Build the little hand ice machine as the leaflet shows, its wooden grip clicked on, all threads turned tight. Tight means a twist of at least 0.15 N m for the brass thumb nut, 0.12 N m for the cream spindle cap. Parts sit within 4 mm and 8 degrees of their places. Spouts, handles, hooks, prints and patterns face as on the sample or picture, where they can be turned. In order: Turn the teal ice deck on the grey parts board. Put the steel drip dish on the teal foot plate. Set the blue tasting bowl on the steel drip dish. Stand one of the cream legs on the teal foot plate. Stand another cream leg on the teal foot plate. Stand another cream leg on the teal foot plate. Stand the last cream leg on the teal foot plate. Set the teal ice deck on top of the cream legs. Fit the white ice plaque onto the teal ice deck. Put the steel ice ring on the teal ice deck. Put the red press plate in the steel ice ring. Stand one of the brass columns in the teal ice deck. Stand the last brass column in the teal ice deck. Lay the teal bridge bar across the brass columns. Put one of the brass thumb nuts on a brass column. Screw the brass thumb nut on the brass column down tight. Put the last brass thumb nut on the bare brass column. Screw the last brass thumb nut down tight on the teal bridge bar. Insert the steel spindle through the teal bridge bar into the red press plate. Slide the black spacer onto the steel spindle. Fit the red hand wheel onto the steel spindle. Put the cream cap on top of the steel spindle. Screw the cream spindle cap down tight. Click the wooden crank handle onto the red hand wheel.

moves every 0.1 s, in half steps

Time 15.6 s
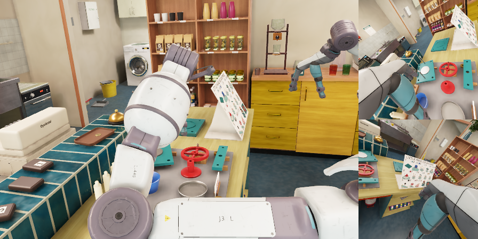C521 R624589543500600500451500587119t521486652i530630654m506630655e740587520 L488593479500600499549500413119t522514652i530370654m506370654e466598365

hold
R500496500 L500496500
R500486498e492502506 L500486498e500504510
R500474498e488500507 L500474498e502502517
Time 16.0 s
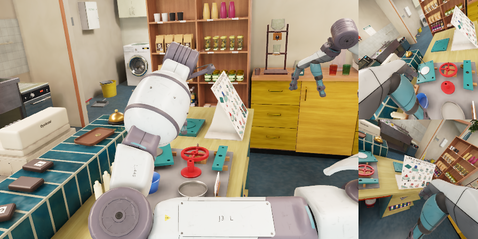C521 R624586542500600500451500587119t521486652i530630654m506630655e739587520 L488591479500600500549500413119t522514652i530370654m506370654e466599366

R500466500e486490507 L500464500e502492517
R500456500e487480505 L500456500e504482519
R500448498e484474507 L500450498500500500500e505480522
R500446498502500500500e487468503 L502448500e504472517
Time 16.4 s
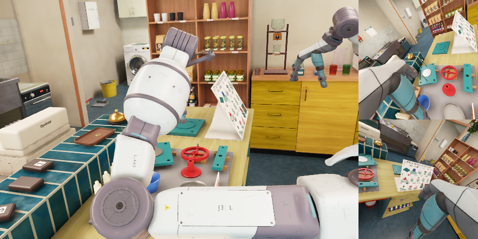C521 R624576542500600500451500587119t521486652i530630654m506630655e736583522 L488581479500600500548500413119t522514652i530370654m506370654e467596370

R500458500e494472501 L500458500e504472511
R500466500e494474501 L500464500e504476509
R500460500e494468501 L500458500e504472509
R500454500e494464501 L500454500e504468509
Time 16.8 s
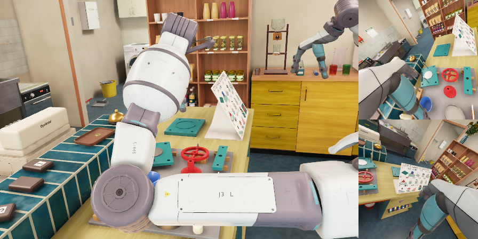C521 R625568542500600501451499587119t521486652i530630654m506630655e735577522 L488572479500600500548500413119t522514652i530370654m506370654e468590372

R500456500e494464499 L500458500e504468509
R500460500e496466499 L500462500e504470507
R500460500e497464497 L500458500e505466505
R500452500e497460497 L502452500e504462507
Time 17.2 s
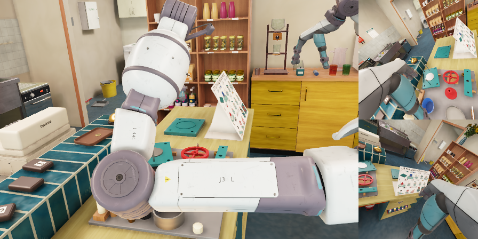C521 R624558542500600501451499587119t521486652i530630654m506630655e734569522 L488563478500600500549500413119t522514652i530370654m506370654e469583374

R500456500e497460497 L502456500e505464505
R500454500e497460497 L500454500e505464505
R500454500e497458497 L498452500e505462505
R500456500e497462497 L500456500e505466505
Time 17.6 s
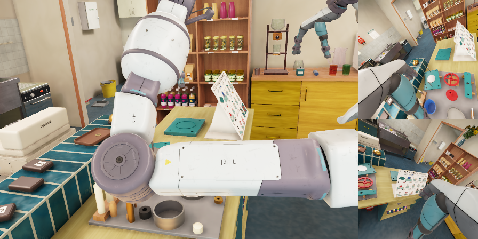C521 R625549542500600501451499587119t521486652i530630654m506630655e733560521 L488553478500600500549500413119t522514652i530370654m506370654e470574375

R500462500e499464496 L500464500e505470503
R500462500e499462494 L500462500e507468504
R500460500e499460494 L500460500e508466502
R500464500e502460492 L500464502e508466500
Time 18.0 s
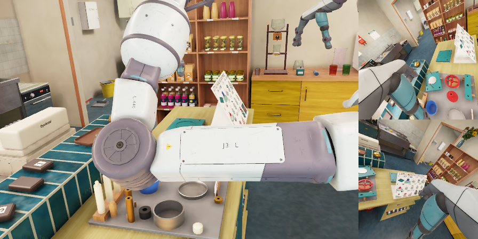C521 R625540542500600501451499587119t521486652i530630654m506630655e732552520 L488545478500600500549500413119t522514652i530370654m506370654e471567376

R500476502e504466491 L500476502e509474498
R499490504498500500500e501482494 L500490502e508490502
R499500504e498498500 L499500504e506504508
L497506503
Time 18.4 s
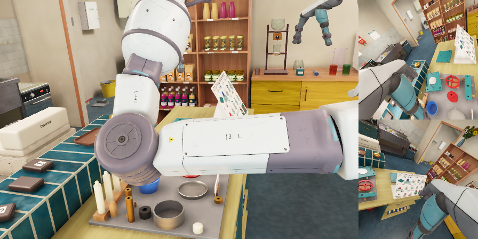C521 R624539543500600500451500587119t521486652i530630654m506630655e733548519 L488543479500600500548500413119t522514652i530370654m506370654e473565376

hold
hold
R501496496 L503494497500500500500
B501499502
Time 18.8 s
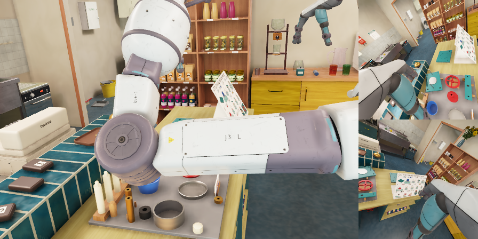C521 R624538542500600500451500587119t521486652i530630654m506630655e733549519 L488543479500600500549500413119t522514652i530370654m506370654e473565377

B507496511
L500500502 B519490527
B532483544
B542478557
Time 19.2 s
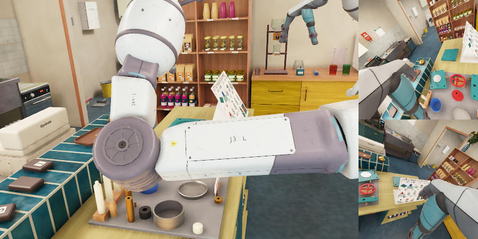C521 R609538549499600501443499582119t521486652i530630654m506630655e722549533 L479542473499600500556501417119t522514652i530370654m506370654e473565373

B548476565
B550476567
B546478563
B538481553
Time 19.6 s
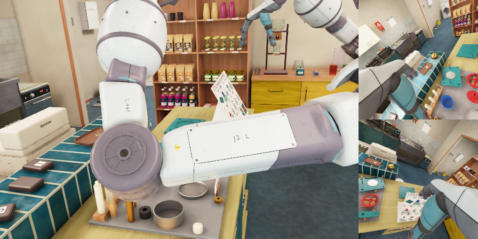C521 R573539564500600499429501570119t521486652i530630654m506630655e688549567 L460543465500600499571500429119t522514652i530370654m506370654e474565363

B527486539
B514493521
hold
hold
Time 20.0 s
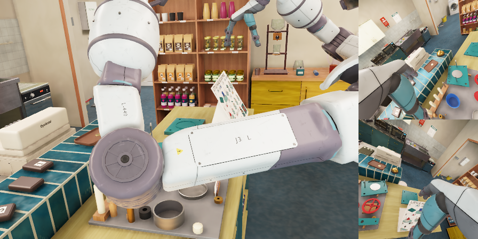C521 R563539565500600500425501566119t521486652i530630654m506630655e673548578 L455543460500600499574500433119t522514652i530370654m506370654e474565358

hold
hold
hold
hold
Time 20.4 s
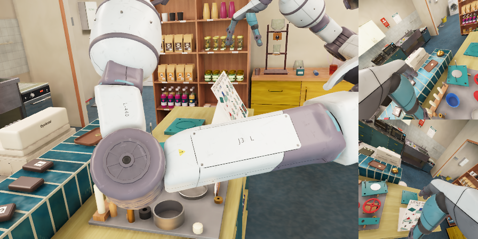C521 R563539564500600500425500566119t521486652i530630654m506630655e674548577 L455543460500600500574500433119t522514652i530370654m506370654e475565358

hold
hold
hold
hold
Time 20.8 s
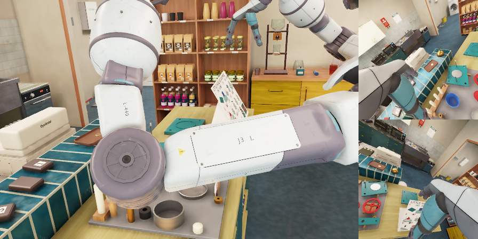C521 R564538564500600500425500566119t521486652i530630654m506630655e674548578 L455543459500600500574500433119t522514652i530370654m506370654e474565358

hold
R498502501
R495502497496500501500
R492502492493500503500
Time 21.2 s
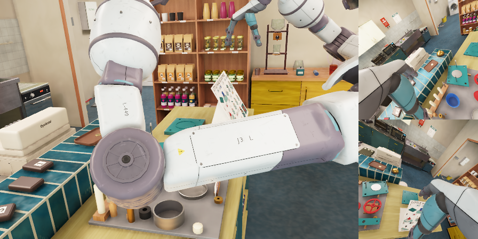C521 R563539564499600498425501566119t521486652i530630654m506630655e673549578 L455543460500600499574500433119t522514652i530370654m506370654e474565358

R487504487490502506500e500502500
R481508483486502507500
R478508481482502508500e500500500
R473510475477504509500e494504501
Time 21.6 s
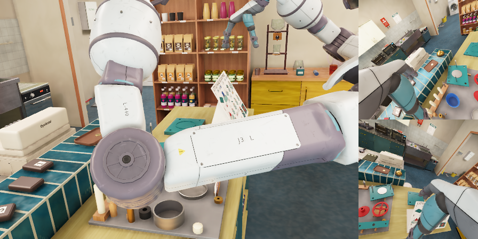C521 R559540560494599487426504567119t521486652i530630654m506630655e673549578 L455543460500600499574500433119t522514652i530370654m506370654e474565358

R470508470475504511500e494506501
R465508465471504512500e494506501
R463506463466506513500e494506501
R462504460462508512500e494508501
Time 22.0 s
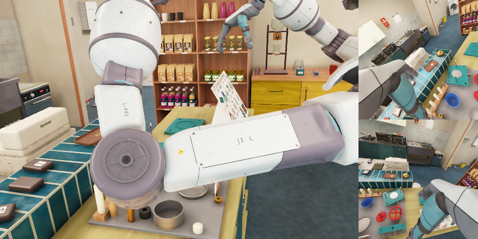C521 R551541551486593466428514568119t521486652i530630654m506630655e671550578 L455543459500600499574500433119t522514652i530370654m506370654e474565358

R459500456456510512500e494508501
R457496453452512512500e494508501
R457496453446514510500e494512501
R455488453442516509500e492512500
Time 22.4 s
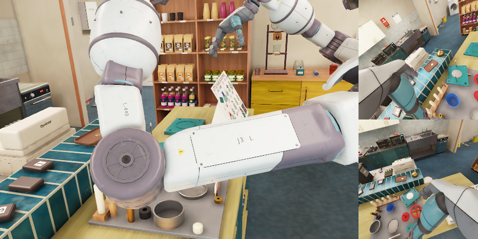C521 R541540540476574437433534566119t521486652i530630654m506630655e669552578 L455543460500600500574500433119t522514652i530370654m506370654e474565358

R454484452437518508500e492512500
R453478454433520505500e494512501
R454472461428522502500e492512500
R454464467424522499500e490514500
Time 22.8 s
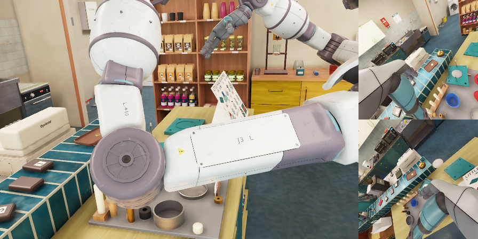C521 R531533530463536414441562551119t521486652i530630654m506630655e667554578 L455543460500600500574500433119t522514652i530370654m506370654e474565358

R452462475419524494500e485520501
R452460485414524490500e490518500
R449458497411524488500e490518500
R448454511408526483500e488514499
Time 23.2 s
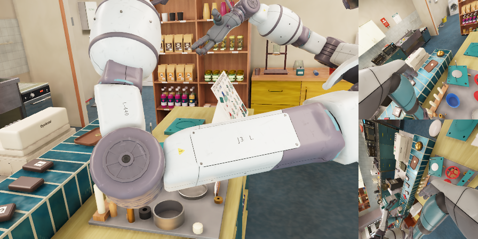C521 R520521527449485415453588513119t521486652i530630654m506630655e664557578 L455543460500600500574500433119t522514652i530370654m506370654e474565358

R448460523405524478500e488518499
R445462534403524477500e486518499
R442468546399524475500e486516499
R441476558398522470500e482514500
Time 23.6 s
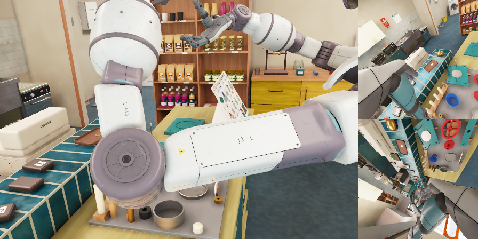C521 R507512537430447452468583455119t521486652i530630654m506630654e661561578 L455543460500600499574500433119t522514652i530370654m506370654e475565358

R440484566398520470500e482510500
R439490568398520470500e480508499
R442494563398518470500e478500499
R447498551400514473500
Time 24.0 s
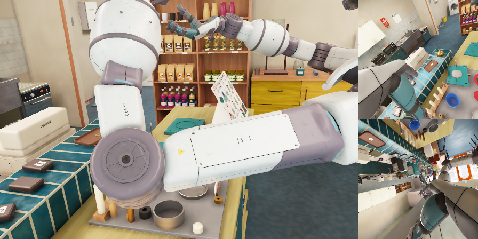C521 R494510553414448503474538412119t521486652i530630654m506630654e656562578 L455543460500600499574500433119t522514652i530370654m506370654e474565358

R450500538403512474500
R452500528407510474500
R457502519409508477500
R458508513410508479500
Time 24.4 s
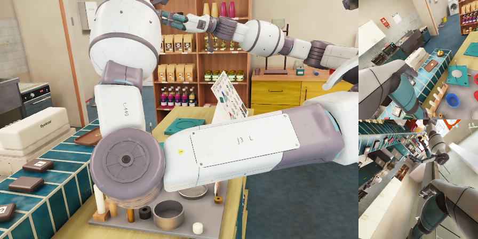C521 R484512560409479535469479407119t521486652i530630654m506630654e651559577 L455543460500600499574500433119t522514652i530370654m506370654e474565358

R461514509410508479500
R463518508410508481500e474480496
R468522505411510484500e474480496
R470526503415512485500e474480496
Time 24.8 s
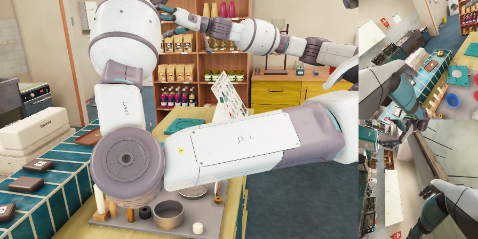C521 R476518562411518542458432440119t521486652i530630654m506630654e645555577 L455543460500600500574500433119t522514652i530370654m506370654e475565358

R473536502415512485500e476480497
R475534500419514487500e474478496
R480536499420516490500e477478495
R484538498422518490500e477478495
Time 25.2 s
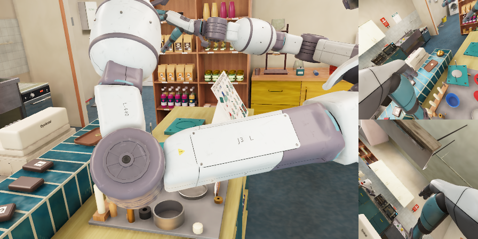C521 R472527562418549530447415492119t521486652i530630654m506630654e639551576 L455543460500600499574500433119t522514652i530370654m506370654e474565358

R488536497426522491500e479476495
R492544498430524492500e479478495
R495540497436526493500e479474493
R499540498440526494500e479474493
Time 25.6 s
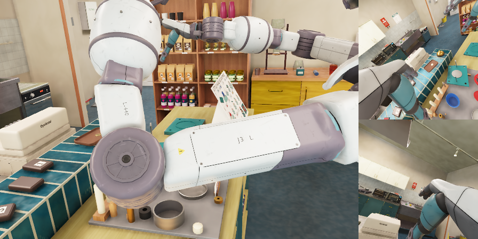C521 R470537561425564514446428543119t521486652i530630654m506630654e635546575 L455543460500600500574500433119t522514652i530370654m506370654e474565358

R502542499444528495500e481476494
R506544499446530494500e479478493
R509536498452530495500e483478494
R511536498456530496500e483480494
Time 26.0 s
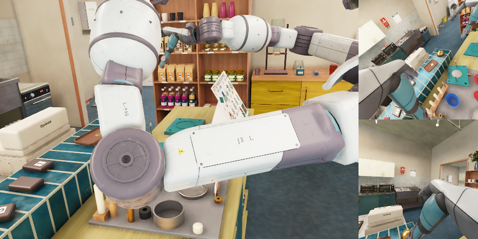C521 R472546560429570503457452577119t521486652i530630654m506630654e632542573 L455543460500600499574500433119t522514652i530370654m506370654e474565358

R512536501460532495500e479478491
R514530501464532496500e483476492
R516530500468530497500e485478493
R518534500472528496500e487488495
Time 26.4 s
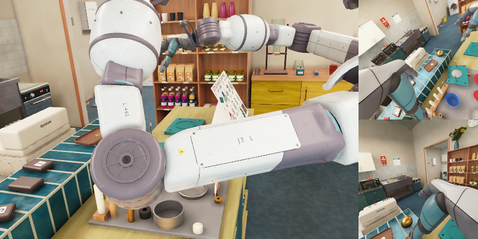C521 R476554560430572500476476594119t521486652i530630654m506630654e628539572 L455543459500600499574500433119t522514652i530370654m506370654e474565358

R516522502476526497500e485480493
R518526500479524495500e485482493
R516518500482524498500e487484493
R516518500484522496500e489492495
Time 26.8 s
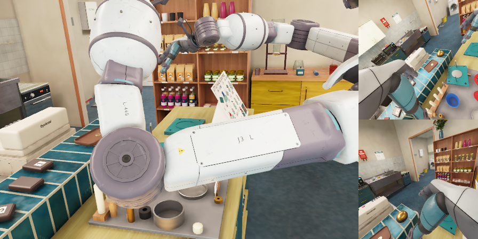C521 R479558561431573502493491599119t521486652i530630654m506630654e626535571 L455543460500600500574500433119t522514652i530370654m506370654e475565358

R515518499486518497500e491490496
R514516501490516498500e495490497
R512506501492514498500e495490497
R510506500494510499500e495492497
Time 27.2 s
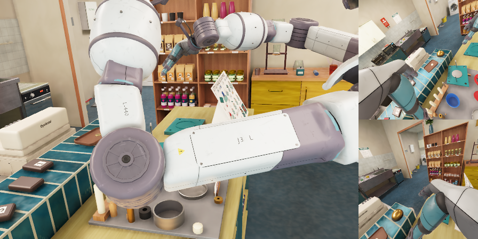C521 R482561561433574504504498600119t521486652i530630654m506630654e625534570 L455543460500600499574500433119t522514652i530370654m506370654e474565358

R506506499496506499500
R504502501498504500500
hold
hold
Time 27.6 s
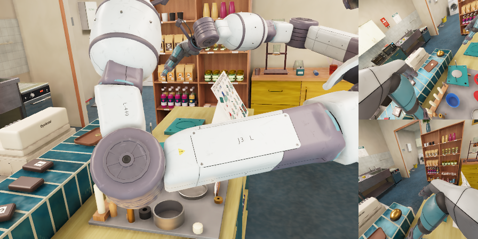C521 R483562561433574505507500600119t521486652i530630654m506630654e625533570 L455543460500600500574500433119t522514652i530370654m506370654e474565358

hold
hold
hold
Ri501500500
Ri502500500m501500500
Ri503500500m502500500
Rm503500500
hold
Ri501500500
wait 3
Li501500500
Li502500500m501500500
Li503500500m502500500
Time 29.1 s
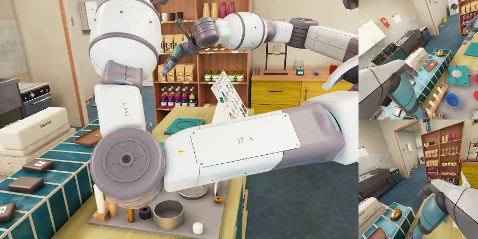C521 R483562561433574505507500600119t521486652i534629654m509630654e625533570 L455543460500600500574500433119t522514652i531371654m506370654e474565358

Lm503500500
hold
Li501500500
hold
hold
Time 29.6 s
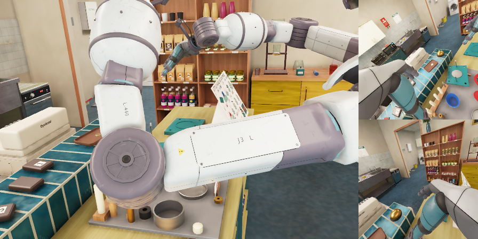C521 R483562561433574505507500600119t521486652i534629654m509630654e625533570 L455543460500600500574500433119t522514652i534371654m509370654e474565358

R492518498t500502501i500495501m500498500 L501514513503502497500t500498501i500505501m500502500e501498488
R480542497t500505501i500491501m500494500 L502528525506502493500t500495501i500509501m500506500e502498482
R468572497t500509501i500489500m500491500 L503548542510504490500t500491501i500511500m500509500e504516491
R457584498500500500500t500511501i500490500m500489500 L503560556516506485500t500489501i500510500m500511500e504536499
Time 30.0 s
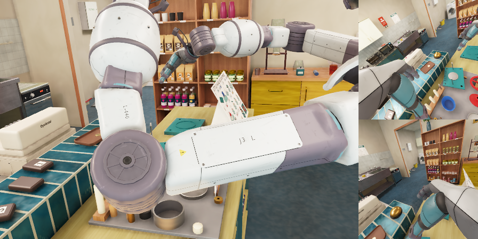C521 R479571560433574505507500600108t521492653i533618655m509623654e621537570 L456549466505600505573500431108t522508653i533382655m509377654e475566356

R453602497t500511501i500490500m500489500e456544488 L506576565518506484500t500488501i500510500m500511500
R451606497i500490500m500489500e458552488 L505578567519506482500i500510500m500511500
R452598495i500489500m500489500e457550484 L507574567519506482500i500511500m500511500
R456604496t500502498i500489500m500489500e457554482 L509578566519506482500t500499498i500511500m500511500e513576525
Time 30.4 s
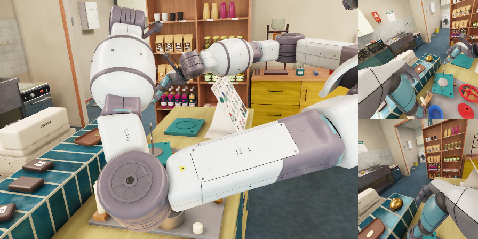C521 R468593560434575504506500600085t522502654i533605655m509609654e612547567 L458565481519597516569499428084t522497654i533395655m509391654e476576359

R458596496500500500500t500505499i500489500m500489500e457550480 L507576567520506484500t500496499i500511500m500511500
R464592498t500508499i500489500m500489500e467550484 L507582567519506482500t500492499i500511500m500511500
R474570498t500510500i500489500m500489500e475538486 L507578567517506481500t500490500i500511500m500511500
R490548500t500511500i500489500m500489500e489526493 L507578567517506481500t500489500i500511500m500511500
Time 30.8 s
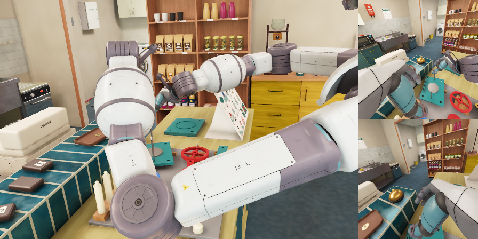C521 R461610559434575504506500600062t522511653i533591655m509595654e605557563 L460582495532591527566499425061t522488653i533409655m509405654e479591365

R498518500t500511500i500489500m500489500e497510497 L507574567518506484500t500489500i500511500m500511500
R502510499t500511500i500495500m500489500 L509580568517506481500t500489500i500505500m500511500
Rt500511500i500495500m500495500 L509576570517506481500t500489500i500505500m500505500
Rt500511500m500495500 L507578567517506481500t500489500m500505500
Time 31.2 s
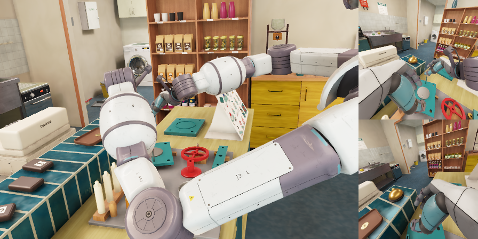C521 R462612559433575504506500600038t522525653i533583655m509584655e604558563 L462597510545582535562499421038t522475653i533417655m509416655e483604372

Rt500511500 L506576561516506483500t500489500
Rt500503499i500497499m500497499 L506568553513504487500t500497499i500503499m500504499
Rt501513497i499492498m500492497 L503554531508502492500t501487497i499508498m500508497
Rt499501500i501500500m500499500 L503538513t499499500i501500500m501500500
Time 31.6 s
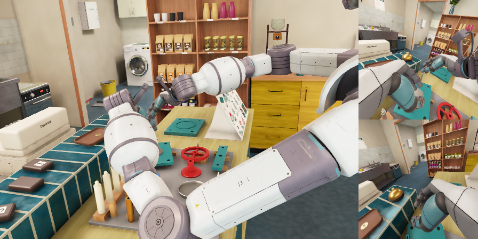C521 R461612559434575504507500600021t522536652i533577653m509578653e604558563 L463610520553575539559500419021t522464652i533423653m509423653e488614379

Rt500502500i500501500m500500501 L501520502t500498500i500499500m500500501
Rt501512497i500496499m500496499 Lt500489498i500504499m500504499
Rt500500501i500502501m500502501 Lt500500501i500498501m500498501
Ri500503501
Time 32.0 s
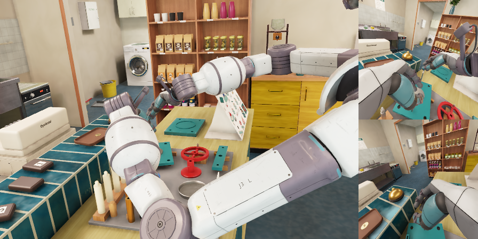C521 R461612559434575504506500600017t522540652i533578654m509578654e604558563 L464611520553575540559500420017t522460652i533422654m509422654e489615378

R500504502 L500502500t499507502
R501518502 L500518500
R501534504 L500536500
R501552504e499524498 L500554502
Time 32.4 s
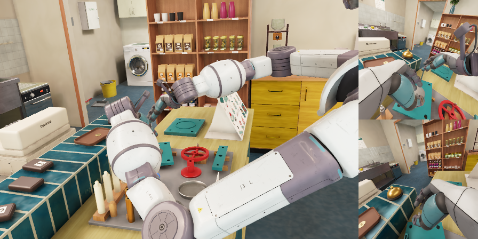C521 R462615559434575504506500600025t522536653i533581655m509581655e604561563 L464615520553575540559500420025t521465653i534419655m509419655e490616378

R500556502e499526498 L498560501
R500550500e499524498 L498552500
R500534500e499518498 L500538498
R500514500 L500516500
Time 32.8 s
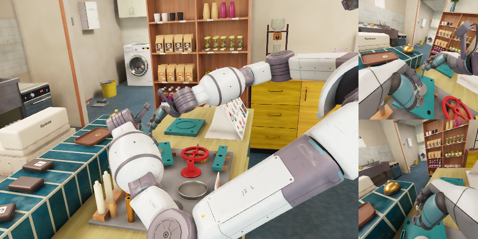C521 R461626560433575504506500600025t522535653i533581655m509581655e604565562 L463626520553575540559500419026t521465653i534419655m509419655e492621377

hold
hold
hold
R500504500t500503500i500498500m500498500 L500502498t500497500i500503500m500503500
R500506500t500506500i500495500m500494500 L500504498t500494500i500506500m500506500
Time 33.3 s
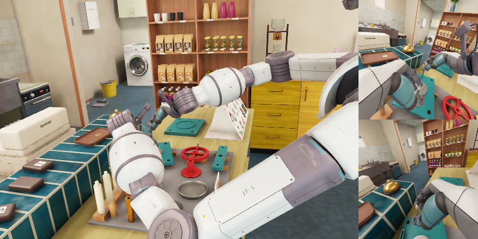C521 R462626560434575504506500600025t522536653i533581655m509581655e604566562 L463626520553575540559500420025t521465654i534420655m509419655e493621377

Ri500495500 Lt500494500i500506500
Rt500505500i500495500m500494500 L500502500t500494500i500507500m500506500
Rt500505500i500495500m500494500 Lt500495500i500507500m500506500
Rt500505500i500495500m500494500 Lt500495500i500507500m500506500
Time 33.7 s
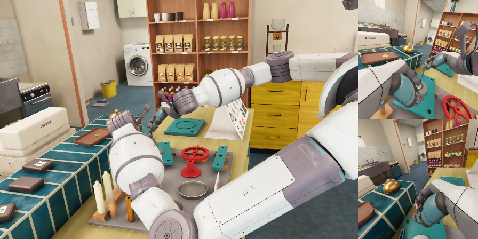C521 R462627560434575504506500600011t522543654i533575655m509573655e604566562 L463627520553575540559500420009t521457654i534428655m509427655e493621377

Rt500505500i500494500m500494500 Lt500495499i500507499m500506499
Rt499505500i500494500m500499500 Lt500495499i500506499m500501499
R500500500t499505500i500494500m500500499 Lt500495500i500502499
Rt500503499i500498499m500497499 Lt500497499i499502499m499503499
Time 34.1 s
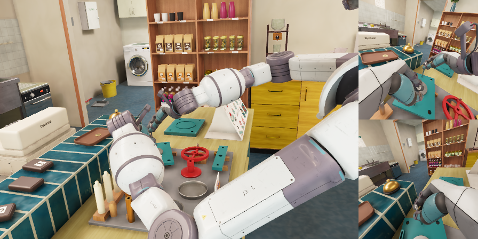C521 R462627560434575504506500600002t521547654i534568655m509570655e604566562 L463627520553575540559500420001t522453653i534433655m509430654e493621377

Rt501508497i499496498m500494498 Lt501491497i498505498m499507498
Rt501510496i499495498m500493498 Li498506498
Rt501512496i499495498m500494497 Lt501490496i499507497
Rt501513495i499495498m499494497 Lt501488496
Li499507498m500506498
Rm499493497 Lt501487496m500506497
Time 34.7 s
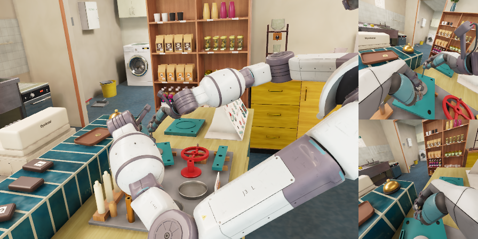C521 R462627560434575504506500600000t521548653i534567654m509568654e604566562 L463627520553575540559500420000t522452653i534434654m509432655e493621377

Rt502514495 Li498507498
Ri499495498
Lt501486495m499507497
Rt502515495
Rm499492496 Lt502485495
Rt502516495 Li498508497
Ri498495498
R502498500t503517494i498494498m500491496 L500498500t502484494m499508496
R502488500 L500488500
R500476500t503518493 L500476500
R500462500i499493497 L500462500t502483494i498509497
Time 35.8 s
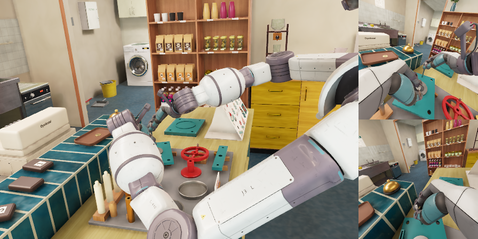C521 R461625560434575504507500600000t522549653i533567654m509568655e604566562 L463625520553575539559500420000t521452653i534435655m508432654e492621377

R502456499500498502500e505474505 L505456497502498500500m500509496
R505454497500490502500 L518454494500488498500
R505456495500478500500 L535458492500478498500
R506466493500470500500 L549468493500472500500e504502466
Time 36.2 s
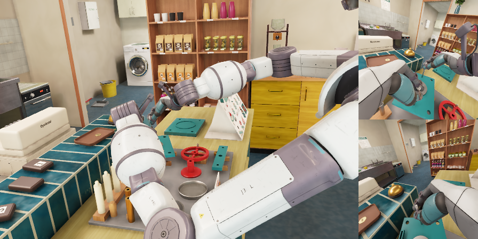C521 R462617559434575499499500600000t522549653i534566654m509568655e607561564 L466617520550575544566500425000t521452653i534435655m509432654e491619375

R506476491500466502500 L553478492500468500500
R505486489500466502500e539488519 L553486494500468500500
R504492491500466500500e535488516 L552494498500468498500
R500496490498464500500e528492513 L548498499500468498500
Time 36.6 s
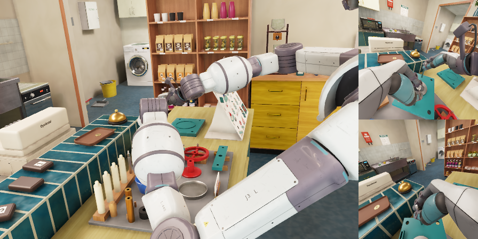C521 R462614556436575484475500597000t522548653i534566654m509568655e614558568 L477614519538575554582500442000t521452653i534435655m509432655e494622370

R496498489498464501500e524494510 L545500502500466500500
R495500487500466502500e515492506 L540502503500466500500
R491500488500466502500e507490504 L536502506500466500500
R487502487500466502500e500488502 L529504507500468500500
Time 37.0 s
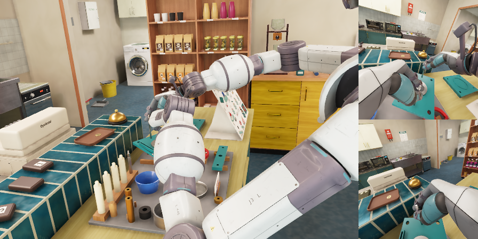C521 R461615553442575468452500588000t522548653i534566654m509568654e617556569 L484614520523574563593501464000t521452653i534435655m509432655e499629374

R483504486498464500500 L526506510500468500500
R478500487500464500500i498495498m499490495 L520502513500466500500
R476496486500466502500 L517502516498466500500
R476500486500468502500 L512506517498468500500
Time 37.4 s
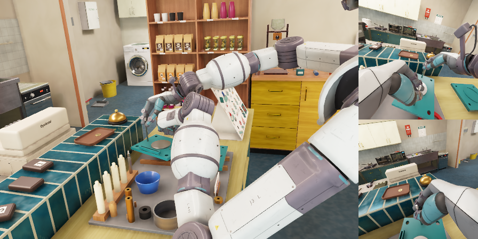C521 R457616549452575455432501573000t522548653i533566654m509568654e614552568 L487616523508574567599500488000t521452653i534435655m509432655e504636385

R472500487500470502500 L506504518500470500500
R468502487500470502500 L500506518500470500500t503483494i497509496e520510556
R464506486500470500500e464568479 L497508522498470500500e519506558
R464508486498468500500e459588472 L495510523498468500500e521504562
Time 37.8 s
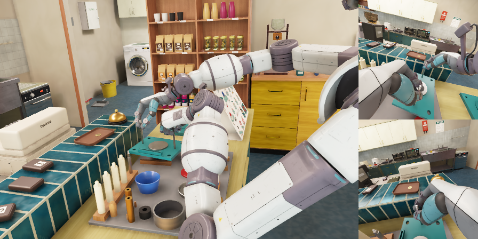C521 R451617545464576446417501556000t521548653i533566654m509567654e607557564 L486617527493574567599500510000t521452653i534435655m509432655e509638396

R464510486498468501500 L492512525498468500500e522504565
R465508484498468501500 L490510524498468501500e521502562
R469510483500472502500 L491510522500472502500e520502556
R479514485500480502500 L494516515500480500500e517504535
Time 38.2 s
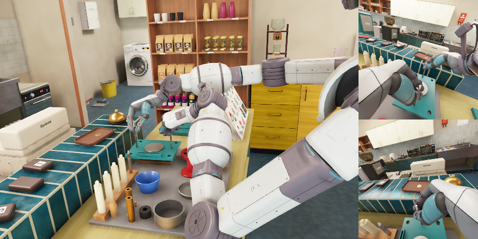C521 R445620542477575438407501536000t522548653i533566654m509568654e596571556 L483619532477574564595501533000t521452653i534435655m509432654e513639408

R490524491 L500526508e513508513
R498520501498498500500 L503526505e510510500
L505522503498500500500e507510497
R498492500500500500500 L500496500500500500500
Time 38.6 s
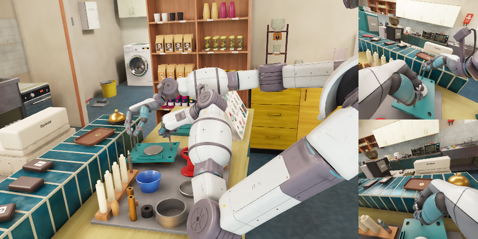C521 R444623541479575437405501532000t522549653i533568654m510568654e593575553 L481621533475574563593501537000t521452653i534435655m509434654e514639410

hold
R500492500
hold
hold
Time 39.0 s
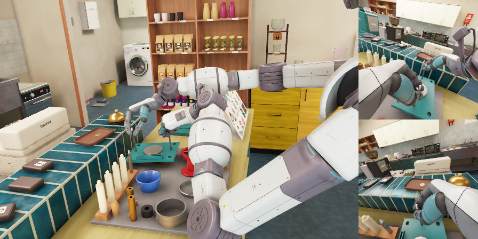C521 R444623541479575437405501532000t522549653i533568654m510568654e593575553 L481621532475574562593501537000t521452653i534435655m509434654e514639410

hold
hold
hold
hold
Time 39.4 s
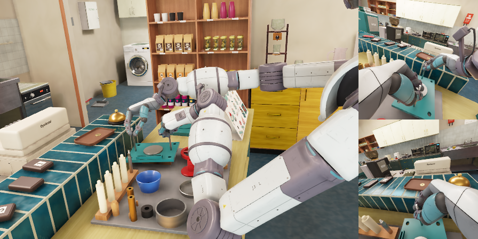C521 R444623541479575437405500532000t522549653i533568654m510568654e593574553 L481621532475574562593501537000t521452653i534435655m509433654e514639410

Le487488495
Le462466487
Le443446481
L500492498502500500500e439438480
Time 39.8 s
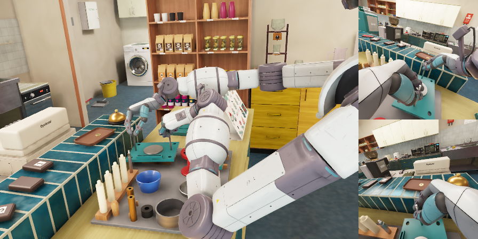C521 R444623542479575437405501532000t522549653i533567654m510568654e593574554 L481621534475574562593501537000t521452653i534435655m509433654e507633408

L503494495e440438482
Le444436485
Rt503517494i499494498m498489494 Le448434486
Le451432489
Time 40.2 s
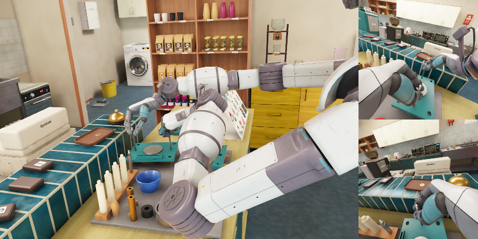C521 R444622541479575437405501532000t522549653i533567654m509568654e593574553 L481621533474573563593501537000t521452653i534435655m509433654e496620405

Le455432492
Le458432494
Le462430495
Le472444498
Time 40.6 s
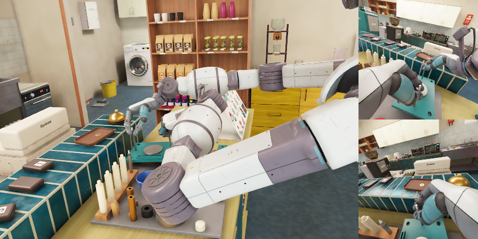C521 R444623541479575437405501532000t521548653i533567654m508567654e593574553 L481621533474573563593501537000t521452653i534435655m509433654e487606404

hold
hold
hold
hold
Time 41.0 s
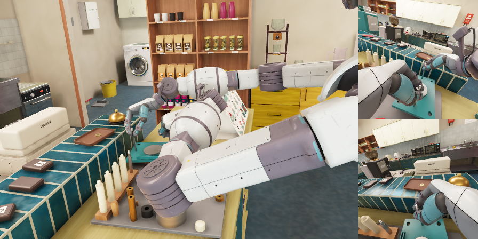C521 R444623541479575437405501532000t521549653i533567654m508568654e593574553 L481621533475574563593501537000t521452653i534435655m509433654e485603404

hold
R502498500 L502498499
R503500503500502502500 L502504499501502504500
R503502505501504504500 L502508499
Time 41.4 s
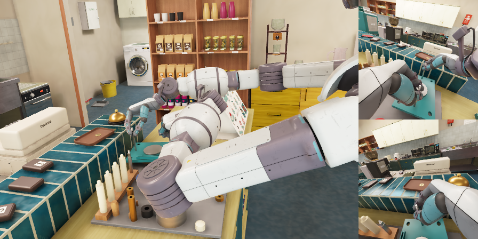C521 R444623542478575438406500533000t521548653i533567654m508568654e593574553 L481622533474573563593502536000t521452653i534435655m509433654e485603403

R505504505501504504500 L502510499501502506500
R503502503501502504500 L504508501503504507500
R503502505499502504500 L504510501
R503504505497502503500 L502508500499502504500
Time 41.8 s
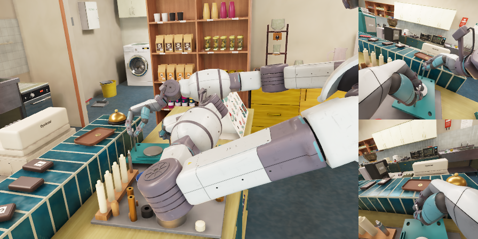C521 R444624543475574438406497535000t521548653i533567654m508567654e595576555 L482624533473572564594505534000t521452653i534435655m509433654e486604402

R504506507495502503500 L503508503497500503500e498494508
R505510505 L503508503497500503500
R503508503498500501500 L501508502498500501500
R500504500 L500504498
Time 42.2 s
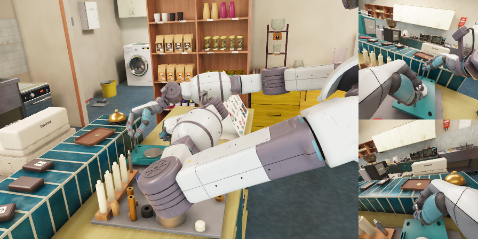C521 R444626544473573437406496535000t521549653i533567654m508567654e596579555 L482627534472573562594507534000t522452653i534435655m509433654e486604404

hold
hold
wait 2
R500502498t502509497i500497499m500495498 L502502500500500500500t502491497i499504498m499504498
Rt499500500i500499500m500499500 Lt500501500i500501500m500501500
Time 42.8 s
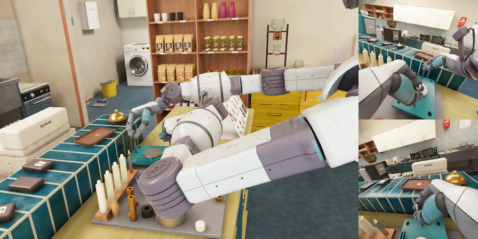C521 R444627543473573437406496535000t522548653i533567654m508567654e596579554 L482627534472573562594507534000t522452653i534434655m509433654e486604403

Rt500499500i500501500m500501500 Li500499500m500499500
L500500500
Rt500500499i500501500m500502500 Lt500501500i500499500m500499500
Rt500499500i500501500m500502500 Lm500499500
Rt500495500i500506500m500506500 Lt500505500i500495500m500494500
Rt500490500i500511500m500511500 Lt500509500i499488499m500489500
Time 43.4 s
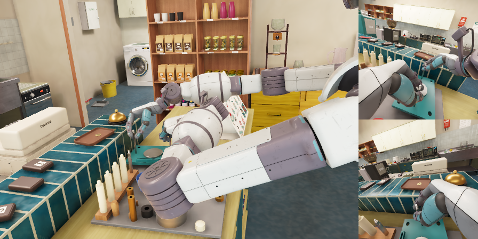C521 R444627543473573437406496535005t521545653i533570654m508571654e596580554 L482627534472573562594507534004t522456653i534431655m509431654e486604404

Rt500489500i500512500m500512500 Lt500511500i499485499m500486500
Rt500493500i500507500m501507500 Lt500507500i500490500m500492500
Li500496500
hold
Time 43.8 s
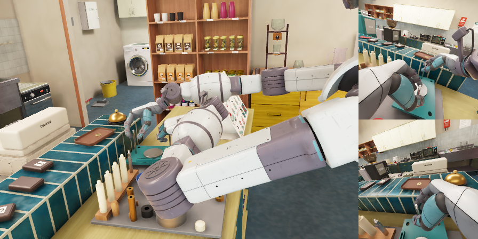C521 R444627543473573437406496535025t521535653i533581654m509581654e596580554 L482627534472573562594507534026t522465653i533418654m509418654e486604404

Li500501500
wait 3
R502490500 L500492500
R500474500 L500476500
R500456500 L500456500
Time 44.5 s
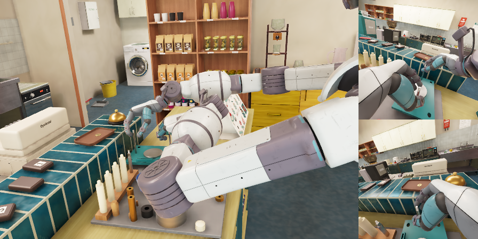C521 R444624543473573437406496535026t521535653i533581654m509581654e596578555 L482624534472573562594507534026t522466653i534419654m509418654e486603404

R500440500e502462509 L500440500e490472508
R500438500e502460509 L500438500e490468510
R500450500e501470506 L500450500e492476508
R500474500e501486504 L502474500e497490505
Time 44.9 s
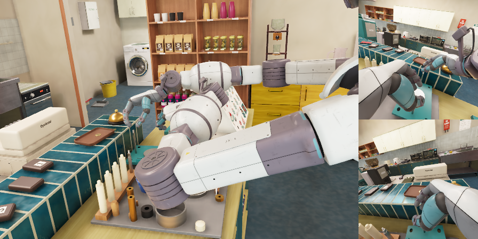C521 R444613543473573437406496535026t521535653i533581654m509581654e597571556 L482613534472573562594507534026t522466653i534419654m509418654e484598405

Re501494502
hold
R500500500
hold
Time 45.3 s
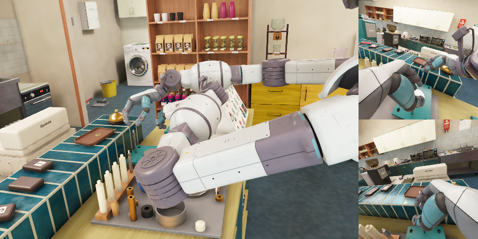C521 R444612543473573437406496535026t521535653i533581654m509581654e597571557 L482612534472573562594507534026t522466653i534419654m509418654e484598406

hold
R500484500t500499500i500501500 L503502488496506499500t500502500i500497500m500498500
R503468503 L505508477492512498500t500506500i500494500m500494500
R520456511502502499500 L511512461486520499500t500509500i500491500m500491500
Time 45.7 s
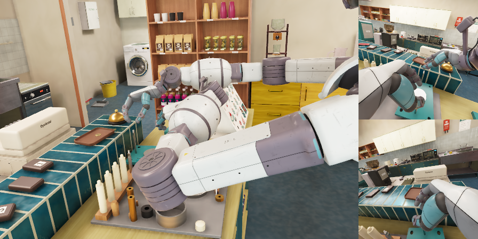C521 R445607544473573437406496535026t521535653i533581654m509581654e597569557 L483613531476576561596507528034t522469653i534415654m509415654e483597403

R541458518505502497500 L516514450482526498500t500511500i500490500m500489500e482480436
R566458534509504496500 L519516443478530497500t500511500i500489500m500489500e480474428
R584462544512506494500e581446548 L519516443478532497500t500511500i500489500m500489500e482474426
R593468550512506493500e588446547 L519520443476532497500t500511500i500489500m500489500e486478429
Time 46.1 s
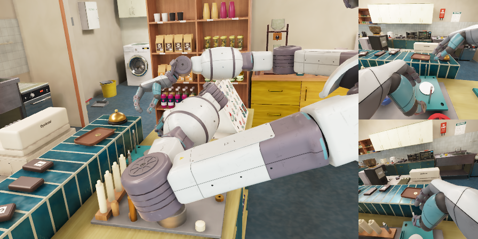C521 R459600551473578443408496539027t521534653i533582654m509581654e610560566 L487617519490585552599509506061t521482653i534401654m509401654e479593389

R592470548512506493500e586450538 L517518444479532495500t500512500i500489500m500489500e487476431
R590470547512506493500e583454533 L517518442479532495500t500512500i500489500m500489500
R590472547510506492500e584456528 L517518442478532497500t500512500i500489500m500489500
R592468548510506492500 L517516442477530501500t500511500i500489500m500489500
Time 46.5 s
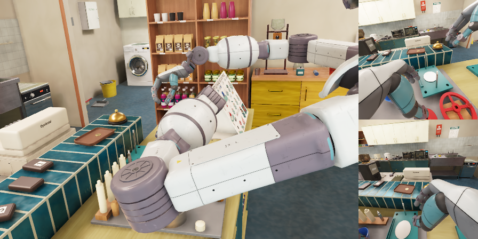C521 R478594562474584452410497543027t521534653i533582654m509581654e629550573 L492622506502592539598506482089t521497653i534387655m509387654e477588375

R594470548512506491500 L519518445479530503500t500511500i500489500m500489500
R593470550512504491500 L521520445478532505500t500511500i500489500m500489500
R591470550512504493500e582466511 L521520443478532507500t500509500i500495501m500491500
R590470547512506493500 L521520445480530508500i500496500m500495500
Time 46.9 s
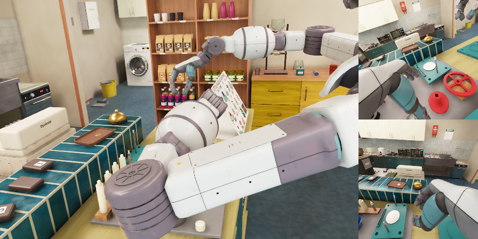C521 R498588573476589461412497547027t521534653i533582654m509581654e647543577 L496626494504597523591506459115t521510653i534375655m509374655e477584364

R590470547512506491500 L521520445480530508500
R590472547512506491500 L521522443480532508500e502476455
R591470550512506493500e576478499 L521522443480532508500e504474458
R592472548510506490500e573478496 L520522447482528508500
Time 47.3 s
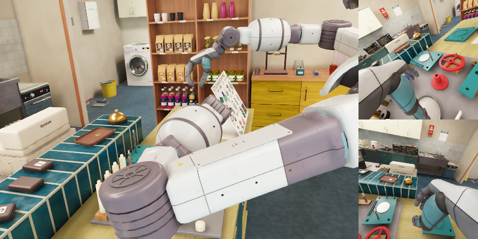C521 R517582583480593470414498551027t521534653i533582654m509581654e664538577 L501631481501600508579504439117t521511653i534374655m509373655e478579354

R590470547510506490500e571480494 L519524453482526506500
R590472547510506490500 L513528468487518503500
R589472549510506490500 L506526485493508503500
R589470549510506490500 L501516496
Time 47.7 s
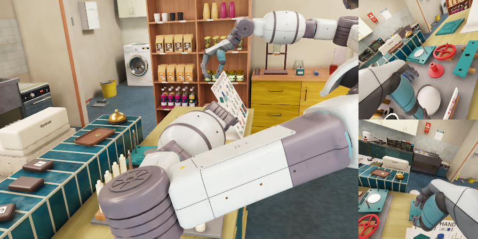C521 R536576594484596478417499555027t521534653i533582654m509581654e679535576 L503636475499600500572501431117t521511653i534374655m509373655e479579350

R589472549510508490500e564486488 L500508498498502500500
R591472550511508488500
R590470547511506488500 L500500500500500500500
R590472547510506490500
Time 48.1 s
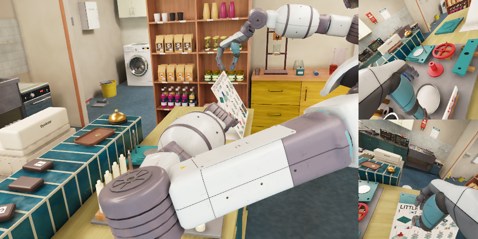C521 R555570604490599487420500559027t521534653i533582654m509581654e692534573 L503636475499600500572501430117t521511653i534374655m509373655e479579349

R589472549510506490500
R591474550510508490500e551498483
R590472547510508490500
R584472544510506490500
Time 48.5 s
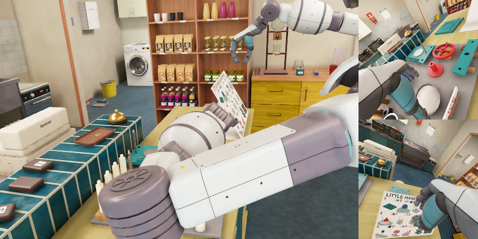C521 R575564615495600495423500564027t521534653i533582654m509581654e704535569 L503636475499600500572501430117t521511653i534374655m509373655e479579349

R577476540510506490500
R560482532508504492500
R540488524505504495500
R518494512
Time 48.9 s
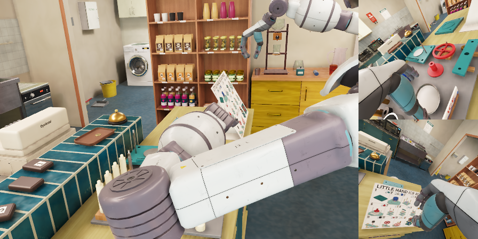C521 R586561621499600500425500566027t521534653i533582654m509581654e710536567 L503636475499600500572501430117t521511653i534374655m509373655e479579349

R505498503500500498500
hold
R498500500
hold
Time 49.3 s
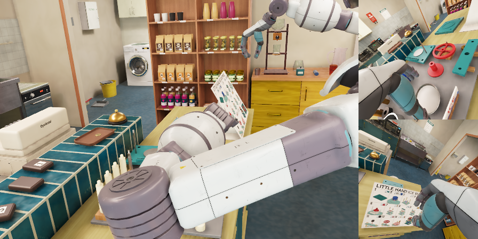C521 R586561621500600500425500566027t521534653i533582654m509581654e710536567 L503636475499600500572501430117t521511653i534374655m509373655e479579349

hold
L500514500
L500530500
L500546500
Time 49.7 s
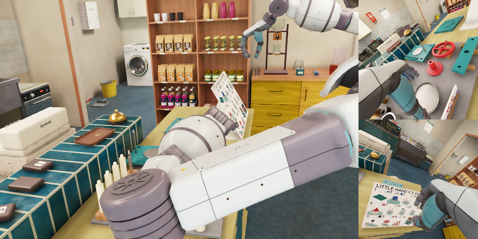C521 R586561621500600500425500566027t521534653i533582654m509581654e710536567 L503640475499600500572501430117t521511653i534374655m509373655e479580349

L500548500
L500540500
L500528500
L500516500
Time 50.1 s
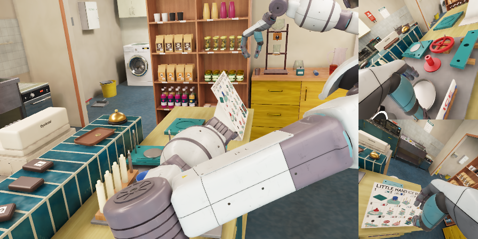C521 R586561621500600500425500566027t521534653i533582654m509581654e710536567 L503648475499600500572501430117t521511653i534374655m509373655e480584349

hold
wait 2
L500502500
L498508500
L498510500e500500502
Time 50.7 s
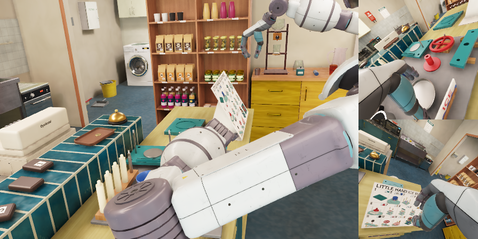C521 R586561621500600500425500566027t521534653i533582654m509581654e710536567 L503649475499600500572501430117t521511653i534374655m509373655e481585349

L500510500e498498501
Re500492498 L500508502
L500508502
L500510500
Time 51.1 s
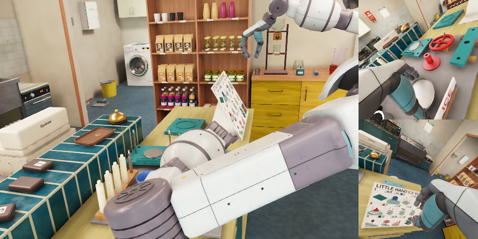C521 R586561621500600500425500566027t521534653i533582654m509581654e710535567 L503651475499600500572501430117t521511653i534374655m509373655e480585350

L500510498
L500510500
L500500500
hold
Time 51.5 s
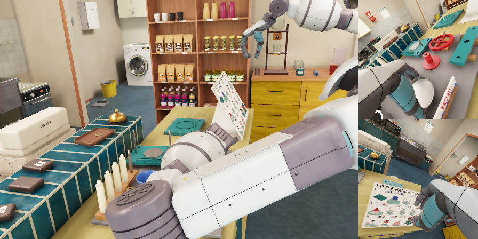C521 R586561621500600500425500566027t521534653i533582654m509581654e710536567 L503652475498600500572502430117t521511653i534374655m509373654e481586349

hold
hold
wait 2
Lt500495501i500502500m500503500
Lt500493501i500504500m500505500
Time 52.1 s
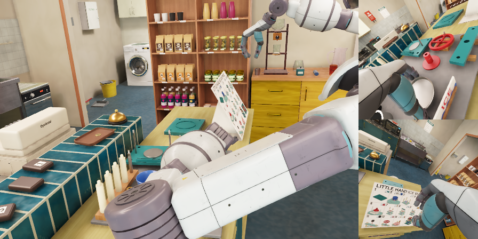C521 R586561621500600500425500566027t521534653i533582654m509581654e710536567 L503651475499600500572501430116t521510653i534374655m509373654e480585349

Li500504500
Lt500496500i500504500m500505500
L500500500t500496500i500504500m500505500
Li500504500m500505500
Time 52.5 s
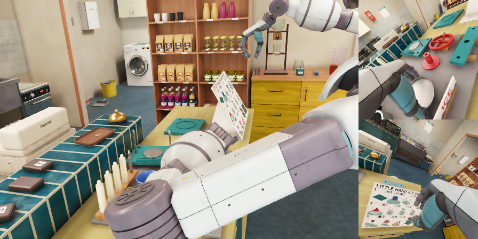C521 R586561621500600500425500566027t521534653i533582654m509581654e710536567 L503651475499600500572501430103t521503653i534380655m509379654e480585349

Lt500496500i500504500m500506501
Lt500496500i500501500m500505500
Lt500501500i500498500m500505500
Lm500505500
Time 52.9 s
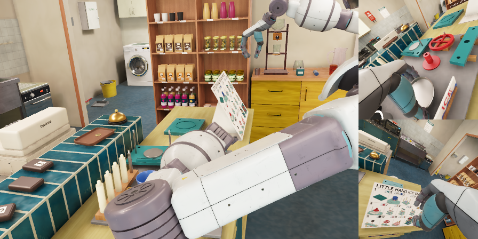C521 R586561621500600500425500566027t521534653i533582654m509581654e710536567 L503651475499600500572501430099t521501653i534381655m509383654e480585349

Lt500496500i500502500m500501500
Lt500491501i500505500m500502500
Lt500488501i500506500m500503500
Lm500504500
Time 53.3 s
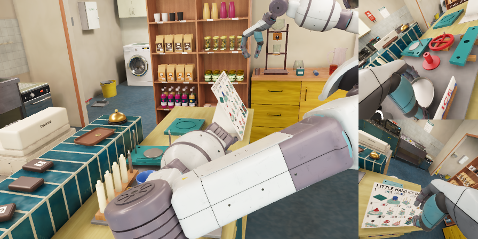C521 R586561621500600500425500566027t521534653i533582654m509581654e710536567 L503651475499600500572501430097t521500653i534383655m509383654e480585349

Lm500505500
Lt500490501i499505501
hold
hold
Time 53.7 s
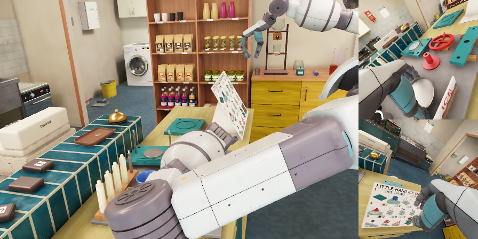C521 R586561621500600500425500566027t521534653i533582654m509581654e710536567 L503651475499600500572501430096t521500653i534383655m509383654e480585349

hold
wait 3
L500486500
L501470502
L508456510502504500500
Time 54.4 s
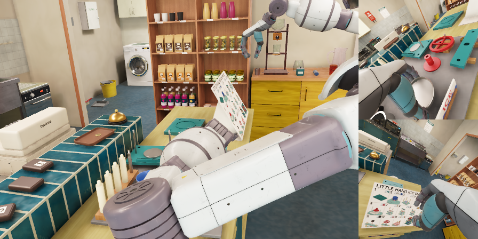C521 R586561621500600500425500566027t521534653i533582654m509581654e710536567 L503648476499600500572501430096t521500653i534383655m509383654e480585349

L516450520500510500500
L527440535500516500500
L534432547500522500500e483474547
L538434550500526500500e483472554
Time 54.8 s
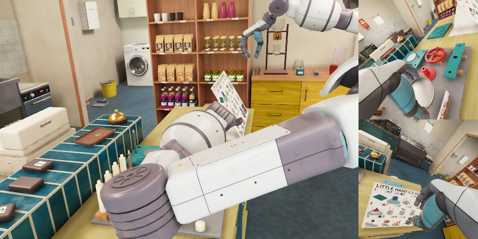C521 R586561621500600500425500566027t521534653i533582654m509581654e710536567 L509635483499600501562501421096t521500653i534383655m509383654e478581356

L538442548498524500500e484478550
L531456536500518500500e491486541
L519470525500512500500
L508488510500508498500
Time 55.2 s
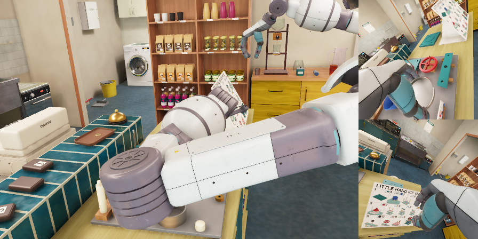C521 R586561622500600500425500566027t521534653i533582654m509581654e710536567 L514627490499600500552501415096t521500653i534383655m509383654e475577365

hold
L498498500500500500500
hold
hold
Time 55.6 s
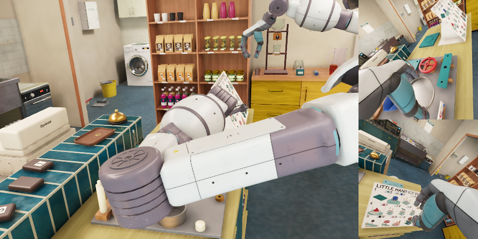C521 R586561621500600500425500566027t521534653i533582654m509581654e710536567 L514627490499600500551501414096t521500653i534383655m509383654e475577365

hold
B501499501
L500500500 B502496502
B503493504
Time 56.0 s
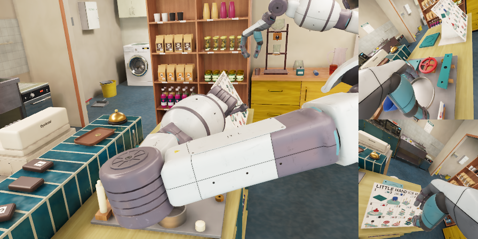C521 R585560622500600500424500565027t521534653i533582654m509581654e710536568 L514627491499600500552501414096t521500653i534383655m509383654e476577365

B504489505
B506486507
B508484508
B509482510
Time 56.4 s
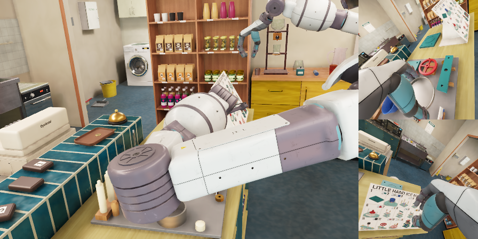C521 R583561627500600500423500564027t521534653i533582654m509581654e709536575 L515627495499600500553501415096t521500653i534383655m509383654e478577368

B510479511
B511476513
B512473514
B513471515
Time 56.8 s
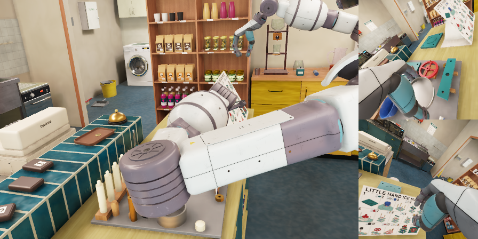C521 R578561636500600500421500561027t521534653i533582654m509581654e706536587 L515627501499600500557501418096t521500653i534383655m509383654e483577372

B514469516
B515468517
B516466518
B517464519
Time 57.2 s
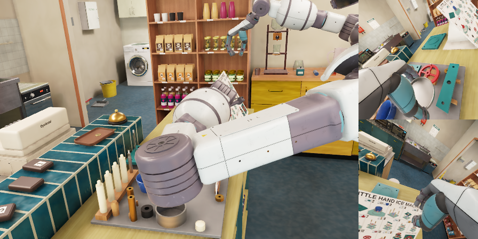C521 R571561647500600500418500557027t521534653i533582654m509581654e701536605 L514627509499600500561501421096t521500653i534383655m509383654e489577379

B517463519
B517462520
B518461520
B519460521
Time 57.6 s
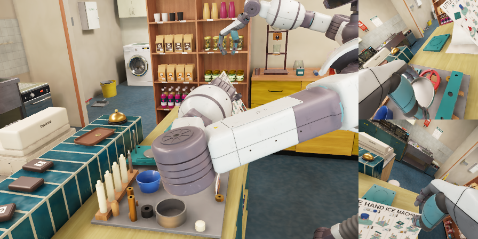C521 R562561660500600500415500552027t521534653i533582654m509581654e695536625 L514627519499600500565501424096t521500653i534383655m509383654e496577387

B519459521
B519459522
B519459522
B519459521
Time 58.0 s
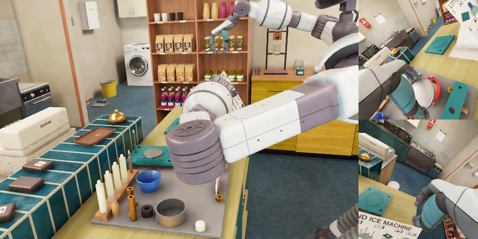C521 R552561673500600500411500546027t521534653i533582654m509581654e686536646 L513627529499600500570501429096t521500653i534383655m509383654e503577396

B519460521
B519461521
B518461520
B518462519
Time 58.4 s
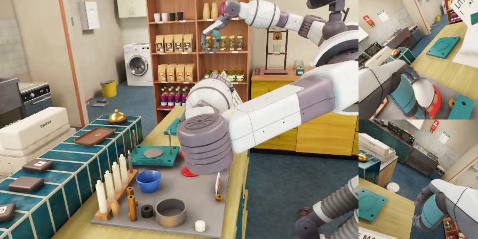C521 R541561685500600500409501541027t521534653i533582654m509581654e677536667 L511627539499600500574501433096t521500653i534383655m509383654e509577406

B517464519
B516465519
B515466518
B515468517
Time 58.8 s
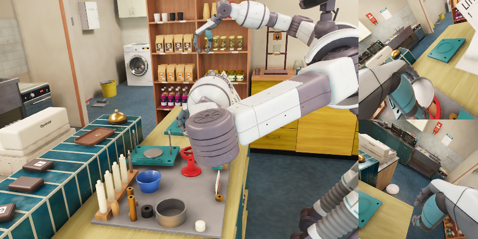C521 R531561695500600500407500536027t521534653i533582654m509581654e668536684 L509627547499600500578501437096t521500653i534383655m509383654e514577415

B514471515
B513473514
B511475513
B510477512
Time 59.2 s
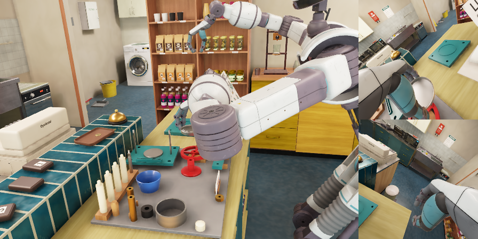C521 R523561702500600500405501532027t521534653i533582654m509581654e659536697 L506627554499600500580501440096t521500653i534383655m509383654e518577422

B509480510
B508483509
B507486508
B505488506
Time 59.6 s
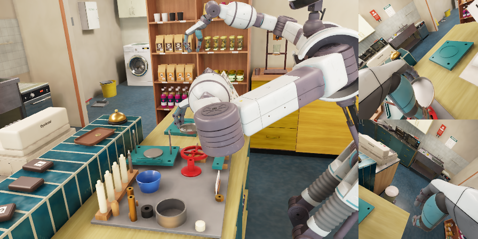C521 R518561706500600500405500530027t521534653i533582654m509581654e654536706 L505627557499600499582501442096t521500653i534383655m509383654e520577426

B504491504
B502494503
hold
Lt501490501
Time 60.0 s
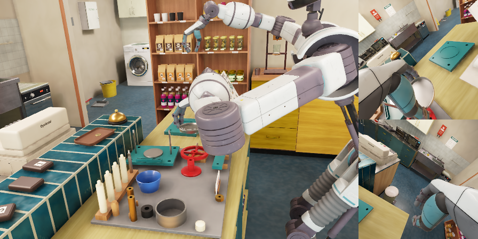C521 R517561708500600500404500529027t521534653i533582654m509581654e652536709 L505627559499600499582501443096t521500653i534383655m509383654e521577428

hold
hold
hold
hold
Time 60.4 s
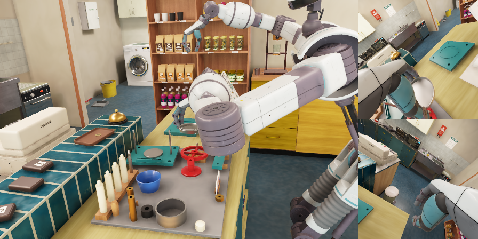C521 R517561707500600500404500529027t521534653i533582654m509581654e652536709 L505627558499600500582501443096t521500654i534383655m509383654e521577428

hold
hold
hold
L500484500
L499470504500502500500
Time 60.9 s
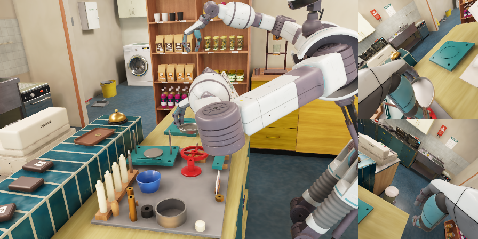C521 R517561707500600500404500529027t521534653i533582654m509581654e652536709 L505626558499600500582501443096t522500654i534383655m509383654e521577428

L495470519500510500500
L491484539500518500500
L485498558500526500500
L482508570500532500500e474500549
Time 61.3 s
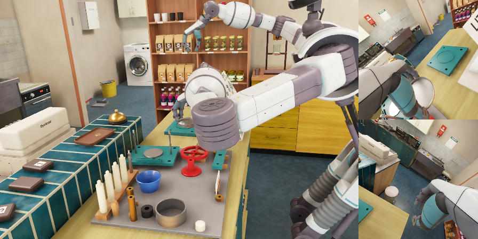C521 R517561707500600500404500529027t521534653i533582654m509581654e652536709 L503622566499600500575501434096t522500654i534383655m509383654e518576433

L480516576500536500500e473500553
L480518576500538500500
L482520576500536500500
L480520576500536500500
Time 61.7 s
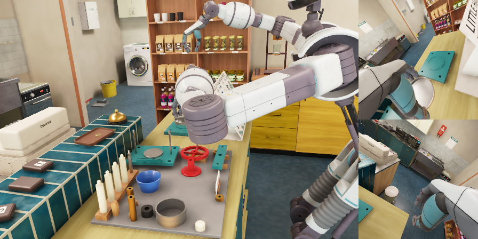C521 R517561707500600500404500529027t521534653i533582654m509581654e652536709 L499626581499600499555499416096t522500654i534383655m509383654e512576445

L480520576500536500500
L480520576502536500500
L482522576502536500500e482504568
L482522576502536500500e483502572
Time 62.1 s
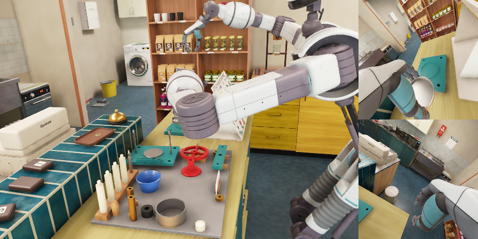C521 R517561707500600500404500529027t521534653i533582654m509581654e652536709 L495630597499600498531499405096t522500654i534383655m509383654e508578459

L489518575500536500500
L497522573500536500500
L506522573500536500500
L512522573500536500500
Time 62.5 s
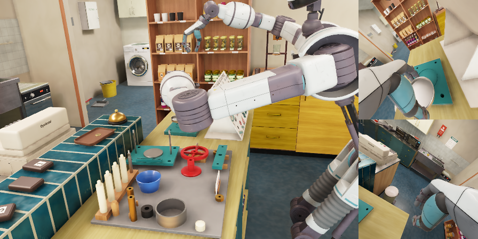C521 R517561707500600500404500529027t521534653i533582654m509581654e652536709 L494635613499600498504498400096t522500654i534383655m509383654e505580476

L518524572502536500500e498514580
L523526571502534500500
L522528565500532500500
L518528555500526500500
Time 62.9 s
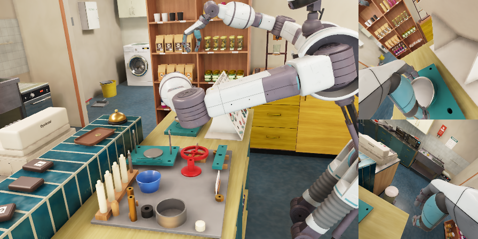C521 R517561707500600500404500529027t521534653i533582654m509581654e652536709 L498640628499600498479498402096t522500654i534383655m509383654e505583493

L511530533500516500500
L504530511
L500518500
hold
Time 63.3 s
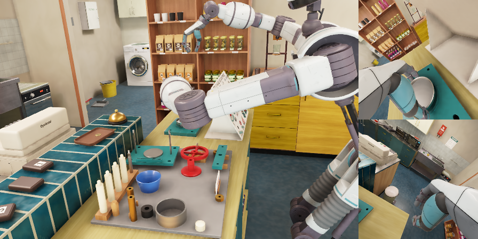C521 R517561707500600500404500529027t521534653i533582654m509581654e652536709 L499646632499600498472498404096t522500654i534383655m509383654e507587499

hold
hold
L500502500
L500504500t500491501
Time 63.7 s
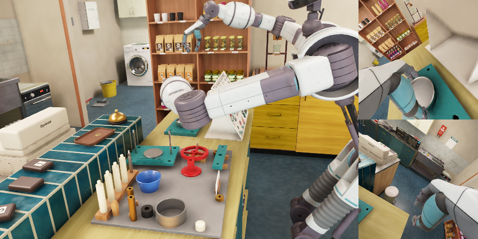C521 R517561707500600500404500529027t521534653i533582654m509581654e652536709 L499646632499600498472498404096t522500654i534383655m509383654e507587499

L499508498
L500510498
L500512498
L500512500
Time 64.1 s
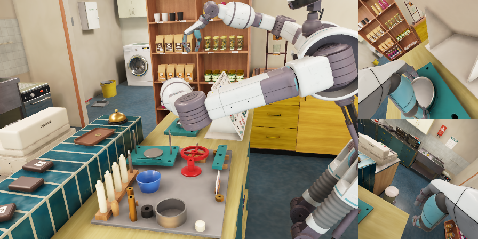C521 R517561707500600500404500529027t521534653i533582654m509581654e652536709 L499648632499600498472498404096t522500654i534383655m509383654e507588499

L500510500
L500500500
hold
hold
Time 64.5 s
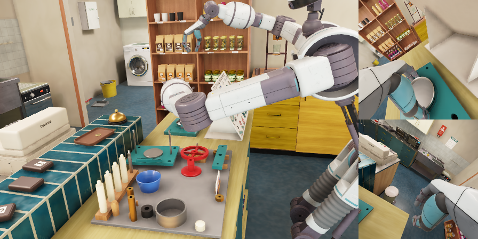C521 R517561707500600500404500529027t521534653i533582654m509581654e652536709 L499649632499600499472499404096t521500654i534383655m509384654e507589498

hold
hold
hold
L500492500
L500486500500502500500
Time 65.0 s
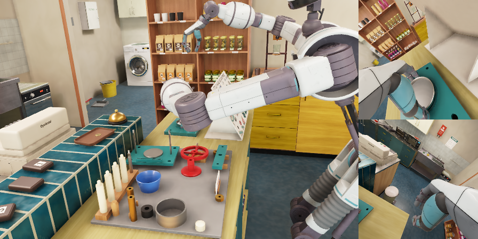C521 R517561707500600500404500529027t521534653i533582654m509581654e652536709 L499648632499600499472498404096t521500654i534383655m509384654e507589499

hold
hold
hold
L500502500
L500506500
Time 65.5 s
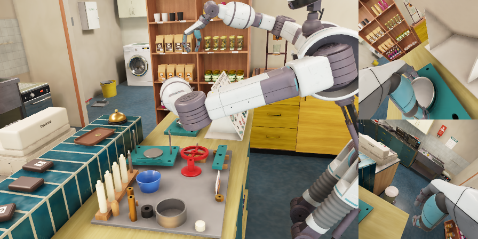C521 R517561707500600500404500529027t521534653i533582654m509581654e652536709 L499647632499600499471498404096t521500654i534383655m509384654e507588499

L500510500
L500512502
L500512502
L500500500
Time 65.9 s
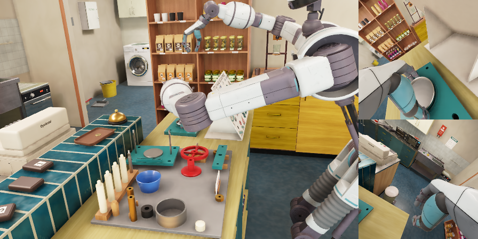C521 R517561707500600500404500529027t521534653i533582654m509581654e652536709 L499649632499600499471499404096t521500654i534383655m509384654e507590499

hold
Lt499490501i500504501m500505501
hold
hold
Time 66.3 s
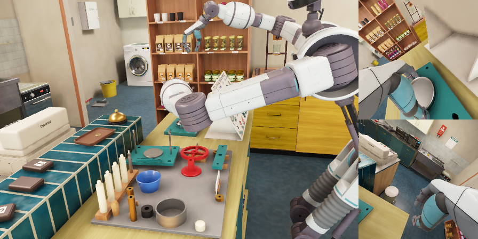C521 R517561707500600500404500529027t521534653i533582654m509581654e652536709 L499649632499600499471498404096t521500654i534383655m509383655e507589499

hold
L500496500t500492500m500504500
L500494500t500497500i500502500m500502500
Lt500501500i500499500m500499500
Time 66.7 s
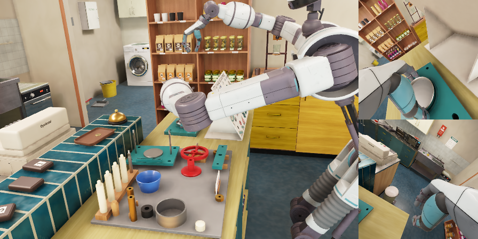C521 R517561707500600500404500529027t521534653i533582654m509581654e652536709 L499648632499600499471498404097t521500653i534383655m509383655e507589499

hold
Li500499500m500499500
Lt500501500i500499500m500499500
Lt500502500i500497500m500497500
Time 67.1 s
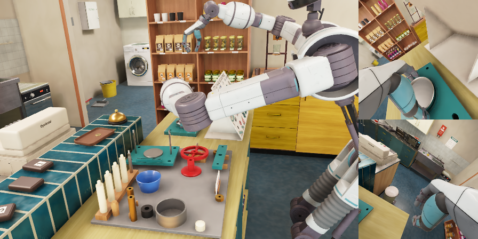C521 R517561707500600500404500529027t521534653i533582654m509581654e652536709 L499648632499600499471498404100t521502653i534381655m509382655e507589499

Lt500507500i500493500m500493500
Lt501508500i499496501m500492500
L500498498t501502500i499500500m500498500
L496488491500498500500t501499500i500502500m500500499
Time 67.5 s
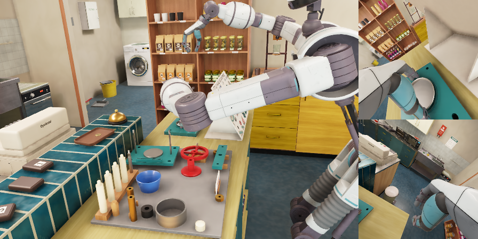C521 R517561707500600500404500529027t521534653i533582654m509581654e652536709 L499648632499600499471498404110t521508653i533379656m509375655e507589499

L490474479t500499500i501497498
L478464452500494500500
L466462426500492498500
L458462408500492498500e494476412
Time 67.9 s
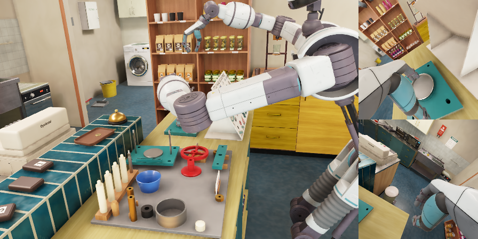C521 R517561707500600500404500529027t521534653i533582654m509581654e652536709 L494640621499600499475499403110t521508653i534379656m509376654e506586489

L457462402500492500500i500494498e496474409
L455462401500492500500e501476408
L457464402500490498500e506480411
L457462404499490498500e510478414
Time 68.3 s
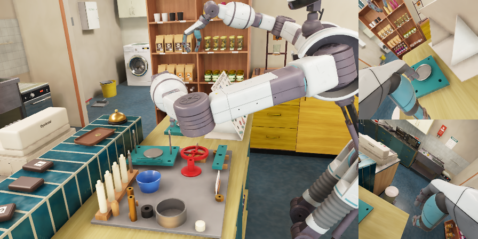C521 R517561707500600500404500529027t521534653i533582654m509581654e652536709 L485632600499600500482500402110t521508653i533379656m509376654e506581469

L457462402498492500500e513478417
L460470398500492500500e517482416
L463476395500490500500e522484413
L471486393500490498500e529488410
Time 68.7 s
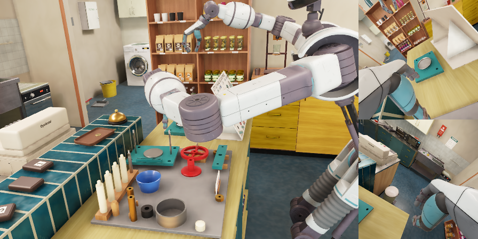C521 R517561707500600500404500529027t521534653i533582654m509581654e652536709 L477626578499600500489500401110t521508653i533378656m509376654e510577451

L478494390499492498500e533490411
L481498389498492500500e539492411
L483502387500490500500e543492411
L483500387500490500500e546488414
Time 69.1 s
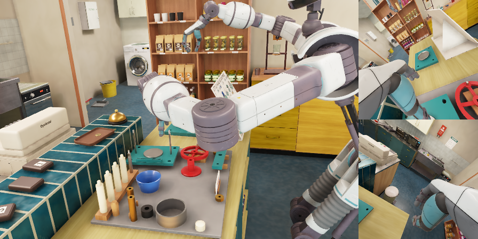C521 R517561707500600500404500529027t521534653i533582654m509581654e652536709 L473626555499600500495500400110t521508653i533378656m509376654e518576432

L483502387500492498500e548488419
L482500389500492498500
L482502389498490500500
L481500389498490500500
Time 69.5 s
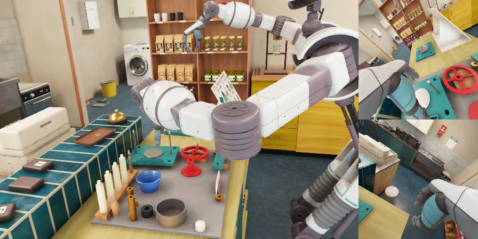C521 R517561707500600500404500529027t521534653i533582654m509581654e652536709 L470626531499600500502500400110t521508653i533378656m509376654e529573415

L483502387500492500500e554482435
L483502387500492500500e553478438
L483500387500492500500e552480444
L483502387500490498500e553484449
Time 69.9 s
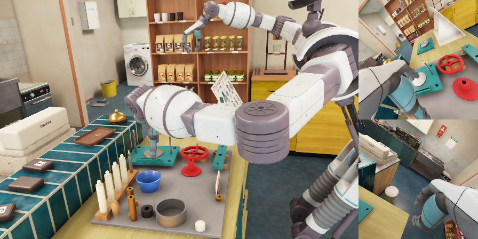C521 R517561707500600500404500529027t521534653i533582654m509581654e652536709 L467626507499600501508501400110t521508653i533378656m509376654e541570402

L481502389500490498500e552482452
L482504393500492500500
L486508402498492500500
L491514432
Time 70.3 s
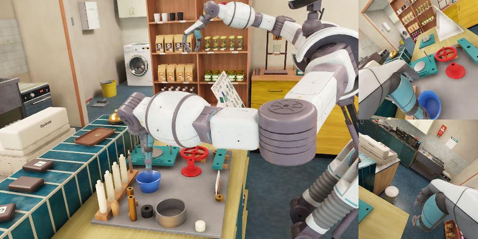C521 R517561707500600500404500529027t521534653i533582654m509581654e652536709 L464627486500600501514501401110t521508653i533378656m509376654e551566393

L494522466
L496520489
hold
hold
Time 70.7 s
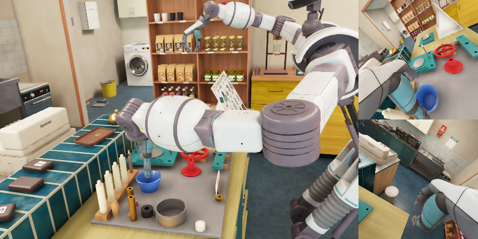C521 R517561707500600500404500529027t521534653i533582654m509581654e652536709 L463630483500600501514501401110t521508653i533378656m509376654e553567392

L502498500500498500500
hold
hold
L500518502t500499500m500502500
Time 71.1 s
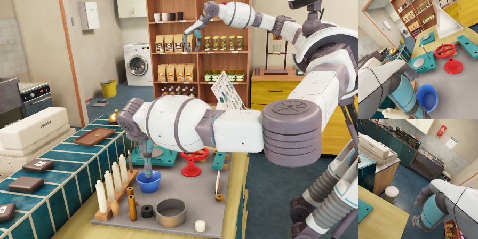C521 R517561707500600500404500529027t521534653i533582654m509581654e652536709 L463630483500600501515501401110t521508653i533378656m509376654e553566392

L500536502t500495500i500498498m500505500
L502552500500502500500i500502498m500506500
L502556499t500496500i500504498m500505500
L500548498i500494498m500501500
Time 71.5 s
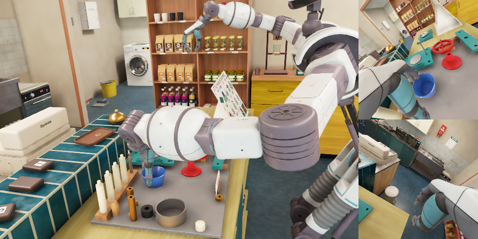C521 R517561707500600500404500529027t521534653i533582654m509581654e652536709 L463640483500600501514501401100t521503653i533382655m509381654e552569392

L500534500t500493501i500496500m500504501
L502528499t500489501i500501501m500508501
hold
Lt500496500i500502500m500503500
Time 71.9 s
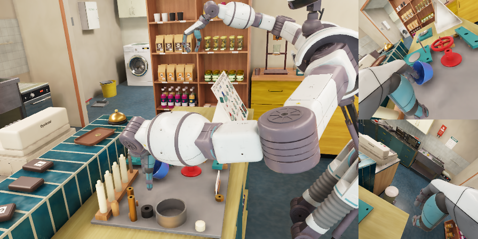C521 R517561707500600500404500529027t521534653i533582654m509581654e652536709 L463644483500600501514501401088t522493654i533381656m509388654e552571393

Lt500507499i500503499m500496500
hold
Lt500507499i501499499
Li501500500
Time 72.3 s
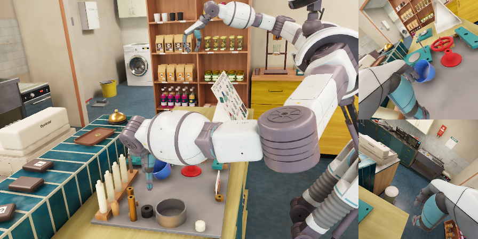C521 R517561707500600500404500529027t521534653i533582654m509581654e652536709 L463644483500600501514501401097t521500653i534382655m509383654e552571393

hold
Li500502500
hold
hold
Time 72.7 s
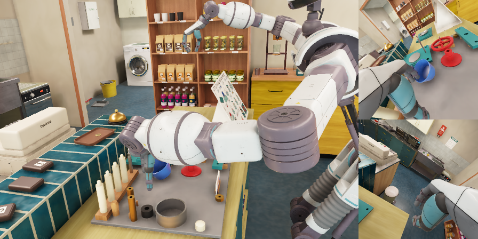C521 R517561707500600500404500529027t521534653i533582654m509581654e652536709 L463644483500600501514501401097t521501653i534383655m509383654e552571393

hold
hold
L501482502500496500500i499500500e503484495
L503466505500492500500
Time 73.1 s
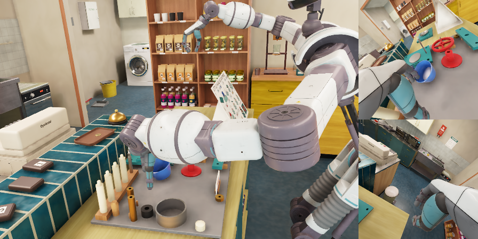C521 R517561707500600500404500529027t521534653i533582654m509581654e652536709 L463642484500600501516501401097t521501653i534383655m509383654e552570392

L509460516500482500500
L516470526500470500500
L519474535500464500500
L519476535502462500500
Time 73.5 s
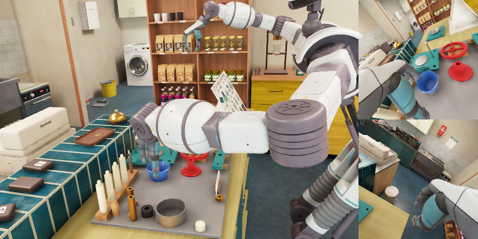C521 R517561707500600500404500529027t521534653i533582654m509581654e652536709 L467635489500600500537500407097t521501653i533383655m509383654e555566390

L519478535502462500500
L519482535500462500500
L519484533500464500500
L518486531500466500500
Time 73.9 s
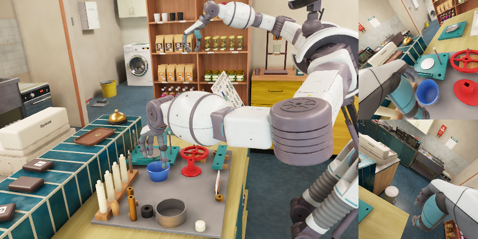C521 R517561707500600500404500529027t521534653i533582654m509581654e652536709 L470631496500600500560501420097t521501653i533383655m509383654e557565389

L513490524502474500500
L508492518501482502500
hold
L501498502500498500500
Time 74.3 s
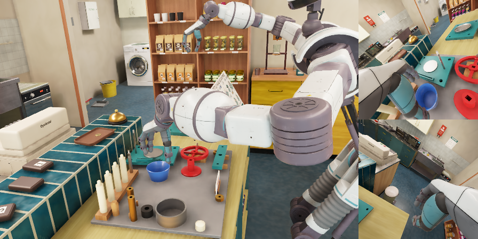C521 R517561707500600500404500529027t521534653i533582654m509581654e652536709 L472630499498600501569502428097t521501653i533383655m509383654e557565389

hold
hold
L500506502500494500500
L497514503500488500500
L497524505500482500500
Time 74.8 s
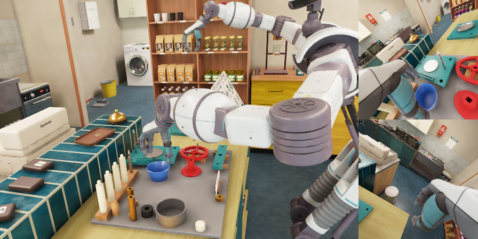C521 R517561707500600500404500529027t521534653i533582654m509581654e652536709 L471631500499600501572501431097t521501653i533383655m509383654e556565389

L496534507500478500500
L498544508500482500500
L499550506500488500500
L500544502
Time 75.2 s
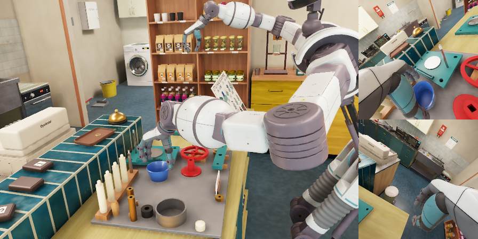C521 R517561707500600500404500529027t521534653i533582654m509581654e652536709 L471638501499600501580501439097t521501653i533383655m509383654e555568391

L500532500
L500516500
Le498494501
hold
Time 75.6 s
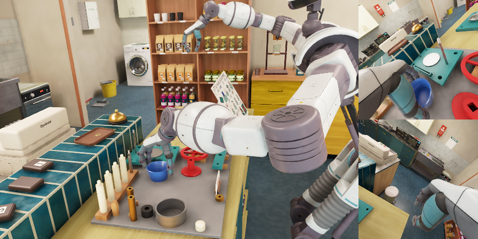C521 R517561707500600500404500529027t521534653i533582654m509581654e652536709 L471644501499600501580501441097t521501653i533383655m509383654e554569391

hold
L500504500t500498500i501502500m500502500
L498504500t500494500i501505500m500505500
L498504500
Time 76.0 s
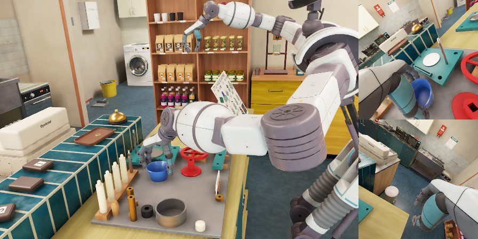C521 R517561707500600500404500529027t521534653i533582654m509581654e652535709 L471644501499600501580501441093t522499653i534385655m509385654e554569391

L500504500t500495500i500505500m500505500
Lt500495500i500505500m500505500
L500502500t500495500i500505500m500505500
Lt499500500i500505500m501500500
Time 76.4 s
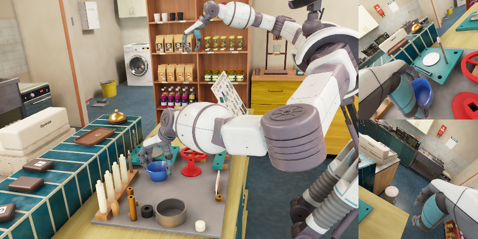C521 R517561707500600500404500529027t521534653i533582654m509581654e652535709 L471645501499600501580501441082t522493653i534392655m509390654e554569391

Lt500499500i500501500m501500500
Lt500495500i499501500m500502500
Lt501490500i499502500m500504499
Lt501489500i499504500m499505499
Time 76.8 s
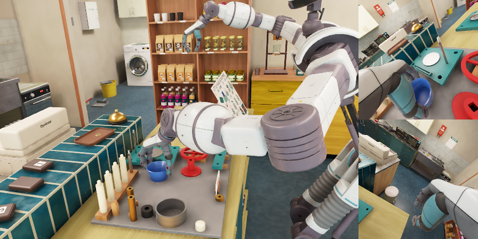C521 R517561707500600500404500529027t521534653i533582654m509581654e652535709 L471645501499600501580501441081t521493653i534392654m509391654e554569391

Li500505500
L500496500t500490500i500506500m500506500
L500482500
L500466502
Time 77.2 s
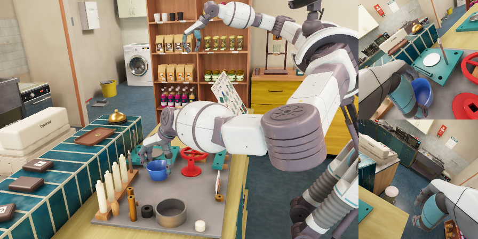C521 R517561707500600500404500529027t521534653i533582654m509581654e652535709 L471643501499600501580501441080t522492653i534393654m509391654e554569391

L498446510500502500500
L497434524500506500500
L490438553498512500500
L485450583498520500500
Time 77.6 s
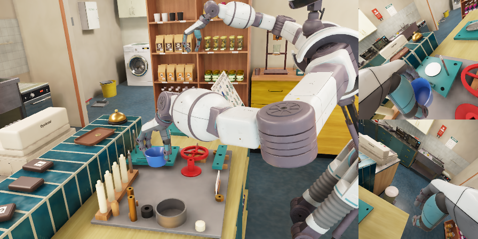C521 R517560707500600500404500529027t521534653i533582654m509581654e652535709 L469630509499600500577501436080t521492653i534393654m509391654e551568393

L480462604500524500500e426514563
L479470610500526500500e425512569
L479474610500526500500e425514575
L479474608500524500500e428514582
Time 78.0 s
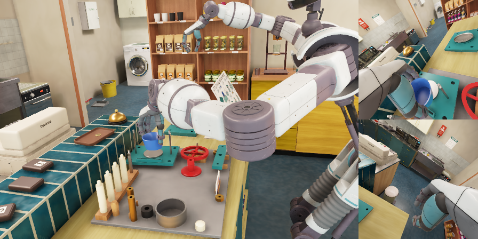C521 R517561707500600500404500529027t521534653i533582654m509581654e652536709 L465624531499600500563501423080t521492653i534393654m509391654e535571408

L483476607500524500500e434512581
L487478608502526500500e437508584
L501488609502526500500e444508583
L516498608500526500500
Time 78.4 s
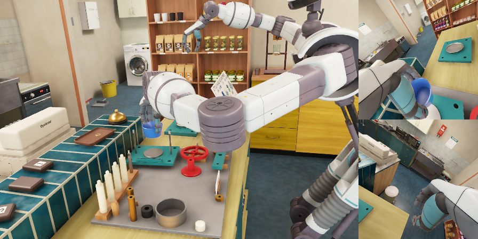C521 R517561707500600500404501529027t521534653i533582654m509581654e652536709 L463621554500600500548500412080t521492653i534393654m509391654e522573425

L533504606501526502500
L544512603502526500500
L549518600502526500500e469516573
L549516600500526500500e470512575
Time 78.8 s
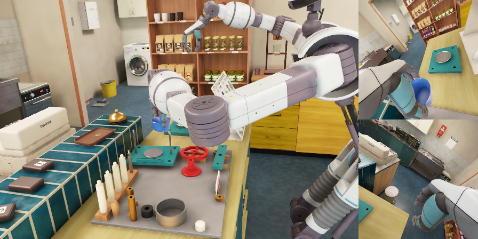C521 R517561707500600500404500529027t521534653i533582654m509581654e652536709 L472624576500600501530501405080t521492653i534393654m509391654e514577441

L551516600500526500500e473514580
L551518600500526500500e475518582
L549518600502526500500e478516585
L551518600502526500500e482516588
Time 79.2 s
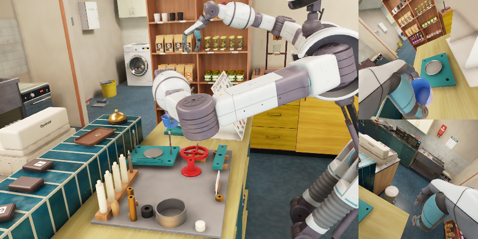C521 R517561707500600500404501529027t521534653i533582654m509581654e652536709 L482628597500600501511501401080t521492653i534393654m509391654e508580459

L549514600502526500500e485514591
L551518600500526500500e488516596
L549518600500524500500e492516599
L547516599502524500500e496514598
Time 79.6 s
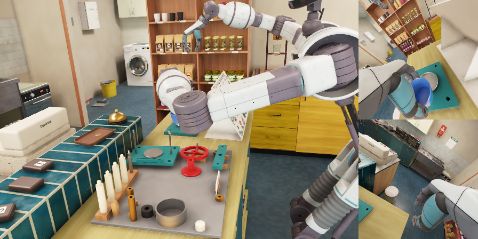C521 R517561707500600500404500529027t521534653i533582654m509581654e652535709 L492631618500600500493500400080t521492653i534393654m509391654e506583479

L545522590502524500500e500516590
L540524577502520500500
L524530549500512500500
L510530521
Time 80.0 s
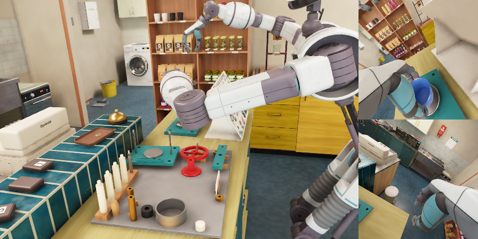C521 R517561708500600500404500529027t521534653i533582654m509581654e652536709 L499637632500600500480500402080t521492653i534393654m509391654e506586496

L501520502
L500508498502500500500
L500498498
hold
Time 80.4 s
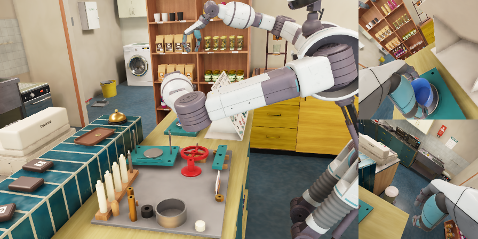C521 R517561707500600500404500529027t521534653i533582654m509581654e652536709 L499639632500600501480501402080t521492653i534393654m509391654e507588496

Lt501489500
L500504502
L500508500
L500512500
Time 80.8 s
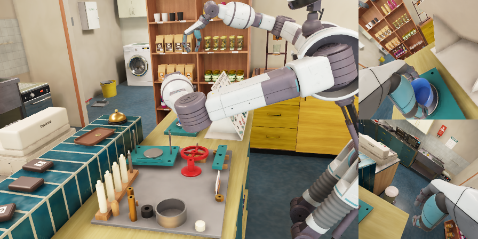C521 R517561707500600500404500529027t521534653i533582654m509581654e652536709 L499640632500600501480501402079t522492653i534393654m509391654e507588496

L500512500
L500512500
L500512500
L500510500
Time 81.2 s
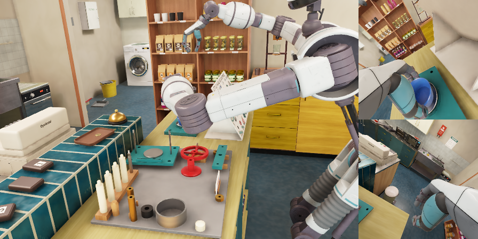C521 R517561707500600500404500529027t521534653i533582654m509581654e652536709 L499642632500600501480501402079t522492653i534393654m509391654e507590496

hold
L500500500
hold
L500500500
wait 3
Lt501492500i500504500m499504500
Lt500497500i500501500m500502500
Lt500501500i500499500m500499500
hold
Lt500501500i500499500m500499500
Li500499500m500499500
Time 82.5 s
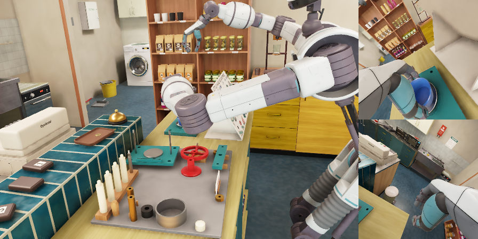C521 R517561707500600500404500529027t521534653i533582654m509581654e652536709 L499642632500600501480501402083t522494653i534391654m509390654e507590496

Lt500503500i500497500m500497500
Lt500507500i500493500m500494500
Lt500509500i500491500m500491500
Lt500509500i500491500m500491500
hold
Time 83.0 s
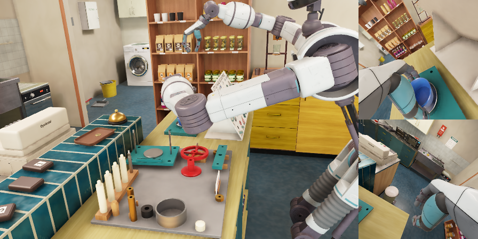C521 R517561707500600500404500529027t521534653i533582654m509581654e652536709 L499642632500600501480501402101t522503653i534382655m509381655e507590496

Lm500498500
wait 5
L500498500
L500496500
L500492500
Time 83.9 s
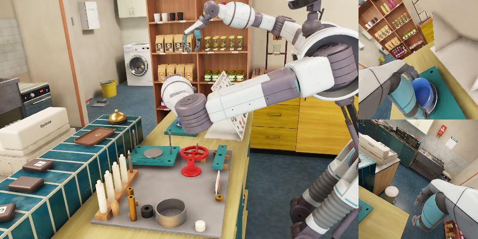C521 R517561707500600500404500529027t521534653i533582654m509581654e652536709 L499642632500600501480501402106t522506653i534379654m509379654e507590496

L500488500
L500478500
L500470500
L500466500
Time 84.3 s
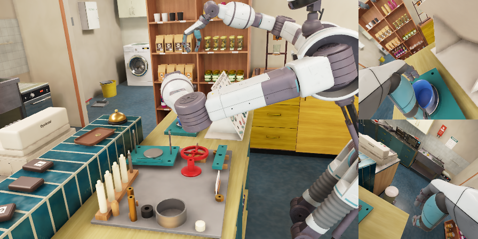C521 R517561707500600500404500529027t521534653i533582654m509581654e652536709 L499638632500600501480501402106t522506653i534379654m509379654e507588496

L500470500
L500482500
hold
hold
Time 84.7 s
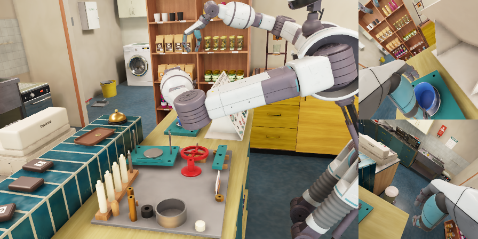C521 R517561707500600500404500529027t521534653i533582654m509581654e652536709 L499634632500600501480501402106t522506653i534379654m509379654e506586496

L497482495t500497500i500502500m500502500
L493462484500498500500t500493500i500506500m500505500
L480456452500494500500t500490500i500509500m500508500e492474453
L467466421500490500500t500489500i500510500m500510500e493478422
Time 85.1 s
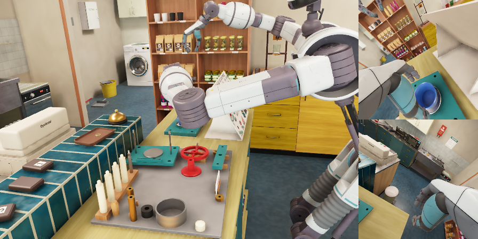C521 R517561708500600500404500529027t521534653i533582654m509581654e652536709 L498628628500600501482501402095t522499653i534385654m509383654e505583492

L455474401500486500500t500489500i500511500m500511500e498484403
L454482395500486498500t500489500i500511500m500511500e505490400
L453482395500486500500t500489500i500511500m500511500e509488399
L454482397500486500500t499489500i500511500m500511500e512488402
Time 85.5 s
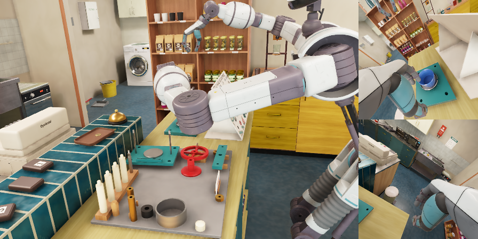C521 R517561707500600500404500529027t521534653i533582654m509581654e652536709 L488623607499600502492502400068t522486653i534399654m509397655e506580471

L456484397500486500500t500490500i500511500m500511500e517488408
L456482397500486498500t500491500i500511500m500511500e521486410
L454480397500484498500t500491500i500505500m500511500e522484413
L454484397498484500500t500492500i500505500m500505500e525486418
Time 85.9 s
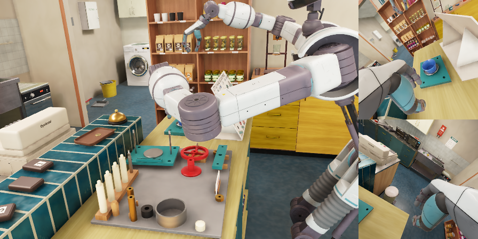C521 R517561707500600500404500529027t521534653i533582654m509581654e652536709 L479619585500600503503503400043t522474653i534411655m509411655e510578451

L454482397498486500500t500498500i500504500m500504500e529486420
L456482397500486500500t500498500e530484423
L456486397500486500500i499501500m500503500e532486425
L454482397500486500500t499500500m500501500e533484430
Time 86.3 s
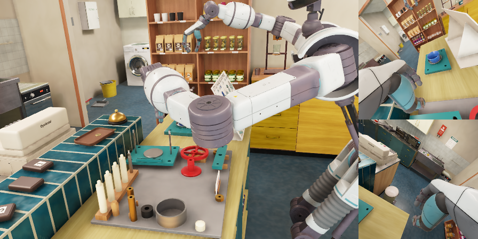C521 R517561707500600500404500529027t521534653i533582654m509581654e652536709 L470616563499600503514503401035t522470653i534415655m509415655e517575434

L454480397500486500500t500499500i500501500e536484432
L454482397500486500500i501500500e535484438
L454482397498486500500e536482443
L454484397498484500500e535482446
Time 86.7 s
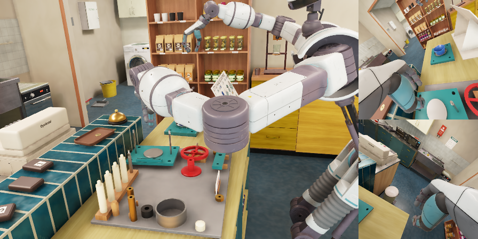C521 R517561707500600500404500529027t521534653i533582654m509581654e652536709 L461612541499600503524503403034t521470653i534415655m509415655e524571421

L454482397500484500500e536484449
L456486397500486500500e536486451
L456490396500486500500e535486455
L456500396500486500500e537490457
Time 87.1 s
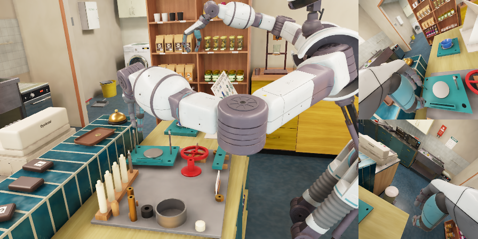C521 R517561707500600500404500529027t521534653i533582654m509581654e652536709 L451609520499600503534503406034t521470653i534415655m509415655e532568410

L457506394500484500500i499500500e536492461
L460512396500484500500e535494463
L463520401498486500500e532496468
L467522410498488500500
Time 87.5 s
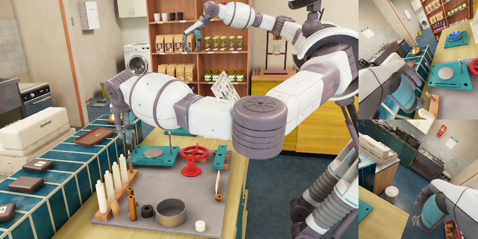C521 R517561707500600500404500529027t521534653i533582654m509581654e652536709 L443611498499600503544503410034t521470653i533415655m509415655e540567402

L477524439500492500500
L489530469
L496518493500498502500
L498506500
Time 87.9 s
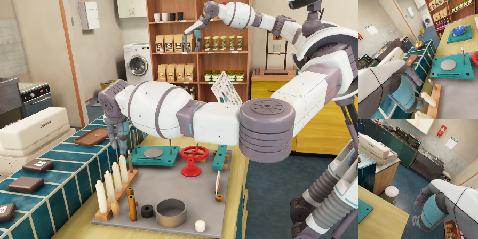C521 R517561707500600500404500529027t521534653i533582654m509581654e652536709 L440616489498600503547504412034t521470653i533415655m509415655e542568400

hold
hold
L502514500
L502530500
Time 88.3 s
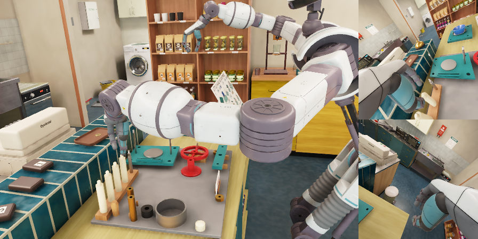C521 R517561707500600500404500529027t521534653i533582654m509581654e652536709 L440616489498600503548504412034t521470653i533415655m509415655e542568400

L500548500
L498556500
L500560500
L500550500e500508502
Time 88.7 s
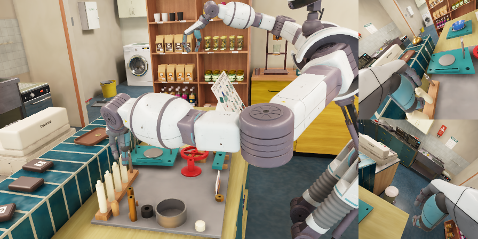C521 R517561707500600500404500529027t521534653i533582654m509581654e652536709 L440627489498600503548503412034t521470653i533415655m509415655e543572400

L502538500
L500524500
L500516500
hold
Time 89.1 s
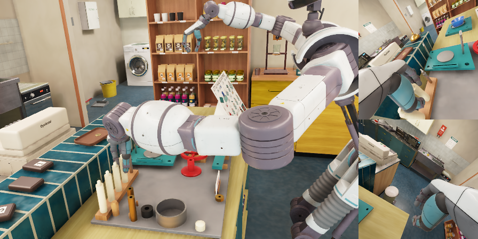C521 R517561707500600500404500529027t521534653i533582654m509581654e652536709 L440634489498600503548503412034t521470653i533415655m509415655e543573401

hold
hold
L502502500t500497500i500503500m500504500
L500504500t500495500i500505500m500505500
L500506500m500505500
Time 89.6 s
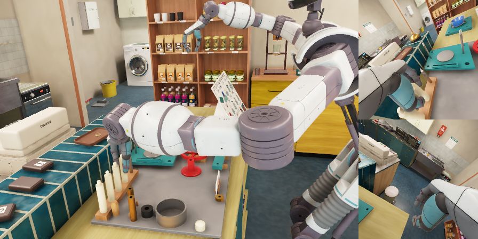C521 R517561707500600500404500529027t521534653i533582654m509581654e652536709 L440634489498600503548504412027t521466653i533418655m509419655e543573401

Lt500496500i500505500m500505500
L500504502t500496500i500505500m500505500
Lt500496500i500505500m500505500
Lt500496500i500505500m500505500
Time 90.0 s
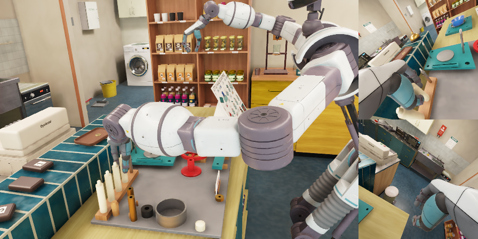C521 R517561707500600500404500529027t521534653i533582654m509581654e652536709 L440635489498600503548504412018t522462653i533424655m509425655e543573401

Lt500499500i500505500m500505500
Li500501500m500501500
L500500498t500494498i500502499m500502498
Lt501489497i499503499m500503498
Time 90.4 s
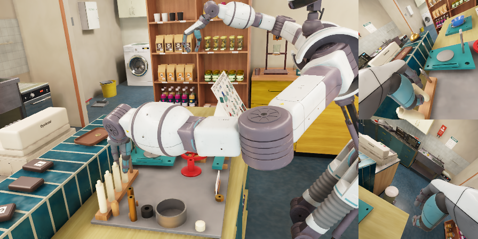C521 R517561707500600500404500529027t521534653i533582654m509581654e652536709 L440635489498600503548503412016t521462653i534425655m509426655e543573401

Lt501487496i499505498m500505497
L500496500t501489497
L500482500t501489497i499506498m500506498
L500464500
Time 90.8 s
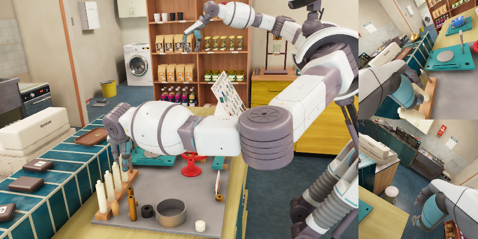C521 R517561707500600500404500529027t521534653i533582654m509581654e652536709 L440633489498600503548504412014t522460653i533425654m509427654e543573401

L500446500
L500430500
L500410502
L503398505e492468500
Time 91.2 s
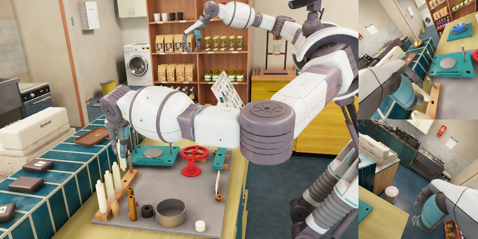C521 R517561707500600500404500529027t521534653i533582654m509581654e652536709 L440617489498600503548504412014t522460653i533425655m509427655e543569400

L507396524
L513408548498502500500
L521438579498504500500
L525468598
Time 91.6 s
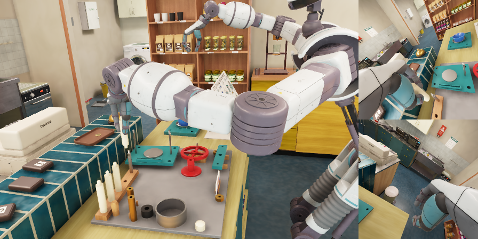C521 R517561707500600500404500529027t521534653i533582654m509581654e652536709 L443601501498600502546503411014t522460653i533425655m509427655e538565403

L527486607500504498500e462500539
L528488609e461498542
L530494610500504500500e461502546
L533502608e463506547
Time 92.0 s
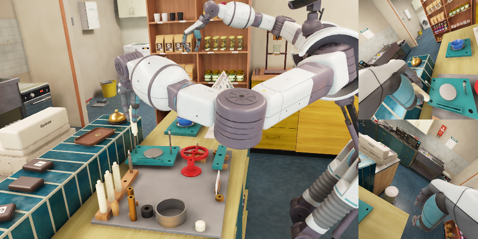C521 R517561707500600500404500529027t521534653i533582654m509581654e652536709 L449599524499600502544502410014t522460653i533425655m509427655e530565412

L535510607502504500500e465510545
L535510607502504500500e464510551
L535516607e463512555
L533516606500502500500e464512557
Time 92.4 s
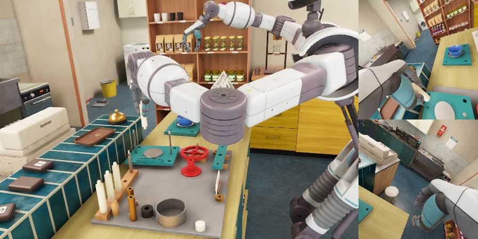C521 R517561707500600500404500529027t521534653i533582654m509581654e652536709 L456602546499600502543503410014t522460653i533425655m509427655e522567423

L535518605500504500500e463512563
L535514607e464510566
L535516607502504500500e465512570
L535516607e469512573
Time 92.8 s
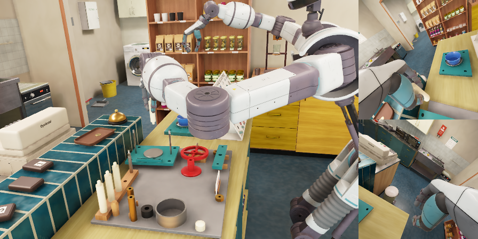C521 R517561707500600500404500529027t521534653i533582654m509581654e652536709 L463605569499600503540503408014t522460653i533425655m509427655e514569437

L535518605500504500500e470512575
L535516605e471510580
L535516607501504502500e473512582
L535516607501504502500e476510585
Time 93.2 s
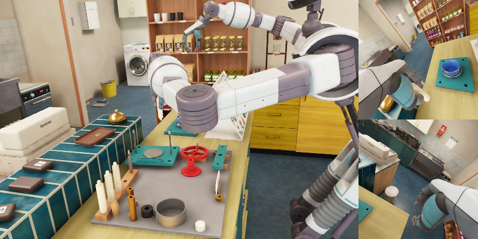C521 R517561707500600500404500529027t521534653i533582654m509581654e652536709 L470609591498600503538503407014t522460653i533425655m509427655e508571455

L535518605e480510588
L535514605500502500500e483508591
L535516605500504500500e487510591
L535516607e491510592
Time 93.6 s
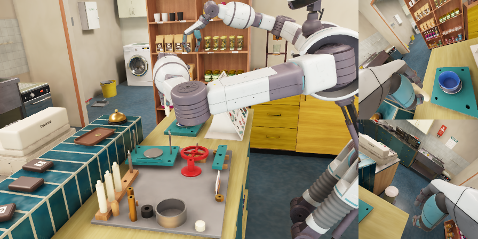C521 R517561707500600500404500529027t521534653i533582654m509581654e652536709 L477613613499600502536502407014t522460653i533425655m509427655e504573474

L535516607502502500500e495508593
L535516605501504502500e499508594
L535516605e503508595
L535518605502504500500e506508598
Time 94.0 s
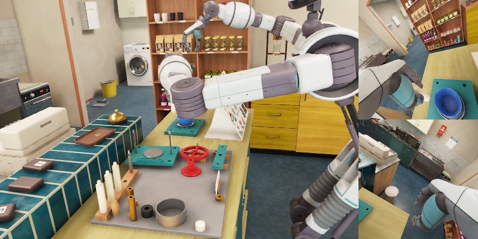C521 R517561707500600500404500529027t521534653i533582654m509581654e652536709 L484617636499600502534502406014t522460653i533425655m509427655e503575495

L535520605e510508597
L532524600502502500500e515510594
L527542580501502502500e517518576
L518558555
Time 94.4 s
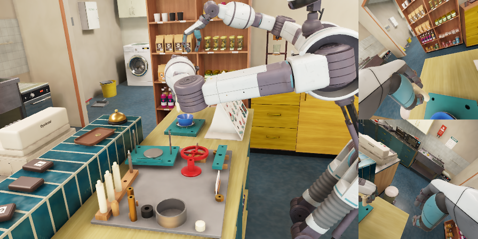C521 R517561708500600500404500529027t521534653i533582654m509581654e652536709 L490624655499600502532503405014t522460653i533425655m509427655e506577514

L509556525
L501540506
L497520497
hold
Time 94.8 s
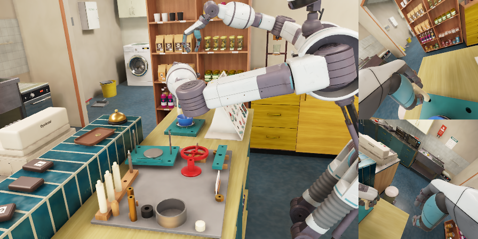C521 R517561707500600500404500529027t521534653i533582654m509581654e652536709 L491631657498600503532503405014t522460653i533425655m509427655e508582517

hold
hold
L500502500
L500506498
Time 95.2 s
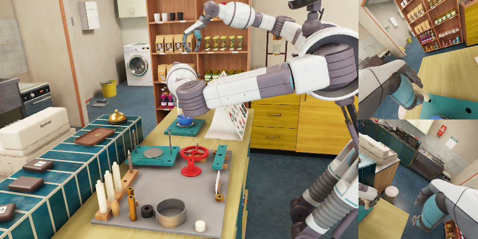C521 R517561707500600500404500529027t521534653i533582654m509581654e652536709 L491631657498600503532504405014t522460653i533425655m509427655e508582517

L500508498
L500510498
L500512498501500502500
L500512498
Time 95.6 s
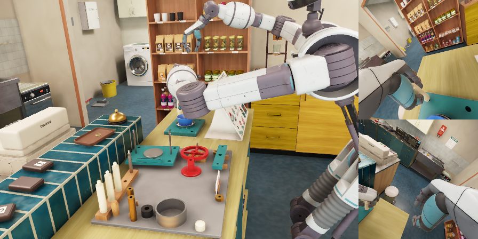C521 R517561707500600500404500529027t521534653i533582654m509581654e652536709 L491634657497600504532504405014t522460653i533425655m509427655e508583516

L500512500
L500510500t502489497m499506497
L500512500
L500510500
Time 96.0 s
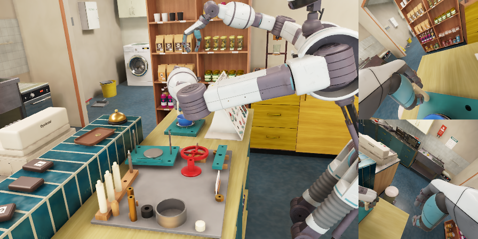C521 R517561707500600500404500529027t521534653i533582654m509581654e652536709 L491636657497600504532504405014t522461653i533425655m509427654e509585516

L500510500
L500510500
hold
hold
L500500500
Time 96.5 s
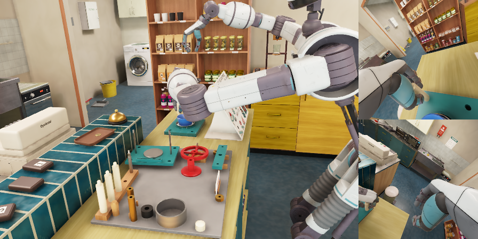C521 R517561707500600500404500529027t521534653i533582654m509581654e652536709 L491638657497600504532504405014t522460653i533425655m509427654e509586516

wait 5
L500498500t501494499i500503499m500503499
L500496500t500499500i500501500m500501500
Lt500501500i500499500m500499500
hold
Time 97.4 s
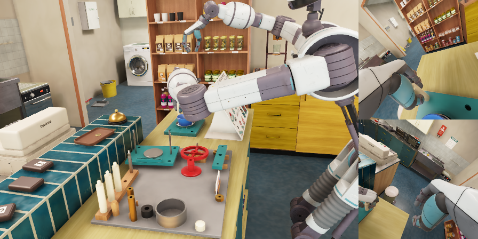C521 R517561707500600500404500529027t521534653i533582654m509581654e652536709 L491637657497600504532504405016t522462653i534424655m509426655e509586516

Lt500500499i500499500m500499500
Lt500501500i500499500m500499500
Lt500504500i500495500m500495500
Lt500508500i500491499m500489499
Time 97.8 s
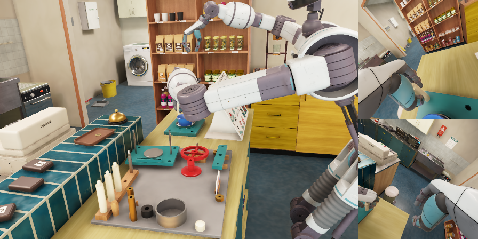C521 R517561707500600500404500529027t521534653i533582654m509581654e652536709 L491637657497600504532504405020t522464653i534422655m509424655e509586516

Lt500506500i500493500m500491500
hold
L500496500
L500480500
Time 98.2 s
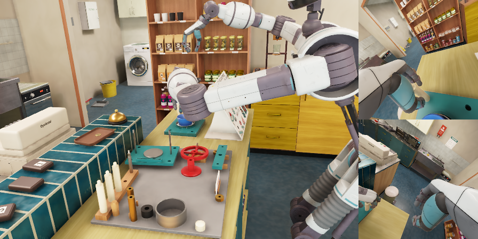C521 R517561707500600500404500529027t521534653i533582654m509581654e652536709 L491637657497600504532504405034t522469653i534415655m509415654e509586516

L500462500
L500446500
L501434494
L496418483e485456484
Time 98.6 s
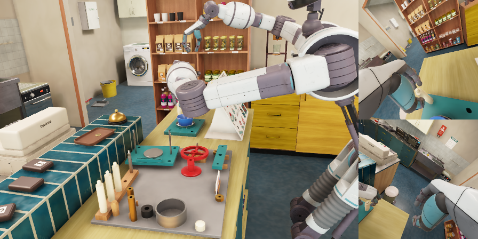C521 R517561707500600500404500529027t521534653i533582654m509581654e652536709 L491627656497600504532505405034t522470653i534415655m509415654e508581516

L488416462e483454465
L477444431e482472436
L471474405500498498500e483490412
L466496391499496498500e488502401
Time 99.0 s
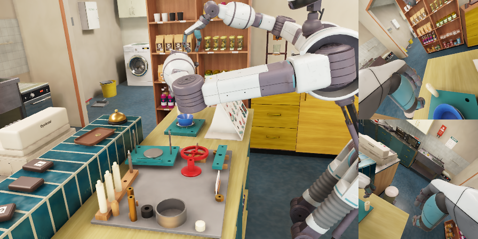C521 R517561707500600500404500529027t521534653i533582654m509581654e652536709 L487615643497600504533505406034t522470653i534415655m509415654e504575504

L465496393e494502400
L467500394500498500500e498502401
L469502396500496500500e503502400
L467500396e506500403
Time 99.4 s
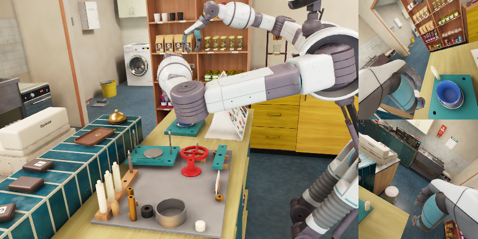C521 R517561707500600500404500529027t521534653i533582654m509581654e652536709 L480614621496600504535505406034t522470653i534415655m509415654e504576482

L467498394499498498500e509498406
L465500393499498498500e513498407
L467498394499496498500e517496408
L467500394e521496410
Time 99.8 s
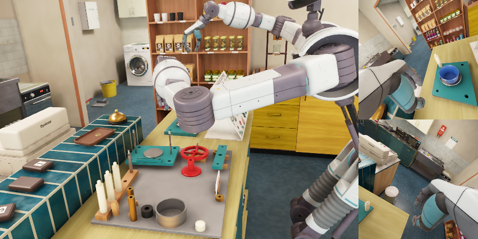C521 R517561707500600500404500529027t521534653i533582654m509581654e652536709 L474613599497600504537505407034t522470653i534415655m509415654e507575462

L467500394498498500500e525496411
L467500396498498500500e528494414
L467498396498496500500e530492417
L467498396500496498500e533492419
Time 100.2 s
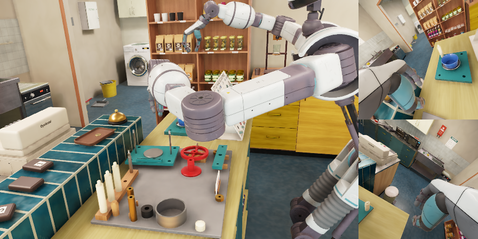C521 R517561707500600500404500529027t521534653i533582654m509581654e652536709 L467613576497600503539504408034t522470653i534415655m509415654e512574443

L467500394e534492424
L467498394500498500500
L467502394498496500500
L467498396
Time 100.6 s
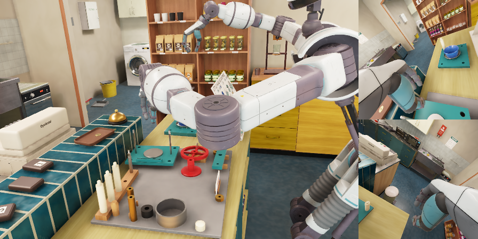C521 R517561707500600500404500529027t521534653i533582654m509581654e652536709 L460613554497600504541505409034t522470653i534415655m509415654e520573427

L467498396499496498500e539486439
L467500394e538484441
L467500394e539486445
L467502394498496500500
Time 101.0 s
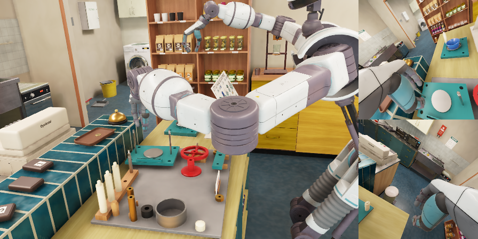C521 R517561707500600500404501529027t521534653i533582654m509581654e652536709 L454613532498600503542504409034t522470653i534415655m509415654e529571415

L467496396
L467500394500496500500
L467500394
L467500394498496500500e530486466
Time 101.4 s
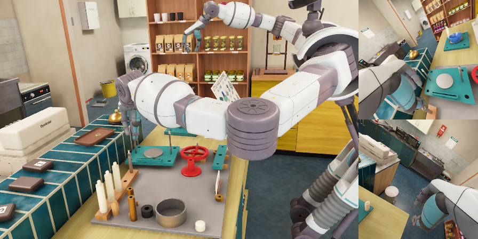C521 R517561707500600500404500529027t521534653i533582654m509581654e652536709 L447613509498600504544504411034t522470653i534415655m509415654e537569405

L467498396e528484469
L467498396e527488473
L469500396500496500500e524492477
L469502403e521494480
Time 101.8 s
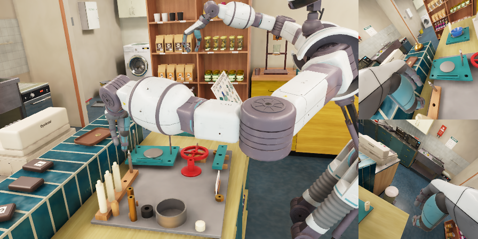C521 R517561707500600500404500529027t521534653i533582654m509581654e652536709 L440612487498600503546504411034t522470653i534415655m509415654e543567399

L474510416e513496487
L484518447498498500500
L491520475
L497516493
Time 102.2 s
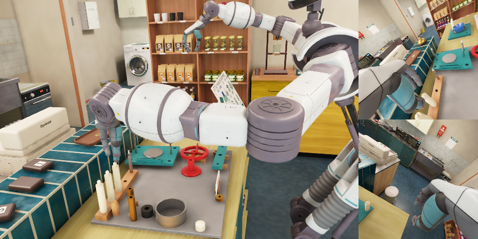C521 R517561707500600500404500529027t521534653i533582654m509581654e652536709 L437615475498600503548503412034t522470653i534415655m509415654e545566397

hold
hold
hold
L500512500
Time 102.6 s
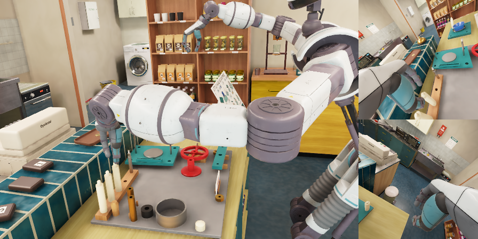C521 R517561707500600500404500529027t521534653i533582654m509581654e652536709 L437616475498600502548503412034t522470653i534415655m509415654e545567397

L500528500
L500548500
L500556500
L502558500
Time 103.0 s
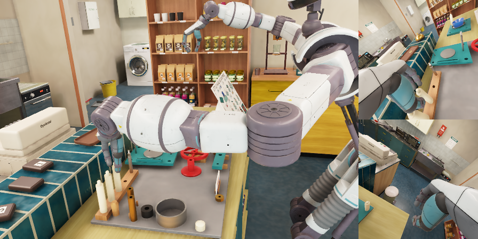C521 R517561707500600500404500529027t521534653i533582654m509581654e652536709 L437626475498600502548503412034t522470653i534415655m509415654e546569397

L500550500
L500538500
L500526502
L501514502
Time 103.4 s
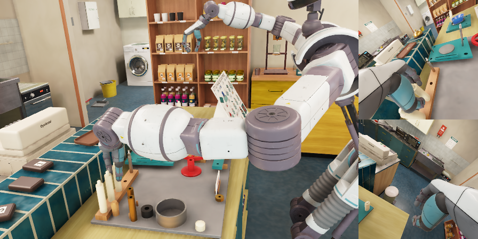C521 R517561707500600500404500529027t521534653i533582654m509581654e652536709 L437633475498600502548503412034t522470653i534415655m509415654e546572398

hold
hold
L500502500t500499500i500502500m500502500
L500504500t500496500i500505500m500505500
L500506500i500505500
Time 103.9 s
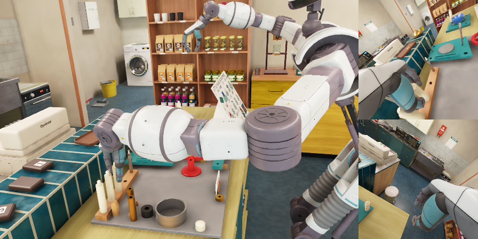C521 R517561707500600500404500529027t521534653i533582654m509581654e652536709 L437634475498600502548503412031t522469653i534417655m509417654e546572398

Lt500496500i500505500m500505500
L500504502t500497500i500506500m500505500
Lt499497500i500505500m500505500
L500500500t499497500i500506500m500505500
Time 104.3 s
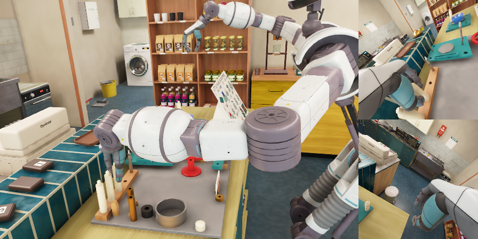C521 R517561707500600500404500529027t521534653i533582654m509581654e652536709 L437635475498600502548503412020t522464653i534424655m509424655e546573398

Lt500496500i500506500m500505500
Lt500496500i500503500m500505500
Lt500499499m500501499
Lt501494498i499503498m500502498
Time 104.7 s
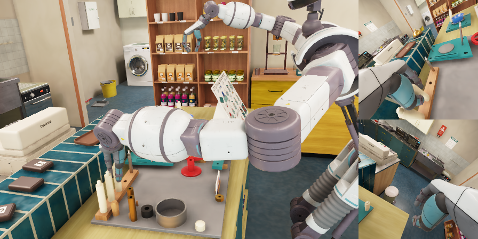C521 R517561707500600500404500529027t521534653i533582654m509581654e652536709 L437635475498600502548503412016t521463653i534427655m509427655e546572398

Lt501490498i499505498m500504498
L500498500t501491498m500503498
L500484500m500503499
L500466500
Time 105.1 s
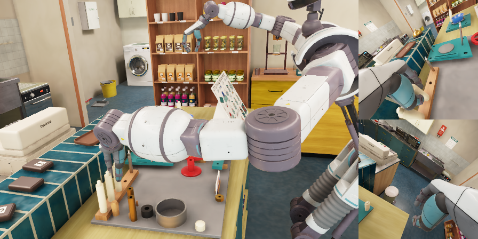C521 R517561707500600500404500529027t521534653i533582654m509581654e652536709 L437634475498600502548503412014t521462653i534427655m509427654e546572398

L500446500e499480498
L505434505500502498500t501492498m500504498e499476498
L524430522500506498500t501490498i499506498m499505498
L546438541500512500500t501489497
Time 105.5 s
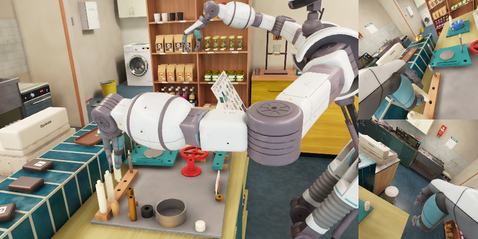C521 R517561707500600500404500529027t521534653i533582654m509581654e652536709 L439621477499600503546503411014t521462653i534427655m509427654e546568397

L565460558500516500500
L576484569500518500500m500505498
L583500575500520498500
L583502577500520498500e503496497
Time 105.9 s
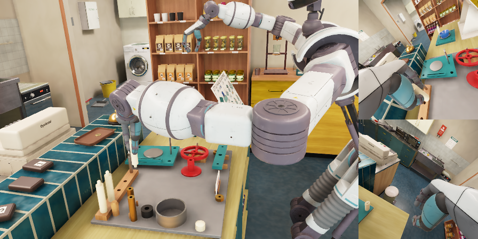C521 R517561707500600500404500529027t521534653i533582654m509581654e652536709 L454616490498600502534503406014t521461653i534428655m509427654e548567395

L581502576500520498500
L581502576500520500500
L581502574500520500500
L583502575500520498500
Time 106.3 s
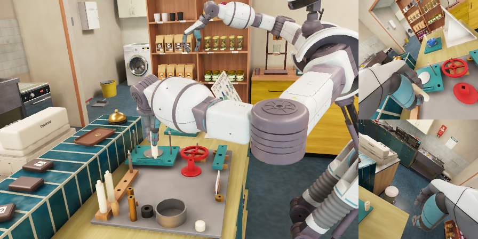C521 R517561707500600500404500529027t521534653i533582654m509581654e652536709 L471617506498600502521502402014t521461653i534428655m509427654e547567396

L581502574500520498500
L581502576500520498500e479506520
L576500579500520498500e471506526
L571500584500520498500e463512535
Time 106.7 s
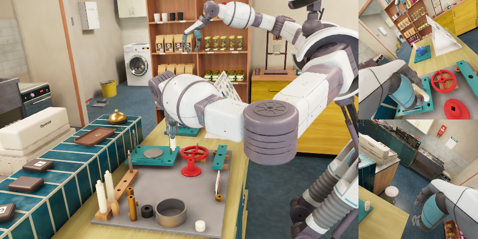C521 R517561707500600500404500529027t521534653i533582654m509581654e652536709 L487617522499600502506502400014t521461653i534428655m509427654e543569400

L558504594500520500500e451522550
L542500602500520500500e440524566
L531500606500520500500e434524579
L527504607500520498500e435524586
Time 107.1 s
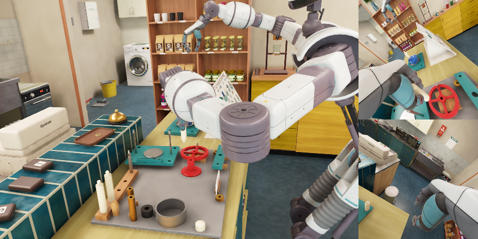C521 R517561707501600500404501529027t521534653i533582654m509581654e652536709 L497618543499600501492501400014t521461653i534428655m509427654e531574413

L524500610500520500500e436522592
L526502609500518500500e439520597
L526500609500518500500e445518598
L524500608502520500500e450514601
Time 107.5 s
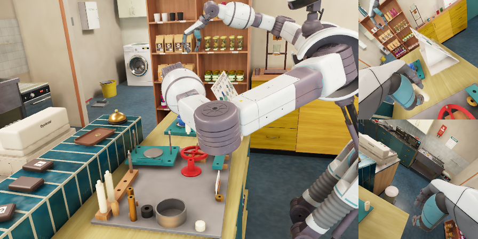C521 R517561707500600500404500529027t521534653i533582654m509581654e652536709 L502618566500600501478501402014t521461653i534428655m509427654e518578433

L524502608501520502500
L524502608500518502500
L526500609500518500500
L526500609500518500500e470504612
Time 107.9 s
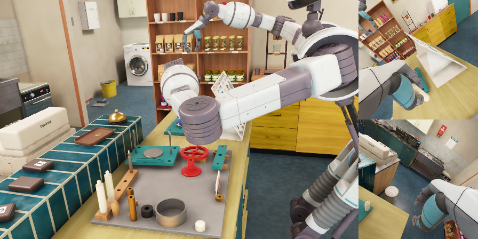C521 R517561707500600500404500529027t521534653i533582654m509581654e652536709 L507618589500600501464501407014t521461653i534428655m509427654e509581456

L527502607502520500500e476500612
L524500608501520502500
L525502606500518502500
L524502608500518502500
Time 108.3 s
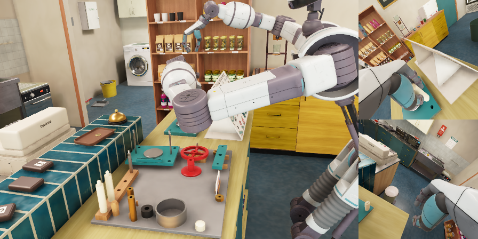C521 R517561707500600500404500529027t521534653i533582654m509581654e652536709 L512619612500600500452500412014t521461653i534428655m509427654e505581481

L524502608502518500500e498498616
L526502609502520500500e504494616
L525504606501520502500e512494618
L524510602500518502500e519498615
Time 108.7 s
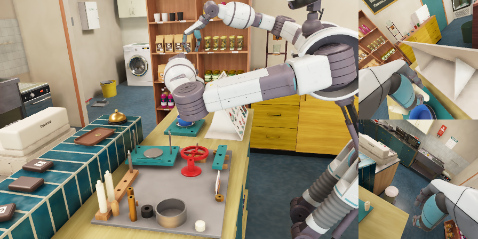C521 R517561707500600500404500529027t521534653i533582654m509581654e652535709 L517620634500600500439500420014t521461653i534428655m509427654e506580506

L520532583500514502500e521510589
L514550557501510502500e519522560
L506550528e513526525
L501538506502500500500e507520506
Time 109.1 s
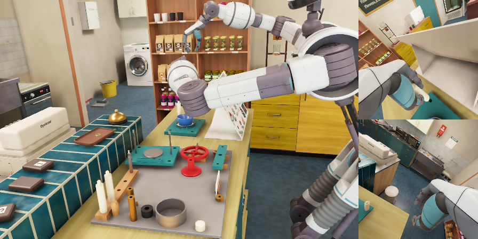C521 R517561708500600500404500529027t521534653i533582654m509581654e652536709 L520627648499600500433499425014t521461653i534428655m509427654e510584521

L499522498
L499506498
hold
hold
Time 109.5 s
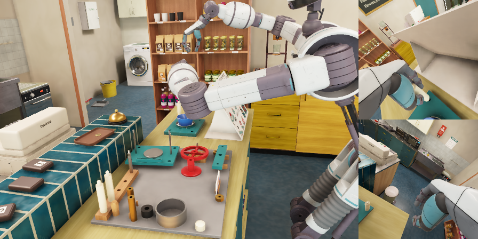C521 R517561707500600500404500529027t521534653i533582654m509581654e652536709 L520631648499600501434500425014t521461653i534428655m509427654e510585520

L500500500
L500504500
L500508498500500498500
L500510498
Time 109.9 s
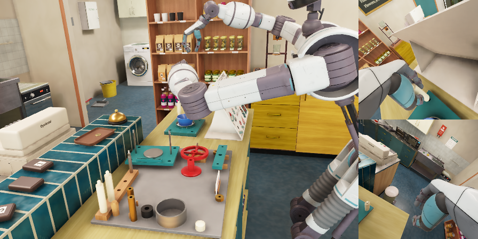C521 R517561707500600500404500529027t521534653i533582654m509581654e652536709 L520632648499600501434500425014t521461653i534428655m509427654e510586520

L498512500500500498500
L498512500
L500512500500500498500
L500510500
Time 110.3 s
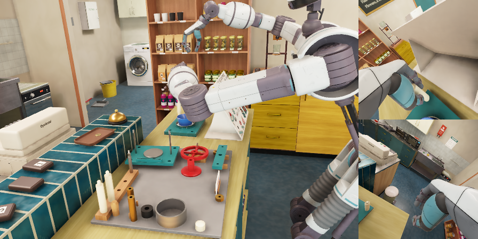C521 R517561707500600500404500529027t521534653i533582654m509581654e652536709 L520634647501600501434501425014t521461653i534428655m509427654e511588520

L500512500
L500512500
L500512500
L500510500
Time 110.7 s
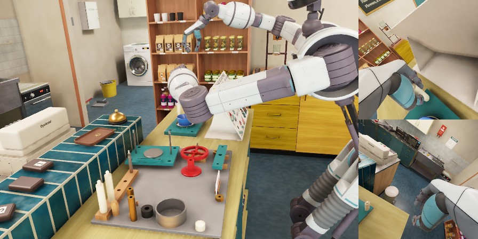C521 R517561707500600500404500529027t521534653i533582654m509581654e652536709 L520637647501600501434501425014t521461653i534428655m509427654e511590520

hold
hold
L500500500
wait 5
L500498500t501494499i499504499m500502499
L500496500t500499500i500501500m500501500
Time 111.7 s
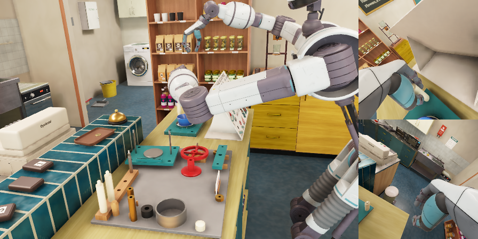C521 R517561707500600500404500529027t521534653i533582654m509581654e652536709 L520638648501600501434501425014t521462653i534427655m509427654e511590520

Lt500501500i500499500m500499500
hold
Lt500501500i500499500m500499500
Li500499500m500499500
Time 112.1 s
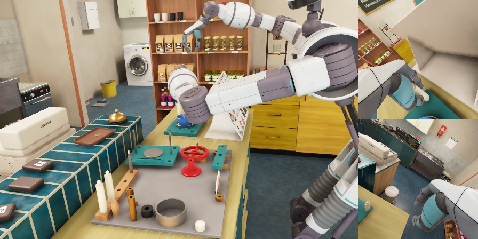C521 R517561707500600500404500529027t521534653i533582654m509581654e652536709 L520637648501600501434501425017t521464653i534426655m509425655e511590520

Lt500504500i500495500m500495500
Lt500507500i500489500m500490500
Li499491500
Lt500503500m500495500
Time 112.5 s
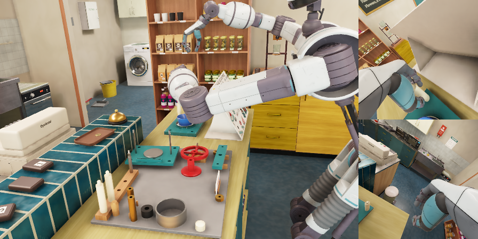C521 R517561707500600500404500529027t521534653i533582654m509581654e652536709 L520637648501600501434501425032t521469653i534417655m509417655e511590520

L500496500t501499500i499500500m500499500
L500482500t501499500i500499500m500499500
L500466500
L500448498
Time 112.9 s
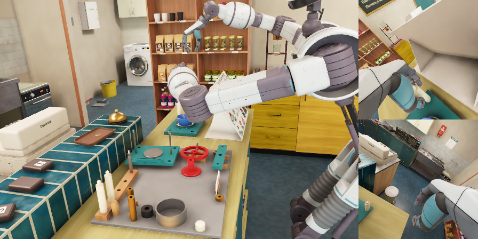C521 R517561707500600500404500529027t521534653i533582654m509581654e652536709 L520634648501600501434501425033t522469653i534415655m509415655e511588520

L499434496
L491420484500496500500e483458484
L483416465500494500500e479456464
L470440436500488500500e477472431
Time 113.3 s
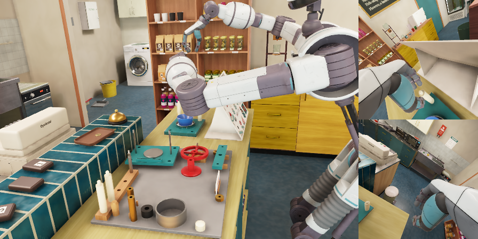C521 R517561708500600500404500529027t521534653i533582654m509581654e652536709 L518618644500600501435501424034t522469653i534415655m509415655e508580517

L459472410500484498500e479492403
L450494396500480498500e485504388
L448496396500480498500e491504387
L452500399500482500500e497502390
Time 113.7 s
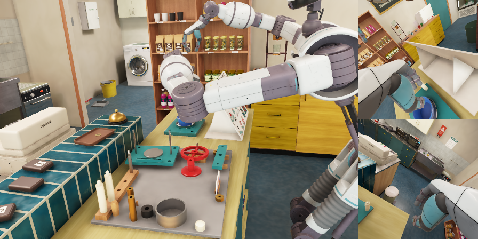C521 R517561707500600500404500529027t521534653i533582654m509581654e652536709 L509614624500600502446502416034t522469653i534415655m509415655e504579495

L453502401500482500500e500502393
L451498400500482500500e506500395
L452500399499480498500e512498396
L452500397499480498500e515496399
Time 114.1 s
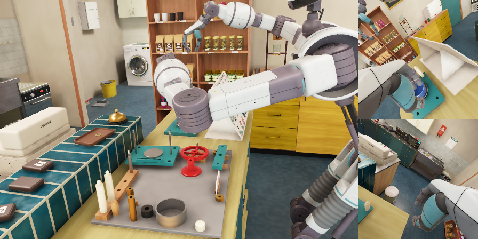C521 R517561707500600500404500529027t521534653i533582654m509581654e652536709 L499614603500600503458502409034t522469653i534415655m509415655e506580472

L452500397500482500500e519496400
L452500399500482500500e523496403
L451496400500482500500e526492407
L452500399498480500500e529492410
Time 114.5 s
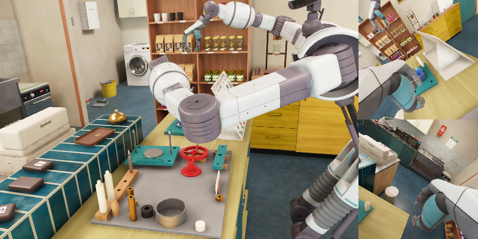C521 R517561707500600500404500529027t521534653i533582654m509581654e652536709 L489614581500600503471503404034t522469653i534415655m509415655e510579451

L452500399498480500500e532492413
L452500399500482498500e535492418
L452498399500482498500e537490420
L452498399500480500500e538488425
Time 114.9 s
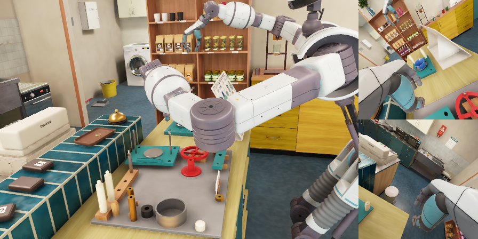C521 R517561707500600500404500529027t521534653i533582654m509581654e652536709 L479613560500600503485503401034t522469653i534415655m509415655e518577433

L452500399500480500500e539488429
L452498399500482500500e540486433
L452500399498482500500e541486440
L452500399498480500500e540486443
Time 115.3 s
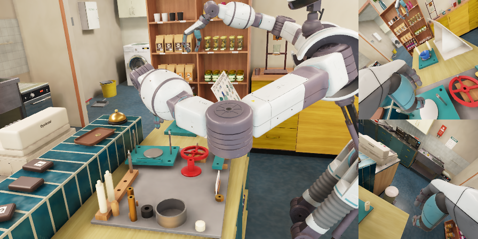C521 R517561707500600500404500529027t521534653i533582654m509581654e652536709 L469613538500600503499503400034t522469653i534415655m509415655e527574419

L452500399500480500500e539486447
L452500399500482500500e541488448
L452496399500482500500e537484455
L452500399498480500500
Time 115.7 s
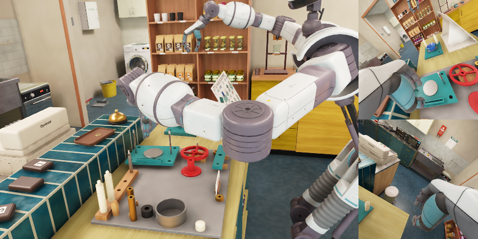C521 R517561707500600500404500529027t521534653i533582654m509581654e652536709 L459613517500600504513504401034t522469653i534415655m509415655e535571408

L452500399498480500500
L452498399500482502500
L452500399500482502500
L454500399500480500500e527486473
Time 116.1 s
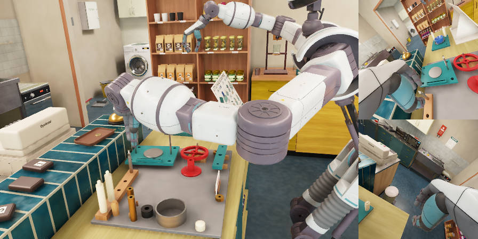C521 R517561707500600500404500529027t521534653i533582654m509581654e652536709 L449613495499600503526504404034t522469653i534415655m509415655e542570401

L452498399500480500500e522480476
L452498399498480500500
L453502401498480500500
L454502405500482502500
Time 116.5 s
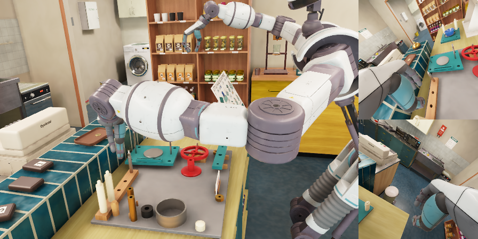C521 R517561707500600500404500529027t521534653i533582654m509581654e652536709 L440612474499600503540503408034t522469653i534415655m509415655e546567397

L461506413500484502500
L473516440498490500500
L486522472498494500500
L495518495
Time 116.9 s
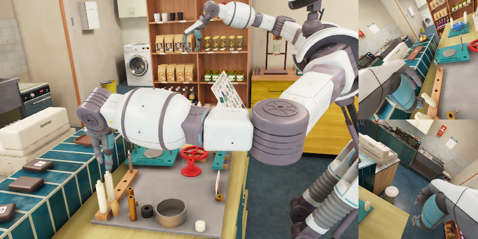C521 R517561707500600500404500529027t521534653i533582654m509581654e652536709 L434615461499600503547503412034t522469653i534415655m509415655e547568396

L500506500
hold
hold
L500514500
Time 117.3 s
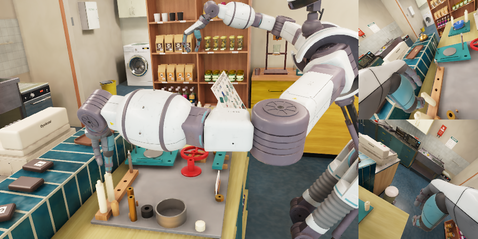C521 R517561707500600500404500529027t521534653i533582654m509581654e652536709 L434616460499600503548503412034t522469653i534415655m509415655e547568396

L500530500
L500548502
L500556502e502508500
L500558500
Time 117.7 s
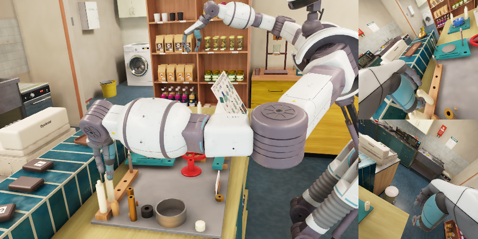C521 R517561707500600500404500529027t521534653i533582654m509581654e652536709 L434625461499600503548503412034t522469653i534415655m509415655e547570396

L500550498
L500540500
L500524500500500502500
L500512500
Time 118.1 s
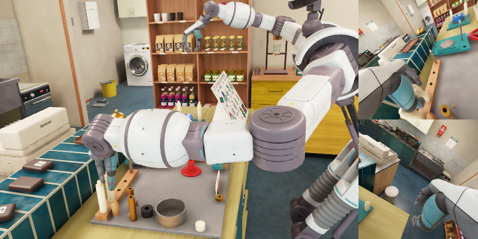C521 R517561707500600500404500529027t521534653i533582654m509581654e652536709 L433633461499600503547503412034t522469653i534415655m509415655e547572396

hold
L500500500
hold
Lt500499500i500503500m500502500
L500502500t500495500i500506500m500505500
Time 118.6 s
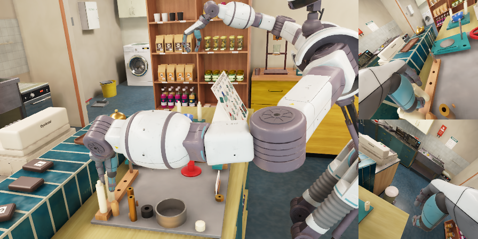C521 R517561707500600500404500529027t521534653i533582654m509581654e652536709 L434634461498600503548503412032t522469653i534416655m509416655e548572396

L500504500i500506500m500505500
L500504500t500496500i500507500m500505500
L500504500t500496500i500507500m500505500
Li500507500m500505500
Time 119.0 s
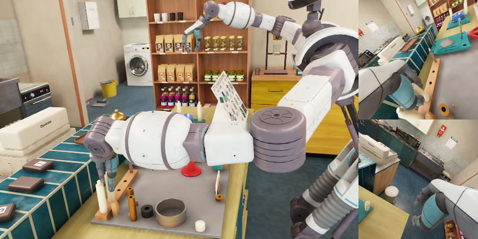C521 R517561707500600500404500529027t521534653i533582654m509581654e652536709 L434634461498600503548503412021t522464653i534424655m509422655e548572396

Lt500496500i500507499m500506500
Lt500501500i500501499m500506500
Lt500501500m500506500
Lt500496499i499503499m500501499
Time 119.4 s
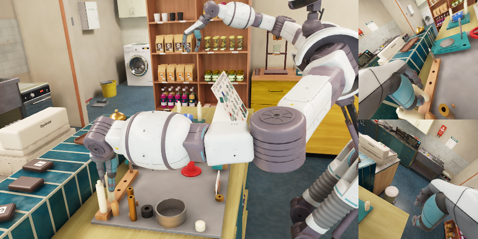C521 R517561707500600500404500529027t521534653i533582654m509581654e652536709 L434634461498600503548503412017t521465654i534427654m509428655e548572396

Lt501490498i499506499m500501498
hold
Lt501490498m500503499
L500498500
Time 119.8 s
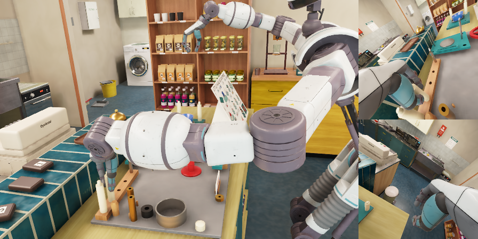C521 R517561707500600500404500529027t521534653i533582654m509581654e652536709 L434635461498600503548503412015t521462653i534427655m509426655e548572396

L498486500i499506498
L500468500m499504498
L501448506t501490498i499507498
L504434517500498500500
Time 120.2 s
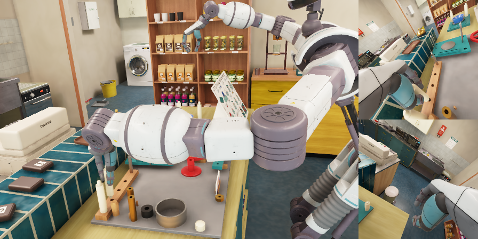C521 R517561707500600500404500529027t521534653i533582654m509581654e652536709 L434627461498600503548503412014t521462653i534428655m509427654e548571396

L511426542500494500500t501489497m500504498
L515422561500490500500t502488497i498507498m500505498e496476499
L519424578500490500500e491476504
L521428585500488500500
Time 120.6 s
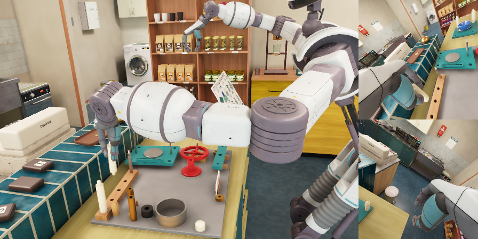C521 R517561707500600500404500529027t521534653i533582654m509581654e652536709 L437611475498600502554503416014t521462653i534428655m509427654e547566396

L522434589500488498500
L522440589500488498500
L525454594500488500500
L528474601500486500500
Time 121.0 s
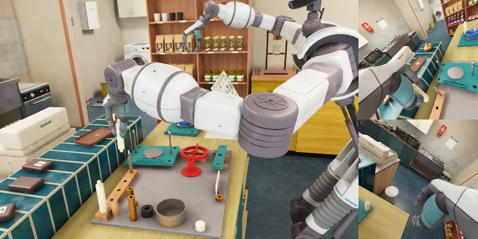C521 R517561707500600500404500529027t521534653i533582654m509581654e652535709 L442600494498600502562502421014t521462653i534428655m509427654e542565400

L531498606500486500500e469500528
L531512606500488500500
L531520604500488500500
L531522604500488500500
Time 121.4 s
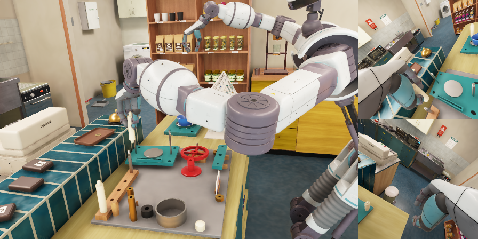C521 R517561707500600500404500529027t521534653i533582654m509581654e652536709 L448603516498600501569502428014t521462653i534428655m509427654e535566406

L533524604500488500500
L533524604500488500500e459514552
L533522604500488500500e458512558
L531520604500488500500e457514564
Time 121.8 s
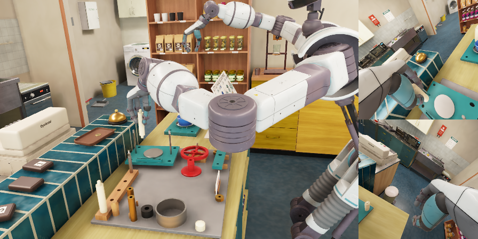C521 R517561707500600500404500529027t521534653i533582654m509581654e652535709 L455608538498600500575501434014t521462653i534428655m509427654e527569417

L533524604500488500500i498508497e455520570
L531524604500486500500e456520576
L531522606500486500500e457520580
L531520606500488500500e459522587
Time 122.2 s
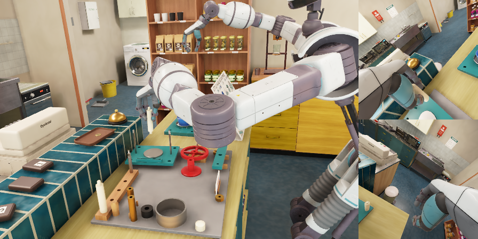C521 R517561707500600500404500529027t521534653i533582654m509581654e652535709 L461613560499600500581501442014t521462653i534428655m509427654e517573433

L533524604500488500500e461522589
L533524604500488502500e464520594
L533522604500488502500e469520600
L533520604500488500500e472518602
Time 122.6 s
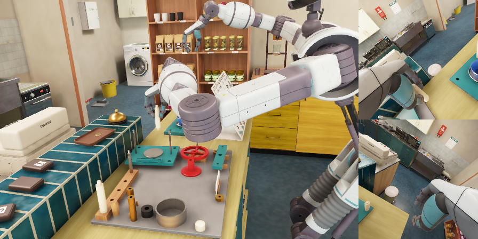C521 R517561707500600500404500529027t521534653i533582654m509581654e652536709 L467618582498600500586501450014t521462653i534428655m509427654e510578453

L533522604500488500500e478518606
L531526604500488500500m500504499e481518609
L531520604500488500500e486514612
L532524600498488500500e493516611
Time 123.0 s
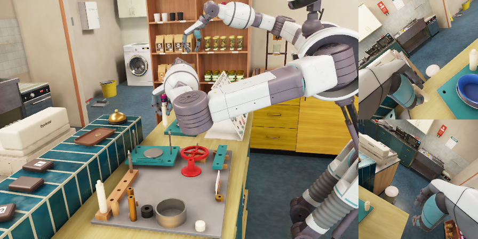C521 R517561707500600500404501529027t521534653i533582654m509581654e652536709 L474623604500600499591500458014t521462653i534428655m509427655e506582475

L530524593500488502500e499516602
L525530580500490502500e503516587
L515534549e504518552
L506530520e506516520
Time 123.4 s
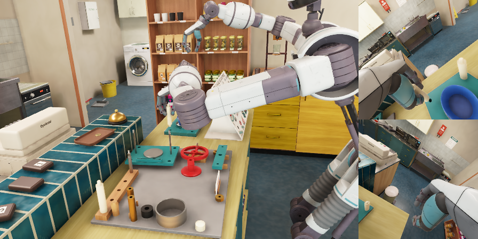C521 R517561708500600500404500529027t521534653i533582654m509581654e652536709 L478629618499600498593500463014t521462653i534428655m509427655e506585493

L502518500502498500500e503510503
L501506496
hold
hold
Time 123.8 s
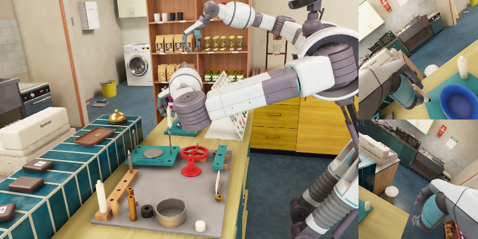C521 R517561707500600500404500529027t521534653i533582654m509581654e652536709 L478631617499600499593501464014t521462653i534428655m509427655e506586493

hold
hold
L500502500
L500506498
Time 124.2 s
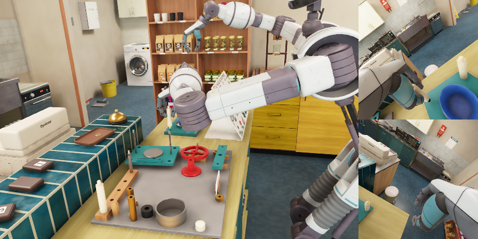C521 R517561707500600500404500529027t521534653i533582654m509581654e652536709 L478631618499600499593501464014t521462653i534428655m509427655e506587493

L500510498502500500500
L500512500
L502512500502500500500
L502510500502500500500
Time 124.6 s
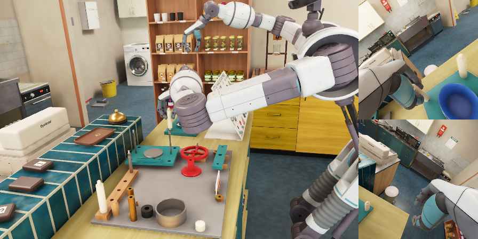C521 R517561707500600500404500529027t521534653i533582654m509581654e652536709 L478634618499600500593501464014t521462653i534428655m509427655e507588493

L500510498
L500512500
L500512500
L500512500
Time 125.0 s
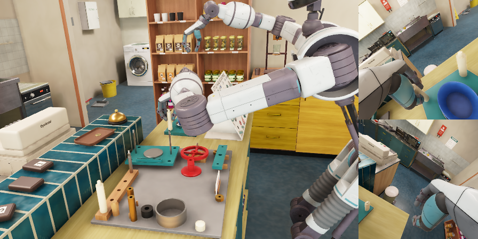C521 R517561707500600500404500529027t521534653i533582654m509581654e652536709 L478636617498600501593502464014t521462653i534428655m509427655e507590492

L500510500
L500508500
hold
L500500500
Lt503488497i499509497
hold
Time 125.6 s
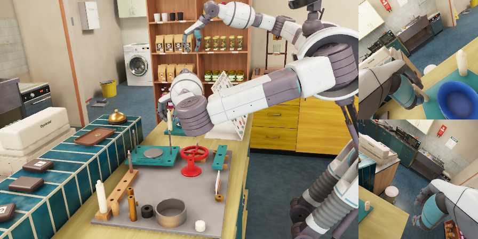C521 R517561707500600500404500529027t521534653i533582654m509581654e652536709 L478637617498600501593502464014t521462653i534428655m509427655e507591492

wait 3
L500498500t501494498i499504498m500502499
L500496500t499500500i499500500m500501500
Lt500501500i500499500m500499500
Li500499500
Lt501500500i500499500m500498500
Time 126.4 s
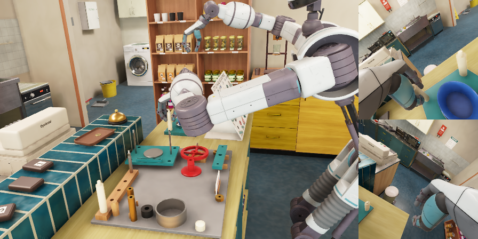C521 R517561707500600500404500529027t521534653i533582654m509581654e652536709 L478637617499600501593502464017t521464654i534427655m509426655e507590492

Lt500501500i500499500
Lt500505500i500495500m500494500
Lt500506499i500489499m500491499
Lt500504499i499491499m500493499
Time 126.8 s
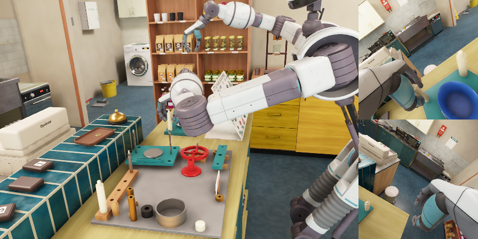C521 R517561707500600500404500529027t521534653i533582654m509581654e652536709 L478637617498600501593502464023t521466654i534424655m509422655e507590492

Lt500501500i499495500
L500494500m500499500
L500480500t500500501i500498500m500498500
L500464500
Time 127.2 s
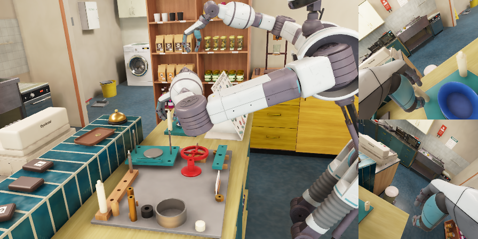C521 R517561707500600500404500529027t521534653i533582654m509581654e652536709 L478635617498600501593502464032t521469654i534416655m509416654e507590492

L501448496i500499500
L495438487t500500499
L482432463e489462467
L469438437e491462440
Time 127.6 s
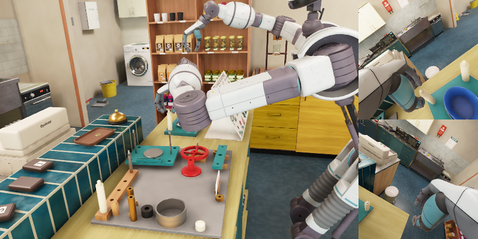C521 R517561707500600500404500529027t521534653i533582654m509581654e652536709 L477623614498600501593502464033t521469653i534415655m509415654e505584489

L462452415e496472421
L458468406500500500500e502482410
L455476403e507484409
L455472403e511482410
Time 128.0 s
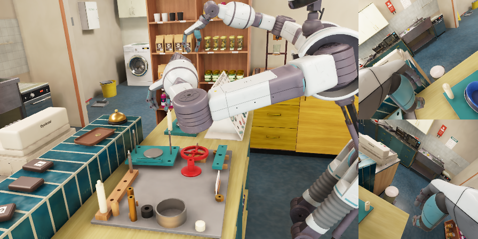C521 R517561707500600500404500529027t521534653i533582654m509581654e652535709 L468614595498600501593503464033t521469653i534415655m509415654e506579472

L457476404500500500500e512484412
L457474404e516484413
L455474403e519484418
L455472403e522480421
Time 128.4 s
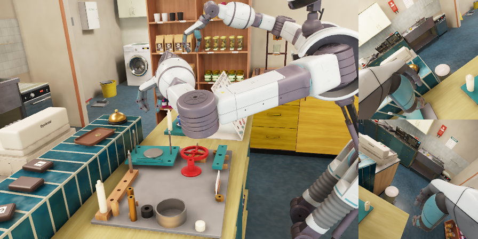C521 R517561707500600500404500529027t521534653i533582654m509581654e652536709 L459609575497600501593503464033t521469653i534415655m509415654e509576454

L459480402e526484422
L461484401e529484420
L469494396
L473500395
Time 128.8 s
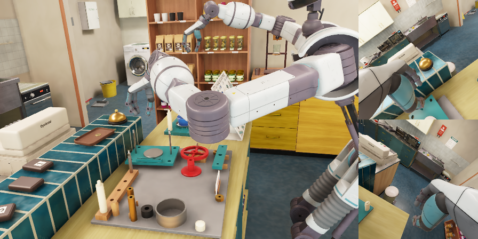C521 R517561707500600500404500529027t521534653i533582654m509581654e652536709 L452606554498600501593503464033t521469653i534415655m509415654e515573437

L475502394
L478508392e547490421
L478508392500500500500e549486423
L477504394e550486427
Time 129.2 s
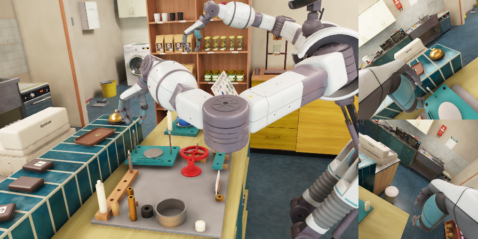C521 R517561707500600500404500529027t521534653i533582654m509581654e652536709 L447607532497600501593503463033t521469653i534415655m509415654e525571420

L477508394e550490434
L477508394e549488439
L478508392e551486440
L480508393e549486446
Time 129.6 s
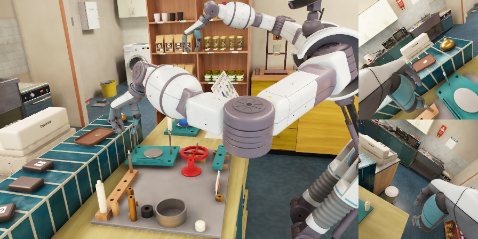C521 R517561707500600500404500529027t521534653i533582654m509581654e652536709 L443608509498600501593503463033t521469653i534415655m509415654e535569407

L477506394500500502500e551486448
L477506394
L480508393
L478506392
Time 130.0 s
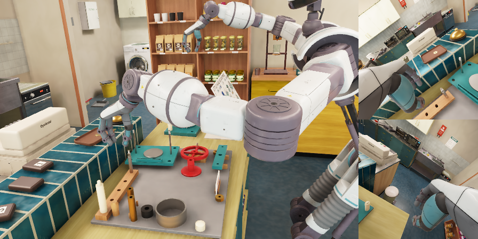C521 R517561707500600500404500529027t521534653i533582654m509581654e652536709 L438610487497600501593503463033t521469653i534415655m509415654e546566397

L477506394
L477508394
L477506394
L479508395
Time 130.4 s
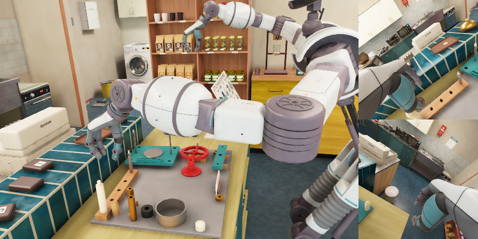C521 R517561707500600500404500529027t521534653i533582654m509581654e652536709 L434611464497600501593503463033t521469653i534415655m509415654e554564391

L480510401e529486480
L482516416e520488486
L489520448
L495524476
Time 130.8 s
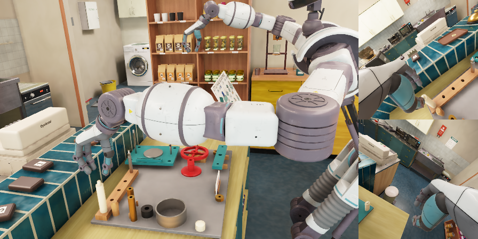C521 R517561707500600500404500529027t521534653i533582654m509581654e652536709 L430614447497600501593503463033t521469653i534415655m509415654e558562388

L497514495
hold
hold
hold
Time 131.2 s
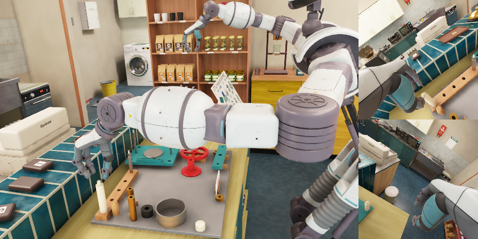C521 R517561707500600500404500529027t521534653i533582654m509581654e652536709 L430616446497600501593503463033t521469653i534415655m509415654e558562388

L502514500
L502530500
L500548500
L500554500
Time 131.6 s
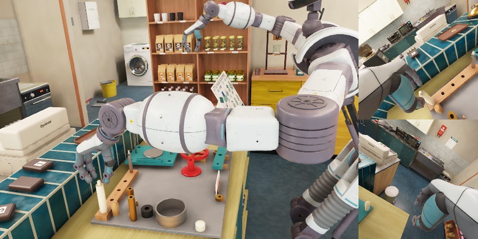C521 R517561707500600500404500529027t521534653i533582654m509581654e652536709 L430621446497600501593503463033t521469653i534415655m509415654e558563388

L500556500
L500550500500500502500
L500538500
L502528500
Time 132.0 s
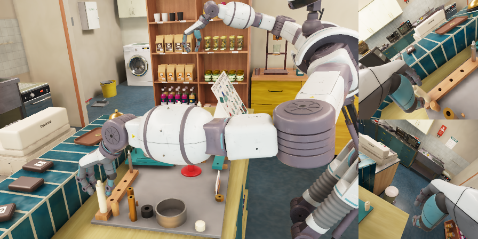C521 R517561707500600500404500529027t521534653i533582654m509581654e652536709 L430632446497600501593503463033t521469653i534415655m509415654e558566388

L500514500
hold
hold
hold
L500502498t500498500i500504500m500503500
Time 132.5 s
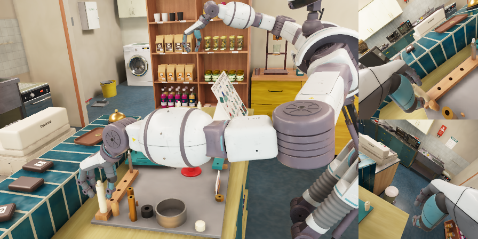C521 R517561707500600500404500529027t521534653i533582654m509581654e652536709 L430634447496600501593504463033t521469653i534415655m509415654e558566388

L500504498t500496500i500505500m500504500
L500506498i500505500m500504500
L500504500t500497500i500505500m500504500
Lt500497500i500505500m500504500
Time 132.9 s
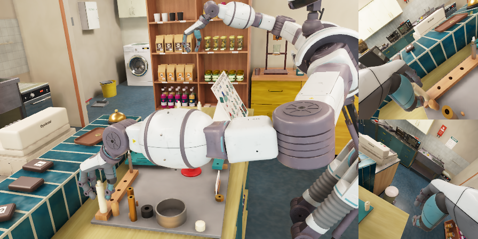C521 R517561707500600500404500529027t521534653i533582654m509581654e652536709 L430635446496600501593504463024t521465653i534422655m509420654e558566388

Lt500497500i500505500m500504500
L502500500t500497500i500506500m500505500
Lt500497500i500503500m500505500
L500502500t500501500i500500499m500505500
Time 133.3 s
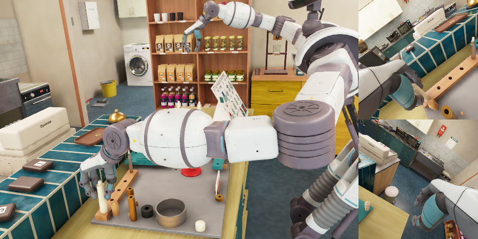C521 R517561707500600500404500529027t521534653i533582654m509581654e652536709 L430634446496600501593504463017t521463653i534426655m509426654e558566388

Lm500505500
Lt500498500i500503500m499500500
Lt501492498i499505499m500501499
Lt501488497i499507498m500502498
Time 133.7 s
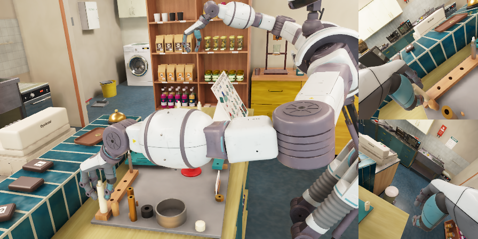C521 R517561707500600500404500529027t521534653i533582654m509581654e652536709 L430635446496600501593504463015t521462653i534426655m509427654e558566388

Li499506498m500504498
L500500500
hold
Lt502491498
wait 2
L500484500
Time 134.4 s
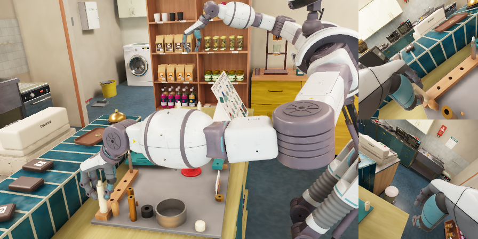C521 R517561707500600500404500529027t521534653i533582654m509581654e652536709 L430635446496600501593504463014t521462653i534427655m509427654e558566388

L502464500
L504446509500502500500
L511440523500506500500
L523440551500514500500t502489498i498507498
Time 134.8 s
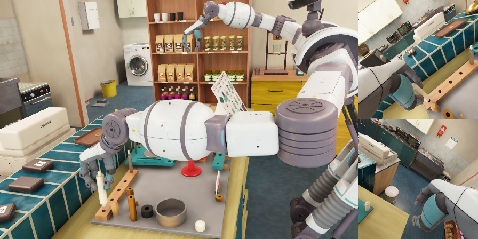C521 R517561707500600500404500529027t521534653i533582654m509581654e652536709 L431625448496600501592504461014t521462653i534427655m509427654e559565388

L536446576500520498500e496486501
L544456592500524498500
L545462597500526498500
L547468599500526498500
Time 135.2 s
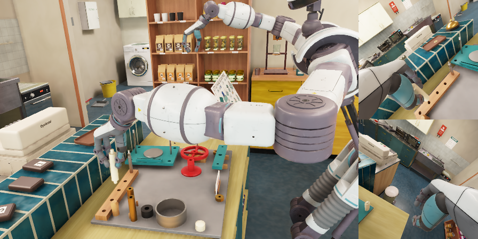C521 R517561707500600500404500529027t521534653i533582654m509581654e652536709 L439617463497600501586503449014t521461653i533426655m509427654e557563388

L547468599500526498500
L547466597502526499500
L549466600502528499500
L547468597500526500500e470500522
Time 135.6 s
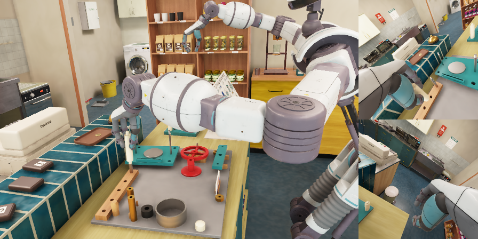C521 R517561707500600500404500529027t521534653i533582654m509581654e652536709 L450609487498600502573503432014t521461653i533426655m509427654e552564391

L547468599500526500500e465500527
L547468599500526498500e460504532
L547470599501526496500e457508535
L545468597500526498500
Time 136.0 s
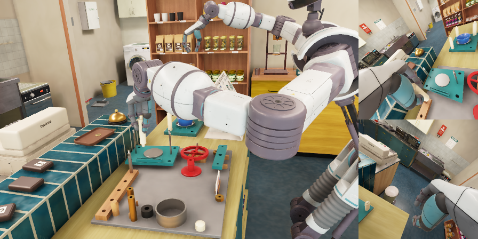C521 R517561707501600500404501529027t521534653i533582654m509581654e652536709 L460603507498600502559502419014t521461653i533426655m509427654e544565398

L547468597502526499500
L549478600502526499500
L548488601500528498500e451510550
L548504601500528500500e450510556
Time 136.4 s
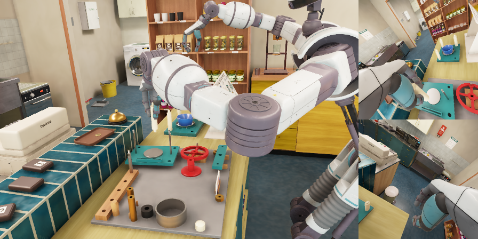C521 R517561707500600500404500529027t521534653i533582654m509581654e652535709 L470598528499600503542503409014t521461653i533426655m509427654e534567408

L549518600500526500500e454518555
L549528600500526500500e455524560
L547528599500526498500e457524564
L547528597500526498500e458524568
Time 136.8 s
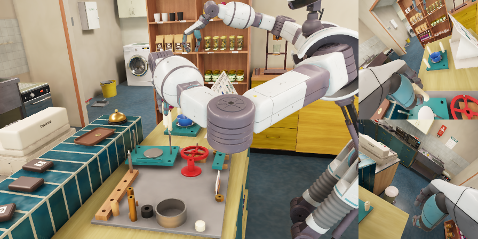C521 R517561707500600500404500529027t521534653i533582654m509581654e652535709 L479603549500600502524502403014t521461653i533426655m509427654e525571420

L547530597500526500500e459526571
L549530600500526500500e460526575
L549528600502524500500e463524580
L547528599502524500500e465522582
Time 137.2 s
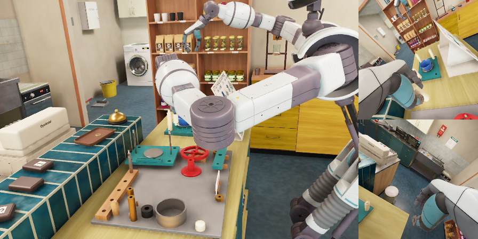C521 R517561707500600500404500529027t521534653i533582654m509581654e652535709 L489609570501600502506502400014t521461653i533426655m509427654e516576437

L547528597500526498500
L549528598500526498500
L547528599500526500500
L547532597500526500500e480522596
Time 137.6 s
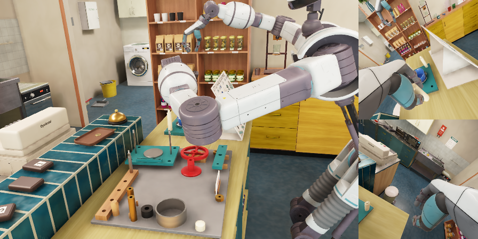C521 R517561707500600500404500529027t521534653i533582654m509581654e652536709 L499615591502600501487502401014t521461653i533426655m509427654e509581456

L546536593502524500500e485520591
L536550574502518500500
L526564549500512500500
L511558523500506500500
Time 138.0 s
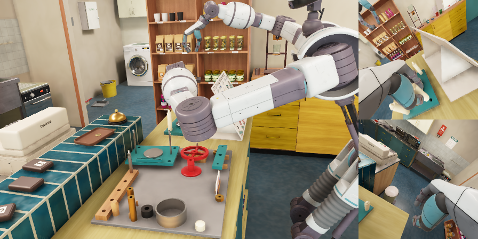C521 R517561708500600500404501529027t521534653i533582654m509581654e652535709 L507626607502600501473501404014t521461653i533426655m509427654e508587472

L503540505502502500500
L500520498
L500508498
hold
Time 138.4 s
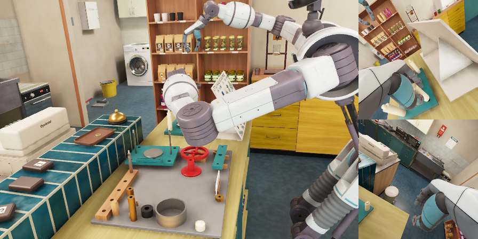C521 R517561707500600500404500529027t521534653i533582654m509581654e652535709 L507631607502600502472502404014t521461653i533426655m509427654e509590473

Lt501490497i499508497
hold
L500504500
L500508500
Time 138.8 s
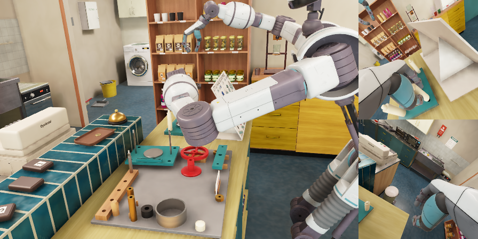C521 R517561707500600500404500529027t521534653i533582654m509581654e652535709 L507632608502600502472502404014t520462653i534427654m509427654e509591473

L500510500498500500500
L500510502
L500512502
L500512502
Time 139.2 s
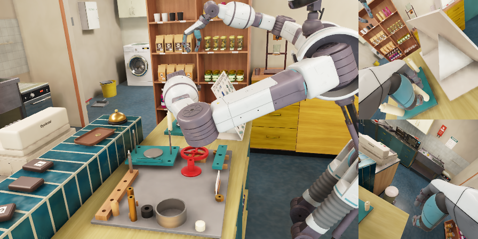C521 R517561707500600500404500529027t521534653i533582654m509581654e652535709 L507634608502600501472501404014t520462653i534427654m509427654e509592473

L500510500
L500510500
L500512498
L500512500
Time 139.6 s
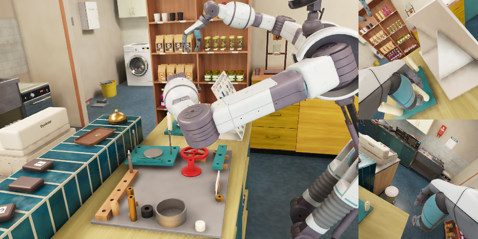C521 R517561707500600500404500529027t521534653i533582654m509581654e652535709 L507637608502600501472501404014t520462653i534427654m509427654e509593473

L500510500
L500506500
L500500500
hold
hold
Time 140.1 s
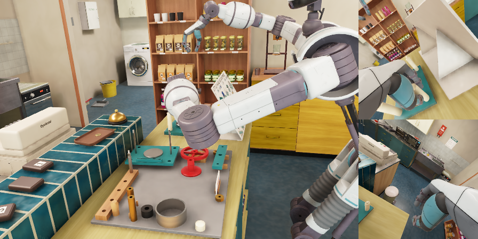C521 R517561707500600500404500529027t521534653i533582654m509581654e652535709 L507638608502600501472501404014t520462653i534427654m509427654e510594473

Lt503489497m500503499
hold
hold
L500498500t502491498i499506498
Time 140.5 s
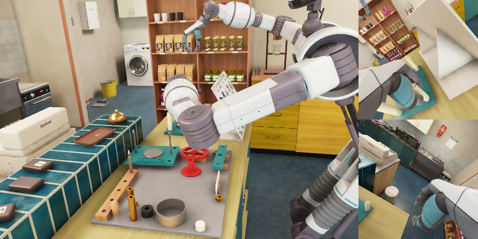C521 R517561707500600500404500529027t521534653i533582654m509581654e652535709 L507638608502600501472501404014t520461653i534427654m509427654e510594473

L500494500t501497499i500502499m500501499
L500492500t500501500i500499500m500499500
L500486500
L500474498t500501500m500499500
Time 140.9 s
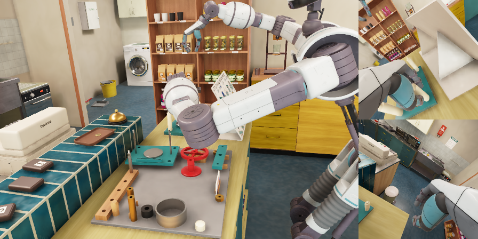C521 R517561707500600500404500529027t521534653i533582654m509581654e652535709 L507635608502600501472501404017t520463653i534425655m509426654e509593473

L500458500i500499500m500499500
L500442500t500502500i500497500m500497500
L500430500t500506500i500491500m500492500
L500436500t501507500i500491500m500491500
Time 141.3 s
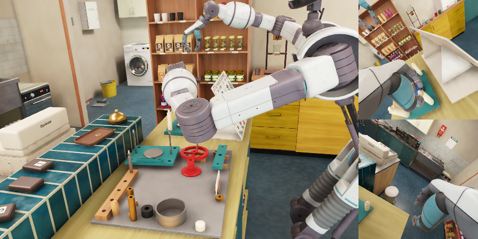C521 R517561707500600500404500529027t521534653i533582654m509581654e652535709 L507623608502600501472502404026t520467653i534420655m509421654e508588474

L502456500t501504500e490472506
L500478500498500500500t501500500
hold
hold
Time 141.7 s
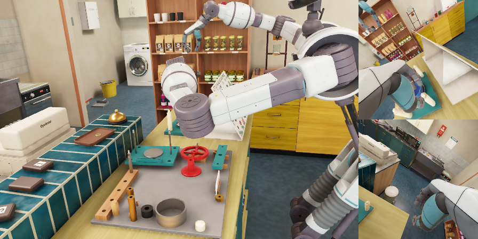C521 R517561707500600500404500529027t521534653i533582654m509581654e652536709 L507619608502600500472501404033t521469653i534416655m509416654e506584474

hold
hold
L492490492500496498500i499501500
L480480479501492496500i499500500
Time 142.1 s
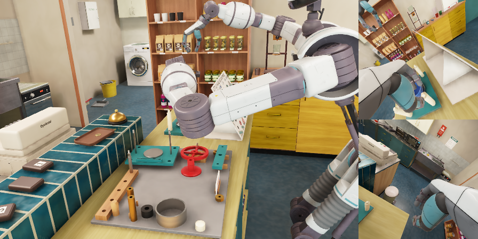C521 R517561707500600500404500529027t521534653i533582654m509581654e652536709 L506617607503600500474501403032t521468653i534416655m509416654e506584474

L459476456499484494500t501496500i499502500m500501500
L443478437498476489500t500499500i500501500
L429480424499468487500
L426484421499468485500t500496499i500503499m500502499e515486427
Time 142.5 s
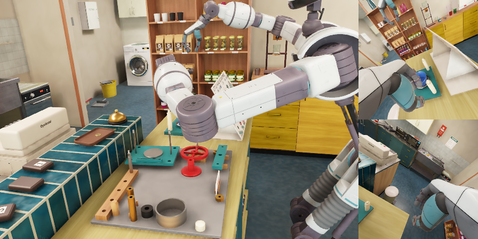C521 R517561707500600500404500529027t521534653i533582654m509581654e652536709 L494613593510599501492502400030t521467653i533417655m509417654e508582463

L426484421499468485500t500500501i500501500m500501500
L427482424499468487500t500499500
L428484422499468487500t500496499i500502500m500502500
L426482421499468487500t500499500i500499500m500499500e517484442
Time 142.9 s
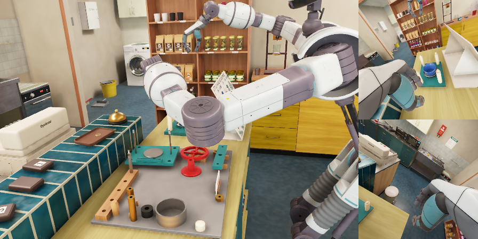C521 R517561707500600500404500529027t521534653i533582654m509581654e652535709 L479609577520598504516501401024t521463653i533419654m509418654e512580449

L426484421501468488500t500496500i500501500m500501500e519484443
L426482419505468487500t500502501e521488443
L428482420505468487500t500498500i500502500m500502500e523492446
L428482420505468489500t500503500i501500500m500500501e521490452
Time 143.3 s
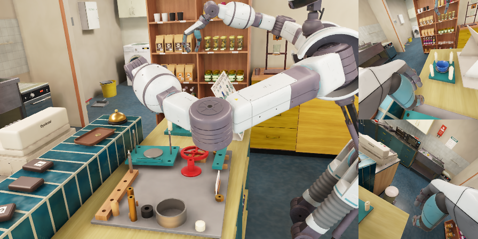C521 R517561707500600500404500529027t521534653i533582654m509581654e652535709 L465605561527595513538501408023t521463653i533420654m509419654e516577437

L428482422505468489500t500502500e521490455
L428484420505468489500i500499500e520490459
L432486423505470489500e518490465
L438486430504472491500e515490471
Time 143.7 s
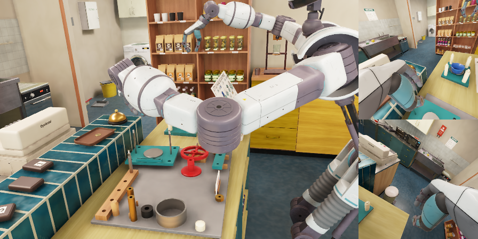C521 R517561707500600500404500529027t521534653i533582654m509581654e652535709 L450601545531592523558501419026t521465653i534419654m509418655e520575429

L452490448504478493500e511492478
L469494466501484494500
L483494484
L495500495500498500500
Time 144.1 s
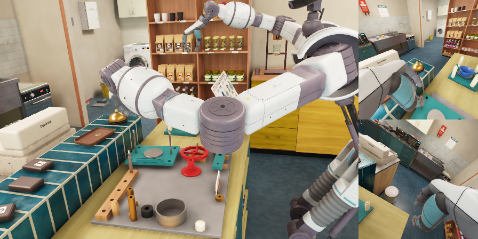C521 R517561707500600500404500529027t521534653i533582654m509581654e652535709 L444600538532591527566500425026t521465653i533419654m509418655e522574426

hold
hold
hold
B495496500
B487489499
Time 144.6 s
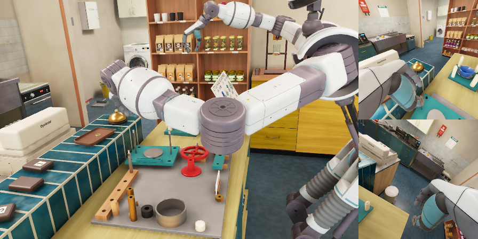C521 R517561707501600500404501529027t521534653i533582654m509581654e653535709 L445601538532591528566500425026t521465653i533419654m509418655e523574426

B478481498
B470475496
B464470496
B461467496
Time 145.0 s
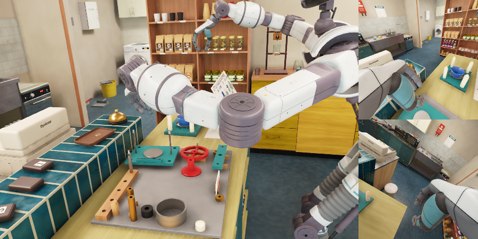C521 R536561716500600500405500530027t521534653i533582654m509581654e668535714 L462600547532591527565500424026t521465653i533419654m509418655e535574433

B461467496
B463469496
B468472497
B474477498
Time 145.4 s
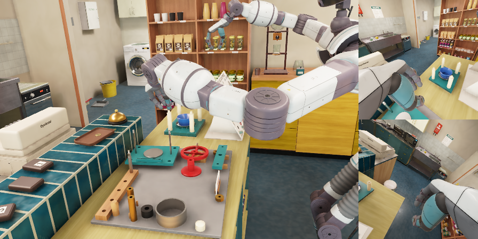C521 R556561724500600500405500531027t521534653i533582654m509581654e689536722 L480600557532591527564500423026t521465653i533419654m509418655e553574442

B482485498
B491493499
hold
hold
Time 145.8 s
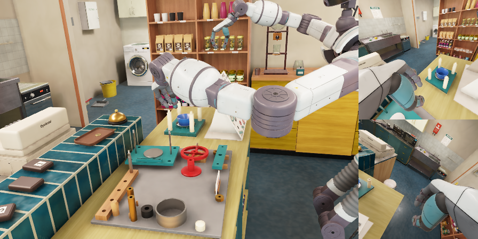C521 R561561726500600500405500531027t521534653i533582654m509581654e696536725 L484600559532591527564500423026t521465653i533419654m509418655e559574444

hold
hold
hold
hold
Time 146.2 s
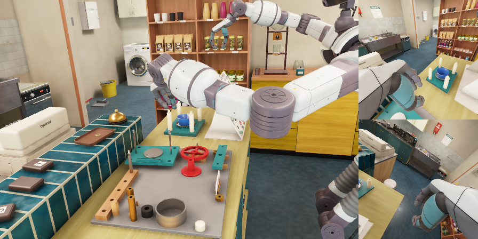C521 R560561726500600500405500531027t521534653i533582654m509581654e695535724 L484600559532591527564500423026t521465653i533419654m509418655e559574444

hold
hold
hold
hold
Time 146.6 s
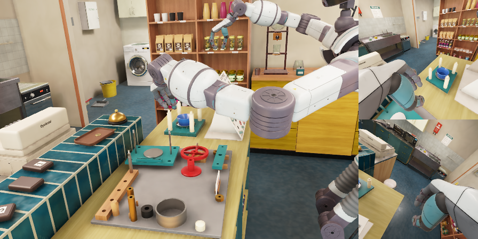C521 R560561726500600500405500531027t521534653i533582654m509581654e696536724 L484601559532591527564500423026t521465653i533419654m509418655e559574444

R495504485498502501500m500501500 L485502493502496499500
R486510462495504503500t500504500i500498500m500499500 L465506484505492495500
R472516436495506503500t500501500i500499500m500500501 L439514472508486492500
R462520417493508504500t500504500i500498500m500498500 L420520463511480488500
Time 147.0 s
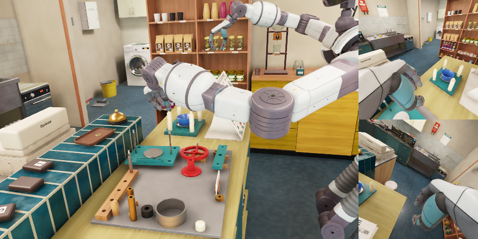C521 R556563717498600497406499535024t521536653i533580654m509581654e694535724 L475602555534588533569500428026t521465653i533419654m509418655e558575446

R458524406491510504500t500498500i500501500m500500501e467492499 L409522457513478487500
R461526403491512504500e466484496 L408522456513478487500
R463524403490510506500m500501500 L408520456515478489500
R462528405488510506500 L411526457515476489500
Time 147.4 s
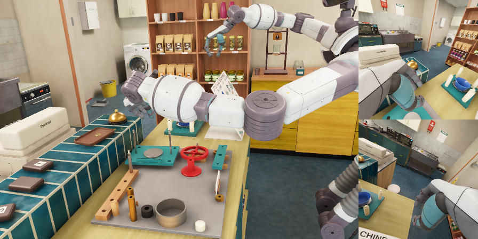C521 R548569696494599490409499542026t521535653i533581654m509581655e686533724 L456606546536580548580500440026t521465653i533419654m509418655e556579452

R460522405488510506500 L415520460514478491500e486504534
R459524402490510506500 L426526466512480493500
R461526403490510506500e445486489 L450530478507486496500
R461526403490510506500 L476528488
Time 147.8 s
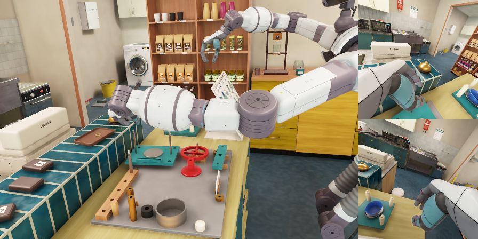C521 R539574676489598484413499549027t521534653i533581654m509581654e675531722 L443611540534574558586499450026t521465653i533419654m509418655e553580459

R461524403490510506500 L495516497
R463526403490510506500e430494482
R461526403488512506500e429492479
R461524403488510506500e425494477
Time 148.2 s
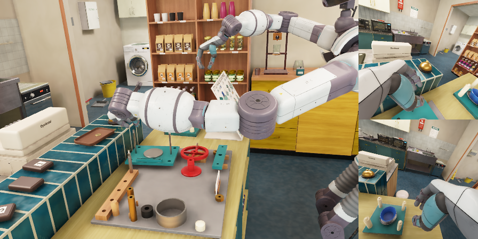C521 R531579655484596478417499556027t521534653i533581654m509581654e660530718 L443613540534574558587500450026t521465653i533419654m509418655e553581460

R461524403490510506500e422494472
R461526403491510504500e419496467
R461528403491510504500e418502465 Le500506498
R461524403490510506500e419504461
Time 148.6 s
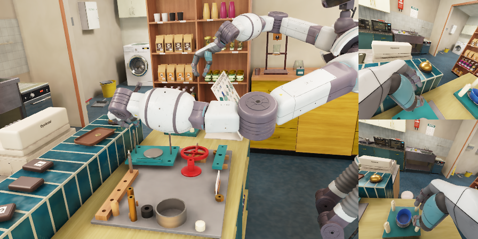C521 R523584634479594473422501562027t521534653i533581654m509581654e643529711 L442613540534574558587500450026t521465653i533419654m509418655e553582459

R461524403492512508500e418506456
R463526403494512509500e418510454
R463530403494510509500e416516448 L500504500
R461526401492510508500e418514444
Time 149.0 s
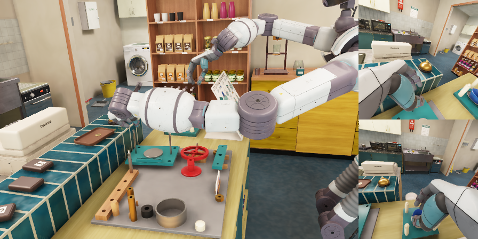C521 R514590614472591470427499568027t521534653i533581654m509581654e626531701 L442613540534575558587500450026t521465653i533419654m509418655e553581460

R461524401491510510500e420512438
R461524401493510511500e421516434
R463526403494512509500e420522428
R461526401494512509500e423524425
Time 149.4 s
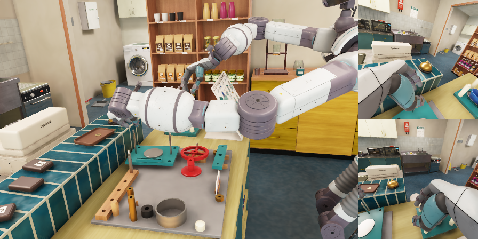C521 R506594593463587468433499574027t521534653i533581654m509581654e609534688 L442613540534575558587500450026t521465653i533419654m509418655e553581460

R461528401494510509500e428526422
R461526401494510509500e433524419
R463526403494512509500e435528415
R463526401491512510500e439530410
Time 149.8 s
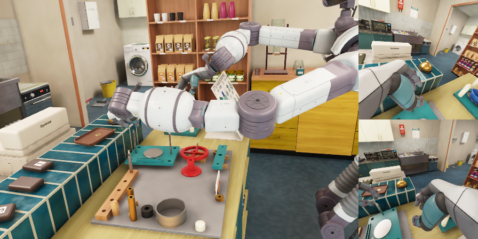C521 R497600572456583467439499579027t521534653i533581654m509581654e594539670 L442613540534575558587500450026t521465653i533419654m509418655e553581460

R463526401491510510500e445532409
R461522403493510511500e450530406
R463528403494510509500e453534401
R463528403494512509500e458536398
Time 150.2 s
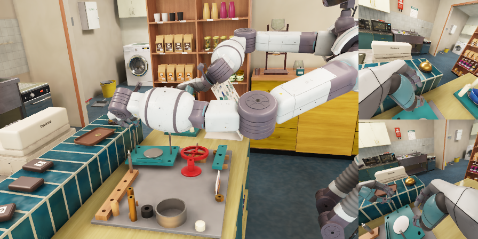C521 R489605551448579467445499584027t521534653i533581654m509581654e583546650 L442613540534575558587500450026t521465653i533419654m509418655e553581460

R464526407494510509500e466556406
R469530419494508509500e474576418
R479534448497506505500e488578446
R489530477497504503500e498566475
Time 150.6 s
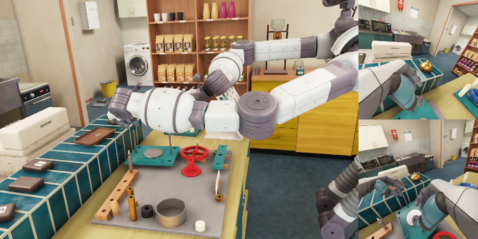C521 R483611536443576467450500587027t521534653i533581654m509581654e578560633 L442613540534574558587500450026t521465653i533419654m509418655e553581460

R497516495e501540494
R502508500500500502500e502518500
R500498500
R500500500
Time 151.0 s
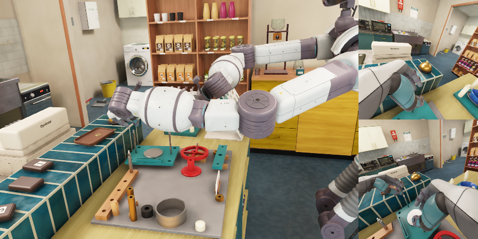C521 R483612536442575467450500587027t521534653i533581654m509581654e578564632 L442612540533575558587500450026t521465653i533419654m509418655e553581460

hold
hold
R500516500e502528500 L502516500
R504534499e506560499 L504534501
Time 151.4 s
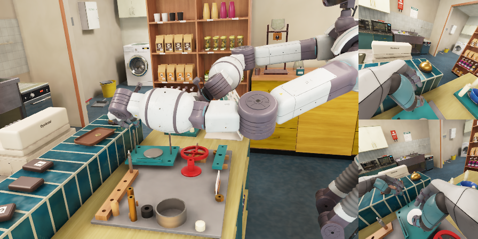C521 R483615536442575467450500587027t521534653i533581654m509581654e578566632 L443615540534575558587500450026t521465653i533419654m509418655e553581460

R504554499e513588497 L502554500
R498554500e515576495 L498552500
R500550502 L500550500
R500534500 L502534500
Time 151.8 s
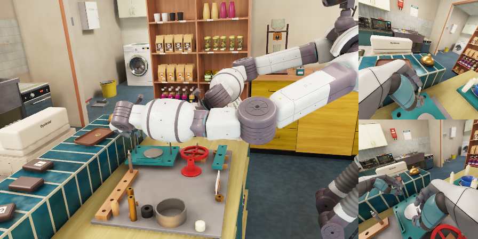C521 R483625536442575467450500587027t521534653i533581654m509581654e581581631 L443625540534574558586500450026t521465653i533419654m509418655e554586461

R502516500 L502516500
hold
R500502500
hold
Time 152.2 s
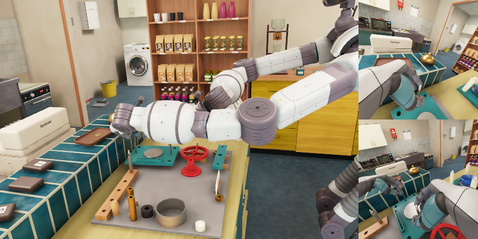C521 R484626536442575467450500587027t521534653i533581654m509581654e581582631 L443626540534575558587500450026t521465653i533419654m509418655e554587461

hold
hold
Rt500503500i500497500m500497500 L500500500t500497500i500503500m500505499
R500502500t500504500i500496500m500495500 L500502502t500495500i500504500m500506499
Ri500496500m500495500 Li500504500m500506500
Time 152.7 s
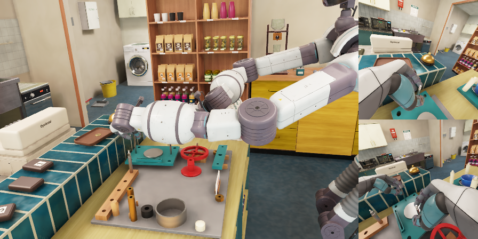C521 R484627536442575467450500587022t522537653i533579654m509579654e581583631 L443627540534575558587500450021t521463653i534421654m509422654e554587461

Rt500503500i500495500m500495500 Lt500496500i500505500m500505500
Rt500503500i500496500m500495500 Lt500496500i500505500m500505500
Rt500503500i500495500m500495500 Lt500496500i500505500m500505500
Rt500503500i500495500m500495500 Lt500496500i500505500m500505500
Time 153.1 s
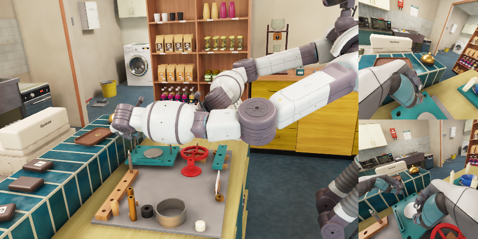C521 R483627536442575467450500587013t522540653i533574655m509573655e581583631 L443627540534575558587500450010t522458653i534427655m509428654e554587462

Rt500503500i500495500m500495500 Lt500496500i500505500m500505500
Rt500503500i500495500m500495500 Lt500496500i500505500m500505500
Rt500504500i500495500m500499500 Lt500496500i500505500m500501500
Ri500495500 Lt500498499i500501499m499502499
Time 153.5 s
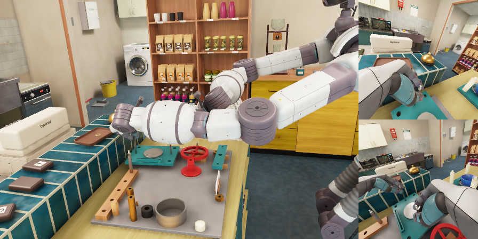C521 R483627537442575467450500587004t522544653i533568655m509569655e581583631 L443627540534575558587500450002t522454654i534432655m509432655e554587462

Rt499504501 L500500500t500492497i499503498m499504497
Rt499502500i500499499 Lt501487495i499504497m499507496
Rt500505498i499496498m499495498 Lt501488496i499504498m500506497
Rt501512495i498493497m499492496
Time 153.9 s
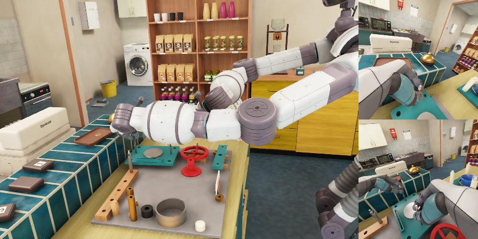C521 R483627536442575467450500587000t522546653i534566654m509568655e581583631 L443627540534575558586500450000t522453653i533434653m509433654e554587462

Rt502517493i498490496m499490495
Rt502516494 Lt501486495i499505499m499507497
Ri498491497 Lt501484494i499506498m499508496
Lt502483494m499509496
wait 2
R500488500 L500488498
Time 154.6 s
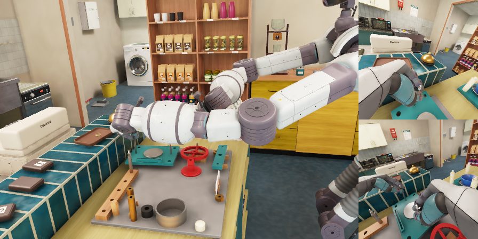C521 R483627536442575467450500587000t522547652i534565654m509567654e581583631 L443627540534575558586500450000t522453653i534434653m509433654e554587462

R500474500 L500476498
R500462500e495478503 L500462500
R503456503e494472507 L503454503500498500500
R510446519500494500500e500470529 L508442508500494500500
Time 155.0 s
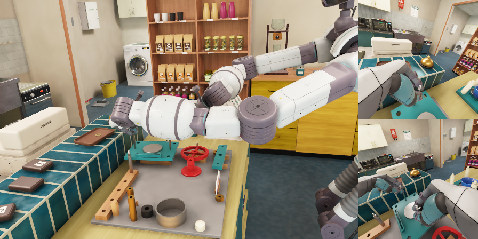C521 R483620536443575467450500586000t521547652i534564654m509567654e580579632 L443620541533575558587500451000t522453653i534434653m509433654e554585460

R514436536500488500500e509468558 L513436515500488500500
R521436562500480500500e522468591 L520434529500482500500
R526444582500474500500e537470617 L529444542500474498500
R529452597498470500500e549474633 L534452549500470498500
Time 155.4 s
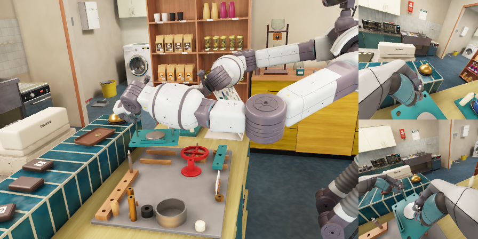C521 R487608550448575459437499578000t521547652i533564654m509567654e584573649 L447608547524575562594499465000t521453653i534434653m509433654e557581451

R528456601498468500500e561474635 L537454552502468500500
R528460603498466500500e569476629 L540458550502468500500
R526458602500466502500e574472622 L540456550502468500500
R522458600500466502500e579470613 L542458551500468498500
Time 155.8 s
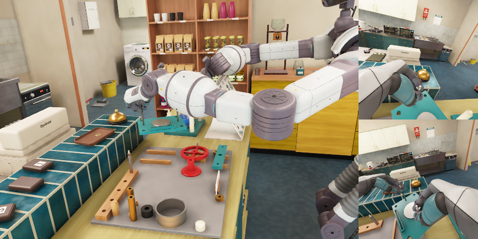C521 R493600570459575448421499561000t521547652i533564654m509567654e598567675 L454600559508575566599500488000t521452652i534434653m509433654e560575443

R520458599498466500500e579468600 L543460553500468498500
R518458601498466500500t503517494m499493497e580466590 L543458555500468498500
R516458600498466500500e578466580 L543462555500468498500
R514464600498466500500e574468569 L545466555500468498500
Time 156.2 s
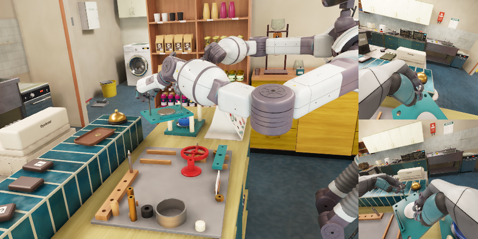C521 R497592590474575440408500540000t521547652i533563654m508566654e614561694 L461593570492575566599500511000t521452652i534434654m509432655e559572443

R514470600498466500500e570470559 L546470558500468498500
R514480600500466500500e564478550 L548480560500466498500
R512488599500466502500e555492539 L549492563500466498500i498505498m499511494
R510496599498468501500 L549500563500468498500
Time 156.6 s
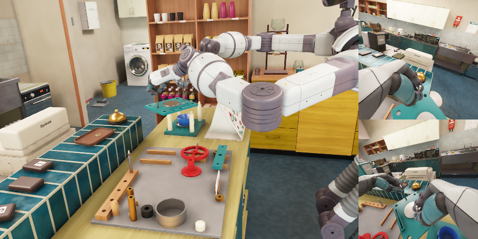C521 R500589610489575435401500517000t521547652i533563654m508566654e627556705 L470589582476574563594500535000t521452652i533434654m510432654e554572452

R510504599498468500500 L551506565499468498500
R509506596498468500500 L550508567499466498500e466510586
R507506594498466500500 L553506566499466498500e468508593
R508508590498466500500 L555508566499468498500e471510600
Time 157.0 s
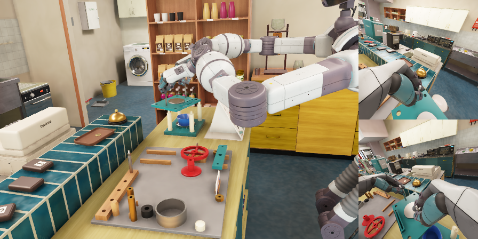C521 R503591629505575434400500493000t521547652i533563654m508566654e633562708 L480591595462574556583500556000t521452652i533434654m510432654e548575469

R508506588500468500500 L555506566499468498500e473510609
R509510586500468498500 L554510568499466498500e477510616
R508510582499468498500 L552512567498466500500e483510619
R506514571498470500500 L548516560498470500500e491512609
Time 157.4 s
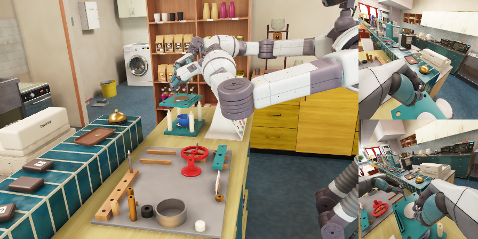C521 R505593647520575437404500471000t521547652i533563654m508566654e631567706 L490593608450574545568501574000t521452652i533434654m510432654e543577491

R505524557500476500500 L542522549499476498500e496516589
R503522531500486498500 L524522528500486498500e500514553
R502522509500494498500 L510524509
R503512497 L503512497
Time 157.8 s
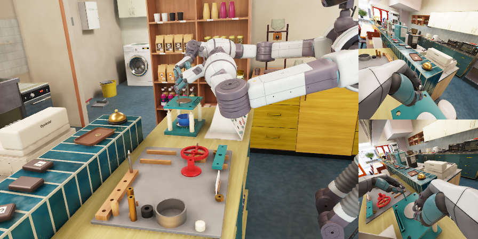C521 R506598653526575438408500462000t521547652i533563654m508566654e627570704 L494598614447574541561500579000t521452652i533434654m510432654e543580503

L503502495500500498500
hold
R501498502
hold
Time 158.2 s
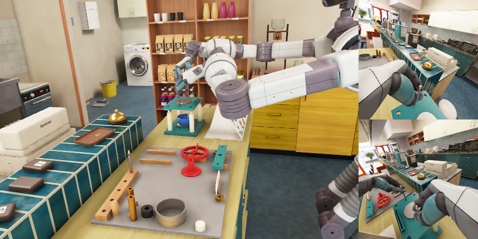C521 R506598653526575439407501462000t521547652i533563654m508566654e627570704 L494599613447575541561500579000t521452652i533434654m510432654e543581503

Li499504499m498511495
R500498498 L503498497
R502500499502498500500 L505502497502498500500
R502504499 L507506497502496500500
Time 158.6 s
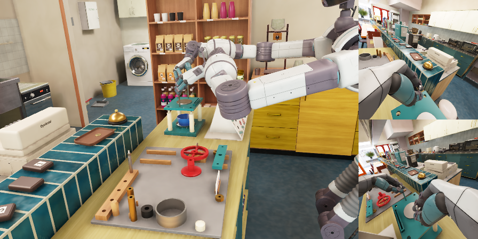C521 R506599653526575439408501461000t521547652i533563654m508566654e627571704 L494600613447574540560500580000t521452652i533433654m510433654e543581503

R502506500500498500500 L506508499
R502508500 L504506499
R502508500 L502508499
R500508498t504518494m500494498 L502506499
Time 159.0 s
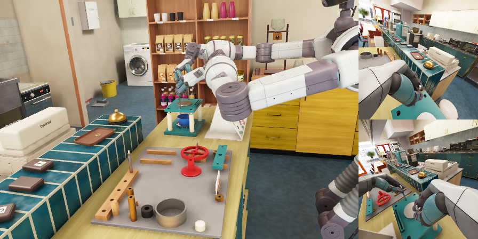C521 R506601653527575439408501461000t521547652i533564654m508566654e627572703 L495602613447574540560500580000t521452652i533433654m510433654e543583504

R500508498 L502508499
R500506500 L502506499
R500508500500500498500 L502508500500500498500
R500508500 L502508500
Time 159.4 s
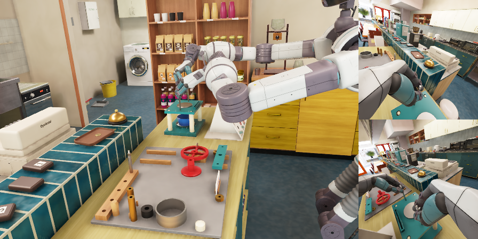C521 R506604653527575440408502461000t521547653i533564654m509567655e627573703 L494604613447575540559499580000t521452652i533433654m510432654e544584503

R500508500 L502508500e500500498
R502504499 L502506499e500498498
R502496500 L502496499e500502500
R500496500
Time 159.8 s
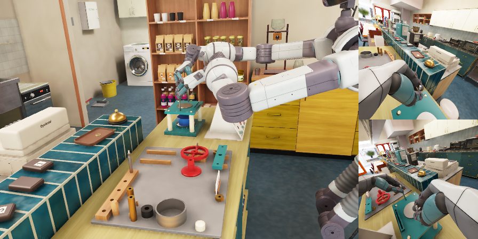C521 R506604653527575440408502461000t522547653i533564654m509567655e626573703 L495605613447575540560499580000t521452652i533433654m510432655e544584503

hold
hold
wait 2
R502498499t502511497i499495498m500496498 L502498500t501489497i500503499m499508496
R504498499t500503499i500499499m500499499 Lt500498499i500501500m500502499
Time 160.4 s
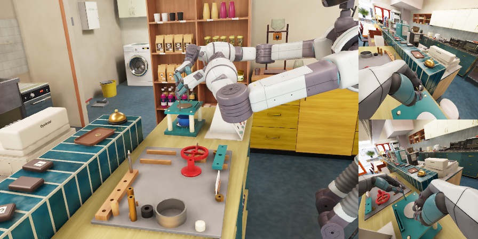C521 R506604653527575440408502461000t521546653i534564654m509567655e626573703 L495605613447575540559499580000t521453653i533433654m510432655e544585503

Rt500499500i500501500m500501500 L504498501t500501500i500499500m500499500
hold
Ri500501500m500501500 Lt500501500i500499500m500499500
R500496498t501500500i500501500m500502500 L500496500i500499500m500499500
R500484498t501497500i500504500m500504500 L500484498t500503500i499496500m500496500
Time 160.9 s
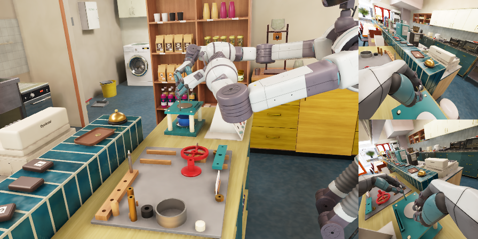C521 R506604653527575440408502461002t521545653i534566654m509568654e627573703 L495605613447575540560499580003t521454653i533431655m510430655e544585504

R500466498t501492500i500510500m500510500 L500466498t500507500i500490499m500490499
R502446500t500488500i500513500m500512500 L502446500t500511500i500488499m499487499
R502438500t500491500i500512500 L502436500t500508500i501491500m500492500e492466506
R500444500t500496500 L500444500
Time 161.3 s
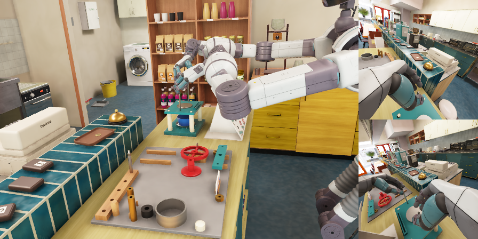C521 R506594653527575440408502461025t522534653i534578654m509580654e626569703 L495595613447575540560499580024t521464653i533420654m509418654e543580505

R500460500t500501500 L498462500
R500482500 L498484500
L498492500
hold
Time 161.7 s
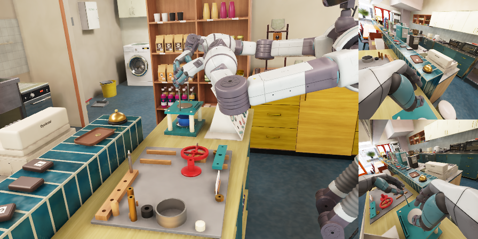C521 R506589653527575440408502461026t522535653i534581654m509582655e626567703 L495590613447575540560499580026t521465653i534419654m510418654e542578505

hold
R514490509502502500500 L505504481496506499500m499502500
R530480521507504504500 L508510457493510496500t500497500i500504500m499504500
R551466536513506507500e562472543 L512518429491516494500i500501500m500502499e506500413
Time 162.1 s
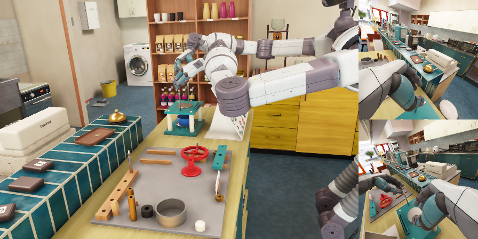C521 R509588655526576441407502462026t522535653i534581654m509582655e629566706 L496591609449576540562500578024t521464653i534419654m509420654e543578500

R567458546515508506500e579464549 L519520410489522493500t500500501i500499500m500501500e512496388
R578458555517510506500e591466550 L521524398487524493500t500499500i500501500m500501500e519496373
R583468556519510506500e596472547 L522526394486524491500t501496499i500503500m500502500e526496370
R585478559519508505500e599476541 L520530396486524489500t500499500i500500501m500501500e534494372
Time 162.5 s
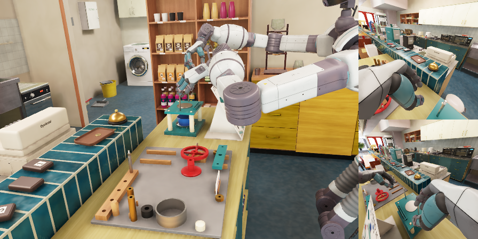C521 R524580666518585450405501469026t522535653i534581654m509582655e648559716 L501596589460582540574503567020t521462653i534421654m509422654e546577475

R585488561519508505500e599480535 L518528395486526491500i500499500e542490372
R585492561520508503500 L518526395486526491500t500495499i500502499m500503499e548486373
R587494559520510503500 L518526395486524491500t500500501i500502500m500499500e553482377
R589494558520510503500 L520528396486524491500t500501500m500499500
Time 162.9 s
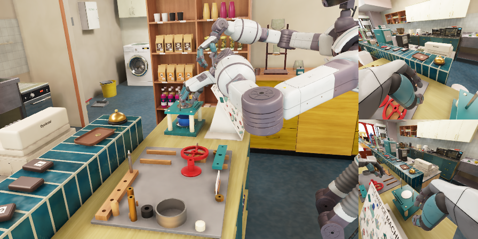C521 R541579679512592462403502476026t522535653i534581654m509582655e669556723 L505603567473589538585504552015t521459653i534422654m509424654e556575449

R589494558520508503500 L520526396486526491500m500498501
R587496559520508503500 L520528396486526491500t500501500
R585496559520508503500 L520526398487524493500e579470397
R587498559520508503500 L520528398487524495500e584466402
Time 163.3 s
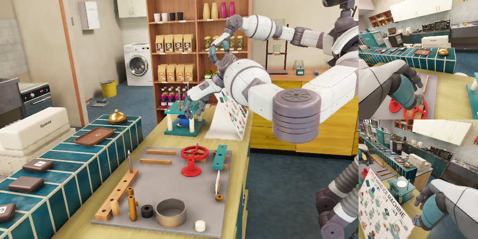C521 R560578692507597475402502483026t522535653i534581654m509582655e690554726 L510609545485594532594503535019t521462653i534423655m509422655e572570426

R587496559520510503500 L522528396484524496500
R587498559520510503500 L522530396484524498500
R585496557520508503500 L521528398484526500500
R582498554520508503500 L522528396484526500500
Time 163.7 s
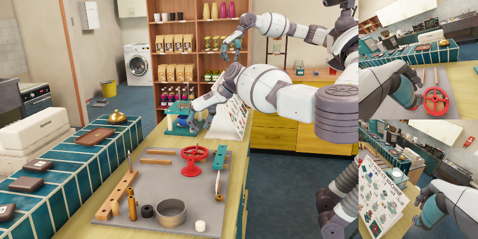C521 R578578705503599489401501490026t522535653i534581654m509582655e712552724 L515615523491597523598505517019t521462653i534423655m509422655e591564408

R575498550518508502500 L522528396484524500500
R557498538514506501500 L521530398484524498500
R539498525508504500500 L521530398486524499500
R517500514504502499500 L521530398485524501500
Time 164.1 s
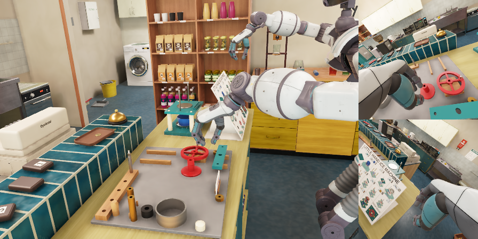C521 R590577714500600499400500495026t522535653i534581654m509582655e726551721 L521621501494599513600506498019t521462653i534423655m509422655e611555396

L521530398484524500500
L520530404484524500500e581466471
L517532416488520499500
L511530443492512500500
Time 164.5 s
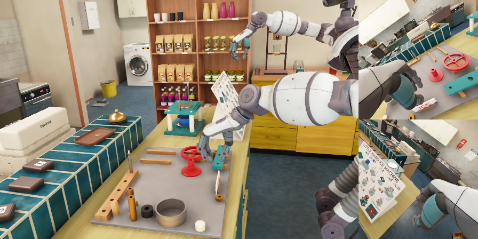C521 R591578714501600499400501495026t522535653i534581654m509582655e726551721 L525627481495600503598505480019t521462653i534423655m509422655e628548390

R500500500 L507530471496506499500
L502520492
hold
hold
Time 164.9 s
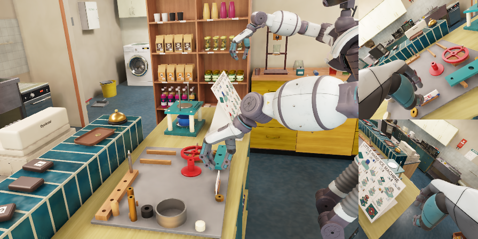C521 R591578714501600499400501495026t522535653i534581654m509582655e726551721 L526632477496600501597504478019t521462653i534423655m509422655e630546390

hold
L500516500
L500536500
L498552501
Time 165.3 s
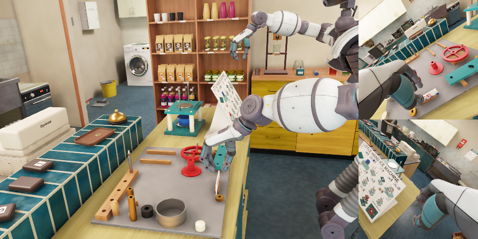C521 R591578714501600499400501495026t522535653i534581654m509582655e726551721 L526635477496600501597505478019t521462653i534423655m509422655e628547390

L498556501
L500548500
L502532500
L502516500
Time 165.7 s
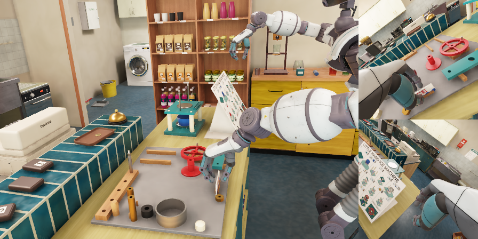C521 R591578714501600500400501495026t522535653i534581654m509582655e726551721 L526645477496600501597504478019t521462653i534423655m509422655e625549391

hold
hold
L498502500t500498500i500502500m500502500
L496504499t500495500i500506500m500505500
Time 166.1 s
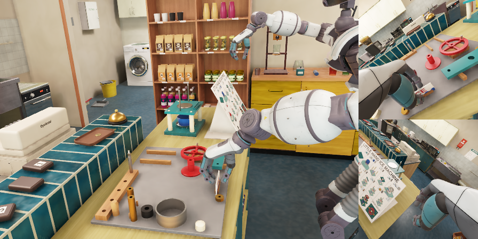C521 R591578714501600499400501495026t522535653i534581654m509582655e726551721 L526645477496600501597505478018t521461653i534423655m509422655e625549391

L498506500t500495500m500505500
L500504500t500495500i500506500m500505500
Lt500496500i500506500m500505500
Lt500496500i500506500m500505500
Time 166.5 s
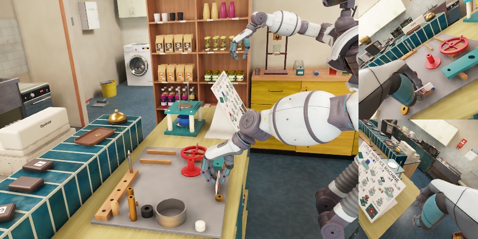C521 R591578714501600499400501495026t522535653i534581654m509582655e726551721 L525646477496600501597504478004t521455653i534431655m509429655e624550391

Lt500496500i500506500m500506500
Lt500499500i500502500m500503500
Lt500496498i499503498m500501498
Lt501491496i499505497m500502497
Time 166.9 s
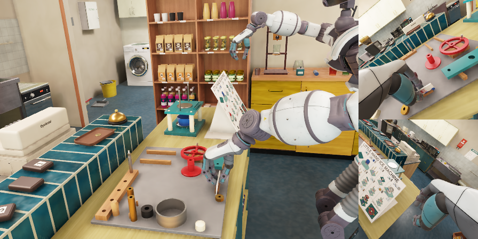C521 R591578714501600499400501495026t522535653i534581654m509582655e726551721 L526646477496600501597505478001t521454653i534433655m509432654e624549391

Lt501487495i498506497m499504497
Lt501489497
L500498500
L500484500
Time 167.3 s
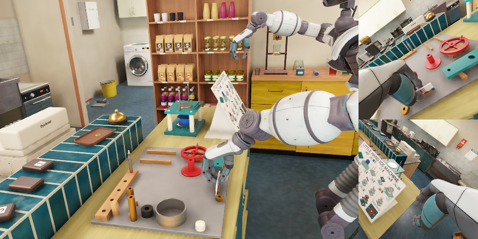C521 R591578714501600499400501495026t522535653i534581654m509582655e726551721 L525646477496600501597504478000t521453653i533433655m508432654e624550391

L500468500
L498452508498500500500
L497446520
L493444548499502498500
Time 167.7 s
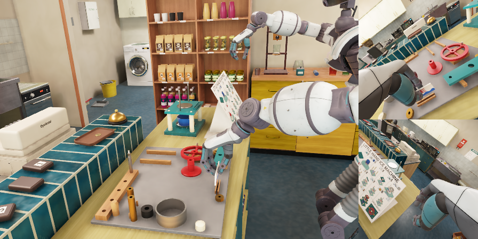C521 R591578714501600500400501495026t522535653i534581654m509582655e726551721 L525636480496600500597504478000t521453653i533433655m508432654e626548391

L489448573497502495500
L483456592
L480464602497502497500
L484468605497502497500
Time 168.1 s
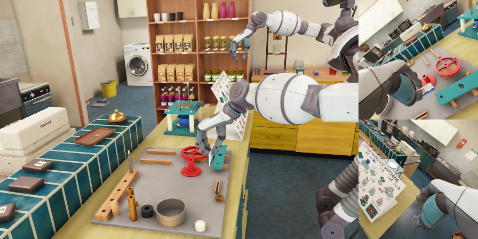C521 R591578714501600500400501495026t522535653i534581654m509582655e726551721 L522627499498600498597501476000t521452653i533433655m508432654e612555396

L484468603495502495500
L484466603e400538561
L484468603497500497500e397528571
L482468603497502497500
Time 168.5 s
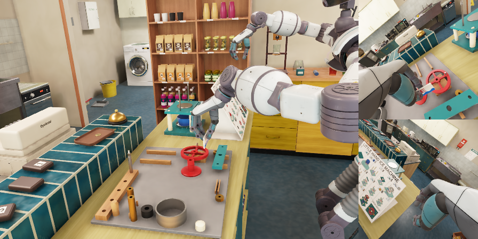C521 R591578714501600500400501495026t522535653i534581654m509582655e726551721 L518620521501600496597498476000t521452653i533433655m508432654e591563408

L482468603495502497500
L484470603497502497500
L484470603497502497500
L484468603497502497500e419508594
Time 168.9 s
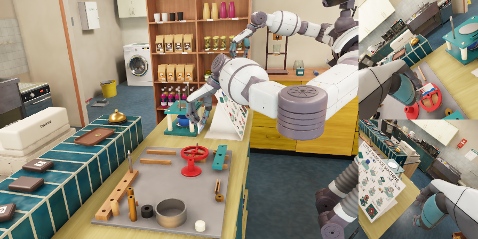C521 R591578714501600500400501495026t522535653i534581654m509582655e726551721 L515614542504600493597495475000t521452653i533433655m508432654e572568426

L484468603497500497500e421500601
L484468603497500497500e429500603
L484470603497502497500e434498606
L484468603497502497500e441492605
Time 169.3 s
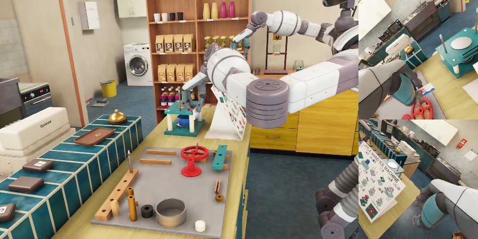C521 R591578714501600500400501495026t522535653i534581654m509582655e726551721 L511607564506599490596491474000t521452653i533433655m508432654e556568447

L486474604497502497500e447492607
L492478605497502497500e454492609
L498486606497500497500e460492610
L506496608497500497500e467496609
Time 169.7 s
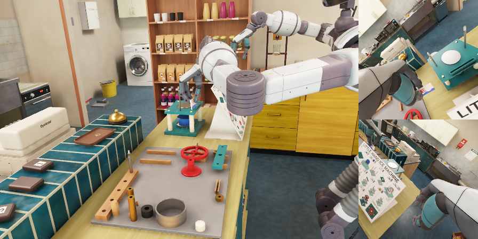C521 R591578714501600500400501495026t522535653i534581654m509582655e726551721 L510603586509599487596488474000t521452653i533433655m508432654e546566470

L510502607497502497500m500503499e473498609
L510504607497502497500e479498608
L510506607e485498607
L512506607499500498500e489498608
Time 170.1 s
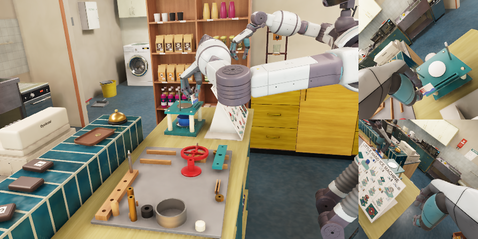C521 R591578714501600500400501495026t522535653i534581654m509582655e726551721 L512604608512598485595484474000t521452653i533433655m509432654e541566493

L513506606499502498500e494496605
L511512595499502498500e500500597
L508516580498502500500e504502581
L505524548
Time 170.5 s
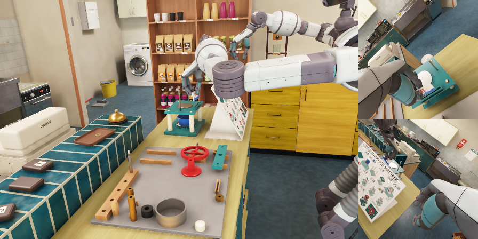C521 R591578715501600500400501495026t522535653i534581654m509582655e726550721 L514607627514597482594482473000t521452653i533433655m509432654e541565514

L504528519
L500518502
hold
hold
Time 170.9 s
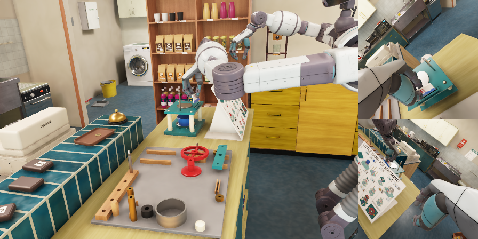C521 R591577714501600500400501495026t522535653i534581654m509582655e726551721 L514610628513598483595482473000t521452653i533433655m509432654e541567516

hold
hold
hold
L500502498
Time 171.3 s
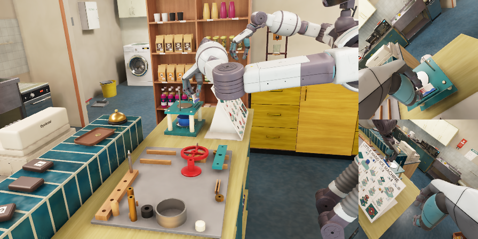C521 R591578714501600499400501495026t522535653i534581654m509582655e726551721 L514610628513598483595482473000t521452653i533433655m509432654e541567516

L502504499501500504500
L504508499503500507500
L504510501
L500512500
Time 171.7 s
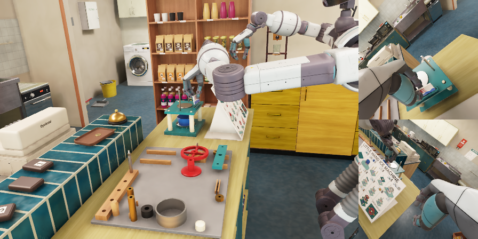C521 R591578714501600499400501495026t522535653i534581654m509582655e726551721 L514612628510598484595486473000t521452653i533433655m509432654e541569515

L495510503
L493506503500500502500
L500502502503500507500
L508502502505500513500
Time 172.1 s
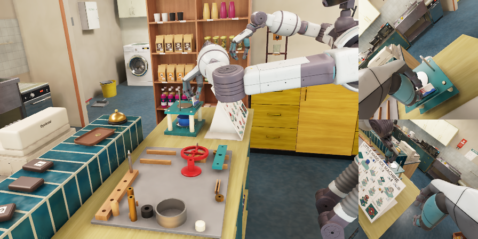C521 R591578714501600499400501495026t522535653i534581654m509582655e726551721 L514613629507599485595489472000t521452653i533433655m509432654e541569515

L513504499508502518500
L511506498508502518500
L507508496509502512500e500506473
L503510495513500505500
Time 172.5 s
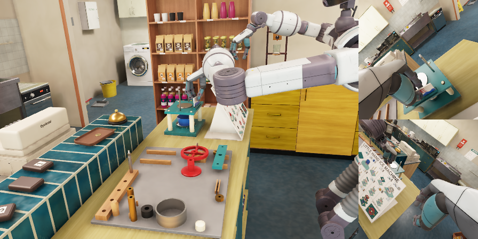C521 R591578714501600499400501495026t522535653i534581654m509582655e726551721 L515614628496600492596501471000t521452653i533433655m509432654e541571511

L502510492516500504500
L504514491516500504500
L502508492514500503500
L501506494
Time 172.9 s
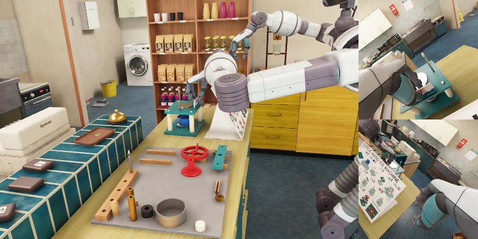C521 R591578714501600499400501495026t522535653i534581654m509582655e726551721 L516617627494600502596506472000t521452653i533433655m509432654e542575504

L500504498
hold
L500502500
hold
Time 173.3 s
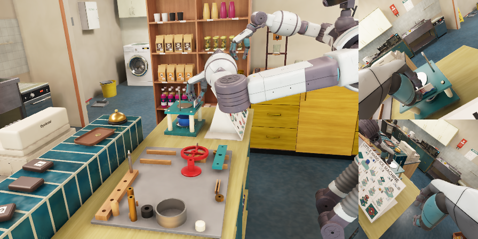C521 R591578714501600499400501495026t522535653i534581654m509582655e726551721 L516617627494600502596506471000t521452653i533433655m509432654e542576503

hold
L500496500t501495499i500503499m500502499
L500494500t499500500i500501500m500501500
Lt500501500i500499500m500499500
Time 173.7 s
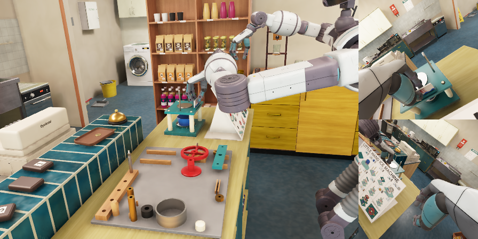C521 R591578714501600499400501495026t522535653i534581654m509582655e726551721 L516616627494600502596506471001t521453653i534432655m509431655e542575503

Lm500499500
Lt500500499i500499500m500498500
Lt500501500i500498500
Lt500503500i500497500m500497500
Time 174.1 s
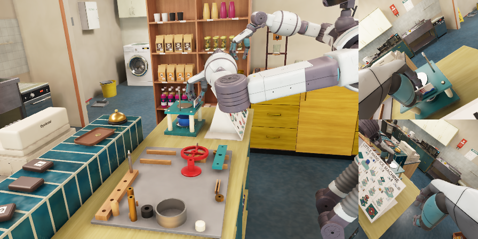C521 R591578714501600499400501495026t522535653i534581654m509582655e726551721 L516616627494600502596506471004t521455653i534431655m509429655e542575503

hold
Lt501500500m500500499
L500488500t501503500i500496500m500497500
L500472500t501506500i500493500m500494500
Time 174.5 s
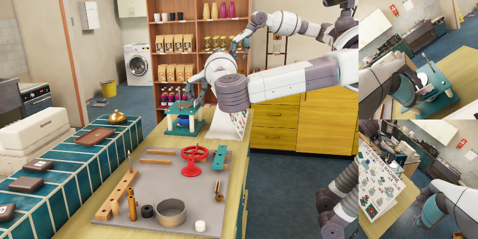C521 R591578714501600499400501495026t522535653i534581654m509582655e726551721 L516615627494600502596506471010t521457653i533427655m509427654e542575503

L500446500t500510501i500490500m500490501e493468503
L500428500t500511500i500489500m500489500e493458504
L496410493500502500500t500512500i500489500m500489500e494450499
L490402483t500512500i500489500m500489500e494448488
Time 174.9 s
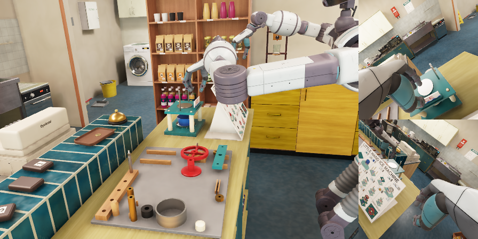C521 R591578714501600499400501495026t522535653i534581654m509582655e726551721 L515599626494600502595507471037t521470653i534414655m509413654e541567504

L471422456500506500500t500512500i500489500m500489500
L451456429499508498500t500512500i500489500m500489500
L437484409499510498500t500511500i500489500m500489500e509494410
L434498405500512498500t500511500i500489500m500489500e512500402
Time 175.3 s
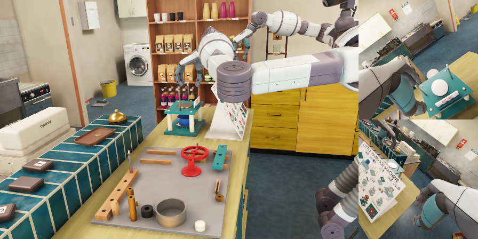C521 R591578714501600499400501495026t522535653i534581654m509582655e726551721 L505590611495600501593506465065t521485653i534400655m509399655e541562491

L434502405500512500500t500511500i500488500m500489500e516504403
L435506407500510500500t500512500i500489500m500489500e519506410
L435498409500510500500t500512500i500489500m500489500e524502415
L437502407500512498500t500512500i500489500m500489500e525504420
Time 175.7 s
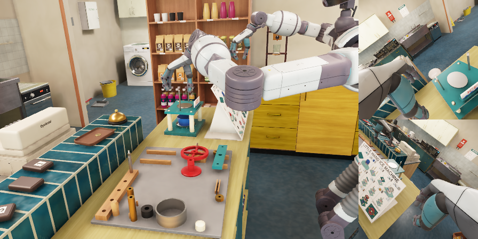C521 R591577714501600499400501495026t522535653i534581654m509582655e726551721 L492591592495600502590505457093t521499653i534385655m509385655e545563472

L436502405500512498500t500511500i500489500m500489500e526502424
L436506405500510498500e526504430
L442504403500510500500e528502431
L456512399500512500500e533504428
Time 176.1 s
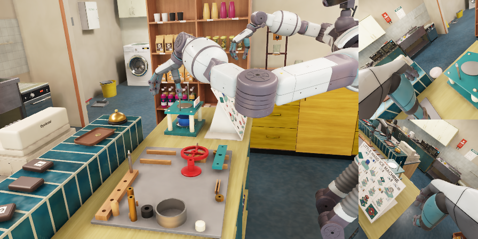C521 R591578714501600499400501495026t522535653i534581654m509582655e726551721 L480592571496600502586504450111t521508653i534376655m509376655e551563457

L473522395500512500500e538506423
L488522393500510500500
L500532391500510500500
L504532392500510500500
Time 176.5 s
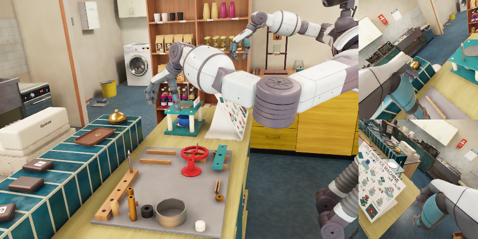C521 R591578714501600499400501495026t522535653i534581654m509582655e726551721 L478597549496600502582504443111t521508653i534376655m509376655e560565440

L504530392500510498500
L504534392499512498500e558496427
L504532392499512498500
L505532390499510498500
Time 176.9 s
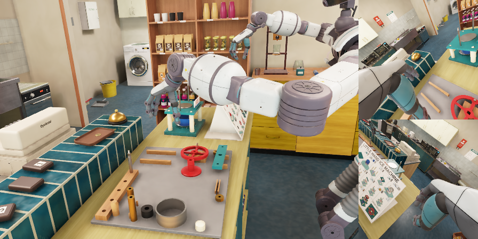C521 R591578714501600499400501495026t522535653i534581654m509582655e726551721 L479604526497600502577503436111t521508653i534376655m509376655e572565425

L507534391500510498500
L504532392500510500500
L504532392498510500500
L504534392499510498500
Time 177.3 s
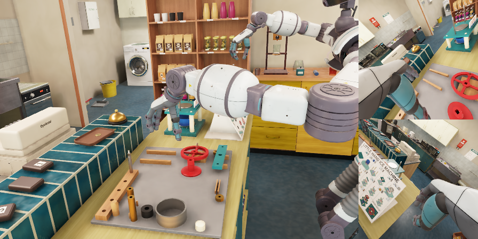C521 R591578714501600499400501495026t522535653i534581654m509582655e726551721 L480611503498600501571502430111t521508653i534376655m509376655e584564413

L506532393500512498500
L504532392500512498500e547484464
L505534390498510500500e542480469
L504532392498510500500
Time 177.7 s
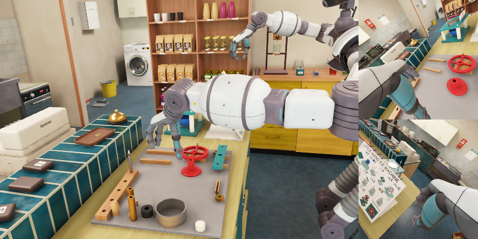C521 R591578714501600499400501495026t522535653i534581654m509582655e726551721 L482618480498600501565502424111t521508653i534376655m509376655e595562405

L506532393499510498500
L504532392499510498500
L504534392498510500500
L504534392498512500500
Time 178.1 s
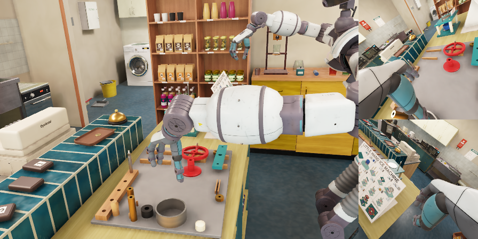C521 R591578714501600499400501495026t522535653i534581654m509582655e726551721 L483625458499600501559501419111t521508653i534376655m509376655e601560401

L505534397499510498500
L506534405499510498500
L504534431
L501532461500504500500
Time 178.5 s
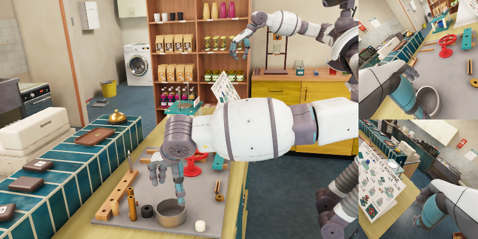C521 R591578714501600499400501495026t522535653i534581654m509582655e726551721 L484631440500600501554501416111t521508653i534376655m509376655e604560400

L499524485
hold
hold
hold
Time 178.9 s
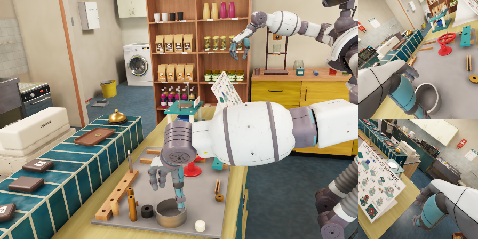C521 R591578714501600499400501495026t522535653i534581654m509582655e726551721 L484633439500600501554501416111t521508653i534376655m509376655e603561400

L501518502
L501536502498500500500
L501552502
L498554500
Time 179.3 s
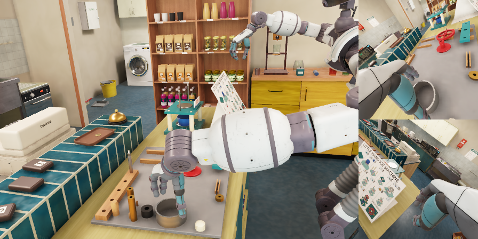C521 R591578714501600499400501495026t522535653i534581654m509582655e726551721 L484641440500600500554500416111t521508653i534376655m509376655e602562401

L500548500
L500532500
L502516500
L502506500
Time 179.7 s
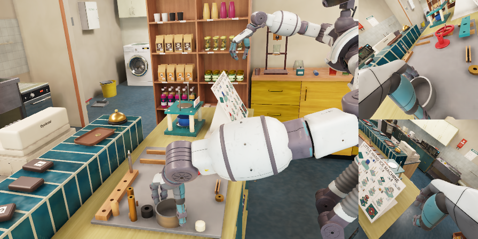C521 R591578714501600499400501495026t522535653i534581654m509582655e726551721 L484647440500600500554500416111t521508653i534376655m509376655e601564401

hold
hold
L500502502t500497500i500502500m500503500
L500504502t500496500i500504500m500505500
L500504502t500496500
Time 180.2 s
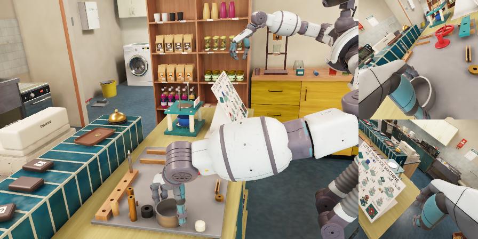C521 R591578714501600499400501495026t522535653i534581654m509582655e726551721 L484648440500600500554500416105t521505654i534379655m509380655e601565402

L500504500t500496500i500503500m500505500
Lt500496500i500503500m500505500
Li500503500m500505500
Lt500497500i500503500m500505500
Lt500497500i500503500m500505500
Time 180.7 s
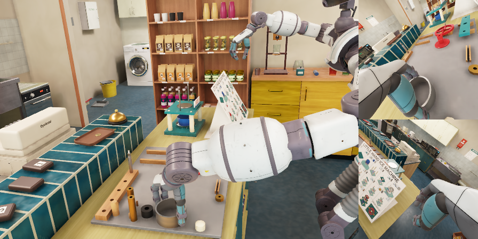C521 R591578714501600499400501495026t522535653i534581654m509582655e726551721 L484648440500600500554500416094t521500654i533384655m509387655e601565402

Lt500497500i500503500m500505500
Lt500502500i500503500m500499500
Li500503500m500499500
Li500503500
Li500503500
Lt500501500i500503500
Li500499500
Lt500496501i500501500m500502500
Lt500491501i500502500m500504500
Lt500489501i500504500m500505499
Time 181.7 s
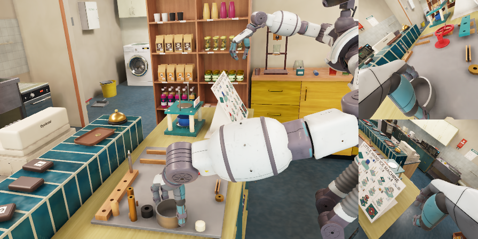C521 R591578714501600499400501495026t522535653i534581654m509582655e726551721 L484648440500600500554500416090t521499654i534389655m509388655e601565402

hold
L498498501i500505500m500505499
L500484502m500505500
L501466504
L503454523
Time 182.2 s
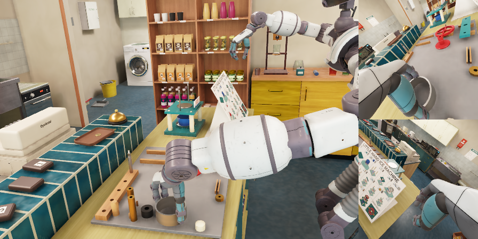C521 R591578714501600499400501495026t522535653i534581654m509582655e726551721 L484645440500600500554500416089t521499654i534389655m509389654e602564401

L505450548500502500500
L507454576500504500500
L509456594500504500500e491490504
L509460605500504500500
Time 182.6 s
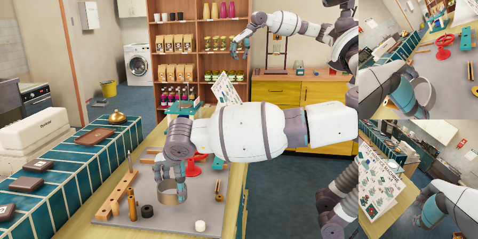C521 R591578714501600500400501495026t522535653i534581654m509582655e726551721 L486636455500600500552500415089t521499654i534390655m509389654e602562401

L509460605502504500500
L511464605502506499500
L511462605
L511460605500504500500
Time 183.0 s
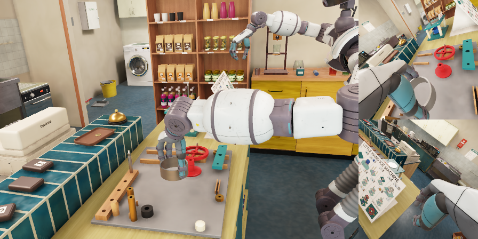C521 R591578714501600500400501495026t522535653i534581654m509582655e726551721 L487628477500600500550500413089t521499654i534390655m509389654e597563404

L510462607500504500500
L511462605502506500500e464502524
L511462605
L511460605500504500500
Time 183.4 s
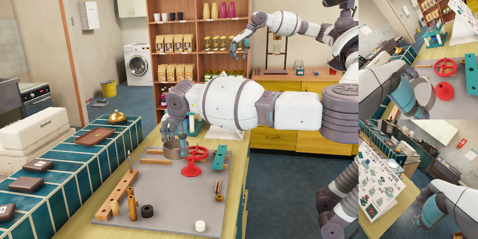C521 R591578714501600500400501495026t522535653i534581654m509582655e726551721 L489620499500600500547500412089t521499654i534390655m509389654e590564409

L511462605500504500500
L511462605500506500500
L511462605
L510462607502504500500e448502549
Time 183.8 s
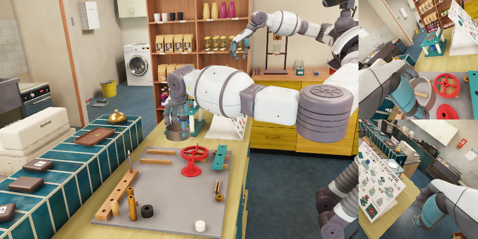C521 R591578714501600500400501495026t522535653i534581654m509582655e726551721 L491612521500600500544500410089t521499654i534390655m509389654e579566418

L511462605502504500500e447496553
L511462603500504500500
L511462605500504500500
L511462605500504500500t501491501
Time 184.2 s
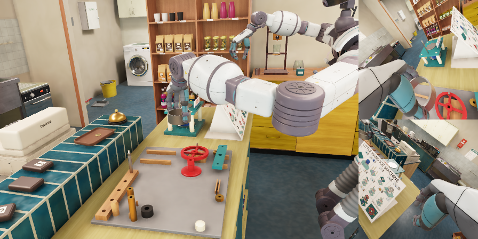C521 R591578714501600500400501495026t522535653i534581654m509582655e726551721 L493604543500600500542500409089t521499654i534390655m509389654e568566429

L511462605500506500500
L511462605e448488572
L511462605502504500500e452486573
L511460605502504500500e454486576
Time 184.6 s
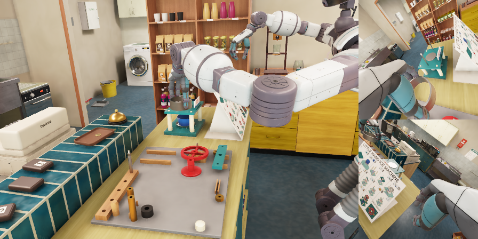C521 R591578714501600500400501495026t522535653i534581654m509582655e726551721 L495597565500600500539500408089t522499654i534389655m509389654e557565444

L511462605502504500500e457490578
L511464605500504500500e458486585
L511462605500504502500e461482588
L510470607500504500500e465484590
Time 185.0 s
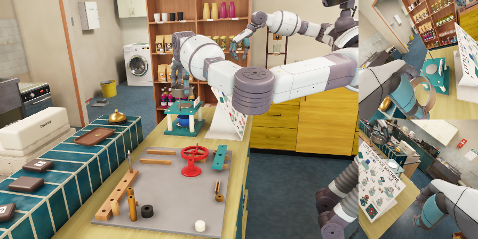C521 R591578714501600500400501495026t522535653i534581654m509582655e726551721 L497589587501600500536500407089t522499654i534389655m509389654e548562462

L508474607502504500500e468486593
L508480609502504500500e471486598
L507486610500504502500e477486599
L505486610500504502500e480486602
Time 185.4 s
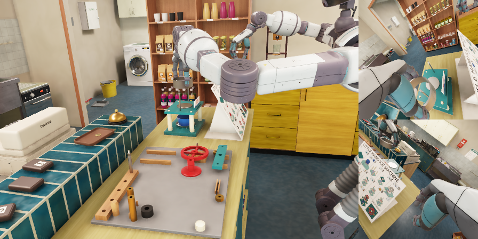C521 R591578714501600500400501495026t522535653i534581654m509582655e726551721 L498585610501600500533499406089t522499654i534389655m509389654e542559483

L506492608501504502500e485488599
L506520598
L504548579501502502500
L500584545
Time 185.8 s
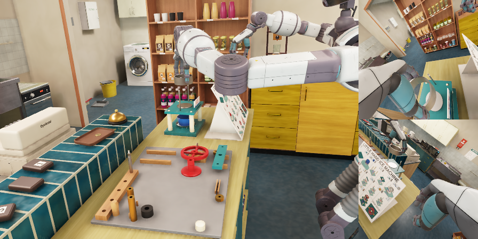C521 R591578715501600500400501495026t522535653i534581654m509582655e726551721 L500588631500600499531499405089t522499654i534389655m509389654e540559501

L499602514e503550505
L499604498e504550491
L499590496e504542491
L500566498
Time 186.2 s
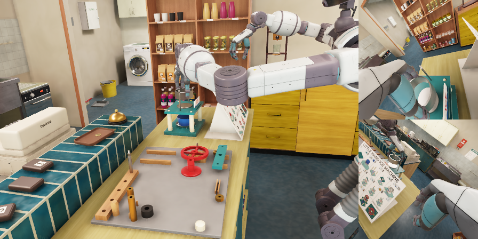C521 R591578714501600500400501495026t522535653i534581654m509582655e726551721 L499609633500600500531500405089t522499654i534389655m509389654e541569502

L500546500
L500520500
hold
L500498498
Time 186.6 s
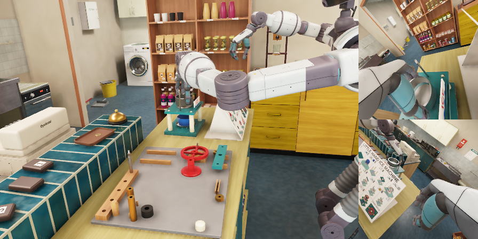C521 R591578714501600499400501495026t522535653i534581654m509582655e726551721 L499615633500600500531500405089t522499654i534389655m509389654e541572501

hold
hold
hold
L500502502
L500506500499500498500
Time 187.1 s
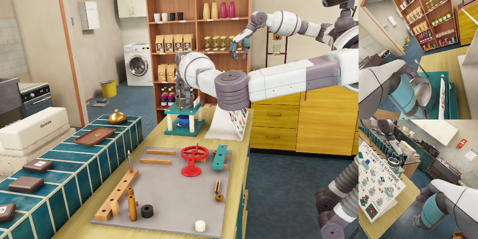C521 R591578714501600499400501495026t522535653i534581654m509582655e726551721 L499615633500600500531500405089t522499654i534389655m509389654e541572501

L500510500
L500510500
L500512500
L500510498
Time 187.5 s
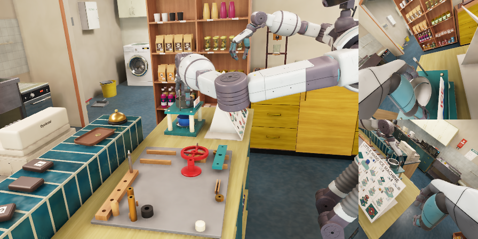C521 R591578714501600499400501495026t522535653i534581654m509582655e726551721 L499618633501600499531499405089t522499654i534389655m509389654e541573502

L500510498
L502510500
L502510500
hold
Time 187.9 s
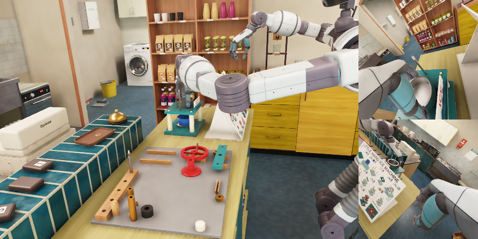C521 R591578714501600499400501495026t522535653i534581654m509582655e726551721 L499619633501600500531499405089t522499654i534390655m509389654e542575501

L500500500
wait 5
Lt500494500i499504500m500503500
Lt500498500i500501500m500501500
Lt500501500i500499500m500499500
hold
Li500499500m500499500
Lt500501500i500499500m500498500
Lt500503500i500497500m500497500
Lt500508500i500491500m500491500
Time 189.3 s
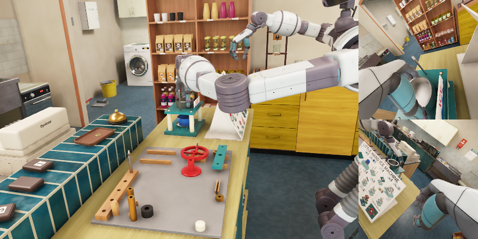C521 R591578714501600499400501495026t522535653i534581654m509582655e726551721 L499619633501600499531499405097t521503654i534386655m509386654e542575501

Lt500508499i500490500m500490500
Lt500505500i500492500m500492500
Lt500501500
Lt500499500
Lt500498500
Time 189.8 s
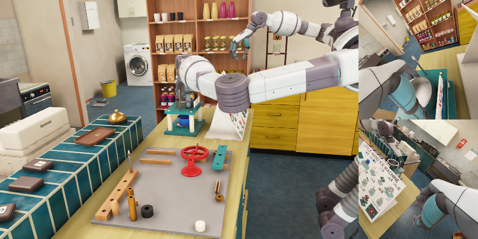C521 R591578714501600499400501495026t522535653i534581654m509582655e726551721 L499619633501600499531499405112t521509653i534376655m509377654e542575501

L498498500
L498494500
L500492500
L502488500
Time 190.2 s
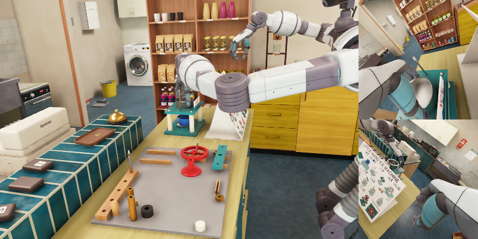C521 R591578714501600499400501495026t522535653i534581654m509582655e726551721 L499618633501600499531499405111t521508653i534376655m509377654e542574501

L502478500
L500464500
L500460500
L500466500
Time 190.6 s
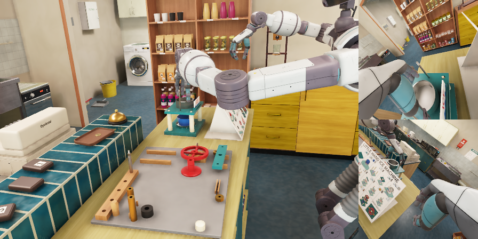C521 R591578714501600499400501495026t522535653i534581654m509582655e726551721 L499611633501600500531499405111t521508653i534376655m509377654e541572502

L500480500
hold
hold
hold
L499480496t500495500i500503500m500503500
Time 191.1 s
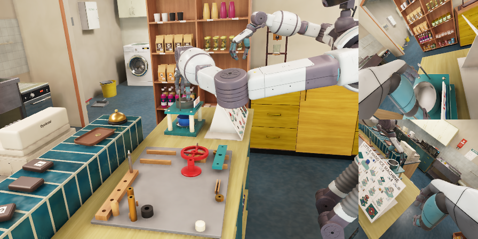C521 R591578714501600499400501495026t522535653i534581654m509582655e726551721 L499610633501600499531499405111t521508653i534376655m509377654e541570502

L500458490t500492500i500507500m500507500
L502436466t500490500i500509500m500510500e497466470
L505430442t500489500i500510500m500511500e500462449
L506426421t500489500i500510500m500511500e504466431
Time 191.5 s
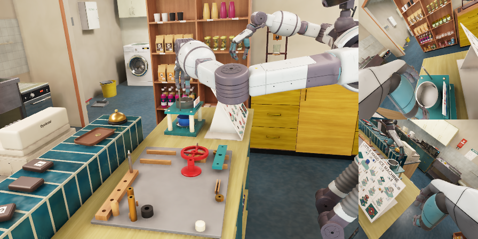C521 R591578715501600499400501495026t522535653i534581654m509582655e726551721 L500598626500600499531499405090t522497653i534386655m509387654e541565496

L506430413t500489500i500511500m500511500e507472426
L503444406t500489500i500511500m500511500e511480418
L504462402500502500500t500489500i500511500m500511500e516488413
L502492396t500490500i500511500m500511500e522504406
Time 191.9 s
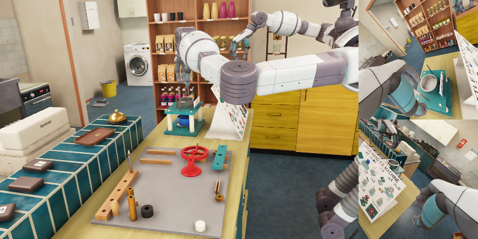C521 R591578714501600499400501495026t522535653i534581654m509582655e726551721 L501586607500600500530500405063t522483653i534400655m509400655e543560479

L502520394500500498500t500491500i500511500m500511500e528516404
L500540393t500491500i500505500m500505500e532522407
L500542395t500498500i500505500m500505500e538520406
L500546395t500498500i500503500m500503500e542522409
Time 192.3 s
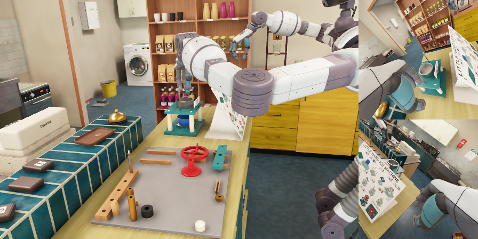C521 R591578714501600499400501495026t522535653i534581654m509582655e726551721 L501592585500600501530501405043t522473653i534410655m509410655e550564459

L499544397500500500500t500501500i500502500m500501500e545518412
L501544398t500496499i500503499m500502499e548516415
L501544398t500498500i500501500m500501500e552514416
L499544397i500502500e553510422
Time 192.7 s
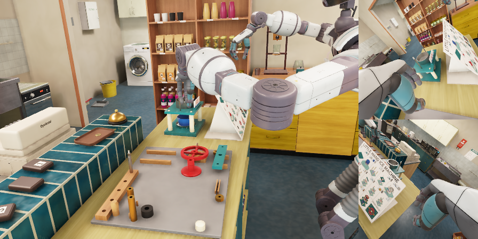C521 R591578714501600499400501495026t522535653i534581654m509582655e726551721 L502601563499600501530501405038t522472653i534413654m509413654e560568440

L501546398500500498500t500496500i500503500m500503500e554506426
L499544399t499500500i499500500m501500500e558502427
L501546398i500499500m500499500
L501542398500500500500t500501500i500498500
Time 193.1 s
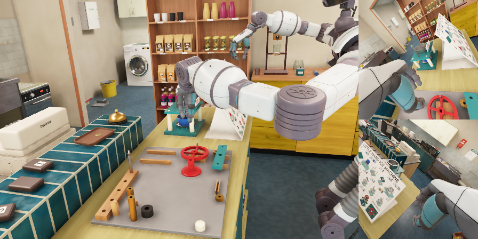C521 R591577714501600499400501495026t522535653i534581654m509582655e726551721 L502611542500600502530502405037t521471653i533414655m509413654e572569425

L501544398
L499544397
L499546399500500500500
L499544405
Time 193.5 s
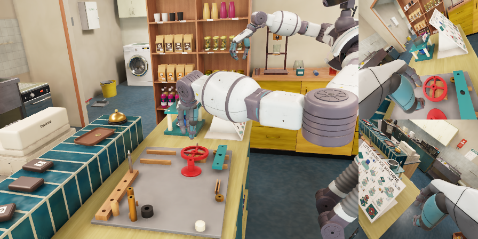C521 R591578714501600499400501495026t522535653i534581654m509582655e726551721 L502620520499600502530502405038t521471653i534413655m509413654e585568413

L501542416
L501540443500500500500
L500534473e512496491
L499522494e503494497
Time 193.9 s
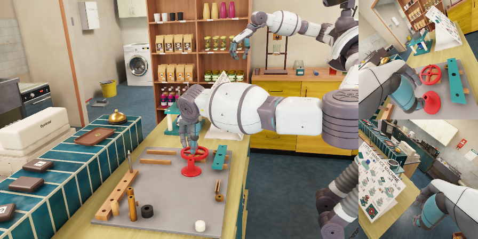C521 R591577714501600499400501495026t522535653i534581654m509582655e726551721 L503628508499600502530502405038t521471653i534413655m509413654e592567408

L498506500e498498501
hold
hold
L502518500
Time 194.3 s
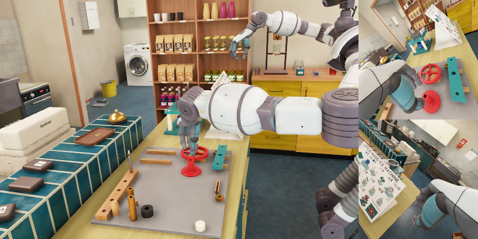C521 R591578714501600499400501495026t522535653i534581654m509582655e726551721 L503629508499600502530502405038t521471653i534413655m509413654e592567408

L502536500
L502552500
L498554500
L500548500
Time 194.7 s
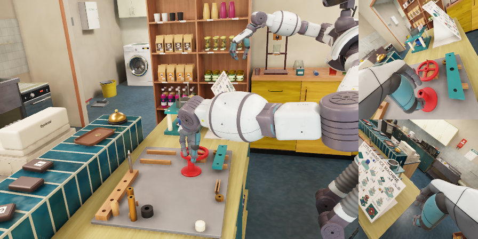C521 R591578714501600499400501495026t522535653i534581654m509582655e726551721 L503639508500600502530502405038t521471653i534413655m509413654e591569409

L500532500
L502516500
hold
hold
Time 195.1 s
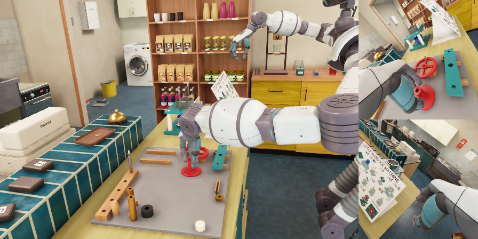C521 R591578714501600499400501495026t522535653i534581654m509582655e726551721 L503643508499600502530502405038t521471653i534413655m509413654e591570409

hold
L498502500t500499500i500501500m500502500
L498504500t500496500i500505500m500505500
L498504501
L500504502t500496500i500505500m500505500
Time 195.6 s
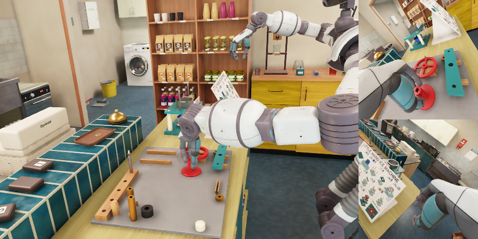C521 R591578714501600499400501495026t522535653i534581654m509582655e726551721 L503643508499600502530502405031t521468653i534417655m509416654e591571409

Lt500497500i500505500m500505500
Lt500497500i500505500m500505500
Lt500497500i500505500m500505500
Lt500496500i500505500m500505500
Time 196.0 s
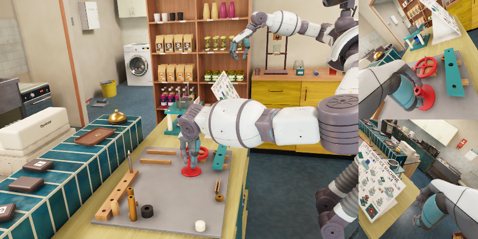C521 R591578714501600499400501495026t522535653i534581654m509582655e726551721 L503644508499600502530502405022t522465653i534422655m509422654e591571409

Lt500499500i500499500m500505500
Li500501499m500501499
Lt500494499i499503499m500502499
Lt500491498i499505499m500502498
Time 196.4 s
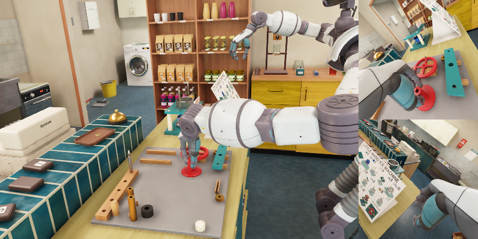C521 R591578714501600499400501495026t522535653i534581654m509582655e726551721 L503644508499600502530502405021t522465653i534423654m509424654e591571409

Lt500492498
hold
Lt501493498m500503499
hold
L500500500
Lm500504499
Lt501492498
L500498500t501491498i500505499
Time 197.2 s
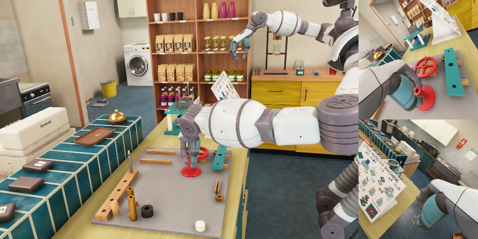C521 R591578714501600499400501495026t522535653i534581654m509582655e726551721 L503644508499600502530502405019t521464653i533424655m509424654e591571409

L500484500m500504498
L499466504
L499448520500498500500t501490498m499505498
L501440541500496500500e483488510
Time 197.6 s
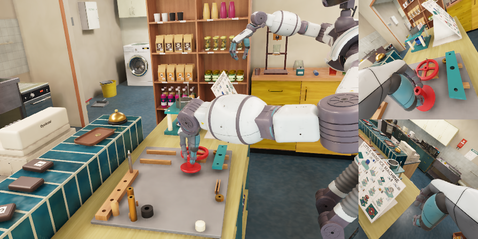C521 R591578714501600500400501495026t522535653i534581654m509582655e726551721 L503638509499600502531502405019t521464653i534424655m509424654e591570409

L501434568500492500500t502489497i499506498e471492520
L501432586500490500500m500505498e460498530
L501436595500490500500t502489497e455502537
L498434596500490500500
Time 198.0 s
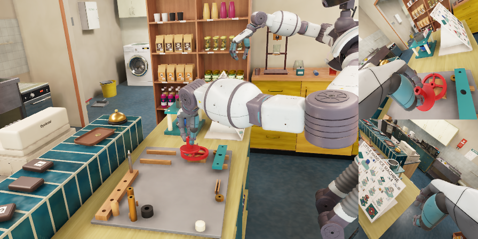C521 R591578714501600500400501495026t522535653i534581654m509582655e726551721 L502624526499600502537502407018t522463653i534424655m509424654e583569415

L499436594500490500500
L501436595502490500500
L501436595502490500500
L499436594500490500500e445490561
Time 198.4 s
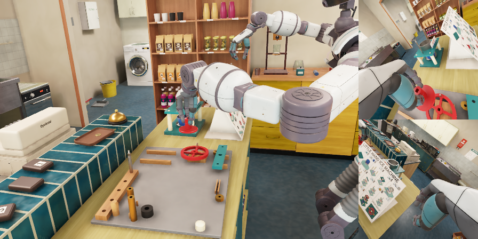C521 R591578714501600500400501495026t522535653i534581654m509582655e726551721 L502611545499600502544502410018t522463653i534424655m509424654e572569426

L499436594500490500500e444484565
L499434594500490502500
L501438593500490502500
L501434595501490502500
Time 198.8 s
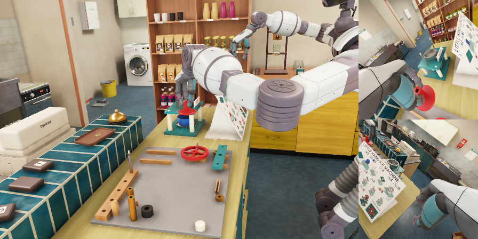C521 R591578714501600500400501495026t522535653i534581654m509582655e726551721 L501598565499600502550502414018t522463653i534424655m509424654e560566440

L501436595500490500500
L501438595500490500500e452470585
L501436595500490500500e455464588
L501436595500490500500e461464588
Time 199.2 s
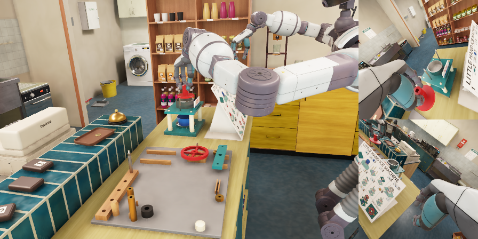C521 R591578714501600500400501495026t522535653i534581654m509582655e726551721 L501585585499600502557502418018t522463653i534424655m509424654e550561458

L501434595501490502500e464464592
L500442597501490502500e468464593
L499466600500490502500e473474598
L496488606500490502500e479484602
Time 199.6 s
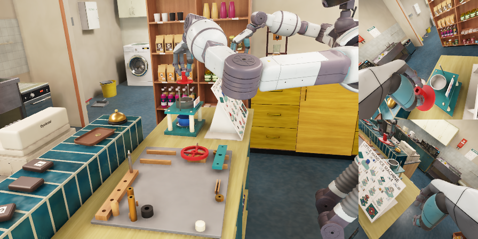C521 R591578714501600500400501495026t522535653i534581654m509582655e726551721 L501574605499600502563502422018t522463653i534424655m509424654e543554478

L496520606501488502500e484498597
L495552600500488500500e488514588
L494570587500490500500e491526574
L494580570501492502500e497534559
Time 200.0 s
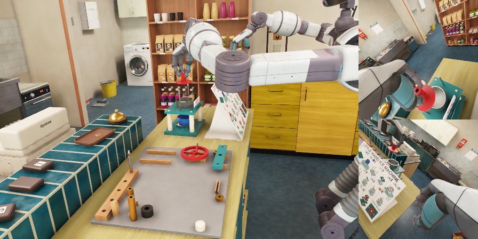C521 R591578715501600500400501495026t522535653i534581654m509582655e726551721 L500582626499600501569501427018t522463653i534424655m509424654e540555498

L498590543e501546533
L500586518e502544509
L500574502
L499548498
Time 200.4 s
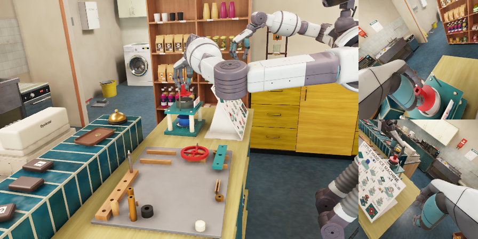C521 R591578714501600499400501495026t522535653i534581654m509582655e726551721 L499600633498600501570502429018t522463653i534424655m509424654e540564502

L500518500
hold
hold
hold
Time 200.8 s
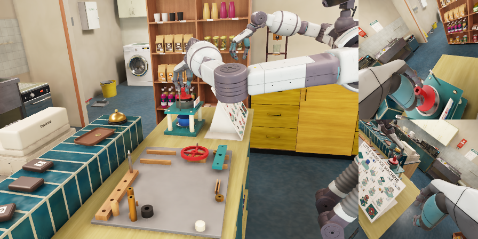C521 R591578714501600499400501495026t522535653i534581654m509582655e726551721 L499602633498600502570503429018t522463653i534424655m509424654e540566501

L500500498
L499504498
L500508498502498499500
L500510498
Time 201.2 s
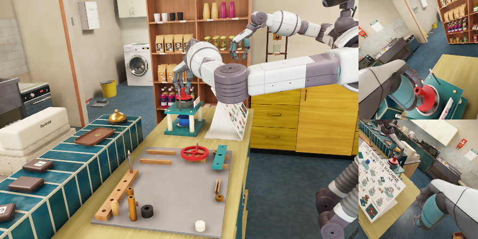C521 R591578714501600499400501495026t522535653i534581654m509582655e726551721 L499603632498600502571503429018t522463653i534424655m509424654e540566501

L500512498502500499500
L500510500
L500512500
L500510500
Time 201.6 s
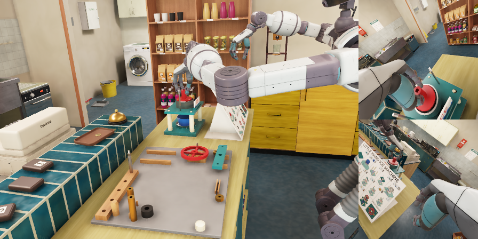C521 R591578714501600499400501495026t522535653i534581654m509582655e726551721 L499605632499600503571503429018t522463653i534424655m509424654e541568500

L500512500
L500510500
L500510500
L500510498
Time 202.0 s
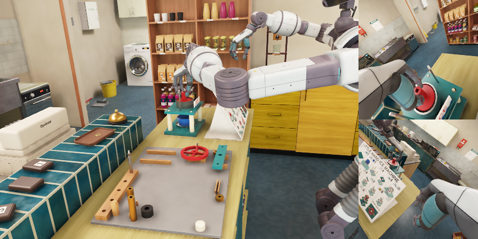C521 R591578714501600499400501495026t522535653i534581654m509582655e726551721 L499608632499600503571503429018t522463653i534424655m509424654e541570500

L500510498
L500512500
L500510500
L502512500
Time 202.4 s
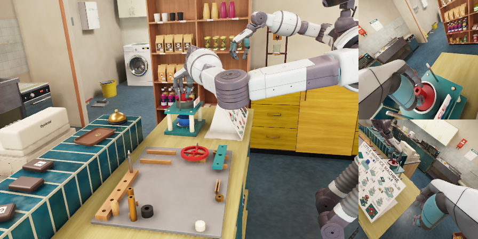C521 R591578714501600499400501495026t522535653i534581654m509582655e726551721 L499611632499600503571503429018t522463653i534424655m509424654e541571500

L502510500i498507498m500504499e500500498
L500512500e500500498
L498510500e500502498
L500510500e500506498
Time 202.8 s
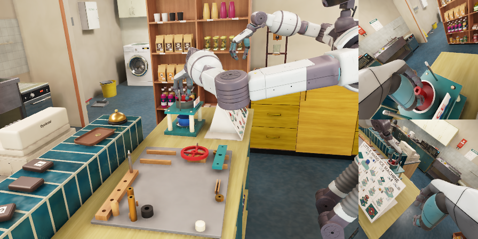C521 R591578714501600499400501495026t522535653i534581654m509582655e726551721 L499613632499600503570503429019t522463653i534424655m509424655e541572500

L500504500e500502498
L500500500
hold
hold
hold
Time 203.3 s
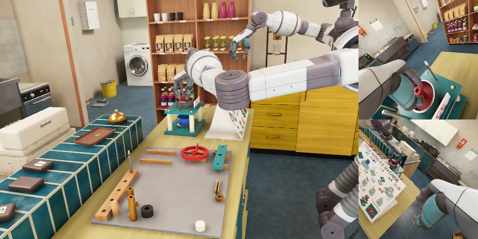C521 R591578714501600499400501495026t522535653i534581654m509582655e726551721 L499613632499600503571503429019t522463653i534424655m509425655e541572500

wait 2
Lt501494499i499503499m500502499
Lt499500500i500501500m500501500
Lt500501500i500499500m500499500
hold
Lt500501500i500499500m500498500
Li500498500m500498500
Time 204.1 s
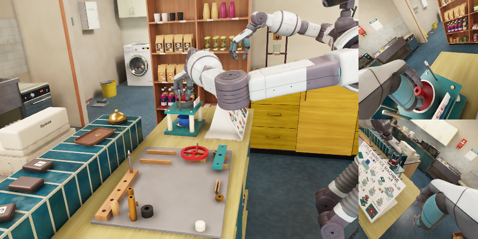C521 R591578714501600499400501495026t522535653i534581654m509582655e726551721 L499613632499600503571503429022t522466653i534423655m509423655e541572500

Lt500505500i500494500m500494500
Lt500507500i500490500m500490500
Li500492500m500492500
Lt500502500i500496500
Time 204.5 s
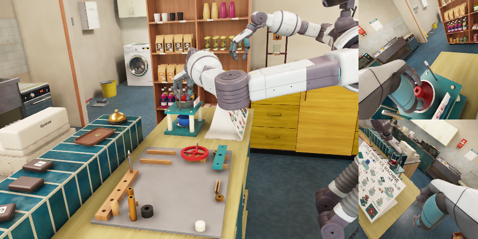C521 R591578714501600499400501495026t522535653i534581654m509582655e726551721 L499613632499600503571503429038t521472653i534413655m509414655e541572500

Lt500499500
hold
hold
L500496500
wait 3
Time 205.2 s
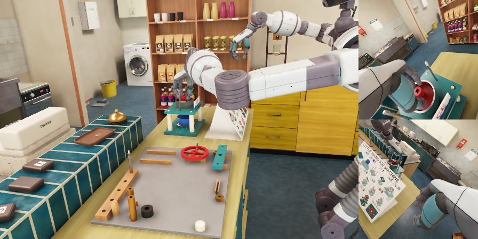C521 R591578714501600499400501495026t522535653i534581654m509582655e726551721 L499613632499600503571503429037t522471653i534413655m509413655e541571500

L500484500t500498500i500503500m500502500
L500464498i500502500
L498442489t500494499i500504499m500503499
L495434476500498500500t499500500i500501500m500501500
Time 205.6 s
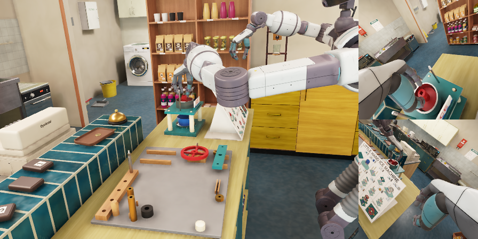C521 R591578714501600499400501495026t522535653i534581654m509582655e726551721 L499606631499600503570503429032t522468653i534416655m509415655e541569499

L489428450t500496499i500503499m500502499e499462461
L484432427500496500500t500501500i500499500m500501500e501464441
L479438411500494500500e506470430
L478446407i500499501m500500501e509476426
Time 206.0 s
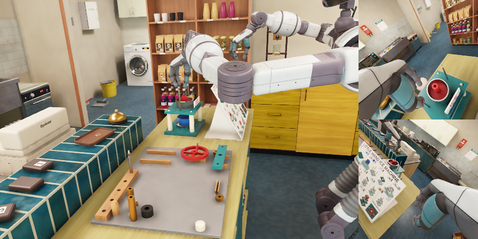C521 R591578714501600499400501495026t522535653i534581654m509582655e726551721 L496591615498600504573504432030t521467653i534416654m509417654e541562488

L476446406500496500500e513476427
L476452406498494500500e515480427
L477462404e519484426
L474484398499496498500e522494421
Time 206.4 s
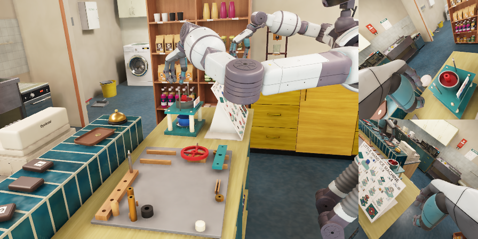C521 R591578714501600499400501495026t522535653i534581654m509582655e726551721 L491582595498600503575504434031t521468653i534416655m509416655e544558472

L473502395500494498500e527502420
L470522397500494500500e531512421
L470526399500494500500e532512425
L472530399e533512430
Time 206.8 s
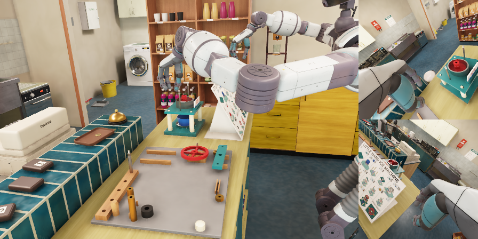C521 R591578714501600499400501495026t522535653i534581654m509582655e726551721 L485586573498600504578504437031t521468653i534416655m509416655e551559456

L472532399498496500500e537512430
L470528399500494500500e538508433
L472530397500494500500
L472532397498494500500
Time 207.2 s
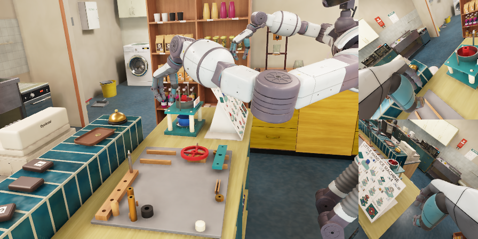C521 R591578714501600499400501495026t522535653i534581654m509582655e726551721 L480592552498600503580504440031t521468653i534416655m509416655e559562441

L470528399
L470530399500496500500
L472530399500494500500e541500448
L472528399500494500500e540496452
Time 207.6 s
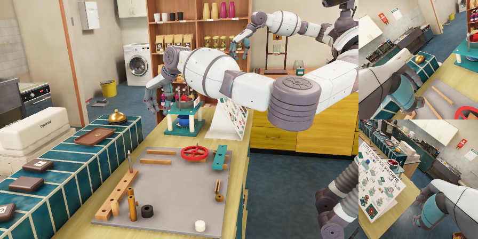C521 R591578714501600499400501495026t522535653i534581654m509582655e726551721 L474598531498600503582503443031t521468653i534416655m509416655e568563429

L472530399500494500500e539498456
L472532399
L472530399498496500500
L470528399498494500500
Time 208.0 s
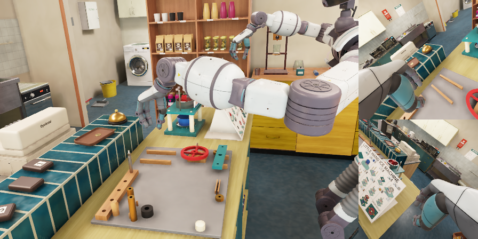C521 R591578714501600499400501495026t522535653i534581654m509582655e726551721 L468604509498600502584503445031t521468653i534416655m509416655e575563421

L470530399500494502500
L472530399500494502500
L472530397500494500500e526494475
L472530399500494500500
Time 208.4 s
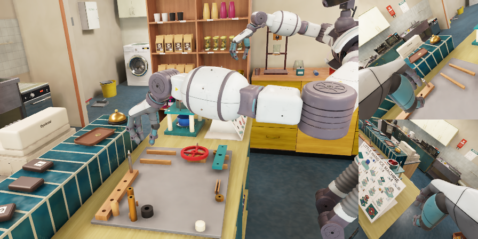C521 R591578714501600499400501495026t522535653i534581654m509582655e726551721 L462611488498600502586503449031t521468653i534416655m509416655e581564415

L472530397
L472530399498496500500
L470530397498494500500
L472530401498494501500
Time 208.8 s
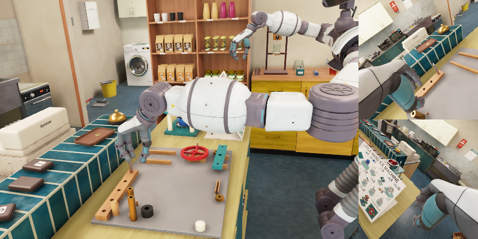C521 R591578714501600499400501495026t522535653i534581654m509582655e726551721 L456617466498600502588503452031t521468653i534416655m509416655e585564413

L475532406500494502500
L478530419e502500499
L486532445
L492528473498498500500
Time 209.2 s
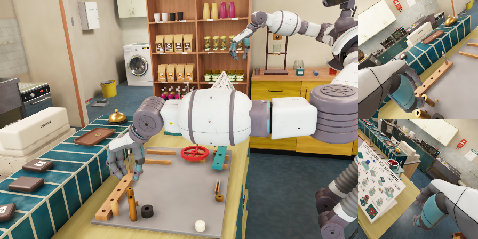C521 R591577714501600500400501495026t522535653i534581654m509582655e726551721 L453623452497600502589503454031t521468653i534416655m509416655e585565412

L497524493498498500500
L498506500
hold
hold
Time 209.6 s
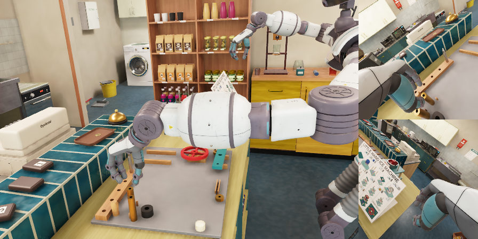C521 R591578714501600499400501495026t522535653i534581654m509582655e726551721 L452625451497600502589503454031t521468653i534416655m509416655e585566413

L502516500
L502536500
L501554502
L500556500
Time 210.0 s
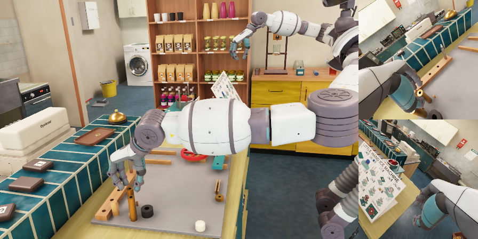C521 R591578714501600499400501495026t522535653i534581654m509582655e726551721 L453633451497600502589503454031t521468653i534416655m509416655e585568413

L500546500
L500532498
L500516500
hold
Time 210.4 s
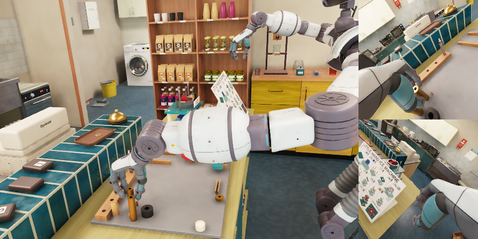C521 R591578714501600499400501495026t522535653i534581654m509582655e726551721 L453639451497600502589503454031t521468653i534416655m509416655e585570414

hold
hold
L500502500t500498501i500505500m500504500
L500504500t500496501i500507500m500506500
L500506500i500507499m500506499
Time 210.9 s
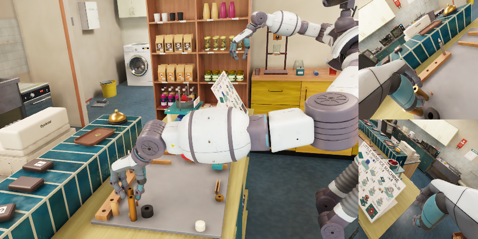C521 R591578714501600499400501495026t522535653i534581654m509582655e726551721 L453639451497600502589503454024t521465654i534422655m509421655e585570414

Lt500495500i500507500m500506500
L500502500t500494500i500506500m500506500
Lt500494500i500505500m500505500
Lt500494500i500504500m500506500
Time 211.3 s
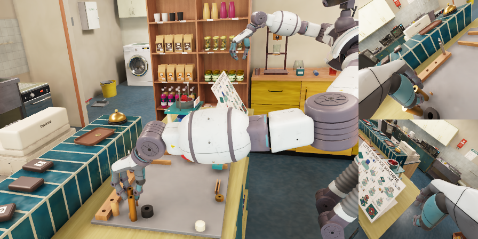C521 R591578714501600499400501495026t522535653i534581654m509582655e726551721 L452640451497600502589503454013t521460654i534427655m509427655e585570414

Lt500498499i500502499m500501499
Lt500494498i499504499m500503499
Lt501490497i499506498m500504498
Lt501488497m500505498
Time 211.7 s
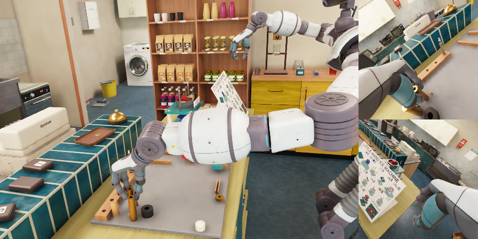C521 R591578714501600499400501495026t522535653i534581654m509582655e726551721 L453640451497600502589503454011t521460653i534429655m509428655e585570414

Lt501488497i499506498m499506498
L500498500t502487497i498506498
L500484500
L500466502
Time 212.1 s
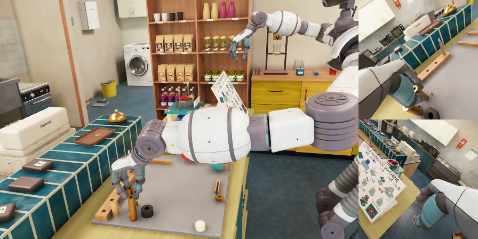C521 R591578714501600499400501495026t522535653i534581654m509582655e726551721 L452638451497600502589503454010t521459654i534428655m509428655e585570414

L504446511t502487496i499507498m500506497
L511438523
L523438552e511474488
L533446579
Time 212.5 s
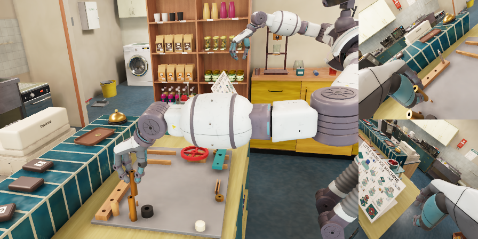C521 R591578714501600500400501495026t522535653i534581654m509582655e726551721 L456626459497600502589503454010t521459653i534429655m509428655e586566412

L539458597
L540468602500498500500
L540470602
L542470602
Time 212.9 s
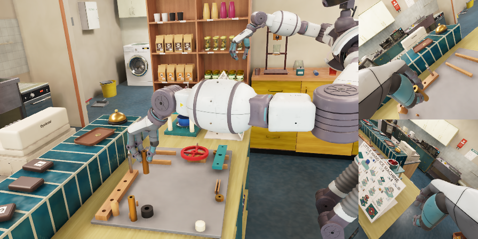C521 R591578714501600499400501495026t522535653i534581654m509582655e726551721 L464619480497600501589504455010t522459653i534429655m509428655e587565411

L542470602e485496511
L542472602500498498500e480496516
L542470604e478496517
L542470604e475500521
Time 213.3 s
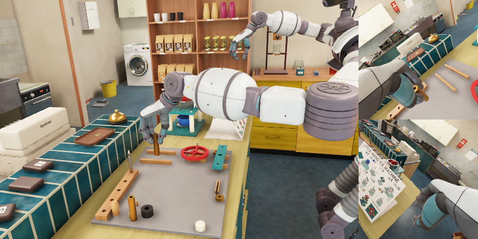C521 R591578714501600500400501495026t522535653i534581654m509582655e726551721 L473613502497600501590503456010t522459653i534429655m509428655e584564414

L542474602e472502524
L540470602e466502531
L542472602500498498500e463504535
L542470604e460504540
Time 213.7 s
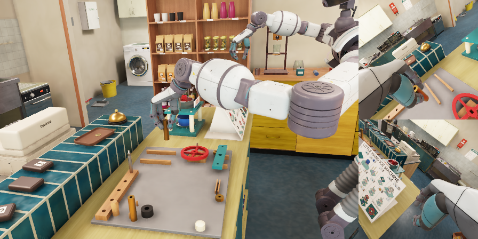C521 R591578714501600500400501495026t522535653i534581654m509582655e726551721 L481608523497600501590503457010t522459653i534429655m509428655e577564420

L542470604e457504545
L542470602500500500500e456502547
L542472602e455502551
L542470602e454500557
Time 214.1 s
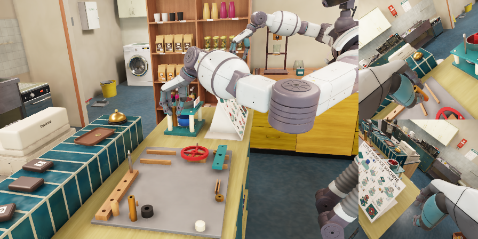C521 R591578714501600500400501495026t522535653i534581654m509582655e726551721 L490602545497600501591503458010t522459653i534429655m509428655e568565430

L542470602500498500500e453500563
L542470602e451496571
L540472604e449494577
L540472604e453492577
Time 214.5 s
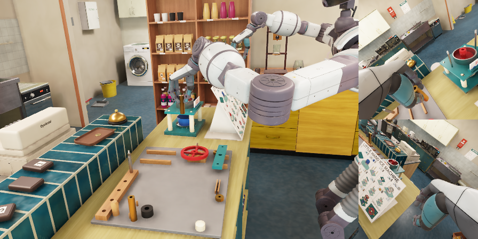C521 R591578714501600500400501495026t522535653i534581654m509582655e726551721 L498596566497600501591503459010t522459653i534429655m509428655e557564444

L535470605500498498500e453492588
L527468605e454488594
L518474607e456488601
L512472609e462486604
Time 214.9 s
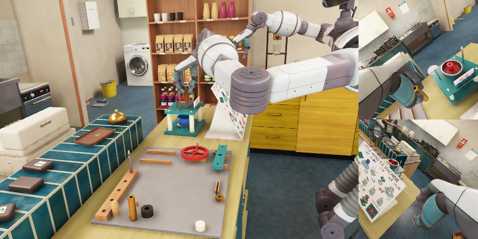C521 R591578714501600500400501495026t522535653i534581654m509582655e726551721 L503590589498600501591503460010t522459653i534429655m509428655e548563463

L507468612501500502500e467482607
L507474610500498502500e471484608
L508472609e477482610
L507468610e483478609
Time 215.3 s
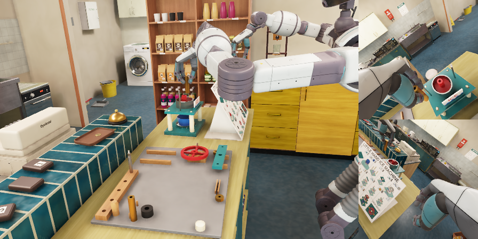C521 R591578714501600500400501495026t522535653i534581654m509582655e726551721 L504584612497600501592503460010t522459653i534429655m509428655e541559487

L505468610502498500500e489476608
L508472609e493478609
L508472609e500478609
L506474608501498502500e504478606
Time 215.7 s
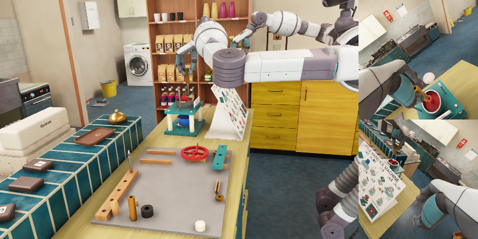C521 R591578714501600500400501495026t522535653i534581654m509582655e726551721 L505579635498600501592502462010t522459653i534429655m509428655e540554510

L505476602e510476601
L506492588e511486587
L503504556
L500520525
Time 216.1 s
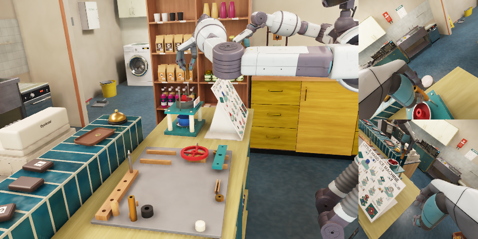C521 R591578715501600499400501495026t522535653i534581654m509582655e726551721 L506578651497600501593503462010t522459653i534429655m509428655e542551528

L497516503
L499506496i498508497
hold
hold
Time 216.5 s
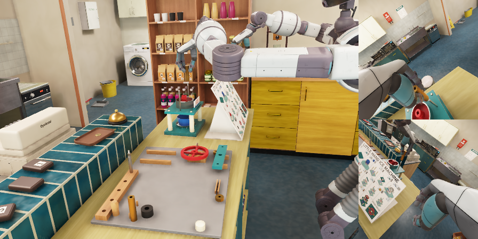C521 R591578714501600500400501495026t522535653i534581654m509582655e726551721 L505580651497600502593504462010t521459653i534429655m509429655e542552528

hold
hold
L500502500
L500506500
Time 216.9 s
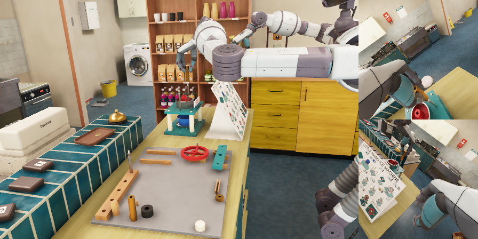C521 R591578714501600499400501495026t522535653i534581654m509582655e726551721 L506580651497600502593504462010t521459653i534429655m509429655e542552528

L502508500
L502510499502500500500
L502510499
L500512500
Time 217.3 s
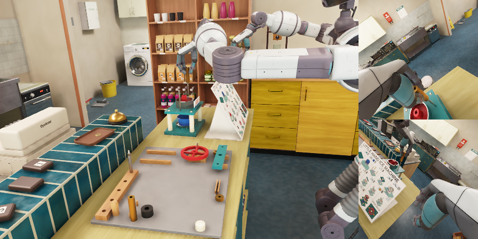C521 R591578714501600499400501495026t522535653i534581654m509582655e726551721 L506582651497600503593504462010t521459653i534429655m509429655e542554527

L500510500
L500510500
L500510500
L500508500
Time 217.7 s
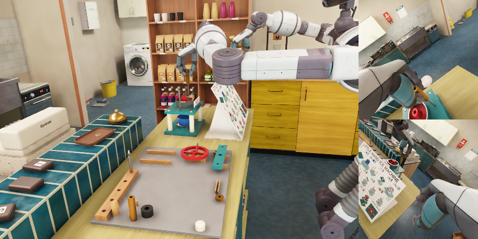C521 R591578714501600499400501495026t522535653i534581654m509582655e726551721 L506585651497600503593504462010t521459653i534429655m509429655e542556527

hold
hold
L500516500
L500534500
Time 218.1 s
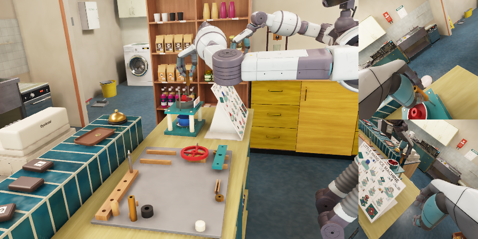C521 R591578714501600499400501495026t522535653i534581654m509582655e726551721 L506587651497600503593504462010t521459653i534429655m509429655e542557527

L500554500e500524492
L500560500e500526490
L500564500e502532492
L500564498e501536494
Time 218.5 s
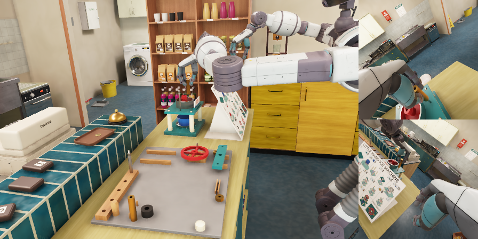C521 R591578714501600499400501495026t522535653i534581654m509582655e726551721 L506600651497600503592504462010t521459653i534429655m509429655e542563526

L500554498e501530494
L500544500e503524497
L500530500e502516499
L500524500e502512499
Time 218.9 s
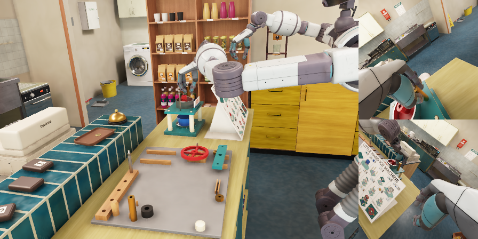C521 R591578714501600499400501495026t522535653i534581654m509582655e726551721 L506609651497600503592504462010t521459653i534429655m509429655e542568525

hold
L502502500
hold
hold
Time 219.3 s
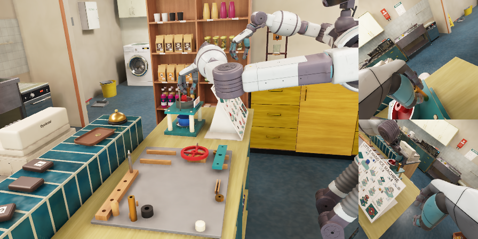C521 R591578714501600499400501495026t522535653i534581654m509582655e726551721 L506610651497600503592504462010t521459653i534429655m509429655e542569525

L500496500t501490497i499506498m500504498
L500494500t500497499i500502499m500501499
Lt500501500i500499500m500499500
hold
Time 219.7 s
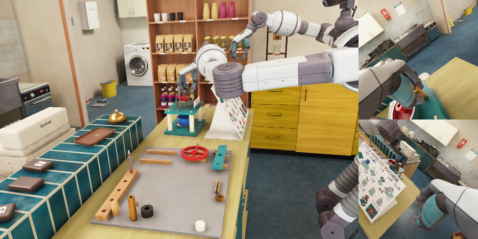C521 R591578714501600499400501495026t522535653i534581654m509582655e726551721 L506610651497600503592504462013t521461654i534428655m509427655e542569525

Li500499500m500499500
Lt500501500i500499500m500499500
Lt500503500i500497500m500497500
L500498500t500506499i500492499m500492499
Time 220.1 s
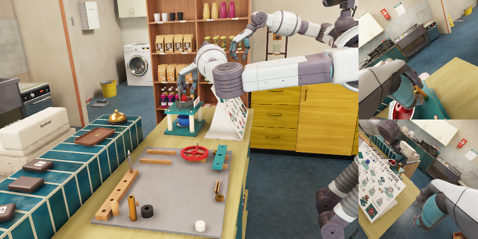C521 R591578714501600499400501495026t522535653i534581654m509582655e726551721 L506610651497600503592504462017t521463654i534425655m509425655e542569525

Li499492499m500492499
Lt500502500i500495500m500495500
L500500500
L500486500t500502500i500497500m500498500
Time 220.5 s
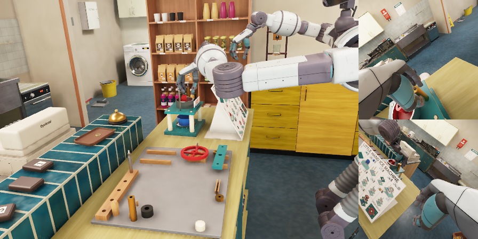C521 R591578714501600499400501495026t522535653i534581654m509582655e726551721 L506609651497600503592504462027t521466653i534419655m509418655e542569525

L500468500m500498500
L500446500
L500434498e496462501
L496420481e493454486
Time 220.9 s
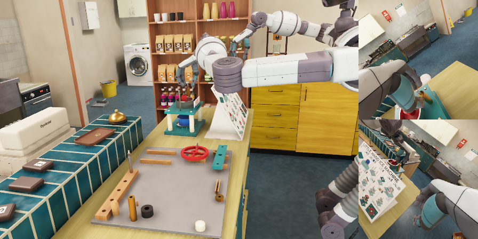C521 R591578714501600499400501495026t522535653i534581654m509582655e726551721 L506598651497600503592504462031t521468653i534416654m509417654e542564525

L491418457e492458465
L484438427e491474434
L480470401e492492410
L475494387e495506396
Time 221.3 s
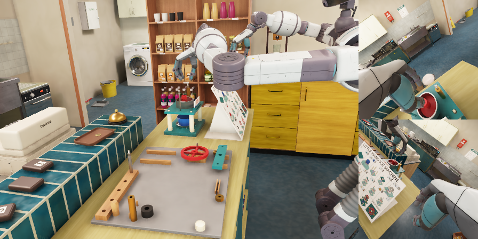C521 R591578714501600499400501495026t522535653i534581654m509582655e726551721 L503587634496600503592505462032t521468653i534416654m509417654e540558513

L475498385e500506393
L477502388e504508394
L476500390e509506399
L476506392e513508400
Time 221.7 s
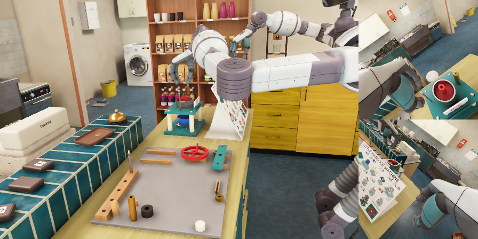C521 R591578714501600499400501495026t522535653i534581654m509582655e726551721 L498587613496600503592505462032t521468653i534416654m509417654e541560490

L474512391e519508400
L472520391e523512403
L470518390e526510403
L472524391e530512406
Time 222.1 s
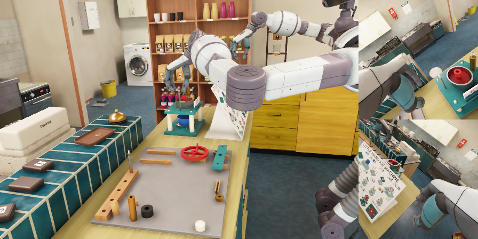C521 R591578714501600499400501495026t522535653i534581654m509582655e726551721 L492591588496600503592504462032t521468653i534416654m509417654e546562469

L471522393e535510410
L471520393e538506414
L471522393e539506419
L471524393e543506420
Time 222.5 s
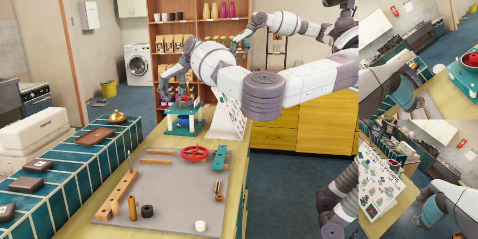C521 R591578714501600499400501495026t522535653i534581654m509582655e726551721 L487596565497600503592504462032t521468653i534416654m509417654e554564451

L471522393e544502424
L472520391
L472526391
L471520393
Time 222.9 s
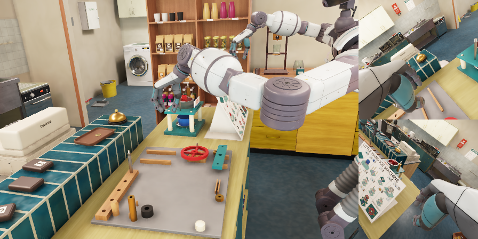C521 R591578714501600499400501495026t522535653i534581654m509582655e726551721 L481600542497600503592504462032t521468653i534416654m509417654e564565435

L471522393498500500500e546494441
L472522391e546490445
L472520391
L472522391
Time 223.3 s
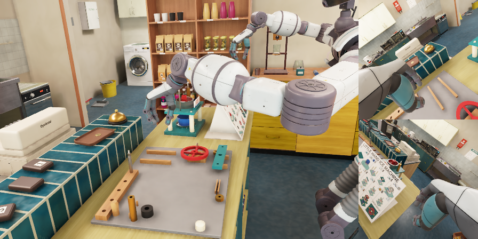C521 R591578714501600499400501495026t522535653i534581654m509582655e726551721 L475605519497600502592503462032t521468653i534416654m509417654e574564423

L471522393
L471524393
L471522393
L471520393e536490469
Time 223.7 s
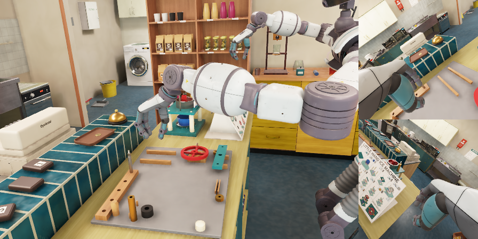C521 R591578714501600499400501495026t522535653i534581654m509582655e726551721 L469609497497600502592503462032t521468653i534416654m509417654e582564415

L471522393e533488473
L472522391
L474526391
L472522391
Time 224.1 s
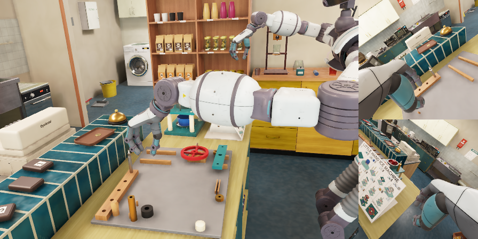C521 R591578714501600499400501495026t522535653i534581654m509582655e726551721 L464614474497600502592503462032t521468653i534416654m509417654e589562410

L471522393498498501500
L471522393
L473522393
L474524400e505498497
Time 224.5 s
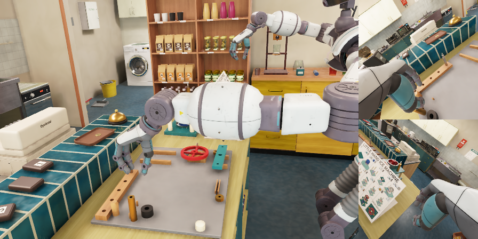C521 R591578714501600499400501495026t522535653i534581654m509582655e726551721 L458619451497600501593503462032t521468653i534416654m509417654e591563408

L476526408
L482528436
L491530467
L496520491
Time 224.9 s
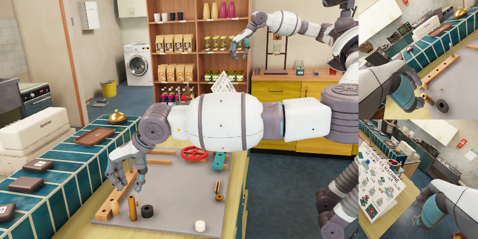C521 R591578714501600500400501495026t522535653i534581654m509582655e726551721 L455625440497600501593503462032t521468653i534416654m509417654e590564408

hold
hold
hold
L502518499
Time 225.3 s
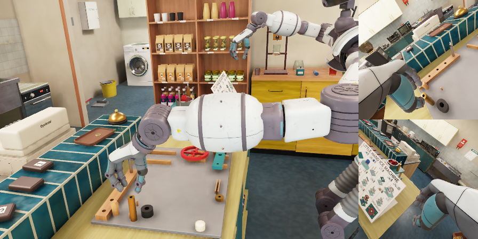C521 R591578714501600499400501495026t522535653i534581654m509582655e726551721 L455625440497600501593503462032t521468653i534416654m509417654e590564408

L502536499
L500552500
L498554501
L500548500
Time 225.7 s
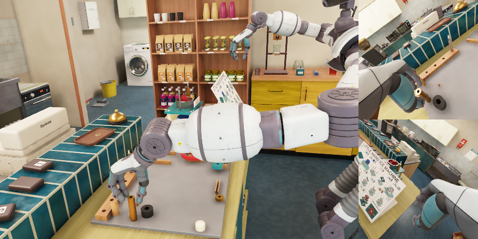C521 R591578714501600499400501495026t522535653i534581654m509582655e726551721 L455636440497600501593503462032t521468653i534416654m509417654e590566409

L500534500
L502516500
hold
L500498500
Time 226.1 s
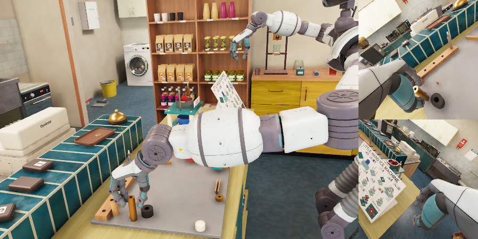C521 R591578714501600499400501495026t522535653i534581654m509582655e726551721 L455638440497600501593503462032t521468653i534416654m509417654e590568409

hold
Lt500498500i500501500m500502500
L500504500t500495500i500504500m500505500
L498506500
L498506500t500496500i500504500m500505500
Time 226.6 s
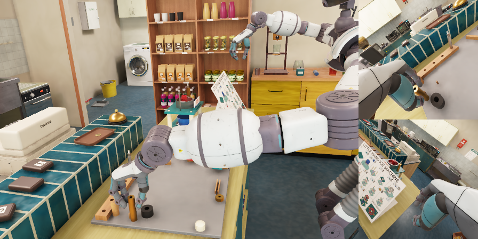C521 R591578714501600499400501495026t522535653i534581654m509582655e726551721 L455639440497600501593503462023t521464653i534420654m509421654e590568409

L500506500t500497500i500504500m500505500
Lt500497500i500504500m500505500
Lt500497500i500504500m500505500
Lt500497500i500504500m500505500
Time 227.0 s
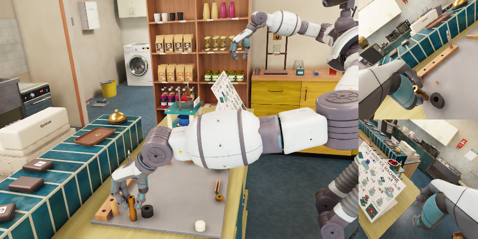C521 R591578714501600499400501495026t522535653i534581654m509582655e726551721 L455640440497600501593503462015t521461653i534424654m509427655e590568410

Lt500496500i500504500m500505500
Lt500501500i500505500m500500499
Li500505500m500499499
Lt500496499i500501500m500503499
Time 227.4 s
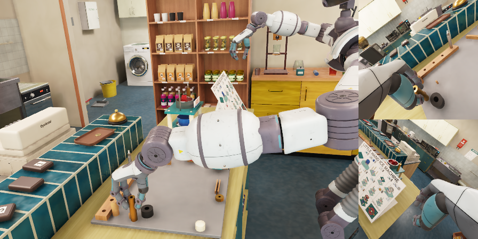C521 R591578714501600499400501495026t522535653i534581654m509582655e726551721 L455640440497600501593503462014t521462653i534428655m509427654e590568410

Lt501490498i499501499m500506499
Lt501492498i499499499m500505499
Lt501492498i499501499
Lt501492498i500503499m499504498
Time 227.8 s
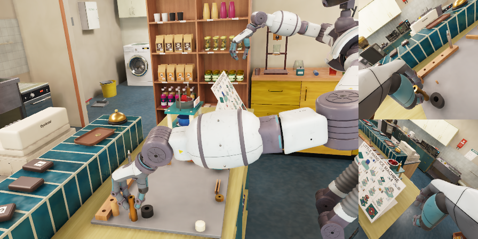C521 R591578714501600499400501495026t522535653i534581654m509582655e726551721 L455640440497600501593503462012t522460653i533427654m509429655e590568410

Lt501492498m499505498
hold
Lt500491498
Li499503499
L500498500
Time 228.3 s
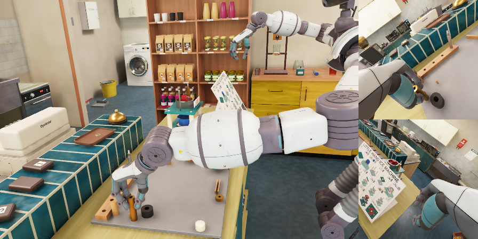C521 R591578714501600499400501495026t522535653i534581654m509582655e726551721 L455640440497600501593503462011t522459653i534427654m509429655e590568410

L500484500
L500466502
L500448508i499504499
L505438522t501490497m500506497
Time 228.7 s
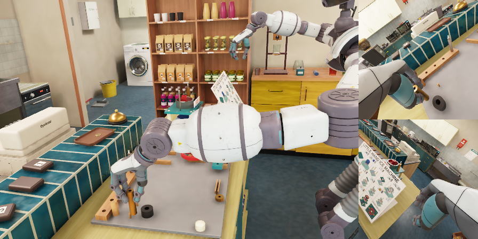C521 R591578714501600500400501495026t522535653i534581654m509582655e726551721 L455633441497600501593503462011t521459653i534427654m509429655e590567409

L513438550t501488497i499505498m500507497e503478495
L519444578e501480496
L521454597e498486500
L524464602
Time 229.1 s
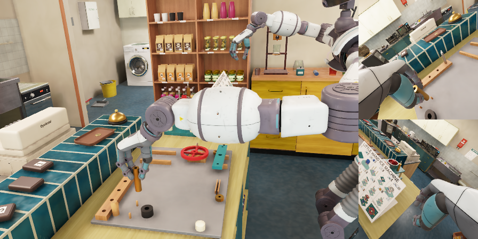C521 R591578714501600499400501495026t522535653i534581654m509582655e726551721 L459622457497600501593503463010t521459653i533427654m509429655e591563408

L523464604
L525468604
L523468604
L523466604
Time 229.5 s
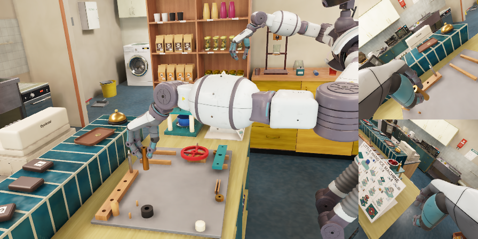C521 R591578714501600500400501495026t522535653i534581654m509582655e726551721 L464615479496600501593504463010t522459653i533427654m509429655e588563410

L525468604e472500522
L525468604e470496524
L523466604500502500500e467496527
L525468604
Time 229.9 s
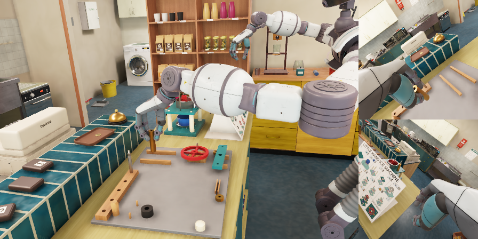C521 R591578714501600500400501495026t522535653i534581654m509582655e726551721 L469609501496600500592504462010t522459653i534427654m509429655e582563415

L523464604
L524470602
L523468604
L525466604e454494549
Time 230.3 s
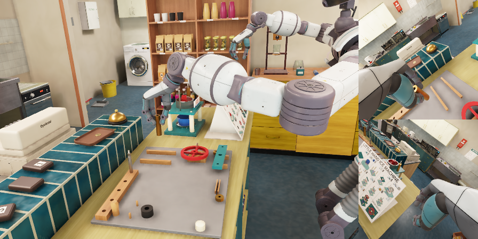C521 R591578714501600500400501495026t522535653i534581654m509582655e726551721 L473602523496600500592504462010t522459653i534427654m509429655e573564423

L525466604e453492553
L525468604e454494555
L525468604e453498561
L524466602e455494561
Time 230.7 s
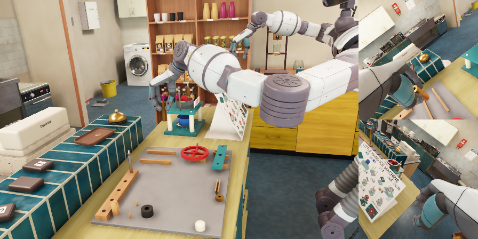C521 R591578714501600500400501495026t522535653i534581654m509582655e726551721 L478596544496600501592504462010t522459653i534427654m509429655e563563435

L524468602e454494567
L525468604e455492572
L525468604e456490576
L525466604e459486579
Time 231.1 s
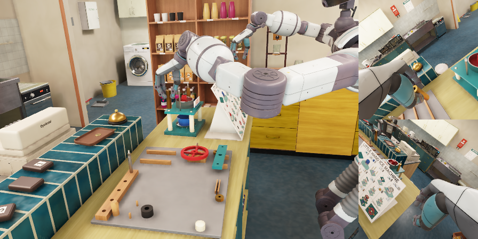C521 R591578714501600500400501495026t522535653i534581654m509582655e726551721 L483589566496600501592504462010t522459653i534427654m509429655e554561450

L525468604e460486583
L523466604500500502500i499504499m499507496e464484586
L524470602e468484587
L526464602e471480590
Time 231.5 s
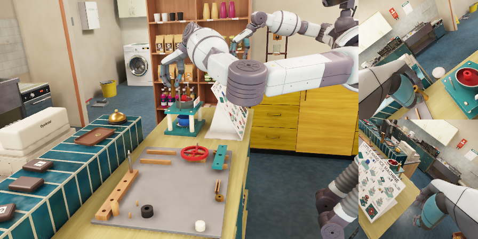C521 R591577714501600500400501495026t522535653i534581654m509582655e726551721 L488582588496600500592504462010t522459653i533427654m509429654e546558468

L526470602e474480593
L524470602e478480594
L523474596e482482588
L522486583t500489497e487488575
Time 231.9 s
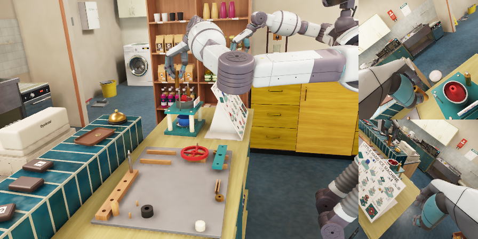C521 R591578714501600500400501495026t522535653i534581654m509582655e726551721 L493578609496600500592504462010t522459653i533427654m509429654e541554487

L513504552
L505514524501500502500
L500520502
hold
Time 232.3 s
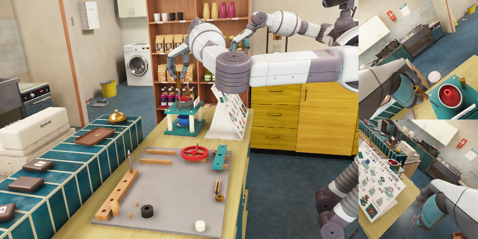C521 R591578714501600499400501495026t522535653i534581654m509582655e726551721 L493580614495600500592505462010t522459653i533427654m509429654e540555493

hold
hold
L502498500
hold
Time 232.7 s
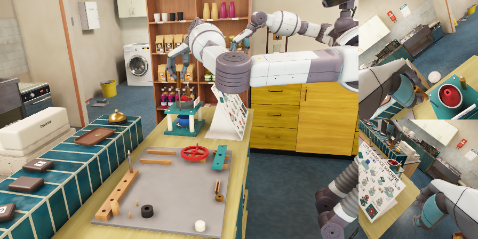C521 R591578715501600499400501495026t522535653i534581654m509582655e726551721 L494580614495600501592505462010t522459653i533427654m509429654e540555493

hold
L500498498
hold
hold
hold
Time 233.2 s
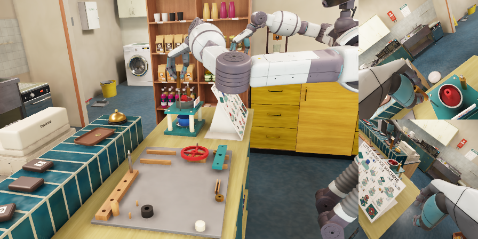C521 R591578714501600499400501495026t522535653i534581654m509582655e726551721 L494580613495600501592505462010t522459653i533427654m509429654e540555493

L500500500500500498500
L500504500501500496500
L500510500503500497500t499489497
L500510500503500497500
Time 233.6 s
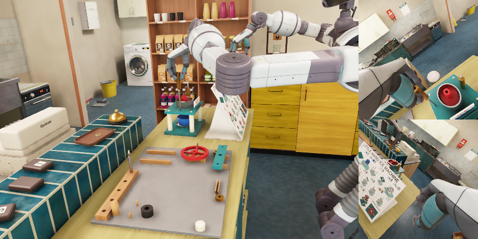C521 R591578714501600499400501495026t522535653i534581654m509582655e726551721 L494582614497600502593503462010t521459653i533427654m509429654e540556493

L500510498
L500510500500500498500
L500512500
L500510500
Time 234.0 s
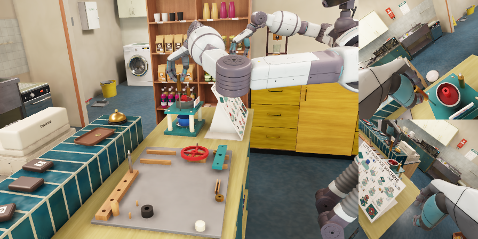C521 R591578714501600499400501495026t522535653i534581654m509582655e726551721 L494584613498600502593502462010t521459653i533427654m509429654e540557492

L500510500
L500508500
hold
hold
hold
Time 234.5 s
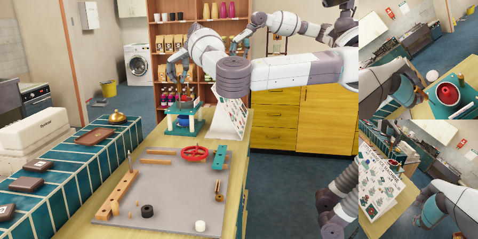C521 R591578714501600499400501495026t522535653i534581654m509582655e726551721 L494585614498600502593502462010t521459653i533427654m509429654e540559492

L500516500
L500534500
L500554498e504524493
L500560498e504524491
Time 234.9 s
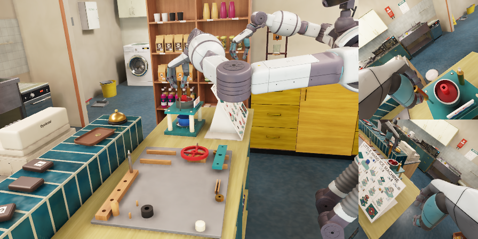C521 R591578714501600499400501495026t522535653i534581654m509582655e726551721 L494594613498600502593502462010t521459653i533427654m509429654e541562492

L500564500e504528493
L502566500e503532495
L502554500e503528495
L502542500e503522497
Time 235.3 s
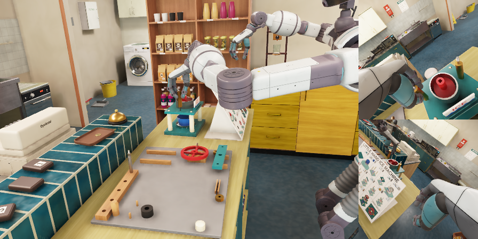C521 R591578714501600499400501495026t522535653i534581654m509582655e726551721 L494606613498600502593502462010t521459653i533427654m509429654e542568490

L502532500e502516499
L500522500e502510499
L500510500
hold
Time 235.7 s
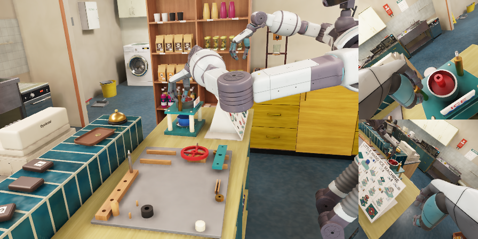C521 R591578714501600499400501495026t522535653i534581654m509582655e726551721 L494610613498600502593502462010t521459653i533427654m509429654e542570490

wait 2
Lt500494499i500502500m500504499
L500496500t500501500i500501500m500501500
Li500499500m500499500
hold
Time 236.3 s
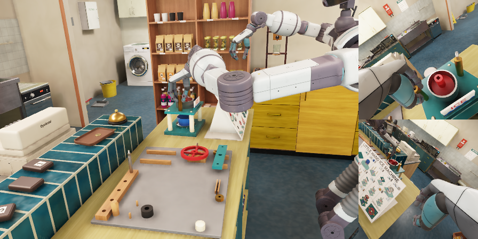C521 R591578714501600499400501495026t522535653i534581654m509582655e726551721 L494610613498600502593502462013t521461654i534427655m509428655e542570490

Lt500500499i500498500m500499500
Lt500501500i500498500m500499500
Lt500505500i500495500m500495500
Lt500507500i500493500m500489499
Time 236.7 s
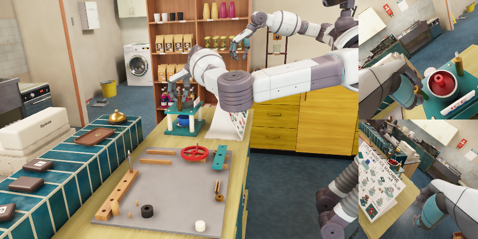C521 R591578714501600499400501495026t522535653i534581654m509582655e726551721 L494610613498600502593502462017t521462653i534424655m509426655e542570490

Lt501504500m500491499
Lm500495500
L500496500
L500480500t500503500i500496500m500497500
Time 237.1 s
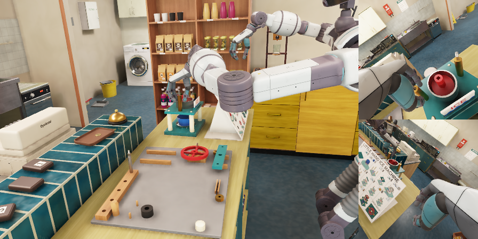C521 R591578714501600499400501495026t522535653i534581654m509582655e726551721 L494610613498600502593502462028t521467653i534418655m509417654e542570490

L500464500t500507500i500493500m500493500
L502448500t500510500i500490500m500490500
L503438495t500510500i500491500m500491500
L509426479i500494500e497460485
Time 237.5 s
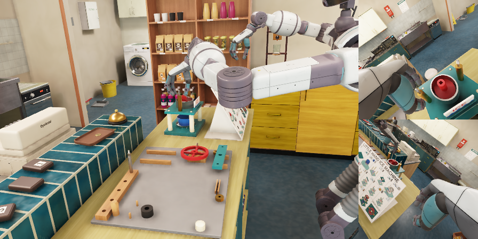C521 R591578714501600499400501495026t522535653i534581654m509582655e726551721 L494600613498600502593502462047t521476653i534408655m509408654e541566490

L518436459500498500500e502464464
L528474433500496500500e509486436
L536518414500496500500
L538542406499496498500
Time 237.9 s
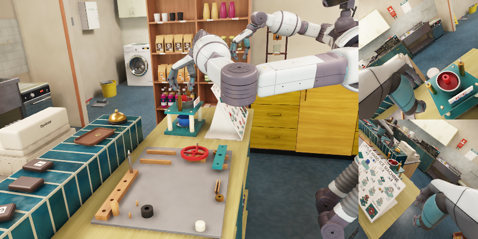C521 R591578714501600499400501495026t522535653i534581654m509582655e726551721 L500594601498600502593503464053t521479653i534406655m509406654e543563478

L538540408499496498500
L539544411498496500500
L541546411498496500500e537514410
L541542411499496498500e542510409
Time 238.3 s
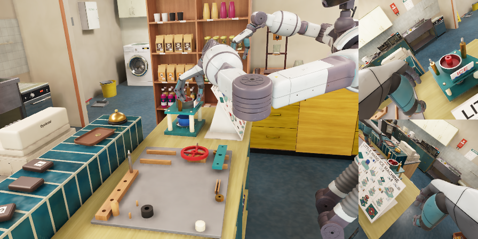C521 R591578714501600499400501495026t522535653i534581654m509582655e726551721 L508603582497600502594503467053t521479653i534406655m509406654e550567459

L539542411499496498500e543506411
L540546409499496498500
L537544410
L537540410500496500500
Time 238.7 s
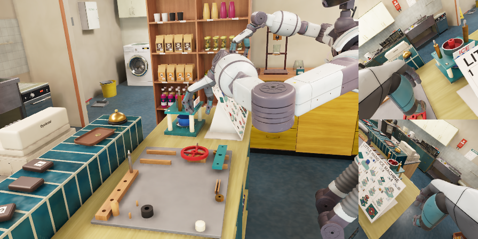C521 R591578714501600499400501495026t522535653i534581654m509582655e726551721 L517612563498600501595503469053t521479653i534406655m509406654e560569440

L539542411498496500500
L541542411498496500500
L539542411499496498500e570488420
L539542411499496498500
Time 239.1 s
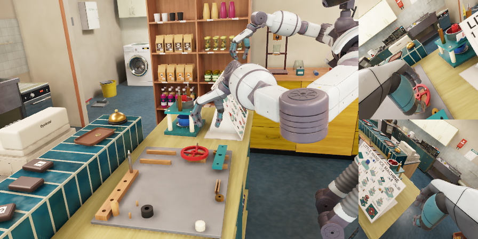C521 R591578714501600499400501495026t522535653i534581654m509582655e726551721 L525620544498600501596503472053t521479653i534406655m509406654e575569423

L539542412498496500500
L535544418500496500500
L530540433
L518536459
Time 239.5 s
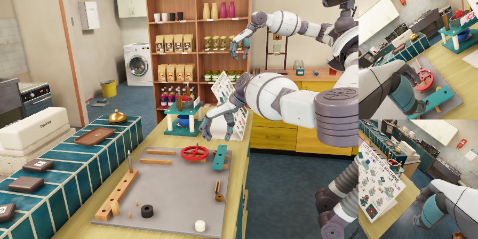C521 R591578714501600499400501495026t522535653i534581654m509582655e726551721 L533629527497600501597503474053t521479653i534406655m509406654e590566409

L506530481
L501518496
L500506500498498500500
L500500502
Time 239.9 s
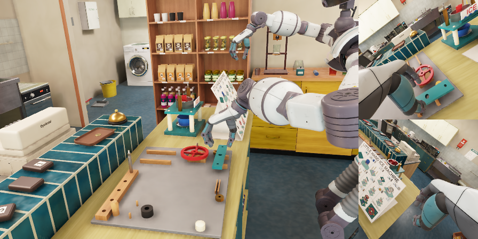C521 R591578714501600499400501495026t522535653i534581654m509582655e726551721 L534633525498600500597502475053t521479653i534406655m509406654e593566407

hold
L500504500
L500520500
L500538500
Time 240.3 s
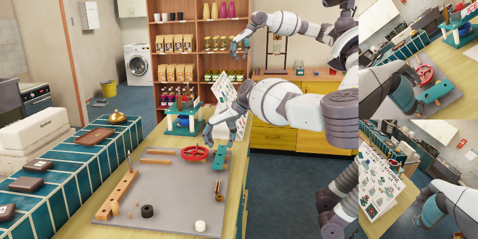C521 R591578714501600499400501495026t522535653i534581654m509582655e726551721 L534635525498600500597502475053t521479653i534406655m509406654e592567408

L500552500
L500554500
L500546500
L500530500e495500503
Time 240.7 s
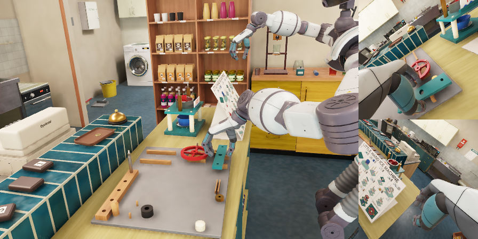C521 R591578714501600499400501495026t522535653i534581654m509582655e726551721 L534645525498600500597502475053t521479653i534406655m509406654e591571409

L500514500e498498500
Le500500500
hold
hold
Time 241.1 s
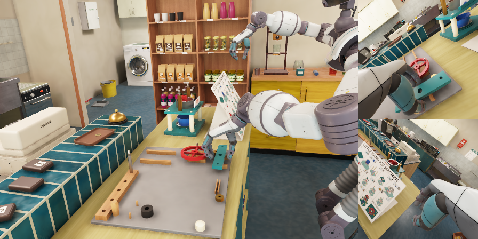C521 R591578714501600499400501495026t522535653i534581654m509582655e726551721 L534647525498600500597502475053t521479653i534406655m509406654e591571409

hold
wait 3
L498504500t500495500i500503500m500502500
L498506500t500493500i500505500m500505500
L500506500i500505500
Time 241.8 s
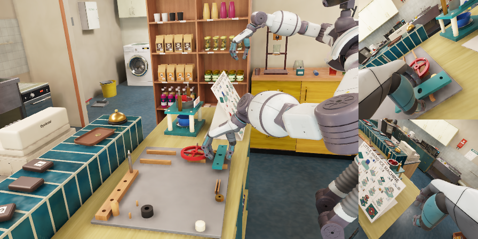C521 R591578714501600499400501495026t522535653i534581654m509582655e726551721 L534647525498600500597502475047t521475653i534408655m509407654e591571409

L500504500t500495500i500505500m500505500
Lt500496500i500505500m500505500
L500502500t500496500i500505500
Lt501500500i500506500m500505500
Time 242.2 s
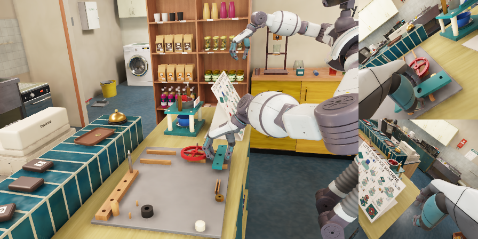C521 R591578714501600499400501495026t522535653i534581654m509582655e726551721 L534648525498600500597502475037t521471653i534414655m509413654e591571409

Lt500497499i500502499m500501499
Lt501490498i499504499m500503499
Lt501482496i499505498m500504498
Li499507498m500506498
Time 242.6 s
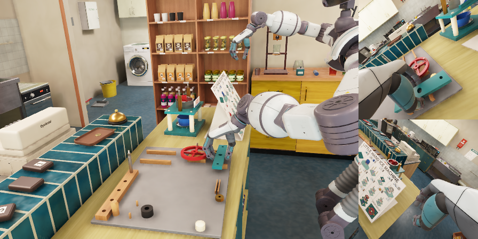C521 R591578714501600499400501495026t522535653i534581654m509582655e726551721 L534648525498600500597502475035t521469653i533414654m509414654e591571409

Lt501484496i499508498m500507498
L500496500i499509498
L500484500
L500466500
L500446500
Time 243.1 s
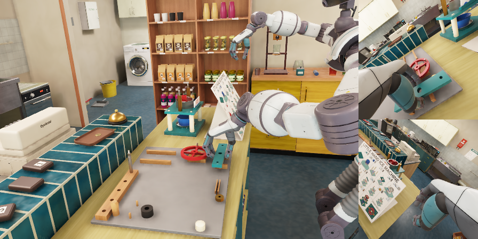C521 R591578714501600499400501495026t522535653i534581654m509582655e726551721 L534645525498600500597502475034t521469653i533415654m509414654e591570409

L497428503
L488414516
L478408532e469484518
L462418551500502498500e448492537
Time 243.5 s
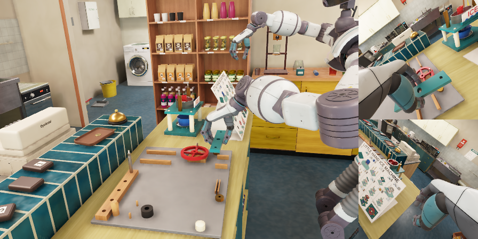C521 R591577714501600500400501495026t522535653i534581654m509582655e726551721 L531629528498600500597502475034t521469653i533415654m509414654e589567410

L447432568e429502558
L443444577e422508570
L443446579e423506575
L443444577500502502500e429500576
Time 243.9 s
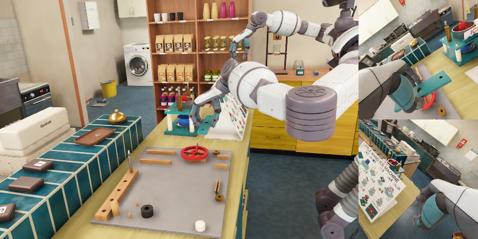C521 R591578714501600500400501495026t522535653i534581654m509582655e726551721 L520616543499600500597501474034t521469653i533415654m509414654e574567423

L444446575e433494579
L443444577
L445446578
L450448583500502500500
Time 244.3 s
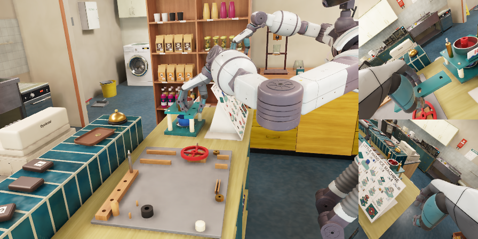C521 R591578714501600500400501495026t522535653i534581654m509582655e726551721 L508605559499600500596501473034t521469653i533415654m509414654e560566440

L459452587
L472458594e452486592
L487464602501502502500e456484594
L494466605e459484597
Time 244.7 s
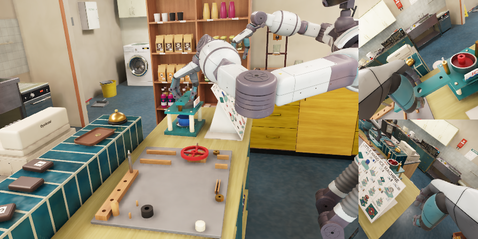C521 R591577714501600500400501495026t522535653i534581654m509582655e726551721 L501596578499600500596501472034t521469653i533415654m509414654e549563460

L498470604e464486601
L496466606e468484601
L497468604e474482603
L498474604500502500500e479484602
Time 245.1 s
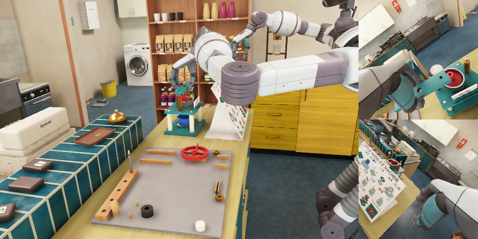C521 R591578714501600500400501495026t522535653i534581654m509582655e726551721 L500590601499600500596501472034t521469653i533415654m509414654e542560482

L498466606e485476601
L498474604e489480602
L497476602e494482599
L497504583501502502500e498500578
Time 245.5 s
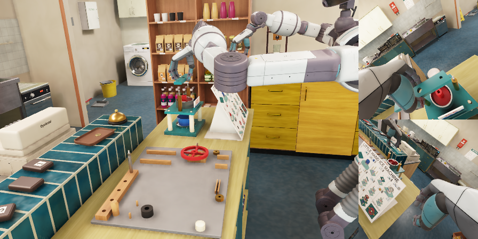C521 R591578714501600500400501495026t522535653i534581654m509582655e726551721 L499584623499600500596501471034t521469653i533415654m509414654e540556504

L498532561e501514549
L498544528
L501538506
L499518498
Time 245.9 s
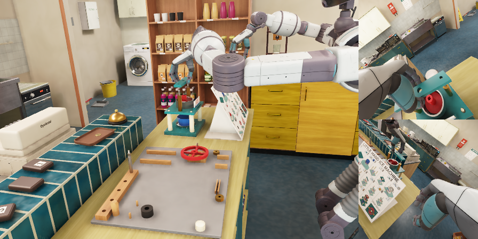C521 R591578715501600499400501495026t522535653i534581654m509582655e726551721 L499592631498600500595501470034t521469653i534415654m509414654e540559511

L500504498
hold
Lt502485497m499508498
hold
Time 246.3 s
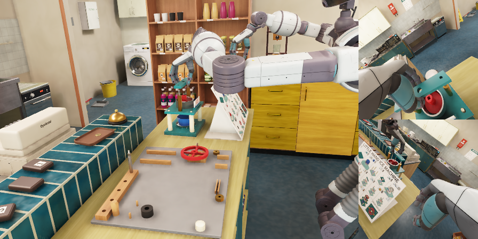C521 R591578714501600499400501495026t522535653i534581654m509582655e726551721 L499593631498600500595502470034t521469653i533415654m509414654e540560510

L500504498
L500508498
L502510499
L502510500
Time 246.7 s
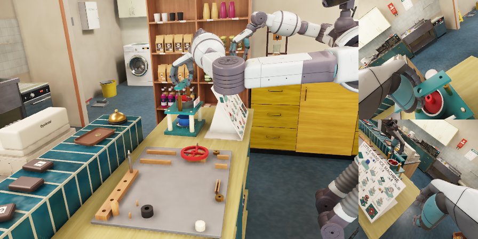C521 R591578714501600499400501495026t522535653i534581654m509582655e726551721 L499594631498600500595502470034t522469653i533415654m509415654e540561510

L502510500
L500510500502500500500
L500510500
L500510500
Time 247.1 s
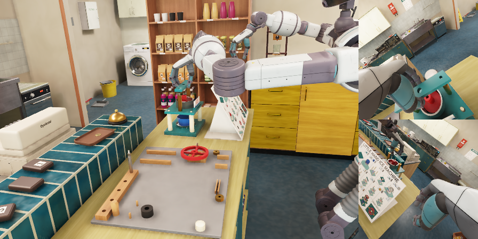C521 R591578714501600499400501495026t522535653i534581654m509582655e726551721 L499597631498600501595502470034t522469653i533415654m509415654e540563509

L500510500
L500510500
L500510500
L502510500
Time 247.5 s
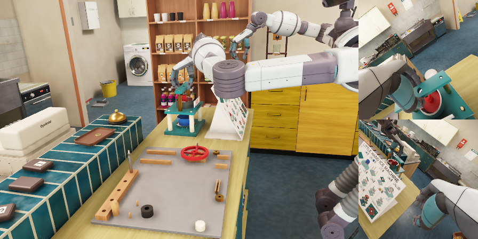C521 R591578714501600499400501495026t522535653i534581654m509582655e726551721 L499599631498600501595502470034t522469653i533415654m509415654e540564509

L502510500
L500510500
L500510500
L500512500
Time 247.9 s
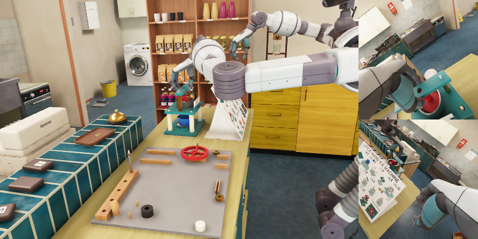C521 R591578714501600499400501495026t522535653i534581654m509582655e726551721 L499602631498600501595502470034t522469653i533415654m509415654e540565509

L500510500e500498498
hold
L500498500
hold
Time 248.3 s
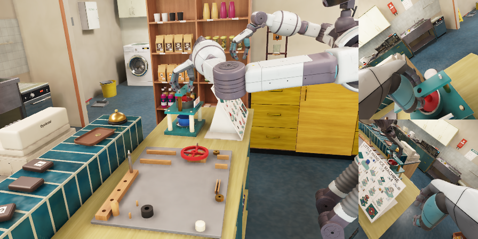C521 R591578714501600499400501495026t522535653i534581654m509582655e726551721 L499602631498600501595502470034t522469653i533415654m509415654e540565509

hold
hold
hold
hold
Lt501489498i500505499m500504499e500508502
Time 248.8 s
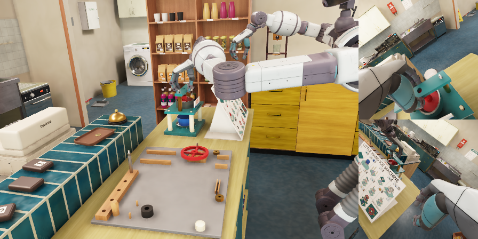C521 R591578714501600499400501495026t522535653i534581654m509582655e726551721 L499602631498600501595502470034t522470653i533415654m509415654e540565509

L500496500t500498500i500501500m500501500
Lt500501500i500499500m500499500
hold
Li500499500m500499500
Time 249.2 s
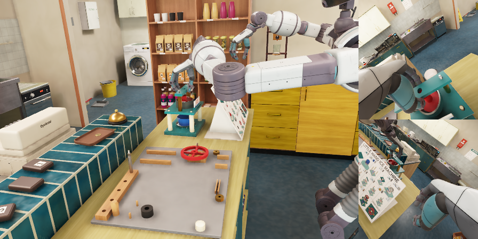C521 R591578714501600499400501495026t522535653i534581654m509582655e726551721 L499602631498600501595502470038t521472653i534413655m509413654e540566509

Lt500501500i500499500m500499500
Lt500503500i500496500m500496500
Lt500508500i500493500m500493500
Lt500507500
Lt500504500i500496500m500496500
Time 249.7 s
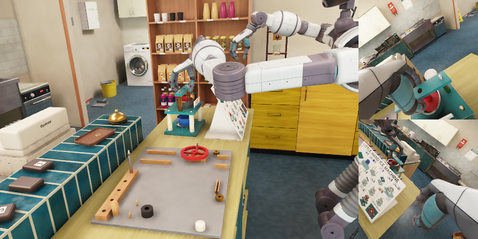C521 R591578714501600499400501495026t522535653i534581654m509582655e726551721 L499602631498600501595502470051t521478653i534407655m509406655e540566509

hold
L500498498t500497500i500502500m500502500
L500482498t500494500
L503464497t500498500i500501500m500501500
L509448479500504500500i500501500m500501500
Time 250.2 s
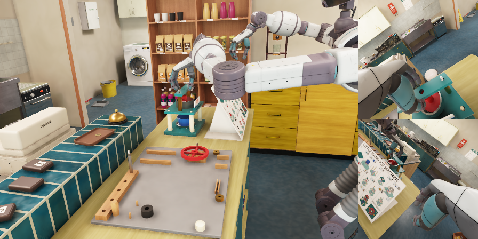C521 R591578714501600499400501495026t522535653i534581654m509582655e726551721 L499598630498600501595502470046t521475653i534408655m509408654e540564509

L517444453500508500500t500501500
L526454422500512500500e500480418
L535474403500516498500e506490395
L537486394499518498500e512500384
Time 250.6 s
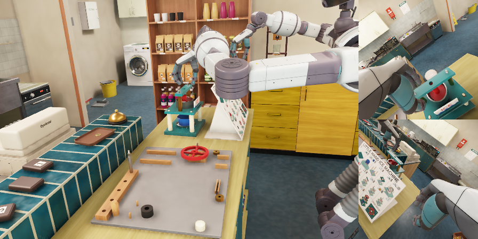C521 R591578714501600499400501495026t522535653i534581654m509582655e726551721 L504589617497600501593503462047t521476653i534408655m509408654e540561494

L537492392499518498500e519504383
L539494394499518498500e525504383
L538498396499518498500e532504386
L538514398499518498500e539510384
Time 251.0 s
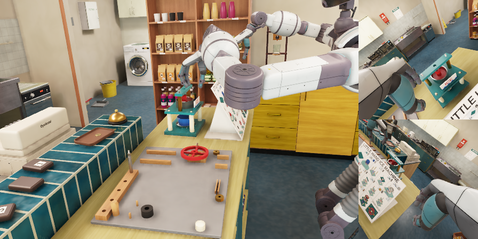C521 R591578714501600499400501495026t522535653i534581654m509582655e726551721 L513588595498600501587503451047t521476653i534409655m509408654e546562469

L535534401500518498500
L531560409500518498500
L530570417499518498500
L528580422499518498500
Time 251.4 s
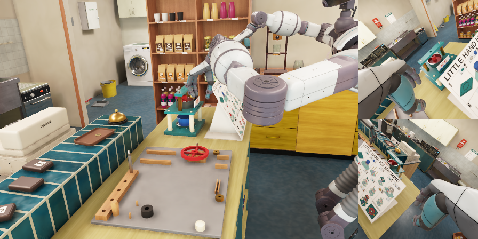C521 R591578714501600499400501495026t522535653i534581654m509582655e726551721 L520598575498600501580502440047t521476653i534409655m509408654e556567447

L528580424500518498500e562518410
L528580424500518500500e565512412
L528578424500516500500e566510417
L528580424500516498500e570508420
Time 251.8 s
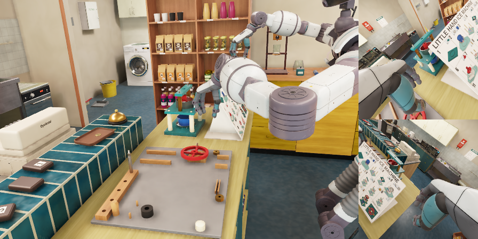C521 R591578714501600499400501495026t522535653i534581654m509582655e726551721 L526615560498600501571503430047t521476653i534409655m509408654e569570429

L526580424500516498500e570502426
L523576429500516500500e563494439
L522574439498514500500e555500447
L515558460500510498500e535502471
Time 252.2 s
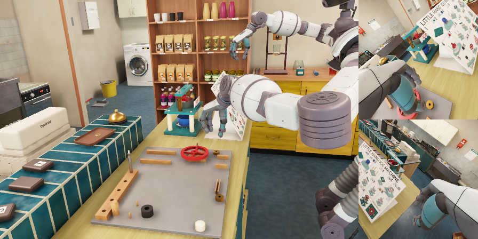C521 R591578714501600499400501495026t522535653i534581654m509582655e726551721 L531631545498600501563502422047t521476653i534409655m509408654e583571415

L506542481
L501522494500502500500
hold
hold
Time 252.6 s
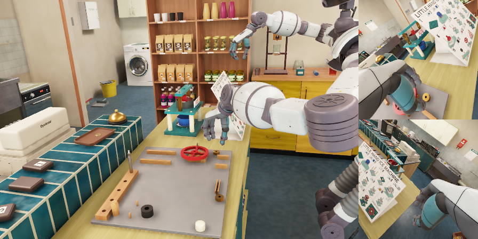C521 R591578714501600499400501495026t522535653i534581654m509582655e726551721 L532636543498600501561502421047t521476653i534409655m509408654e585571413

hold
L500516500t500498500i500502500m500502500
L500534500t500499500i500501500m500501500
L500552500t501494499i500502499m500502499
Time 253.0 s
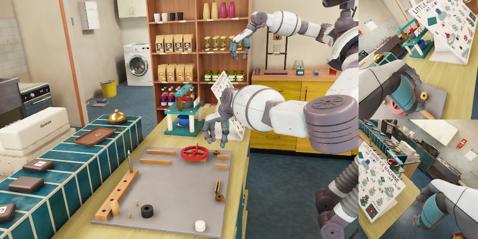C521 R591578714501600499400501495026t522535653i534581654m509582655e726551721 L532641542499600501561502421045t521475653i534410655m509409654e585572413

L498554501t500499500i500501500m500501500
L500548502t500498500i500501500m500501500
L502532500t500493499i500504500m500504500
L502516499t500499500i500501500m500501500
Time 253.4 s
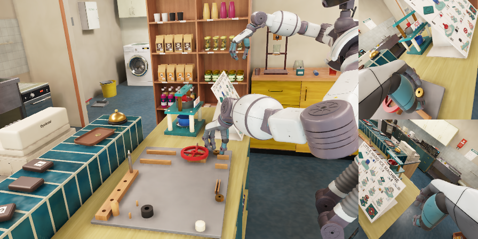C521 R591578714501600499400501495026t522535653i534581654m509582655e726551721 L532650543499600501561502421036t522469653i534413654m509412654e585576414

L500504500t500498500i500501500m500501500
Lt500503500
Lt500502500
Lt500500501i500501500m500501500
L498504500t500496500i500504500m500504500
L498506500t500496500
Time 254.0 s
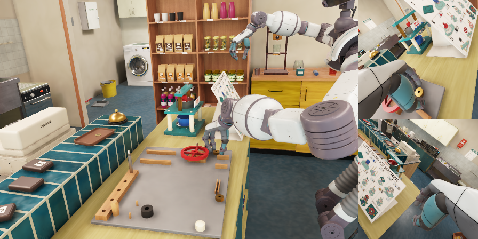C521 R591578714501600499400501495026t522535653i534581654m509582655e726551721 L532650543499600501561502421036t522470653i534414654m509413654e585576415

L500506500t500495500i500504500m500504500
L500504500t500496500i500504500m500504500
L500504500t500496500i500504500m500504500
Lt500496500i500504500m500504500
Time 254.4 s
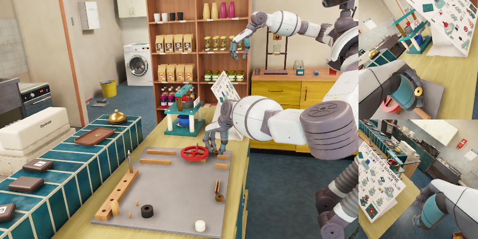C521 R591578714501600499400501495026t522535653i534581654m509582655e726551721 L532651543499600501561502421026t522465653i534419654m509419654e585577415

Lt500496500i500504500m500504500
Lt500495500i500504500m500504500
Lt500499500i500504500m500499500
Lt500496499i500501500m500501500
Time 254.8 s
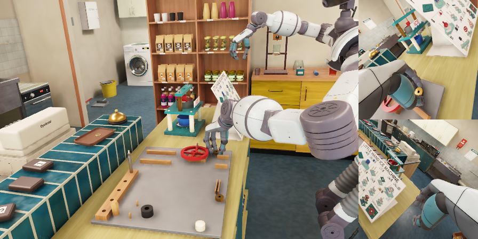C521 R591578714501600499400501495026t522535653i534581654m509582655e726551721 L532651543499600501561502421022t522464654i534423655m509421655e585577415

Lt500491497i499502499m500503498
Lt501486496i499504498m500505498
L500500500m500505498
L500484500
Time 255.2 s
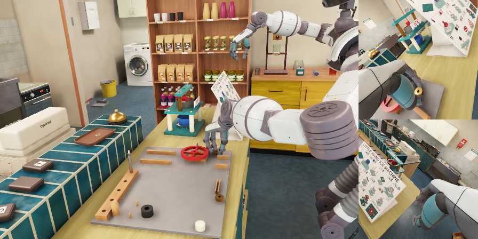C521 R591578714501600499400501495026t522535653i534581654m509582655e726551721 L532651543499600501561502421020t521462653i533422654m509421654e585577415

L500466500
L500446500
L500432500e499472496
L500412500e499468496
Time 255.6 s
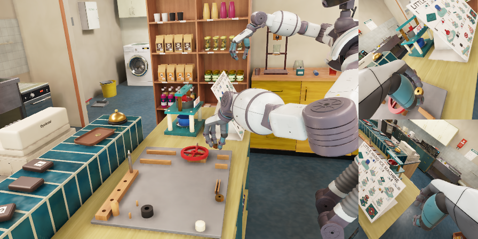C521 R591578714501600499400501495026t522535653i534581654m509582655e726551721 L532641543498600501561502421020t521462653i534422654m509421654e585573414

L498398501e497466497
L494394509500496498500e488472506
L487398520500490498500e475478519
L472414543498480500500
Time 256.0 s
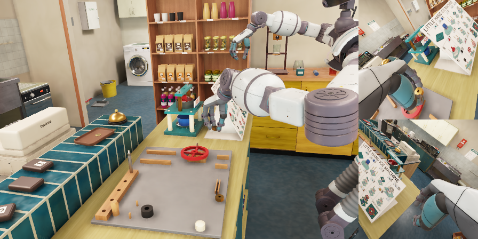C521 R591577714501600500400501495026t522535653i534581654m509582655e726551721 L531620544499600502564502423020t521462653i534422654m509421654e583567414

L458432564498472500500
L449446579500466500500
L444452583500464500500
L446456584500462500500e418500604
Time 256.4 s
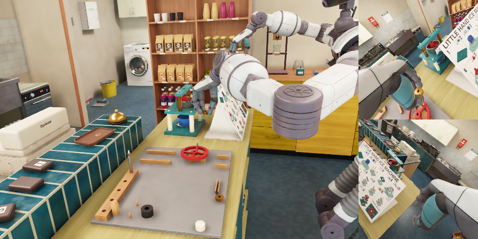C521 R591578714501600500400501495026t522535653i534581654m509582655e726551721 L521607559499600501580501439020t521462653i534422654m509421654e567568431

L446456584500462500500e423494610
L446456584500462502500e429490613
L448458584500462502500e436488619
L453462588498462501500e441486622
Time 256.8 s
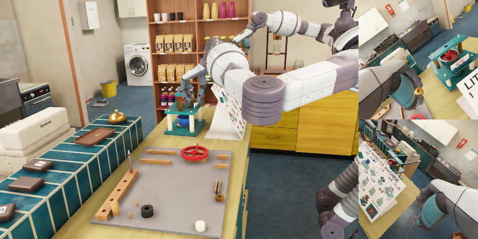C521 R591578714501600500400501495026t522535653i534581654m509582655e726551721 L510598576500600501593501463020t521462653i534422654m509421654e552567454

L460464591500462502500e448482626
L476476597500462502500e456484629
L487480602500462502500e463484635
L498488604500462502500e470488637
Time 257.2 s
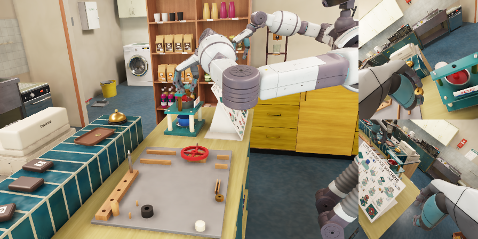C521 R591578714501600500400501495026t522535653i534581654m509582655e726551721 L503592595500600501600500490020t521462653i534422654m509421654e543563480

L504490608500462502500e480488641
L506490608500464502500e489480645
L506490608500464502500e497450639
L508492609500462500500e504420632
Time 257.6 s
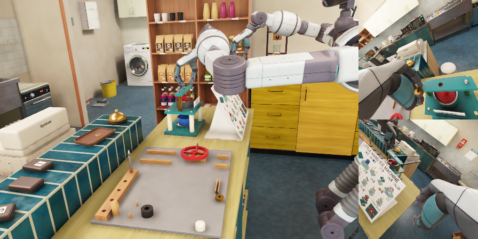C521 R591578714501600500400501495026t522535653i534581654m509582655e726551721 L504590617499600501599500517020t521462653i534422654m509421654e540558509

L506488606500462502500e515402633
L506488606500462502500e528404636
L507490604500464502500e540412637
L505494595500466500500e549428626
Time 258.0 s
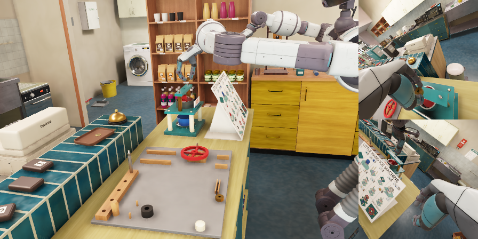C521 R591577714501600500400501495026t522535653i534581654m509582655e726551721 L505587640499600500590501544020t521462653i534422654m509421654e545538538

L504504581502472500500e546460613
L500512551501482502500
L502526519
L498518500
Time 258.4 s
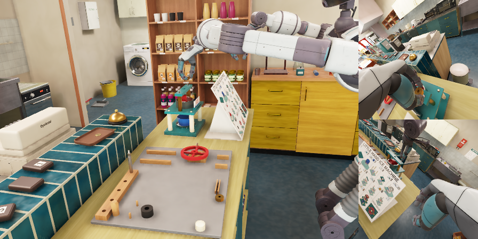C521 R591578715501600499400501495026t522535653i534581654m509582655e726551721 L506590652499600500583501556020t521462653i534422654m509421654e552534555

hold
L500500498502500500500t502490498i499506499m500506498
hold
hold
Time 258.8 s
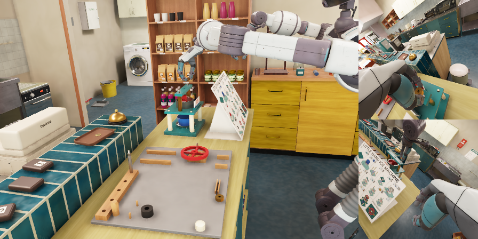C521 R591578714501600500400501495026t522535653i534581654m509582655e726551721 L505591651498600501583501556020t522462653i534423655m509422654e551535554

hold
L498500500
L498502500
L500506500
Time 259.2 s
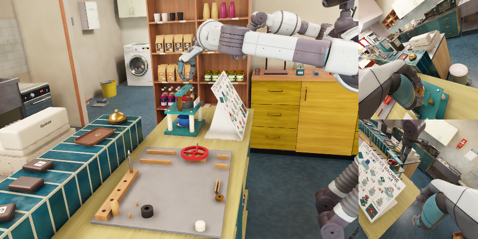C521 R591578714501600499400501495026t522535653i534581654m509582655e726551721 L505591651498600501583501556020t522462653i534423655m509422654e551535554

L502510500498500500500
L500512500
L500512500
L500512498
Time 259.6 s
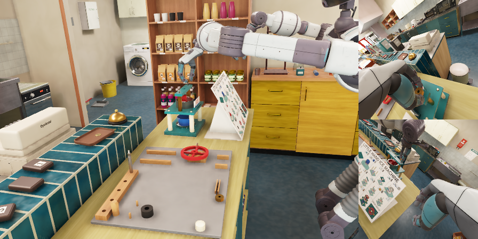C521 R591578714501600499400501495026t522535653i534581654m509582655e726551721 L505593651499600500583501556020t522462653i534423655m509422654e551537555

L500510498
L500500500
L500498500
hold
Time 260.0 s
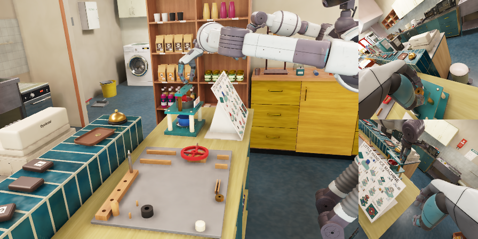C521 R591578714501600499400501495026t522535653i534581654m509582655e726551721 L506594651499600500583501556020t522463653i534423655m509422654e551537554

hold
hold
hold
L500494500
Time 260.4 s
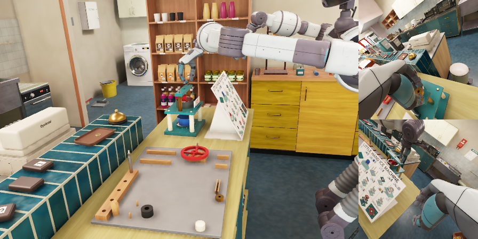C521 R591578714501600499400501495026t522535653i534581654m509582655e726551721 L505594651499600500583501556020t522463653i534423655m509422654e551537554

L500488500
L500488500t500489497i499505498m499504499
hold
hold
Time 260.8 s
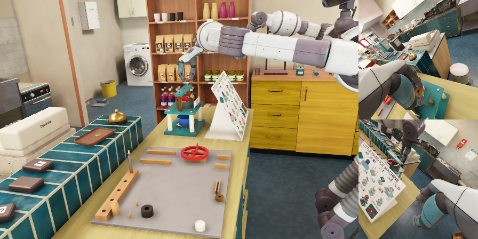C521 R591578714501600499400501495026t522535653i534581654m509582655e726551721 L505592651499600500583501556020t522462653i534423654m509422654e551536554

hold
L500502500
L500508500
L500512500498500500500
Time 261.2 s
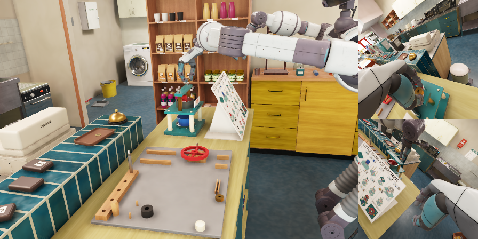C521 R591578714501600499400501495026t522535653i534581654m509582655e726551721 L505593651499600500583501556020t521462653i534423654m508422654e551536554

L500512500
L500510500
L500512500
L498512500
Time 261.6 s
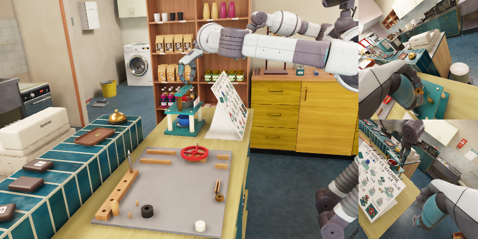C521 R591578714501600499400501495026t522535653i534581654m509582655e726551721 L506595651499600499583501556020t521462653i533423654m508422654e551538555

L498512500
L500510500
hold
L500500500
L498500500
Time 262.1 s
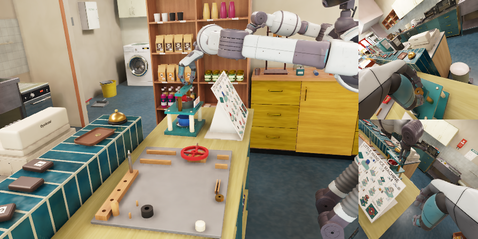C521 R591578714501600499400501495026t522535653i534581654m509582655e726551721 L506597651499600499583501556019t521462653i533423654m508422654e551539555

hold
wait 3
L498500500500502500500
L496500499500508500500t502488497m500505498
L496500499500518502500
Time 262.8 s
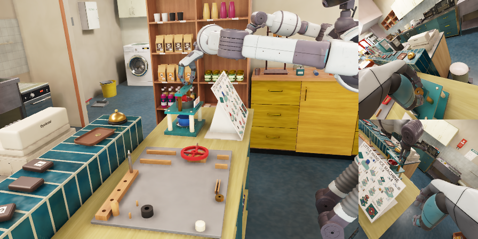C521 R591578714501600499400501495026t522535653i534581654m509582655e726551721 L505597651499600499584501554019t521463653i533423654m508422654e551539554

L498500500500530502500
L500500500500558500500
L500500498500584500500e468488406
L500498498500598500500
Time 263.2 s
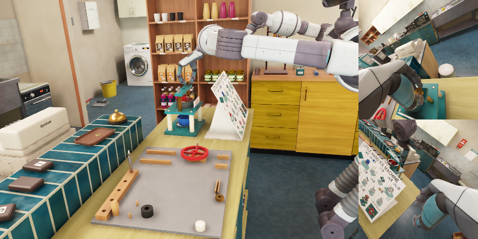C521 R591578714501600499400501495026t522535653i534581654m509582655e726551721 L505597651498600499598503518019t521462653i533423654m508422654e547537542

L500498498502602499500e470504388
L500500498502602499500
L500500498502600499500e480524407
L500500498502592499500e488514427
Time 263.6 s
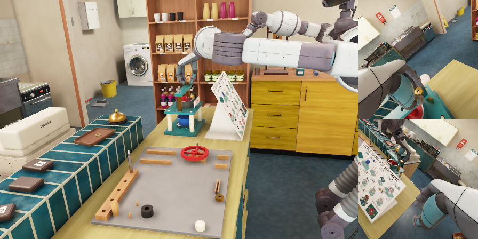C521 R591578714501600499400501495026t522535653i534581654m509582655e726551721 L505597651498600499585502448019t522462653i533423654m508422654e542539523

L500498498502582499500
L500498500502576499500e494528462
L498500500502574499500
L498498500502574499500
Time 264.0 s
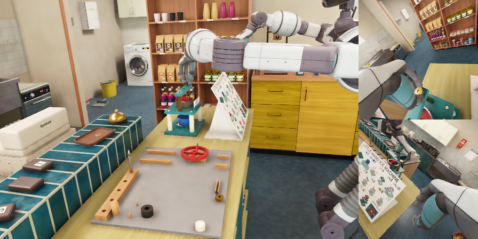C521 R591578714501600499400501495026t522535653i534581654m509582655e726551721 L505597651498600501544501410019t522462653i534422654m508422654e540544515

L498498500502572499500
L500498500500572498500
L500498500500572498500e506560546
L500500500500572498500
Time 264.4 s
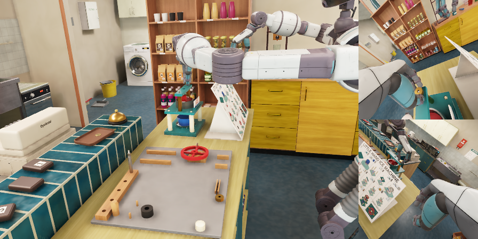C521 R591578714501600500400501495026t522535653i534581654m509582655e726551721 L505597651499600502493502400019t522462653i534422654m508422654e540556520

L500500500500568498500
L500498500500548500500
Lt499489497i499507498
L502498499498504500500
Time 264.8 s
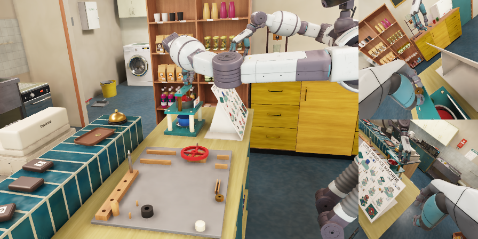C521 R591578715501600499400501495026t522535653i534581654m509582655e726551721 L505597651500600503460502408019t522462653i534422654m508422654e542560530

hold
Lt501489497m500506498
Lt501491498i499505499m500505498
Lt501496499i500502499m500502499
L500496498t500500499i500499500m500499500
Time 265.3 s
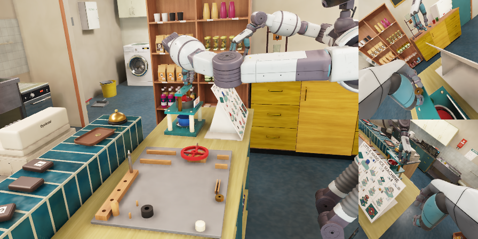C521 R591578714501600499400501495026t522535653i534581654m509582655e726551721 L505597651501600502460502408020t521462653i534422654m508421654e542560531

L500496498500502500500t500501500
L500498498500504500500i500499500m500499500
L502498499500492500500t500501500i500499500
L502498499500474500500t500502500i500498500m500498500e494492466
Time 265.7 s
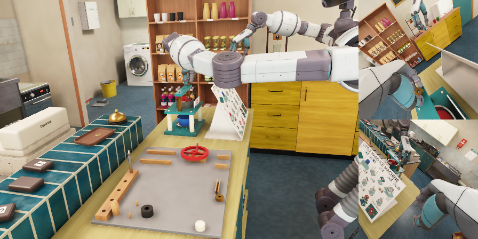C521 R591578715501600499400501495026t522535653i534581654m509582655e726551721 L505597650501600502461502408023t520463653i534421654m508419655e542560530

L500498498500450500500t500505500i500495500m500495500e489474442
L500498498500434500500t501505500m500494499
L502500499502426500500m501497500
L504500501502428500500m501500500e495456450
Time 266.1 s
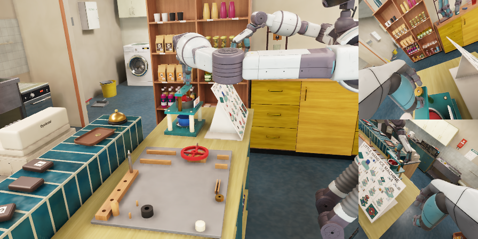C521 R591578714501600499400501495026t522535653i534581654m509582655e726551721 L505596650500600501510501400033t521469653i534416654m509414654e540554519

L503500503502430500500
L503500503502430500500m500501500e502434484
L502502500500430500500
L500500500500430502500
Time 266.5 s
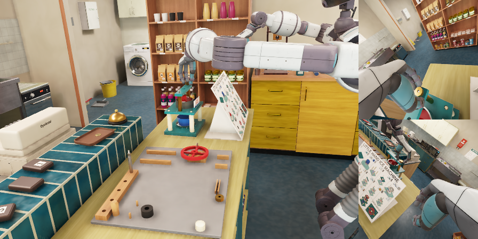C521 R591578714501600499400501495026t522535653i534581654m509582655e726551721 L506596650499600501557501418033t521469653i534416654m509415654e541542515

L501500502500426502500e509454531
L501500502500418500500
L501500504500410500500
L501504504498404501500e520474591
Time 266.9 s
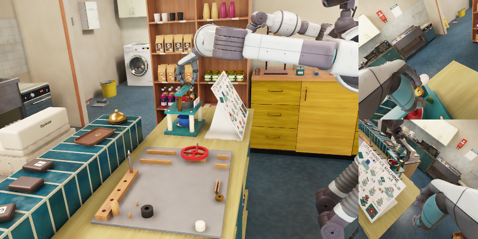C521 R591578714501600500400501495026t522535653i534581654m509582655e726551721 L506596651499600502594501465033t521469653i534416654m509415654e542535523

L501502504498400501500
L501498504498400501500e531486614
L501502504496404501500
L501498504496416501500
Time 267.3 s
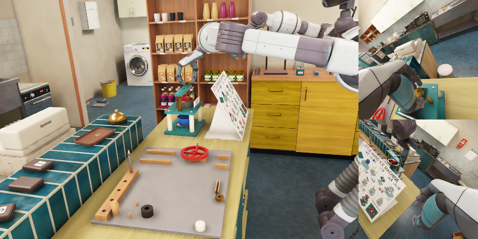C521 R591578714501600500400501495026t522535653i534581654m509582655e726551721 L505596651498600500594502534033t521469653i534416654m509415654e548532544

L501500502496436499500
L502502500496466499500
L500502498
hold
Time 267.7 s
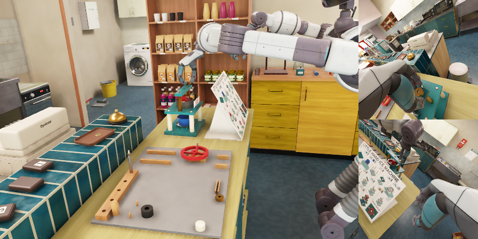C521 R591578714501600499400501495026t522535653i534581654m509582655e726551721 L505596651499600499584502553033t521469653i534416654m509415654e552535555

hold
L502500500500500500500
Lm500501500
L498502501t500497500i500504500m500504500
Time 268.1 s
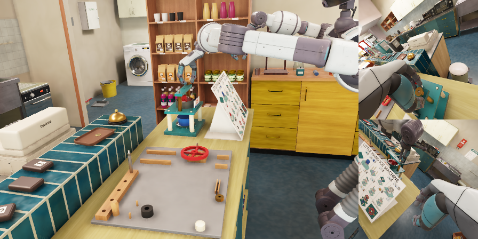C521 R591578714501600499400501495026t522535653i534581654m509582655e726551721 L506596651498600499584502553033t521469653i534416654m509416654e552535555

L494504499t500496500m500505500e501494502
Li500504500m500505500
Lt500497500i500504500m500505500
L500498500500502500500t500502500i500504500m500505500
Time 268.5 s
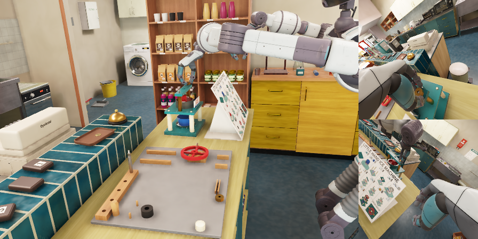C521 R591578714501600499400501495026t522535653i534581654m509582655e726551721 L505597651499600499585502553023t521465653i534421654m509422655e552534555

L500498500500506500500i500504500m500505500
L500500500500514500500i500504500m500500499
L500500500500526500500i500505500m500499499
L502500500502552500500i500502500m500499500
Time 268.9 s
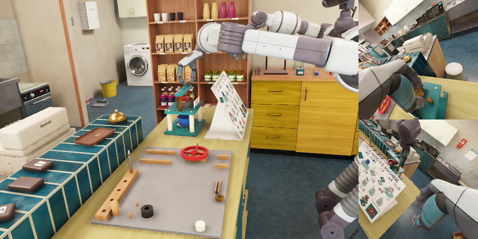C521 R591578714501600499400501495026t522535653i534581654m509582655e726551721 L505597651498600499591502540023t521467653i534425655m509422654e551533552

L502500500502580500500t500495499i499501499m500503499e469488411
L500500498500594500500t501490498i499503498m500506498
L501498496500598500500t501487497i499505498m499508498e471500393
L501500496502600499500
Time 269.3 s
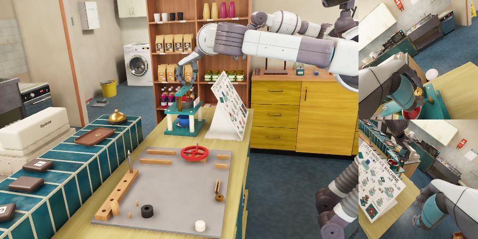C521 R591578714501600499400501495026t522535653i534581654m509582655e726551721 L505597651497600499597502474019t522464652i534425654m509424654e545532533

L500498498502600499500t500490498i499506499e477528402
L501500496502592499500e485520423
L501500496502582499500t499490498m500507497e491518442
L499498498503576497500i499507498
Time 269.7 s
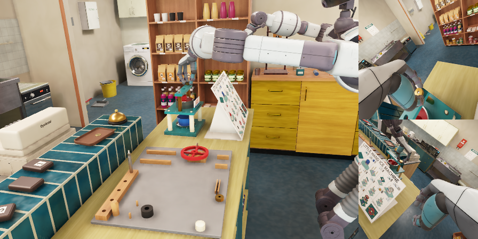C521 R591578714501600499400501495026t522535653i534581654m509582655e726551721 L506597651497600500562502422019t522464653i534425655m508424654e541536518

L497500497503574497500e493540478
L497500497502572499500
L497500497502570499500
L497500497500570498500e498574524
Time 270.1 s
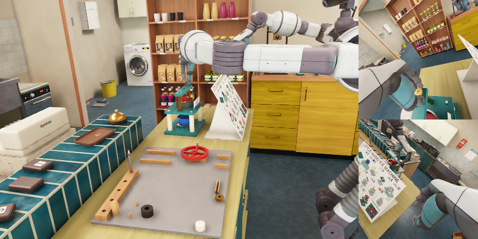C521 R591578714501600499400501495026t522535653i534581654m509582655e726551721 L505597651499600502515502401019t522464653i534425655m509424654e540545516

L497500497500570498500e502576544
L498500500500570498500
L496500499500570498500
L498500500500554500500
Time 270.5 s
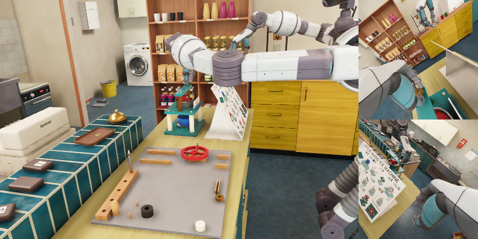C521 R591578714501600500400501495026t522535653i534581654m509582655e726551721 L505597651500600503466503406019t522464653i534426655m509424654e542557526

hold
L500500498498506500500
L499500498
Lt498491498i499505498m500506498
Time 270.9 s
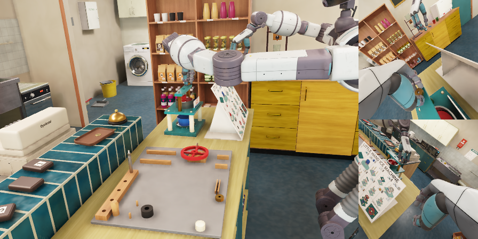C521 R591578714501600500400501495026t522535653i534581654m509582655e726551721 L505597651500600502460502408019t522464653i534426655m509424654e542558530

Lt499490497
L499498498t499495499i499502499m500503499
Lt501500500i500500501m499500500
L497496495500502500500t500501500i500499500m500500499
L499498498500504500500t500501500m500500499
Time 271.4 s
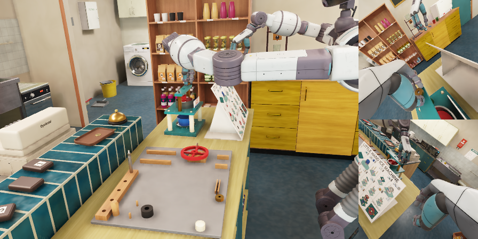C521 R591578714501600499400501495026t522535653i534581654m509582655e726551721 L505597650500600502460502408021t522465653i534423655m508422655e542558530

L499498498500494500500t500501500i500500499m500500499
L500498500500476498500t500502500i500500499m500500499e492492472
L500498498500454500500t500505500i500495500m500495500e488472446
L502500499500436500500i499491500m500492500
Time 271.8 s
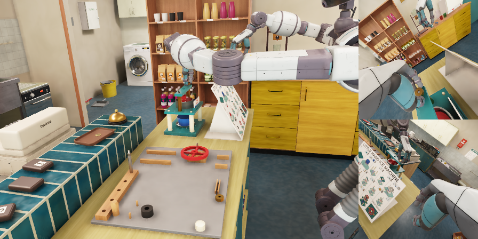C521 R591578714501600499400501495026t522535653i534581654m509582655e726551721 L505597650500600502475502403025t522467653i535422654m509421654e541556525

L502496499500428500500i499490500m500494500e494452437
L504500501502428499500t499500500i499494500
L503498503502430500500i500499500
L503504503502430500500i500502500e502440482
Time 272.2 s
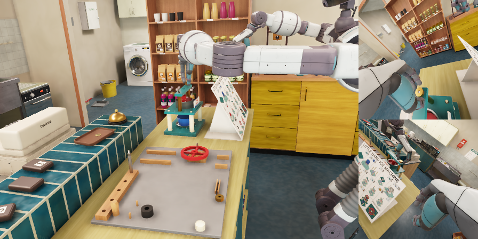C521 R591578714501600499400501495026t522535653i534581654m509582655e726551721 L505596650500600501526501403035t521470653i534413655m509415654e540546515

L503500503500430500500e508424500
L502500500500432500500
L503496503500430502500
L504506501500422502500e512458546
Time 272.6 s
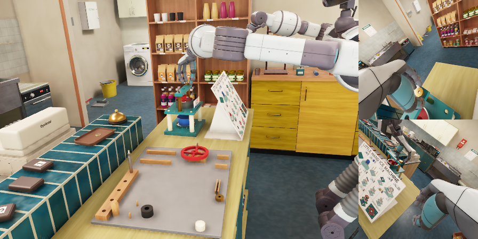C521 R591578714501600499400501495026t522535653i534581654m509582655e726551721 L505596650499600501570501428034t521469653i534415654m509415654e542534517

L501502504500416502500
L501500504498410500500
L501500504498404500500e525478598
L501500504498400501500
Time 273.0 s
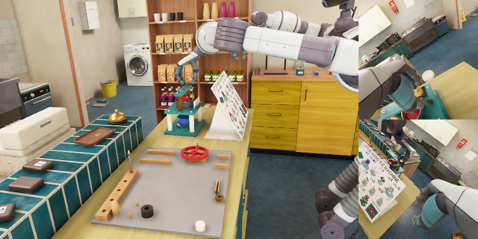C521 R591578714501600500400501495026t522535653i534581654m509582655e726551721 L505596651499600501599501484034t521469653i534415654m509415654e545528532

L501500504498400501500e536494613
L501502504496410501500
L501500504496426501500
L501500502496454501500
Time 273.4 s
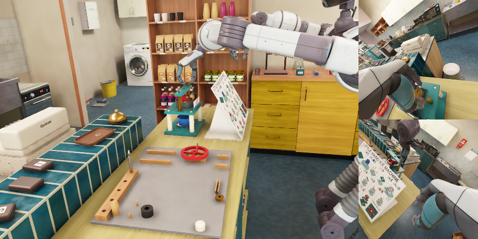C521 R591578715501600500400501495026t522535653i534581654m509582655e726551721 L505596652499600500589501546034t521469653i534415654m509415654e552529552

hold
hold
L502500499
L502500500500500500500
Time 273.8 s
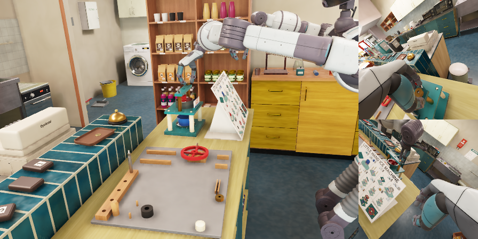C521 R591577714501600500400501495026t522535653i534581654m509582655e726551721 L505596651498600499585502553034t521469653i534415654m509415654e553530555

hold
L500502500t500498500i500503500m500502500
L499502498t500496500i500504500m500504500
L499502498i500504500
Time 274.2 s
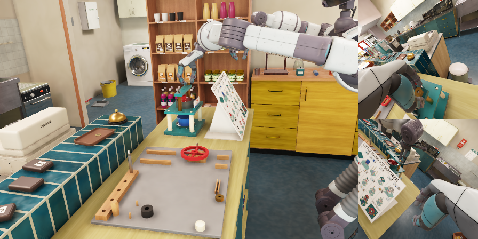C521 R591578714501600499400501495026t522535653i534581654m509582655e726551721 L505596651498600499585502553030t521468653i534417654m509417654e553530555

L498502500t500496500i500505500m501504500
Lt500497500i500505500m501504500
L500500500500504500500t500497500i500505500m500504500
L500500500500510500500t500502500i500505500m500499500
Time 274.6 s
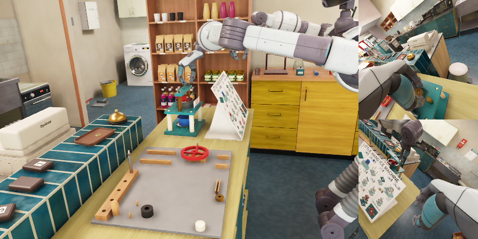C521 R591578714501600499400501495026t522535653i534581654m509582655e726551721 L505597651498600499585502552022t521464653i534422655m509420655e553530555

L500500500500520500500t500502500i500505500m500499500e493490478
L500500500500540500500t500496499i500501499m500502499
L502500499500570500500t501491498i499503498m500505498e475480422
L502500499500590500500i499502499m500505499
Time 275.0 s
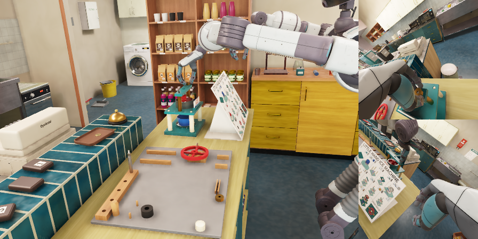C521 R591578715501600499400501495026t522535653i534581654m509582655e726551721 L505597651498600498597502525021t521463653i534424654m509420654e550527546

L501498496502598499500t501492499i499503499e467498392
L501500496502600499500t500491498i499504499m499506498
L500500498502600499500t500490498i499505499e474524400
L499500498502594499500t499489497i499506498m499507497e480526417
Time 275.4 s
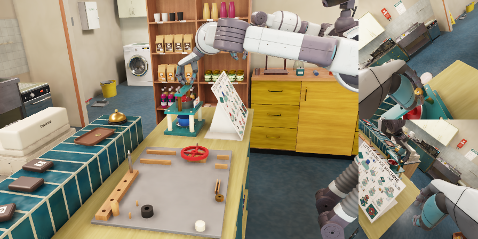C521 R591578714501600499400501495026t522535653i534581654m509582655e726551721 L505597651498600499589502455019t522462653i533424654m509421654e544529526

L499498498502584499500e488518438
L499498498502576499500m500506498
L497498497502572499500
L497500497503570497500e490552481
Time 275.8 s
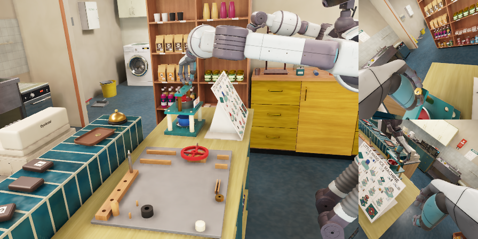C521 R591578714501600499400501495026t522535653i534581654m509582655e726551721 L506597651498600500551501414019t522462653i533425654m508421654e542535516

L496498499502568499500
L496498499502568499500e493586513
L496498499500570498500e499610533
L496500499500572498500
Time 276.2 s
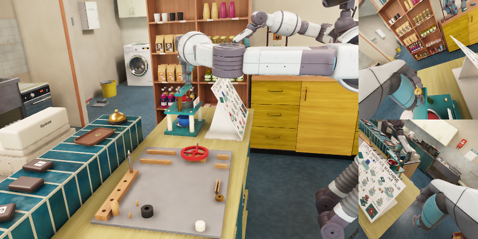C521 R591577714501600500400501495026t522535653i534581654m509582655e726551721 L505597651499600502503502400019t522462653i533425654m509421654e540551518

L496500499500572498500
L498500500500564498500
L500500500500540498500t498490497i499505499
hold
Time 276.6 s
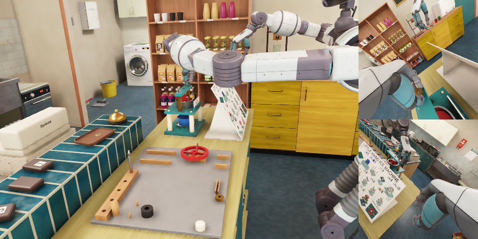C521 R591578714501600500400501495026t522535653i534581654m509582655e726551721 L505597650500600503463503407019t522462653i533425654m509421654e542559529

hold
hold
L498498500498500500500t499493498i500503499m500504498
L497496497t500498500i500501500m500501500
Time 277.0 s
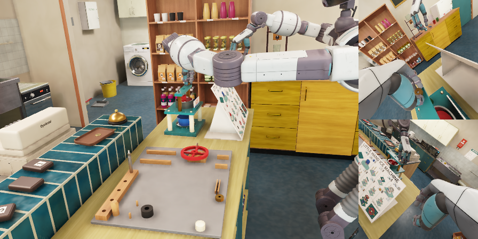C521 R591578714501600500400501495026t522535653i534581654m509582655e726551721 L505597650501600502460502408019t521462653i533425654m509421654e542559530

L497496497500502500500t500501500i500499500m500499500
L499496498500502500500
L499498498500488500500t500501500i499500500
L500498500500468500500t500501500i499500500m500500499e493488461
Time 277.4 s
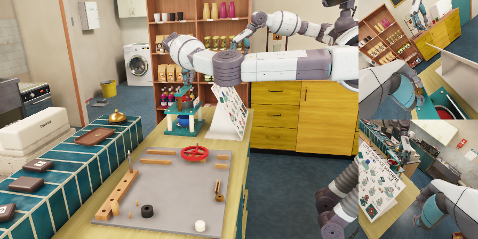C521 R591578714501600499400501495026t522535653i534581654m509582655e726551721 L505597650501600502462502407023t522464653i534422655m509419655e542558529

L500498498500446500500t500504500i500497499m500497499e487468440
L502498499500432500500t500505500i500492499m500495499
L502500499502426500500i500492499m500495500
L502498500502426500500i500493500m500498501e498448456
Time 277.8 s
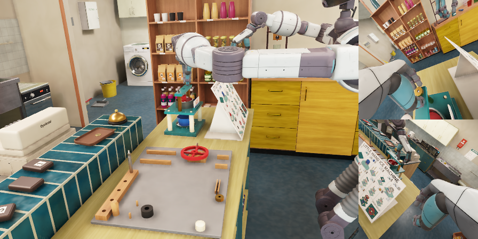C521 R591577714501600499400501495026t522535653i534581654m509582655e726551721 L505597650499600501506501400033t522468653i533416654m509415654e540551518

L504500501502428500500i500499500
L503498503502430500500e505428489
L504504501500430500500
L501500502500432500500e509442523
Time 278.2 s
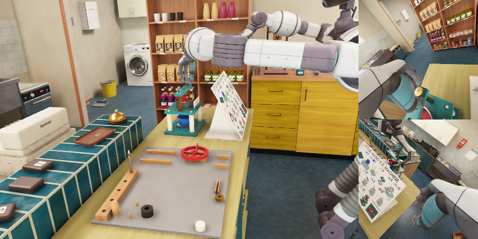C521 R591578714501600499400501495026t522535653i534581654m509582655e726551721 L505597650499600501555502416034t522469653i533414654m509414655e541538515

L501500502500426500500
L501500502500420500500
L503502503498412501500e517468570
L503500505498406501500
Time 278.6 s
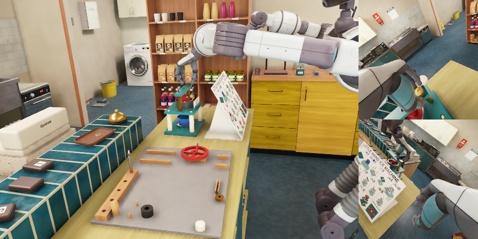C521 R591578714501600500400501495026t522535653i534581654m509582655e726551721 L505597650499600502591501460034t522469653i533414654m509414655e543531524

L501500506498402501500e528480603
L501502504498400501500
L501500504496406501500e536502613
L501502502496416499500
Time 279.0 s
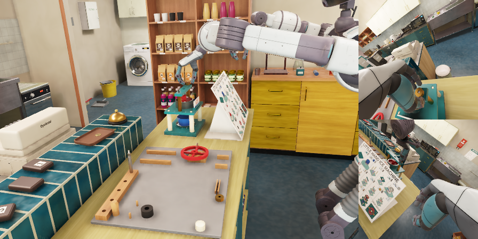C521 R591578714501600500400501495026t522535653i534581654m509582655e726551721 L505596651498600501596501528034t522469653i533414654m509414655e549529545

L501500502496438499500
L502500500496470499500
hold
hold
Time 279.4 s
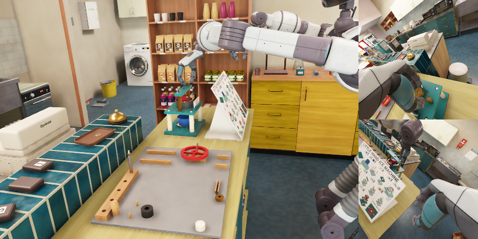C521 R591578715501600499400501495026t522535653i534581654m509582655e726551721 L505596651499600499585502553034t522469653i533414654m509414655e552531554

L502502499500500500500
L502502500
hold
L500500502t500498500i500501500m500504499
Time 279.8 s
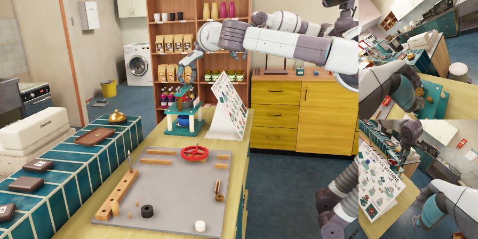C521 R591578714501600499400501495026t522535653i534581654m509582655e726551721 L505596651499600499584502553034t522469653i533414654m509414655e552531554

L498502501t500496500i500503500m500506499
Lm500505500
Lt500496500i500503500m500504500
Lt500497500i500503500m500504500
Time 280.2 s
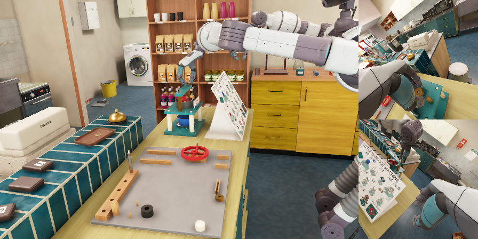C521 R591578714501600499400501495026t522535653i534581654m509582655e726551721 L505597651499600499585502553025t522464653i533418654m509420654e552531555

L500500500500504500500t500497500i500503500m500501500
L500500500500512500500t500502500i500503500
L500500500500520502500i500503501m500499500e494486480
L498500500500540502500i500503501
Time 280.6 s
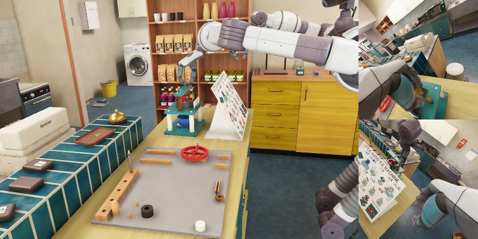C521 R591578714501600499400501495026t522535653i534581654m509582655e726551721 L505597651498600499590503544025t522466653i533421655m509420655e552530553

L500500500500568500500i500504500
L500502498500590498500i500506500e466494398
L501500496502598499500t500497499i500503499m500502499
L501500496502600499500t500492498i500504498m500504498e471508393
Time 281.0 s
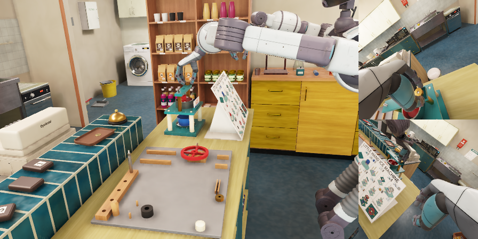C521 R591578714501600499400501495026t522535653i534581654m509582655e726551721 L505597651498600499598502482022t522465653i534424655m509421654e546529535

L501500496502600499500t501488498i499505498m500506498
L500498498502594499500t500488498i499506498e482520416
L500498498502584499500t500490498i499507498e488518436
L499498498502578499500t500489497i499508498m500506498
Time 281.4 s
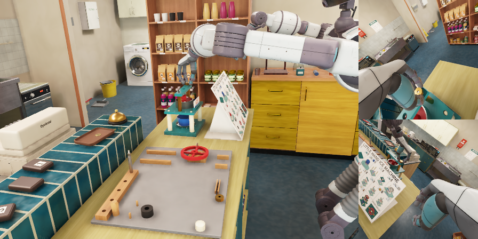C521 R591578714501600499400501495026t522535653i534581654m509582655e726551721 L505597651498600500567501426019t522462653i534424655m509422654e542532519

L498498500502572499500e491540467
L498498500504570499500
L498498500502568499500
L498498500502570499500
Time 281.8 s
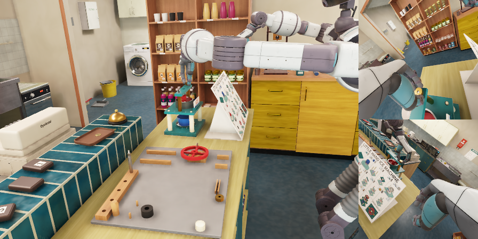C521 R591578714501600500400501495026t522535653i534581654m509582655e726551721 L505597651498600501522502403019t522463653i534425655m509422654e541542515

L498498500500570498500e499594533
L498498500500570498500e503596550
L498500500500570498500
L498498500500566498500
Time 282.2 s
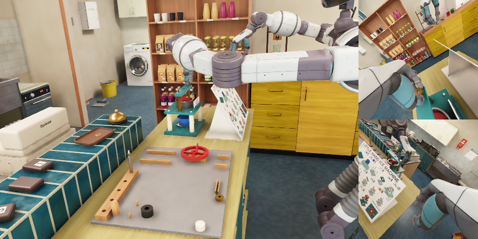C521 R591578714501600500400501495026t522535653i534581654m509582655e726551721 L505597651500600503472503404019t522463653i534425655m509422654e541558524

L500498500500542498500
hold
L500498500498502500500
Lt500490498i499506498m500504499
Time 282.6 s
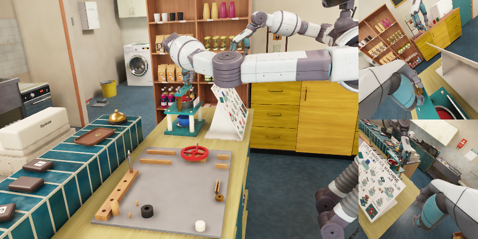C521 R591578714501600500400501495026t522535653i534581654m509582655e726551721 L505597651501600502460503408019t522463653i534425655m509423654e542559530

Lt500494499i499504499m500503499
L499498498t500498500i500501500m500501500
L497496495t500500499i500499500m500500499
L497496495500502500500m500499500
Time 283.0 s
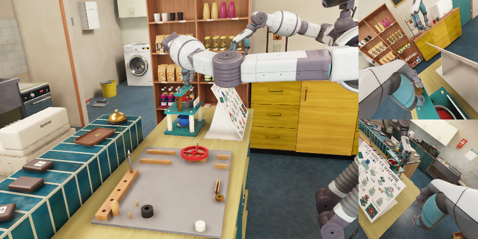C521 R591578715501600499400501495026t522535653i534581654m509582655e726551721 L505597650501600502460502408022t522464653i535423655m509421654e542559530

Lt500501499i500500499
L500498498500488500500t500502500i500500499m500500499
L502498499500468500500t500504500i499498499m500498499e493488461
L500498498500448500500t500505501i499494500m500495500e489468440
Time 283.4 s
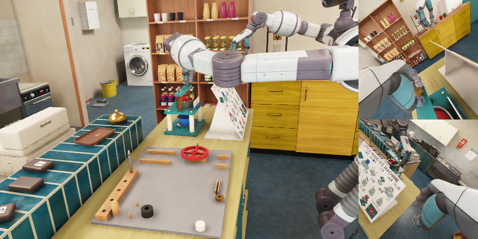C521 R591578715501600499400501495026t522535653i534581654m509582655e726551721 L505597650500600502474502403026t522466652i534420655m509419654e542558527

L500496498500432500500t499504501i499491500m500494500
L502502499502426500500i499492500m500497501
L504500501502428500500i499497500m500499500
L503500503502430500500i500501500e500442471
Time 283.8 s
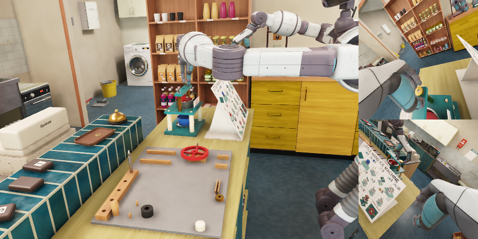C521 R591578714501600499400501495026t522535653i534581654m509582655e726551721 L505597650500600501525501403035t522469653i533413655m509415655e540550516

L503500503502432500500e504426491
L504500501500430500500
L504500501500430500500i500501500
L501502502500424502500
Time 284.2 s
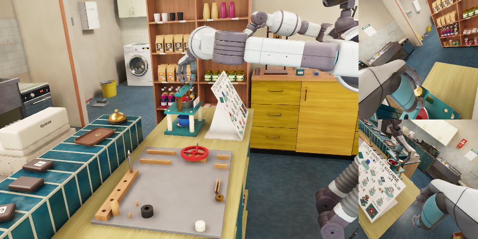C521 R591578714501600499400501495026t522535653i534581654m509582655e726551721 L505597650499600502569502428034t521469653i533415655m509415654e541537516

L501502504500416502500e513460552
L501500504498408501500
L501500504498404501500e522472593
L501498506498402501500
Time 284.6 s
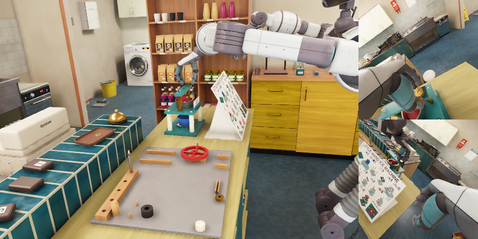C521 R591578714501600500400501495026t522535653i534581654m509582655e726551721 L505597651498600501599502486034t521469653i533415655m509415654e544531529

L501500504498400501500e533492616
L501500502496406501500
L501500502496418501500
L501502502496442499500
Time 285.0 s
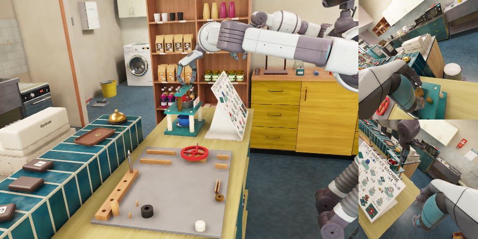C521 R591578714501600500400501495026t522535653i534581654m509582655e726551721 L505596651498600500588502547034t521469653i533415655m509415654e550532550

L502502500498472500500e516502539
hold
hold
L502502499498500500500
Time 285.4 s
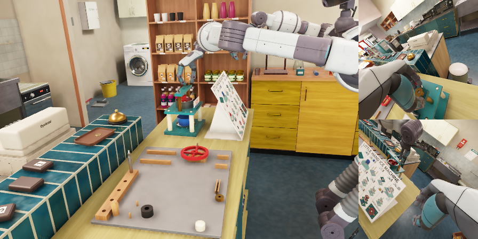C521 R591578714501600500400501495026t522535653i534581654m509582655e726551721 L505596651498600499584502553034t521469653i533415655m509415654e552532554

hold
hold
L500500502
Lt500498500i500502500m500501500
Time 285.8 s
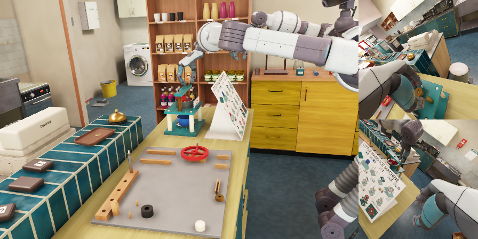C521 R591578714501600499400501495026t522535653i534581654m509582655e726551721 L505597651498600499584502554034t521469653i533415655m509415654e552532555

L498500500t500495500i500505500m500505500
L498502500t500495500
Lt500495500i500505500m500505500
Lt500496500i500505500m500505500
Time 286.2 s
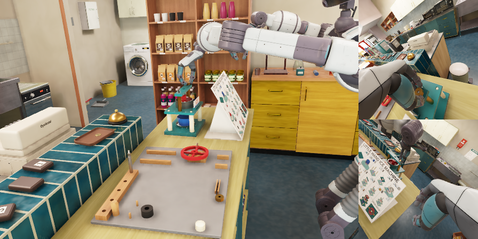C521 R591578714501600499400501495026t522535653i534581654m509582655e726551721 L505597651498600499584502554023t522464653i533421655m509420654e552532555

L500500500500504500500t500501500i500505500m500505500
L500500500500508500500t500499500i500501500m500501500
L500500500500516500500t500494499i500502499m500501499
L502500500500530500500t501488497i499504498m500503498
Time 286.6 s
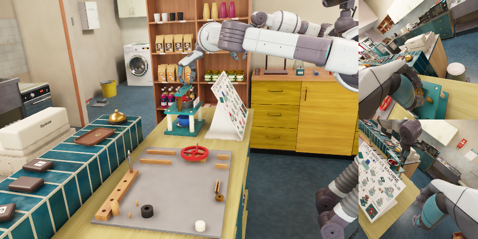C521 R591578714501600499400501495026t522535653i534581654m509582655e726551721 L505597651498600498589502546021t522463654i534422655m509421655e552532553

L500500500500558500500t501488497i499505498m500505498
L500500498502582500500e468488406
L499500496502596500500t501489497i499506499m500506498
L499500496502600499500t501488497m499507498e470504390
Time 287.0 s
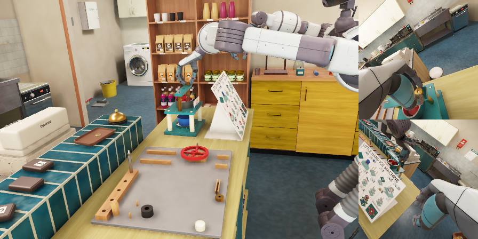C521 R591578714501600499400501495026t522535653i534581654m509582655e726551721 L505597651497600499599503488019t522462653i533422655m509422654e546530537

L499500498502600499500
L499500498502596499500i499507498e479524411
L499500498502588499500e487516431
L499500498502580499500
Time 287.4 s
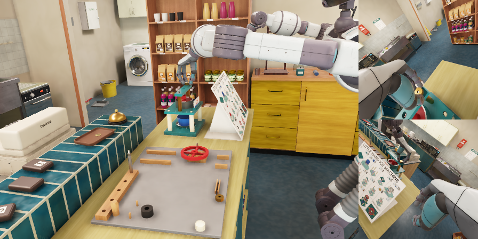C521 R591578714501600499400501495026t522535653i534581654m509582655e726551721 L505597651498600500570502429019t522462653i533423655m508422654e542533520

L499500498502574499500e491532467
L499500498502570499500
L498500500502568499500
L498500500500568498500
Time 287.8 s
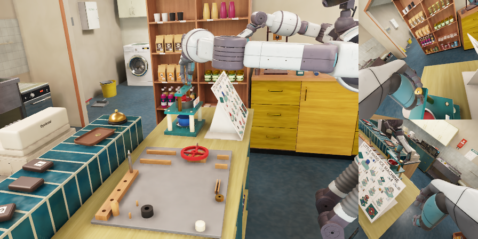C521 R591578714501600499400501495026t522535653i534581654m509582655e726551721 L505597651498600502527502404019t522462653i533423655m508422654e541542515

L498498500500568498500e498578526
L498500500500570498500t499488496
L498500500500570498500
L498500500499570498500
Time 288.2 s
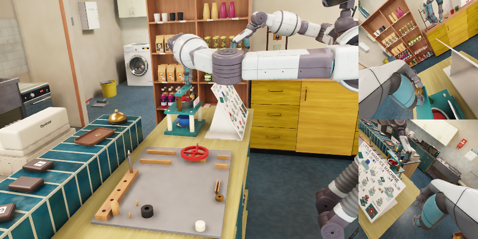C521 R591578714501600500400501495026t522535653i534581654m509582655e726551721 L505597651500600503477503403019t522462653i533423655m508422655e541555522

L500500500499552498500
L500500500498524500500
L500498500498506500500
hold
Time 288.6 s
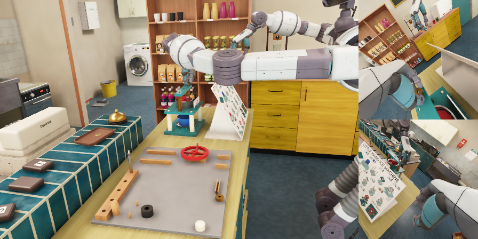C521 R591578714501600500400501495026t522535653i534581654m509582655e726551721 L505597651501600502460503408019t522462653i533423655m508423654e542557530

Lt499488497i499505498m500505498
Lt499495499i500503499m500502499
L499498498t500501500i500500501m500501500
L497496495500502500500i500499500m500499500
L499498496500504500500t500501500
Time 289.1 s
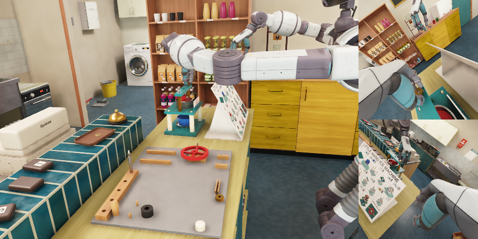C521 R591578714501600499400501495026t522535653i534581654m509582655e726551721 L505597650501600502460502409022t522463653i534421655m508421655e542557531

L500500498500494500500t500501500i500500499m500500499
L500498500500478500500t500502500i500500499m500499499
L500498498500456500500t500505500i500495500m500494500e490472446
L500498498500436500500t500505500i499493500m500494500
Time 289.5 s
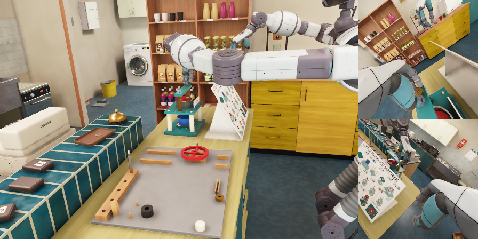C521 R591578714501600499400501495026t522535653i534581654m509582655e726551721 L505597650501600502474502403026t522465653i534420654m508419654e541555525

L502496499502426500500i499493500e491448434
L504500501502428500500m501499500
L504500501502430500500i501500500
L503500503502430500500
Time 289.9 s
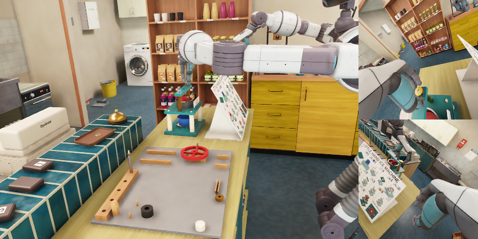C521 R591578714501600499400501495026t522535653i534581654m509582655e726551721 L505597650500600502526502403035t522469653i533413654m509414655e540545515

L501500502500430500500i500502500e502472499
L501498502500428500500i500501500
L501500502500424502500
L501498504500416502500
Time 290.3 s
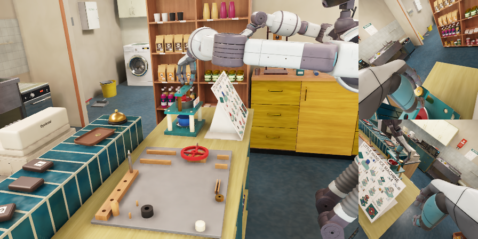C521 R591578714501600499400501495026t522535653i534581654m509582655e726551721 L505597650499600502571502430034t522469653i534415654m509415655e541538517

L503502505498410501500
L501500504498404501500e519472587
L501498504498402501500
L499500504498400501500e531486608
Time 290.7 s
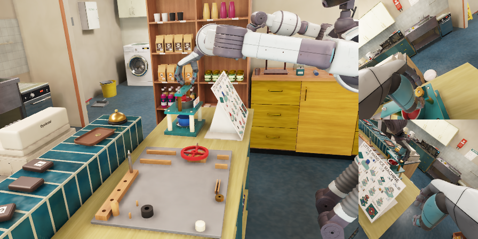C521 R591578714501600500400501495026t522535653i534581654m509582655e726551721 L505597651499600501599501490034t522469653i534415654m509415655e544534533

L501500504496404501500
L501498504496414501500
L501502502496432501500e532510583
L500500500496462501500
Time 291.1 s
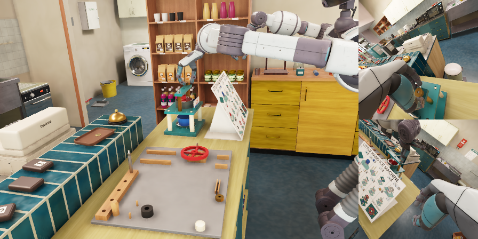C521 R591578715501600499400501495026t522535653i534581654m509582655e726551721 L505597651498600500587502549034t522469653i534415654m509415655e551535552

hold
hold
L500500498500500500500
hold
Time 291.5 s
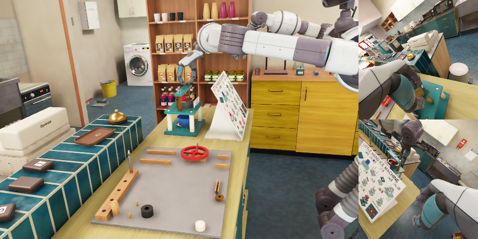C521 R591578714501600500400501495026t522535653i534581654m509582655e726551721 L505596651498600499584502554034t522469653i534415654m509415655e552535555

hold
hold
L500502500m500501500
L500504500t500497500i500504500m500504500
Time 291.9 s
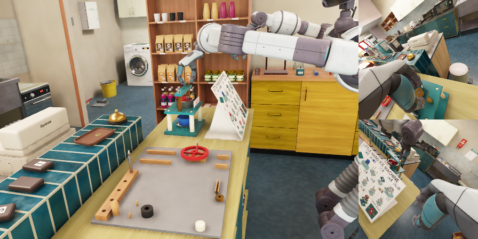C521 R591578714501600499400501495026t522535653i534581654m509582655e726551721 L505596651498600499584502553034t522469653i534415654m509415655e552535555

Lt500496500i500505500m500505500
Li500505500m500505500
L500500500500504500500t499497500i500505500m500505500
L500500500500508500500t499497500i500505500m500505500
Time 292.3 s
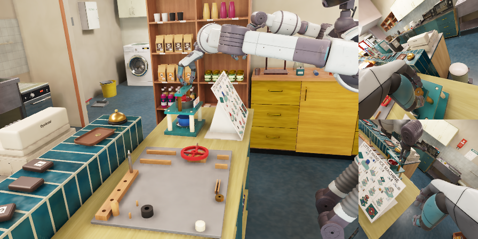C521 R591578714501600499400501495026t522535653i534581654m509582655e726551721 L505597651498600499585502553024t522465653i534421655m509420655e552535554

L500500500500516500500i500505500m500501500
L500500500500530500500t500501500i500505500
L500500500500558500500t500498500i499501500m500503499e476490433
L500500498500584498500t501493498i499502499m500506498
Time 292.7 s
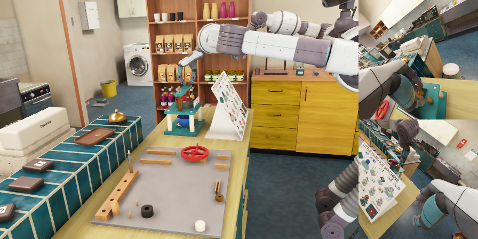C521 R591578714501600499400501495026t522535653i534581654m509582655e726551721 L505597651498600499592503538022t521465653i534424655m509421655e549534547

L503500497500596498500t501490498i499504498e467496392
L501500496502598499500t501490498i499505498m499506498
L500498498502598499500t500489497i499506498m499506497e476514400
L500498498502598499500m499507497
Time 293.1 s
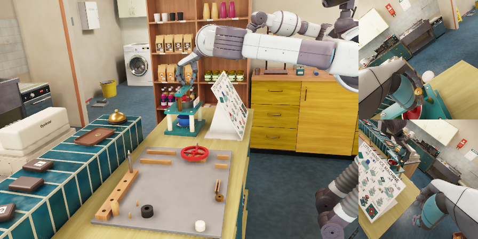C521 R591578714501600499400501495026t522535653i534581654m509582655e726551721 L505597651498600499593502462019t522463653i534424654m509423655e543535527

L500498498504590499500t499488497i499507498e488514429
L499498498504582499500m500507498
L499498498502576499500e494528466
L499498498502572499500
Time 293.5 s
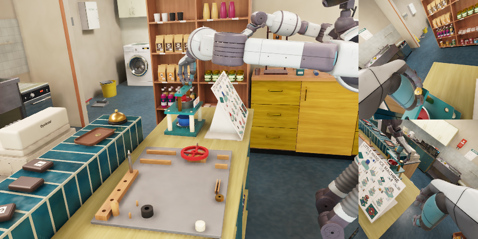C521 R591578714501600499400501495026t522535653i534581654m509582655e726551721 L505597651498600501554502416019t522462653i534424654m509422655e541539516

L498498500502570499500
L498498500502570499500
L498498500500570498500e499570531
L498498500500572498500
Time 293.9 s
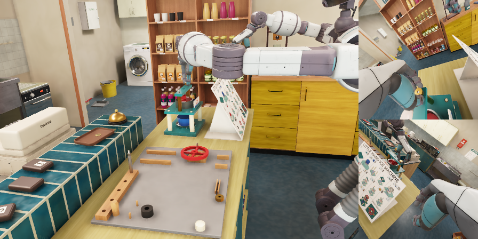C521 R591578714501600500400501495026t522535653i534581654m509582655e726551721 L505597651499600502506502400019t521463653i534424654m509423655e540551518

L498500500500572498500
L498498500500568498500
L500498500499546498500
L500498500498520500500
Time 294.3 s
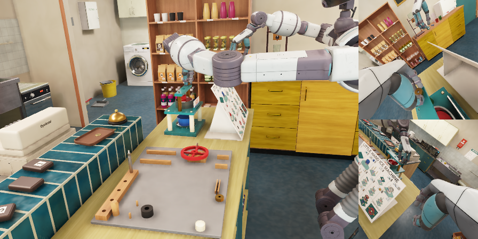C521 R591578714501600500400501495026t522535653i534581654m509582655e726551721 L505597651501600503462503408019t521463653i534424654m509423655e542558529

hold
Lt499490497i499505498
Lt499493498i499504499m500506498
hold
Lt499495499i500502500m500503499
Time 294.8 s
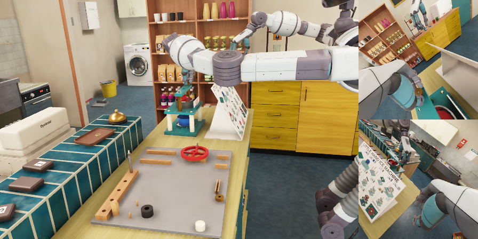C521 R591578714501600499400501495026t522535653i534581654m509582655e726551721 L505597651500600502460502408020t521463653i534424655m509423655e542558530

L499498498t500499500i500501500m500501500
L497496497t501500500i500500499m500499500
L497496497500504500500t500501500i500499500
L499498498500500500500m500500499
L500498498500484500500t500502500i499500500m500500499
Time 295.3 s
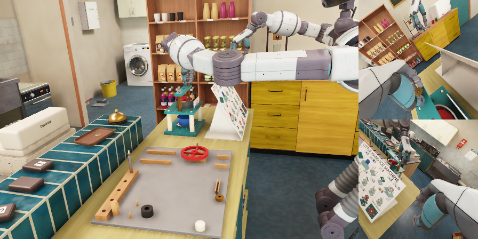C521 R591578714501600499400501495026t522535653i534581654m509582655e726551721 L505597651500600502459502409023t522464653i534421655m509420656e542558531

L500498498500462500500t500504500i499497499m500497499e492484455
L500498498500440500500t500505500i499493499m500493499e488466436
L502498499500428500500i500492499m500493499
L504502499502426499500m500497500e493454443
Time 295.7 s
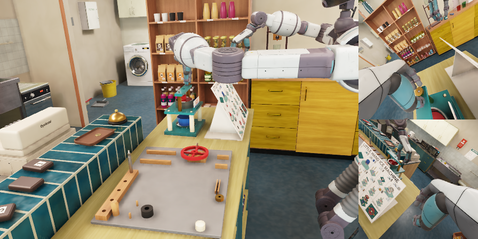C521 R591578714501600499400501495026t522535653i534581654m509582655e726551721 L505597650500600501496501400033t521469653i533415654m509414654e540553520

L503498503502430500500i500499500
L503498503502432500500
L503500503502432500500i500502501m500501500e506432493
L502500500500430500500
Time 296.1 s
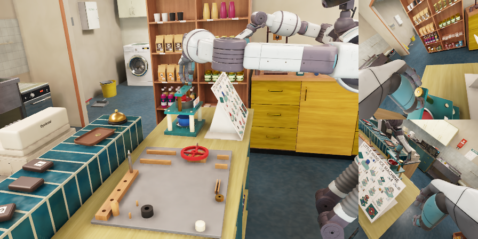C521 R591578714501600499400501495026t522535653i534581654m509582655e726551721 L505597651500600502545502411035t521469653i533414654m509414654e541541515

L502498500500430502500i500501500
L501502502500426502500e511456540
L501502504500418502500
L501500504498410501500
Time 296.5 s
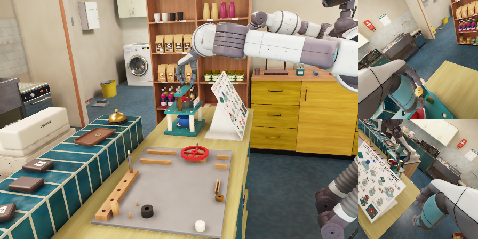C521 R591577714501600500400501495026t522535653i534581654m509582655e726551721 L505596651499600502585502448034t521469653i533415654m509415654e543531522

L503504505498404500500e523476596
L501500504498402501500
L499498504498400501500e534492612
L501502502496408501500
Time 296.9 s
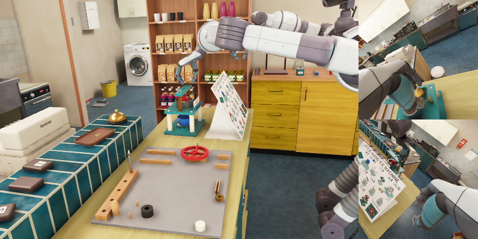C521 R591578714501600500400501495026t522535653i534581654m509582655e726551721 L505597651499600501599501515034t521469653i533415654m509415654e548528541

L501500502496420501500
L501500502496444499500
L502502500496474499500
hold
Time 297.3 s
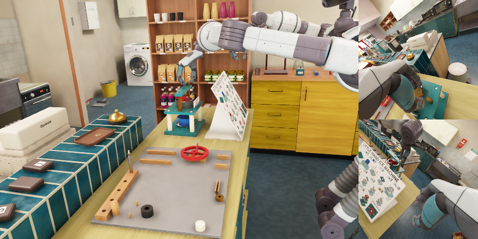C521 R591578715501600499400501495026t522535653i534581654m509582655e726551721 L505597652499600499585502553034t521469653i533415654m509415654e552531555

hold
hold
L498502500500500500500t500497500i500503500m500504500
Lt500496500i500504500m500505500
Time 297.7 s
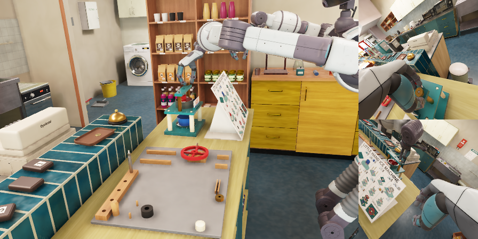C521 R591578714501600500400501495026t522535653i534581654m509582655e726551721 L505597651498600499585502553033t521469653i533416654m509415654e553531555

L498502500t500496500i500504500m500505500
Lt500496500i500504500m500505500
L500500498500502500500t500496500i500504500m500505500e500492498
L500500500500508500500i500504500m500505500
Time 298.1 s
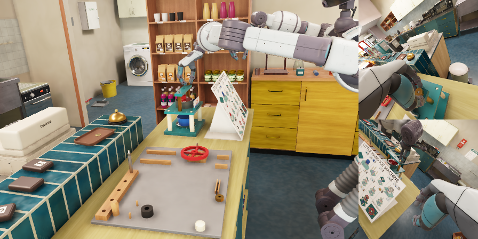C521 R591578714501600499400501495026t522535653i534581654m509582655e726551721 L505597651498600499585502553023t522464653i533421654m509421655e553531555

L500500500500518500500t500501500i500504500m500500499
L500502500500530500500i500505500m500499499
L500502498500558500500t500495499i500502500m500504499e478486437
L500500500500584500500t501484496i499505498m500509498
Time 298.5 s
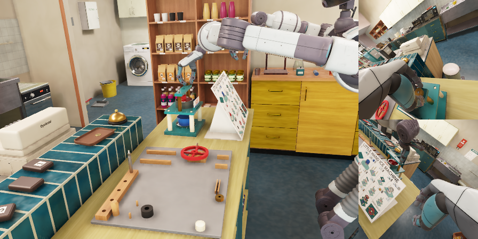C521 R591578714501600499400501495026t522535653i534581654m509582655e726551721 L505597651498600498595502531022t522465653i534424655m509422654e550529548

L502498499502598500500t502475493i498510496m499513496e466496390
L503500497502600499500t502471490i498512495m499514494
L500500498502600499500t502473491e474516400
L499500498502596499500i498513496m499515494
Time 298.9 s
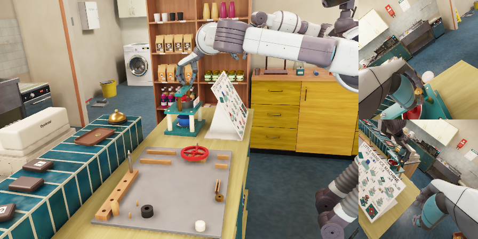C521 R591578714501600499400501495026t522535653i534581654m509582655e726551721 L505597651498600499592502461017t522462653i534425654m509423654e544530527

L499498498502588499500e487514433
L499500498502578499500
L498500500502572499500
L499500498502570499500e490546479
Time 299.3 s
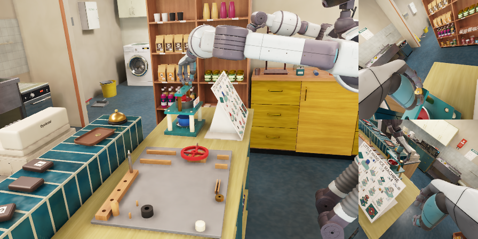C521 R591578714501600499400501495026t522535653i534581654m509582655e726551721 L505597651498600500555502417017t522462653i534425654m508424655e542535516

L499500498502568499500
L498500500502566499500
L498500500501568496500
L498500500500568498500
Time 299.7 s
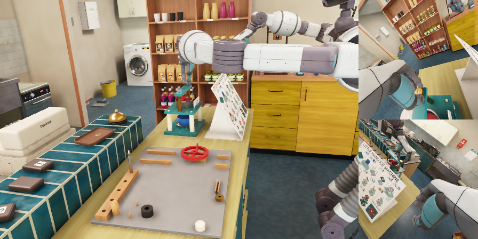C521 R591578714501600500400501495026t522535653i534581654m509582655e726551721 L505597651499600502509502400017t522462653i534425654m508424655e540546517

L498500500500560498500e503538542
L498500500500550498500
L500500500498544500500
L500500500498540500500
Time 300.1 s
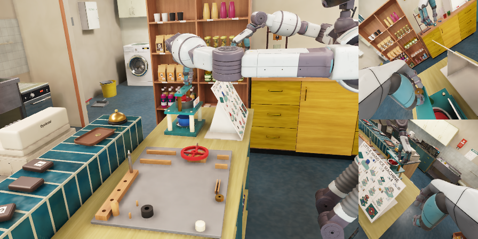C521 R591578714501600500400501495026t522535653i534581654m509582655e726551721 L505597651500600503470503404017t522462653i534425654m508424655e541553525

L500500500498524500500
Lt500473490m500514493
hold
L500500500500500500500t499480494i498509497m500511495
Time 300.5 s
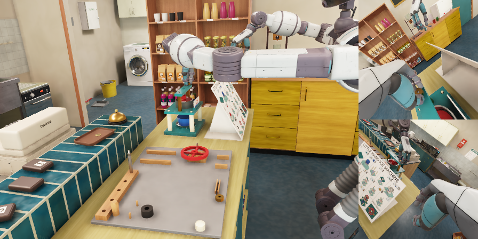C521 R591578714501600500400501495026t522535653i534581654m509582655e726551721 L505597651500600502460502408017t522462653i534425654m509424655e542554529

Lt500482494i498508497
hold
L498498500t500487496i499506498m500508497
L497498497t500496499i500502500m500502499
L497496495t500499500i500499500m500499500
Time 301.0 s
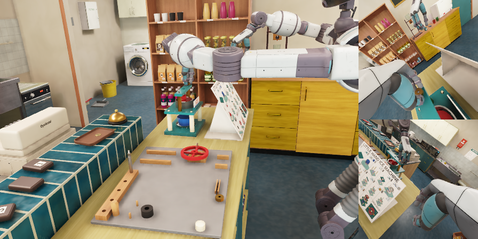C521 R591578714501600499400501495026t522535653i534581654m509582655e726551721 L505597651500600502460502408019t522463653i534424655m509422655e542554530

L497496495500504500500t500501500
L499498498500502500500m500500499
L500498498500486500500t500501500i500500499
L500498498500466500500t500503500i500498500m500498500e493476459
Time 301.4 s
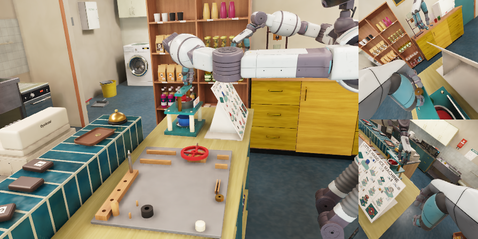C521 R591578715501600499400501495026t522535653i534581654m509582655e726551721 L505597650500600502466502406023t522464653i534422654m509420655e542554528

L500498498500446500500t500506500i500492500m500493500e493456443
L500496498500432500500t500505500i499492500m500493499
L502500499502428499500i499493499m500496499e496444446
L504502501502430499500i500498500
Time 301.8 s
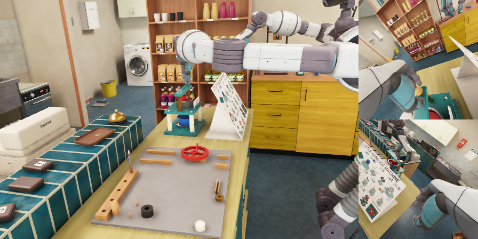C521 R591578714501600499400501495026t522535653i534581654m509582655e726551721 L505597650500600502512502401035t521469653i533413654m509414654e541544517

L503500503502434500500i500501500m500501500
L503498503500434500500
L504500501500434500500
L503500503500434502500e503490513
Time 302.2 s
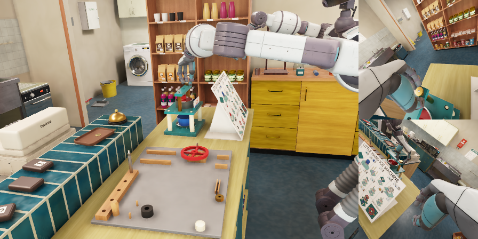C521 R591578714501600499400501495026t522535653i534581654m509582655e726551721 L505597650499600502557502418034t521469653i533415654m509415654e542531516

L503500503500430502500e500512527
L501504502500422500500
L501498504500414502500
L503500505498408501500
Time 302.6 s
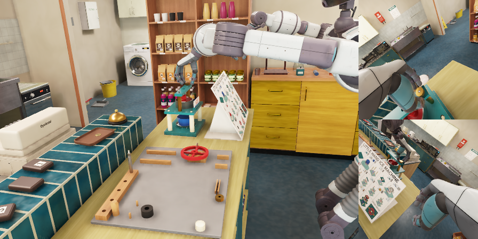C521 R591578714501600500400501495026t522535653i534581654m509582655e726551721 L505597650499600502593502462034t521469653i533415654m509415654e543531523

L503500507498402501500e526478600
L501500506498400501500
L501500504498402501500
L501502502496414501500e535508607
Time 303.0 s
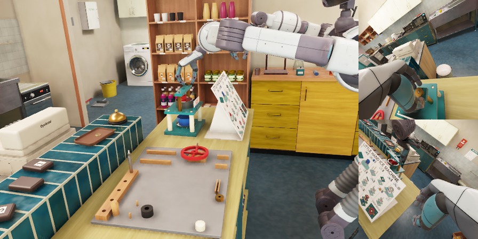C521 R591578714501600500400501495026t522535653i534581654m509582655e726551721 L505597651499600501595501531034t521469653i533415654m509415654e548530543

L500500502496430501500
L501498502496460501500
hold
L500500498498498500500
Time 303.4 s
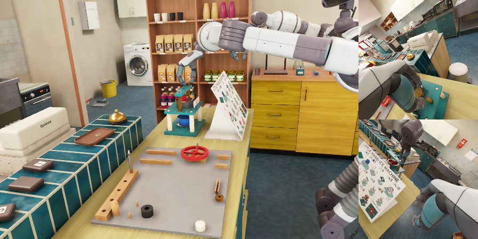C521 R591578715501600499400501495026t522535653i534581654m509582655e726551721 L505597651498600499585502553034t521469653i533415654m509415654e552531555

hold
L500502500500500500500t500499500i500501500m500501500
L500502500t500496500i500504500m500504500
L498504500
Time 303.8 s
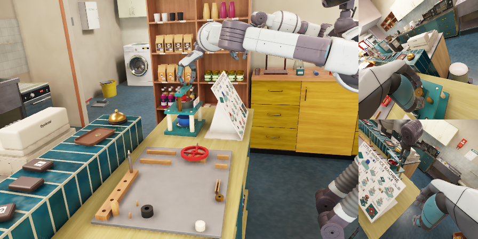C521 R591578714501600499400501495026t522535653i534581654m509582655e726551721 L505597651498600499585502553030t521467653i533417654m509417654e552532555

Lt500496500i500504500m500504500
Lt500496500i500504500m500504500
L500500500500504500500i500504500m500504500
L500500500500508500500t500501500i500504500m500504500
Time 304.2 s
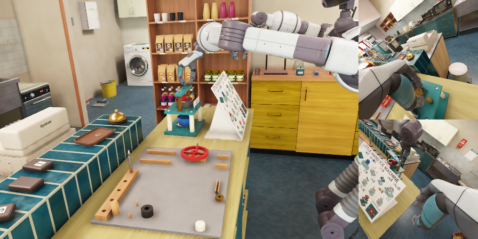C521 R591578714501600499400501495026t522535653i534581654m509582655e726551721 L505597651498600499586502552022t522464653i533422654m509421654e552532555

L500500498500518500500i500504500m500499500
L500500498500530500500i500504500
L500500500500546500500t500494499i500502499m500502499e483486449
L500500500502558500500t501485496i499505498m500507498
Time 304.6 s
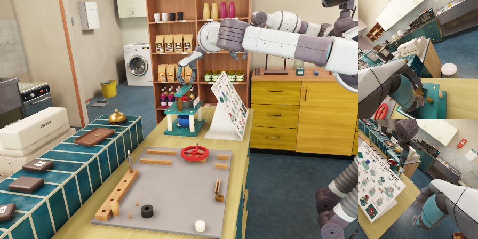C521 R591578714501600499400501495026t522535653i534581654m509582655e726551721 L505597651498600499596503528022t522465653i533424654m509422654e550530548

L502498499502564500500t502475493i498510496m500512496
L500500498502566500500t502473491i498512496m499513495e478494425
L500498498500566498500i498513496m499513495
L500498498500566498500
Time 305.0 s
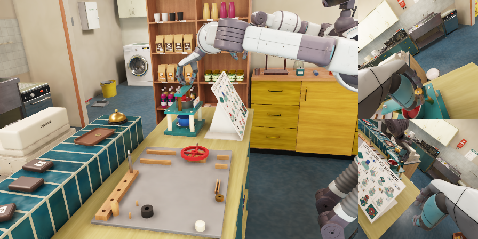C521 R591578714501600499400501495026t522535653i534581654m509582655e726551721 L505597651498600499598502481018t522462653i533424654m508423654e546529534

L499498498502566499500e481518430
L499498498502566499500
L500498498502566499500e487522442
L500498498502566499500
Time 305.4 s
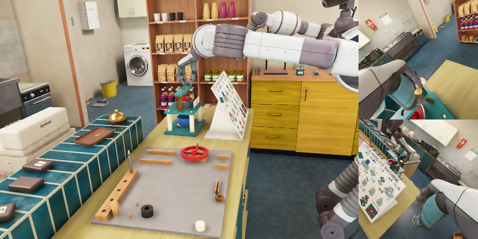C521 R591578714501600499400501495026t522535653i534581654m509582655e726551721 L505597651498600500578502438018t523462653i533424654m508423654e542533522

L500498498502568499500e491526461
L499498498502568499500
L499498498502566499500
L498498500502566499500
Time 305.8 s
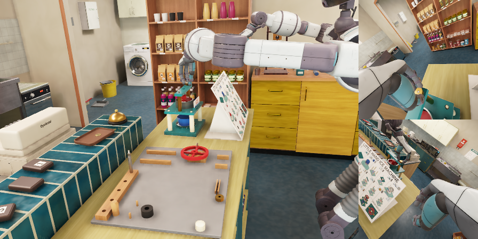C521 R591578714501600499400501495026t522535653i534581654m509582655e726551721 L505597651499600502541502409018t524462653i533424654m508423654e541540515

L498498500500566498500t499475491
L498498500500566500500e499548520
L498498500500566500500
L498498500500566498500
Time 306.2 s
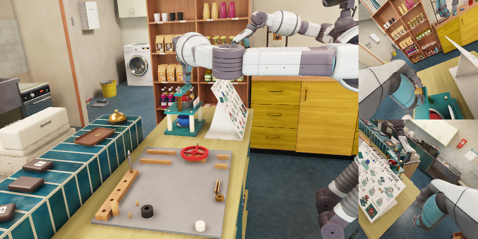C521 R591578714501600500400501495026t522535653i534581654m509582655e726551721 L505597651499600502494502400018t524462653i533424654m508423654e540550518

L498498500500568498500
L500498500500562498500t497475491e510518564
L500498500498538500500
L500498500498514500500
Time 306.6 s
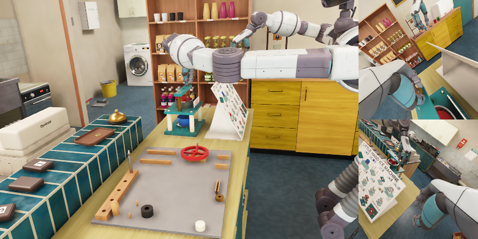C521 R591578715501600499400501495026t522535653i534581654m509582655e726551721 L505597651500600502460502408018t525462653i533424655m508424654e542555529

hold
L500498498t495475491
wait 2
Lt494475491
L500496498
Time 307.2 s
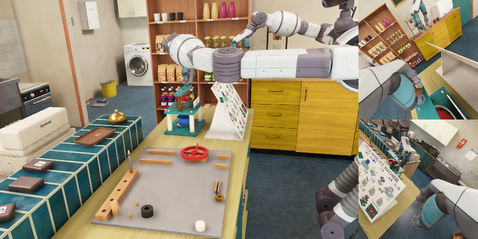C521 R591578714501600499400501495026t522535653i534581654m509582655e726551721 L505597651501600502461502408018t525462653i533424655m508424654e542555530

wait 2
L501496496t495482495i499509497m500508497
L499494494t498495499i500503499m500502499
Lt500501500i500499500m500499500
hold
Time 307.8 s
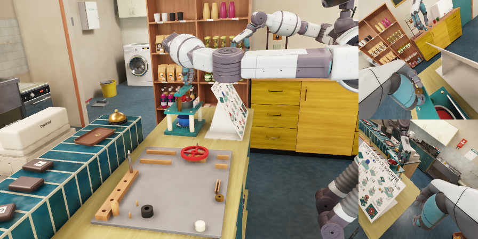C521 R591578715501600499400501495026t522535653i534581654m509582655e726551721 L505597650501600502461502408020t525463653i533422655m508422655e542555529

L500496498500504500500t499501500
L500496498500502500500t499501499i500500499m500500499
L500498498500488500500t499504499i500498499m500498499
L500498498500468500500t498506500i500494499m500494499e492484463
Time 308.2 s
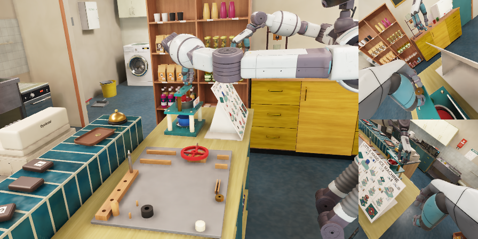C521 R591578715501600499400501495026t522535653i534581654m509582655e726551721 L505597650501600502463502407024t525465652i533420655m508420654e542555528

L502498499500448500500t498505501i500494500m501493500e491464442
L502498499500432500500t498502501i500496500m501495500
L504500499500426500500t498500500i500499500m501499500
L504500501502428500500i500501500m500501500e501438459
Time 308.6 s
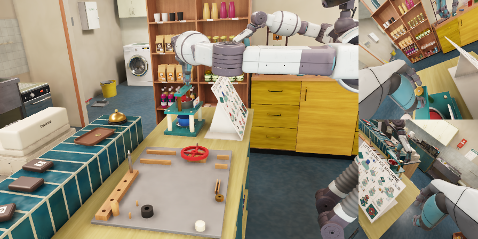C521 R591578714501600499400501495026t522535653i534581654m509582655e726551721 L505597650500600501507501400034t523469653i533414654m509414654e540546517

L503500503502432500500t499500500
L503498503501432502500
L503502503500432502500e503478503
L501500502500432500500e498524510
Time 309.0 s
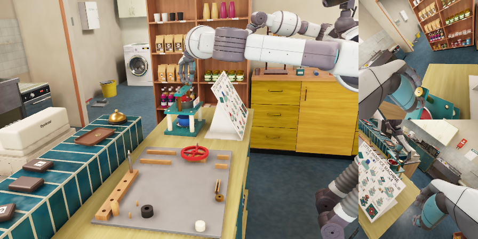C521 R591578714501600499400501495026t522535653i534581654m509582655e726551721 L505596650499600501553502415034t522469653i533415654m509415654e541535515

L501504502500424500500e496556528
L499500504500412502500
L501500506500404502500
L503498505498402501500
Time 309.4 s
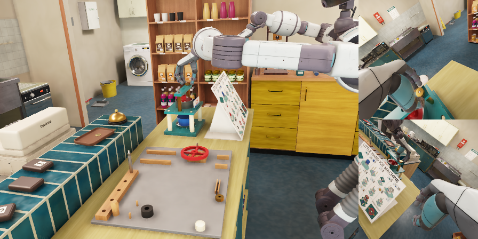C521 R590577714501600500400501495026t522535653i534581654m509582655e726551721 L505597650499600502592501461034t522469653i533415654m509415654e542541524

L505500505498408501500
L501500504498420501500e524486592
L500502502496444501500e523478571
L500498500496474501500
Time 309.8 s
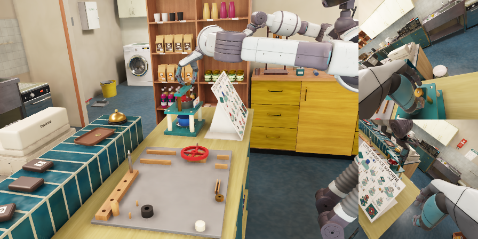C521 R591578715501600499400501495026t522535653i534581654m509582655e726551721 L505597651499600501599501516034t522469653i533415654m509415654e546539540

hold
hold
L500500500500500502500
hold
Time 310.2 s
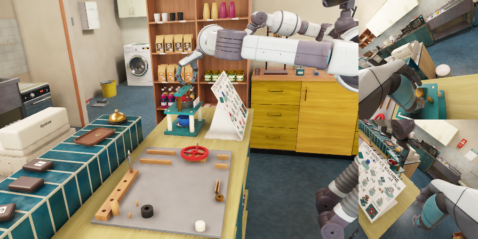C521 R591578714501600500400501495026t522535653i534581654m509582655e726551721 L505596651498600500598502519034t522469653i533415654m509415654e546538542

Lt500498500i500501500m500501500
L498502500t500495500i500504500m500504500
L498504500
L498504500t499496500i500504500m500504500
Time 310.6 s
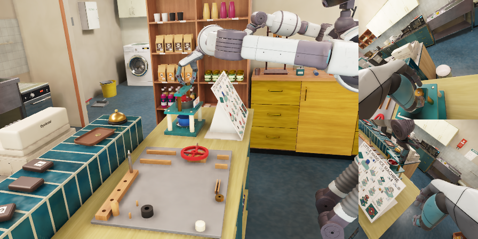C521 R591578714501600499400501495026t522535653i534581654m509582655e726551721 L505597651498600500598502519027t522466653i533418654m509418654e546538542

Lt499501500i500504500m500504500
L498502500500504500500i500504500m500504500
L498502500500508500500i500504500m500504500
L500500500500518500500i500504500m500504500
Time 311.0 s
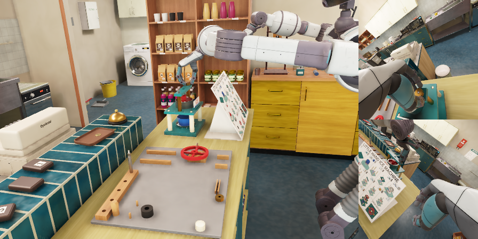C521 R591578714501600499400501495026t522535653i534581654m509582655e726551721 L505597651498600499598502517024t521466653i533422654m509422654e546538541

L500500500500526500500t500499500i500499500m500499500
L500500498500530500500t501488497i499504498m500504498
L502500500500530500500t502478494i499509497m500508496e492498465
L500500500500530500500t502472491i498513496m499511495
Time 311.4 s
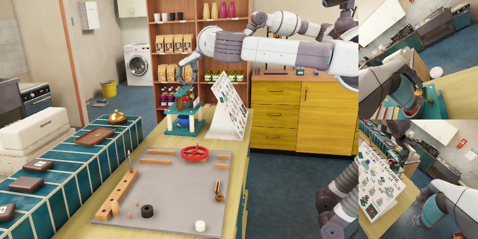C521 R591578714501600499400501495026t522535653i534581654m509582655e726551721 L505597651497600499600503496019t522463653i533423654m509424653e544538535

L500498500500530498500t502475492
L500498500502532499500t500475492i498513496m499511496
L500498500502532500500
L500498502502530500500i498514495e495500470
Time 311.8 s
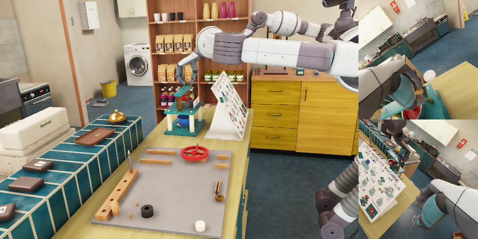C521 R591578714501600499400501495026t522535653i534581654m509582655e726551721 L505597650497600500597503474017t526462653i533423654m508426653e543540528

L500498502500528500500t496475491
L500498502500522500500
L500500502500516498500
L500498502500512498500t493475491m501508496
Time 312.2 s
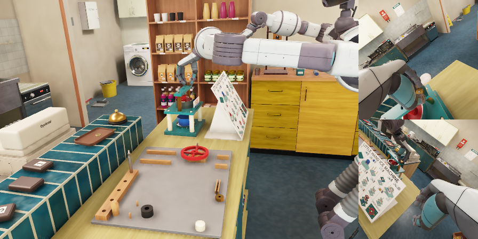C521 R591578714501600499400501495026t522535653i534581654m509582655e726551721 L505597651498600500591502460016t527462653i533423654m507427653e542540525

L500498500502512500500
L500500500502512500500
L500500500500500500500t491475491i499514495
hold
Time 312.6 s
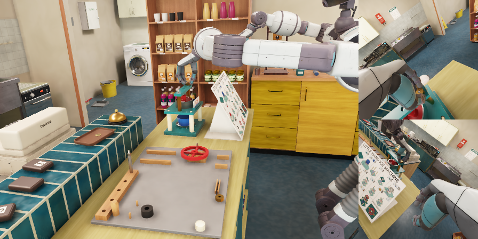C521 R591578714501600500400501495026t522535653i534581654m509582655e726551721 L505597650498600501590503456017t527462653i533423654m508427653e542541523

hold
Lt490475491
hold
Lt493477492i498513496m500508497
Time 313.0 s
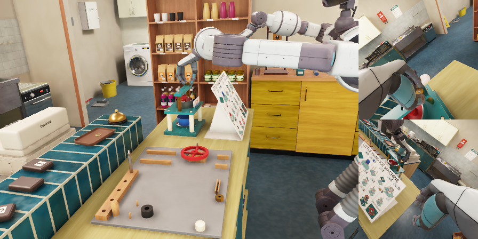C521 R591578714501600499400501495026t522535653i534581654m509582655e726551721 L505597650498600501590502457017t527462653i534424654m508427653e542540524

L500500502500496500500t495489496i499506498m500504498
L500500500500486500500t500501500i499500500m500501500
L500498500500486500500i500499500m500499500
L500496500
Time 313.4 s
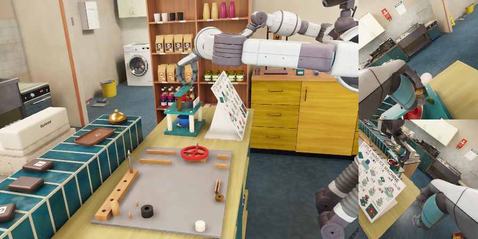C521 R591578714501600499400501495026t522535653i534581654m509582655e726551721 L505597651497600500593503464020t527465653i534422654m508426654e542540525

L500496500t499500500i500499500m500499500
L500496500t500501500i500499500m500498500
Lt499504500i500495500m500493500
Lt496508500i500492500m500487500
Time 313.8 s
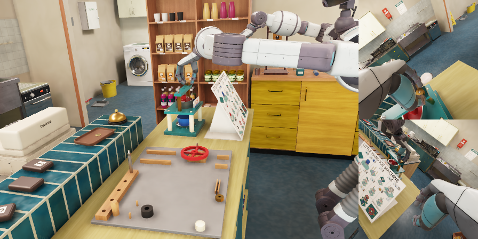C521 R591578714501600500400501495026t522535653i534581654m509582655e726551721 L505597651497600500593503464024t527466653i534420655m508423654e542540526

Lt496506500m501490500
Lt496502500m501495501
hold
L500502500
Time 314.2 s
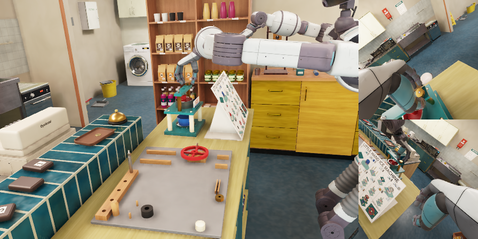C521 R591578714501600499400501495026t522535653i534581654m509582655e726551721 L505597651497600500593503464037t522471653i534413655m509413655e542540526

L500504500
L500502500t499500500
hold
hold
L500486490t500501500i500499500m500499500
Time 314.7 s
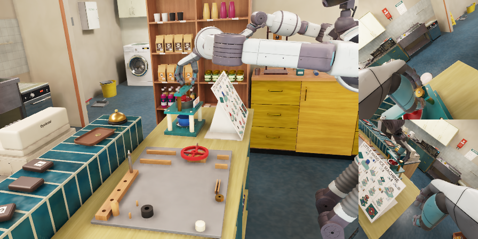C521 R591578714501600499400501495026t522535653i534581654m509582655e726551721 L505597651497600500593503464037t521471653i534413655m509413655e542540526

L503470476
L508456448500498500500e497468450
L512454421e496468421
L513452400500498500500e497472407
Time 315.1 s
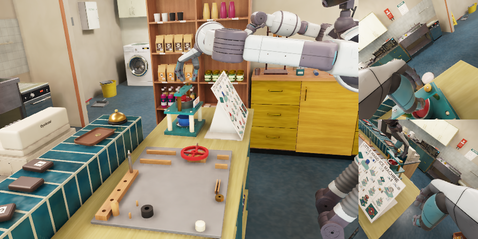C521 R591578715501600499400501495026t522535653i534581654m509582655e726551721 L506589641497600501594503465039t521472653i534412655m509412655e541535516

L514454394500498498500e501478400
L514454394e505478399
L514462394499496498500e509482399
L515480393e513490400
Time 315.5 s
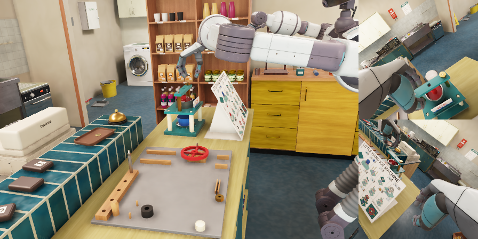C521 R591578714501600499400501495026t522535653i534581654m509582655e726551721 L510580619497600501594503467039t521472653i534412655m509412655e542531494

L513494390e517500393
L512520388499498498500e518514393
L509536389e522522396
L507536391498498500500
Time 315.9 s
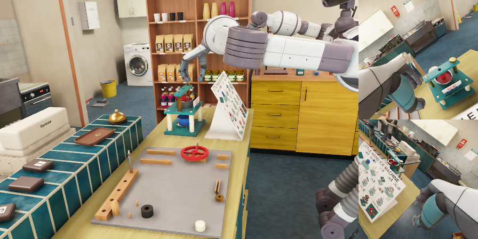C521 R591578714501600499400501495026t522535653i534581654m509582655e726551721 L512582596497600501595503468039t521472653i534412655m509412655e546533472

L509540391498498500500
L510540394499496498500e537526402
L508540393e543524401
L508538393e550524401
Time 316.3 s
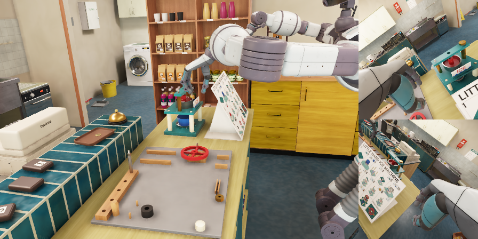C521 R591577714501600499400501495026t522535653i534581654m509582655e726550721 L514590574497600501595503470039t521472653i534412655m509412655e554539450

L509544391498498500500e554532402
L508538393e561526405
L510540394500498500500e566528411
L508534395500498500500e572524412
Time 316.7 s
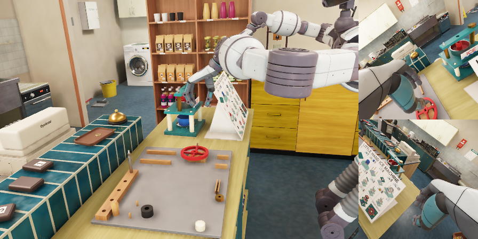C521 R591577714500600499400500495026t522535653i534581654m509582655e726551721 L516599551497600501596503471039t521472653i534412655m509412655e567544430

L510544394499498498500e575526417
L508536395e582520418
L510540394500496498500e588522420
L509540391e590522429
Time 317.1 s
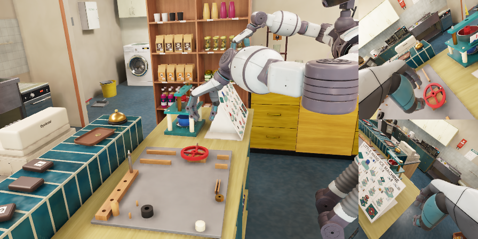C521 R591578714501600499400501495026t522535653i534581654m509582655e726551721 L519607529498600501596502473039t521472653i534412655m509412655e585550412

L509540391500498500500e596520432
L508540393500498500500
L508536395
L508540393498498500500
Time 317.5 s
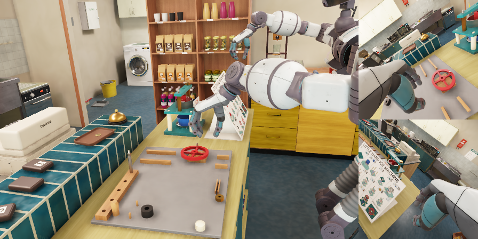C521 R591578714501600499400501495026t522535653i534581654m509582655e726551721 L521616506498600501597502474039t521472653i534412655m509412655e605554399

L508540393
L508540393500496500500
L510538394
L510538394e589506471
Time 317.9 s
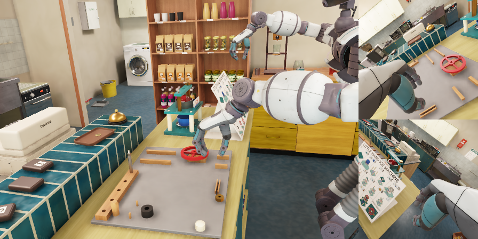C521 R591578714501600499400501495026t522535653i534581654m509582655e726551721 L523624484498600500597502476039t521472653i534412655m509412655e625555391

L508540393500498500500e583508478
L509540399e573506484
L508540412500498500500e558498489
L505538442e534498494
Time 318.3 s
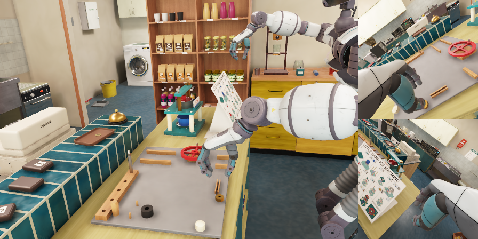C521 R591578714501600499400501495026t522535653i534581654m509582655e726551721 L525632463498600501597502477039t521472653i534412655m509412655e640556387

L501532469e513502499
L500522490e502504500
hold
hold
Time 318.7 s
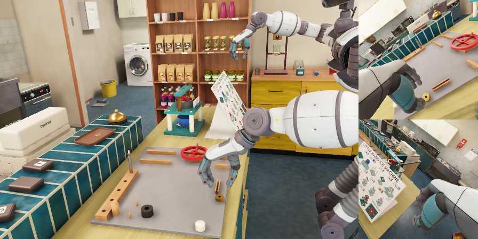C521 R591578714501600499400501495026t522535653i534581654m509582655e726551721 L525637459498600501597502477039t521472653i534412655m509412655e642556387

hold
L500502500
hold
L500510500
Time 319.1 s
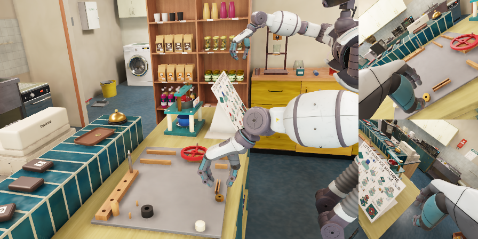C521 R591578714501600500400501495026t522535653i534581654m509582655e726551721 L525637459498600500597502477039t521472653i534412655m509412655e642556387

L500524502500498500500
L500542502
L500554500
L502554500
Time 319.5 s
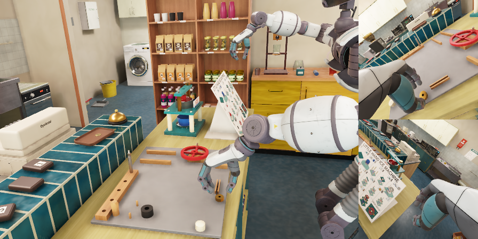C521 R591578714501600499400501495026t522535653i534581654m509582655e726551721 L525645459498600500597502478039t521472653i534412655m509412655e639556388

L500540500
L500524500
L500510500
hold
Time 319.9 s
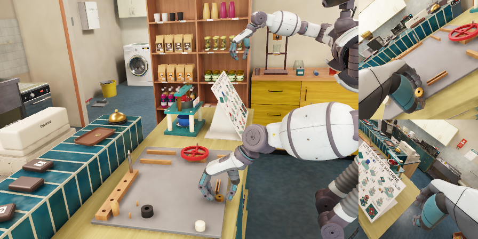C521 R591578714501600500400501495026t522535653i534581654m509582655e726551721 L525650459498600500598502478039t521472653i534412655m509412655e637556388

hold
hold
L500502500t500496500i500504500m500504500
L500504500t500495500i500505500m500506500
Lt500495500i500505500
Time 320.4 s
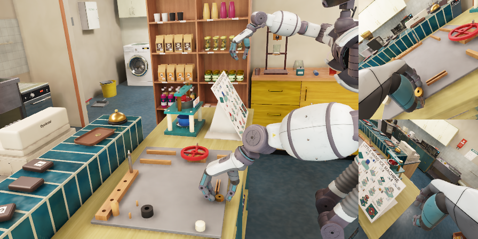C521 R591578714501600499400501495026t522535653i534581654m509582655e726551721 L525651459498600500598502478031t522468653i534416655m509417655e637556388

Lt500495500i500505500m500506500
Lt500496500i500505500m500506500
Lt500496500i500505500m500506500
Lt500496500i500505500m500506500
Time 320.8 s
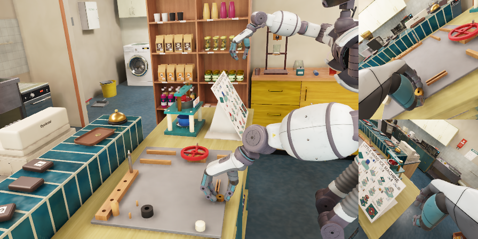C521 R591578714501600499400501495026t522535653i534581654m509582655e726551721 L525651459498600500598502478022t522465654i534422655m509422655e637556388

Lt500501500i500505500m500500499
Lt500499500i500501500m500502499
Lt500493498i499502499m499504498
Lt501489497i499503498m499506498
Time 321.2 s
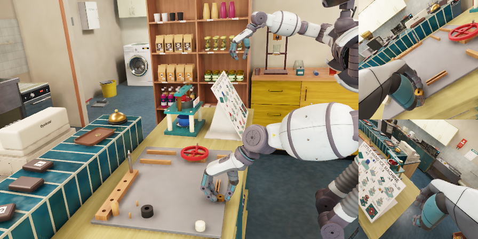C521 R591578714501600499400501495026t522535653i534581654m509582655e726551721 L525651459498600500598502478020t522464653i534423655m509424655e637556388

hold
L500498500
L500484500
L499468504500498500500
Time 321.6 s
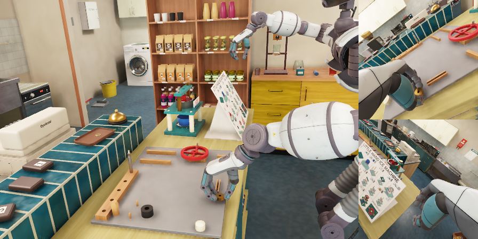C521 R591578714501600499400501495026t522535653i534581654m509582655e726551721 L525650459498600500597502478019t522463653i534423654m509424655e637555388

L497456522500492500500
L492452545500486500500
L485454574500478500500t500490498i499505499m500506498
L478458594498472500500t500489498
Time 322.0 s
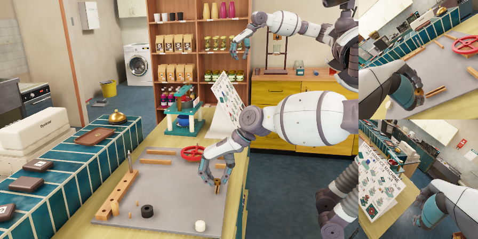C521 R591577714501600500400501495026t522535653i534581654m509582655e726551721 L523640470497600500600503490019t522463653i534423654m509424655e633556389

L478460604498468500500t500488497i499506499
L478460604500468500500m500506498
L480462604500468500500
L478462604498468500500e369488562
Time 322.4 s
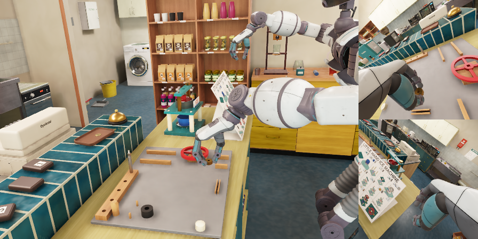C521 R591578714501600500400501495026t522535653i534581654m509582655e726551721 L519631492497600500599503514019t521463653i534424655m509424655e609556397

L480462604498468500500e368478572
L478460604498468500500
L480464604499468498500
L478462606500468498500
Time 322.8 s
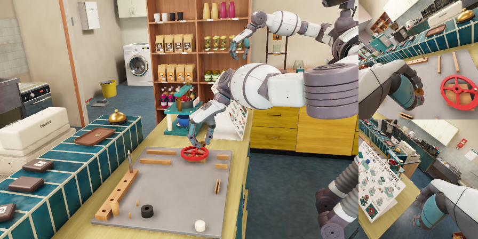C521 R591578714501600500400501495026t522535653i534581654m509582655e726551721 L514623513498600499593502537019t521463653i534424655m509424655e583552414

L480462606500470500500
L480462604498470500500e397478618
L480462604498468500500e406474622
L478460604498468500500e416480624
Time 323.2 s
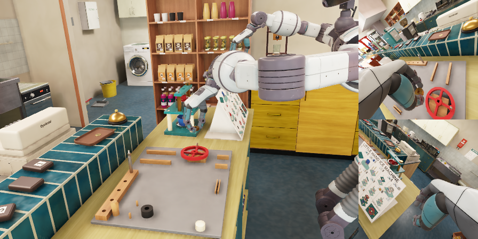C521 R591577714501600500400501495026t522535653i534581654m509582655e726551721 L509615534498600499582502557019t521463653i534424655m509424655e561548437

L480462604498468500500e428476625
L480466602499468498500e439450630
L478458604500470500500e452416637
L480464602500470500500e464408637
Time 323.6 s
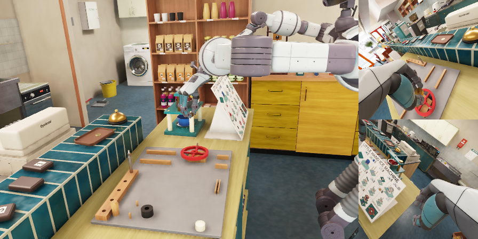C521 R591578714501600500400501495026t522535653i534581654m509582655e726550721 L505608556499600498567502574019t521463653i534424655m509424655e548538464

L480460602500468502500e477404643
L479458602500468502500e491400646
Re500498500 L479460600500470500500e503412646
L479460600500470500500e509430646
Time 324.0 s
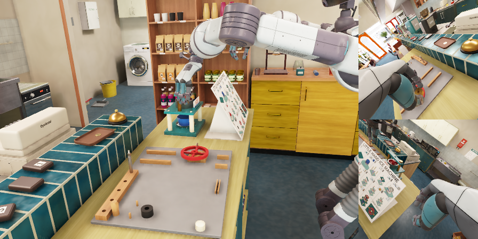C521 R591578714501600500400501495026t522535653i534581654m509582655e726551721 L500599577499600498548502588019t521463653i534424655m509424655e546518495

L480462602500468500500e512456642
L480460602500468502500e519466638
L479458602500470502500e524478637
L479462600500470502500e524502629
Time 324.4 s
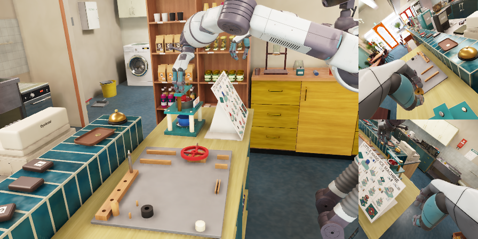C521 R591578714501600500400501495026t522535653i534581654m509582655e726551721 L496591598500600497526503596019t521463653i534424655m509424655e549510524

L482472594502472500500e522520620
L483480582501476502500
L488506551500484502500
L495520521
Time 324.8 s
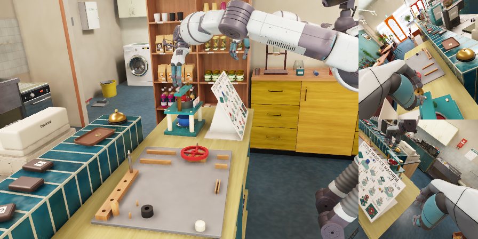C521 R591578715501600499400501495026t522535653i534581654m509582655e726551721 L493589613500600497511503599019t521463653i534424655m509424655e553516546

L498518501
hold
hold
hold
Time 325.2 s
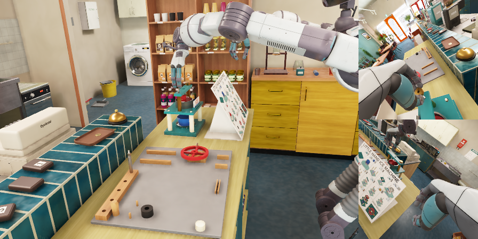C521 R591577714501600500400501495026t522535653i534581654m509582655e726551721 L492591613499600497511503599019t521463653i534424655m509424655e553518547

hold
hold
L500500500
hold
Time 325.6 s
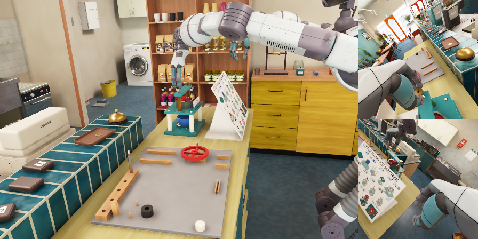C521 R591578714501600499400501495026t522535653i534581654m509582655e726551721 L492591613499600497511503599019t521463653i534424655m509424655e553518547

hold
hold
L500500502
L500504502500498498500
L499508504
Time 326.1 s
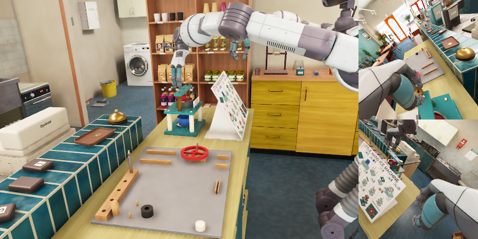C521 R591578714501600499400501495026t522535653i534581654m509582655e726551721 L492591613500600497511503599019t521463653i534424655m509424655e553518547

L499512504
L501512504498500500500
L501512502499500498500
L500512502t501490498i499505498
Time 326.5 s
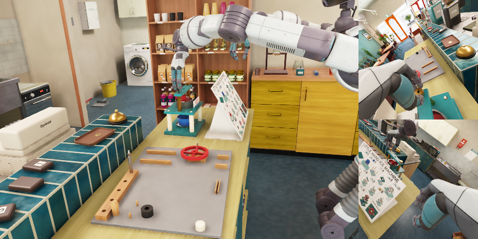C521 R591578714501600500400501495026t522535653i534581654m509582655e726551721 L493594614501600497511503599019t521463653i534424655m509424655e553520549

L498510500t501492498i499504498m500505498
L500512500
L500512500i499504499
L500512502
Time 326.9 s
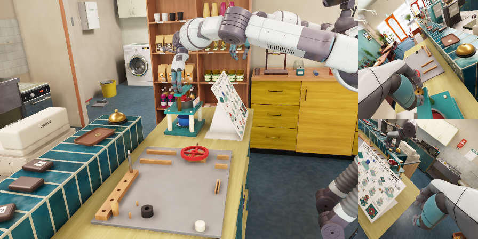C521 R591578714501600500400501495026t522535653i534581654m509582655e726551721 L493596614501600497511503599019t521463653i534423654m509424655e552522549

hold
L500500500t501490498i499505499m500506498
hold
hold
Li499506498
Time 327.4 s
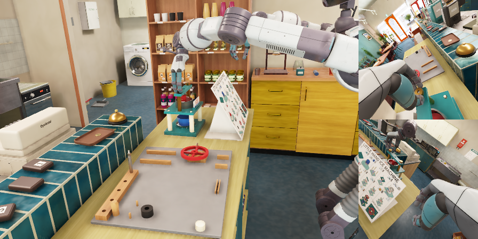C521 R591578714501600499400501495026t522535653i534581654m509582655e726551721 L493596614501600497511503599019t521463653i533424654m509423655e552522549

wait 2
L500500502500504500500
L500500502500508500500t501487496i499506498m499507497
L500500502501516502500
L500500502501530502500
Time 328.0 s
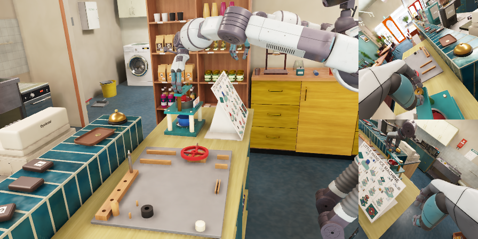C521 R591578714501600499400501495026t522535653i534581654m509582655e726551721 L493597614501600497517503599019t521463653i533424654m509424655e552521547

L500500500502560500500t501489497
L502500500502588500500t501488497i499507498e491450424
L502500500502602500500
L502500500502604500500e480482391
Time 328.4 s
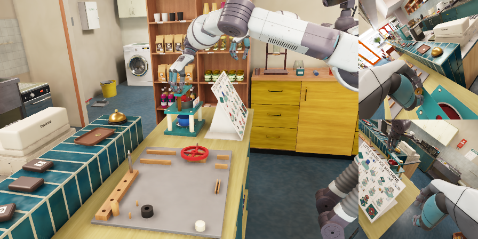C521 R591577714501600499400501495026t522535653i534581654m509582655e726550721 L493597614499600498567503574019t521463653i534424654m509424655e550512533

L502500500502604500500
L500500500502604500500
L502500500502604499500e491502381
L502500499502602499500
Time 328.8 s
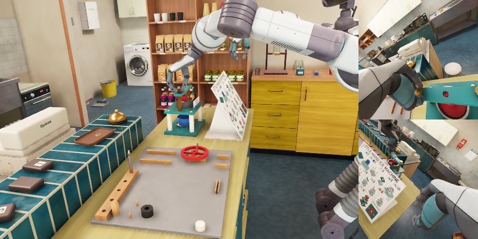C521 R591578714501600499400501495026t522535653i534581654m509582655e726551721 L493597614498600498600502508019t521463653i534424654m509424655e547512509

L502500499502598499500e494526392
L500500498504592499500e497530407
L500500500504584499500
L498500500502572499500
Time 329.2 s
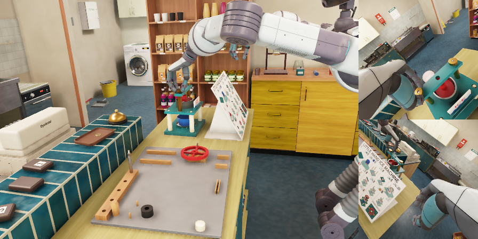C521 R591578714501600499400501495026t522535653i534581654m509582655e726551721 L494597614497600500582502443019t521463653i534424654m509424655e546518490

L498500500502566499500
L498500500502564499500e494540472
L498500500502564499500
L498500500500562498500e486580489
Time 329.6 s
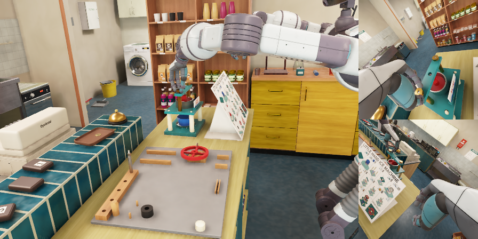C521 R591577714501600500400500495026t522535653i534581654m509582655e726550721 L493597614498600502547502412019t522463653i534424654m509424655e545526484

L500500500500564498500e479618501
L498500500500570498500e481632518
L498500500500574498500e483628547
L499500498500576500500e489608567
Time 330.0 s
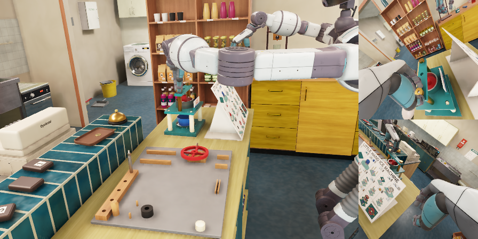C521 R591577714501600500400501495026t522535653i534581654m509582655e726551721 L493597614499600503499503400019t522463653i534424654m509424655e541551488

L499500498500576500500
L500500500498558500500
L500500500498530500500
hold
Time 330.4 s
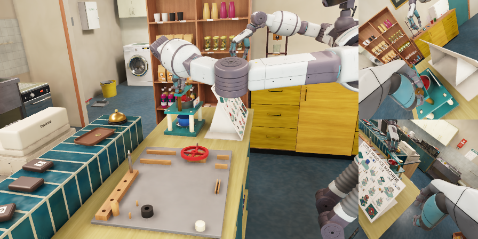C521 R591578715501600499400501495026t522535653i534581654m509582655e726551721 L493597614500600503460503408019t522463653i534424654m509424655e540560499

hold
Lt499492498i499505499m500504499
L500500498498500500500t500496499i500502499m500502499
L499498498t501500500i500501500m500501500
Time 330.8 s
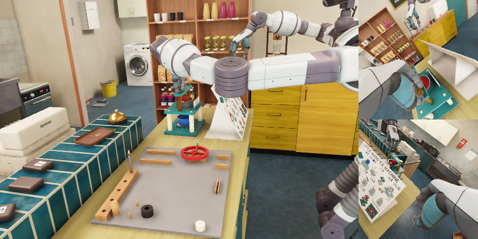C521 R591578714501600499400501495026t522535653i534581654m509582655e726551721 L493597614500600503460503408019t522463653i534423655m509423655e540560500

L497498497498502500500t500501500i500499500m500500499
L499498498498504500500t500501500
L500498498500496500500t500501500m500500499
L500498500500478500500t500502500i500500499m500499500
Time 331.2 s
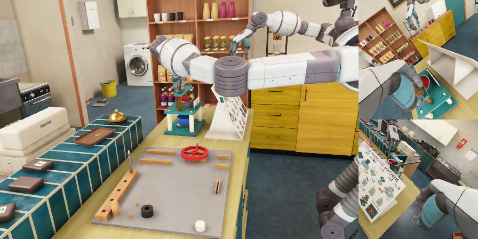C521 R591578715501600499400501495026t522535653i534581654m509582655e726551721 L493597614501600502460502409022t522464653i534421655m509422655e540560500

L500498498500456500500t500505500i500495500m500495500e504490448
L500498498500436500500i499492500m500492500e506472430
L502498499502424500500i499492500m500494500
L504498501502422500500t500501500i499496500
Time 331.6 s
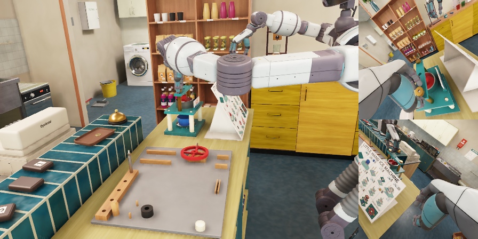C521 R591578714501600499400501495026t522535653i534581654m509582655e726551721 L493596613500600501501501400034t522469653i533414655m509415655e541555488

L503500503502426500500i500501500e508460455
L503500505502428500500m500501500
L501500502502430500500e506442485
L504502501500430500500
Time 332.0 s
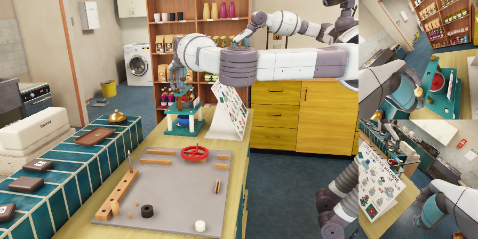C521 R591578714501600499400501495026t522535653i534581654m509582655e726551721 L493597614499600502551502414034t522469653i533415655m509415655e542546482

L502498500500430502500
L503500505500424502500
L501500504500418502500e495470550
L501500504498410500500
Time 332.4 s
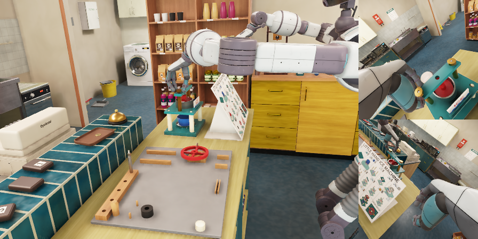C521 R591578714501600500400501495026t522535653i534581654m509582655e726551721 L493597614499600502588502453033t522469653i533415655m509415655e542539488

L499500504498402500500e495470593
L499498506498396501500
L499498506496394501500
L501506504496394499500e503504622
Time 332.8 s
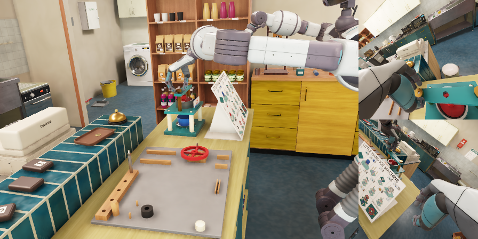C521 R591578714501600500400501495026t522535653i534581654m509582655e726550721 L493596614499600501597501524033t522469653i533415655m509415655e541536507

L501502504496396499500e513472628
L501500502494396499500e528440628
L500494502494396499500e538436630
L500496502496402499500e540454622
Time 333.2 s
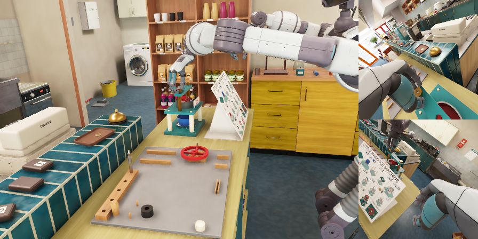C521 R591578714501600500400501495026t522535653i534581654m509582655e726551721 L493597614500600499554501584033t522469653i533415655m509415655e545528532

L500496502498414500500e534476600
L500498502498442500500e523494569
L500502500498474500500
hold
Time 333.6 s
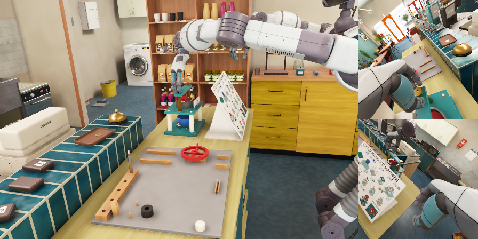C521 R591578715501600499400501495026t522535653i534581654m509582655e726551721 L492597615500600499513501599033t522469653i533415655m509415655e550525546

hold
hold
hold
L500502500t499498500i500502500m500503500
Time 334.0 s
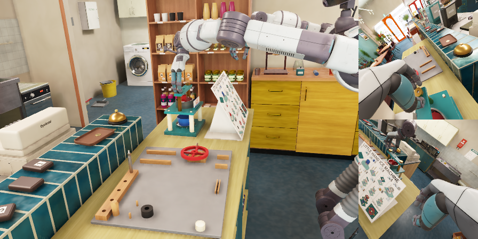C521 R591578714501600500400501495026t522535653i534581654m509582655e726551721 L493596615500600498513502599033t522469653i533415655m509415655e550525546

L500502498t499495500i500505500m500506500
Li500505500
Lt500496500i500505500m500506500
L502500499500504500500t500496500i500505500m500501499
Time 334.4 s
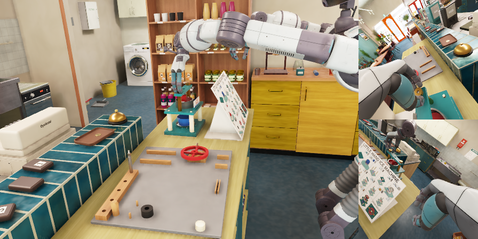C521 R591578714501600499400501495026t522535653i534581654m509582655e726551721 L493597614500600498513502599024t521465653i533420655m509420655e550525545

L502500500500508500500t500499500i500505500
L500500502498516500500t500501500i500503500
L500500502498530500500t500495499i500502499m500504499
L502500500500560500500t501491498i499504499m500506499e495462452
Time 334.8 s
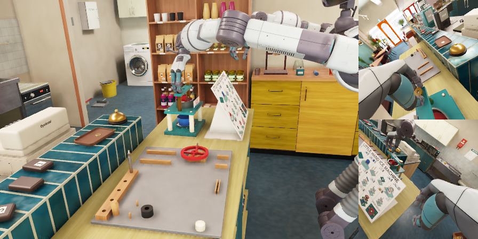C521 R591578714501600499400501495026t522535653i534581654m509582655e726551721 L493597614500600497526503597022t521464653i534423655m509421654e550524543

L502500500502586500500t501490497i499505498m500507498
L502498499502600500500t501490497e489454405
L502498499500604500500t501489497i499506498m500507498
L502498499500604500500m500507498e491474389
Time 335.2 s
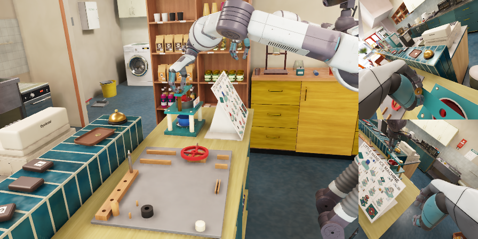C521 R591577714501600499400501495026t522535653i534581654m509582655e726550721 L493597614498600497581503559019t522462653i533423655m509422654e548515525

L502500499502602500500e492486385
L502498499504602499500
L500498498502602499500e494512382
L500498498502598499500
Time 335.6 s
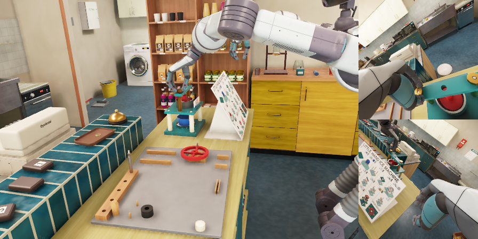C521 R591578714501600499400501495026t522535653i534581654m509582655e726551721 L494597614498600498599502488019t522462653i533424655m509422655e546514503

L500498498502594499500e502514412
L499498498504584499500
L498498500504572499500e500524449
L498498500503564497500
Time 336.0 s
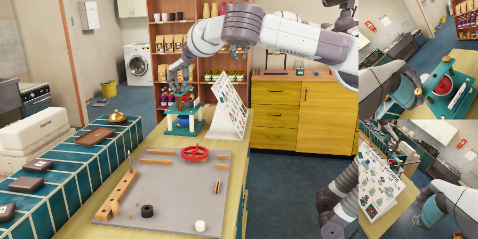C521 R591578714501600499400501495026t522535653i534581654m509582655e726551721 L494597614497600500574502432019t522462653i533424655m509422655e546518488

L498498500503562497500
L498498500502562499500
L498498500502562499500t499488497m500507497e484596482
L498498501500564498500e480626499
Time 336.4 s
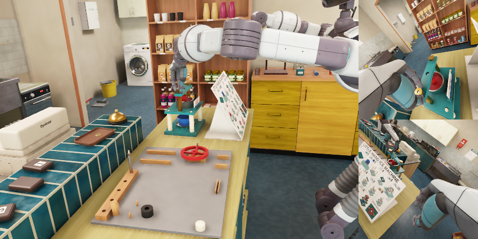C521 R591578714501600500400501495026t522535653i534581654m509582655e726551721 L494597614498600501537502407019t522463653i533424654m509423655e544532484

L496498499500570498500e481636520
L498500500500574498500e485630546
L498498500500576498500e491608568
L498498500500574498500
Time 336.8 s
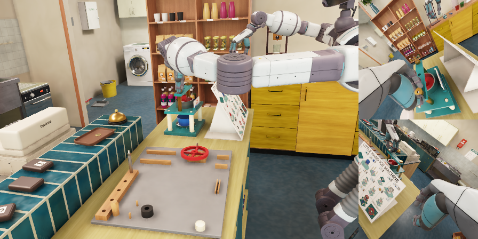C521 R591577714501600500400501495026t522535653i534581654m509582655e726551721 L493597614499600503485503401019t522463653i533424654m509423655e541557491

L500500500500558500500
L500498500498530500500
L502498500
hold
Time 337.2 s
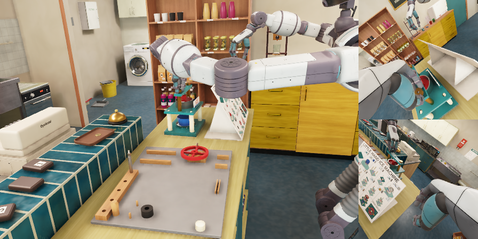C521 R591578714501600499400501495026t522535653i534581654m509582655e726551721 L493597614500600503460503409019t522463653i533424654m509423655e540561500

hold
Lt499492498i500503499m499505498
hold
L502496499
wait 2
L500496498t500494498i500502499m500504498
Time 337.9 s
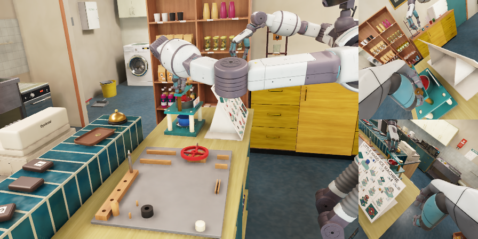C521 R591578714501600499400501495026t522535653i534581654m509582655e726551721 L493597613501600502460502408019t521463653i534424654m508422655e540560500

L499494498t500498500i500501500m500501500
L499494498500502500500t500501500i500499500m500499500
hold
L502496500500488500500t500501500
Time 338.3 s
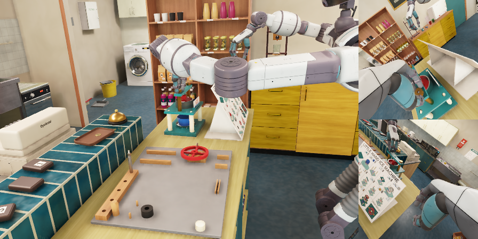C521 R591578714501600499400501495026t522535653i534581654m509582655e726551721 L493596613501600502460502408022t521464653i534422655m508420655e540560500

L502498500500468500500t500501500i500499500m500500499
L502500499500446500500t500503500i500497500m500497500e504480437
L502500499500430500500t500506500i500492500m500494500
L502498499502422500500t500505500i499492500e508462432
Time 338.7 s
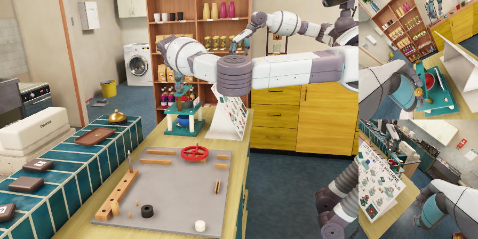C521 R591578714501600499400501495026t522535653i534581654m509582655e726551721 L493596613500600501500501400031t521468653i534417655m508417655e541557490

L502500500502424500500t500502500i499495500m501497500
L502500500502428500500i500499500
L503502503502428500500e507446477
L501500502500430500500
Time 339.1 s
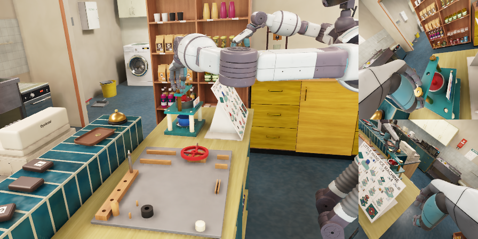C521 R591577714501600499400501495026t522535653i534581654m509582655e726551721 L494596614499600502551502414034t521469653i534414655m509415655e542548482

L501498502500430502500
L504506501500428502500e497472524
L501502502500420502500
L499498504498414500500e494470560
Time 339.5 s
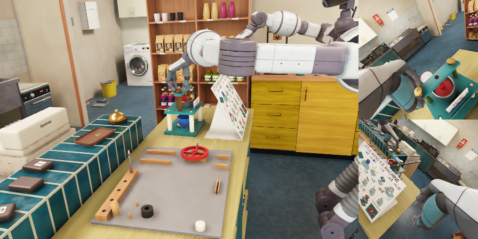C521 R591578714501600499400501495026t522535653i534581654m509582655e726551721 L494597613499600502589502454034t521469653i534414655m509415655e542541486

L499496504498406500500
L501498504498398501500e495474601
L501506504496394501500
L499500504496396501500e501494621
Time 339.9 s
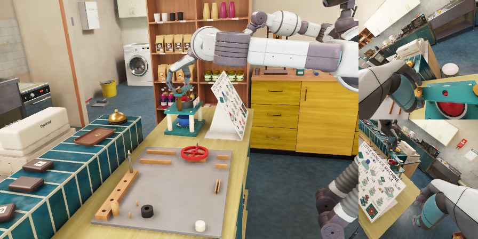C521 R591578714501600500400501495026t522535653i534581654m509582655e726551721 L494596614498600501597501525034t521469653i534415655m509415655e541537504

L499502504496396499500e510476624
L500502502496396499500e522450628
L500498502494394499500e533438631
L500498502494398499500e542438629
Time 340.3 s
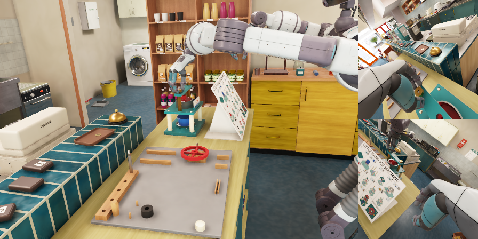C521 R591578714501600500400501495026t522535653i534581654m509582655e726551721 L493597614499600499554501584034t521469653i534415655m509415655e544529528

L500498502496410499500e538460609
L498494501498426500500e531480587
L498498500498458500500
L498498500498486500500
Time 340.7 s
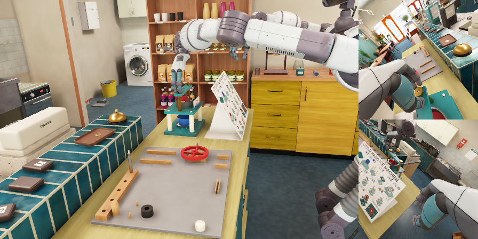C521 R591578715501600499400501495026t522535653i534581654m509582655e726551721 L493596615500600498514502599034t521469653i534415655m509415655e550524546

L500498498
hold
Lt501497500i500502500m500503500
L500502500t501495500i500505500m500506500
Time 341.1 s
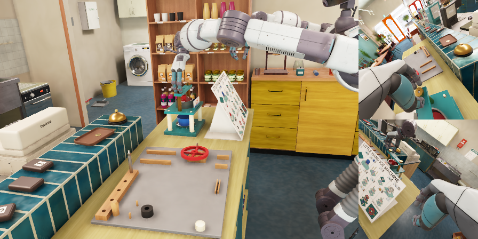C521 R591578714501600500400501495026t522535653i534581654m509582655e726551721 L493596614500600498514502599031t521468653i534416655m509416655e551524546

L499504498t500495500i500505500
Lt500496500i500505500m500506500
Lt500496500i500505500m500506500
L500498500500502500500t500501500i500505500m500502500
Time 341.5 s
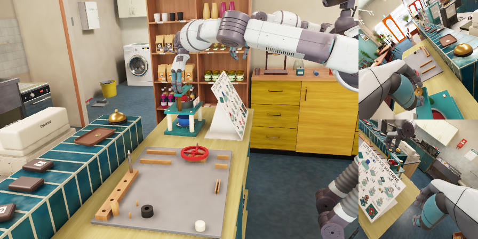C521 R591578714501600499400501495026t522535653i534581654m509582655e726551721 L493597614500600498514502599022t521465654i534421655m509423655e550524546

L500500500500508500500t500499500i500501500m500502499
L500500500500518500500t501494498i499502499m500504498
L500500500500534500500t501488497i499504498m499505497
L502500500500562500500t501489497m499505498e496460448
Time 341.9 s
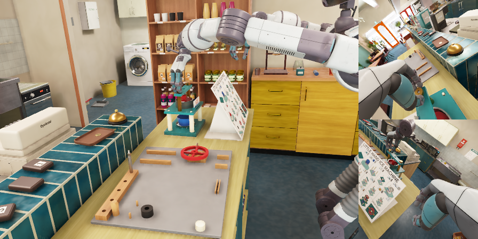C521 R591578714501600499400501495026t522535653i534581654m509582655e726551721 L493597614500600498532502595020t522463653i534422654m509423654e550523542

L502500500500588502500
L502498499500600502500t500490498i499505499m500506499e493450406
L502498499502604500500t500488497i499506498m500506498
L502498499502604499500i499507498e490476383
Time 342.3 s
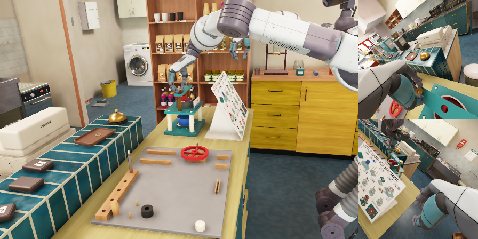C521 R591578714501600499400501495026t522535653i534581654m509582655e726551721 L493597614498600498587503549019t522462653i534422654m509423655e548513525

L500500498502604499500m500507497
L502500499502604499500e493502381
L502498499502602499500
L502498499502596499500e497520397
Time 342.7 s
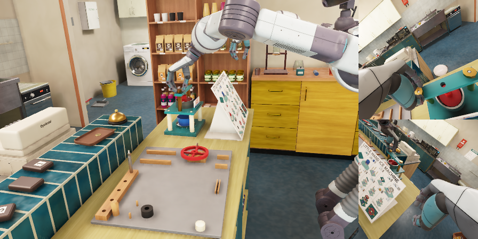C521 R591578714501600499400501495026t522535653i534581654m509582655e726551721 L494597614498600498597502477019t522462653i534422654m509424655e547513502

L500498498504592499500e500516418
L500498500504582499500
L500498500504572499500e497528450
L498498500502566499500
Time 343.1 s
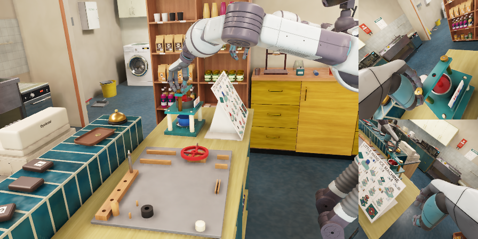C521 R591577714501600499400501495026t522535653i534581654m509582655e726551721 L494597614498600500569502428019t522463653i534422654m509424655e547518488

L498498500502562499500
L498500500502560499500e485574478
L498498500502560499500e481600483
L500498500500564498500e480622497
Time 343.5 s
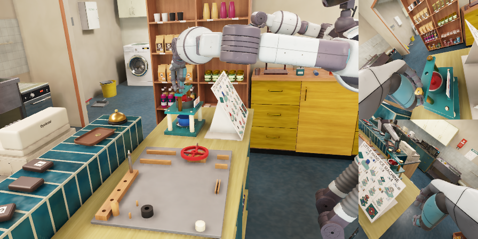C521 R591578714501600500400501495026t522535653i534581654m509582655e726551721 L494597614499600502531502405019t522463653i534422654m509424655e544532483

L498498500500570498500e481630522
L498498500500574500500e485626546
L500498500500576500500e491608566
L500498500500574500500t498488497m500506498
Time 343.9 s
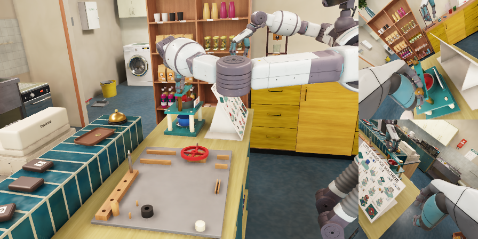C521 R591578714501600500400501495026t522535653i534581654m509582655e726551721 L493597614500600503478503402019t522463653i534422654m509424655e541557491

L500500500500558500500
L500498500498530500500
hold
Lt499490498i499505499m500505498
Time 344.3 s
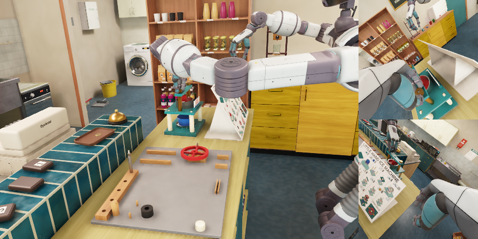C521 R591578714501600499400501495026t522535653i534581654m509582655e726551721 L493597613501600503460503409019t521463653i534422654m509423655e540560500

Lt499492498i499504499
hold
hold
L499500498
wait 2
L499498498t500493498m500504498
L497496497t500498500i500501500m500502500
L497496497500502500500t500501500i500499500m500499500
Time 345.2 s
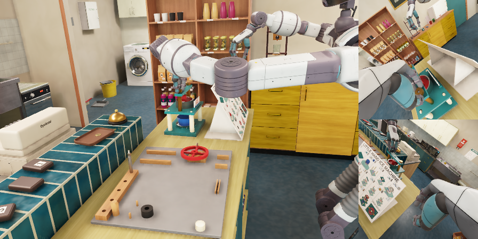C521 R591578714501600499400501495026t522535653i534581654m509582655e726551721 L493597613501600502460502409021t521463653i534421655m509422655e540560500

hold
L499498498500488500500t500501500
L500498498500468500500t500502500i500500499m500500499
L500498498500444500500t500504500i500498499m500498499e504478437
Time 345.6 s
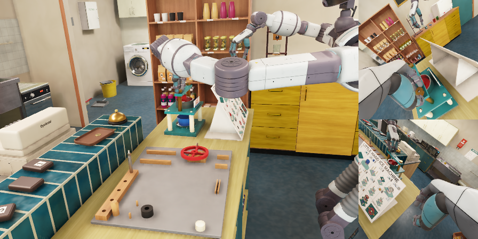C521 R591578715501600499400501495026t522535653i534581654m509582655e726551721 L493597613501600502469502405024t521464653i534419655m509421656e540560497

L502498499500428500500t500506500i499495499m500492499
L502498499502422500500t500504500i499494500m500493500e508460432
L504502501502424500500i499496500m500496500
L503500503502428500500i500500501
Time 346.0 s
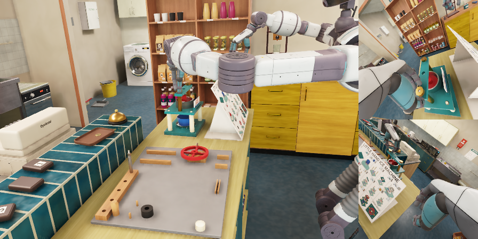C521 R591578714501600499400501495026t522535653i534581654m509582655e726551721 L493597613499600502521502402035t521469653i533413654m509414655e542552484

L503498503502430500500e507444477
L503500503500430500500i500502500m500501500
L501498502500430502500
L504504501500426500500e497472522
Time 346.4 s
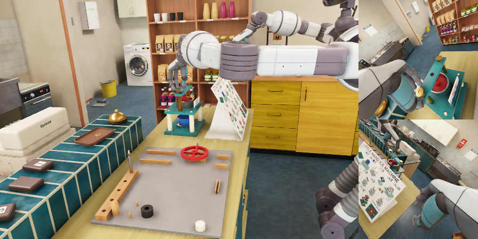C521 R591578714501600499400501495026t522535653i534581654m509582655e726550721 L493596613499600501566502425034t521469653i533415655m509415655e542543483

L501500502500420502500
L501500504500414502500e495472558
L501498506500406502500
L501500504498398500500e495476601
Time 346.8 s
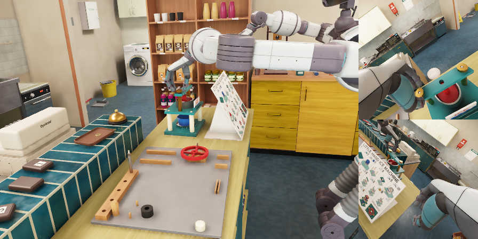C521 R591577714501600500400501495026t522535653i534581654m509582655e726550721 L493596614498600502597502477034t521469653i533415654m509415655e541538493

L501506504496394499500
L499498506496394501500e501492619
L499500504496396501500e508486625
L500502502496396499500e520458628
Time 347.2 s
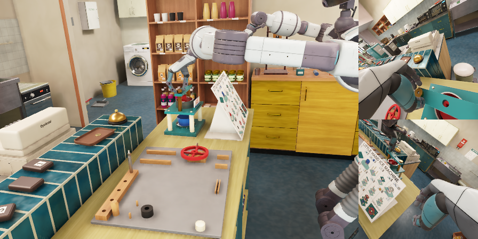C521 R591578714501600499400501495026t522535653i534581654m509582655e726551721 L493597614499600500586501550034t521469653i533415654m509415655e541536516

L500498502496394499500e535428633
L501498502496396499500e543430633
L500496502496408501500e539460614
L498496501496428501500e531484587
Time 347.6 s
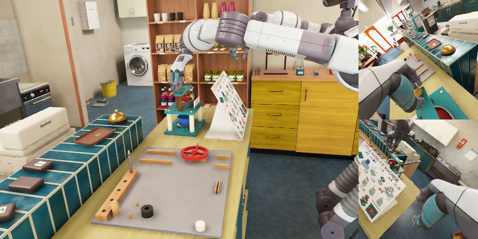C521 R591578715501600500400501495026t522535653i534581654m509582655e726551721 L493596614499600499532501595034t521469653i533415654m509415655e549524540

L498500500498458500500
hold
hold
hold
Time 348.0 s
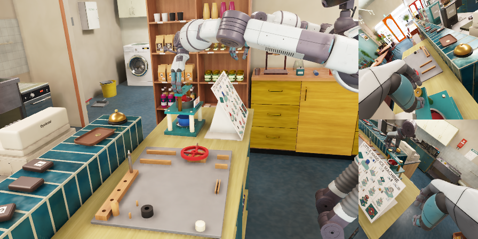C521 R591578714501600500400501495026t522535653i534581654m509582655e726551721 L492596614500600498513502599034t521469653i533415654m509415655e550524546

hold
hold
L499502504
hold
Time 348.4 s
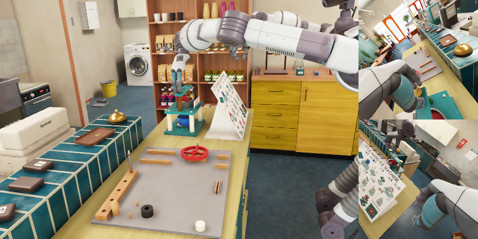C521 R591578714501600499400501495026t522535653i534581654m509582655e726551721 L493596615500600498514502599034t521469653i533415654m509415655e551524546

hold
hold
hold
L502502499t500498500i500501500m500503500
L503502497t500495500i500504500m500506500
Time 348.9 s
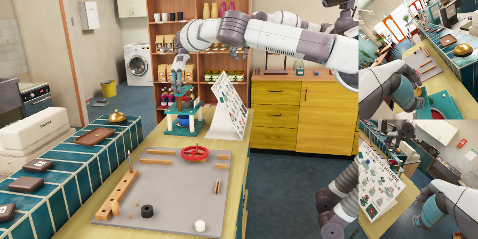C521 R591578714501600499400501495026t522535653i534581654m509582655e726551721 L493597614500600498514502599032t521468653i533416654m509416655e551524546

hold
Lt500496500i500504500m500506500
L500500500500502500500t500496500i500504500m500506500
L500500500500508500500t500501500i500504500m500501499
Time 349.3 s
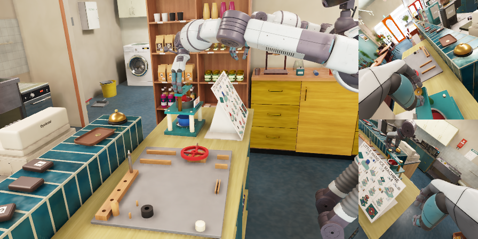C521 R591578714501600499400501495026t522535653i534581654m509582655e726551721 L493597614500600498515502599023t521465654i533421655m510422656e550524546

L500500500500518500500i500504500e500484492
L500502500500530500500t500497499i500501500m499503499
L502500500500558500500t501491498i500501499m499506499
L504504501500586500500t501488498i500503499m499508498e488458425
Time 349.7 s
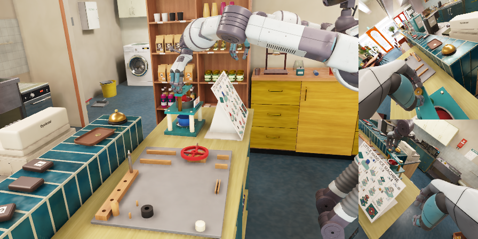C521 R591578714501600499400501495026t522535653i534581654m509582655e726550721 L493597614499600497545503589021t522464653i534422654m509423655e550520540

L502500500500602500500i499504499
L502500499502604500500t500490498i499505499e492458393
L500500498502604500500t500489497i499506498m500508497
L500500498502604500500t499488497e491488381
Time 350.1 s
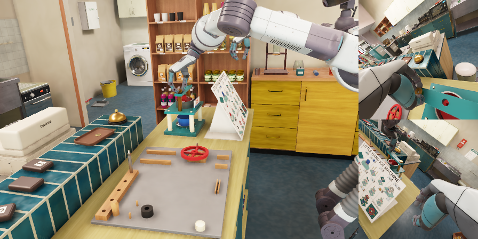C521 R591578714501600499400501495026t522535653i534581654m509582655e726551721 L494597614498600498594503533019t523463653i533422654m509423655e548512520

L500500498502602499500e491504381
L500500498502602499500e494512384
L500500498502598499500
L500500498504592499500e500518412
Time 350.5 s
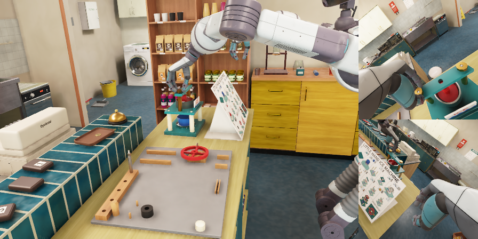C521 R591578714501600499400501495026t522535653i534581654m509582655e726551721 L494597614498600499593502462019t522462653i534422654m509423655e547514498

L498500500504582499500
L498500500504572499500e497528450
L498500500502566499500
L498500500502564499500
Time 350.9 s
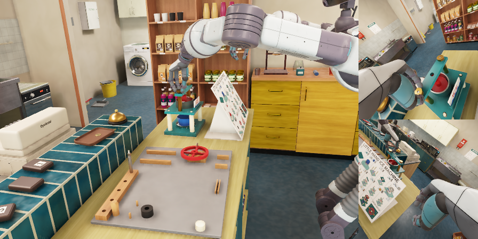C521 R591578714501600499400501495026t522535653i534581654m509582655e726551721 L494597614498600501561502421019t522463653i534423654m509423655e546519487

L498500500502562499500
L498500500502560499500e481598483
L500500502500562500500t498488496e481618495
L498500500500568498500e482632514
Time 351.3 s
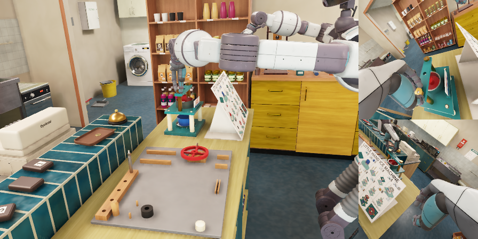C521 R591577714501600500400501495026t522535653i534581654m509582655e726551721 L494597614498600502520502402020t522463653i534423654m509423655e543537484

L498500501500574498500e484628543
L498500500500576498500e489614565
L500500500500574500500
L500500500498560500500
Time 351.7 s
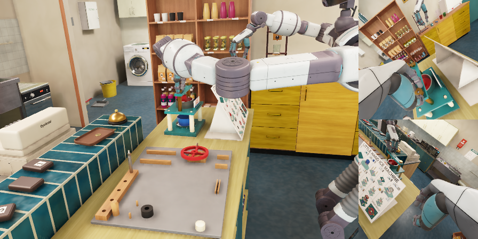C521 R591577714501600500400501495026t522535653i534581654m509582655e726551721 L493597614500600504468503405019t522463653i534423654m509423655e540559494

L500500500498532500500
hold
hold
L500500500498500500500
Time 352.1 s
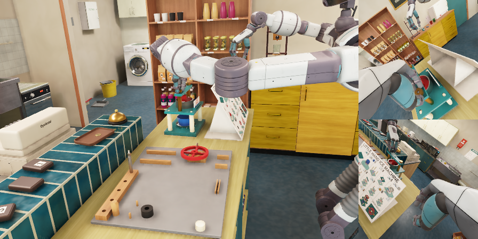C521 R591578714501600500400501495026t522535653i534581654m509582655e726550721 L493597613501600503460503408019t521463653i534423654m509423655e540560499

hold
L500498500t499493498i500502499m500504498
Lt500499500i500501500m500501500
L500496498t500501500i500499500m500499500
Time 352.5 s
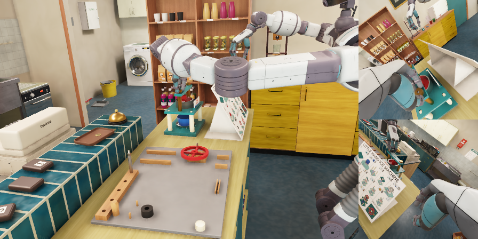C521 R591578714501600499400501495026t522535653i534581654m509582655e726551721 L493597614501600503460503408021t522464653i534422654m509423655e540560500

L500496498500504500500
L500498498500498500500t500501500i500499500m500499500
L500498500500480500500i500499500
L502498500500458500500t500504500i500495500m500496500e503486451
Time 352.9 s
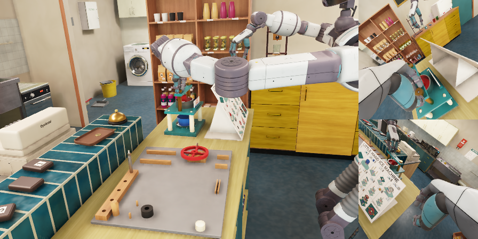C521 R591578715501600499400501495026t522535653i534581654m509582655e726551721 L493597614500600502468502405024t522465653i534420654m509421655e540560498

L502498499500438500500t500505500i500493500m500492499
L502498499500426500500t500504500i500495500m500494499e508466428
L502500500502422500500t500501500i500498500
L504500501502426500500
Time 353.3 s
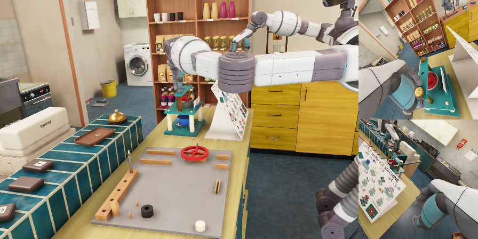C521 R591578714501600499400501495026t522535653i534581654m509582655e726551721 L494597613500600501520502402034t521469653i534415654m509415654e541553486

L503500503502428500500e507454471
L501498502502428500500e506442485
L503498503502430500500
L504502501500430500500
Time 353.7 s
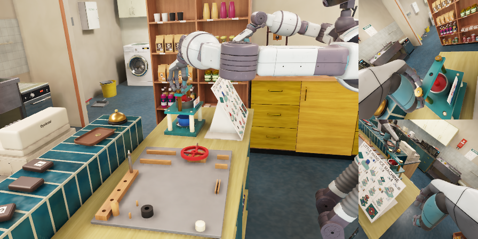C521 R591578714501600499400501495026t522535653i534581654m509582655e726551721 L494597613499600502566502425034t522469653i534415654m509415654e543544482

L501500502500424502500e497468532
L499500504498418501500
L501500504498410501500e494470570
L501500506498404501500
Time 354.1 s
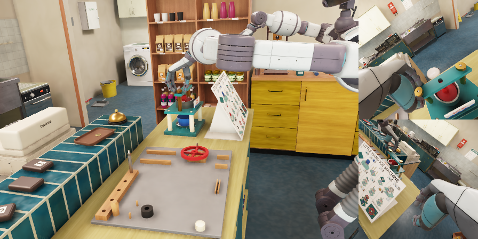C521 R591577714501600500400501495026t522535653i534581654m509582655e726551721 L494597614498600501597502476034t522469653i534415654m509415654e542538491

L501498506498398501500e496478606
L499502504498396500500
L499500504496394499500e504494624
L499502504496394499500e513478628
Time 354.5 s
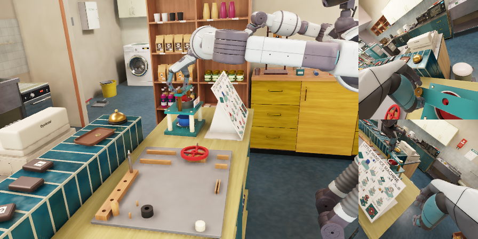C521 R591577714501600500400501495026t522535653i534581654m509582655e726551721 L494597614499600501587501549034t522469653i534415654m509415654e541536512

L501500504494396499500e527444631
L501500502494396499500e539428632
L500496502496402501500e540448620
L498494501498414501500e532480600
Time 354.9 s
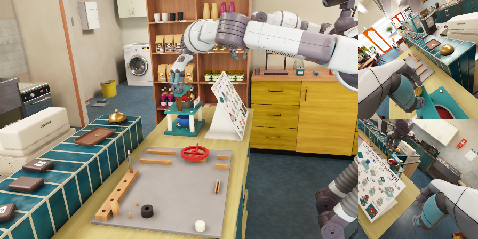C521 R591578715501600500400501495026t522535653i534581654m509582655e726551721 L493597615499600499533502594034t522469653i534415654m509414654e547525537

L498496500498438500500e523496569
L498500500499470498500
L500500500
hold
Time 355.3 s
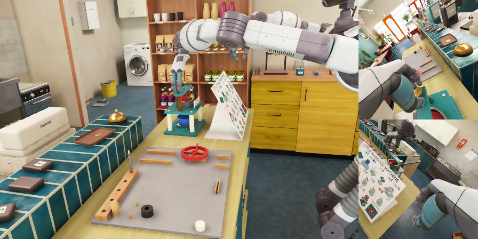C521 R591578714501600500400501495026t522535653i534581654m509582655e726551721 L493597615500600498513502599034t522469653i534415654m509414654e550525546

hold
hold
L499502498t500498500i500501500m500501500
L497504495t500495500i500504500m500504500
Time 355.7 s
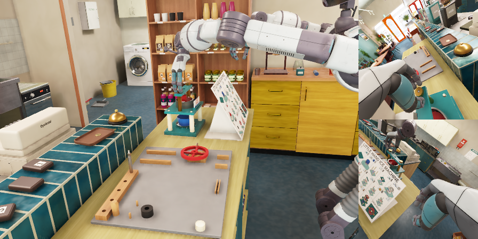C521 R591578714501600499400501495026t522535653i534581654m509582655e726551721 L493597614500600498514502599033t522468653i534415654m509415654e550525546

Lt500495500
Lt500496500i500504500m500504500
L500498500500502500500t500501500i500504500m500504500
L500498500500508500500i500504500m500504500
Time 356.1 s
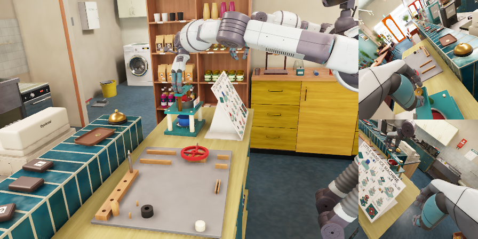C521 R591578714501600499400501495026t522535653i534581654m509582655e726551721 L493597614500600498515502599025t522466653i534421654m509420654e550525545

L500500500500518502500i500504500m500504500
L500500500500530502500i500504500m500505500
L502500500500558500500i500504500m500499500e496462454
L502500500500586500500t500490498i499503499m500503498
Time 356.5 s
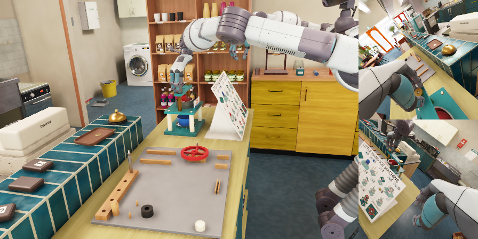C521 R591578714501600499400501495026t522535653i534581654m509582655e726551721 L493597614499600498545503589023t522467653i534424655m509422655e549521540

L502500500500602500500t502479494i498508497m500508496
L502500500500604500500t503472491i498512495m499513494e490466393
L502498499502604500500e493468390
L500498498502604500500t502475492i498513496m499513495
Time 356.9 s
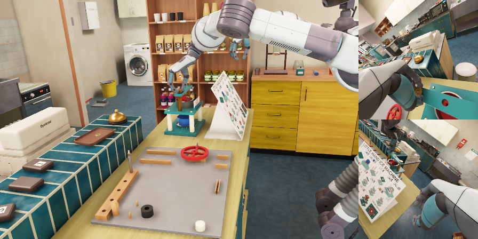C521 R591577714501600499400501495026t522535653i534581654m509582655e726551721 L493597614497600498594503534019t522463652i534424654m508423654e547513520

L500498498502604499500e491504379
L500500498502602499500e494514384
L500498498504598499500
L500498498502592499500e500520412
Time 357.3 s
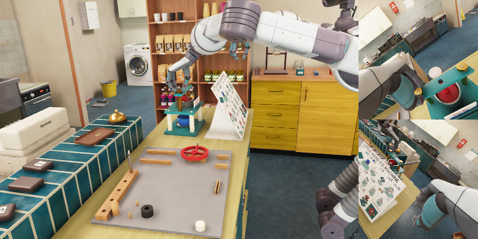C521 R591578714501600499400501495026t522535653i534581654m509582655e726551721 L494597614497600500593502463018t522463653i534424654m508423654e546515497

L499498498502582499500e501518433
L499498498504572499500
L499498498504566499500e495536458
L499500498502564499500
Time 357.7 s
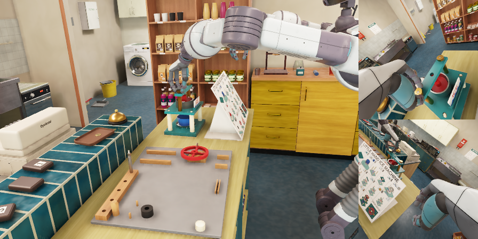C521 R591578714501600499400501495026t522535653i534581654m509582655e726550721 L494597614497600501561503421018t522463653i534424654m508423654e546520486

L498498500500562498500e487570478
L498498501500562498500e481602485
L498498501502564499500e480622499
L498498500502570499500e481630522
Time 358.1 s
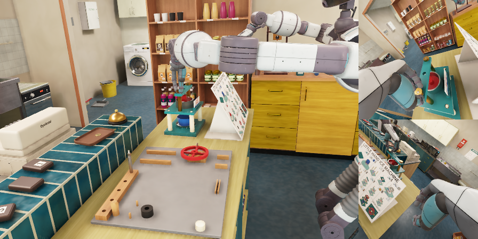C521 R591577714501600500400501495026t522535653i534581654m509582655e726551721 L494597614498600502519502402018t522463653i534425654m508424654e543539484

L498498500500574498500e485626548
L498500500499574498500e490608570
L498500501499574498500
L500500500500558498500t500475492
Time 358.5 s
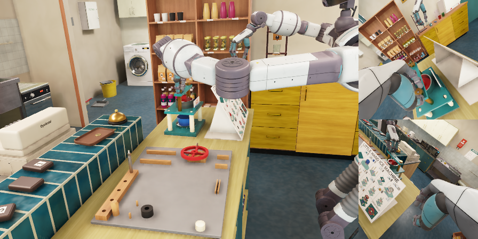C521 R591578714501600500400501495026t522535653i534581654m509582655e726551721 L493597614500600503466503406018t522463653i534425654m508424654e540560495

L500500500500530498500
L500498500
hold
Lt501477493i498511496m500511495
Lt500483495i498508497m500509496
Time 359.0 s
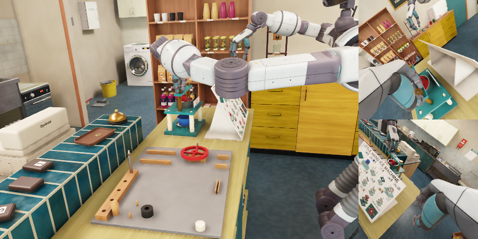C521 R591578714501600500400501495026t522535653i534581654m509582655e726551721 L493597614501600503460503409019t521463653i534425654m508423654e540561500

hold
L500498498
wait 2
L499496498498500500500t500487496i499506498m500507497
L499494498t500496499i500502499m500502499
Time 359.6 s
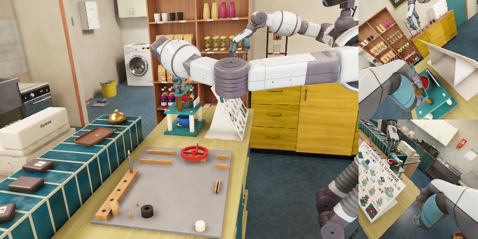C521 R591578714501600499400501495026t522535653i534581654m509582655e726551721 L493597613501600502460503408019t521463653i533424654m508423654e540561500

L499494498500502500500t500501500i500500499m500501500
Li499500500m500500499
L500496498500488500500t500501500i499500500m500500499
L502496499500468500500t500501500m500500499
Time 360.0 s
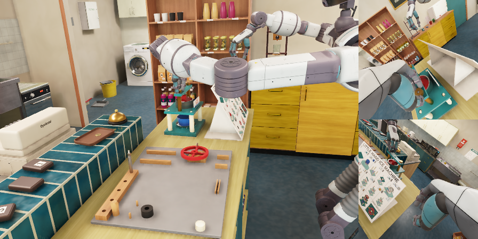C521 R591578715501600499400501495026t522535653i534581654m509582655e726551721 L493597613501600502462502408023t521465653i533422655m508420654e540560499

L502496499500446500500t500503500i500498500m500498500e504478437
L502498499500428500500t500505500i500493500m500495500
L502498499502422500500t500504500m500494500e508462430
L502502499502424500500t500502500
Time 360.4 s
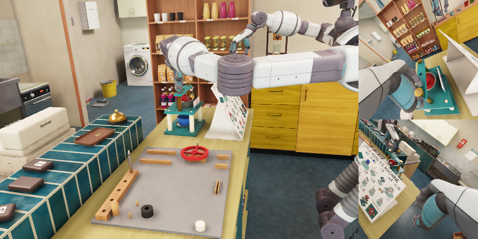C521 R591578714501600499400501495026t522535653i534581654m509582655e726551721 L493596613500600502508502400033t521469653i533416655m508416655e541555487

L502502500502428500500m500499500
L503502503502428500500i501500500e505450481
L503502503500430500500
L501498502500430502500e503454507
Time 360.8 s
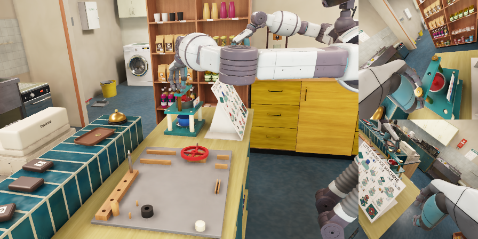C521 R591578714501600499400501495026t522535653i534581654m509582655e726551721 L494596613499600502556502417034t521469653i534415655m508415654e542546482

L501502502500426502500
L501500502500420502500
L503506503498414500500e493476556
L499502504498406500500
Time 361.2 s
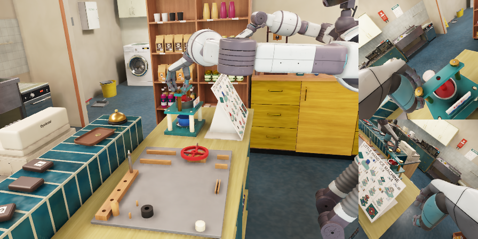C521 R591578714501600500400501495026t522535653i534581654m509582655e726551721 L494597613499600502592502461034t521469653i534415655m508415654e542540489

L501500506498398501500e495472601
L501498506498396501500
L499498504496394501500
L500506502496394499500e506496625
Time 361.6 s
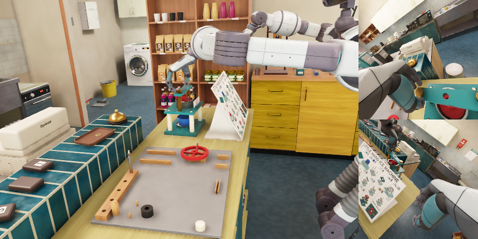C521 R591578714501600500400501495026t522535653i534581654m509582655e726551721 L494596614498600501594501533034t521469653i534415655m508415654e541537509

L499504504496396499500e519456630
L499502504494396499500e535424631
L500494502496398501500e542426629
L502496500496408501500e538460609
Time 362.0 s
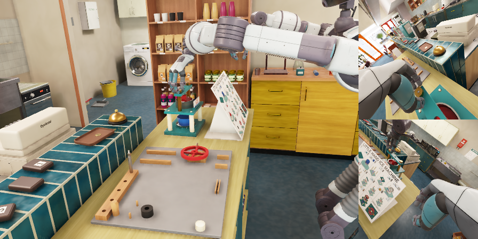C521 R591578714501600500400501495026t522535653i534581654m509582655e726551721 L493597614499600499546501589034t521469653i534415655m508415654e546526534

L500496502498426500500e531482587
L498500500499458498500
hold
L500502498498498500500
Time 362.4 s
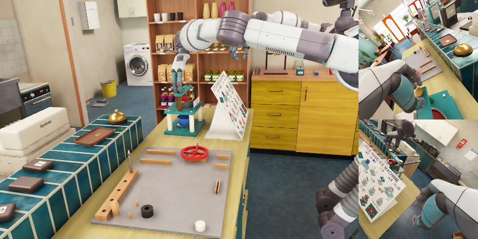C521 R591578714501600499400501495026t522535653i534581654m509582655e726551721 L493596614500600498514502599034t521469653i534415655m508415654e550524545

hold
hold
hold
hold
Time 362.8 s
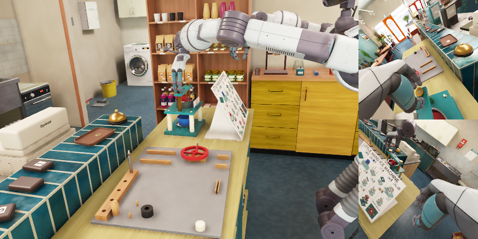C521 R591578714501600499400501495026t522535653i534581654m509582655e726551721 L493596614500600497514503599034t521469653i534415655m508415654e550524546

L498502500
hold
hold
hold
L500502500t500499500i500502500m501502500
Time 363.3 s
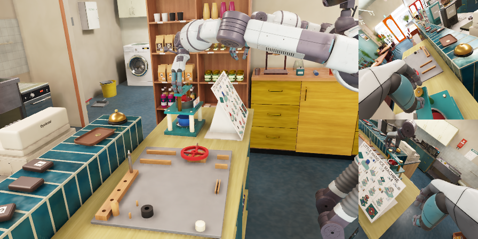C521 R591578714501600499400501495026t522535653i534581654m509582655e726551721 L493597614500600497514503599034t521469653i534415655m509415654e550525546

L499504498t500496500i500505500m501505500
Li500505500
Lt500496500i500505500m500505500
L500500500500502500500t500497500i500505500m500505500
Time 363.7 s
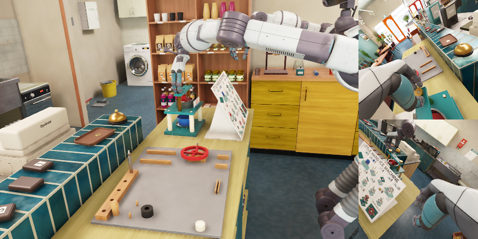C521 R591578714501600499400501495026t522535653i534581654m509582655e726551721 L493597614500600497514503599024t521465653i534421655m509420655e550525546

L500498500500508500500t500497500i500505500m500505500
L500498500500518500500t500502500i500506500m500501500
L500500500500526500500i500506500e499480477
L502500500502532500500t501494499i499503499m499504498
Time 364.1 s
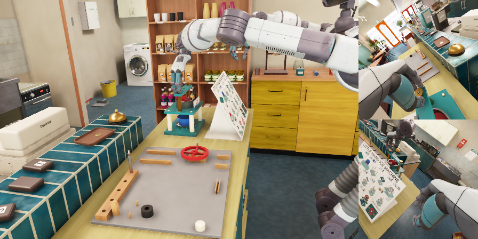C521 R591578714501600499400501495026t522535653i534581654m509582655e726551721 L493597614499600497528503596023t521467653i535426655m509422655e550523543

L502500500500536500500t501483496i498507497m499509497
L501500502500534500500t502477494i498509496m499511496
L501500502500532500500t502476493i498512496m499511496
L500498500502542500500t502475492i498513495m499513495e495474460
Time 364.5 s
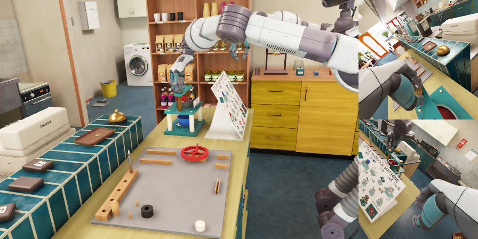C521 R591578714501600499400501495026t522535653i534581654m509582655e726551721 L493597614499600498551503586018t522463653i534425655m508423654e549519537

L500498500502556500500
L502498499500562500500t502475491i497514495m500513494
L502498500500564500500i497513495m500513494e494480437
L500498500502564500500
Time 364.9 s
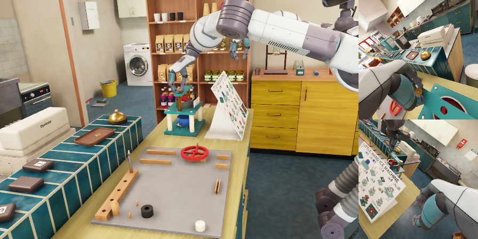C521 R591578714501600499400501495026t522535653i534581654m509582655e726551721 L493597614498600498584503555018t521463653i534426654m509424654e548514526

L502498499502564500500e496482427
L502498499502564500500
L500498498502564500500
L500498498502564499500e494506427
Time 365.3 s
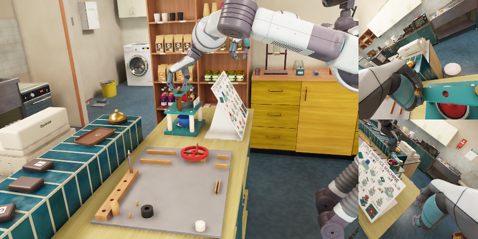C521 R591578714501600499400501495026t522535653i534581654m509582655e726551721 L493597614497600499599503511018t522463653i534425654m509424654e547513511

L500498500502564499500
L500498500502564500500e497512434
L500498498502564500500
L502498499502564499500
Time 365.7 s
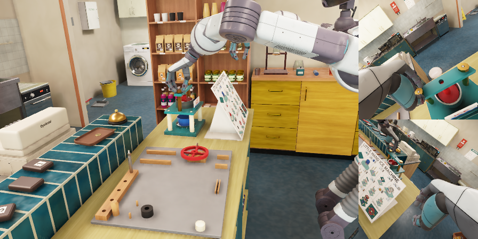C521 R591578714501600499400501495026t522535653i534581654m509582655e726551721 L493597614497600500594503466018t525463653i534424655m509424654e546515497

L500498500502564499500t498475492e499522444
L500498500502564499500
L502498500502562500500t495475492m500511495
L502498500502548500500
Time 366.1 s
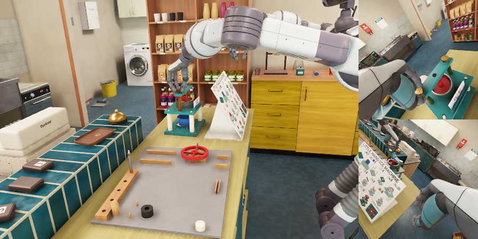C521 R591578714501600499400501495026t522535653i534581654m509582655e726551721 L493597614498600501570503429018t527463653i534423655m509425654e546520487

L502498500500532498500t493475491
L500500500500496500500
Lt491475491
hold
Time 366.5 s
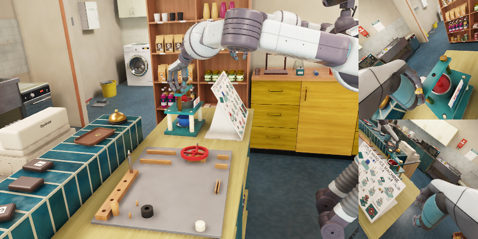C521 R591578714501600499400501495026t522535653i534581654m509582655e726551721 L493597614498600501570503428018t526463653i534424655m509425654e546522486

hold
hold
L500500498500486500500t491475491
L500500498500470500500
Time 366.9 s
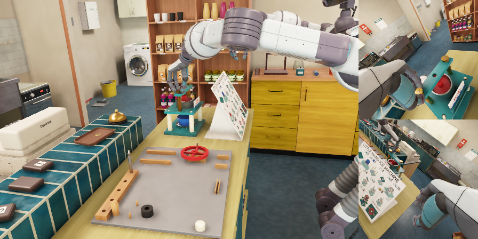C521 R591578714501600500400501495026t522535653i534581654m509582655e726551721 L493597614498600502575503434018t525462653i534424655m509424654e546521487

L500500498500466500500e503478521
L500498498500474502500t492476491
L499498498500486502500
hold
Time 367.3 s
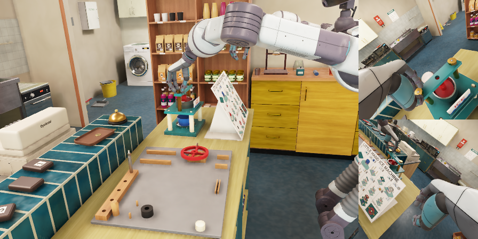C521 R591578715501600499400501495026t522535653i534581654m509582655e726551721 L493597614497600501585503447018t521462653i534425654m509423654e546518490

hold
Li498513495m499514494
hold
L500500500500500500500
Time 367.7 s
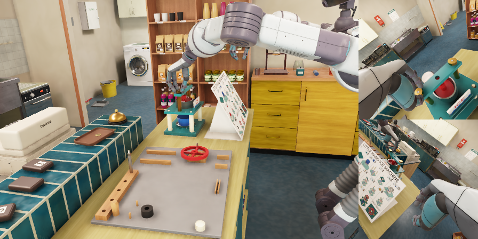C521 R591578715501600499400501495026t522535653i534581654m509582655e726551721 L493597614497600501585503447018t520462653i534425654m509423654e546518490

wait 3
Lt496479493i498510497m500512495
Lt498491498i499504499m500505498
Lt500501500i500499500m499500500
Lm500499500
hold
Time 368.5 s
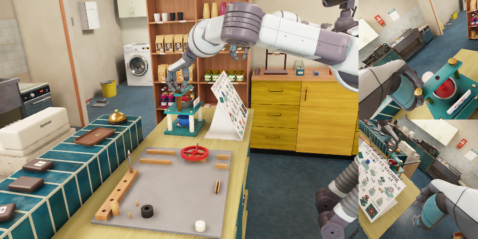C521 R591578714501600499400501495026t522535653i534581654m509582655e726551721 L493597614497600501585503448021t521464653i534424655m508422655e546518490

Lt499500500i500500499m500499500
Lt499502500i500498500m500498500
Lt499506500i500492500m500493500
Lt499509500i500489500m500490500
Lt500506500i499492500m500494500
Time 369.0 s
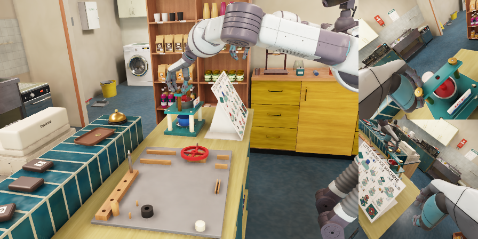C521 R591578714501600499400501495026t522535653i534581654m509582655e726551721 L493597614497600501585503447034t520470653i534416654m509415655e546518490

Lt501501500i499497500
hold
hold
L500498498
L500494498
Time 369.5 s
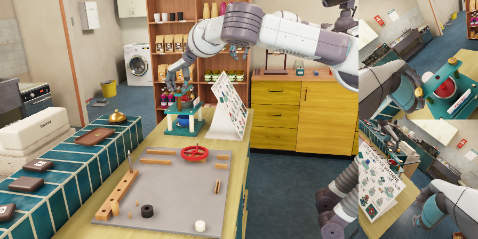C521 R591578714501600499400501495026t522535653i534581654m509582655e726551721 L493597613497600501585503447037t521471653i534413654m509413655e546518490

hold
hold
hold
L496488491t500497500i500502500m500503500
L490476479i500501500m500502499
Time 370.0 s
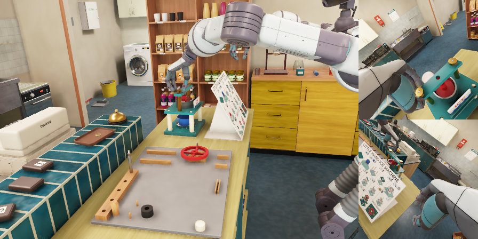C521 R591578714501600499400501495026t522535653i534581654m509582655e726551721 L493596613497600501585503447036t521470653i533414654m509413655e546517489

L480474452t501489498i500504499m500505498
L472482426t500499500i500501500m500502500e512498439
L464490407t500495499i500502500m500503500e518498424
L461494403502502500500t501487497i499507499m500507498e518506422
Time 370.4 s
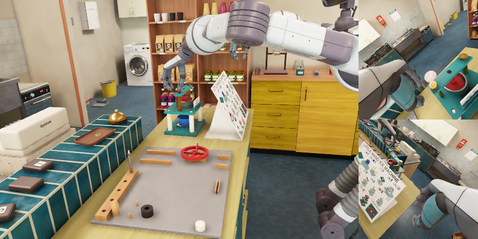C521 R591577714501600499400501495026t522535653i534581654m509582655e726551721 L488592599497600501585504447028t522465652i534416654m509417654e549516478

L459506402t500503501i500501501m500499501e518516422
L456512406500500502500
L456522408500500502500i501496501
L456526408e519526435
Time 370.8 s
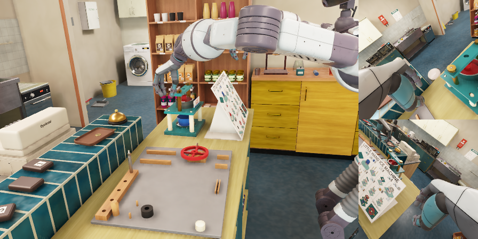C521 R591578714501600499400501495026t522535653i534581654m509582655e726551721 L479594579496600502584505447029t522466653i534417655m509416655e553521462

L456528406501500502500e520524439
L456528406e519528443
L458526406e518530447
L458526408501500502500e522524450
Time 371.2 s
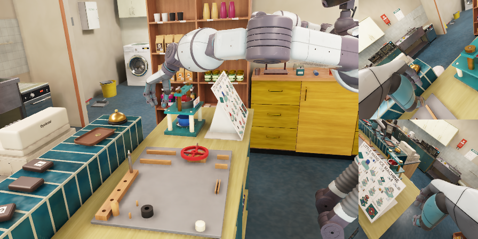C521 R591577714501600499400501495026t522535653i534581654m509582655e726551721 L470600560495600503584506447031t522467653i534416655m509416655e557527450

L456528408
L456532408
L456526408501500502500e520526459
L458528408e518522465
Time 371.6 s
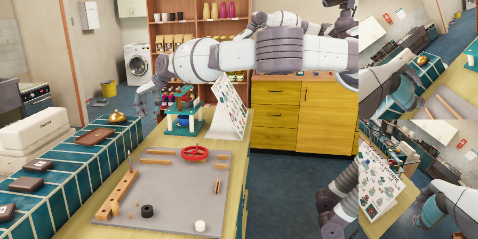C521 R591578714501600499400501495026t522535653i534581654m509582655e726551721 L461606540493600504584508446031t522467653i534416655m509416655e561533440

L458526406e518524467
L458526408501502502500e517526469
L458532406e515532473
L455526410501500502500e511530478
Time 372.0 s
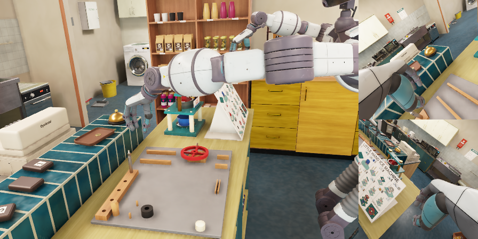C521 R591578714501600499400501495026t522535653i534581654m509582655e726551721 L452612521492600505583509446031t522467653i534416655m509416655e565538434

L460530415e507524485
L466530426
L476528451500500502500
L491532477
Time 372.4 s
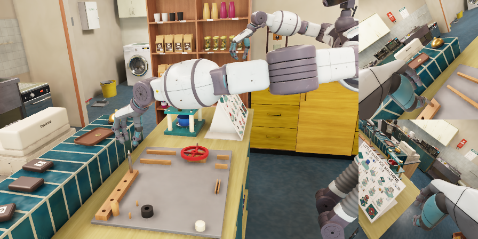C521 R591578714501600500400501495026t522535653i534581654m509582655e726551721 L445618505492600505584510446031t522467653i534416655m509416655e566543431

L497516495
hold
hold
hold
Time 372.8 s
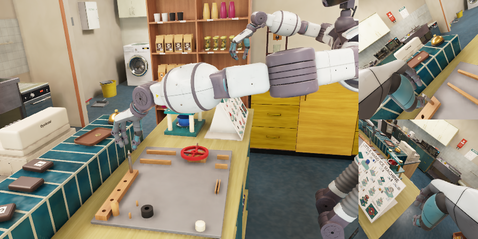C521 R591578714501600499400501495026t522535653i534581654m509582655e726551721 L445620505491600505583510446031t522467653i534416655m509416655e566544431

L500520502t500497500i500502500m500502500
L498540501500502500500t500498500i500501500m500501500
L498560500t500492498i499504499m500504498e492518508
L500564500t500499500i500502500m500502500e492518508
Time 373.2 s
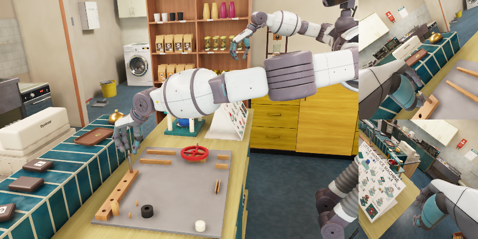C521 R591578714501600500400501495026t522535653i534581654m509582655e726551721 L445627505492600505583510445026t522464653i534418655m509418654e565547433

L502554500t500497499m500502499e495520505
L500536500t501489497i499505498m500505498e495516505
L500518500t500501500i500501500m500501500e497506503
Lt500499500i500502500m500501500
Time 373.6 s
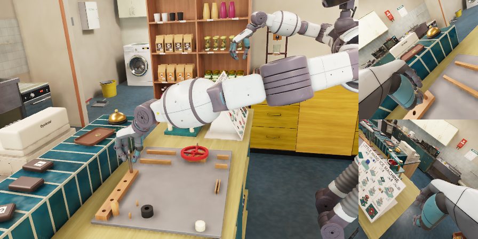C521 R591578714501600500400501495026t522535653i534581654m509582655e726551721 L445636505492600505583510445014t522457651i533422653m509422653e564550434

L500500500t500492498i500505499m500504499
Lt499504502i500500501m500499501
Lt500501500i499500500m500500501
L500502500t499507502i500498501
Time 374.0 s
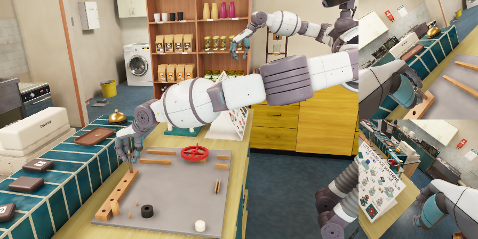C521 R591578714501600499400501495026t522535653i534581654m509582655e726551721 L445636505491600505583510445017t521459652i533423654m509422654e564550434

L500504498t500499501i500503500m500503500
L500506500m500504500
L498506500t500496500i501504500m500504500
Lt500495500i500504500m500504500
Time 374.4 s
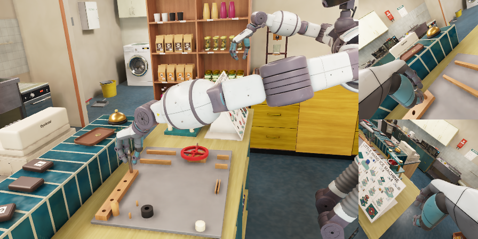C521 R591578714501600499400501495026t522535653i534581654m509582655e726551721 L445637505491600505583510445012t521459653i533426654m509426654e564550434

Lt500495500i500504500m500504500
Lt500496500i500505500m500504500
Lt500498500i500505500m500504500
Lt500501500i500499500m500505500
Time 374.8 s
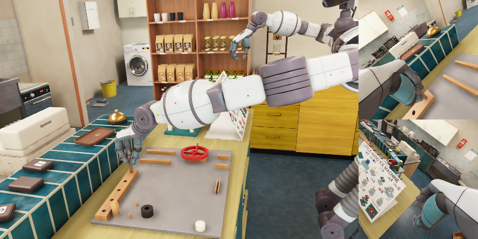C521 R591578714501600499400501495026t522535653i534581654m509582655e726551721 L445637505491600505583510445005t521455654i534430655m509430655e564550434

Lt500497499i500501499m500500499
Lt501492498i499502499m500501499
Li499504499
Lm500503499
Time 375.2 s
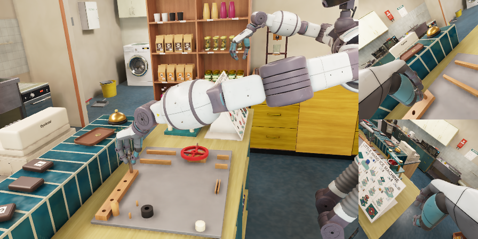C521 R591578714501600499400501495026t522535653i534581654m509582655e726551721 L445637505491600505583510445004t521454653i534430655m509430654e564550434

hold
L500498500m500504498
L500484500i499504499
L502466500t501493498
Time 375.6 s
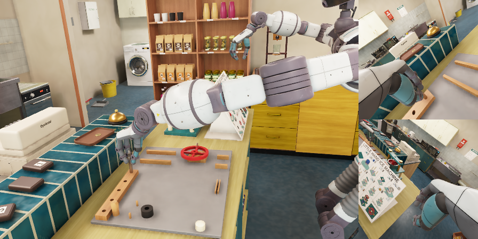C521 R591578714501600499400501495026t522535653i534581654m509582655e726551721 L445636505492600505583510445004t521454653i534430655m509430654e564550434

L504448507
L510436519e505472495
L521430544t501491497i499505498e502464500
L530432566500500498500e501462504
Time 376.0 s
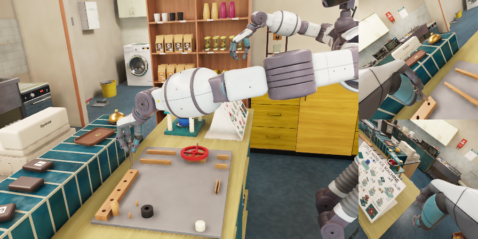C521 R591577714501600500400501495026t522535653i534581654m509582655e726551721 L447624509491599505583510445003t521454653i533430655m509430654e565545432

L538442583e495464511
L541448590m500504498e492466517
L542448594e491462521
L542450592e488468524
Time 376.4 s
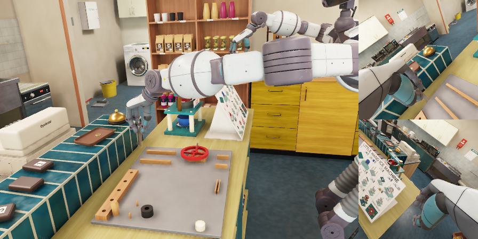C521 R591577714501600499400501495026t522535653i534581654m509582655e726551721 L455612527492600505583510445003t521454653i533431655m509430654e564537436

L543452590e488468526
L542450592502500499500e487468528
L542450592e484468533
L542452592e483468539
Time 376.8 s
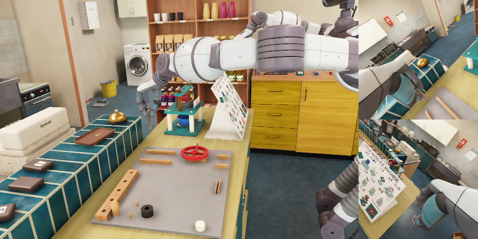C521 R591578714501600499400501495026t522535653i534581654m509582655e726551721 L464602546492600506583510446003t521454653i533431655m509430654e561531442

L542450592e485466540
L543452590e484468542
L543450590e483468547
R500498500 L540446591e484462552
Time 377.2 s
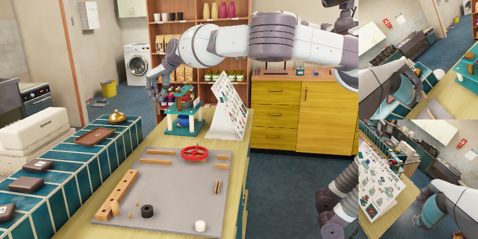C521 R591577714501600500400501495026t522535653i534581654m509582655e726551721 L472591566492599506583510445003t521454653i533431655m509430654e557523451

L542454592e483466556
L542450592e485464558
L542450592e486464562
L542450592e489460563
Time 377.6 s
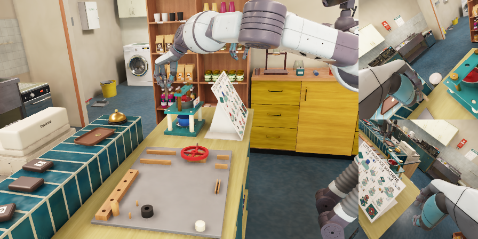C521 R591578714501600500400501495026t522535653i534581654m509582655e726551721 L481581585492600506583510446003t521454653i533431655m509430654e554516463

L542452592e491462564
L542454592502500500500e492462570
L543468596e492470572
L545482599e488482579
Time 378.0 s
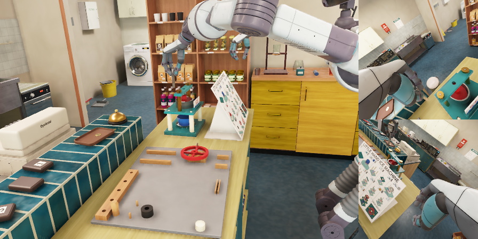C521 R591578714501600500400501495026t522535653i534581654m509582655e726551721 L490572604492599507583510446003t521454653i533431655m509430654e552508478

L542500602e488486586
L540514602e490490588
L536524593e490498586
L531526579e492504568
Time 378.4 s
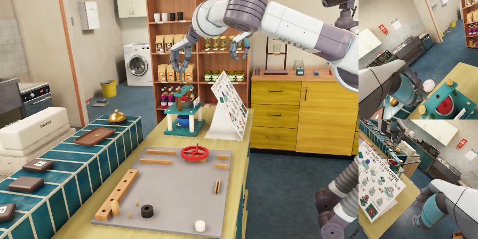C521 R591578715501600500400501495026t522535653i534581654m509582655e726551721 L498574625492600506583510446003t521454653i533431655m509430654e550506496

L520530548e494508544
L508528518
L500522500
hold
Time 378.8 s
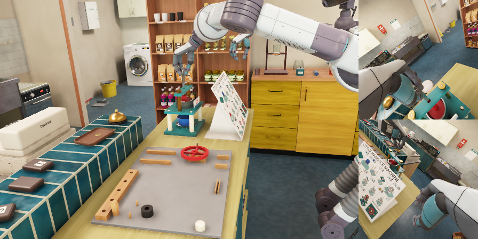C521 R591578714501600499400501495026t522535653i534581654m509582655e726551721 L500580632492599507583510446003t521454653i533431655m509430654e549508502

hold
hold
hold
hold
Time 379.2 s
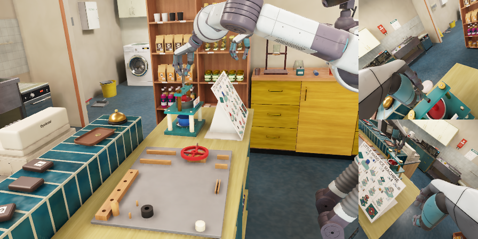C521 R591578714501600499400501495026t522535653i534581654m509582655e726551721 L500580632492599507583510446003t521454653i533431655m509430654e548509502

L500502498
L502506499500500502500
L502510500
L501510502500500502500
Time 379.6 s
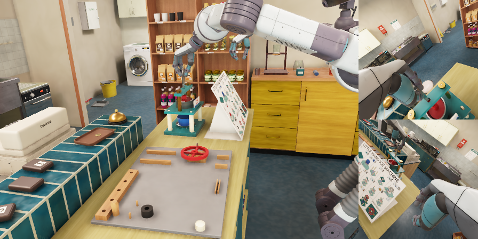C521 R591578714501600499400501495026t522535653i534581654m509582655e726551721 L500581632491599507583511446003t521454653i533431655m509430654e548509502

L502510500500500502500
L504512501
L502512500
L500512500
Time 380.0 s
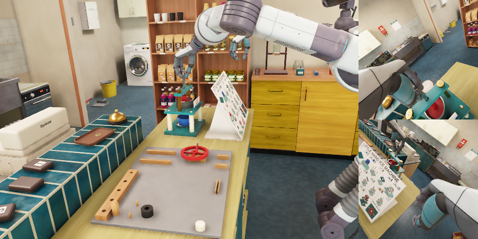C521 R591578714501600499400501495026t522535653i534581654m509582655e726551721 L501584632490599506583512446003t521454653i533431655m509430654e548510502

L498510500
L500510500
L500510500
L500512500
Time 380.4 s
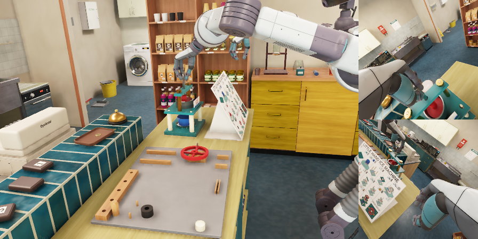C521 R591578714501600499400501495026t522535653i534581654m509582655e726551721 L501586632490599506583511446003t521454653i533431655m509430654e547511503

L500512500
L500510500e501496502
L500510500e501496502
L500510500e499502504
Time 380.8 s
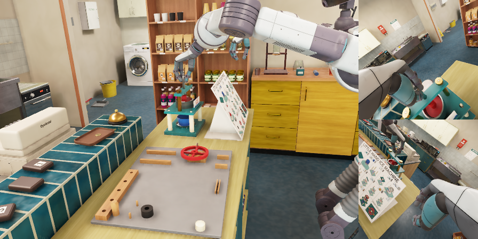C521 R591578714501600499400501495026t522535653i534581654m509582655e726551721 L501589632490599507583512446003t521454653i533431655m509430654e547511503

L500514498
L498512500
L498510500
L500510500
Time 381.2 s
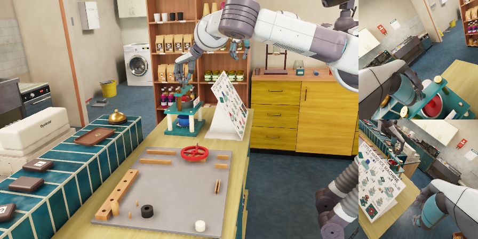C521 R591578714501600499400501495026t522535653i534581654m509582655e726551721 L500591632490599506583511446003t521454653i533431655m509430654e547513503

L500510500
L500512500
L500512500
L500512500
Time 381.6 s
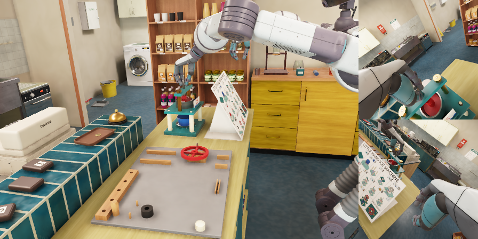C521 R591578714501600499400501495026t522535653i534581654m509582655e726551721 L500594632490599506583512446003t521454653i533431655m509431654e546515503

L500510500
L500510500
L500510500
L500510500
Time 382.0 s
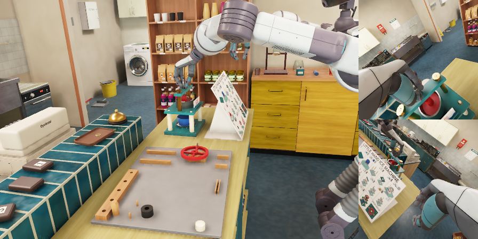C521 R591578714501600499400501495026t522535653i534581654m509582655e726551721 L500596632490599506583512446003t521454653i533431655m509431654e546516504

L500506500
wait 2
L500504500t501496499i500503499m500502500
Lt500501500i500501500m500501500
Li500499500m500499500
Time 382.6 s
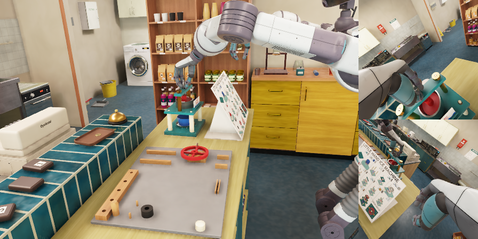C521 R591578714501600499400501495026t522535653i534581654m509582655e726551721 L500597632490599507583512446004t521455653i534430655m509430654e546516504

hold
Lt500501500i500498500m500498500
Lm500498500
Lt500505500i500494500m500494500
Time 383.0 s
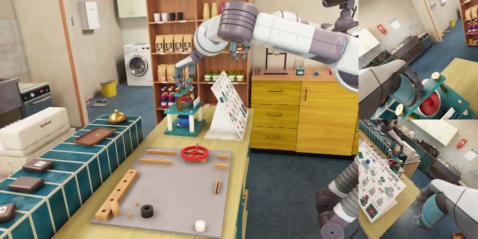C521 R591578714501600499400501495026t522535653i534581654m509582655e726551721 L500597632490599507583512446007t521456653i534428655m509428654e546517504

Lt500507500i500490500m500490500
Li499490500m500490501
Lm500494501
Li500500499m500500501
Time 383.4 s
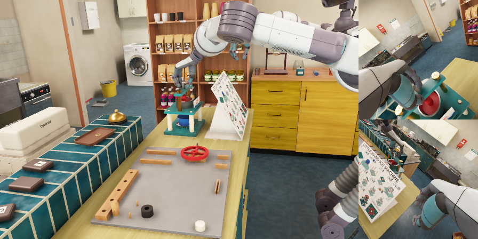C521 R591578714501600499400501495026t522535653i534581654m509582655e726551721 L500597632490599506583512446024t521462653i533418655m509418655e545517504

Li501502500m500502500
hold
Li500501501
Li500501500
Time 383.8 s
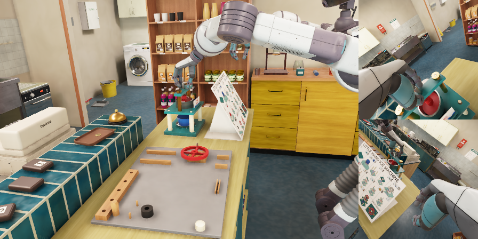C521 R591578714501600499400501495026t522535653i534581654m509582655e726551721 L500597632490599506583512446022t521463653i534420655m509420654e545517504

L500496500
hold
hold
hold
L500484500t500502500i500498500m500499500e504488501
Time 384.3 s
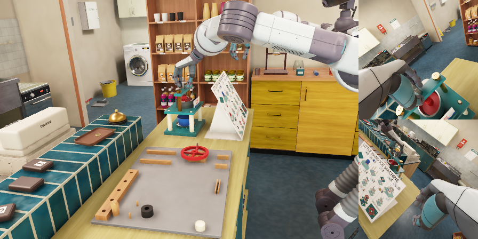C521 R591578714501600499400501495026t522535653i534581654m509582655e726551721 L500597632490599506583512446022t521463653i534421654m509420654e546516504

L500464500t500506500i500495500m500495500e509474496
L500442500t500509500i500491500m500492500
L499436494t500511500i500490500m500490500
L493432470t500510500i500490500m500491500
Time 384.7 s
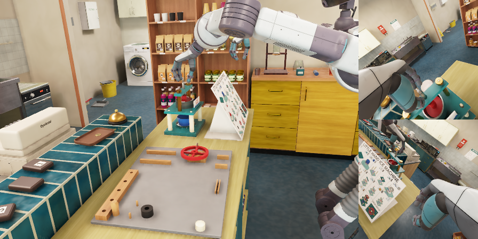C521 R591578714501600499400501495026t522535653i534581654m509582655e726551721 L500587632490599506583512446038t521471653i534413654m509413654e547511502

L487442442m500494500e515470444
L483476414
L480510399498500500500
L478534390e508522405
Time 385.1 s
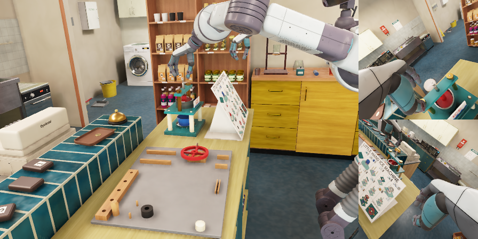C521 R591578714501600499400501495026t522535653i534581654m509582655e726551721 L498581616490599506583512446050t521477653i534406655m509407655e550509487

L476534392499500498500e513518407
L477532394e517520409
L481534395e519526410
L479530395499498498500e523526411
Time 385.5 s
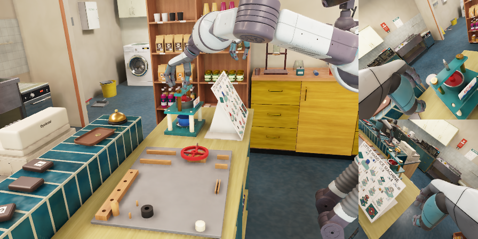C521 R591578714501600499400501495026t522535653i534581654m509582655e726551721 L493588593491599506583511445051t521478653i534406655m509407655e553514467

L477528394e524530415
L480534393499500498500e527530420
L478534392499500498500e531530421
L477532394e534528422
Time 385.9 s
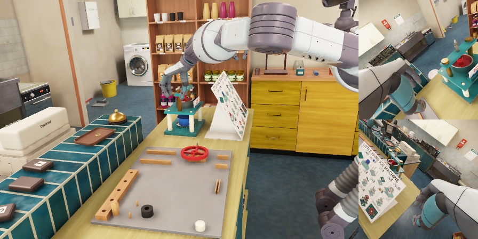C521 R591578714501600499400501495026t522535653i534581654m509582655e726551721 L489594571492600505584509446051t521478653i534406655m509407655e559520450

L479530395499500498500e536530426
L479530395e537532430
L480534393e538532435
L480534393499498498500e542528436
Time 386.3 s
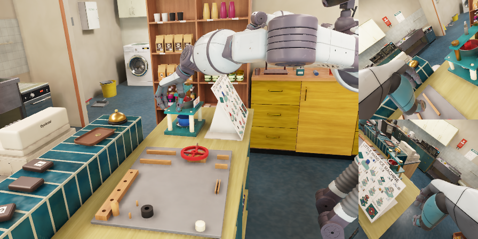C521 R591578714501600499400501495026t522535653i534581654m509582655e726551721 L485601548493600504584508446051t521478653i534406655m509407655e567527434

L477530394e540530442
L479534395e539532447
L477530394498500500500
L479532395
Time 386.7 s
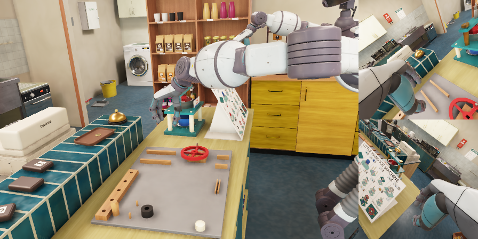C521 R591578714501600499400501495026t522535653i534581654m509582655e726551721 L481608526494600504584507446051t521478653i534406655m509407655e576533422

L479530395499500498500e540546452
L480532393
L478532392
L477530394
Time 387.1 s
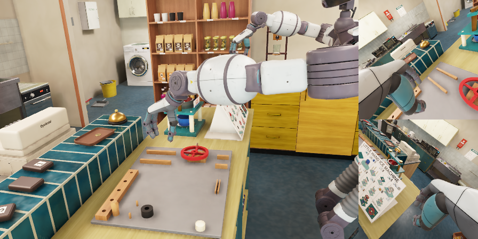C521 R591578714501600499400501495026t522535653i534581654m509582655e726551721 L476614503495600503584506446051t521478653i534406655m509407655e584542413

L479532395499500498500e531518474
L479532395e528512478
L477530394498498500500
L480536393
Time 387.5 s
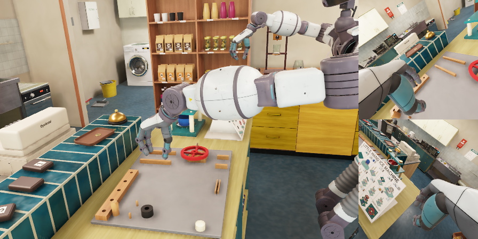C521 R591578714501600499400501495026t522535653i534581654m509582655e726551721 L472621481497600503584504446051t521478653i534406655m509407655e590546408

L477532394498500500500
L479532395499500498500
L479532395e505508495
L480532401e502506499
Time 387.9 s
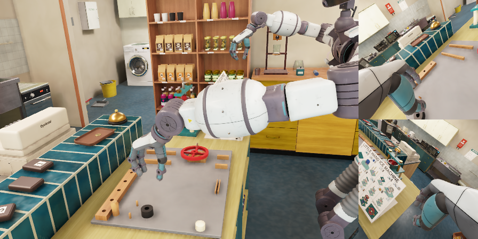C521 R591578714501600499400501495026t522535653i534581654m509582655e726551721 L468628459498600502584503446051t521478653i534406655m509407655e593549406

L481532413498500500500e498506501
L489536442
L495534470
L496516491
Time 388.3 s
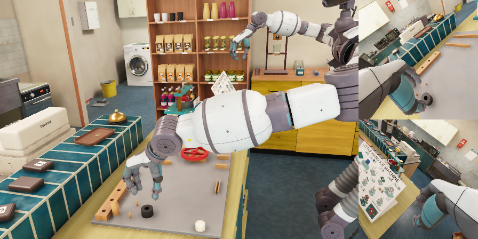C521 R591578714501600500400501495026t522535653i534581654m509582655e726551721 L465635445499600502584502446051t521478653i534406655m509407655e592551406

hold
hold
hold
L502518500
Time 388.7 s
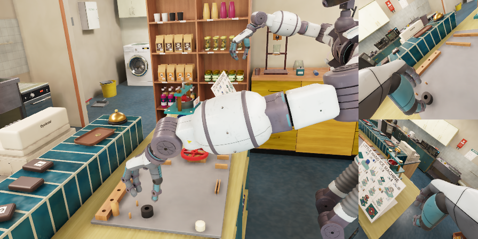C521 R591578714501600499400501495026t522535653i534581654m509582655e726551721 L465636445498600501584502446051t521478653i534406655m509407655e592551407

L502536500
L500552500
L500556500
L500548500
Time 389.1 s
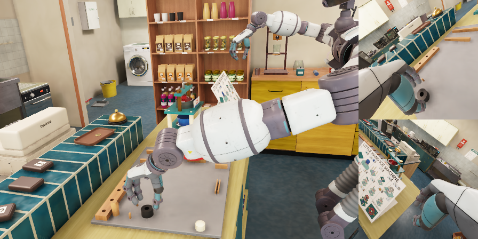C521 R591578714501600500400501495026t522535653i534581654m509582655e726551721 L466645445499600501584502446051t521478653i534406655m509407655e590553408

L500534500
L500516502
hold
hold
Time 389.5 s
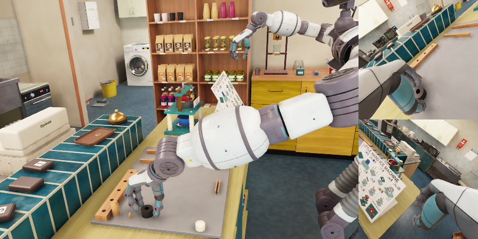C521 R591578714501600500400501495026t522535653i534581654m509582655e726551721 L466650445498600501584502446051t521478653i534406655m509407655e589555409

hold
L500502500t500497500i500502500m500502500
L498504500t500494500i500505500m500505500
L498506500m500505500
Lt500495500i500505500m500505500
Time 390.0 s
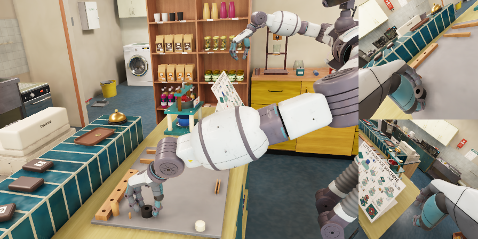C521 R591578714501600499400501495026t522535653i534581654m509582655e726551721 L465650445498600501584502446042t521473653i534410655m509411655e589555409

L500502498t500496500i500505500m500505500
Lt500496500i500505500m500505500
Lt500496500i500505500m500505500
Lt500496500i500505500m500505500
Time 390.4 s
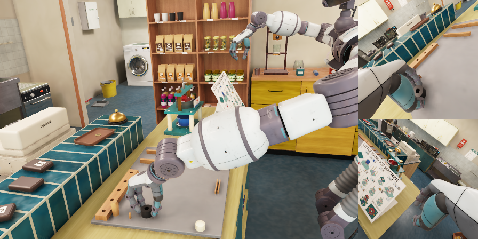C521 R591578714501600499400501495026t522535653i534581654m509582655e726551721 L466650445498600501584502446033t521469653i534416655m509416655e589555409

Lt500499500i499500500m500501500
Lt500495499i499501500m500502499
Lt501491498i499503499m500503498
Lt501489497i500505499m500505498
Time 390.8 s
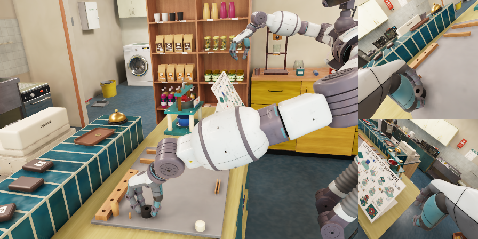C521 R591578714501600499400501495026t522535653i534581654m509582655e726551721 L466650445498600501584502446031t521468653i533416655m509417655e589555409

L500498500
L500484500t501489498i500506499m499506499
L501468504m499506498e503486497
L505456524
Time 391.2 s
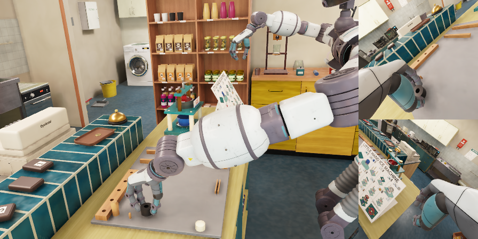C521 R591578714501600499400501495026t522535653i534581654m509582655e726551721 L465648445498600501584502446030t522468653i534417655m509417655e590554408

L510452547
L514454573500498500500
L516456592
L520460601500498500500
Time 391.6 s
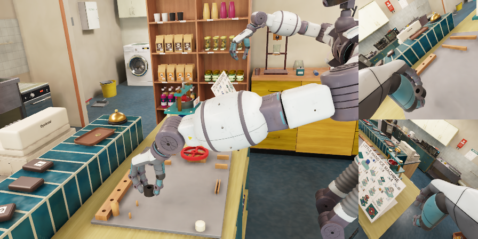C521 R591578714501600499400501495026t522535653i534581654m509582655e726551721 L468638459498600501585502447030t522468653i534417655m509418654e591551407

L521462603500496500500e488480507
L521462603
L519460603502498499500
L520460601502498499500
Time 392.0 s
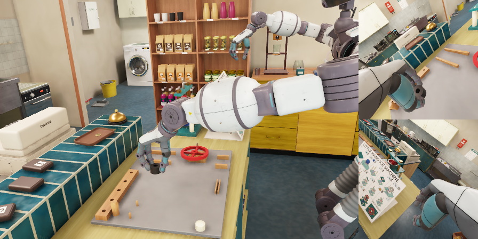C521 R591578714501600500400501495026t522535653i534581654m509582655e726551721 L472630481498600501586502449030t522468653i534417655m509418654e589547409

L520462601502498500500
L519464603
L519464603500498500500
L521462603500496500500
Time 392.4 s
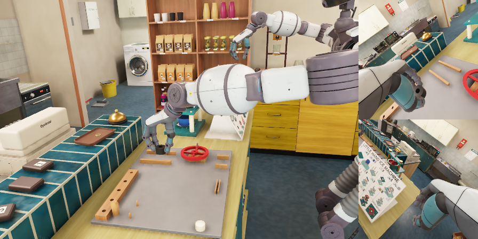C521 R591578714501600500400501495026t522535653i534581654m509582655e726551721 L476622502498600502587503451030t522468653i534417655m509418654e583544414

L521462603
L519462603502498500500
L520462601e459470546
L520462601500498500500t500489498m500505499
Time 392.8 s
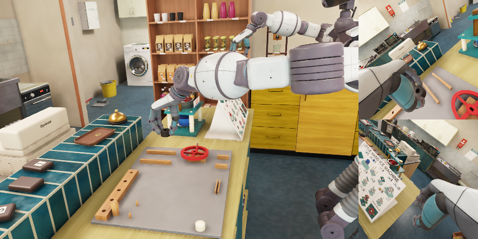C521 R591578714501600500400501495026t522535653i534581654m509582655e726551721 L480614524497600502588503452030t522468653i534417655m509418654e575539422

L519460603500498500500
L521468603500496500500e456474556
L519460603e459468560
L520460601e461464563
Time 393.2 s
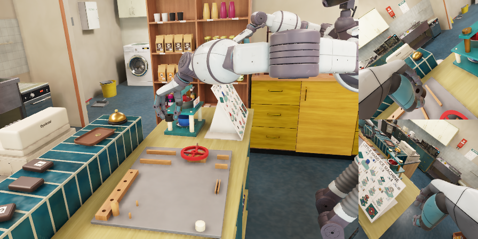C521 R591578714501600500400501495026t522535653i534581654m509582655e726551721 L484606545497600502589504455030t521468653i534417655m509417655e566533434

L522460601500498500500
L521460603502496500500
L521466603e462472577
L519464603500498500500e465468580
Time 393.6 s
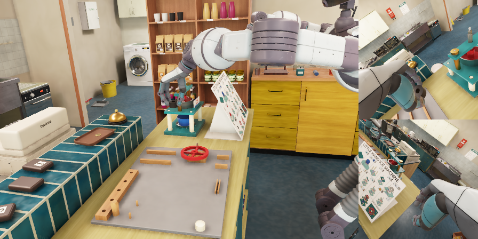C521 R591578714501600500400501495026t522535653i534581654m509582655e726551721 L488598567497600502590504456030t521468653i534417655m509417655e558527449

L520460601500498502500e468466585
L522464601500496502500e473468582
L521460603e477468583
L520462601502498500500e480468588
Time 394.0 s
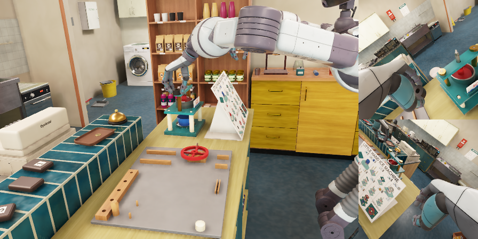C521 R591578714501600500400501495026t522535653i534581654m509582655e726551721 L492590588496600502591505458030t521468653i534417655m509417655e551520467

L518462601
L519460603501498502500
L522464601500496502500e488476598
L522462601e494470595
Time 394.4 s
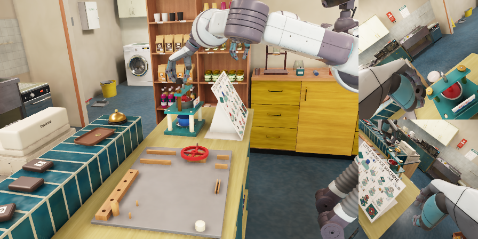C521 R591578714501600500400501495026t522535653i534581654m509582655e726551721 L496582610495600502592505460030t521468653i534417655m509417655e548514486

L522460601e498472596
L519470595502498500500e500482590
L516486582
L509502551501498502500
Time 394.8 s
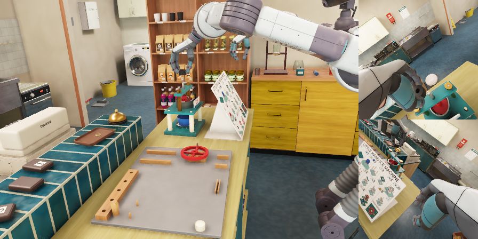C521 R591578715501600499400501495026t522535653i534581654m509582655e726551721 L500576630495600502592505462030t521468653i534417655m509417655e548510505

L503518521
L500518502
hold
hold
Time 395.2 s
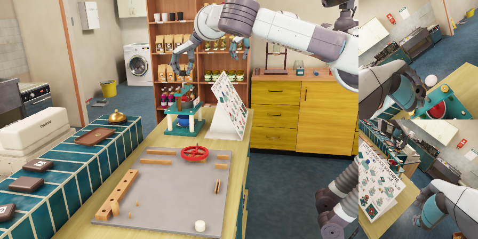C521 R591578714501600500400501495026t522535653i534581654m509582655e726551721 L500579632494600503592506462030t521468653i534417655m509417655e547512508

hold
L501500502
hold
hold
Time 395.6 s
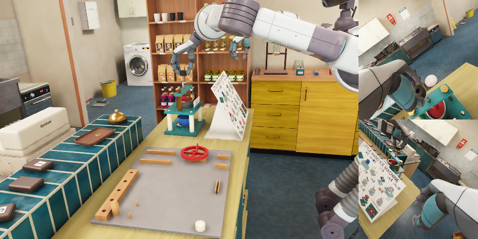C521 R591578714501600499400501495026t522535653i534581654m509582655e726551721 L500578633494600503592506462030t521468653i534417655m509417655e547512508

L500500500
hold
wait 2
L500504500
L500508500499500498500
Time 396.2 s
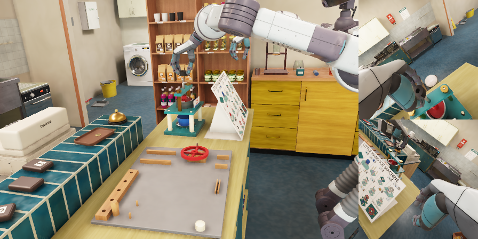C521 R591578714501600499400501495026t522535653i534581654m509582655e726551721 L500579633494600503592506462030t521468653i534417655m509417655e547512508

L500512500
L500512500
L500514498
L500512498
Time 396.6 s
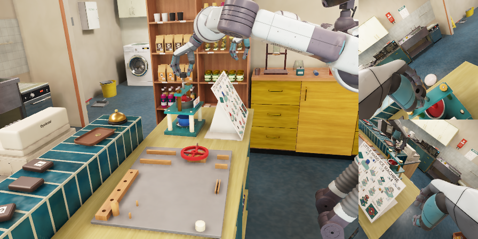C521 R591578714501600499400501495026t522535653i534581654m509582655e726551721 L500581633495600502592505462030t521468653i534417655m509417655e547513508

L500512500
L500510500e501496502
L500512500e501496502
L500510500e500500500
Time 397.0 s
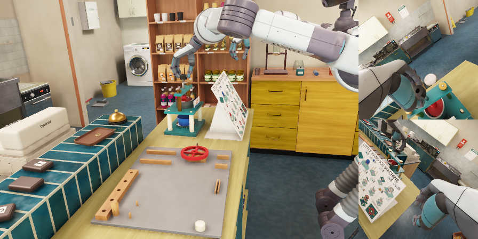C521 R591578714501600499400501495026t522535653i534581654m509582655e726551721 L500583633495600502592505462030t521468653i534417655m509417655e547513508

L500514500e496512501
L498510500e498506500
L498514500
L500512500
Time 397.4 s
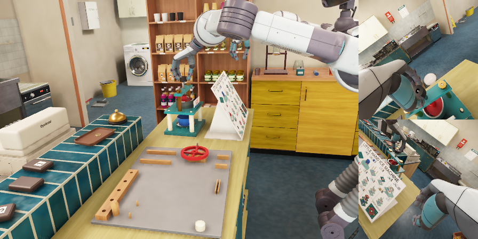C521 R591578714501600499400501495026t522535653i534581654m509582655e726551721 L500587632495600502592505462030t521468653i534417655m509417655e546515509

L500508500
L500510500
L500512500
L500500500
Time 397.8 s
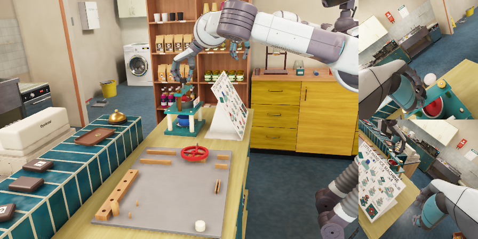C521 R591578714501600500400501495026t522535653i534581654m509582655e726551721 L500588633495600502592505462030t521468653i534417655m509417655e546516509

hold
hold
hold
hold
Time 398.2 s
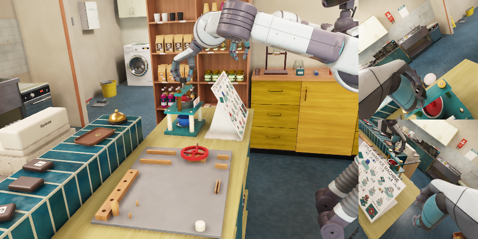C521 R591578714501600499400501495026t522535653i534581654m509582655e726551721 L500588632495600502592505462030t521468653i534417655m509417655e546516508

hold
hold
L500500502
L499500504500498500500
L497500503500488500500
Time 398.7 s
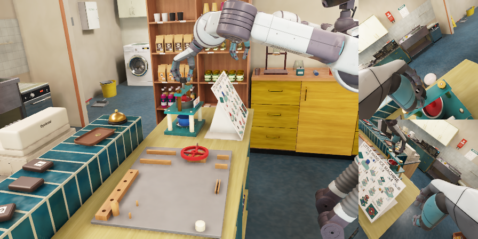C521 R591578714501600500400501495026t522535653i534581654m509582655e726551721 L500588633495600502593505463030t521468653i534417655m509417655e546516509

L496500499500474500500
L499500498500476500500
L503500497
L503500497500508500500
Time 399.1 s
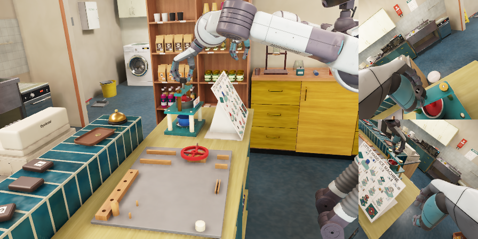C521 R591578715501600499400501495026t522535653i534581654m509582655e726551721 L500588632495600502597505475030t521468653i534417655m509417655e546515512

L503500497500526500500e497504477
L502500499500536500500
L504500501500538500500i498506498
L503502503500526500500
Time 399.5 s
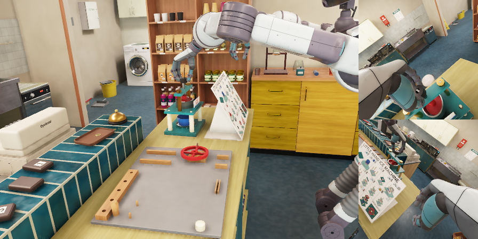C521 R591578714501600499400501495026t522535653i534581654m509582655e726551721 L500588632495600502588505452030t521468653i533417655m509417655e545517506

L501502506500512500500
L497500505500492500500
L495502503500474500500e504488526
L498502500500476500500
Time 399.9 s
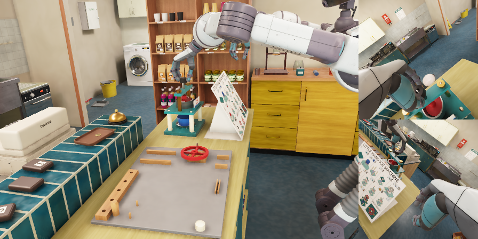C521 R591578714501600500400501495026t522535653i534581654m509582655e726551721 L500588633495600502591505460030t521468653i533417654m509418655e546517508

L500504498500488500500
L501508496
L499512496
L498500500
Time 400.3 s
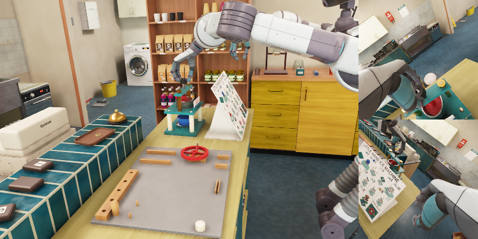C521 R591578714501600500400501495026t522535653i534581654m509582655e726551721 L500589632495600502593505462030t521468653i533417654m509418655e546516509

hold
hold
hold
hold
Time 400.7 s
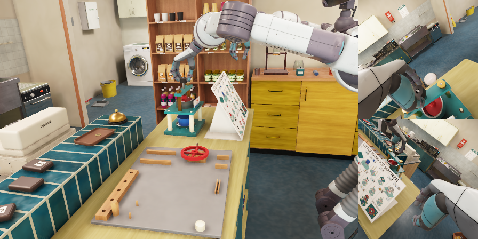C521 R591578714501600499400501495026t522535653i534581654m509582655e726551721 L500588633495600502592505462030t521468653i533417654m509418655e546516509

hold
L500502498
L500506498
L500510500
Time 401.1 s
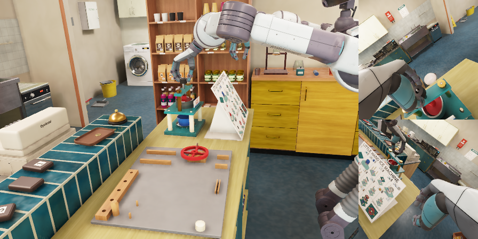C521 R591578714501600499400501495026t522535653i534581654m509582655e726551721 L500589632495600502593505462030t521468653i533417654m509418655e546516509

L500512500
L500512500
L500510500
L500510500
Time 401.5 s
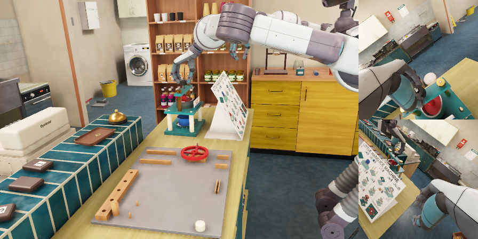C521 R591578714501600499400501495026t522535653i534581654m509582655e726551721 L500591632495600502592505462030t521468653i533417654m509418655e545518509

L500510500
L500512498
L500512500
L500512500
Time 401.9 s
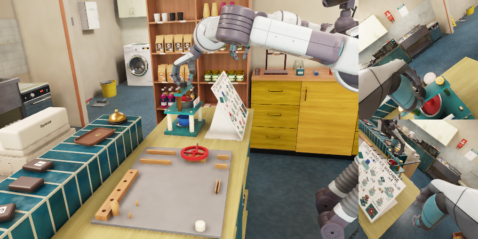C521 R591578714501600499400501495026t522535653i534581654m509582655e726551721 L500594632495600502592505462030t521468653i533417654m509418655e545519509

L500512500
L500512500
L500512500e500502502
L500512500e500502502
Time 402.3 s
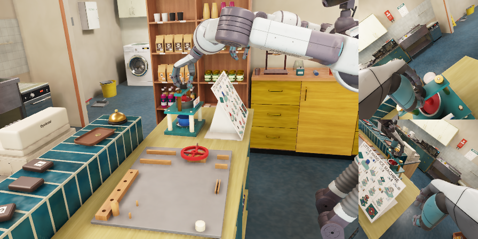C521 R591578714501600499400501495026t522535653i534581654m509582655e726551721 L500596632495600502593505462030t521468653i533417654m509418655e544520509

L500510500
hold
L500500500
hold
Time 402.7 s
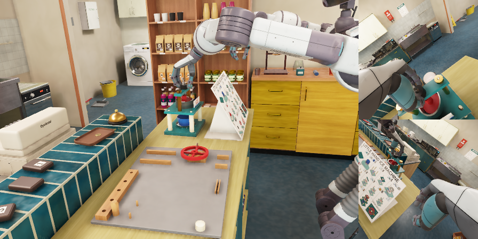C521 R591578714501600499400501495026t522535653i534581654m509582655e726551721 L500597632495600502593505462030t521468653i533417654m509418655e544521509

hold
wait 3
Lt500492498i500504499m500504498
Lt500498500i500501500m500501500
Lt500501500i500499500m500499500
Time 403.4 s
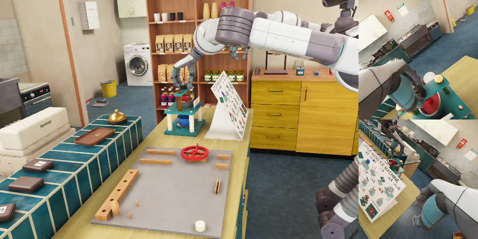C521 R591578714501600499400501495026t522535653i534581654m509582655e726551721 L500597632495600502592505462031t521468653i533417654m509417655e544520509

hold
Lt500501500i500499500m500499500
Lt500501500i500499500m500499500
Lt500503500i500496500m500496500
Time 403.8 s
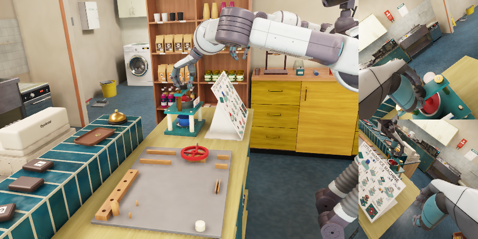C521 R591578714501600499400501495026t522535653i534581654m509582655e726551721 L500597632495600502592505462034t521470654i533415655m509416655e544521509

Lt500507500i500492500m500491500
Lt501506500m500493500
Lt501503500i500497500
hold
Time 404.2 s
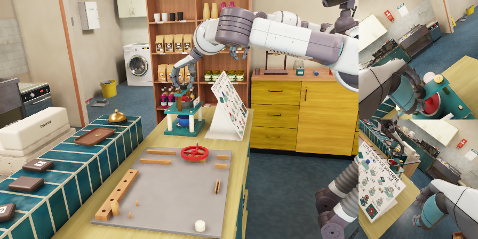C521 R591578714501600499400501495026t522535653i534581654m509582655e726551721 L500597632495600502592505462047t521476654i533409655m509408655e544521509

hold
hold
L500496500
hold
L500496500
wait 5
L500500498
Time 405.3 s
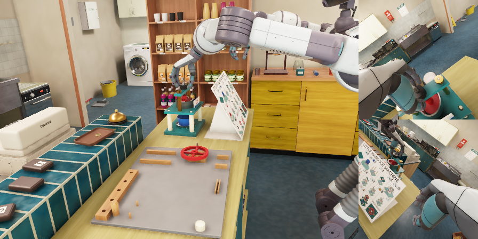C521 R591578714501600499400501495026t522535653i534581654m509582655e726551721 L500596632495600502592505462047t521476654i533409655m509408655e544520509

hold
hold
hold
L500484500t500501500i500499500
L499466496t500504500i500495500m500496500
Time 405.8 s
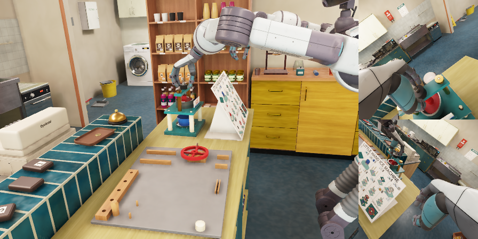C521 R591578714501600499400501495026t522535653i534581654m509582655e726551721 L500595632495600502592505462047t521476654i533409655m509408655e544520509

L496450474t500508500i500492500m500493500
L493452449500498500500t500510500i500490500m500490500e508476448
L488470419t500511500i500489500m500489499e509480426
L484492400502498500500t500512500i500489500m500489499e509492408
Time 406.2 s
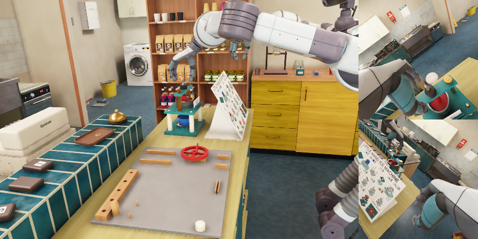C521 R591577715501600499400501495026t522535653i534581654m509582655e726551721 L499586623495600502593506463068t521486654i533398655m509398655e546515499

L484514390500498500500t500510500i500491500m500491500e508508401
L486512392500496500500e512510402
L498532395e514518403
L508542401500498500500e516526405
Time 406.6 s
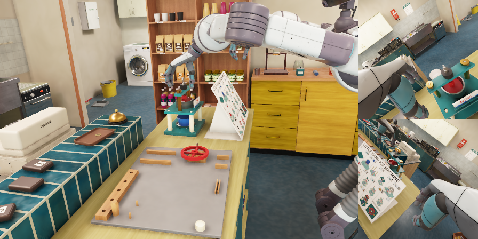C521 R591578714501600499400501495026t522535653i534581654m509582655e726551721 L497590600494600502593506465086t521495654i533389655m509389655e549518478

L520550406500498500500e519526410
L523556409e519532416
L523558409500496500500e523532419
L523558409e529530420
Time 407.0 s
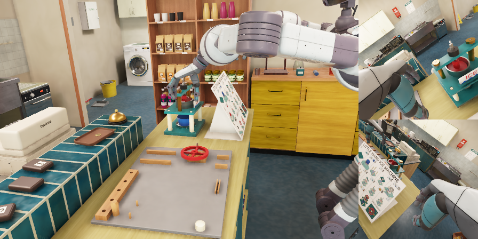C521 R591578714501600499400501495026t522535653i534581654m509582655e726550721 L501601581493600503594507467086t521496654i533389655m509389655e553524459

L525558409
L525556411498498500500
L525558411
L523558409500496500500e543534422
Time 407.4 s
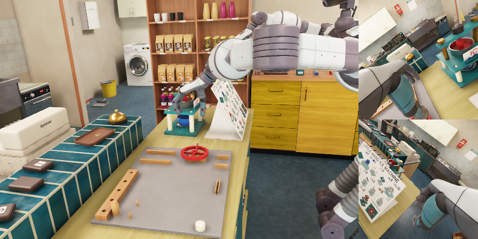C521 R591578714501600499400501495026t522535653i534581654m509582655e726551721 L507613562493600502594507468086t521496654i533389655m509389655e560532442

L523558409
L525558411500498500500
L523558417500498500500
L519554426
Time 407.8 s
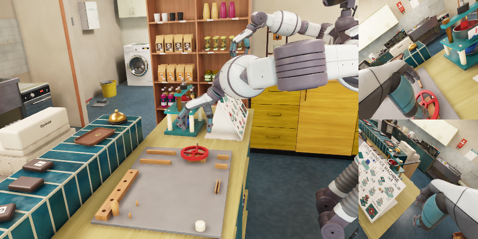C521 R591578714501600499400501495026t522535653i534581654m509582655e726550721 L512625543492600503595508470086t521496654i533389655m509389655e571541426

L513546452e528520469
L505536477
L501520496
hold
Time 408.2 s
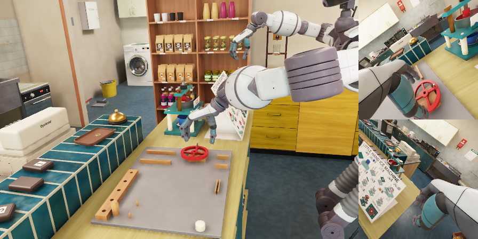C521 R591578714501600499400501495026t522535653i534581654m509582655e726551721 L513632536492600503595508470086t521496654i533389655m509389655e575544422

hold
hold
L500516498500498500500
L500536500
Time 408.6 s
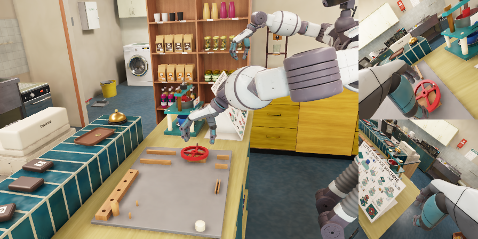C521 R591578714501600499400501495026t522535653i534581654m509582655e726551721 L513633537492600503595508470086t521496654i533389655m509389655e574545422

L500552500
L500556502
L500548500e490514510
L500532500e492506508
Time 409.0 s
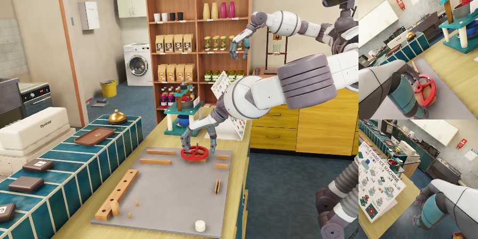C521 R591578714501600500400501495026t522535653i534581654m509582655e726551721 L513644537493600503595508471086t521496654i533389655m509389655e572549424

L500514498
hold
hold
L500500502
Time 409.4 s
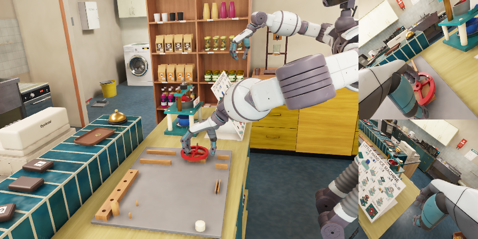C521 R591578714501600499400501495026t522535653i534581654m509582655e726551721 L514646536492600503595508471086t521496654i533389655m509389655e572549424

Li500501500m500502500
L500502502t500496500i500505500m500505500
L500504500
L500506500i500505500m500505500
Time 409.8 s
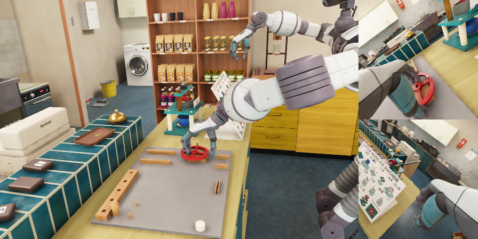C521 R591578714501600499400501495026t522535653i534581654m509582655e726551721 L514647537492600503595508471080t521493654i533393655m509393655e571549425

Lt500497500i500505500m500505500
Lt500497500i500505500m500505500
L500502500t500497500i500505500m500505500
Lt500502500i500505500m500505500
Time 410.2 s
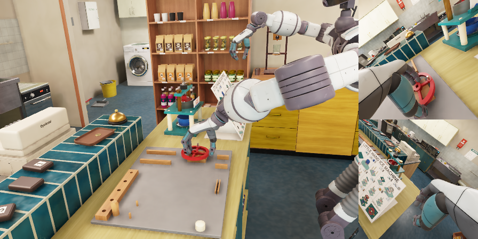C521 R591578714501600499400501495026t522535653i534581654m509582655e726551721 L513647537492600503595508471073t521491654i534397655m509398655e571550425

Li500505500m500506500
Li500505500m500506500
Li500505500m500506500
Li500505500m500506500
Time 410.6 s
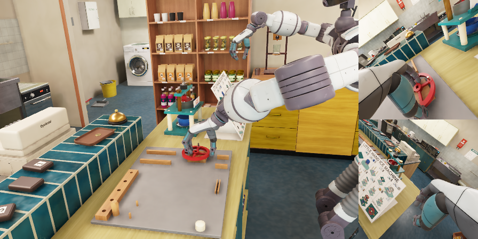C521 R591578714501600499400501495026t522535653i534581654m509582655e726551721 L513647537492600503595508471072t521494653i534401655m509404655e571550425

Lt501500500i500505500m500506499
Li500506500m500501499
Lt500499500i500506500
Li499506500
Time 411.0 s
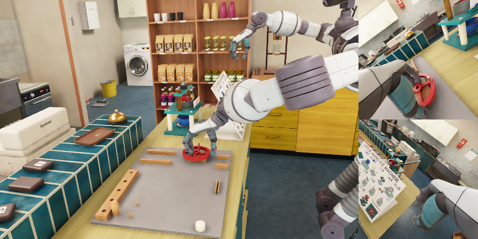C521 R591578714501600499400501495026t522535653i534581654m509582655e726551721 L514647537492600503595508471070t522496653i534406655m509406655e571550425

Li499506500
Lt500496500i499502499m500501500
Lt501490500i499504499m500503499
Lt501484501i499506499m500506499
Lt501483501i499508499m500507499
Lt501483500i499510499m500508499
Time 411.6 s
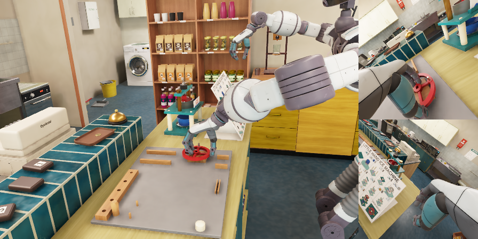C521 R591578714501600499400501495026t522535653i534581654m509582655e726551721 L514647537493600503595508471067t521494654i534407655m508406655e571549425

L500500500m500508498
L500486500
L500468502
L499448504
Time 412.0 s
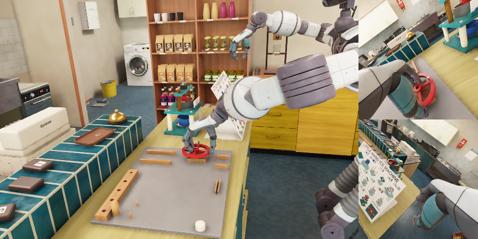C521 R591578714501600499400501495026t522535653i534581654m509582655e726551721 L513643537492600503595508471066t522494653i534407655m508407654e572549424

L500434510e505472497
L498420526500498500500e493462511
L496410544500496502500e479458530
L495412558498494500500e467458546
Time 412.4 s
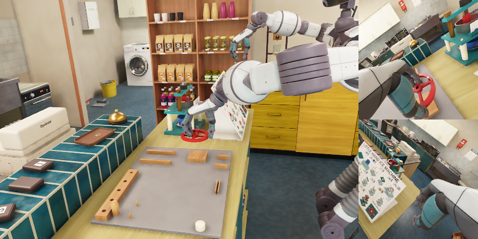C521 R591578714501600500400501495026t522535653i534581654m509582655e726551721 L513627543492600503596509473066t522494653i534407655m508407654e571542426

L494416569498494500500e460458558
L491414574500494500500e461448563
L494422570500492500500e460450565
L492416572500492502500e467448564
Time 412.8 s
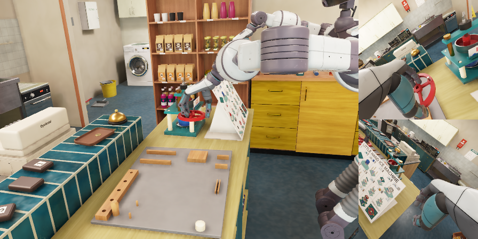C521 R591577714501600500400501495026t522535653i534581654m509582655e726551721 L511609558492600502597508478066t522494653i534407655m508407654e563532438

L496424571500494500500e468456568
L494418572500494502500e474450570
Re500500500 L494416570500494502500e477448571
L496426569498494500500e478458569
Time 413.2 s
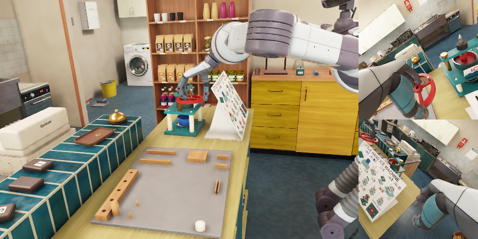C521 R591578714501600499400501495026t522535653i534581654m509582655e726552721 L510593573492600501598508482066t522494653i534407655m508407654e557522453

L491410576501494502500t500484499e483448572
L496438579500492500500e480456588
L494448589500492500500e480460596
L491464601500494502500e478472606
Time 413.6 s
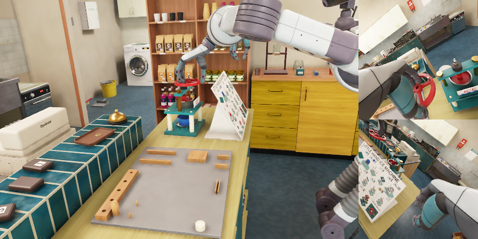C521 R591578714501600500400501495026t522535653i534581654m509582655e726551721 L508580590492600501599508488066t521494653i534408655m508407654e553512470

L490478606501494502500e480480606
L490490606501494502500e483486611
L490488604500492502500e487490610
L492490605500492500500e490496613
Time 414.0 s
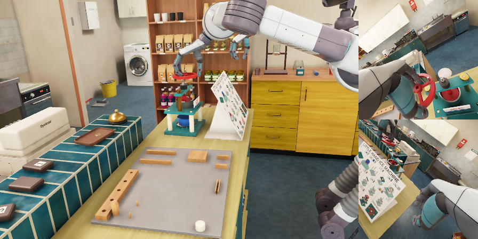C521 R591578714501600500400501495026t522535653i534581654m509582655e726551721 L505577613492600500599508493066t521494653i534408655m508407654e549509494

L492492605502494500500e495500610
L492496597501494502500e500502598
L492506580e501508584
L495516548501498502500e500510553
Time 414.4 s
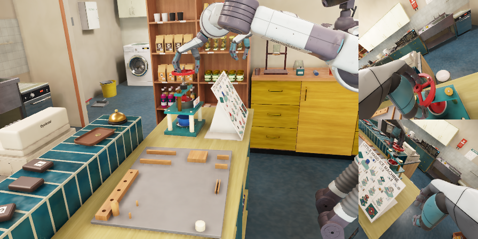C521 R591578715501600499400501495026t522535653i534581654m509582655e726551721 L504577632492600500600508497066t521494653i534408655m508407654e548510515

L498522518501498502500e499508522
L498516500
hold
hold
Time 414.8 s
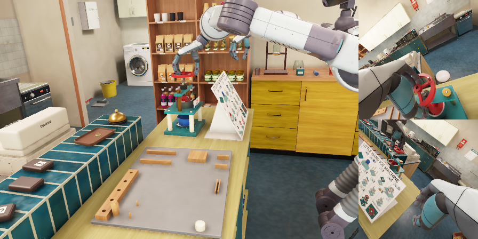C521 R591578714501600500400501495026t522535653i534581654m509582655e726551721 L503580632491600500600509498066t521494653i534408655m508407654e548511518

L502500500
hold
hold
L500500500
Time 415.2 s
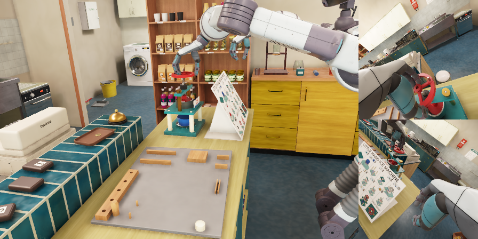C521 R591578714501600499400501495026t522535653i534581654m509582655e726551721 L504580633491600500600509497066t521494653i534408655m508407654e548511518

L500506498502500500500
L500510498504500499500
L500512498
L500510500502500500500
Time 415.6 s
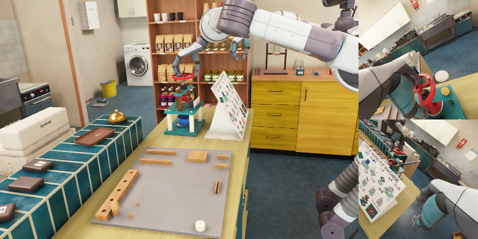C521 R591578714501600499400501495026t522535653i534581654m509582655e726551721 L504582632491600502600509498066t521494653i534408655m508407654e547513517

L500510500
L500510500
L500510500
L500510500
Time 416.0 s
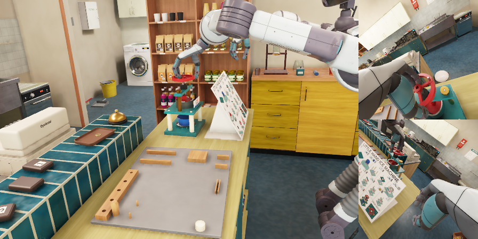C521 R591578714501600499400501495026t522535653i534581654m509582655e726551721 L503585632491600502600509498066t521494653i534408655m508407654e547514517

L502510500
L502512500
L500512500
L500510500
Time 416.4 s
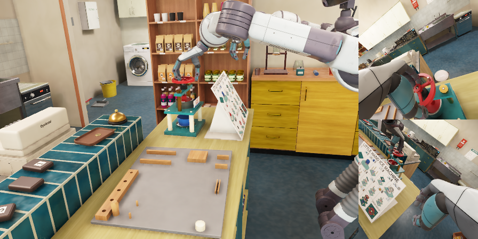C521 R591578714501600499400501495026t522535653i534581654m509582655e726551721 L504587632491600502600509498066t521494653i534408655m508407654e546516517

L500510500
L500510500
L500510500
L500506500
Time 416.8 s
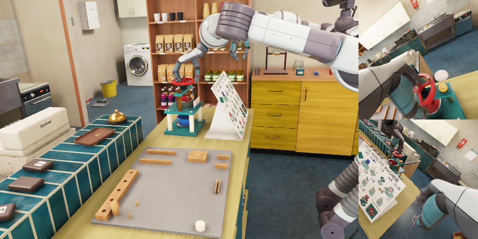C521 R591578714501600499400501495026t522535653i534581654m509582655e726551721 L503589632491600502600509498066t521494653i534408655m508407654e546517517

hold
L500498500
hold
hold
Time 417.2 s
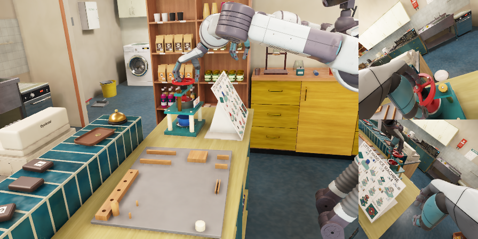C521 R591578714501600499400501495026t522535653i534581654m509582655e726551721 L503589632491600502600509498066t521494653i534408655m508407654e546517517

hold
Lt502483500
hold
Lt501492500i500504499m500503499
L500496500t499500500i500501500m500501500
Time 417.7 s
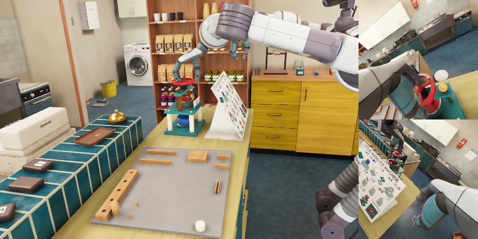C521 R591578714501600499400501495026t522535653i534581654m509582655e726551721 L503589632491600502600509498067t521495653i534407655m508407654e546517517

L500494500t499501500i500499500m500499500
L500490500
L500480500t500501500i500499500m500499500
L500466500i500499500m500499500
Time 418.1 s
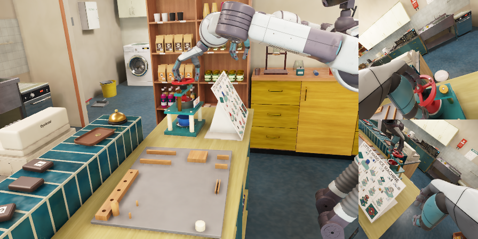C521 R591578714501600499400501495026t522535653i534581654m509582655e726551721 L503586633491600503600509498070t521497653i534406655m508406654e546516517

L500458498t500503500i500494500m500494500
L500460498t500504500i499489499m500487500
L500472500t500502500i499487499m500488500e506482499
Lt501499501
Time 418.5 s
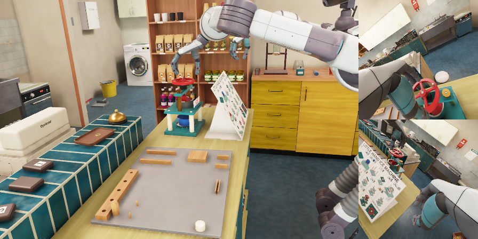C521 R591578714501600499400501495026t522535653i534581654m509582655e726551721 L503579632491600502600509498085t521500653i533394654m508394654e547513516

L500496502t501497500m501497500
Lt500496500
hold
Lt500497500
L501500496t500497500i500503500m500502500
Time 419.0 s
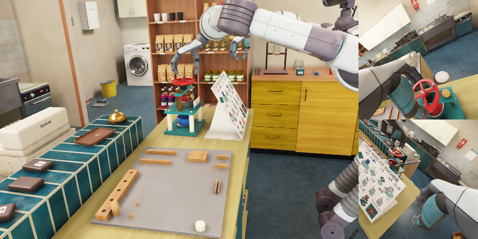C521 R591578714501600499400501495026t522535653i534581654m509582655e726550721 L503579633491600502600509498083t521495653i533392654m509392654e548512517

L501502480t500494500i500507500m500505500
L502504457t500491500i500510500m500509500
L503506427t500489500i500511500m500510500
L504506404500500498500t500489500i500511500m500511500e501496408
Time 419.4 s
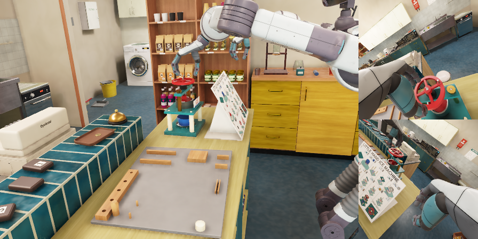C521 R591578715501600499400501495026t522535653i534581654m509582655e726550721 L504580624491600502600510498065t522487653i533402654m509401654e547513508

L504508392t500489500i500510500m500511500e505496399
L507508391499500498500t500490500i500504500m500505500e508502395
L507512391t500492500i500504500m500505500e510510394
L502512392t500499500i500501500m500502500e517508393
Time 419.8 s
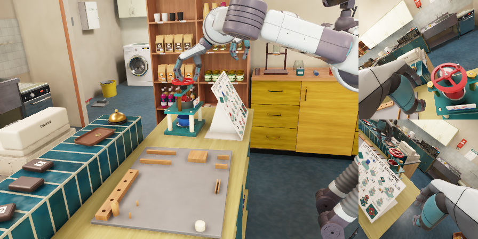C521 R591577714501600499400501495026t522535653i534581654m509582655e726551721 L505581602491600503600509498044t522474653i533410654m509410654e549513486

L502520392499500498500i500500501m500501500e520512394
L500524391t500499500i500501500m500501500e523518399
L500526391499500498500t500497500i500501500m500502500e527522402
L500532393t500491499i500504499m500505499e530530398
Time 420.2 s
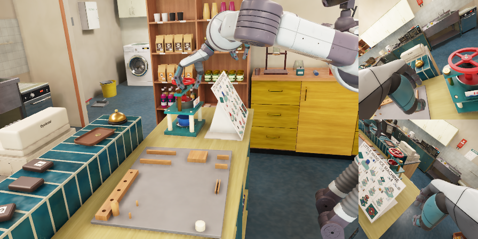C521 R591578714501600499400501495026t522535653i534581654m509582655e726551721 L506586579492600502600508497041t522474653i533412654m509412654e553517464

L500532395499500498500t500498500i500501500m500499500e535528401
L498534395m500498500e538534406
L500534395499500498500i500498501e545534404
L498528393i500499500e550536407
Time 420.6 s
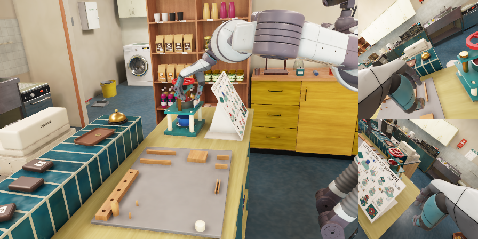C521 R591578714501600499400501495026t522535653i534581654m509582655e726551721 L506593557493600502600507497038t521471653i533413655m509412654e562523443

L500532393499500498500t500501500e554540408
L498530393e560540411
L500536393e562542418
L500532395e568542419
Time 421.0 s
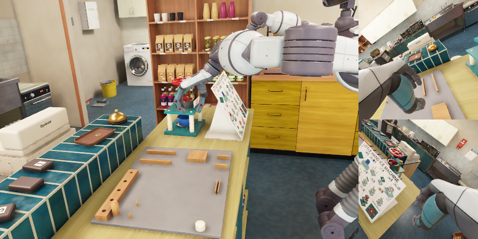C521 R591578714501600499400501495026t522535653i534581654m509582655e726551721 L506600534494600502600506497039t521472653i533412654m509412654e574532424

L498532395499500498500e571542422
L500532393e574546429
L500532393e577546432
L500532395
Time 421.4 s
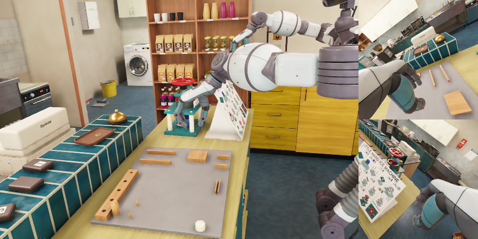C521 R591578714501600499400501495026t522535653i534581654m509582655e726551721 L507607512495600501600505497039t521472653i533412654m509412654e590542409

L498532395
L498532393500500498500
L500532393
L500532393
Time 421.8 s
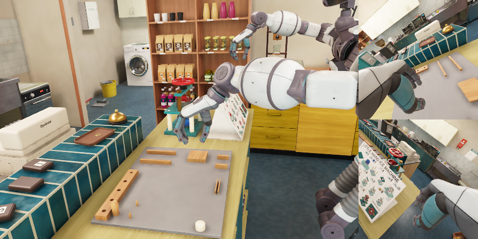C521 R591578714501600499400501495026t522535653i534581654m509582655e726550721 L507613490496600501600504497039t521472653i533412654m509412654e607551398

L500532393498500500500
L500532395e571538475
L498532395e567536478
L500532395e564532482
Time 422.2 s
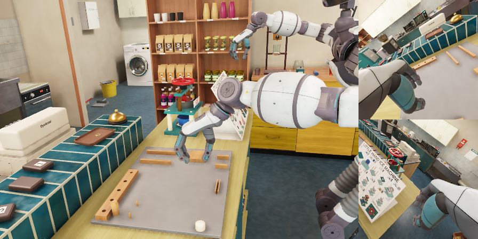C521 R591578714501600499400501495026t522535653i534581654m509582655e726551721 L507620468496600501600504496039t521472653i533412654m509412654e623559392

L500532393499500498500e561526483
L500534393e554526488
L498530395e549526491
L500534395
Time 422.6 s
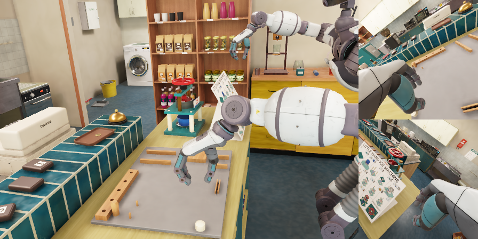C521 R591578714501600499400501495026t522535653i534581654m509582655e726550721 L507627445498600500600502496039t521472653i533412654m509412654e635565389

L500534402
L499532414
L499532442
L500530471e502504500
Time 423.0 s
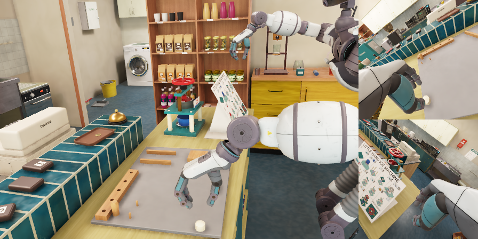C521 R591578714501600499400501495026t522535653i534581654m509582655e726551721 L507634428498600501600502496039t521472653i533412654m509412654e641566388

L500520492498500500500e502508500
Le498506501
hold
hold
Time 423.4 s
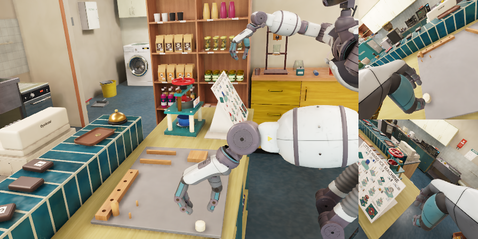C521 R591578714501600499400501495026t522535653i534581654m509582655e726550721 L507636427498600500600502496039t521472653i533412654m509412654e641567388

L500518500
L500534500
L500550500
L500556500
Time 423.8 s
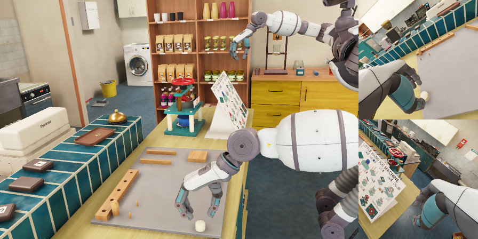C521 R591578714501600499400501495026t522535653i534581654m509582655e726550721 L507643426498600500600502496039t521472653i533412654m509412654e640566388

L500548502
L501534502
L502516500
hold
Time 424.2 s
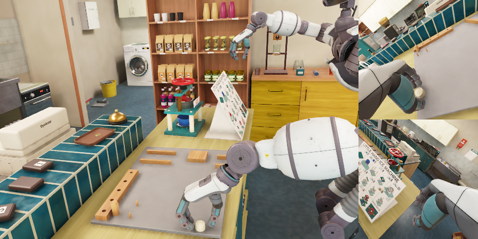C521 R591578714501600500400501495026t522535653i534581654m509582655e726550721 L507650427498600500600502496039t521472653i533412654m509412654e638565388

hold
L498502500t500499500i500501500m500501500
L498504500t500495500i500504500m500505500
L498506500
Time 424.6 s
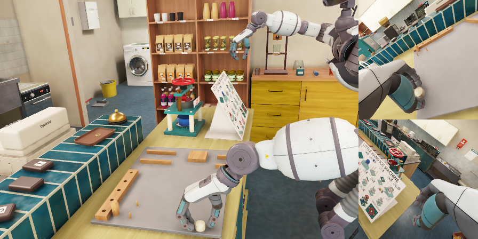C521 R591578714501600499400501495026t522535653i534581654m509582655e726550721 L507651427498600500600502496034t521469653i533414654m509414654e637565388

L500504500i500504500m500505500
Lt500497500i500504500m500505500
Lt500497500i500504500m500505500
Lt500497500i500504500m500505500
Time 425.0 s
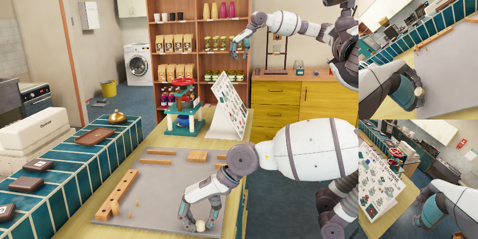C521 R591578714501600499400501495026t522535653i534581654m509582655e726550721 L507651427498600500600502496025t522465653i533419654m509421654e637565388

Lt500496500i500504500m500505500
Lt500501500i500504500m500502500
Lt500498500i500501500
L500502500t500493498i500501499m500502498
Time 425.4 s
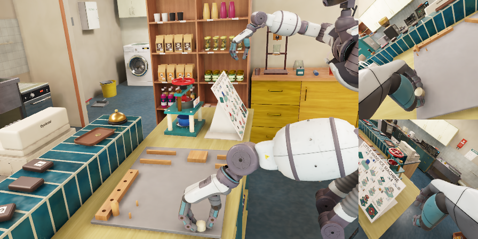C521 R591578714501600499400501495026t522535653i534581654m509582655e726550721 L507651427498600500600502496024t522466653i534421655m509422655e637565388

Lt501488497i499503499m499504498
Lt501488497i499504499m499505498
Li499505498
L500492500i499506498m500506498
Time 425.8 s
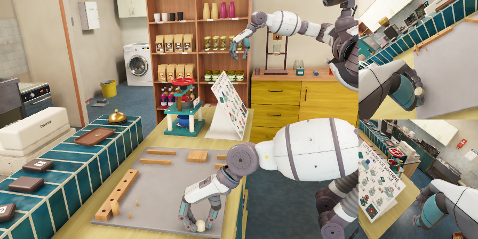C521 R591578714501600499400501495026t522535653i534581654m509582655e726550721 L507651427498600500600502496021t522463653i533421654m508423654e637565388

L500476500
L499460514500498500500
L500452535500494498500
L498450563500490498500
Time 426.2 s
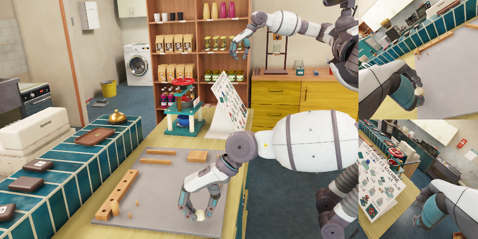C521 R591578714501600500400501495026t522535653i534581654m509582655e726550721 L507643431498600500600502499021t522464653i533421654m509423654e638564388

L496452587500486500500e470494505
L495454601500484500500e457492509
L497456604500484500500
L497456604500484500500
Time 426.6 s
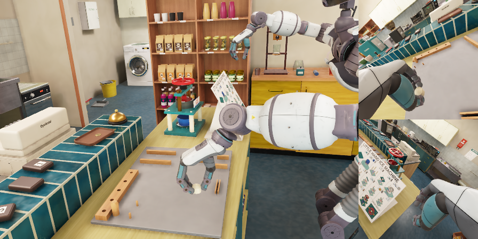C521 R591578714501600500400501495026t522535653i534581654m509582655e726551721 L506633452498600500599502511021t522464653i533421654m509423654e629562390

L498460604500484500500
L496458606500484500500
L496456606500484498500
L498458606500482498500
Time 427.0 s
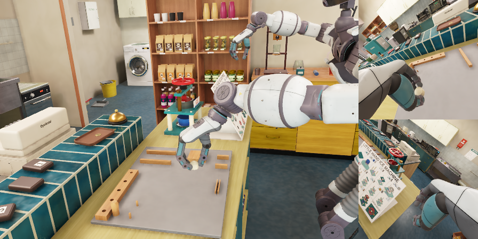C521 R591578714501600500400501495026t522535653i534581654m509582655e726551721 L505624474498600500597502523021t522464653i533421654m509423654e613555395

L496458606500482498500e403454545
L496458606500484500500e403448556
L497456604500484500500e406446562
L498458604500484498500e406446569
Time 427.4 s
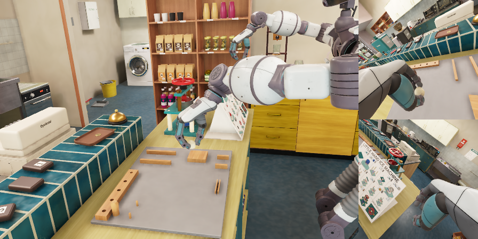C521 R591578714501600500400501495026t522535653i534581654m509582655e726551721 L504615496498600500594502535021t522464653i533421654m509423654e594545406

L498458604499484498500e406448577
L496456606498484500500e411448584
L496458606500482500500e416448589
L496458606500482500500e421454595
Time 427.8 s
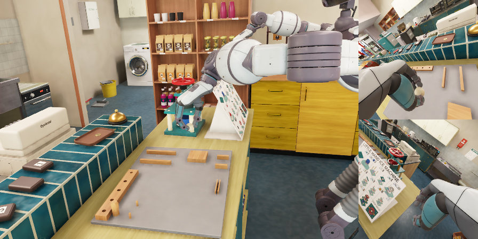C521 R591578714501600500400501495026t522535653i534581654m509582655e726551721 L503606518498600500588502547021t522464653i533421654m509423654e575534423

L498458606500484500500e428452598
L498466606500484498500e430460607
L496464608500484500500e438460609
L498468608500484500500e442464616
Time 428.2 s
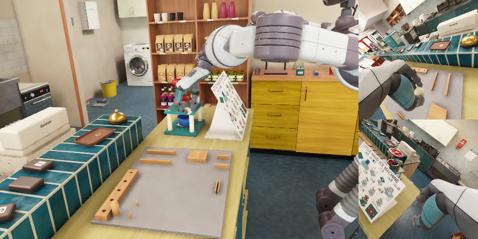C521 R591578714501600500400501495026t522535653i534581654m509582655e726550721 L503599540498600500582502557021t522464653i533421654m509423654e560525445

L500476609498484500500e448472617
L497466610500484500500t500489497i500505499e456472619
L498472608500484500500e461482616
L495466610500482502500e468480620
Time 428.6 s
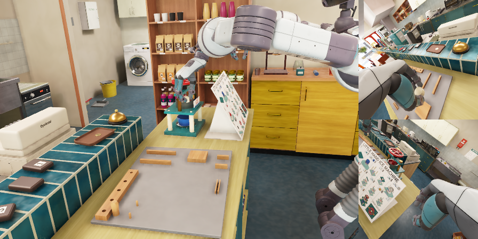C521 R591577715501600500400501495026t522535653i534581654m509582655e726551721 L502592563498600499574502567021t522463653i534421654m509423654e550520469

L498472608500482500500e480464623
L500478609500484500500e491454627
L497464610501484502500e505438628
L500472609500484500500e509452629
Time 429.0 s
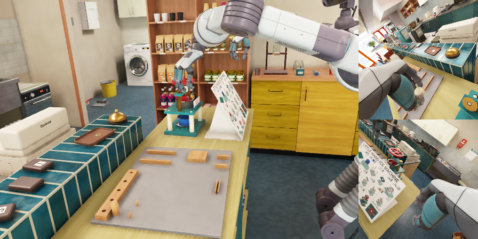C521 R591578714501600500400501495026t522535653i534581654m509582655e726551721 L501587586498600499565502576021t522463653i534421654m509423654e548510496

L498470608500484500500e508476625
L496468608500484502500e518474627
L496474608500482502500e525478631
L498470608501482502500e528488630
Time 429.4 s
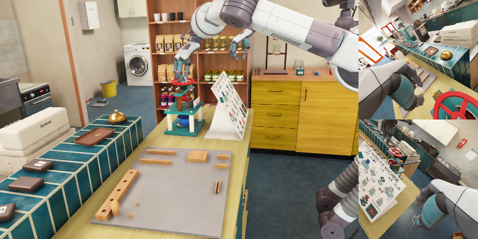C521 R591578714501600500400501495026t522535653i534581654m509582655e726551721 L500580609498600498555503583021t522463653i534421654m509423654e551505524

L500470609501484502500e525510625
L498478604500486502500e525526621
L496484596500486500500e521544612
L497498573502488500500e510556582
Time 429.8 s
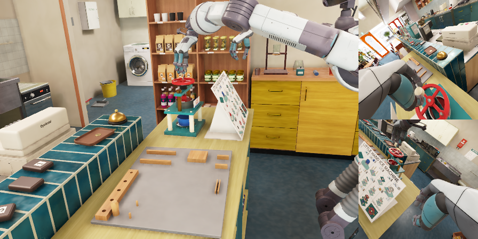C521 R591578715501600500400501495026t522535653i534581654m509582655e726551721 L499576630499600498545503589021t522463653i534421654m509423654e557510549

L498518536e497546538
L498526510e492530508
hold
hold
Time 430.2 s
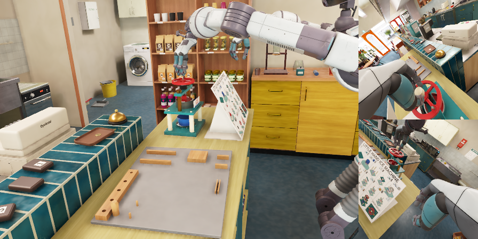C521 R591578714501600500400501495026t522535653i534581654m509582655e726551721 L499579633498600498544502590021t522463653i534421654m509423654e556517555

hold
hold
hold
hold
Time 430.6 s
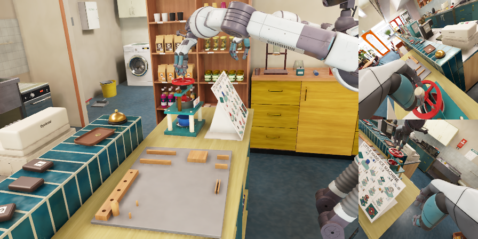C521 R591578715501600499400501495026t522535653i534581654m509582655e726551721 L499579633498600498544502590021t522463653i534421654m509423654e556517554

L500504498
L500510498
L502512500498498500500
L500512500
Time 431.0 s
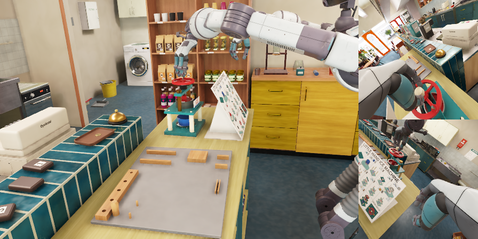C521 R591578714501600500400501495026t522535653i534581654m509582655e726551721 L499581633498600498544503590021t522463653i534421654m509423654e556518554

L501512502
L500512500
L500512500
L500512500
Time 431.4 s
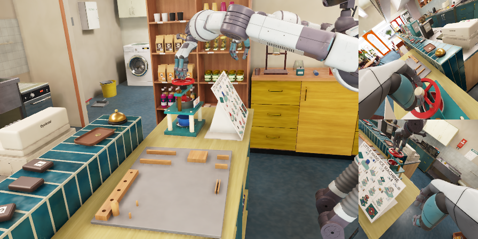C521 R591578714501600499400501495026t522535653i534581654m509582655e726551721 L499584633498600498544503590021t522463653i534421654m509423654e556519555

L500510500
L500506500
L500500500
hold
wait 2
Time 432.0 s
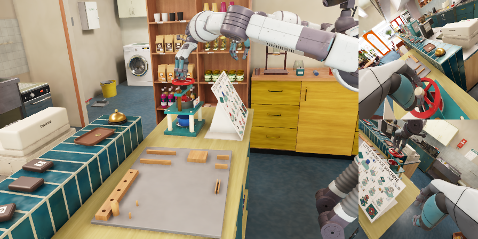C521 R591578714501600499400501495026t522535653i534581654m509582655e726551721 L499584633498600498544503590020t522463653i533422654m509423654e555520555

hold
hold
hold
Lt501484496i498508498m500507498
Lt501482495i498509497m500508497
Lt501481495i498510497m500509497
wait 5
L498502500500502500500
L496502499500504500500
L496504499500512498500
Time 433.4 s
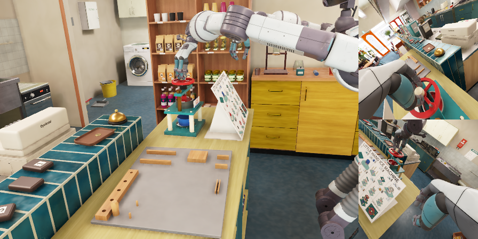C521 R591578714501600499400501495026t522535653i534581654m509582655e726551721 L499584633498600498546503589020t521463653i533422654m509423654e555520554

L498504500500522498500
L500504500500538500500
L500506498502558500500
L500506498502572500500
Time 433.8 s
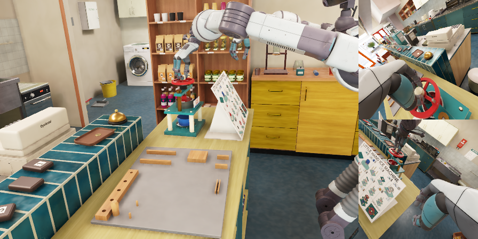C521 R591578715501600499400501495026t522535653i534581654m509582655e726551721 L499585633498600498572503570020t521463653i533422654m509423654e553517547

L500504498500578498500
L500504498500578498500
L500506500502578500500
L500506500502578500500
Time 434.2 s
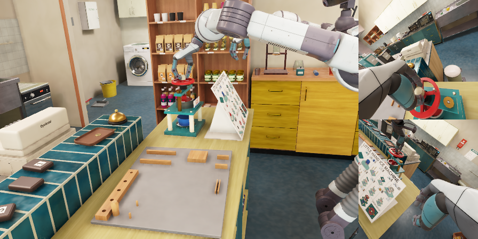C521 R591578714501600499400501495026t522535653i534581654m509582655e726551721 L499585633497600499598503521020t521463653i533422654m509423654e549515529

L502506499502578499500
L500506498502578499500
L499504498502578499500
L499506498502578499500
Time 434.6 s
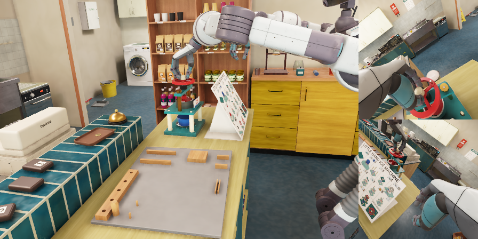C521 R591578714501600499400501495026t522535653i534581654m509582655e726551721 L500585632498600500594502466020t522463653i533422654m509423654e545519512

L500506498502578499500
L500506498502578499500
L499506498502576499500
L497506497502576499500
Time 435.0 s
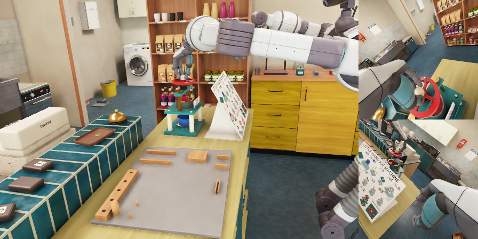C521 R591578714501600499400501495026t522535653i534581654m509582655e726551721 L500585632498600501562502422020t522463653i533422654m509423654e543528500

L498506500500578498500
L496508499500578500500
L496508499502576499500
L496508499500576498500
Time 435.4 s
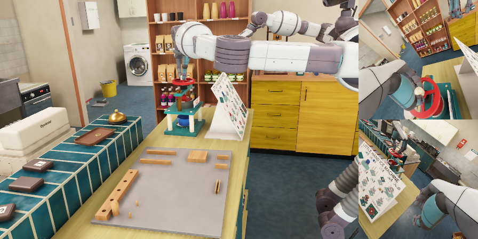C521 R591578714501600500400501495026t522535653i534581654m509582655e726551721 L499585632499600502511502401020t522463653i533422654m509423654e541541500

L498508500500578498500
L500508502500576498500
L498506501499572498500
L498506501498554500500
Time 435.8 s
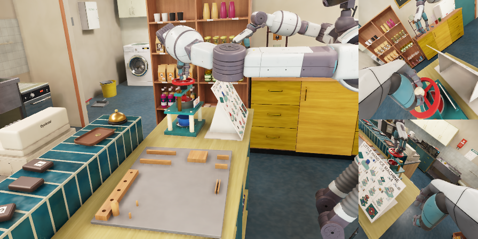C521 R591578714501600500400501495026t522535653i534581654m509582655e726551721 L499585632501600503460503408020t522463653i533422654m509423654e540550513

L500508502498528500500
hold
hold
hold
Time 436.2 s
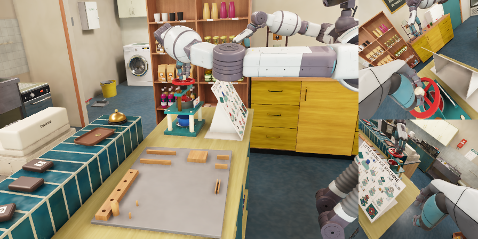C521 R591578714501600500400501495026t522535653i534581654m509582655e726551721 L499585632501600502454502411020t521463653i533422654m509423654e540550518

hold
hold
L498500500t501489497i499506498m499506498
L499496498t500498500i500501500m500501500
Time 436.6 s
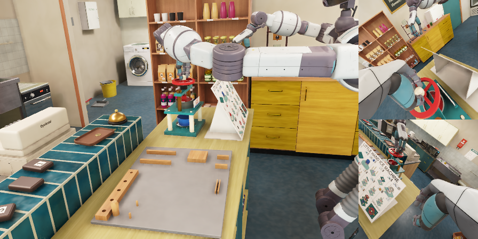C521 R591578714501600499400501495026t522535653i534581654m509582655e726551721 L499585632501600502454502411020t521463653i533422654m509423654e540550518

L499496498t500501500i500499500m500499500
hold
L500498498500502500500t500500499i500499500m500499500
Lt500501500i500499500m500499500
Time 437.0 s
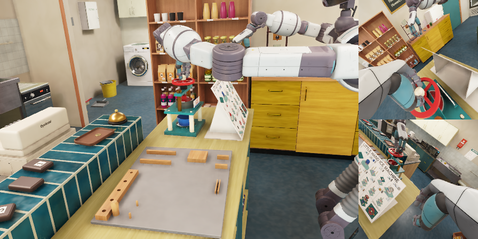C521 R591578714501600499400501495026t522535653i534581654m509582655e726551721 L499584632501600502453502412024t521465653i534420655m509421655e540550518

L502498500500488498500t500504500i500496500m500496500e500492484
L502498500500470498500t500505500i500494500m500493499
L500498498500446500500t500503500i500495500
L500502498500428500500i500499500m500497500e500464418
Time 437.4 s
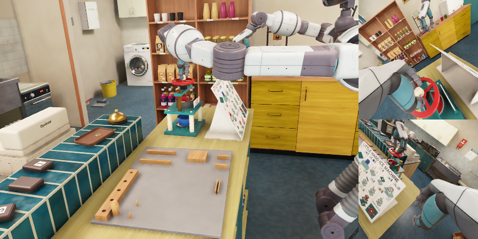C521 R591578714501600499400501495026t522535653i534581654m509582655e726550721 L499584632501600501479501402034t521469653i534414655m509415654e540548511

L502500499502422500500
L504498499502424500500i500501500
L504500501502426500500e510438457
L501498502501426502500
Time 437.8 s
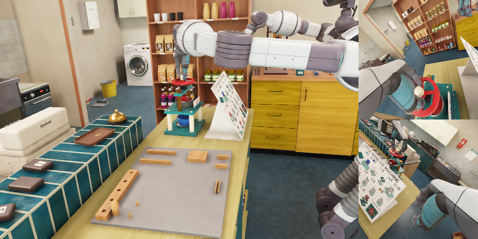C521 R591578714501600499400501495026t522535653i534581654m509582655e726550721 L499584632500600502534501406034t521469653i534415654m509415654e541537499

L501498502501428502500
L503502503500428500500e514432511
L501500502500426500500
L501498502500424502500e513438542
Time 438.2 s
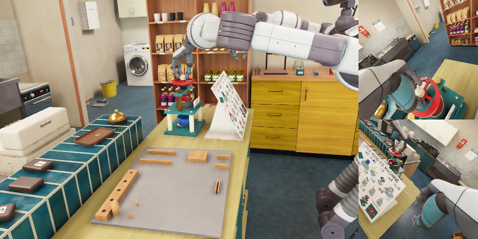C521 R591578714501600500400501495026t522535653i534581654m509582655e726550721 L500584632500600502577502436034t521469653i534415654m509415654e544523501

L501502504500416502500
L499498504498408501500e516454580
L499496504498404501500
L499498504498404501500e520472607
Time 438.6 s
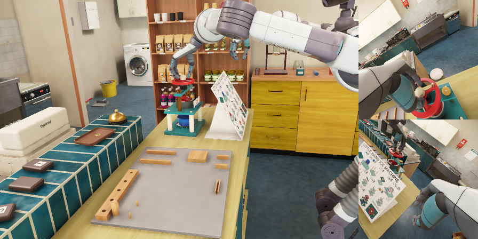C521 R591578714501600500400501495026t522535653i534581654m509582655e726551721 L500584632499600502600501496034t521469653i534415654m509415654e547515515

L501502504496404501500
L499500504496404501500
L499502504496402501500e526512617
L500500502496404501500
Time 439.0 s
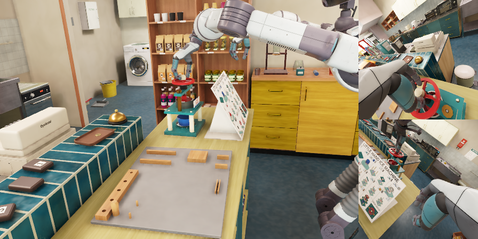C521 R591578714501600500400501495026t522535653i534581654m509582655e726551721 L499584633498600500579501561034t521469653i534415654m509415654e551515537

L500498502496414499500
L500502502498428500500e523530579
L500502500498456500500
hold
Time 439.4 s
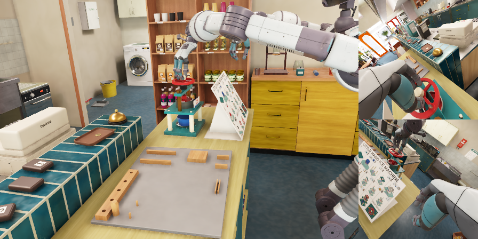C521 R591578715501600499400501495026t522535653i534581654m509582655e726551721 L499584633499600499547501588034t521469653i534415654m509415654e555520553

hold
hold
hold
L500498502t500497500i500503500m500503500
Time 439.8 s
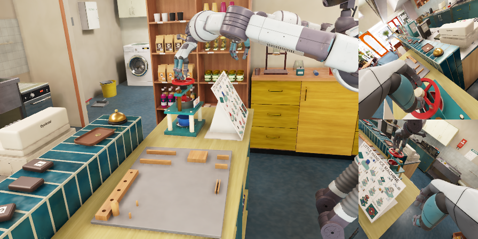C521 R591578714501600500400501495026t522535653i534581654m509582655e726551721 L499584633499600498547502588034t521469653i534415654m509415654e555520553

L500496502500498500500t500496500i500505500m500505500
Lt500496500m500505500
Lt500496500i500505500m500505500
Lt500497500i500505500m500505500
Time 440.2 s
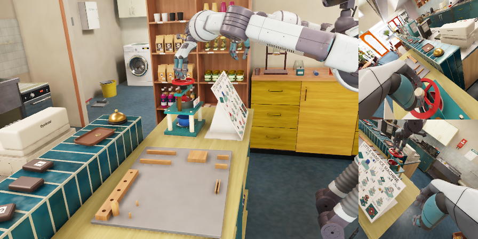C521 R591578714501600499400501495026t522535653i534581654m509582655e726551721 L499583633499600498546502589025t521465653i534420655m509420655e555520554

Lt500501500i500505500m500501500
Lt500499500i500501500m500501500
Lt501491498i499502499m500504498
Lt501483496i499505498m499507497
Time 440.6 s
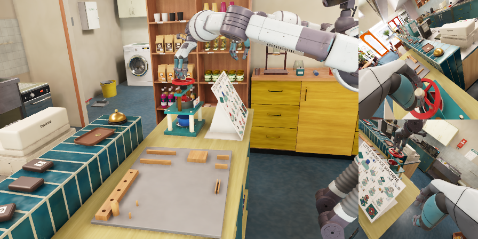C521 R591578714501600499400501495026t522535653i534581654m509582655e726551721 L499583633499600498546502589022t522464653i534423655m509421655e555520554

Lt501485496
Li499507498m499507497
hold
hold
L500502498500504500500m500507498
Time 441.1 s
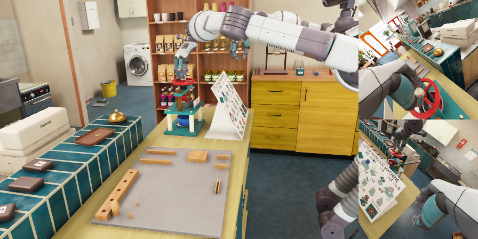C521 R591578714501600499400501495026t522535653i534581654m509582655e726551721 L499584633499600498546502589020t522463653i534423654m508422654e555520554

L500504498500508500500
L500506498500516500500
L500506500500528500500t501485496i499508498m500508497
L498506500500548500500t501483495i499509497
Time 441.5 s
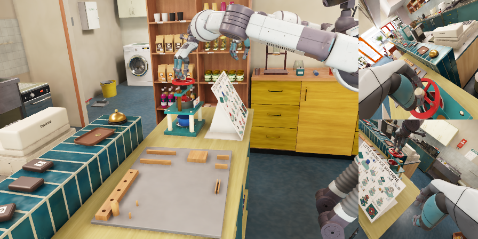C521 R591578714501600499400501495026t522535653i534581654m509582655e726551721 L499584633499600498560502580020t522463653i534423654m509422654e554519550

L500506500500566500500t501481494m500510496
L500506498500576500500i498509497
L501506496500578500500
L500506498500578500500
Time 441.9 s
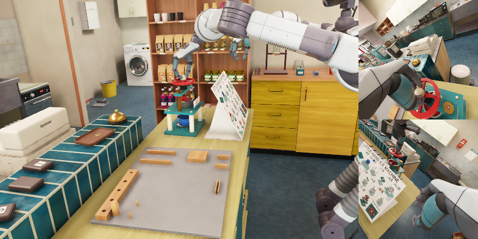C521 R591578714501600499400501495026t522535653i534581654m509582655e726551721 L499584633498600498592503538020t522463653i534423654m509422654e550515535

L500506500502576500500
L500506500502576499500
L500506498502576499500
L499506496502578499500
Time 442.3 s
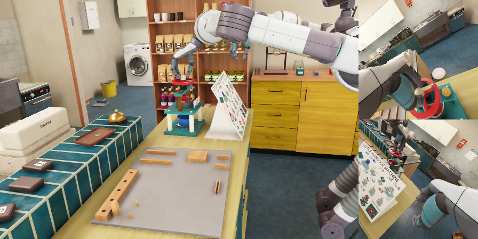C521 R591578714501600499400501495026t522535653i534581654m509582655e726551721 L500584633498600500599502485020t522463653i534423654m509422654e546517517

L499508496502578500500
L499508498502578500500
L500506500500576498500
L498506500500576498500
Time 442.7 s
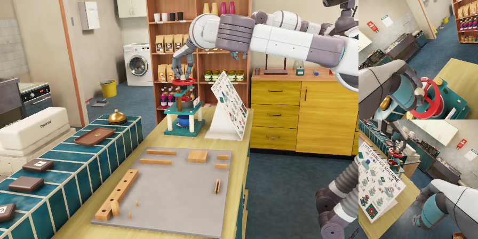C521 R591578714501600499400501495026t522535653i534581654m509582655e726551721 L500584632498600500576502435020t522463653i534423654m509422654e543525503

L498508500502576499500
L497508497502576499500
L497508497500576498500
L497508497500576498500
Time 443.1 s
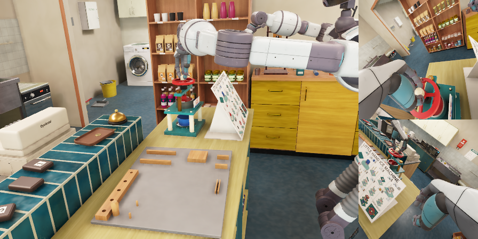C521 R591578714501600500400501495026t522535653i534581654m509582655e726551721 L500584632498600501531502405020t522463653i534423654m509422654e541536499

L496508499500578498500
L496510501500578498500
L498510501500576498500
L498508500499572498500
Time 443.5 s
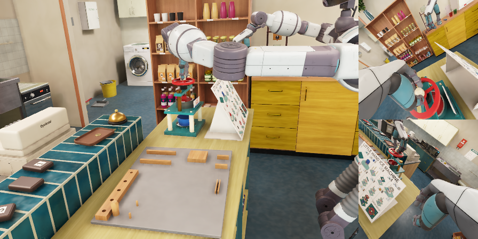C521 R591578714501600500400501495026t522535653i534581654m509582655e726551721 L499584632500600503477503403020t522463653i534423654m509422654e540548507

L498510500499566498500
L500510502499542498500
L500508502498516500500
hold
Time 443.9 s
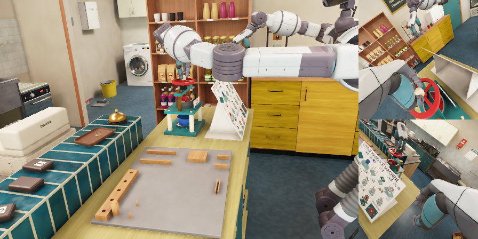C521 R591578714501600499400501495026t522535653i534581654m509582655e726551721 L499584632501600502453502412020t522463653i534423654m509422654e540550517

hold
L498506500t500491498i499505499m500505499
L496504499t500499500i500501500m500501500
L498502500500502500500t500501500i500499500m500499500
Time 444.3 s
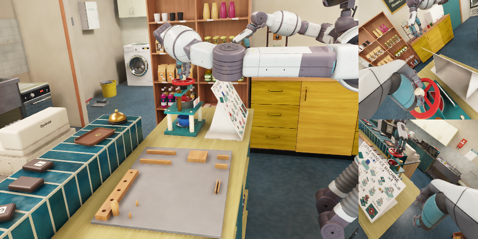C521 R591578714501600499400501495026t522535653i534581654m509582655e726551721 L499584632501600502453502412022t521464653i534423655m509422655e540550518

hold
L500504500500488500500t500500499i500499500m500499500e500494482
L500502498500468500500t500501500i500499500m500499500
L500502498500444500500t500504500i500495500m500495500
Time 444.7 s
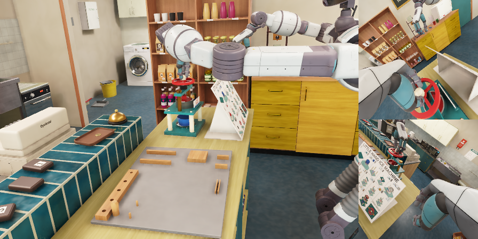C521 R591578715501600499400501495026t522535653i534581654m509582655e726550721 L499584632500600502467502406025t521466653i534421654m509420654e540549514

L500504498500428498500t500504500i500494500e500466422
L502500499502422499500t500503500m500496500
L502496499502422500500t500501500e506440440
L504500501502426500500
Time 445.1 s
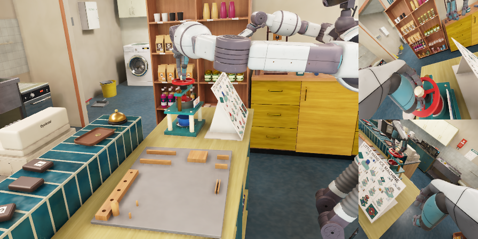C521 R591578714501600499400501495026t522535653i534581654m509582655e726551721 L499585631500600502521502402033t521469653i534416654m509415654e541540500

L503500503502428500500
L501500504502428500500e512434494
L501500502500426502500e516420512
L501498502500426502500
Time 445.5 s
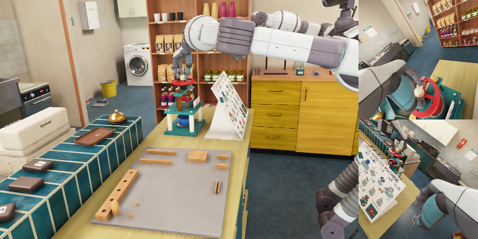C521 R591578714501600499400501495026t522535653i534581654m509582655e726551721 L500585632499600502567502426033t521469653i534416655m509415654e543527499

L503500503500424502500e513444542
L501500504500416502500t500500501
L499498504500408502500e514458581
L499500504498404501500e517466596
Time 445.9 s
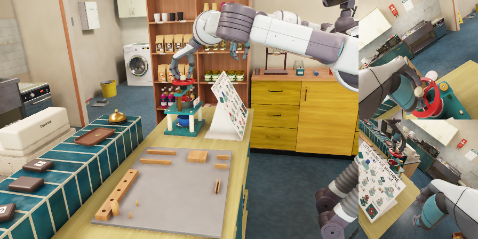C521 R591578714501600500400501495026t522535653i534581654m509582655e726551721 L500584632499600501598502479033t521469653i534416655m509415654e545517510

L499500504498404501500
L501500504498404501500e521486612
L499500504498402501500
L499498504498402501500e526508617
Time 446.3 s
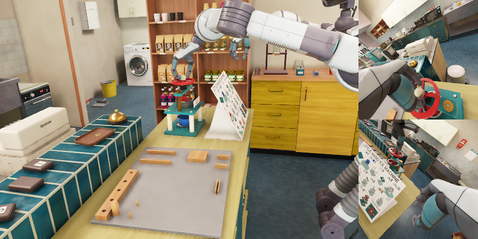C521 R591578714501600500400501495026t522535653i534581654m509582655e726551721 L499584633498600500588501547033t521469654i534416655m509415654e549515531

L500502502496404499500
L500498502496414499500
L500504502496428499500e527524588
L500500502498456501500
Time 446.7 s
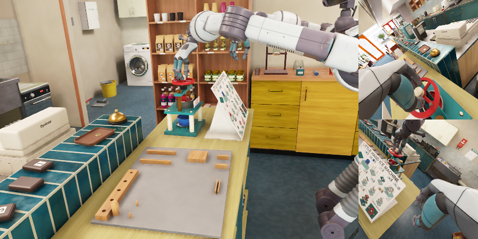C521 R591578714501600500400501495026t522535653i534581654m509582655e726551721 L499584633499600498549502587033t521469654i534416655m509415654e554520551

L500496500498482501500
hold
hold
Lt500497500i500501500m500501500
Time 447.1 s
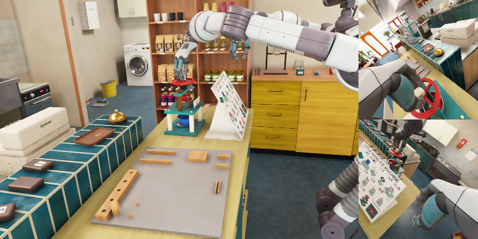C521 R591578714501600500400501495026t522535653i534581654m509582655e726550721 L499584633499600498546503589033t521469654i534416655m509415654e555520554

L500500498t500494500i500505500m500505500
Lt500494500
Lt500494500i500505500m500505500
Lt500498500i500505500m500505500
L498500500t500498499i500501500m500501500
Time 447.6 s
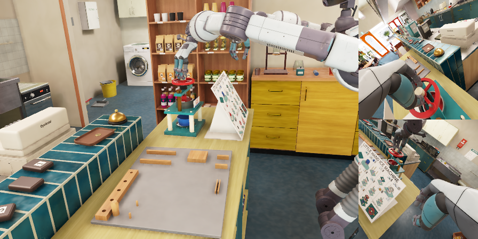C521 R591578714501600499400501495026t522535653i534581654m509582655e726550721 L499584633499600498546503589023t521464654i534421655m509420655e555520554

Lt501491497i499503499m500503498
Lt502482495i499506498m499505497
Lt502478493i498509497m499509496
Lt502480494
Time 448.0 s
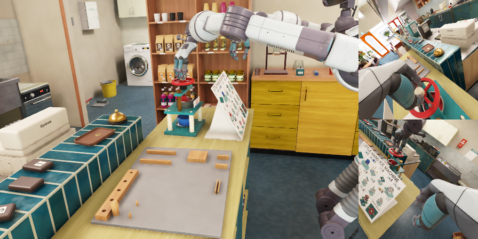C521 R591578714501600499400501495026t522535653i534581654m509582655e726550721 L499584633499600498546503589020t521461653i534421655m509421654e555520554

Li498510497
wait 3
L500500500500502500500
L500502500500504500500
L500504500500512500500
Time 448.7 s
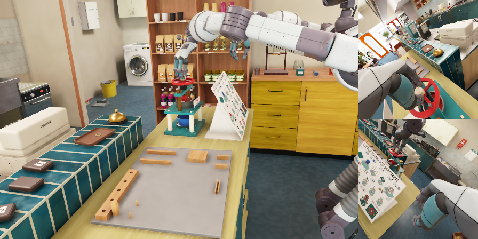C521 R591578714501600499400501495026t522535653i534581654m509582655e726550721 L499584633499600498548503588020t521461653i534421655m509421654e555520553

L500506500500522500500
L500506500500538500500
L502506500500558498500
L502506499500572498500
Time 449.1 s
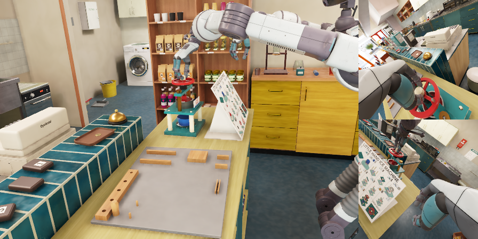C521 R591578714501600499400501495026t522535653i534581654m509582655e726550721 L499584633498600498574503567020t521461653i533421654m509421654e552517546

L500506498502576500500
L500506498502576500500
L500506498502576499500
L500506498500578498500
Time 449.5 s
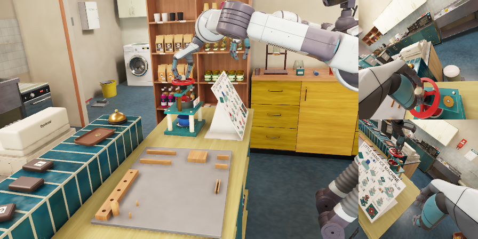C521 R591578714501600499400501495026t522535653i534581654m509582655e726550721 L499584633498600499598503519020t521461653i533421654m509421654e548516528

L500506498500578498500
L500506498502578499500
L500508498502576499500
L500508498502576499500t501481494
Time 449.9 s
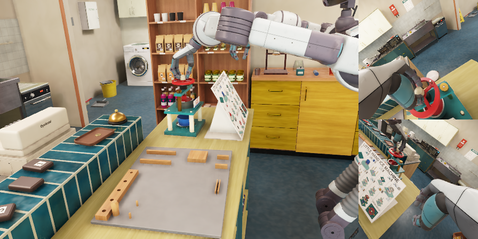C521 R591578714501600499400501495026t522535653i534581654m509582655e726550721 L500585632498600500594502465020t521461653i533421654m509421654e545520511

L500506498502578499500
L499506498502578499500
L497508497500576498500
L497508497500576498500
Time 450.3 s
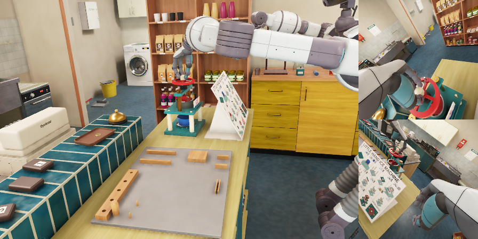C521 R591578714501600499400501495026t522535653i534581654m509582655e726550721 L500585632498600501561502421020t521461653i533421654m508421654e542529500

L498508500502576499500
L498508500502576499500
L496508499500576498500
L498508500499578498500
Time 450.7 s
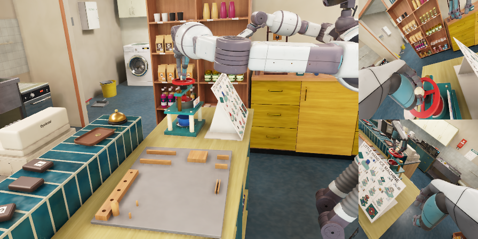C521 R591578714501600500400501495026t522535653i534581654m509582655e726550721 L500585632499600502511502401020t521461653i533421654m508421654e541541500

L498508500499578498500
L500510502500576498500
L498510501500570500500
L498508501498554500500
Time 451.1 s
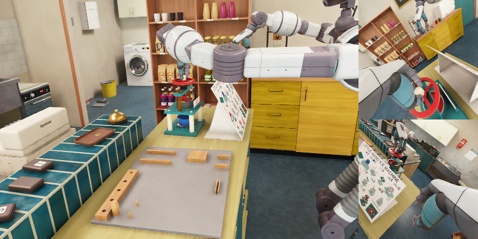C521 R591578714501600500400501495026t522535653i534581654m509582655e726550721 L499585632500600503460503408020t521461653i533421654m508421654e540550513

L500508502498528500500
hold
hold
hold
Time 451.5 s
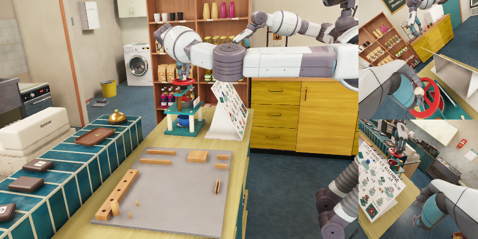C521 R591578714501600500400501495026t522535653i534581654m509582655e726550721 L499585632500600503453503412020t521461653i533421654m508421654e540551517

hold
hold
L498504500t501489497i499506498m500505498
L499498498t500498500i500501500m500501500
L499498498498502500500t500501500i500499500m500499500
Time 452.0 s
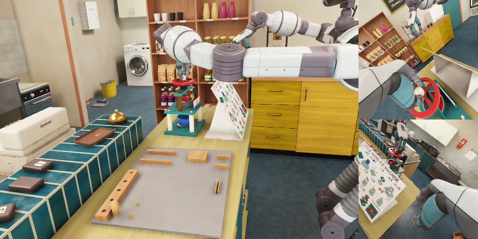C521 R591578714501600499400501495026t522535653i534581654m509582655e726550721 L499585632501600502453502412021t521462653i534421654m509421654e540551517

hold
L500500500500490498500i500499500m500499500
L500500500500470500500t500500499i500499500m500499500e497492460
L500500498500446500500t500504500i500496500m500496500
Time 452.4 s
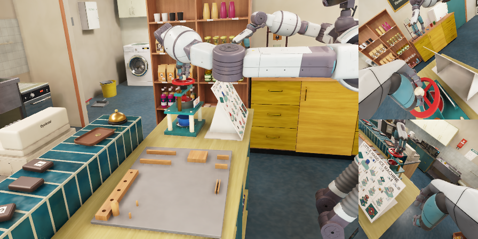C521 R591578715501600499400501495026t522535653i534581654m509582655e726551721 L499585632501600502461502408024t520464653i534419655m508419654e540550515

L502498499500426500500t500505500i500495500m500495500e500460418
L502500499502420500500
L504496501502424500500t501502500i500499500m500499500e508438440
L506504501502426500500t501501500
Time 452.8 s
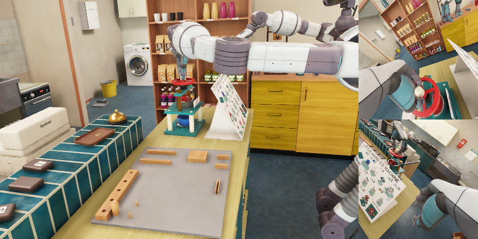C521 R591578714501600499400501495026t522535653i534581654m509582655e726550721 L499585631500600501514501401033t520468653i534415655m509415654e541540501

L503500503502428500500
L501502502502428500500e510440490
L501500502501428502500e514424511
L501498502500426502500
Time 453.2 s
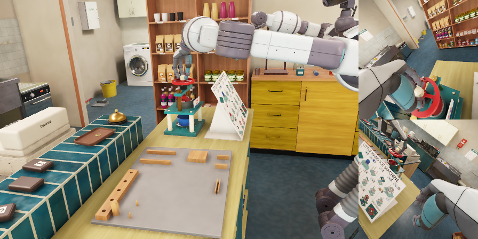C521 R591578714501600499400501495026t522535653i534581654m509582655e726551721 L500585632499600502562502421033t521468653i534415655m508415654e543527499

L501498502500424502500
L501500504500416500500e512452562
L501500504498408500500
L501498506498404501500e519460597
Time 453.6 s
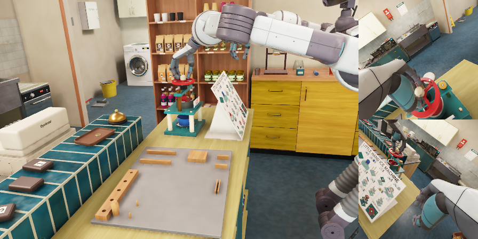C521 R591577714501600500400501495026t522535653i534581654m509582655e726550721 L500584632499600502595501470033t521468653i534415655m508415654e545517510

L501504504496404501500
L499500504496404501500
L499498504498402501500e522500616
L500500502496402501500
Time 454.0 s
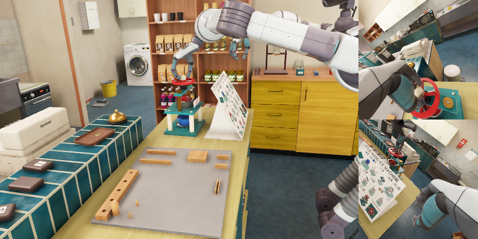C521 R591578714501600500400501495026t522535653i534581654m509582655e726551721 L499584633499600501592501538033t521469653i534415655m508415654e549515531

L500500502496404501500e529516613
L500504502496414499500
L501502502496428499500e526524582
L502500500498456500500
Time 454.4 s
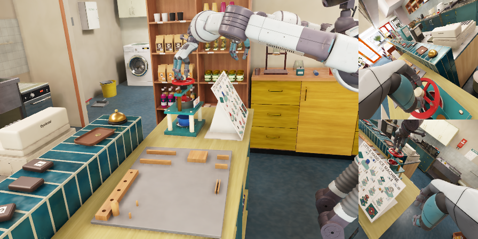C521 R591578715501600500400501495026t522535653i534581654m509582655e726551721 L499585633499600499553501585033t521469653i534415655m508415654e554520551

L500498500
hold
L500500498498500500500
hold
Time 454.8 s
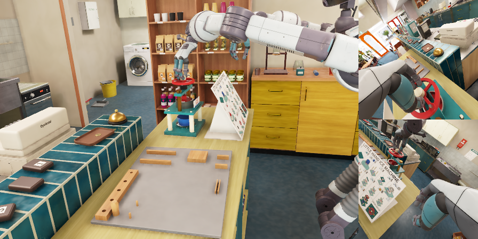C521 R591578714501600500400501495026t522535653i534581654m509582655e726551721 L499584633499600498547502589033t521469653i534415655m508415654e555520553

Li500501500
L500500502t500496500i500505500m501504500
L500498500e503492503
Li500505500m500504500
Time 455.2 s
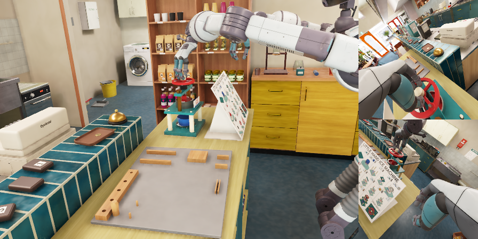C521 R591578714501600499400501495026t522535653i534581654m509582655e726551721 L499584633499600498547502589027t521466653i534419655m509418654e555520554

L500498498t500497500i500505500m500504500
Lt500497500i500505500m500504500
Lt500501500i500501500m500504500
Lt500497499i500502499m500501499
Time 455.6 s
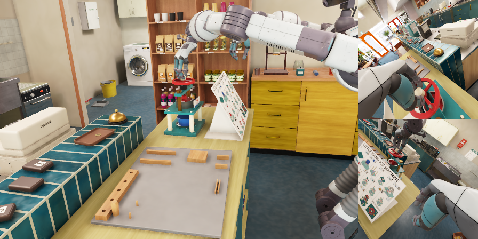C521 R591578714501600499400501495026t522535653i534581654m509582655e726551721 L499584633499600498547502588023t521466653i534422655m509422654e555519554

Lt501489497i499505498m499503498
Lt502481495i499508497m499506497
Lt501486496i499506498m500505498
Lt501487497i499507498
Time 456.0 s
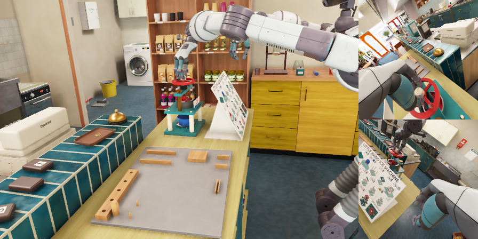C521 R591578714501600499400501495026t522535653i534581654m509582655e726551721 L499584633499600498547502588020t521463652i534423654m509422654e555519554

Lm500506498
Lt501487497
Lt501486496i498508498
L500500500500502500500
L500504500500506500500t502485496
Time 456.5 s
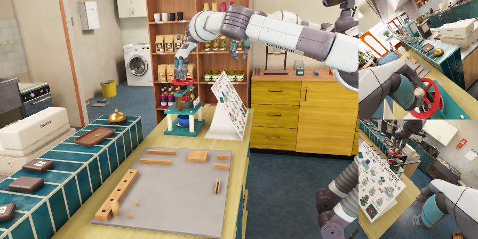C521 R591578714501600499400501495026t522535653i534581654m509582655e726551721 L499584633499600498547502588020t521463653i534423655m509422654e555519554

L500506500500516500500
L500508500500528500500t502484495i499509497m500507497
L500508500500546500500t502482495i499510497m500508497
L500506500500564500500
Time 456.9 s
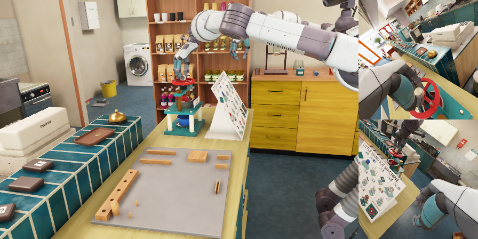C521 R591578714501600499400501495026t522535653i534581654m509582655e726551721 L499584633498600498564503577020t521463652i534423654m509422653e553517548

L500506498500574500500
L500506498500578498500
L500506498502578499500
L500506498502578500500
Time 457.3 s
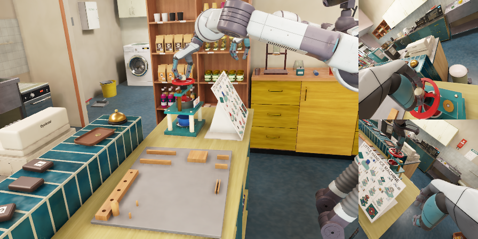C521 R591578714501600499400501495026t522535653i534581654m509582655e726551721 L499584633498600498594503533020t521463652i534423654m509422654e549515531

L500506498502576500500
L500506498502576499500
L500506498500578498500
L500506498502578499500
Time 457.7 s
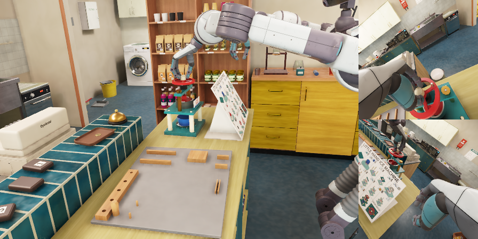C521 R591578714501600499400501495026t522535653i534581654m509582655e726551721 L500584633497600499598502479020t521463653i534423654m509422654e545518514

L500506498502576499500
L499508498502576499500
L499508498502578499500
L499508498502578499500
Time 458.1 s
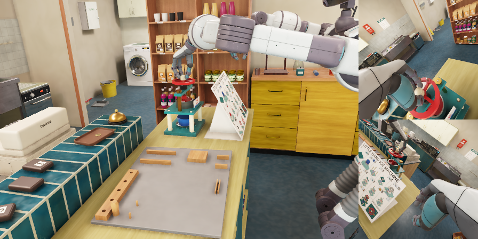C521 R591578714501600499400501495026t522535653i534581654m509582655e726551721 L500585632498600501572502431020t521463653i534423654m509422654e543527501

L499508498500576498500
L498508500500576498500
L496508499500576498500
L496508499500576498500
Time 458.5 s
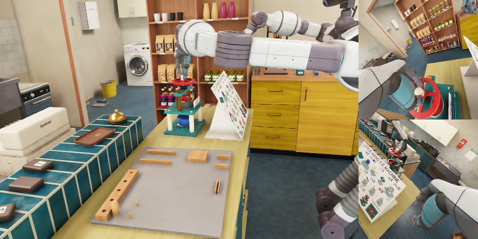C521 R591578714501600500400501495026t522535653i534581654m509582655e726551721 L500585632499600501525502403020t521463653i534423654m509422654e541539499

L496508499500576498500
L498510500500576498500
L498510501500574498500
L500510502499568498500
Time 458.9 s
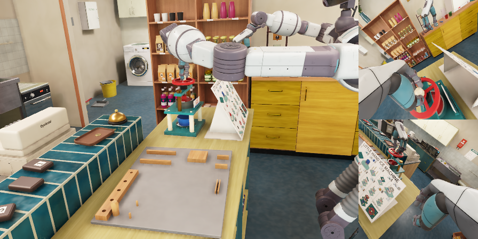C521 R591578714501600500400501495026t522535653i534581654m509582655e726551721 L499585632500600503472503404020t521463653i534423654m509422653e540549510

L500510502498544500500
L500510502498518500500
hold
hold
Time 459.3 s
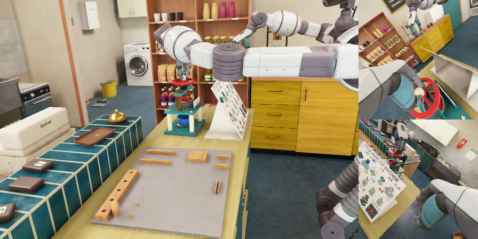C521 R591578714501600499400501495026t522535653i534581654m509582655e726551721 L499585632501600502453503412020t521463653i534423654m509422654e540550517

hold
hold
hold
L498504500t501491498i499505499m500504499
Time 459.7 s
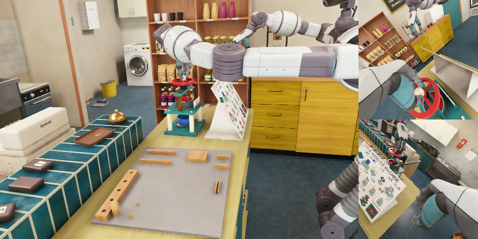C521 R591578714501600499400501495026t522535653i534581654m509582655e726551721 L499585632501600502453502412020t521463653i534423654m509422654e540550518

L497500497t500501500i500501500m500501500
Li500499500m500499500
hold
L500502498500502500500t500500499i500499500m500499500
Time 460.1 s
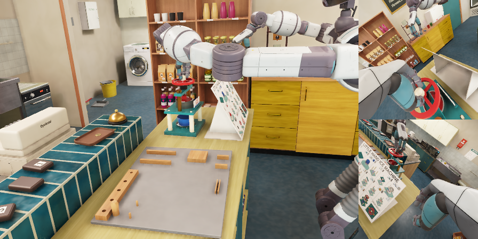C521 R591578714501600499400501495026t522535653i534581654m509582655e726551721 L499585632501600502453502412023t521465653i535422655m509421654e540550518

Lt500501500i500499500m500499500
L500502500500490500500t500504500i500496500m500495500e500494484
L500502500500470500500i500495499e497490460
L500500498500446500500t500502500i500497500
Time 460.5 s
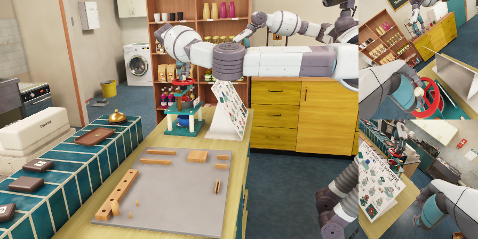C521 R591578715501600499400501495026t522535653i534581654m509582655e726551721 L499585632501600502461502408030t521468653i535418654m509417654e540549514

L502498499500428500500i500498500m500499500e500464422
L504496499502422500500i499498500
L504496501502424500500i499498500e508440440
L503500503502428500500
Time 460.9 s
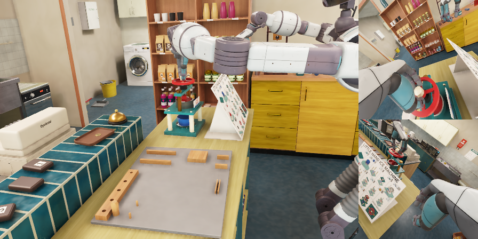C521 R591578714501600499400501495026t522535653i534581654m509582655e726551721 L499585631500600501514501401032t521468653i534416654m509416654e541540501

L503498503502430500500t500501501m500499501
L503502503502428500500e512436491
L501500502501428502500e516420510
L501496502501426502500
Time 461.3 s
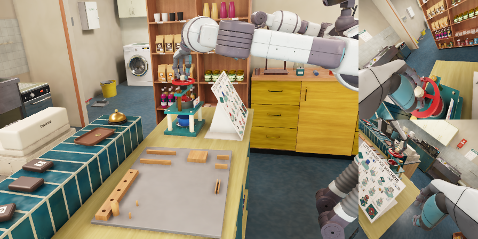C521 R591577714501600499400501495026t522535653i534581654m509582655e726550721 L500585632499600502561502421034t521469653i534415654m509415655e543526499

L503502503500424500500
L503502505500416500500e511454560
L499498504498408501500
L499498504498404501500e519458595
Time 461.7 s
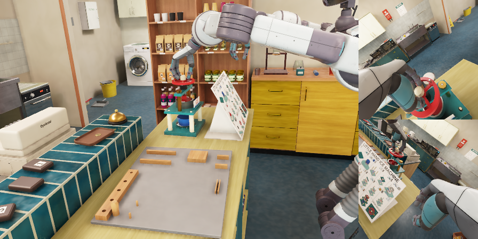C521 R591578714501600500400501495026t522535653i534581654m509582655e726550721 L500585632499600502595502469034t521469653i534415654m509415655e545517510

L501496506498404501500
L501498504496404501500
L499498504496404501500e524496616
L499500504496404501500
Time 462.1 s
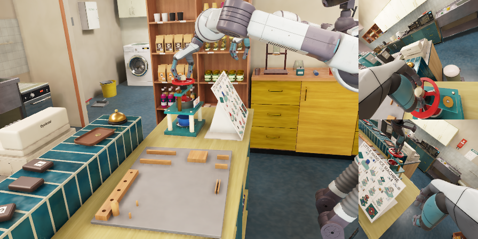C521 R591578714501600500400501495026t522535653i534581654m509582655e726551721 L500585633499600500593501537034t521469653i534415654m509415655e549514531

L499500504498404501500
L500504502498412500500e523532604
L500500502496426499500e529520589
L502498500496452499500
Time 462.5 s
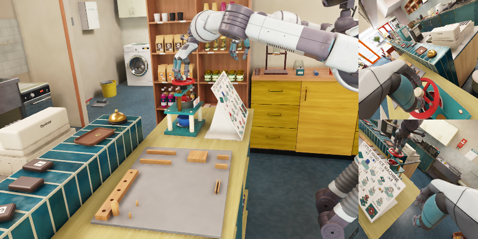C521 R591578714501600500400501495026t522535653i534581654m509582655e726551721 L499585633499600499554501584034t521469653i534415654m509415655e554519551

hold
hold
hold
L498498500t500498500m500502500
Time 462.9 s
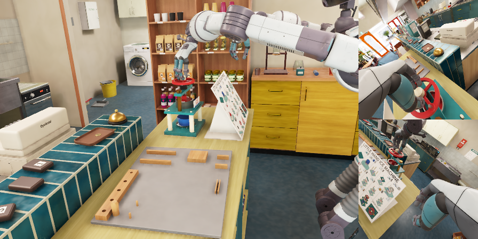C521 R591578714501600500400501495026t522535653i534581654m509582655e726551721 L499584633499600498547502588034t521469653i534415654m509415655e555520554

L498498500t500494500i500504500m500505500
Lm500506500
Lt500495500i500504500m500506500
Lt500495500i500504500m500506500
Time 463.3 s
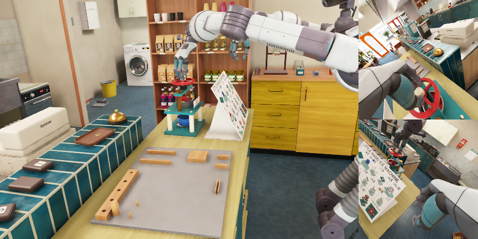C521 R591578714501600499400501495026t522535653i534581654m509582655e726551721 L499584633499600498547502588025t521465654i534419654m509420655e555520554

Lt500500499i500504500m500501499
Lt500500499i500504500
Lt500496499i500499500m500503499
Lt501485497i499503499m499508498
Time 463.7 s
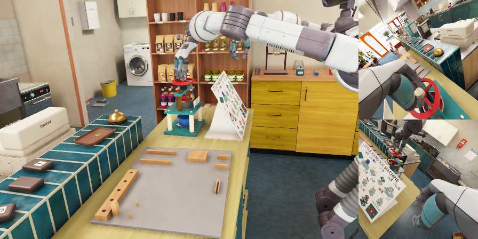C521 R591578714501600499400501495026t522535653i534581654m509582655e726551721 L499584633499600498547502588024t521465653i534422655m509421655e555520554

Lt502478495i499507498m499511497
Lt502479494i499509497m499511496
hold
Lt501480494m499512495
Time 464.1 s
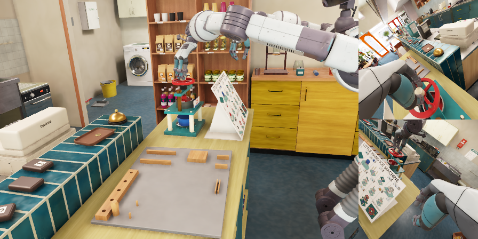C521 R591578714501600499400501495026t522535653i534581654m509582655e726551721 L499584633499600498547502588020t522462653i534422654m509422655e555520554

L500502500500502500500t502479493i498509497
L500506498500506500500
L500508498500516500500t502478493m500512495
L499510498500530500500t502476492i499511497m500513495
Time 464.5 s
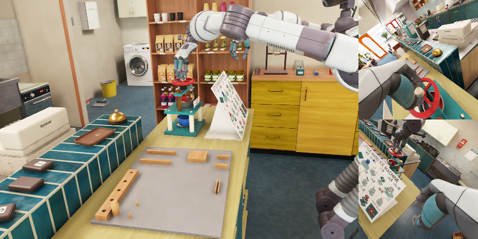C521 R591578714501600499400501495026t522535653i534581654m509582655e726551721 L499584633499600498551503586020t522462653i533422654m509422655e555519552

L498510500500550500500t502473491i498512496m500515494
L500510500500566500500
L500508498500574500500
L500508498502576499500
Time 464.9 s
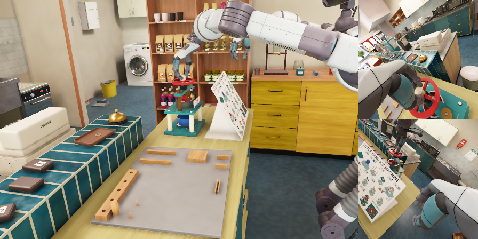C521 R591578714501600499400501495026t522535653i534581654m509582655e726551721 L499584633498600498582503557019t522462653i533422654m510422655e551515539

L498510500502578499500
L498510500502578500500
L500510498500578500500
L500510498500576498500
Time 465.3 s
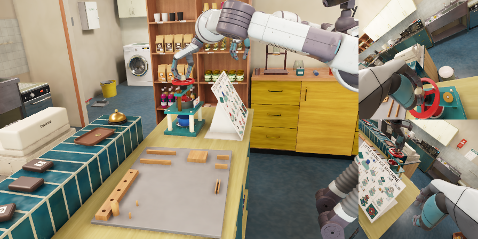C521 R591578714501600499400501495026t522535653i534581654m509582655e726551721 L499585633497600499600503505020t522462653i533422654m510422655e547516522

L500510498502576499500
L500510498502578499500
L499510498502578499500
L498510500502576499500
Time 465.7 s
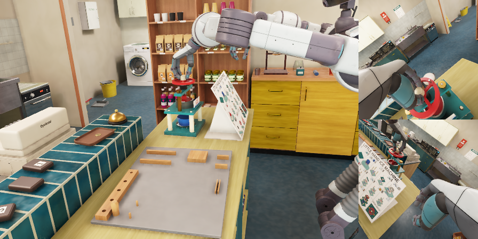C521 R591578714501600499400501495026t522535653i534581654m509582655e726551721 L500585632497600500587502452020t522462653i533422654m510422655e544522506

L498512500502576499500
L498512500500576498500
L497512497500576498500
L498512500500578498500
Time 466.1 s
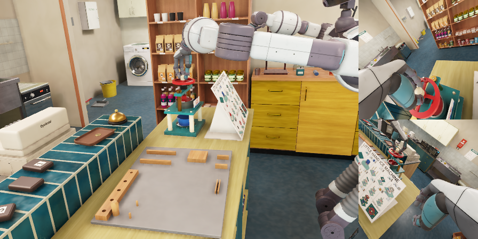C521 R591578714501600500400501495026t522535653i534581654m509582655e726551721 L500585632498600501550502413020t522462653i533422654m510422655e542532499

L496512499500578498500
L496512499500576498500
L496512499500576498500
L498512500500576498500
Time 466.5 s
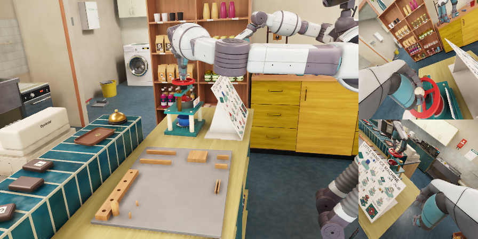C521 R591578714501600500400501495026t522535653i534581654m509582655e726551721 L499585632499600502497502400020t522462653i533422654m510422655e540545504

L500512502500574498500
L500512502499566498500
L500512502499542498500
hold
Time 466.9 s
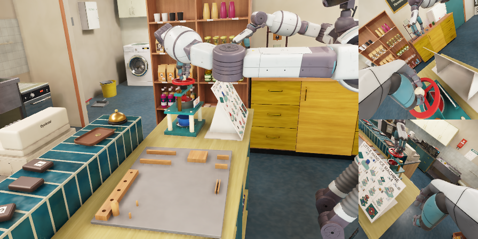C521 R591578714501600500400501495026t522535653i534581654m509582655e726551721 L499585632501600503455503411020t522462653i533422654m510422655e540551517

hold
Lt500473491m499514495
hold
Lt500480494i499509498m499510496
L498508500t500493498i500503499m500504498
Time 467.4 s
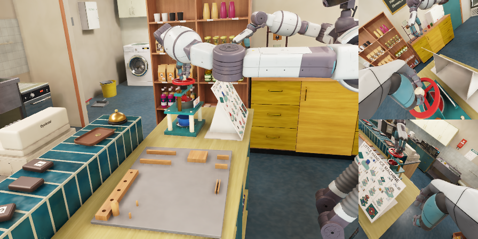C521 R591578714501600500400501495026t522535653i534581654m509582655e726551721 L499585632501600503454503411020t522462653i533422654m510422655e540551517

L499504498t500501500i500499500m501500500
L499502498m501500500e500492498
Lt500501500i500499500m500499500
L499502498500502500500
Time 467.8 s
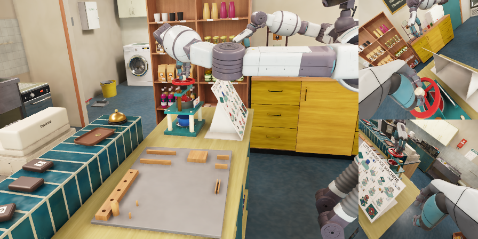C521 R591578714501600499400501495026t522535653i534581654m509582655e726551721 L499585632501600502454503411024t522464653i534420654m510421655e540549517

L500504498t500502500i500497500m500497500
L500502500500490500500t499506500i499494500m500493500
L500502500500470500500t499505500i500493500m499493500
L502500499500446500500i500496501
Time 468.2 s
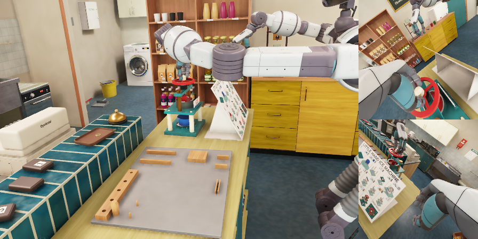C521 R591578715501600499400501495026t522535653i534581654m509582655e726551721 L499585632501600502462502408034t522469653i533414654m510415655e540550514

L503498497500426500500i500500501m499500500e500460422
L504498499500422500500i500502500m500501500
L504496501502426500500e507438442
L503504503502428500500
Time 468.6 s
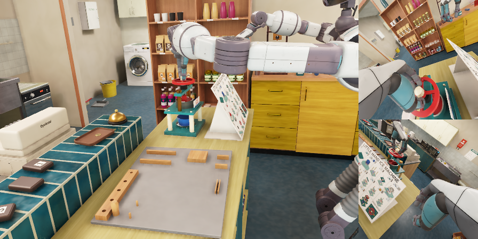C521 R591577714501600500400501495026t522535653i534581654m509582655e726550721 L500585632500600501513501401035t521470653i533415655m509414655e541540501

L500500502502428500500
L501498502502428500500t500499500e512434491
L502500500501428502500e515426507
L504498501500426502500e515430526
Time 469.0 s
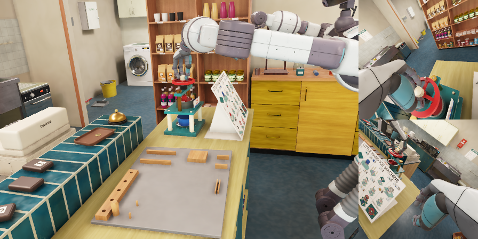C521 R591578714501600499400501495026t522535653i534581654m509582655e726551721 L500585632499600502561502421034t522469653i533415654m509414655e543527499

L501500502500424502500
L501500504500418502500e512452562
L499496506498410501500
L499498504498406501500e519458597
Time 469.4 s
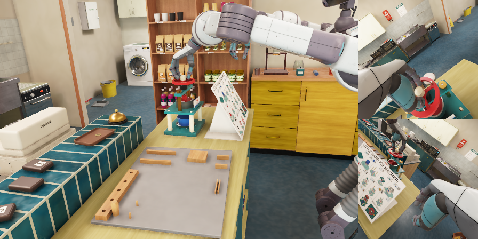C521 R591577714501600500400501495026t522535653i534581654m509582655e726550721 L500584632498600502595502469034t522469653i533415654m509414655e546516510

L501504504498404501500
L499498504498402501500e521486612
L499502504498402500500
L497500503496404501500e525512615
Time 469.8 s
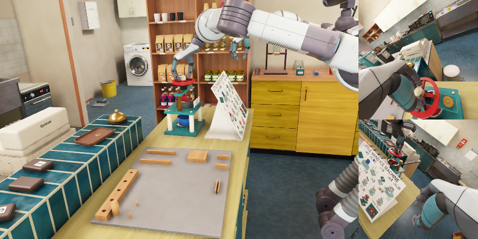C521 R591578714501600499400501495026t522535653i534581654m509582655e726551721 L500585633498600501593501537034t522469653i533415654m509414655e549515531

L499498504496404501500
L501500502496412499500e528526603
L502502500496426499500
L500498500498454500500
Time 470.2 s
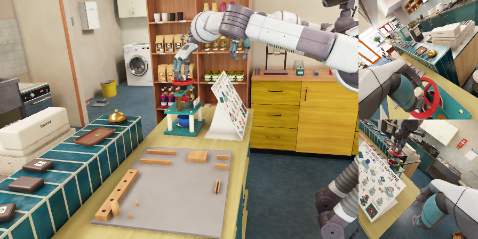C521 R591578714501600499400501495026t522535653i534581654m509582655e726551721 L499585633499600499554502584034t522469653i533415654m509414655e554520551

L500496500498480500500
L500500498
hold
Lt500499500m500501500
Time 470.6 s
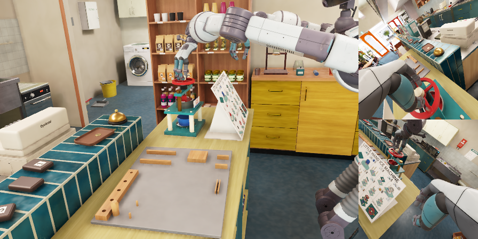C521 R591578714501600500400501495026t522535653i534581654m509582655e726551721 L499585633499600498546502589034t522469653i533415654m509414655e555521554

L500498500t500495500i500504500m500505500e504490501
Lm500505500e505486503
L500496500t500495500i500504500m500505500
L502502499t500496500i500505500m500506500
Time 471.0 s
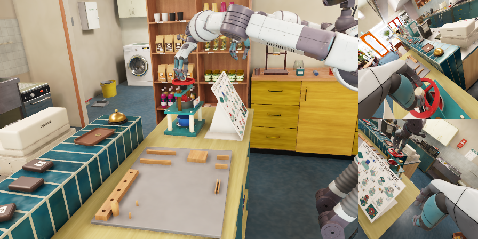C521 R591578714501600499400501495026t522535653i534581654m509582655e726550721 L499585633499600498546502589025t522464653i533419654m509419655e555519554

Lt500501500
Li500505500m500500499
Lt500491498i500502499m500504498
Lt501479495i499506498m500508497
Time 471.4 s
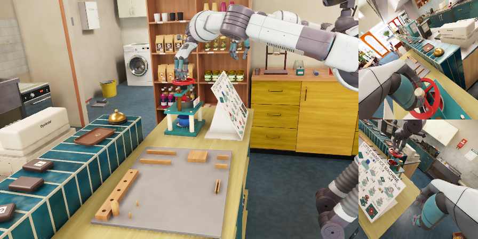C521 R591578714501600499400501495026t522535653i534581654m509582655e726550721 L499584633499600498546502589023t522465654i534422655m509421654e555519554

Lt502475493i499508497m499511496
Lt501480494i499508497m499510496
Li499509497m499511496
hold
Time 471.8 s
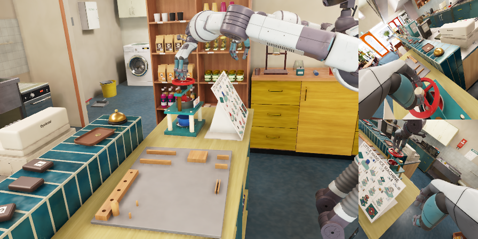C521 R591578714501600499400501495026t522535653i534581654m509582655e726550721 L499584633499600498546502589020t522462653i534422654m508422655e555519554

hold
L498502500500502500500
L498506500500506500500
L498508500500516500500
L498510500500526500500t501479493i498510497m500511495
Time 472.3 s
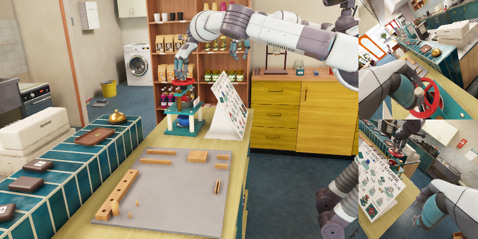C521 R591578714501600499400501495026t522535653i534581654m509582655e726550721 L499585633499600498553503585019t523462653i534422654m508423654e555519553

L499510498500544500500t501476492i498511497m500512495
L499510498502564500500t500474491i498513496m500513495
L499508498502576500500m500512495
L500508498500578500500
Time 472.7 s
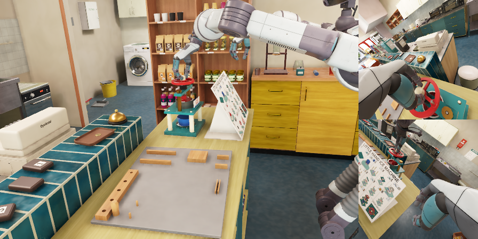C521 R591578714501600499400501495026t522535653i534581654m509582655e726550721 L499585632498600498585503553019t525462653i534422654m509423654e551515540

L500508500500578500500
L500510500500578498500
L500508500500580498500
L500508500502580499500
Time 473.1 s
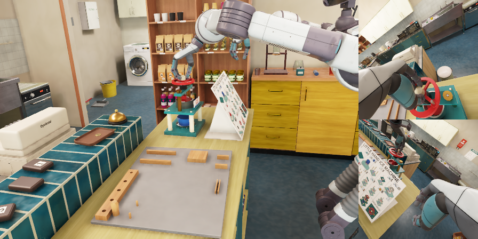C521 R591578714501600499400501495026t522535653i534581654m509582655e726550721 L500585633497600499600503500019t525462653i534421654m509423654e547515522

L500510498502578499500
L500510498502578499500
L500510500502570499500t497474491
L498510500502550499500
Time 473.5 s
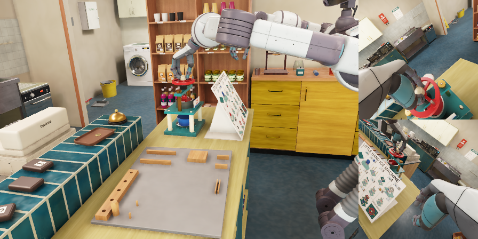C521 R591578714501600500400501495026t522535653i534581654m509582655e726550721 L500585632497600501587503451019t524462653i534421654m509423654e544521507

L498510500500534498500
L500510500500528500500
L500510500500528500500
L500512500500526498500
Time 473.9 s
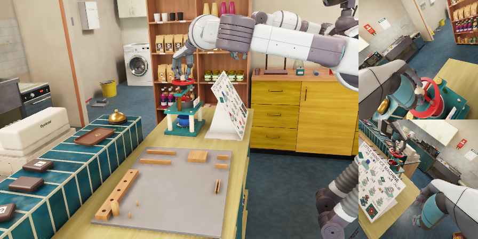C521 R591578714501600499400501495026t522535653i534581654m509582655e726550721 L500585632497600501576503434019t524461653i534422654m509423654e543525502

L500512500500526498500
L500510500500528498500
L500510500500526498500
L500512500500524498500
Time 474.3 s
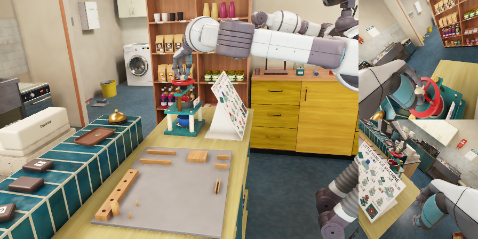C521 R591578714501600499400501495026t522535653i534581654m509582655e726550721 L500585632498600502563503422019t524462653i534422654m509423654e542529499

L500512500500524500500
L500512500500526500500
L498512500500526500500t497475491
L498510500499524498500
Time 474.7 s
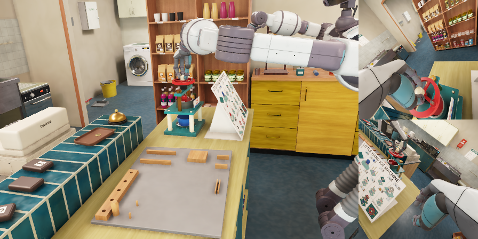C521 R591578714501600500400501495026t522535653i534581654m509582655e726550721 L500585632498600503548503412019t524461653i534422654m509423654e542533498

L500510500499516498500
hold
hold
L500506498500502500500t497477492i498512496m500511496
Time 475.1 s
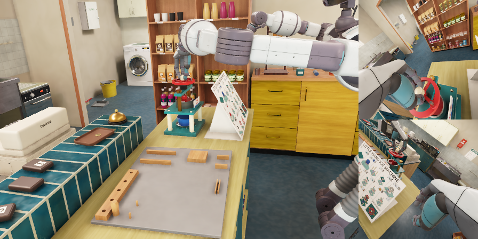C521 R591578714501600500400501495026t522535653i534581654m509582655e726550721 L500585632499600502544503410019t523461653i534422654m509423654e542534498

L500502498t498490497i499505498m500505498
L500502498t501500500i499500500m500501500
Lt501500500i500499500m500500499
L500502500500502500500t501500500i500499500m500499500
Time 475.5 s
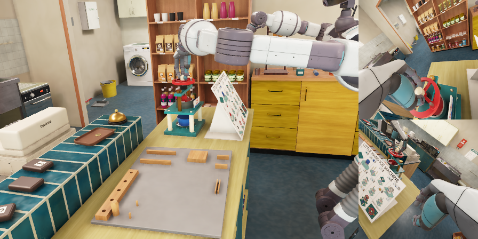C521 R591578714501600499400501495026t522535653i534581654m509582655e726550721 L500585632499600502543503410022t523464653i535420654m509421654e542534498

Lt500500499i500499500
L500502500500492500500t500502500i500498500m500498500
L500502500500480498500t499505500i500495500m500494500
L502500500500468498500t498506500i499494500m500493500
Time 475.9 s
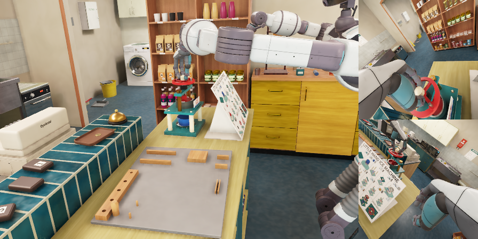C521 R591578714501600499400501495026t522535653i534581654m509582655e726550721 L500585632499600502551502414029t523467653i535416654m509417654e542533497

L501500502500462500500t498504500i499496500e504470507
L501498502500474502500i499500500m500499500
hold
hold
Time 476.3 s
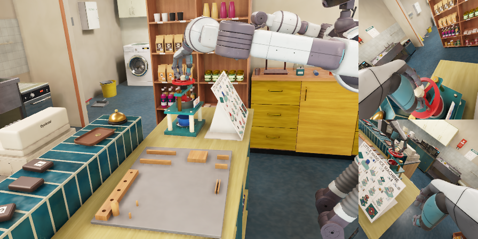C521 R591578715501600499400501495026t522535653i534581654m509582655e726551721 L500585632498600502564503423034t521470653i534415654m509415654e542529499

hold
hold
hold
L501498502t500497500i500502500m500503500
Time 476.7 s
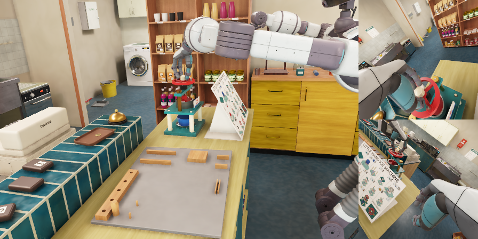C521 R591578714501600500400501495026t522535653i534581654m509582655e726551721 L500585632498600502563503423034t521469653i534415654m509415654e542529499

Lt500495500i500504500m500504500
Lm500504500
Lt500496500i500504500m500504500
Lt500497500i500504500m500504500
Lt500497500i500504500m500504500
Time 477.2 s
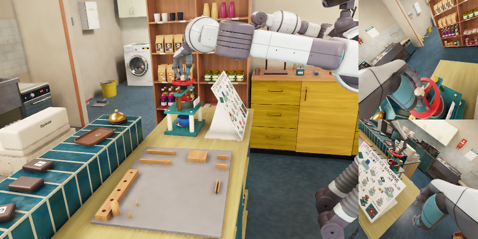C521 R591578714501600499400501495026t522535653i534581654m509582655e726551721 L500585632498600502563503423023t522464653i534421655m509421655e542529499

Lt500501500i500499500m501500500
Lt501488497i499505499m500505498
Lt502474491i498511496m499511495
Lt503470489i498514495m499514494
Lt503472490i498514495
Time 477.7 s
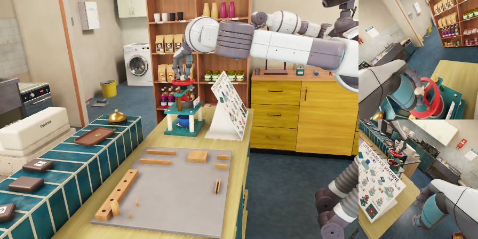C521 R591578714501600499400501495026t522535653i534581654m509582655e726551721 L500585632498600502563503423019t522461652i533422654m509421654e542529499

Lt503472490i498515495m499515494
Lt503471490
Lt503470489i498516495m499515494
hold
Lt503469488m500516493
L498506501500502500500t503468487i497516494
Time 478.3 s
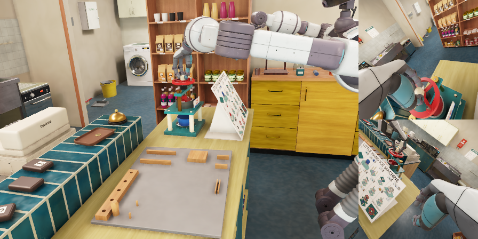C521 R591578714501600499400501495026t522535653i534581654m509582655e726551721 L500585632498600502563503423019t522461653i534422654m509422654e542529499

L496512501500506500500m499516493
L498516501498516500500
L498518500499526498500
L496520499499534498500
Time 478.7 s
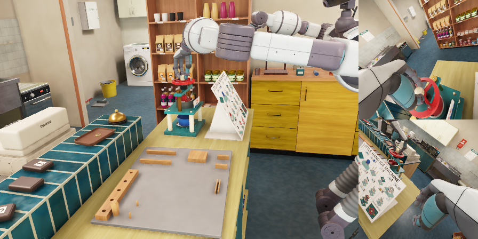C521 R591577714501600500400501495026t522535653i534581654m509582655e726551721 L500585632498600502555502416018t523461652i533421654m508422654e542532499

L496520499500538500500
L496520501500540500500
L498522501499538498500
L498522501499528498500
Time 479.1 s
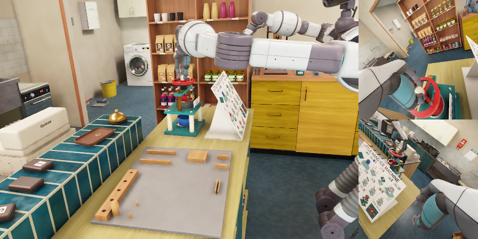C521 R591578714501600500400501495026t522535653i534581654m509582655e726551721 L499585632499600503531503405018t527460652i533420654m508424653e541538499

L500522502498520500500
L500522502498516500500
L500520502498514500500
L500520502498514500500
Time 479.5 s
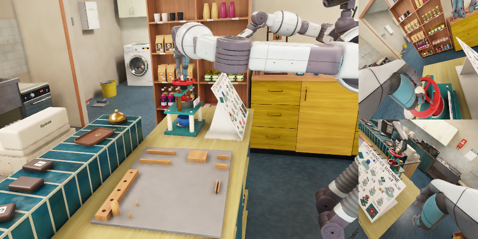C521 R591578714501600500400501495026t522535653i534581654m509582655e726551721 L499585632499600503520503402018t528460652i533420654m508424653e540541500

L500520502498514500500
L500522500499514498500
L500522500499514498500
L500522502498516500500
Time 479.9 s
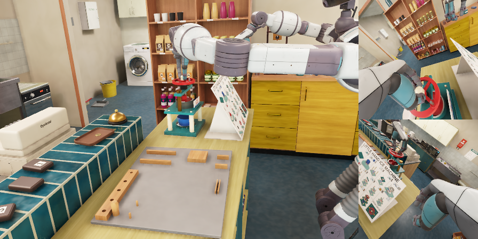C521 R591578714501600500400501495026t522535653i534581654m509582655e726551721 L499585632500600503511503401018t528460652i533420654m508424653e540544501

L500520502498516500500
L500522502498514500500
L500522502498516500500
L500522500498524500500
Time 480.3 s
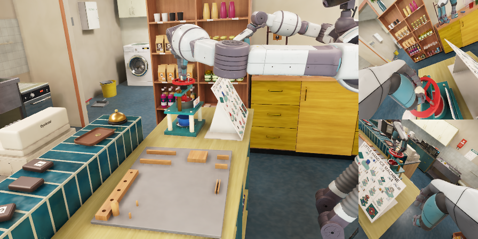C521 R591577714501600500400501495026t522535653i534581654m509582655e726551721 L499585632500600503501503400018t528460652i533420654m508424653e540546503

L500522502498532500500
L500522502498524500500
hold
hold
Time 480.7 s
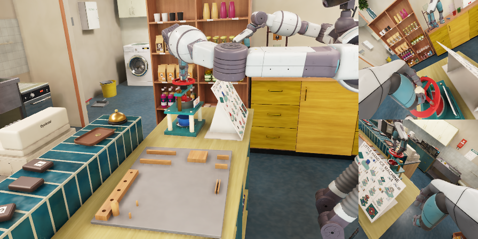C521 R591578714501600500400501495026t522535653i534581654m509582655e726551721 L499585632500600503487503401018t528460652i533420654m508424653e540548506

L500520500t497471489i498517495m500512495
L500514500498496500500t497476492i499514496m500509496
L500510500498488500500t496480494i499513497m500508497
L500506500498484500500t496482495i499511498m500507498
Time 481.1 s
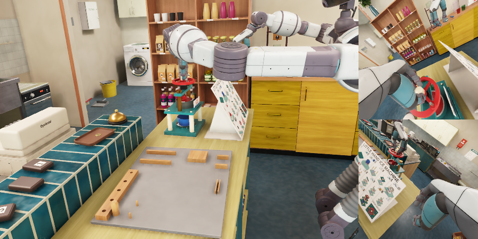C521 R591578714501600499400501495026t522535653i534581654m509582655e726551721 L499585632500600502493502400019t527461653i534420654m508424653e540548505

L500506500500482500500t496484495i499510498m500506498
L500504500500480500500t497485496i499509498
L500504500500480500500i499508498m500506498
L500502500500478500500t499486496
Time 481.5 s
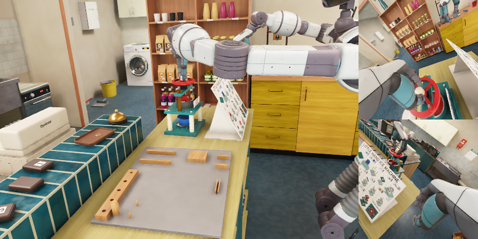C521 R591578714501600499400501495026t522535653i534581654m509582655e726551721 L499585632500600502507502400020t525462653i534421655m508423654e540546502

L500502500500478500500t500486496i499507498m500506498
L500502500500472500500
L500502500500462500500t501487496
L500504500498446500500
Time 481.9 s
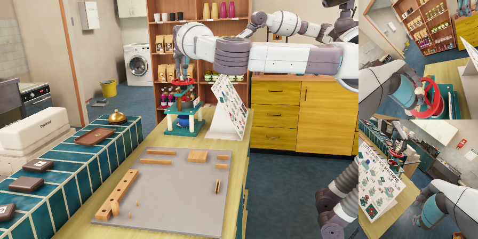C521 R591578714501600499400501495026t522535653i534581654m509582655e726551721 L499585632499600502531502405020t524462653i534421655m508423654e540542499

L502502500500432500500
L502502500500424500500t502487496i499506498
L502502500500422500500t503486496
L501502502500422500500
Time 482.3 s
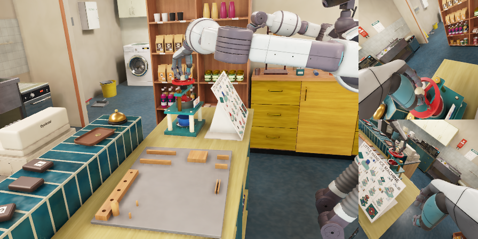C521 R591578714501600500400501495026t522535653i534581654m509582655e726551721 L499585632499600502576502435020t525462653i534421654m508423654e542533500

L499502504498422501500t503487496
L499502504498422501500
L500502502498422501500
L500502502498422500500
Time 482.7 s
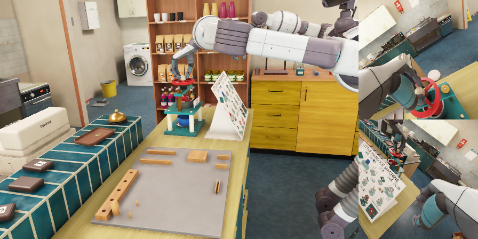C521 R591578714501600500400501495026t522535653i534581654m509582655e726551721 L499585632498600501599502485020t526462653i534421654m508423654e542528511

L500502502498422500500t503486497m500505498
L500502502498422500500
L500502502496422499500
L498502501496422499500
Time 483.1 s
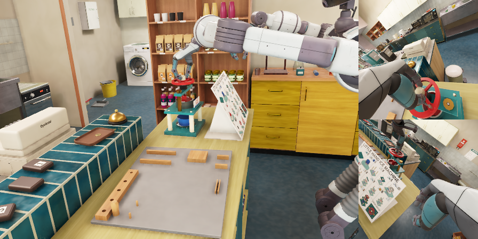C521 R591578714501600500400501495026t522535653i534581654m509582655e726551721 L499585633498600501592501540020t526462653i534421654m508423654e544528528

L498502501496422499500
L498502501498422500500
L500504502498424500500
L500506500496426499500
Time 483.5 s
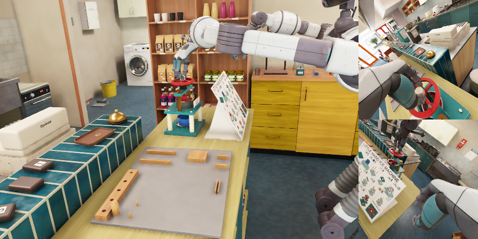C521 R591578714501600500400501495026t522535653i534581654m509582655e726551721 L499585633499600500557501582020t526462653i534421654m508423654e548533545

L500504500496440499500
L500502500498468500500
hold
hold
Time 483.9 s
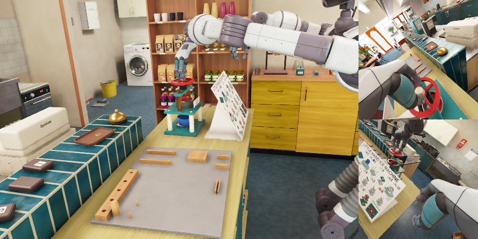C521 R591578715501600499400501495026t522535653i534581654m509582655e726551721 L499585633499600499539502592020t527462653i534421654m508423654e553527554

hold
Le507482506
Lt502493498i499504499m500503499
L500500500t500499500i500501500m500501500
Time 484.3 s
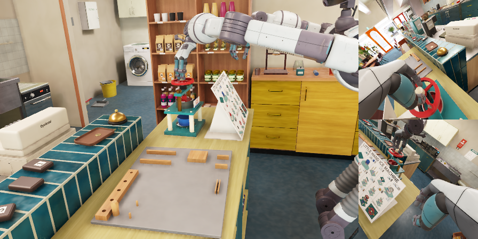C521 R591578714501600499400501495026t522535653i534581654m509582655e726550721 L499585633499600498539502592020t527462653i534420654m508423654e554525555

L500500500t499501500i500499500m500499500
hold
Lt499500500i500499500m500498500
Lt500501500i500499500
Lt500504500i500496500m500495500
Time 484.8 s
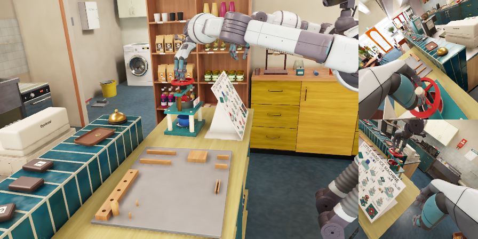C521 R591578714501600499400501495026t522535653i534581654m509582655e726550721 L499584633499600498539502592024t527464654i534419655m508421654e554525555

Lt497509500i500491500m500489500
Lt496507500i500493500m501491501
Lt496504500i500497500
Lm501499500
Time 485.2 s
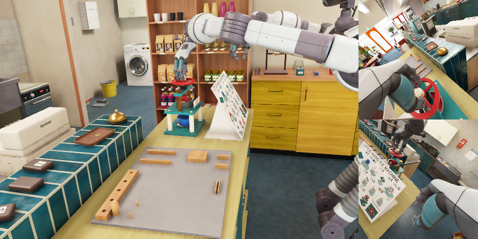C521 R591578714501600499400501495026t522535653i534581654m509582655e726550721 L499584633499600498539502592040t523472654i534411655m509412655e554525555

Lt498500500
hold
L500496500t499497500i500502500m500502500
L500482500t500496499m500501500
L499466496t500492498i499504499m500503499e506474499
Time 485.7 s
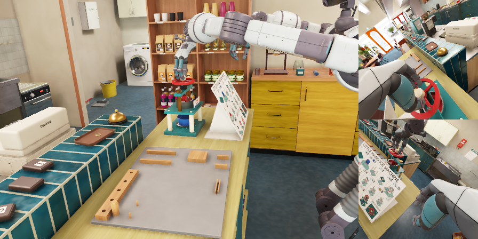C521 R591578714501600499400501495026t522535653i534581654m509582655e726551721 L499583633499600498539502592036t522470653i534413655m509413654e554524555

L493454476500498500500t500499500i500501500m499500500e504458482
L484456453t500496500i500502500m500502500e498450463
Re500500500 L474482424500496500500t500493499i500504500m500504500e493446441
L466510406500494500500t500501500i500501500m500500501e491448430
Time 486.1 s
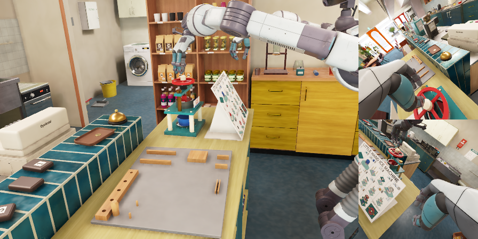C521 R591577715501600499400501495026t522535653i534581654m509582655e726550721 L496575624499600498537502593028t522464653i534416654m509415654e555514548

L464530397500494500500t500505500i500499500m500499500e484468420
L464526399500494500500t500507501e479486415
L466526400500494500500e478496417
L468532400499494498500i500499500e482504420
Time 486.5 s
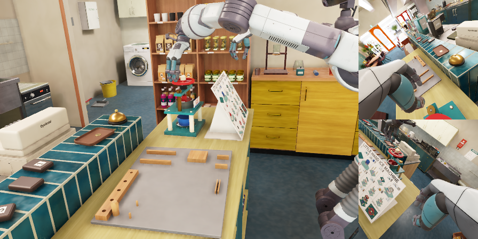C521 R591578714501600499400501495026t522535653i534581654m509582655e726551721 L489581602499600498533502594034t522469653i534415654m509414654e551510530

L468530400498494500500
L466524400500494500500
L466530400500494500500
L466532400498494500500e493510424
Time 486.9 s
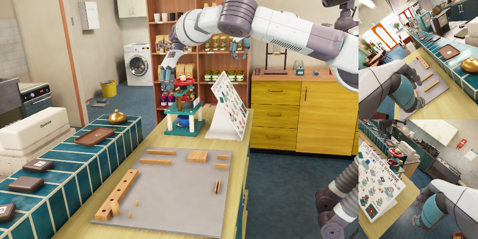C521 R591578714501600499400501495026t522535653i534581654m509582655e726551721 L482588581499600498529502596035t522470653i534415654m509414654e547512513

L466530400498494500500e495506433
L466528400500494500500e496510429
L466528400500494500500e498512430
L468532400498494500500e499518434
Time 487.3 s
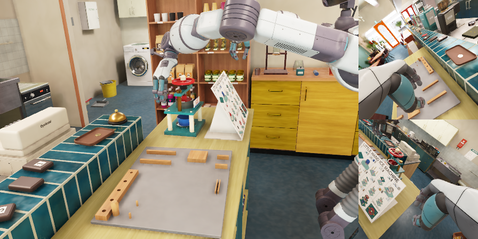C521 R591578714501600499400501495026t522535653i534581654m509582655e726551721 L475594560500600498525503597035t522470653i534415654m509414654e546514498

L466528400500494502500e502510437
L466532400500494500500e500522436
L468526400500494500500e501528433
L468532398498494500500e504528437
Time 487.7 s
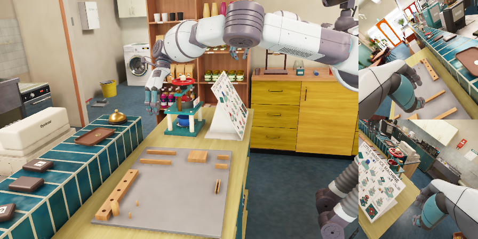C521 R591578714501600499400501495026t522535653i534581654m509582655e726551721 L469600539500600497521503598035t522470653i534415654m509414654e547519484

L466530400e505522444
L465530402500496502500e506520448
L467528402500494502500e507518450
L468530400500494500500e508520455
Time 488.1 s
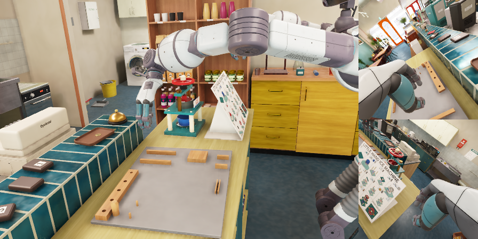C521 R591578714501600499400501495026t522535653i534581654m509582655e726551721 L462607518500600497517503598035t522470653i534415654m509414654e548523473

L468530400500494500500e508522457
L466530398500494502500e507518463
L468532400498494501500
L465526402498494501500e507540461
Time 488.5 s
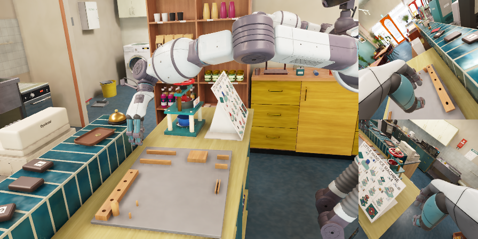C521 R591578714501600499400501495026t522535653i534581654m509582655e726551721 L455613497500600497513503599035t522470653i534415654m509414654e550528465

L467528402500494502500e505544462
L466532398500494500500
L468534398500496500500
L465528402500496502500
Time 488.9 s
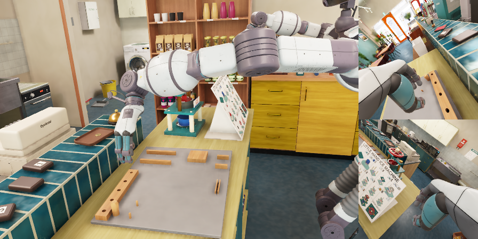C521 R591578714501600500400501495026t522535653i534581654m509582655e726551721 L448620475501600497509503600035t522470653i534415654m509414654e551536459

L467528402500494502500
L467530402498494501500
L468532408498494501500
L473534422
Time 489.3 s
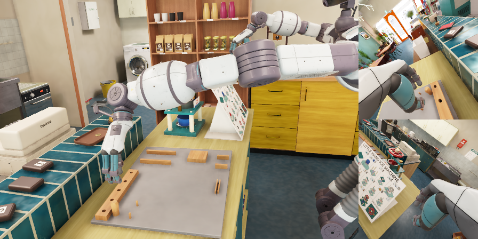C521 R591578714501600500400501495026t522535653i534581654m509582655e726551721 L441626455501600496505504600035t522470653i534415654m509414654e550544458

L483532451500498502500
L491528475
L497516495
hold
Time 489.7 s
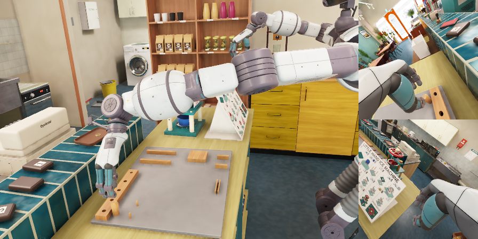C521 R591578714501600500400501495026t522535653i534581654m509582655e726551721 L439632447501600496504503600035t522470653i534415654m509414654e550548458

hold
hold
L500518500
L500536502e496514509
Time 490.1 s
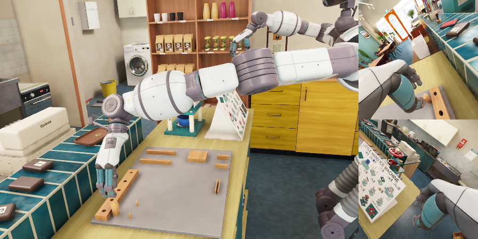C521 R591578714501600499400501495026t522535653i534581654m509582655e726550721 L439632448500600496504504600035t522470653i534415654m509414654e550549458

L501552502e495520511
L500552502500500502500e493522511
L500548500
L500534500
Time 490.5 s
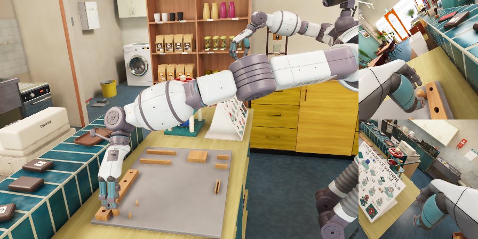C521 R591578714501600499400501495026t522535653i534581654m509582655e726551721 L439643448500600496504504600035t522470653i534415654m509414654e549554461

L500514500
hold
hold
L502502500t500498500i500501500m500501500
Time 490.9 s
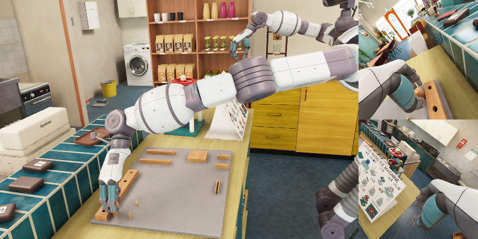C521 R591578714501600499400501495026t522535653i534581654m509582655e726551721 L439645448500600496504504600035t522470653i534415654m509414654e548555461

L502504500t500495500i500504500m500504500
L500504500
L500504502t500495500i500505500m500504500
Lt500496500i500505500m500504500
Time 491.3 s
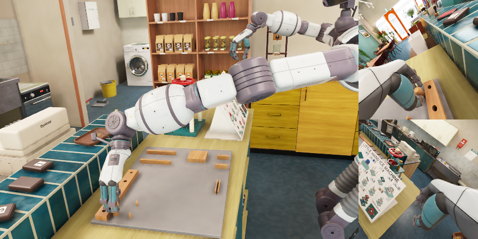C521 R591578714501600499400501495026t522535653i534581654m509582655e726551721 L439646448500600496504504600025t522464653i534420654m509419654e548555461

Lt500496500i500505500m500504500
Lt500496500i500505500m500504500
Lt499496500i500505500m500504500
Lt499501500i500501500m500504500
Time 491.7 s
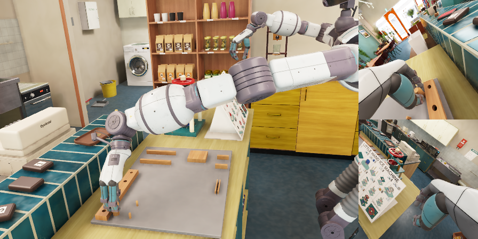C521 R591578714501600499400501495026t522535653i534581654m509582655e726551721 L439646448500600496504504600018t521462654i534424655m509423654e548555461

Lt500497499i499501499m500501500
Lt501492498i499503499m500502499
Lt501488497i499504499
L500498500t501491498
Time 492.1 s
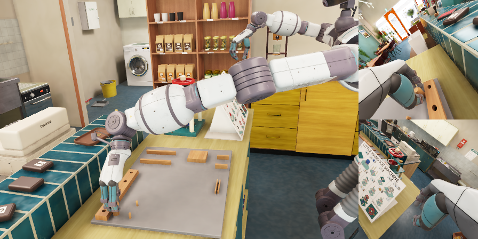C521 R591578714501600499400501495026t522535653i534581654m509582655e726551721 L439646448500600496504504600016t522460653i534424655m509423655e548555461

L500484500i499505499m500504499
L501468502m500505498
L508454518500504500500t501492498
L515452540500510500500t501491498
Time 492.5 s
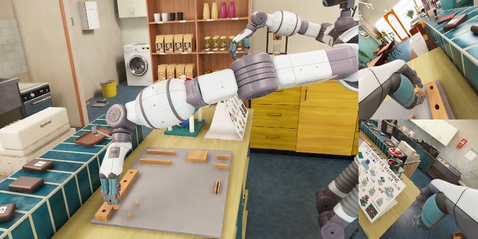C521 R591578714501600499400501495026t522535653i534581654m509582655e726551721 L440639451500600496506504600016t522460653i533424655m509423654e549552459

L522450567500518500500e512450474
L528452582499524498500t501490497i499506498
L530454593500526498500t501488497m499505498
L531456595500526498500
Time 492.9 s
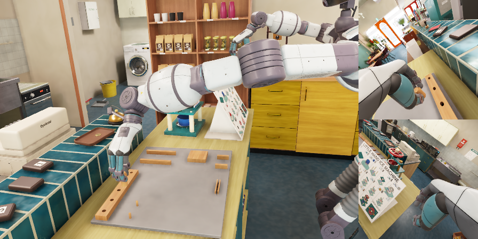C521 R591578714501600499400501495026t522535653i534581654m509582655e726551721 L446629468499600495523505597016t522460653i533425655m509423654e553542453

L531458595500526498500e508466492
L531458595500526498500t501489497e506460499
L531456595500524498500e506466501
L533458596500526498500e501472506
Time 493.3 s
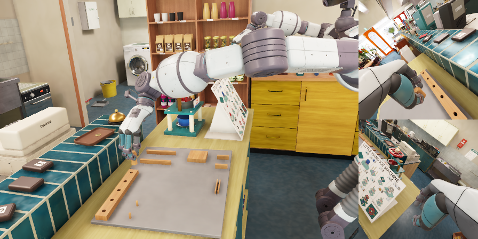C521 R591578714501600499400501495026t522535653i534581654m509582655e726550721 L453620488499600495540505591016t522460653i533424655m509423654e554535452

L531458595500526498500e503474505
L531456595502526499500e499470512
L532458594503526497500e499472514
L529454595500526498500e498472518
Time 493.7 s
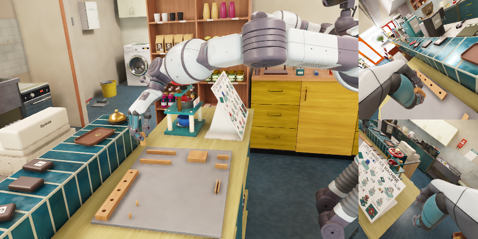C521 R591577714501600499400501495026t522535653i534581654m509582655e726551721 L459611508499600496557504582016t522460653i533424655m509423654e554528454

L532460594500524498500e493478521
L531458595500526498500e497474524
L531456595500526498500e496470528
L531458595500526498500e496474528
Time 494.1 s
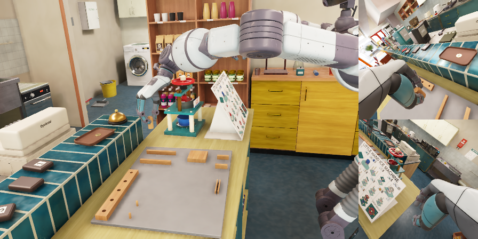C521 R591578714501600499400501495026t522535653i534581654m509582655e726551721 L465602528498600496572504570016t522460653i533424655m509423654e553523459

L531456595502526499500e496476528
L534460594500526498500e494476534
L532456594500524500500e493476537
L531456595500524500500e495474538
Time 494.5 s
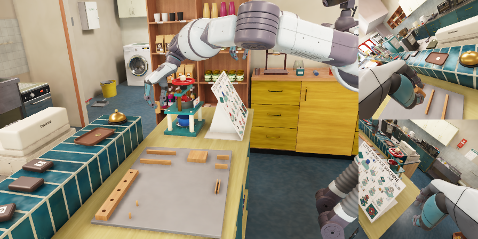C521 R591578714501600500400501495026t522535653i534581654m509582655e726551721 L472593548498600496583504556016t522460653i533424655m509423654e552518466

L531458595500526498500e495476540
L534460594500526498500e495480538
L532454594502526500500e497476540
L531456595502526499500e498474543
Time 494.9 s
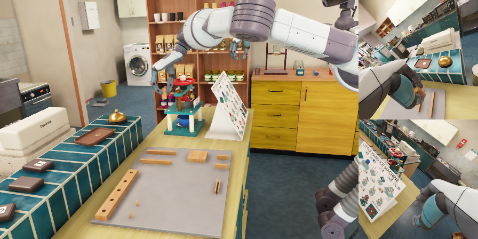C521 R591578714501600500400501495026t522535653i534581654m509582655e726551721 L479584568498600497592503539016t522460653i533424655m509423654e551513475

L531456595500526498500e497476549
L531458595500526500500e497480549
L531458595500526500500e499480549
L532460594500526498500e498482551
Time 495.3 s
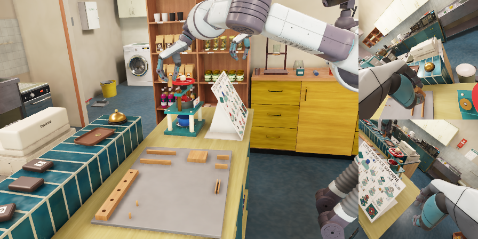C521 R591578714501600499400501495026t522535653i534581654m509582655e726551721 L485575588498600496598503520016t522460653i533424655m509423654e550508486

L531456595502526499500e500482551
L531460595502526500500e500484553
L533478598500526500500e498492561
L530480603502526500500e499492566
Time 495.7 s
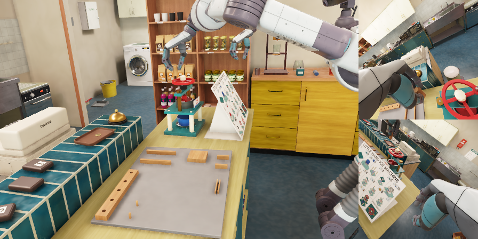C521 R591577714501600500400501495026t522535653i534581654m509582655e726550721 L491568609498600497600502502016t522460653i533424655m509423654e550505498

L531496606500526500500e497504567
L529500605500526500500e498506569
L529502605502526500500e501506568
L528504601502526500500
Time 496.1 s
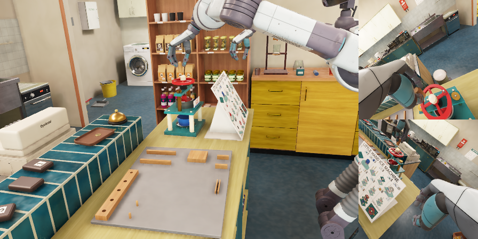C521 R591578714501600500400501495026t522535653i534581654m509582655e726551721 L497568632497600497598502483016t522460653i533424655m509423654e550505514

L526508592502524500500
L523516579502520500500
L513524550502512500500e500514537
L504526519
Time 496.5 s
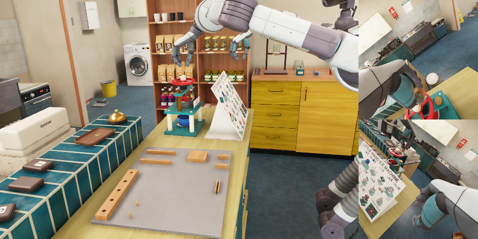C521 R591578715501600499400501495026t522535653i534581654m509582655e726551721 L501571646497600498596502471016t522460653i533424655m509423654e550509525

L500518502
hold
L500500498
hold
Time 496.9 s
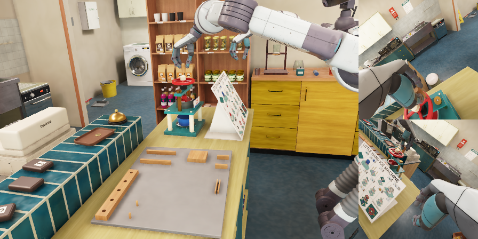C521 R591578714501600500400501495026t522535653i534581654m509582655e726551721 L501573645497600498596502471016t522460653i533424655m509423654e550510525

L502502500t500489497
L502504500503500503500
L502506499505502503500
L501508496505502503500
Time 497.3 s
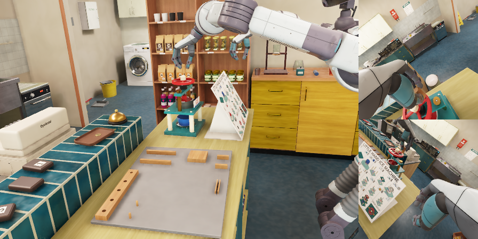C521 R591578714501600499400501495026t522535653i534581654m509582655e726551721 L502574646495600501595505470016t521460653i533425655m509423654e549510524

L499510496
L500512498
L500512502
L500512502
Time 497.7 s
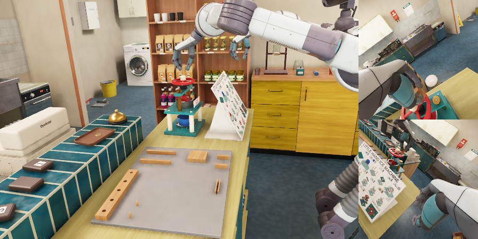C521 R591578714501600499400501495026t522535653i534581654m509582655e726551721 L502576645495600502595505470016t521460653i533425655m509423654e549511523

L500512500
L499510498
L499510498502500500500
L500512500
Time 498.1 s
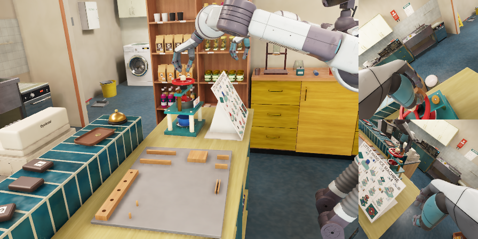C521 R591578714501600499400501495026t522535653i534581654m509582655e726551721 L501578645495600502595506470016t521460653i533425655m509423654e548513523

L500512500
L500512500
hold
hold
L500500500
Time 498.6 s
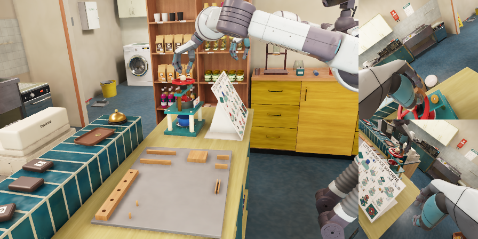C521 R591578714501600499400501495026t522535653i534581654m509582655e726551721 L501580645495600502595506470015t521460653i533425655m509423654e548514522

hold
hold
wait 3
L503502505496500501500t501486496i499508498m500507497
L506506510491500504500t502475491i498513495m500512494
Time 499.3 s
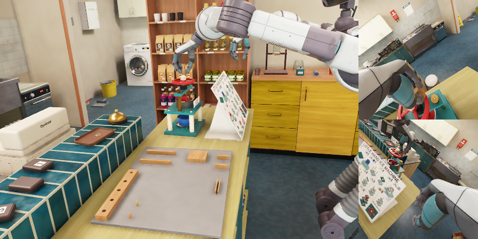C521 R591578714501600500400501495026t522535653i534581654m509582655e726551721 L502580646494600501595506470015t521460653i534425655m509423654e548514523

L507508514488500506500t504467486i498517493m499516492
L507510516487500505500t504466486i497517493
L505510515485500505500i497517494m499516493
L503508513487500505500
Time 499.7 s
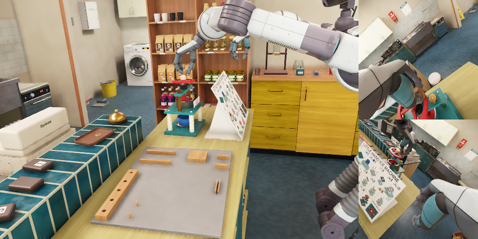C521 R591578714501600500400501495026t522535653i534581654m509582655e726551721 L503582648491599492595506469013t521458653i534426654m508424653e550513531

L503506507
L501504502498500501500
hold
hold
hold
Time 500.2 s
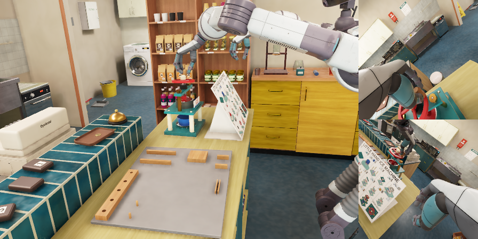C521 R591578714501600500400501495026t522535653i534581654m509582655e726551721 L503582649489599488595507470013t521458653i534426654m509424654e550512534

L500506502
L500510502
L500514502
hold
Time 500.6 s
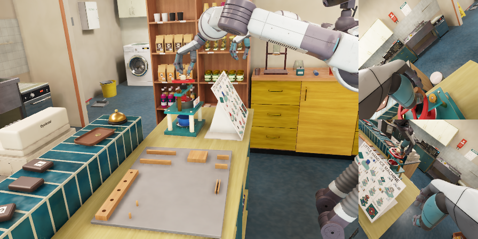C521 R591577714501600500400501495026t522535653i534581654m509582655e726551721 L503582649489599488595507470013t521458653i534426654m509424653e550513534

L500516500
hold
hold
hold
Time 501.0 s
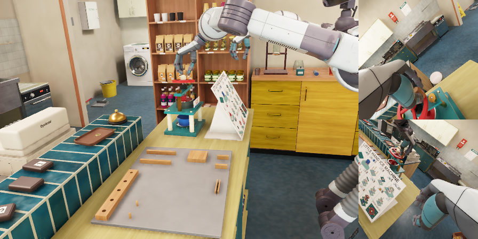C521 R591578714501600500400501495026t522535653i534581654m509582655e726551721 L503583649489599488595507470013t521458652i534426654m509423654e550513534

hold
L498510501
L498506501
L500504502
L500502500
Lt506468487i497518493m499517492
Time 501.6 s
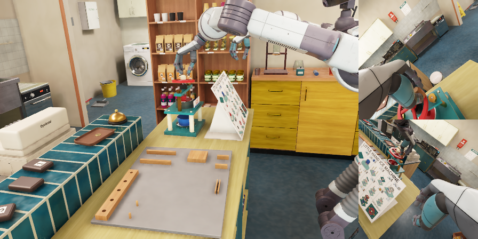C521 R591578714501600500400501495026t522535653i534581654m509582655e726551721 L503582649490599488595506470013t521458653i534426654m509423654e550513534

hold
L500504502
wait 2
L500502500502502499500t505473490i497515494m499514494
L499500496506504499500t505477492i497513495m499512495
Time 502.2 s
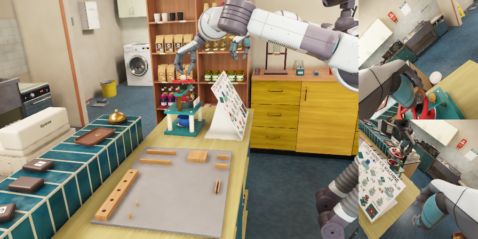C521 R591578714501600500400501495026t522535653i534581654m509582655e726551721 L503582648490599489595506469013t521458653i535426654m509424654e550513533

L500498490511508498500t504480494i497511496m499511496
L501496486513510497500t504482494i497510496m500510496
L500494482513510495500t503484495i498510497m500509497
L500494482515510495500t503485495i498509497m500508497
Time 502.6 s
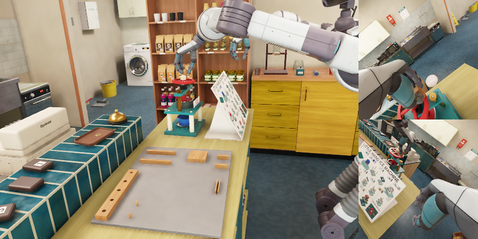C521 R591578714501600499400501495026t522535653i534581654m509582655e726551721 L503581646492600498593507463014t522459653i534425655m509424654e548514524

L500494482516510493500t502485496
L500494482516510493500t502486496m500507497
L500494484515510495500
L500494484513508497500t502486496e494510455
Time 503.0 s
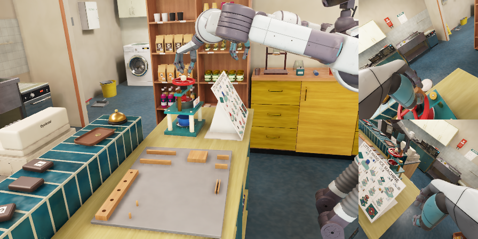C521 R591578714501600499400501495026t522535653i534581654m509582655e726551721 L504580643495599510590509457015t523460653i534425655m509424654e546517513

L501496488509506496500i498509497e497504467
L502498492507504497500
L501500496m500506498
L499500498
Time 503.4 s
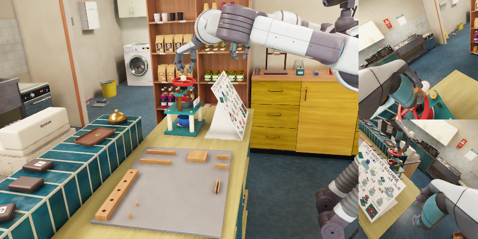C521 R591578714501600499400501495026t522535653i534581654m509582655e726551721 L504579642496599514589509456015t523460653i534425654m509424654e545518508

Li499508498
Lt501487497
hold
hold
L499502504498500500500
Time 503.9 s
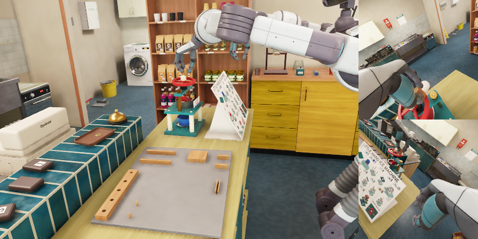C521 R591578714501600499400501495026t522535653i534581654m509582655e726551721 L504579642497599514589509456015t523460653i534425655m509424654e545518508

L499504506494502499500t500489497i498507498m500505498
L500506510490502498500t500491497i498506498m500504498
L501504515488500499500i499506498
L501504515488500499500t500492498m500503499
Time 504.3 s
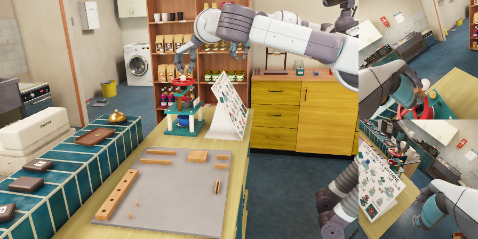C521 R591578714501600500400501495026t522535653i534581654m509582655e726551721 L504580643498600508589506455015t522460653i534425655m509424654e545517513

L500502508492500500500i499505498
L501502504496500499500t500492498
L500500500i499504499
hold
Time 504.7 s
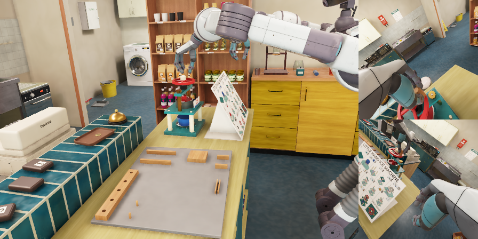C521 R591578714501600499400501495026t522535653i534581654m509582655e726551721 L504580645498600504589503454016t522461653i534425654m509424654e546517516

Lt501493498
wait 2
Lt500496499i499502499m500501499
Lt500499500i500499500m500500501
Lt500501500m500499500
Li500499500m500499500
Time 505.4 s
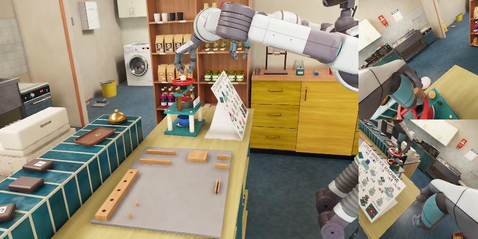C521 R591578714501600499400501495026t522535653i534581654m509582655e726551721 L504580644498600504589503454018t522462653i534424655m509423654e546517516

Lt500501500i500499500
Lt500501500m500498500
Lt500505500i500494500m500494500
Lt500507500i500490500m500490500
Lm500493500
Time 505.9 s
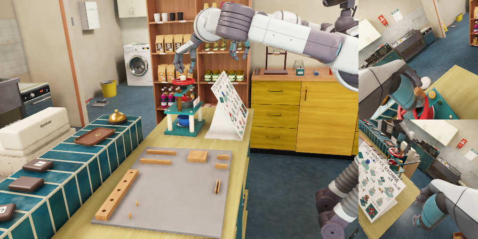C521 R591578714501600499400501495026t522535653i534581654m509582655e726551721 L504580644498600504589503454031t522467653i534416655m509415654e546517516

Lt500503500i500496500m500498500
Li499500500
Lm500502500
Li500501500
L500496500
L500494500
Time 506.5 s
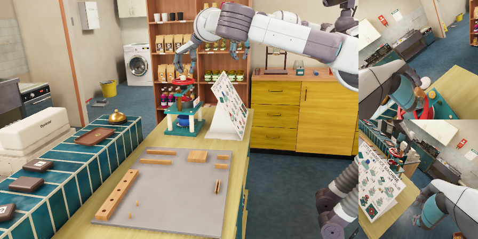C521 R591578714501600499400501495026t522535653i534581654m509582655e726551721 L504580644498600504589503454034t521469653i534415655m509415654e546517516

L500490500
L500484500
L500474500
L500456500e508476500
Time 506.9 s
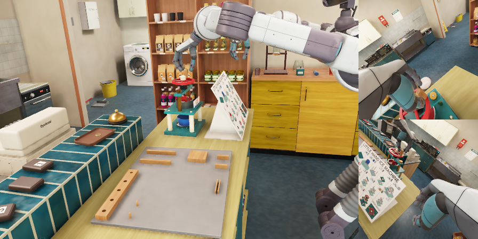C521 R591578714501600499400501495026t522535653i534581654m509582655e726551721 L504576644498600504589503454034t521469653i534415655m509415654e546516516

L500438500e512466501
L500424500e515462499
L502428499
L502436500
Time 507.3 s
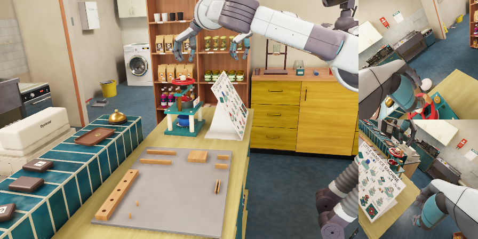C521 R591578714501600499400501495026t522535653i534581654m509582655e726551721 L504562644498600504589503454034t521469653i534415655m509415654e549509516

L500454500
L498474500
L500490502
hold
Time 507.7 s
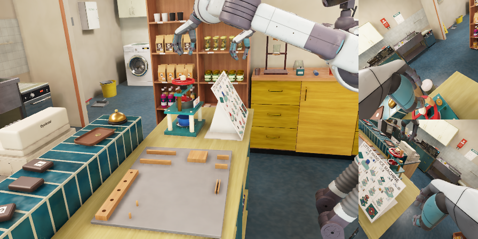C521 R591578714501600499400501495026t522535653i534581654m509582655e726551721 L504555644498600504589503454034t521469653i534415655m509415654e550507516

hold
hold
hold
hold
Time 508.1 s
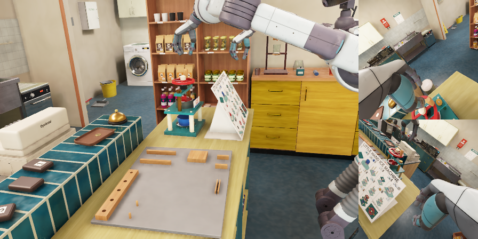C521 R591578714501600499400501495026t522535653i534581654m509582655e726551721 L504556645498600504589503454034t521469653i534415655m509415654e550507517

hold
hold
hold
hold
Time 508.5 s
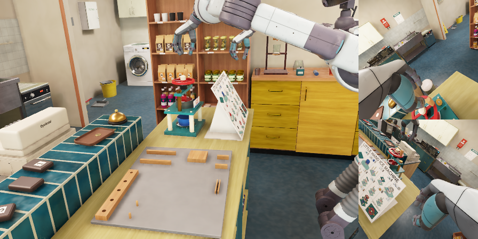C521 R591578714501600499400501495026t522535653i534581654m509582655e726551721 L504556645498600504589503454034t521469653i534415655m509415654e550507517

done
